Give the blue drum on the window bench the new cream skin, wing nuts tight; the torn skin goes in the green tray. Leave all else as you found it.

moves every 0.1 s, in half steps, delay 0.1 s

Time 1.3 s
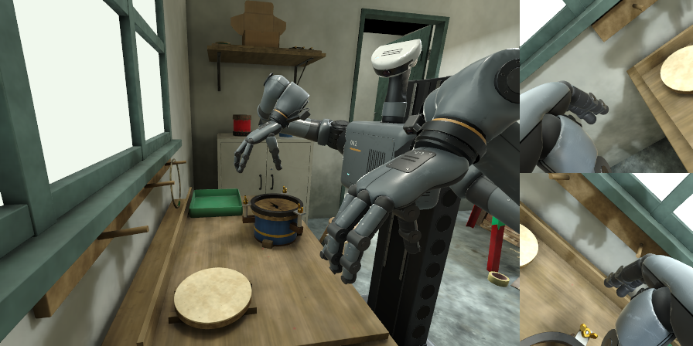C514 R500542429501600500403501474096t517487622i529606624m506607625r482607621e511512522 L537543323500600500597500525096t517513622i529394623m506393625r482393621e630552329

hold
R500496500 L500496500
R500486500e500486500 L500486500e500486500
R500472500e500472500 L500472500e500472500
R502460500e500462500 L500460500e500462500
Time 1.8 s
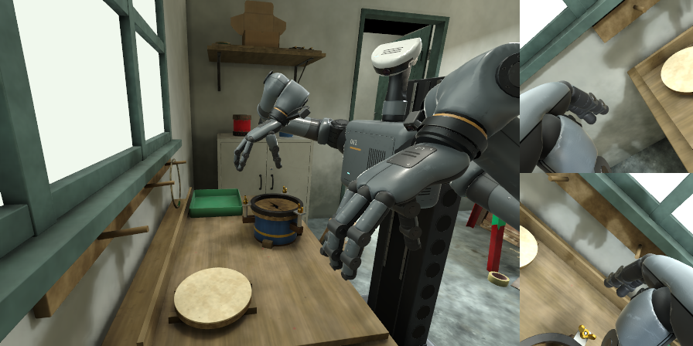C514 R500540429501600500403501474096t517487622i529606624m506607625r482607621e511511522 L537541323500600500597500525096t517513622i529394623m506393625r482393621e630551329

R502452502e500456500 L502452500e498456498
R500452500e500456500 L500452500e498454498
R500454500e500456500 L500454502e498456498
R500460500e500460500 L500460502e500460500
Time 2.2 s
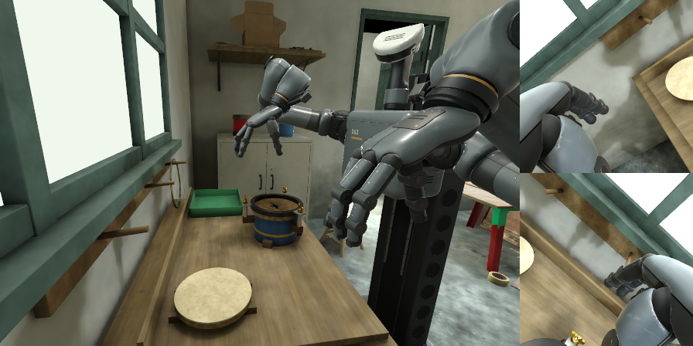C514 R500530429501600500403501474096t517487622i529606624m506607625r482607621e511502522 L537531323500600500597500525096t517513622i529394623m506393625r482393621e630542329

R500462500e500462500 L500462500e500462500
R500464500e500464500 L500464500e500464500
R500462500e500464500 L500462500e500464500
R500464500e500464500 L500464500e502464502
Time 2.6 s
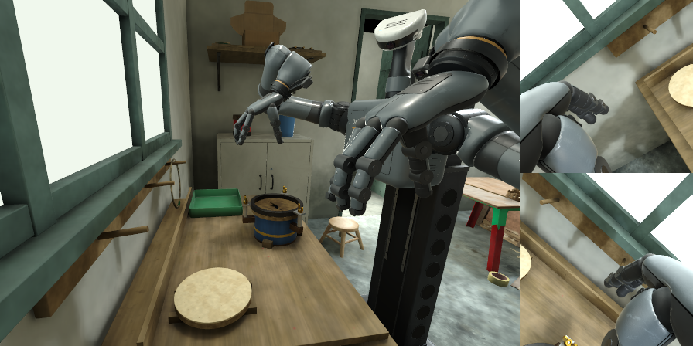C514 R500521429501600500403501474096t517487622i529606624m506607625r482607621e511493522 L537522323500600500597500525096t517513622i529394623m506393625r482393621e630533329

R500462500e500460500 L500462500e502460502
R500458500e500456502 L500458500e500458500
R500456502e500456500 L502456500e500458500
R500458502e500458500 L502458500e500458500
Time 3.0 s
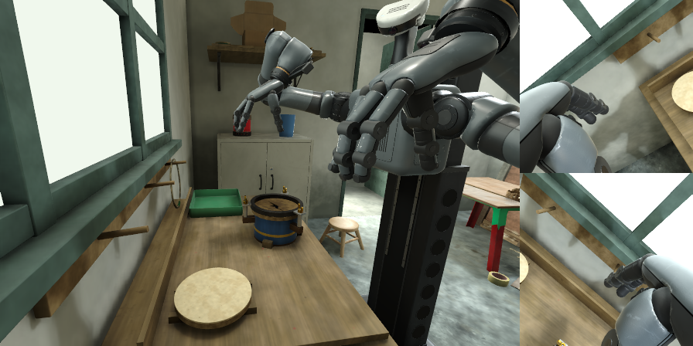C514 R500513429501600500403501474096t517487622i529606624m506607625r482607621e511484522 L537513323500600500597500525096t517513622i529394623m506393625r482393621e630525329

R500464500e500462500 L500464502e502462502
R500476500e500468502 L500474502e504468504
R502490500
hold
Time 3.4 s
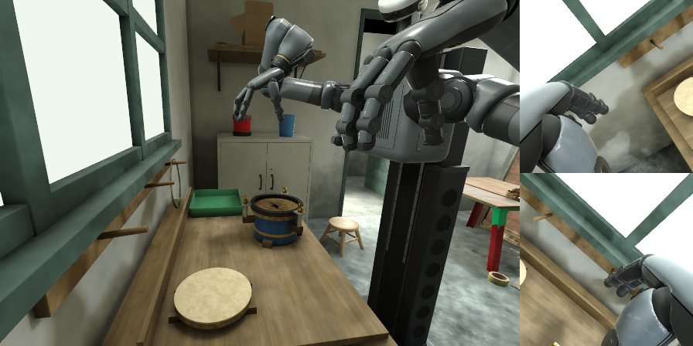C514 R500506429501600500403501474096t517487622i529606623m506607625r482607621e511476522 L537506323500600500597500525096t517513622i529394623m506393625r482393621e630517329

hold
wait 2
L500498500
Rr500499500
Rr502482501
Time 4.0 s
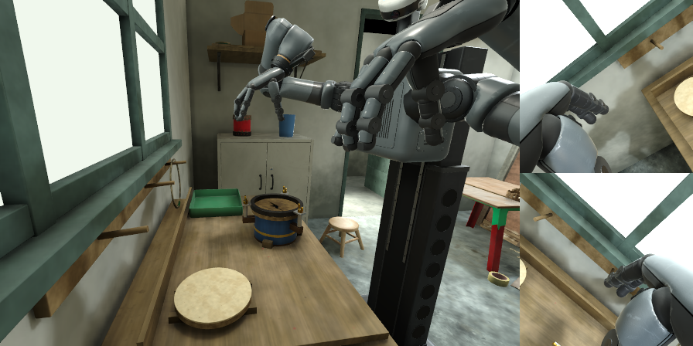C514 R500506429501600500403501474096t517487622i529606623m506607625r482607621e511476522 L537507323500600500597500525096t517513622i529394623m506393625r482393621e630516329

Rr504452490
Rr505437462
Rr503455450
Rr501481461
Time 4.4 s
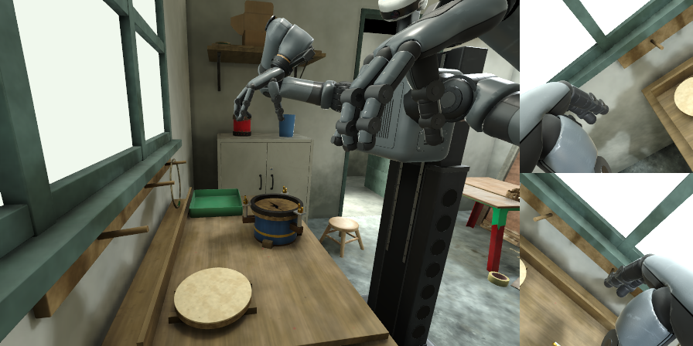C514 R500506429501600500403501474096t517487622i529606623m506607625r486560611e511476522 L537507323500600500597500525096t517513622i529394623m506393625r482393621e630516329

Rr500497479
Rr500499491
R500500500500502500500
R508510494502514494500
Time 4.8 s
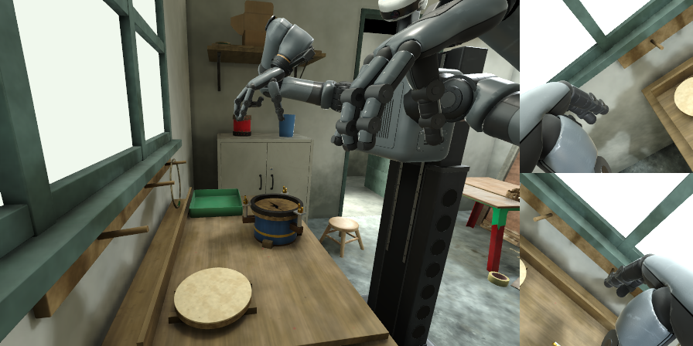C514 R500506429501600500403501474096t517487622i529606623m506607625r487540569e511476522 L537507323500600500597500525096t517513622i529394623m506393625r482393621e630516329

R521524487503528488500e492486457
R535538476503546482500e493464442
R546550471503562476500e498448426
R554560467502576470500e503446422
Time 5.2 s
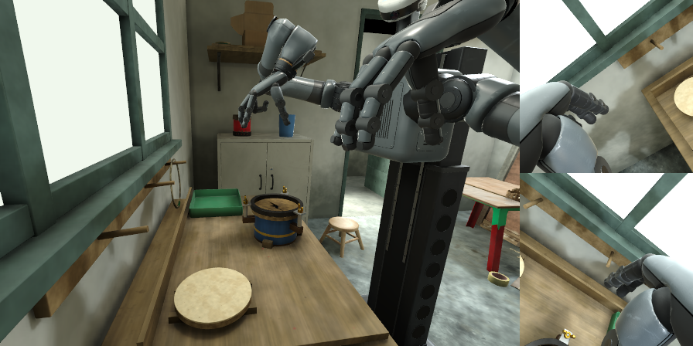C514 R504511426510600501401510495096t517487622i529606623m506607625r487540567e510472514 L537507323500600500597500525096t517513622i529394623m506393625r482393621e630516329

R560568467496584466500e506458428
R564570468490588467500e502490440
R564570468484590469500
R566570470480590473500
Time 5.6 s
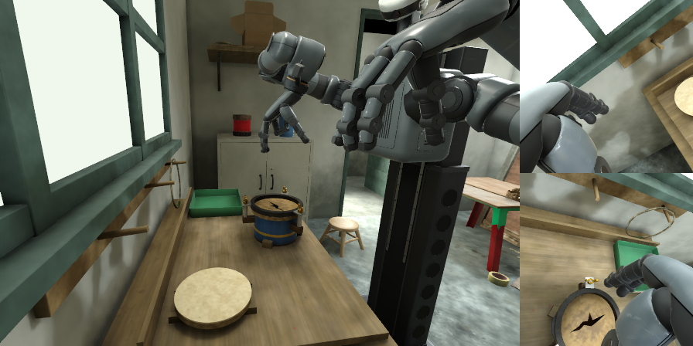C514 R518525418529595487420532551096t517487622i529606623m506607625r487540567e511465499 L538507323500600500597500525096t517513622i529394623m506393625r482393621e630516329

R568570470475588475500
R564564474475580481500
R555556477477568487500
R537550484484544493500
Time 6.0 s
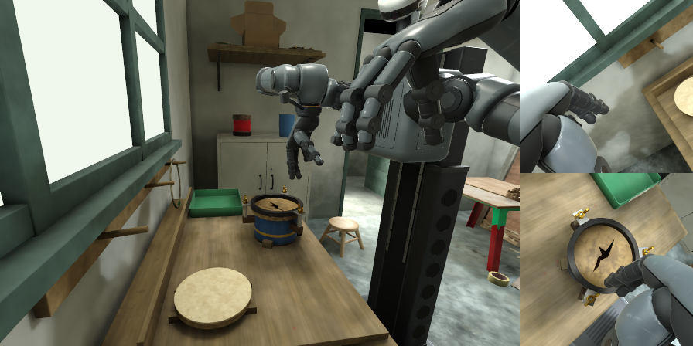C514 R532540411526584453472553580096t517487622i529606623m506607625r487540567e508477496 L537507323500600500597500525096t517513622i529394623m506393625r482393621e630516329

R516546493492522496500
R504530498
R500510500498502500500
hold
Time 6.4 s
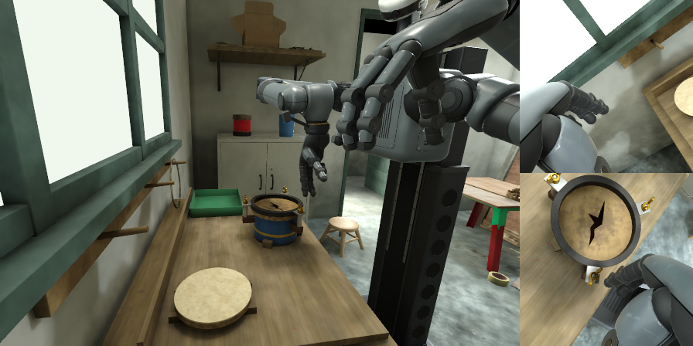C514 R537549408518580442492560580096t517487622i529606623m506607625r487540567e507483496 L537507323500600500597500525096t517513622i529394623m506393625r482393621e630516329

hold
R492506500
R484512499500500502500
R480514499
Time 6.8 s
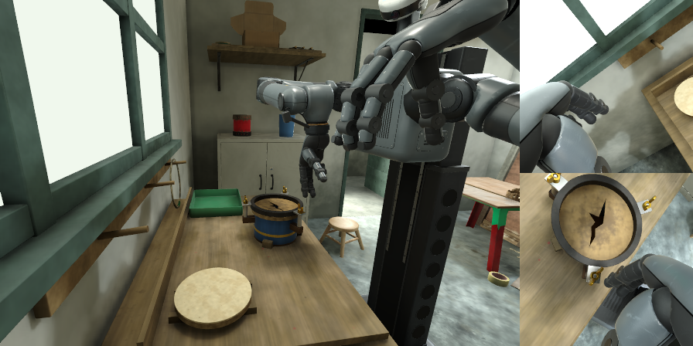C514 R536550408517579442492560579096t517487622i529606623m506607625r487540567e507484496 L537507323500600500597500525096t517513622i529394623m506393625r482393621e630516329

R482514499
R482516497500502502500
R484520497
R490522499
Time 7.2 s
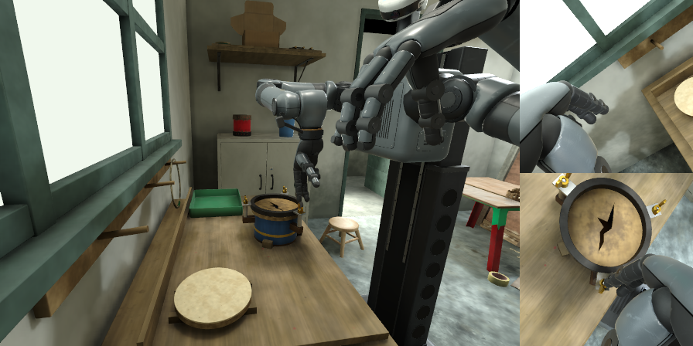C514 R532553407516579441491560579096t517487622i529606623m506607625r487540567e507485497 L537507323500600500597500525096t517513622i529394623m506393625r482393621e630516329

R498522500500492500500
R514516503500454500500
R526510508500412500500
R529504516500390500500
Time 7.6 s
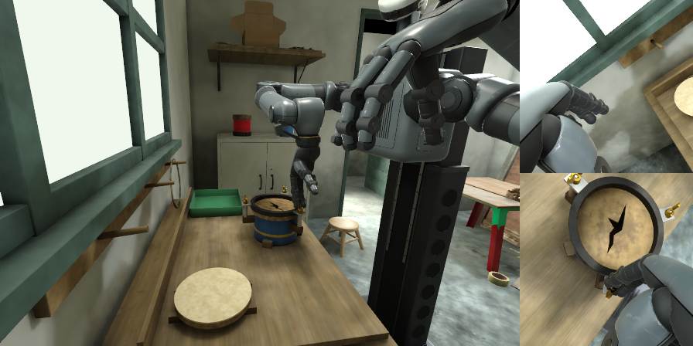C514 R532557407524580444480560577096t517487622i529606623m506607625r487540567e507487496 L537507323500600500597500525096t517513622i529394623m506393625r482393621e630516329

R525502519500386502500
R519502525500386502500
R514502529500386500500m500503500
R506502530500386500500m500503499
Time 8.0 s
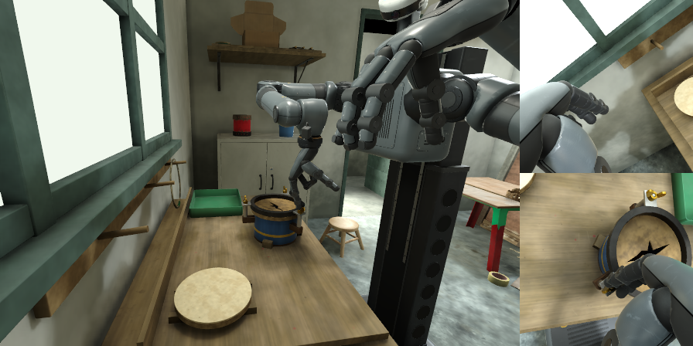C514 R539558413557580480429560538096t517487622i529606623m506605625r487540567e507486497 L538507323500600500597500525096t517513622i529394623m506393625r482393621e630516329

R502500530498394500500m500504499
R501500520498432498500
hold
hold
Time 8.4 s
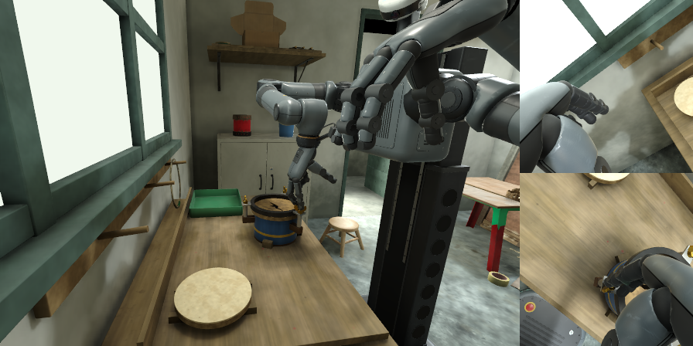C514 R540558420556580521422560483096t517487622i529607623m506606625r487540567e507485499 L537507323500600500597500525096t517513622i529394623m506393625r482393621e630516329

R500502498m500503499
R500500496500508500500
R499494482500548498500m500504500
R498486468500590498500e501494490
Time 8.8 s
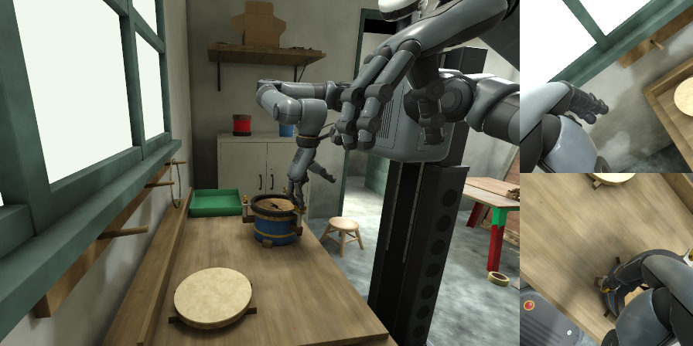C514 R540558420556580520422560483096t517487622i529607623m506607624r487540567e507485498 L537507323500600500597500525096t517513622i529394623m506393625r482393621e630516329

R494482466500610498500m500500501
R488482469500614500500m500497500
R479486475500614500500m500497500
R475492479500614500500
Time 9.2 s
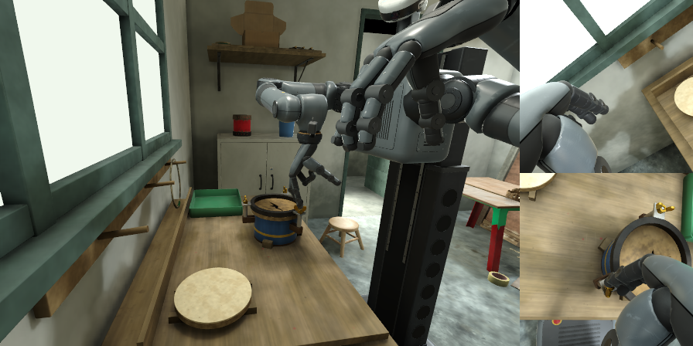C514 R539554412556579477432560541096t517487622i529606623m506609625r487540567e507484497 L537507323500600500597500525096t517513622i529394623m506393625r482393621e630517329

R471496484500614500500
R469498490500614500500
R468498498498614500500
R468498504498614500500
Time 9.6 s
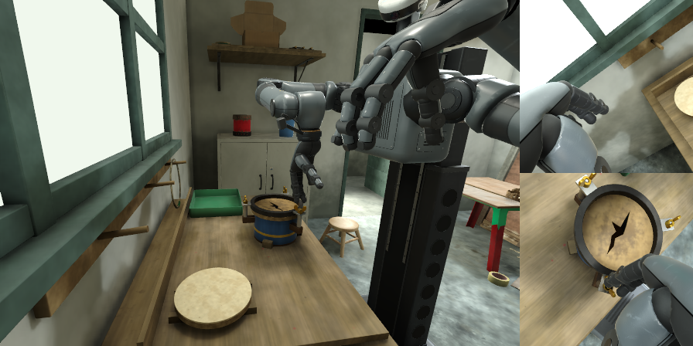C514 R532553407520580443486560579096t517487622i529606623m506607624r487540567e507484496 L537507323500600500597500525096t517513622i529394623m506393625r482393621e630517329

R469500512500614498500
R471500516500614498500
R475504523500614500500e500488506
R480506529500614500500e502486502
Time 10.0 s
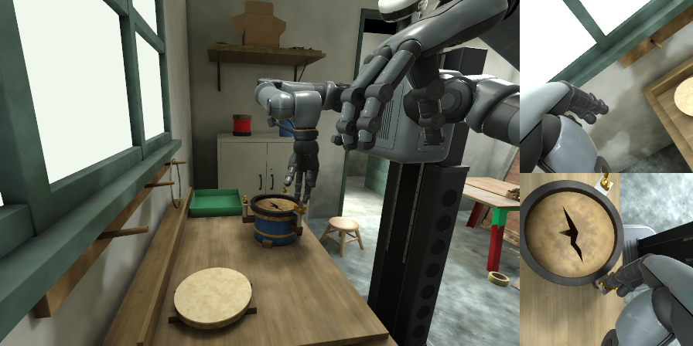C514 R523553409470580447550560562096t517487622i529606623m506607624r487540567e507484498 L537507323500600500597500525096t517513622i529394623m506393625r482393621e630517329

R490512531500614500500
R496518534500614498500
R500518534500614498500
R506518530500598498500
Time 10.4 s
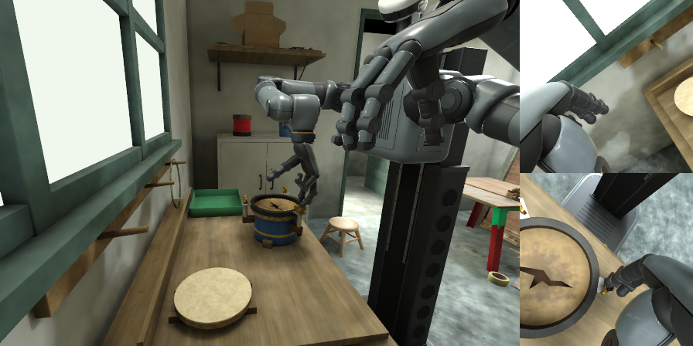C514 R519556417441580488580560503096t517487622i529606623m506607624r487540567e507482499 L537507323500600500597500525096t517513622i529394623m506393625r482393621e630517329

R504510506500520500500
R497502480500434500500
R496500468500392500500
R502500466500386502500
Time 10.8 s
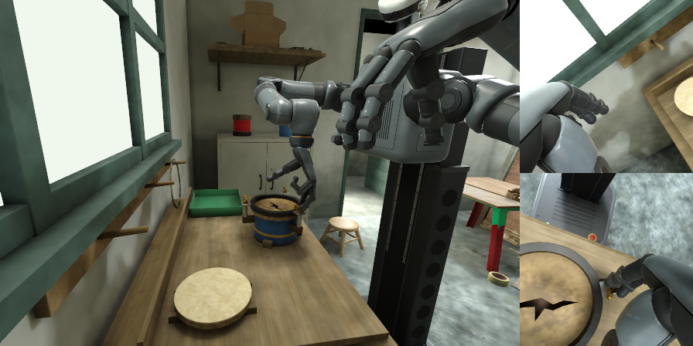C514 R519558419440580498580559490096t517487622i529606623m506606625r487540567e507483499 L537507323500600500597500525096t517513622i529394623m506393625r482393621e630517329

R510500471500386502500m500501500
R515502475502386502500
R519502479502386502500
R523502481500384502500
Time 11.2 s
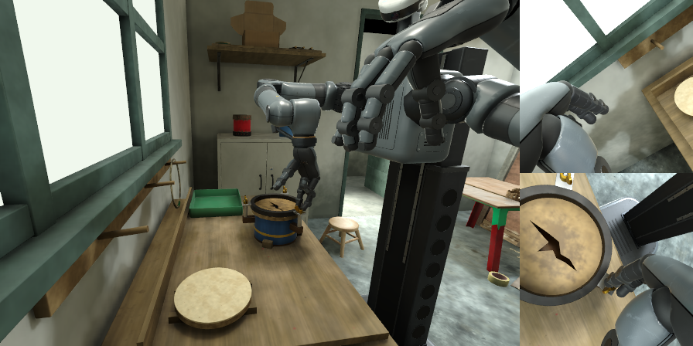C514 R522558410462580453560560553096t517487622i529606623m506607625r487540567e507485497 L538507323500600500597500525096t517513622i529394623m506393625r482393621e630517329

R527502488500384500500m500501500
R528502494500386502500e500496494
R530502502498386502500e500494500
R530502508498384502500
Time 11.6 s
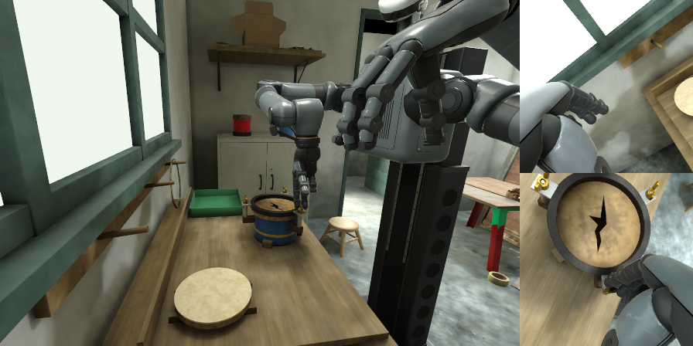C514 R530558407510580440500560580096t517487622i529606623m506607625r487540567e507486496 L538507323500600500597500525096t517513622i529394623m506393625r482393621e630516329

R527502514500384502500
R525502517500384502500
R521502523498384500500m500502500
R514500529498384500500
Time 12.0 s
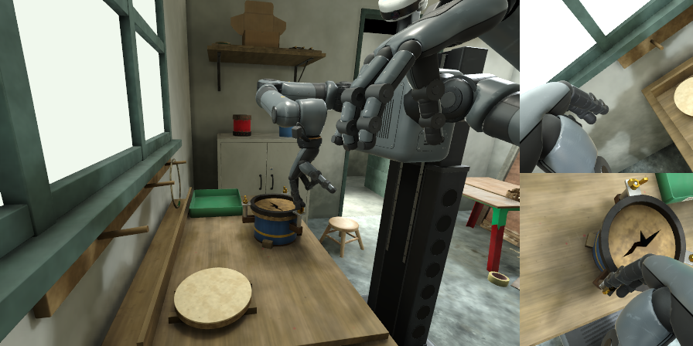C514 R538558411551580468440560552096t517487622i529606623m506606625r487540567e507485496 L537507323500600500597500525096t517513622i529394623m506393625r482393621e630516329

R508502533498384500500
R502500528500400500500
R500494504500480500500m500501499
R499486478498564500500
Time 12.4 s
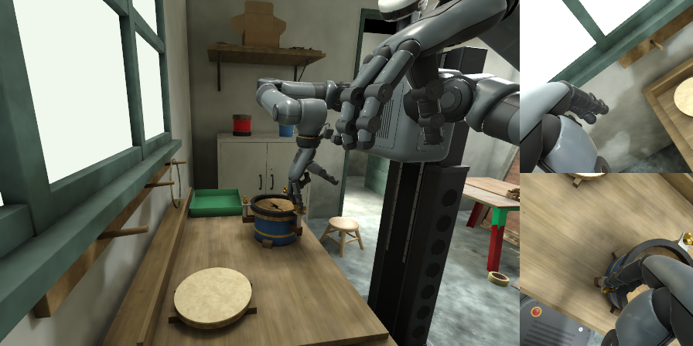C514 R540558419559580515420560492096t517487622i529606623m506607625r487540567e507484497 L537507323500600500597500525096t517513622i529394623m506393625r482393621e630516329

R494482470498606498500e500490498
R488482471500614498500m500499500e500490498
R479486475500614500500
R475492479500614500500
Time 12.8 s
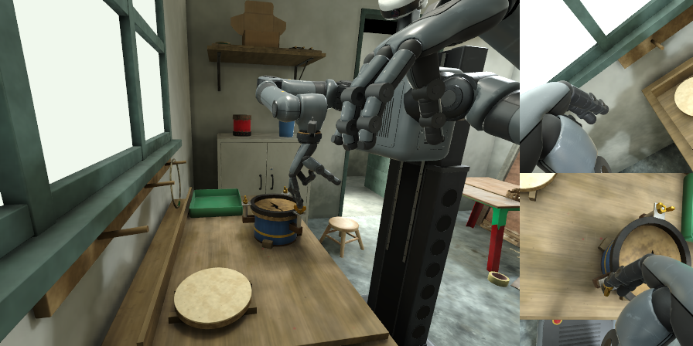C514 R539554412556579476432561541096t517487622i529606623m506608624r487540567e507483497 L537507323500600500597500525096t517513622i529394623m506393625r482393621e630516330

R471494482500614500500
R469498490500614500500
R466498498500614500500
R466500504500614500500
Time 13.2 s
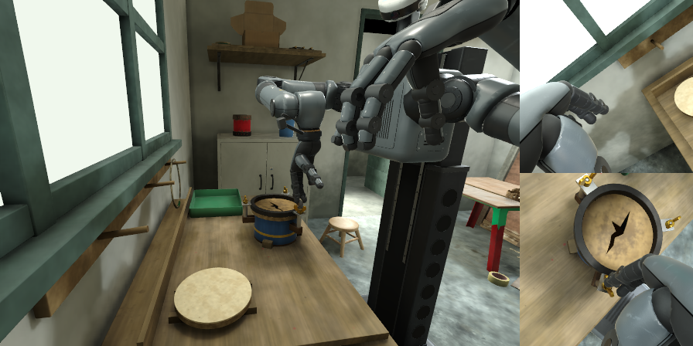C514 R532553407520579442486560578096t517487622i529606623m506607624r487540567e507483496 L537507323500600500597500525096t517513622i529394623m506393625r482393621e630516329

R469500510500614500500
R471500518500614500500
R477502525500614500500
R482506529500614498500e502486504
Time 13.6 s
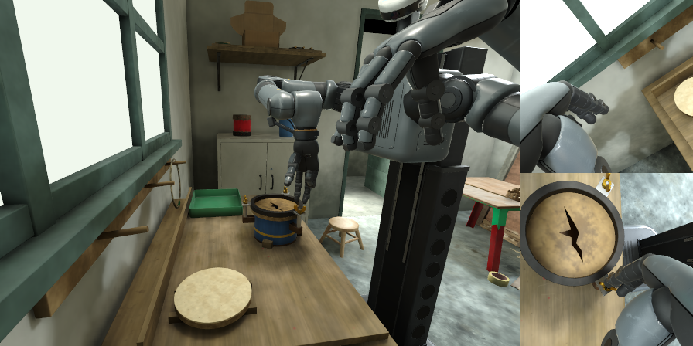C514 R523553409470580448550560562096t517487622i529606623m506607624r487540567e507482497 L537507323500600500597500525096t517513622i529394623m506393625r482393621e630516329

R490514531500614498500e500492508
R494518534500614500500e500498506
R502520532500614500500e500496504
R506516528500598498500
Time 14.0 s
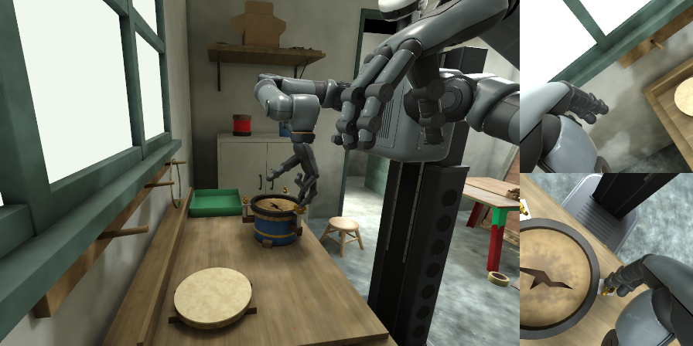C514 R519556417441580488580560503096t517487622i529606623m506607624r487540567e507480498 L537507323500600500597500525096t517513622i529394623m506393625r482393621e630516329

R502508506500518500500
R495504482500434500500
R498500470500394500500
R504500468500386500500
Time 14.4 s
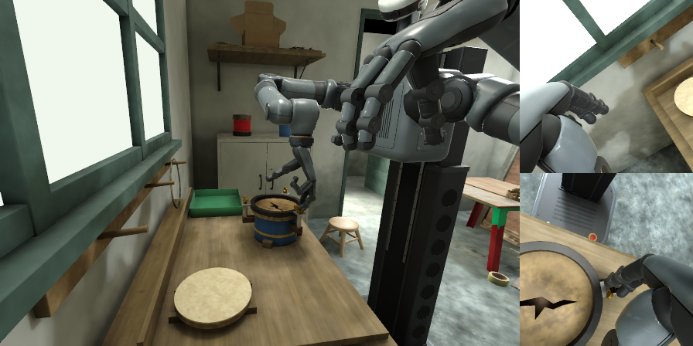C514 R519558419440580498580560490096t517487622i529606623m506606624r487540567e507481498 L537507323500600500597500525096t517513622i529394623m506393625r482393621e630516329

R510500471500384502500m500501500
R514500473500386502500m500501500
R519502477500386502500
R525502481500384502500
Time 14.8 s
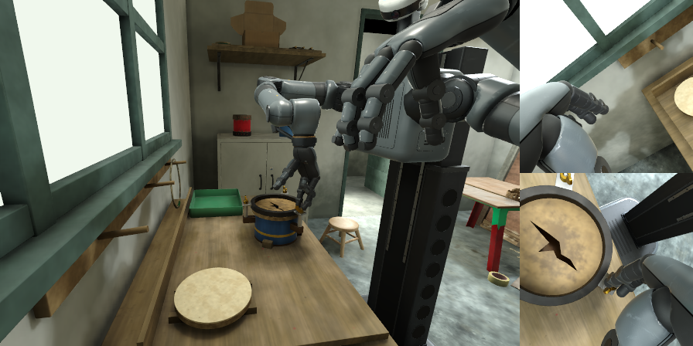C514 R522558410462580453561560552096t517487622i529606623m506607624r487540567e507483497 L538507323500600500597500525096t517513622i529394623m506393625r482393621e630516329

R527502488500384502500
R528502494500384502500
R530502500500384502500
R530502506498384502500
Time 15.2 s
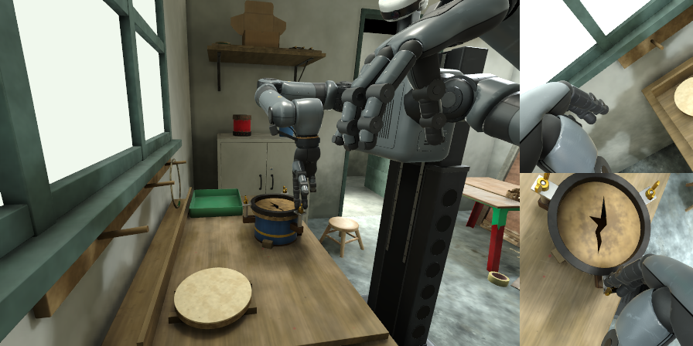C514 R530558407510580440500560580096t517487622i529606623m506607624r487540567e507485496 L538507323500600500597500525096t517513622i529394623m506393625r482393621e630516329

R527500514498386502500m500502500
R525502519498384502500e500490504
R519502525498384502500
R514502529500384500500
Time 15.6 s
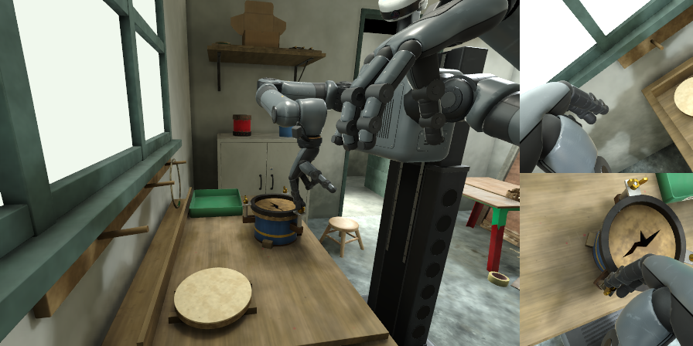C514 R538557411551579467440560552096t517487622i529606623m506606625r487540567e507484496 L537507323500600500597500525096t517513622i529394623m506393625r482393621e630516329

R506502530500386500500m500503500
R500502530498392500500
R499502518498432500500
R500502506m500504499
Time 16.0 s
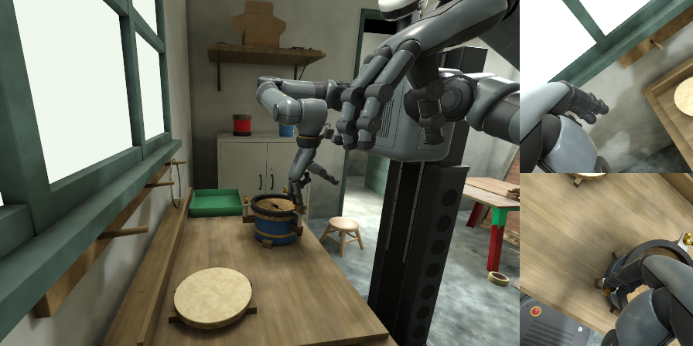C514 R540558419558580516421560490096t517487622i529606623m506606625r487540567e507483497 L537507323500600500597500525096t517513622i529394623m506393625r482393621e630516330

hold
hold
R499492484500546498500
R498484470500594498500
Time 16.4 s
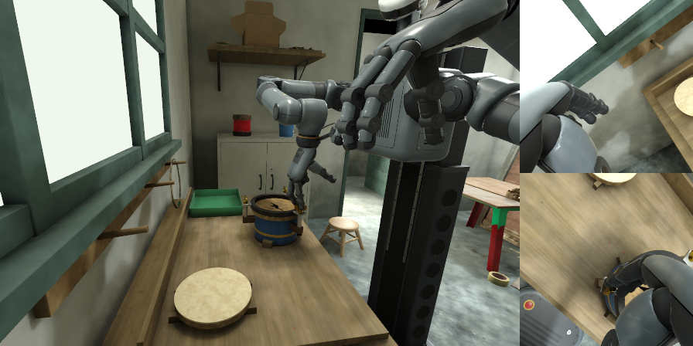C514 R540558420556580522422560482096t517487622i529606623m506606625r487540567e507483498 L537507323500600500597500525096t517513622i529394623m506393625r482393621e630516330

R494482468500612498500m500500499
R488484469500614500500m500498500e500492496
R479486475500614500500e500492498
R475490479500614500500e500494500
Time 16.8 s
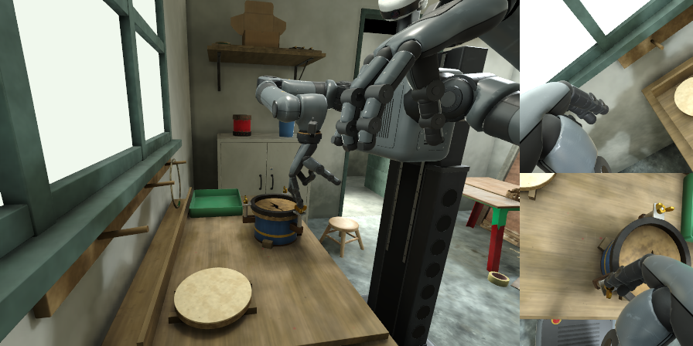C514 R539554412556579477432561541096t517487622i529606623m506608624r487540567e507482496 L537507323500600500597500525096t517513622i529394623m506393625r482393621e630516329

R471496484500614500500e500494502
R469498490500614500500
R466498498500614500500
R468500504500614500500
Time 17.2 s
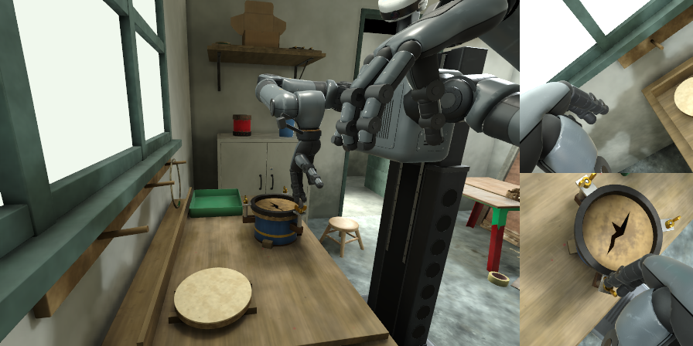C514 R532553407520579443486560578096t517487622i529606623m506607624r487540567e507481496 L537507323500600500597500525096t517513622i529394623m506393625r482393621e630516329

R469500512500614500500
R471500516500614500500
R477502523500614498500
R482506527500614498500
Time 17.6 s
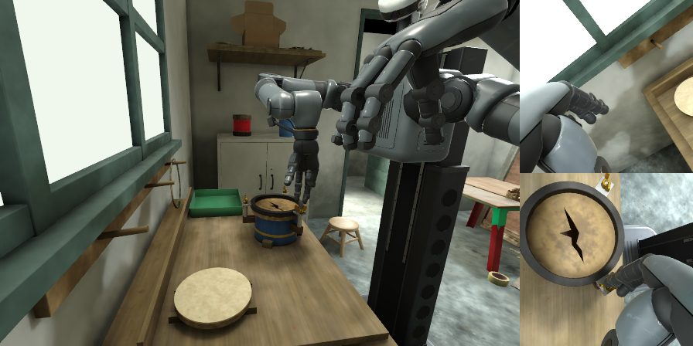C514 R523553409470580447550560562096t517487622i529606623m506607624r487540567e508480497 L537507323500600500597500525096t517513622i529394623m506393625r482393621e630516329

R488514533500614500500
R494520534500614500500e502486500
R502520534500614498500e502488500
R506516528500598498500e502496498
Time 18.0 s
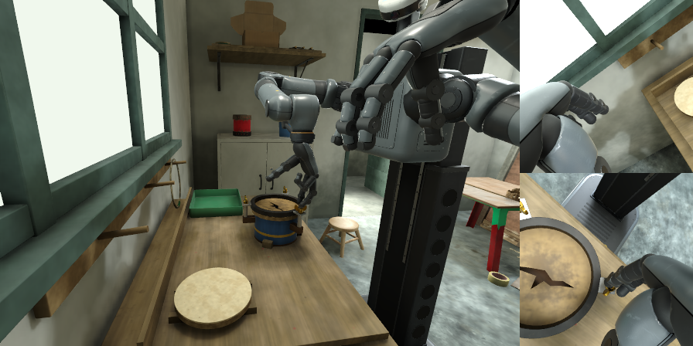C514 R519556417441580488580560503096t517487622i529606623m506607624r487540567e508478498 L537507323500600500597500525096t517513622i529394623m506393625r482393621e630516329

R504508506500520500500
R497502482500434500500
R498500470500394500500
R502500468500386500500
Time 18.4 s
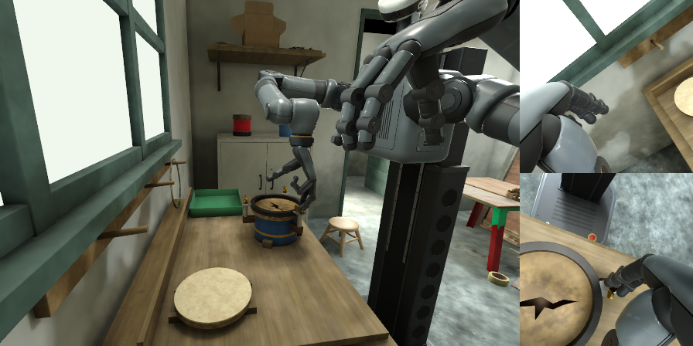C514 R519558419440580498580559490096t517487622i529606623m506607625r487540567e508478498 L537507323500600500597500525096t517513622i529394623m506393625r482393621e630517329

R510500469500386502500
R516500473500386502500
R521500477500384502500m500501500
R525500481500384502500
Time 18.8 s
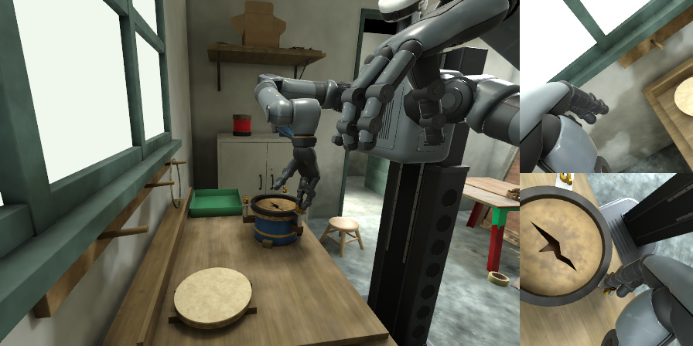C514 R522558410462580453561560553096t517487622i529606623m506606625r487540567e507482497 L538507323500600500597500525096t517513622i529394623m506393625r482393621e630517329

R527500488500384502500
R528500494500386502500
R530500500500386502500m500501500
R532500508500384500500e500494498
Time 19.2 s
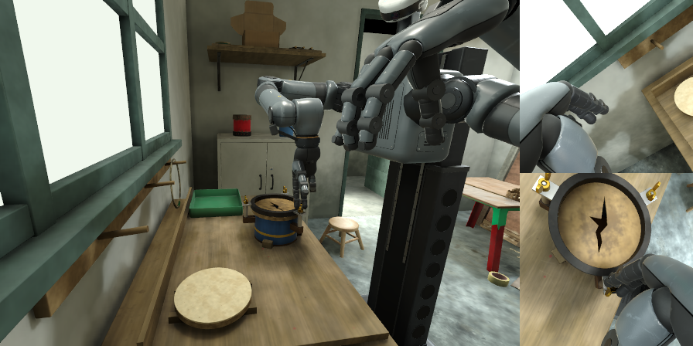C514 R530557407510579440500560580096t517487622i529606623m506607625r487540567e507483496 L538507323500600500597500525096t517513622i529394623m506393625r482393621e630517329

R529500514500384500500m500502499
R525500519498386502500
R521502525498386500500
R514502529500384500500m500503499
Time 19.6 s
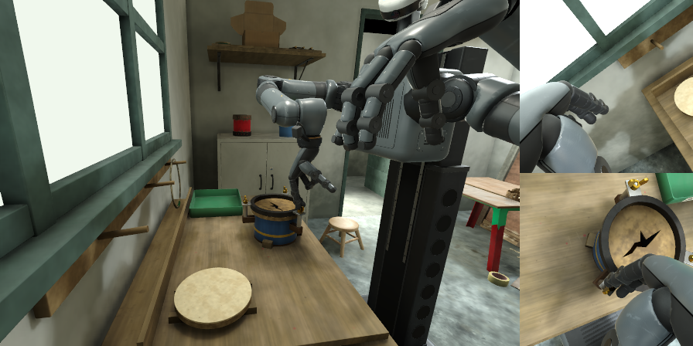C514 R538557411551579467440560552096t517487622i529606623m506606625r487540567e507483496 L538507323500600500597500525096t517513622i529394623m506393625r482393621e630516329

R508502531500384500500
R502500526498402500500
R500492504498480500500m500503500
R499484480498564498500
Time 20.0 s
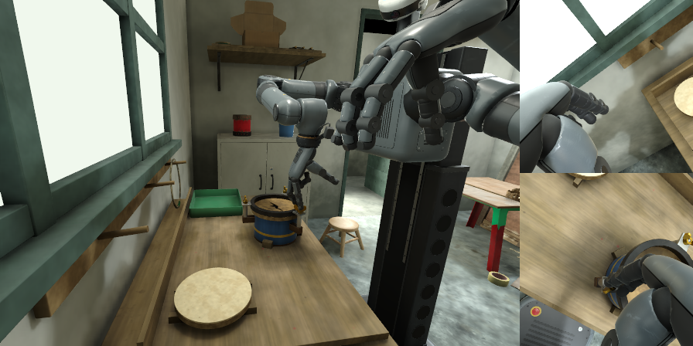C514 R540557419559580514420560492096t517487622i529606623m506606624r487540567e507482497 L537507323500600500597500525096t517513622i529394623m506393625r482393621e630516329

R494482470500606498500m500501500e500494496
R488484469500614500500m500499500e500492494
R482488473500614500500m500498500e500494496
R475490477500614500500e500496498
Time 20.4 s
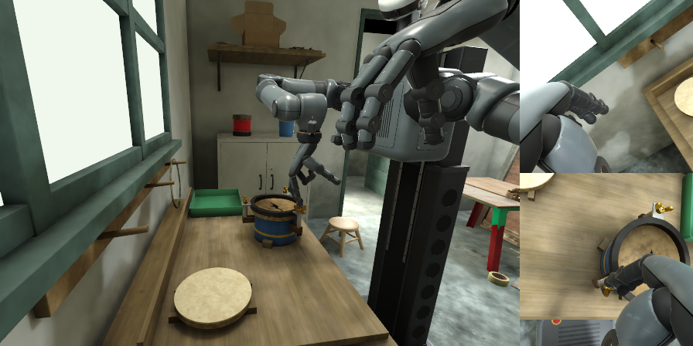C514 R539554412556579476432560541096t517487622i529606623m506609624r487540567e507481496 L537507323500600500597500525096t517513622i529394623m506393625r482393621e630516330

R471494484500614498500e502494496
R469498490500614500500
R466498498500614500500
R468498504500614500500
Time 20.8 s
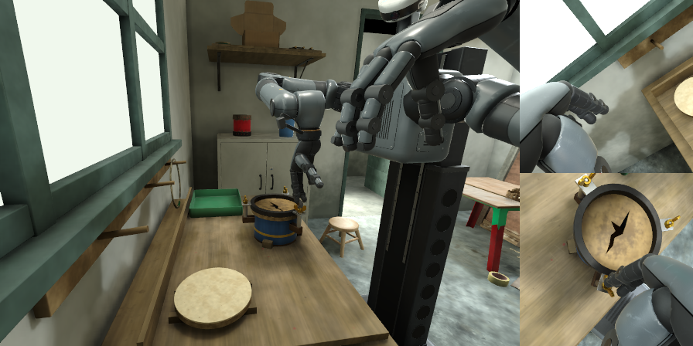C514 R532553407520579442486560578096t517487622i529606623m506607624r487540567e508480496 L537507323500600500597500525096t517513622i529394623m506393625r482393621e630517329

R469500512500614500500
R471502518500614500500
R477504525500614498500
R480506529500614498500
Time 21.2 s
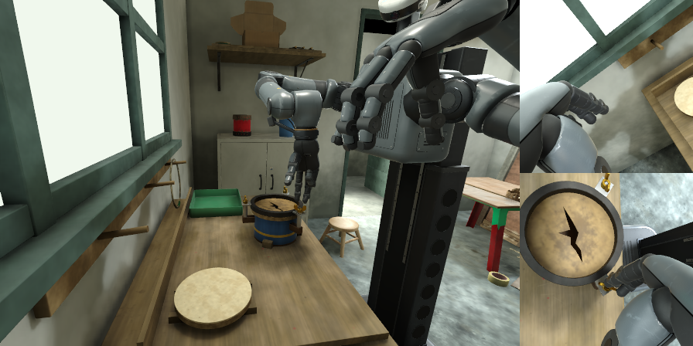C514 R523553409470580447550560562096t517487622i529606623m506607624r487540567e508478497 L537507323500600500597500525096t517513622i529394623m506393625r482393621e630516329

R488512531500614500500
R494518532502614500500e500486502
R504520532502614498500e502484496
R506516528500598500500e502490498
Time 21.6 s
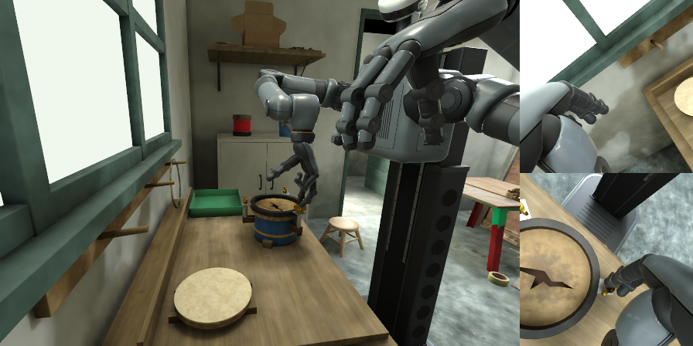C514 R519555417441580488580560503096t517487622i529606623m506607624r487540567e508476498 L537507323500600500597500525096t517513622i529394623m506393625r482393621e630516329

R502510506500518500500
R495502482500434500500
R498502470500394500500
R504500468500386500500
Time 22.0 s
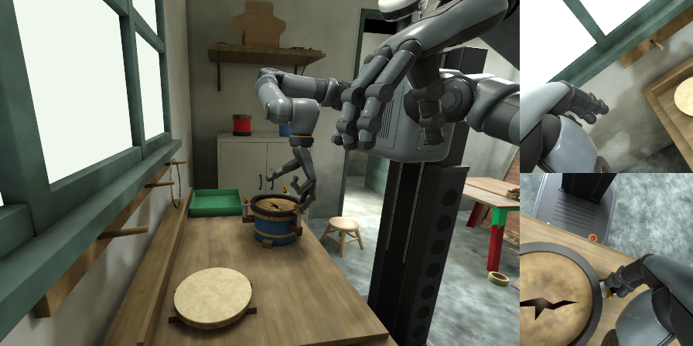C514 R519557419440580498580560490096t517487622i529606623m506606624r487540567e508476497 L537507323500600500597500525096t517513622i529394623m506393625r482393621e630516329

R510500471500386500500
R516500473500386502500m500502500
R521500477500384502500
R525500481500384502500
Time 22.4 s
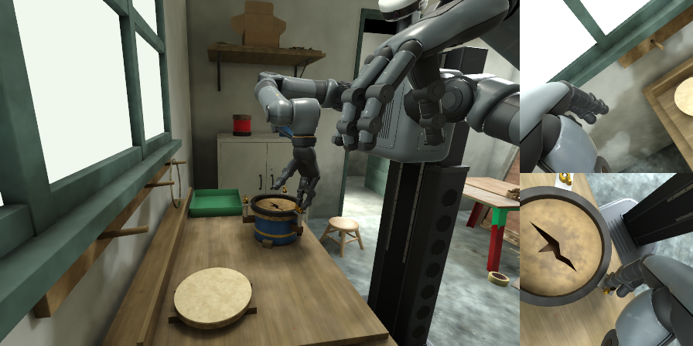C514 R522557410462580454561560553096t517487622i529606623m506606624r487540567e508480496 L538507323500600500597500525096t517513622i529394623m506393625r482393621e630516329

R527500488500384500500
R528500494500384500500
R530500502498386502500e500500500
R532500506498386502500e500494500
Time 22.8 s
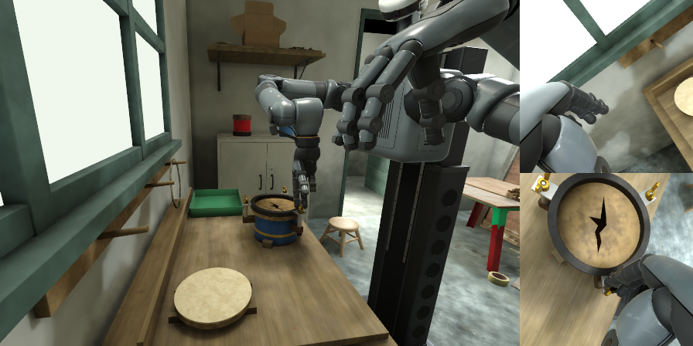C514 R530557407510580441500560580096t517487622i529606623m506607625r487540567e507482495 L538507323500600500597500525096t517513622i529394623m506393625r482393621e630516329

R529502514498386502500
R525502519498384500500m500502500
R519500523500384500500
R514500527498384500500
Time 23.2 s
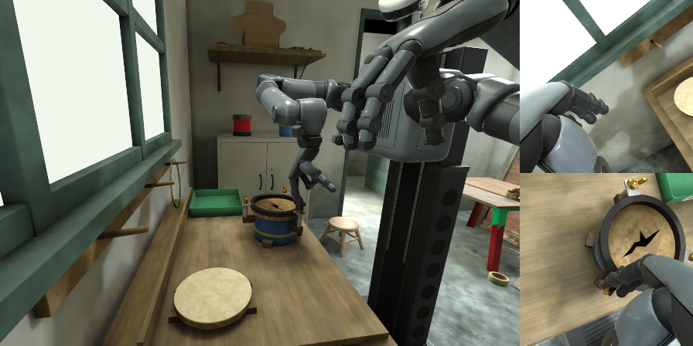C514 R538557411552579467440561552096t517487622i529606623m506606625r487540567e508482496 L538507323500600500597500525096t517513622i529394623m506393625r482393621e630516329

R508500529498384500500
R502502530498394500500
R501502518498432500500
hold
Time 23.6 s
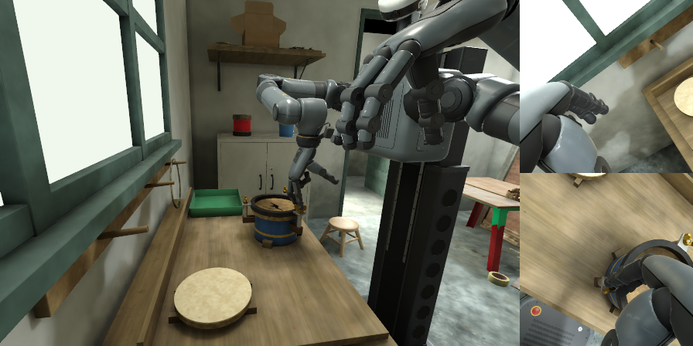C514 R540557419559579516421560490096t517487622i529606623m506607625r487540567e507481497 L537507323500600500597500525096t517513622i529394623m506393625r482393621e630516329

Rm500502499
Rm500502499
hold
hold
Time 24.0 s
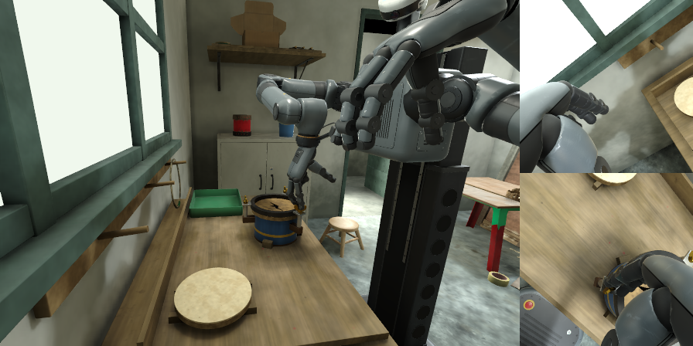C514 R540557420556580522422560482096t517487622i529606623m506607625r487540567e507481497 L537507323500600500597500525096t517513622i529394623m506393625r482393621e630516329

R499492484500546498500
R498484468500594498500e500492494
R494482466500614498500m500500501e503486490
R488484469500614500500m500499500e500490498
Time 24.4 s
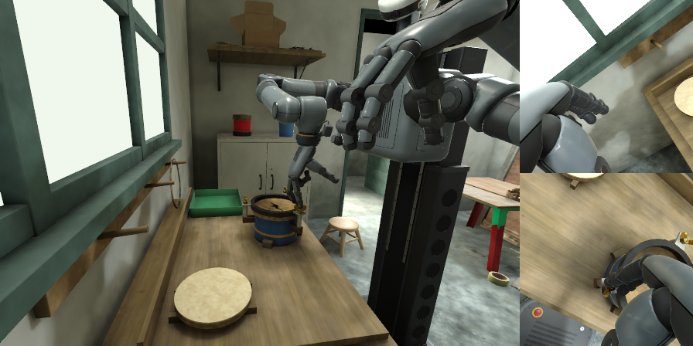C514 R540556416561579502421560509096t517487622i529606623m506609624r487540567e507480496 L537507323500600500597500525096t517513622i529394623m506393625r482393621e630516329

R479486475500614500500e500498498
R475490479500614500500m500499500e500496498
R473496484500614500500e500494500
R469498490500614500500e500496502
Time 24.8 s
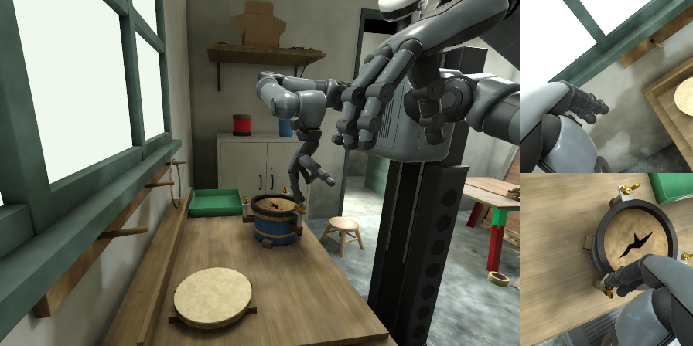C514 R536553409542579456455560566096t517487622i529606623m506608624r487540567e508479495 L537507323500600500597500525096t517513622i529394623m506393625r482393621e630516329

R466498498500614500500e500496504
R466500504500614500500e502488500
R469500510500614500500e502486500
R473500516500614500500
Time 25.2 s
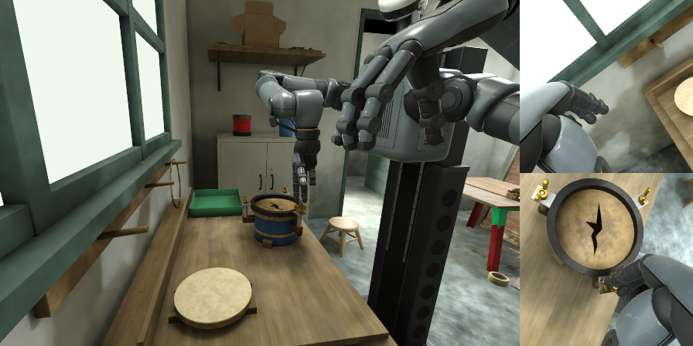C514 R527553407494580440520560577096t517487622i529606623m506607625r487540567e508477496 L537507323500600500597500525096t517513622i529394623m506393625r482393621e630516329

R477502525500614498500
R480506529500614498500
R488512531500614500500
R496520534500614500500
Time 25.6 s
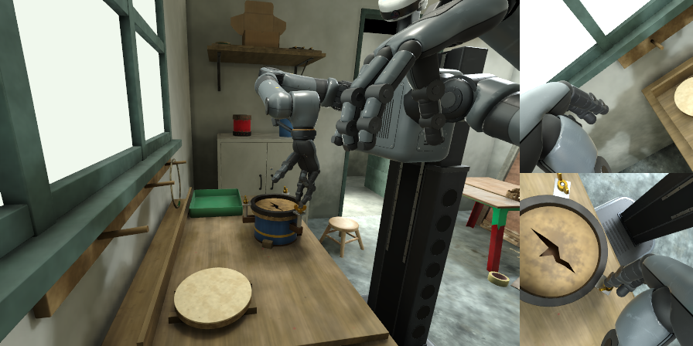C514 R520553413451580465572560536096t517487622i529606623m506607625r487540567e508475497 L537507323500600500597500525096t517513622i529394623m506393625r482393621e630516329

R502520534500614500500
R506516528500598498500
R502510506500520498500e500498498
R495502482500434500500
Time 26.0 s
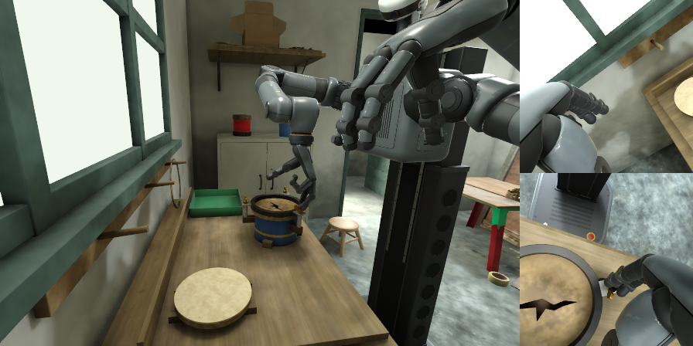C514 R520557421441580511576559473096t517487622i529606623m506607625r487540567e508474497 L537507323500600500597500525096t517513622i529394623m506393625r482393621e630516329

R498500470500392500500
R504500466500386500500
R510500471500386502500
R516500473500384502500
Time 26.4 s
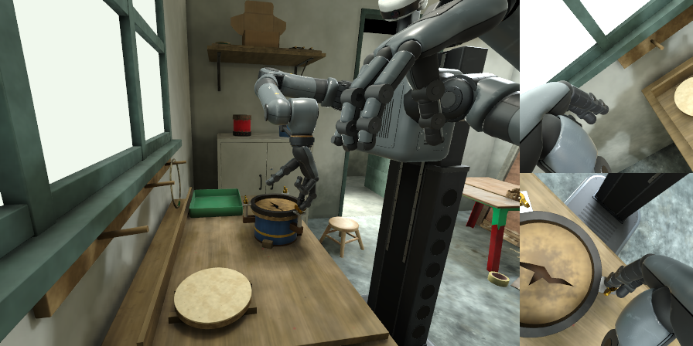C514 R519557414446580474577559523096t517487622i529606623m506606625r487540567e508477496 L537507323500600500597500525096t517513622i529394623m506393625r482393621e630516329

R521500477500384502500
R525500481500386502500
R529500488500386502500m500502499
R530500494500384502500
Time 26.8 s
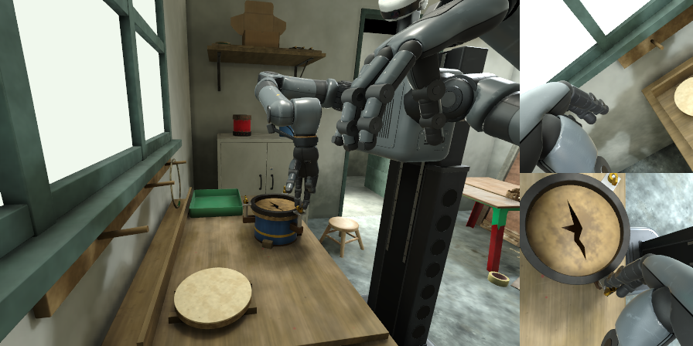C514 R526557408484580442533560573096t517487622i529606623m506606625r487540567e508480495 L538507323500600500597500525096t517513622i529394623m506393625r482393621e630516330

R530500500498384500500
R530500508498384500500e500500502
R527500514500386502500e500494502
R525502519500386502500m500502500e500496502
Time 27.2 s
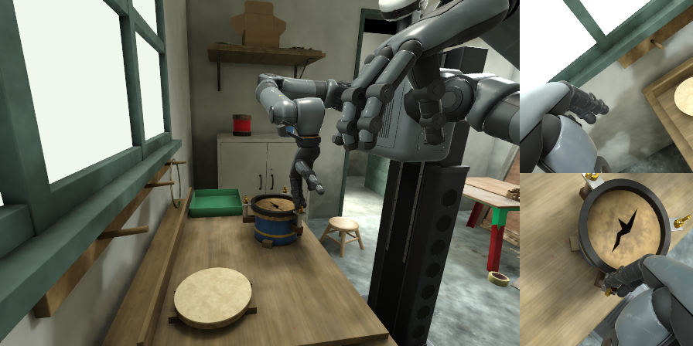C514 R534557408534579449467561572096t517487622i529606623m506606624r487540567e508481495 L538507323500600500597500525096t517513622i529394623m506393625r482393621e630516330

R521500525500384500500e500498506
R514500529498384500500m500503500e499498510
R508502531498386500500e499496510
R502500526498402500500
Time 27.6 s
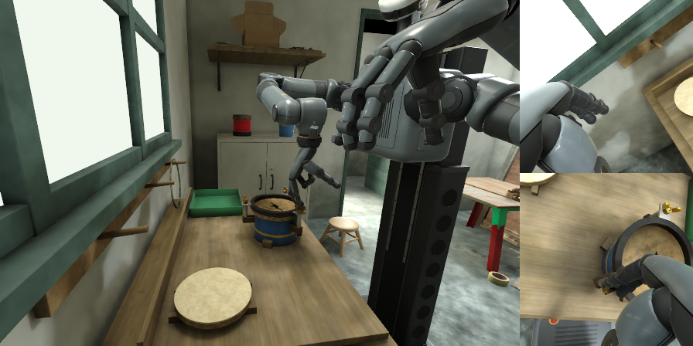C514 R540557414560579492424561522096t517487622i529606623m506606625r487540567e508480496 L537507323500600500597500525096t517513622i529394623m506393625r482393621e630516329

R500494504498478500500
R497486478500564500500m500503499
R494482470500606498500m500501500
R488482469500614498500m500499500
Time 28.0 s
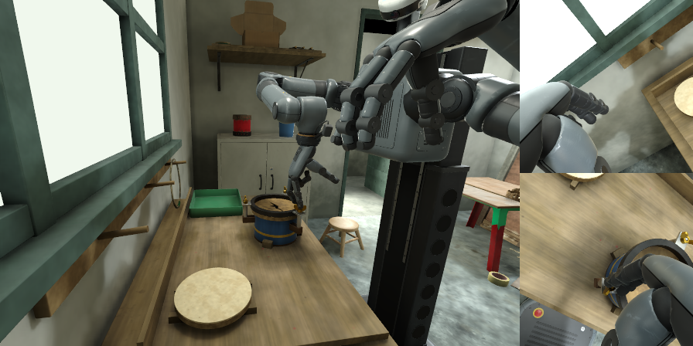C514 R540556416561579502421560509096t517487622i529606623m506609624r487540567e508479496 L537507323500600500597500525096t517513622i529394623m506393625r482393621e630516329

R481486475500614500500m500498500
R475490479500614500500m500498500
R471494484500614500500e502488496
R469498488500614500500
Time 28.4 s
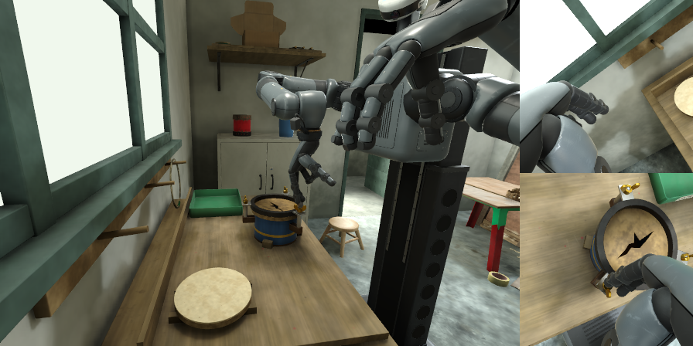C514 R536553409542579456455561565096t517487622i529606623m506607624r487540567e508479496 L537507323500600500597500525096t517513622i529394623m506393625r482393621e630516329

R468500496500614500500
R468500506500614500500
R467500512500614500500
R471500518500614500500
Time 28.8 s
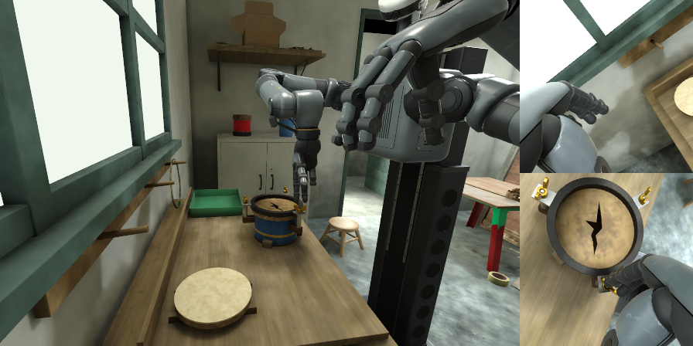C514 R527552407494579439520560577096t517487622i529606623m506607624r487540567e508476496 L537507323500600500597500525096t517513622i529394623m506393625r482393621e630516329

R477502525500614498500e504482502
R482506527500614498500
R488512531502614500500
R494518534502614500500
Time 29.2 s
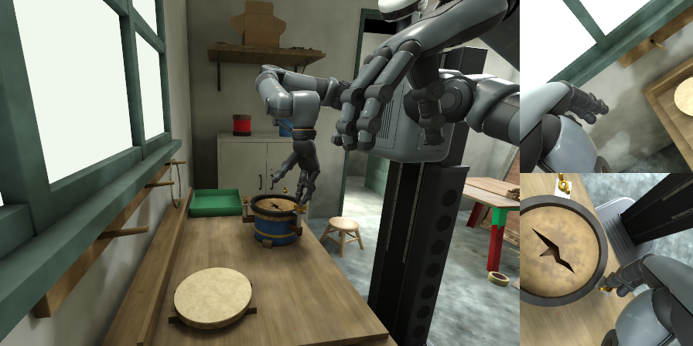C514 R520553413451580464572560536096t517487622i529606623m506607624r487540567e509473496 L537507323500600500597500525096t517513622i529394623m506393625r482393621e630516329

R502520534500614500500
R506516528500600498500
R502510506500520498500
R495504482500434500500
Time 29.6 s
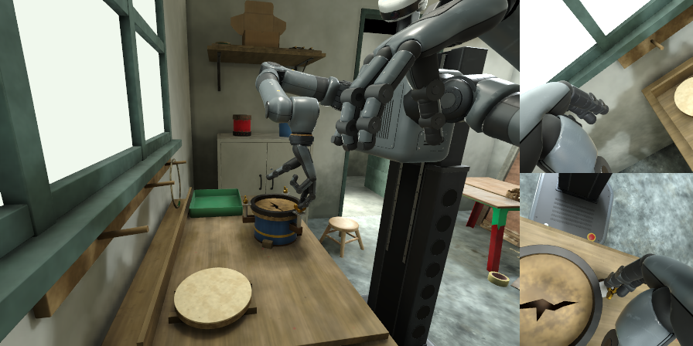C514 R520557421441580511576559473096t517487622i529606623m506607624r487540567e509471496 L537507323500600500597500525096t517513622i529394623m506393625r482393621e630516329

R498502470500394500500
R502500468500386500500
R510500471500384502500m500502500
R516500473500384502500e498508494
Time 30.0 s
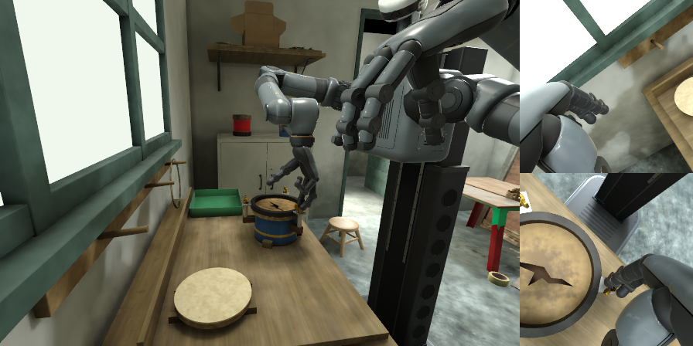C514 R519557414446580474577559523096t517487622i529606623m506606625r487540567e508475496 L537507323500600500597500525096t517513622i529394623m506393625r482393621e630516329

R521500477500384500500
R525502483500386500500
R529500488498386502500
R530500494498386502500
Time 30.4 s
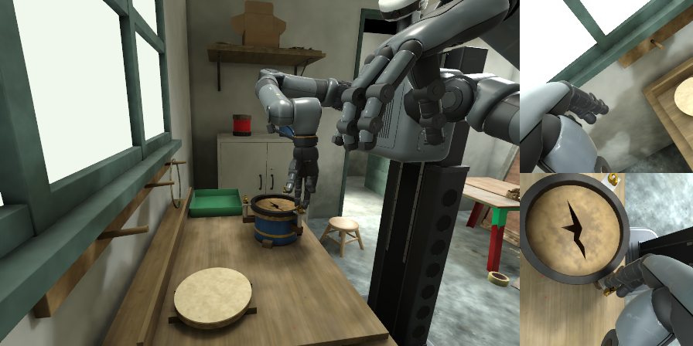C514 R526557407485580442533560573096t517487622i529606623m506606625r487540567e508478495 L538507323500600500597500525096t517513622i529394623m506393625r482393621e630516329

R530500502500384502500m500502500
R530500508500384502500
R527500514498384500500
R525500519498386500500m500503499e500498506
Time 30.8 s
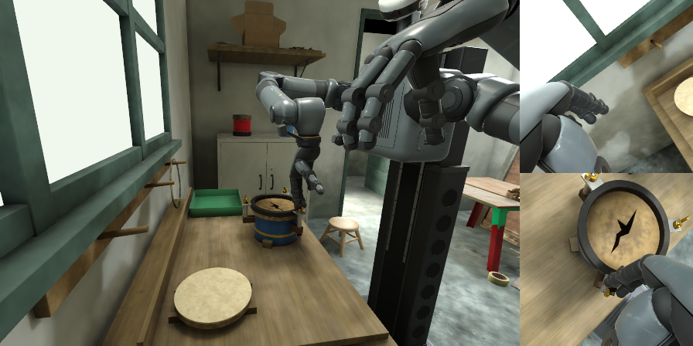C514 R534557408534579450467560573096t517487622i529606623m506606625r487540567e508480494 L538507323500600500597500525096t517513622i529394623m506393625r482393621e630516329

R521502523498386502500e500494506
R514502527498384502500e500498506
R508500531500384500500e500498508
R502500530500392500500m500503499e499498510
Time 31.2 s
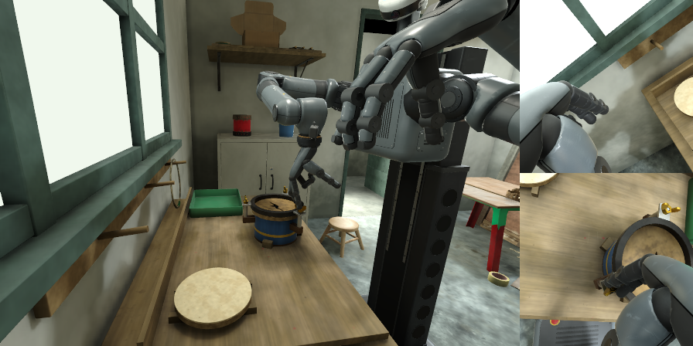C514 R540557414560580491423560522096t517487622i529606623m506606625r487540567e508479495 L537506323500600500597500525096t517513622i529394623m506393625r482393621e630516329

R499502518498432500500e500500508
Re500498504
Rm500503499
hold
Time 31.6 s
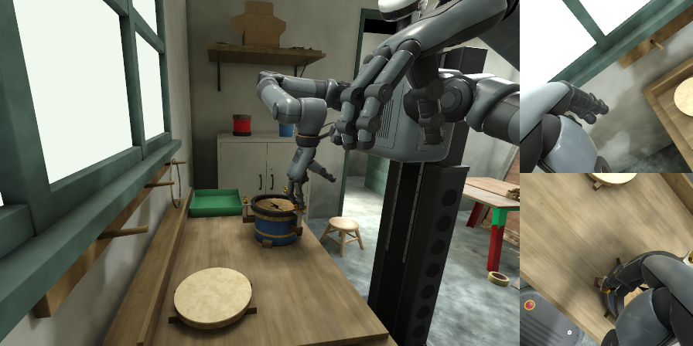C514 R540557420556580522422560481096t517487622i529606623m506607625r487540567e508479497 L537507323500600500597500525096t517513622i529394623m506393625r482393621e630516329

R500498496500508498500
R499492484500548498500
R498486470500590498500
R492482467500610500500m500499501
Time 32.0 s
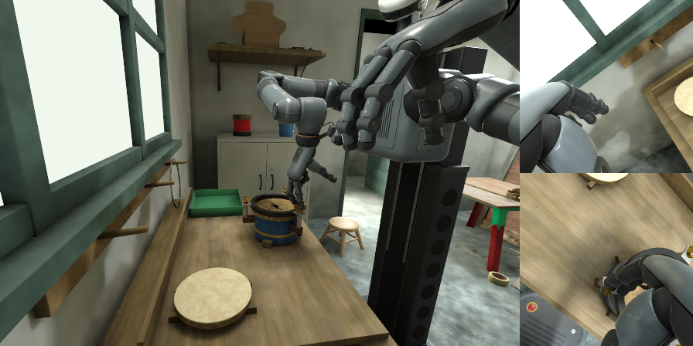C514 R540556418559579513421560493096t517487622i529606623m506609624r487540567e508478496 L537507323500600500597500525096t517513622i529394623m506393625r482393621e630516329

R488482469500614500500m500498501
R482486473500614500500
R477492479500614498500
R471496484500612498500e502488496
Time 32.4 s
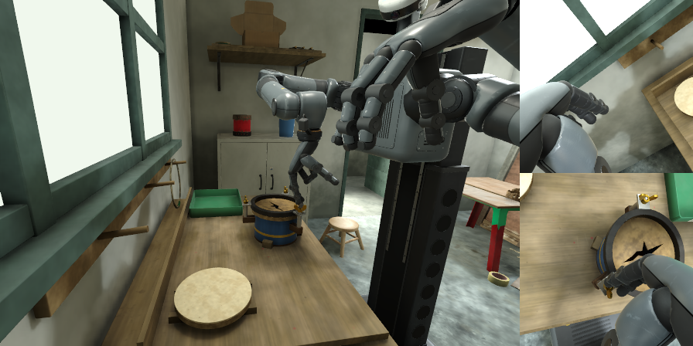C514 R537553410550579465442560555096t517487622i529606623m506608625r487540567e508477495 L537507323500600500597500525096t517513622i529394623m506393625r482393621e630516329

R467498490500614500500e502486498
R466498498500614500500e502490500
R468500504500614500500
R469500512502614500500
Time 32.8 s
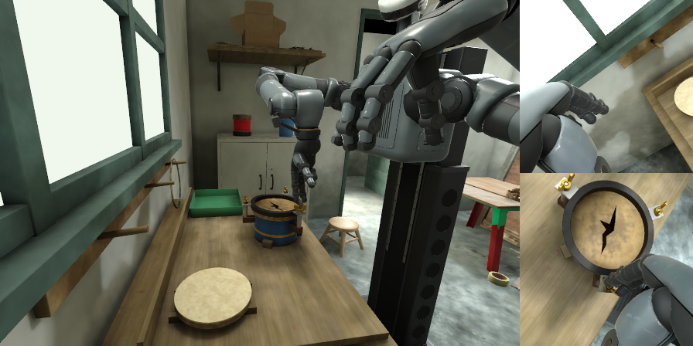C514 R529552406507579439503561580096t517487622i529606623m506608625r487540567e508475495 L537507323500600500597500525096t517513622i529394623m506393625r482393621e630516329

R471502518502614500500
R477502525500614500500
R482506529500614500500
R488512531500614500500e504482498
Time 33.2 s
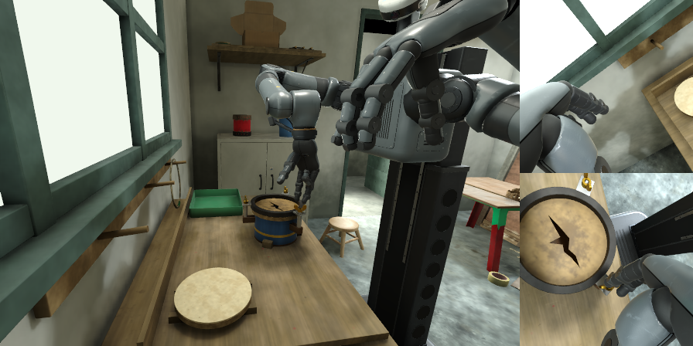C514 R521553410460580455562560550096t517487622i529606623m506608625r487540567e509473496 L537507323500600500597500525096t517513622i529394623m506393625r482393621e630516329

R494518534500614498500
R502520534500614498500
R506518528500598500500
R502508506500520500500
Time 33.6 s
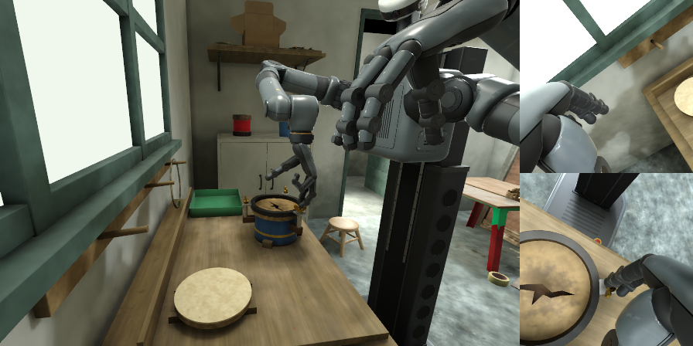C514 R519556419440580501579559486096t517487622i529606623m506608625r487540567e509470496 L537507323500600500597500525096t517513622i529394623m506393625r482393621e630516329

R495502482500436500500
R498500470500394500500
R504500466500384500500
R510500471500384500500
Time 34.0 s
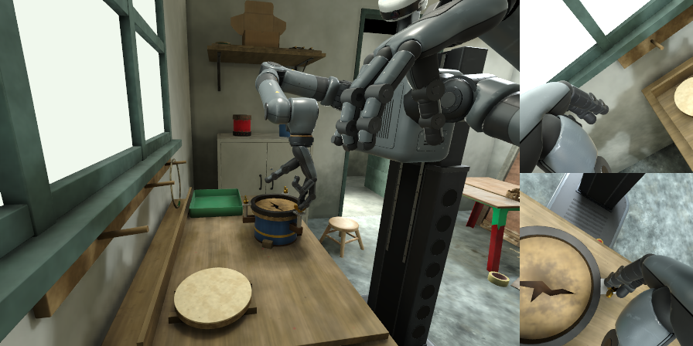C514 R519557416442580486580559506096t517487622i529606623m506606625r487540567e509472495 L537507323500600500597500525096t517513622i529394623m506393625r482393621e630516329

R516500473500386502500
R521500477500386502500e498510494
R525500481500384502500m500502499e500504492
R529500488500384502500
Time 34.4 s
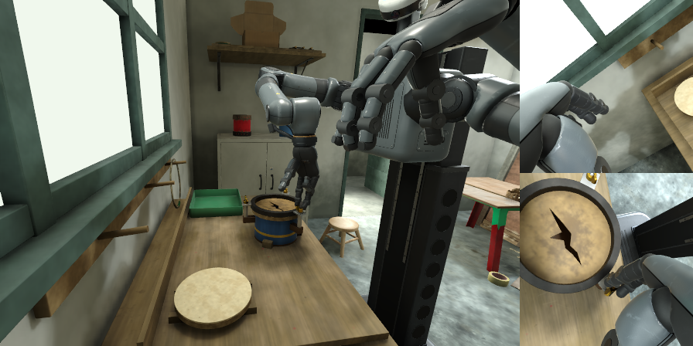C514 R523557408472580446548560564096t517487622i529606623m506606625r487540567e508476494 L537507323500600500597500525096t517513622i529394623m506393625r482393621e630516329

R530500494500384500500
R530502500500386500500
R530500506498386500500
R529500514498386502500m500503500
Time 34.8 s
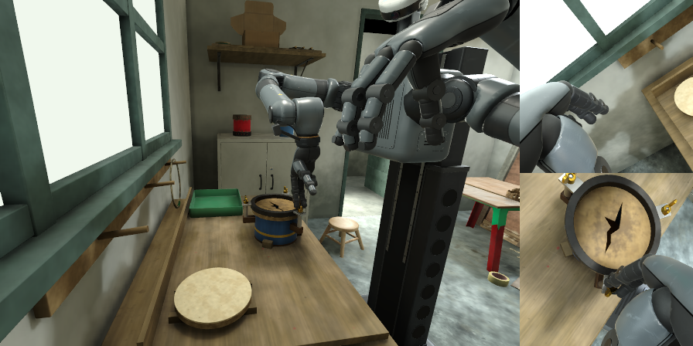C514 R532557407522580444483560578096t517487622i529606623m506606624r487540567e508478494 L538507323500600500597500525096t517513622i529394623m506393625r482393621e630516329

R525502519498386502500
R521500525498384500500m500504499
R514500529498384500500m500504499e499494510
R506502530498384500500
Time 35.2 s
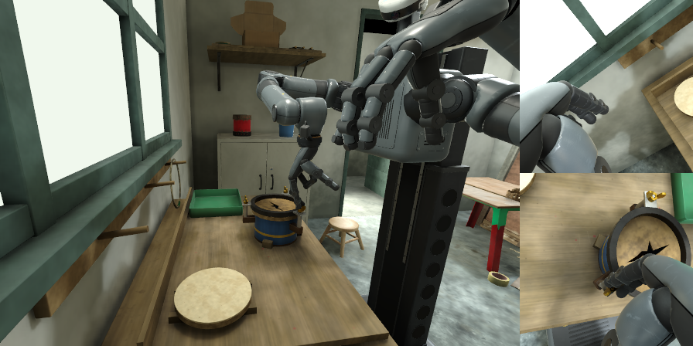C514 R539557412557579479430560538096t517487622i529606623m506606625r487540567e508479495 L538507323500600500597500525096t517513622i529394623m506393625r482393621e630516329

R500500526498400500500
R500492504500480500500m500504499
R497486480500566500500m500504499
R492482467500606500500m500501500
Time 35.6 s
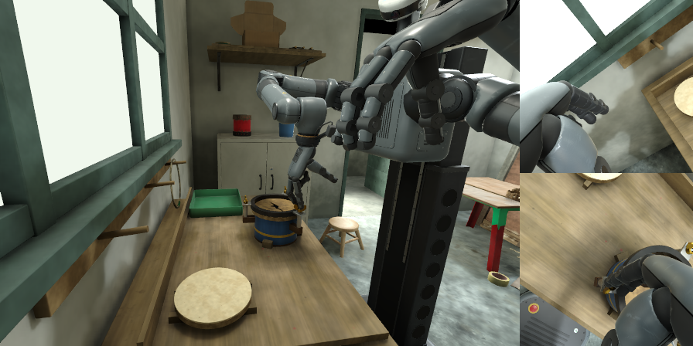C514 R540556418559579512420560495096t517487622i529606623m506609624r487540567e508478496 L537507323500600500597500525096t517513622i529394623m506393625r482393621e630516329

R488482469500614500500m500498501e502488492
R481486475500614500500e502488494
R475492479500614500500e502488496
R471496484498614500500m500499500
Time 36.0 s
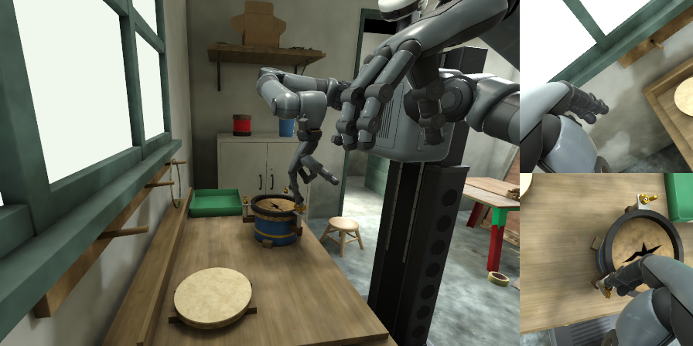C514 R537553410550580466442560555096t517487622i529606623m506608625r487540567e508476495 L537507323500600500597500525096t517513622i529394623m506393625r482393621e630516329

R469498490500614500500
R468498498500614498500
R468500504500614500500
R469500512500614500500
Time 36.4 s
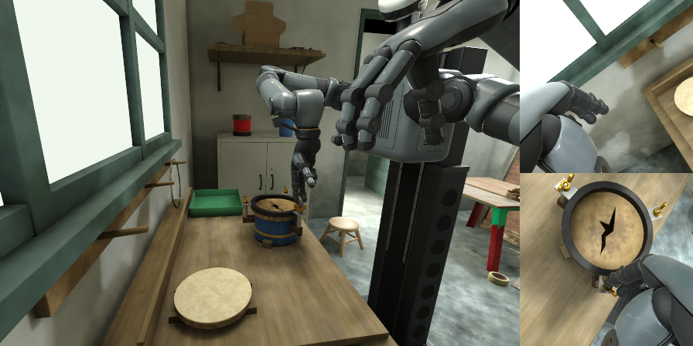C514 R529552406507579440503560580096t517487622i529606623m506607625r487540567e508474495 L537507323500600500597500525096t517513622i529394623m506393625r482393621e630516329

R471500516500614500500
R477502523500614500500e504480502
R480506529500614500500e504480502
R488512531500614498500e504484500
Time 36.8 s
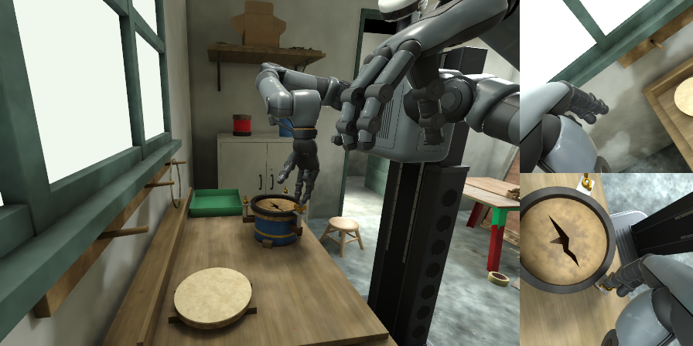C514 R521552410459579455562560550096t517487622i529606623m506607625r487540567e509471495 L537507323500600500597500525096t517513622i529394623m506393625r482393621e630516329

R494520534500614498500
R502520534500614498500
R506516528500598500500
R504508506502520500500
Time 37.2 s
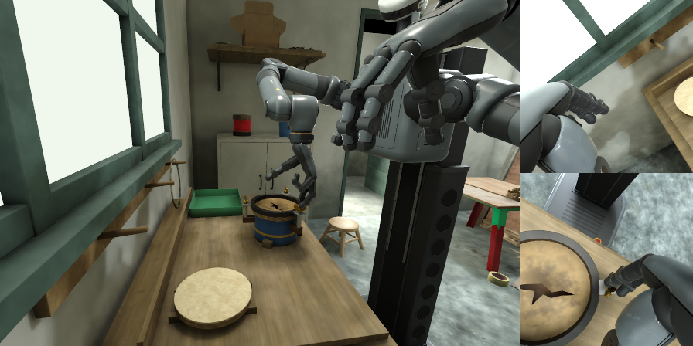C514 R519556419440580501579559486096t517487622i529606623m506607625r487540567e510468495 L537507323500600500597500525096t517513622i529394623m506393625r482393621e630516329

R497502482500436500500
R496502470500394500500
R500500468500386500500
R510500471500384500500
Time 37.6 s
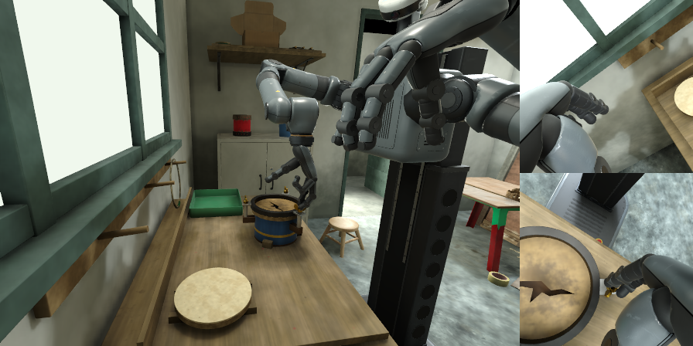C514 R519557416442580486580559506096t517487622i529606623m506606625r487540567e509471495 L537507323500600500597500525096t517513622i529394623m506393625r482393621e630516329

R516502473500384502500m500501500e498512492
R521500477500384502500
R525500481500384502500m500502499
R529502488500384502500
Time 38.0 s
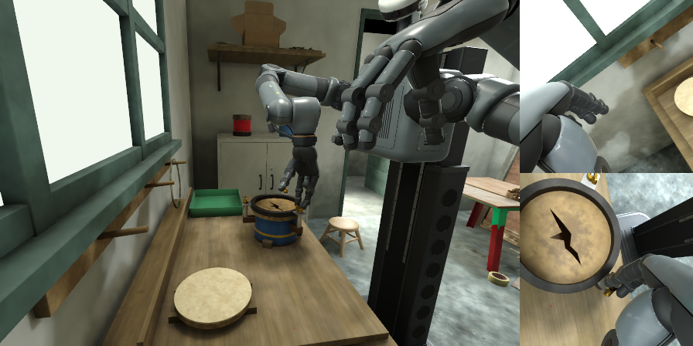C514 R523557408472580446548560564096t517487622i529606623m506606625r487540567e509474494 L538507323500600500597500525096t517513622i529394623m506393625r482393621e630516329

R530502494500386502500m500503499
R532500502498386502500
R532500508498384500500
R527500516500384500500m500504500
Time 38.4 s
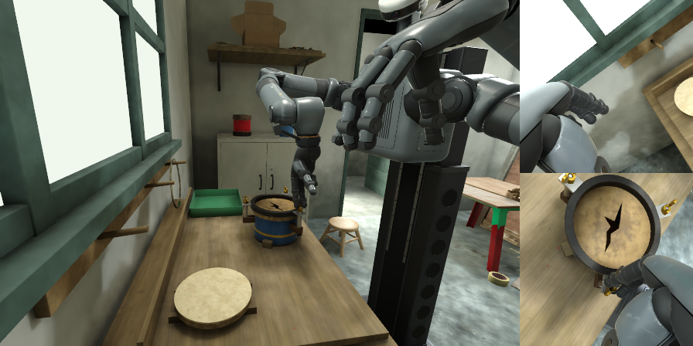C514 R532557407522579443483560578096t517487622i529606623m506606624r487540567e508477494 L538507323500600500597500525096t517513622i529394623m506393625r482393621e630516329

R523500519500386502500e500496502
R523498523498386500500m500501500e500496506
R518496529498386500500m500498500e499498510
R510496533500386500500e499498510
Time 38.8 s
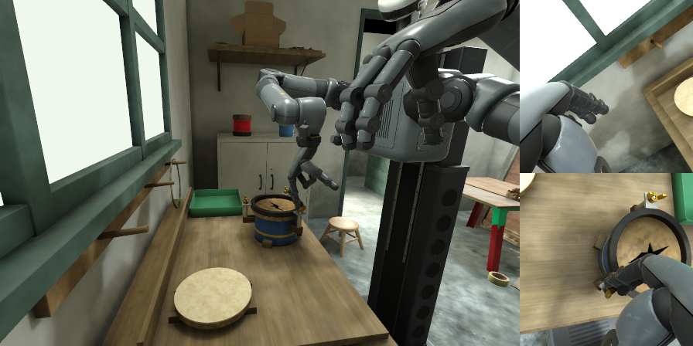C514 R539557412557579479430561538096t517487622i529606623m506610624r487540567e508477494 L537507323500600500597500525096t517513622i529394623m506393625r482393621e630516329

R504498532500392500500e499494510
R501500520500432500500e500498506
R500500508500476500500
R500500500500496500500
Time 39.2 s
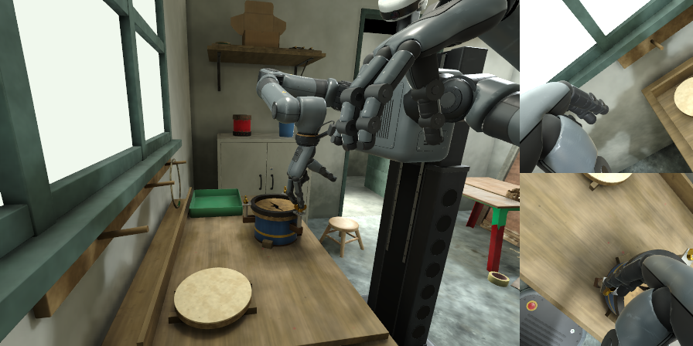C514 R540556419557579521422561483096t517487622i529606623m506608624r487540567e508477496 L537507323500600500597500525096t517513622i529394623m506393625r482393621e630516329

hold
R502500500500504500500
R500498494500520500500
R499496488500540500500
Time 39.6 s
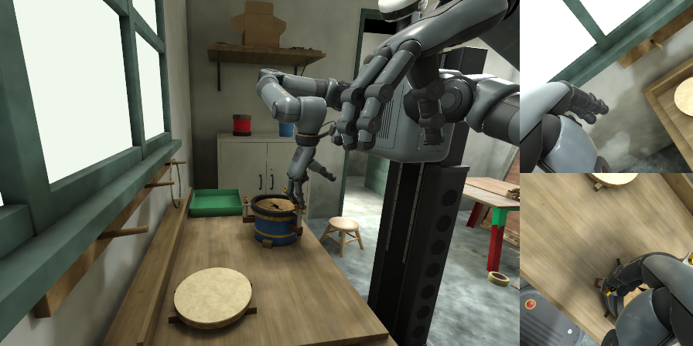C514 R540556419557579521423561482096t517487622i529606623m506608624r487540567e508477496 L537507323500600500597500525096t517513622i529394623m506393625r482393621e630516329

R499492484500558500500
R499486482500568500500
R495472480500574500500
R489462483500576500500
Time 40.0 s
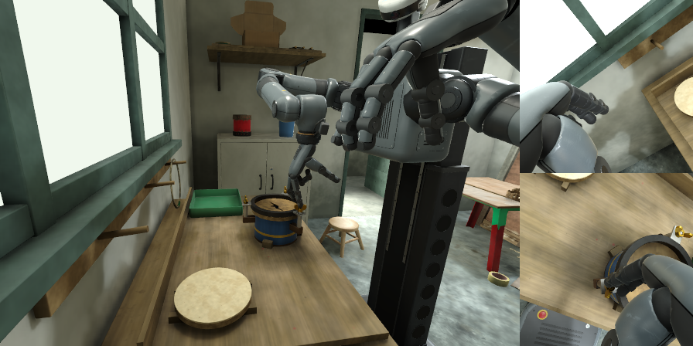C514 R540555415561579498422561513096t517487622i529606623m506608624r487540567e508476496 L537507323500600500597500525096t517513622i529394623m506393625r482393621e630516329

R480468499500580500500
R471482514500584500500e502480532
R462492528500594500500e504482542
R456496535500606500500e505486548
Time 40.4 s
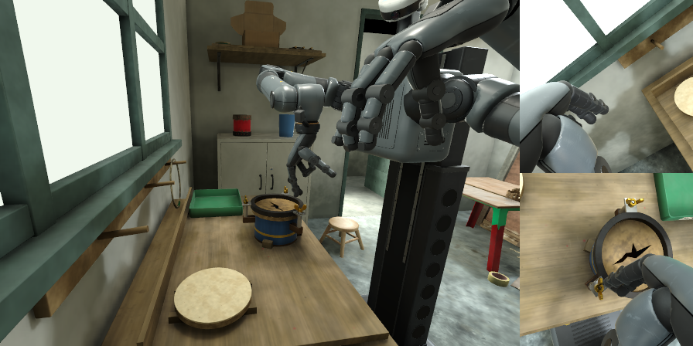C514 R536548413549579464443561555096t517487622i529606623m506608624r487540567e509472500 L537507323500600500597500525096t517513622i529394623m506393625r482393621e630516329

R456496535500612498500e505490548
R456496533500614498500e508484539
R456498531502614500500
R456498529502614500500
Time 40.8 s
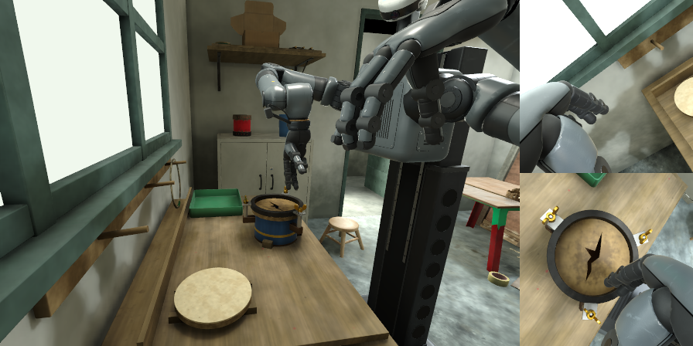C514 R524547420508579439502561579096t517487622i529606623m506608624r487540567e510469510 L537507323500600500597500525096t517513622i529394623m506393625r482393621e630516329

R454496527500614500500
R452496527500614500500
R452498525500614498500
R453498523500614498500e504484498
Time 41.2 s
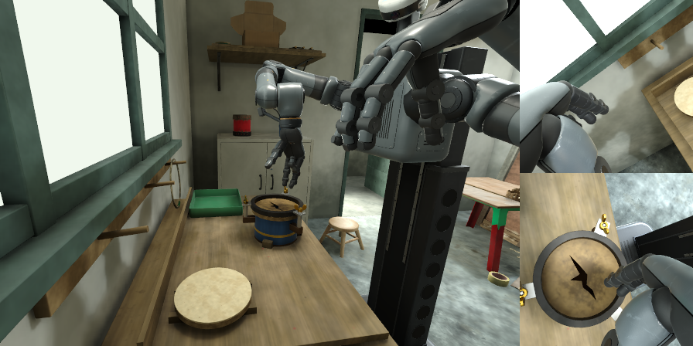C514 R513547427460579454562560551096t517487622i529606623m506608624r487540567e511467514 L537507323500600500597500525096t517513622i529394623m506393625r482393621e630516329

R449496521502614500500e504480494
R447496521502614500500e502486492
R447498521500614500500e502490492
R443496521500614500500
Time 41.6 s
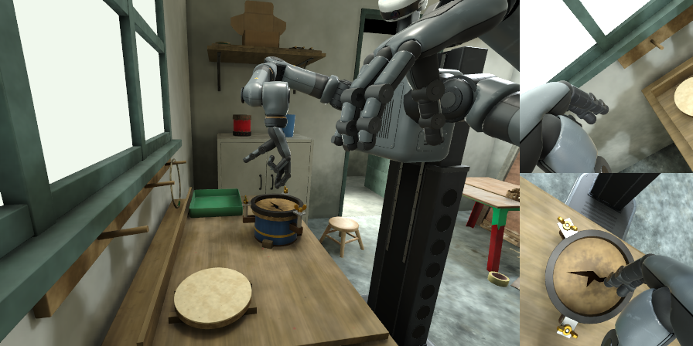C514 R501546433440580501579559487096t517487622i529606623m506608624r487540567e512464513 L537507323500600500597500525096t517513622i529394623m506393625r482393621e630516329

R441498523500612500500
R441496523500610500500
R447498521500598500500
R455502519500580500500
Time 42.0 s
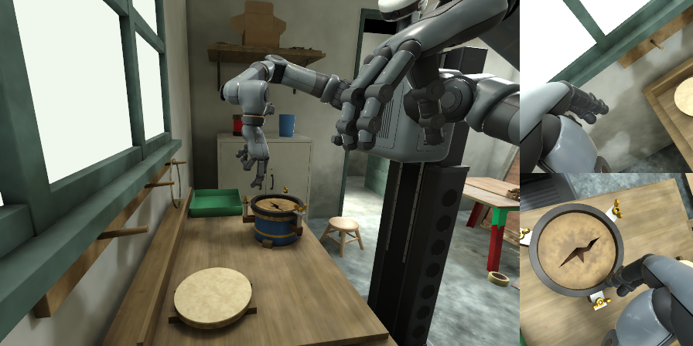C514 R489546439461580545543559432096t517487622i529606623m506608624r487540567e512463511 L537507323500600500597500525096t517513622i529394623m506393625r482393621e630516329

R471518512500552500500
R486532507500528502500
R496524502500512502500
hold
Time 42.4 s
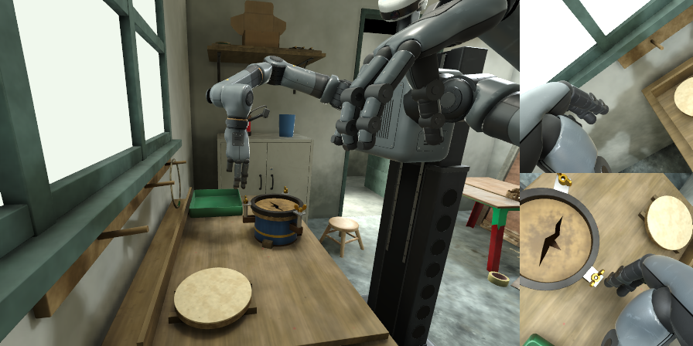C514 R483549443484580558511560420096t517487622i529606623m506608624r487540567e511464510 L537507323500600500597500525096t517513622i529394623m506393625r482393621e630516329

hold
hold
R510508503500500500500
R520514505500504500500
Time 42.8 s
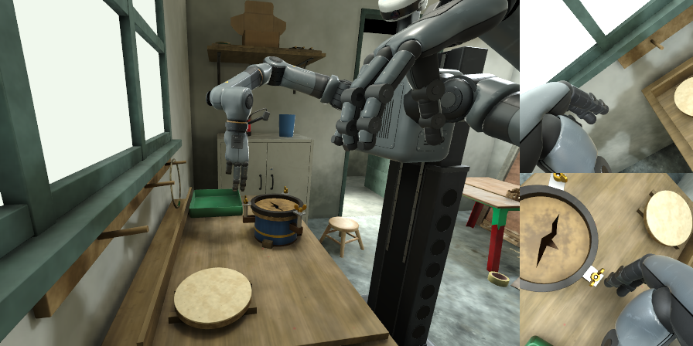C514 R483550443485580558509560420096t517487622i529606623m506608624r487540567e511465510 L537507323500600500597500525096t517513622i529394623m506393625r482393621e630516329

R526518506500506500500
R526520504
R518524503500502500500
R506528500500494500500e498502494
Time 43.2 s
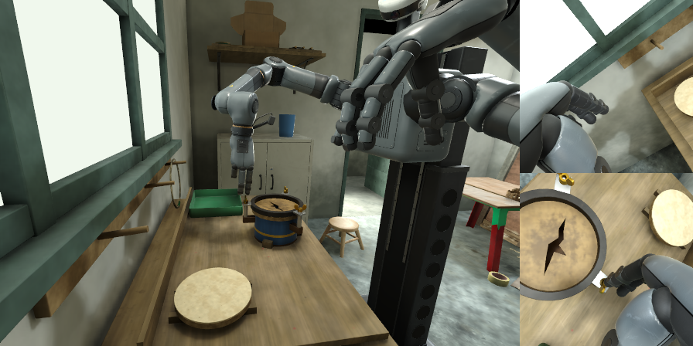C514 R488554444486580558507560420096t517487622i529606623m506608624r487540567e511465511 L537507323500600500597500525096t517513622i529394623m506393625r482393621e630516329

R488522497500452500500
R474510492500408500500
R471502486500388500500
R475502481500384500500
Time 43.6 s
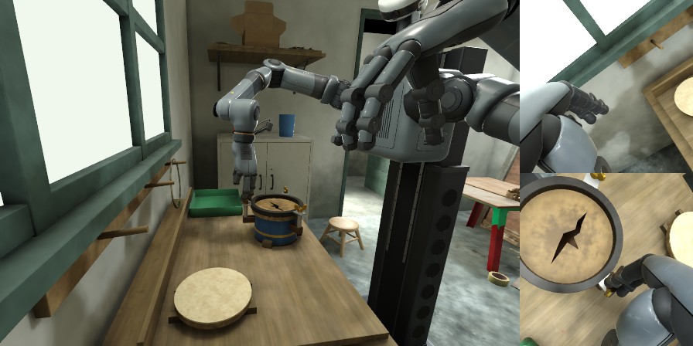C514 R485558443467580550533560427096t517487622i529606623m506607624r487540567e510467510 L537507323500600500597500525096t517513622i529394623m506393625r482393621e630516329

R481502475500382500500
R486500471500380500500
R492500469500380500500
R498500468500380502500
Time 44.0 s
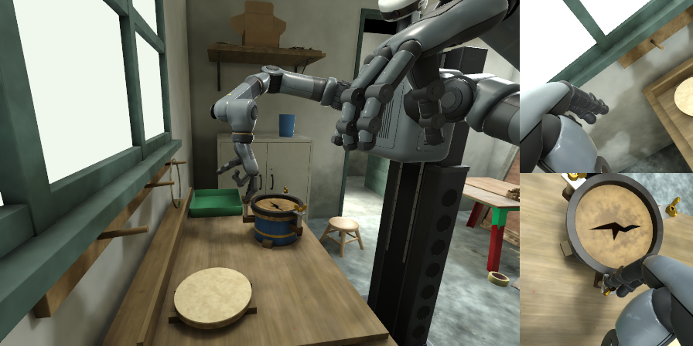C514 R479558436440580507577559478096t517487622i529606623m506606625r487540567e509473511 L537507323500600500597500525096t517513622i529394623m506393625r482393621e630516329

R506500468500382502500e498508496
R512500471500382502500
R518500473502382502500
R521500477500382502500
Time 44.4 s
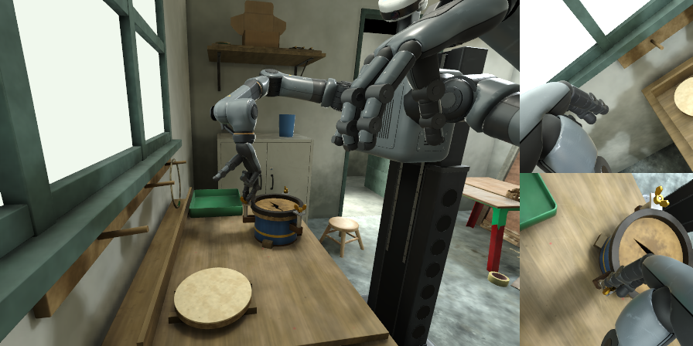C514 R481558427457580458566560545096t517487622i529607623m506606625r487540567e509476510 L538507323500600500597500525096t517513622i529394623m506393625r482393621e630516329

R527500484500382502500m500501500
R531500490498382502500
R532502498498382502500
R532502504498382502500e500500502
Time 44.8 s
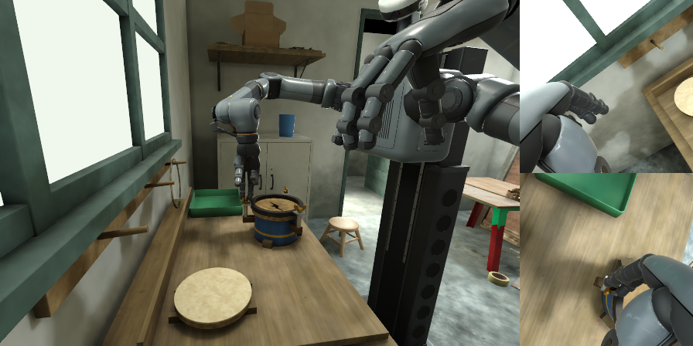C514 R489558423504580440507560580096t517487622i529606623m506608624r487540567e508478510 L538507323500600500597500525096t517513622i529394623m506393625r482393621e630516329

R529502510500380502500e502494506
R527500516498380502500
R521500523498382500500
R516500527498382500500
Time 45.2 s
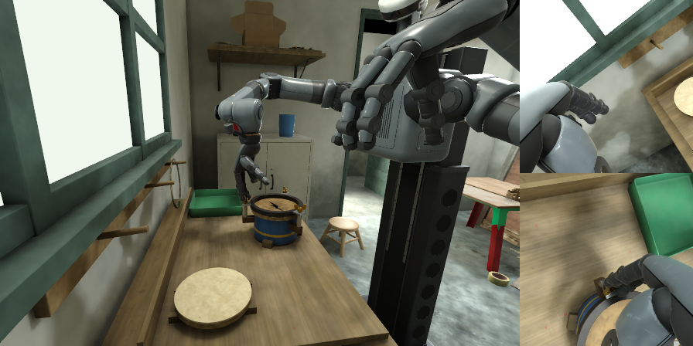C514 R497558426549580464443560556096t517487622i529606623m506607625r487540567e509478512 L537507323500600500597500525096t517513622i529394623m506393625r482393621e630516329

R510502531498382500500
R506502530500390500500
R503500520500430500500m500501500
R502500506500472500500
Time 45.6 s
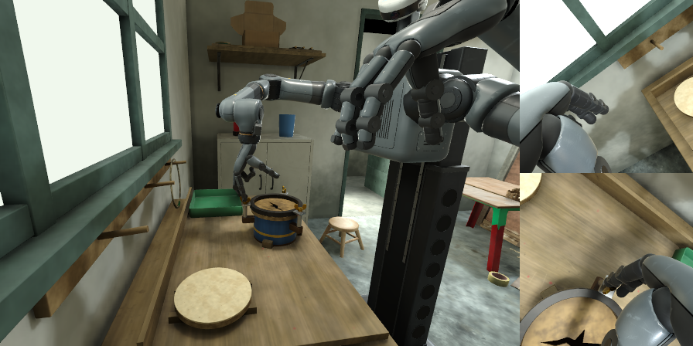C514 R500558434559580513420560493096t517487622i529607623m506607625r487540567e509479514 L537507323500600500597500525096t517513622i529394623m506393625r482393621e630516329

hold
Ri500498501
R502500496498508498500e500494498
R501492484498548498500
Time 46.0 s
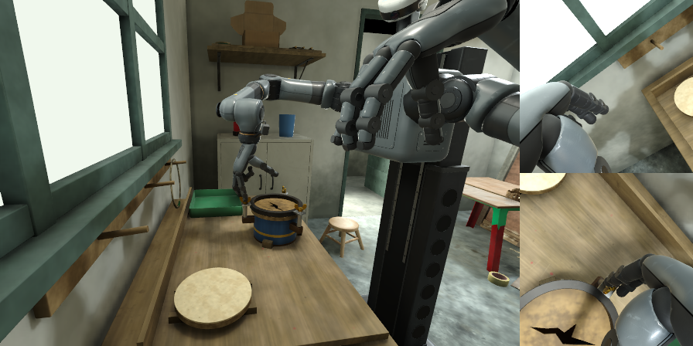C514 R500558435557580520421560484096t517487622i529607623m506607625r487540567e509479514 L537507323500600500597500525096t517513622i529394623m506393625r482393621e630516329

R498486472500590498500
R492484467500610500500m500499500
R486484471500614500500i500501500
R479486475500614498500
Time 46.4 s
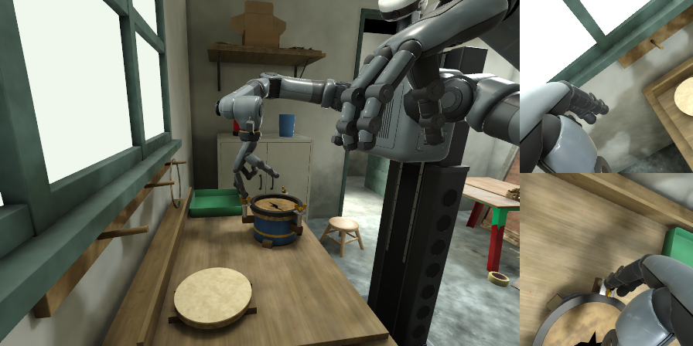C514 R499556429559580487425560527096t517487622i529605624m506608625r487540567e509478513 L537507323500600500597500525096t517513622i529394623m506393625r482393621e630516329

R473490478500614498500e500488492
R471494484500614500500
R468498492500614500500
R468500500500614500500
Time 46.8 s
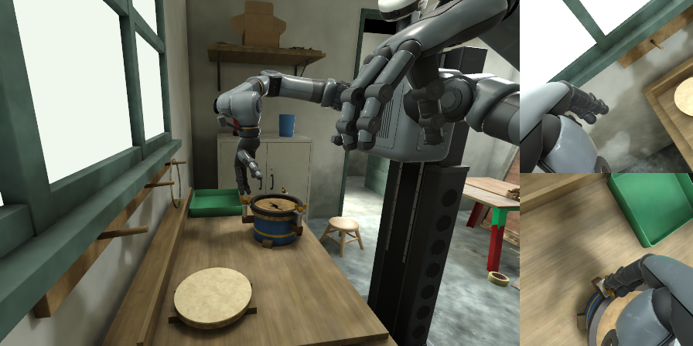C514 R493553423529579447472561574096t517487622i529605624m506607625r487540567e509476511 L537507323500600500597500525096t517513622i529394623m506393625r482393621e630516329

R468500506500614500500
R469500512500614500500
R471500518500614500500e502488498
R477502525500614500500e502484496
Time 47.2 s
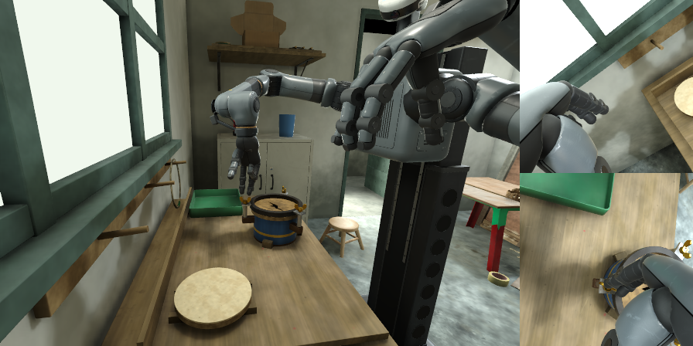C514 R484553424479579443538561570096t517487622i529605624m506607625r487540567e509475511 L537507323500600500597500525096t517513622i529394623m506393625r482393621e630516329

R482504529500614498500
R490512531500614498500
R496520534500614500500
R504520534500614500500
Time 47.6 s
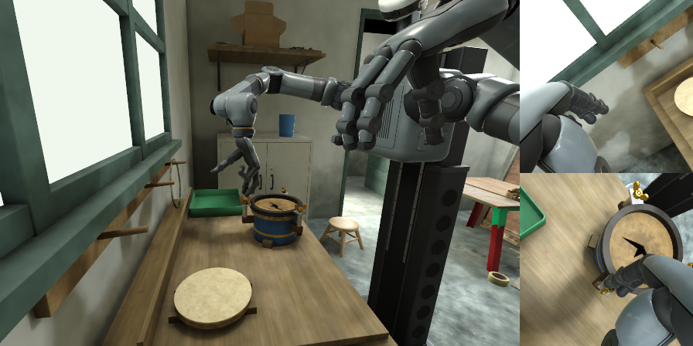C514 R479555431444580478578560517096t517487622i529605624m506607625r487540567e509473511 L537507323500600500597500525096t517513622i529394623m506393625r482393621e630516329

R506516528500598500500
R502508506500520500500
R495504482500434500500e498508496
R496504470500392500500m500501500
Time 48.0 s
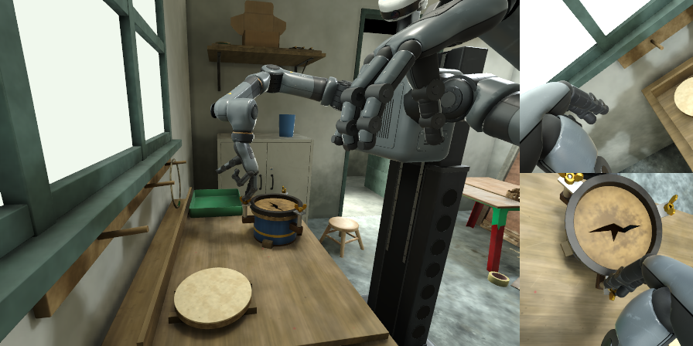C514 R479558437441580512575560473096t517487622i529605624m506606625r487540567e509472511 L538507323500600500597500525096t517513622i529394623m506393625r482393621e630516329

R500502466500384500500m500503500
R508502468502384500500
R516500473500384502500m500504499
R521502477500384502500
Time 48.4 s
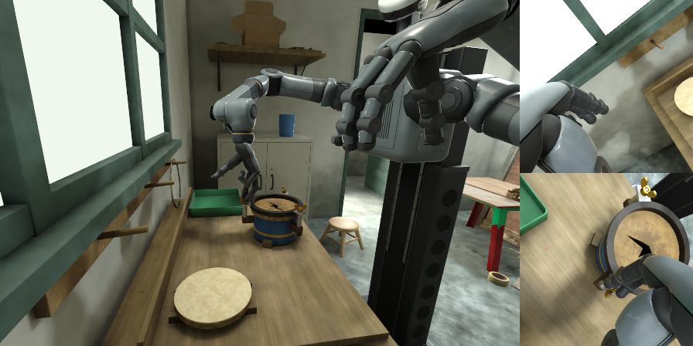C514 R480558428451580465572560536096t517487622i529605624m506605625r487540567e509475510 L537507323500600500597500525096t517513622i529394623m506393625r482393621e630516329

R525502481500384502500m500504499
R529500488500386502500e500500500
R532502494500386502500m500504499
R532502500500384502500m500504499
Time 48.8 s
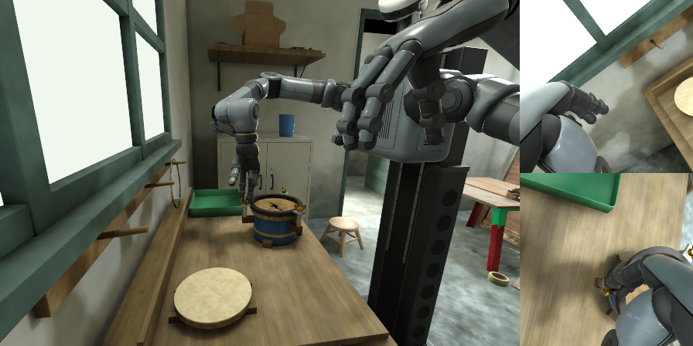C514 R487558422494579439519561577096t517487622i529605624m506606625r487540567e508477510 L537507323500600500597500525096t517513622i529394623m506393625r482393621e630516329

R532502506500384500500
R529502514500386500500
R527502520500386500500i500502499
R523502523500386500500e502496508
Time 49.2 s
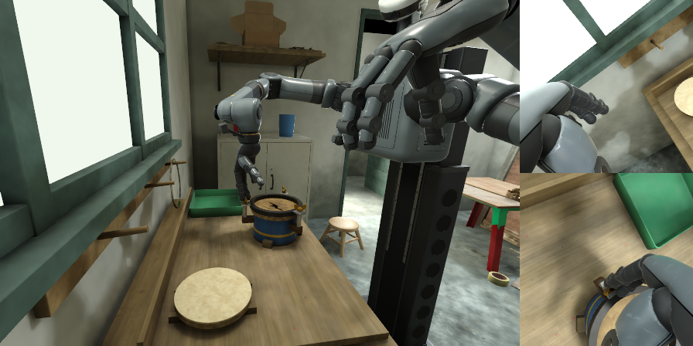C514 R496558424541580456454560565096t517487622i529605624m506607625r487540567e508478511 L537507323500600500597500525096t517513622i529394623m506393625r482393621e630516329

R516502527500384500500
R510500531498384500500
R504500528498400498500i500502499
R500494504498480498500
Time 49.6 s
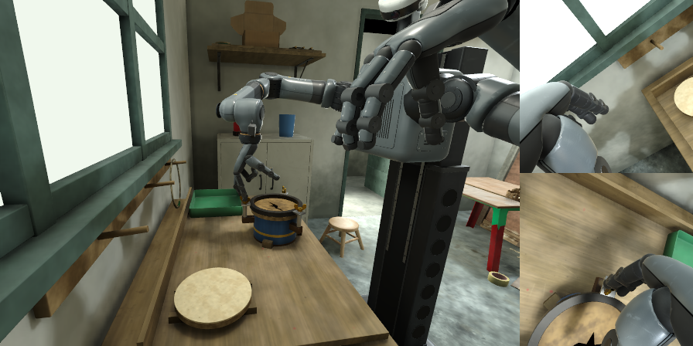C514 R500558432560580502420560508096t517487622i529604624m506608624r487540567e509478513 L537507323500600500597500525096t517513622i529394623m506393625r482393621e630516329

R497486480500566500500i500503499m500501500
R492480469500606500500m500499500
R488482469500614500500e500486492
R481486475500614498500m500498500e500488492
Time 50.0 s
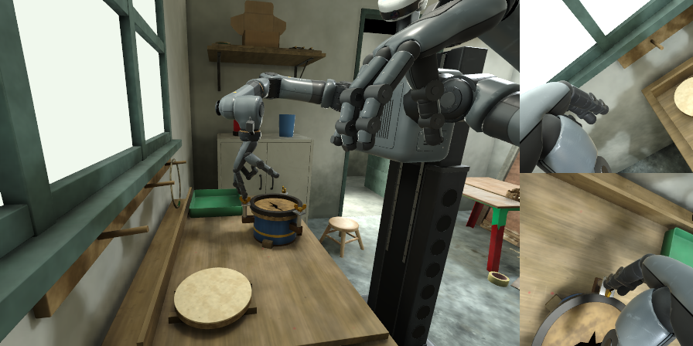C514 R499555429559580487425560528096t517487622i529605624m506609624r487540567e509478513 L537507323500600500597500525096t517513622i529394623m506393625r482393621e630516329

R473490478500614498500e500492494
R469496484500614500500e500494494
R469498490500614500500
R468498500500614500500
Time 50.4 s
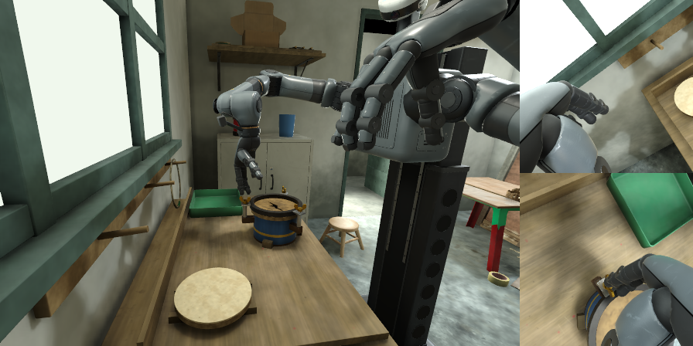C514 R493553423529579447472560575096t517487622i529606623m506608624r487540567e509475511 L537507323500600500597500525096t517513622i529394623m506393625r482393621e630516329

R468500506500614500500
R469500514500614500500
R471500518500614500500
R477502525500614500500e502484498
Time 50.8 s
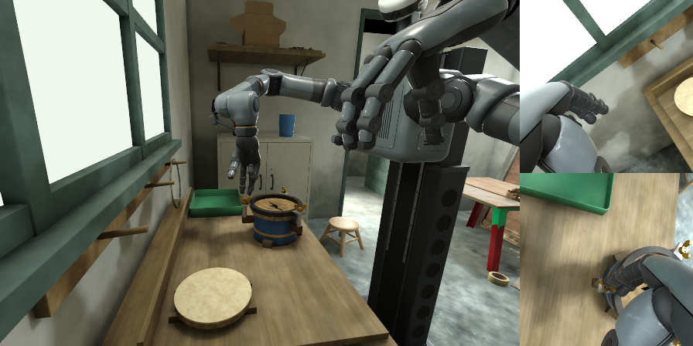C514 R484553424479579443538560570096t517487622i529606623m506608624r487540567e509475511 L537507323500600500597500525096t517513622i529394623m506393625r482393621e630516329

R482506529500614500500
R490512531500614500500
R496520534500614500500
R504520534500614498500
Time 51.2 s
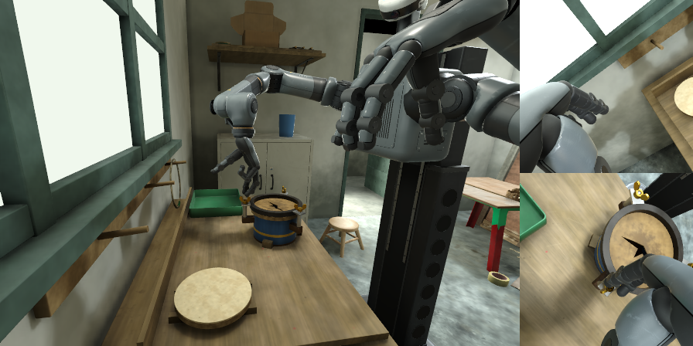C514 R479555431443579478578560517096t517487622i529606623m506608624r487540567e509472511 L537507323500600500597500525096t517513622i529394623m506393625r482393621e630516329

R508516529500598498500
R502508506500520500500
R493504482500434502500m500500501e498508496
R494504470500394500500e496514494
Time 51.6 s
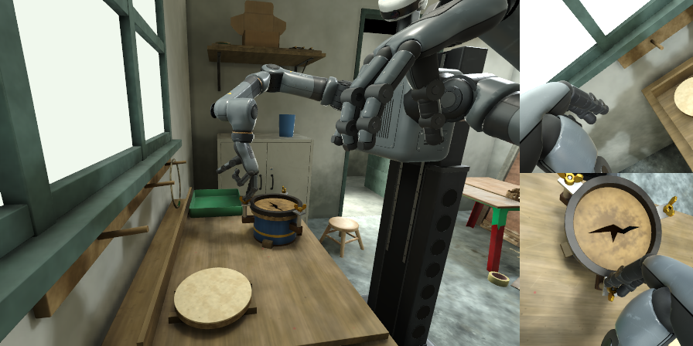C514 R479558437441580511575560473096t517487622i529606623m506607624r487540567e509471511 L537507323500600500597500525096t517513622i529394623m506393625r482393621e630516329

R500502466500386500500e496516496
R508502468500384502500
R516502473500382502500m500503500
R521502477500384502500m500503499
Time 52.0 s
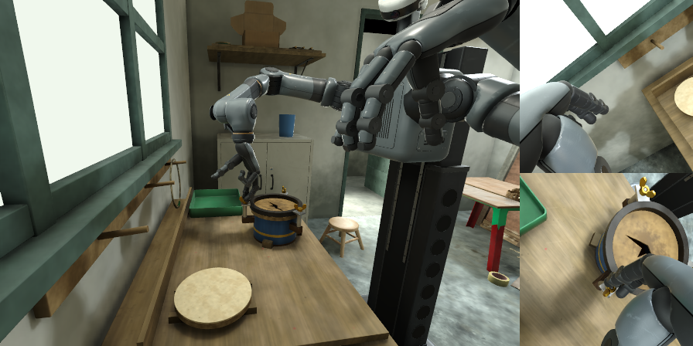C514 R480558428451580465572560536096t517487622i529606623m506605625r487540567e509474510 L537507323500600500597500525096t517513622i529394623m506393625r482393621e630516329

R525502481500384502500
R529502488502384502500m500504499
R531502492502384502500m500504499e500500500
R532502500500384500500
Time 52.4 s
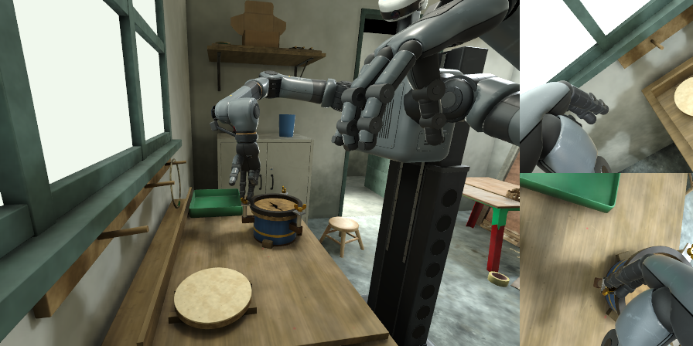C514 R487558423494579440520560577096t517487622i529606623m506605625r487540567e508477510 L538507323500600500597500525096t517513622i529394623m506393625r482393621e630516329

R532502506500384500500m500504499
R529502514498384500500
R527502520498384500500i500499500
R521502525498386500500
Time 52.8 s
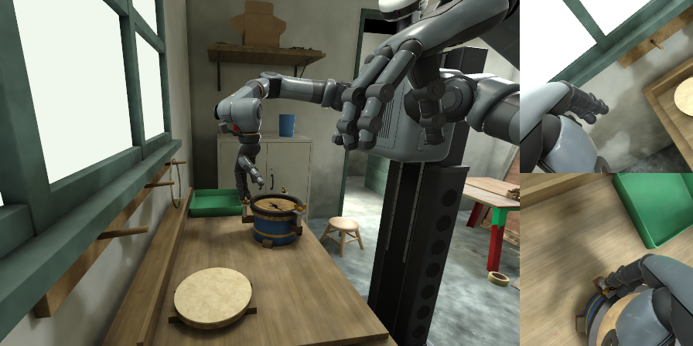C514 R496558424542580456454560565096t517487622i529607623m506607625r487540567e508478511 L538507323500600500597500525096t517513622i529394623m506393625r482393621e630516329

R516502527500386500500e502498508
R510500531500384500500e502496506
R506500530498392500500e502500508
R503502518498432500500i500503499
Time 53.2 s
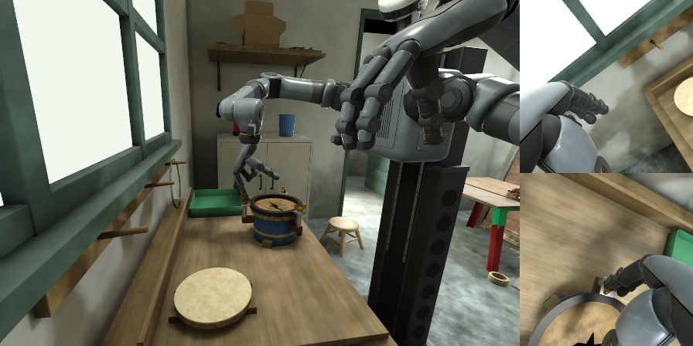C514 R500558432560580503420560509096t517487622i529603624m506608624r487540567e509478513 L537507323500600500597500525096t517513622i529394623m506393625r482393621e630516329

Ri500504499
R502500500500496498500i501505498
Ri500503499m500501500
Rm500499500
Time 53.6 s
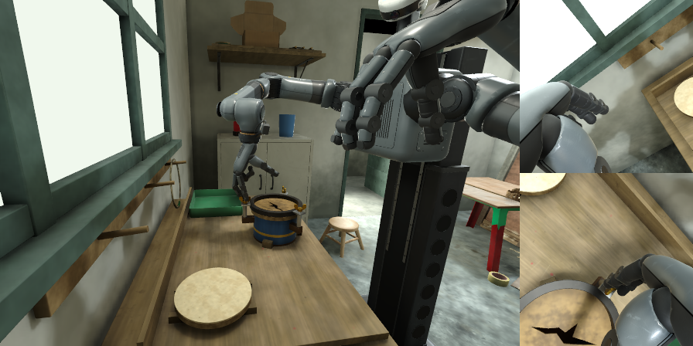C514 R500558435556580520421559484096t517487622i529605624m506610624r487540567e509478514 L537507323500600500597500525096t517513622i529394623m506393625r482393621e630516329

R500500496500508498500
R499494484500548498500m500498500
R498486472498590500500
R492482467498610500500m500498501
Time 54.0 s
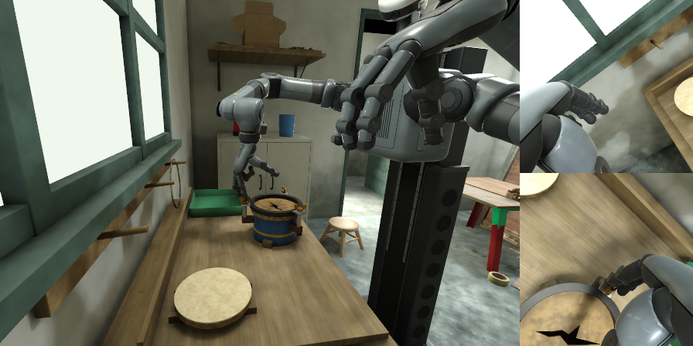C514 R500557433559580511420560496096t517487622i529607623m506609624r487540567e509478513 L537507323500600500597500525096t517513622i529394623m506393625r482393621e630516329

R486482471500614498500i500499500e500488492
R479486475500614498500
R473490478500614500500
R471496484500614500500
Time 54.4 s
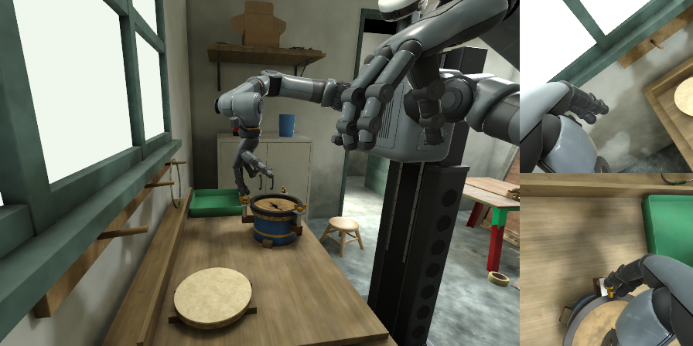C514 R497554425549579463443561556096t517487622i529606623m506607625r487540567e509476512 L537507323500600500597500525096t517513622i529394623m506393625r482393621e630516329

R469498490500614500500
R466498498500614500500e500490492
R466500506500614500500e502486498
R469500514500614500500
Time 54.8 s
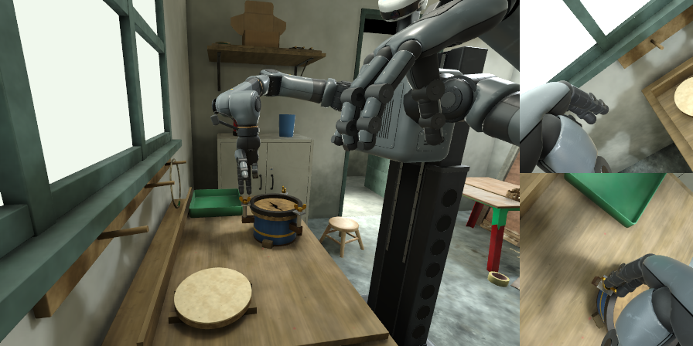C514 R488553422505579439505560580096t517487622i529606623m506607625r487540567e509475510 L537507323500600500597500525096t517513622i529394623m506393625r482393621e630516329

R473500520500614500500
R477500525500614500500
R482506529500614498500
R490514531500614498500
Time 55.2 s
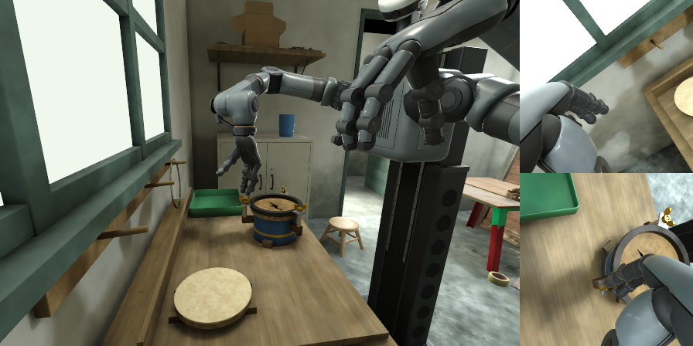C514 R481553426458579456563560548096t517487622i529606623m506607625r487540567e509473510 L537507323500600500597500525096t517513622i529394623m506393625r482393621e630516329

R496520534500614500500e502488496
R504520534500614500500e504480496
R508514529500600500500e502488496
R504508506500520500500e500500500
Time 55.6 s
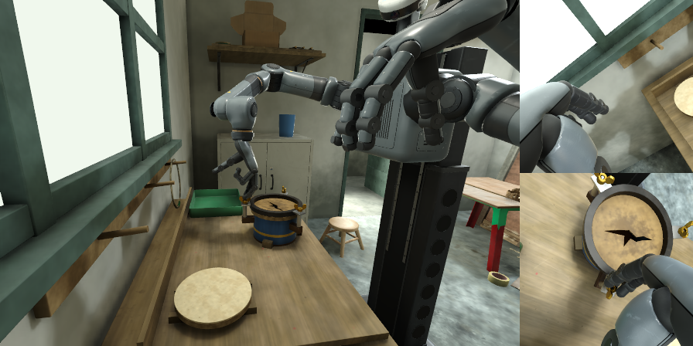C514 R479557435440580503578560484096t517487622i529606623m506607625r487540567e510470510 L537507323500600500597500525096t517513622i529394623m506393625r482393621e630516329

R495504482500434500500
R494504470500394500500
R500502466500386500500m500503499
R508500466500384500500
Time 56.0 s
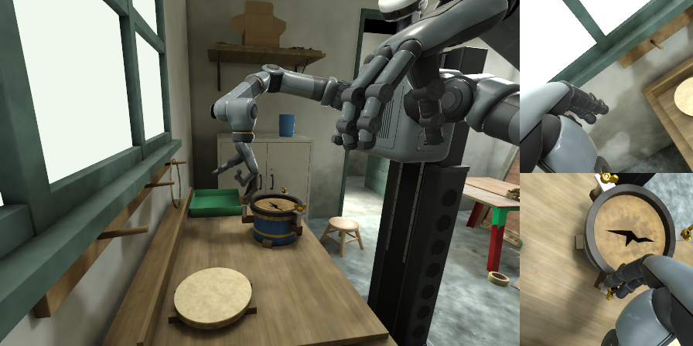C514 R479558433441580488580560503096t517487622i529606623m506604625r487540567e509472510 L537507323500600500597500525096t517513622i529394623m506393625r482393621e630516329

R516500471500384502500m500504499
R521500477500384502500
R525500481500386502500m500504499e498506496
R529502488500386502500e500500500
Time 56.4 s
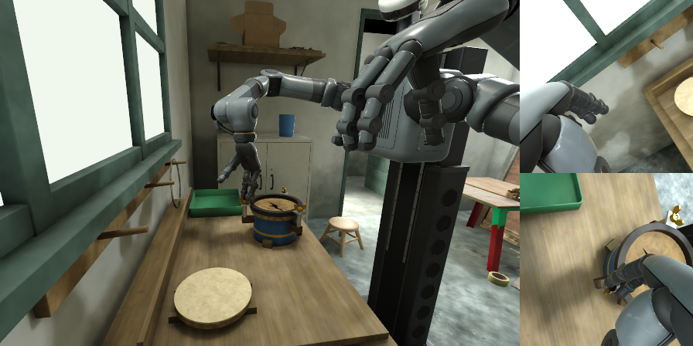C514 R483558424470579447549560563096t517487622i529606623m506606625r487540567e509476510 L537507323500600500597500525096t517513622i529394623m506393625r482393621e630516329

R533502492500384502500m500504499
R532502500500384500500
R532500506500386500500m500504499
R529500512500386500500
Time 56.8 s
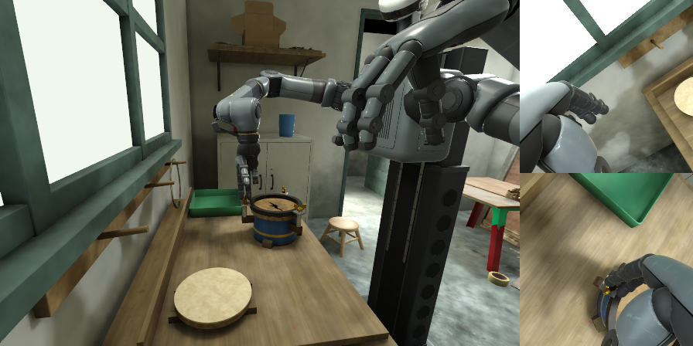C514 R491558422520580443485560578096t517487622i529607623m506607625r487540567e508477510 L538507323500600500597500525096t517513622i529394623m506393625r482393621e630516329

R527500518498386500500
R523500523498384500500i500498501
R516502527498384500500e502494506
R510502531500386500500i500497501e502496508
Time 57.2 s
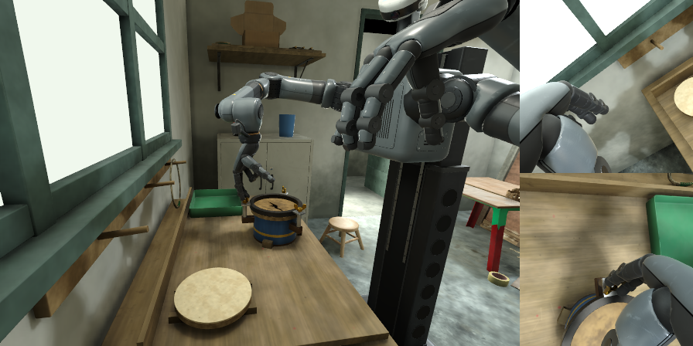C514 R499557427556580477431560540096t517487622i529607623m506608624r487540567e509478512 L537507323500600500597500525096t517513622i529394623m506393625r482393621e630516329

R504500526500402500500i500496501m500502500e501500510
R500492504498480500500i500496501
R499486480498564498500i499495501m500501500
R494482470500606498500i500500501m500499500
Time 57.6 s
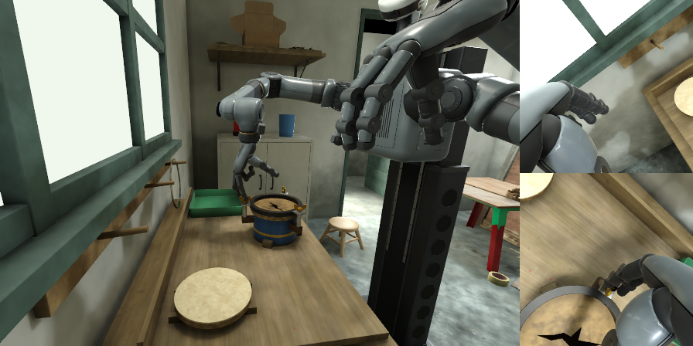C514 R500557433559580510420560497096t517487622i529604624m506609624r487540567e509477513 L537507323500600500597500525096t517513622i529394623m506393625r482393621e630516329

R486482469500614500500i500503499m500498500
R477486475500614500500e500490492
R475490479500614498500e501488490
R471496484500614500500i500501500
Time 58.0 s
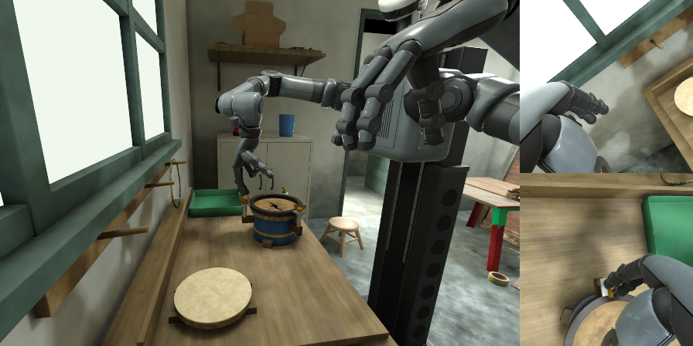C514 R497553425548580463443560556096t517487622i529605623m506608624r487540567e509476512 L537507323500600500597500525096t517513622i529394623m506393625r482393621e630516329

R468498492500614500500i500501500
R466498500500614500500m500499500
R466500506500614500500
R469500512500614500500
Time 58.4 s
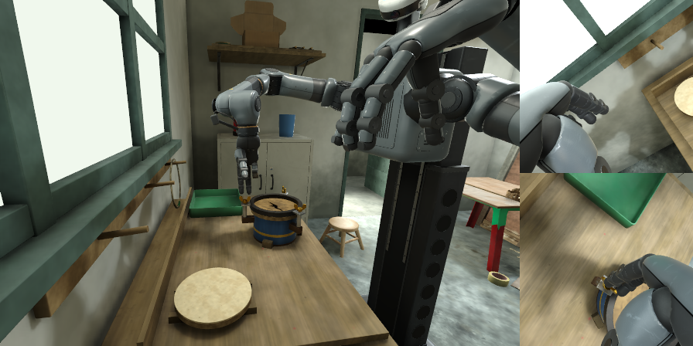C514 R488553422505579439505560580096t517487622i529606623m506608624r487540567e509474510 L537507323500600500597500525096t517513622i529394623m506393625r482393621e630516329

R473500518500614500500e502486498
R479502525500614500500e504482500
R482506529500614500500e504484502
R488514533500614498500e502490500
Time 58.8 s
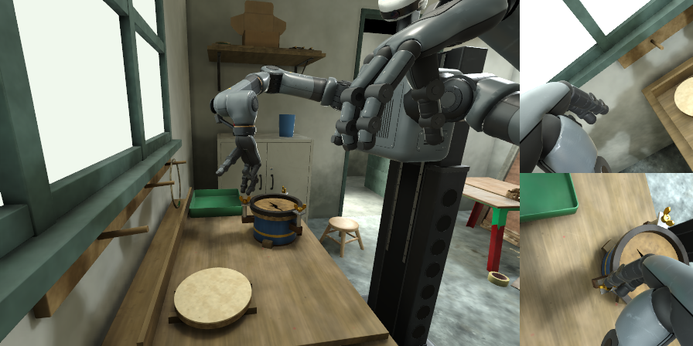C514 R481553426457579457563560548096t517487622i529606623m506607624r487540567e509472510 L537507323500600500597500525096t517513622i529394623m506393625r482393621e630516329

R494518534500614500500
R504520534500614500500
R508516529500598500500
R504508504500518500500
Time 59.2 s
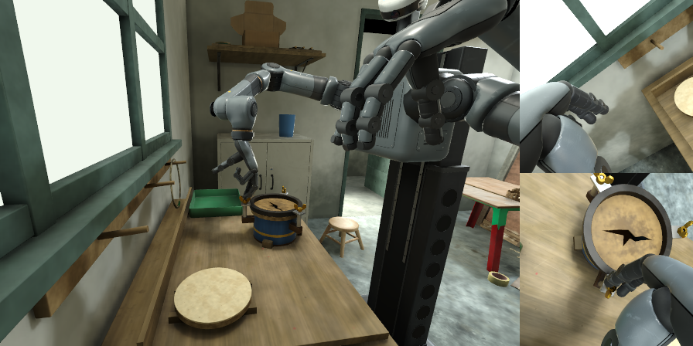C514 R479557435439580503578560484096t517487622i529606623m506607624r487540567e510470510 L537507323500600500597500525096t517513622i529394623m506393625r482393621e630516329

R495502482500434500500
R496502470500394500500m500501501
R502502466500386500500
R508500468500386500500
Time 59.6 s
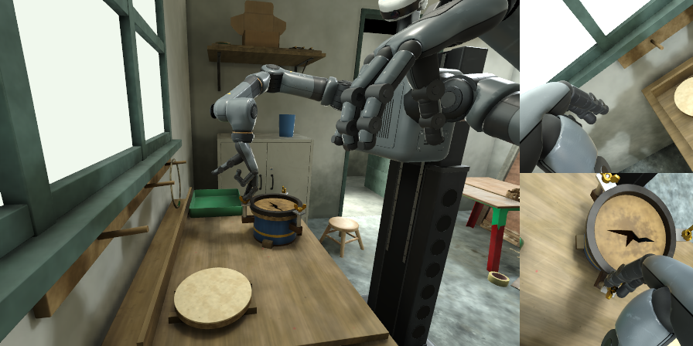C514 R479557432441580488580560504096t517487622i529606623m506605625r487540567e509472510 L537507323500600500597500525096t517513622i529394623m506393625r482393621e630516329

R514500473500386500500m500503499e498508496
R521502477500386502500m500503499
R525502481500384502500m500503499
R529500488500384502500
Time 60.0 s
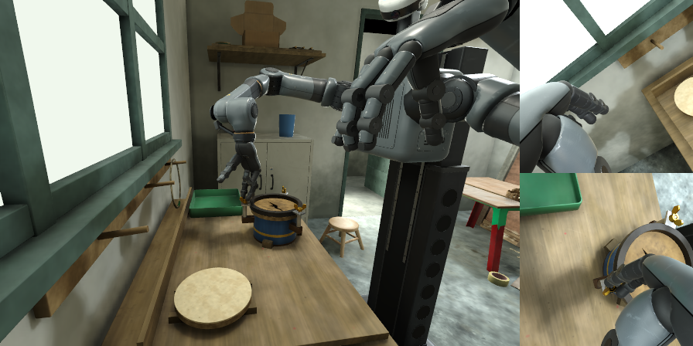C514 R483557424470579447550560562096t517487622i529606623m506606625r487540567e509475509 L538507323500600500597500525096t517513622i529394623m506393625r482393621e630516329

R531502492500386502500m500504499
R532502500500386502500
R532500506500384500500
R529502512500384500500e502498508
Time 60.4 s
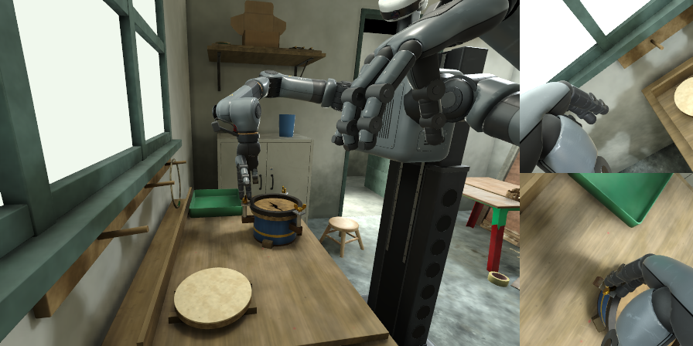C514 R491557422519580443485560579096t517487622i529607623m506607625r487540567e508477510 L538507323500600500597500525096t517513622i529394623m506393625r482393621e630516329

R527502518498386500500
R521500523498386500500i500498501
R516500527498384500500
R510502529498384500500
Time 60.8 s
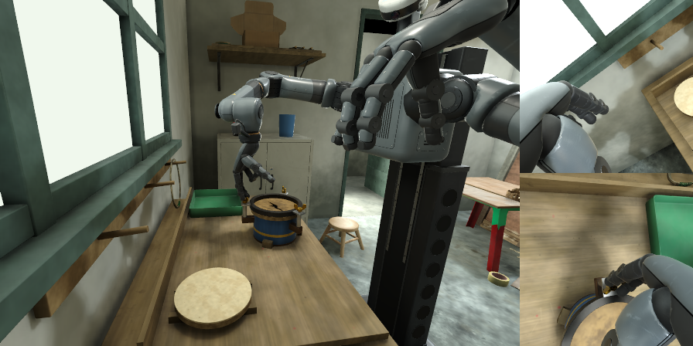C514 R499557428556580477431560541096t517487622i529607623m506608624r487540567e509477511 L537507323500600500597500525096t517513622i529394623m506393625r482393621e630516329

R504502528500394500500
R503500518500432500500e502494506
Ri500501500
hold
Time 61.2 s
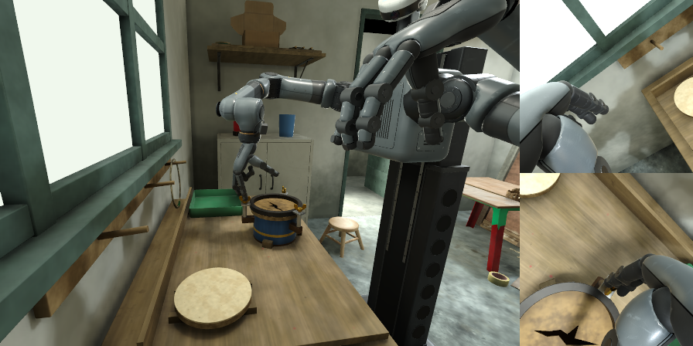C514 R500557435557580519421560486096t517487622i529606623m506608624r487540567e509477513 L537507323500600500597500525096t517513622i529394623m506393625r482393621e630516329

hold
R499494484498546498500i500501500m500499501
R496486470498594498500
R490482467500612498500m500498501
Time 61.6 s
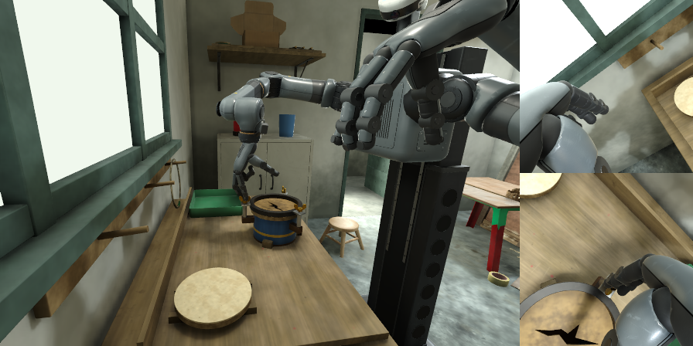C514 R500557433559580512420560495096t517487622i529605624m506609624r487540567e509477513 L537507323500600500597500525096t517513622i529394623m506393625r482393621e630516329

R486482471500612500500
R479486475500614500500m500499500e500488492
R475490479500614500500e501488490
R471494484500614498500e500492492
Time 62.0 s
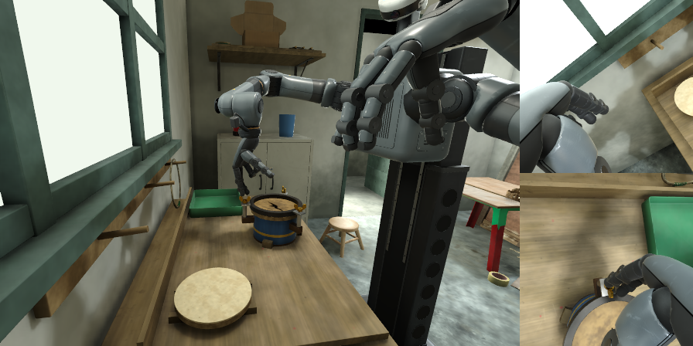C514 R497553425548579463443560556096t517487622i529606623m506608625r487540567e509475512 L537507323500600500597500525096t517513622i529394623m506393625r482393621e630516329

R468498492500614498500
R466500500500614500500
R466500506500614500500
R469500512500614500500
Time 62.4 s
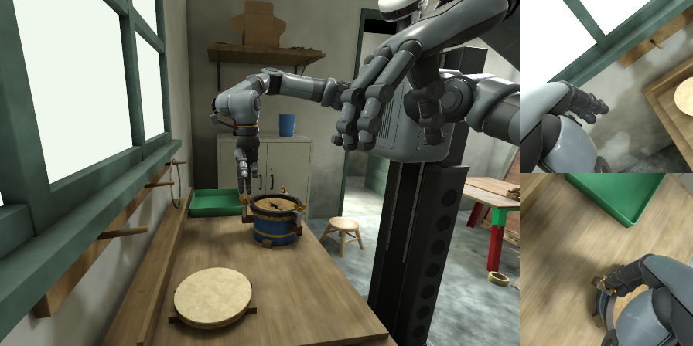C514 R488553422505579439505561579096t517487622i529606623m506607625r487540567e509474510 L537507323500600500597500525096t517513622i529394623m506393625r482393621e630516329

R473500518500614500500e502486498
R477502525500614500500e504480500
R482506529500614500500
R490512533500614498500
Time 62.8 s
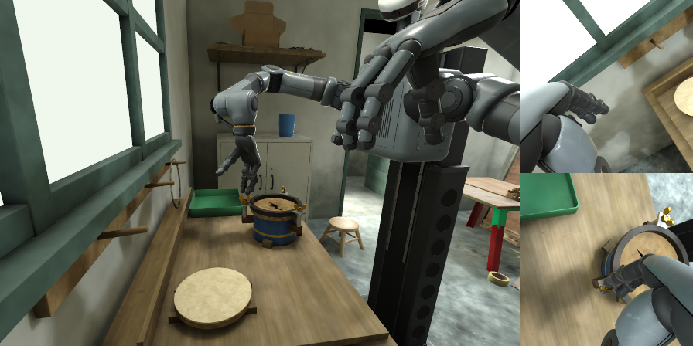C514 R480553426457579456563561548096t517487622i529606623m506607625r487540567e509471510 L537507323500600500597500525096t517513622i529394623m506393625r482393621e630516329

R496518534500614498500
R504520534500614500500
R508516529500598500500
R502508506500520500500
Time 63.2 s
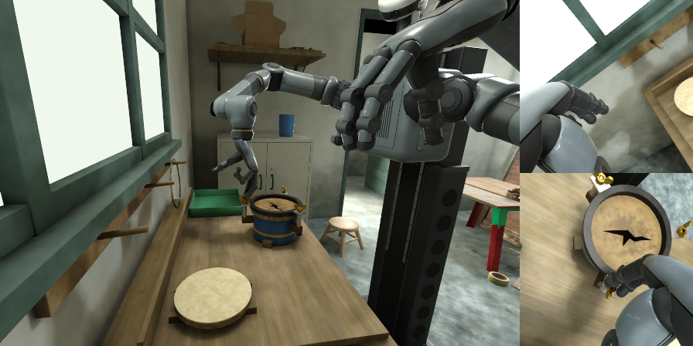C514 R479556435440580503578560484096t517487622i529606623m506607625r487540567e510470510 L537507323500600500597500525096t517513622i529394623m506393625r482393621e630516329

R495504482500434500500
R496504470500394500500
R500502466500386500500m500502499e496514496
R508502466500384500500m500503499
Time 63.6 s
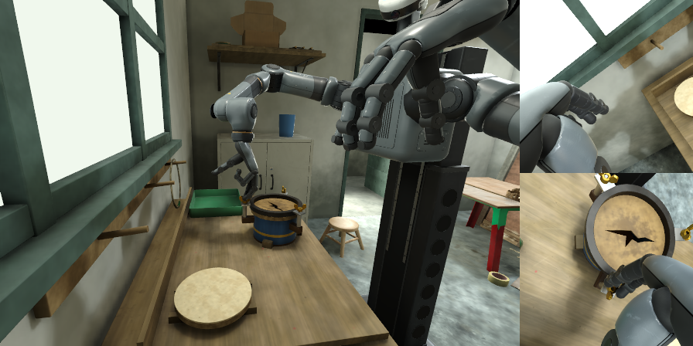C514 R479557433441580488580560503096t517487622i529606623m506605625r487540567e509472510 L537507323500600500597500525096t517513622i529394623m506393625r482393621e630516329

R516500471502384502500m500503499
R521500477500384502500m500503499
R525500481500384502500m500504499
R529502488500386502500
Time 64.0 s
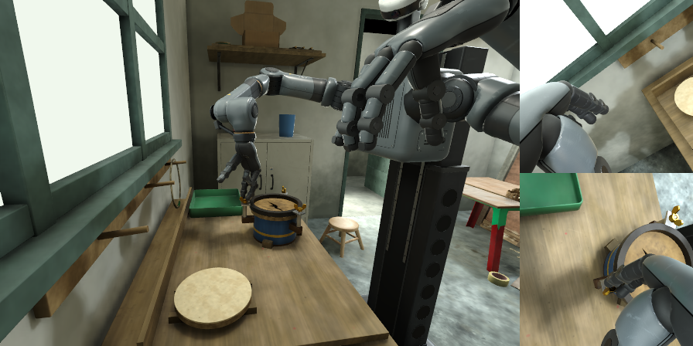C514 R483557424470579447549560563096t517487622i529606623m506605625r487540567e509475509 L538507323500600500597500525096t517513622i529394623m506393625r482393621e630516330

R531502492500386502500m500504499
R532500500500386500500e500502500
R532502506500384500500e502496506
R529502514500384502500m500504499
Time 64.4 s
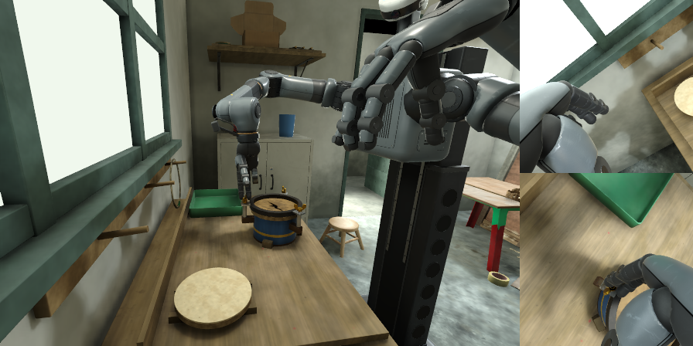C514 R491557422520580443485560578096t517487622i529607623m506606624r487540567e508476510 L538507323500600500597500525096t517513622i529394623m506393625r482393621e630516329

R527500520498386502500m500504500
R521500523498386500500
R516502527500386500500
R510502531500384500500
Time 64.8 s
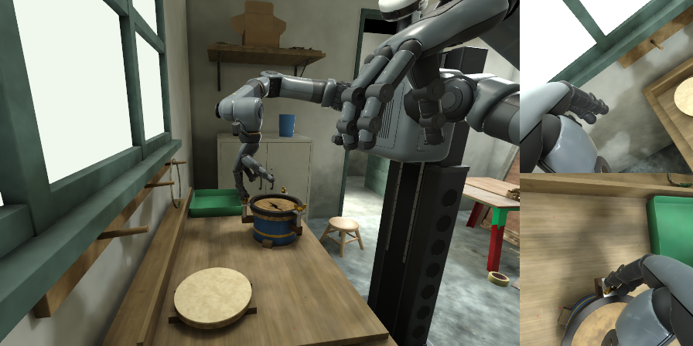C514 R499557427556580477431560540096t517487622i529607623m506608625r487540567e509477511 L538507323500600500597500525096t517513622i529394623m506393625r482393621e630516329

R504500528500400500500
R500492504498480498500m500502499e502492502
R497486478498564498500m500501499
R492482467500606498500m500499500
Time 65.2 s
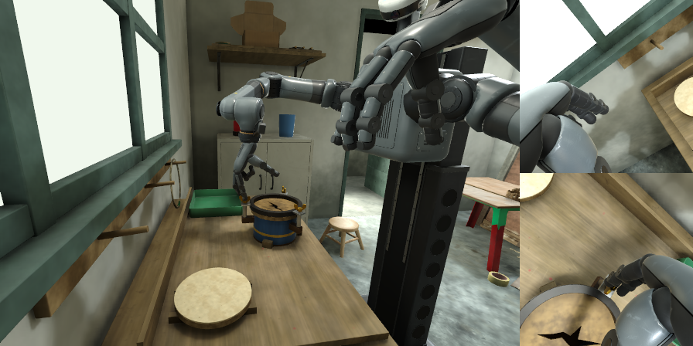C514 R500557433559580510420560497096t517487622i529607623m506609624r487540567e509477513 L537507323500600500597500525096t517513622i529394623m506393625r482393621e630516329

R486484471500614498500m500498500
R479486475500614500500m500498501
R475490479500614500500
R471494484500614500500e500488492
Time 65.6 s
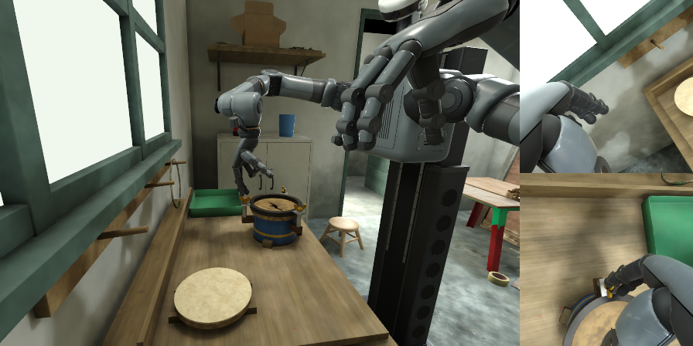C514 R497553425549579464443560556096t517487622i529606623m506608624r487540567e509475511 L537507323500600500597500525096t517513622i529394623m506393625r482393621e630516329

R469498490500614500500
R466498498500614500500
R466500506500616500500
R469500514500614500500
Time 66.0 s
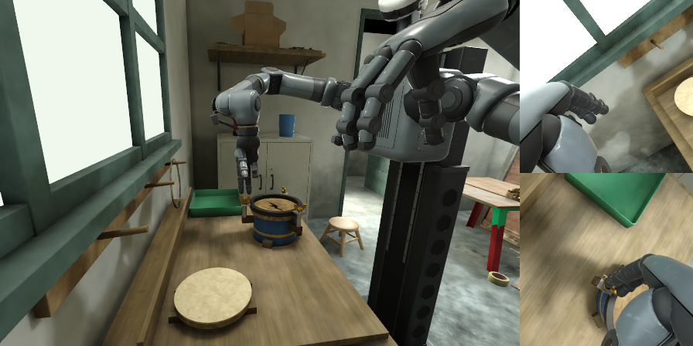C514 R488553422505579439505560580096t517487622i529606623m506607625r487540567e509474510 L537507323500600500597500525096t517513622i529394623m506393625r482393621e630516329

R473500518500614500500e502488498
R477502525500614500500e504482500
R482506529500614500500e504484500
R490512531500614500500e502490498
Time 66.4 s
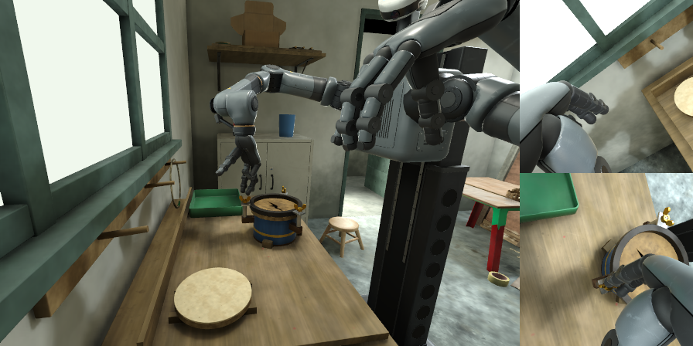C514 R480553426457579457564560548096t517487622i529606623m506607625r487540567e509471510 L537507323500600500597500525096t517513622i529394623m506393625r482393621e630516329

R496518534500614498500e502490498
R504520534498614498500
R508516529500598500500
R502510506500518500500
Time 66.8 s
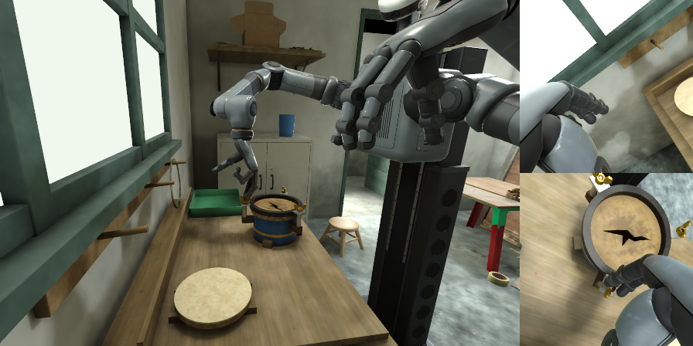C514 R479556435440580503578560483096t517487622i529606623m506607625r487540567e510469510 L537507323500600500597500525096t517513622i529394623m506393625r482393621e630516329

R495504482500434500500
R494502470500394500500
R500502466500386500500m500502499
R508502468502384502500
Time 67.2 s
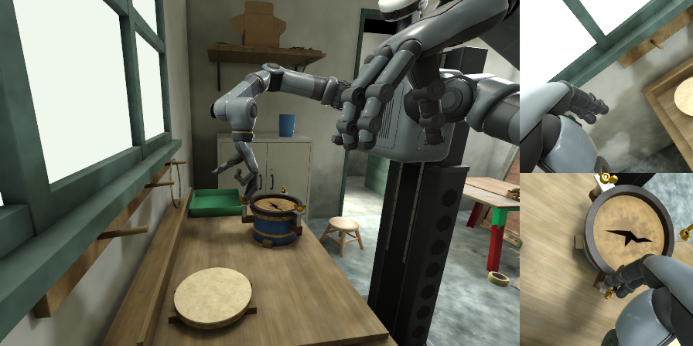C514 R479557432441580488580560503096t517487622i529606623m506605625r487540567e509471510 L537507323500600500597500525096t517513622i529394623m506393625r482393621e630516329

R516502473500384502500e498508498
R521502477500384502500m500503499
R525502481500384502500
R529502488500384502500m500504499
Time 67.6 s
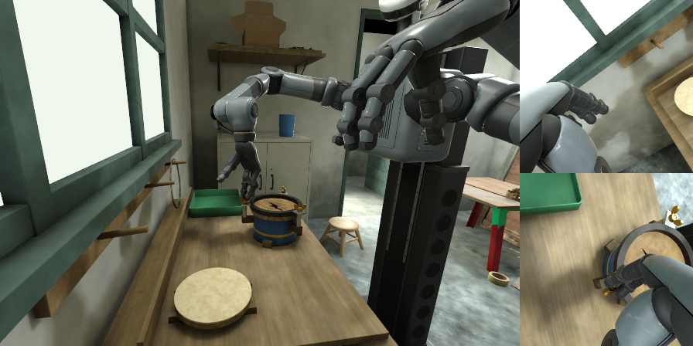C514 R483557424470579447550560562096t517487622i529606623m506605625r487540567e509474509 L538507323500600500597500525096t517513622i529394623m506393625r482393621e630516329

R530502494500386502500
R532502500500386502500
R532502506500386500500m500504500
R529502514500384500500e502498508
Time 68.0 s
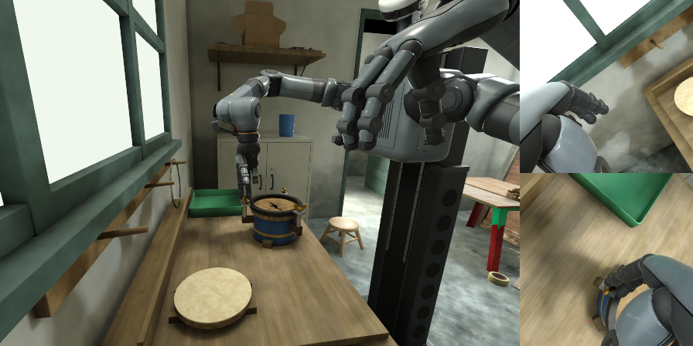C514 R491557422519579443485560578096t517487622i529607623m506606624r487540567e508476510 L538507323500600500597500525096t517513622i529394623m506393625r482393621e630516329

R527502520498384500500m500504500
R521502523498386500500
R516502527498384500500i500498501
R510502531498384500500
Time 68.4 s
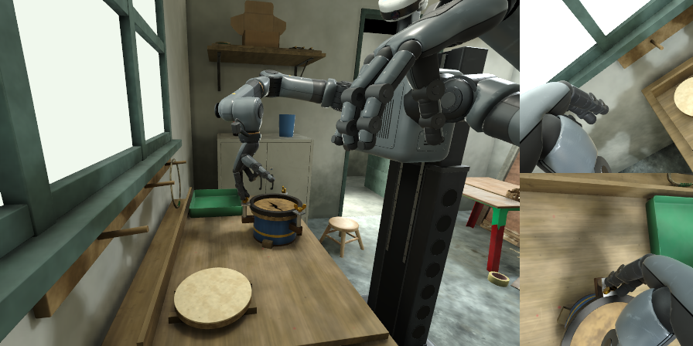C514 R499557427556580477431560541096t517487622i529607623m506608625r487540567e509476511 L538507323500600500597500525096t517513622i529394623m506393625r482393621e630516329

R504502530500392500500i500499500m500502499
R501502518500432500500m500501499
R500502504498474500500i500501500
Ri500503499
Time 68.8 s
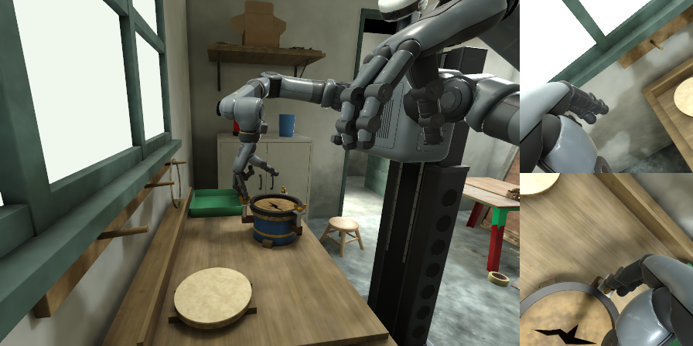C514 R500557435557580519421560486096t517487622i529604624m506608624r487540567e509477513 L537507323500600500597500525096t517513622i529394623m506393625r482393621e630516329

Rm500501500
R500500496500508498500e500494496
R499492484500548498500e500490494
R498484472498590498500e500490494
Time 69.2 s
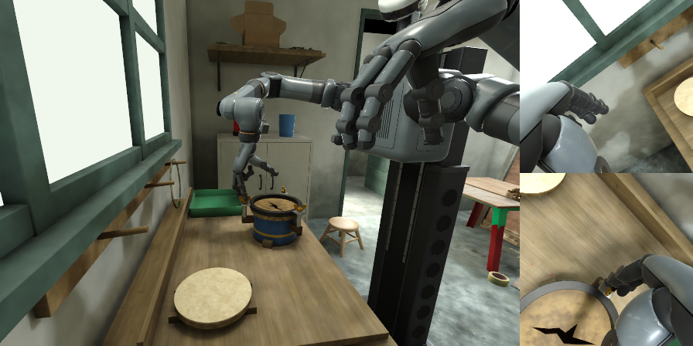C514 R500557435557580519421559486096t517487622i529606623m506608624r487540567e509477513 L537507323500600500597500525096t517513622i529394623m506393625r482393621e630516329

R492482467498610498500m500499500
R486484471500614498500
R479486475500614500500
R475490479500614500500m500499500
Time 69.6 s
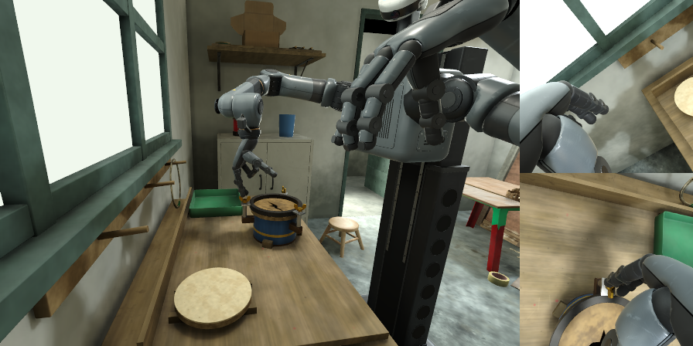C514 R498554427555579474433561543096t517487622i529606623m506608624r487540567e509475512 L537507323500600500597500525096t517513622i529394623m506393625r482393621e630516329

R471496484500614500500e500490492
R469498490500614500500e500490492
R466498498500614500500e500492492
R468500506500614500500e502490498
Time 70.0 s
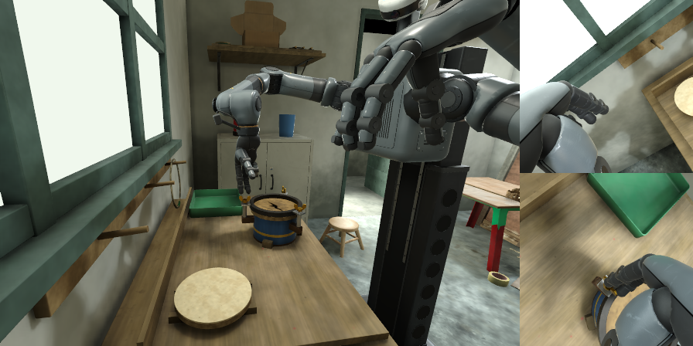C514 R491552422517579442488560579096t517487622i529606623m506607624r487540567e509473510 L537507323500600500597500525096t517513622i529394623m506393625r482393621e630516329

R469500512500614500500
R471500520500614498500
R477502525500614500500
R482506529500614500500
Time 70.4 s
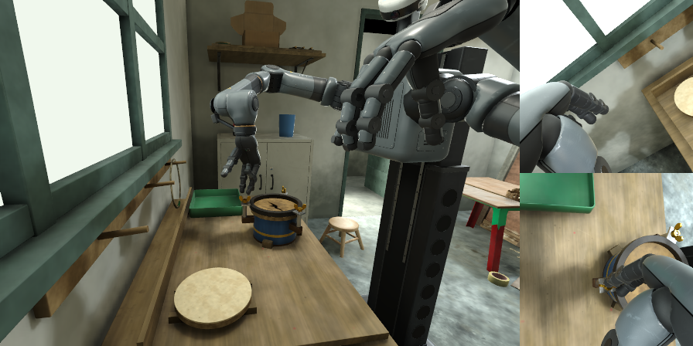C514 R482552425468580449552560561096t517487622i529606623m506607624r487540567e509472510 L537507323500600500597500525096t517513622i529394623m506393625r482393621e630516329

R490512531500614500500e504484500
R496518534500614500500e502488496
R504520534500612500500e502490498
R508518529498598498500e502490498
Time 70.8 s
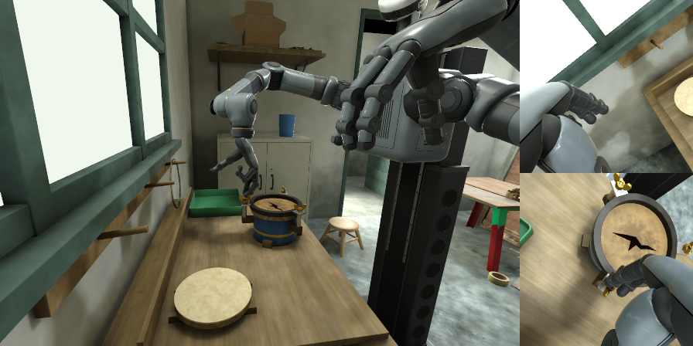C514 R478555433440579491580560501096t517487622i529606623m506607624r487540567e510469509 L537507323500600500597500525096t517513622i529394623m506393625r482393621e630516329

R502510506498520498500
R495502482500434500500
R496502470502394502500
R500502466500386502500
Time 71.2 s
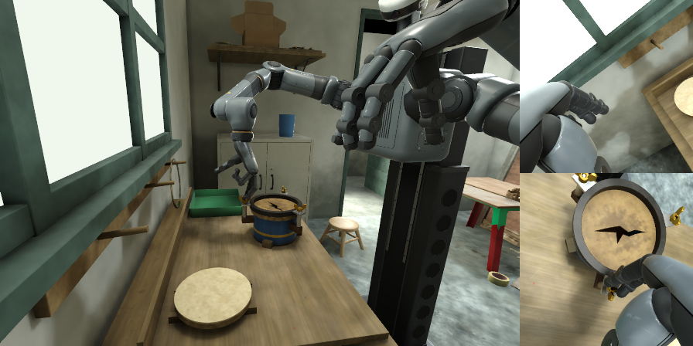C514 R479557435440580500579560487096t517487622i529606623m506606624r487540567e510469509 L537507323500600500597500525096t517513622i529394623m506393625r482393621e630516329

R508500466500386500500m500503500
R516500473500386500500
R521500477500384502500m500503500e498508498
R525500481500384502500e498506496
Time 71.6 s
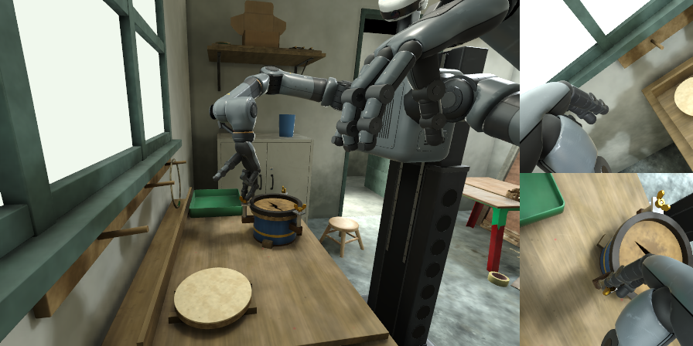C514 R481557426460580455562560550096t517487622i529606623m506606625r487540567e509474509 L538507323500600500597500525096t517513622i529394623m506393625r482393621e630516329

R529502488500386502500m500503500e500504502
R531502492500386502500
R530502500500384502500
R530502506500384500500m500503499
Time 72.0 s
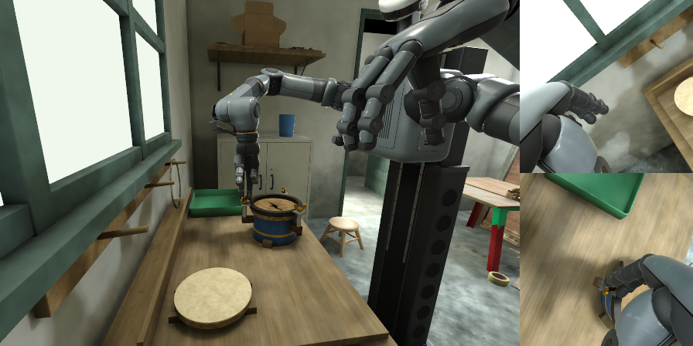C514 R489557422507580440502560580096t517487622i529606623m506607625r487540567e509475509 L538507323500600500597500525096t517513622i529394623m506393625r482393621e630516329

R529500512498386500500
R527498518498386502500
R523498523498384502500m500499500e502496508
R518496529500386500500
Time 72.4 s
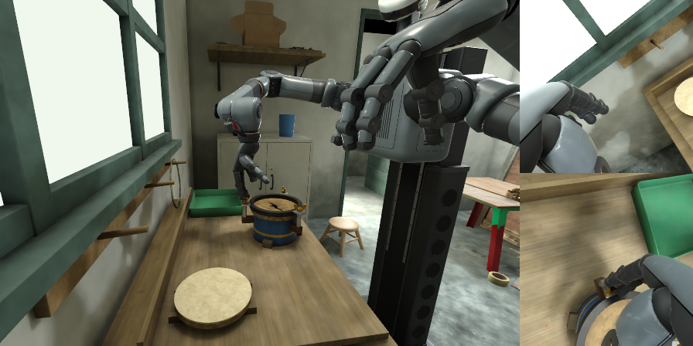C514 R497557425550580466441560554096t517487622i529607623m506609624r487540567e509476511 L537507323500600500597500525096t517513622i529394623m506393625r482393621e630516329

R512496531500386500500
R506498530500394500500m500499500
R501500520500432500500
R500500508
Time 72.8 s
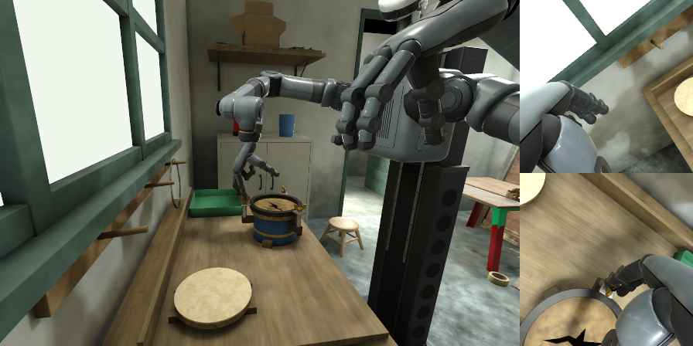C514 R500557433559580514420560492096t517487622i529607623m506608625r487540567e509476513 L537507323500600500597500525096t517513622i529394623m506393625r482393621e630516329

hold
hold
R500498494500518500500
R499496488500540500500
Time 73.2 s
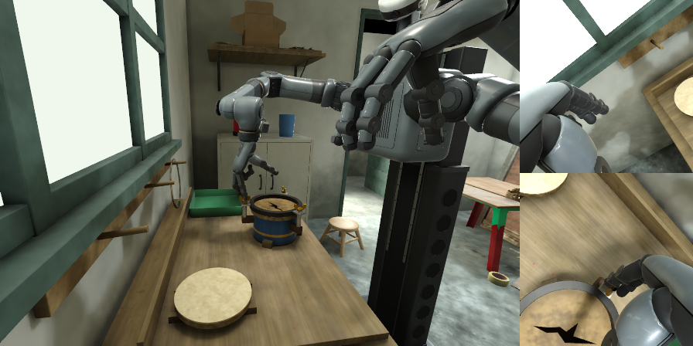C514 R500557435557580520422560484096t517487622i529607623m506607624r487540567e509477513 L537507323500600500597500525096t517513622i529394623m506393625r482393621e630516329

R497492484500556500500
R497488482500566500500e500490492
R497476480500570500500e502482496
R499466486500570500500e504480502
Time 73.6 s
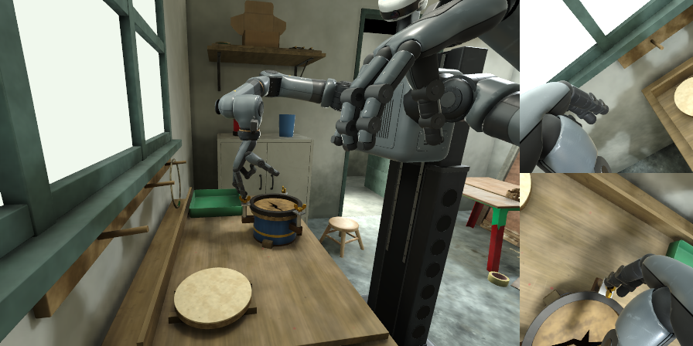C514 R500555431560580497421560514096t517487622i529607623m506607624r487540567e509475512 L537507323500600500597500525096t517513622i529394623m506393625r482393621e630516329

R512466503500564500500e507480516
R533476522500558498500e512478537
R558484543500560498500
R576488563500566500500
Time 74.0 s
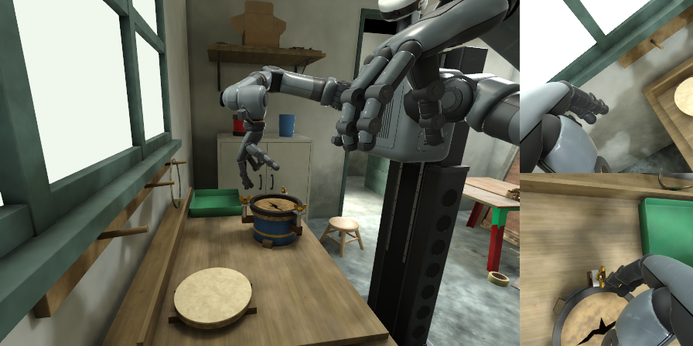C514 R502548430552579469437560549096t517487622i529607623m506607624r487540567e511471516 L537507323500600500597500525096t517513622i529394623m506393625r482393621e630516329

R588490571500570500500
R592490571500570498500
R582494563500562498500
R567500550500550498500e533486546
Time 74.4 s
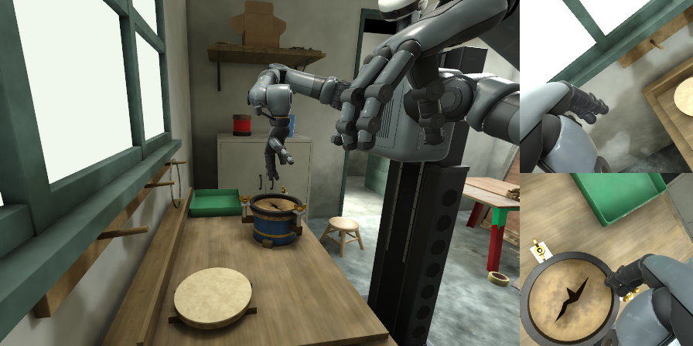C514 R519546443530579447470561573096t517487622i529607623m506607624r487540567e518466533 L537507323500600500597500525096t517513622i529394623m506393625r482393621e630516329

R542516531500532498500
R521528515502516498500
R508522506
hold
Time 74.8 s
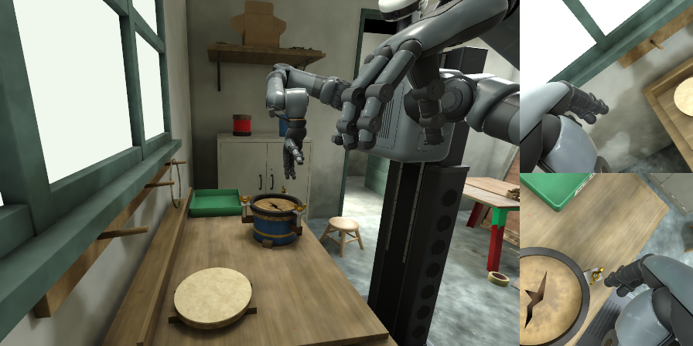C514 R529549450516579441491561579096t517487622i529607623m506607624r487540567e522465539 L538507323500600500597500525096t517513622i529394623m506393625r482393621e630516329

R500502500
hold
hold
R490504497
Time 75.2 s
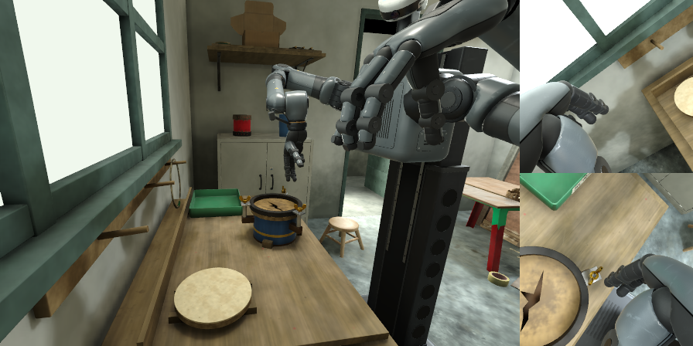C514 R529550450516579441491560579096t517487622i529607623m506607624r487540567e522466539 L537507323500600500597500525096t517513622i529394623m506393625r482393621e630516329

R482510497
R480512497
R480512497
R482514497
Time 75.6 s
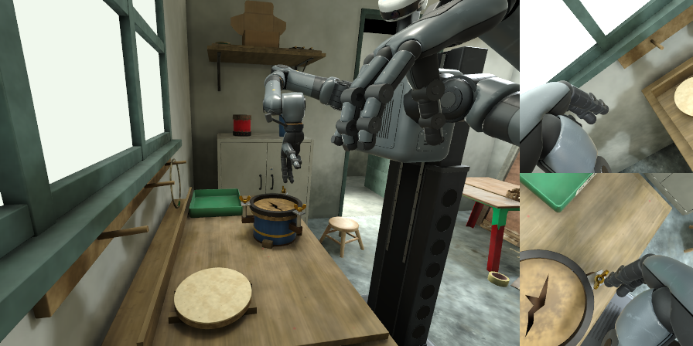C514 R526552450516579441491560579096t517487622i529607623m506607624r487540567e521467538 L537507323500600500597500525096t517513622i529394623m506393625r482393621e630516329

R482518497500502502500
R488522497
R496522500500494500500
R512516503500454500500
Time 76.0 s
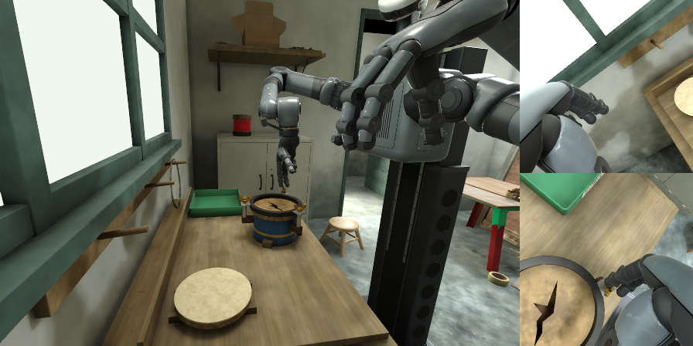C514 R523556449515579441491560579096t517487622i529607623m506607624r487540567e519469537 L537507323500600500597500525096t517513622i529394623m506393625r482393621e630516329

R526508508500410500500e498502496
R529504514500390500500e500496498
R525502519500386500500e504494506
R521502523498386500500
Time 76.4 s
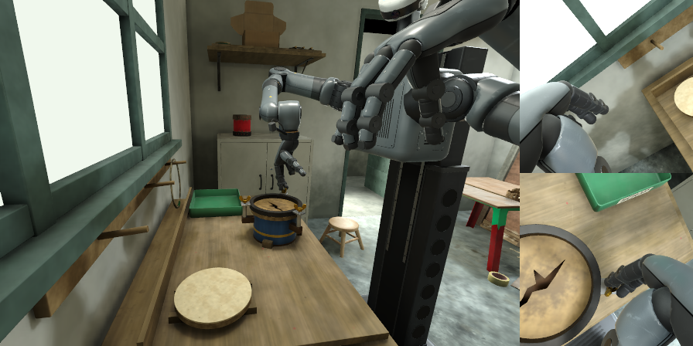C514 R528558452544580458452560564096t517487622i529607623m506606625r487540567e519469536 L538506323500600500597500525096t517513622i529394623m506393625r482393621e630516329

R514502527498386500500
R508502531498386500500m500502500
R504502530498392500500e507496510
R501502520500432500500m500503500
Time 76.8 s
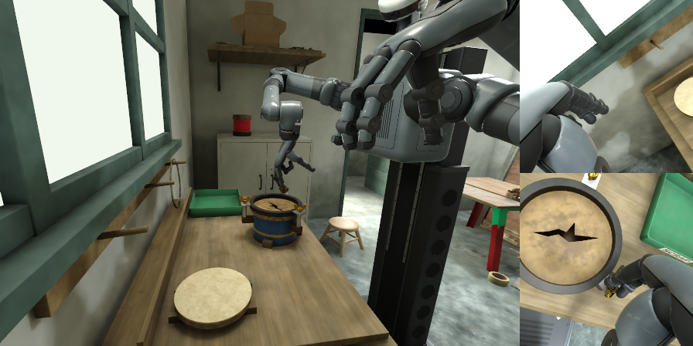C514 R532558459560580504420560506096t517487622i529607623m506605625r487540567e520469538 L537507323500600500597500525096t517513622i529394623m506393625r482393621e630516329

R500502506500474498500m500503499
Rm500503499
Rm500504499
hold
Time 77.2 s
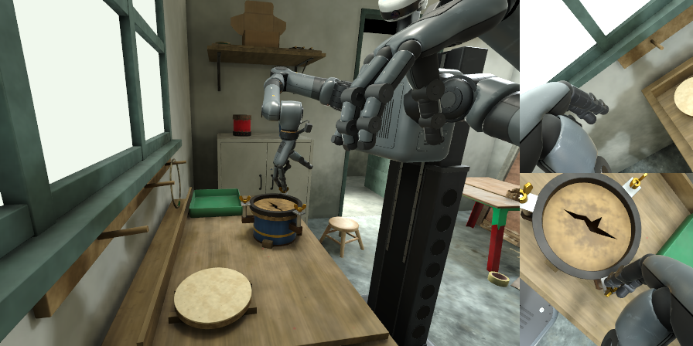C514 R532558463556580522422560481096t517487622i529607623m506606625r487540567e521469539 L537507323500600500597500525096t517513622i529394623m506393625r482393621e630516329

R500500496498508500500
R501492484498548500500
R500486472500590498500m500504499
R494482468500610498500m500501500e498494494
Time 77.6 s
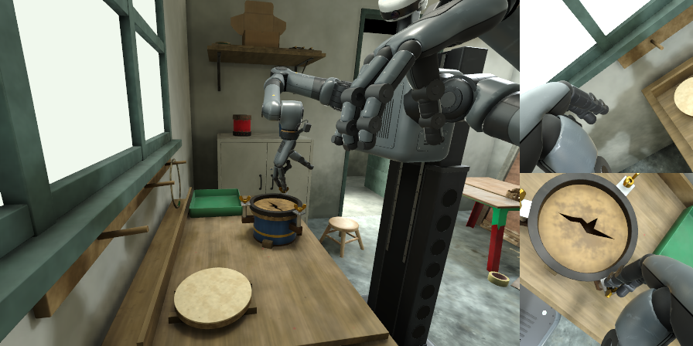C514 R532557461558580513420559493096t517487622i529607623m506608624r487540567e521469539 L537507323500600500597500525096t517513622i529394623m506393625r482393621e630516329

R488484469500614498500m500498500e498490494
R480486473500614500500e498492496
R475490479500614500500e498496496
R471496484500614500500e498500498
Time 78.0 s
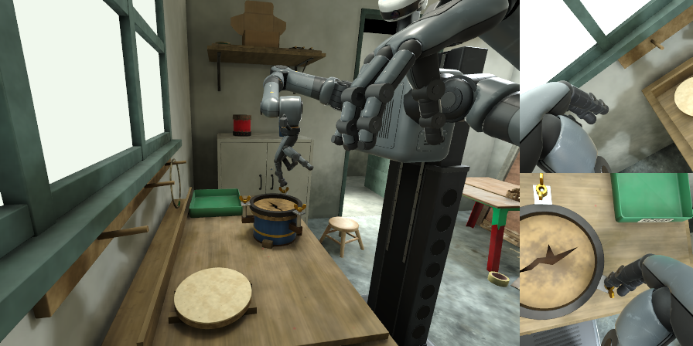C514 R529554452550580465442560555096t517487622i529607623m506608624r487540567e520467537 L537507323500600500597500525096t517513622i529394623m506393625r482393621e630516329

R469498490500612500500e500494500
R468500498500614500500e500498498
R468498504500614500500e502496500
R467500510500614500500e502494502
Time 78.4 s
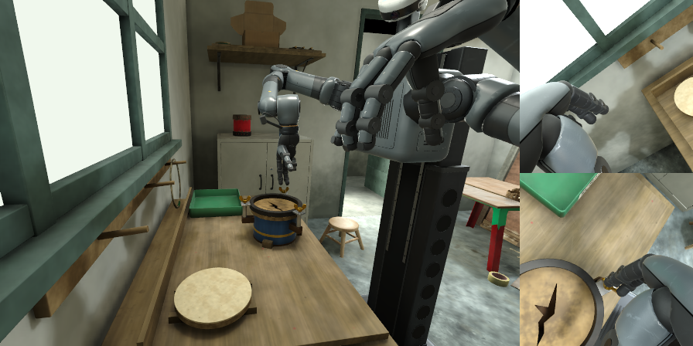C514 R521553449507580440503560580096t517487622i529607623m506608624r487540567e520467537 L537507323500600500597500525096t517513622i529394623m506393625r482393621e630516329

R471500516500614500500e504492504
R477502525500614500500e506494506
R482506529500614500500e504498502
R488514531500614500500e502496502
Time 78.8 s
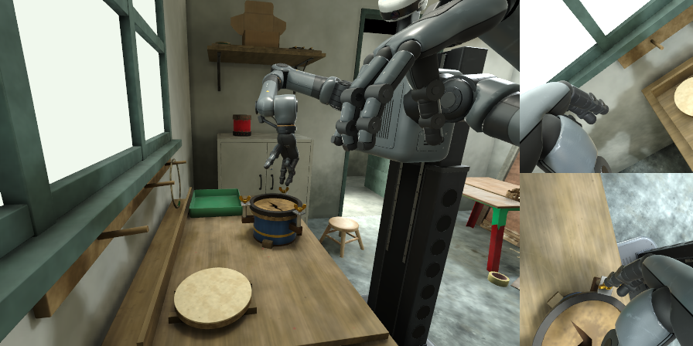C514 R513553453460580455562560550096t517487622i529607623m506608624r487540567e521466538 L537507323500600500597500525096t517513622i529394623m506393625r482393621e630516329

R494520534500614500500e500498500
R502518532500614500500e500498500
R506516528500598500500
R502508506500518500500
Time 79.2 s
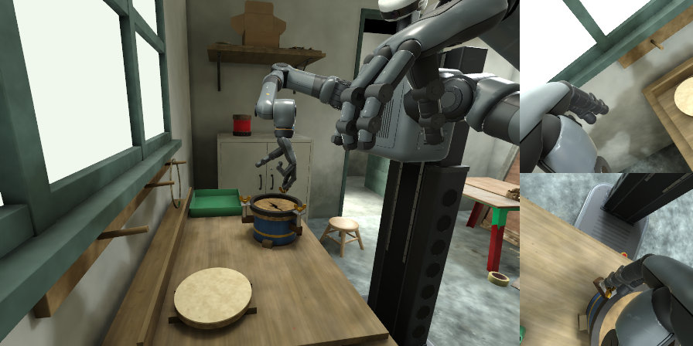C514 R511557462440580501579560486096t517487622i529607623m506608624r487540567e521465538 L537507323500600500597500525096t517513622i529394623m506393625r482393621e630516329

R497504482500434500500
R498500470500394500500
R502500466500386500500e494504492
R510500467500386500500e494500492
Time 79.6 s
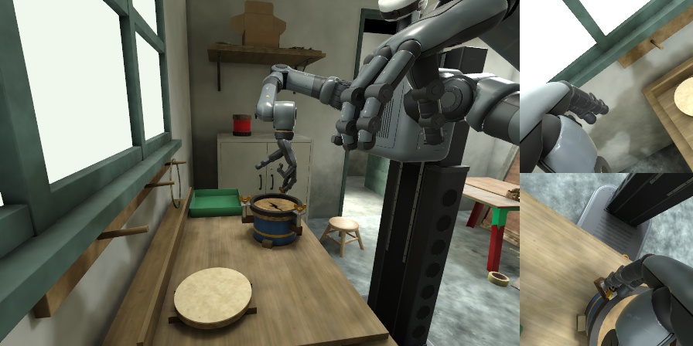C514 R511558459441580486580560507096t517487622i529607623m506608624r487540567e520467538 L537507323500600500597500525096t517513622i529394623m506393625r482393621e630516329

R516500471500386500500
R521500477500386500500
R525500481500386502500i500499501m500500501
R529500488500384502500e498500498
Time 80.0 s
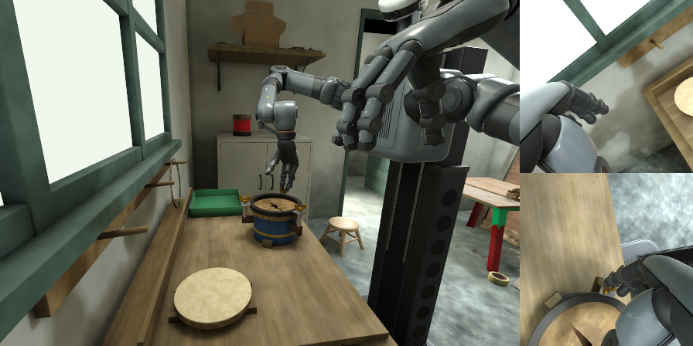C514 R516558451472580446548560564096t517487622i529607623m506607624r487540567e519468536 L538507323500600500597500525096t517513622i529394623m506393625r482393621e630516329

R531500492500384502500e498498496
R530500498500386500500
R530500506500386500500
R527500514498384500500m500498500e504498504
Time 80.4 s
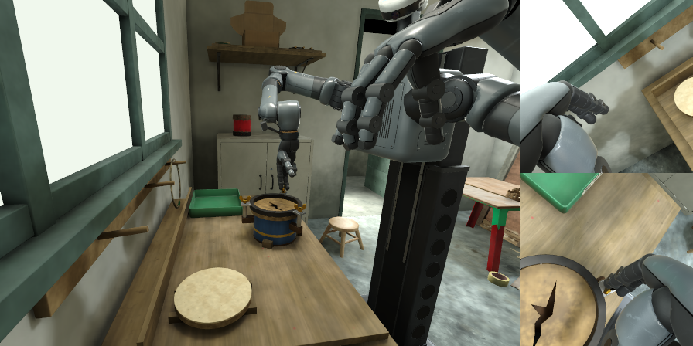C514 R524558450522580444483560578096t517487622i529605624m506608625r487540567e519468536 L538507323500600500597500525096t517513622i529394623m506393625r482393621e630516329

R525500517498384502500e504496504
R521500521498384502500e504500504
R517500525498384500500e506498508
R508500529498384500500e507498510
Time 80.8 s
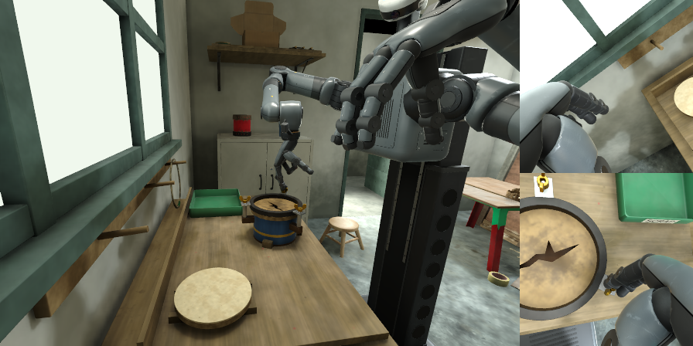C514 R531558455557580479430560539096t517487622i529604624m506607625r487540567e519468537 L537507323500600500597500525096t517513622i529394623m506393625r482393621e630516329

R504500526498400500500m500499500e507498510
R500492504500478500500
R499484480500564500500
R494482468498606500500
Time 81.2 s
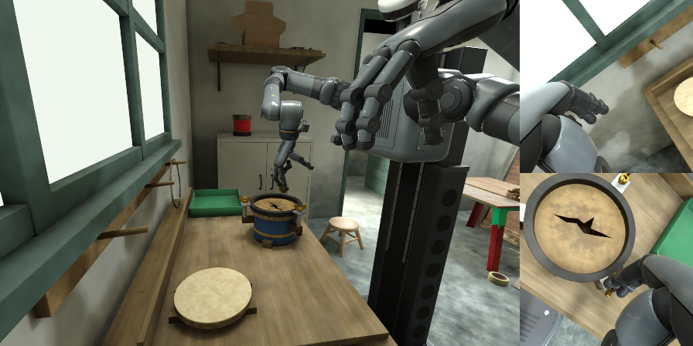C514 R532557461559580513420560495096t517487622i529604624m506606625r487540567e521468538 L537507323500600500597500525096t517513622i529394623m506393625r482393621e630516329

R488484469498614500500m500501500e500492496
R479488475500614498500e498492494
R475490479500614498500e498494494
R473494482500614500500e498498496
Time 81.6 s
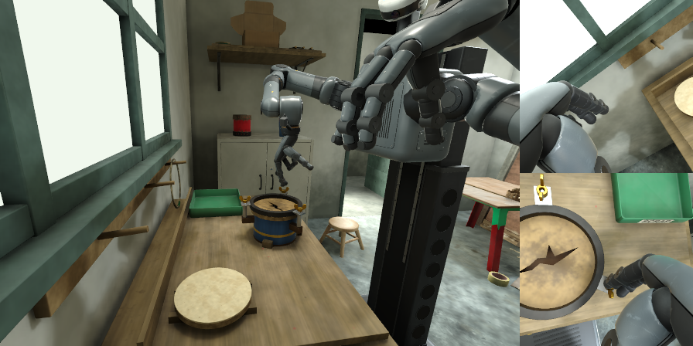C514 R529554453550579466441560554096t517487622i529604624m506607625r487540567e520466537 L537507323500600500597500525096t517513622i529394623m506393625r482393621e630516329

R469498488500614500500e500494498
R466500498500614500500
R466500506500614500500
R469500512500614500500
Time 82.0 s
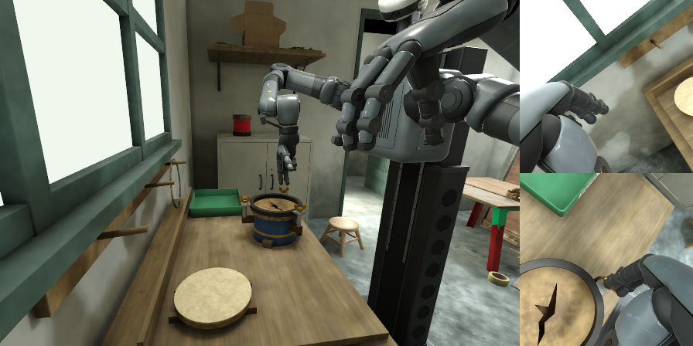C514 R521553449507580440503560580096t517487622i529604624m506607625r487540567e520466536 L537507323500600500597500525096t517513622i529394623m506393625r482393621e630516329

R473500518500614500500e504490500
R477502523500614500500
R480504527500614500500
R488514531500614500500
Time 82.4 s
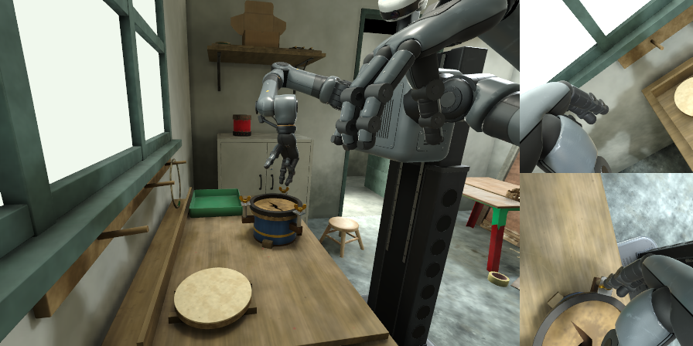C514 R513553453459580455562560550096t517487622i529604624m506607625r487540567e521464537 L537507323500600500597500525096t517513622i529394623m506393625r482393621e630516329

R494520534500614500500e500496498
R502520534500614498500e500494496
R506514528500598500500
R504508506500520500500
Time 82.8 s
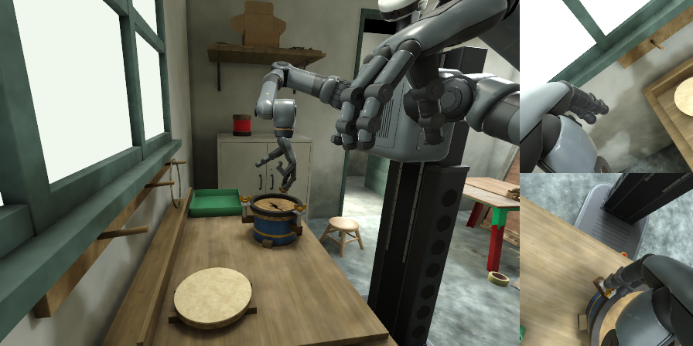C514 R511557462440580501579560486096t517487622i529604624m506607625r487540567e521464537 L537507323500600500597500525096t517513622i529394623m506393625r482393621e630516329

R497504482500434500500
R496502470500394500500
R502500466500386500500e494504492
R510498469500386500500
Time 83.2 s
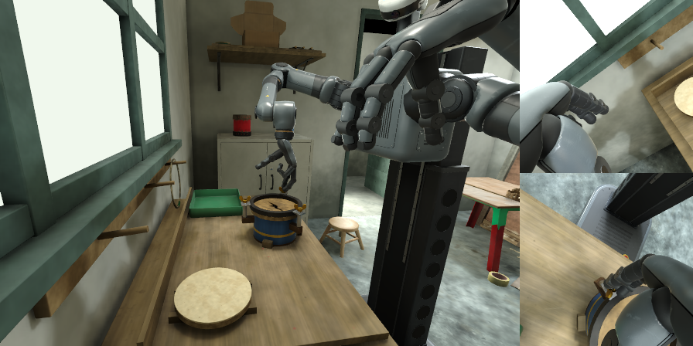C514 R511558459441580486580560507096t517487622i529604624m506607625r487540567e521465537 L537507323500600500597500525096t517513622i529394623m506393625r482393621e630516329

R516498471500384500500
R521500475500386502500i500502499
R525500481500386502500e496500494
R529502488500384500500
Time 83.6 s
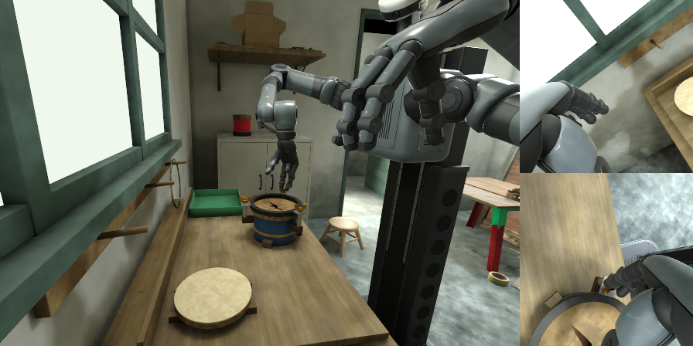C514 R516558451472580446548560564096t517487622i529605624m506607625r487540567e519467536 L538507323500600500597500525096t517513622i529394623m506393625r482393621e630516329

R531502492500384500500
R532500498500386502500
R530500506498386502500i500504499m500501500e502500504
R527500512498384500500e502498502
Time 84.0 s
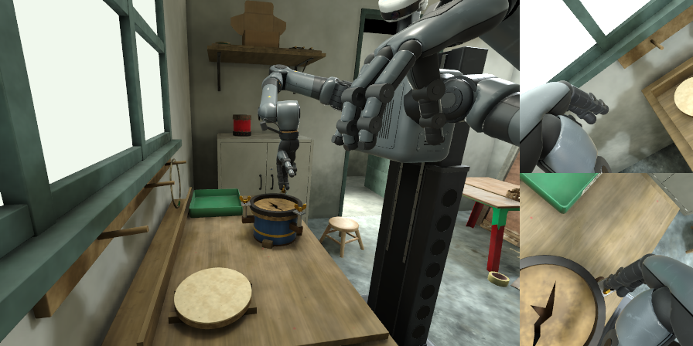C514 R524558450522580444483560578096t517487622i529604624m506607625r487540567e519467535 L537507323500600500597500525096t517513622i529394623m506393625r482393621e630516329

R525500517498384500500e504498504
R521502521498384500500i500501500e504500506
R514502527498384500500m500499500e506500508
R508502529498384500500e507498512
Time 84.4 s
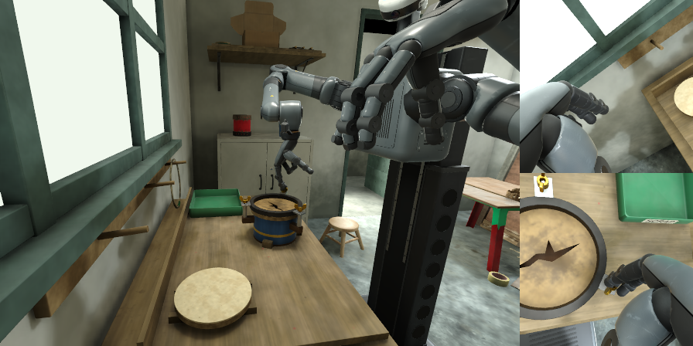C514 R531558455557580479430560538096t517487622i529607623m506608625r487540567e520467536 L538507323500600500597500525096t517513622i529394623m506393625r482393621e630516329

R504500528498392500500i500499500m500499500
R501500518498432500500
hold
R502500498
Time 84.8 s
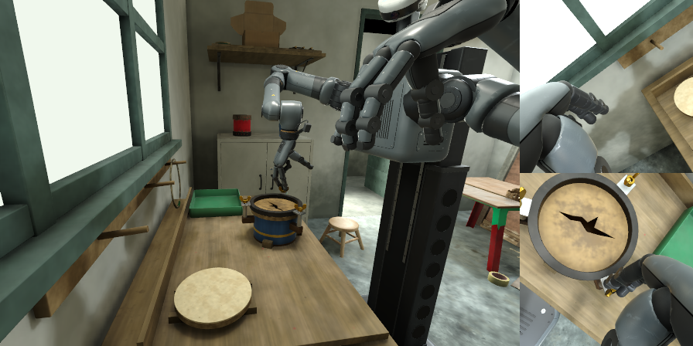C514 R532558463556580521422560483096t517487622i529603624m506607625r487540567e521467538 L537507323500600500597500525096t517513622i529394623m506393625r482393621e630516329

hold
hold
R499492484500546498500
R498484470498594498500
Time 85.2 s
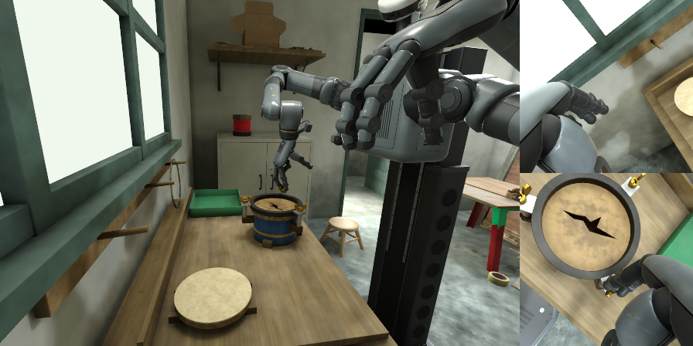C514 R532558463556580522422560482096t517487622i529602625m506607624r487540567e521467538 L537507323500600500597500525096t517513622i529394623m506393625r482393621e630516329

R492482465498612500500e500490496
R488484469500614500500e498488492
R482488473500614500500e498492494
R475492479500614500500e498496496
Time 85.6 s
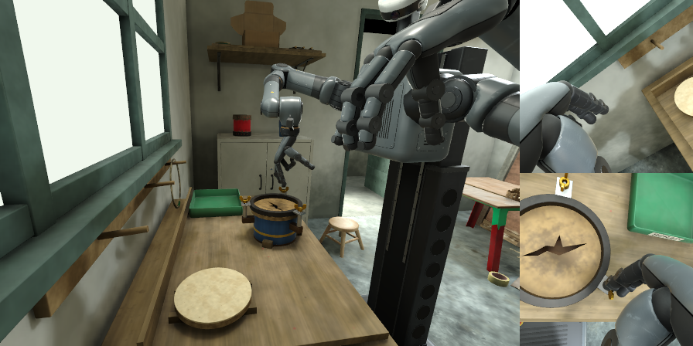C514 R531554454556580477431560541096t517487622i529602625m506607624r487540567e521465537 L537507323500600500597500525096t517513622i529394623m506393625r482393621e630516329

R471494484500614500500e498498496
R469496490500614500500e498498496
R468500498500614500500e500498498
R466500504500614500500e502494500
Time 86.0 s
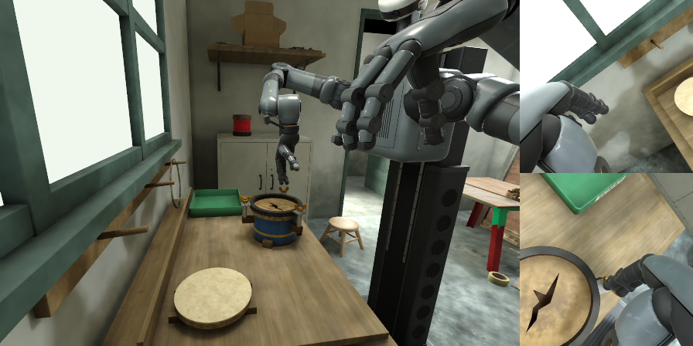C514 R523553449519580443486560579096t517487622i529602625m506607624r487540567e520465536 L537507323500600500597500525096t517513622i529394623m506393625r482393621e630516329

R467500512500614500500e504492502
R471500516500614500500e504492502
R477502523500614500500e504492504
R482506529500612500500e504494504
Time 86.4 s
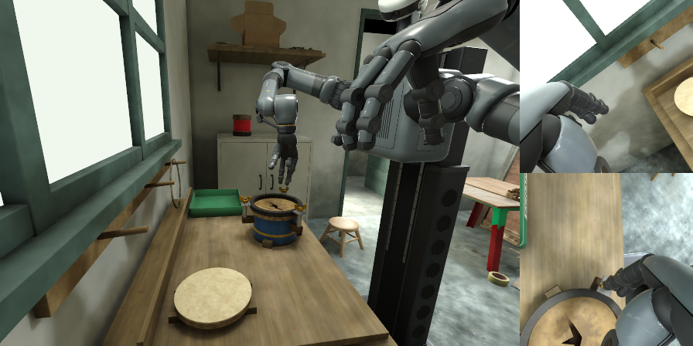C514 R515553452470580448550560562096t517487622i529602625m506607624r487540567e521463536 L537507323500600500597500525096t517513622i529394623m506393625r482393621e630516329

R488512531500614500500e502496502
R494518534500614500500e502496500
R502520532500614500500e500496498
R506516528500598500500e500498498
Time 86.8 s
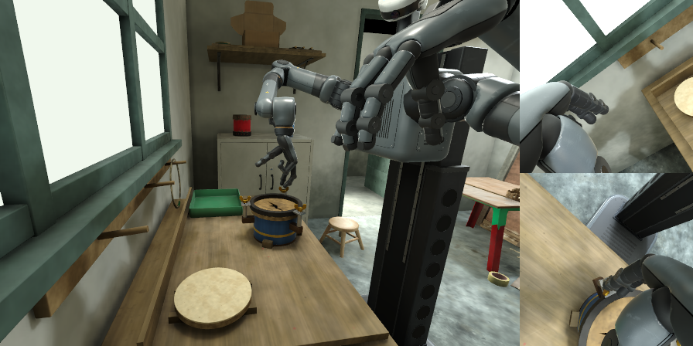C514 R511555460441580488580560504096t517487622i529602625m506607624r487540567e522462537 L537507323500600500597500525096t517513622i529394623m506393625r482393621e630516329

R504510506500520500500e498502498
R497504482500434500500e496506498
R498500470500394500500e494510496
R502498468500386500500e494510496
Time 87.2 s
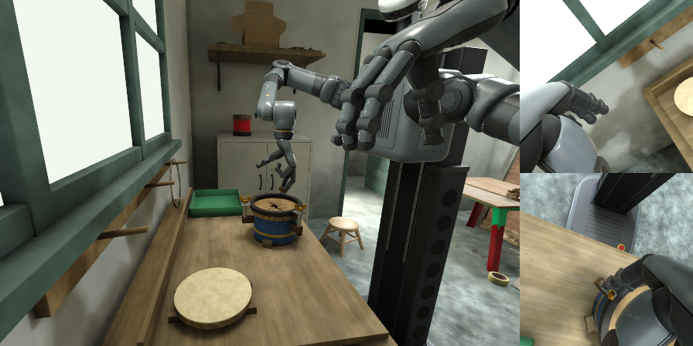C514 R511558461440580498579560490096t517487622i529602625m506607624r487540567e521463536 L537507323500600500597500525096t517513622i529394623m506393625r482393621e630516329

R510498469500386500500e494508496
R516500471500386500500e494508494
R521500475500384500500i501505498e494508496
R525500479500384500500i501506498e494508494
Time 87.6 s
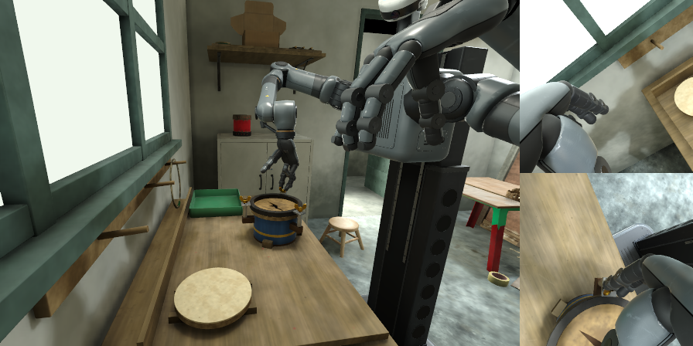C514 R514558453461580454560560553096t517487622i529602625m506607625r487540567e520465535 L537507323500600500597500525096t517513622i529394623m506393625r482393621e630516329

R529500486500386502500i501506498e496504498
R530502494500386502500i501506498e498504498
R530502500500386502500i500502499e500504502
R530500506498384500500i500499500m500501500e502504502
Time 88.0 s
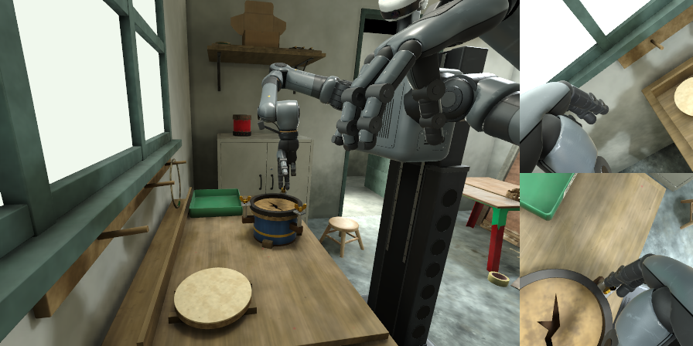C514 R522558449509580441500560580096t517487622i529608623m506607625r487540567e519466534 L538507323500600500597500525096t517513622i529394623m506393625r482393621e630516329

R527500514498384500500i500498501e504504504
R525502517498384500500e504500508
R521502523498386500500e506500508
R514500527498386500500e507500512
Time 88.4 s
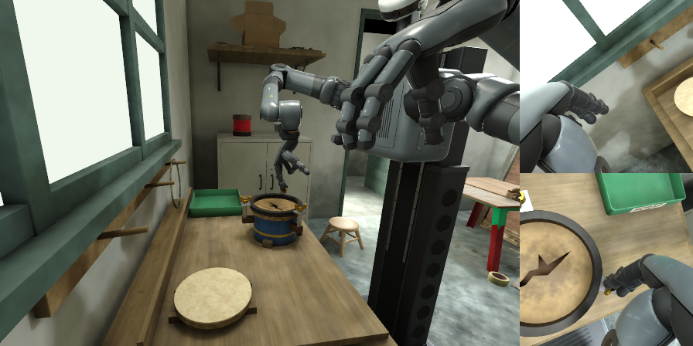C514 R530557453551580468440560552096t517487622i529605624m506607624r487540567e519466535 L537507323500600500597500525096t517513622i529394623m506393625r482393621e630516329

R508500531498384500500e507500510
R502500526498400500500
R500494504498478500500
R499486478498564500500
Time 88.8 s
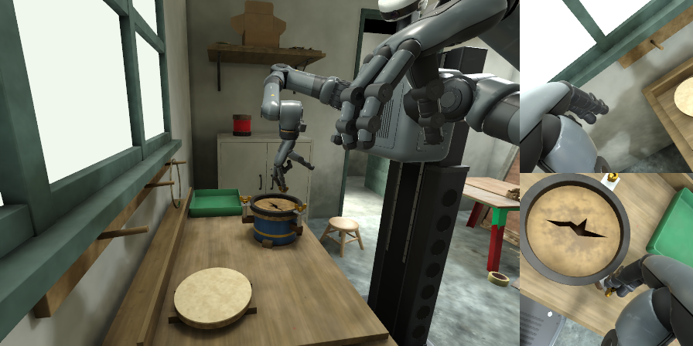C514 R532557461559580514420560492096t517487622i529606624m506607625r487540567e521466537 L537507323500600500597500525096t517513622i529394623m506393625r482393621e630516329

R494482468500606500500e500490498
R488482469500614500500e500488492
R480486473500614500500e498494494
R475492477498614500500e498496496
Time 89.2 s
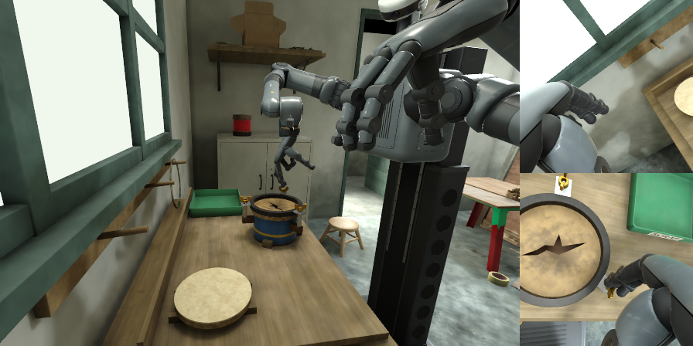C514 R531554454556580477431560541096t517487622i529606624m506607625r487540567e521464537 L537507323500600500597500525096t517513622i529394623m506393625r482393621e630516329

R471496484498614500500e500494496
R469498490500614498500e500494496
R466498498500614500500e500498496
R468498504500614500500e502496500
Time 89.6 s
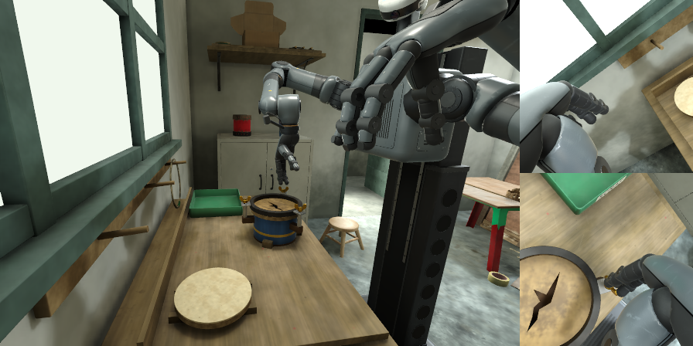C514 R523553449520579442486560578096t517487622i529606624m506607625r487540567e521463536 L537507323500600500597500525096t517513622i529394623m506393625r482393621e630516329

R469500512500614500500e504492504
R471502518500614500500e504492500
R477502523500614500500e504492502
R482504527500614500500e504494502
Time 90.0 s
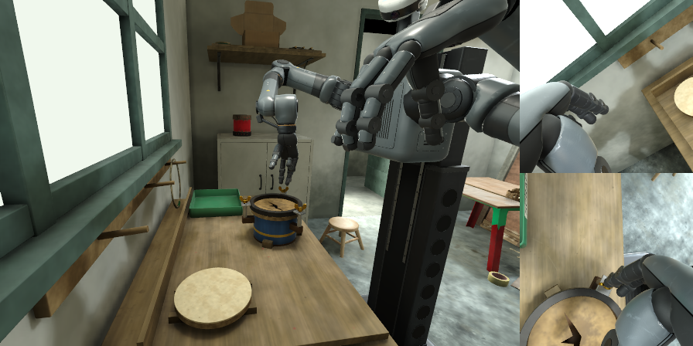C514 R515553452470579447550560562096t517487622i529606624m506607625r487540567e521462536 L537507323500600500597500525096t517513622i529394623m506393625r482393621e630516329

R488512533500614500500e502496500
R494520534500614500500e500496498
R502520534500614500500e500496496
R506516528500598498500e500498498
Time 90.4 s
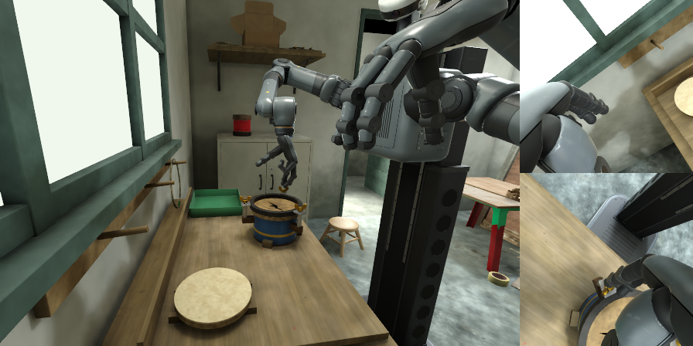C514 R511555460440579488580560504096t517487622i529606624m506607625r487540567e522461536 L537507323500600500597500525096t517513622i529394623m506393625r482393621e630516329

R502508506500520498500e498502498
R495504482500434500500e494508496
R498500468500394500500e492510496
R502500466500386500500e492510494
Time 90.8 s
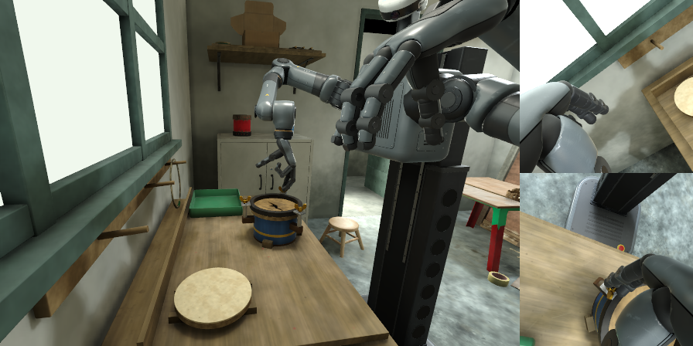C514 R511558462440580499580560490096t517487622i529606624m506607625r487540567e521461535 L537507323500600500597500525096t517513622i529394623m506393625r482393621e630516329

R510500469500386500500e494510496
R516500473500386500500e496510498
R521500477500384500500m500499500e496508498
R525500481500384502500e496506498
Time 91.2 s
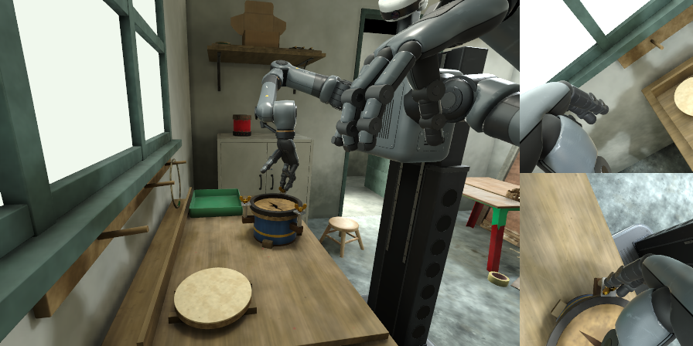C514 R514558453461580454560560553096t517487622i529607623m506607625r487540567e520464535 L537507323500600500597500525096t517513622i529394623m506393625r482393621e630516329

R529500486498386502500e498502500
R531500492500386500500
R530500498500384500500
R530500504498384500500
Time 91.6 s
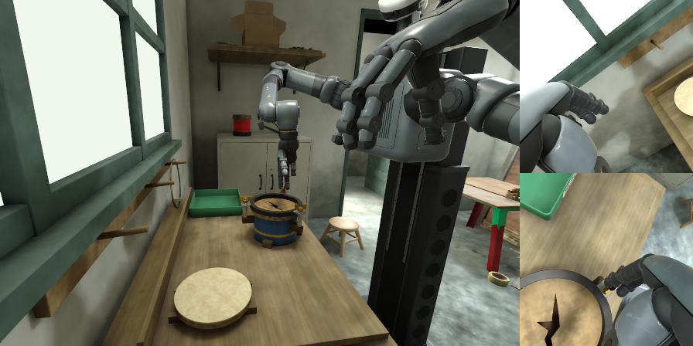C514 R522557450509580440500560580096t517487622i529607623m506607624r487540567e519465534 L538507323500600500597500525096t517513622i529394623m506393625r482393621e630516329

R527500514498386500500e504500506
R525500517498386502500e504496506
R521502523498384502500e506498508
R516502527498384500500e507500512
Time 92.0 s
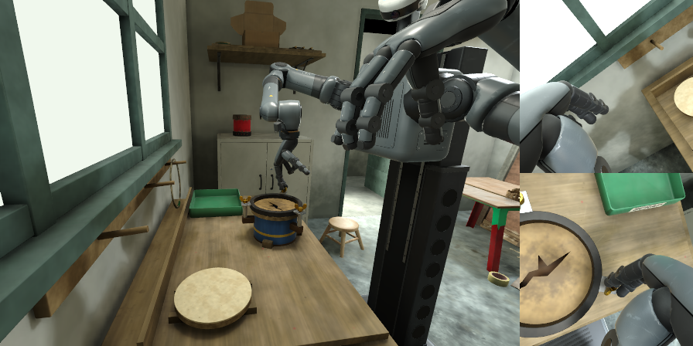C514 R530557453551580468440560553096t517487622i529606623m506607624r487540567e520465535 L537507323500600500597500525096t517513622i529394623m506393625r482393621e630516329

R508500529498384500500e507502512
R504500528500392500500e505500512
R501500518500432498500m500501500e502502504
R500500504500474498500e500500504
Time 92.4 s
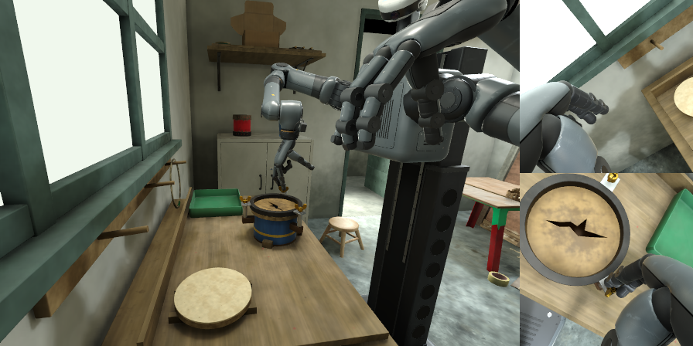C514 R532557462558580516420560491096t517487622i529606623m506606625r487540567e521465537 L537507323500600500597500525096t517513622i529394623m506393625r482393621e630516329

hold
R502502498
R502500496498508500500
R501492484498546500500m500501500
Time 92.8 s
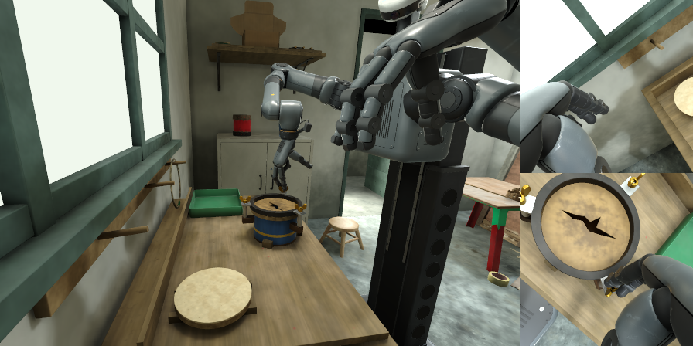C514 R532557463556580523422560482096t517487622i529606623m506607625r487540567e521465537 L537507323500600500597500525096t517513622i529394623m506393625r482393621e630516329

R498486472498590500500
R492482467500610500500e500488496
R488484469500614498500e500486496
R482488473498614500500e500492496
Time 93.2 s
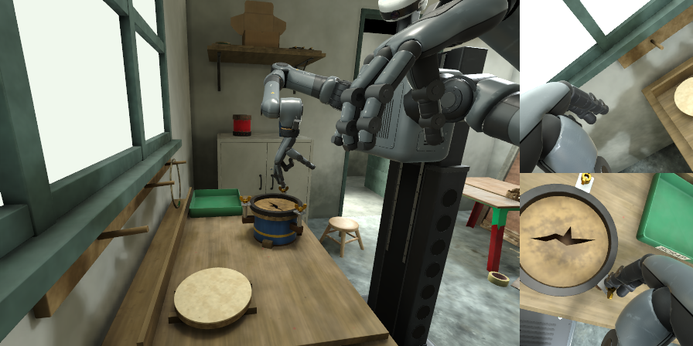C514 R531555457559580489424560525096t517487622i529606623m506607625r487540567e521464537 L537507323500600500597500525096t517513622i529394623m506393625r482393621e630516329

R475490479500614500500e498496494
R471494484500614500500e498496496
R469498490500614500500e500496496
R466500496500614500500e500494496
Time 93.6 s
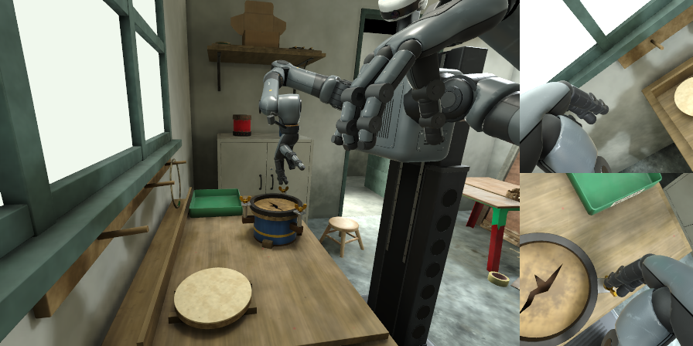C514 R525553450531580448469560574096t517487622i529606623m506607625r487540567e521463536 L537507323500600500597500525096t517513622i529394623m506393625r482393621e630516329

R466500504500614500500e502494498
R469500512500614500500e504492504
R473500518500614500500e504492502
R477502525500614500500e504492502
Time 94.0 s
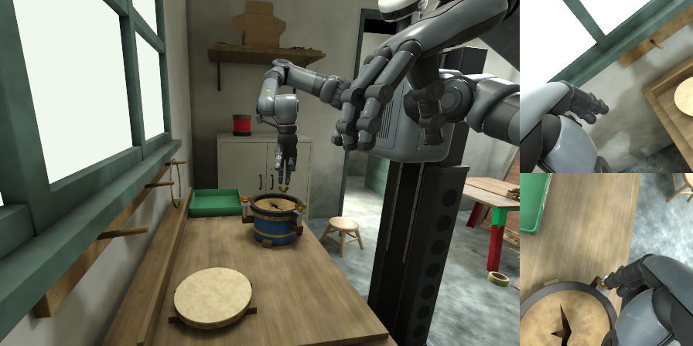C514 R517553450482580442536560572096t517487622i529606623m506607625r487540567e521462535 L537507323500600500597500525096t517513622i529394623m506393625r482393621e630516329

R480506527500614500500e504494502
R488512531500614500500e504492500
R494518534500614500500
R502518532500614500500
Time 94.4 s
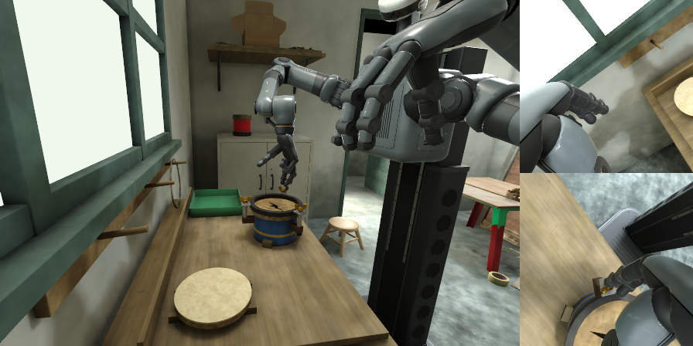C514 R511554458445580476578560520096t517487622i529606623m506607625r487540567e522460536 L537507323500600500597500525096t517513622i529394623m506393625r482393621e630516329

R506518528500598500500
R504510506500518500500
R497502482500434500500
R498500470500394500500e494506494
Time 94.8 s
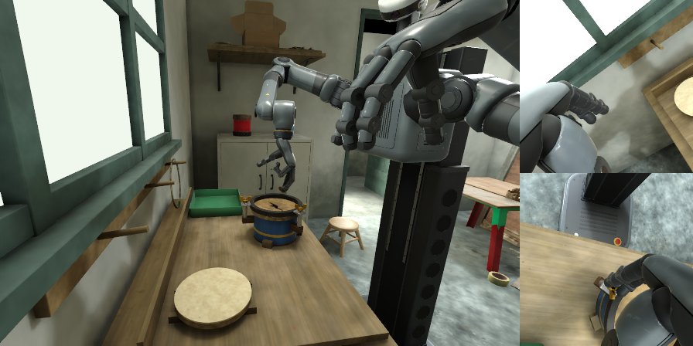C514 R511558463440580509576560476096t517487622i529606623m506607625r487540567e522460535 L537507323500600500597500525096t517513622i529394623m506393625r482393621e630516329

R502500466500386500500e493506490
R508500468500386500500e494508496
R516500471500386500500e494510496
R521500477500386500500e496506498
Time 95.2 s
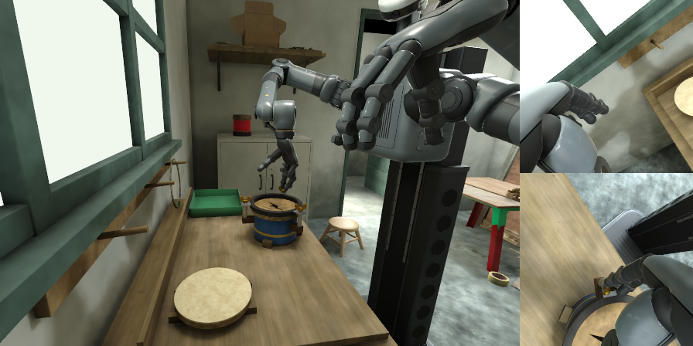C514 R512557455453580463570560539096t517487622i529606623m506607625r487540567e520462534 L537507323500600500597500525096t517513622i529394623m506393625r482393621e630516329

R525500481500384502500
R529500488500384502500
R531500492500386500500
R530500500500386500500m500499500e500500502
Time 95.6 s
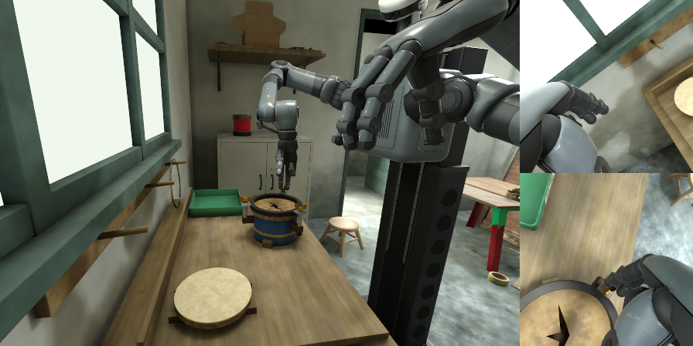C514 R520557450497580440516560578096t517487622i529606623m506607625r487540567e520464534 L538507323500600500597500525096t517513622i529394623m506393625r482393621e630516329

R530500506500384502500m500499500e500498502
R527500512498384502500e502502502
R527500518498386500500e504502506
R521500523498384500500e506502508
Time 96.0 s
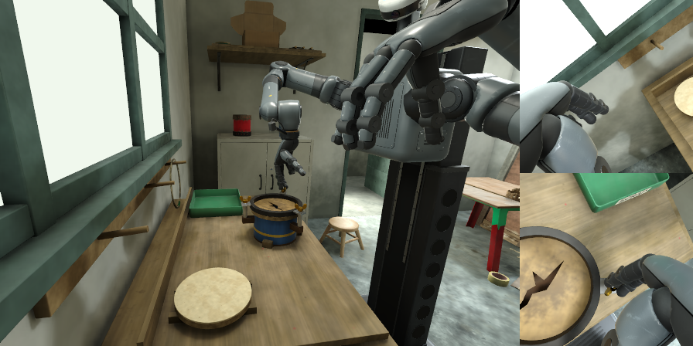C514 R528557452543580458452560564096t517487622i529606623m506607624r487540567e520464534 L537507323500600500597500525096t517513622i529394623m506393625r482393621e630516329

R514500527500384500500e505500510
R508500529500384500500e505498510
R504498526498400500500
R502492504498480500500
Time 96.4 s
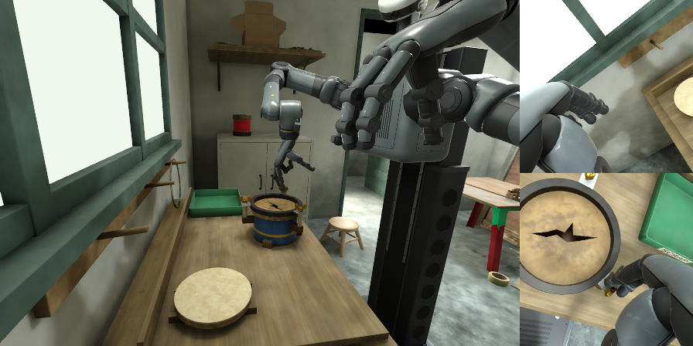C514 R532557460560580505420560506096t517487622i529606623m506607625r487540567e521464536 L537507323500600500597500525096t517513622i529394623m506393625r482393621e630516329

R499484478498564500500
R494482468500606500500e498490494
R488484469500614500500e500486492
R480488473500614500500
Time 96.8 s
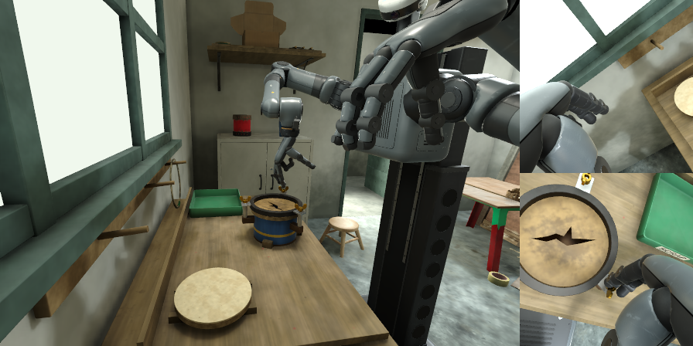C514 R532555457559580489424560525096t517487622i529606623m506607625r487540567e521463537 L537507323500600500597500525096t517513622i529394623m506393625r482393621e630516329

R475492477498614500500
R471494484498614500500
R469498490500614500500e498494496
R468500498500614500500e500490494
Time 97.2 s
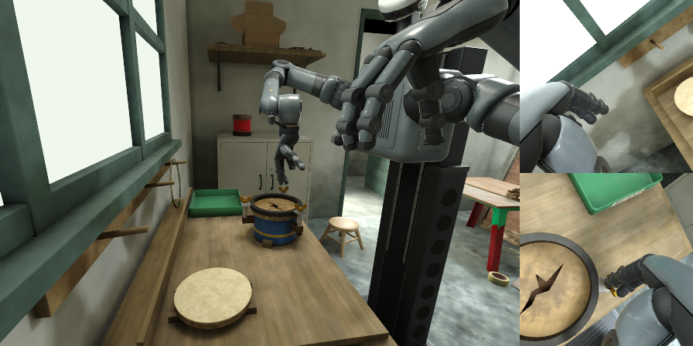C514 R525553450531579448469560573096t517487622i529606623m506607625r487540567e521462536 L537507323500600500597500525096t517513622i529394623m506393625r482393621e630516329

R468500504500614500500e502490496
R467498512500614500500e504492500
R471500518500614500500e504492500
R477502523500614500500e504492502
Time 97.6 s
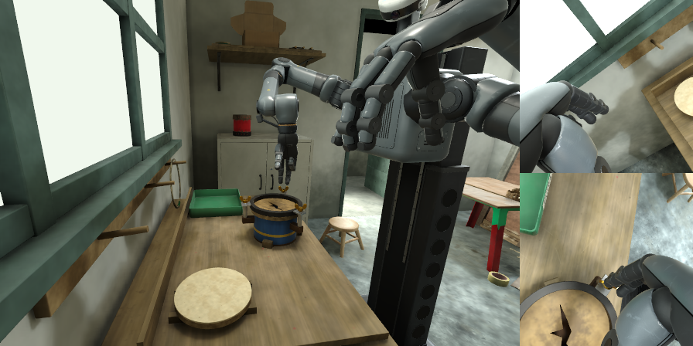C514 R517552451481580443535560572096t517487622i529606623m506607625r487540567e521460535 L537507323500600500597500525096t517513622i529394623m506393625r482393621e630516329

R480506527500614500500e504492500
R488512531500614500500e502494500
R496520534500614500500e500496498
R502520534500614500500e500494496
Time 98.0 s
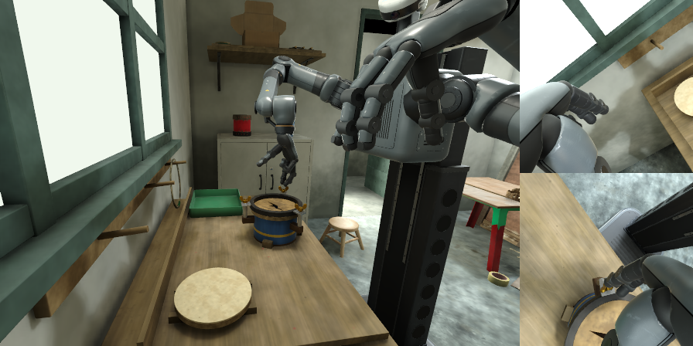C514 R511554457444580476577560521096t517487622i529606623m506607625r487540567e522459535 L537507323500600500597500525096t517513622i529394623m506393625r482393621e630516329

R506516528500598500500e500494496
R502508506500520500500e498500498
R495502482500434500500e494508498
R498500470500394500500e494510498
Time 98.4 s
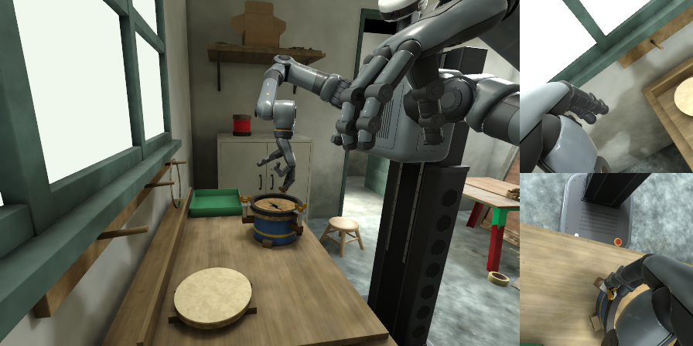C514 R511557464440580510576560476096t517487622i529606623m506607625r487540567e522458534 L537507323500600500597500525096t517513622i529394623m506393625r482393621e630516329

R502500466500386500500e492514496
R510500467500386500500e494510500
R516500473500386500500m500501500e496508498
R521500477500384500500
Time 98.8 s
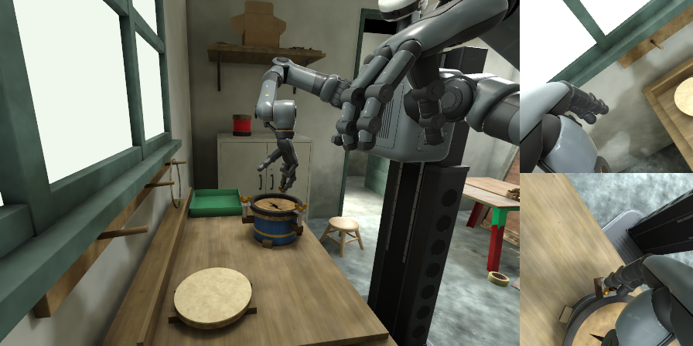C514 R512557455452580463570560539096t517487622i529607623m506606625r487540567e521461534 L537507323500600500597500525096t517513622i529394623m506393625r482393621e630516329

R525500481500384500500
R529500488500386500500
R531500492500386502500e498500500
R532500500500384502500
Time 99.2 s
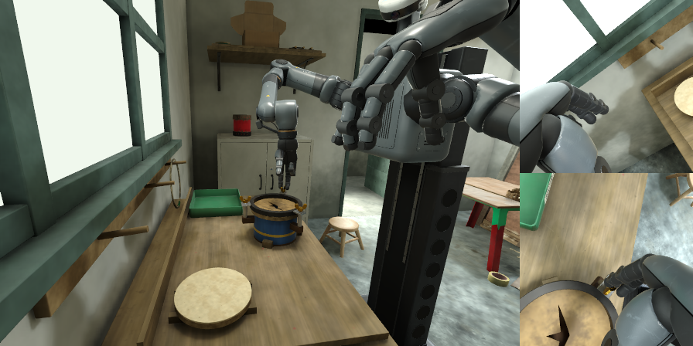C514 R519557450497580440517560578096t517487622i529606623m506607625r487540567e520463534 L537507323500600500597500525096t517513622i529394623m506393625r482393621e630516329

R532500506500384500500
R527502512500384500500e500504506
R525500517498386500500e504498506
R521500523498386500500e506498508
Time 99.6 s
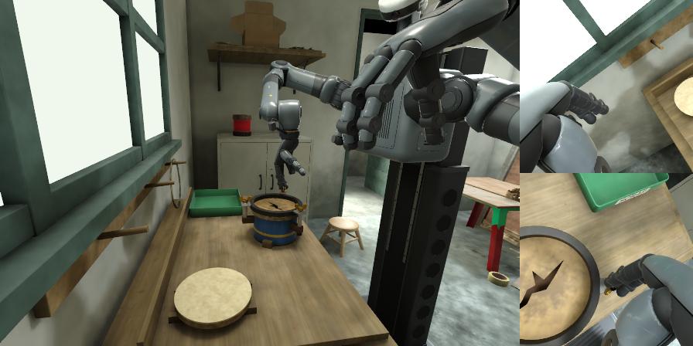C514 R528557452543580458452560564096t517487622i529606623m506608625r487540567e520463534 L537507323500600500597500525096t517513622i529394623m506393625r482393621e630516329

R516500527498384500500e506504508
R508500529498384500500e506504508
R504502528500392500500e505500510
R501500518500432500500e504500506
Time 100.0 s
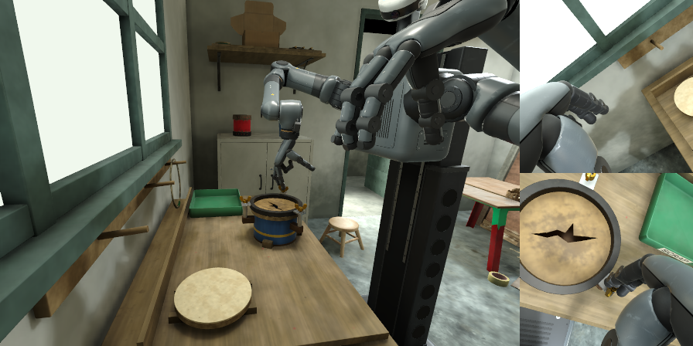C514 R532557460560580504420560506096t517487622i529606623m506607625r487540567e521463536 L537507323500600500597500525096t517513622i529394623m506393625r482393621e630516329

R502500506500474498500
hold
hold
R501492482498548500500
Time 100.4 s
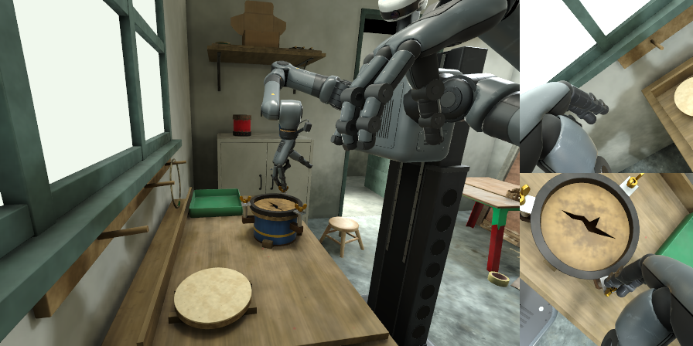C514 R532557463556580523422560482096t517487622i529606623m506607625r487540567e521463537 L537507323500600500597500525096t517513622i529394623m506393625r482393621e630516329

R500486470498596500500
R494482468498612500500e502490496
R488484469498614500500e502486494
R480488473500614500500e498492494
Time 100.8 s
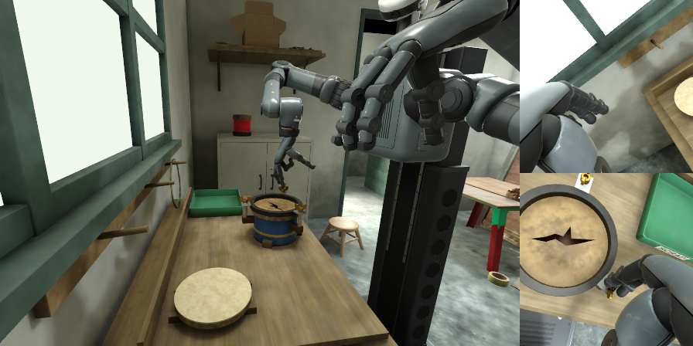C514 R531555457559580489424560525096t517487622i529606623m506607625r487540567e521462536 L537507323500600500597500525096t517513622i529394623m506393625r482393621e630516329

R475492477500614498500e498494494
R471494484500614500500e500494496
R469496490500614500500e500494496
R466498498500614500500e500494498
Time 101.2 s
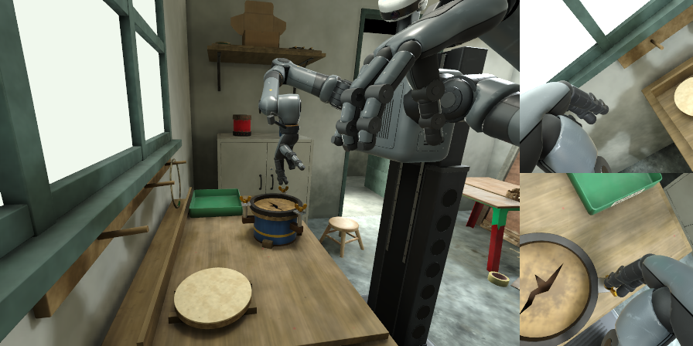C514 R525552450531580448469560574096t517487622i529606623m506607625r487540567e521461535 L537507323500600500597500525096t517513622i529394623m506393625r482393621e630516329

R468500504500614500500e500496498
R469500512500614500500e504492500
R471500518500614500500e506490500
R477502523500614500500e506488502
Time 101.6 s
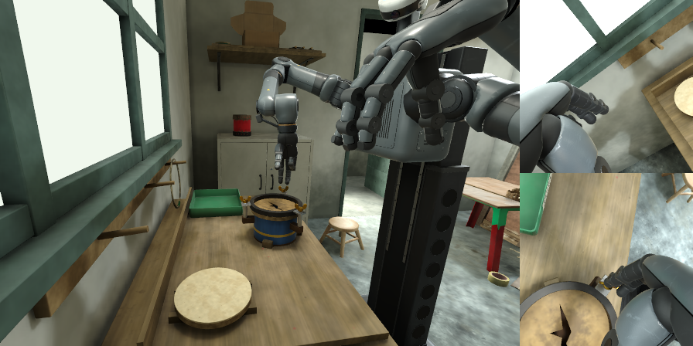C514 R517552451482580442535560572096t517487622i529606623m506607625r487540567e522459535 L537507323500600500597500525096t517513622i529394623m506393625r482393621e630516329

R482506527500614500500
R488512531500614500500
R494520534500614500500
R502520534500614500500e500492494
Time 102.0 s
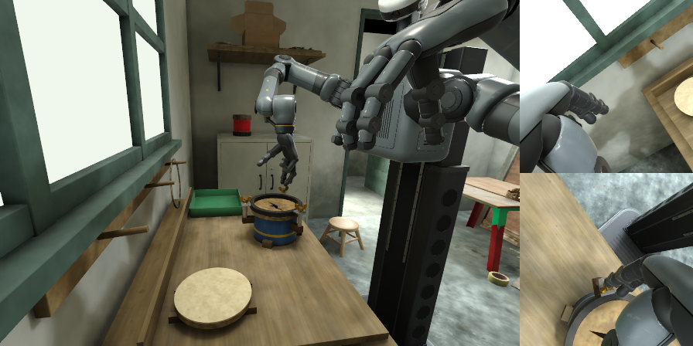C514 R511554458445580476577560521096t517487622i529606623m506607625r487540567e523458535 L537507323500600500597500525096t517513622i529394623m506393625r482393621e630516329

R506516528500598500500e500490492
R502508504500520500500e498498496
R497504482500434500500e494508498
R498500470500394500500
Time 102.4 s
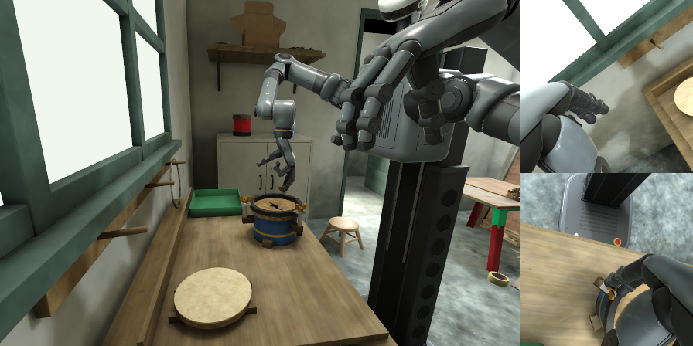C514 R511557463440580509576560476096t517487622i529606623m506607625r487540567e522457534 L537507323500600500597500525096t517513622i529394623m506393625r482393621e630516329

R502500468500386500500
R508500468500386500500
R516500471500386500500e494508496
R521500477500386500500e496504494
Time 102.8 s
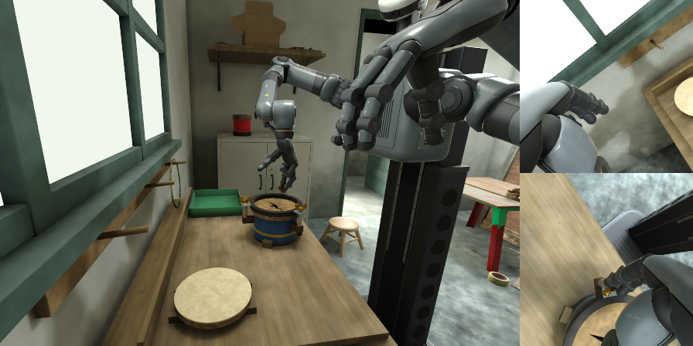C514 R512557455453580463570560539096t517487622i529606623m506607625r487540567e521460534 L537507323500600500597500525096t517513622i529394623m506393625r482393621e630516329

R525500481500384502500
R529500486500384502500
R531500492500384502500
R530500500500384500500e500502502
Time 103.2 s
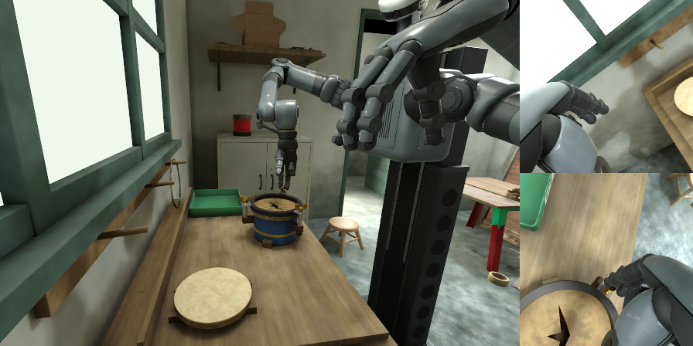C514 R519557450497580440516560578096t517487622i529607623m506608625r487540567e520462533 L538507323500600500597500525096t517513622i529394623m506393625r482393621e630516329

R530500506500386500500m500499500e502498502
R529500512498386500500e504498506
R525500517498384500500
R521500523498384500500
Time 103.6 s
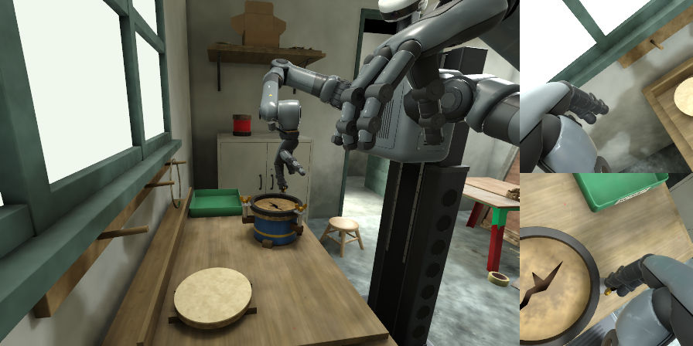C514 R528557452543580458452560564096t517487622i529606623m506608624r487540567e520462534 L537507323500600500597500525096t517513622i529394623m506393625r482393621e630516329

R516500527500386500500
R508500529498386500500m500499500e506500508
R502498526498400500500e508494508
R502492504498478500500
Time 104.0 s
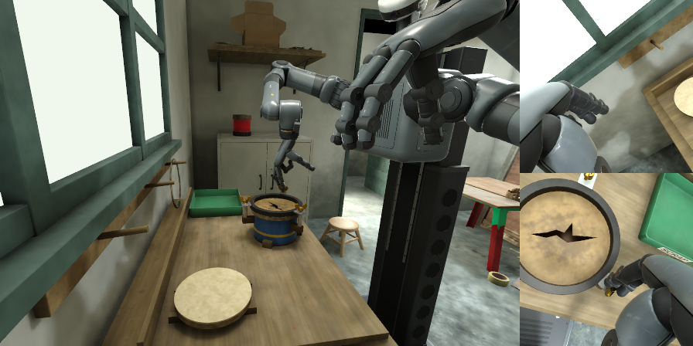C514 R532557460561579504420560506096t517487622i529606623m506607624r487540567e521463536 L537507323500600500597500525096t517513622i529394623m506393625r482393621e630516329

R499484478498564500500m500499501
R494482468500606500500
R488484469500614500500m500501500e500490494
R481488475500614500500m500501500e500488494
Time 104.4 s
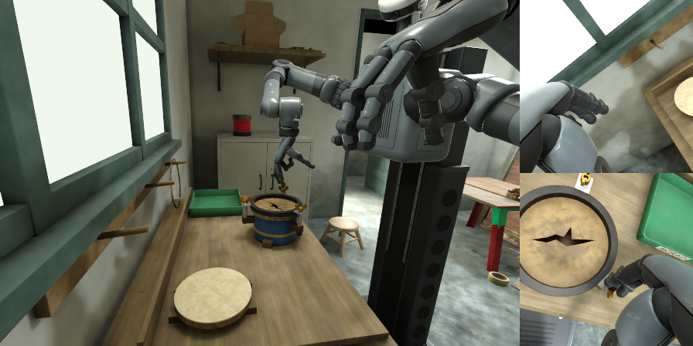C514 R531554457560580489424560525096t517487622i529606623m506606625r487540567e521462536 L537507323500600500597500525096t517513622i529394623m506393625r482393621e630516329

R475490479500614500500e500492494
R471494484500612500500e500494496
R469498488500614500500e498496496
R466500496500614500500e500494496
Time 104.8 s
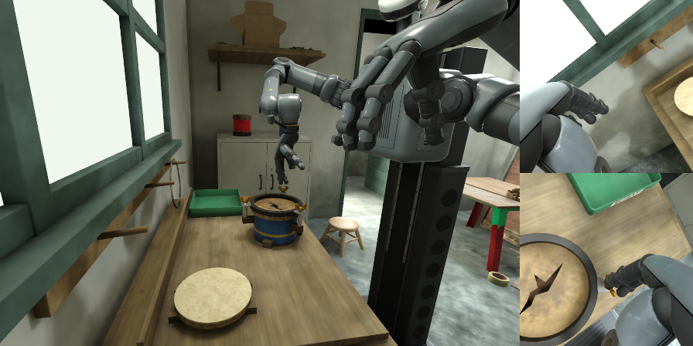C514 R525552450531580448469560574096t517487622i529606623m506607625r487540567e522460535 L537507323500600500597500525096t517513622i529394623m506393625r482393621e630516329

R468500504500614500500e502492498
R469500512500614500500e504490500
R471500518500614500500e504490500
R477502525500614500500e506490500
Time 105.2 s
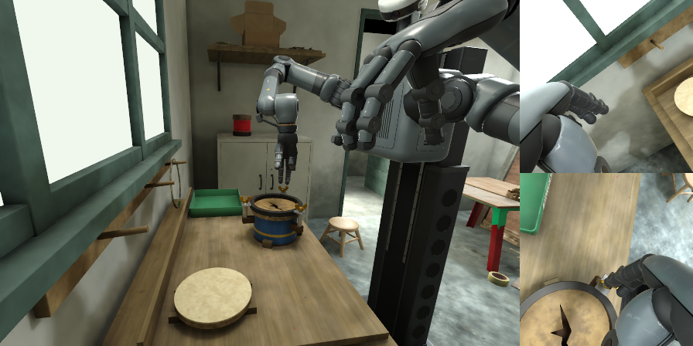C514 R517552451482580442535560572096t517487622i529606623m506607625r487540567e522458534 L537507323500600500597500525096t517513622i529394623m506393625r482393621e630516329

R482506529500614500500e506488500
R488512531500614500500
R494518532500614500500
R502520532500614500500
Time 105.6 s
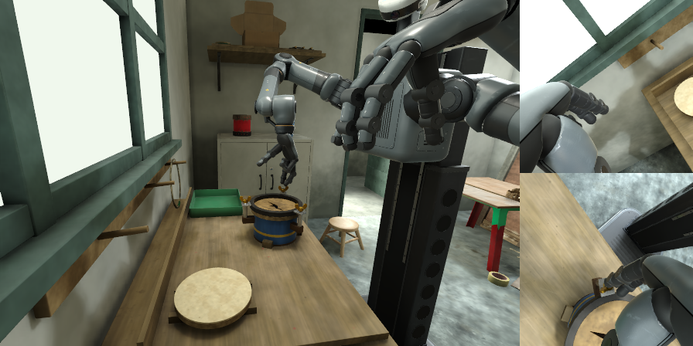C514 R511554458445580476577560520096t517487622i529606623m506607625r487540567e523456534 L537507323500600500597500525096t517513622i529394623m506393625r482393621e630516329

R506516528500598500500
R502508506500520500500e498498494
R495504482500436500500e494504496
R498500470500394500500e494510498
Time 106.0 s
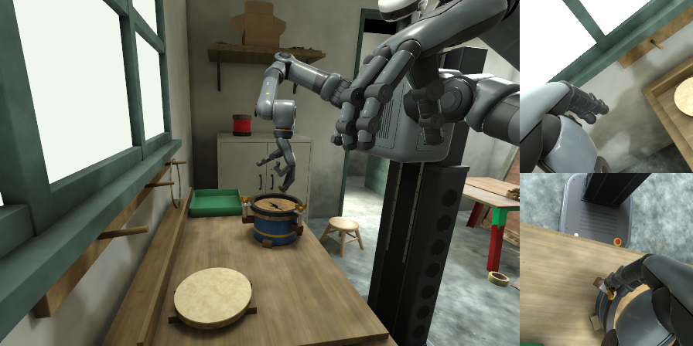C514 R511557464440580509576560476096t517487622i529606623m506607625r487540567e523456533 L537507323500600500597500525096t517513622i529394623m506393625r482393621e630516329

R502500468500386500500
R510500469500384500500
R516500471502384500500
R521500475500386500500e494508496
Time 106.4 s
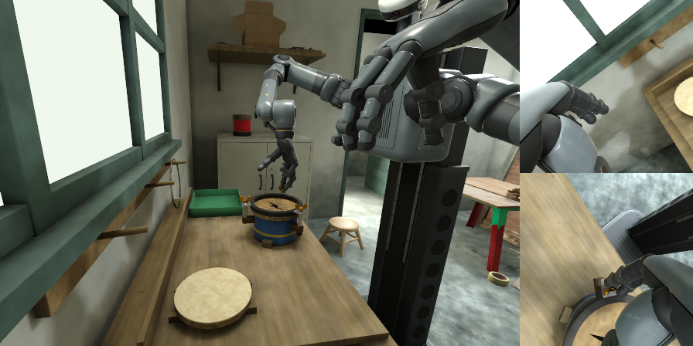C514 R512557455452580463570560539096t517487622i529606623m506607625r487540567e521459533 L537507323500600500597500525096t517513622i529394623m506393625r482393621e630516329

R525500481500386500500m500500499e496504498
R529500488500384502500e498506500
R531500492500384502500e498506502
R530500500498386500500e500506504
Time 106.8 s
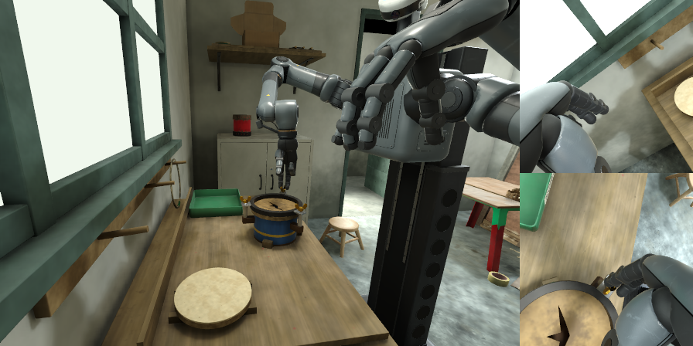C514 R519557450497580440516560578096t517487622i529607623m506607624r487540567e520460532 L538507323500600500597500525096t517513622i529394623m506393625r482393621e630516329

R530500506498386500500e502502504
R529500514500384500500
R525498517500384500500
R521498523500384500500m500500501
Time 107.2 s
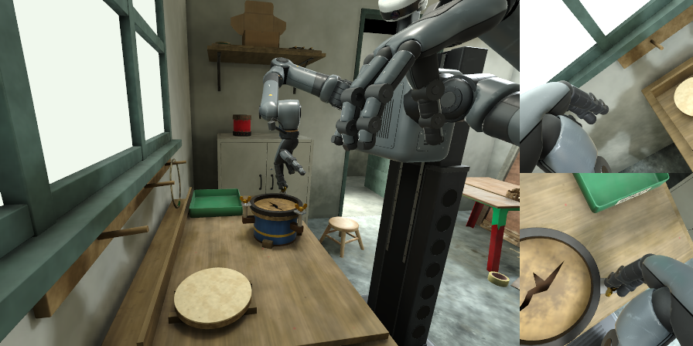C514 R528557452543580458452560564096t517487622i529606623m506607624r487540567e520461533 L537507323500600500597500525096t517513622i529394623m506393625r482393621e630516329

R516496529498386500500e507498510
R510498531498386500500e507496510
R504498528500394500500e505500510
R501498518500432500500e504502506
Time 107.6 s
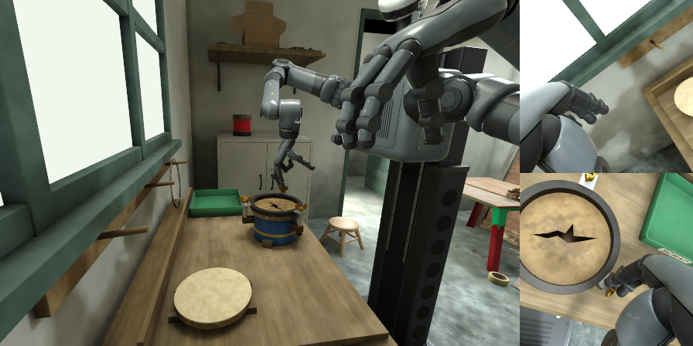C514 R532556460560579505420560505096t517487622i529606623m506607625r487540567e521461535 L537506323500600500597500525096t517513622i529394623m506393625r482393621e630516329

hold
R500500500
hold
R500500498498502500500
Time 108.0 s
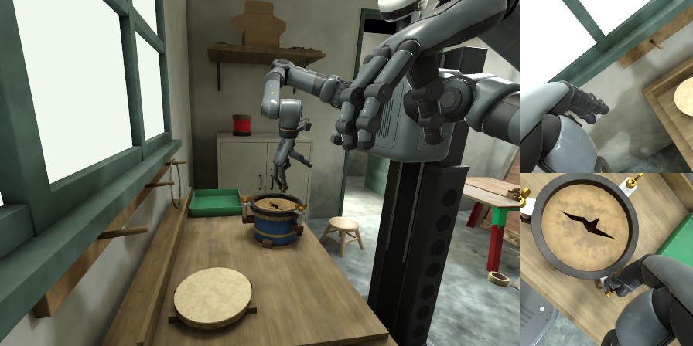C514 R532556463556579522422560482096t517487622i529606623m506607625r487540567e522462536 L537507323500600500597500525096t517513622i529394623m506393625r482393621e630516329

R500498494498516500500
R501496488500532500500m500500499
R499494482500550500500
R499490480500562500500
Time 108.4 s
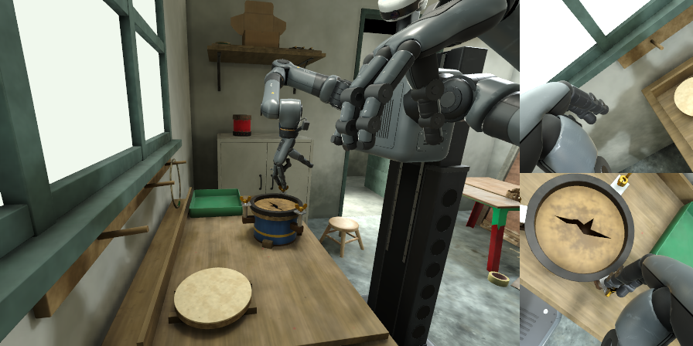C514 R532556461559580515421560491096t517487622i529606623m506607625r487540567e522462536 L537507323500600500597500525096t517513622i529394623m506393625r482393621e630516329

R497480482500564500500e504490500
R495470486500562500500e510482503
R495470488500552500500
R497474488500540500500
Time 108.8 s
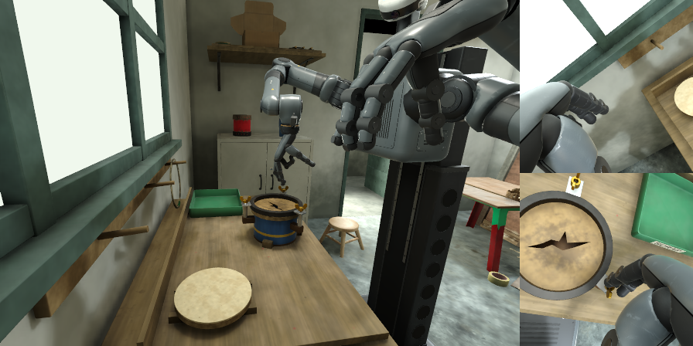C514 R531552456559580487425560528096t517487622i529606623m506607624r487540567e522460536 L537507323500600500597500525096t517513622i529394623m506393625r482393621e630516329

R498484492500522500500
hold
hold
hold
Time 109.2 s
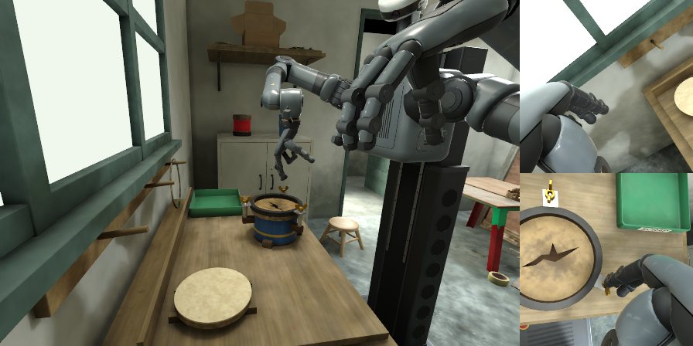C514 R531548454556580476432560542096t517487622i529606623m506607624r487540567e523458537 L537507323500600500597500525096t517513622i529394623m506393625r482393621e630516329

Rm500493501
Rm500468496
Ri500499500m500445475
Rm500448457
Rm500469460
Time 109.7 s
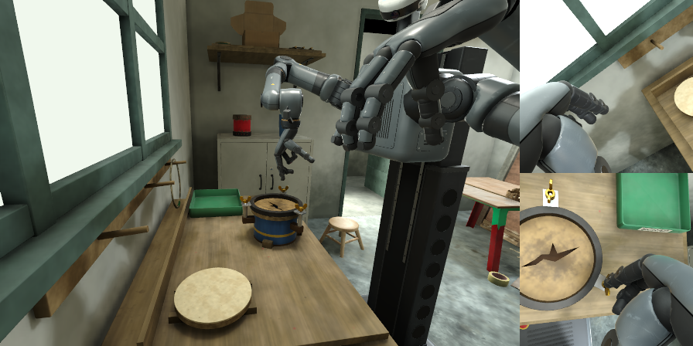C514 R531548454556580476432560541080t517487622i529604624m506563611r487540567e523458537 L537507323500600500597500525096t517513622i529394623m506393625r482393621e630516329

hold
Rm500497492
Rm500499494
R500500502500502500500t500502501i500499500
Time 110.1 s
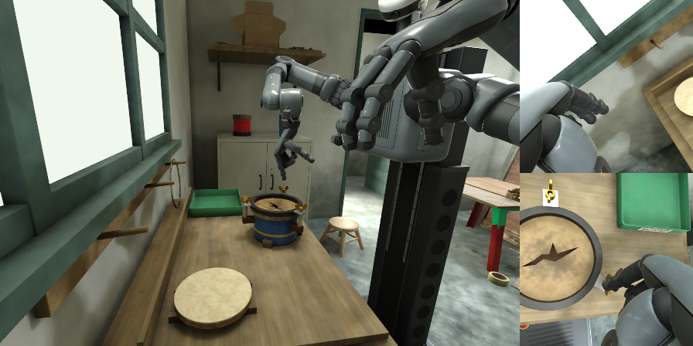C514 R531548454556580476432560541069t517487622i529601625m506544579r487540567e523458537 L537507323500600500597500525096t517513622i529394623m506393625r482393621e630516329

R498504504502508504500t500508502i500494500
R496508504503512510500t500512502i499491500
R496510504505514512500t500513501i499492499
R498510506507516512500i500492494
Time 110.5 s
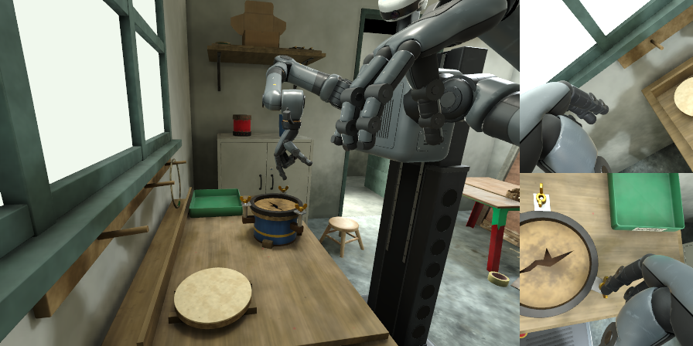C514 R530550455550582474432556547057t517495624i528593626m506544575r487540567e523458536 L537507323500600500597500525096t517513622i529394623m506393625r482393621e630516329

R498510506507516512500t500505499i500490489
R496510504505516512500t500503496i500489485
R496512506507516510500t500507491i499490488
R496512506507516510500t500512485i499490494
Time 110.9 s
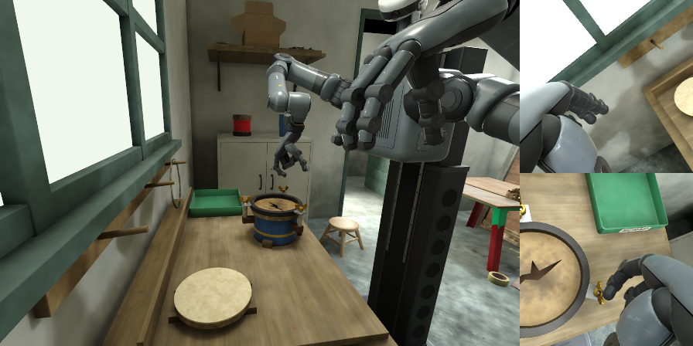C514 R529552456540588473434548558040t517504623i527579613m506544575r487540567e522457533 L537507323500600500597500525096t517513622i529394623m506393625r482393621e630516329

R496510504507516510500t500510486i499490498
R498510504509516511500t500509491i500495500e490490469
R496510506509516511500t500510497i500495500e490490465
R496510504509516511500t500506499
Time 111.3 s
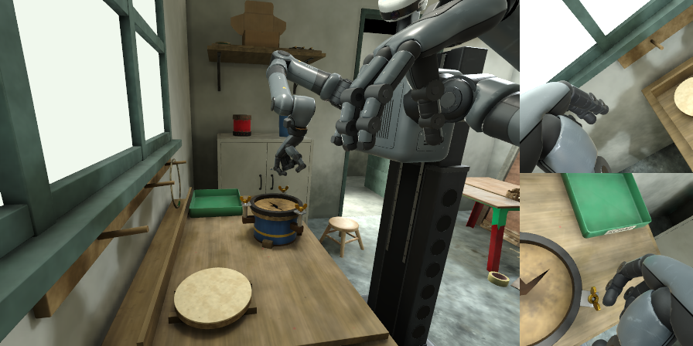C514 R528555457530592475438539568023t517517608i526569609m506544575r487540567e520456527 L537507323500600500597500525096t517513622i529394623m506393625r482393621e630516329

R496510504510516509500
R496512506510516509500t500502500
R496512504510516509500t500502500
R498510504510516509500t500503500
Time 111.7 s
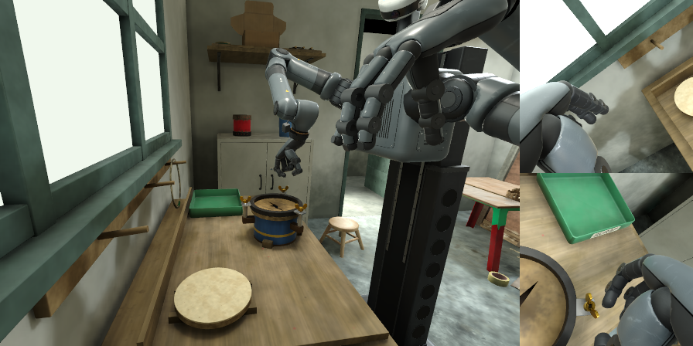C514 R526557458520595478445530578016t518523608i526567609m506544575r487540567e517455520 L537507323500600500597500525096t517513622i529394623m506393625r482393621e630516329

R496510504510518509500t500500499i500498499
R496512504512516509500t500503499i500496498m500500498r500500498
R496512504512516509500t500501500i500501500m500501500r500501500
R496510504512516507500i500502501m500500501r500500501
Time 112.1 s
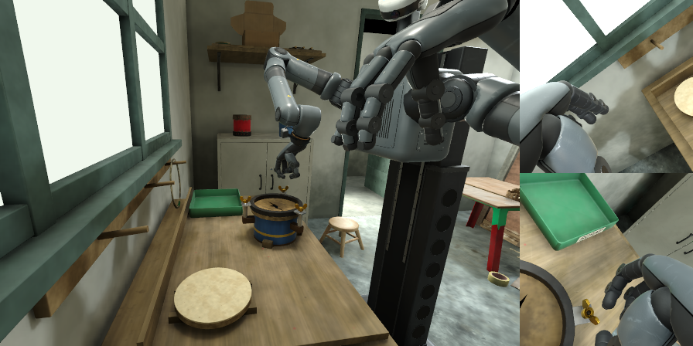C514 R525560459512598484453520586012t518525607i526564608m506544574r487540566e515456513 L537507323500600500597500525096t517513622i529394623m506393625r482393621e630516329

R496510504512516507500m500500501r500500501
R496512504512516507500
R496512504512516507500
R496512504512518507500
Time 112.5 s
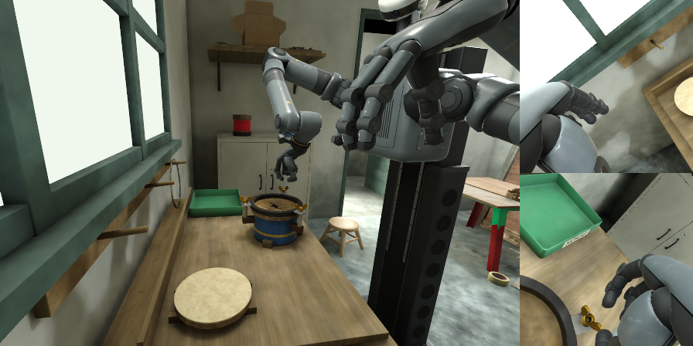C514 R524562460505600492464510593013t518526607i526567609m506544575r487540567e513458506 L537507323500600500597500525096t517513622i529394623m506393625r482393621e630516329

R494512502512518505500
R496510504510514505500
R498506502506508502500
hold
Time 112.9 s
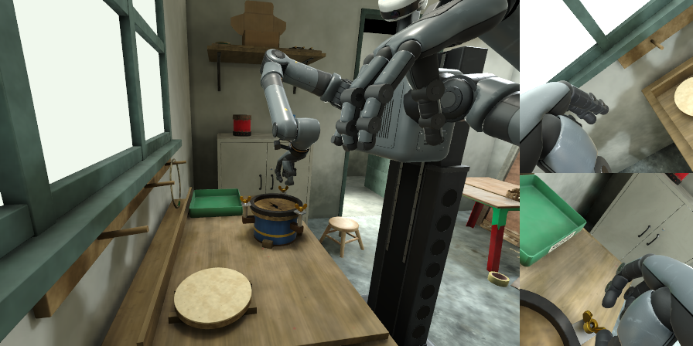C514 R523565461501600499474501597013t518526607i526567609m506544575r487540567e512461500 L537507323500600500597500525096t517513622i529394623m506393625r482393621e630516329

hold
R500508502500496500500
R498518502500492500500
R496524500500492502500
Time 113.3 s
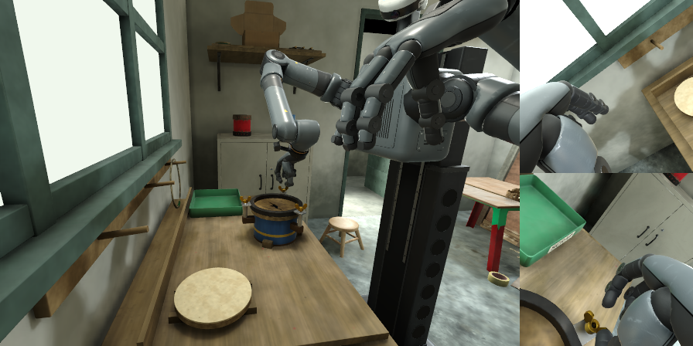C514 R523566461501600500473500596013t518526607i526567609m506544575r487540567e511462499 L537507323500600500597500525096t517513622i529394623m506393625r482393621e630516329

R498524500500494502500
R500522500
R500518500
R500510500
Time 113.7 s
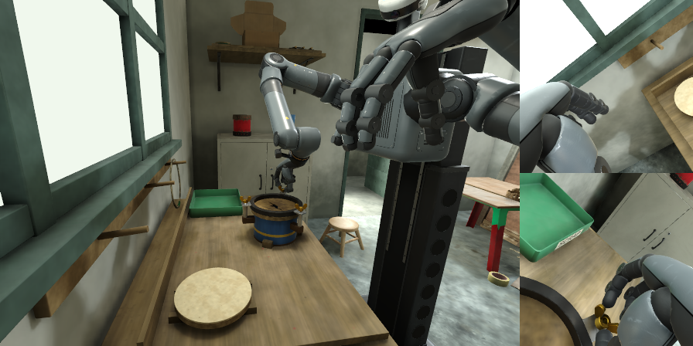C514 R522571461500600500470500595013t518526607i526567609m506544575r487540567e511465497 L537507323500600500597500525096t517513622i529394623m506393625r482393621e630516329

hold
R500500500
Rt500503500i500497500
Rt500505500i500495500
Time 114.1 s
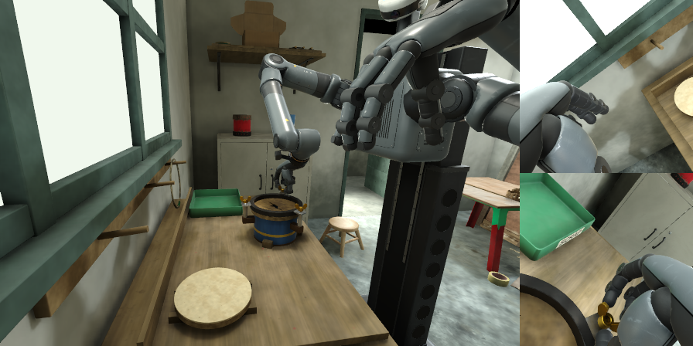C514 R522572461500600500470500595013t518526607i526567609m506544575r487540567e510466496 L537507323500600500597500525096t517513622i529394623m506393625r482393621e630516329

hold
Ri500495500
Ri500495500
Rt500501500i500495500
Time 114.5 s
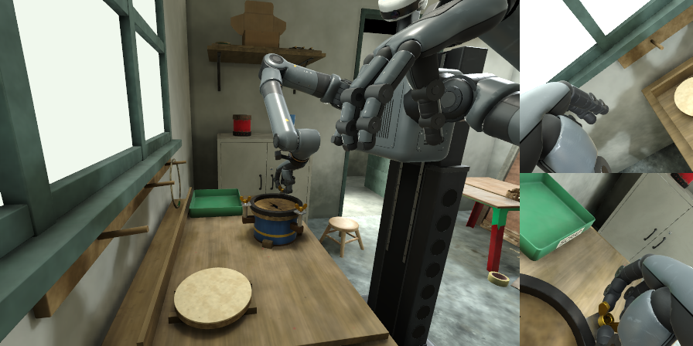C514 R522572461500600500470500595005t518531607i525561609m506544575r487540567e510466496 L537507323500600500597500525096t517513622i529394623m506393625r482393621e630516329

Rt500502500i500495500
Rt500499500i500499499
Rt500501499i500498498m500500498r500500498
Rm500500497r500500497
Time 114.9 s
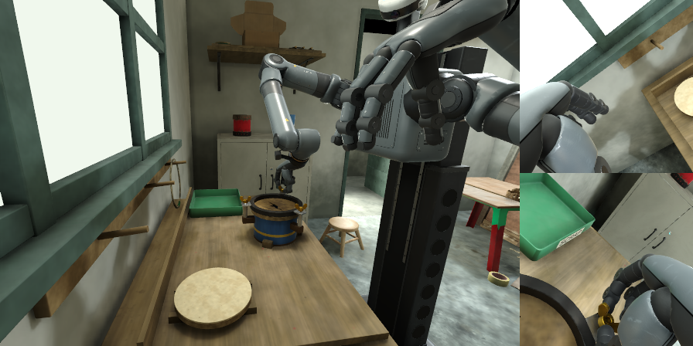C514 R522572461500600500470500595004t517530608i525558609m506544575r487540567e510466496 L537507323500600500597500525096t517513622i529394623m506393625r482393621e630516329

Rt500503499i500496499
R500496500m500500497r500500497
R500492500m500500497r500500497
R500490500t501503499m500500497
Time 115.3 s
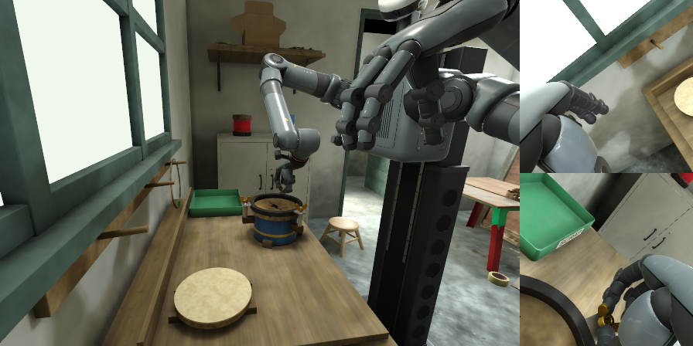C514 R522571461500600500470500595003t517531607i525557609m506544571r487540563e510465496 L537507323500600500597500525096t517513622i529394623m506393625r482393621e630516329

R500490500m500500497r500501498
R500490500t501502499i500498499
R500490500m500500499
hold
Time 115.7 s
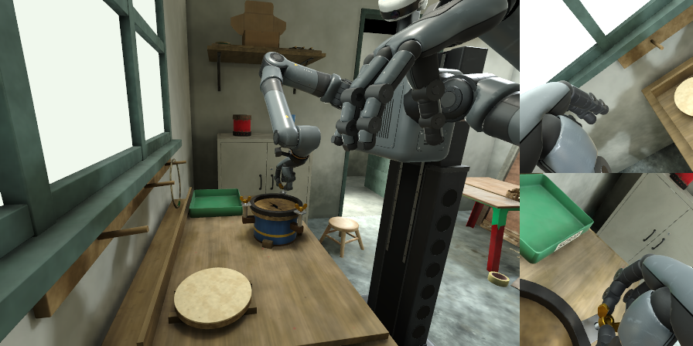C514 R522569461500600500470500595003t517531607i525557609m506544568r487541561e511464497 L537507323500600500597500525096t517513622i529394623m506393625r482393621e630516329

Rm500500501
hold
hold
R500478502500504500500e506484508
R500462506500512500500e509472519
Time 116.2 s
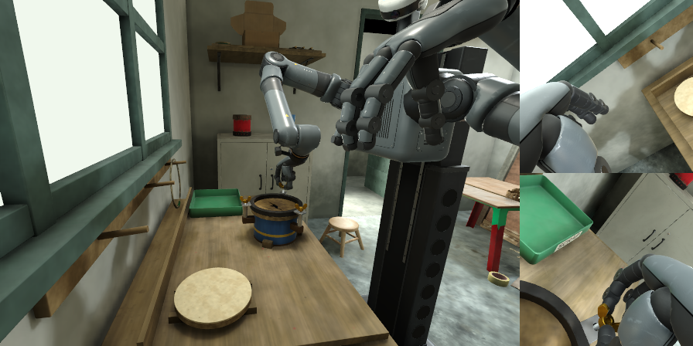C514 R522568461500600500470500595003t517531607i525557609m506544569r487541561e511464497 L537507323500600500597500525096t517513622i529394623m506393625r482393621e630516329

R497468514500534500500
R497486524500558500500
R492498534500578500500
R490502537500592498500
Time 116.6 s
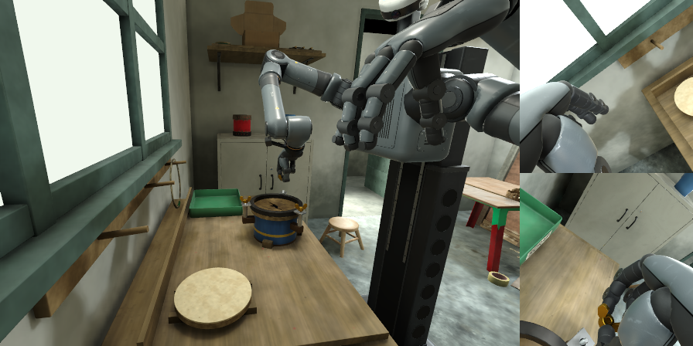C514 R522563465500600500502500600003t517531607i525557609m506544569r487541561e512461503 L538507323500600500597500525096t517513622i529394623m506393625r482393621e630516329

R490502539500598498500
R490504541500598500500e513512579
R492504542500598500500e521510581
R492504540500598500500e527514586
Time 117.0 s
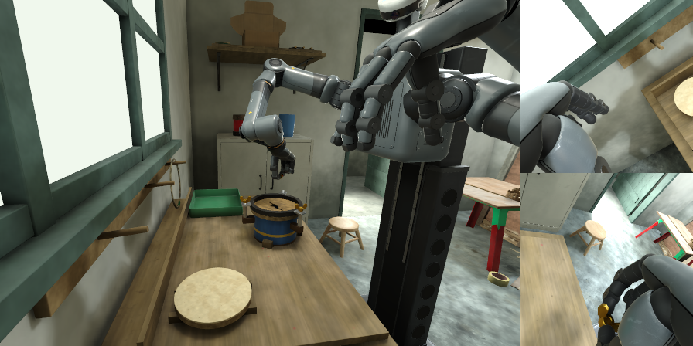C514 R519563474500600500568500573003t517531607i525557609m506544569r487541561e513465519 L537507323500600500597500525096t517513622i529394623m506393625r482393621e630516329

R490504539500598500500t501503499i500497498e537510590
R490504541498598500500t501504499i500496498m500500499e547508591
R492504540498598500500
R492508540500596500500r500500499e565520592
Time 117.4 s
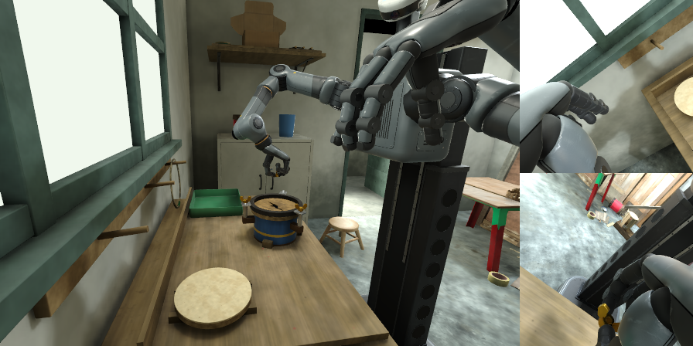C514 R517564482500600500600500507003t517531607i525556609m506544568r487541561e521467538 L537507323500600500597500525096t517513622i529394623m506393625r482393621e630516329

R492530536500590500500m500500499
R492558532500578500500
R495590520500550500500
R497610510498522500500
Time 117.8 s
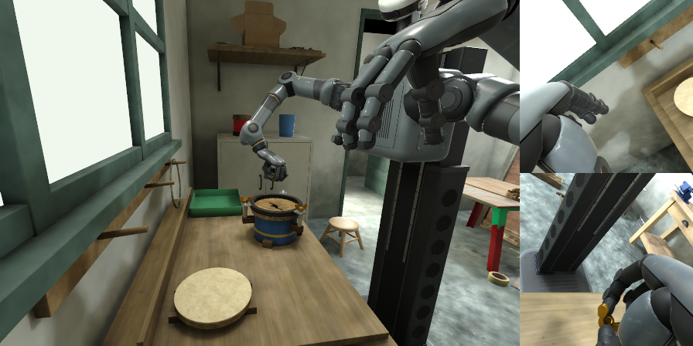C514 R515574490500600501585500447002t517531607i525556609m506544567r487541560e532472554 L537507323500600500597500525096t517513622i529394623m506393625r482393621e630516329

R498606502
R500590498500500502500
R502566498
R502548498
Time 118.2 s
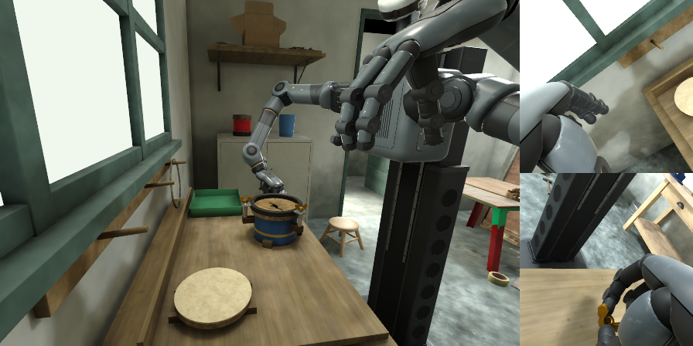C514 R515595491500600501582500442002t517531607i525556609m506544567r487541560e527483550 L537507323500600500597500525096t517513622i529394623m506393625r482393621e630516329

R500534500
R500526500t501502500i500497499
R500514500m500500501r500500501
R500504500
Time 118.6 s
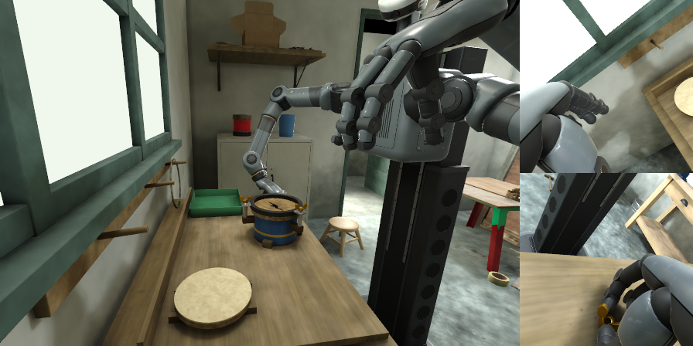C514 R515602491500600501582500443003t517531607i525556609m506544567r487541560e524488548 L537507323500600500597500525096t517513622i529394623m506393625r482393621e630516329

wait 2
Ri500498499
Rt500501500i500499500
Rt500499500i500501500
Rt500498500
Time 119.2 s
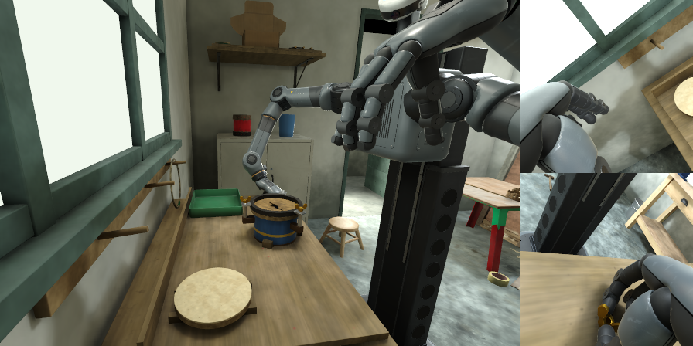C514 R515602491500600501582501443003t517531607i525556609m506544568r487541561e524488548 L537507323500600500597500525096t517513622i529394623m506393625r482393621e630516329

Rt500497500i500502500
Rt500497500i500503500
Rt500494501i501509500m500500501r500500501
Rt500493500i501512500m500500504r500499503
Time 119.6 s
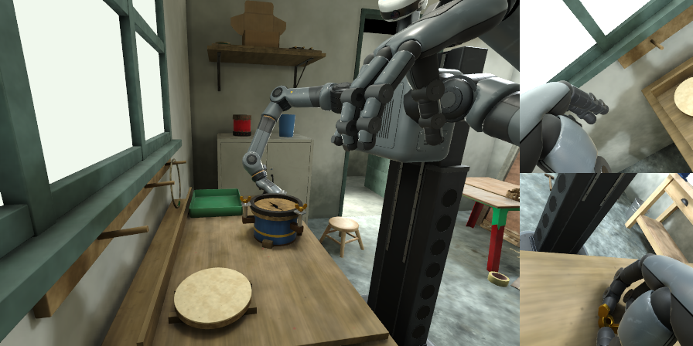C514 R515602491500600501582501443006t517528607i525558608m506544568r487541561e524488548 L537507323500600500597500525096t517513622i529394623m506393625r482393621e630516329

Rt500494501i501511501m500500505r500499504
Rt501496501i501507501m500500505r500499504
Rt500500501i500502501r500500504
R500502500i500499500r500500502
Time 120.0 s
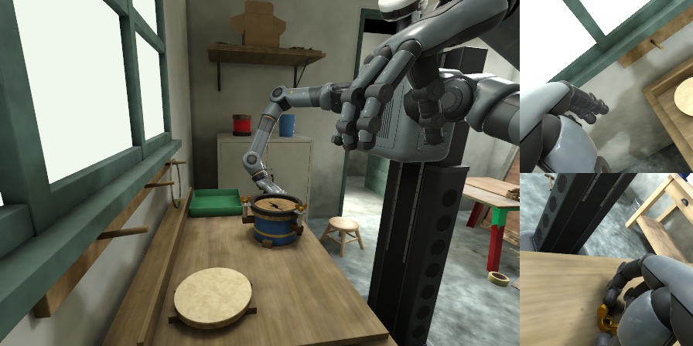C514 R515602491500600501582501443018t517522607i526569609m506544573r487540564e524488548 L537507323500600500597500525096t517513622i529394623m506393625r482393621e630516329

Rt500503499i500496499m500500498r500500499
Rm500500497r500500497
R500500500t500503499
R500490500i500498500m500500497r500500497e500488500
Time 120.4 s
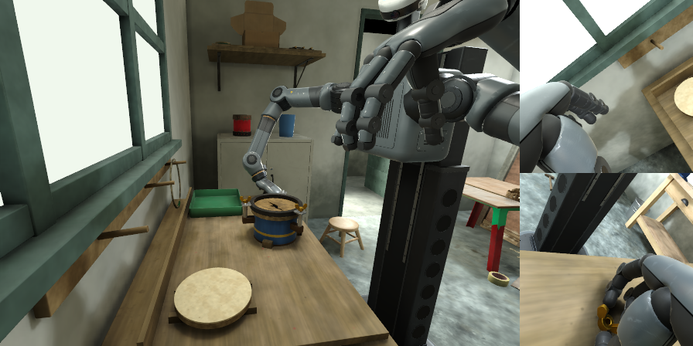C514 R515602491500600501582501443014t517524607i526566608m506544572r487540564e524488548 L537507323500600500597500525096t517513622i529394623m506393625r482393621e630516329

R500478500t500502500m500500497r500500497
R500468500i500498500m500500497
R502462500t500500501i500502501m500500505r500500505
R500448498
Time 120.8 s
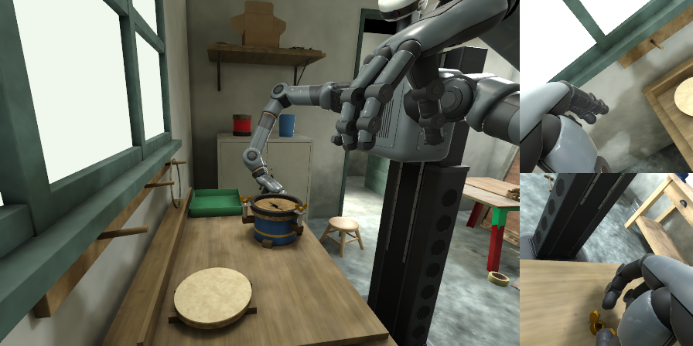C514 R515597491499600500582501443011t517527607i526564608m506544569r487540561e525485549 L537507323500600500597500525096t517513622i529394623m506393625r482393621e630516329

R498430498
R495410490r500500501
R491398479
R486394467500502500500
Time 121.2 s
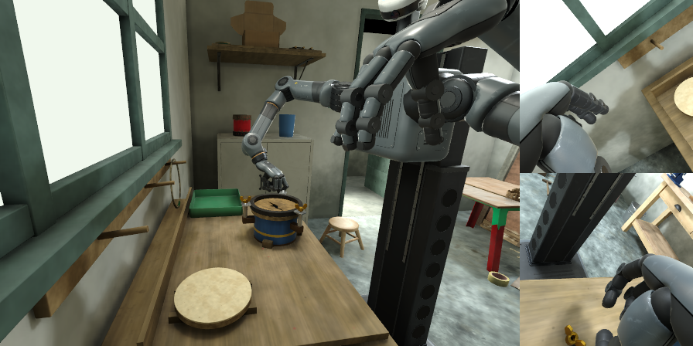C514 R514580489499600500582501443013t517526607i526567609m506544575r487540567e530477553 L537507323500600500597500525096t517513622i529394623m506393625r482393621e630516329

R481398455500508498500e508462496
R472418436500518498500
R463446418500528498500
R456472403500536500500
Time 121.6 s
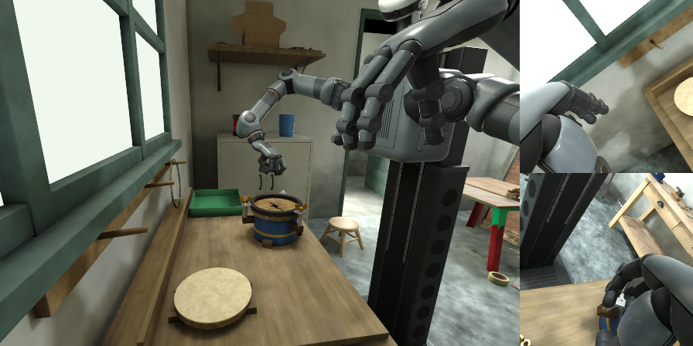C514 R509561477500600500576500435013t517526608i526567609m506544575r487540567e532470552 L537507323500600500597500525096t517513622i529394623m506393625r482393621e630516329

R452490395500542500500
R452498393498544500500
R450500393498544502500
R452502395498544502500e460498434
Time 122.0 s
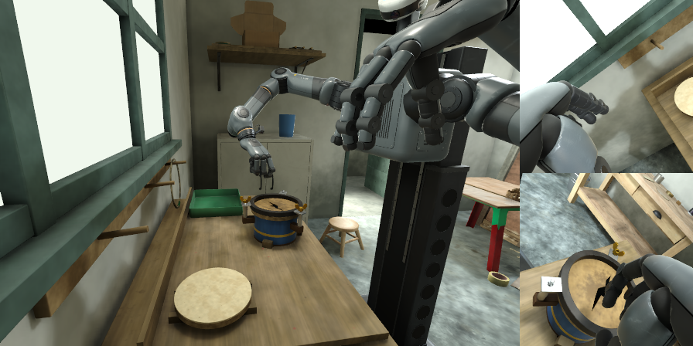C514 R499558455500600500553500415013t517526608i526567609m506544575r487540567e522470542 L537507323500600500597500525096t517513622i529394623m506393625r482393621e630516329

R454502399498542502500e466496436
R461508414500536502500
R468514432498528502500
R480528459498518502500
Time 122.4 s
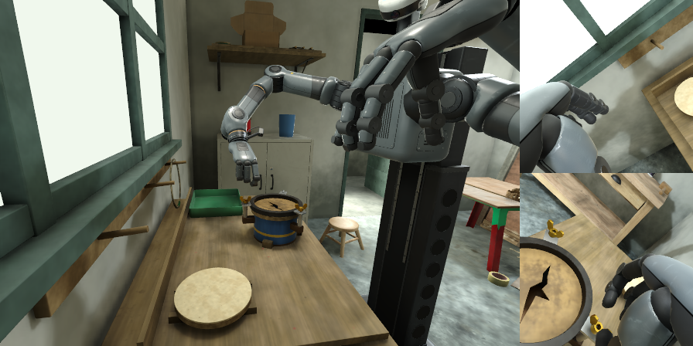C514 R490559435500600501527501404013t517526608i526567609m506544575r487540567e515470528 L537507323500600500597500525096t517513622i529394623m506393625r482393621e630516329

R491536481498510502500
R498528496
hold
hold
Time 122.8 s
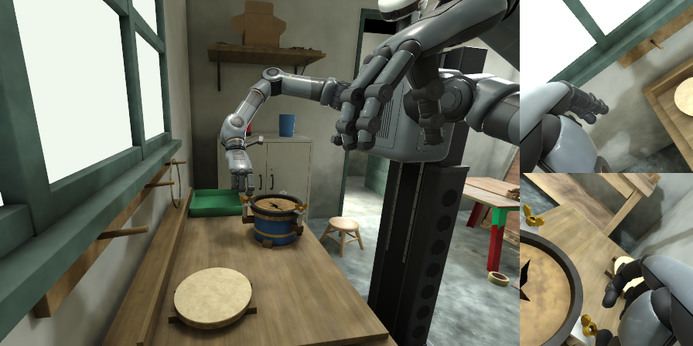C514 R488565431499600500521500402013t517526608i526567609m506544575r487540567e512473523 L537507323500600500597500525096t517513622i529394623m506393625r482393621e630516329

hold
R500506500500490500500
R500514500500480500500
R500520500500476500500
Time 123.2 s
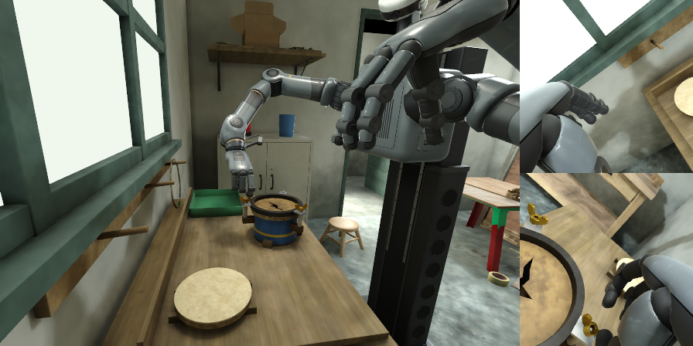C514 R488565431499600499526500403013t517526608i526567609m506544575r487540567e512474523 L537507323500600500597500525096t517513622i529394623m506393625r482393621e630516329

R500522500500478500500
R502524500502486500500
R500524500
R500516500
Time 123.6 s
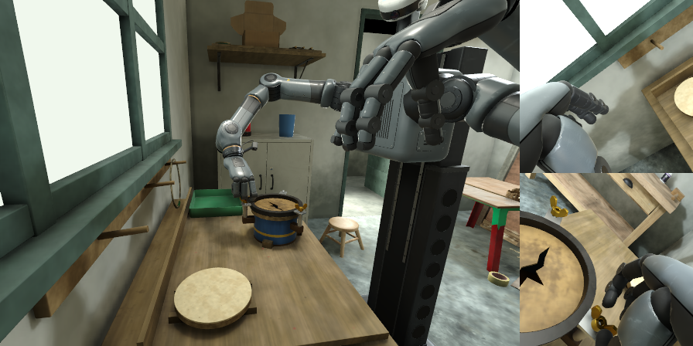C514 R488570431499600500538500408013t517526608i526567609m506544575r487540567e510479520 L537507323500600500597500525096t517513622i529394623m506393625r482393621e630516329

R500506502
hold
Rt500503500i500497500
Rt500505500i500495500
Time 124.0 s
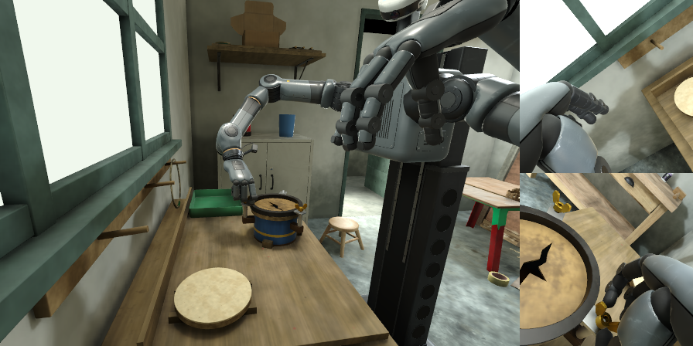C514 R488572431499600500538501408013t517526608i526567609m506544575r487540567e510480519 L537507323500600500597500525096t517513622i529394623m506393625r482393621e630516329

hold
Ri500495500
Ri500495500
Rt500496500i500495500
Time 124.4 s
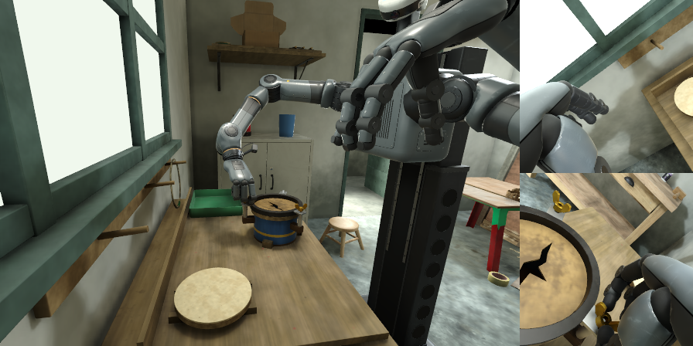C514 R488572431499600500538501408005t517531608i525561609m506544575r487540567e510480519 L537507323500600500597500525096t517513622i529394623m506393625r482393621e630516329

Ri500495500
Ri500495500
Rt500501500i500499500
Rt500504499i500498498m500500498r500500498
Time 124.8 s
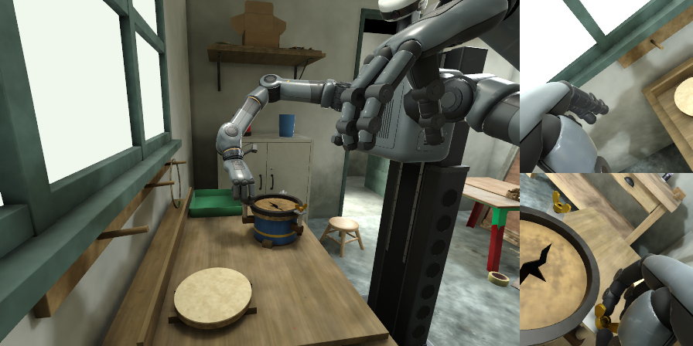C514 R488572431499600500538501408007t517527608i525556609m506544575r487540567e510480519 L537507323500600500597500525096t517513622i529394623m506393625r482393621e630516329

Rm500500497r500500497
Rt500503499
Ri500497499m500500497r500500497
R500496500m500500497r500500497
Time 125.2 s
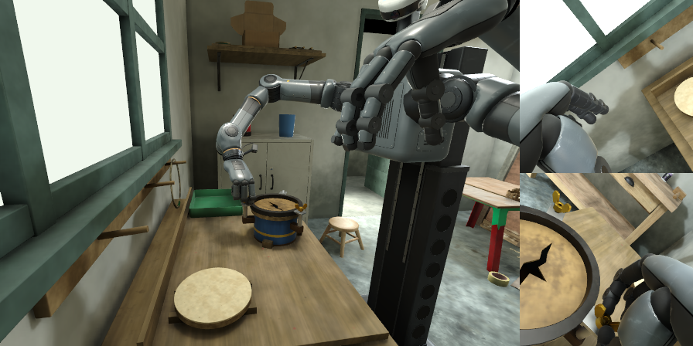C514 R488572431499600500538501408004t517530607i525556608m506544572r487540564e510480519 L537507323500600500597500525096t517513622i529394623m506393625r482393621e630516329

R500492500m500500497
R500490500t501502500m500500497r500501498
R500490500
R500490500
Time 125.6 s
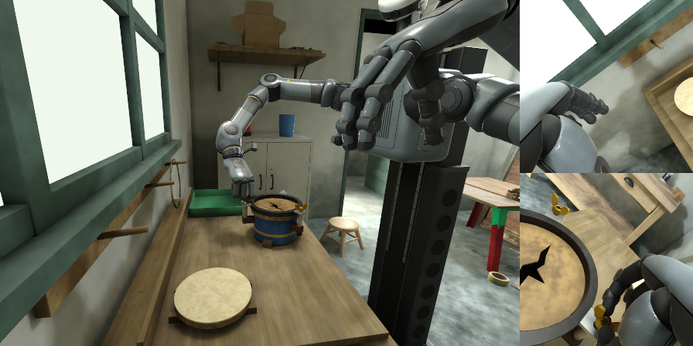C514 R488570431499600500538501408003t517530607i525556609m506544568r487541561e510479520 L537507323500600500597500525096t517513622i529394623m506393625r482393621e630516329

R500490500r500501499
hold
hold
hold
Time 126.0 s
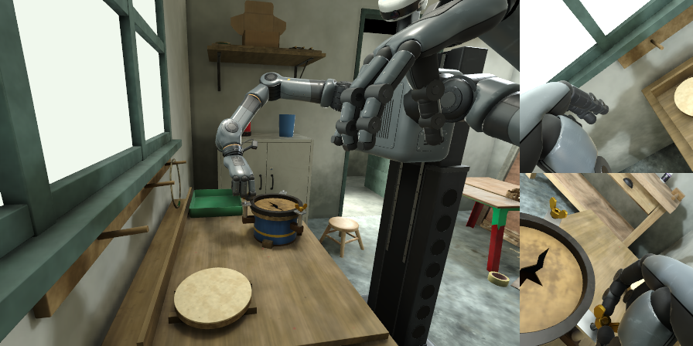C514 R488569431499600500538501407003t517530608i525556609m506544568r487542560e510478520 L537507323500600500597500525096t517513622i529394623m506393625r482393621e630516329

R502482504
R505464512500498500500
R512468535500492500500
R519482559500486500500
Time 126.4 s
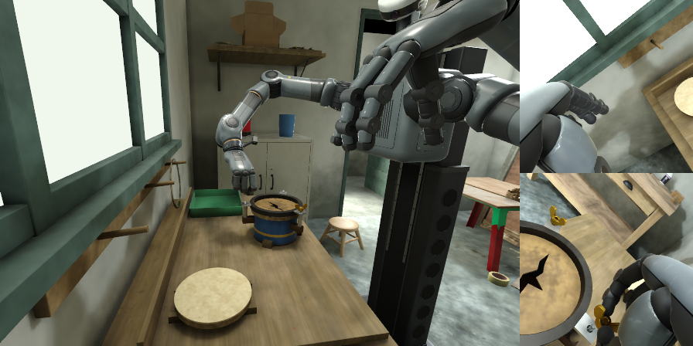C514 R489564433499600500539501408003t517530608i525556609m506544568r487542560e511476522 L537507323500600500597500525096t517513622i529394623m506393625r482393621e630516329

R525494584500482500500
R530502600500480500500t501504499i500496499
R534504610500476498500
R535504614500474498500
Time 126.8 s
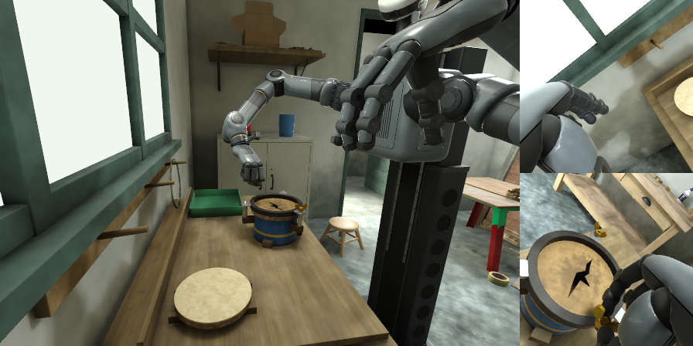C514 R494563452498600500551501414003t517530608i525556609m506544568r487542560e517473534 L537507323500600500597500525096t517513622i529394623m506393625r482393621e630516329

R535504616502476498500
R535506616502476498500e553488559
R535506614502474500500
R535506614502474500500
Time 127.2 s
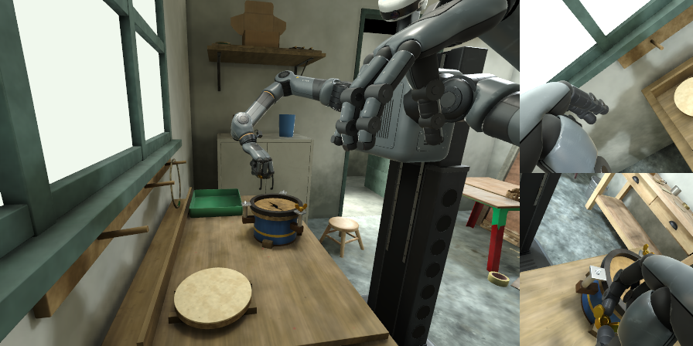C514 R502564477499600500566500425003t517530608i525555610m506544568r487542560e528472549 L537507323500600500597500525096t517513622i529394623m506393625r482393621e630516329

R535510614502476498500
R534518610502476498500
R527544592502480498500
R520570567502486498500
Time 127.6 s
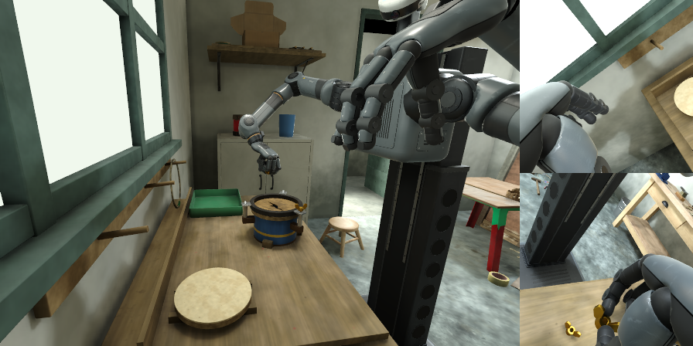C514 R510567500499600500579501438003t517530608i525555610m506544568r487542560e541471560 L537507323500600500597500525096t517513622i529394623m506393625r482393621e630516329

R510594539502490498500
R503606514
R500598502
R500580500500500502500
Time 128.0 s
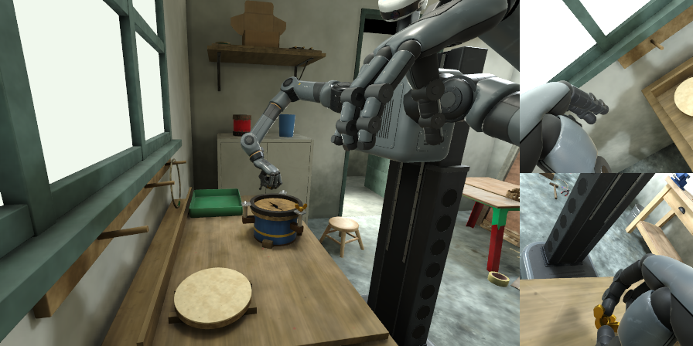C514 R512588508500600501582500443003t517530608i525555610m506544568r487542560e537477559 L537507323500600500597500525096t517513622i529394623m506393625r482393621e630516329

R500558500
R500542500
R500532500
R500526500
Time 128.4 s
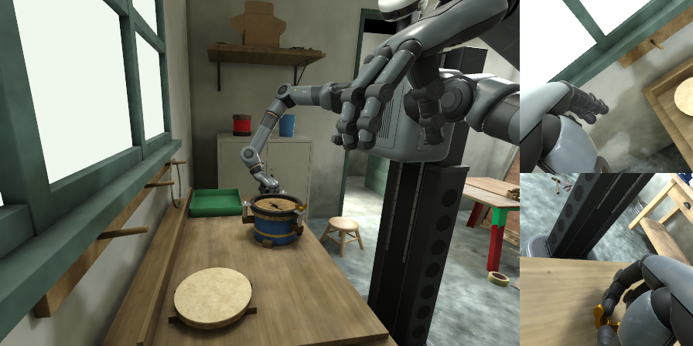C514 R512600508499600501582501443003t517530608i525555610m506544568r487542560e531485555 L537507323500600500597500525096t517513622i529394623m506393625r482393621e630516329

R500514500
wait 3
R500502500
Rt500503499i500497499
Rt500501500i500499500
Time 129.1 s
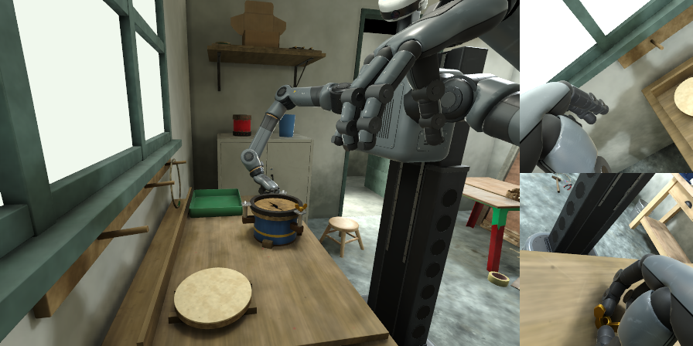C514 R512602508499600501582501443003t517530607i525555609m506544568r487542560e530487554 L537507323500600500597500525096t517513622i529394623m506393625r482393621e630516329

Rt500499500i500501500
Rt500498500i500502500
Rt500498500i500503500
Rt500497500i500503500
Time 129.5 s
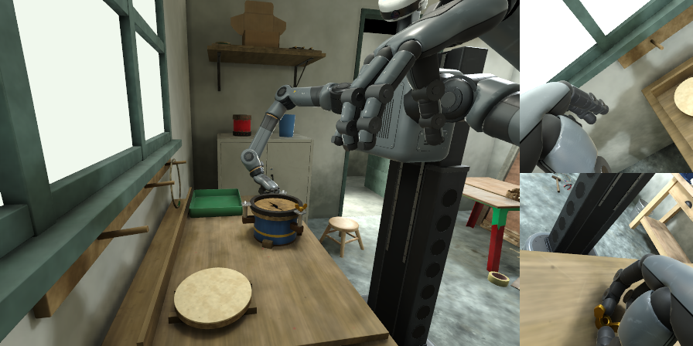C514 R512602508499600501582501443004t517529607i525556609m506544568r487542560e530487554 L537507323500600500597500525096t517513622i529394623m506393625r482393621e630516329

Rt501494501i501508500m500500501r500500501
Rt500492501i501512501m500500504r500499504
Rt500493501i501512501m500500505r500499505
Ri501510501m500500505r500499505
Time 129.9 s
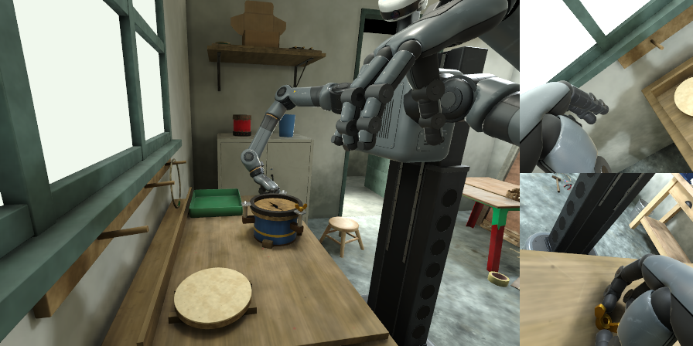C514 R512602508499600501582501443012t518524607i525563608m506544569r487541561e530487554 L537507323500600500597500525096t517513622i529394623m506393625r482393621e630516329

R500498502t500500501i500504500m500500504r500499504
R500490502t500501500i500499500
R500478500t500503499i499495499m500500499r500500499
R498468500m500500497r500500497
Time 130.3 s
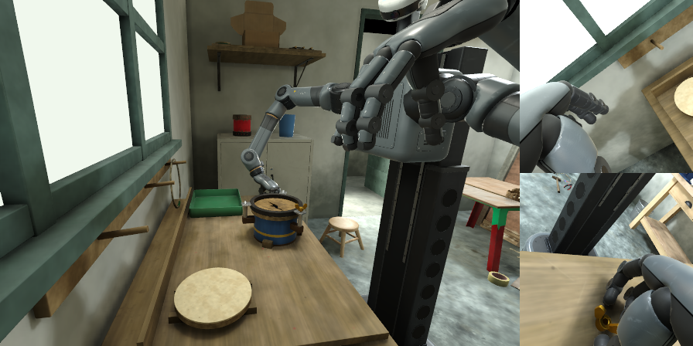C514 R512601508499600501582501443019t517522608i526570609m506544574r487540567e531486555 L537507323500600500597500525096t517513622i529394623m506393625r482393621e630516329

R500458500t500502500i500499501m500500501r500500501
R500440496i500500501m500500502r500500501
R502422492t500503500i500498500m500500499r500501500
R505404478t500501500i500499500m500500501r500500501
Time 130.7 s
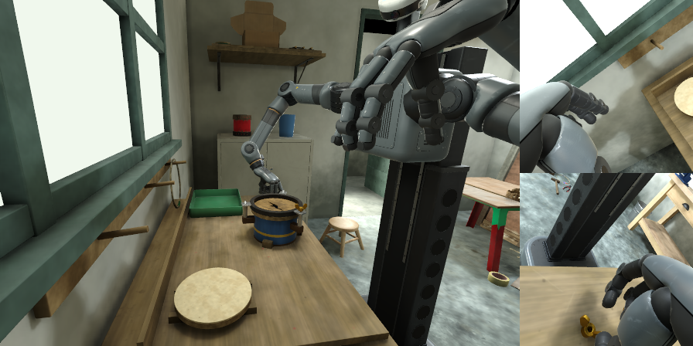C514 R512592508499600501582501443015t517524608i526567609m506544574r487540566e534481557 L537507323500600500597500525096t517513622i529394623m506393625r482393621e630516329

R508392462t500502499i500498499m500500499r500500499
R511392447500504498500t500501500i500501500m500500502r500500501
R514402433500510498500
R517428411500518498500r500500501e495478490
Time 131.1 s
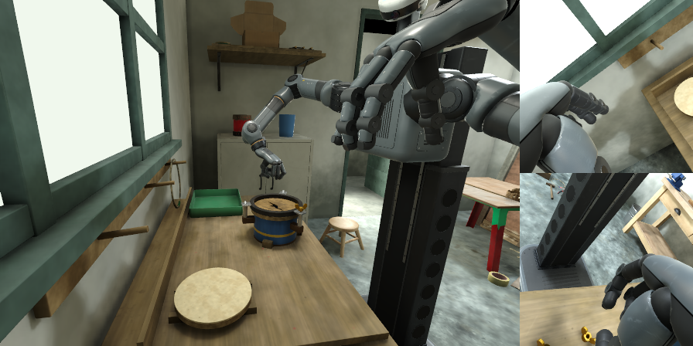C514 R514570500499600500581501442012t517526607i526565608m506544574r487540566e542473561 L537507323500600500597500525096t517513622i529394623m506393625r482393621e630516329

R520458391500524498500
R521480379500528500500
R523494375498532500500
R525500373498534500500
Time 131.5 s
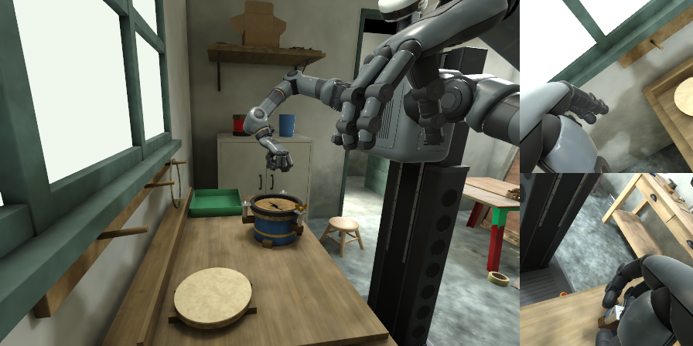C514 R517559478499600501571501429012t517526607i526566608m506544575r487540567e537470557 L537507323500600500597500525096t517513622i529394623m506393625r482393621e630516329

R525500373498534500500
R523500373498534500500e436492424
R523502373496534502500e439484412
R523502375496532502500
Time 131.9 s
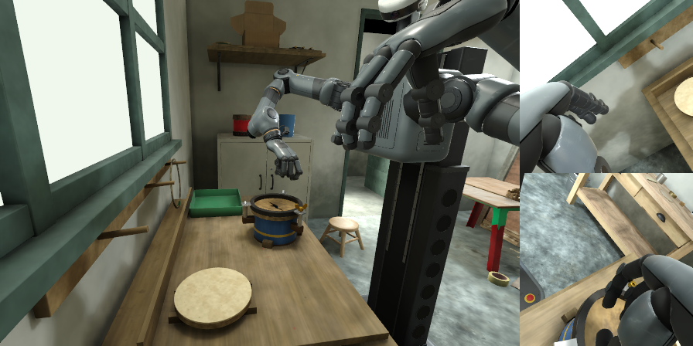C514 R523558450500600501551501414012t517526607i526566608m506544575r487540567e524469544 L537507323500600500597500525096t517513622i529394623m506393625r482393621e630516329

R523502379498532500500
R520506395498528500500
R515512415498522502500
R509526446498514502500
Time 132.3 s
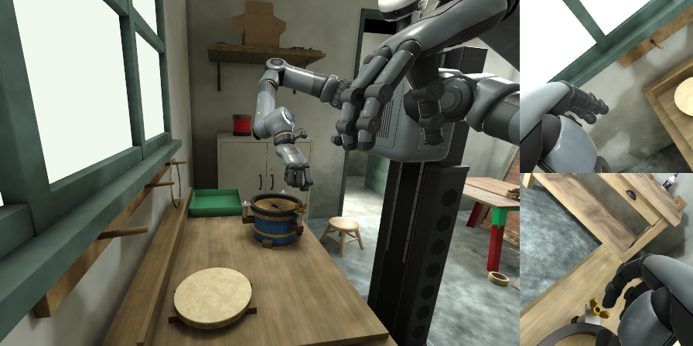C514 R527559425500600501531501405012t517526607i526566608m506544575r487540567e514463520 L537507323500600500597500525096t517513622i529394623m506393625r482393621e630516329

R504536474
R500528494498502500500
R500512500498502500500
hold
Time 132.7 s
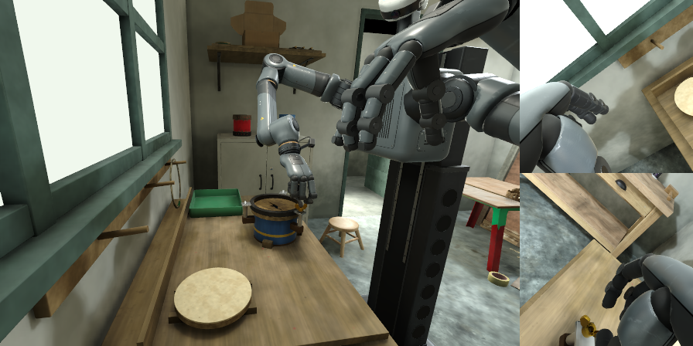C514 R529564417499600500524500403012t517526607i526566608m506544575r487540567e512463509 L537507323500600500597500525096t517513622i529394623m506393625r482393621e630516329

hold
R500506500500492500500
R500514500500484500500
R498520502500482500500
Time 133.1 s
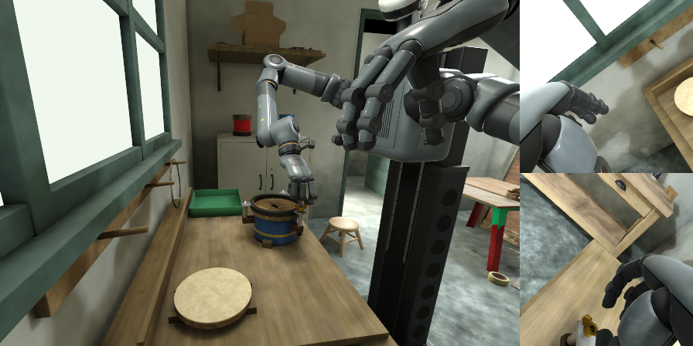C514 R529565417499600500526500403012t517526607i526566608m506544575r487540567e511465510 L538507323500600500597500525096t517513622i529394623m506393625r482393621e630516329

R500524502500484500500
R502524500500490500500
R502522498
R500514500
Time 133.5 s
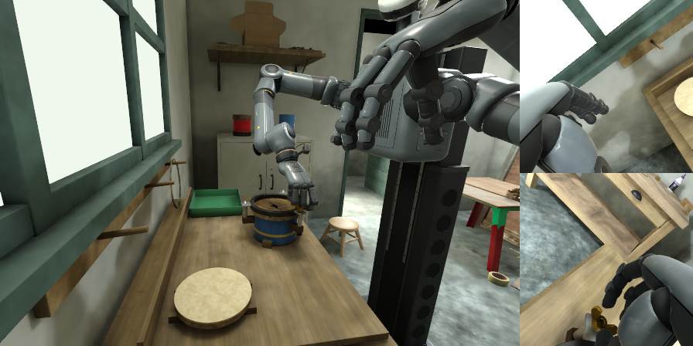C514 R529570417499600500537500407012t517526607i526566608m506544575r487540567e509472510 L537507323500600500597500525096t517513622i529394623m506393625r482393621e630516329

hold
hold
Rt500503500i500498500
Rt500505500i500496500
Ri500496500
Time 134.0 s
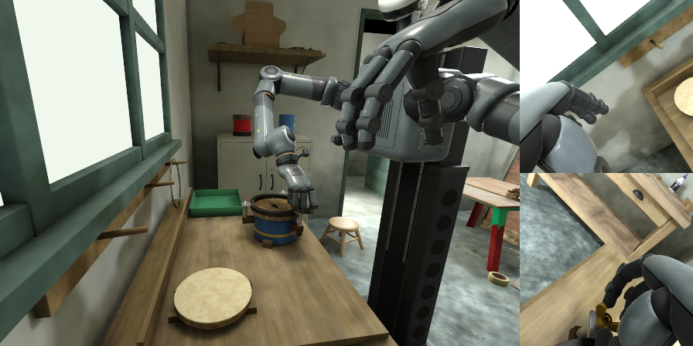C514 R529572417499600500537500407011t517527607i526566609m506544575r487540567e509474510 L537507323500600500597500525096t517513622i529394623m506393625r482393621e630516329

Ri500496500
Rt500498500i500496500
Rt500496500i500496500
Ri500496500
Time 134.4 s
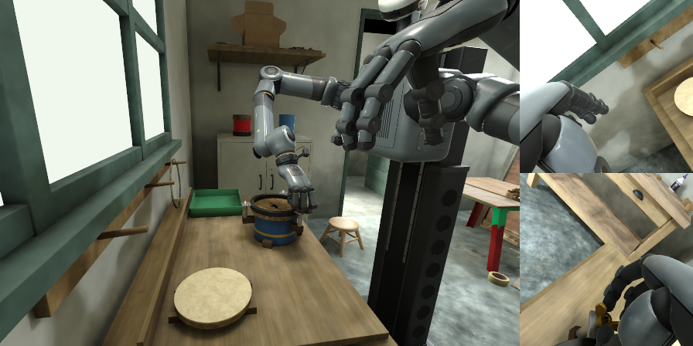C514 R529572417499600500537500407005t517530608i525561609m506544575r487540567e509474510 L537507323500600500597500525096t517513622i529394623m506393625r482393621e630516329

Rt500498500i500496500
Ri500496500
Ri500498500
Rt500502499i500499499m500500499r500500499
Rt500503499i500498498m500500497r500500497
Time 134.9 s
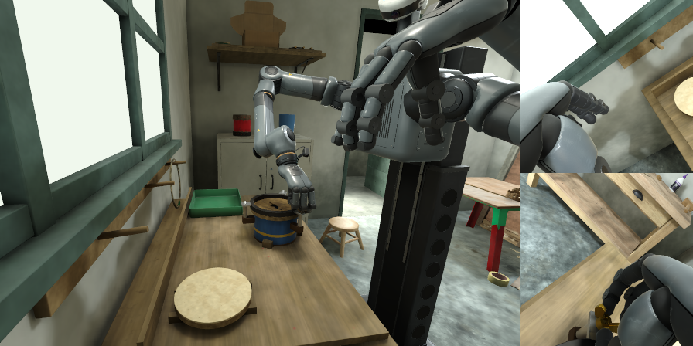C514 R529572417499600500537500407006t517527608i525556609m506544575r487540567e509473510 L537507323500600500597500525096t517513622i529394623m506393625r482393621e630516329

Rt500504499
Rt500502500i500498499m500500497r500500497
Rm500500497r500500497
R500496500i500497499m500500497
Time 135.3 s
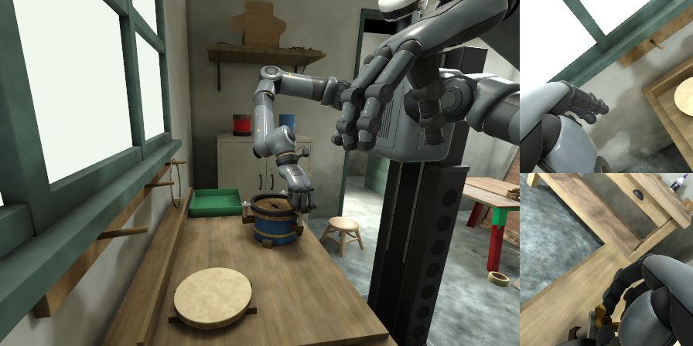C514 R529572417499600500537500407004t517530607i525556608m506544572r487540563e509473510 L537507323500600500597500525096t517513622i529394623m506393625r482393621e630516329

R500492500m500500497r500501498
R500490500
R500490500i500498499
R500490500
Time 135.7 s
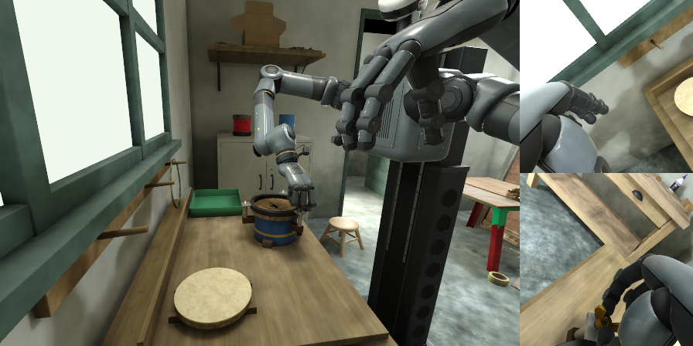C514 R529570417499600500537500407003t517530607i525556609m506544568r487541561e509473510 L537507323500600500597500525096t517513622i529394623m506393625r482393621e630516329

R500490500
hold
hold
hold
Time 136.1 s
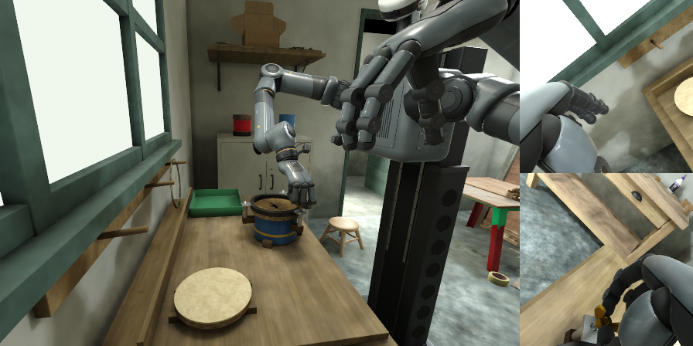C514 R529569417499600500537500407003t517530607i525556609m506544568r487541561e509471511 L537507323500600500597500525096t517513622i529394623m506393625r482393621e630516329

R500482506500498500500
R497466514
R494468536500494500500
R488484563500490500500
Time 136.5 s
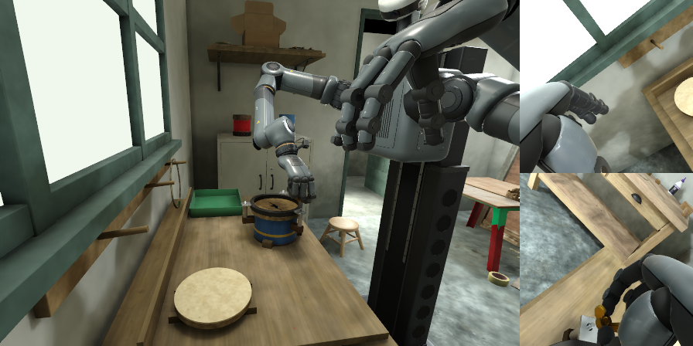C514 R528564419499600500538500407003t517530607i525556609m506544568r487541561e510469513 L537507323500600500597500525096t517513622i529394623m506393625r482393621e630516329

R483496589500486500500
R480500607500484500500
R477502617500482500500
R477504619502480500500
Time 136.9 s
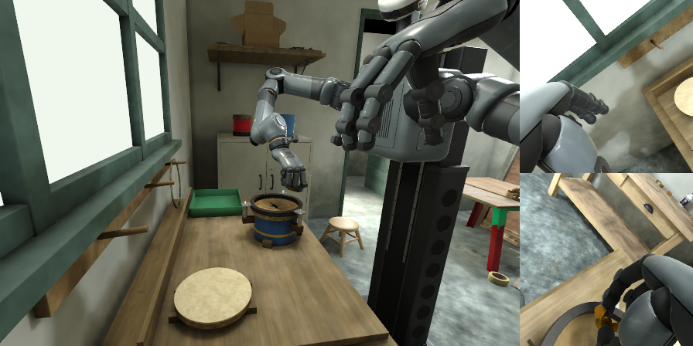C514 R525563440499600499547500412003t517530607i525556609m506544568r487541561e516471532 L537507323500600500597500525096t517513622i529394623m506393625r482393621e630516329

R477504619502480498500
R477504619502480498500t501503499i500496499
R477504621502482500500m500500499r500500499
R477504621502482500500
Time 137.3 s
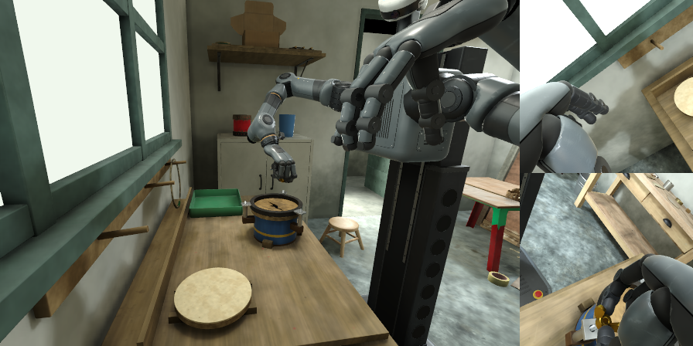C514 R520564466499600499560500420003t517530607i525556609m506544568r487541561e529473551 L537507323500600500597500525096t517513622i529394623m506393625r482393621e630516329

R477502621502480498500
R477504619502480498500
R475504621502480500500
R475504621502482500500
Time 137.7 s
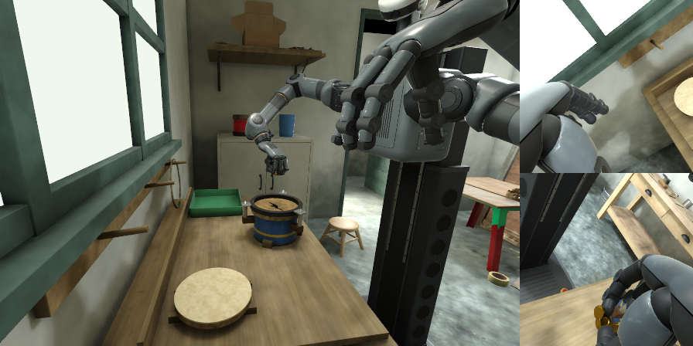C514 R515564492500600499570500429003t517530607i525555609m506544567r487541560e543472562 L537507323500600500597500525096t517513622i529394623m506393625r482393621e630516329

R475508619502482500500
R477516615502482500500
R480540599502484500500
R484566573502488500500
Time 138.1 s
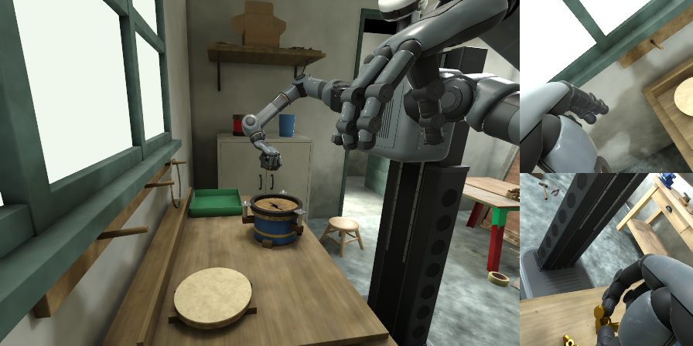C514 R511567517499600499579500439003t517530607i525555609m506544567r487541560e551472566 L537507323500600500597500525096t517513622i529394623m506393625r482393621e630516329

R488592541502492500500e453524481
R493606518
R498600506
R502584502502500500500
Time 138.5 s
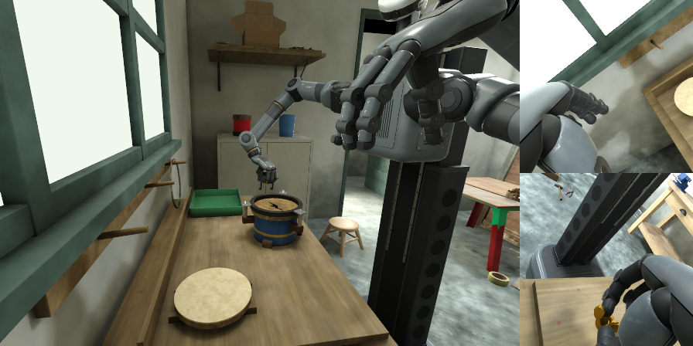C514 R509587525500600500582500443003t517530607i525555609m506544567r487541560e543477563 L537507323500600500597500525096t517513622i529394623m506393625r482393621e630516329

R500560500
R500544498
R500534498
R500526500
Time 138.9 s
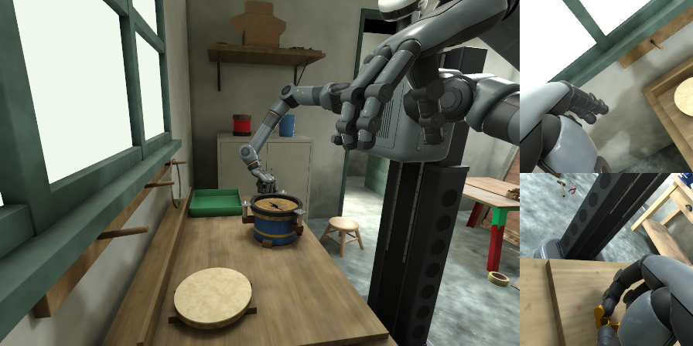C514 R509600525500600500582500443003t517530607i525555609m506544567r487541560e536485559 L537507323500600500597500525096t517513622i529394623m506393625r482393621e630516329

R500514500m500500501r500500501
hold
Rt500502500
hold
hold
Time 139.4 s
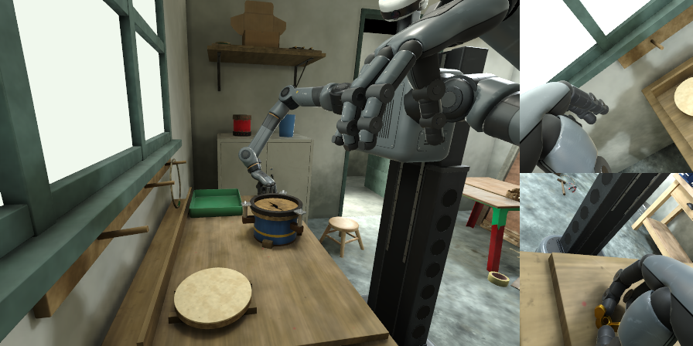C514 R509602525500600501582501443003t517530607i525555609m506544568r487541561e535487558 L538507323500600500597500525096t517513622i529394623m506393625r482393621e630516329

R500502502
Ri500497499
Rt500501500i500499500
Rt500499500i500501500
Rt500498500
Rt500497500i500502500
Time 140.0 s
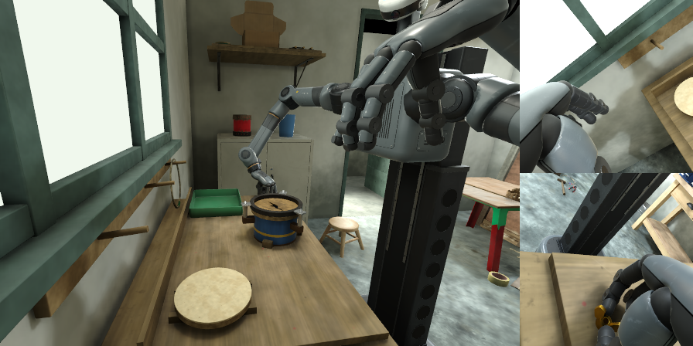C514 R509602525499600501582501443003t517530607i525556609m506544568r487541561e535487558 L537507323500600500597500525096t517513622i529394623m506393625r482393621e630516329

R500500500t500497500i500503500
Rt500494501i501509500m500500501r500500501
Rt500494500i501512500m500500504r500499503
Rt500496500i501512500m500500505r500499504
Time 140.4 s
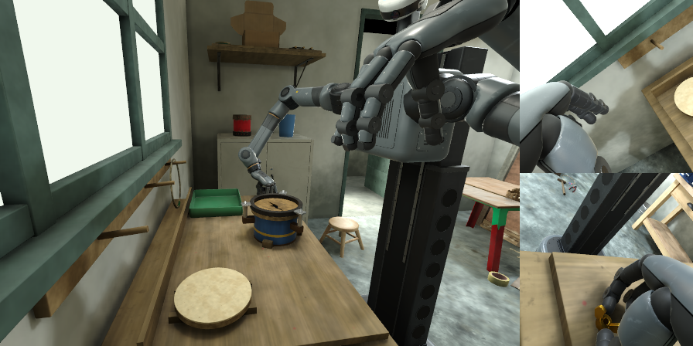C514 R509602525499600501582501443009t517526607i525559608m506544568r487541561e535487558 L537507323500600500597500525096t517513622i529394623m506393625r482393621e630516329

Rt501498500i501505500m500500505r500499504
Rt501501500i500500501r500500503
R502492500t501503501i500497501
R502482500t500504500m500500501
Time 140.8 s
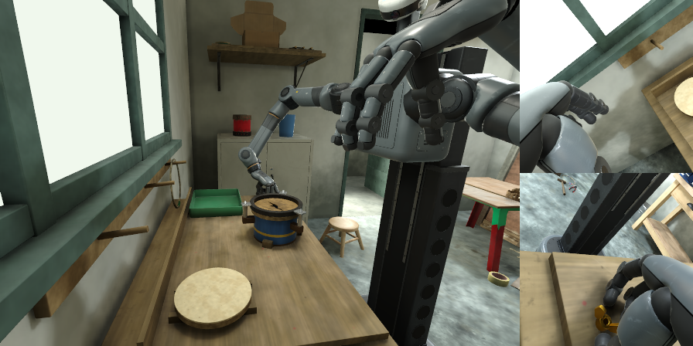C514 R509602525499600501582501443017t517522607i526569608m506544574r487540565e535487558 L537507323500600500597500525096t517513622i529394623m506393625r482393621e630516329

R500476500
R500470500
R500462500
R500454500
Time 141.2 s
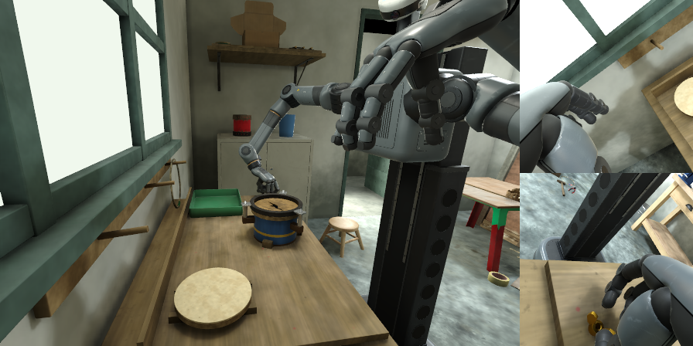C514 R509597525499600501582501443013t518526607i526566609m506544575r487540566e537484560 L537507323500600500597500525096t517513622i529394623m506393625r482393621e630516329

R500454500
R500460500
R500478500
hold
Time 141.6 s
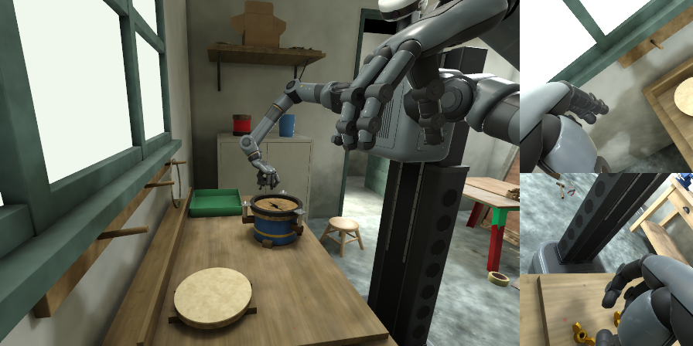C514 R509587525499600500582501443012t518526607i526566609m506544575r487540566e542479562 L537507323500600500597500525096t517513622i529394623m506393625r482393621e630516329

R500500500
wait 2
Lr500502500
Lr502520501
Lr504551488
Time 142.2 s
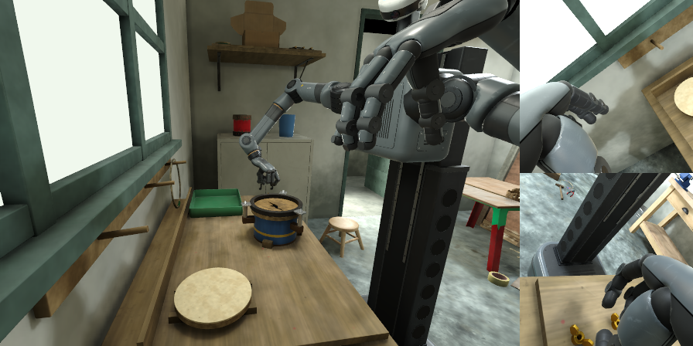C514 R509587525500600500582501443012t518526607i526566609m506544575r487540566e542479562 L537507323500600500597500525096t517513622i529394623m506393625r482395621e630516329

Lr505563459
Lr503545449
hold
hold
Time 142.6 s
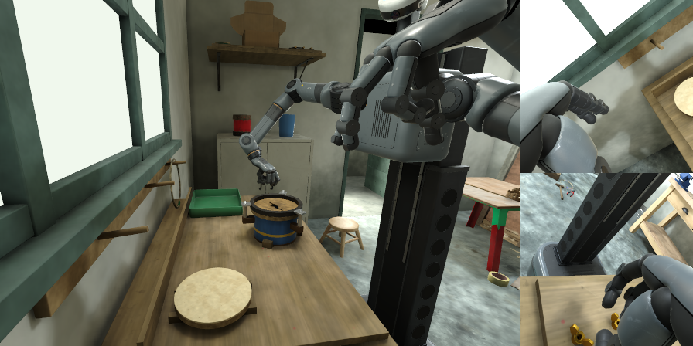C514 R509587525500600500582501443012t518526607i526566609m506544575r487540566e542479562 L537507323500600500597500525096t517513622i529394623m506393625r487460579e630516329

Lr500501494
Lr500499496
L498500500
L490502501502500502500
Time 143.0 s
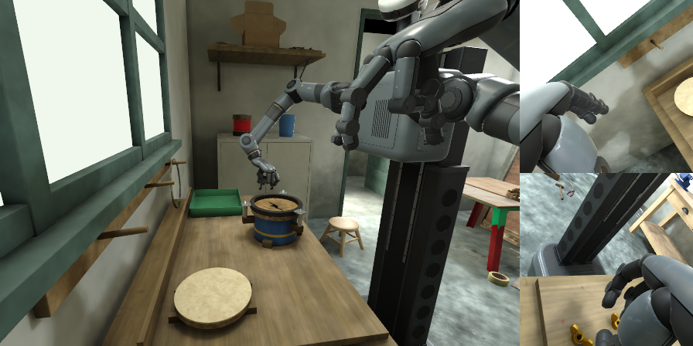C514 R509587525500600500582501443012t518526607i526566609m506544575r487540566e542479562 L537507323500600500597500525096t517513622i529394623m506393625r487460568e630516329

L478506505502500506500
L465510508501500510500
L455512511503500512500
L447514515505500516500
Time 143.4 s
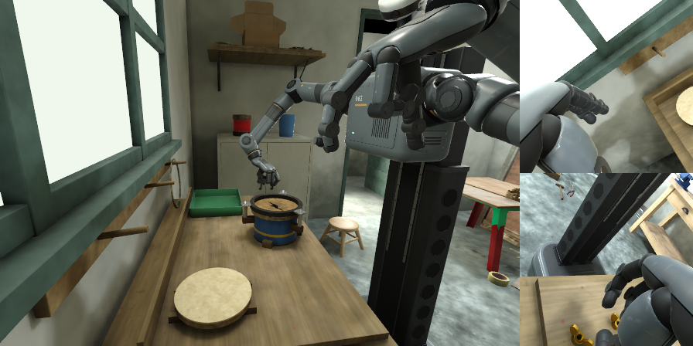C514 R509587525500600500582501443012t518526607i526566609m506544575r487540566e542479562 L531508324495600501597505525096t517513622i529394623m506393625r487460567e629517329

L437516520507500518500e476522503
Re498496498 L426518528507502520500
L418518535507504524500
L411518545508506527500
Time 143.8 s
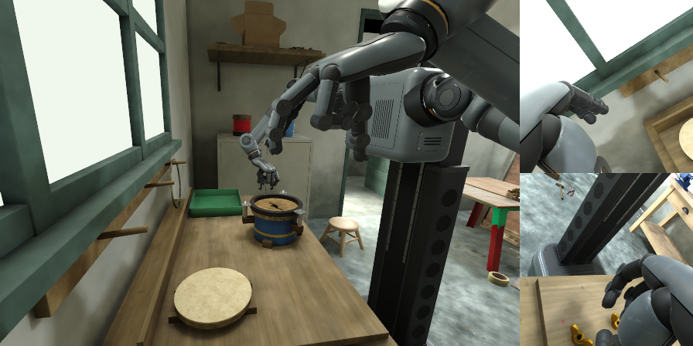C514 R509587525499600501582501443012t518526607i526566609m506544575r487540566e542478562 L516512330481598506595517525096t517513622i529394623m506393625r487460567e624520329

L407518555508506529500e464522506
L404516567508508531500e462518506
L405514579508512533500e462518506
L408512593508516535500e457516508
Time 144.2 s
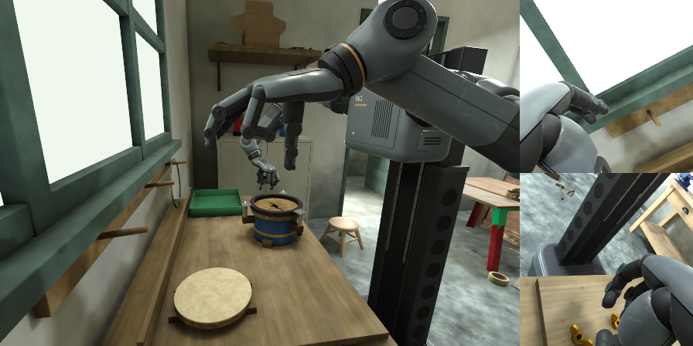C514 R509587525499600501582501443012t518526607i526566609m506544575r487540566e542478562 L496515343462592514591534521096t517513622i529394623m506393625r487460567e616524330

L414510607510520535500e455516509
L425510624510526535500e455512509
L440514641510532535500e455510509
L459516658510538533500e455508509
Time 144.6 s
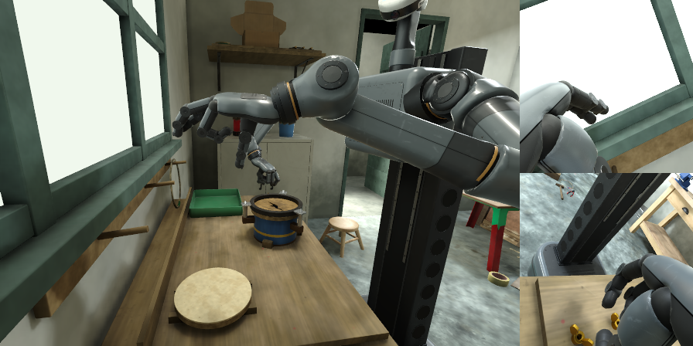C514 R509587525500600501582501443012t518526607i526566609m506544575r487540566e542478562 L477517368445579528583555509096t517513622i529394623m506393625r487460567e606526332

L478518671510544531500e453506511
L500516678508550529500e451500511
L520506675504556532500e447492509
L531488658498560538500e444480507
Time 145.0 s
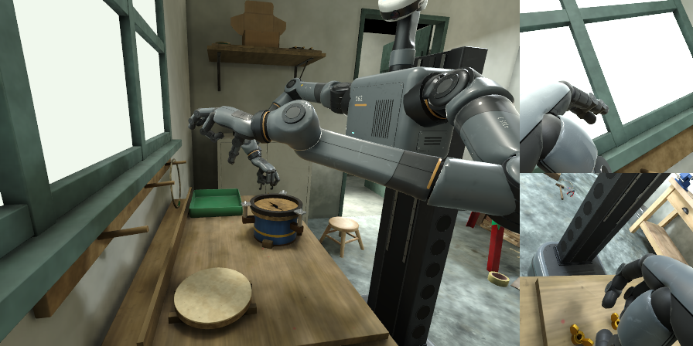C514 R509587525500600500582501443012t518526607i526566609m506544575r487540566e542478562 L474520405443564551568572487096t517513622i529394623m506393625r487460567e595527334

L540478633490562539500e442470505
L548482607482564537500e442460503
R500500500 L557504587472564530500e444456503
L562526568465562524500e448452503
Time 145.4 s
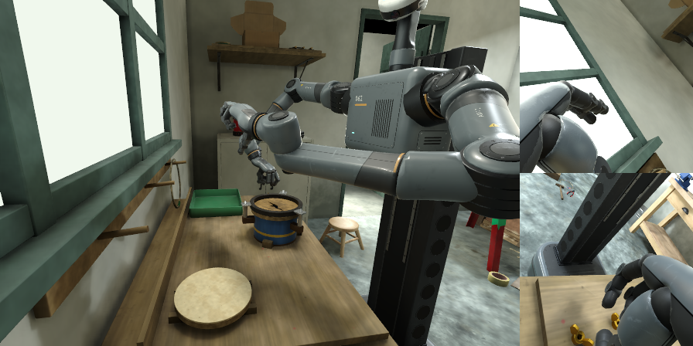C514 R509587525500600500582501443012t518526607i526566609m506544575r487540566e542478562 L484516433454556569533583455096t517513622i529394623m506393625r487460567e583521335

L565550548457560516500e454452503
L563568524451558507500e458452506
L556578499448552501500e462450506
L547580479446544495500e465456508
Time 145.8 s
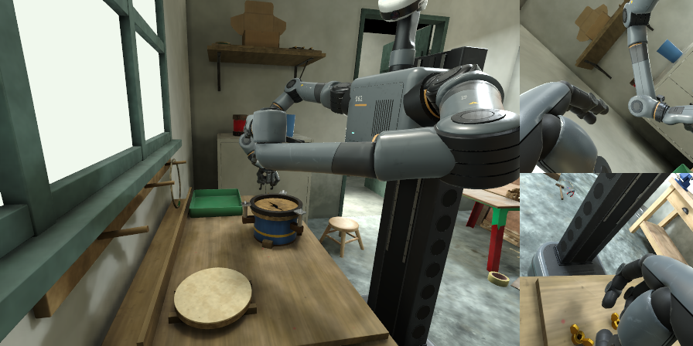C514 R509587525500600500582501443012t518526607i526566609m506544575r487540566e542478562 L499529441477574563498564423096t517513622i529394623m506393625r487460567e573512336

L536576460446534493500e472458506
L529570448446528491500e476460507
L521558441450522491500e480466507
L515546443456516491500e482468507
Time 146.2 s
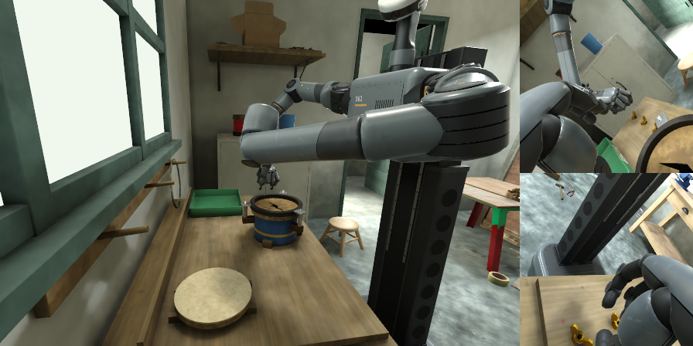C514 R509587525500600500582501443012t518526607i526566609m506544575r487540566e542478562 L507546431494594533480531407096t517513622i529394623m506393625r487460567e567503337

L509536448462512492500e484472507
L505524456470508492500e486480507
L504516468480506495500e494490504
L503508482488502497500
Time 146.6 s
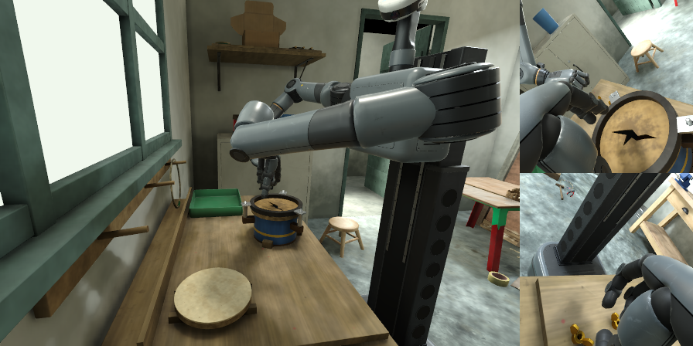C514 R509587525500600500582501443012t518526607i526566609m506544575r487540566e542478562 L509553420501600509473509404096t517513622i529394623m506393625r487460567e564498338

L502502494
L500500498
hold
hold
L500512500t500498501i500502501m500502500
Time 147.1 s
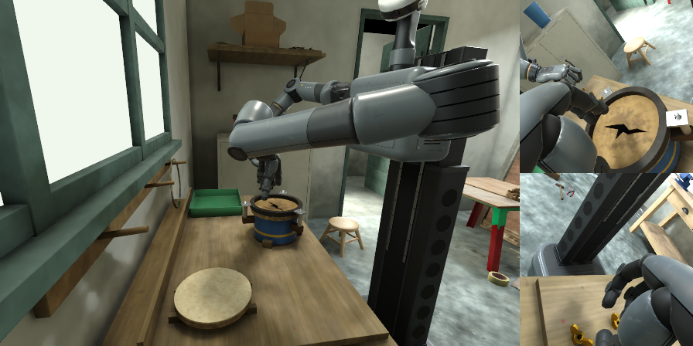C514 R509587525500600500582501443012t518526607i526566609m506544575r487540566e541478562 L509554418502600505473505404096t517513622i529394623m506393625r487460567e564497339

L502524500t500493502i499507501m500508500
L502528500t500489502i499511501m500512500
L500526500t500490501i499512500m500512500
L500526500t500488500i499511500m500512500
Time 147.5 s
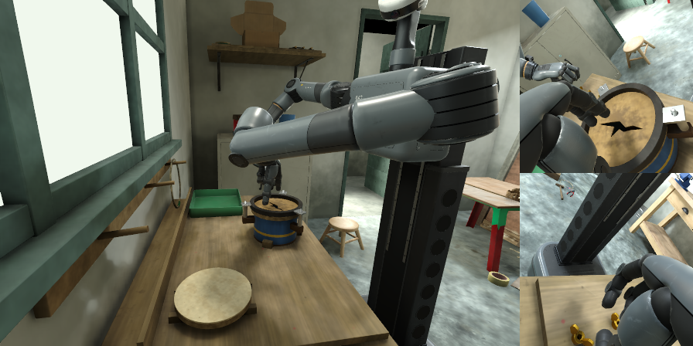C514 R509587525500600500582501443012t518526607i526566609m506544575r487540566e541478562 L509558418502600505473506404090t517507624i528401625m506400625r487460567e564499339

L500526500500502500500t500490500i499512500m500512500
L500516502t500490500i499513500m500512500
Lt500488500i499512500m500512500
Lt500489500i499512500m500512500
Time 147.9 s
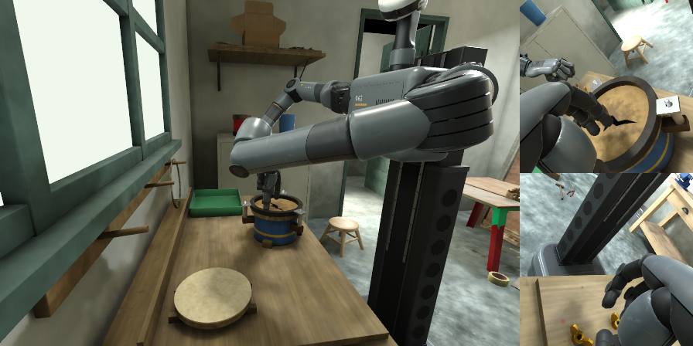C514 R509587525500600500582501443012t518526607i526566609m506544575r487540566e541478562 L509563418502600505472506404062t517494624i527416625m506415625r487460567e563501340

Lt500490500i500505500m500511500
Lt500491500i500505500m500505500
Lt500499500
Lt501486497i499511498m500508498r500500498
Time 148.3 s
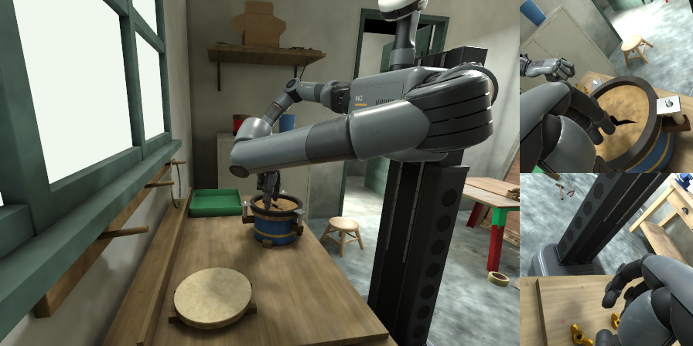C514 R509587525500600500582501443012t518526607i526566609m506544575r487540566e541478562 L509563418502600505472506404038t517482624i526426625m506428625r487460567e563501340

Lt500497500i500502500m500502500r500500499
L500506498t500489498i500504499m500505499r500500499
L500516498500504500500t499503501i500496501m500497501r500500501
L502526500500506500500
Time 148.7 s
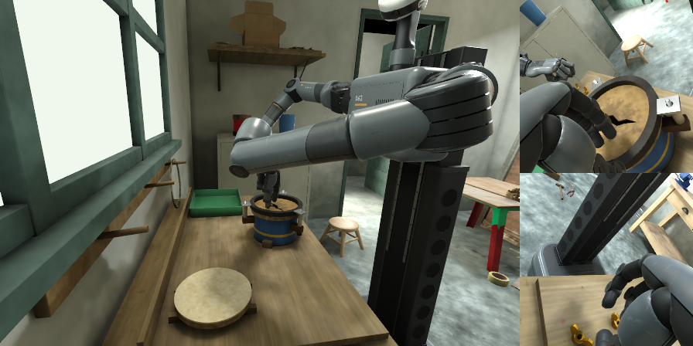C514 R509587525500600500582501443012t518526607i526566609m506544575r487540566e541478562 L509563418502600505472506404026t517474623i525432624m506432624r487460566e564501340

L502528502
L500528500500502502500
L500526498
L502518500t500501500
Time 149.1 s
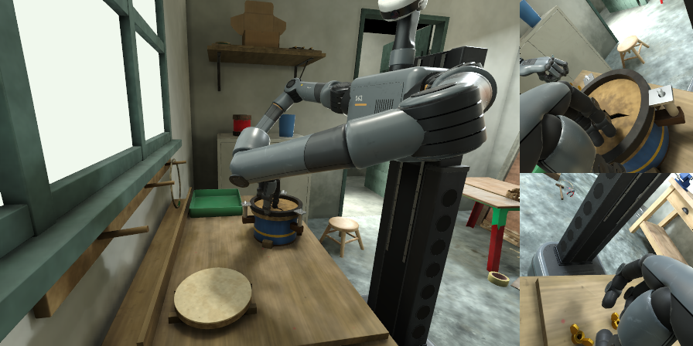C514 R509587525500600500582501443012t518526607i526566609m506544575r487540566e541478562 L509569418501600505469505405030t517476624i526430625m506430625r487460567e563504341

hold
L500500500
Lt500496500i500503500m500503500
Lt500495500i500505500m500505500
Lt500495500i499505500m500505500
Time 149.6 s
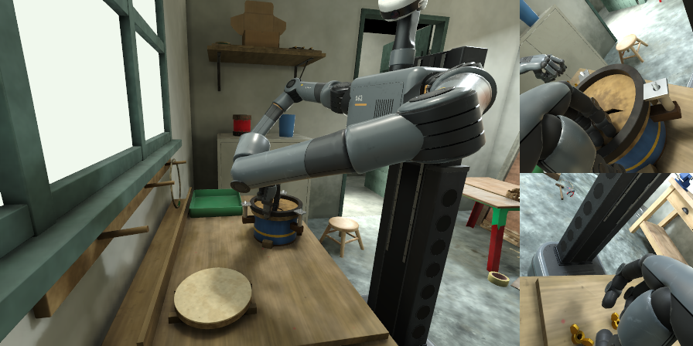C514 R509587525500600500582501443012t518526607i526566609m506544575r487540566e541478562 L509571418501600505469505405030t517476624i526430625m506430625r487460567e563505341

Lt500496500i499505500m500505500
Lt500496500i499505500m500505500
Lt500496500i499506500m500505500
Lt500496500i499506500m500505500
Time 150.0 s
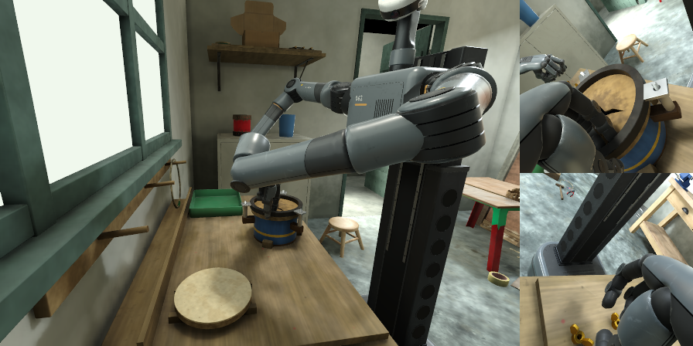C514 R509587525500600500582501443012t518526607i526566609m506544575r487540566e541478562 L509571418501600505469505405018t517471624i525436625m506436625r487460567e563505341

Lt500496500i499506500m500505500
Lt500495500i499506500m500500499
Lt500495500i500502499m500499499
Lt501493498i500505498m500505498
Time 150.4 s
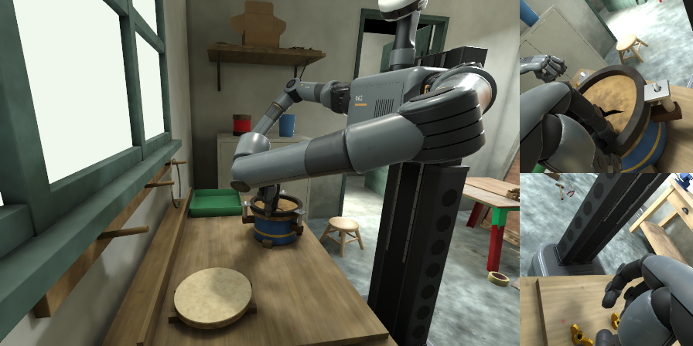C514 R509587525500600500582501443012t518526607i526566609m506544575r487540566e542478562 L509571418501600505469505405009t517466624i524442626m506440625r487460567e563505341

Lt503479492i499513495m500512496r500500497
Lt505467483i498520491m500518491
Lt505464481i498522490m500519490r500500497
Li498522490m500519490r500500497
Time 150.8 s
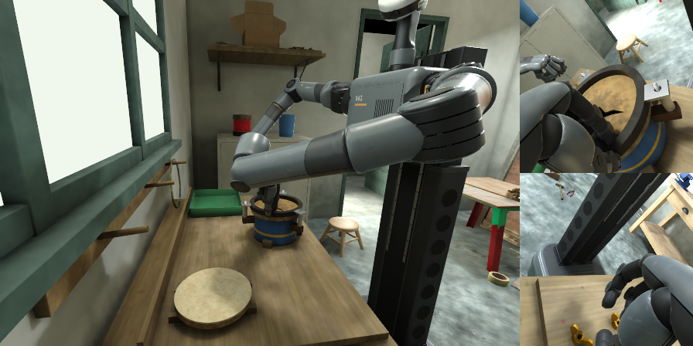C514 R509587525500600500582501443012t518526607i526566609m506544575r487540566e541478562 L509571418501600505469505405005t516464623i524443625m506442624r487459564e563505341

L500492498504500498500r500500497
L500484498508500496500r500500497
L498480498510500497500r500500497
L500478498510500497500
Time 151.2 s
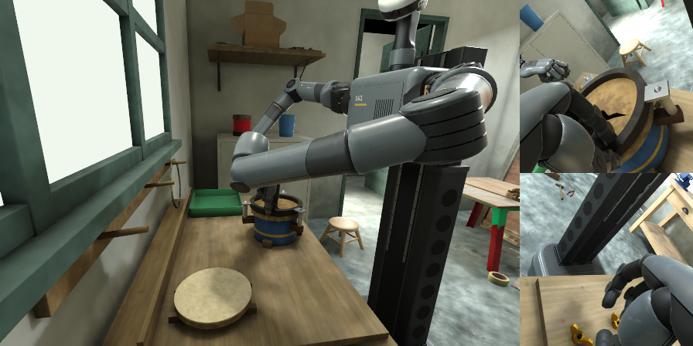C514 R509587525500600500582501443012t518526607i526566609m506544575r487540566e541478562 L509569418503600509469510406004t516463623i524443625m506441625r487459561e563505341

L500476498508500496500m500520489r500499497
L500474500506500498500
L500470500
L500470500t506466482i498523489m500521488r500499499
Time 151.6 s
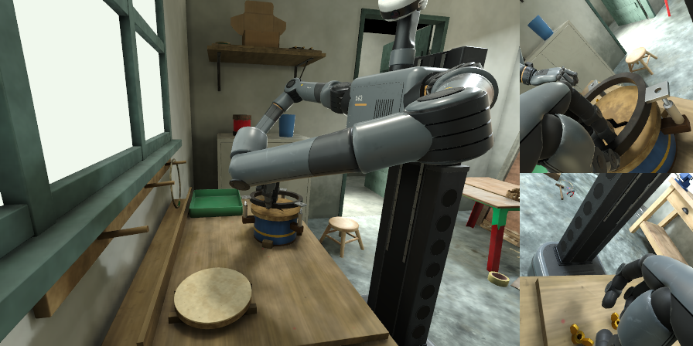C514 R509587525500600500582501443012t518526607i526566609m506544575r487540566e541478562 L509564418504599514469515406004t516462623i524442625m506441625r487459558e565505340

L500480500
L500494500502500498500
hold
hold
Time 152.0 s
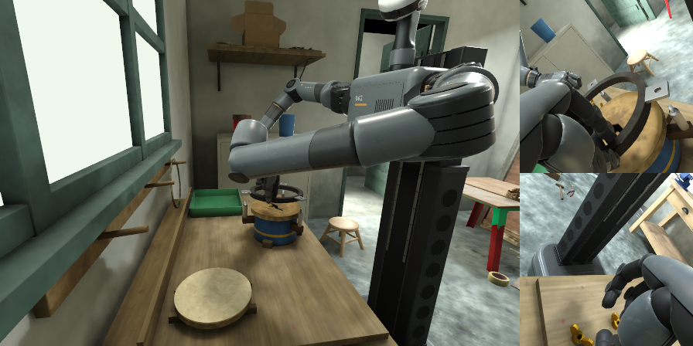C514 R509587525500600500582501443012t518526607i526566609m506544575r487540566e541478562 L509561418505599515469516406004t516462623i524442625m506441625r487458557e565503339

L511500485500494500500
L520500467500488500500
L531502448502482500500
L538502436504478500500
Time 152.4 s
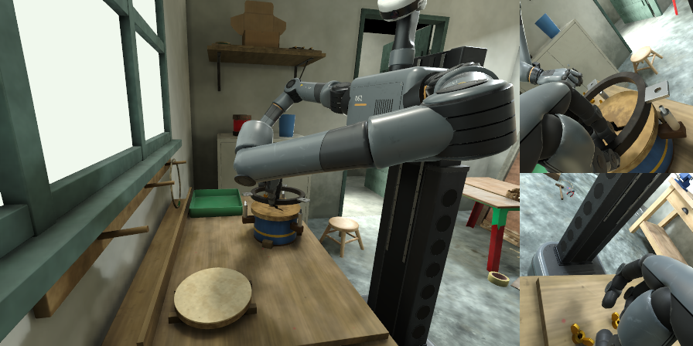C514 R509587525500600500582501443012t518526607i526566609m506544575r487540566e542478562 L512561414504599515475516405004t516462623i524442625m506441625r487458557e569503336

L547502421504472500500
L553502409504468500500
L558504399502466500500
L562504397504464498500
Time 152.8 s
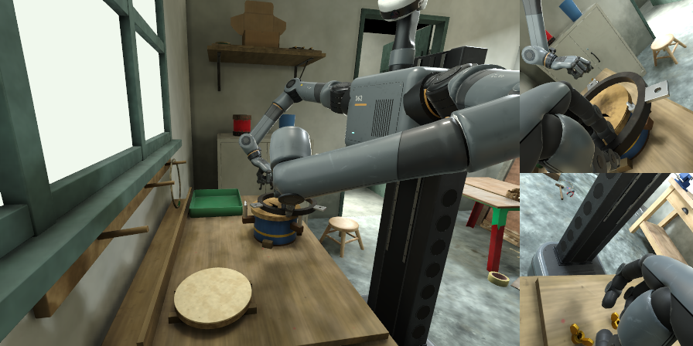C514 R509587525500600500582501443012t518526607i526566609m506544575r487540566e541478562 L522562396499598518496518402004t516462623i524442625m506441625r487458557e589498326

L562504395504462498500
L562504395504462500500
L558508403502466500500
L551518415502470500500
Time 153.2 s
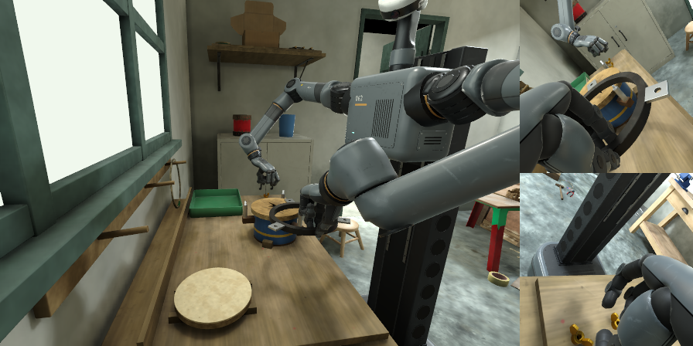C514 R509587525500600500582501443012t518526607i526566609m506544575r487540566e541478562 L535563373494598520524521405004t516462623i524442625m506441625r487458557e614485323

L538540434502476500500
L525562453502484500500t507467483m500522487r500499499
L511582475500492500500
L505590490
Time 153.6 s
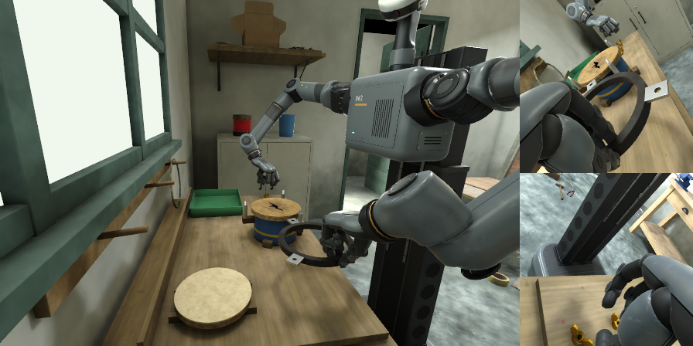C514 R509587525500600500582501443012t518526607i526566609m506544575r487540566e541478562 L542573361491598520539522410004t517463623i524442625m506441625r486457556e623479325

L502584500e478554493
L500570502
L498554502
L502542500
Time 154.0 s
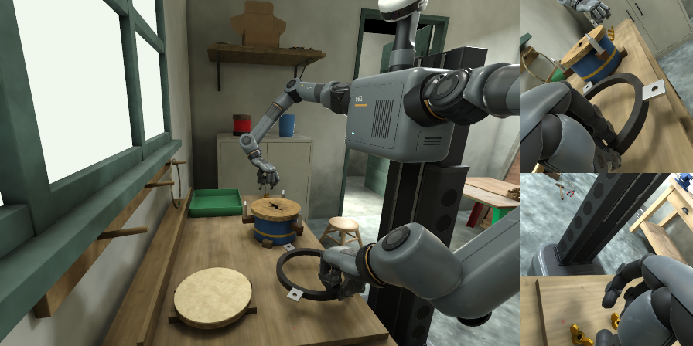C514 R509587525500600500582501443012t518526607i526566609m506544575r487540566e542478562 L542590360491598520539522410004t518463623i524442625m506442625r486457556e619490323

L502532500
L500526500t503474488i499518492m500516491
L500514500t501491497i499506498m500506498
Lt500501500i500499500m500499500
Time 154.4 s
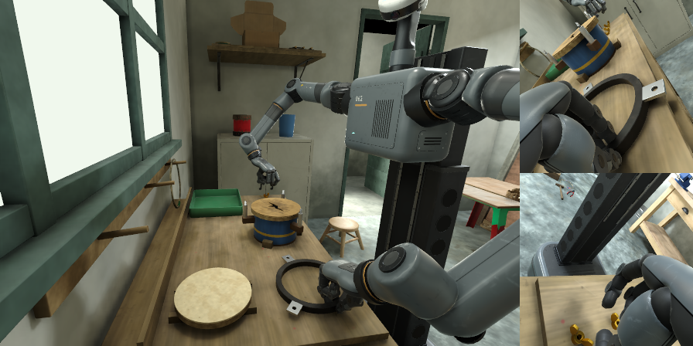C514 R509587525499600500582501443012t518526607i526566609m506544575r487540566e542478562 L543596360491598519539522410004t518463623i524442625m506442625r486457556e617496323

L500506500t500502500i500499500
Lt500502500i500499499m500499499
Lt500503500i500499499m500499499
Lt499507501i501495499m500495499r500501502
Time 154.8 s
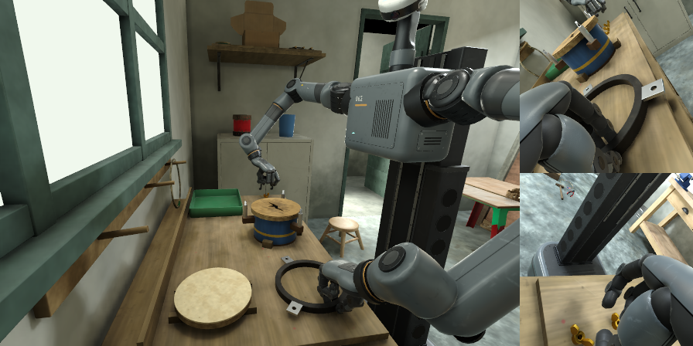C514 R509587525500600500582501443012t518526607i526566609m506544575r487540566e542478562 L542596360491598519539521410008t518464622i525439626m506439625r486457556e617496323

Lt499515501i501489499m500489499r500502505
Lt499519501i501488499m500489499r500503506
Lt499520502i501494500m500494500r500502507
Lt498520502i500499500r500501505
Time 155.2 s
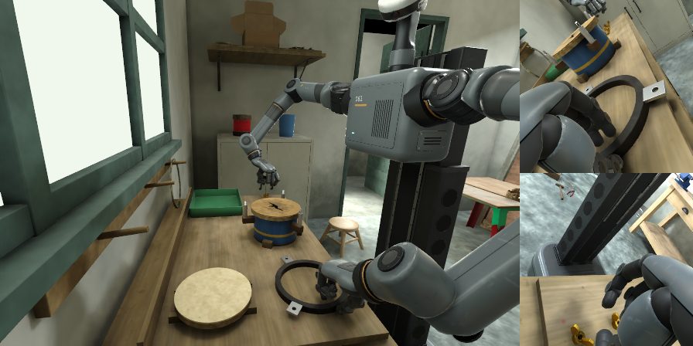C514 R509587525500600500582501443012t518526607i526566609m506544575r487540566e542478562 L542596361491598520539522410025t518469621i526428624m506429624r487459561e617497323

Lt498519502i500502500r500500504
L502506496500498500500t498518502m500501500
L502500494t498518502i500501500
L502490494r500500501
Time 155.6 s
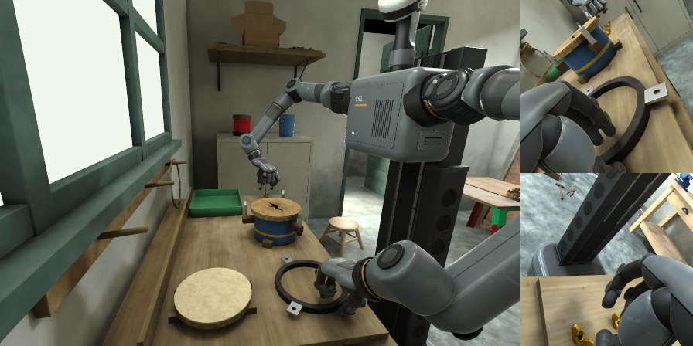C514 R509587525499600500582501443012t518526607i526566609m506544575r487540566e542478562 L542596361490598520539522411032t517477622i526429624m506429624r487460566e617496323

L502482496
L500474500t500501500
L500480500t501490500
Lt501487500
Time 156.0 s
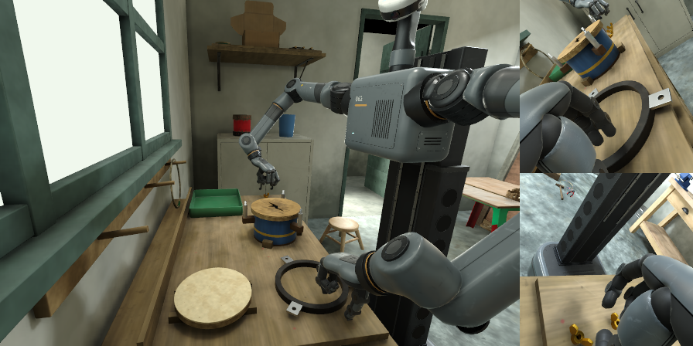C514 R509587525500600501582501443012t518526607i526566609m506544575r487540566e542478562 L542592360490598519540522411044t516490624i526429624m506429624r487460567e618493323

hold
hold
hold
Rt500498503i500504505m500500504
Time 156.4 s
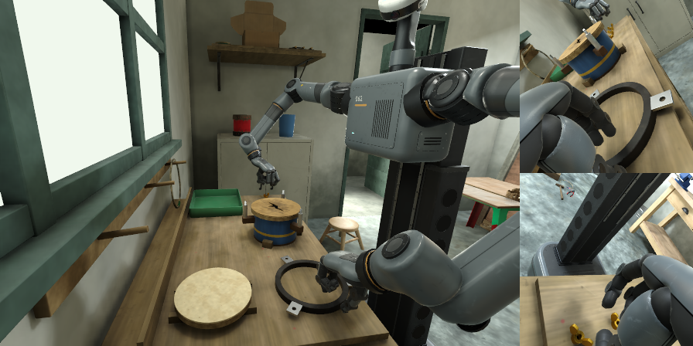C514 R509587525500600500582501443012t518526607i526566609m506544575r487540566e542478562 L542591360490598520540522411032t517478624i526429624m506429624r487460567e618492323

Rt499487512i501516513m500505522
Rt499474516i502531515m500529543
Rt500469512i503531509m500552543
Rt500473503i502523501m500553527
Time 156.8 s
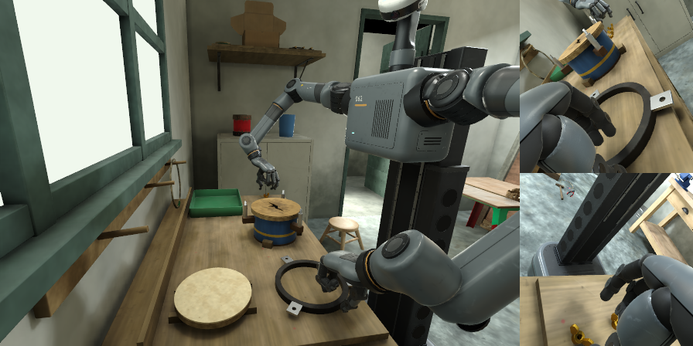C514 R509587525500600500582501443048t516509622i528590625m506556608r487540566e542478562 L542591360490598520539522411032t517478624i526429624m506429624r487460567e618492323

Rm500538508
Rt500492498m500519500
hold
hold
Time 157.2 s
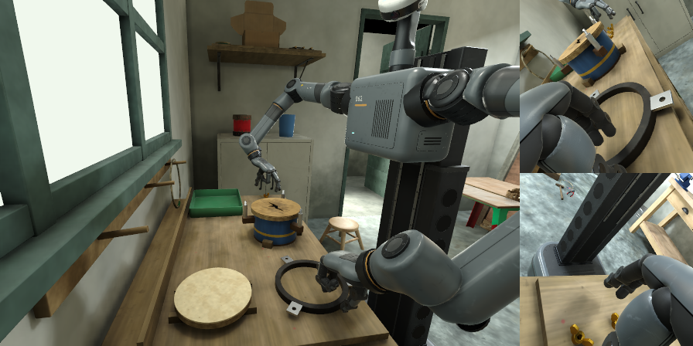C514 R509587525500600500582501443096t517488622i529605624m506605625r487540566e542478562 L542591360490598520539522411032t517478624i526429624m506429624r487460567e618492323

Rm500501500
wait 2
R499496490504486506500t500509502i500497501m500496500 L500478500500502500500
R495492478507470514500t500515502i499492501m500491500 L496458502498506500500t500503499i500497500m500497500
R494488466511452523500t500517502i499488501m500487501 L484450505490520497500t500506499i501494500m500494500
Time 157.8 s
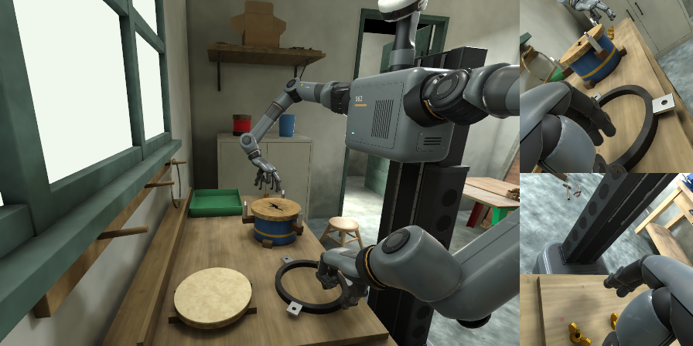C514 R509586524496600502586504449096t517491623i529603624m506605624r487540566e541478562 L542588360491598519538522410032t517478624i526429624m506429624r487460567e619491323

R492484457512438529500t500513500i499490499m500487500 L469454508478540493500t500505500
R489482449508428535500t500511500i499494498m500488500 L453468513466560492500
R487482447504420538500t500512500i499494499m500488500e491478489 L443482515458574494500
R487480447498416542500t500514500i499490500m500488500e498478494 L441488517452580499500
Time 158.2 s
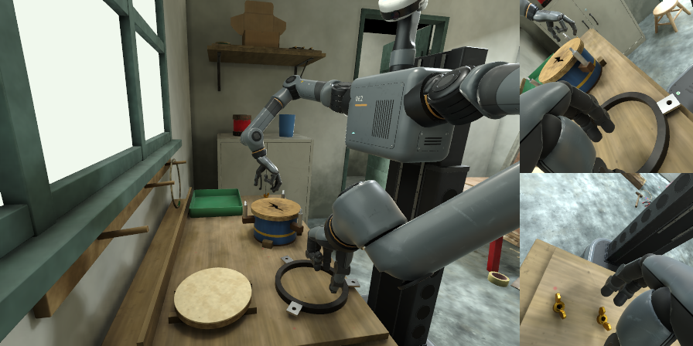C514 R506583514472596501596528495065t517508624i528591624m506589624r487540566e539475560 L535580362498600503506503400043t517483624i526423624m506423624r487460567e611490323

R489480449492416542500t500513500i499487500m500488500e512482505 L441488517451582507500
R489482451486416539500t500510500i499488500m500488500e521488511 L443488519453584515500
R485482453478416537500t500502500i499488500m500490500e533492518 L445488519457586522500
R483482453472416532500t500502500i500495500m500495500 L447490515462586530500
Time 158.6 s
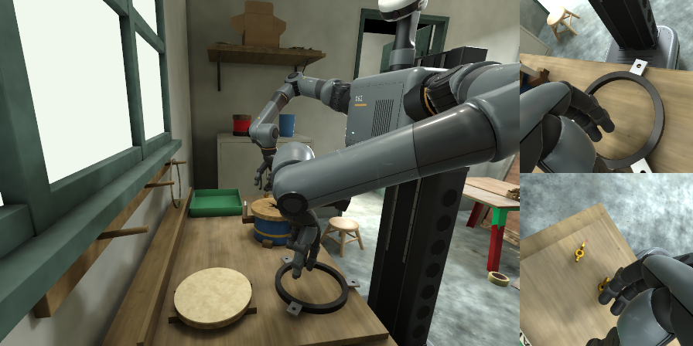C514 R503578501454583468569556546037t517522624i526577625m506574625r487540566e541471560 L522578364482595473449467420043t517483624i526423624m506423624r487460567e590493325

R481482453468418528500i500495500m500497500 L449490513468582534500
R481484455467422522500t500503499i500499499m500498499 L457492510476570533500
R480486459467428514500t500501500i500498500m500499500 L463494508482558529500
R478488463467434510500t500503500i500499500m500498500 L470496504489548523500
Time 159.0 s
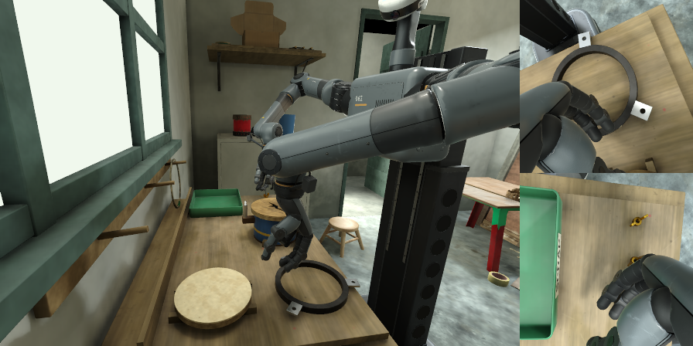C514 R499574490472562427523578558030t517524624i526571624m506570624r487540566e548471564 L511575366445579475428439467043t517483624i526423624m506423624r487460567e582491328

R476488463468436506500t500504499i500498500m500498500r500500498 L478496503493536518500
R476488461468436502500t500499500i500499500m500500501r500500501e478536497 L484498501497526514500
R477490455464432496500t500498500m500501500r500500501e459554488 L490500501497516510500e504492498
R477492445462426492500
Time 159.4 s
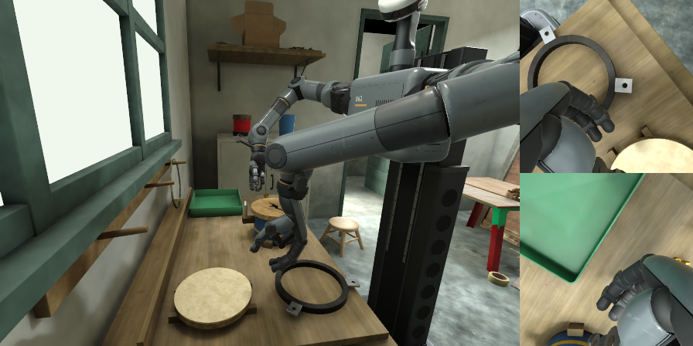C514 R496571480511543410495590543027t517526623i526570624m506569625r487540566e546476564 L506575367430570487431429488043t517483624i526423624m506423624r487460567e584491327

R488504435466438492500
R506522430476456493500
R520530439488476495500
R523528455
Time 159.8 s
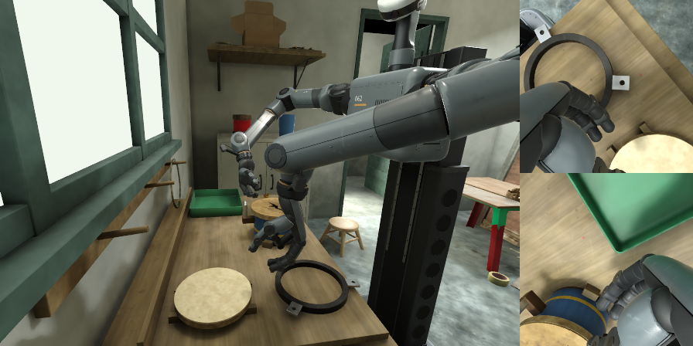C514 R496573467549522416488598519029t517524624i526570624m506570625r487540567e532489556 L505575367429570487431428489043t517483624i526423624m506423624r487460567e584490327

R515518477
hold
hold
R500500502
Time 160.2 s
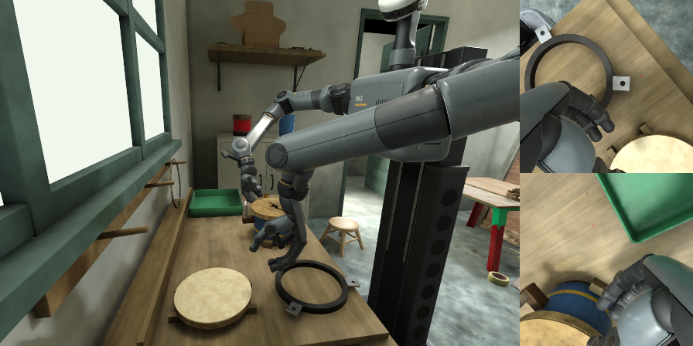C514 R498576462550521416488598518029t517524624i526570624m506570625r487540567e529492553 L505575367429570487431428489043t517483624i526423624m506423624r487460567e584490327

R502500500
R506502492
R511504483
R515504477
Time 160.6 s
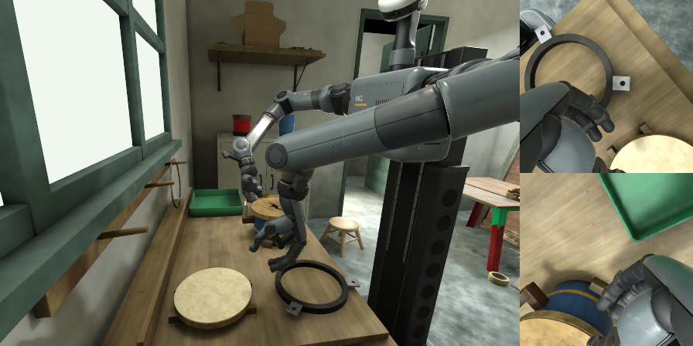C514 R499576461550522416488598518029t517524624i526570624m506570625r487540567e529493553 L505575367429570487431428489043t517483624i526423624m506423624r487460567e584490327

R515504475
R515502477e489498489
R515500479
R509500486
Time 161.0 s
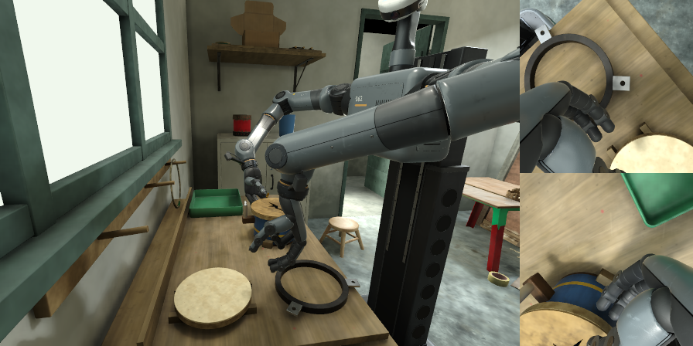C514 R502577456550522416488598518029t517524624i526570624m506570625r487540567e528493552 L505575367429570487431428489043t517483624i526423624m506423624r487460567e584490327

R504500494 L500498500
hold
Rt500502500i500499500m500498500
Rt500505500i500496500m500495500
hold
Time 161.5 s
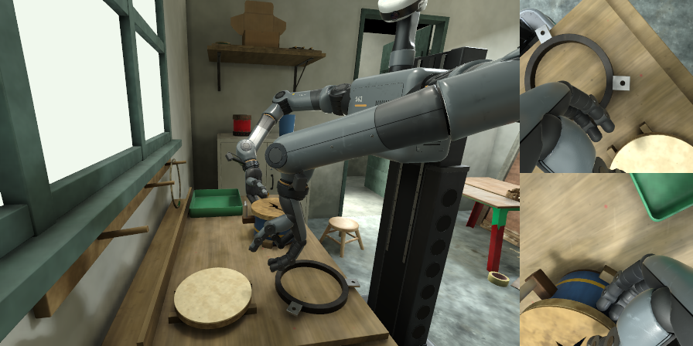C514 R503577455550522416488598518028t517525624i526569625m506569625r487540567e527493551 L505575367429570487431428489043t517483624i526423624m506423624r487460567e584490327

Rt500504500i500495500m500495500
Rt500504500i500495500m500495500
Rt500504500i500495500m500495500
Rt500504500i499494500m500499500
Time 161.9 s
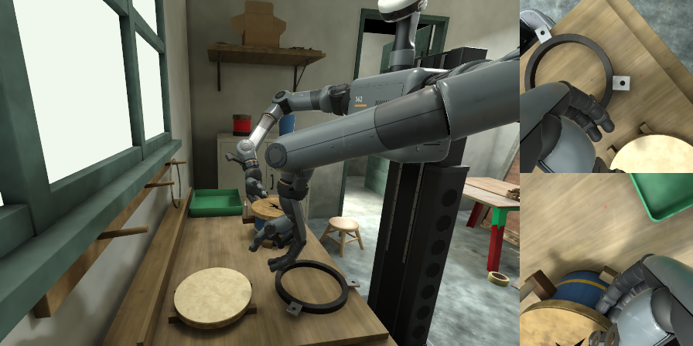C514 R503577455550522416488598518017t517530624i525565625m506563625r487540567e527493551 L505575367429570487431428489043t517483624i526423624m506423624r487460567e584490327

Rt500504500i499494500
Rt500504500i499494500
Rt500504500i500498499
Rt501509497i499493497m500495498r500500499
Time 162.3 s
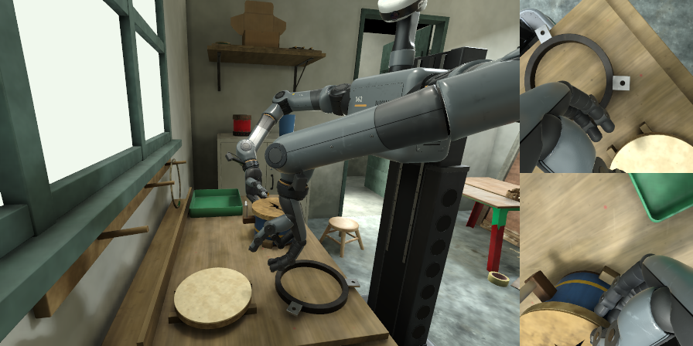C514 R503577455550522416488598518012t517533624i525562626m506563625r487540567e527493551 L505575367429570487431428489043t517483624i526423624m506423624r487460567e584490327

Rt502520492i499487495m500489495r500500497
Rt504529486i498481493m500484493
Rt504527487m500487494r500500497
Rt503520492i499485495m500491497r500500497
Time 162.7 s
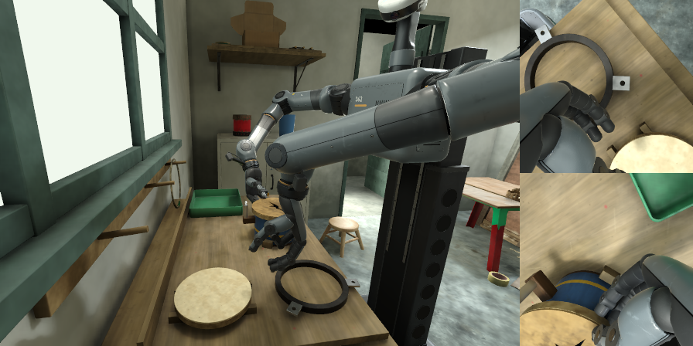C514 R503577455550522416488598518007t517536623i525561625m506559623r487541564e527493551 L505575367429570487431428489043t517483624i526423624m506423624r487460567e584490327

Ri499486495m500494498r500500497
R500498498i499485494m500493497r500500497
Rt503520492i499484494m500492497r500500497
Rt504522491i499483494m500491496
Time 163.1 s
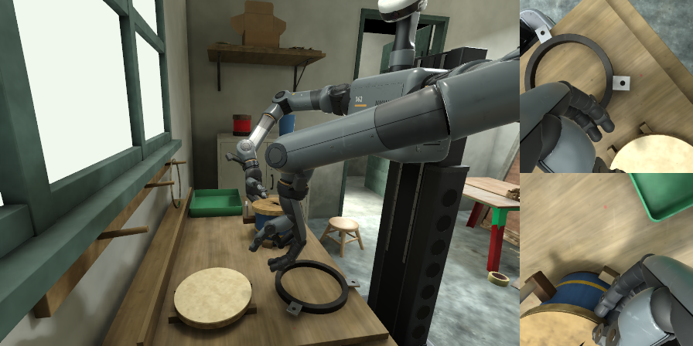C514 R503577455550522416488598518006t516537623i525561625m506559623r487541561e527493551 L505575367429570487431428489043t517483624i526423624m506423624r487460567e584490327

Rr500501498
hold
R502490498r500501499
R502480498
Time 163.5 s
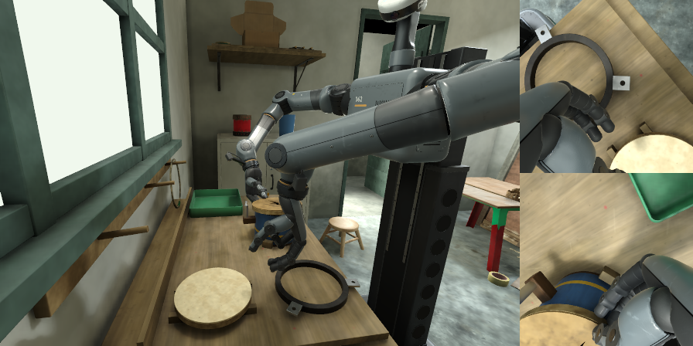C514 R503577455550522416488598518006t516537623i525560625m506558623r487541558e527493551 L505575367429570487431428489043t517483624i526423624m506423624r487460567e584490327

R502474498
R502472498
R500470498
R500468500t504521491m500488495
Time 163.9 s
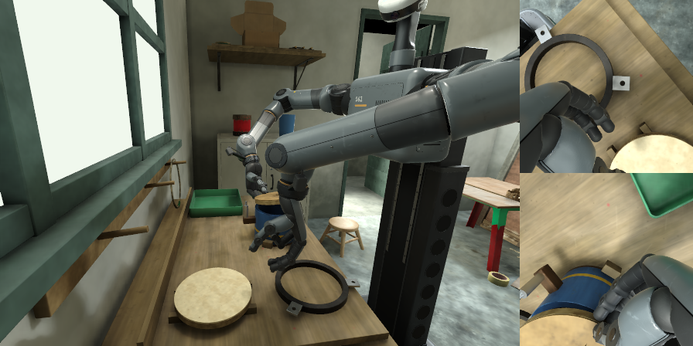C514 R503571455550522416488598518002t516539622i524556624m506559624r487542558e528490552 L505575367429570487431428489043t517483624i526423624m506423624r487460567e584490327

R500466500t504522490m500487494
R500466500
R500468500t505524489i499486494m500486493r500501499
R500470500
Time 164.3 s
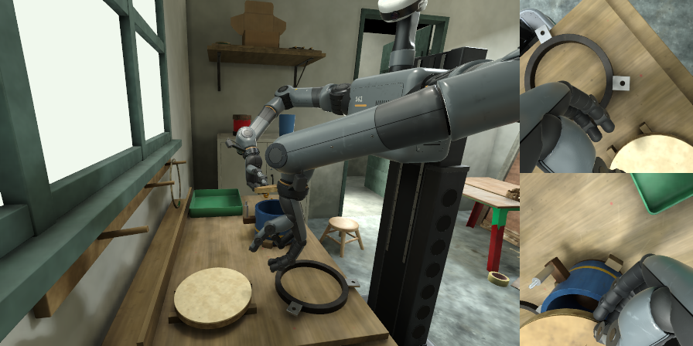C514 R503564455550522416488598518002t516540622i524556624m506559625r487542558e529487553 L505575367429570487431428489043t517483624i526423624m506423624r487460567e584490327

R500478500t505525489i499485494m500485492
Rt505526488i499484494m500484492
hold
hold
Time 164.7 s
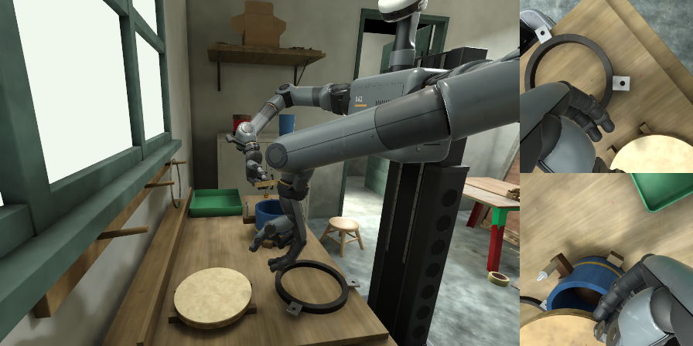C514 R503560454550522416488598518001t516540622i524556625m506559625r486543557e530485554 L505575367429570487431428489043t517483624i526423624m506423624r487460567e584490327

R495498512502508500500i499483492m500483490r500500499
R489496525506518502500
R484494537510526505500
R479494545512530507500
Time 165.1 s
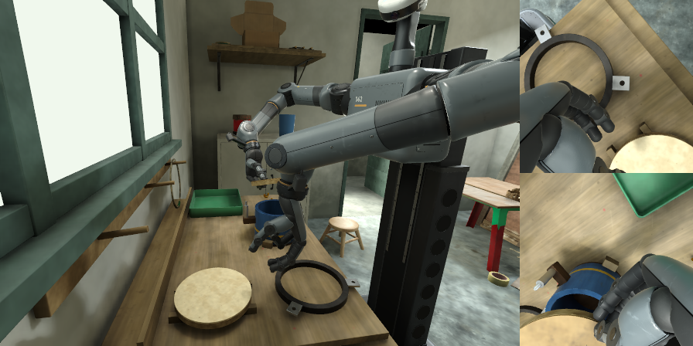C514 R501560458542525413489597522001t516540622i524556625m506559625r486543556e533483556 L505575367429570487431428489043t517483624i526423624m506423624r487460567e584490327

R475492553516536507500
R471492558518540505500
R468490562520544503500
R466490566522548501500
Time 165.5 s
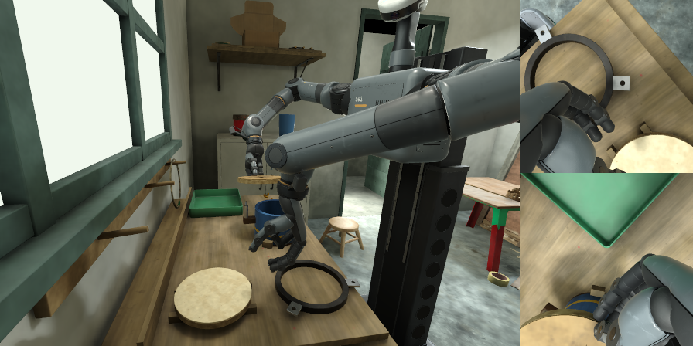C514 R494559470515537409493593537001t516540622i524556625m506559625r486543556e542477562 L505575367429570487431428489043t517483624i526423624m506423624r487460567e584490327

R466490568522550501500
R464492566522550499500
R464492564522548497500
R462492564522548495500
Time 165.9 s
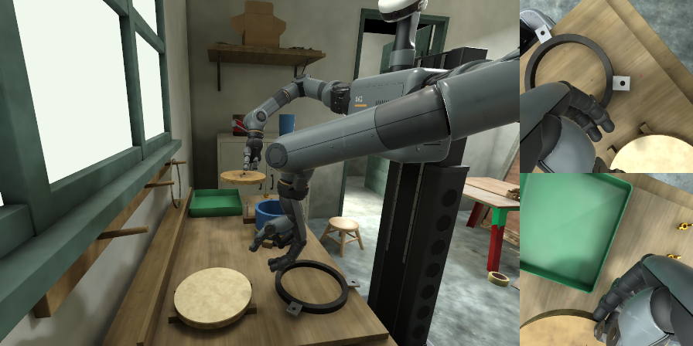C514 R486557485482552417509585551001t516540622i524556625m506559625r486543556e550472565 L505575367429570487431428489043t517483624i526423624m506423624r487460567e584490327

R460494564523548491500e496488496
R458500564523544489500e484488491
R457512558523536489500e469500484
R455524549523526487500
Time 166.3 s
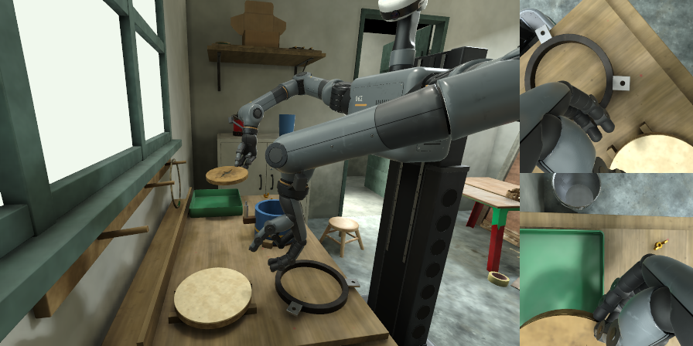C514 R476557499461567436532575558001t516540622i524556625m506559625r486543556e550470564 L505575367429570487431428489043t517483624i526423624m506423624r487460567e584490327

R458530540523516487500t506525489i499484493m500482490
R462532532521508487500
R471532524517504489500
R477524517510502493500
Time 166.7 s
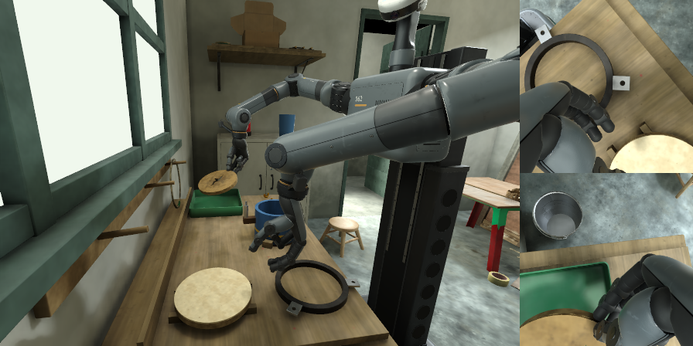C514 R468565508462579452546561565001t517540622i524556625m506559625r486543556e540472559 L505575367429570487431428489043t517483624i526423624m506423624r487460567e584490327

R487512509506500496500
hold
R500500500500500502500
hold
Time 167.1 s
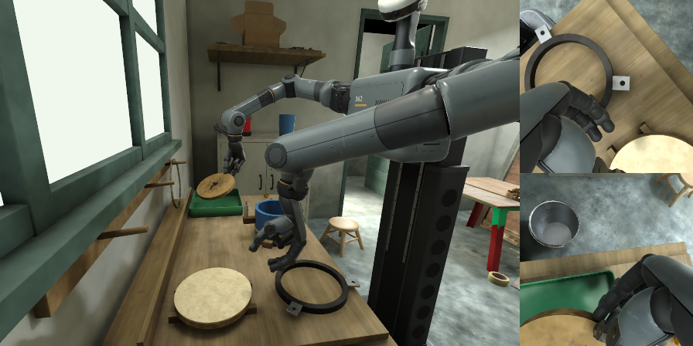C514 R465567510464582456547557567001t517540622i524556625m506559625r486543556e535474557 L505575367429570487431428489043t517483624i526423624m506423624r487460567e584490327

hold
R498512498500500502500
R498524494
R498530494500500502500
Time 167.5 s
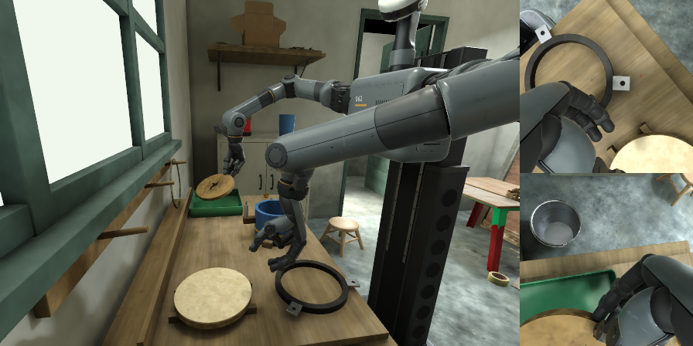C514 R465569510463582456547558567001t517540622i524556625m506559625r486543556e535474557 L505575367429570487431428489043t517483624i526423624m506423624r487460567e584490327

R496530494t505525488m500482489
R496532492498500502500
R494532492498500504500
R494530492
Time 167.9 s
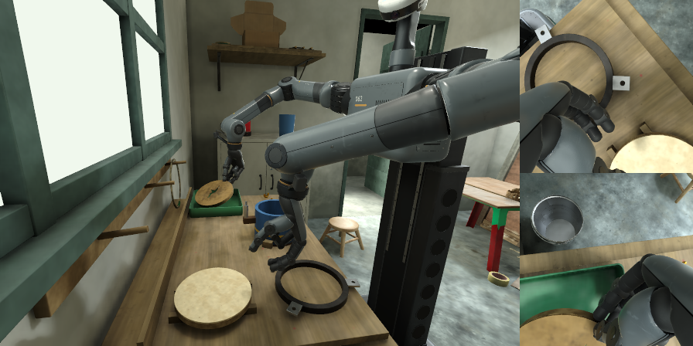C514 R464576508462581455546558567001t517540622i524556625m506559625r486543556e532477555 L505575367429570487431428489043t517483624i526423624m506423624r487460567e584490327

R494526492498500502500
R498526496498500498500
R500522502500500494500
R504524504503500490500
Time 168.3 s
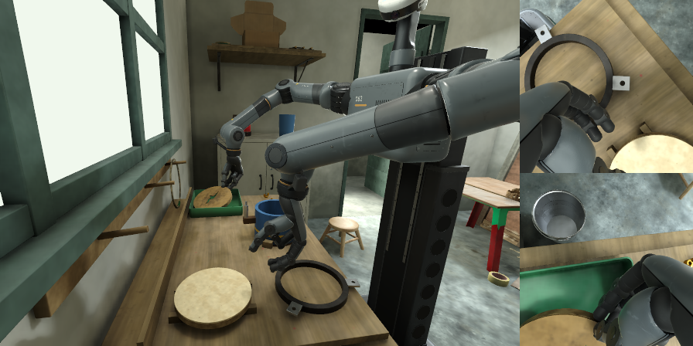C514 R463582507463581455546559567001t517540622i524556625m506559625r486543556e529480553 L505575367429570487431428489043t517483624i526423624m506423624r487460567e584490327

R504526506503500490500
R504526506504500492500t505523489m500481488
R502526506508500492500
R502528504510500493500t504525487m500484491
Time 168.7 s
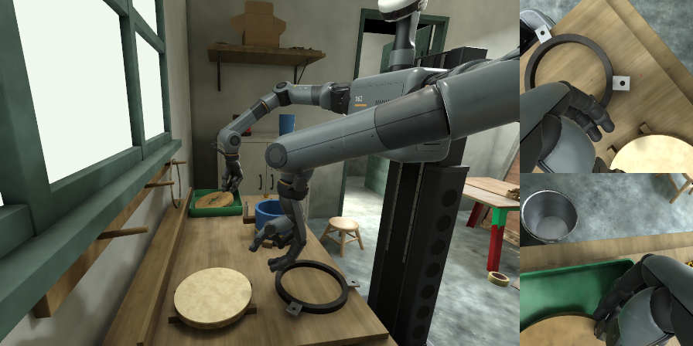C514 R464588508468584457550554568000t518546620i524552623m506552622r486543556e527483551 L505575367429570487431428489043t517483624i526423624m506423624r487460567e584490327

R502528502508500494500t503520490m500494498
R502526500508500494500i499487494
R500522500508500494500t500487504i501506501m500510504r500498508
Rt500482504i501510501m500514504
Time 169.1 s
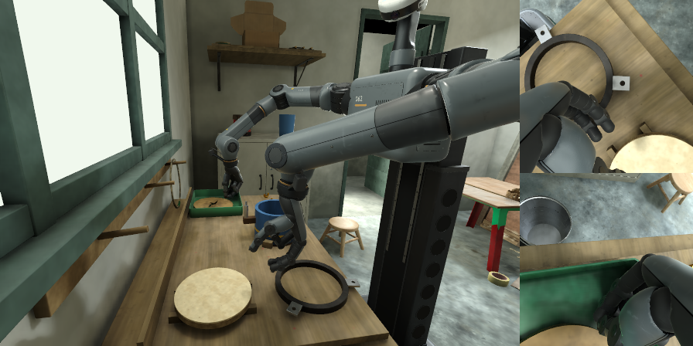C514 R464594509472589463552546572000t517547620i524554624m506550621r486543556e523487546 L505575367429570487431428489043t517483624i526423624m506423624r487460567e584490327

Rm500513503
Rt500488502
Rr500500504
Rt500499500r500500503
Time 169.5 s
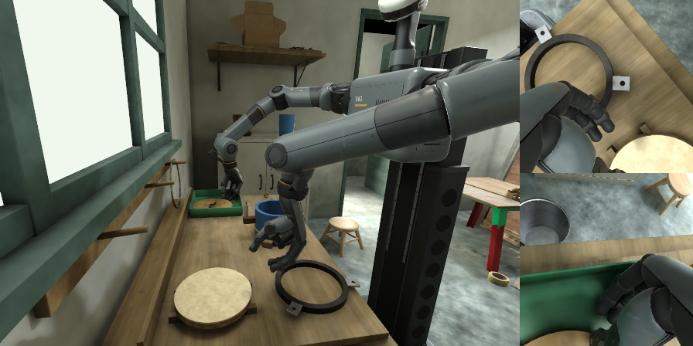C514 R464595509473589464553545572017t517530624i525564625m506564625r487541564e522488545 L505575367429570487431428489043t517483624i526423624m506423624r487460567e584490327

hold
R502498502r500500501
R502494502e500492500
R502486502e502488502
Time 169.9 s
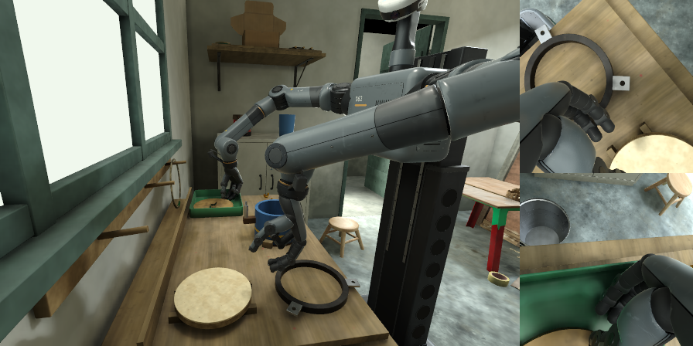C514 R465595509473589464553545572018t517530624i525564625m506564625r487540567e522487545 L505575367429570487431428489043t517483624i526423624m506423624r487460567e584490327

R502476502e506484506
R502468502e511478511
R502460500
R502456500
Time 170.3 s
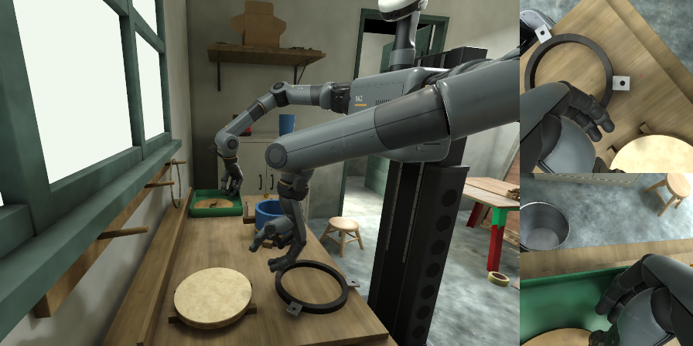C514 R465589510473589464552545572018t517530624i525564625m506564625r487540567e523484546 L505575367429570487431428489043t517483624i526423624m506423624r487460567e584490327

R500454500
R500458500
R500462500
R500476500
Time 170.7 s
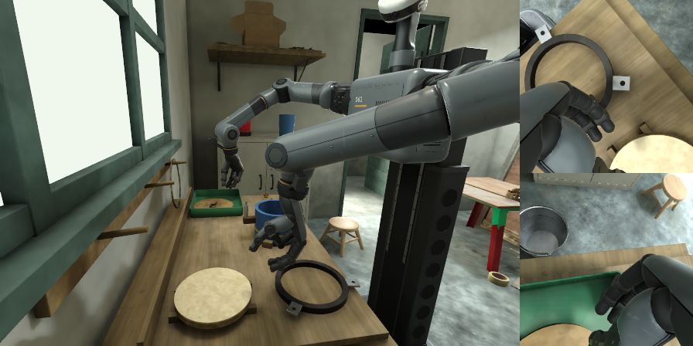C514 R465580510473589464553545572018t517530624i525564625m506564625r487540567e526480549 L505575367429570487431428489043t517483624i526423624m506423624r487460567e584490327

hold
R500500500
hold
R500496500 L500502500
R502478500 L500510498
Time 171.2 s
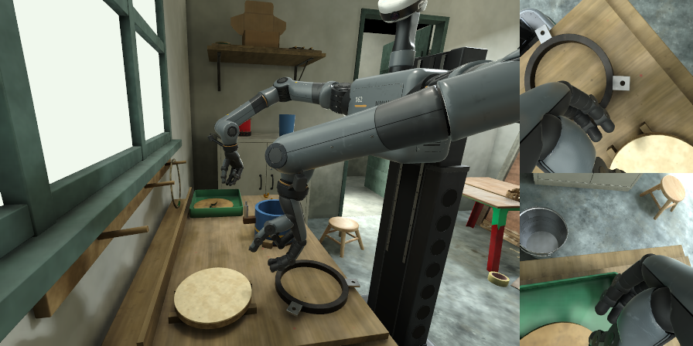C514 R465577510473589464553545572018t517530624i525564625m506564625r487540567e527478549 L505575367429570487431428489043t517483624i526423624m506423624r487460567e584490327

R506460502500506500500 L498520498
R522456505504522496500 L498524498
R541462510509540490500 L498524498
R561482518513560485500 L498524498
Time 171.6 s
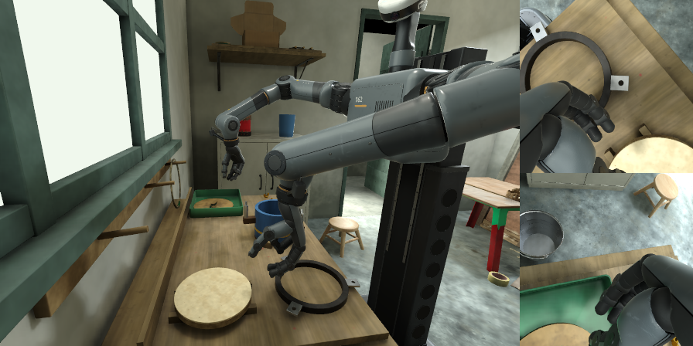C514 R467571510471590467558544568018t517530624i525564625m506564625r487540567e529476551 L505578367430570487431428489043t517483624i526423624m506423624r487460567e583492327

R575500522513576481500 L498524498
R583510525511582477500e513498513 L498524498
R583510527508586472500 L498524498
R585510527504586472500 L498524498
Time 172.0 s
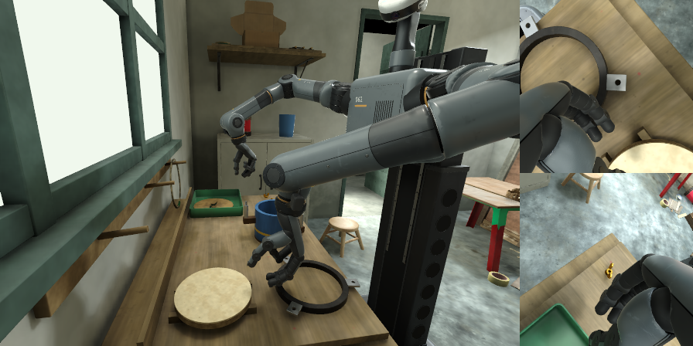C514 R482569515472596490590529532018t517530624i525564625m506564625r487540567e532474554 L505584366429570487431428489043t517483624i526423624m506423624r487460567e582494328

R582512529500586472500 L500524498
R576510529495580476500 L500514500
R567508526493570480500
R553506521493556484500
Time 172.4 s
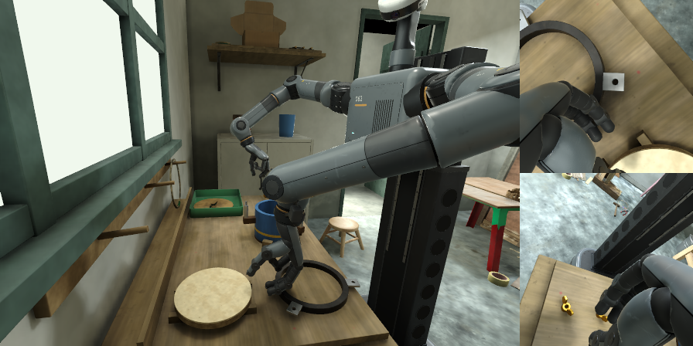C514 R500571522490599503595510472018t517530624i525564625m506564625r487540567e541475561 L504588366429570487431428489043t517483624i526423624m506423624r487460567e581496328

R537504514493540488500
R520504507494520494500
R508502502498506498500
hold
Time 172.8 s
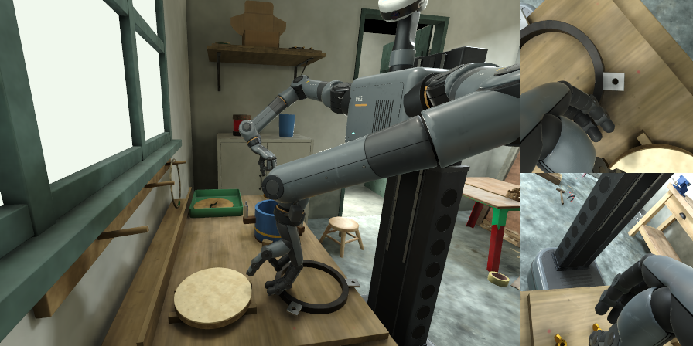C514 R509572525500600500582500443018t517530624i525564625m506564625r487540567e549474565 L504588366429570487431428489043t517483624i526423624m506423624r487460567e581496328

hold
L490508497
L480516497
R498500500 L474518496
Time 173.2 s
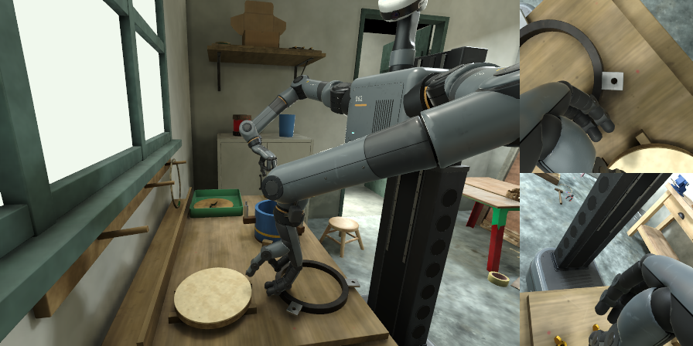C514 R509572525500600500582500443018t517530624i525564625m506564625r487540567e549474565 L503589366429570487431428489043t517483624i526423624m506423624r487460567e581497329

L470516494
L470512494
L470506494m500499501
L468502494
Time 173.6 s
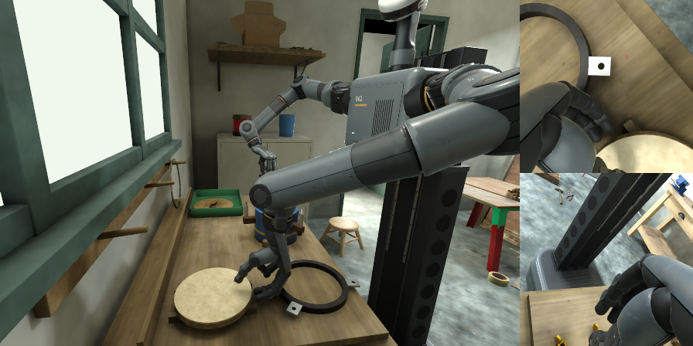C514 R509572525500600500582500443018t517530624i525564625m506564625r487540567e549474565 L497592365430570487431429489043t517483624i526423624m506424624r487460567e577500331

L466502492
L466502494
L466502494m500498500
L466502494
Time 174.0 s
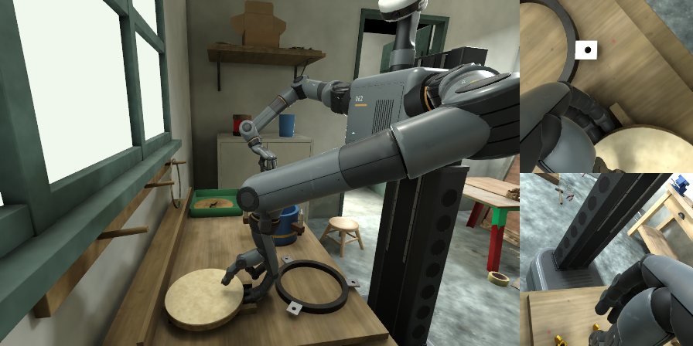C514 R509572525500600500582500443018t517530624i525564625m506564625r487540567e549474565 L491592363430570487431429489043t517483624i526423624m506424625r487460567e573502333

L468502494
L470502494m500498500
L470502494t500497500m500501500
L476500497500500504500t500494500i500500501m500504500
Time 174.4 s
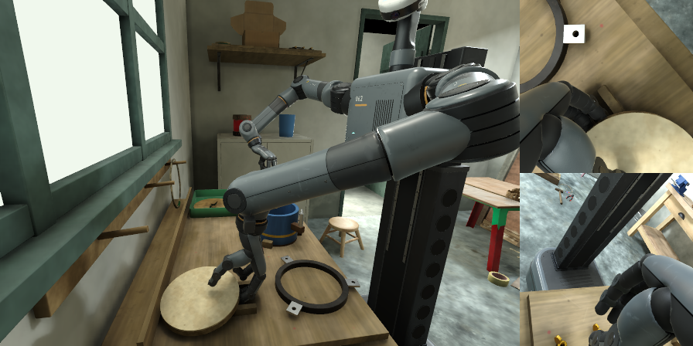C514 R509572525500600500582500443018t517530624i525564625m506564625r487540567e549474565 L484592362430570488431429489043t517483624i526422624m506424624r487460567e569503336

L482496495499500510500i500500501
L484492493497500516500t500495500i500501500m500504500
L486492493497500518500t500495500i500501500m500504501
L488492495497498518500i500500499m500504501
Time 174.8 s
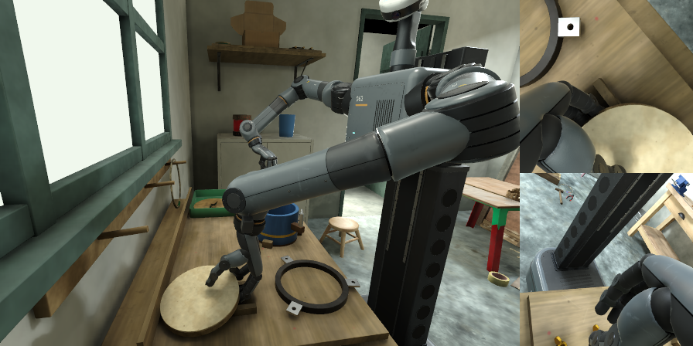C514 R509572525499600500582501443018t517530624i525564625m506564625r487540567e549474565 L483591362426567488434425490038t517478624i527418625m506428624r487459567e570503336

L490490495497498516500t500496500m500505500e504486494
L490490495495498516500t500496500m500506500
L492490496497498518500t500496500m500506500
L492488496497498518500t500496500m500501500
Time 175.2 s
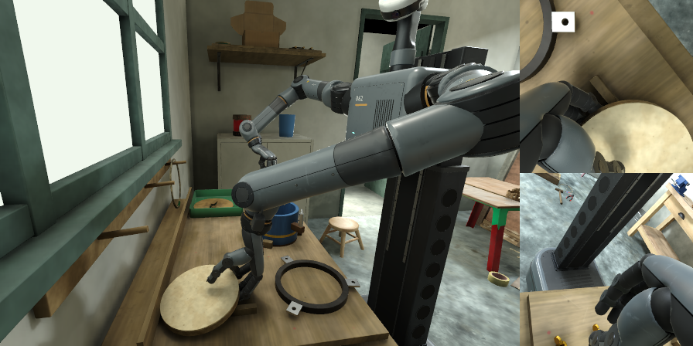C514 R509572525499600500582501443018t517530624i525564625m506564625r487540567e549474565 L482589362419558486443418492031t517473624i527417624m506433625r487459567e572501334

L494488498497500516500t500496500
L496490498497500516500t500496500
L496490500497498518500t500496500
L498490500497498518500t500496500
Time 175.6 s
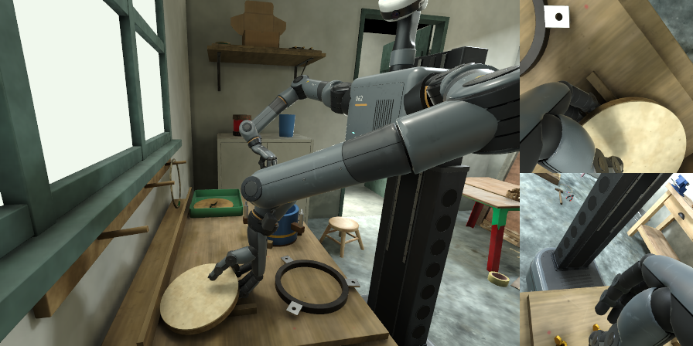C514 R509572525500600500582500443018t517530624i525564625m506564625r487540567e549474565 L482587362413547486453412493025t517468624i527418624m506434625r487460567e575500332

L498488500497500516500t500496500
L500490500497500516500t500496500
L502490500497500516500t500496499
L502490500497498516500t500496499
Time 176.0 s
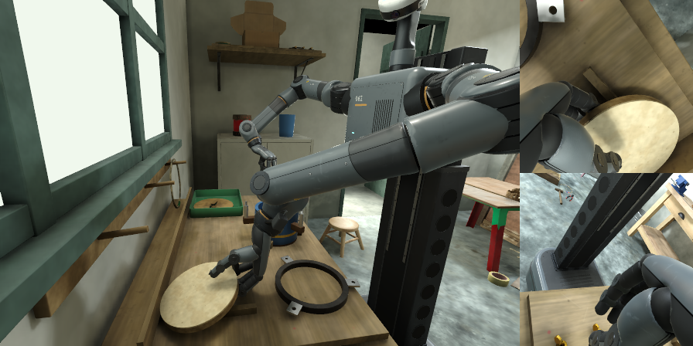C514 R509572525500600500582500443018t517530624i525564625m506564625r487540567e549474565 L482584362408536484464407495022t517464624i527418624m506433625r487460567e577499330

L502490500497498516500t500496500
L502492502t500498500
L502494502500500504500t500498500
L502498500500500502500t500499499i500503501m500504499
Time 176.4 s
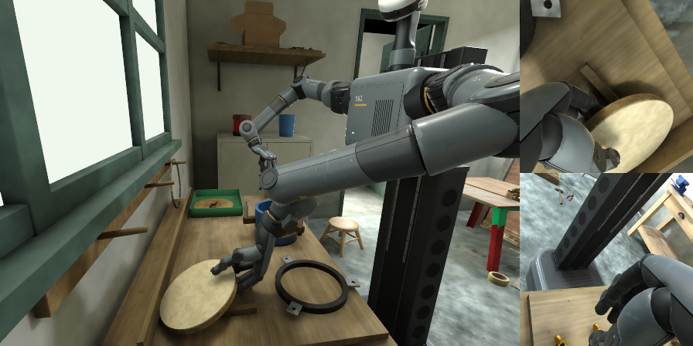C514 R509572525500600500582500443018t517530624i525564625m506564625r487540567e549474565 L482582362405526483474404497017t517459623i527418624m506433625r487460567e580500330

L502498500t502487495i499509500m500509497r500500498
L500498500500500502500t504475487i499515498m500515493r500500497
L500498500t505469481i499518496m500517491
Lt504476485i499513497m500516492r500500497
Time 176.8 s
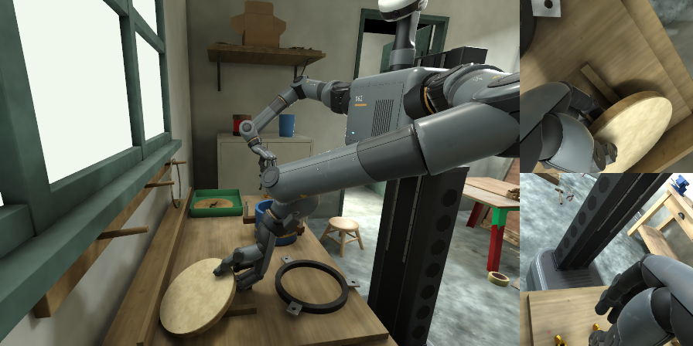C514 R509572525500600500582500443018t517530624i525564625m506564625r487540567e549474565 L482581362405525483475403497002t518451620i526427624m506438624r487460565e580500329

Lt503477486i499509498m500519491r500500497
Lt503478487
Lt503477486i499509498m500520491r500500497
Li499510498
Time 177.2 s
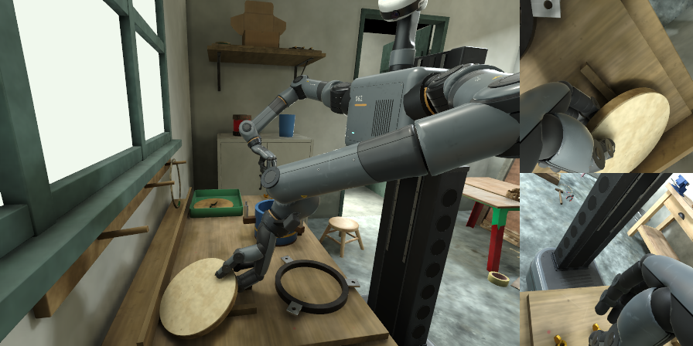C514 R509572525500600500582500443018t517530624i525564625m506564625r487540567e549474565 L482582362405525483475403497000t518448619i525432623m506437623r487460561e580500329

hold
L502490500t503478488i499509498m500519491r500499497
L506478500500500502500t503479489i500508498
L510468503t503480489m500518492
L514464503t503481489i500507498m500517492r500499499e510472493
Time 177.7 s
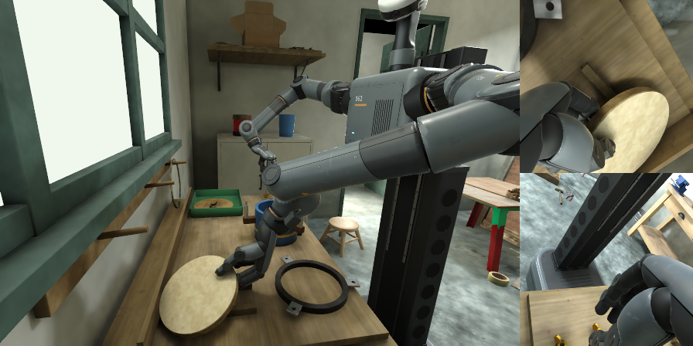C514 R509572525500600500582500443018t517530624i525564625m506564625r487540567e549474565 L483579362405525483475403497000t518449620i525432623m506438624r487459558e581499329

L514462503500500500500m500516492e510468493
L514458503500500498500t502481489r500498499e517472491
L518452503500500494500
L522446503501500490500t502482490m500516493
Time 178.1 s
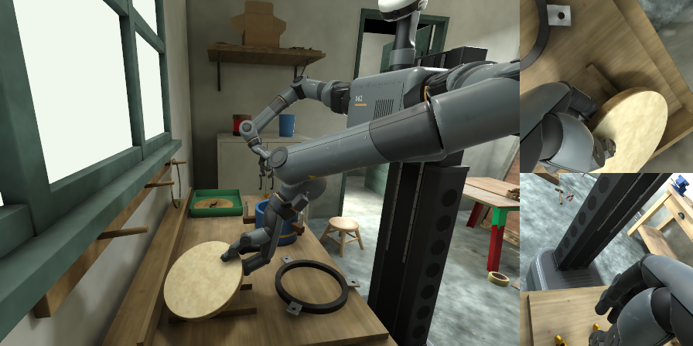C514 R509572525500600500582500443018t517530624i525564625m506564625r487540567e549474565 L486571363405525483475403497000t518449620i526431623m506439624r486458557e584493327

L522446503503500488500
L516452503503500490500
L510468503500500492500
L504486500
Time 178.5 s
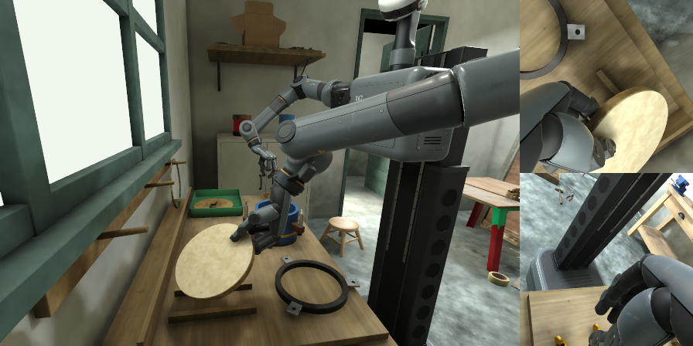C514 R509572525500600500582500443018t517530624i525564625m506564625r487540567e549474565 L490560363407533484467406495000t518449620i526431623m506439624r486457556e588486326

hold
hold
L505484510500510500500t501483490
L511466525500522500500
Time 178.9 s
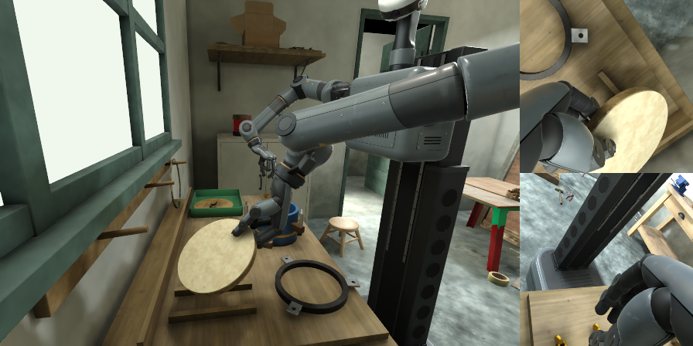C514 R509572525500600500582500443018t517530624i525564625m506564625r487540567e549474565 L491559363408535484465406495000t518449620i526431623m506439624r486457556e589485326

L516448537500536498500
L521440547500548496500
L523444557500562496500
L524456564500574498500
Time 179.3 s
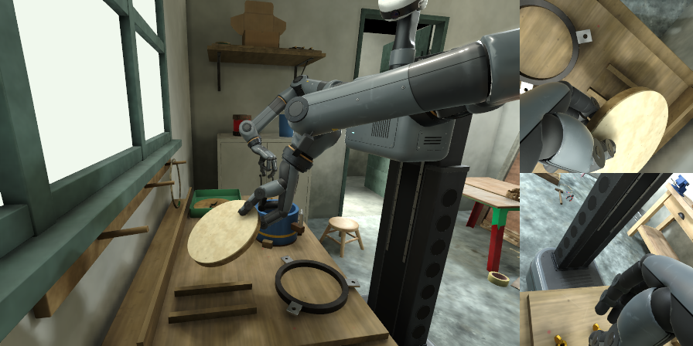C514 R509572525500600500582500443018t517530624i525564625m506564625r487540567e549474565 L494549372407537507463407504000t518449620i525432623m506439624r486457556e595480325

L522476563500582500500
L520490565500586500500
L518498563500588500500
L518498565502588502500e470524504
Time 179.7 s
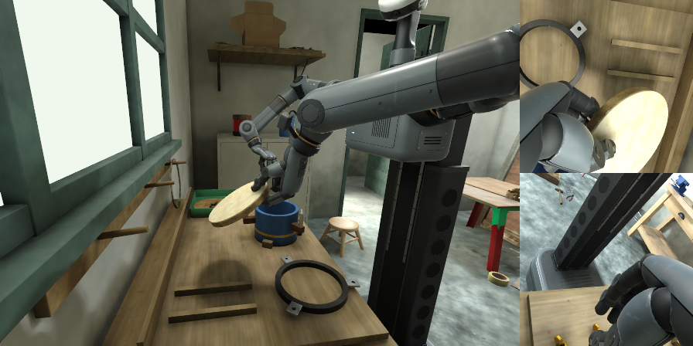C514 R509572525500600500582500443018t517530624i525564625m506564625r487540567e549474565 L500543387428539557470408524000t518449620i525432623m506439624r486457556e599479324

L516498567502588502500
L516496569500588502500t501483491m500515492
L516496573500588502500
L514500573502586502500
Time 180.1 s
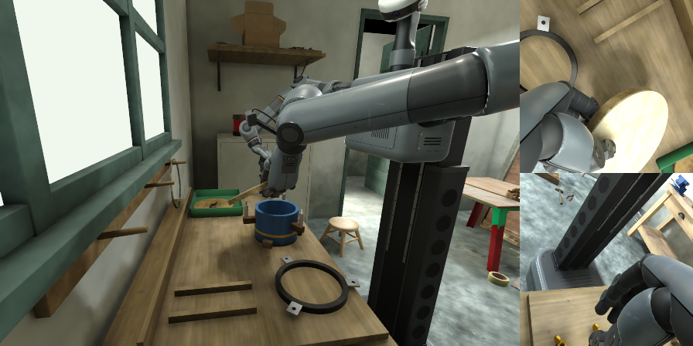C514 R509572525500600500582500443018t517530624i525564625m506564625r487540567e549474565 L505542403477538590491407537000t518449620i525432623m506439624r486457556e590486325

L514508571504582504500
L514518567508576508500
L512536561517568515500e446542535
L513548553525558517500
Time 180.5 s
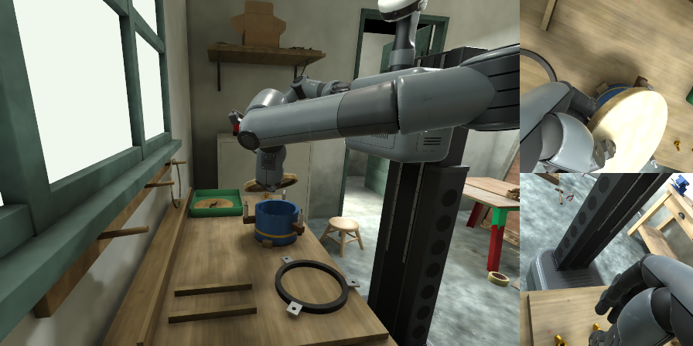C514 R509572525500600500582500443018t517530624i525564625m506564625r487540567e549474565 L510544418533535588515407532000t518449620i525432623m506439624r486457556e572494333

L512546541523544513500
L508534529518530509500
L503518514512516507500
L502506504
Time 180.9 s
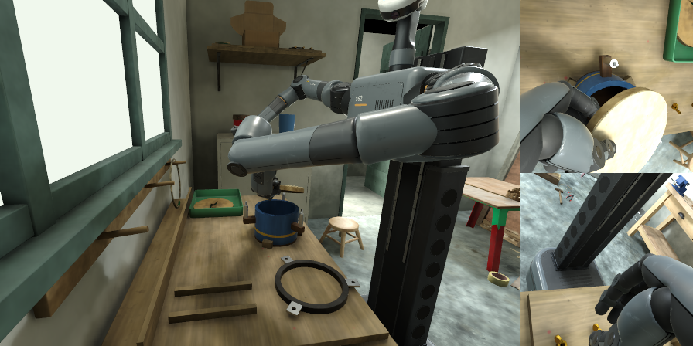C514 R509572525500600500582500443018t517530624i525564625m506564625r487540567e549474565 L513553427559526576532405508000t518449620i525432623m506440624r486457556e565504339

hold
hold
L500510500
L500522500t500484492
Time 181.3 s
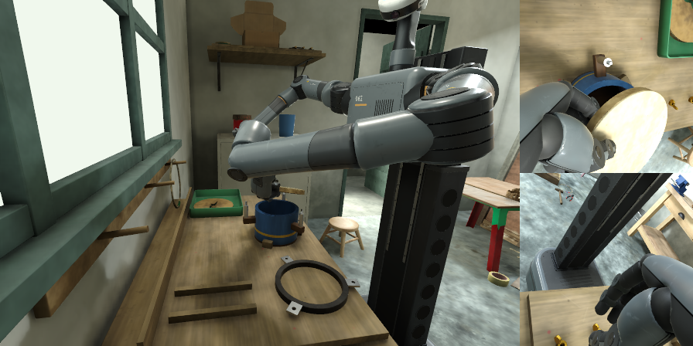C514 R509572525500600500582500443018t517530624i525564625m506564625r487540567e549474565 L514554428560525576533406505000t518449620i525432623m506440624r486457556e565505339

L500528500
L500528500502500502500
L500526500
L498524498502498500500
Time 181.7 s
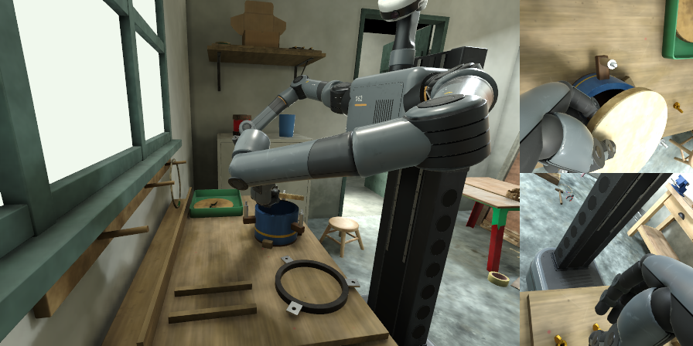C514 R509572525500600500582500443018t517530624i525564625m506564625r487540567e549474565 L514559428560525576534406505000t518449620i525432623m506440624r486457556e565508340

L498520496504498498500
L498514494506500498500
L498510492508500498500
L498508492508500496500t500488494i500505499m500512494
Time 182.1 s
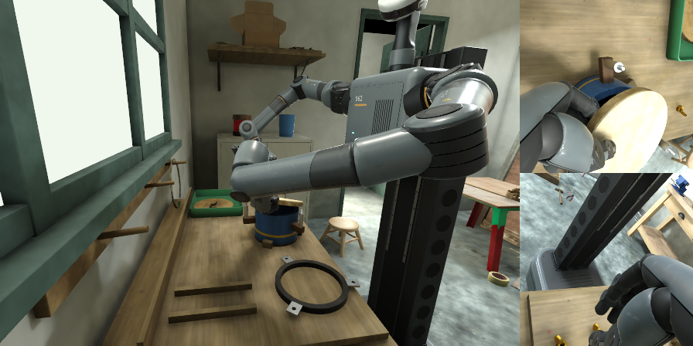C514 R509572525500600500582500443018t517530624i525564625m506564625r487540567e549474565 L513563427560523577533406502000t518449620i525432623m506440624r486457556e566511341

L498506494506500496500t500496498i500502499m500504498
L498502494502500496500t500501500i500499500m500499500
L500500494498500494500t500501500i500499500m500499500
L500496496494500494500t500502500i500498500m500499500
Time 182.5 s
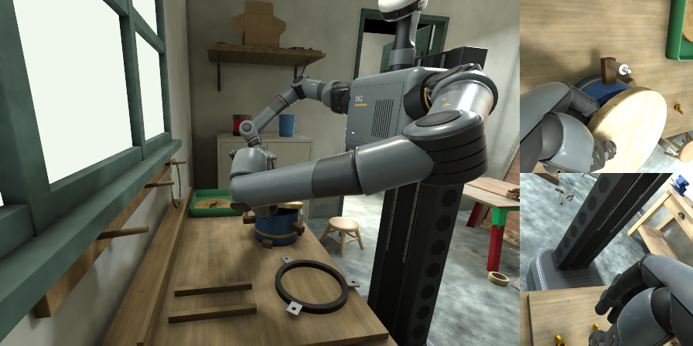C514 R509572525500600500582500443018t517530624i525564625m506564625r487540567e549474565 L513564425560518578531405498000t518450621i526431623m506438624r486457556e566513341

L498492498492500494500t500502500i500498500m500498500
L498492498492500492500t499509501i501494501m500495500r500501502
L500494496492496492500t499522502i501489501m500489499r500502505
L498496494492490492500t499522502i501490501m500489499r500503506
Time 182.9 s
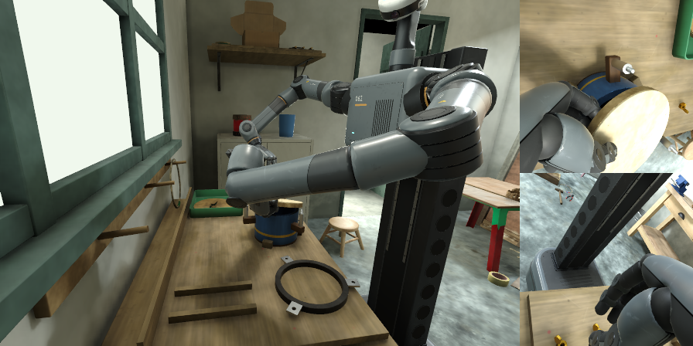C514 R509572525500600500582500443018t517530624i525564625m506564625r487540567e549474565 L513563425561518577525403503006t518454621i526428624m506435625r486457556e564511342

L496498492493486490500t500517501i501493500m500491499r500502507
L496498492493484490500t500509501i500496500m500499500r500501505
L498498492493484490500m500504501r500500504
L498498494490484491500
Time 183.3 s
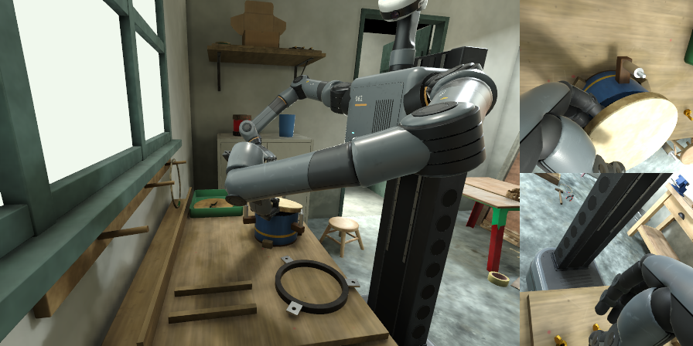C514 R509572525500600500582500443018t517530624i525564625m506564625r487540567e549474565 L512563424555519581518402510039t517476623i527417624m506423624r487460564e565509341

L500498496488482497500
L500500496486482503500i500502500m500503500r500500501
L502500496484482505500i500503500
L502500496482482505500i500505500
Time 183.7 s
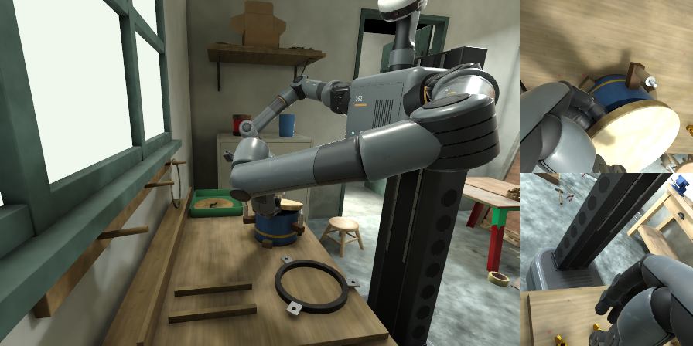C514 R509572525500600500582500443018t517530624i525564625m506564625r487540567e549474565 L511563423545524586513403521039t517478624i527416624m506427625r487460566e567507339

L500502496482482505500i500505500m500502499
L500504496482484507500i500505500
L500504496482488507500i500505500
L500506494480492507500i500504500m500501499e492470500
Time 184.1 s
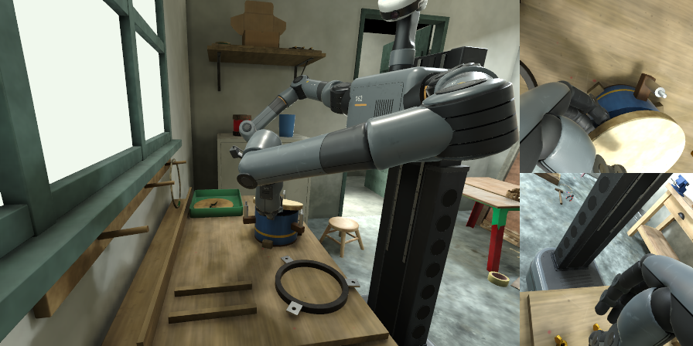C514 R509572525500600500582500443018t517530624i525564625m506564625r487540567e549474565 L511564423532537587513407535036t517478624i526422624m506429625r487460567e569502336

L498508494480496507500i500504500
L496508492480498505500i500504500
L498510492482500505500
L499510490486500505500
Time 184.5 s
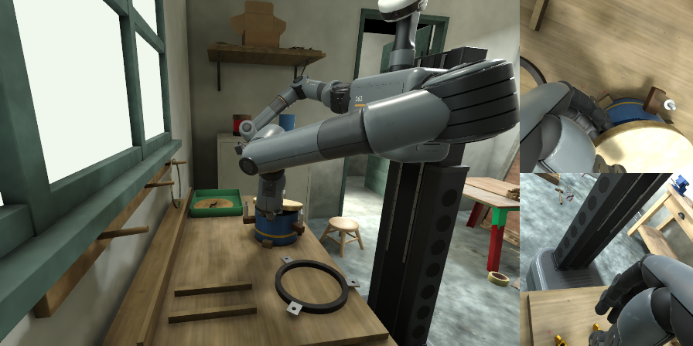C514 R509572525500600500582500443018t517530624i525564625m506564625r487540567e549474565 L511566421526551582516414549033t517478624i526427624m506429624r487460567e567497336

L498514492
L498514492
L498516494
L498518494
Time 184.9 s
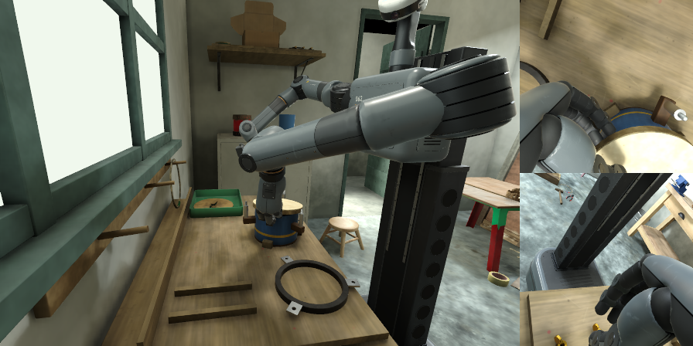C514 R509572525500600500582500443018t517530624i525564625m506564625r487540567e549474565 L510570419525557578518418554032t517478624i526429624m506429624r487460567e566496337

L500520496m500499500
L498518496
L496516492
L495514484
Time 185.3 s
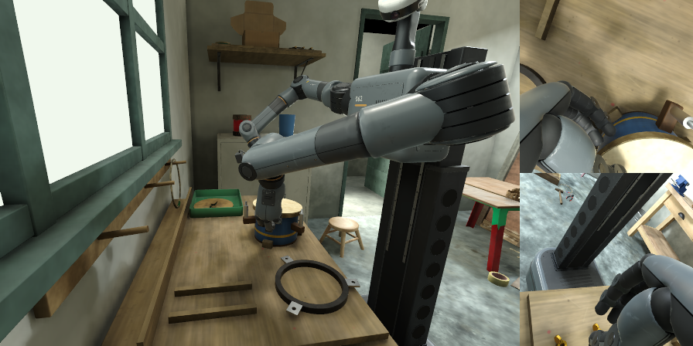C514 R509572525500600500582500443018t517530624i525564625m506564625r487540567e549474565 L510573418525557578518418554032t517478624i526429624m506429624r487460567e566498337

L493506476502500498500
L492498469504500498500
L490496467506500498500
L492496469506500498500
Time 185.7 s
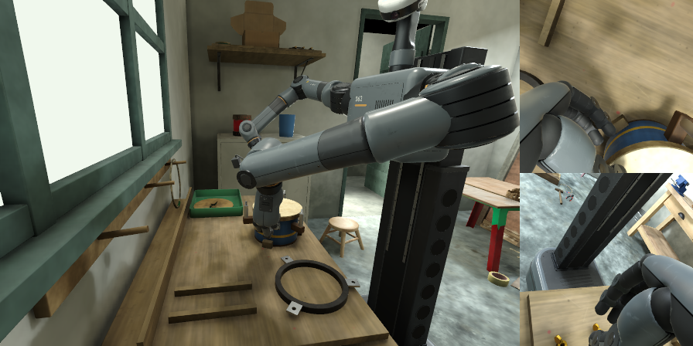C514 R509572525500600500582500443018t517530624i525564625m506564625r487540567e549474565 L508575413525556579517417553033t517478624i526429624m506428624r487460567e568499336

L495496482
hold
hold
hold
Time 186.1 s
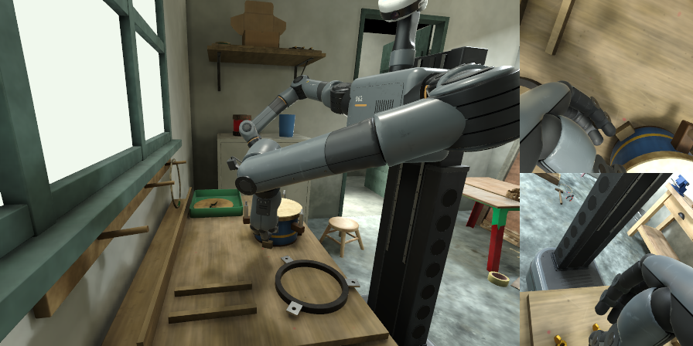C514 R509572525500600500582500443018t517530624i525564625m506564625r487540567e549474565 L507574409526553581516415551033t517478624i526429624m506428624r487460567e569499335

L500500500
L502498498502500500500
L507490486512494497500
L514480471524484493500
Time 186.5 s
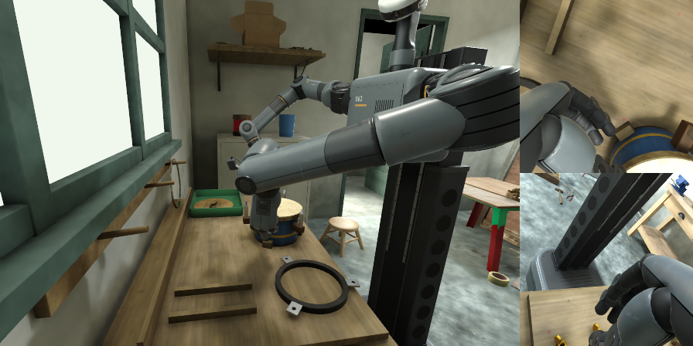C514 R509572525500600500582500443018t517530624i525564625m506564625r487540567e549474565 L507574409526553581516415550033t517478624i526429624m506428624r487460567e570499335

L523470453534472494500
L531466444536460494500
L537474446520444497500t500496499i500501500m500501500r500500499
L537486454500428500500t500499500r500501500
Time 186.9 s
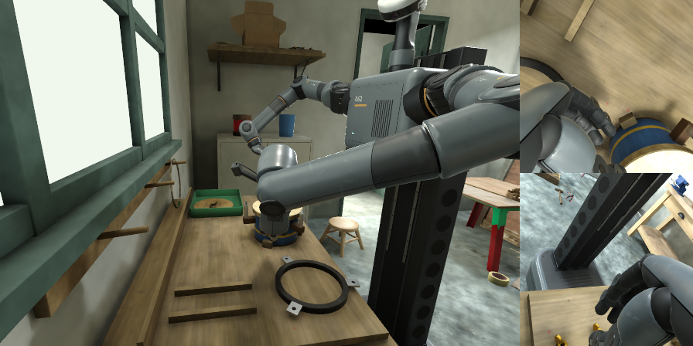C514 R509572525500600500582500443018t517530624i525564625m506564625r487540567e549474565 L511568401510533594504405532033t517478624i526429624m506428624r487460567e585500328

L534496468486426497500t500496500r500500499e573432480
L531504478479430491500t500501500r500500501e538432494
L525506481477432489500t500501500
L525508481477430483500
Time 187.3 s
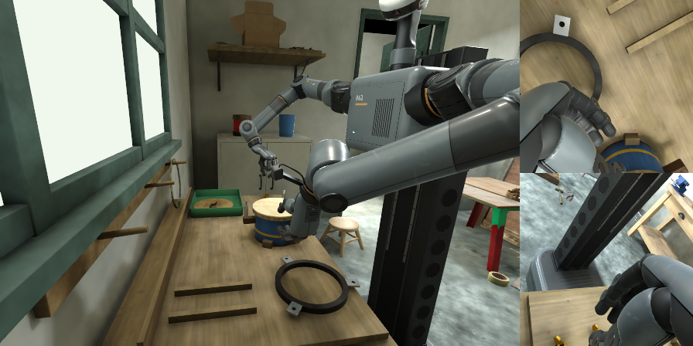C514 R509572525499600500582500443018t517530624i525564625m506564625r487540567e549474565 L517567393463540584484408536029t517475623i526430624m506429624r487460566e601487323

L525506481479428481500
L525508477481420475500
L523508477482412471500
L523510477486408465500
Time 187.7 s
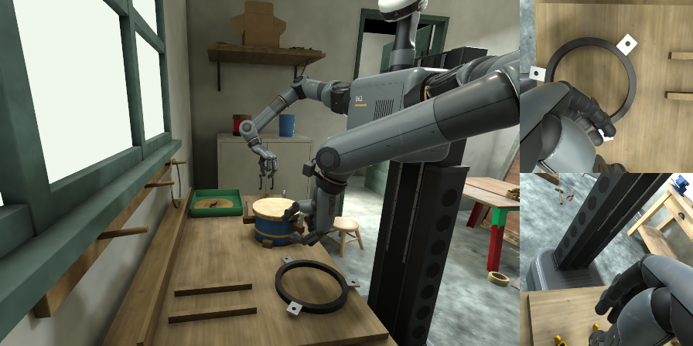C514 R509572525500600500582500443018t517530624i525564625m506564625r487540567e549474565 L522569387433558547452418532031t517477623i526430624m506429624r487460567e599482324

L521510475492406463500
L522512473498406462500e453518511
Re498496498 L522512473504406462500e463514510
L520510473510406463500e484512503
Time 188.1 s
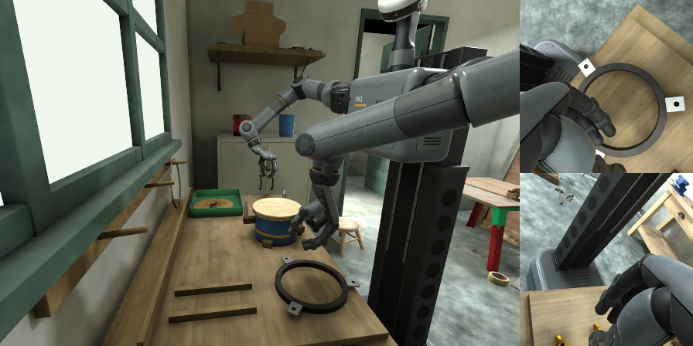C514 R509573525500600500582500443018t517530624i525564625m506564625r487540567e549474565 L527572380437577495423436493031t517477623i526430624m506429624r487460567e589485325

L518510469516406467500
L520512467522408471500
L520512465527408476500
L520514463531408482500
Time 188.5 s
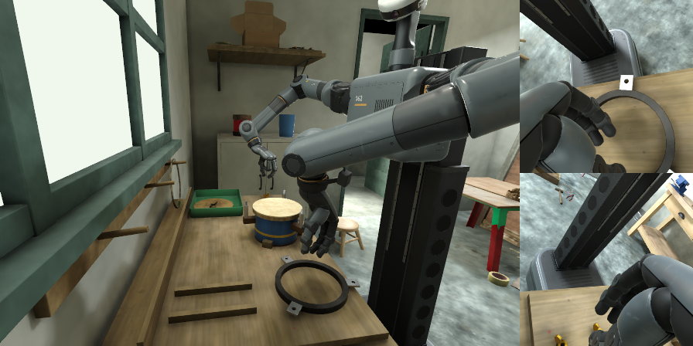C514 R509573525500600500582500443018t517530624i525564625m506564625r487540567e549473565 L532574373472591471436460435031t517477623i526430624m506429624r487460567e590488325

L520514459535408488500
L522512459536410494500
L524514461536412498500
L522524465532420504500
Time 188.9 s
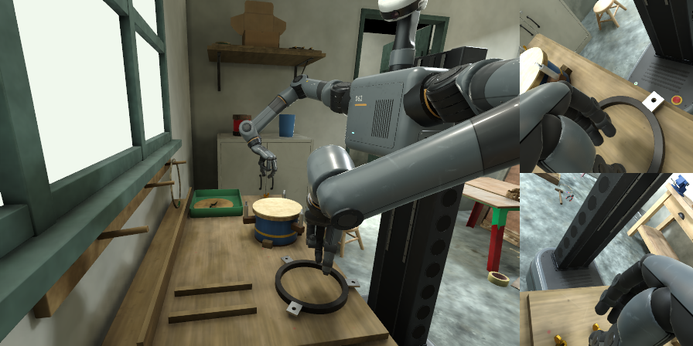C514 R509572525500600500582500443018t517530624i525564625m506564625r487540567e549474565 L537577366499599486492486401031t517477623i526430624m506429624r487460567e605487323

L520540471524434507500
L515550481514458507500
L506552492506482504500
L502538500
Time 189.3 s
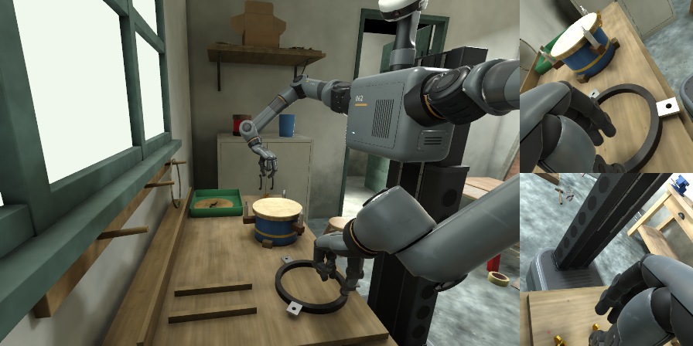C514 R509572525500600500582500443018t517530624i525564625m506564625r487540567e549474565 L541585360499600504540505408031t517477623i526430624m506429624r487460567e617485323

hold
hold
hold
hold
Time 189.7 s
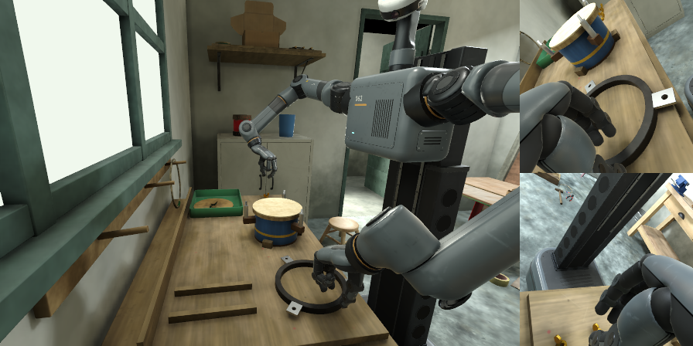C514 R509572525500600500582500443018t517530624i525564625m506564625r487540567e549474565 L542590360498600505542506409031t517477623i526430624m506429624r487460567e616488323

L500510502500494500500
L502520504500488500500
L504524504500490500500
L504524502500494500500
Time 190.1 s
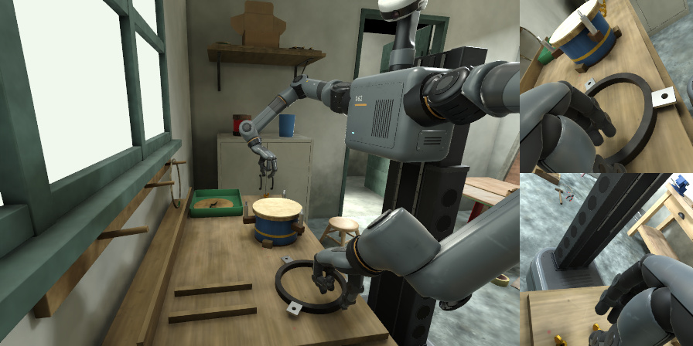C514 R509572525500600500582500443018t517530624i525564625m506564625r487540567e549474565 L542592360498600505545506411031t517477623i526430624m506429624r487460567e616489323

L502524502500496500500e494510498
L500520500e492508500
L500510500
hold
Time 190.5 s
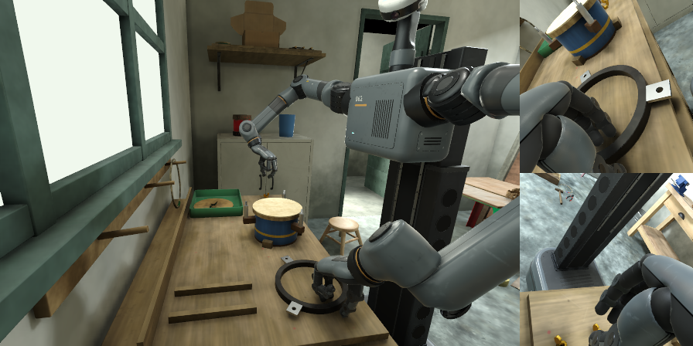C514 R509572525500600500582500443018t517530624i525564625m506564625r487540567e549474565 L542596361497600505548506413031t517477623i526430624m506429624r487460567e615491323

hold
L500504500t500498500i500502500m500502500
Lt500496500i500504500m500504500
hold
Li500504500m500504500
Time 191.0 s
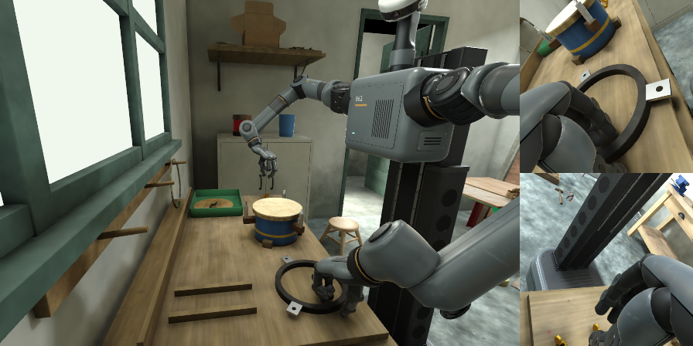C514 R509572525500600500582500443018t517530624i525564625m506564625r487540567e549474565 L542596361497600505548505413029t517476623i526431624m506431624r487460567e615491323

Lt500496500i500504500m500504500
Lt500496500i500504500m500504500
Lt500495500i500504500m500504500
Lt500494500i500504500m500504500
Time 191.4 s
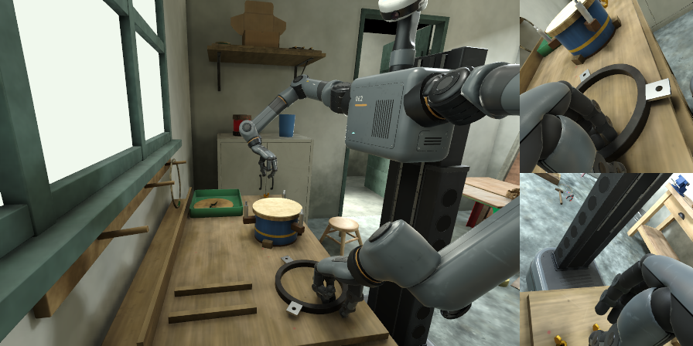C514 R509572525500600500582500443018t517530624i525564625m506564625r487540567e549474565 L542596361498600504549505413023t517475624i525436624m506436624r487460567e615491323

Lt500494500i500504500m500504500
Lt500493499i500505500m500504500
Lt500493499i500505500m500499500
Lt500493499i500505500
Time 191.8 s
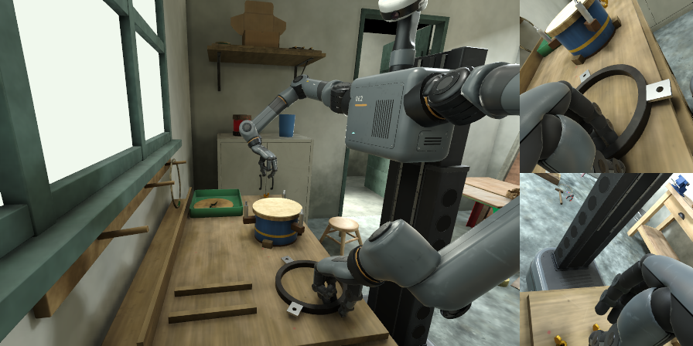C514 R509572525500600500582500443018t517530624i525564625m506564625r487540567e549474565 L542596361498600504548505413015t517472624i525441625m506440624r487460567e615491323

hold
Lt500497500i500499500
Lt502486496i499507497m500507498r500500498
Lt503472489i499515494m500514494r500500497
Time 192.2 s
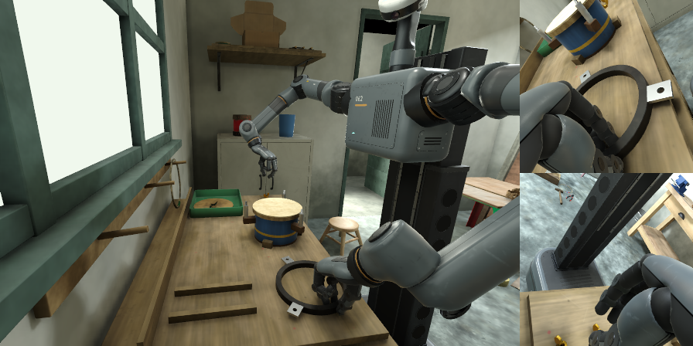C514 R509572525500600500582500443018t517530624i525564625m506564625r487540567e549474565 L542596361497600505548505413011t517468624i524443625m506438624r487460567e615491323

Lt505463481i498521490m500518491
L500494500506500502500r500500497
L500484500510500507500t506464482i498522490m500515492r500500497
L502476498512500507500t506465482m500516492r500500497
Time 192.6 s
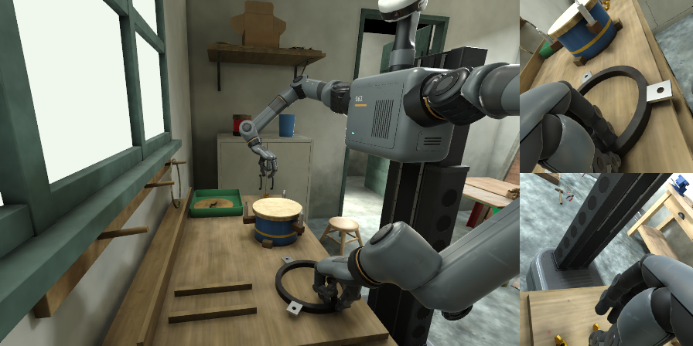C514 R509572525500600500582500443018t517530624i525564625m506564625r487540567e549474565 L542596361496600507548508413004t516464623i524444625m506442623r487460564e615492323

L502474498512500507500r500500497
L500470500i498523489r500500497
L500466500504500502500
L500464500r500499497
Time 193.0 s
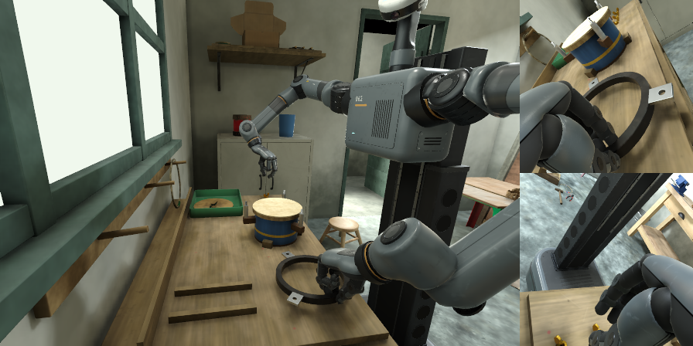C514 R509572525500600500582500443018t517530624i525564625m506564625r487540567e549474565 L542590361492599513548515414004t516464622i524444625m506442624r487460560e618489323

L500468500
L500480500
Lt507467483m500517490r500499499
hold
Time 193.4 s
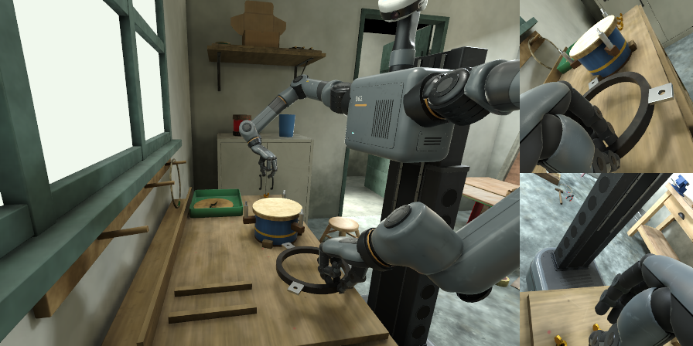C514 R509572525500600500582500443018t517530624i525564625m506564625r487540567e549474565 L542584361492599514548516414004t516464622i524444625m506442624r487459557e620484324

hold
L500482500502500500500
L500462500
L500442500504500500500
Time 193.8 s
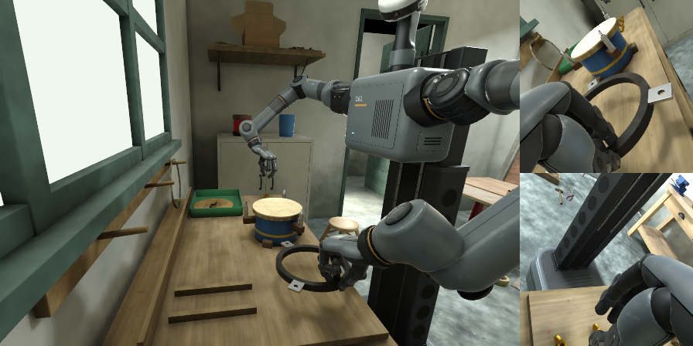C514 R509572525500600500582500443018t517530624i525564625m506564625r487540567e549474565 L542582361492599515548516414004t516464622i524444625m506442624r487458557e621484324

L500430502504502500500
L496422508504506500500
L487424521504510500500
L473442543504518500500
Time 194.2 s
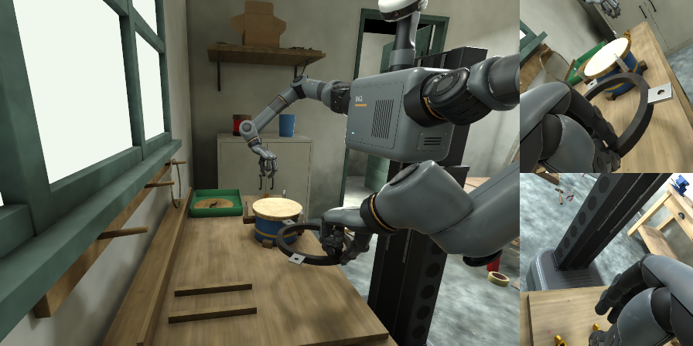C514 R509572525500600500582500443018t517530624i525564625m506564625r487540567e549474565 L541567362492598517546518413004t516464622i524444625m506442624r487458557e624475326

L462464564504526498500
L451484581502534498500
L442496595500538500500
L438500603500540500500e388572493
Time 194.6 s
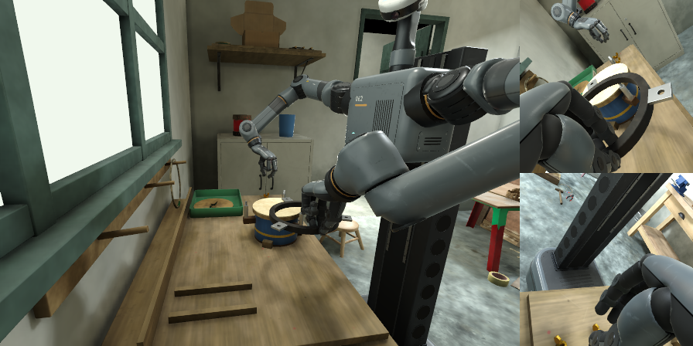C514 R509572525500600500582501443018t517530624i525564625m506564625r487540567e549474565 L533560377497598519526519405004t516464622i524444625m506442624r487458557e616481324

L440498605502542500500
L440498605502542502500i498524488r500499499
L444500601500540502500
L448498593500536500500
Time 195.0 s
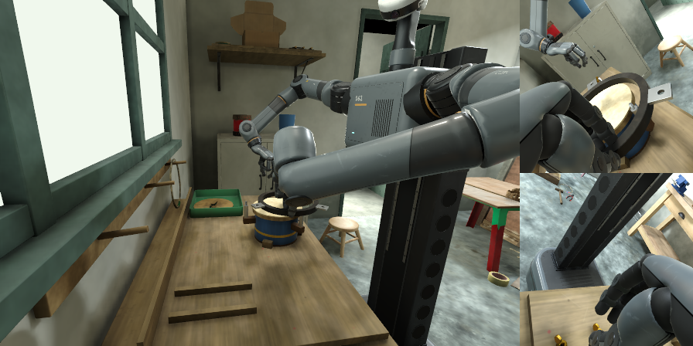C514 R509572525500600500582501443018t517530624i525564625m506564625r487540567e549473565 L520560399503598519495519402004t516464622i524444625m506442624r486457556e591496325

L455500582500530500500
L464506564502524502500
L473512549502520502500
L484522527500512500500
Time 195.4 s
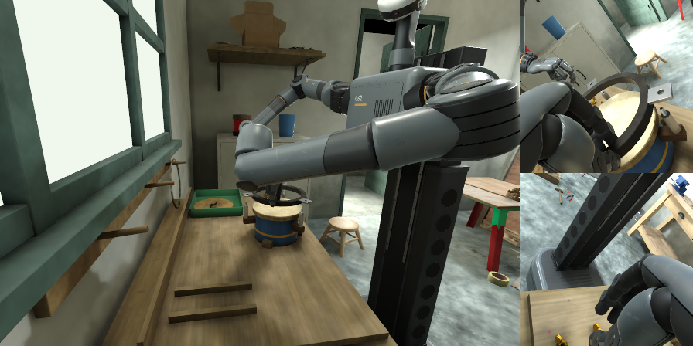C514 R509573525500600500582500443018t517530624i525564625m506564625r487540567e549473565 L511562415507598518474519405004t516464622i524444625m506442624r486457556e569503336

L493528512500504500500
L500520502
hold
hold
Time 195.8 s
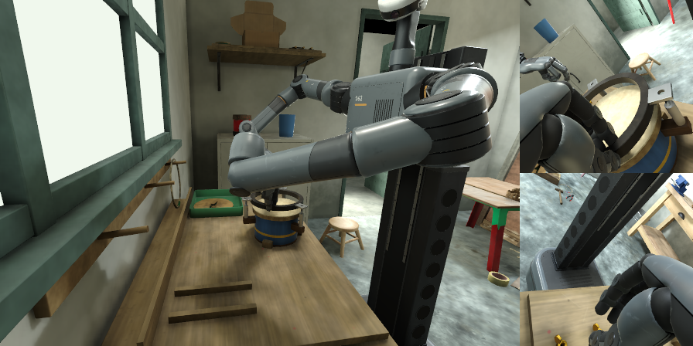C514 R509572525500600500582500443018t517530624i525564625m506564625r487540567e549473565 L509566418508598517471519406004t516464622i524444625m506442624r486457556e565506340

hold
L500500502500502500500
L502502502500504498500
L502504502500504498500
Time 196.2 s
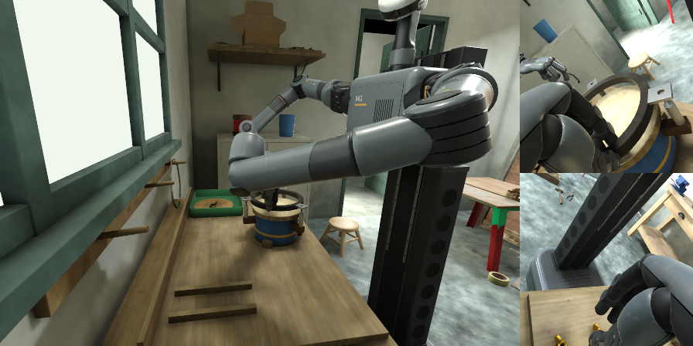C514 R509572525500600500582500443018t517530624i525564625m506564625r487540567e549473565 L510566418508598517470519406004t516464622i524444625m506442624r486457556e565506340

L500506500
L500506500
L500508500
L500508500
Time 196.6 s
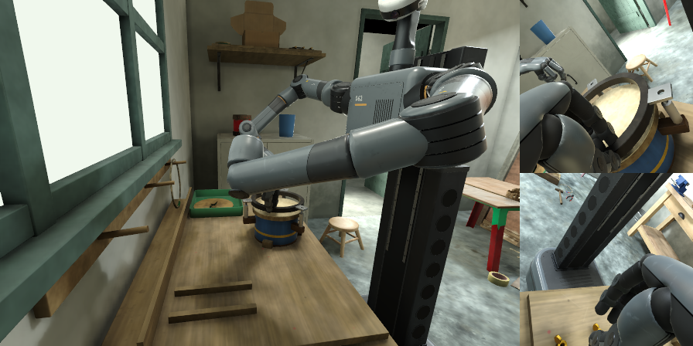C514 R509572525500600500582500443018t517530624i525564625m506564625r487540567e549473565 L510568418509598517469519407004t516464622i524444625m506442624r486457556e564507341

L500508500
Lt507468484i498525487
L502502500
hold
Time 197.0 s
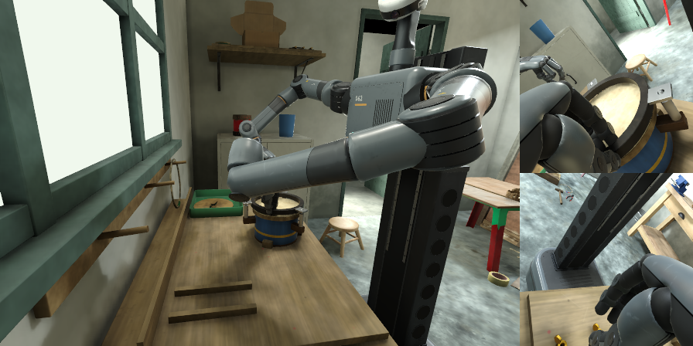C514 R509572525500600500582500443018t517530624i525564625m506564625r487540567e549473565 L510569418509598517469519407004t517464623i524444625m506442624r486457556e564507341

hold
L500506500
L500512500t505475489i498519491m500513493
L500510500t502491497i499507498m500505498
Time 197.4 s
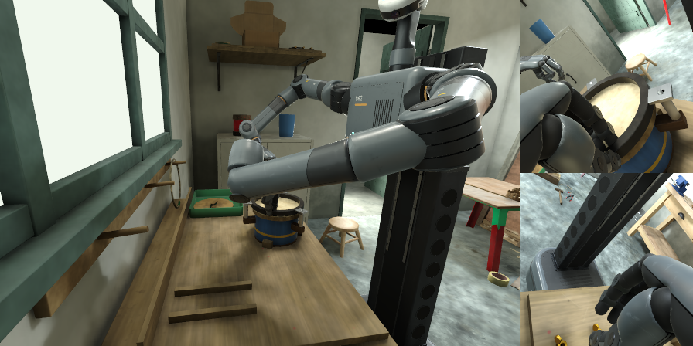C514 R509572525500600500582500443018t517530624i525564625m506564625r487540567e549473565 L510570418509598517469519407004t517464623i524444625m506442624r486457556e564508341

Lt500501500i500499500m500499500
Lt500501500
Lt500501500i500498500m500498500
Lt500502500i500498500m500498500
Lt500505500i501493499m500494500r500501502
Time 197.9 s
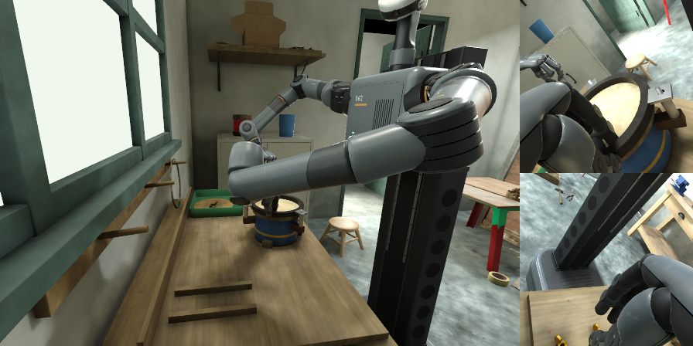C514 R509572525500600500582500443018t517530624i525564625m506564625r487540567e549473565 L510571418509598517469519407009t517467623i525441626m506440624r486457556e564508342

Lt500511500i501489499m500490500r500501505
Lt500508500i501491499m500492500r500501505
Lm500496501r500501505
L500498500r500501505
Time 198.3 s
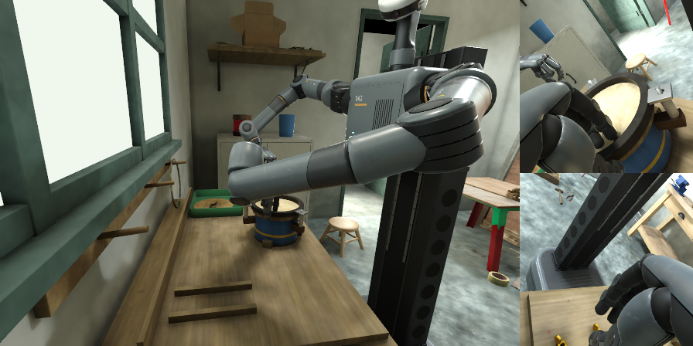C514 R509572525500600500582500443018t517530624i525564625m506564625r487540567e549473565 L510571418509598517469519407027t517475623i525432625m506431624r487458560e564508342

L500490500r500501505
L500482500t500500501r500501504
L500478500
L500476500
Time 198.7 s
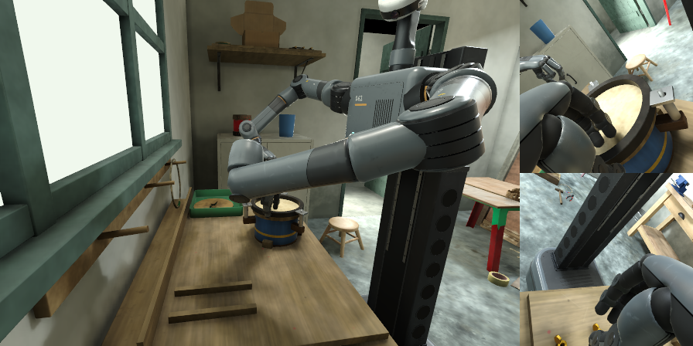C514 R509572525500600500582500443018t517530624i525564625m506564625r487540567e549473565 L510569418509598517469519407029t516476623i526431624m506431625r487460566e564508341

L500476500
L500478500
L500486500
hold
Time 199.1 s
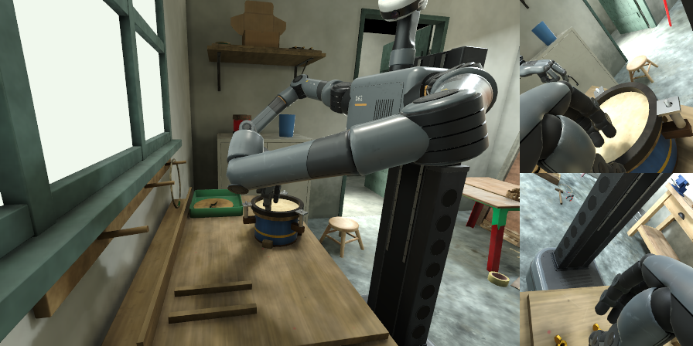C514 R509572525500600500582500443018t517530624i525564625m506564625r487540567e549473565 L510564418509598517469519407029t516476624i526431624m506431625r487460567e564505340

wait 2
Rt500499500i500502500m500499500
Rt499490502i501512502m500492494
Rt499475502i502527502m500482477
Rt500464499i503535499m500483463
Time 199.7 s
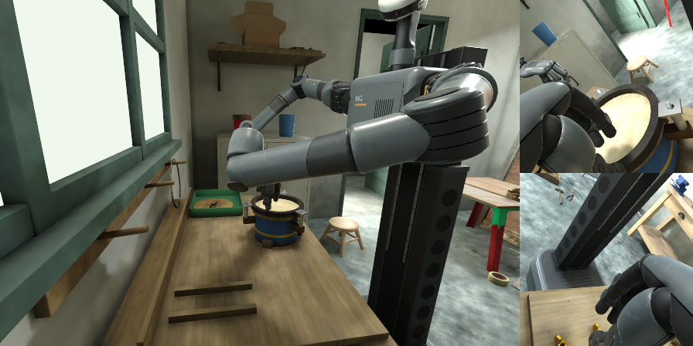C514 R509572525500600500582500443020t517528624i525567625m506562624r487540567e549473565 L510564418509598517469519407029t516476624i526431624m506431625r487460567e564505340

Rt501467497i503529497m500490461
Ri502517497m500496476
hold
Rt500497499m500499494
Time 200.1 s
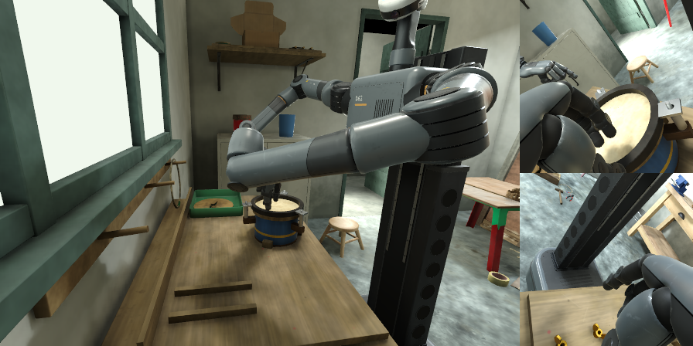C514 R509572525500600500582500443067t517490623i529604624m506544581r487540567e549473565 L510564418509598517469519407029t516476624i526431624m506431625r487460567e564505340

hold
hold
hold
hold
hold
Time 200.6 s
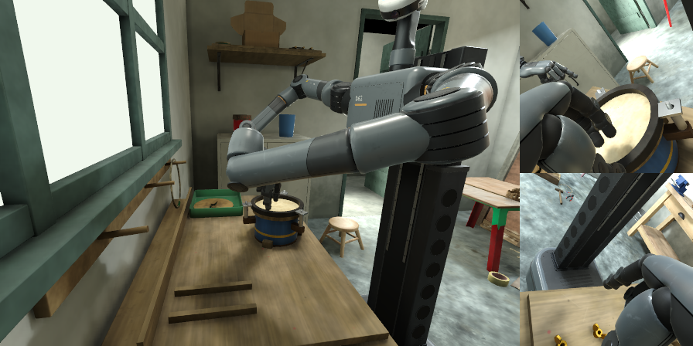C514 R509572525500600500582500443070t517487622i529604624m506543575r487540567e549473565 L510564418509598517469519407029t516476624i526431624m506431625r487460567e564505340

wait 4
R505508480t500507502i500498501 L502476498
R508518458t500513502i499493501 L505456490500498502500
R512528435t500516499i499489500 L518450471498494502500
R515534417t500513496i499488499 L533456448496492502500
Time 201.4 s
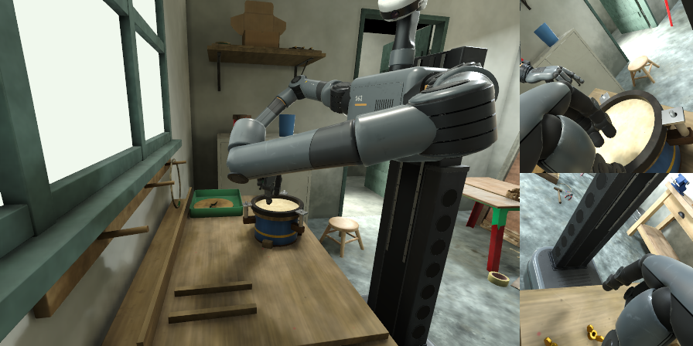C514 R510575519500600500582500443058t517496624i528599625m506543575r487540567e547474564 L510558416508598517470518406029t516476624i526431624m506431625r487460567e565503339

R518540401t500510491i499490495 L551470423492490504500
R518544395t500511486i499489488 L566482404492490504500
R517548409t500511488i499488485 L572488394492488502500
R514550431t500510492i499490489 L572490392490488501500
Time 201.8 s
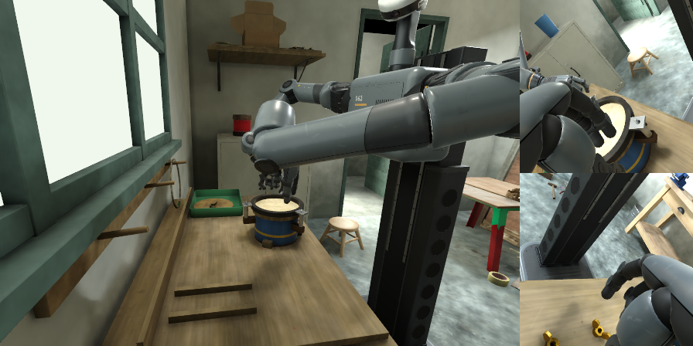C514 R514585498500600501583500444034t517512613i527582617m506543575r487540567e536480558 L522552399504599512477512404029t516476624i526431624m506431625r487460567e581494328

R508550460t500510497i499490495 L572488394490488503500
R503544484t500506499i499490499 L572488396490488503500
R502528496i500494500 L568490402490490501500
Ri500496500 L561492413490490499500
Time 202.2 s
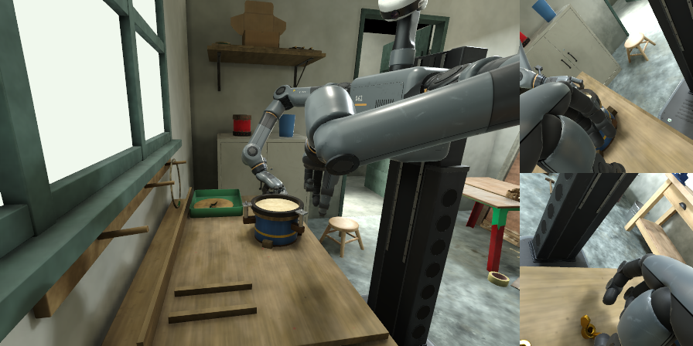C514 R515595490500600501582500443017t517522608i526569609m506543575r487540567e528487552 L537549376500600505486505401029t516476624i526431624m506431625r487460567e606482323

L546492433492492500500
Rt500501500 L533494452496496500500
Rt500502500 L518498473498498500500
Rt500502499i500496498m500500499r500500499
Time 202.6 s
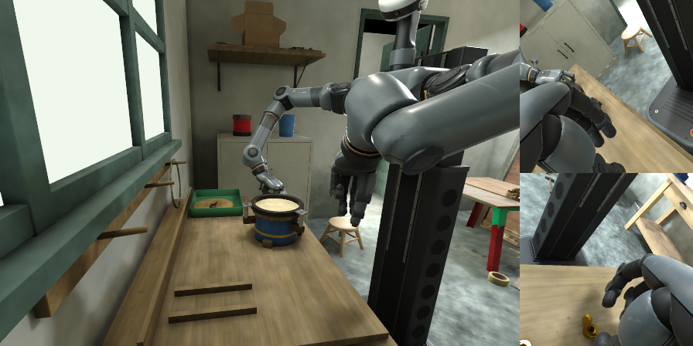C514 R515595490499600500582501443015t517524608i526567609m506543575r487540567e528488552 L547548362500600500491500400029t516476624i526431624m506431625r487460567e620472326

Rt500501500i500499500m500501500
Rt500502499i500498499
R500502500t500501501i500502501m500500501
R498508502500502500500t500501500
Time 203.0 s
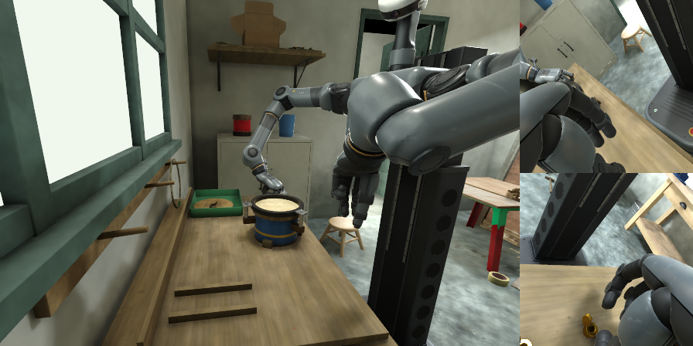C514 R515595490499600500582501443012t518526607i526565608m506544575r487540566e528488552 L547548362500600500491500400029t516476624i526431624m506431625r487460567e621471326

R496516502500506500500
R496522502500506500500
R498524500500504500500
R500522500
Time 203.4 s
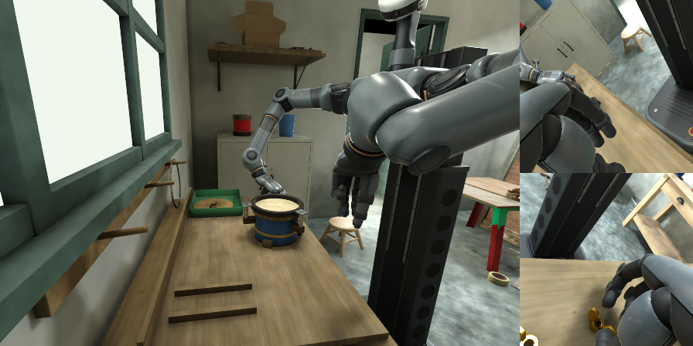C514 R514599491500600500581500441012t518526607i526567609m506544575r487540566e528490552 L547548362500600500491500400029t516476624i526431624m506431625r487460567e621471326

R500518500t500502500i500497500
R500510500t500505500i500495500
R500504500i500495500
Ri500495500
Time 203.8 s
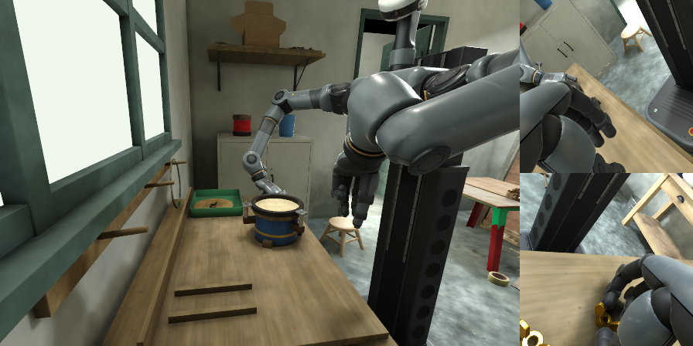C514 R515602491500600500580500440008t518529607i525563609m506544575r487540566e527492551 L547548362500600500491500400029t516476624i526431624m506431625r487460567e621471326

Ri500495500
Ri500495500
Rt500501500i500495500
Rt500499500i500499500m500500499
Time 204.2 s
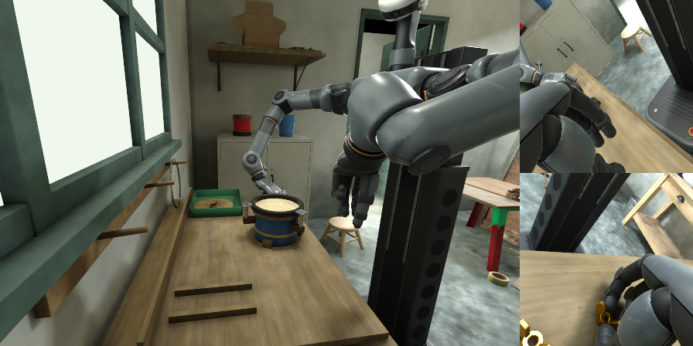C514 R515602490500600500580500440003t518531607i525558609m506544575r487540566e527492551 L547548362500600500491500400029t516476624i526431624m506431625r487460567e621471326

R500500500t500501499i500499499m500500497r500500498
R498486500r500500497
R500470500t500504499i500497499m500500497
R500452500m500500497r500500497
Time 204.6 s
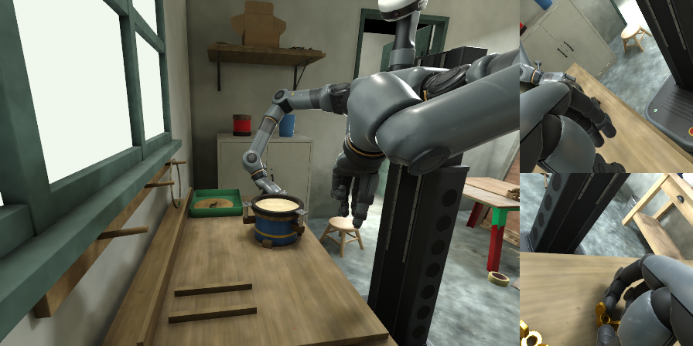C514 R514600490500600500580501440003t517531607i525558609m506544573r487540564e527491551 L547548362500600500491500400029t516476624i526431624m506431625r487460567e621471326

R500438500m500500497r500500497
R500418500i500497499m500500497e525450521
R502400500m500500497r500501498e531444522
R502392492
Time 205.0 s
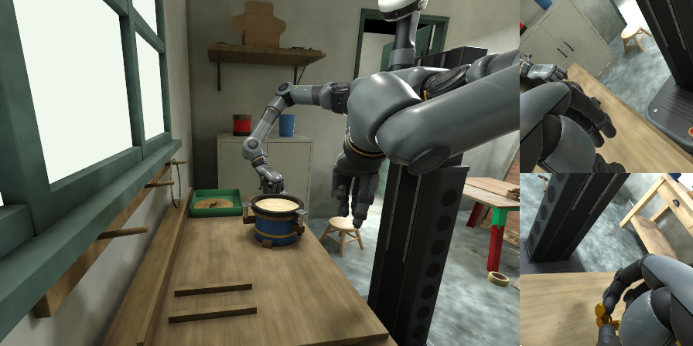C514 R514585490499600500580501440002t517532607i525557609m506544569r487540561e531483555 L547548362500600500491500400029t516476624i526431624m506431625r487460567e621471326

R505394478r500501499
R511418451
R517448423
R522474397
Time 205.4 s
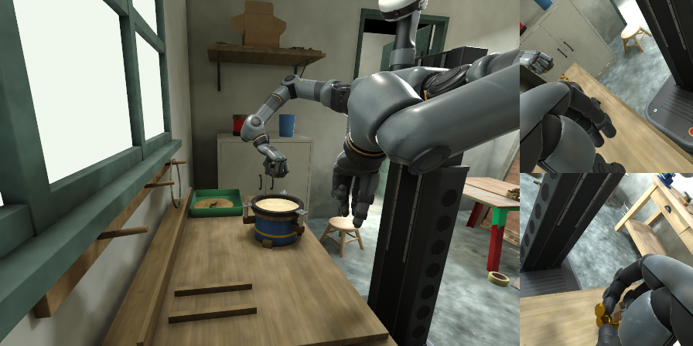C514 R516565483499600500580501440002t517532607i525557609m506544567r487542560e536475558 L547548362500600500491500400029t516476624i526431624m506431625r487460567e621471326

R525488383e437504440
R527496377e432504426
R529496377
R529496377
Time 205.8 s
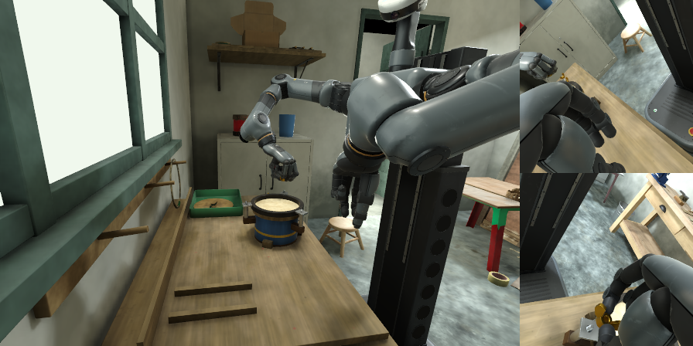C514 R521562457500600501580500440002t517532607i525557609m506544567r487542560e523475545 L547548362500600500491500400029t516476624i526431624m506431625r487460567e621472326

R527496379
R525496379
R525498385
R522500401
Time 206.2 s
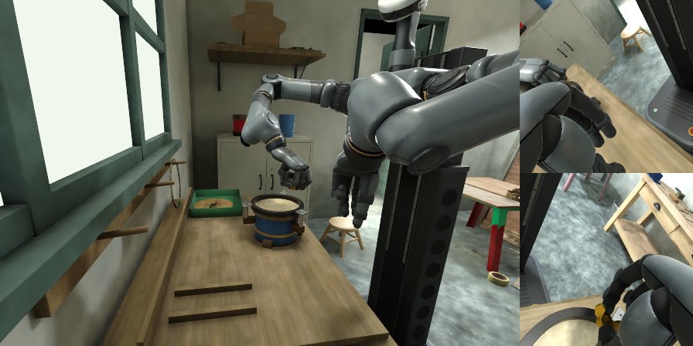C514 R527561431500600501580500440002t517532607i525557609m506544567r487542560e512478524 L547548362500600500491500400029t516476624i526431624m506431625r487460567e621472326

R519504421
R511518451
R503530476
R500524492
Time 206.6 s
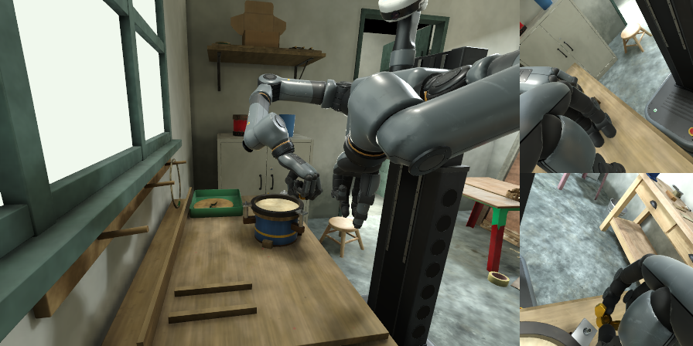C514 R530564417500600500580500440002t517532607i525557609m506544567r487542560e508480508 L547548362500600500491500400029t516476624i526431624m506431625r487460567e621472326

hold
hold
hold
R500506502
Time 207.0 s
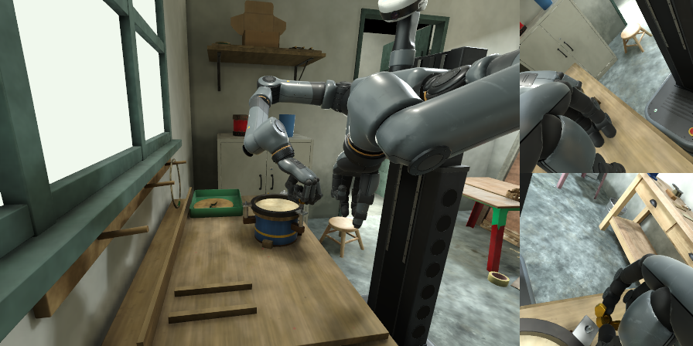C514 R531566416500600500580500440002t517532607i525557609m506544567r487542560e508482507 L547548362500600500491500400029t516476624i526431624m506431625r487460567e621472326

R498514504
R498518504
R500518502
R502516500
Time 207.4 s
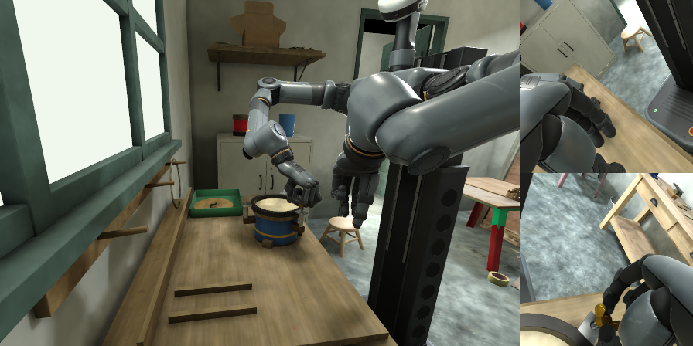C514 R530569417500600500580500440002t517532607i525557609m506544567r487542560e507484507 L547548362500600500491500400029t516476624i526431624m506431625r487460567e621472326

R500512500
R500508500
R500508500t502503499i500496498
hold
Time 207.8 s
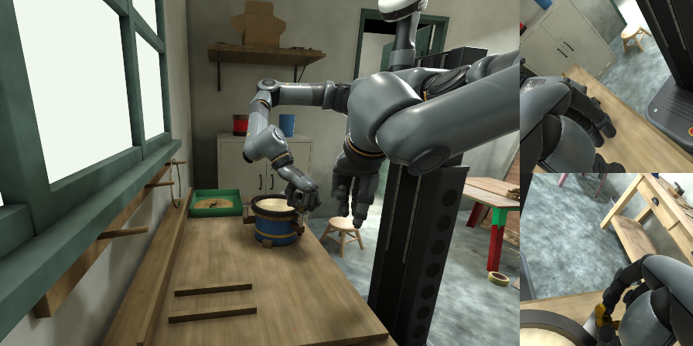C514 R530571417500600500580500440002t517532607i525557609m506544567r487542560e507486507 L547548362500600500491500400029t516476624i526431624m506431625r487460567e621472326

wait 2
Rt501501500i500498499
Rt499500500i500499500
Rt500499500i500501500
Rt500498500i500502500
Rt500498500i500503500
Rt500497500i500503500
Rt500495500i501508500m500500503r500499503
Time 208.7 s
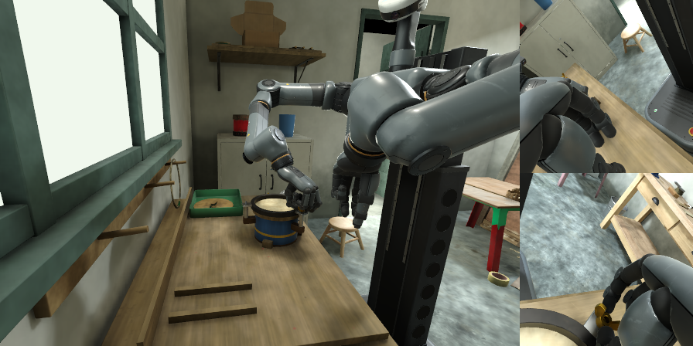C514 R530572417500600500580500440006t517529608i525560609m506544567r487542560e507486506 L547548362500600500491500400029t516476624i526431624m506431625r487460567e621472326

Rt500497500m500500505r500499504
Rm500500506r500499505
Rr500500504
R500490500m500500503r500500503
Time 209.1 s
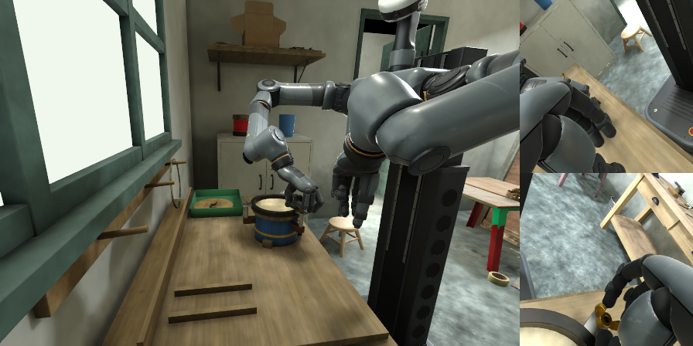C514 R530572417500600500580500440013t517526608i526567609m506544573r487540564e507486506 L547548362500600500491500400029t516476624i526431624m506431625r487460567e621472326

R500474500
R500460504
R499454510
R496464526
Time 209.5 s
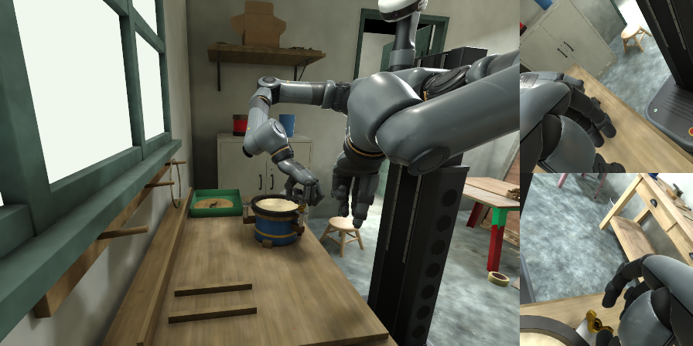C514 R530566417500600500580500440013t517526608i526567609m506544575r487541567e508483508 L547548362500600500491500400029t516476624i526431624m506431625r487460567e621472326

R489484549500498500500
R483498577500496500500e514486565
R478504599500496500500
R477506611500496500500
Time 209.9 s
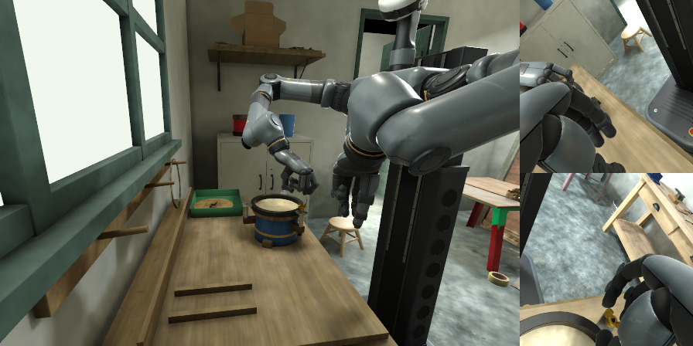C514 R527562430499600499581500442013t517526608i526567609m506544575r487541567e510479518 L547548362500600500491500400029t516476624i526431624m506431625r487460567e621471326

R477506617
R475504621502496500500
R475506621502494500500
R475506621
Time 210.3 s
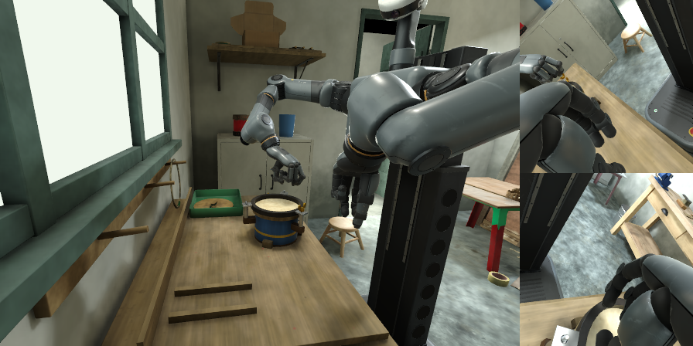C514 R522563455499600499583500444013t517526608i526567609m506544575r487541567e519477539 L547548362500600500491500400029t516476624i526431624m506431625r487460567e621471326

R475506621502496498500
R473506621502494498500
R473506621
R475512619502496500500
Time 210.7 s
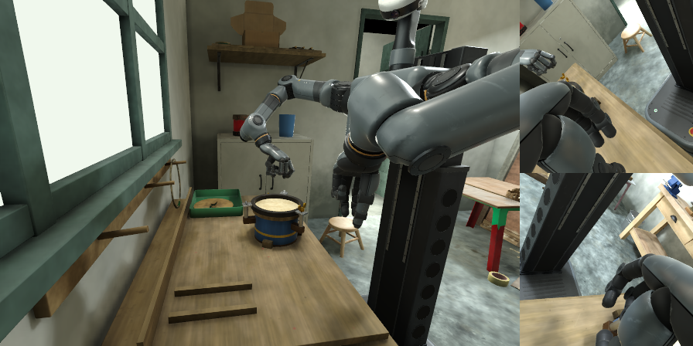C514 R517565482500600499585500447013t517526608i526567609m506544575r487541567e532475554 L547548362500600500491500400029t516476624i526431624m506431625r487460567e621471326

R475522613502496500500
R478544595502496500500
R484574567e490514495
R490594539502498500500
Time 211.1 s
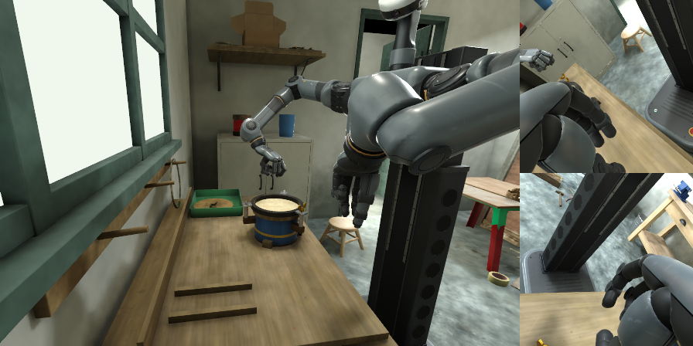C514 R513572504500600499586500449013t517526608i526567609m506544575r487541567e542475562 L547548362500600500491500400029t516476624i526431624m506431625r487460567e621471326

R493596516
R500586502
R502566500
R500540500
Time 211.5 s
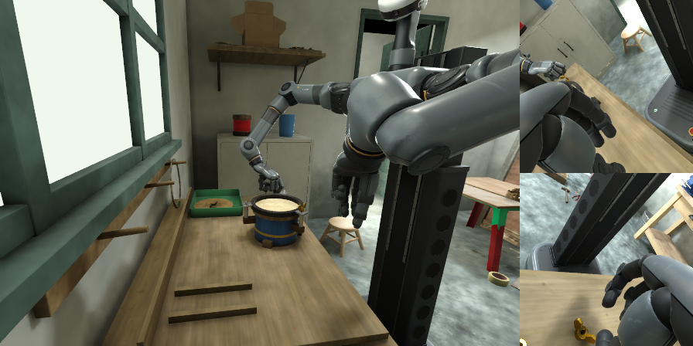C514 R512591508500600500586500450013t517526608i526567609m506544575r487541567e535482558 L547548362500600500491500400029t516476624i526431624m506431625r487460567e621471326

R500516500
hold
hold
hold
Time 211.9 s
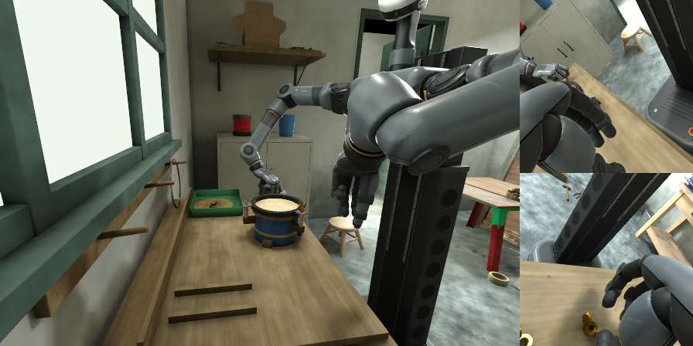C514 R512595508499600500586501449013t517526608i526567609m506544575r487541567e533485557 L547548362500600500491500400029t516476624i526431624m506431625r487460567e621471326

R498508500
R498518500500502500500
R500524500
R500524500
R500522500
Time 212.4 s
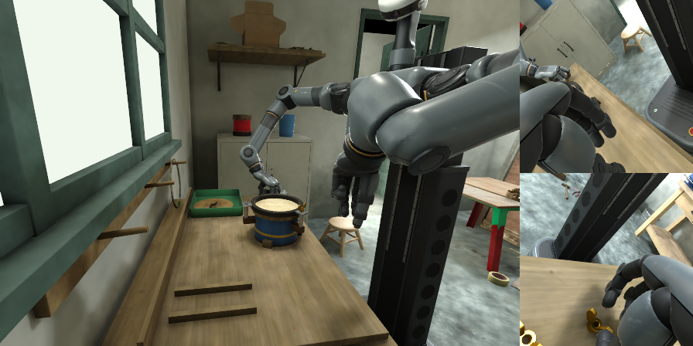C514 R512598508499600501586501449013t517526608i526567609m506544575r487541567e532487556 L547548362500600500491500400029t516476624i526431624m506431625r487460567e621471326

R500518500t500503500i500497500
Rt500505500i499495500
R500504500
Ri499495500
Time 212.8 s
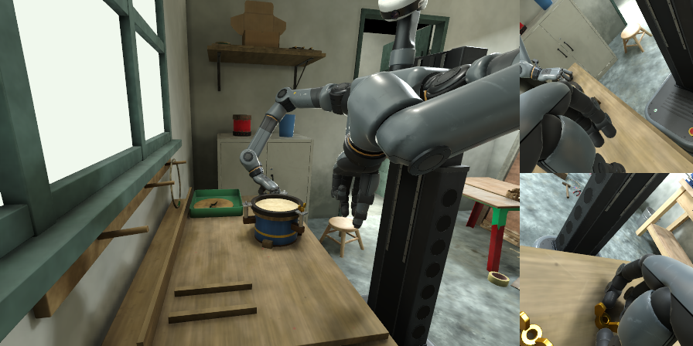C514 R512602508499600500586501449009t517528608i526565609m506544575r487541567e531489555 L547548362500600500491500400029t516476624i526431624m506431625r487460567e621471326

Ri499495500
Rt500501500i499495500
Rt500502500i499495500
Rt500498500i500499500
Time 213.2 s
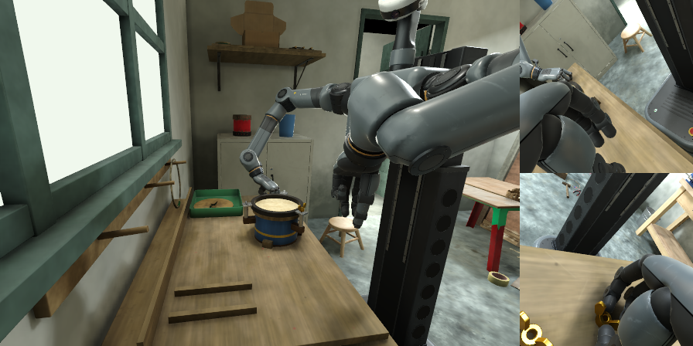C514 R512602508499600500586501449004t517531608i525559609m506544575r487541567e531489555 L547548362500600500491500400029t516476624i526431624m506431625r487460567e621471326

Rt501501499i500498499m500500499r500500499
Ri500498498m500500497r500500497
R500498500t501504499i500497499
R500484500t500503499m500500497r500500497
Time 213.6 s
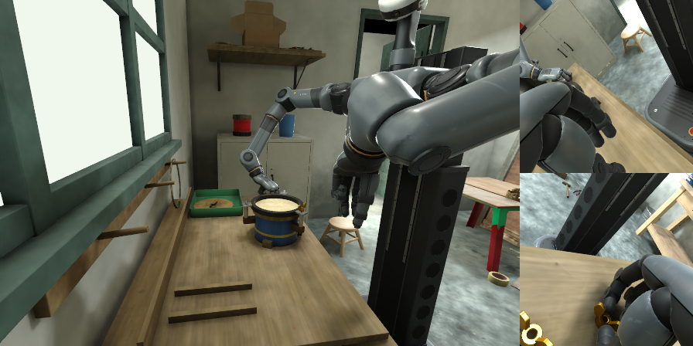C514 R512602508499600501586501449003t517531607i525557609m506544574r487541566e531489555 L547548362500600500491500400029t516476624i526431624m506431625r487460567e621471326

R500466500m500500497r500500497
R502450500t500503499i500496498m500500497
R500434500m500500497r500500497
R500412500
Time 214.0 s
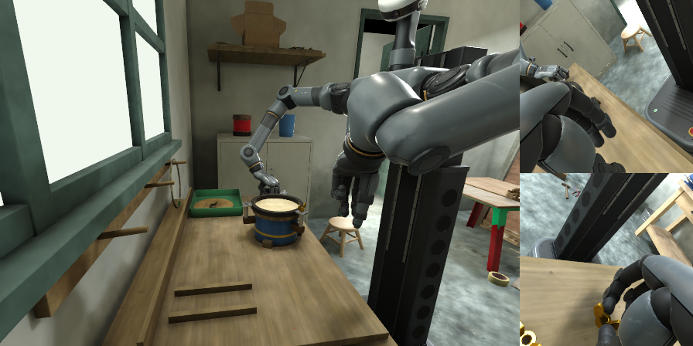C514 R512595508499600500586501449002t517532607i525557609m506544570r487541562e533485557 L547548362500600500491500400029t516476624i526431624m506431625r487460567e621471326

R500394498
R499388488
R494396472
R483424441e485480485
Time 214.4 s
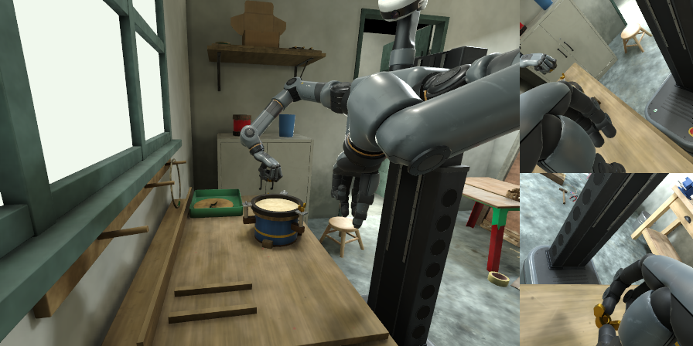C514 R512574507499600500586501448002t517532607i525557609m506544568r487541560e541476562 L547548362500600500491500400029t516476624i526431624m506431625r487460567e621471326

R473456408e450496465
R467480386e427506446
R465492378e420512431
R465494376
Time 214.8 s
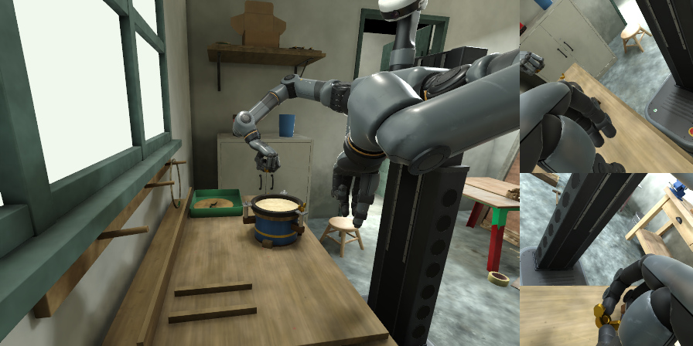C514 R507563489500600500586501448002t517532607i525557609m506544568r487541560e533474555 L547548362500600500491500400029t516476624i526431624m506431625r487460567e621471326

R465496376
R465496376
R465496374
R465496376
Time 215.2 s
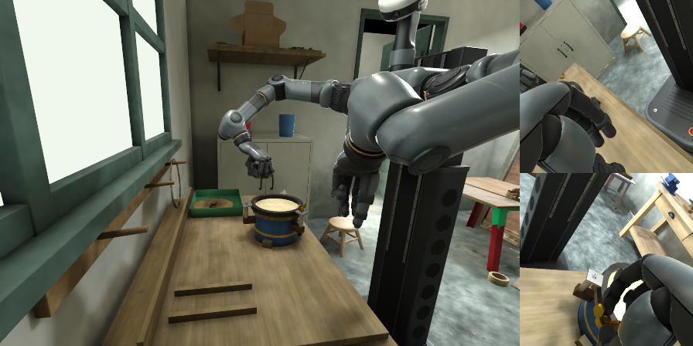C514 R499562462500600501586500449002t517532607i525557609m506544568r487541560e517478537 L547548362500600500491500400029t516476624i526431624m506431625r487460567e621472326

R467496380
R472498396e473516410
R477504417e482516423
R483520449e491516449
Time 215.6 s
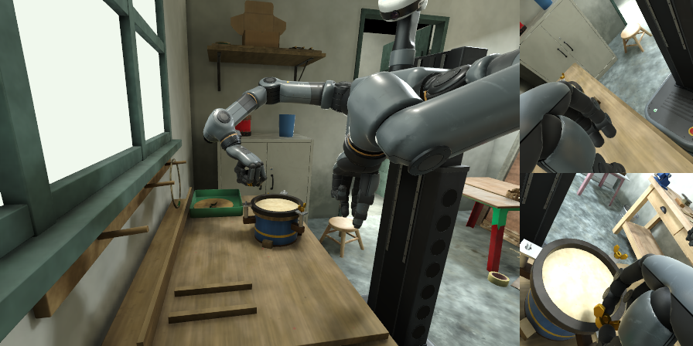C514 R492561436500600501586500449002t517532607i525557609m506544568r487541560e509483516 L547548362500600500491500400029t516476624i526431624m506431625r487460567e621471326

R491532475
R496524494
hold
hold
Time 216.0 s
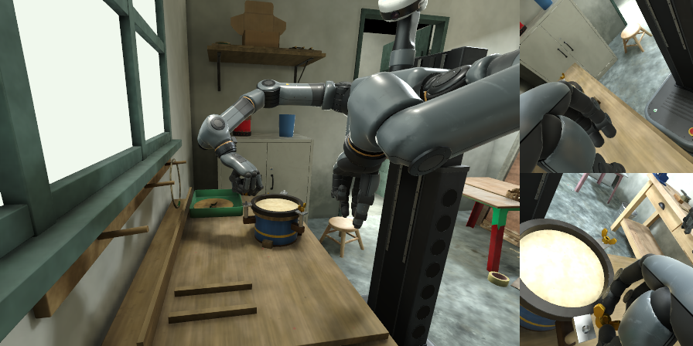C514 R490565429500600500586500449002t517532607i525557609m506544568r487541560e507486507 L547548362500600500491500400029t516476624i526431624m506431625r487460567e621472326

hold
R500510504
R500518506
R500520504
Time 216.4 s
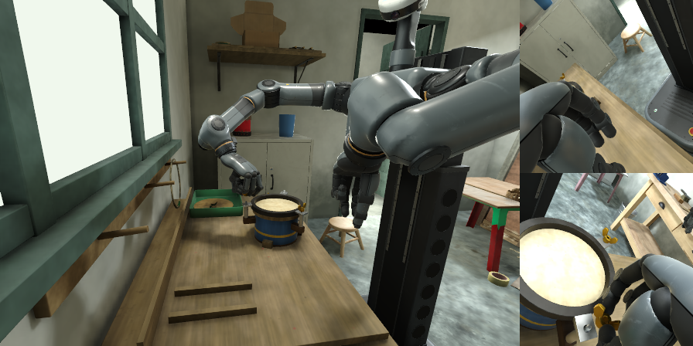C514 R490566429499600500586501448002t517532607i525557609m506544568r487541560e507486508 L547548362500600500491500400029t516476624i526431624m506431625r487460567e621472326

R500516502
R500514500
R500512500
R500510500
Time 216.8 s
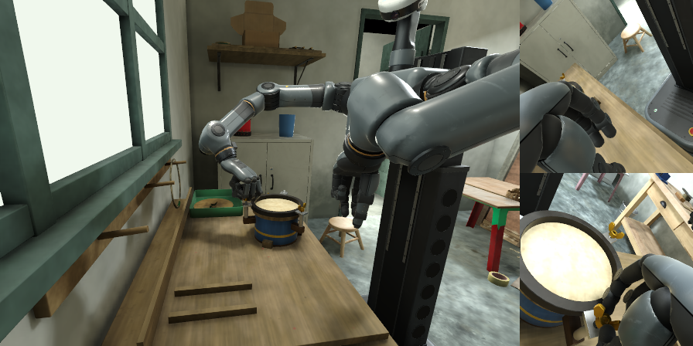C514 R490570430499600500586501449002t517532607i525557609m506544568r487541560e507489507 L547548362500600500491500400029t516476624i526431624m506431625r487460567e621472326

R500508500
R500506502
hold
hold
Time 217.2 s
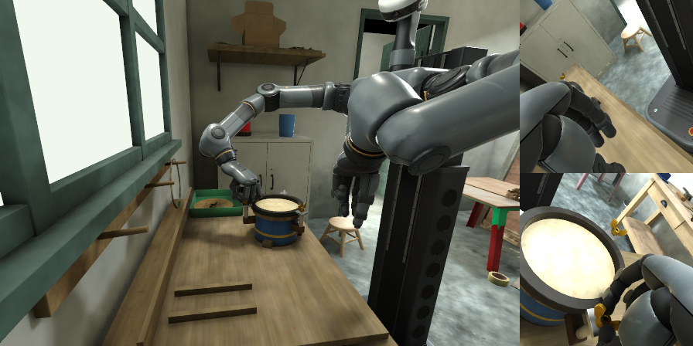C514 R490572430499600500586501449002t517532607i525557609m506544568r487541560e507490507 L547548362500600500491500400029t516476624i526431624m506431625r487460567e621472326

Ri500497499m500500499r500501500
Rt500501500i500499500
Rt500499500i500501500m500500501r500499500
Rt500498500i500501500m500500501r500499500
Rt500497500i500502500
Rt500497500i500502500
Rt500494500i501508499m500500501r500500501
Rt501496500i501508500m500500504r500500504
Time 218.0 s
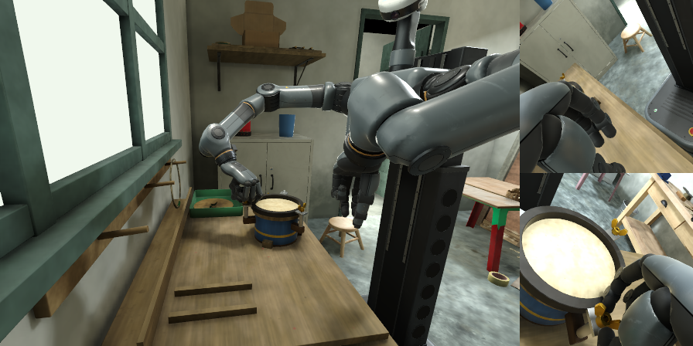C514 R490572430499600500586501448007t516528607i525560609m506544568r487540560e507490507 L547548362500600500491500400029t516476624i526431624m506431625r487460567e621472326

Rt501498500m500500505r500500505
Ri500502500m500500505r500500505
R500498500m500500502
R500484500m500500503r500500502
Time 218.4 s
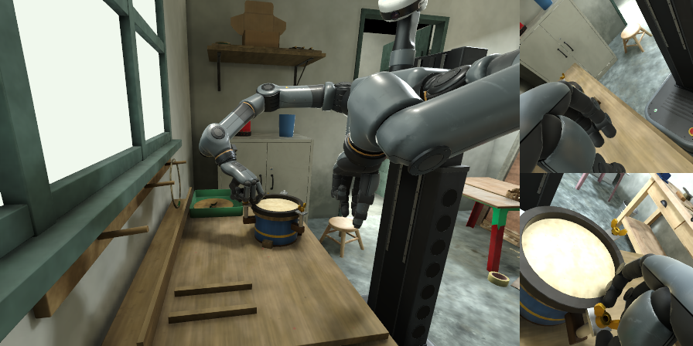C514 R490572430499600500586501448013t517526607i526567609m506543573r487540565e507490507 L547548362500600500491500400029t516476624i526431624m506431625r487460567e621472326

R502466500
R502454506
R503456518
R510474543
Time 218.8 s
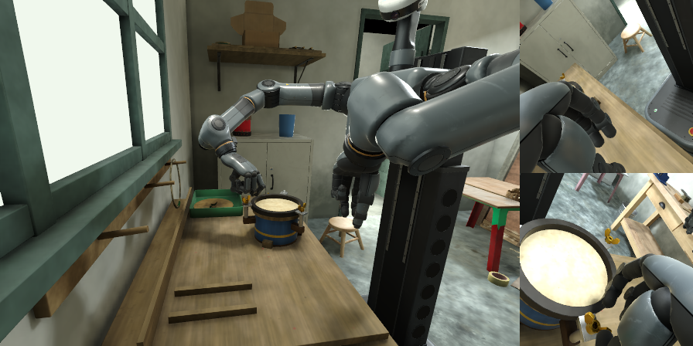C514 R490564431499600500586501449013t517526607i526567609m506543575r487540566e508486509 L547548362500600500491500400029t516476624i526431624m506431625r487460567e621472326

R514492567
R519502593
R522506611500498500500
R525506620500496498500
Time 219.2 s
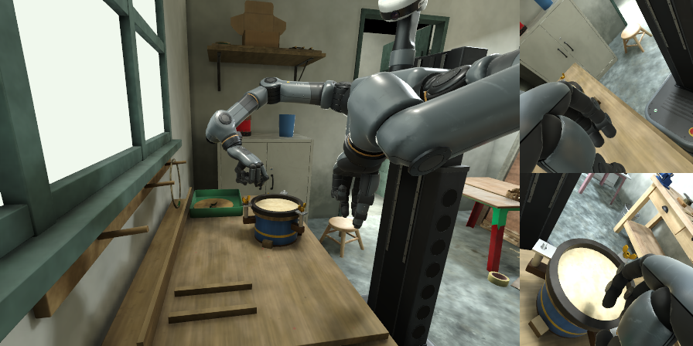C514 R493563447499600500586501449013t517526607i526567609m506543575r487540566e510482522 L547548362500600500491500400029t516476624i526431624m506431625r487460567e621472326

R525504624
R525506624e551478581
R525506624500498500500
R525504624500496500500
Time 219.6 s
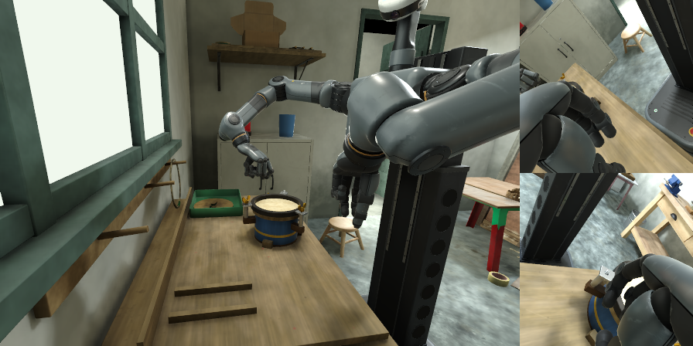C514 R499564474499600499587500450013t517526607i526567609m506543575r487540566e521478542 L547548362500600500491500400029t516476624i526431624m506431625r487460567e621472326

R525506626
R525506626502498498500
R525506624502498498500
R523514620
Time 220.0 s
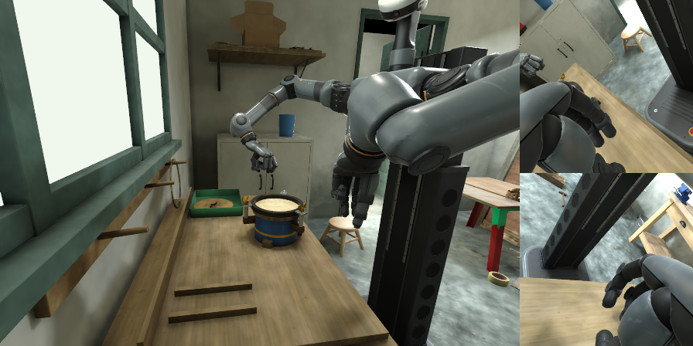C514 R504565501499600499588501452013t517526607i526567609m506543575r487540566e535475557 L547548362500600500491500400029t516476624i526431624m506431625r487460567e621471326

R522528611502498500500
R517558589
R510584561500498498500
R504596528e463528484
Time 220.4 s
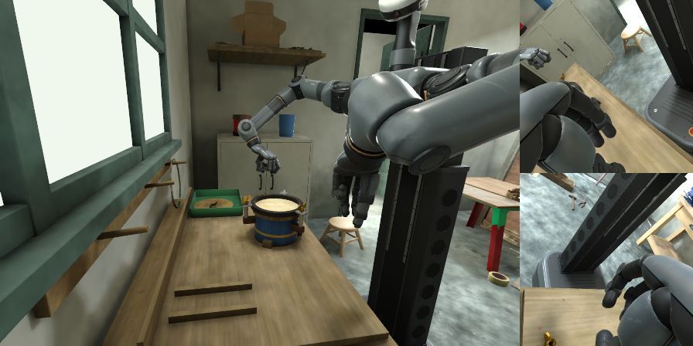C514 R509574523499600500588501453013t517526607i526567609m506543575r487540566e546474564 L547548362500600500491500400029t516476624i526431624m506431625r487460567e621471326

R502596508e457534479
R498578500502500502500
R502556500
R500528500
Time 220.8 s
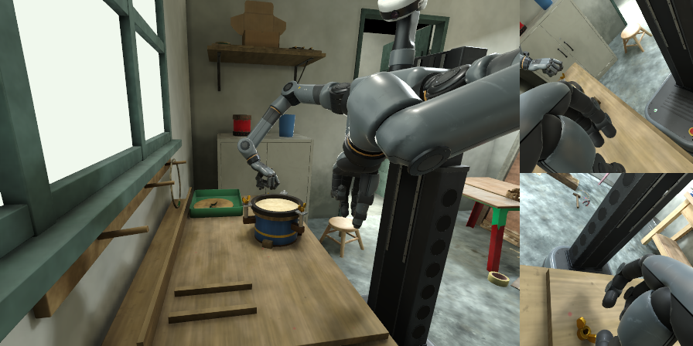C514 R509593525500600500588500453013t517526607i526567609m506543575r487540566e538482560 L547548362500600500491500400029t516476624i526431624m506431625r487460567e621471326

hold
R500500498
hold
hold
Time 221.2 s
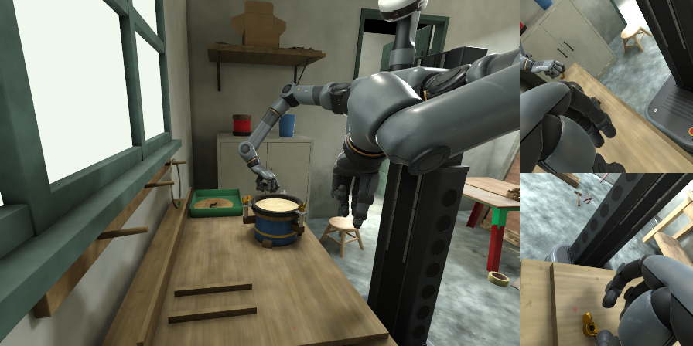C514 R509595525499600500588501453013t517526607i526567609m506543575r487540566e537484560 L547548362500600500491500400029t516476624i526431624m506431625r487460567e621471326

R500508500500504500500
R498516500500508500500
R498522500500508500500
R498524502
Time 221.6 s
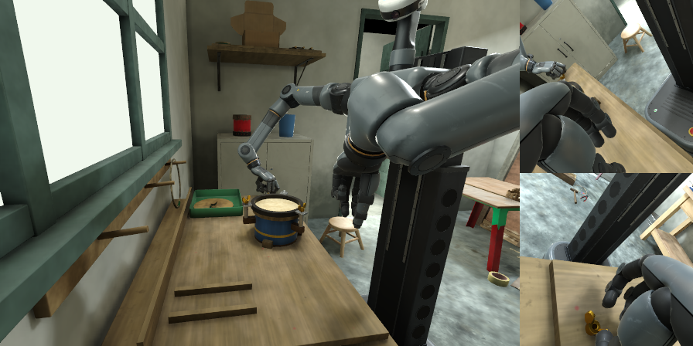C514 R509597525499600500587501450013t517526607i526567609m506543575r487540566e536485559 L547548362500600500491500400029t516476624i526431624m506431625r487460567e621471326

R500522500500502500500
R500518498t500502500i500498500
R498510500t500505500i500496500
Ri500496500
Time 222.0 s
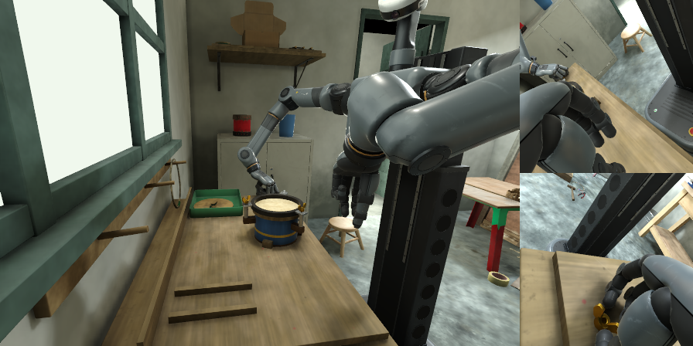C514 R509602525500600501586501449012t517526607i526566609m506543575r487540566e535487558 L547548362500600500491500400029t516476624i526431624m506431625r487460567e621471326

Ri500496500
Ri500496500
Rt500501500i500496500
Rt500502500i500496500
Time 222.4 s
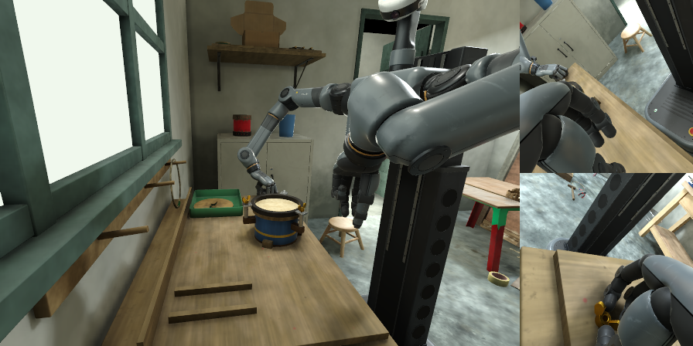C514 R509602525499600500586501449005t517531607i525561609m506543575r487540566e535488558 L547548362500600500491500400029t516476624i526431624m506431625r487460567e621471326

Rt500502500i500496500
Rt500501500i500500501
Rt500501499i500499499m500500499
R500498500t500502499i500498499m500500497r500500497
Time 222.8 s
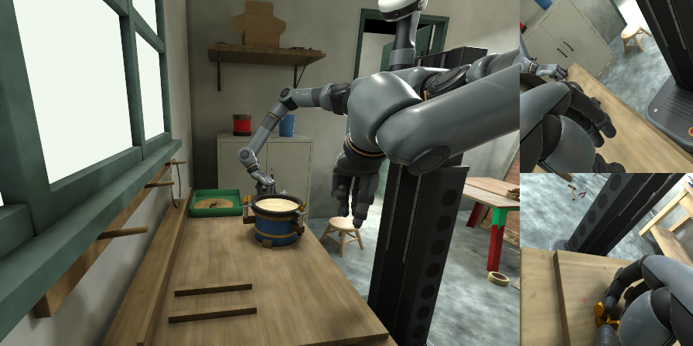C514 R509602525499600501586501449003t517531608i525558609m506543575r487540566e535488558 L547548362500600500491500400029t516476624i526431624m506431625r487460567e621471326

R500484500t501503499i500496498
R500468500m500500497r500500497
R500450500m500500497r500500497
R502434500m500500497r500500497
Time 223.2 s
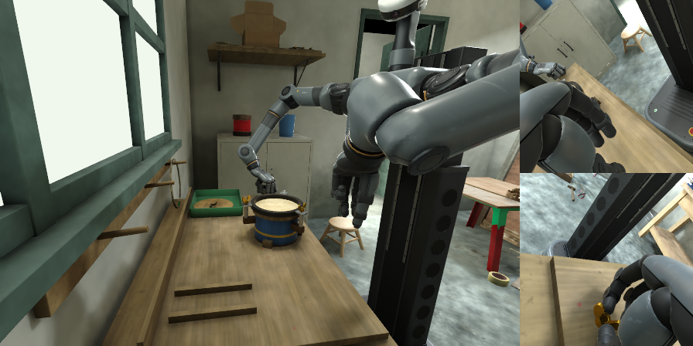C514 R509597525499600500586501449002t517532607i525557608m506544572r487540563e536486559 L547548362500600500491500400029t516476624i526431624m506431625r487460567e621471326

R500412500t500503499m500500497
R502394498m500500497r500501498
R503388488
R506394472
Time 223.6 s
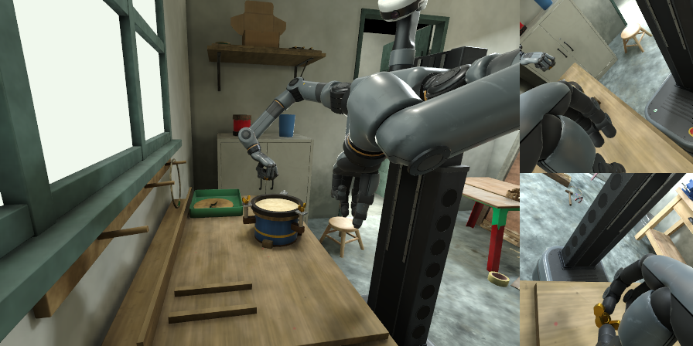C514 R509577524499600500586501449002t517532607i525557608m506544568r487541560e544477563 L547548362500600500491500400029t516476624i526431624m506431625r487460567e621471326

R512424439
R517456407
R523478385e463496480
R523490375
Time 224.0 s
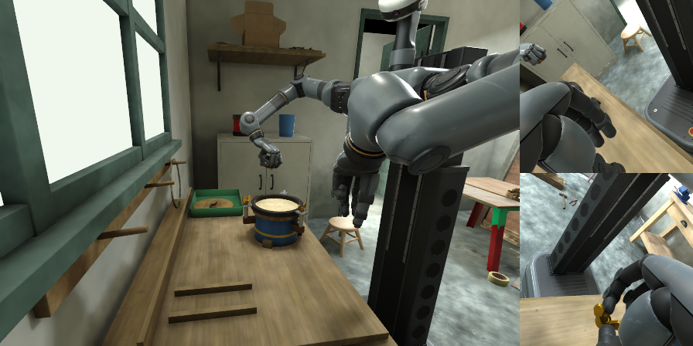C514 R512563509499600500586501448002t517532607i525557608m506544567r487541560e548473565 L547548362500600500491500400029t516476624i526431624m506431625r487460567e621471326

R525494373
R525496373
R525496375
R525496379e433508440
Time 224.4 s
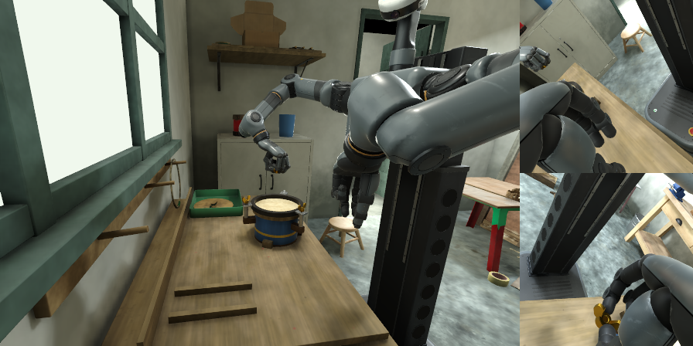C514 R517561481500600501586501449002t517532607i525557608m506544567r487541560e536474557 L547548362500600500491500400029t516476624i526431624m506431625r487460567e621471326

R522498393e441504440
R517504415
R509518446
R504530474
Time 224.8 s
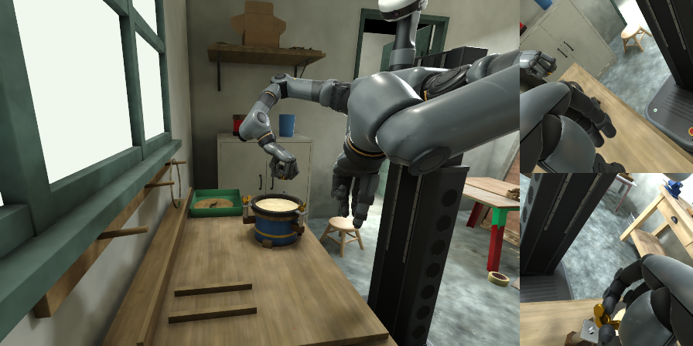C514 R521562460500600501586501449002t517532607i525557608m506544567r487541560e523475544 L547548362500600500491500400029t516476624i526431624m506431625r487460567e621471326

R500522492
R500508498
hold
hold
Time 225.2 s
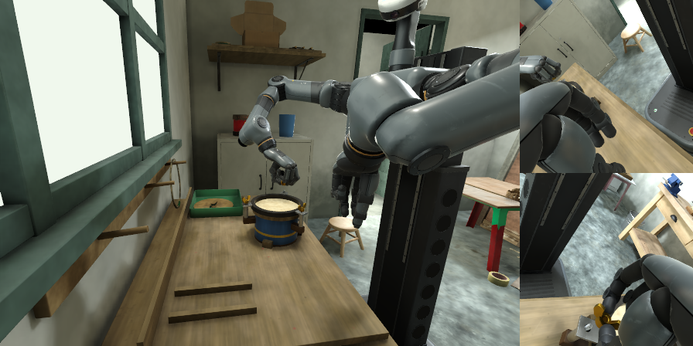C514 R521566458500600500586500448002t517532607i525557608m506544567r487541560e520478541 L547548362500600500491500400029t516476624i526431624m506431625r487460567e621471326

R502510500
R504518500
R502520502
R500516502
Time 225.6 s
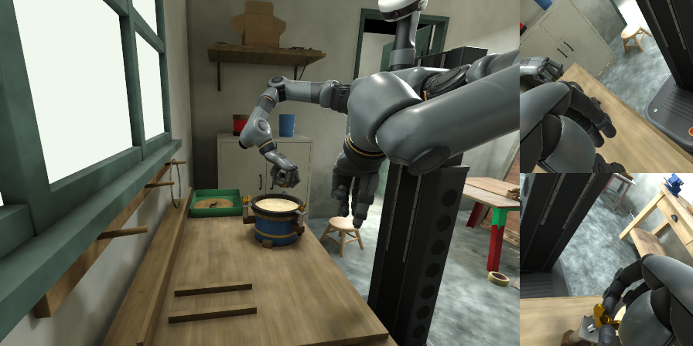C514 R522568458500600500586500449002t517532607i525557608m506544567r487541560e520479541 L547548362500600500491500400029t516476624i526431624m506431625r487460567e621471326

R500514500
R500512500
R500510500
R500508500
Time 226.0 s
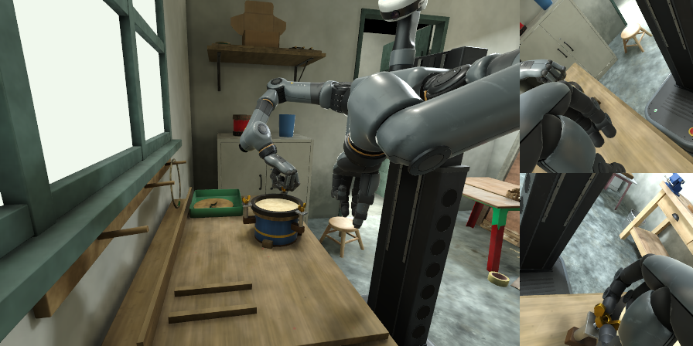C514 R522571458500600500586500448002t517532607i525557608m506544567r487541560e519480540 L547548362500600500491500400029t516476624i526431624m506431625r487460567e621471326

R500506500
hold
Rt502502500i500498500
Rm500500501r500500501
Ri500499500
Rt500501499m500500501r500500501
Rt499500499i500500499m500500499r500500499
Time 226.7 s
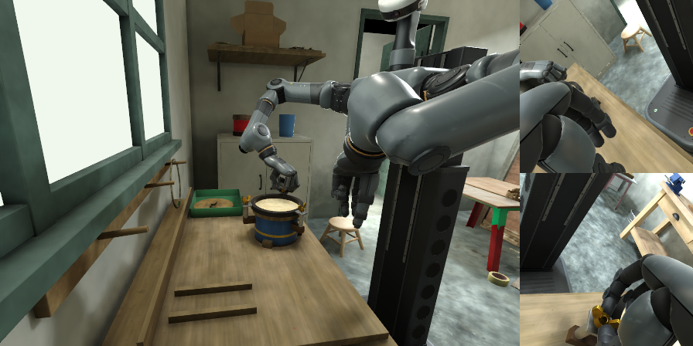C514 R522572458500600500586500449003t517531607i525557609m506544568r487541561e519481540 L547548362500600500491500400029t516476624i526431624m506431625r487460567e621471326

Rt499499499i500501499m500500499r500500499
Rt500498500i500502500
Rt500497500i500503500
Rt501494501i501508500m500500501r500500501
Rt501496500i501507500m500500504r500499504
Rt501498500m500500506r500499505
Ri500502501r500499505
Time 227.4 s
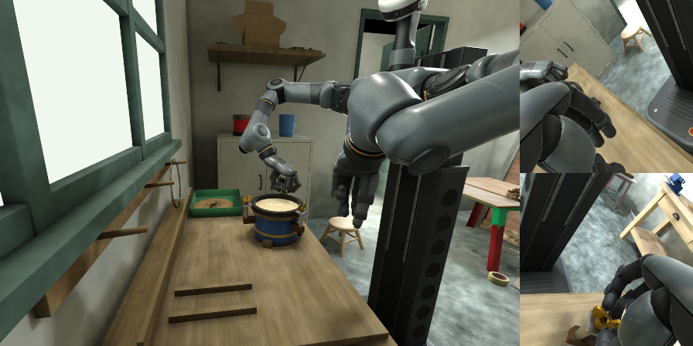C514 R522572458500600500586500448012t517525607i526564608m506544569r487541561e519481540 L547548362500600500491500400029t516476624i526431624m506431625r487460567e621471326

R500496500
R502482500m500500503r500500502
R500466500
R500456500
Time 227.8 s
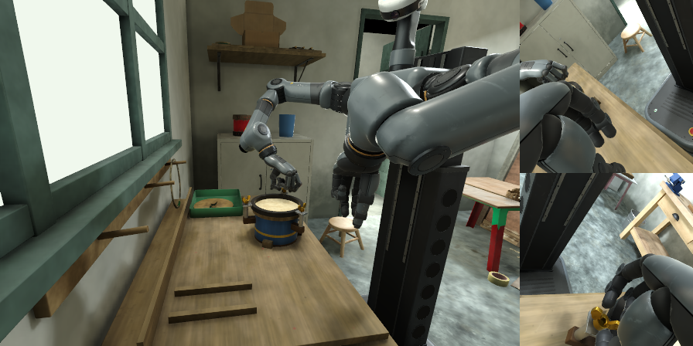C514 R522570458500600500586500448013t517525607i526566609m506543573r487540566e519480540 L547548362500600500491500400029t516476624i526431624m506431625r487460567e621471326

R500456500
R500470500
hold
hold
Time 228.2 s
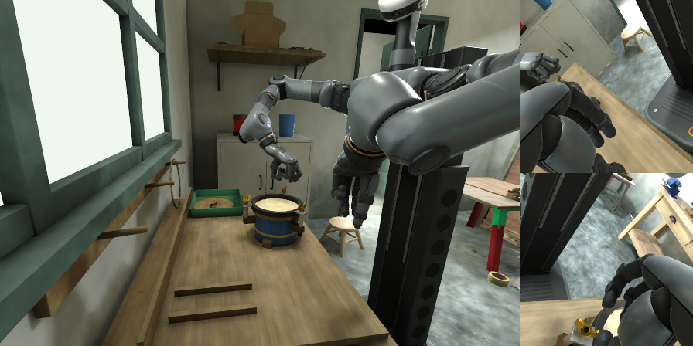C514 R522562458499600500586500448013t517526607i526566609m506543575r487540566e521477542 L547548362500600500491500400029t516476624i526431624m506431625r487460567e621471326

hold
Rt500500502i500502502m500500501
Rt500494508i501510510m500502511
Rt499480515i502524515m500514533
Rt500470513i503532512m500544546
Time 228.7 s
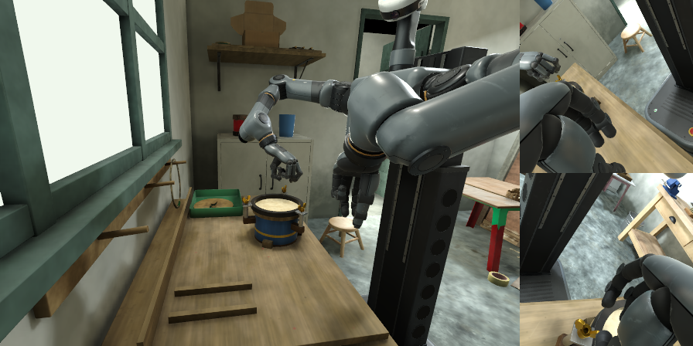C514 R522562458500600500586500448015t517524610i526569613m506543577r487540566e521477542 L547548362500600500491500400029t516476624i526431624m506431625r487460567e621471326

Rt500469507i502527505m500558538
Rm500545517
Ri501507499m500525502
Rt500496499m500511499
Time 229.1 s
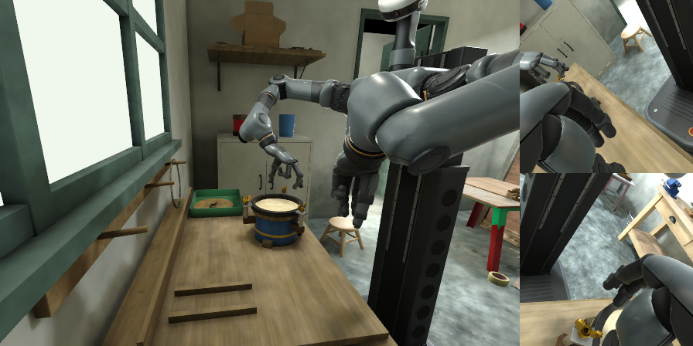C514 R522562458500600500586500448092t517491623i529603624m506596626r487540566e521477542 L547548362500600500491500400029t516476624i526431624m506431625r487460567e621471326

hold
hold
R500498498502490504500
R500494496502482508500
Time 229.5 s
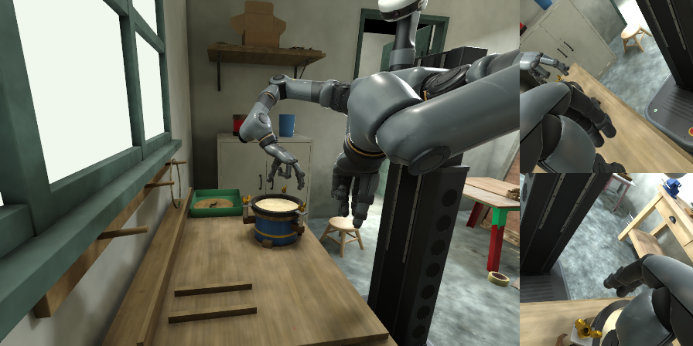C514 R522562458500600500586500448096t517487622i529605624m506607625r487540566e521477542 L547548362500600500491500400029t516476624i526431624m506431625r487460567e621471326

R500492494504478508500
R502494494504476508500
R500494494504476508500
R500492494502478508500
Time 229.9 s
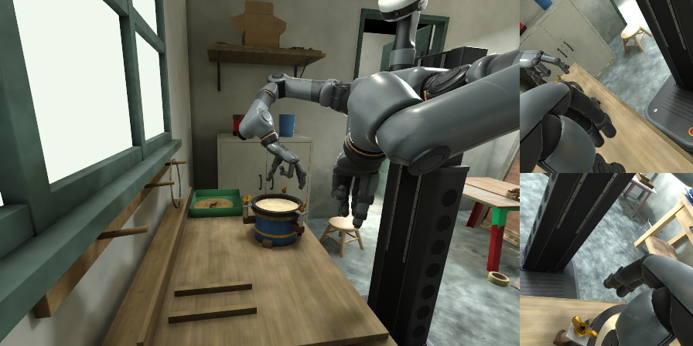C514 R522561457494600501593506463096t517487622i529605624m506607625r487540566e519475538 L547548362500600500491500400029t516476624i526431624m506431625r487460567e621471326

R500494496501478510500e491486477
R502494494501478510500
R502494494502478508500
R502494496502478508500
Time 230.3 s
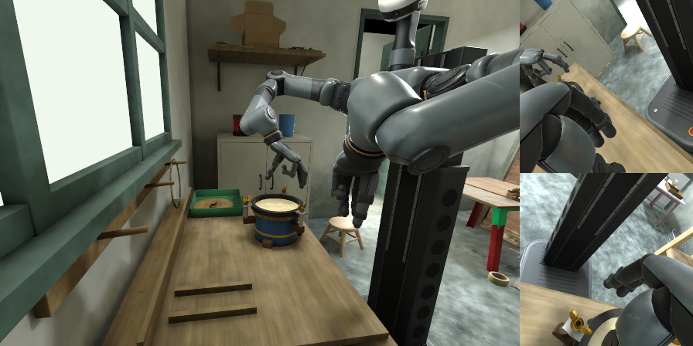C514 R522559456487599501597513479096t517487622i529605624m506607625r487540566e517473534 L547548362500600500491500400029t516476624i526431624m506431625r487460567e621471326

R500494496499476510500
R500492496499476510500
R502492496500478508500
R502494496500478508500
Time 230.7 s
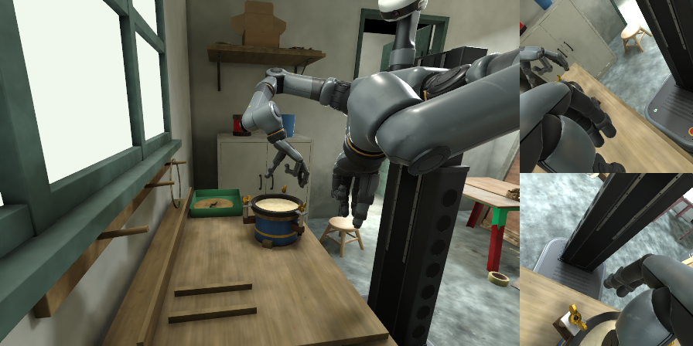C514 R522558455480598498598520496096t517487622i529605624m506607625r487540566e516471531 L547548362500600500491500400029t516476624i526431624m506431625r487460567e621471326

R500494496499478510500
R500494496497478510500
R500494496498478508500
R502494496498478508500
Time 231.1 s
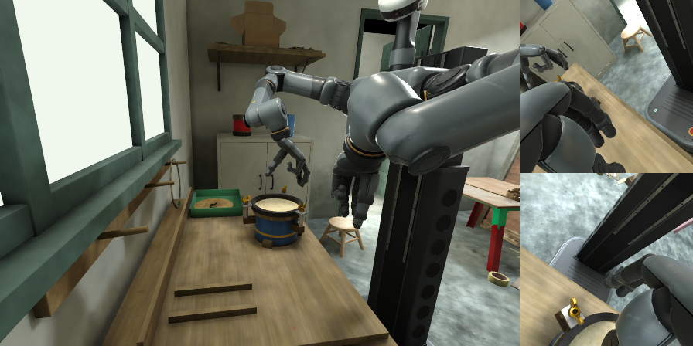C514 R522556454474596493596527512096t517487622i529605624m506607625r487540566e515469528 L547548362500600500491500400029t516476624i526431624m506431625r487460567e621471326

R502494496498476508500
R500494496498478508500
R500494496496478508500
R500494496496478508500
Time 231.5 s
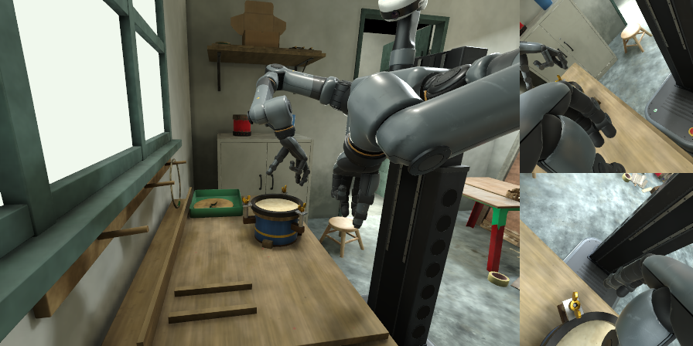C514 R522555452470594487590533527096t517487622i529605624m506607625r487540566e515468527 L547548362500600500491500400029t516476624i526431624m506431625r487460567e621471326

R500494498496478508500
R500494498496478508500e504486498
R500494498496478508500
R500494496496478508500
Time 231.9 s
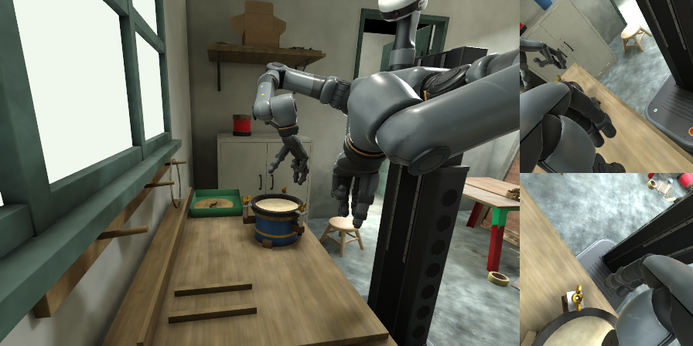C514 R522554451468592478582539541096t517487622i529605624m506607625r487540566e515466527 L547548362500600500491500400029t516476624i526431624m506431625r487460567e621471326

R500494496494478508500
R500494498494478508500
R498494498494478506500
R498494496494478506500
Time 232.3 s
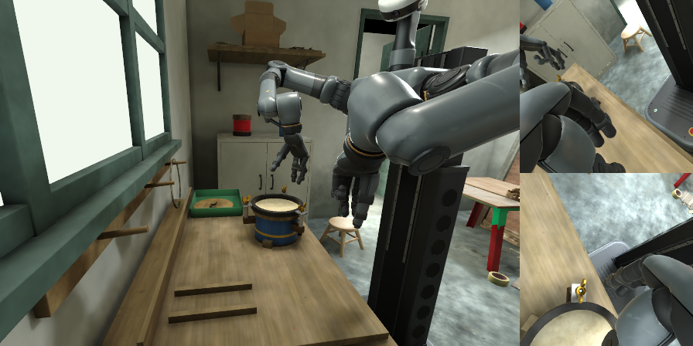C514 R522552450467589468572546552096t517487622i529605624m506607625r487540566e516465528 L547548362500600500491500400029t516476624i526431624m506431625r487460567e621472326

R500494496494478506500
R500494496494478506500
R498494498494478506500
R498494498492478506500
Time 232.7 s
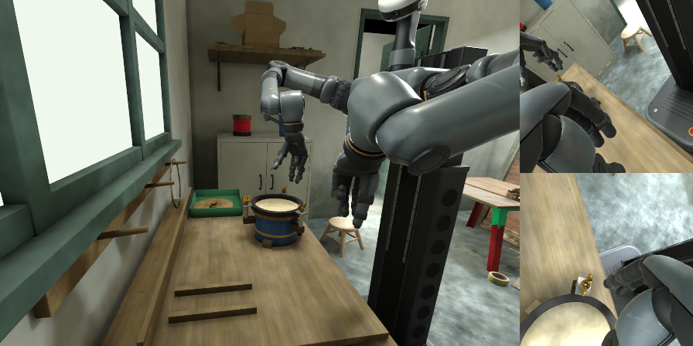C514 R521551449469586459561551561096t517487622i529605624m506607625r487540566e517464530 L547548362500600500491500400029t516476624i526431624m506431625r487460567e621472326

R498494498492478506500
R498494498492476504500
R498494498492478504500
R500496496494480504500
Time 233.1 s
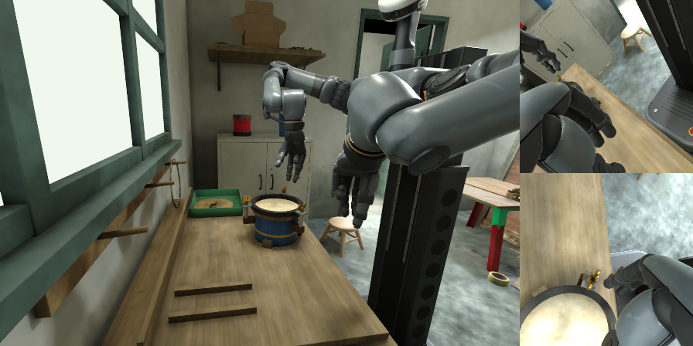C514 R521550448474582449547557567096t517487622i529605624m506607625r487540566e519464533 L547548362500600500491500400029t516476624i526431624m506431625r487460567e621472326

R500498498496488502500
hold
hold
hold
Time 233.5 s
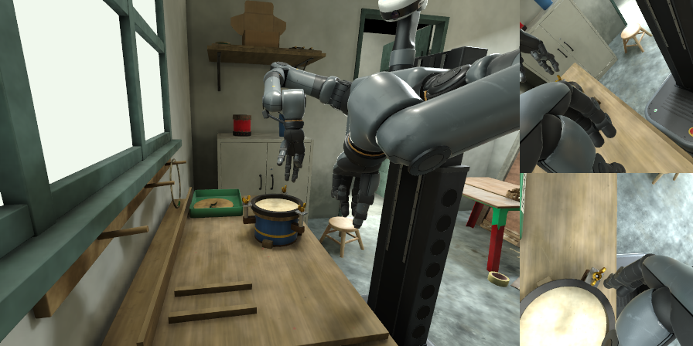C514 R521549448478580444540560569096t517487622i529605624m506607625r487540566e520464535 L547548362500600500491500400029t516476624i526431624m506431625r487460567e621472326

R492506506500502500500
R481514511500504500500
R477518513500506500500
R479520513500506500500
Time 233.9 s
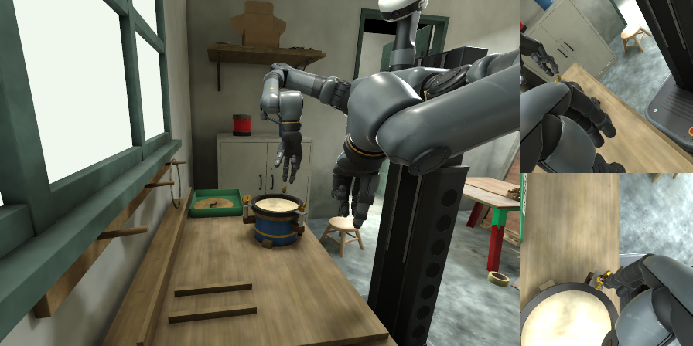C514 R519551449477580444541560568096t517487622i529605624m506607625r487540566e520465536 L547548362500600500491500400029t516476624i526431624m506431625r487460567e621472326

R485524509500504500500
R492526506500510500500e496504494
R489520509500544500500e496500492
R483510517500580502500e500496500
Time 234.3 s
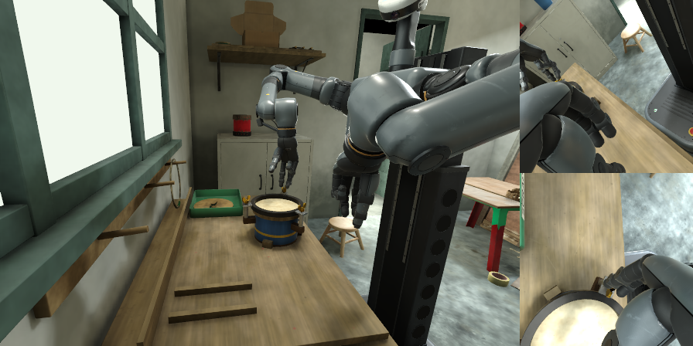C514 R515556451472580446547560565096t517487622i529605624m506607625r487540566e520467536 L547548362500600500491500400029t516476624i526431624m506431625r487460567e621472326

R485504525500598500500e504496504
R488500527500602500500e504494502
R494500530500602500500e506492504
R500500530500602500500e506492506
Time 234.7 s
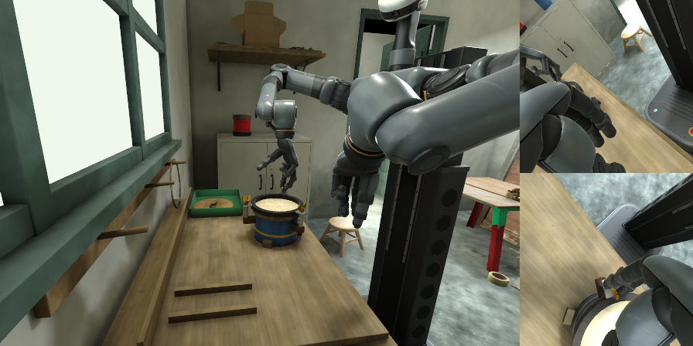C514 R511557458443580479578560517096t517487622i529603624m506608624r487540566e520466537 L547548362500600500491500400029t516476624i526431624m506431625r487460567e621471326

R506500528500602500500i500504498e506494506
R510500527500602500500i501505498e504494502
R517500525498602500500i501506498e506492504
R521500521498602500500e506492504
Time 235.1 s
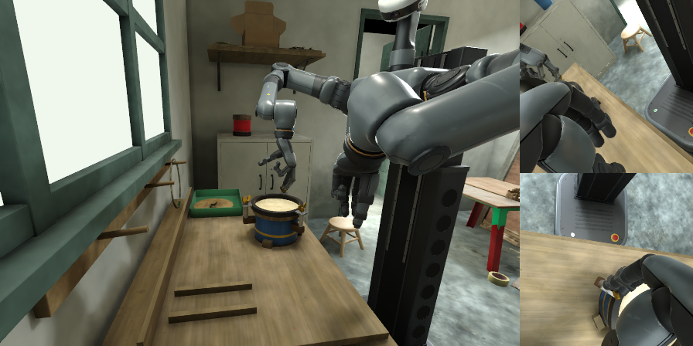C514 R513557466444579523568560459096t517487622i529603625m506608624r487540566e521465538 L547548362500600500491500400029t516476624i526431624m506431625r487460567e621472326

R525500517500604500500i501507497e504494502
R523498511500588500500i501508497e502496502
R504492498500510500500i501508497m500499500e502496502
R483484487500428498500i501508496e502498502
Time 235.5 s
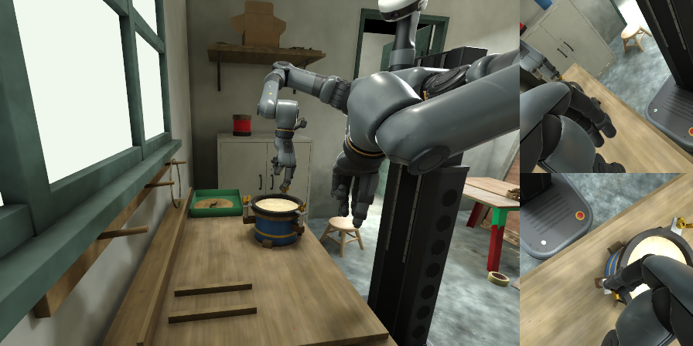C514 R518557470469579552531560426096t517487622i529604624m506608624r487540566e522463538 L547548362500600500491500400029t516476624i526431624m506431625r487460567e621472326

R475480479500388498500e502502504
R476482473500380500500e500502502
R484488471500380500500i500499500e498504500
R490492467500382500500i500499500e496506498
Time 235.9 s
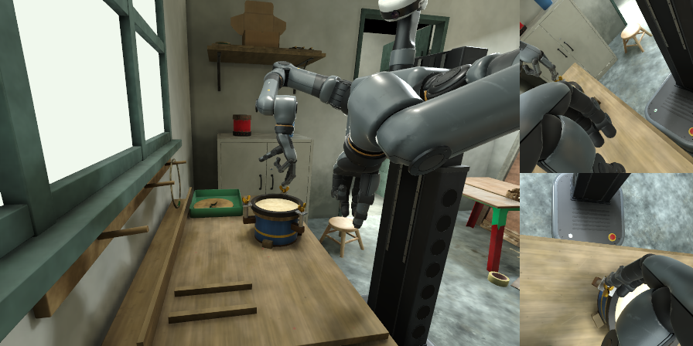C514 R512553464441580513575560471096t517487622i529608623m506607624r487540566e523463539 L547548362500600500491500400029t516476624i526431624m506431625r487460567e621471326

R498496466500382500500i500499500e494508496
R506498464500380500500e492508494
R514498467500380500500e492510494
R520500471500380500500e494508496
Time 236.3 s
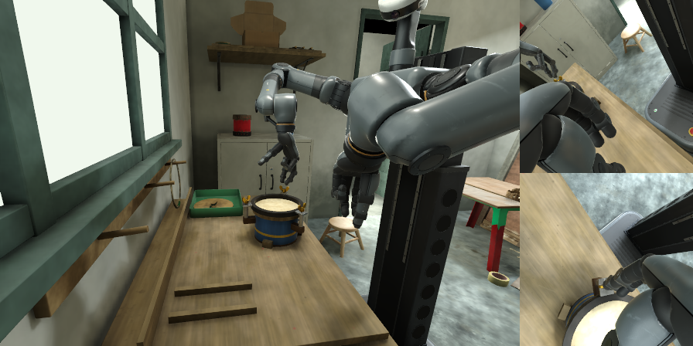C514 R513552455453580463570560540096t517487622i529602625m506607624r487540566e521465538 L547548362500600500491500400029t516476624i526431624m506431625r487460567e621471326

R525500477500380502500e496506496
R531500484500382502500e496506496
R535502492500382500500e498506498
R534506498500380500500e498506498
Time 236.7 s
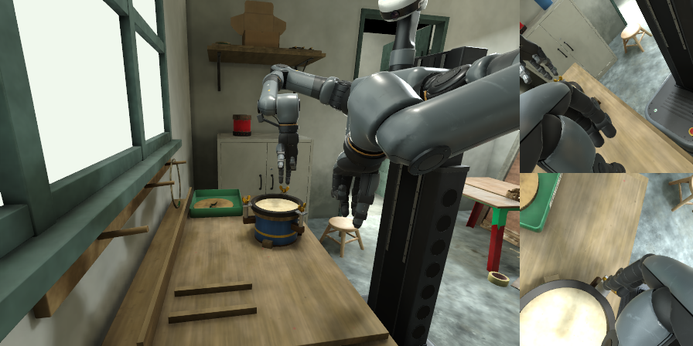C514 R520552449499580440513560579096t517487622i529602625m506607624r487540566e520466537 L547548362500600500491500400029t516476624i526431624m506431625r487460567e621471326

R534514506500380500500e498508502
R531518512500380500500e496510498
R529520520500382500500e498508502
R523516521500398500500e498508498
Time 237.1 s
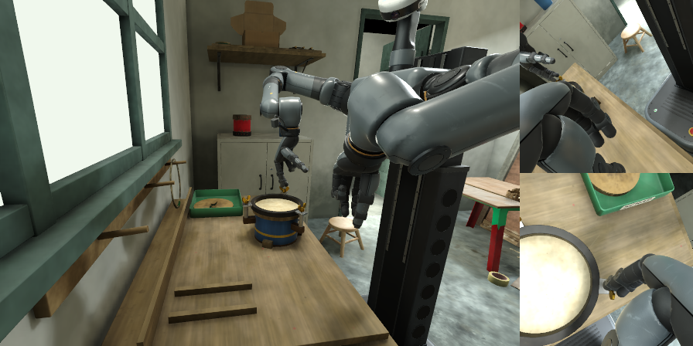C514 R529555452547580461446560559096t517487622i529602625m506607624r487540566e520468537 L547548362500600500491500400029t516476624i526431624m506431625r487460567e621472326

R504510504500480500500e498504498
R487502485500568500500e496502494
R475500479500612500500m500501500e496502496
R469502482498620500500m500501500e498502498
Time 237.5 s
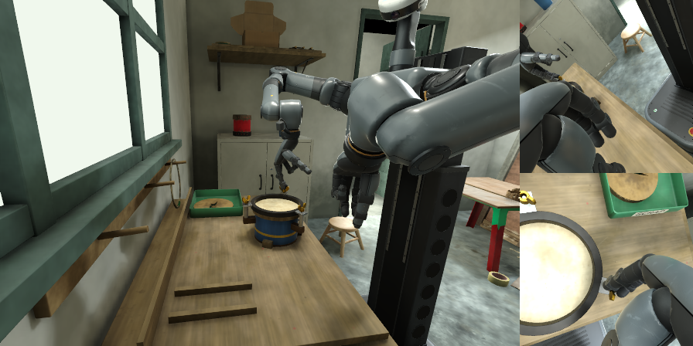C514 R529557452545580460448560561096t517487622i529602625m506606624r487540566e519469537 L547548362500600500491500400029t516476624i526431624m506431625r487460567e621472326

R467502490498620500500e498502496
R466502496498620500500m500500501e498500496
R466502504498622500500i501506498e502496504
R467502510498620500500i501507498e502498502
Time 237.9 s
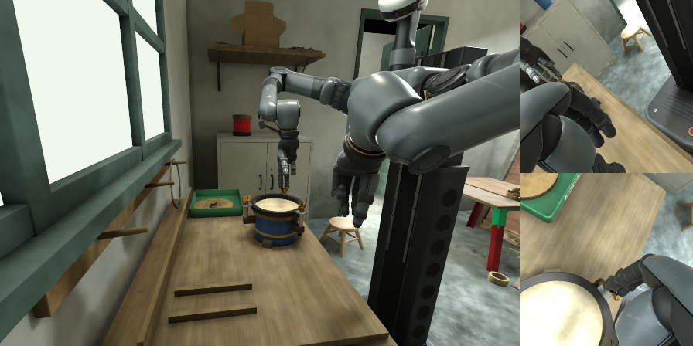C514 R520557450497580440516559579096t517487622i529601625m506608624r487540566e519469536 L547548362500600500491500400029t516476624i526431624m506431625r487460567e621471326

R471504518498620500500i501507497e504496506
R477504525498620500500i501507497e506494508
R484504529498622502500m500499501e506494506
R490504533498622502500e508494508
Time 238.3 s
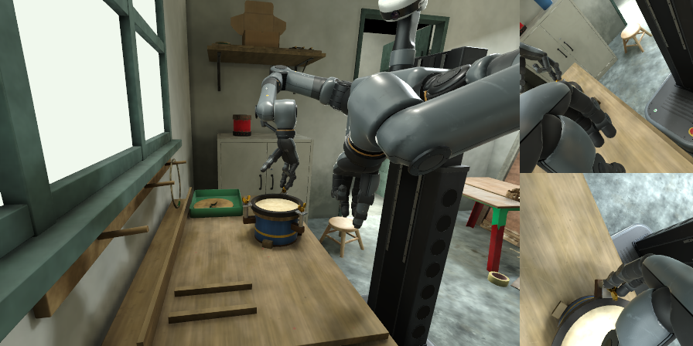C514 R512557455452580465571559538096t517487622i529605623m506608624r487540566e520468536 L547548362500600500491500400029t516476624i526431624m506431625r487460567e621472326

R498504534498620502500e507494510
R504502532498620502500i501505498e508494508
R512502531498622502500e508492508
R518504527498622502500e506492504
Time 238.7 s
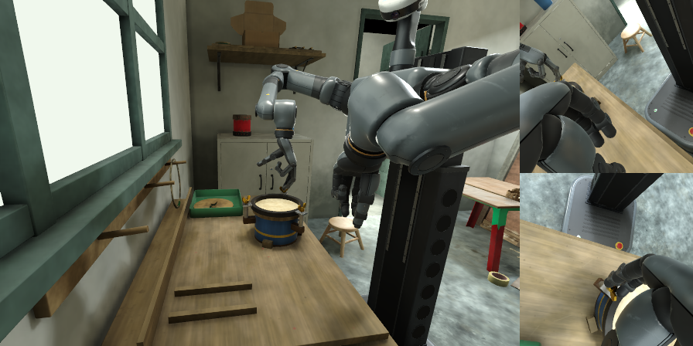C514 R512557464442580516574560469096t517487622i529606623m506607625r487540566e521466538 L547548362500600500491500400029t516476624i526431624m506431625r487460567e621472326

R525504521500622500500e504490504
R527502516500614500500i500504498
R518502509500572502500i500503499
Ri500501500
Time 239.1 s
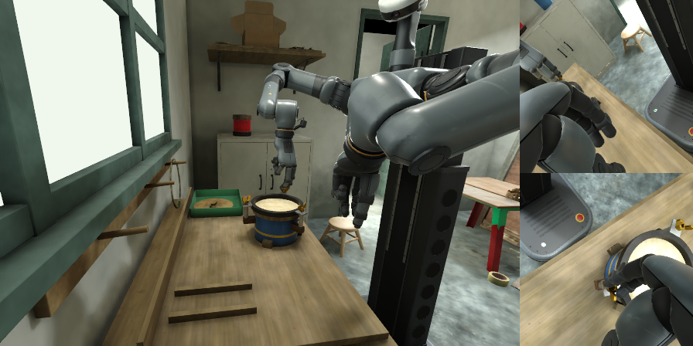C514 R519557470472580553527559424096t517487622i529606623m506606625r487540566e522465539 L547548362500600500491500400029t516476624i526431624m506431625r487460567e621472326

Ri500498501m500502500
R498502500502502500500
Ri500497501
Ri500500501m500502499
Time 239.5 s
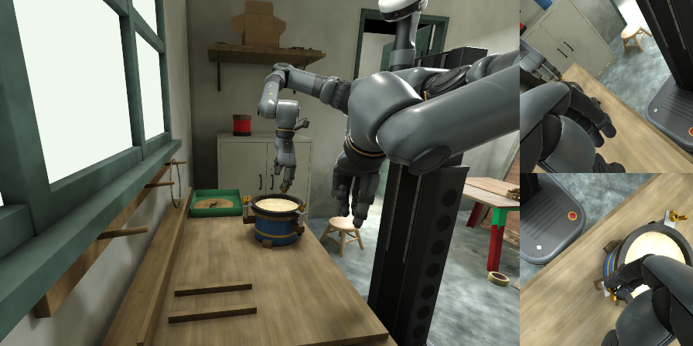C514 R519557470475580555523560423096t517487622i529605624m506606625r487540566e523465539 L547548362500600500491500400029t516476624i526431624m506431625r487460567e621472326

R496502502500492500500i500502500m500503499
R484494495500450500500
R473486488500406502500
R471482480502386502500m500501500e500496500
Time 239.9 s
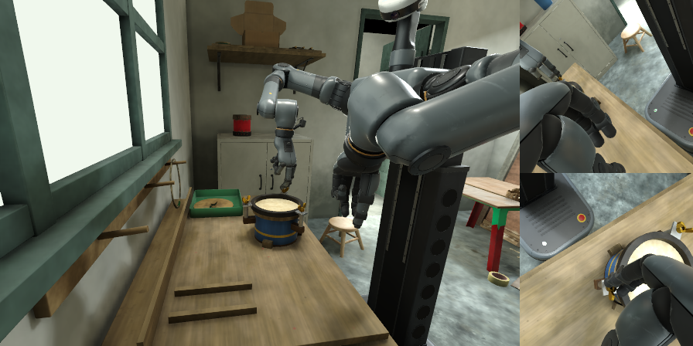C514 R517556469462580546541559431096t517487622i529606623m506608624r487540566e523465540 L547548362500600500491500400029t516476624i526431624m506431625r487460567e621472326

R475482475502382500500m500499500e498496496
R482486469500380500500e498500498
R490492465500380500500
R498496466500380500500
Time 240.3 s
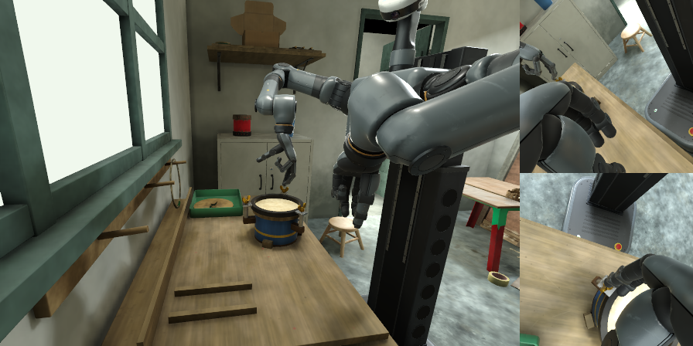C514 R511553462440580500579560488096t517487622i529606623m506608624r487540566e523465539 L547548362500600500491500400029t516476624i526431624m506431625r487460567e621472326

R506498466500380500500
R514498469500380502500e494504492
R520498471500380502500e494500492
R525500475500380500500e494504494
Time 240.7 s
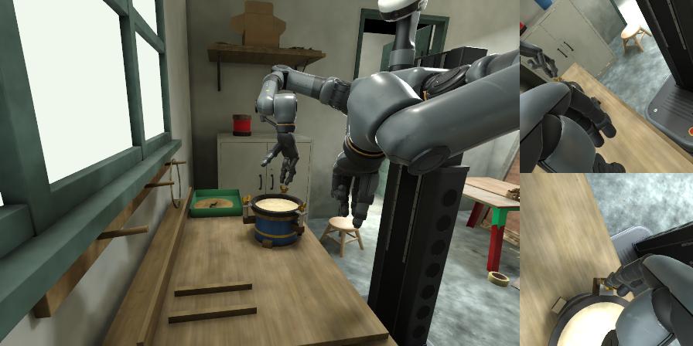C514 R514552453462580453559560554096t517487622i529606623m506608624r487540566e521467538 L547548362500600500491500400029t516476624i526431624m506431625r487460567e621472326

R529502482500382500500e494508494
R533504492500382500500e498504498
R536506498500380500500
R536512506500380502500
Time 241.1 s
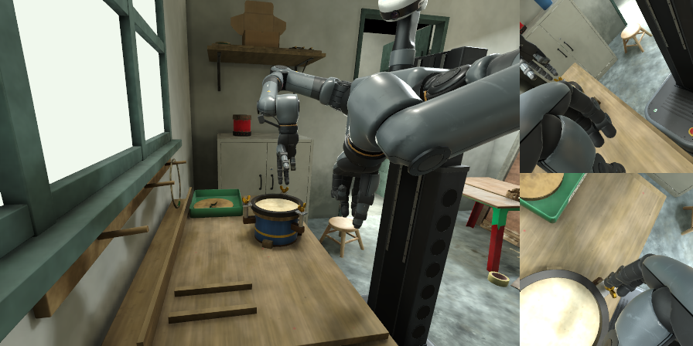C514 R522553449513580441495560580096t517487622i529606623m506608624r487540566e520467537 L547548362500600500491500400029t516476624i526431624m506431625r487460567e621472326

R533518512500382500500
R527520520500382500500e498506500
R521516521500396500500
R504508504500480500500
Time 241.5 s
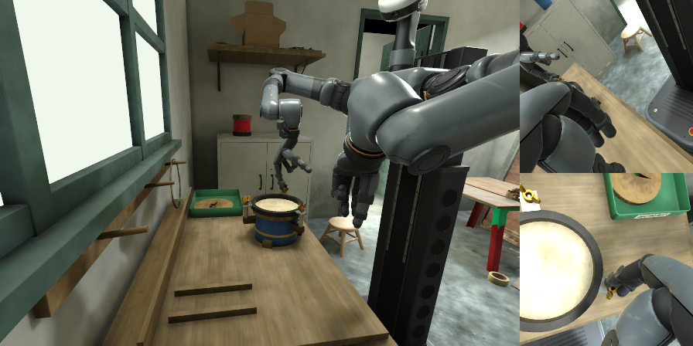C514 R530557453554580472435560547096t517487622i529606623m506607624r487540566e520470537 L547548362500600500491500400029t516476624i526431624m506431625r487460567e621472326

R487504485500570500500
R475502479498610500500
R469502482498620500500e498498496
R467502490498622500500e498498494
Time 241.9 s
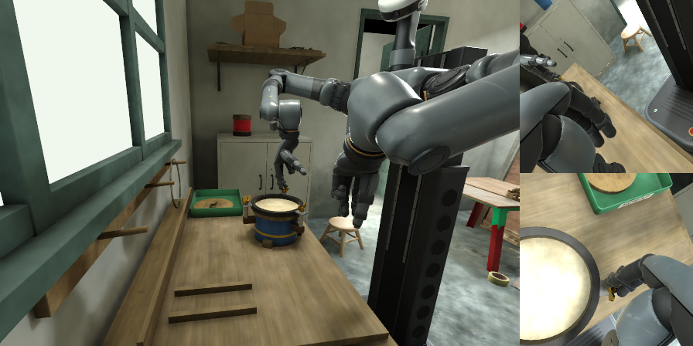C514 R526557451535580451463560571096t517487622i529606623m506607624r487540566e519471537 L547548362500600500491500400029t516476624i526431624m506431625r487460567e621472326

R466502496498622500500m500500501e500498500
R468502504498622500500e502496504
R469502512498620500500e502498502
R473504518498620500500e502498502
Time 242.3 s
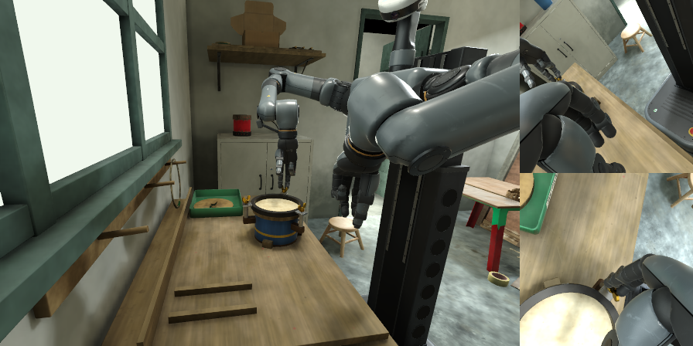C514 R517557451483580442532560574096t517487622i529606624m506608624r487540566e519469537 L547548362500600500491500400029t516476624i526431624m506431625r487460567e621472326

R477504523498622500500m500499501e504496506
R482504527496622500500e508496508
R488504529496622502500i500502499m500499501e508496508
R496504530498622502500e506494508
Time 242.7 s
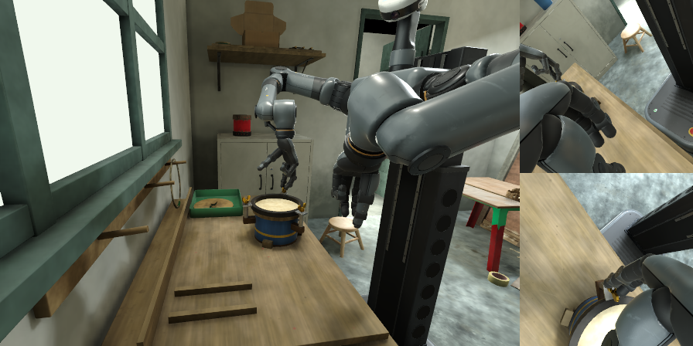C514 R512557458445580477578559522096t517487622i529605624m506607625r487540566e520468538 L547548362500600500491500400029t516476624i526431624m506431625r487460567e621472326

R502504530498622502500e506494506
R510504529498622502500e508492508
R514504527498624504500i500503499e508494508
R521504521500624504500e504492504
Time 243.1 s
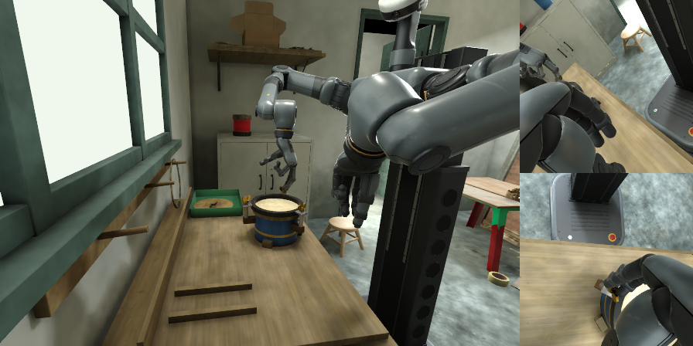C514 R514557467447580528566559454096t517487622i529605624m506607625r487540566e522467539 L547548362500600500491500400029t516476624i526431624m506431625r487460567e621472326

R519502515500608502500i500504499
R500496502500524502500
R479488489500434502500
R471482478500390502500i500502499
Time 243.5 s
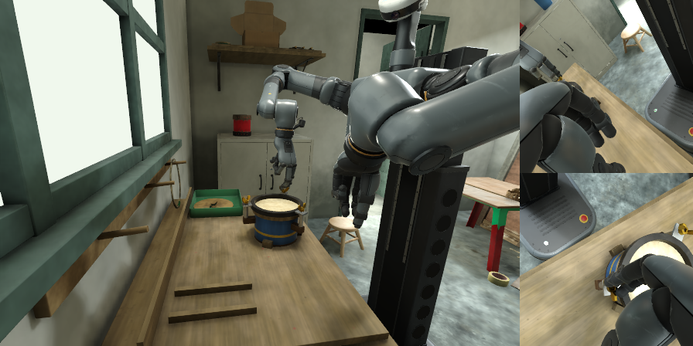C514 R517556469462580547542560432096t517487622i529607623m506607625r487540566e522466540 L547548362500600500491500400029t516476624i526431624m506431625r487460567e621472326

R475482475500382502500i500500499m500500499e500496498
R484486471500382500500i500498500e498496496
R490490467500382500500i500498501e496502496
R498494466500380500500i500499501e494506494
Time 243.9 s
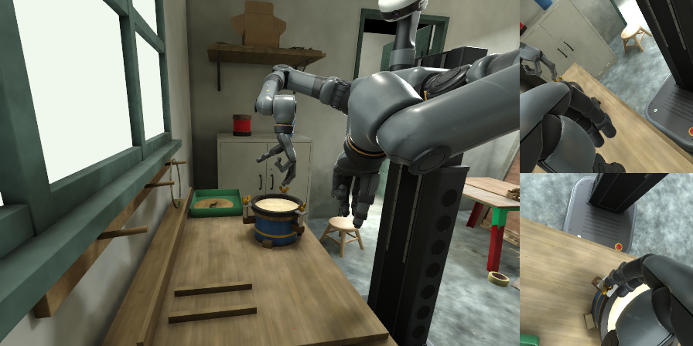C514 R511553462440580500579560488096t517487622i529607622m506607625r487540566e522466540 L547548362500600500491500400029t516476624i526431624m506431625r487460567e621471326

R506498464500380502500e492506492
R514500467500380502500e492508492
R522500471500380500500e494508494
R527500478500380500500e496506496
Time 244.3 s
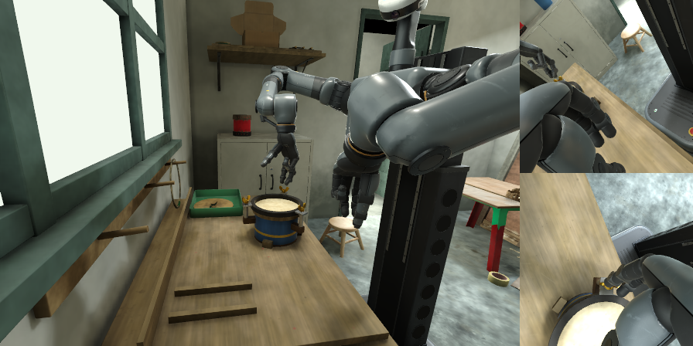C514 R514552453462580453559560554096t517487622i529606623m506607624r487540566e521468539 L547548362500600500491500400029t516476624i526431624m506431625r487460567e621471326

R529500484500382500500e496506496
R533502490500382500500e496506498
R536506498500380500500e498506500
R536514506500380500500e498506500
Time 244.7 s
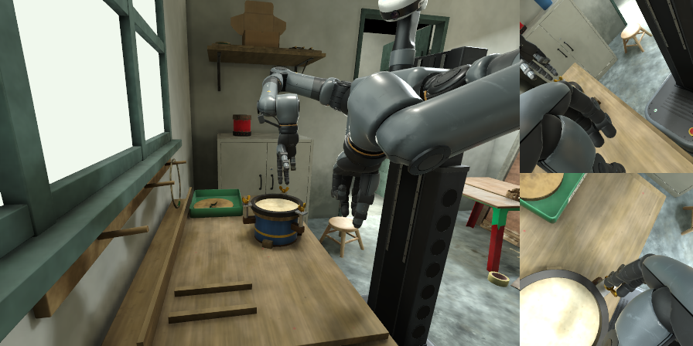C514 R522553449513580441495560580096t517487622i529606623m506607624r487540566e520469538 L547548362500600500491500400029t516476624i526431624m506431625r487460567e621471326

R531520512500382500500e496508498
R527520520500380500500e498506502
R521516523500396500500
R506508506500480500500
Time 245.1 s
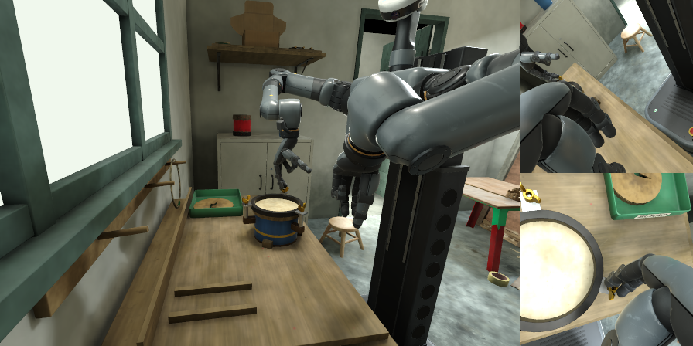C514 R530557453554579472435560547096t517487622i529606623m506607624r487540566e519470538 L547548362500600500491500400029t516476624i526431624m506431625r487460567e621472326

R487502485500570500500
R475502479500612500500
R471502482500620500500e496498496
R467502488498620500500m500501501e498496496
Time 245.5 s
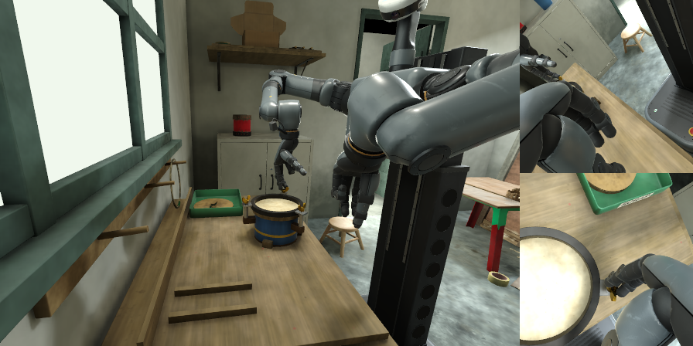C514 R526557451535580451464560572096t517487622i529606623m506607624r487540566e519472537 L547548362500600500491500400029t516476624i526431624m506431625r487460567e621472326

R466502496498620500500e500498500
R466502506498622500500e502500502
R467504512498622500500e502500504
R473504518498622500500e504498506
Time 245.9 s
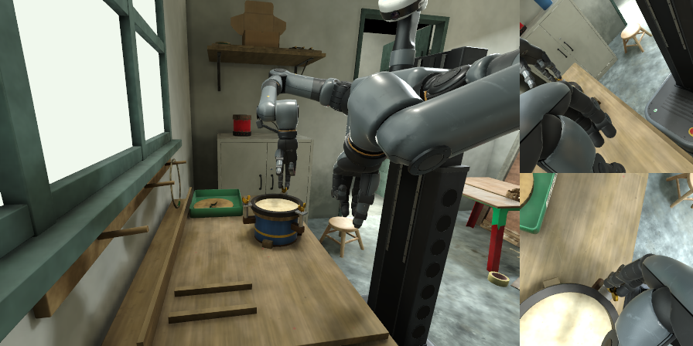C514 R517557451484580442533559574096t517487622i529605624m506607625r487540566e519471537 L547548362500600500491500400029t516476624i526431624m506431625r487460567e621472326

R477504523498622502500e504496504
R482504527498622502500i500502499e506496508
R488502531498622502500e507494510
R496504532498622502500e506494506
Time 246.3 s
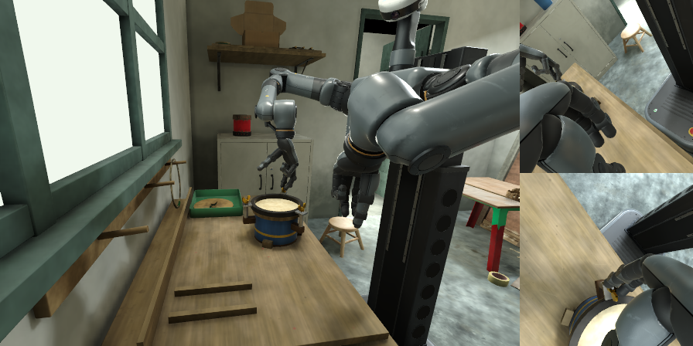C514 R512557458445580477578559521096t517487622i529605624m506607625r487540566e520470538 L547548362500600500491500400029t516476624i526431624m506431625r487460567e621472326

R504504532498622502500e507492510
R512504529498620502500m500499500e506494506
R516504527498622502500m500500501e508494508
R523504521500622502500i500502499m500501500e504494504
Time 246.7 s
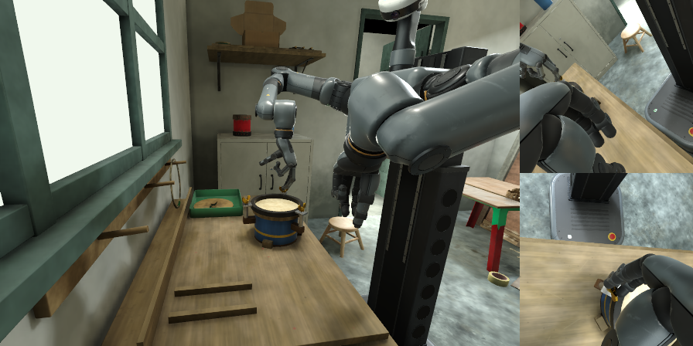C514 R514557467447580528566559453096t517487622i529604624m506607625r487540566e521468540 L547548362500600500491500400029t516476624i526431624m506431625r487460567e621472326

R525502515500614502500i500501499e504496504
R516502509500574502500i500499500m500501500e502496500
Ri500497501
Ri500495502m500501500
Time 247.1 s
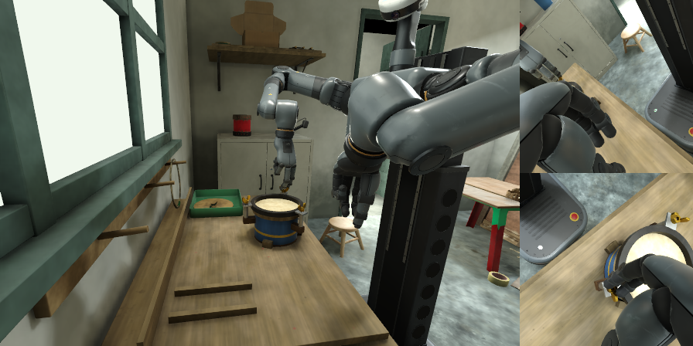C514 R519557470475580554524559423096t517487622i529603623m506607625r487540566e522467541 L547548362500600500491500400029t516476624i526431624m506431625r487460567e621472326

Ri500499501
R494502500502494502500i500504499
R482494495502452502500
R471486488500408502500i500504499
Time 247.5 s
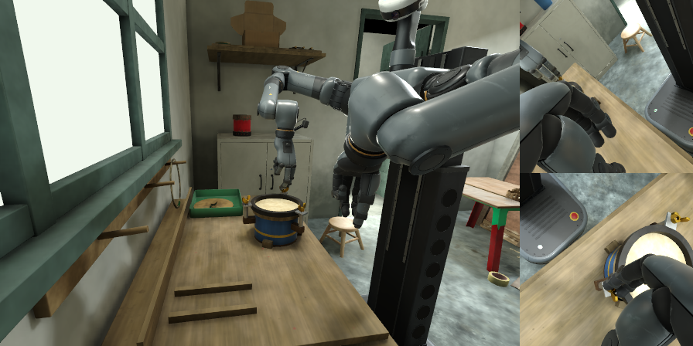C514 R518557470471580553528560425096t517487622i529603624m506607625r487540566e522467540 L547548362500600500491500400029t516476624i526431624m506431625r487460567e621472326

R471482480500386500500
R477484475502380500500i500501500e498496498
R484486469502380502500e495498490
R490490465500380500500e494502494
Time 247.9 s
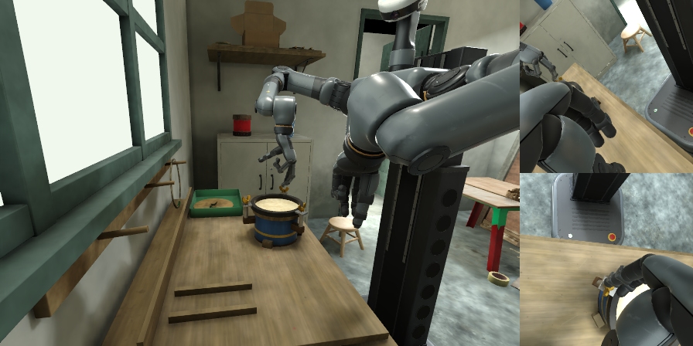C514 R512554464441580514575560471096t517487622i529606623m506608625r487540566e522467541 L547548362500600500491500400029t516476624i526431624m506431625r487460567e621472326

R498496466500380500500e494506494
R504498466500380500500e494508494
R514498467500380500500e494506496
R520500471500382500500e494504496
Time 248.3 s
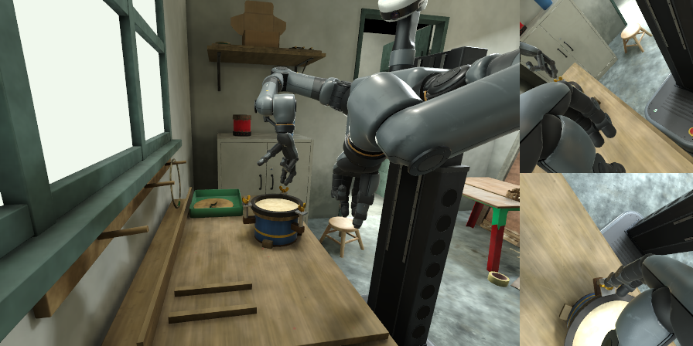C514 R512553455453580463570560540096t517487622i529606623m506608625r487540566e521468539 L547548362500600500491500400029t516476624i526431624m506431625r487460567e621472326

R525500477500382502500
R531500482500380502500
R535502490500380500500
R534508498500382500500e498502498
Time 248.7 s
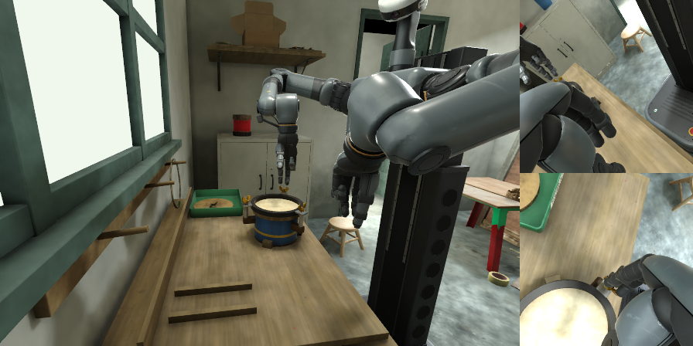C514 R520552449499580439512560579096t517487622i529606623m506608625r487540566e520470538 L547548362500600500491500400029t516476624i526431624m506431625r487460567e621472326

R534514506500380500500
R533518512500380500500
R529520520500382500500
R521516521500398500500
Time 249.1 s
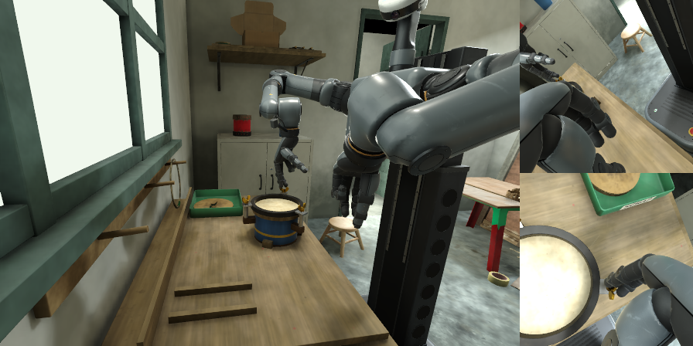C514 R529556452547579461447560559096t517487622i529606623m506608625r487540566e520471538 L547548362500600500491500400029t516476624i526431624m506431625r487460567e621472326

R504510506500478500500e498498496
R487504485500568500500
R475502479500612500500m500501500
R471502482498622500500
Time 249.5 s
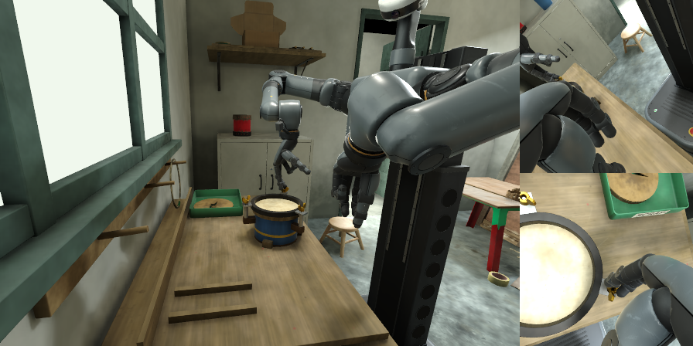C514 R528557452545580460448560561096t517487622i529606623m506607625r487540566e519472538 L547548362500600500491500400029t516476624i526431624m506431625r487460567e621471326

R467502490498622500500e500500500
R466502496498622498500e500498498
R468502504498624498500e502496504
R469504510498622500500
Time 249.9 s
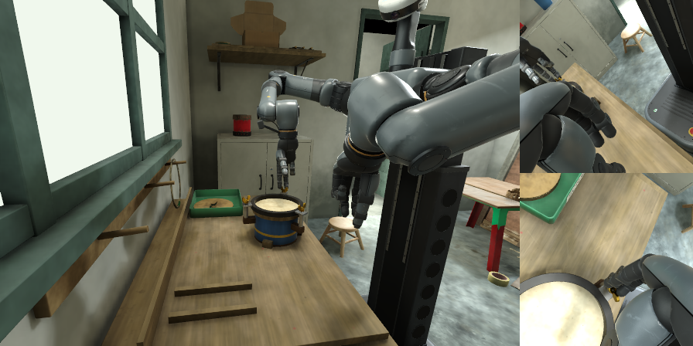C514 R519557450497580440515559579096t517487622i529606624m506608624r487540566e519472537 L547548362500600500491500400029t516476624i526431624m506431625r487460567e621472326

R473504518498622500500
R477502523496622502500m500499500
R482502527496624502500e508494508
R488504529498624500500e506492506
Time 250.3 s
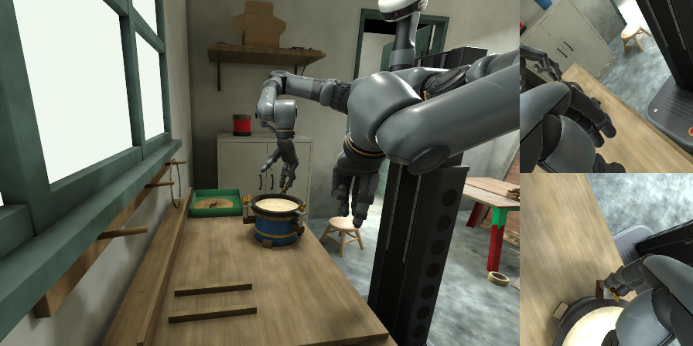C514 R512557456452580465570560539096t517487622i529606624m506608624r487540566e520472538 L547548362500600500491500400029t516476624i526431624m506431625r487460567e621472326

R496504532498624500500i500501499m500498501e506492506
R502502530498624502500i500502499m500498501
R510502529498624504500
R516502527498624504500m500498501
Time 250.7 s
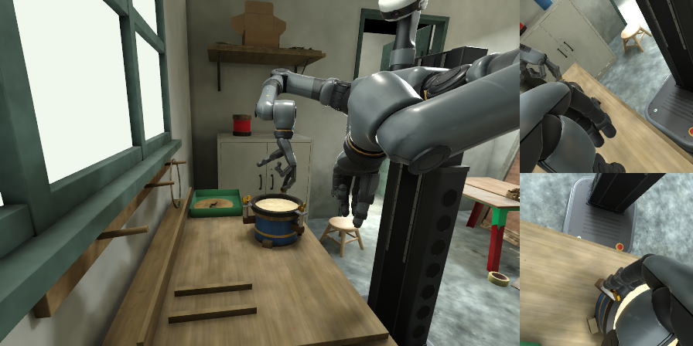C514 R512557465442580516574559469096t517487622i529603624m506608624r487540566e521470540 L547548362500600500491500400029t516476624i526431624m506431625r487460567e621471326

R521502521498624502500i501505498e506492504
R521502515500608502500i501506498m500498502e504488502
R500494502500526502500i501507497
R479486489500436502500i501507497
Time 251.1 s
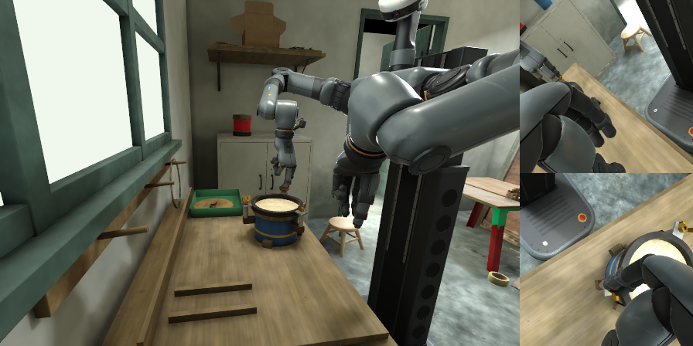C514 R518557470468580551533560427096t517487622i529604624m506607625r487540566e522469541 L547548362500600500491500400029t516476624i526431624m506431625r487460567e621472326

R473482478500392500500
R477484475500382500500i500503499m500500499
R484486469500382500500i500501500m500501499e496498494
R490490467500382500500e496496496
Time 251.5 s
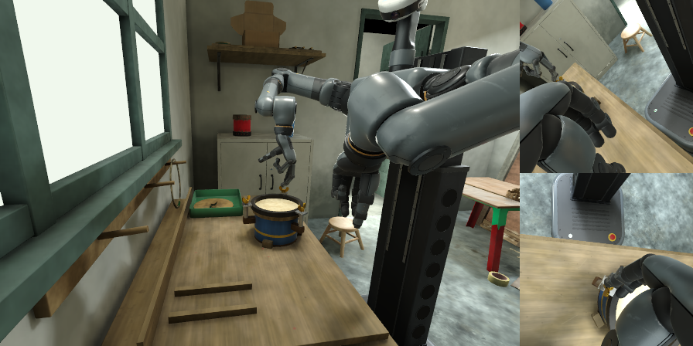C514 R512554464442580514575560471096t517487622i529607623m506606625r487540566e522469541 L547548362500600500491500400029t516476624i526431624m506431625r487460567e621472326

R498494466500380502500i500499500e494504492
R506498464500380502500e492508494
R514500467500380500500e492506492
R520500473500380500500e496506496
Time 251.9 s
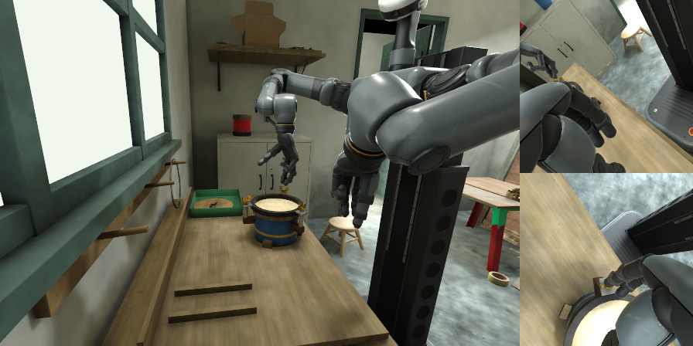C514 R512553455452580463569560540096t517487622i529606623m506607625r487540566e521470540 L547548362500600500491500400029t516476624i526431624m506431625r487460567e621471326

R525500477500380500500e496506496
R529500482500382500500e494506492
R533502490500382500500e496504496
R536506498500380502500e498504498
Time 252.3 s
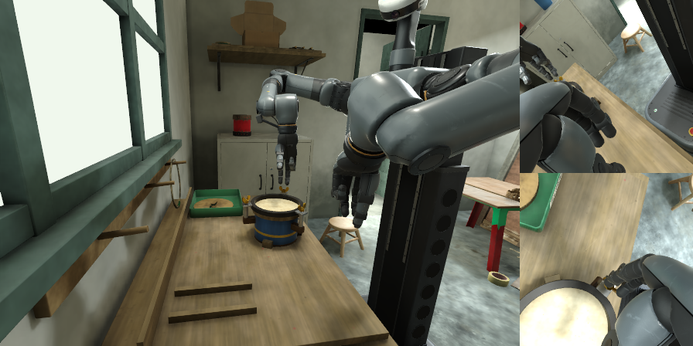C514 R519553449499580439513560579096t517487622i529606623m506607625r487540566e520471539 L547548362500600500491500400029t516476624i526431624m506431625r487460567e621471326

R536514506500380500500e498506500
R533520514500380500500e498510498
R527520520500382500500e500508504
R521516521500398500500e500504502
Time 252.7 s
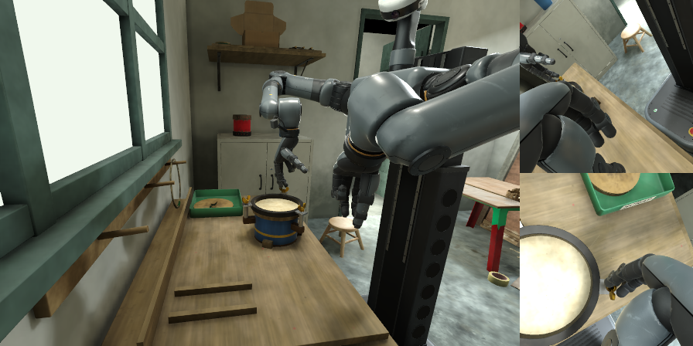C514 R529556452547579461446560559096t517487622i529606623m506607625r487540566e519472538 L547548362500600500491500400029t516476624i526431624m506431625r487460567e621471326

R504508506500480500500
R487502485500568500500
R475502479500612500500
R471502482500620500500m500501499e496502496
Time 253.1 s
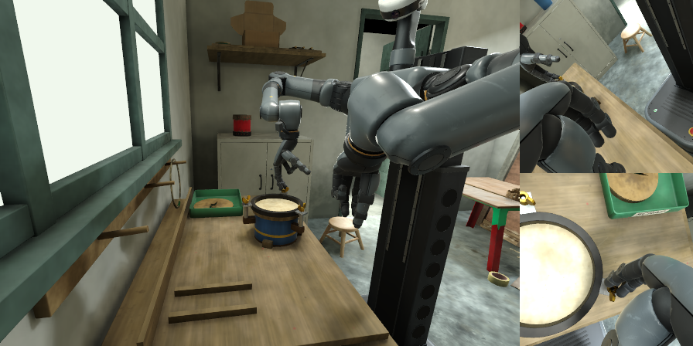C514 R528557452545580460449560561096t517487622i529606623m506606625r487540566e519473538 L547548362500600500491500400029t516476624i526431624m506431625r487460567e621471326

R467502490498622500500e500498498
R466502496498622500500m500501500e500498500
R466502504498622500500e500500500
R469502512498620500500e502500504
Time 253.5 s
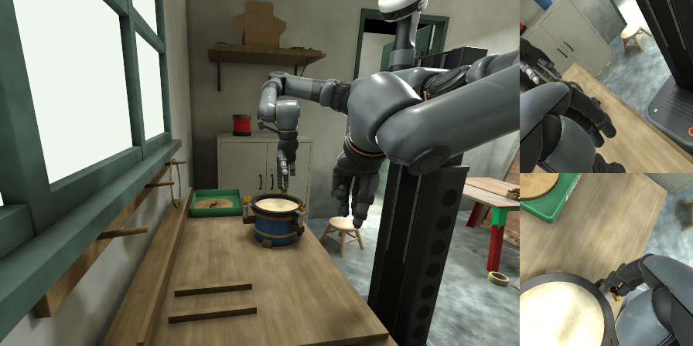C514 R519557450496580440516559579096t517487622i529606623m506608624r487540566e519473538 L547548362500600500491500400029t516476624i526431624m506431625r487460567e621472326

R473502518498620500500m500499501e504498506
R477502525498622500500e506498508
R484502529496622502500m500499501e508496506
R490504531498622502500i500501499e507494510
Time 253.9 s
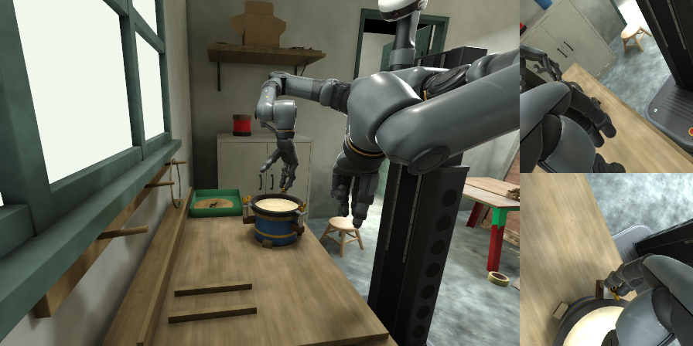C514 R512557456452580465571559538096t517487622i529605623m506608624r487540566e519473539 L547548362500600500491500400029t516476624i526431624m506431625r487460567e621471326

R496504532498624500500i500500499e506498504
R502504530498624502500i500499500m500499501e506498508
R510502529498622502500i500496502e508494508
R515502525498622502500i499495502e506496504
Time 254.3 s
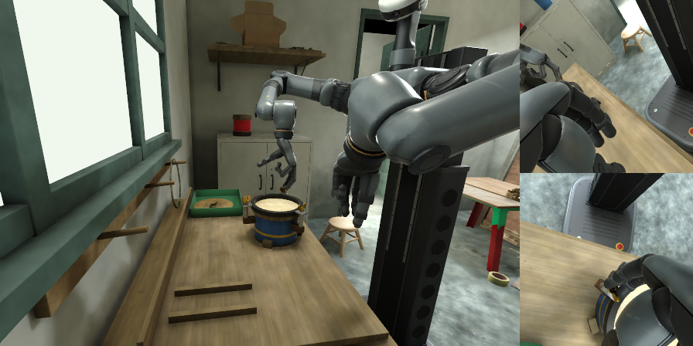C514 R513557465442580516574559469096t517487622i529603623m506607624r487540566e521472540 L547548362500600500491500400029t516476624i526431624m506431625r487460567e621471326

R521504519500622502500i499494502m500499501e502494502
R523504515500614504500i500497501
R513504511500574504500
R502502506500530502500
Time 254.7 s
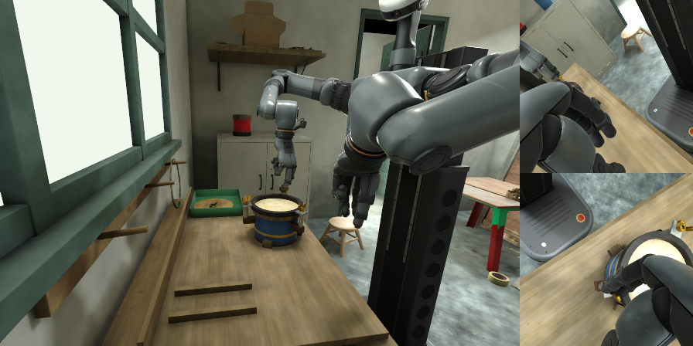C514 R519557470472580553528560425096t517487622i528597626m506607625r487540566e522470541 L547548362500600500491500400029t516476624i526431624m506431625r487460567e621471326

Ri500502499
hold
R494502500502494502500i500503499
R482494495502452502500i500501500
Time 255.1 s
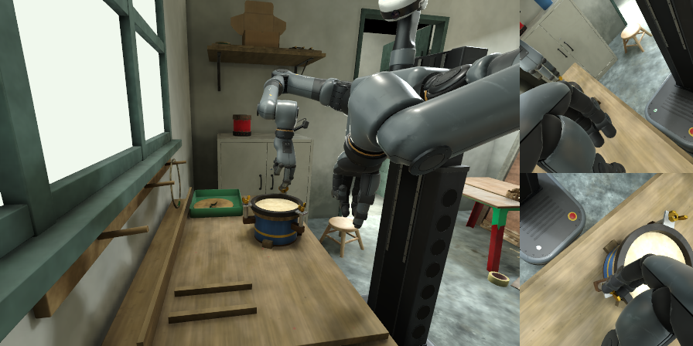C514 R519557470475580554524559423096t517487622i528597625m506607625r487540566e522470542 L547548362500600500491500400029t516476624i526431624m506431625r487460567e621471326

R471486490502408500500
R469482482502386500500i500504499e500494496
R475484475500382500500i501507498m500500499e500492498
R484486469500380500500i501507498
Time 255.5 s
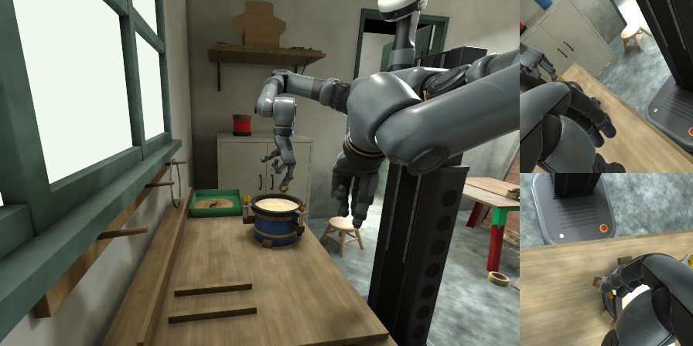C514 R512555466446580526567560455096t517487622i528600625m506607625r487540566e522470542 L547548362500600500491500400029t516476624i526431624m506431625r487460567e621471326

R490490465500380502500
R498496466500382502500i500502500
R506498466500382500500i500501500
R514500469500380500500e494502494
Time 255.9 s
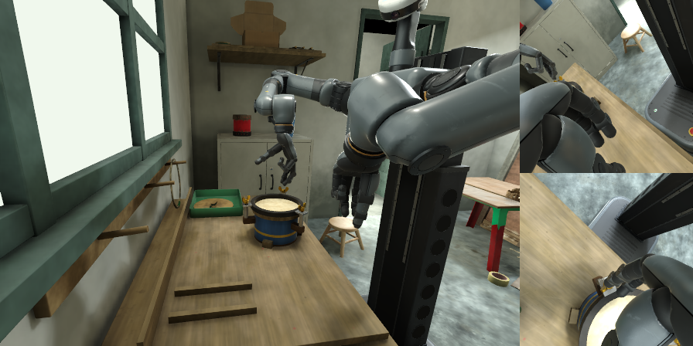C514 R511553457445580474577560523096t517487622i529606623m506607624r487540566e521471541 L547548362500600500491500400029t516476624i526431624m506431625r487460567e621472326

R520500471500380500500e493502488
R525500475500380502500e494504492
R531500482500380502500e496504496
R535502492500380500500e498506496
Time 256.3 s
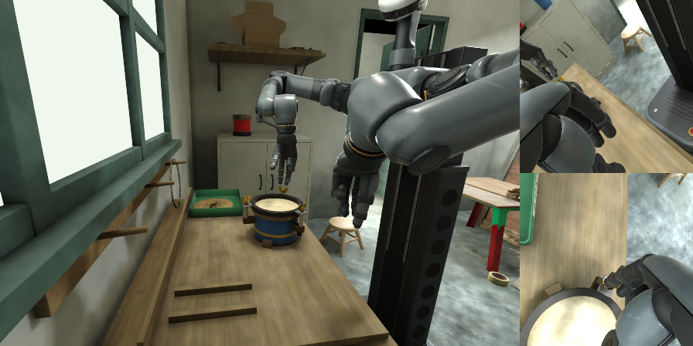C514 R517553450486579441530560574096t517487622i529606623m506607624r487540566e520472539 L547548362500600500491500400029t516476624i526431624m506431625r487460567e621471326

R536506498500380500500e498504498
R534514506500380500500e498506498
R531520512500382500500e498508500
R529520520500382500500e500506500
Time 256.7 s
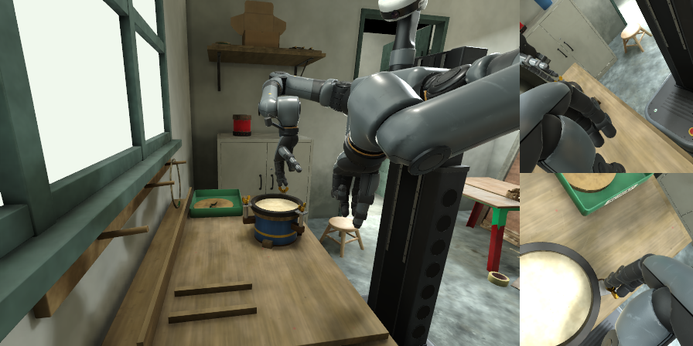C514 R526555451537579452461560569096t517487622i529606623m506607624r487540566e520473539 L547548362500600500491500400029t516476624i526431624m506431625r487460567e621471326

R523516521500398500500
R504508506500480500500
R487502485500568500500
R475502479500612500500m500501500
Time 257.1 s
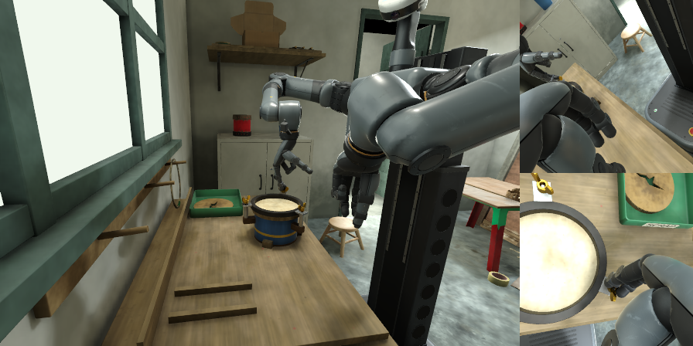C514 R529558453552580470437560549096t517487622i529606623m506606624r487540566e520474539 L547548362500600500491500400029t516476624i526431624m506431625r487460567e621472326

R469502482500620500500m500501501e494502492
R467502490498622500500e498498496
R466502496498622500500
R466502504498620500500
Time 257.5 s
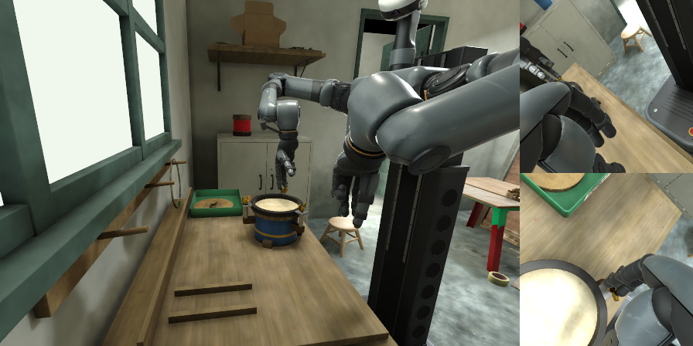C514 R521557450510580441498559580096t517487622i529605624m506608624r487540566e519474538 L547548362500600500491500400029t516476624i526431624m506431625r487460567e621471326

R467504512496622500500i500501499
R471504518496622500500e506496504
R477504523498622500500i500502499m500499500
R482504527498622502500
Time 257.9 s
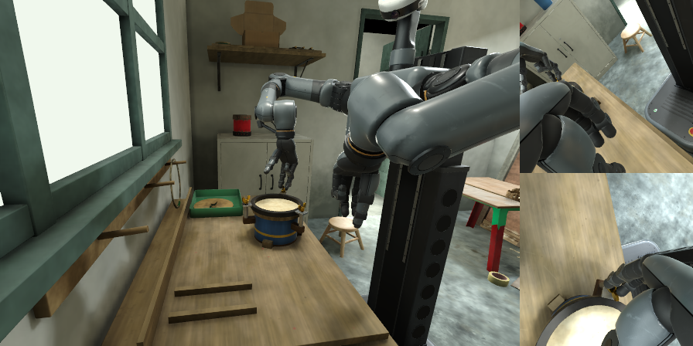C514 R513557454461580455561559553096t517487622i529605623m506608624r487540566e519474539 L547548362500600500491500400029t516476624i526431624m506431625r487460567e621471326

R490504529498622502500i500502500m500499501
R498504532498622502500i500503499m500498501
R504502532496622502500e510492509
R510502529498624502500e508488506
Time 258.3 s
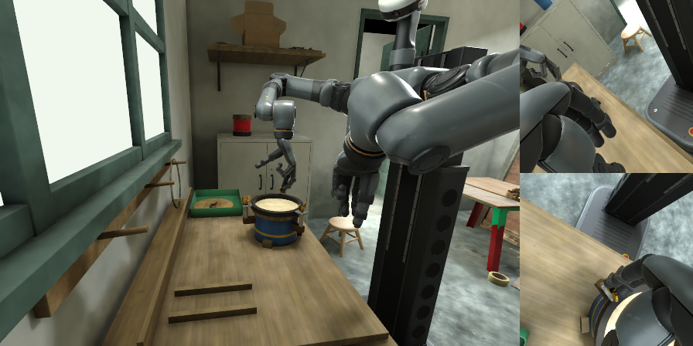C514 R511558463440580503579559486096t517487622i529605624m506607625r487540566e520474541 L547548362500600500491500400029t516476624i526431624m506431625r487460567e621471326

R515502525498622502500e506492502
R521502521500622502500
R521500515500606502500i501505498
R502494502500526502500i501506497
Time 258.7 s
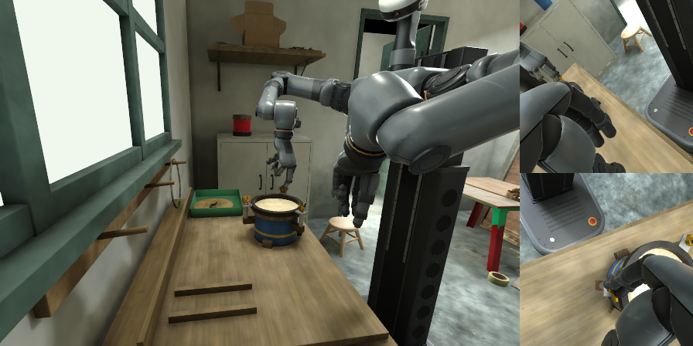C514 R517558470464580548540560431096t517487622i529604624m506607625r487540566e522472542 L547548362500600500491500400029t516476624i526431624m506431625r487460567e621471326

R481486491500436502500
R473482480500390502500e502492502
R477484475500382500500i500503499m500501500e500492500
R484486469500380500500i500501499
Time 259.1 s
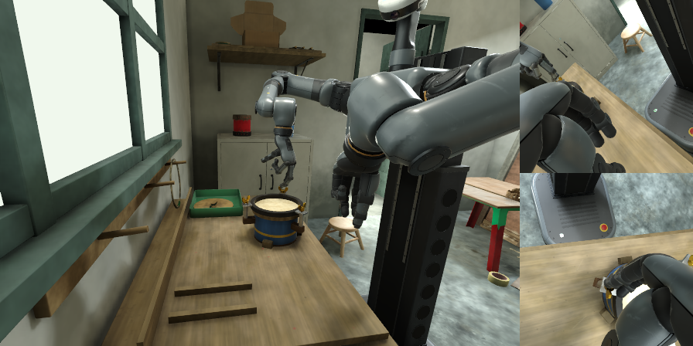C514 R512555466446580526566560455096t517487622i529605624m506606625r487540566e522471542 L547548362500600500491500400029t516476624i526431624m506431625r487460567e621472326

R490490465500380500500i500501500
R498496466500380500500
R506498466500382500500
R514500469500382500500e493504488
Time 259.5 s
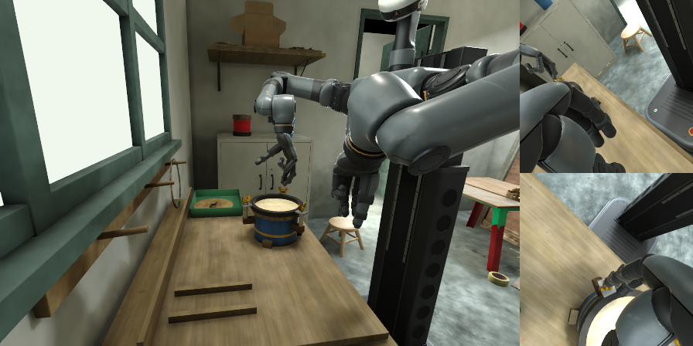C514 R511553457446580474577560523096t517487622i529607623m506607625r487540566e521472541 L547548362500600500491500400029t516476624i526431624m506431625r487460567e621472326

R520500469500380502500e493500488
R525500475500380502500e494500492
R529500484500380500500e498502498
R533502492500380500500e498506496
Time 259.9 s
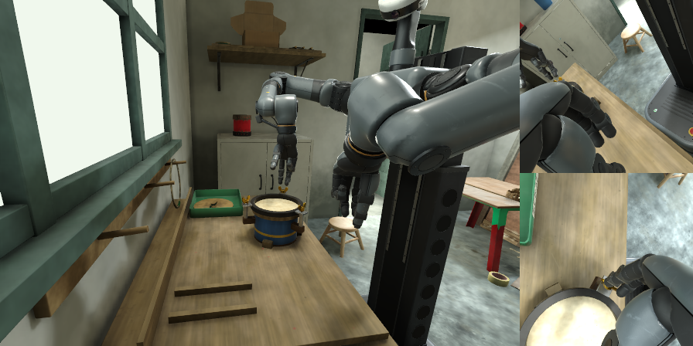C514 R517553450486580441530560574096t517487622i529607623m506607625r487540566e520473540 L547548362500600500491500400029t516476624i526431624m506431625r487460567e621471326

R536504498500380500500e498504498
R536512504500382500500e498502500
R533520512500382500500
R529520520500380500500
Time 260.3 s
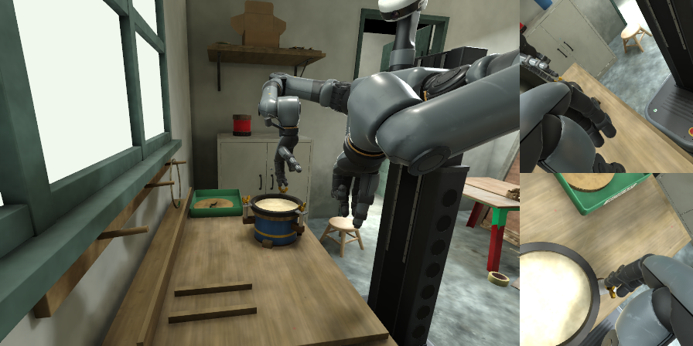C514 R526555451537580452461560570096t517487622i529607623m506607625r487540566e520474539 L547548362500600500491500400029t516476624i526431624m506431625r487460567e621472326

R521516521500396500500
R504510506500480500500
R487504485500568500500e496500496
R475502479500612500500e494500492
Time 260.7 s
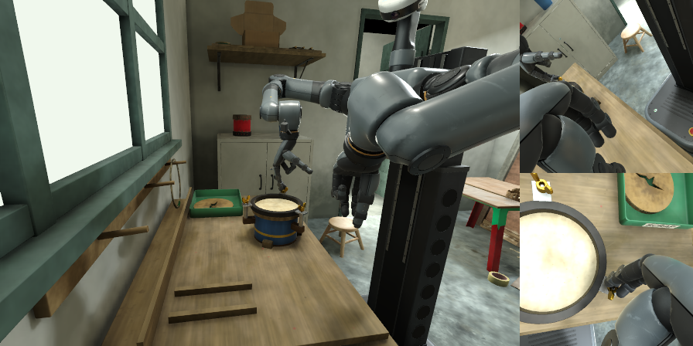C514 R529558454552580470437560549096t517487622i529607623m506606625r487540566e519476540 L547548362500600500491500400029t516476624i526431624m506431625r487460567e621472326

R471502482498622500500m500501500e496502494
R467502490498622500500e500502502
R466502496498622498500e500504500
R466502504498624500500e502502506
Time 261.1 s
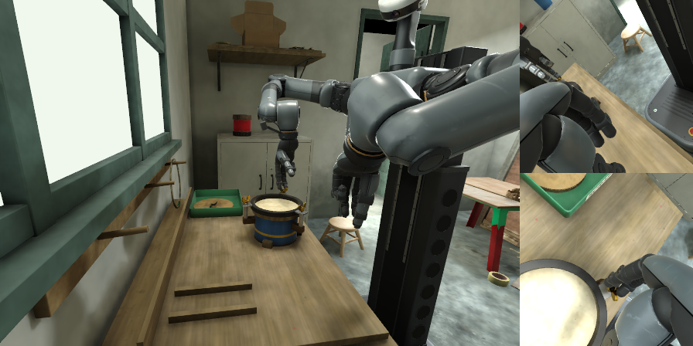C514 R521558450511580441497559580096t517487622i529606623m506607624r487540566e519475538 L547548362500600500491500400029t516476624i526431624m506431625r487460567e621472326

R467502512498624500500e502500502
R473504518498622500500e504498506
R477504525498622500500e505498510
R484502529498622502500e507498512
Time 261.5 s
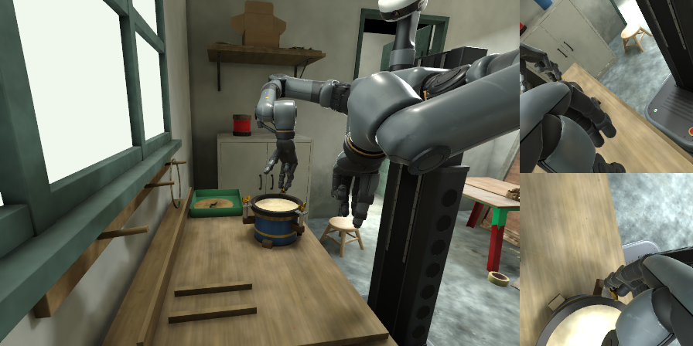C514 R513558454461580455561559553096t517487622i529605624m506607624r487540566e519475539 L547548362500600500491500400029t516476624i526431624m506431625r487460567e621471326

R490502531498624502500e507496512
R498504532498624502500m500499500e506494508
R504504532498624502500e506494508
R512502531498624500500i500502499e508494508
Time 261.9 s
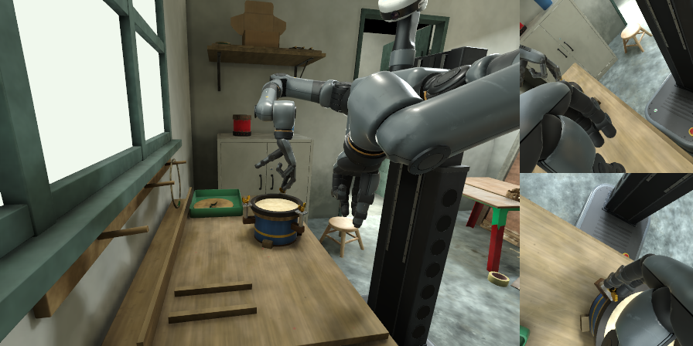C514 R511558462440580503579560486096t517487622i529605624m506607624r487540566e521475541 L547548362500600500491500400029t516476624i526431624m506431625r487460567e621472326

R518502527498622500500e508494508
R525502521498624502500i500503499m500500501e506496506
R525502515500616502500e502498502
R516502509500574502500i500504498
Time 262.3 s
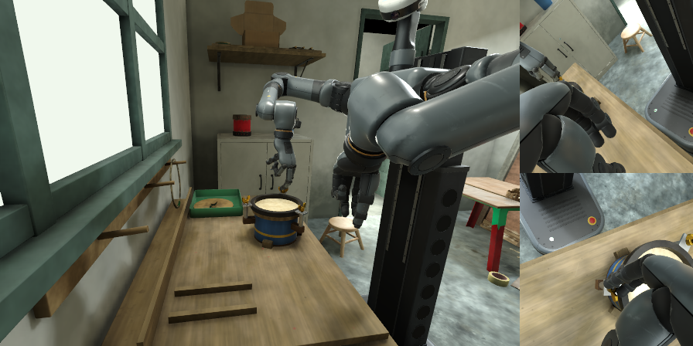C514 R517558470464580548539560430096t517487622i529604624m506607624r487540566e522473542 L547548362500600500491500400029t516476624i526431624m506431625r487460567e621472326

hold
R498502500500508500500i500504498
R498504500i500503498
Ri500501500
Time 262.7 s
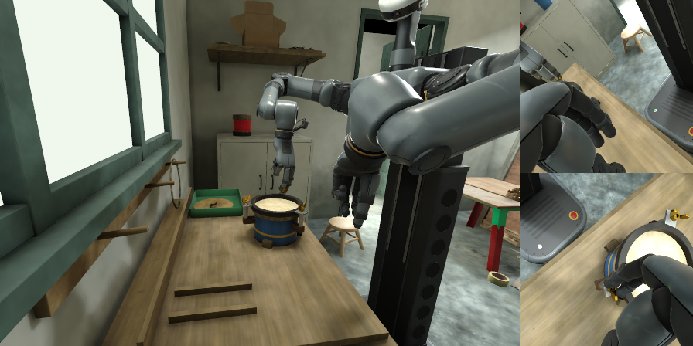C514 R519558470475580554524560423096t517487622i529605623m506607625r487540566e522473543 L547548362500600500491500400029t516476624i526431624m506431625r487460567e621471326

Ri500499501
R496502500502494502500i500497501
R484494495502454502500
R473486488500408500500i500501500m500501500
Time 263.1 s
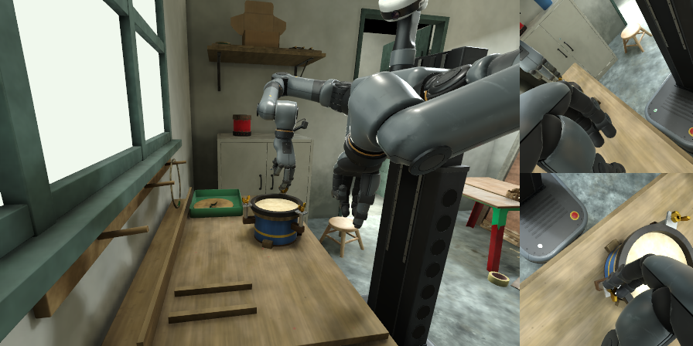C514 R518558470471580553529560425096t517487622i529602624m506606625r487540566e522473543 L547548362500600500491500400029t516476624i526431624m506431625r487460567e621472326

R473482480500386500500i500504499
R477484475500382500500i500504499e498492496
R484486469502380502500
R490490465502380502500
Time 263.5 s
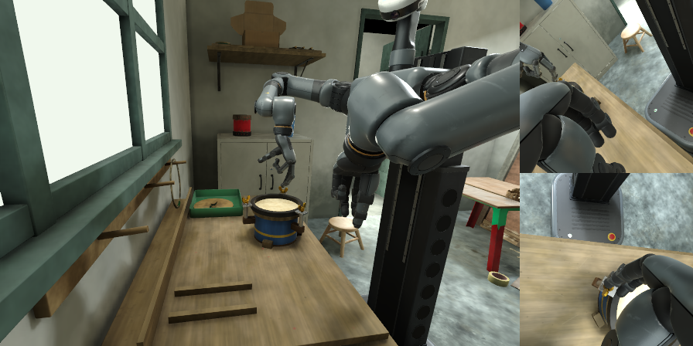C514 R511554464442580513575559470096t517487622i529605623m506607625r487540566e522473543 L547548362500600500491500400029t516476624i526431624m506431625r487460567e621472326

R498494466500380500500
R506498466500382500500
R514500469500382500500e493504490
R520500471500380500500e494500492
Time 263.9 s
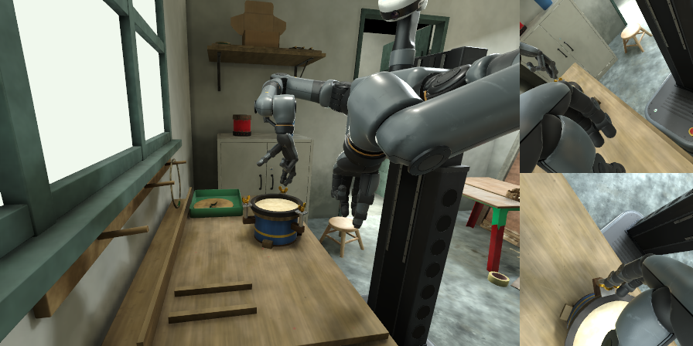C514 R512553455453580463570560539096t517487622i529606623m506607625r487540566e521474541 L547548362500600500491500400029t516476624i526431624m506431625r487460567e621471326

R525500475500380500500e494502492
R529500482500380502500e496504496
R533502492500380502500e498504496
R536506498500382500500e498504498
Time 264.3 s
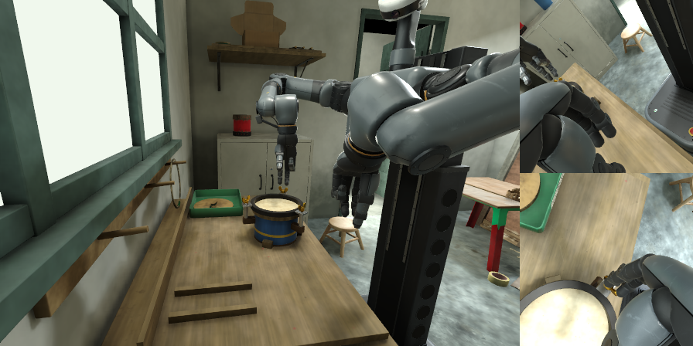C514 R519553449499580440512560579096t517487622i529606623m506607625r487540566e520474540 L547548362500600500491500400029t516476624i526431624m506431625r487460567e621471326

R536512506500382500500e500504500
R533520512500380500500e498506498
R527520520500380500500
R521516521500398500500
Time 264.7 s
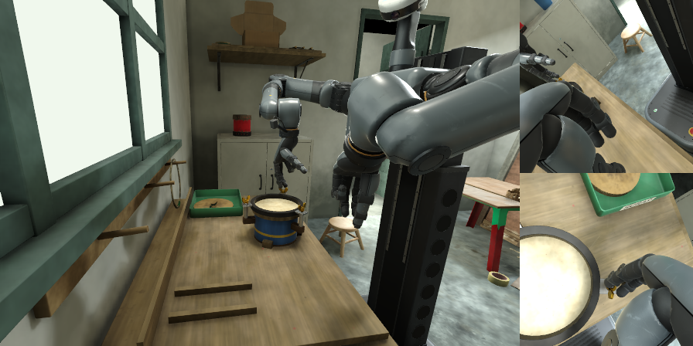C514 R528556452547580461446560559096t517487622i529606623m506607625r487540566e520475540 L547548362500600500491500400029t516476624i526431624m506431625r487460567e621472326

R504510506500480500500
R487504485500568500500
R475502479500612500500e494502492
R471502482498622498500e498500496
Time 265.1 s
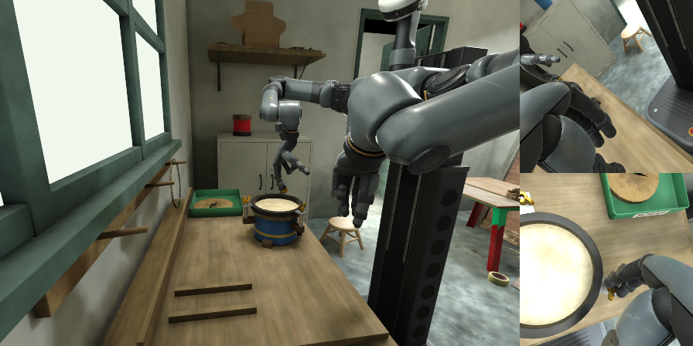C514 R528558452545580460448560561096t517487622i529606623m506607625r487540566e519477540 L547548362500600500491500400029t516476624i526431624m506431625r487460567e621471326

R467502488498622498500e498502496
R466502496498622500500e500504502
R468502504498622500500e502502504
R469502512498622500500e504500508
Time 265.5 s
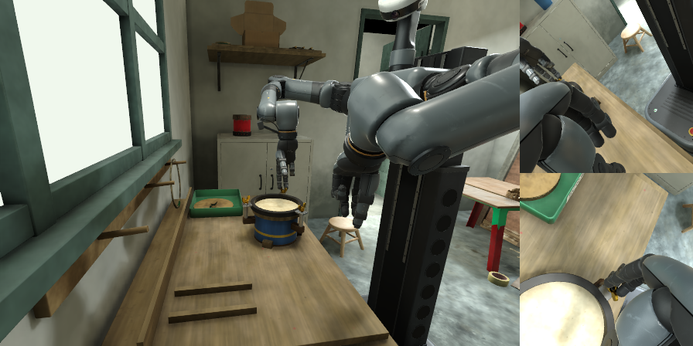C514 R519558450497580440515559579096t517487622i529606623m506607625r487540566e519477539 L547548362500600500491500400029t516476624i526431624m506431625r487460567e621472326

R473504518498624500500i500501500e504498508
R477504525496624500500e506498506
R484502529496622500500
R490502531498622500500i500501499
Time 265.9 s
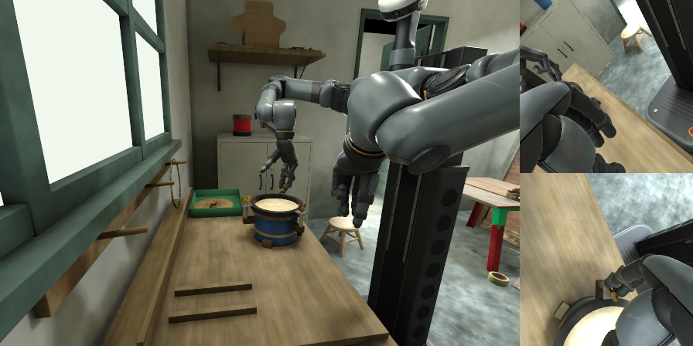C514 R512558456452580465571560538096t517487622i529605624m506607625r487540566e520476540 L547548362500600500491500400029t516476624i526431624m506431625r487460567e621471326

R498502532498624500500
R504502532498624502500i500502499
R512502529500624502500e504492502
R516504527500624502500i501506497e504490502
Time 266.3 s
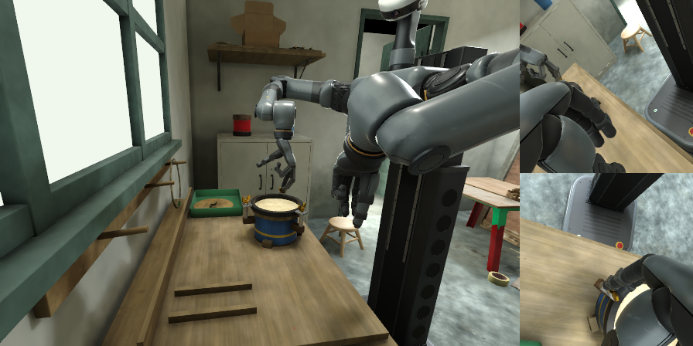C514 R512558465442580515574560469096t517487622i529602625m506607624r487540566e521476542 L547548362500600500491500400029t516476624i526431624m506431625r487460567e621471326

R523504521500624502500i501507497e504494506
R525504517500616500500i501509497e504498504
R516504509500574500500i501511496
R504504502500530502500i501513495
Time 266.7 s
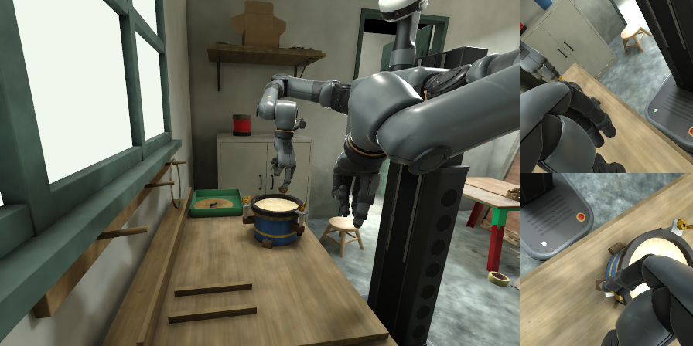C514 R518558471472580553528559425096t517487622i528599626m506609624r487540566e522475543 L547548362500600500491500400029t516476624i526431624m506431625r487460567e621472326

Ri502515494m500497501
Ri502516493
R496504498i502517493m500496502
R496504498502502500500i502518492m500495502
R492502496502486500500i502519492m500494503
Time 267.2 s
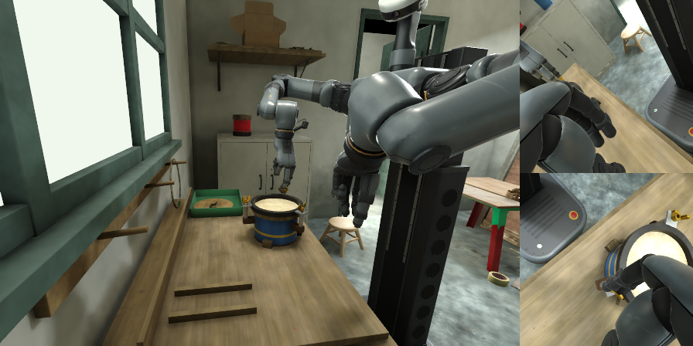C514 R519558471474580554524559423096t517487622i528600626m506610623r487540566e523475544 L547548362500600500491500400029t516476624i526431624m506431625r487460567e621472326

R486500491500466500500i502520491
R483496489500448500500i502520491m500493503
R481490487500436502500m500492502
R481476483500430502500i502517491
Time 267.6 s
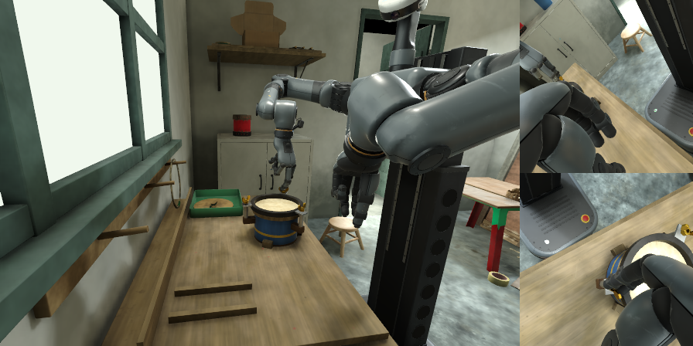C514 R516557470462580546543559432096t517487622i529605624m506611624r487540566e523475544 L547548362500600500491500400029t516476624i526431624m506431625r487460567e621472326

R485462481500426500500i501513493m500489502
R487464481500420500500i501507495e504484500
R487476487500410500500i499495502m500501500e508488506
R485486489500400500500i499490505m500505499e509498513
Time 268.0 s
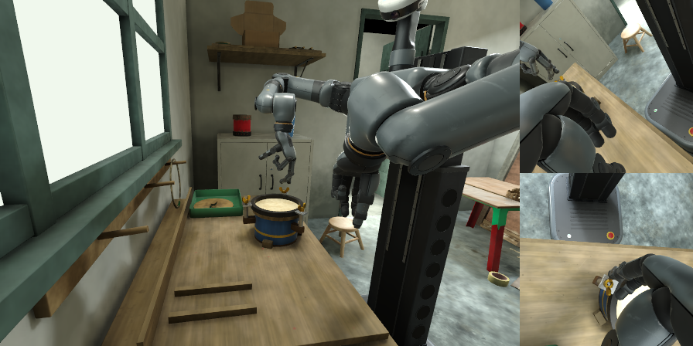C514 R512551465443580518573560466096t517487622i530618618m506602626r487540566e523473544 L547548362500600500491500400029t516476624i526431624m506431625r487460567e621471326

R482494491500392500500i499491504e509502511
R481496489500388500500i499495502m500503499
R479494489500388500500
R479494487500388500500
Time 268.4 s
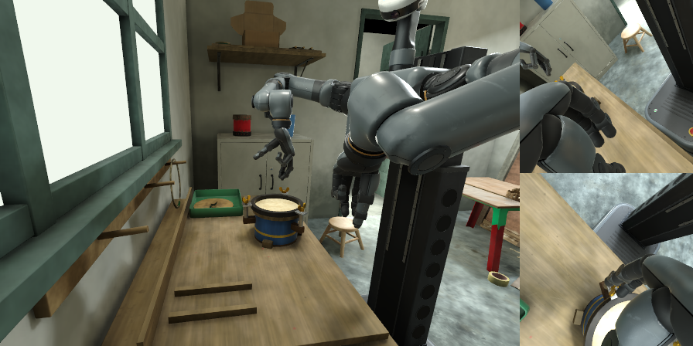C514 R508549461447580472576560527096t517487622i529607623m506606625r487540566e525473546 L547548362500600500491500400029t516476624i526431624m506431625r487460567e621471326

R477494485500388502500
R477496483500388502500e493502490
R475496481500388500500e489498487
R475494479500388500500
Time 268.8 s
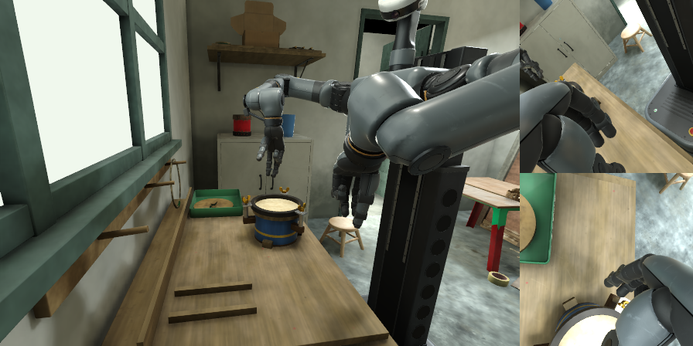C514 R505548457485580441531560574096t517487622i529606623m506607625r487540566e525474546 L547548362500600500491500400029t516476624i526431624m506431625r487460567e621471326

R475494477500388500500
R475494477500386500500
R477494475500386502500
R480494473500388502500
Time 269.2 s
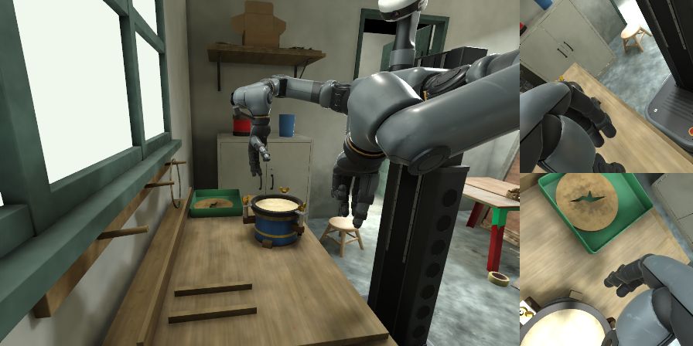C514 R501547453534579450466560572096t517487622i529606623m506607625r487540566e520476541 L547548362500600500491500400029t516476624i526431624m506431625r487460567e621472326

R482496471500390500500e473504452
R482494469500388500500e475502452
R484494469500388500500e477502451
R488494471500390500500
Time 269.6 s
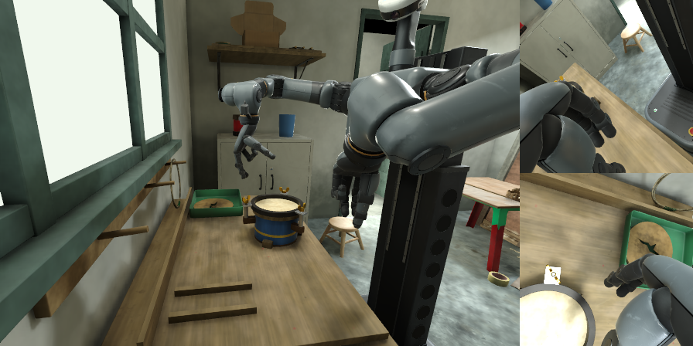C514 R497545448560579492423560522096t517487622i529606623m506607625r487540566e514477531 L547548362500600500491500400029t516476624i526431624m506431625r487460567e621471326

R490494471498392502500
R493496476498404502500
R495502482500422500500
R497518490500448500500
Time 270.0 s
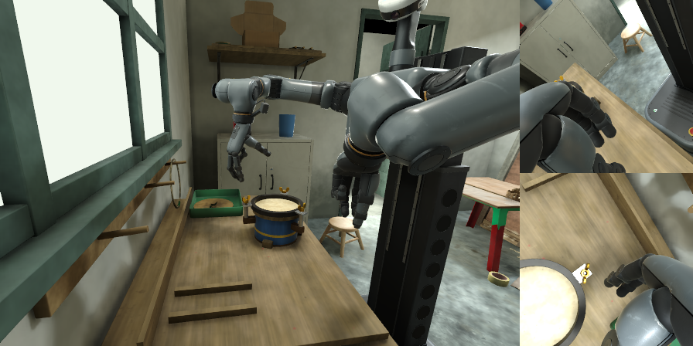C514 R495544443548580536430560461096t517487622i529606623m506607625r487540566e511478521 L547548362500600500491500400029t516476624i526431624m506431625r487460567e621472326

R498532494500472500500
R500524500500488500500
R500508500
R500500500
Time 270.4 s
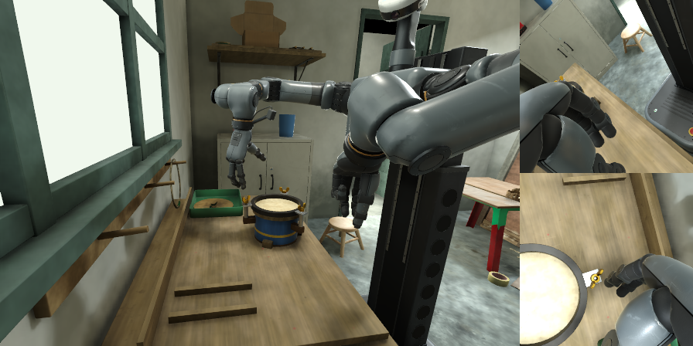C514 R494549442537579548443560444096t517487622i529606623m506607625r487540566e509481518 L547548362500600500491500400029t516476624i526431624m506431625r487460567e621472326

hold
R502502500
R506508494500496500500
R513514491500490500500
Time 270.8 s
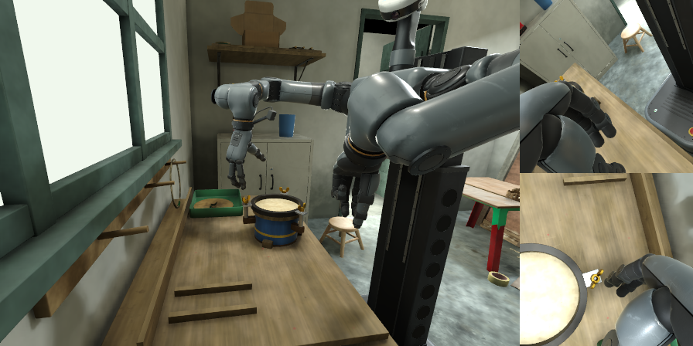C514 R494549442537580548443560444096t517487622i529606623m506607625r487540566e509481518 L547548362500600500491500400029t516476624i526431624m506431625r487460567e621472326

R517518487500488500500
R517520489500490500500
R512524493500492500500
R506526494500504500500
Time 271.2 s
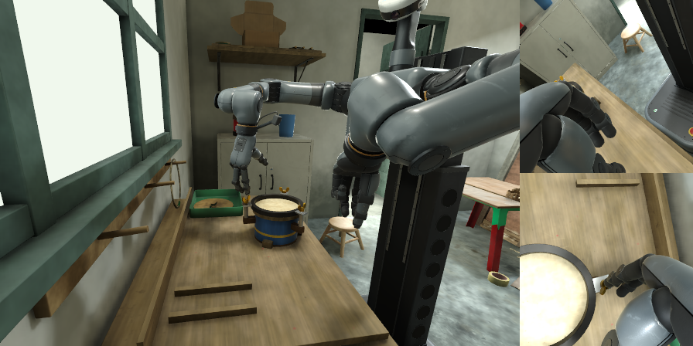C514 R497553440533580551447560440096t517487622i529606623m506607625r487540566e509483516 L547548362500600500491500400029t516476624i526431624m506431625r487460567e621472326

R509520488500546500500
R513510479500588500500
R514504471500608500500e498498492
R510500469498612500500e499494490
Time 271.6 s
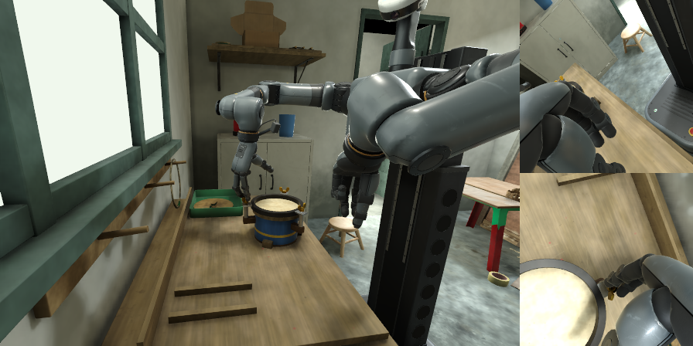C514 R499557437547579538431560460096t517487622i529606623m506607625r487540566e508485514 L547548362500600500491500400029t516476624i526431624m506431625r487460567e621472326

R502500466498612502500e498502492
R494500466500612500500e498504492
R486500469498610500500
R482500473498610500500
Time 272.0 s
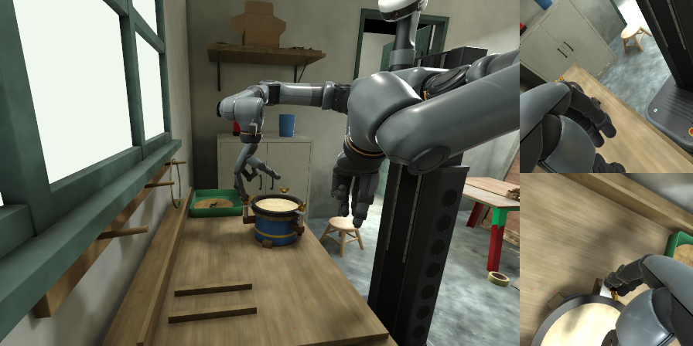C514 R500557428560580490424560525096t517487622i529605624m506608624r487540566e508484512 L547548362500600500491500400029t516476624i526431624m506431625r487460567e621472326

R477500477498612500500i500501499m500498500
R473500480500612500500i500502499
R469500488500612500500m500497501
R468500496498610500500m500496501
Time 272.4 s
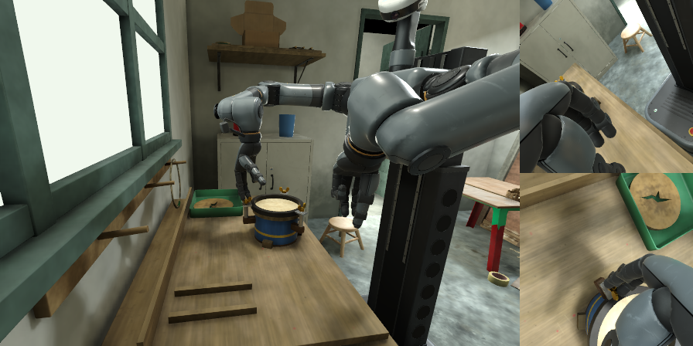C514 R495557422533580449467560573096t517487622i529605623m506609624r487540566e508486511 L547548362500600500491500400029t516476624i526431624m506431625r487460567e621472326

R468500504498612500500m500495501
R469500510500612500500m500495501
R471500516500612500500m500495501
R475500521500612500500i500501499m500495501
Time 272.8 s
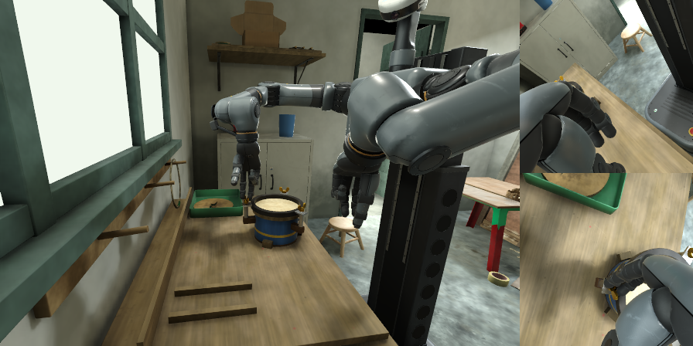C514 R486557422485580442532560574096t517487622i529605623m506608624r487540566e508486511 L547548362500600500491500400029t516476624i526431624m506431625r487460567e621472326

R481500525500612500500i500499500e502486506
R486500529500612500500i500498501
R494500532500612500500i500495502
R500500532500612500500
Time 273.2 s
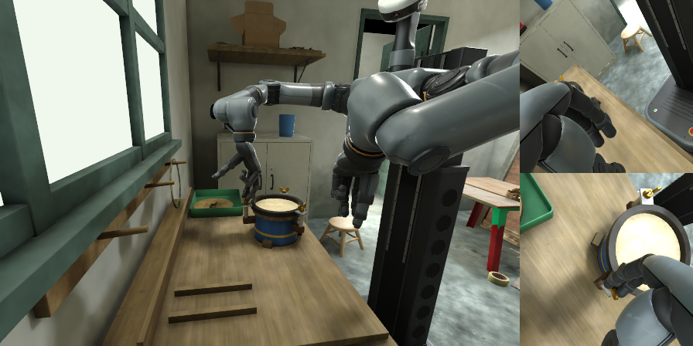C514 R480557428447580472576560526096t517487622i529603624m506606625r487540566e508484512 L547548362500600500491500400029t516476624i526431624m506431625r487460567e621472326

R506500532500612500500
R510500531500612500500
R516500529500612500500m500498500
R523500525500612500500
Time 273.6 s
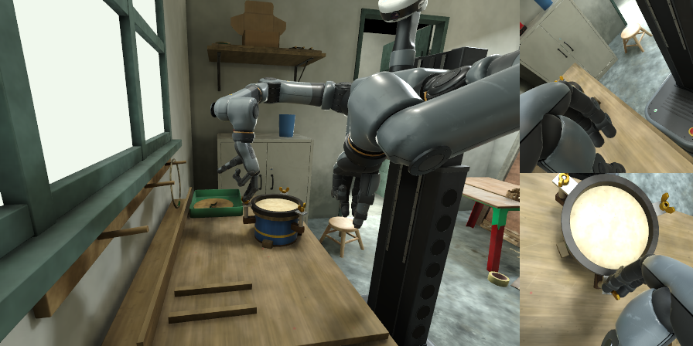C514 R481557436444580521570560462096t517487622i528598626m506607625r487540566e508482513 L547548362500600500491500400029t516476624i526431624m506431625r487460567e621472326

R527502518500612500500
R527500512500596500500m500497501
R506492502500516500500
R482484493500430500500i500503499
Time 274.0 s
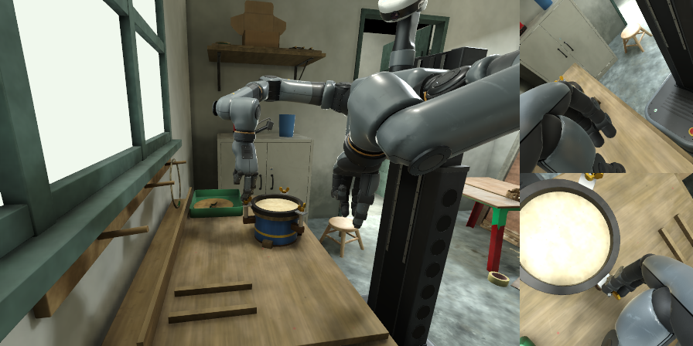C514 R487557441475580555522560423096t517487622i528597626m506607624r487540566e509480514 L547548362500600500491500400029t516476624i526431624m506431625r487460567e621472326

R473482484500390500500i500503499
R473484478502382500500i501506499m500501500e498500494
R480486471502380500500i501506498e498502494
R486490467500380500500m500502499e498504494
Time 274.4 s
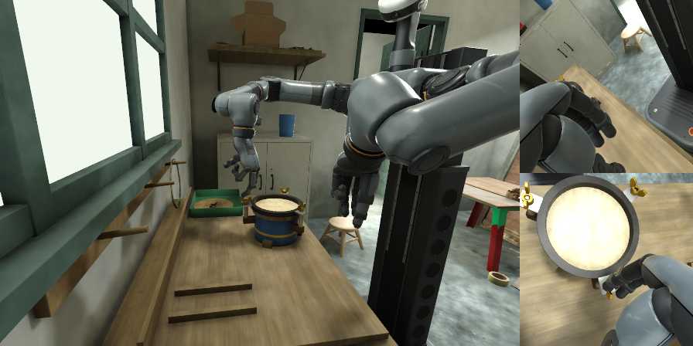C514 R482554438447580528565560453096t517487622i529601625m506605625r487540566e509481514 L547548362500600500491500400029t516476624i526431624m506431625r487460567e621472326

R494496466500380500500
R500496466500380500500
R508500468500380500500i500501500
R516500469500380502500
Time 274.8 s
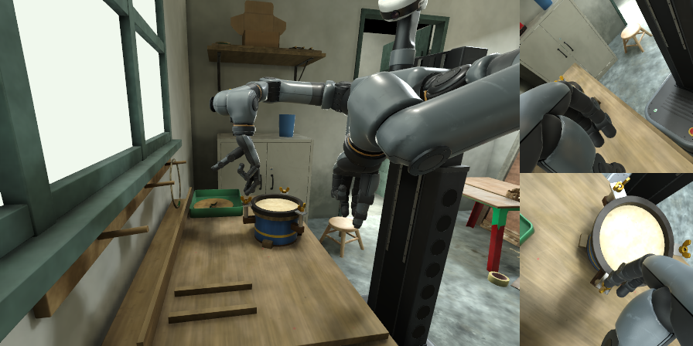C514 R480552429445580476577560521096t517487622i529606623m506607624r487540566e508482512 L547548362500600500491500400029t516476624i526431624m506431625r487460567e621471326

R524500473500382502500
R529500478500380500500
R531502486500380500500
R533506492500380500500
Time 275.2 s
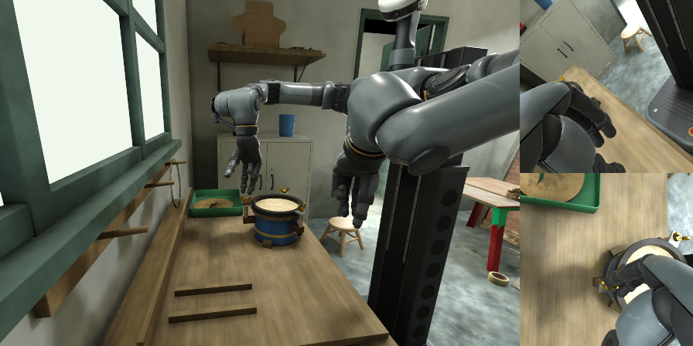C514 R486553422485580442532560573096t517487622i529607623m506607624r487540566e508484511 L547548362500600500491500400029t516476624i526431624m506431625r487460567e621471326

R534512502500382500500
R536518508500382500500
R531520516500382500500e500502502
R525520519500396500500e502498504
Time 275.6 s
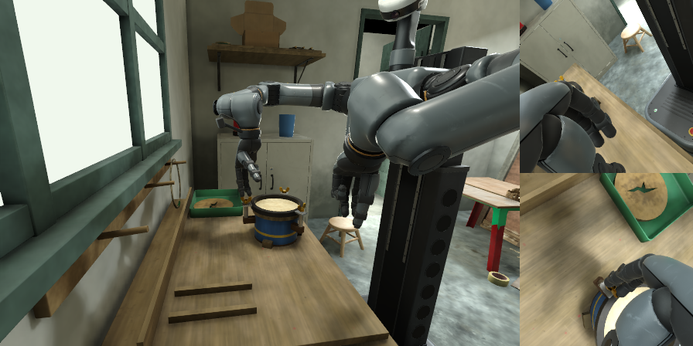C514 R495555422536580451463560571096t517487622i529606623m506605624r487540566e508486512 L547548362500600500491500400029t516476624i526431624m506431625r487460567e621471326

R506516504500480500500m500505500 Le500502502
R489514489500568498500m500509500
R477512483498612498500m500511500
R471512486496622498500m500512500
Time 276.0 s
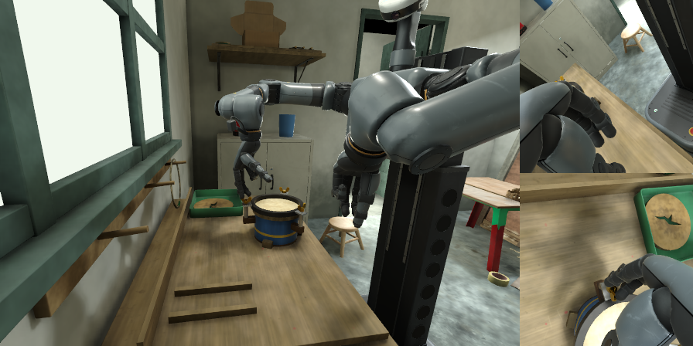C514 R496556423543581460449559563096t517487622i529606623m506600624r487540566e508484511 L547547362500600500491500400029t516476624i526431624m506431625r487460567e621471326

R468514494496624498500m500513500
R466514500496622498500m500514500
R467516508494622498500m500514499
R471516514494622500500m500515499
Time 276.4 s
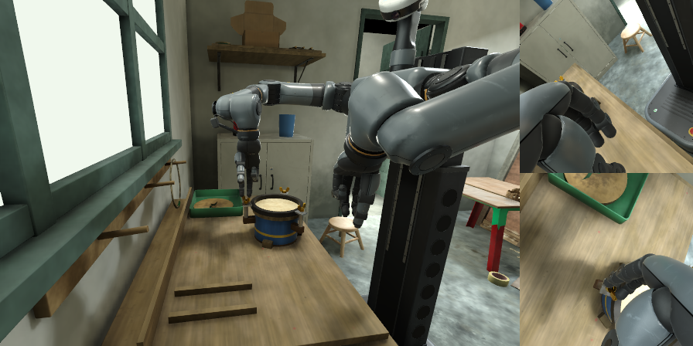C514 R487555421495581441516559579096t517487622i529606623m506602625r487540566e508485510 L547548362500600500491500400029t516476624i526431624m506431625r487460567e621471326

R477518523496622500500m500515498
R480518527496624500500m500516498
R486520529496624502500m500516498
R494520532498624502500i500504498m500516497
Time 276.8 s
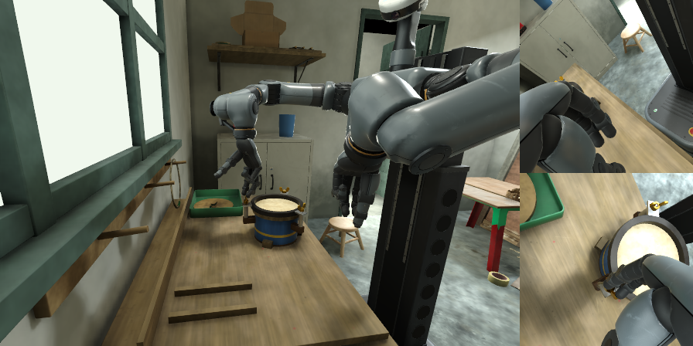C514 R481555427451581466572559537096t517487622i529603624m506604625r487540566e508484511 L547548362500600500491500400029t516476624i526431624m506431625r487460567e621471326

R502520534498624502500m500517497
R508520533500624502500m500518497
R516520531502624502500i500503499m500518496
R522520527502622502500i500502500m500517496e502486504
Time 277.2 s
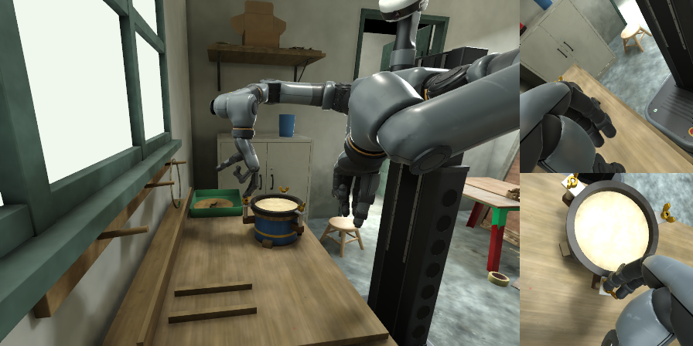C514 R481555436443581516574559466096t517487622i529601624m506604625r487540566e508483514 L547548362500600500491500400029t516476624i526431624m506431625r487460567e621471326

R529512520502622504500i500504500m500493501
R531510516502614502500m500487502
R521510509502574502500m500488502
Ri501510497m500493501
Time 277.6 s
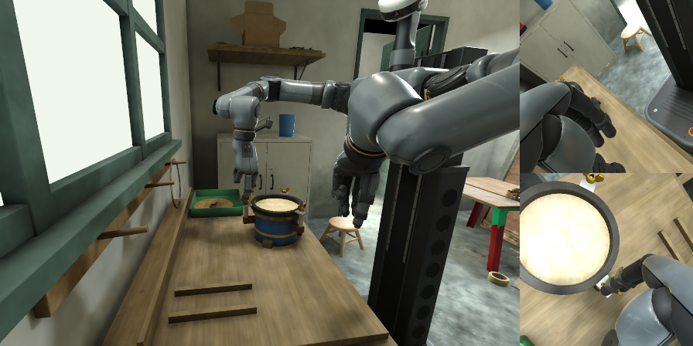C514 R487556441476580555522559423096t517487622i528593627m506614623r487540566e509480514 L547548362500600500491500400029t516476624i526431624m506431625r487460567e621471326

R502504502500506500500i501510496m500495501
R502502500500502500500i501509497m500495501
Ri501506499m500495501
hold
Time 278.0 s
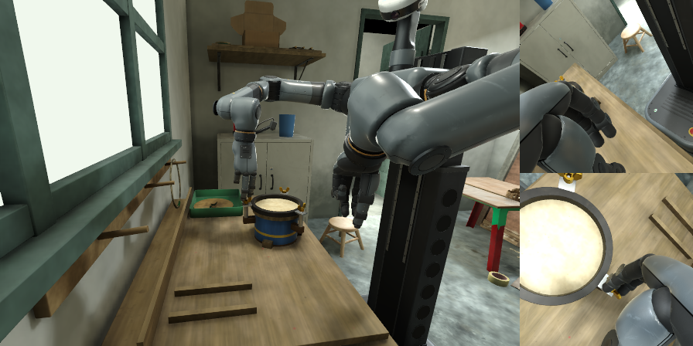C514 R488557442482580557513560421096t517487622i528598625m506609624r487540566e509480515 L547548362500600500491500400029t516476624i526431624m506431625r487460567e621471326

Ri500502500m500496501
R498500498500494500500i500504498
R486492497500452500500m500496501
R474484492500406500500
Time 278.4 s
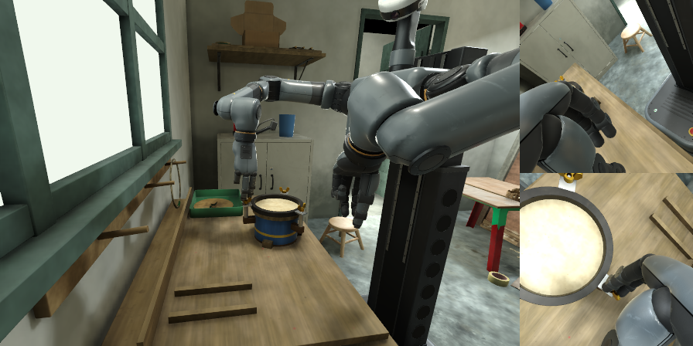C514 R488557442481580557514560421096t517487622i528599625m506607624r487540566e509480514 L547548362500600500491500400029t516476624i526431624m506431625r487460567e621471326

R471480486500384500500i500503499
R473484478502382500500i500503500m500502500
R480488473502380500500i500503500
R486492467500380500500m500503499
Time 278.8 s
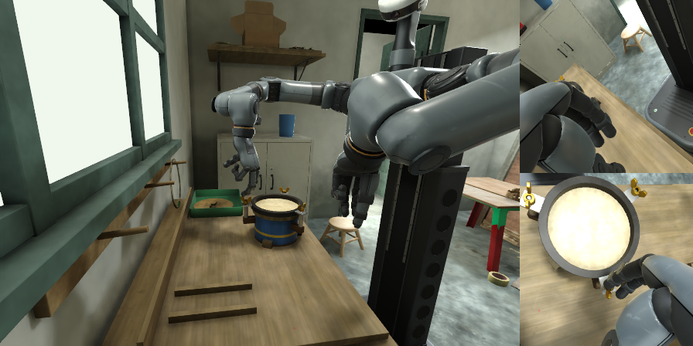C514 R482554438447580528565560453096t517487622i529604623m506604625r487540566e509481514 L547548362500600500491500400029t516476624i526431624m506431625r487460567e621471326

R494496466500380502500
R500496466500380502500
R508498466500380500500
R516500469500382500500e498502492
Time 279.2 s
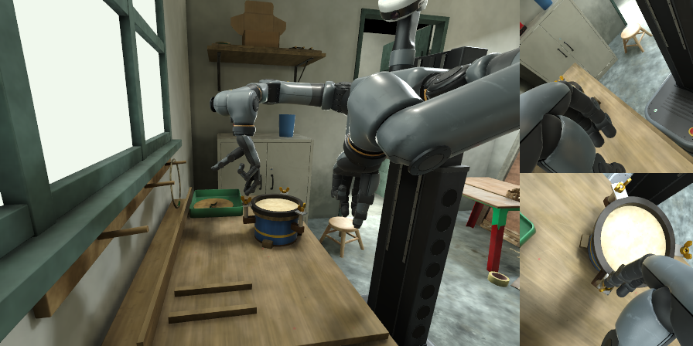C514 R480552429445580475577560522096t517487622i529606623m506607624r487540566e508484513 L547548362500600500491500400029t516476624i526431624m506431625r487460567e621471326

R524500473500382500500e498500492
R527500480500380500500e500498498
R531504488500380500500e500504500
R535506492500380502500
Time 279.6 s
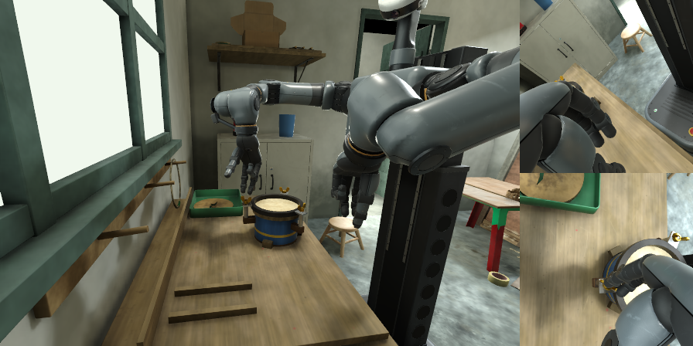C514 R486553422485580442532560574096t517487622i529606623m506607624r487540566e508484512 L547548362500600500491500400029t516476624i526431624m506431625r487460567e621471326

R536512500500380500500
R534520508500382500500
R531520516500382500500
R525516519500396500500
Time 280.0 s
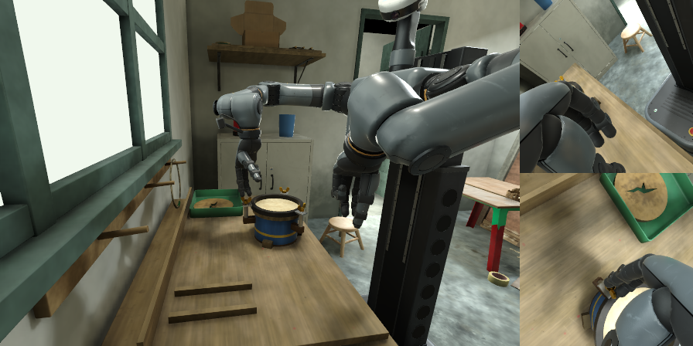C514 R495555422536580451463560571096t517487622i529606623m506607624r487540566e508486512 L547548362500600500491500400029t516476624i526431624m506431625r487460567e621471326

R504510506500480500500
R485504487500570500500
R473500482500612500500
R467498486500620500500e498498496
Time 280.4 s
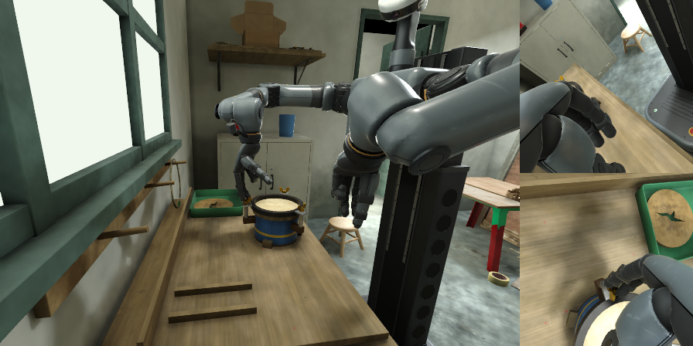C514 R497558423544580458451560563096t517487622i529606623m506607624r487540566e508487512 L547548362500600500491500400029t516476624i526431624m506431625r487460567e621471326

R466500496500618500500i500501500e500494498
R466500504500618500500m500499501
R467500512500620500500i500502499m500498501
R471500518500620502500
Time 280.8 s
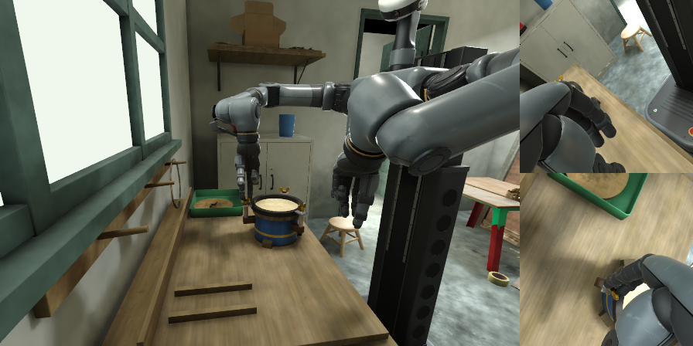C514 R488558421496580440518560578096t517487622i529604624m506608624r487540566e508487511 L547548362500600500491500400029t516476624i526431624m506431625r487460567e621471326

R477500525500620502500i500503499
R482500529500620500500m500498501
R488500533500620500500
R496500536498620500500i500504498m500498500
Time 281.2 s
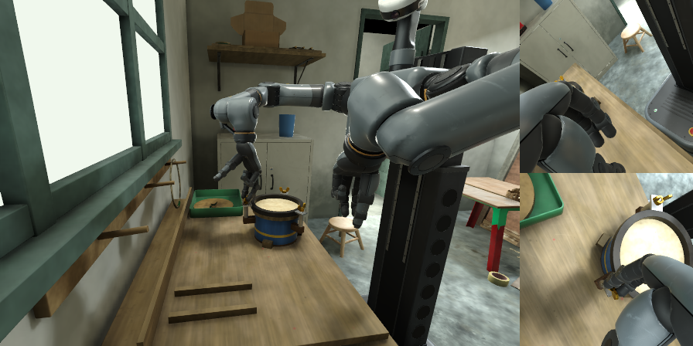C514 R480558427450580466572560535096t517487622i529604624m506608625r487540566e508486512 L547548362500600500491500400029t516476624i526431624m506431625r487460567e621471326

R506500534498620500500
R512500533500620500500e502486506
R518498529500618498500i501506497e502482504
R525498525500620498500
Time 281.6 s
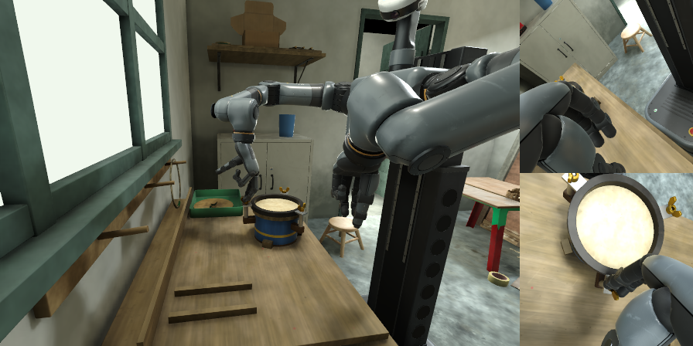C514 R480558436442579518572560466096t517487622i529603624m506607624r487540566e508484514 L547548362500600500491500400029t516476624i526431624m506431625r487460567e621471326

R531498518498620500500i501507497
R529498512498604500500m500498501
R506490502500522498500i501508497
R482482493500432498500i501508497
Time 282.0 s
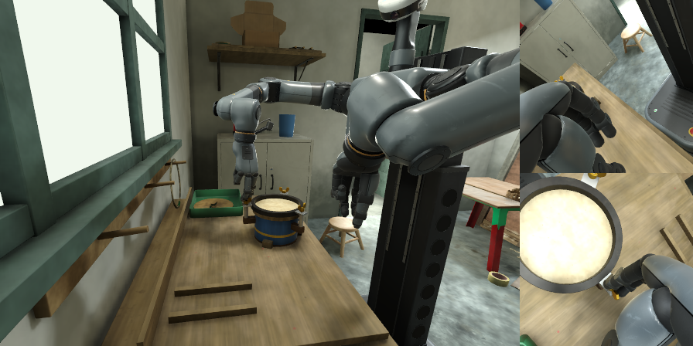C514 R487558442474580555522560423096t517487622i529604624m506608624r487540566e509482515 L547548362500600500491500400029t516476624i526431624m506431625r487460567e621471326

R473482482500388500500
R473484478500380500500i500501500m500500499
R480486473500380500500i500496501m500501499
R486492469500382500500i500495502
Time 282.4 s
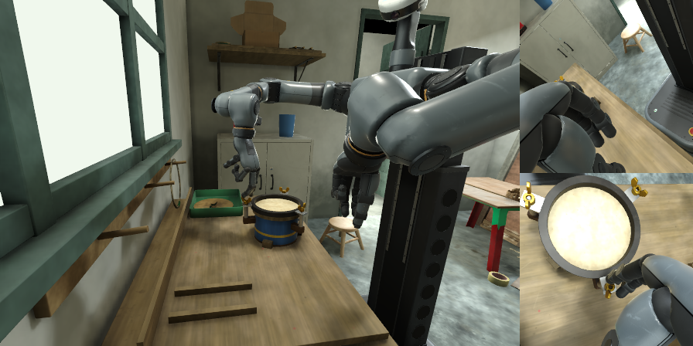C514 R482554438446580527565560454096t517487622i530611621m506605625r487540566e509482515 L547548362500600500491500400029t516476624i526431624m506431625r487460567e621471326

R494496466500382500500m500501500
R500498464500380502500
R508498466500380502500e498502492
R516498469502380500500e499496490
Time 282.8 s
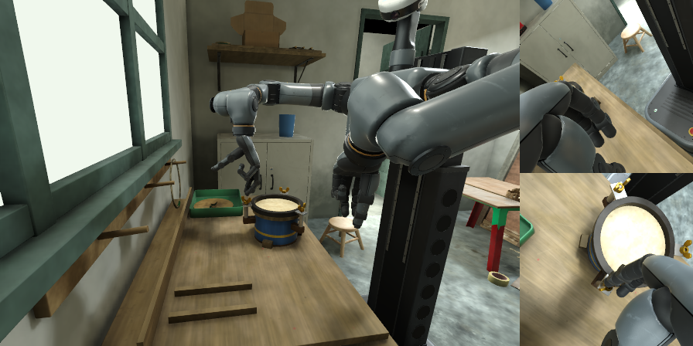C514 R480553429445580475577560521096t517487622i529607623m506607624r487540566e508485513 L547548362500600500491500400029t516476624i526431624m506431625r487460567e621471326

R524500473500380500500
R527502478500380500500
R531502488500382500500
R534504494500382500500
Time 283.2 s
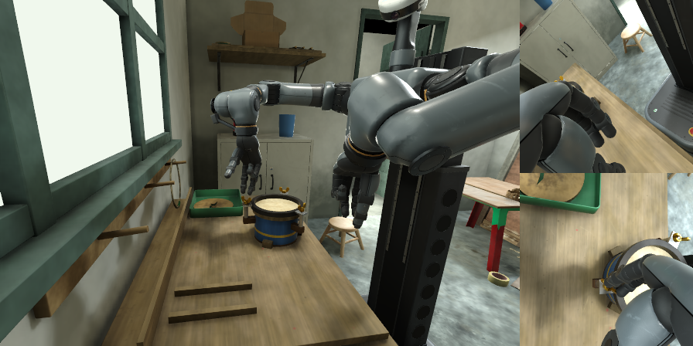C514 R486553422485580442532560574096t517487622i529606623m506607624r487540566e508485512 L547548362500600500491500400029t516476624i526431624m506431625r487460567e621471326

R536512502500380500500
R534520508500380500500
R531522516500380500500
R525518517500398500500
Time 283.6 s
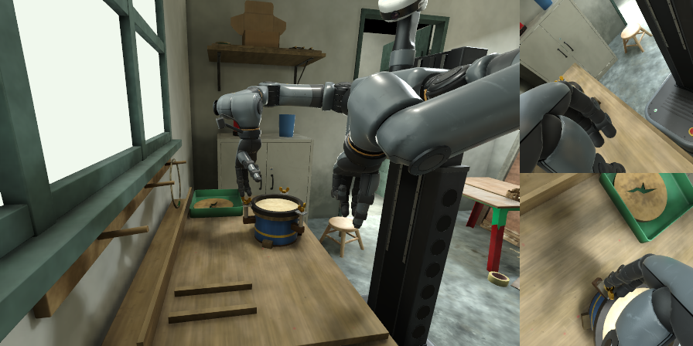C514 R495555422536580451463560571096t517487622i529606623m506607625r487540566e508486512 L547548362500600500491500400029t516476624i526431624m506431625r487460567e621471326

R504508504500480500500
R485502487498568500500
R473500482498612500500
R469500488500620500500e498498496
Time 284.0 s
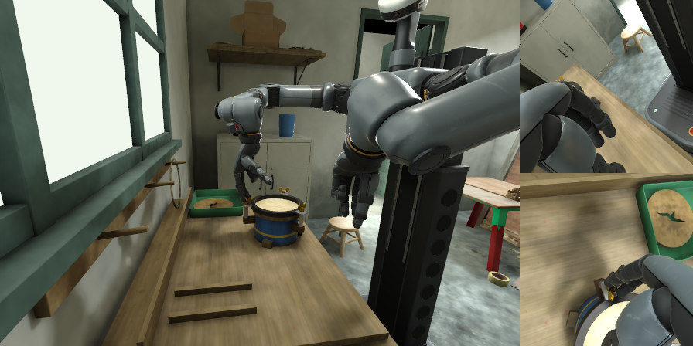C514 R497558423544580458451560563096t517487622i529606623m506607624r487540566e508488512 L547548362500600500491500400029t516476624i526431624m506431625r487460567e621471326

R466500496500620500500e498496496
R466500504500620500500e500498500
R467500512500620500500e500500502
R469500518500620500500e500498504
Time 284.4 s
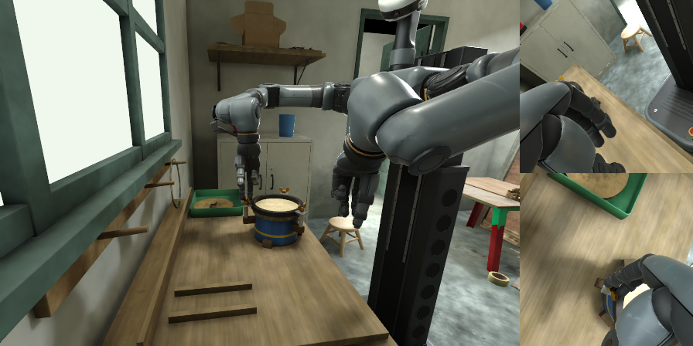C514 R488558421495580440518560578096t517487622i529605624m506607624r487540566e508488511 L547548362500600500491500400029t516476624i526431624m506431625r487460567e621471326

R475500525500620500500e500496506
R480500529500618500500i500501499e502492508
R488500533500618500500
R496500536500620500500i500502499
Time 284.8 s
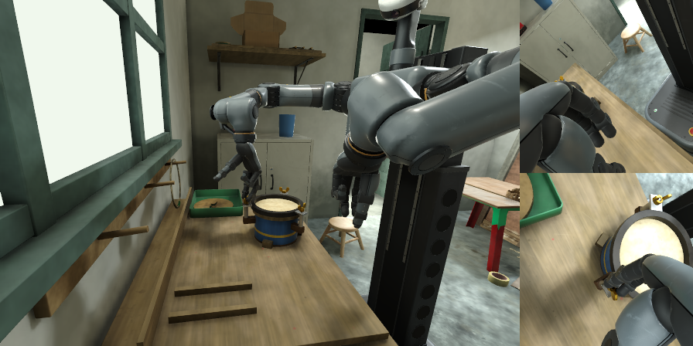C514 R480558427450580466572560535096t517487622i529605624m506608624r487540566e508487512 L547548362500600500491500400029t516476624i526431624m506431625r487460567e621471326

R504500536500620500500
R512500535500620500500i500502500m500498501
R518500531500620500500i500502499
R525500525500618500500i500502499m500497501
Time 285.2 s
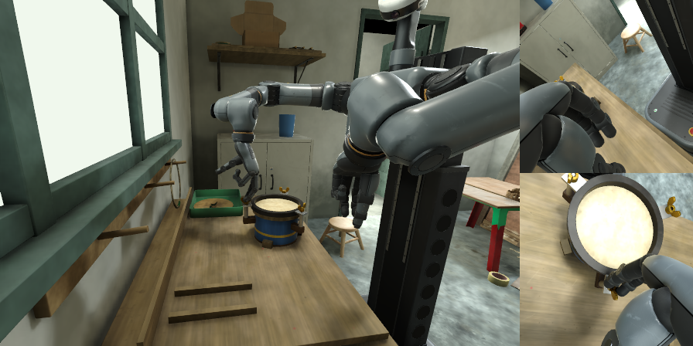C514 R480558436442580517572560465096t517487622i529605624m506608624r487540566e508485514 L547548362500600500491500400029t516476624i526431624m506431625r487460567e621471326

R529500520500618498500
R529500514500612498500
R520500507500572500500i501505497m500496500
Ri501506497
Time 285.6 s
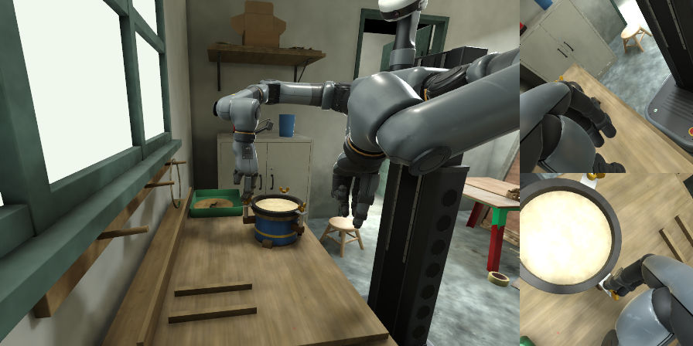C514 R487558442476580555521559422096t517487622i529602625m506609625r487540566e509483515 L547548362500600500491500400029t516476624i526431624m506431625r487460567e621471326

Ri501507497
Rm500495501
R498498500502492500500i501508497e500492498
R486492495502452500500e498496492
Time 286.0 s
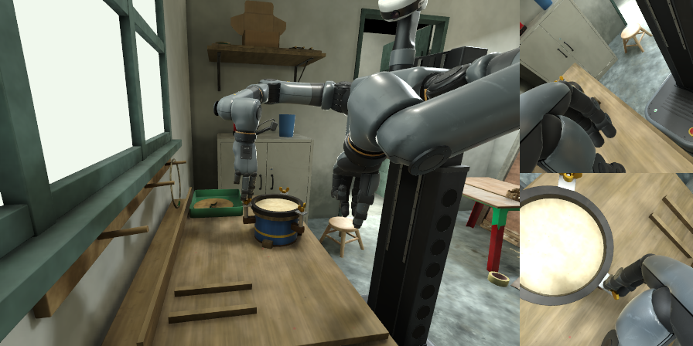C514 R489558442482580557512560421096t517487622i529603624m506608624r487540566e509483516 L547548362500600500491500400029t516476624i526431624m506431625r487460567e621471326

R475484489500406500500i501508497m500496501e500496498
R471482480500384498500
R473482476500382500500i500499500m500501500
R480486473500380500500i500496502m500503499
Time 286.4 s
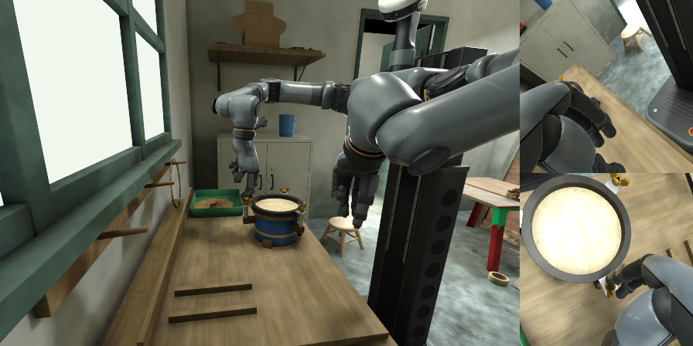C514 R483555440454580539553560440096t517487622i530611621m506604625r487540566e509482515 L547548362500600500491500400029t516476624i526431624m506431625r487460567e621471326

R486492469500380500500i500495502
R494496466500380500500
R502498466500380502500
R510498467500382502500
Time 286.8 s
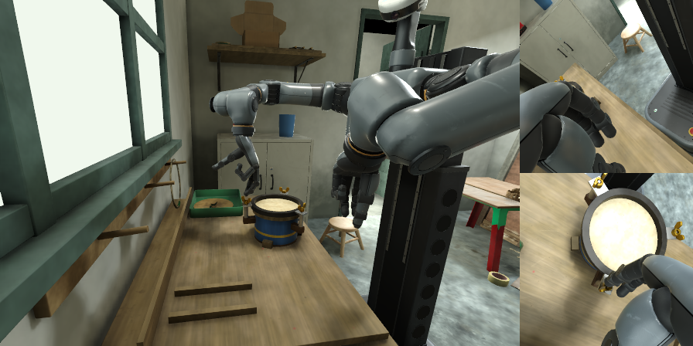C514 R480553431441580488580559504096t517487622i529607623m506607624r487540566e508484513 L547548362500600500491500400029t516476624i526431624m506431625r487460567e621471326

R516498469502380500500
R522500473500380500500
R527502478500382500500
R533502486500382502500
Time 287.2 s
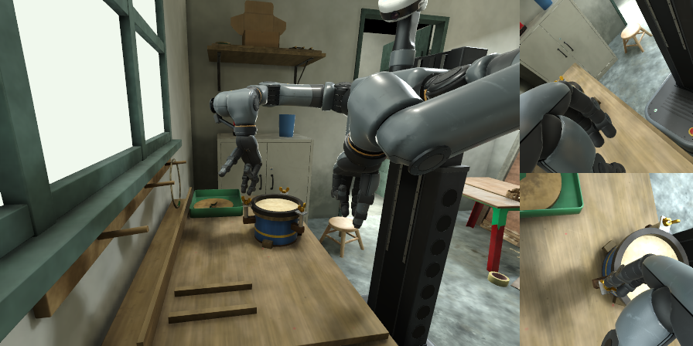C514 R484553423472580447547560565096t517487622i529606623m506607624r487540566e508486512 L547548362500600500491500400029t516476624i526431624m506431625r487460567e621471326

R534506494500380500500
R534512502500380500500e500500500
R534520508500380500500e500500500
R531520516500382500500
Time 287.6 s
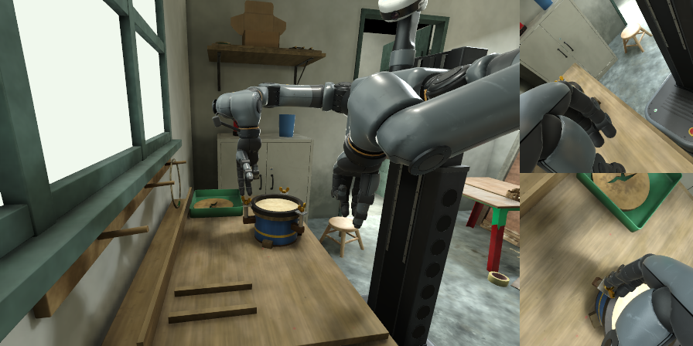C514 R493554421524580445479560577096t517487622i529606623m506607624r487540566e508487512 L547548362500600500491500400029t516476624i526431624m506431625r487460567e621471326

R525518519500396500500
R504508504500478500500
R485502487500568500500
R473500482500612500500
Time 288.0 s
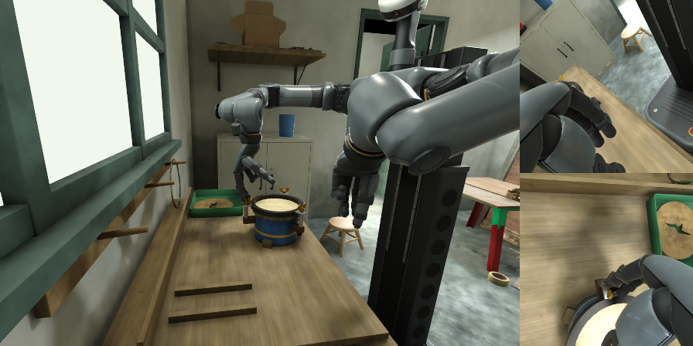C514 R498558424551580467440560553096t517487622i529606623m506606624r487540566e508487512 L547548362500600500491500400029t516476624i526431624m506431625r487460567e621471326

R467500488498620500500
R466500496498620500500
R466500504500620500500m500499501
R467500510500618500500
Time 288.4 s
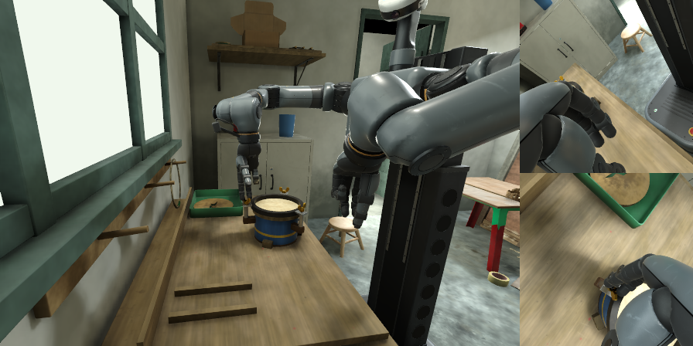C514 R490558421508580440501560580096t517487622i529606624m506608624r487540566e508489512 L547548362500600500491500400029t516476624i526431624m506431625r487460567e621471326

R471500516500620500500e500492502
R475500525500620500500
R480502529500620500500i500501499
R488500533500620500500i500502499m500498500
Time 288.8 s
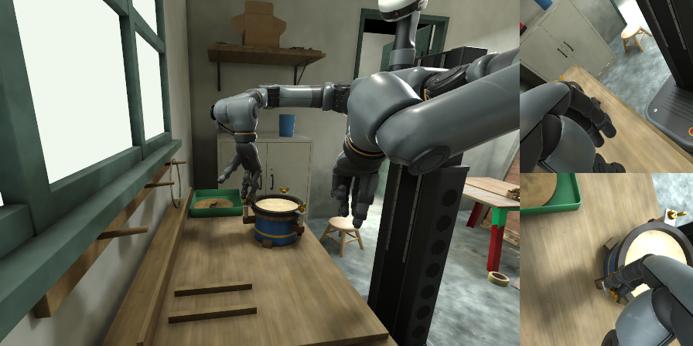C514 R482558425459580456563560550096t517487622i529605624m506608625r487540566e508488512 L547548362500600500491500400029t516476624i526431624m506431625r487460567e621471326

R496500536500620502500
R504500534500620502500
R512500533500620500500i500503499m500497501
R518500529500620500500i500504498m500497501
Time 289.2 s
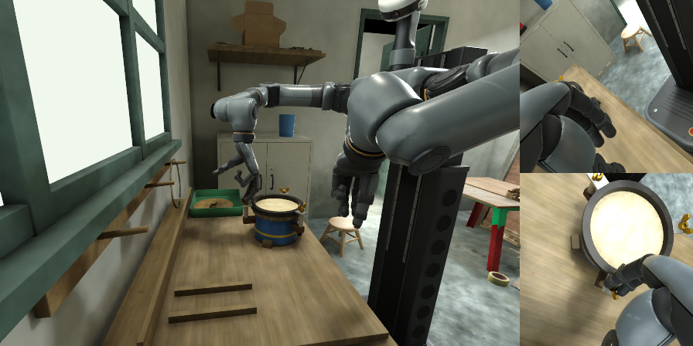C514 R480558434440580504578560483096t517487622i529604624m506608624r487540566e508486514 L547548362500600500491500400029t516476624i526431624m506431625r487460567e621471326

R525500525500620500500m500497501
R531502518498620500500i500502499e502486506
R529500512498604500500
R506492502500520500500i500501500m500498500
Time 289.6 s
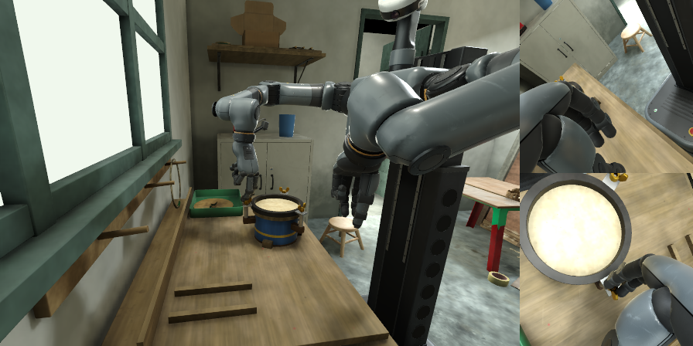C514 R486558441466580550535560428096t517487622i529604623m506607625r487540566e509484515 L547548362500600500491500400029t516476624i526431624m506431625r487460567e621471326

R480484493500432500500i500499501
R473480482500388500500i500498501
R473482478502380500500i500501500m500501499
R480488473502382500500
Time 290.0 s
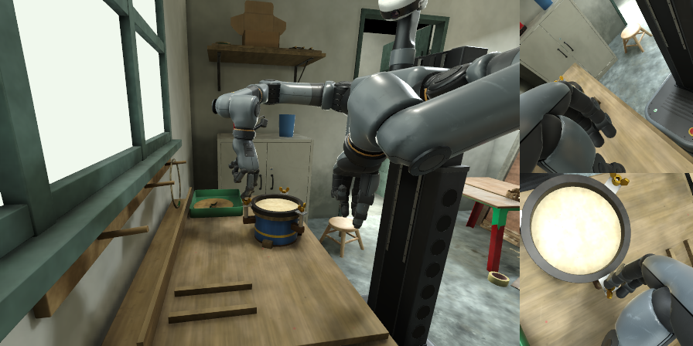C514 R483555439454580538553560440096t517487622i529603624m506605625r487540566e509484515 L547548362500600500491500400029t516476624i526431624m506431625r487460567e621471326

R486492467500382500500
R494494466500380500500i500501500m500501500
R500498466500380500500i500501500
R508500466500380500500
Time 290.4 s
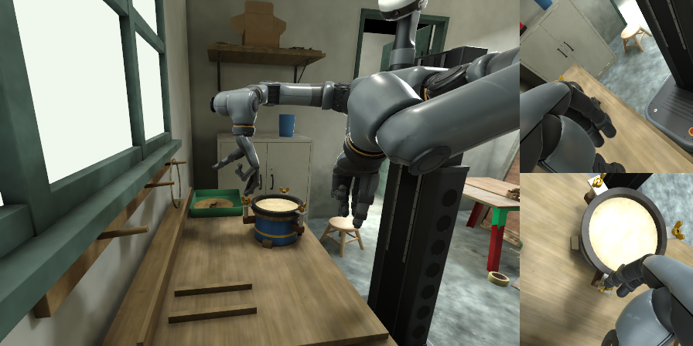C514 R480553431441580488580560504096t517487622i529606623m506606624r487540566e508485514 L547548362500600500491500400029t516476624i526431624m506431625r487460567e621471326

R516500469500380500500
R524498473500380502500
R527500480500380502500
R533502486500382500500
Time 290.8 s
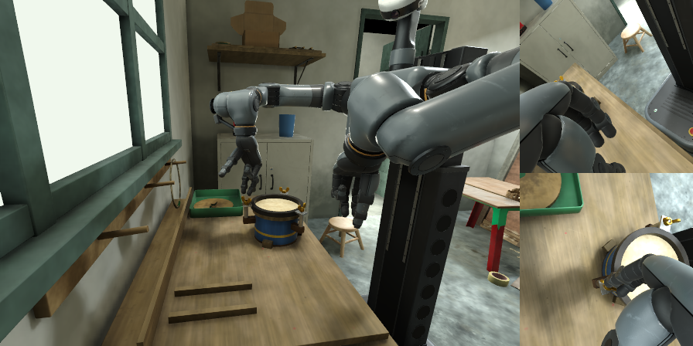C514 R484553423472580446547560565096t517487622i529606623m506607624r487540566e508487512 L547548362500600500491500400029t516476624i526431624m506431625r487460567e621471326

R535506492500382500500
R534514502500380500500
R534520508500380500500e500500502
R531520516500382500500e500498506
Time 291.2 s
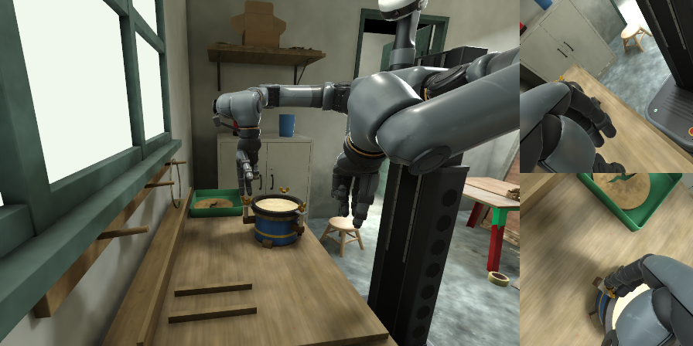C514 R493554421524580444479560577096t517487622i529606623m506607624r487540566e508488512 L547548362500600500491500400029t516476624i526431624m506431625r487460567e621471326

R525514519500398500500
R506508504500478500500
R485504487500568500500
R471500482500612500500
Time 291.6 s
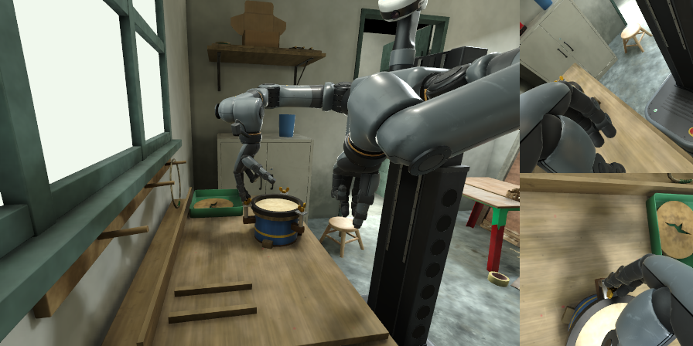C514 R498558424551580467440560552096t517487622i529606623m506607624r487540566e508488512 L547548362500600500491500400029t516476624i526431624m506431625r487460567e621471326

R467500488500620500500
R466500496500620500500
R466500502500618500500
R467500510500618502500m500499501
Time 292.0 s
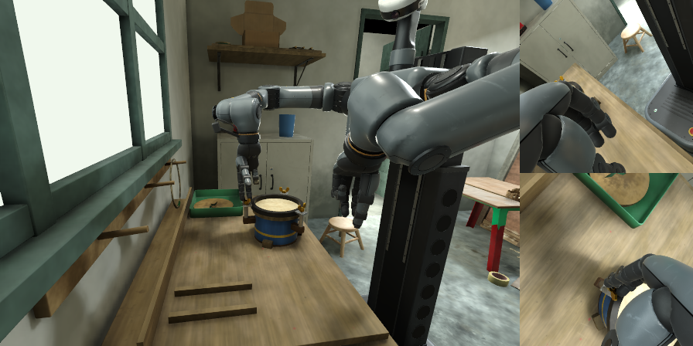C514 R490558421509580440501560580096t517487622i529606624m506608624r487540566e508489511 L547548362500600500491500400029t516476624i526431624m506431625r487460567e621471326

R471500518500620502500
R475500525500620500500e502492508
R480500529498620500500e500488506
R488500533500620500500m500498500
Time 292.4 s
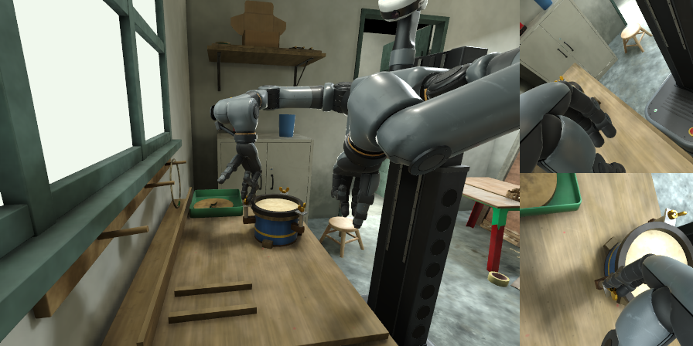C514 R482558425459580456563560550096t517487622i529605624m506608625r487540566e508489512 L547548362500600500491500400029t516476624i526431624m506431625r487460567e621471326

R496500536500620500500
R504500534500620500500i500502499
R512500533500618500500
R518500529500618500500i500503499
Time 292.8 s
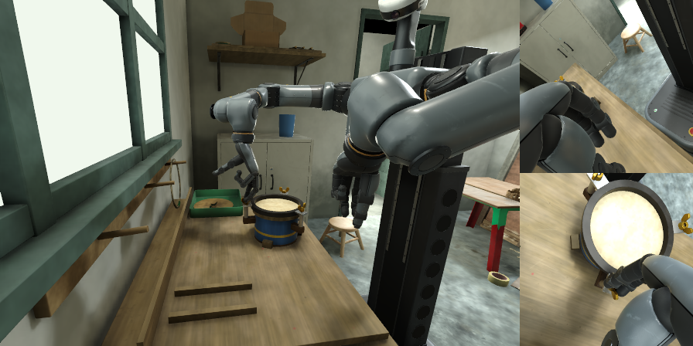C514 R480558434440580504578560483096t517487622i529605624m506608624r487540566e508487514 L547548362500600500491500400029t516476624i526431624m506431625r487460567e621471326

R525498525500620500500
R529498520500620500500i501505498
R531500514500612500500i501505498
R522500505498572500500m500498501
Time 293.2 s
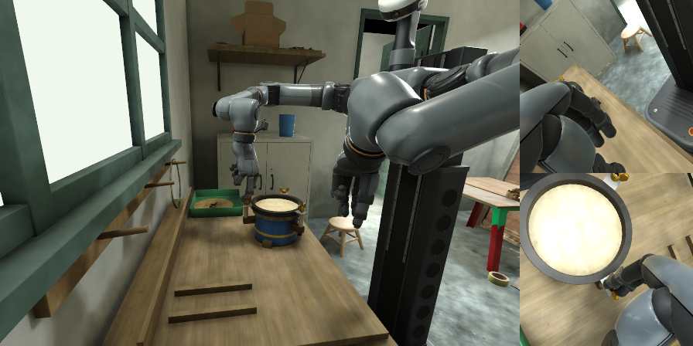C514 R485558441465579550536560429096t517487622i529604624m506608624r487540566e509485515 L547548362500600500491500400029t516476624i526431624m506431625r487460567e621471326

Ri501505498
Ri501506498
R500500500500500498500m500498500
hold
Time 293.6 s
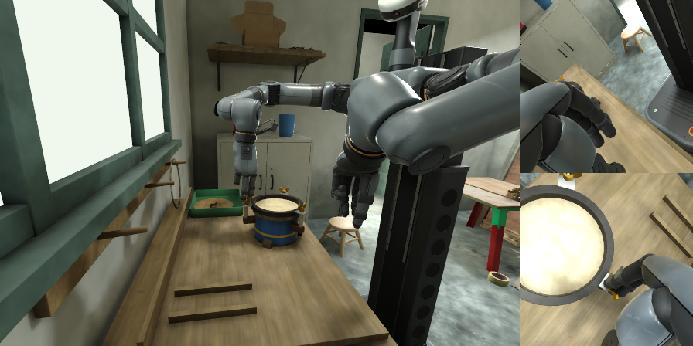C514 R489558442482580558512560421096t517487622i529605624m506607625r487540566e509485516 L547548362500600500491500400029t516476624i526431624m506431625r487460567e621471326

hold
hold
R486492493500450500500m500498500
R475484489500402500500
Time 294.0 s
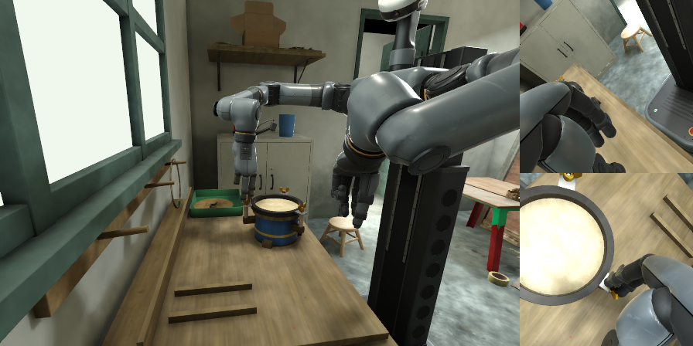C514 R489558442483580558512560421096t517487622i529606623m506607625r487540566e509485516 L547548362500600500491500400029t516476624i526431624m506431625r487460567e621471326

R471480482500382500500m500499500
R473482478500380500500i500498501m500501500
R480486473500380500500i500497501m500502500e498498492
R486492469500382502500i500496501e498500492
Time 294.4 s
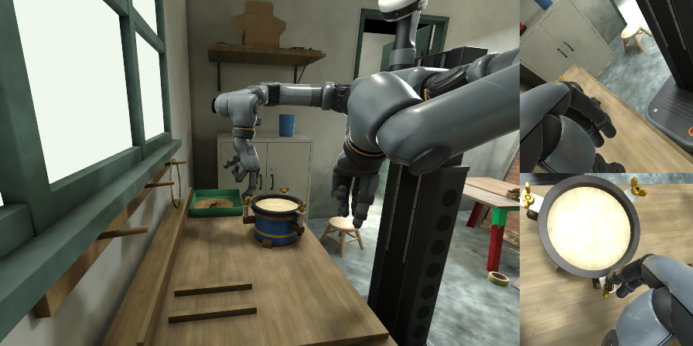C514 R482554438447580527566559454096t517487622i529610622m506605625r487540566e508485515 L547548362500600500491500400029t516476624i526431624m506431625r487460567e621471326

R492494465500380502500i500498501e498504492
R500498466502380500500e498506492
R508498466500380500500e498504492
R516500469500382500500
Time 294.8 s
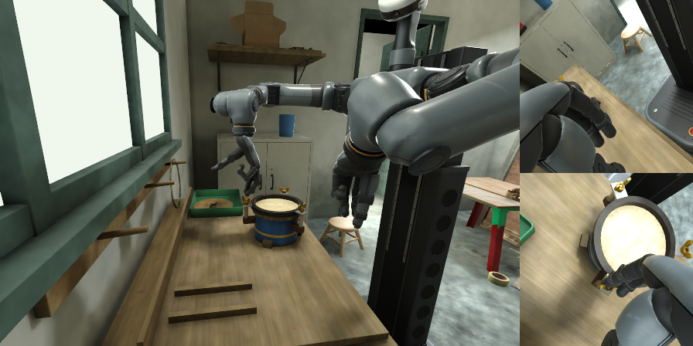C514 R480553429445580476577560522096t517487622i529607623m506607625r487540566e508486513 L547548362500600500491500400029t516476624i526431624m506431625r487460567e621471326

R524500473500380502500
R527500478500380502500
R533502486500382500500
R534506494500382500500
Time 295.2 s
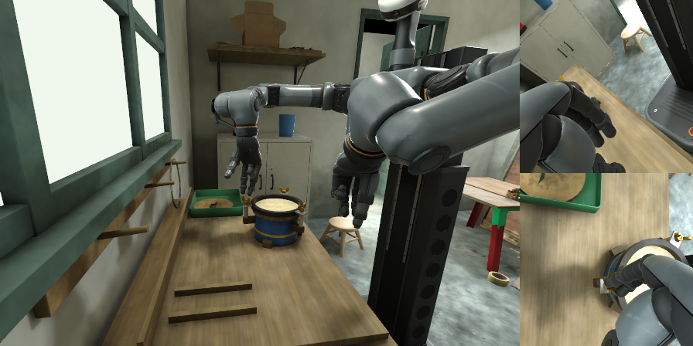C514 R486553422484580442531560574096t517487622i529606623m506607625r487540566e508487512 L547548362500600500491500400029t516476624i526431624m506431625r487460567e621471326

R534514502500380500500
R534518508500380500500
R531520516500380500500
R525516519500398500500
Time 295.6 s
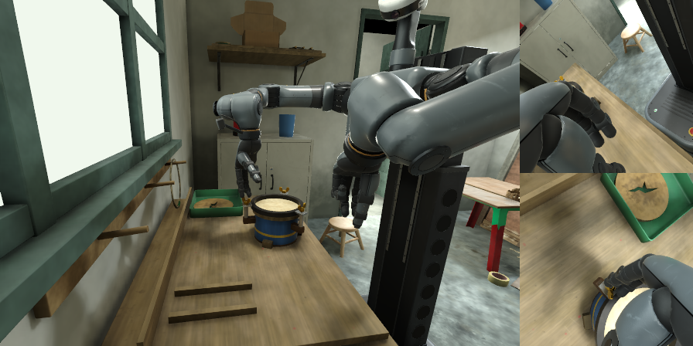C514 R495556422536580451463560571096t517487622i529606623m506607625r487540566e508488512 L547548362500600500491500400029t516476624i526431624m506431625r487460567e621471326

R504510506500480500500
R485502487500568500500
R473500482500612500500
R469502486500620500500
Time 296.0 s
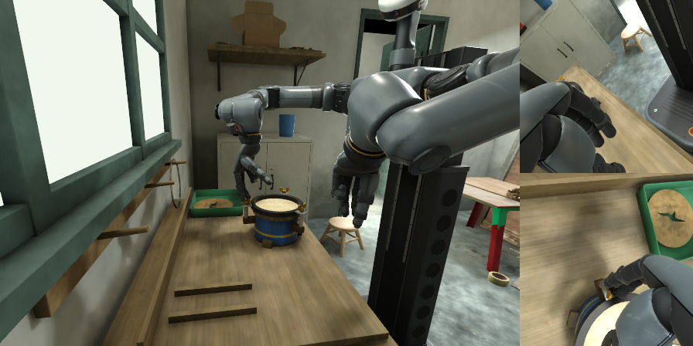C514 R497558423544580458450560563096t517487622i529606623m506607625r487540566e508489512 L547548362500600500491500400029t516476624i526431624m506431625r487460567e621471326

R466500494500620500500e500498496 Le500502500
R466500504498620500500e498496496
R467500512500620500500m500499500
R471500518500620500500
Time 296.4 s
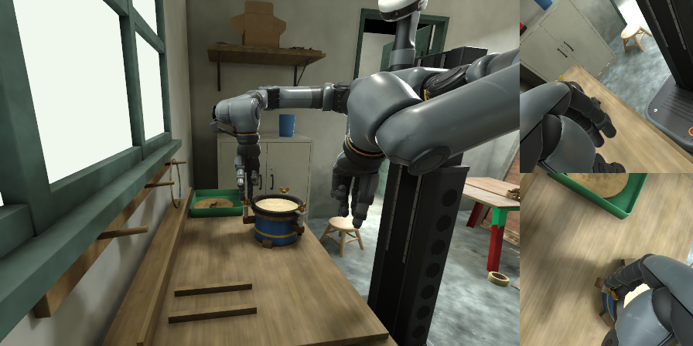C514 R488558421495580440518560578096t517487622i529606624m506608624r487540566e508489511 L547548362500600500491500400029t516476624i526431624m506431625r487460567e621471326

R477498525500618500500
R482498529500618500500
R490500533500620500500i500502499m500498500
R496498536500620500500
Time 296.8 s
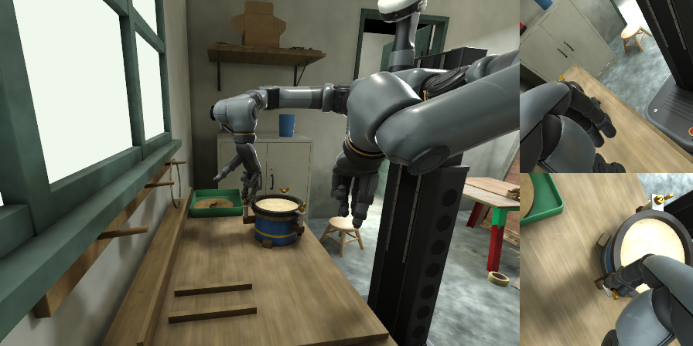C514 R480558427450580466572560535096t517487622i529605624m506608624r487540566e508489512 L547548362500600500491500400029t516476624i526431624m506431625r487460567e621472326

R504498534500620500500
R512498533500620500500i500504498
R518500529500620500500i501506498m500498501
R525500525500620498500
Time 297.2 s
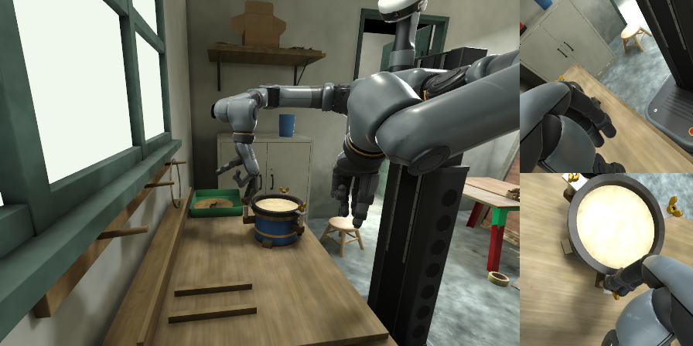C514 R481558436442579517572560466096t517487622i529602625m506608624r487540566e508488514 L547548362500600500491500400029t516476624i526431624m506431625r487460567e621472326

R529500520498620500500i501507497m500498501
R529498512498604500500i501507497m500497501
R508492500500522500500i501507497
R482482491500432500500e500488498
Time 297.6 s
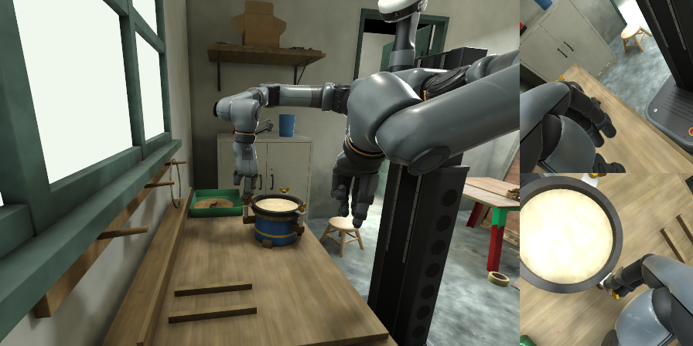C514 R487558442474580555523560423096t517487622i529604624m506608625r487540566e509486516 L547548362500600500491500400029t516476624i526431624m506431625r487460567e621472326

R473480482500390498500i501507497
R473484478500382500500i500502499m500501499
R480488473500380500500i500499500
R484490469500380500500
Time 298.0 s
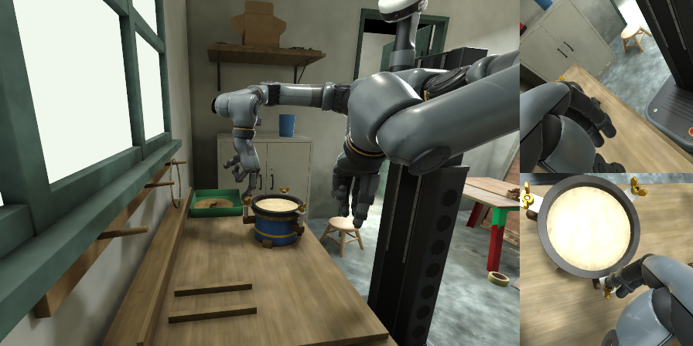C514 R482555438446580527565560453096t517487622i529608623m506605625r487540566e508485515 L547548362500600500491500400029t516476624i526431624m506431625r487460567e621472326

R494496466502380500500
R502498464502380502500i500503499
R508498466500382500500
R516500471500382500500
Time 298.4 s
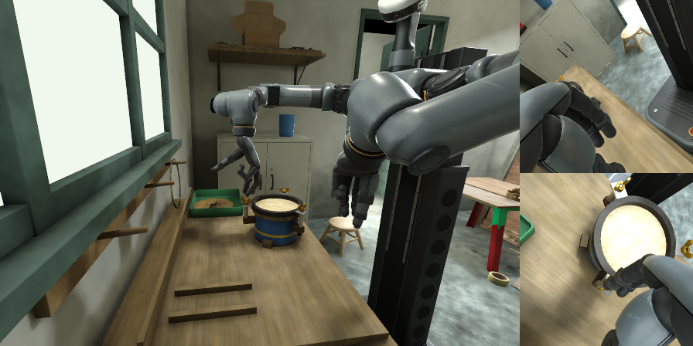C514 R480553429445580476577560522096t517487622i529603625m506607624r487540566e508487513 L547548362500600500491500400029t516476624i526431624m506431625r487460567e621472326

R523500475500380500500
R527500478500380500500
R531502484500380500500
R535506492500380500500
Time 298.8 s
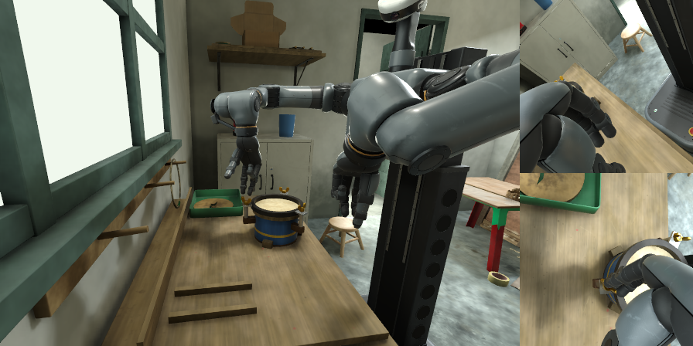C514 R486553422485580442532560574096t517487622i529606624m506607624r487540566e508488512 L547548362500600500491500400029t516476624i526431624m506431625r487460567e621472326

R536512502500382500500
R533520510500382500500e500496502
R531520518500380500500e502498504
R525516517500396500500e502502506
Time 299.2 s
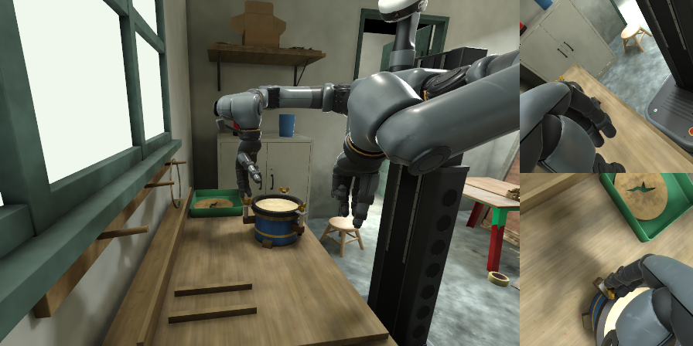C514 R495556422536580451463560571096t517487622i529606624m506607624r487540566e508488512 L547548362500600500491500400029t516476624i526431624m506431625r487460567e621471326

R504510504500480500500e500506500
R485502487500568500500e500506498
R473500484498612500500e498504494
R469500486498620500500
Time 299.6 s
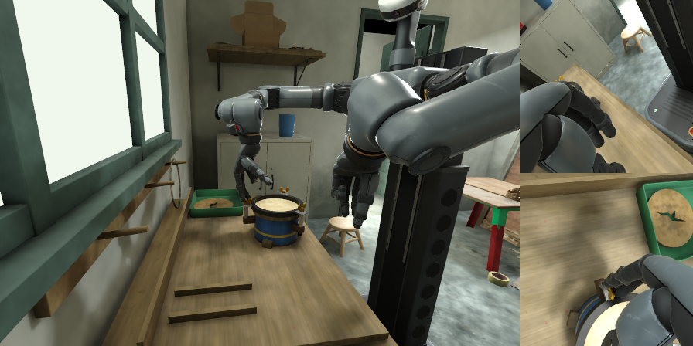C514 R497558423544580459451560563096t517487622i529606624m506607624r487540566e508489512 L547548362500600500491500400029t516476624i526431624m506431625r487460567e621471326

R464500496500620500500
R464498504500620500500
R467500512500620500500
R471500518500620500500
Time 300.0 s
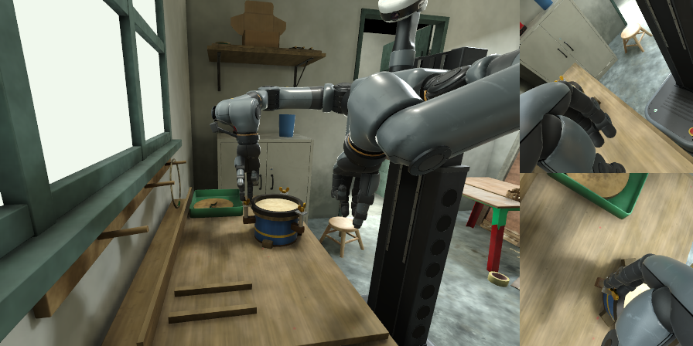C514 R488558421495580440518560578096t517487622i529605624m506608624r487540566e508490511 L547548362500600500491500400029t516476624i526431624m506431625r487460567e621472326

R477500525500618500500i500502499m500499501
R482500529500618500500
R490500533500620500500i500503499
R496498534500620500500
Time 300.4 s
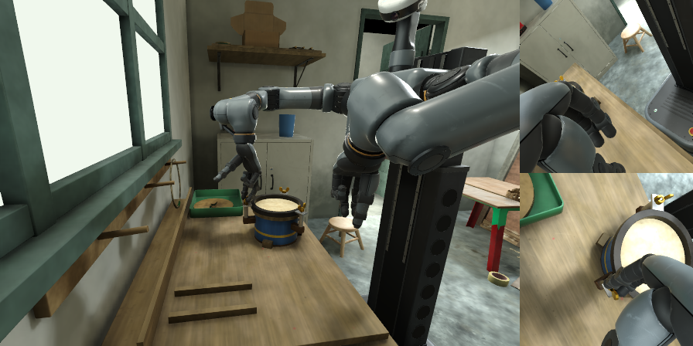C514 R480558427450580466572560535096t517487622i529604624m506608625r487540566e508490513 L547548362500600500491500400029t516476624i526431624m506431625r487460567e621472326

R504500534500620500500i501505498m500499500
R512500533500620500500i501505498
R520500529500620500500i501506498m500498500
R525500525500620500500
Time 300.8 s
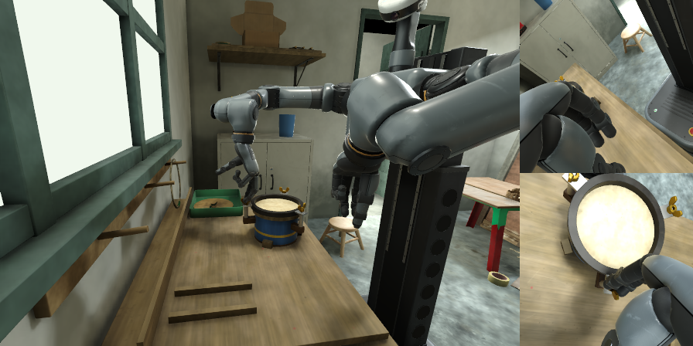C514 R481558436442580517572560466096t517487622i529603624m506608625r487540566e508489514 L547548362500600500491500400029t516476624i526431624m506431625r487460567e621472326

R529500518498620498500i501507497
R531500512498612498500i501508497m500497501e502488506
R522500505500572500500i501510496m500495501
Ri501512496m500493502
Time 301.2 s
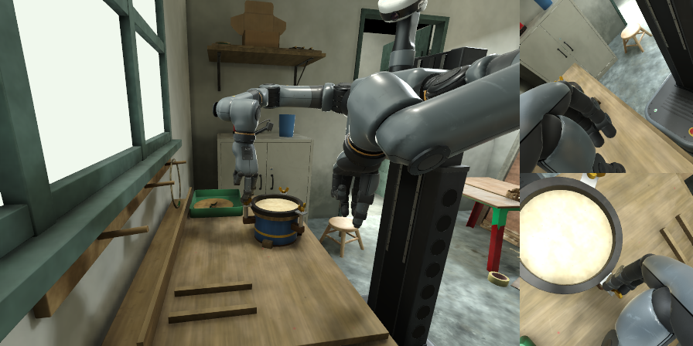C514 R487558442476580555521560423096t517487622i528600625m506611623r487540566e509487516 L547548362500600500491500400029t516476624i526431624m506431625r487460567e621471326

Ri501513495m500491502
Ri502515494m500490503
R498500498500498498500i502516493
R494498496500482498500i502517493m500489503
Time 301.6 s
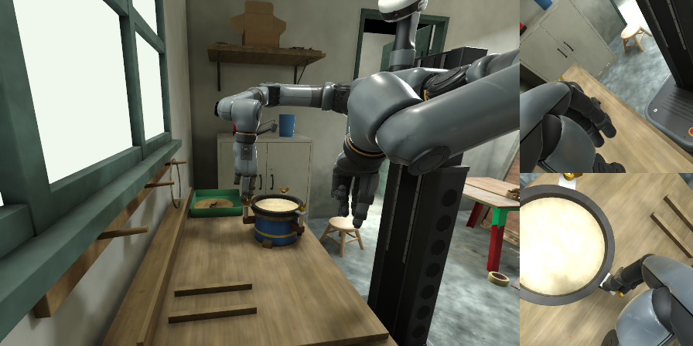C514 R489558442482580558512560421096t517487622i528600625m506612623r487540566e509486516 L547548362500600500491500400029t516476624i526431624m506431625r487460567e621471326

R490496493500462500500i502517492m500488503
R486492491500444500500i502517492m500487503
R483486489500432500500i502517492m500487503
R483470487500424498500i502516492m500486502
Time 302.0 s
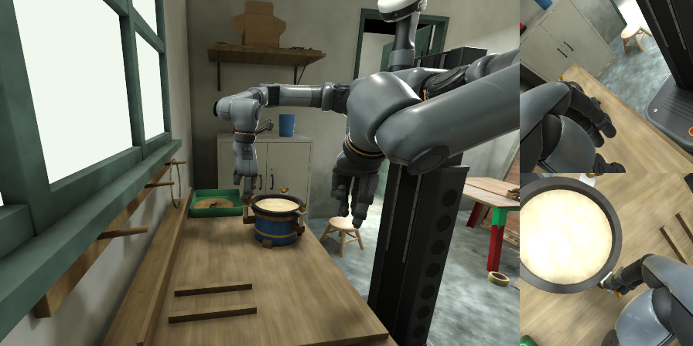C514 R486558442468579552532560427096t517487622i529604624m506611624r487540566e509486515 L547548362500600500491500400029t516476624i526431624m506431625r487460567e621471326

R489458487498422498500m500487502
R503462490498422500500
R520478497500418500500i500499500m500502500
R534490502500406500500i499492504m500508499
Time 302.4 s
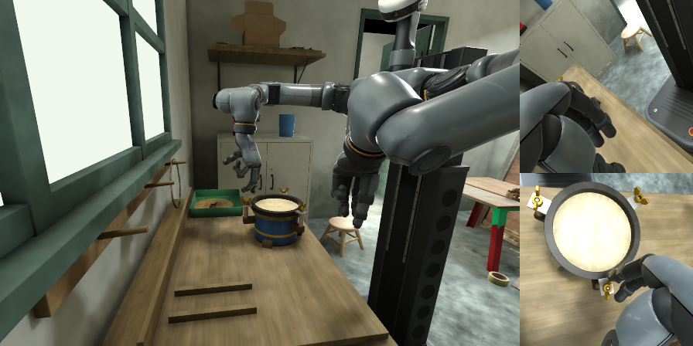C514 R483551438445580525567560456096t517487622i530616619m506597626r487540566e509485516 L547548362500600500491500400029t516476624i526431624m506431625r487460567e621471326

R542494502500394500500i499492504m500509498
R544494503500388500500i499495502
R544496503502386500500
R542496500502386500500m500501500
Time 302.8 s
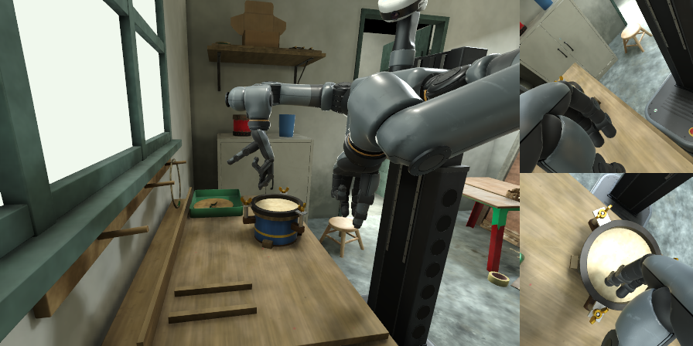C514 R492549437443580480579560515096t517487622i529607623m506606625r487540566e510485523 L547548362500600500491500400029t516476624i526431624m506431625r487460567e621471326

R540494498500386500500e507496518
R538496498500386500500e507490518
R538496496500386500500e504498506
R538496494502384500500e500504500
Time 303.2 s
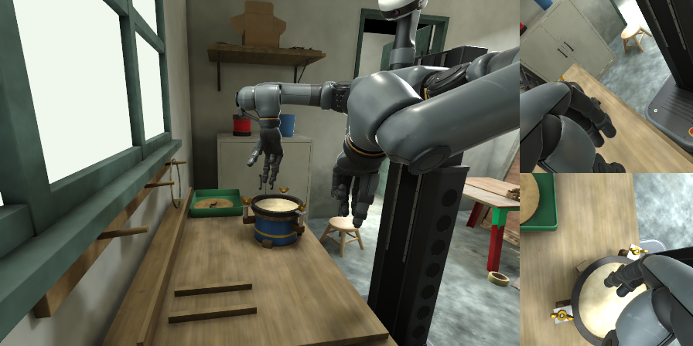C514 R502548435477579444540560569096t517487622i529606623m506607624r487540566e512484527 L547548362500600500491500400029t516476624i526431624m506431625r487460567e621471326

R539494490502384500500e496498492
R539496488500386500500e497496488
R539494486500386500500
R541494486500386500500
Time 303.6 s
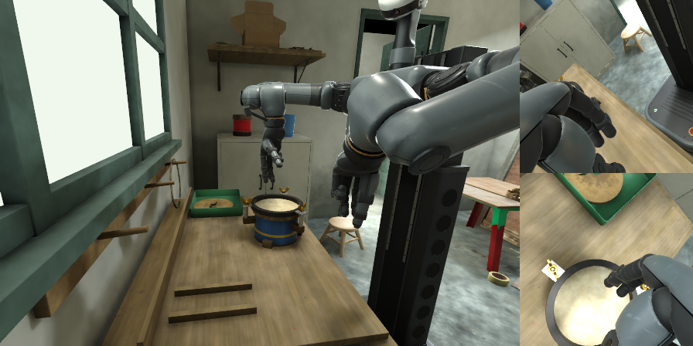C514 R512547433528580446474560575096t517487622i529606623m506607625r487540566e512483526 L547548362500600500491500400029t516476624i526431624m506431625r487460567e621471326

R543492484500384500500
R545494483500384500500
R545494481500386500500
R547494481500388500500
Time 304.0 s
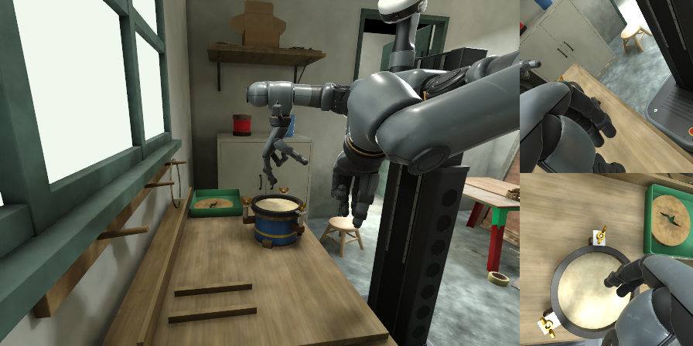C514 R522545431559580486426560529096t517487622i529606623m506607625r487540566e510484520 L547548362500600500491500400029t516476624i526431624m506431625r487460567e621472326

R549496483502390500500
R545496487500402500500e492494457
R539500490500418500500e496492462
R526518494500444500500
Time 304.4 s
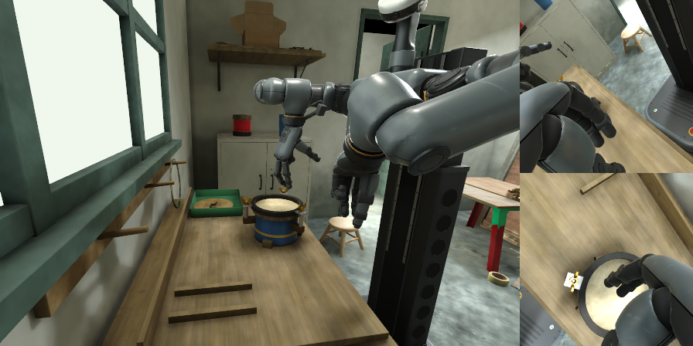C514 R532544429551579533427560467096t517487622i529606623m506607625r487540566e508484509 L547548362500600500491500400029t516476624i526431624m506431625r487460567e621471326

R514532499500470500500
R504522500
R502510500500498500500
hold
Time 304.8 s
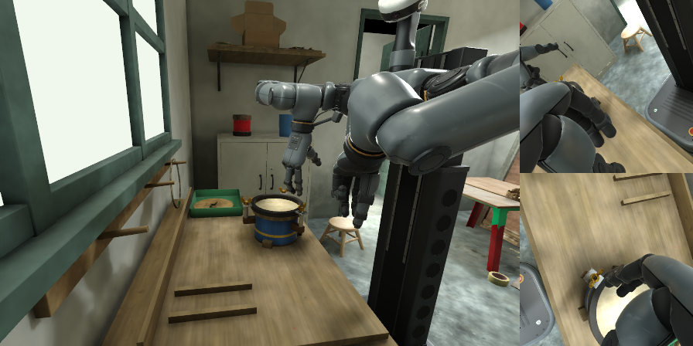C514 R535549429540580545439560448096t517487622i529606623m506607625r487540566e507485506 L547548362500600500491500400029t516476624i526431624m506431625r487460567e621472326

R500498500
hold
hold
R508508494
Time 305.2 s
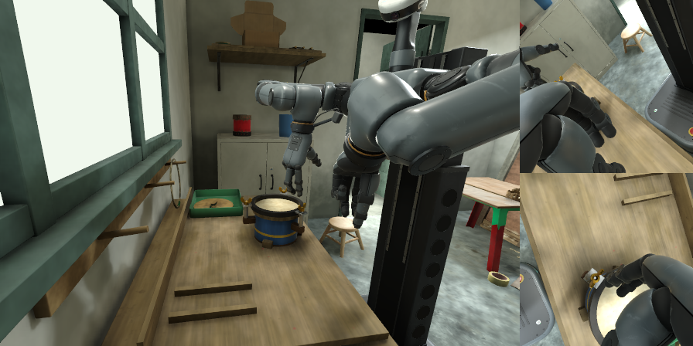C514 R535549429540580546439560448096t517487622i529606623m506607625r487540566e507485505 L547548362500600500491500400029t516476624i526431624m506431625r487460567e621472326

R515514487
R519518483
R517520483500498500500
R513524489
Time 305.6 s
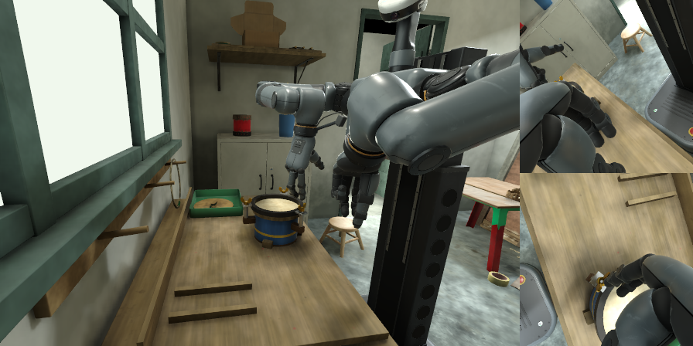C514 R538551426540580546439560448096t517487622i529606623m506607625r487540566e507486502 L547548362500600500491500400029t516476624i526431624m506431625r487460567e621472326

R506526492498508500500
R509520486498548500500
R511512477500590500500
R508504468500610500500
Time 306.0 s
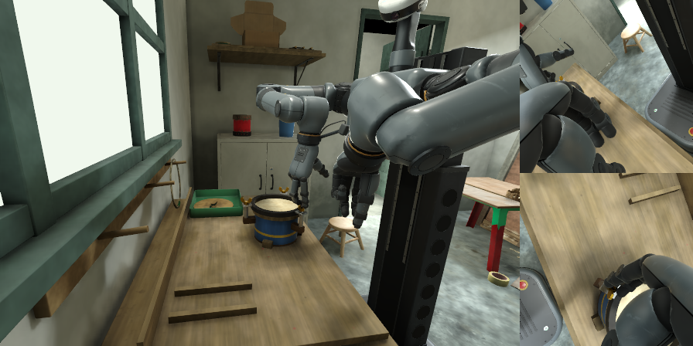C514 R541556423546580539433560457096t517487622i529606623m506607625r487540566e507489499 L547548362500600500491500400029t516476624i526431624m506431625r487460567e621472326

R504502466500614500500
R496502468498614500500
R492502469498614498500
R484502473498614498500
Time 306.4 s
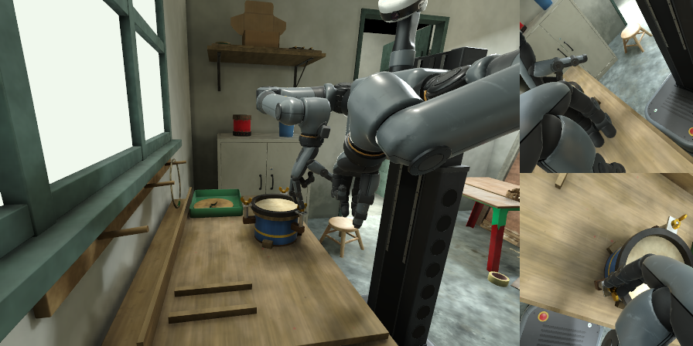C514 R541557415559580493422559521096t517487622i529606624m506607624r487540566e507492497 L547548362500600500491500400029t516476624i526431624m506431625r487460567e621472326

R479502477498612498500i500501500
R475502483498614498500m500499501
R471502486498614498500
R470502494498616498500
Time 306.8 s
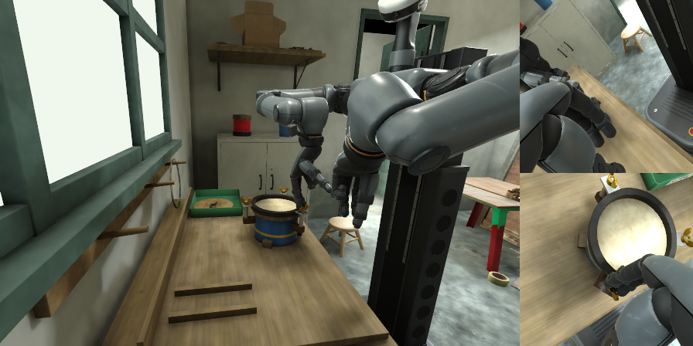C514 R536557408534580450464560572096t517487622i529606624m506608624r487540566e507494497 L547548362500600500491500400029t516476624i526431624m506431625r487460567e621472326

R470502500498616500500i500502499
R469502508498614500500m500498501
R471502512498614500500
R475502519498616500500
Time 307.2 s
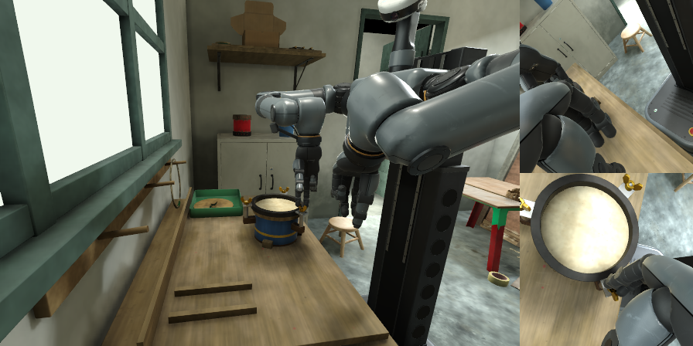C514 R527557408485580442530560574096t517487622i529604624m506608624r487540566e507496498 L547548362500600500491500400029t516476624i526431624m506431625r487460567e621472326

R483502519498600500500i501505498
R498494502498518500500
R511486481498432500500i501506497
R523482475498390500500i501506498
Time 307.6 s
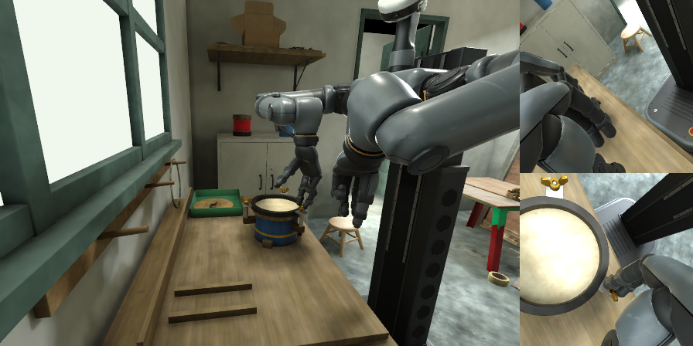C514 R523557412457580459565559547096t517487622i529604624m506606625r487540566e508496499 L547548362500600500491500400029t516476624i526431624m506431625r487460567e621472326

R529482482498380500500i500503499m500501499
R533486490500380500500i500501499
R534490496500382500500i500499500
R534494504500380500500
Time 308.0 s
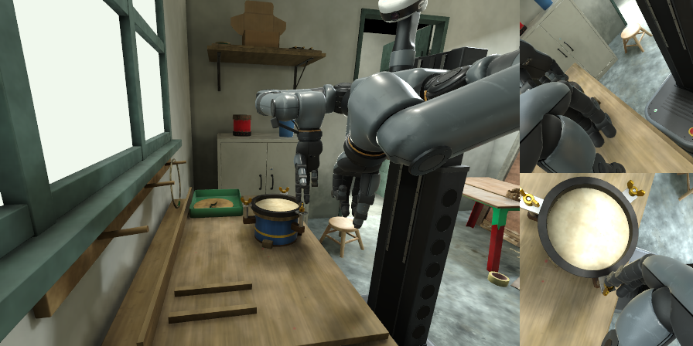C514 R530553407503580440508560580096t517487622i529607623m506607625r487540566e507494497 L547548362500600500491500400029t516476624i526431624m506431625r487460567e621472326

R533498510500380500500
R531500520500380500500
R527500526500380500500
R518500529500380500500
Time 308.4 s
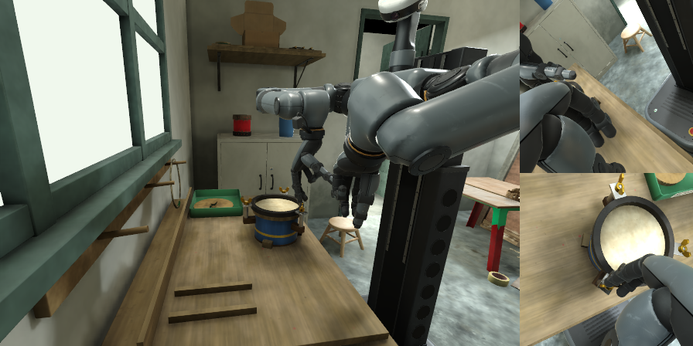C514 R539552410549580464443560556096t517487622i529606623m506607624r487540566e507492497 L547548362500600500491500400029t516476624i526431624m506431625r487460567e621472326

R512500533500382500500
R504502534500382500500
R496506536500380500500
R488512533500380500500
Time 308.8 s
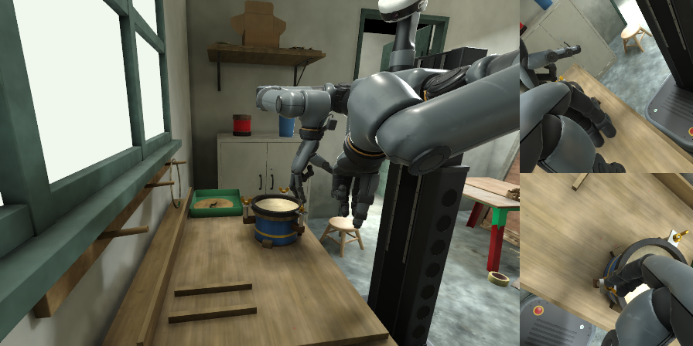C514 R542553419559580515421560491096t517487622i529606623m506607624r487540566e507490499 L547548362500600500491500400029t516476624i526431624m506431625r487460567e621472326

R482518529500382500500
R477520525502380500500
R475516519502396500500
R496508504500480500500
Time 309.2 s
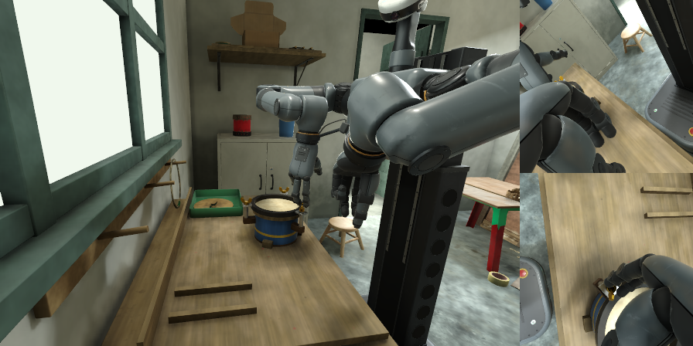C514 R537556427525580555458560432096t517487622i529606623m506607624r487540566e507489500 L547548362500600500491500400029t516476624i526431624m506431625r487460567e621472326

R517504491498568500500
R525502479500610500500
R524502473500620500500
R516502469500622500500m500500501
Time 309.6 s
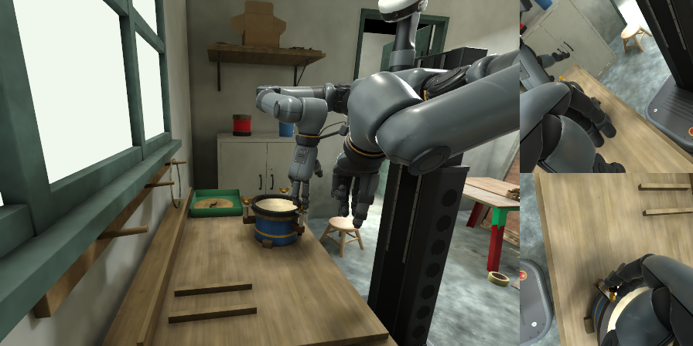C514 R539557425538580547442560445096t517487622i529606623m506607624r487540566e507491500 L547548362500600500491500400029t516476624i526431624m506431625r487460567e621472326

R508502468500622498500
R500502468500620498500
R494502468500620498500
R486502469500622498500
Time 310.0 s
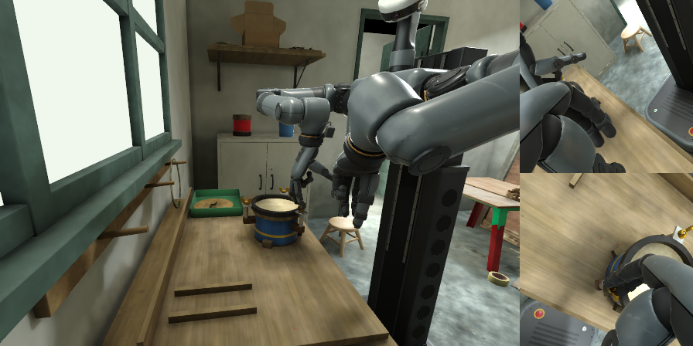C514 R542557416560580500421560511096t517487622i529605623m506607625r487540566e507493498 L547548362500600500491500400029t516476624i526431624m506431625r487460567e621472326

R482502473500622498500
R475504481498620498500i500502499
R471504486498620498500i500501499
R468504492498622498500i500500499
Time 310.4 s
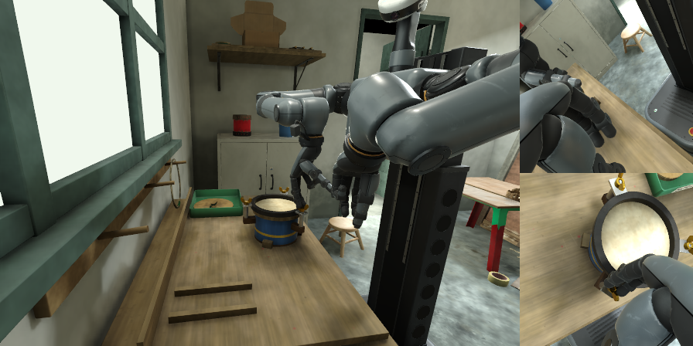C514 R536557409538580453459560569096t517487622i529605623m506608624r487540566e508496497 L547548362500600500491500400029t516476624i526431624m506431625r487460567e621472326

R468504498498622498500i500497501
R470504506498620498500i500496502e504522508
R471502512498620500500i499494502m500499500
R475502519498622500500i499494502
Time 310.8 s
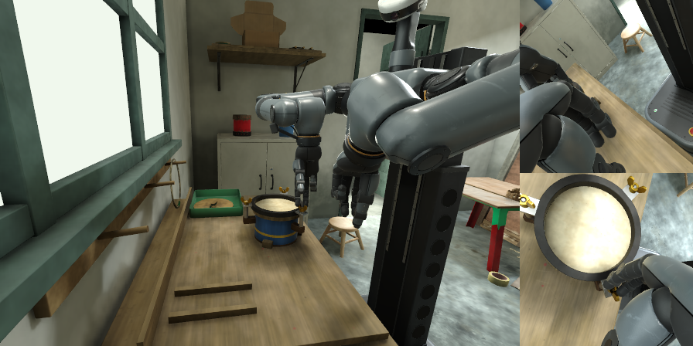C514 R527557408488580442528559576096t517487622i529602624m506608625r487540566e508499498 L547548362500600500491500400029t516476624i526431624m506431625r487460567e621471326

R479504521496614500500i500497501m500498501
R487504513496572500500i500498501
Ri501506498
Ri501509498
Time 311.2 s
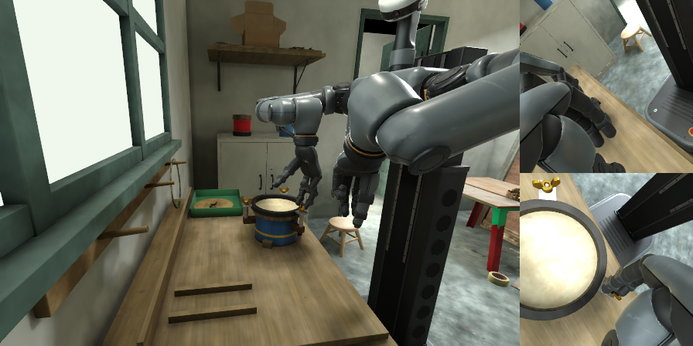C514 R522557414452580465572559537096t517487622i528597626m506608624r487540566e508501500 L547548362500600500491500400029t516476624i526431624m506431625r487460567e621471326

R496502496500502502500i501510497m500498501
R498502498i501509498
Ri501508497
Ri501508497m500496501
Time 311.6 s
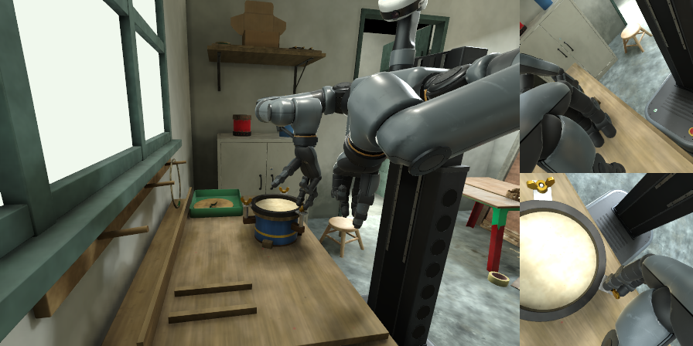C514 R522557413451580467572559535096t517487622i529602625m506608625r487540566e508501499 L547548362500600500491500400029t516476624i526431624m506431625r487460567e621471326

Ri501508496
R502498500500492500500i501509496m500497500
R510492493500450500500i501510496
R519484483500406500500i501510496
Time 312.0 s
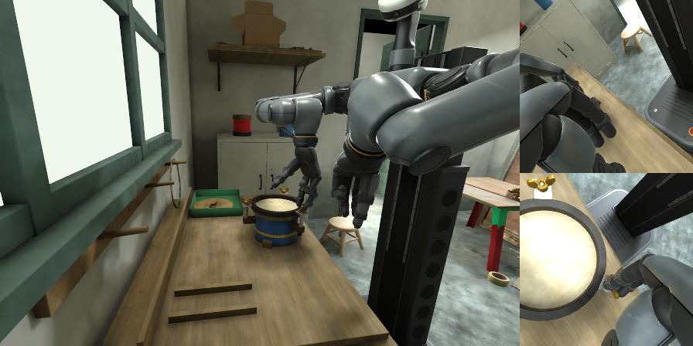C514 R522557413451580465571560537096t517487622i529603625m506607625r487540566e508501499 L547548362500600500491500400029t516476624i526431624m506431625r487460567e621471326

R527480482500386500500i501509496
R531482482500382500500i500502499m500501500
R533488488500380500500i500498501m500502500
R534492494500380500500i500497501
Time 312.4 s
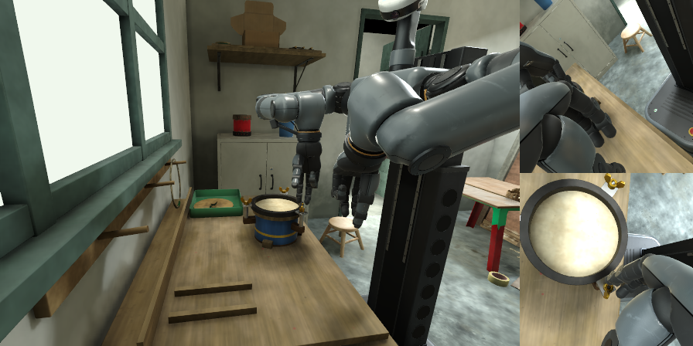C514 R528554408489580441526560576096t517487622i529609622m506605625r487540566e508498498 L547548362500600500491500400029t516476624i526431624m506431625r487460567e621471326

R534494504500380500500
R533496512500380500500
R529498520500380500500
R525500525500380500500
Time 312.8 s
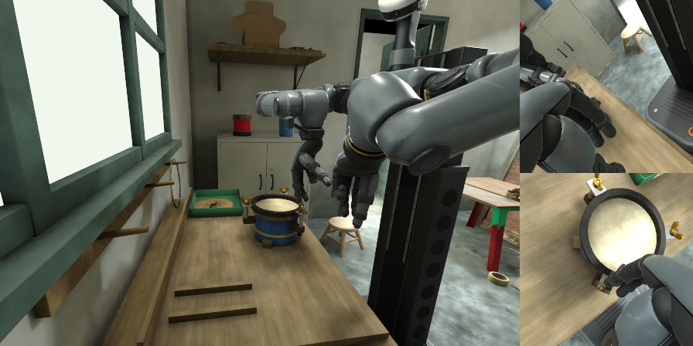C514 R537552409540579454457560567096t517487622i529606623m506607625r487540566e507495498 L547548362500600500491500400029t516476624i526431624m506431625r487460567e621471326

R518502529500382500500
R512500533500382500500
R504502534500380500500
R498506534500380500500
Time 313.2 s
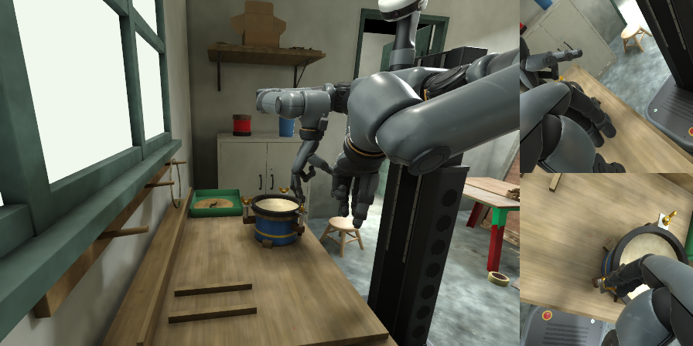C514 R542553417561579502421560509096t517487622i529606623m506607625r487540566e507492499 L547548362500600500491500400029t516476624i526431624m506431625r487460567e621471326

R490512533500380500500
R482518531500380500500
R477520525500382500500
R475516519500398502500
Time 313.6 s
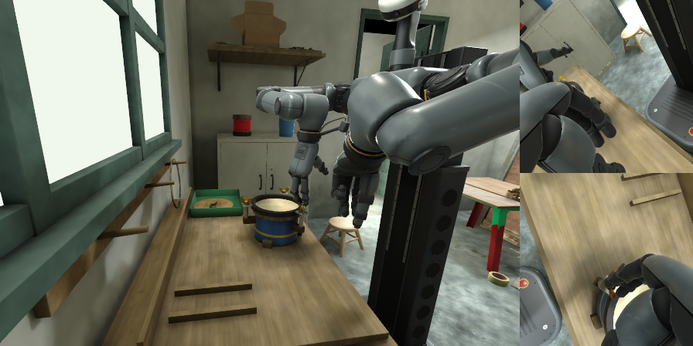C514 R539555426537580548444560443096t517487622i529606623m506607625r487540566e507491501 L547548362500600500491500400029t516476624i526431624m506431625r487460567e621471326

R494510504500480502500
R517502489500568500500
R525500477500610498500
R522500473500618498500
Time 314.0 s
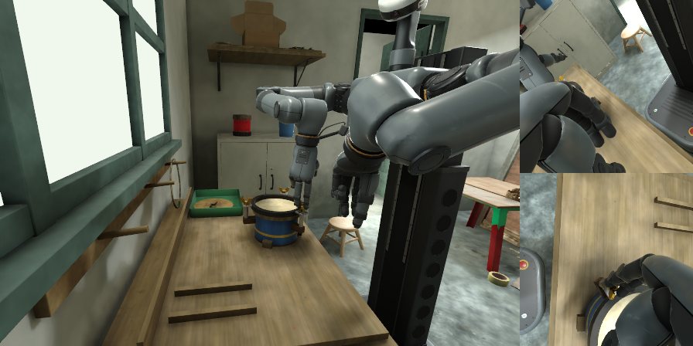C514 R538557427527580554454560434096t517487622i529606623m506607625r487540566e507491501 L547548362500600500491500400029t516476624i526431624m506431625r487460567e621471326

R516500469500620500500
R508500466500620500500
R500502466500620500500m500499500
R492502467500620500500
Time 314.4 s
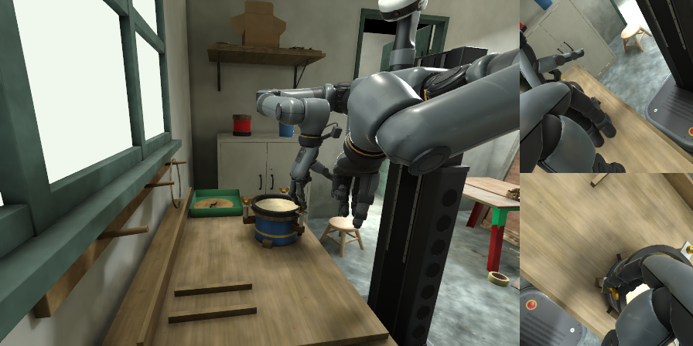C514 R542557419559580513420560494096t517487622i529605623m506608625r487540566e507494499 L547548362500600500491500400029t516476624i526431624m506431625r487460567e621471326

R484500471500620500500e502524498
R477500475500620500500i500502499m500498500
R473500480500620500500
R469500488498620500500
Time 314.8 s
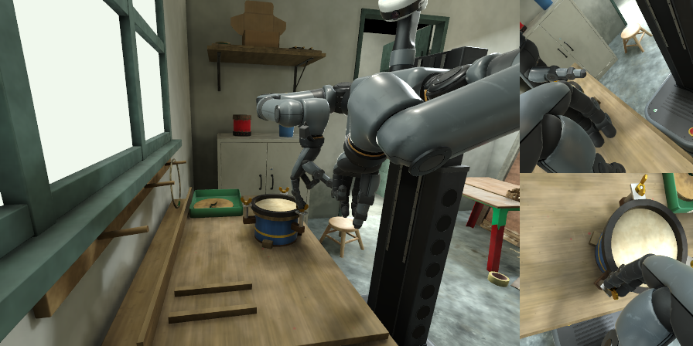C514 R539557410548580463445560558096t517487622i529604624m506608625r487540566e508498498 L547548362500600500491500400029t516476624i526431624m506431625r487460567e621471326

R466500496498620500500
R466500502500622500500i500501499
R467500510500620500500i500501500
R469500516500620500500i500499501
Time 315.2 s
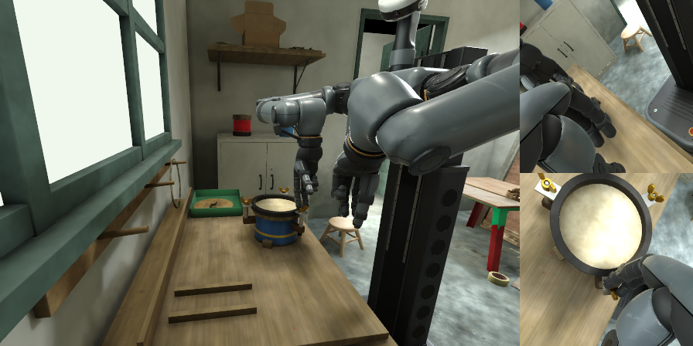C514 R530558408500580440511560579096t517487622i529603624m506607624r487540566e508501498 L547548362500600500491500400029t516476624i526431624m506431625r487460567e621471326

R475500525500620498500i500498501
R481500525500604500500i500499500
R498492506500522500500
R513484485500432500500i500501499
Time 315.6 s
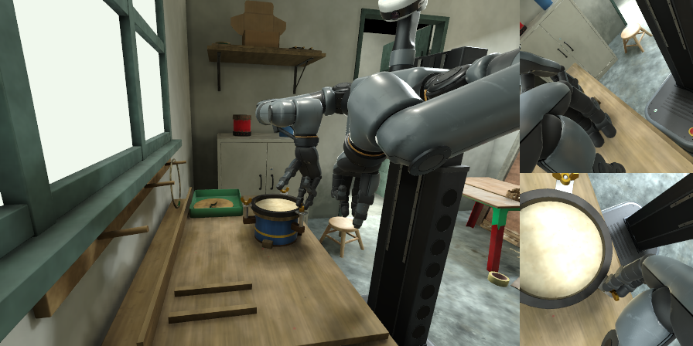C514 R523558413455580460567560544096t517487622i528599625m506607624r487540566e509503500 L547548362500600500491500400029t516476624i526431624m506431625r487460567e621471326

R523480479500388500500
R529482482500380500500i500503499m500501500
R533488488500380500500i500504500m500501500
R536492494500380500500
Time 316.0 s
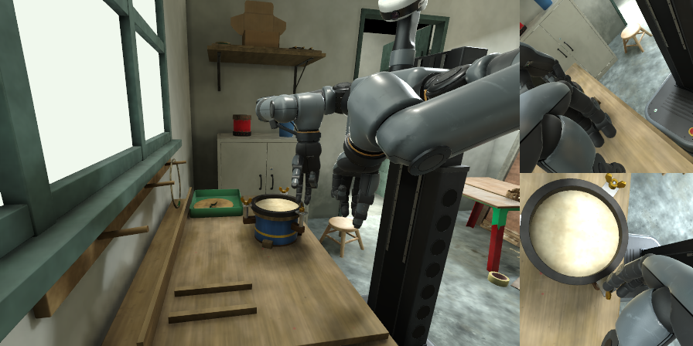C514 R528554408490580441525560576096t517487622i529601624m506606624r487540566e508500499 L547548362500600500491500400029t516476624i526431624m506431625r487460567e621471326

R536494504500380500500i500503499
R533496512500380500500
R529500520500382500500
R525500525500382500500
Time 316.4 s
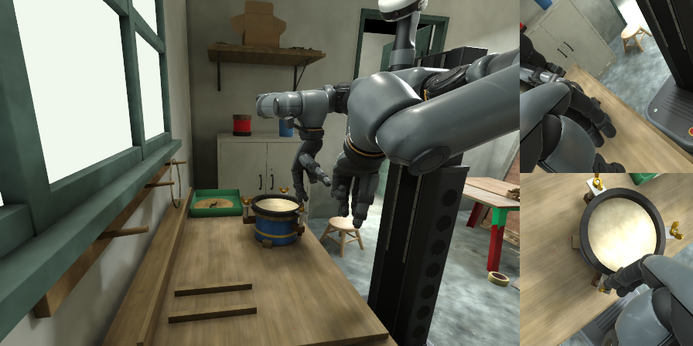C514 R537553409540579455457560567096t517487622i529603624m506607625r487540566e508497498 L547548362500600500491500400029t516476624i526431624m506431625r487460567e621471326

R518500529500382500500
R512500533500380500500
R504502534500380500500
R496506534500380500500
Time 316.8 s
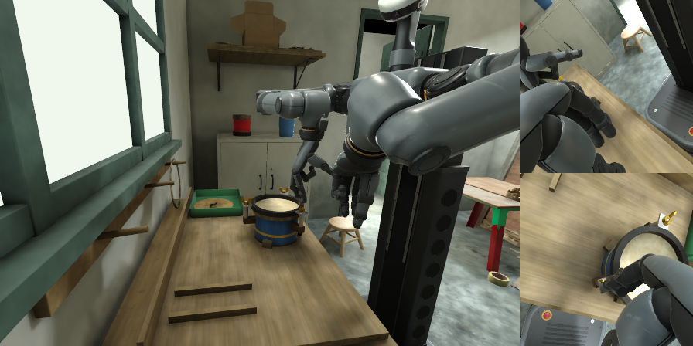C514 R542553417561579502421560509096t517487622i529602625m506607625r487540566e507494499 L547548362500600500491500400029t516476624i526431624m506431625r487460567e621471326

R488512533500380500500
R482518531500380500500
R477520525500380500500
R477516517500398500500
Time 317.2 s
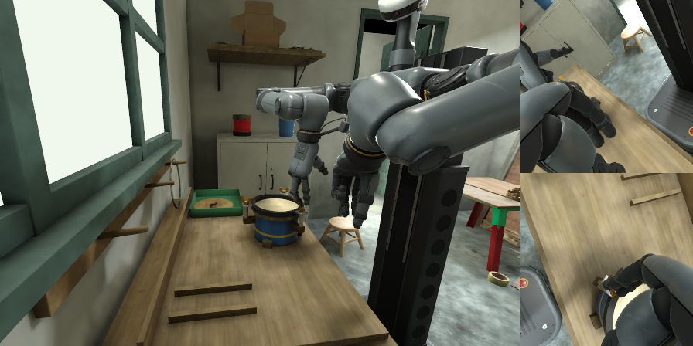C514 R539555426536580549444560443096t517487622i529602625m506607625r487540566e507492501 L547548362500600500491500400029t516476624i526431624m506431625r487460567e621471326

R496508504500480500500
R517504491500568500500e500514500
R523502479500612500500e502524492
R521502475500620500500e502524492
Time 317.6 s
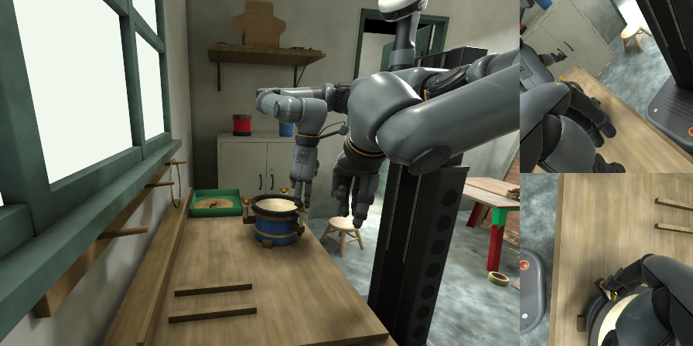C514 R538557427527580554455560434096t517487622i529602625m506607624r487540566e507492501 L547548362500600500491500400029t516476624i526431624m506431625r487460567e621471326

R516502471500620498500e503518490
R510502469500620498500i501505498
R502502468500620498500i501506498m500499501
R494504468500620498500i501507497
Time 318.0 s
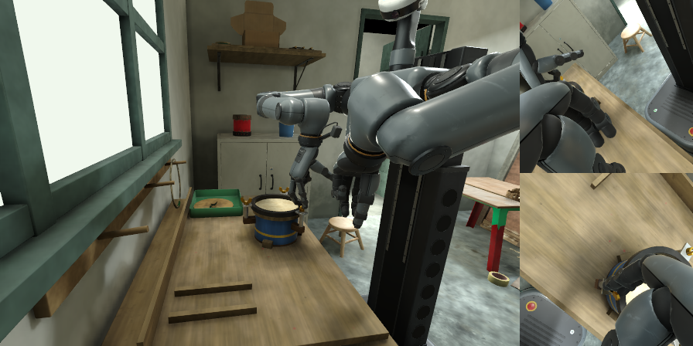C514 R542557419559580513420560493096t517487622i529601625m506608624r487540566e508496500 L547548362500600500491500400029t516476624i526431624m506431625r487460567e621471326

R486504471500622498500i501508497m500498501
R479504475500622498500i501508497
R475502481500620496500
R471502486500620498500i501507497
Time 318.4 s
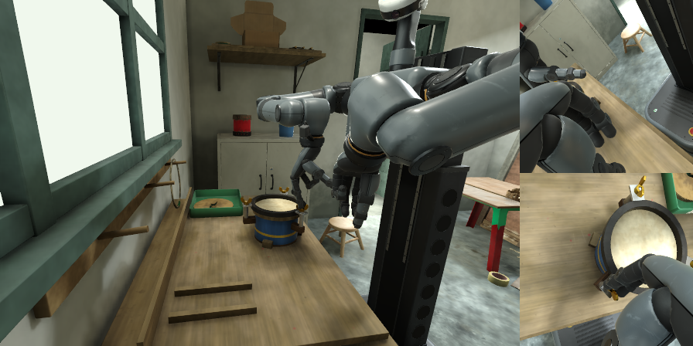C514 R539557410547580462445560558096t517487622i529604624m506607625r487540566e508500498 L547548362500600500491500400029t516476624i526431624m506431625r487460567e621471326

R466502496500622498500
R466502502498622498500i501505498
R467500510498620500500
R469500518500620500500m500501499e504518508
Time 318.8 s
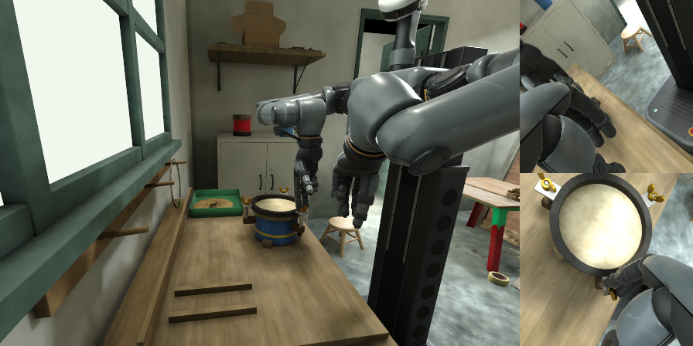C514 R530558408501580440511560579096t517487622i529606624m506606625r487540566e509503498 L547548362500600500491500400029t516476624i526431624m506431625r487460567e621471326

R475500525500620498500e503518512
R480500527500612498500i501506497e503516510
R489500519500572500500m500501500
R497500510500528500500
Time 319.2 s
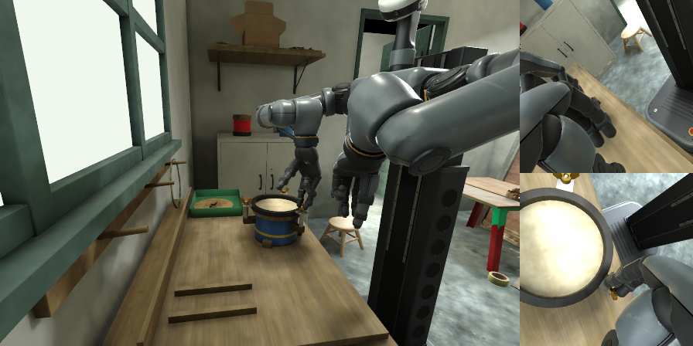C514 R522558412455580460568560543096t517487622i529606623m506607624r487540566e509507500 L547548362500600500491500400029t516476624i526431624m506431625r487460567e621471326

hold
hold
R511492491502448500500
R521482479502400500500
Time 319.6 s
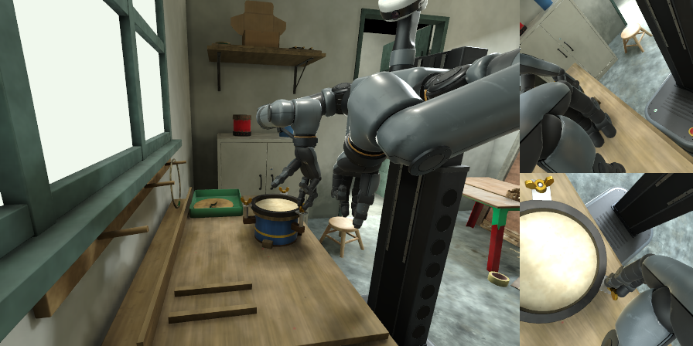C514 R522558414450580466572560534096t517487622i529606623m506607624r487540566e510507501 L547548362500600500491500400029t516476624i526431624m506431625r487460567e621471326

R527480478500382500500i500502499
R529484480500380500500i500499500
R531486488500380500500
R534490496500380500500
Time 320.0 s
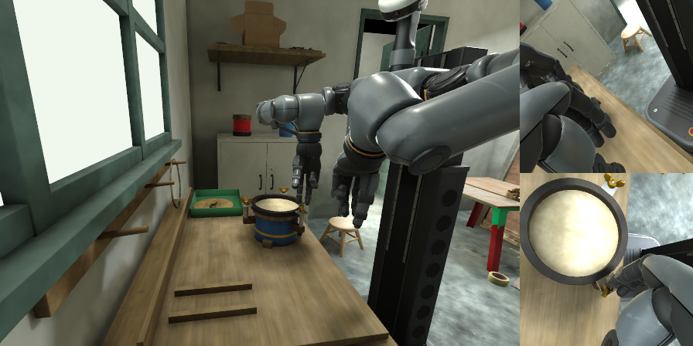C514 R528554409490580441525560576096t517487622i529606624m506608624r487540566e509503499 L547548362500600500491500400029t516476624i526431624m506431625r487460567e621471326

R536494506500382500500
R533498512500382500500
R529500518500380500500
R525500523500380500500e500492500
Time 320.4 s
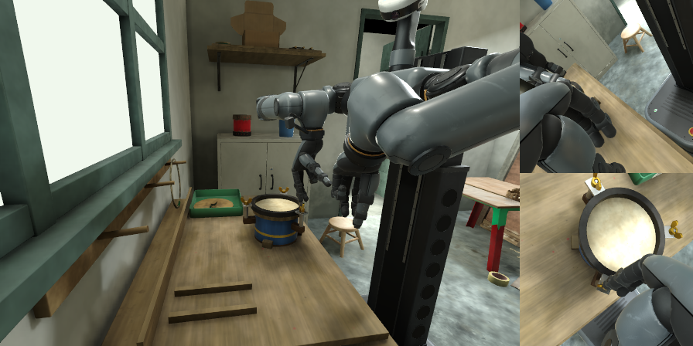C514 R537553410540580454457560567096t517487622i529602625m506608624r487540566e508499498 L547548362500600500491500400029t516476624i526431624m506431625r487460567e621471326

R518498529500380500500
R512500533500380500500
R504502534500380500500
R498506536500382500500
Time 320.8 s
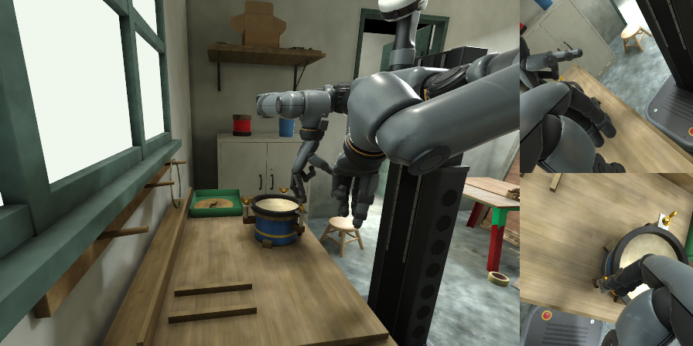C514 R542553417561579502421560508096t517487622i529602625m506608624r487540566e508496499 L547548362500600500491500400029t516476624i526431624m506431625r487460567e621471326

R490512533500382500500
R482518531500380500500
R477520525500380500500
R475516517500396500500
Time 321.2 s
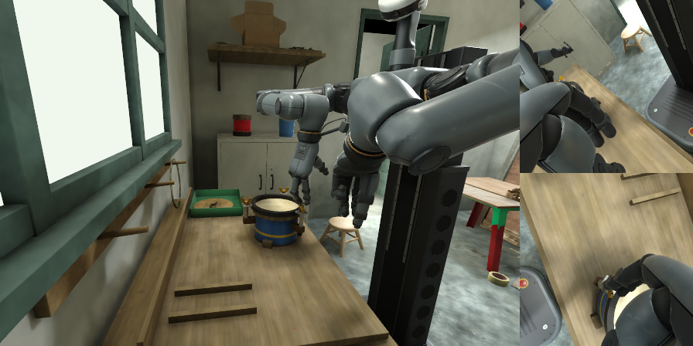C514 R540555426537580548444560443096t517487622i529602625m506608624r487540566e507494501 L547548362500600500491500400029t516476624i526431624m506431625r487460567e621471326

R494510504500480500500
R517504489500568500500
R525502479500612500500
R524500473500620500500
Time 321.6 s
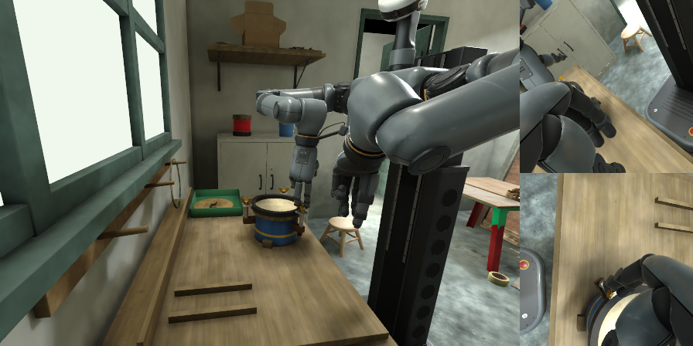C514 R538558427527580554455560434096t517487622i529602625m506607624r487540566e507494502 L547548362500600500491500400029t516476624i526431624m506431625r487460567e621471326

R516500469500620498500e502524492
R508500466500618498500e502526494
R500500466500618500500m500499500e502524494
R492500465500620500500
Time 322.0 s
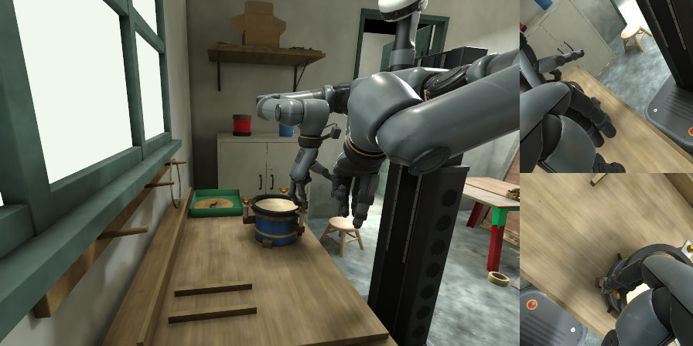C514 R542558419560579513421561494096t517487622i529602625m506609624r487540566e508498500 L547548362500600500491500400029t516476624i526431624m506431625r487460567e621471326

R484500467500620500500i501507498m500497501
R480500473500620500500i501509497m500496501
R473502480500620500500i501510496
R467502486500620500500m500495501
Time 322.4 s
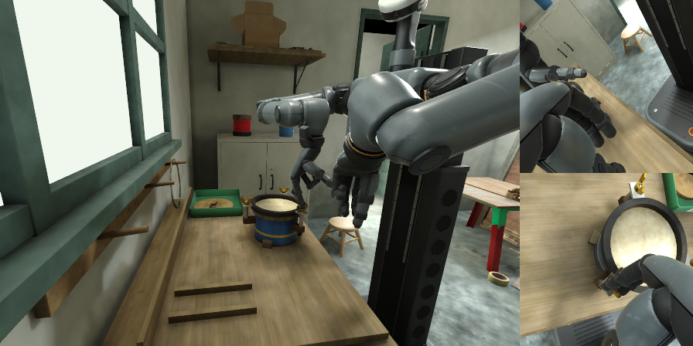C514 R539557411548580463446560558096t517487622i529602625m506609624r487540566e509502498 L547548362500600500491500400029t516476624i526431624m506431625r487460567e621471326

R462502496500620500500i501509496
R462500504500620502500i501510496e506522506
R465500512500620502500i501511496
R469502516500620500500i501511496
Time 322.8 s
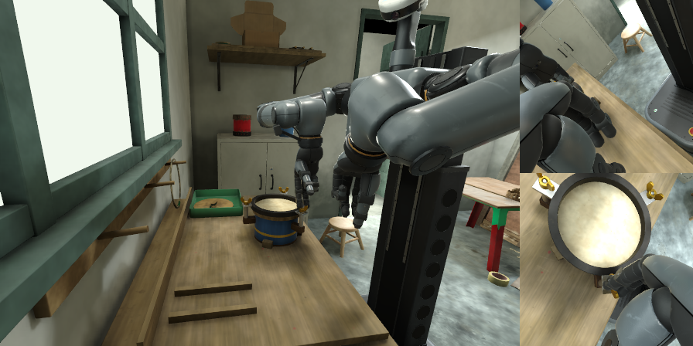C514 R530558408501580440511560579096t517487622i529603625m506607625r487540566e509507499 L547548362500600500491500400029t516476624i526431624m506431625r487460567e621471326

R473502524500618500500i501510496
R481500525500602500500
R498494508500520500500
R515486487500432500500
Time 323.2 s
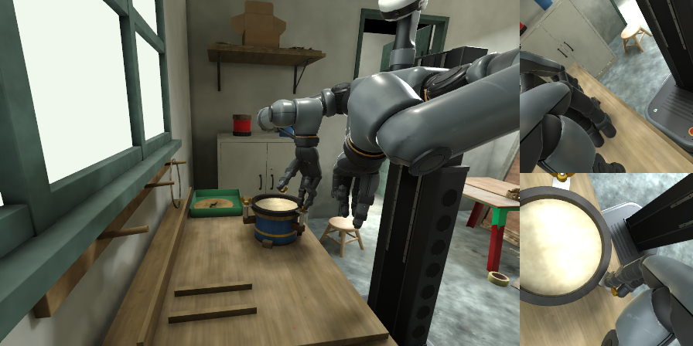C514 R523558413456580460567560545096t517487622i529607623m506606625r487540566e510510500 L547548362500600500491500400029t516476624i526431624m506431625r487460567e621471326

R525482481500388500500m500500501
R531482482500380500500i500501500m500502500
R533486488500380500500i499494502
R534490496500380500500i499493503e496484496
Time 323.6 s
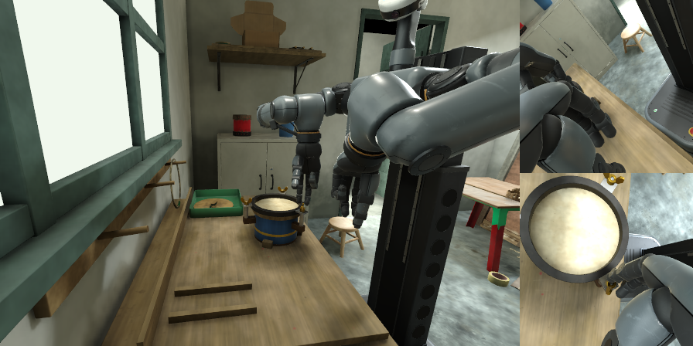C514 R528554409490580441526560576096t517487622i530614620m506606625r487540566e509505499 L547548362500600500491500400029t516476624i526431624m506431625r487460567e621471326

R534494504500380500500e498490496
R533498512500380500500
R531498520500380500500
R527500526500382500500
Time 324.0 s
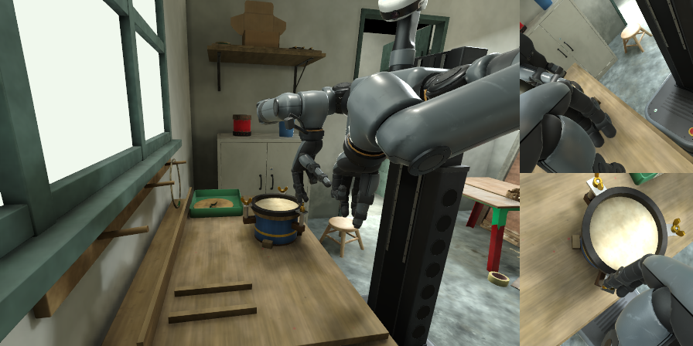C514 R537553409540579455457560567096t517487622i529605624m506607625r487540566e509502498 L547548362500600500491500400029t516476624i526431624m506431625r487460567e621471326

R518500529500382500500
R512500533500380500500
R504502534500380500500
R496506534500380500500
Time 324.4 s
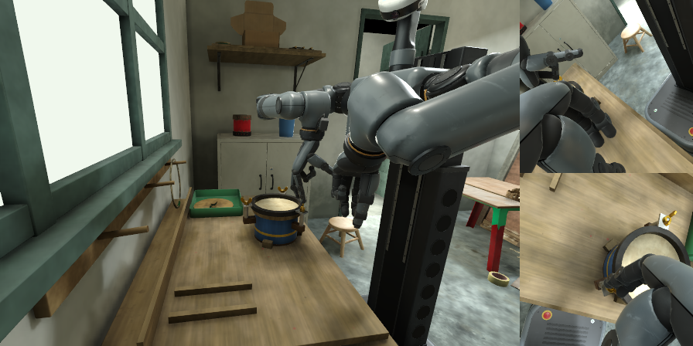C514 R543553417561579502421560508096t517487622i529605624m506607625r487540566e508498499 L547548362500600500491500400029t516476624i526431624m506431625r487460567e621471326

R488512533500380500500
R482518531500382500500
R477520525500382500500
R477516519500396500500
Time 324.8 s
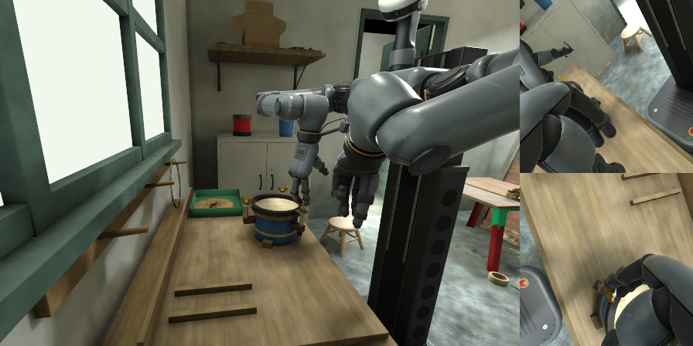C514 R539555426537580548444560443096t517487622i529605624m506607625r487540566e507495502 L547548362500600500491500400029t516476624i526431624m506431625r487460567e621471326

R494508504500478500500
R517504489500568500500e502518494
R525502479500612500500
R524502473500620500500
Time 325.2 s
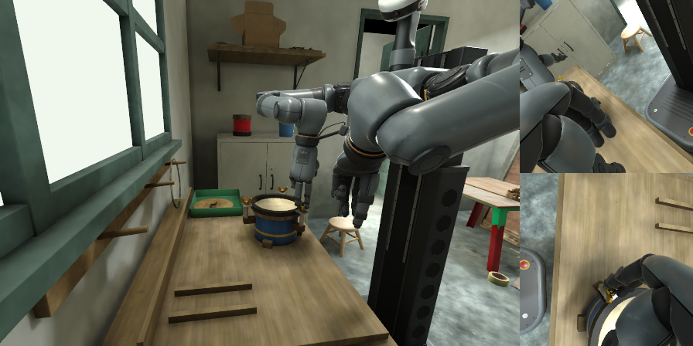C514 R538558427527580554455560434096t517487622i529605624m506607625r487540566e507496502 L547548362500600500491500400029t516476624i526431624m506431625r487460567e621471326

R516502471500622498500
R510502467500622498500
R500502468502620498500
R494502468500622498500
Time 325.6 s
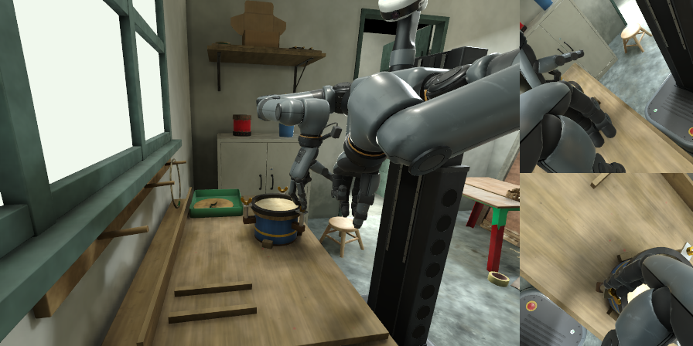C514 R542558419559580513420560493096t517487622i529605624m506607625r487540566e508500500 L547548362500600500491500400029t516476624i526431624m506431625r487460567e621471326

R486502471500622498500
R481502475500622498500e506530494
R477502479500622498500i500502499e506530498
R473502484498622498500m500499500e508530500
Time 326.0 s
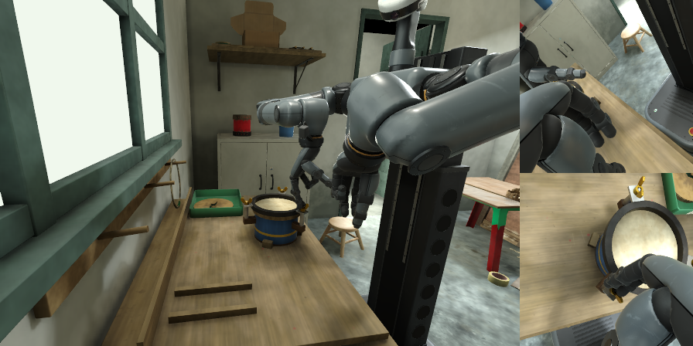C514 R538558411547580463445560558096t517487622i529605624m506608624r487540566e509504498 L547548362500600500491500400029t516476624i526431624m506431625r487460567e621471326

R471502490498620500500
R470504496498620500500
R470502504498622498500i501505498m500497501
R469502512496622498500i501506498m500496501
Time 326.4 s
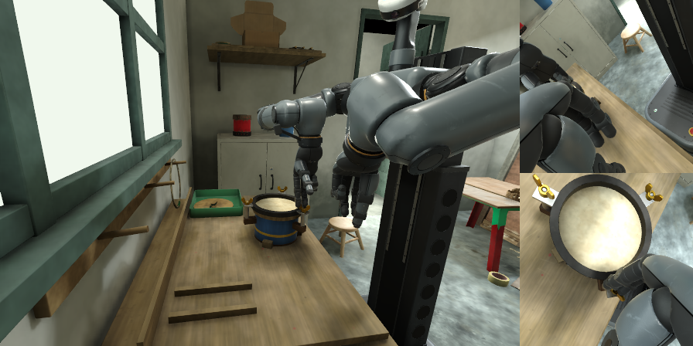C514 R530558408501580441510559580096t517487622i529603624m506610623r487540566e510509498 L547548362500600500491500400029t516476624i526431624m506431625r487460567e621471326

R473502518496622500500m500495501
R479502523498614500500i501506498m500494502
R487502513498574500500m500494502
Rm500494502
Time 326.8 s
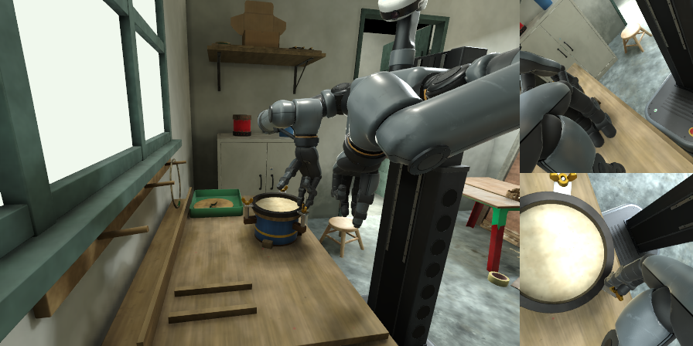C514 R523558414455580461567559544096t517487622i529607623m506610623r487540566e511512500 L547548362500600500491500400029t516476624i526431624m506431625r487460567e621471326

Rm500494502
Ri500502499
Rm500494502
hold
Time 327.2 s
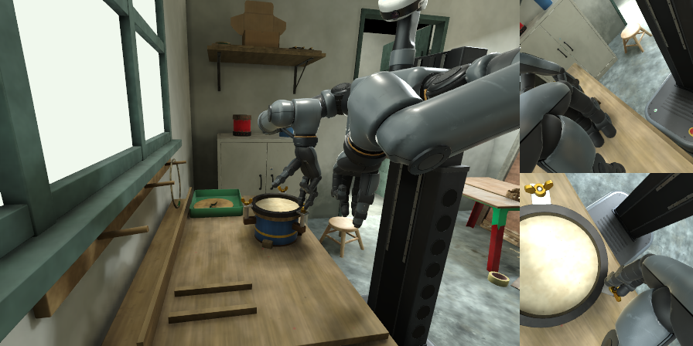C514 R522558415451581466572559536096t517487622i529607623m506608624r487540566e511513501 L547548362500600500491500400029t516476624i526431624m506431625r487460567e621471326

R500500494498494502500i500501499
R509494484498454502500i500501500
R519486475498408500500i500501500e496488492
R525482475498386500500
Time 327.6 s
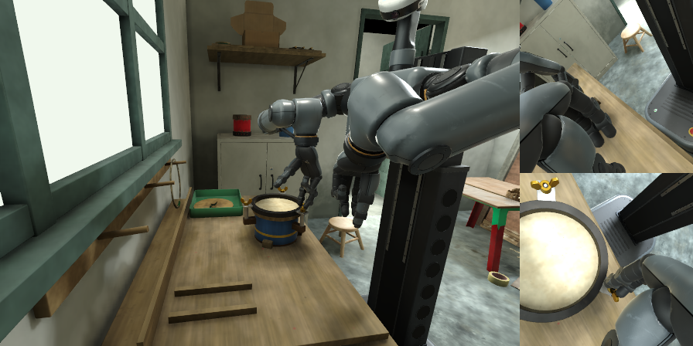C514 R523557413457580459566559546096t517487622i529605624m506606625r487540566e511512500 L547548362500600500491500400029t516476624i526431624m506431625r487460567e621471326

R531484482500382500500m500501499
R533488490500382502500m500504499
R534490496500382500500
R534494504500380500500i500501500m500503499
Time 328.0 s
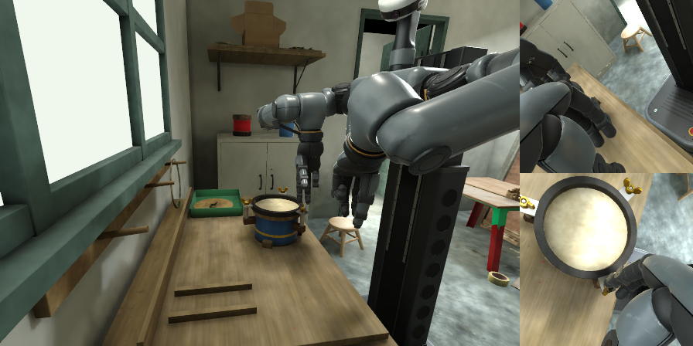C514 R531554408503580440508560580096t517487622i529606624m506604625r487540566e510507498 L547548362500600500491500400029t516476624i526431624m506431625r487460567e621471326

R533498510500380500500e496486500
R531498518500382500500e496488506
R527498524500382500500e496484508
R518500529500380500500e495480510
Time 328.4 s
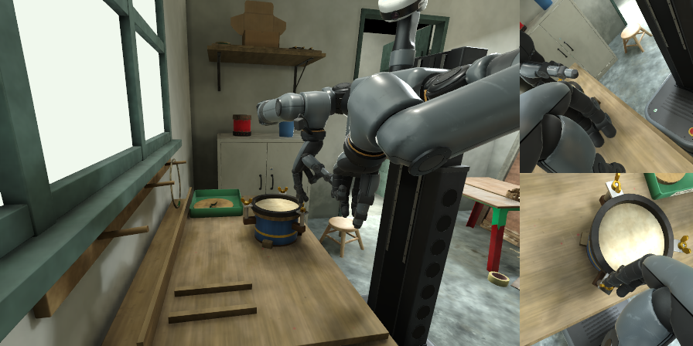C514 R540553411549580465443560556096t517487622i529606623m506607624r487540566e509503498 L547548362500600500491500400029t516476624i526431624m506431625r487460567e621471326

R512502533500380500500e498482506
R504502534500380500500
R496504536500380500500
R488512535502380500500
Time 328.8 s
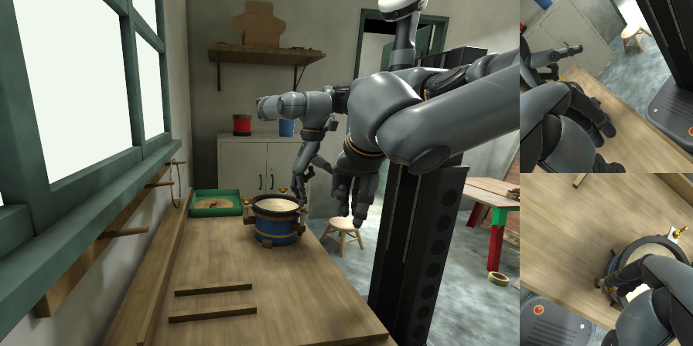C514 R543553420559580515421560490096t517487622i529606623m506607624r487540566e508499500 L547548362500600500491500400029t516476624i526431624m506431625r487460567e621471326

R482520531502382500500
R477520525500382500500
R475516517500398500500
R494510504500478500500
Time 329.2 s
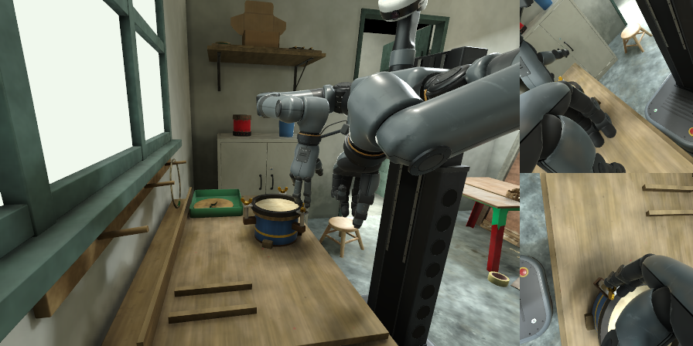C514 R538557428525580555458560432096t517487622i529606623m506607624r487540566e508496502 L547548362500600500491500400029t516476624i526431624m506431625r487460567e621471326

R517502489500568500500
R525502479500612500500e502524494
R524502473500620498500
R516502471500620498500
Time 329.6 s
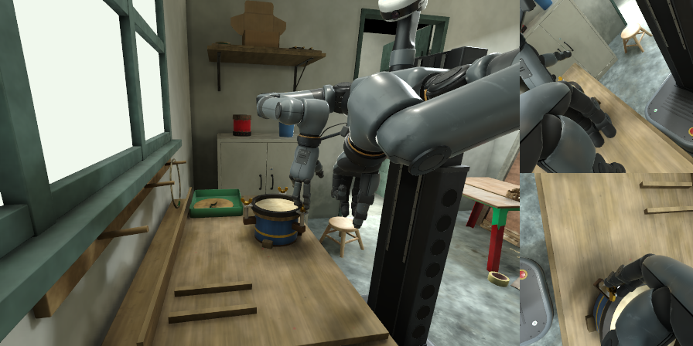C514 R540558426538580547441560445096t517487622i529606623m506607624r487540566e508498501 L547548362500600500491500400029t516476624i526431624m506431625r487460567e621471326

R508502468500622498500
R502502468500620498500
R494502468500620498500m500500501
R486502469500620498500e506528494
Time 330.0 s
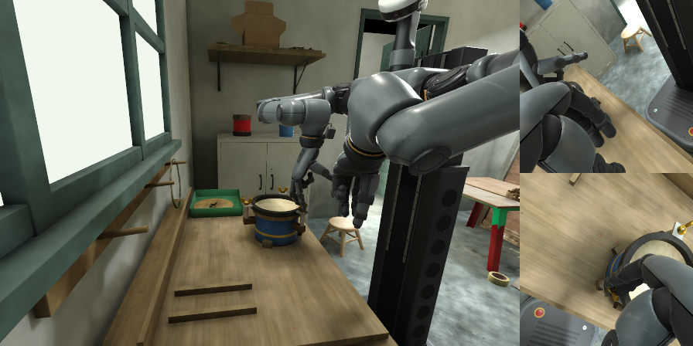C514 R543558417560580500421560511096t517487622i529606623m506608624r487540566e508502500 L547548362500600500491500400029t516476624i526431624m506431625r487460567e621471326

R482502473500622498500e508532494
R475504479500622498500e508530496
R473504484500620498500m500499501e508530496
R470504492498620498500
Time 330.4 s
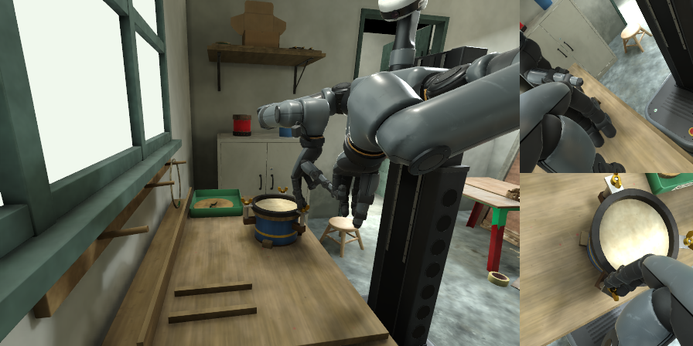C514 R537558410538580453459560569096t517487622i529606624m506608624r487540566e510508498 L547548362500600500491500400029t516476624i526431624m506431625r487460567e621471326

R468502500498622500500
R470502506498622500500m500499501
R471504512496622500500
R475504521496622500500i500502499
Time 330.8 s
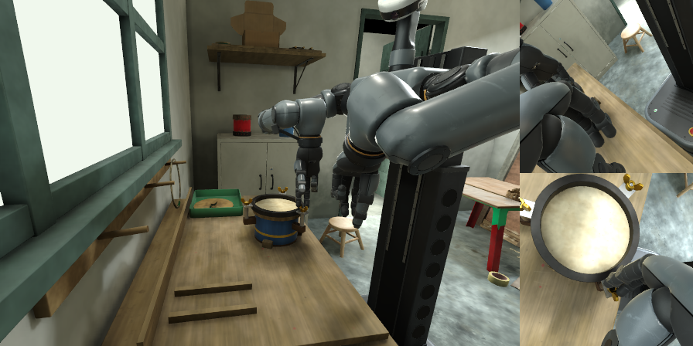C514 R528558409487581442528559576096t517487622i529605624m506608625r487540566e511512499 L547548362500600500491500400029t516476624i526431624m506431625r487460567e621471326

R483502521498604500500
R498496502498522500500
R513488481498434500500e496490496
R523482475498390500500i500502499m500499500e494482492
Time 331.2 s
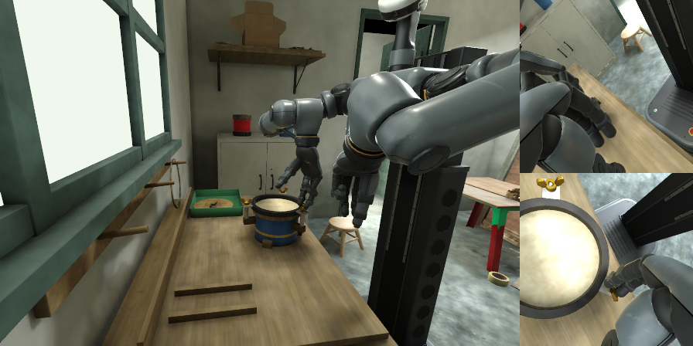C514 R524558413457580459565559548096t517487622i529606623m506607625r487540566e512514500 L547548362500600500491500400029t516476624i526431624m506431625r487460567e621471326

R531482480500382500500i500500501m500500499e492478492
R535486490500382500500e492476494
R534490496500380500500e492474498
R534494504500380500500e494478500
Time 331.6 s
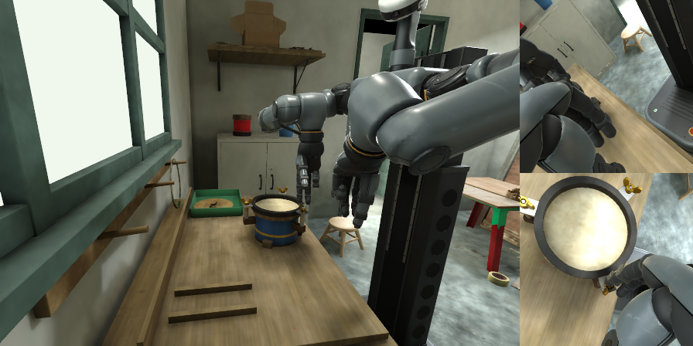C514 R532554408503580440508560580096t517487622i529608623m506606625r487540566e510510498 L547548362500600500491500400029t516476624i526431624m506431625r487460567e621471326

R533498512500380500500e496482500
R529500520500382500500
R525500523500382500500
R518500529500380500500
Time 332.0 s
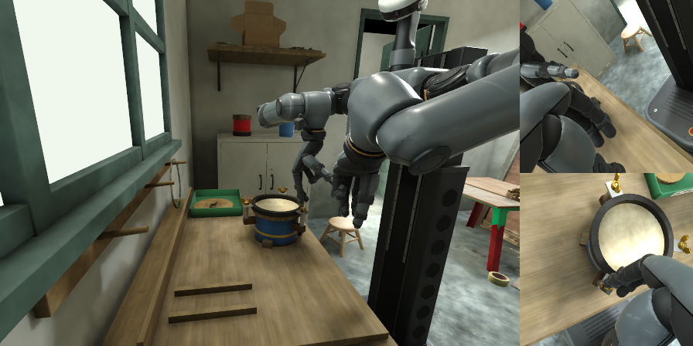C514 R540553411549580464443560556096t517487622i529605624m506607625r487540566e509505498 L547548362500600500491500400029t516476624i526431624m506431625r487460567e621471326

R512500533502380500500
R504500534502380500500
R498504536500380500500
R488512533500382500500
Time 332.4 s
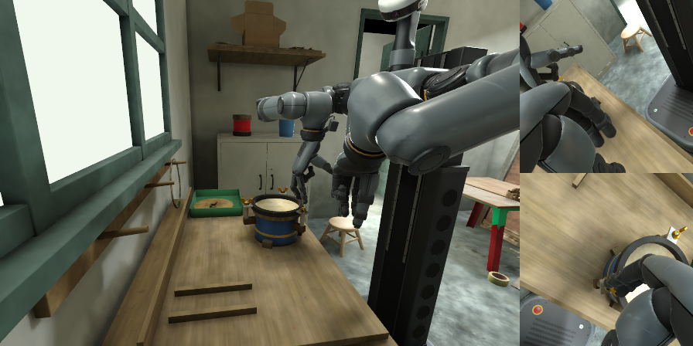C514 R543553420558580516421560491096t517487622i529605624m506607625r487540566e508500500 L547548362500600500491500400029t516476624i526431624m506431625r487460567e621471326

R482520531502380500500e499498510
R475520525502380500500
R475518519500398500500
R494510504500480500500
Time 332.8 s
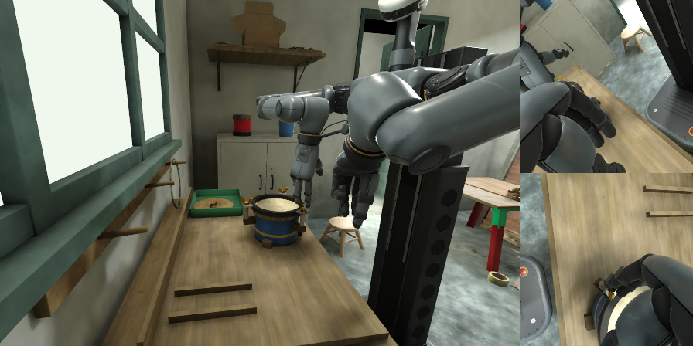C514 R538557428524580556458560432096t517487622i529605624m506607625r487540566e508498502 L547548362500600500491500400029t516476624i526431624m506431625r487460567e621471326

R517502489500568500500
R525500479500612498500m500501500
R524500473498618498500
R516500469500620500500
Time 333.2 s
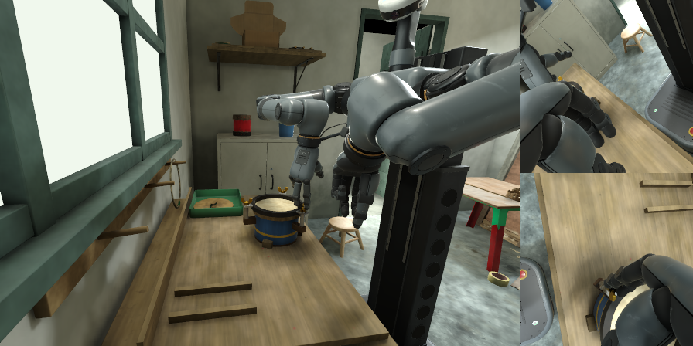C514 R540558426539579547441560446096t517487622i529605624m506607624r487540566e508499502 L547548362500600500491500400029t516476624i526431624m506431625r487460567e621471326

R510500465500620500500e505526488
R500500464500618500500e506532492
R492500465498618500500
R484500469498620500500i500503499m500498501
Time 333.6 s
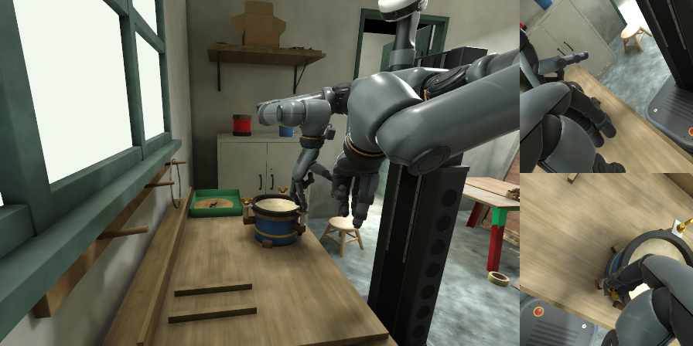C514 R543558417561580500421560512096t517487622i529605624m506609624r487540566e509505499 L547548362500600500491500400029t516476624i526431624m506431625r487460567e621471326

R480500473498620500500
R473500478498618500500m500497501
R469502484500618500500i500503499
R466502492500620500500m500496501e508528502
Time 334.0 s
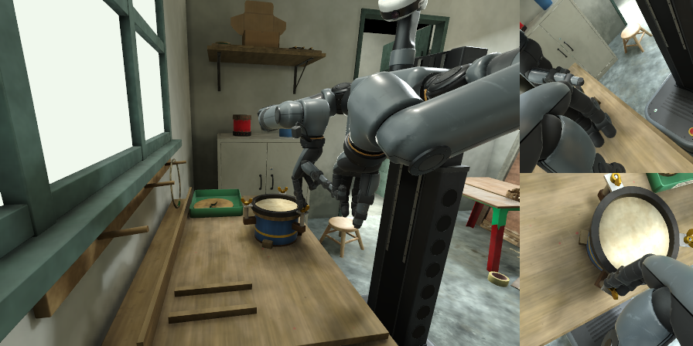C514 R538558410538580453460560569096t517487622i529606624m506609624r487540566e510510499 L547548362500600500491500400029t516476624i526431624m506431625r487460567e621471326

R466500500498620500500e510530503
R467500510498620500500i500503499m500496500e510526507
R469500516500620500500e510524507
R475500523500620500500
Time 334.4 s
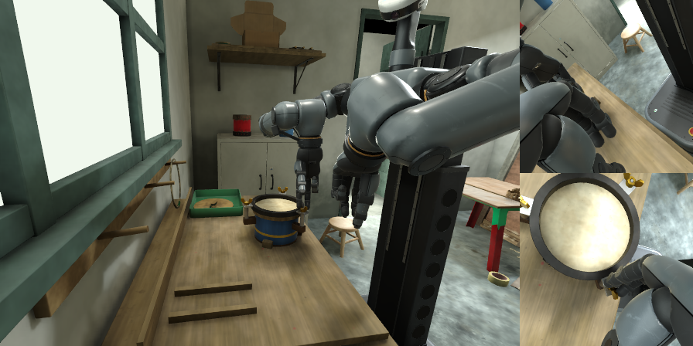C514 R528558409487580441529560575096t517487622i529606624m506607625r487540566e512515499 L547548362500600500491500400029t516476624i526431624m506431625r487460567e621471326

R481500525500612500500
R489500517500570500500
hold
R500500500500504500500m500499500
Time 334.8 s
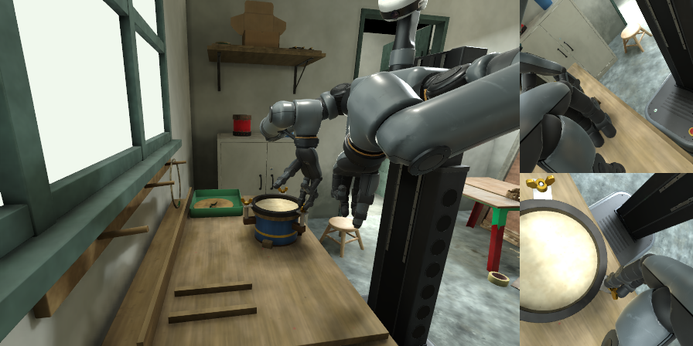C514 R523558414451580466572559537096t517487622i529606624m506606624r487540566e514519500 L547548362500600500491500400029t516476624i526431624m506431625r487460567e621471326

hold
R502498498500492500500i500503499m500499501
R511492491500450500500m500499501
R519484481500406500500i500503499
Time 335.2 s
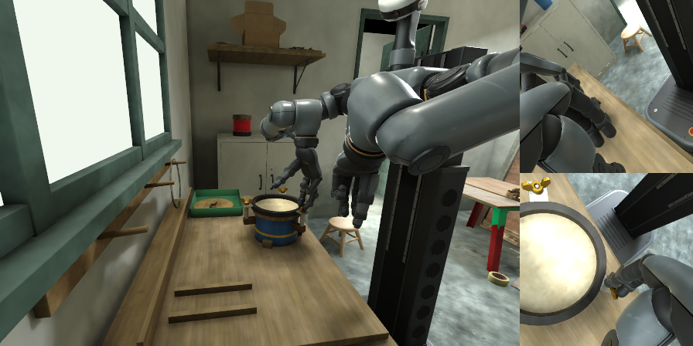C514 R523558414451580466571559537096t517487622i529606623m506606624r487540566e514519500 L547548362500600500491500400029t516476624i526431624m506431625r487460567e621471326

R525482479500386500500m500501500e490478495
R529484484500382500500i500498500
R533488490500380500500i500498501
R534490496500380500500i500498501
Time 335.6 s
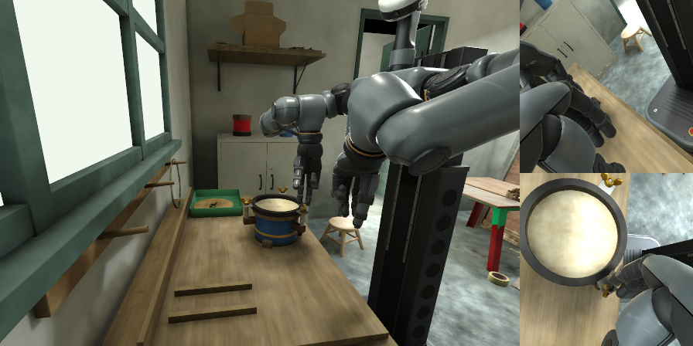C514 R529555409490580441525560576096t517487622i529608623m506606625r487540566e512514499 L547548362500600500491500400029t516476624i526431624m506431625r487460567e621471326

R536494504500382500500
R533496510500382500500e494480500
R529500518500380500500e496484504
R525500525502380500500e496484504
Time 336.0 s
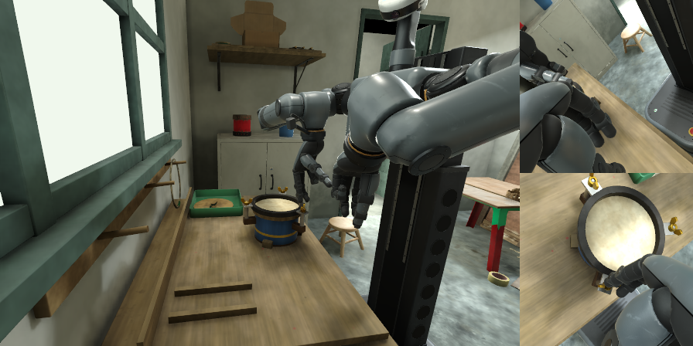C514 R538553410540580454457560567096t517487622i529606623m506606625r487540566e510508498 L547548362500600500491500400029t516476624i526431624m506431625r487460567e621471326

R518500531502380500500e494478508
R512500533500380500500
R504502534500380500500
R498506536500382500500
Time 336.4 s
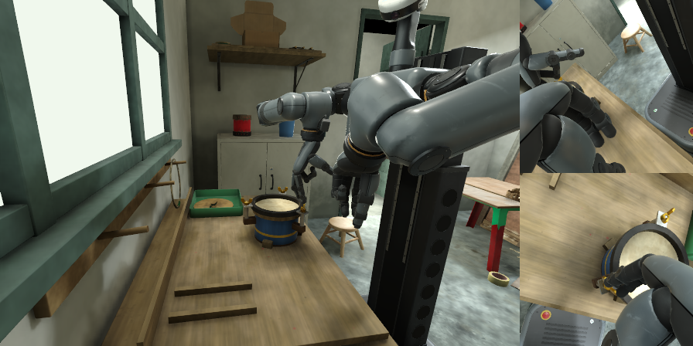C514 R543553418560580503420560508096t517487622i529606623m506606625r487540566e509503500 L547548362500600500491500400029t516476624i526431624m506431625r487460567e621471326

R488512533500382500500
R482518529502380500500
R477520525502380500500
R475516519500396500500
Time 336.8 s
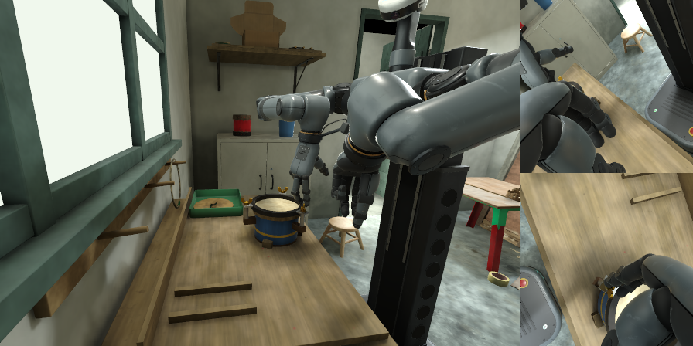C514 R540556427536580549444560443096t517487622i529606623m506606625r487540566e508499502 L547548362500600500491500400029t516476624i526431624m506431625r487460567e621471326

R494510506500476500500e502508504
R517502491500562500500
R525500479500604498500m500501499
R521500475500610500500
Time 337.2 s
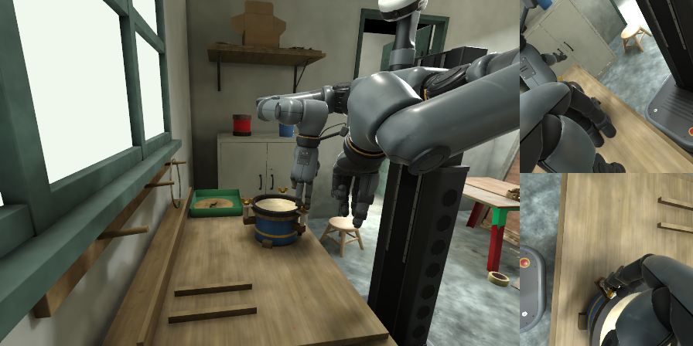C514 R539558428526580555456560433096t517487622i529606623m506606625r487540566e508500503 L547548362500600500491500400029t516476624i526431624m506431625r487460567e621471326

R516500471500610500500
R510500469498610500500
R502500468498612500500e506530494
R496500468500610500500m500499501
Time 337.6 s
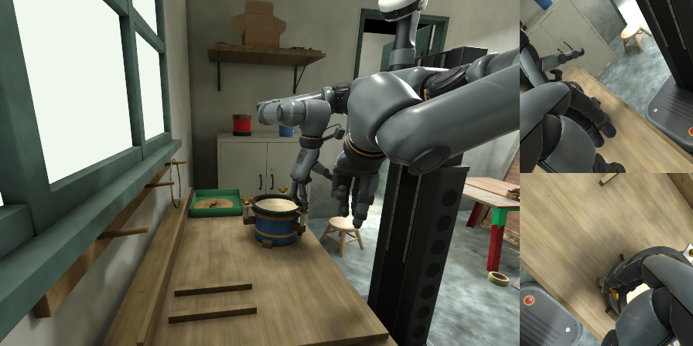C514 R543558421558579519421560487096t517487622i529606624m506608624r487540566e509504501 L547548362500600500491500400029t516476624i526431624m506431625r487460567e621471326

R488500471500610500500
R484500473500612500500
R477500479500612500500i500502499
R473500482500610500500e510530497
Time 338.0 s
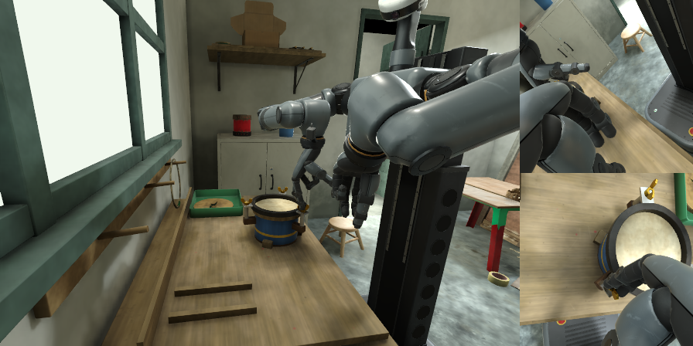C514 R541558412553579471437560549096t517487622i529605624m506608625r487540566e510509499 L547548362500600500491500400029t516476624i526431624m506431625r487460567e621471326

R471500490500610500500i500504498
R472500494500604500500i501507497
R482502497500566502500i501510496m500496501
R492502500500526502500i501513495m500494501
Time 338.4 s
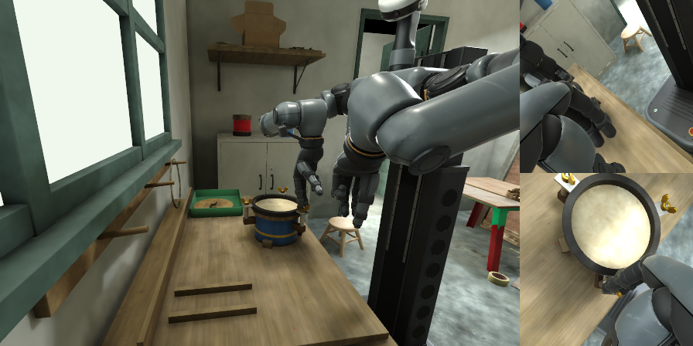C514 R534558408516580442492560580096t517487622i528598626m506611624r487540566e512515499 L547548362500600500491500400029t516476624i526431624m506431625r487460567e621471326

Ri502515495m500492502
Ri502516494m500491502
R502502502498496500500i502518493m500490502
R504500502498482500500i502519492m500489502
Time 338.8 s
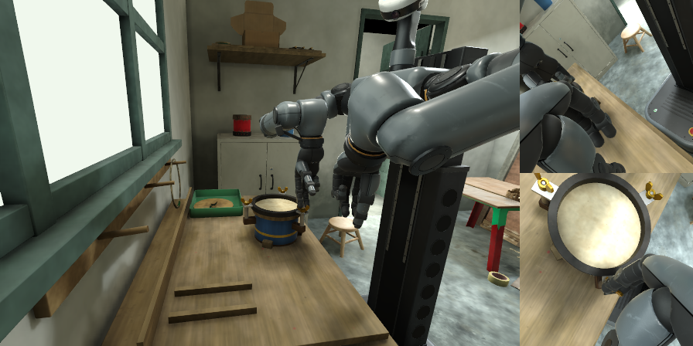C514 R533558408509580441500559580096t517487622i528598626m506612623r487540566e512515498 L547548362500600500491500400029t516476624i526431624m506431625r487460567e621471326

R510500505500466500500i502520492m500488503
R514498505500450500500i502519492m500487503
R518492507500436500500i502519491m500487503
R517480511500432500500i502518491m500486502
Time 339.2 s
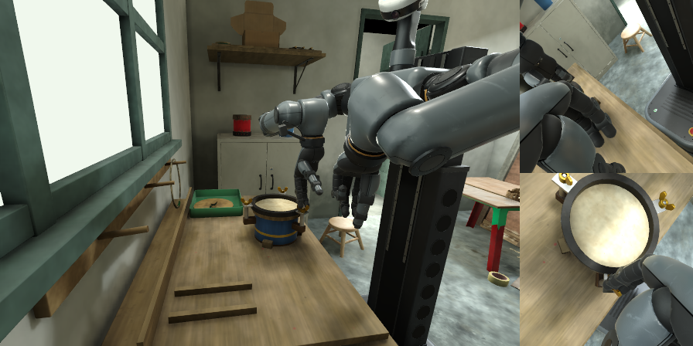C514 R535558408522580444482560578096t517487622i529603624m506611624r487540566e512514498 L547548362500600500491500400029t516476624i526431624m506431625r487460567e621471326

R517464513502434500500m500486502
R513448511502446500500e484442497
R510438509500460500500i500499500m500504500e486440495
R503442518500486502500i499492504m500509499e489440509
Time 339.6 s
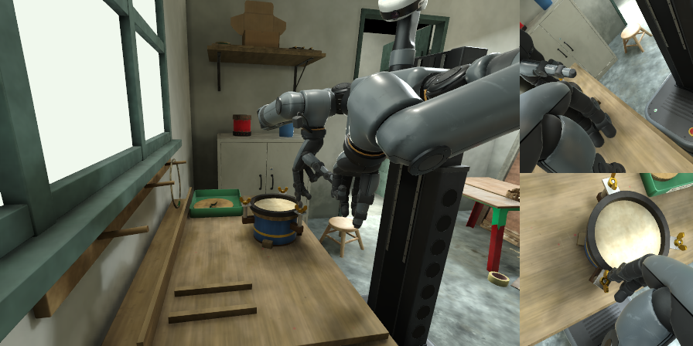C514 R539551411545580460449560562096t517487622i530617619m506597626r487540566e509506498 L547548362500600500491500400029t516476624i526431624m506431625r487460567e621471326

R496452534502510502500i499491504m500509499e492448526
R488474561504532504500m500505499
R483494585506546506500i500497501
R478504601508556506500e511468593
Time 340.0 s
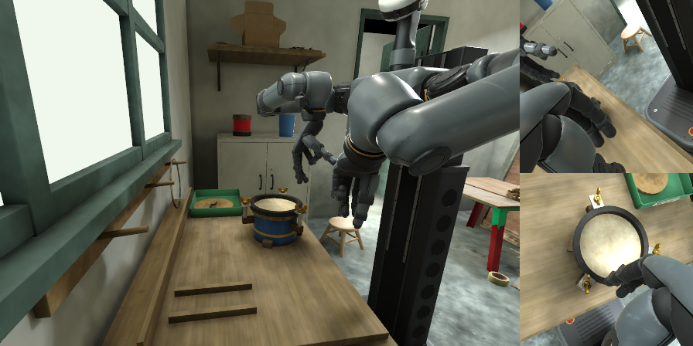C514 R538541418541581459451558565096t517487622i529607623m506606625r487540566e508496505 L547548362500600500491500400029t516476624i526431624m506431625r487460567e621471326

R475506611510562507500e520462601
R475504615512566505500e530472606
R477506615514566503500
R475508615514566503500
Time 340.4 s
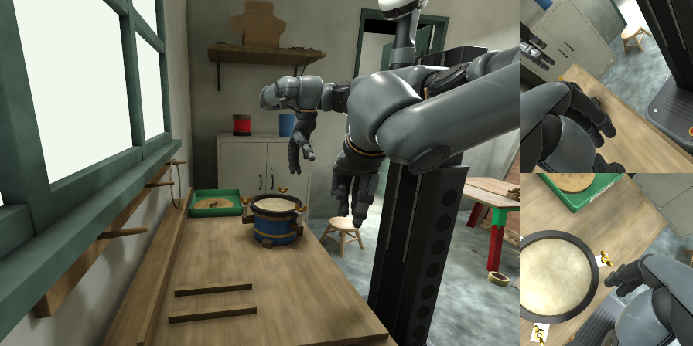C514 R533541441517585451482552584096t517487622i529606623m506607625r487540566e512490527 L547548362500600500491500400029t516476624i526431624m506431625r487460567e621471326

R473506613514566503500
R475506613514566499500
R475506613514566497500
R474506611514566497500
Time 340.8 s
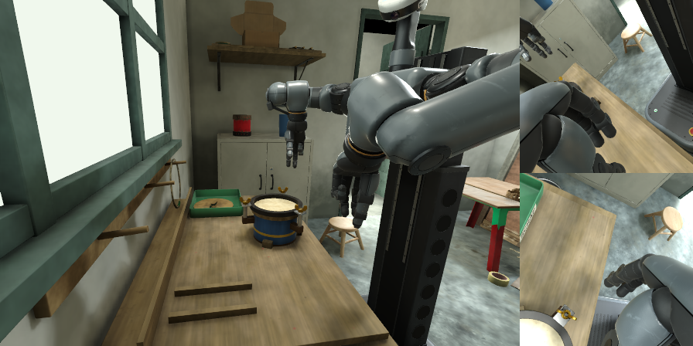C514 R526543466493590457525543587096t517487622i529606623m506607625r487540566e525485548 L547548362500600500491500400029t516476624i526431624m506431625r487460567e621471326

R474506609512564497500
R472506611512564495500
R472506609510564493500
R474506601508560492500
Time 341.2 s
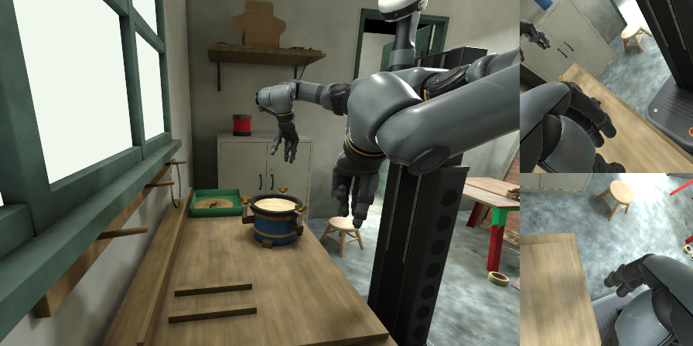C514 R520544491478594473565535568096t517487622i529606623m506607625r487540566e544476563 L547548362500600500491500400029t516476624i526431624m506431625r487460567e621471326

R477506587508552492500
R482504567506540494500
R485502549504530496500
R492500528502516496500
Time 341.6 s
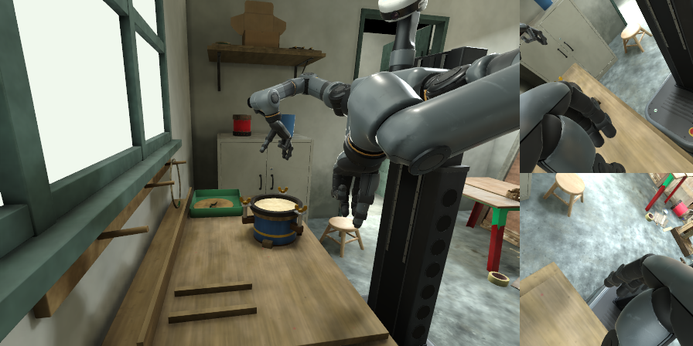C514 R515545511475596488588528539096t517487622i529606623m506607625r487540566e557469567 L547548362500600500491500400029t516476624i526431624m506431625r487460567e621471326

hold
hold
hold
hold
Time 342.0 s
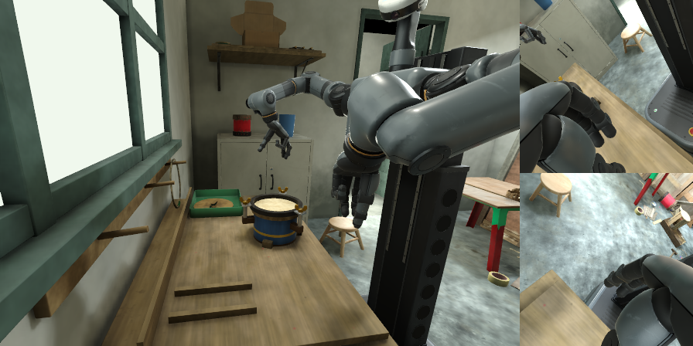C514 R514545514476597491591526533096t517487622i529606623m506607625r487540566e558468567 L547548362500600500491500400029t516476624i526431624m506431625r487460567e621471326

hold
hold
hold
hold
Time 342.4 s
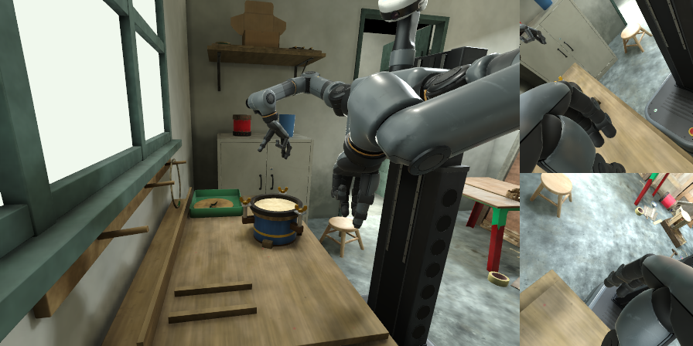C514 R514545514476597491591526533096t517487622i529606623m506607625r487540566e558468567 L547548362500600500491500400029t516476624i526431624m506431625r487460567e621471326

hold
hold
hold
hold
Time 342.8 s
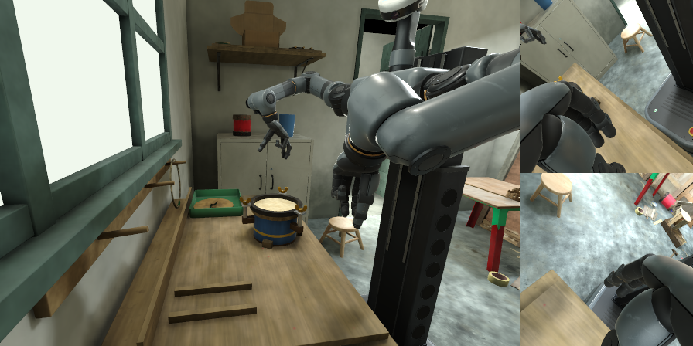C514 R514545514476597491591526533096t517487622i529606623m506607625r487540566e558468567 L547548362500600500491500400029t516476624i526431624m506431625r487460567e621471326

done
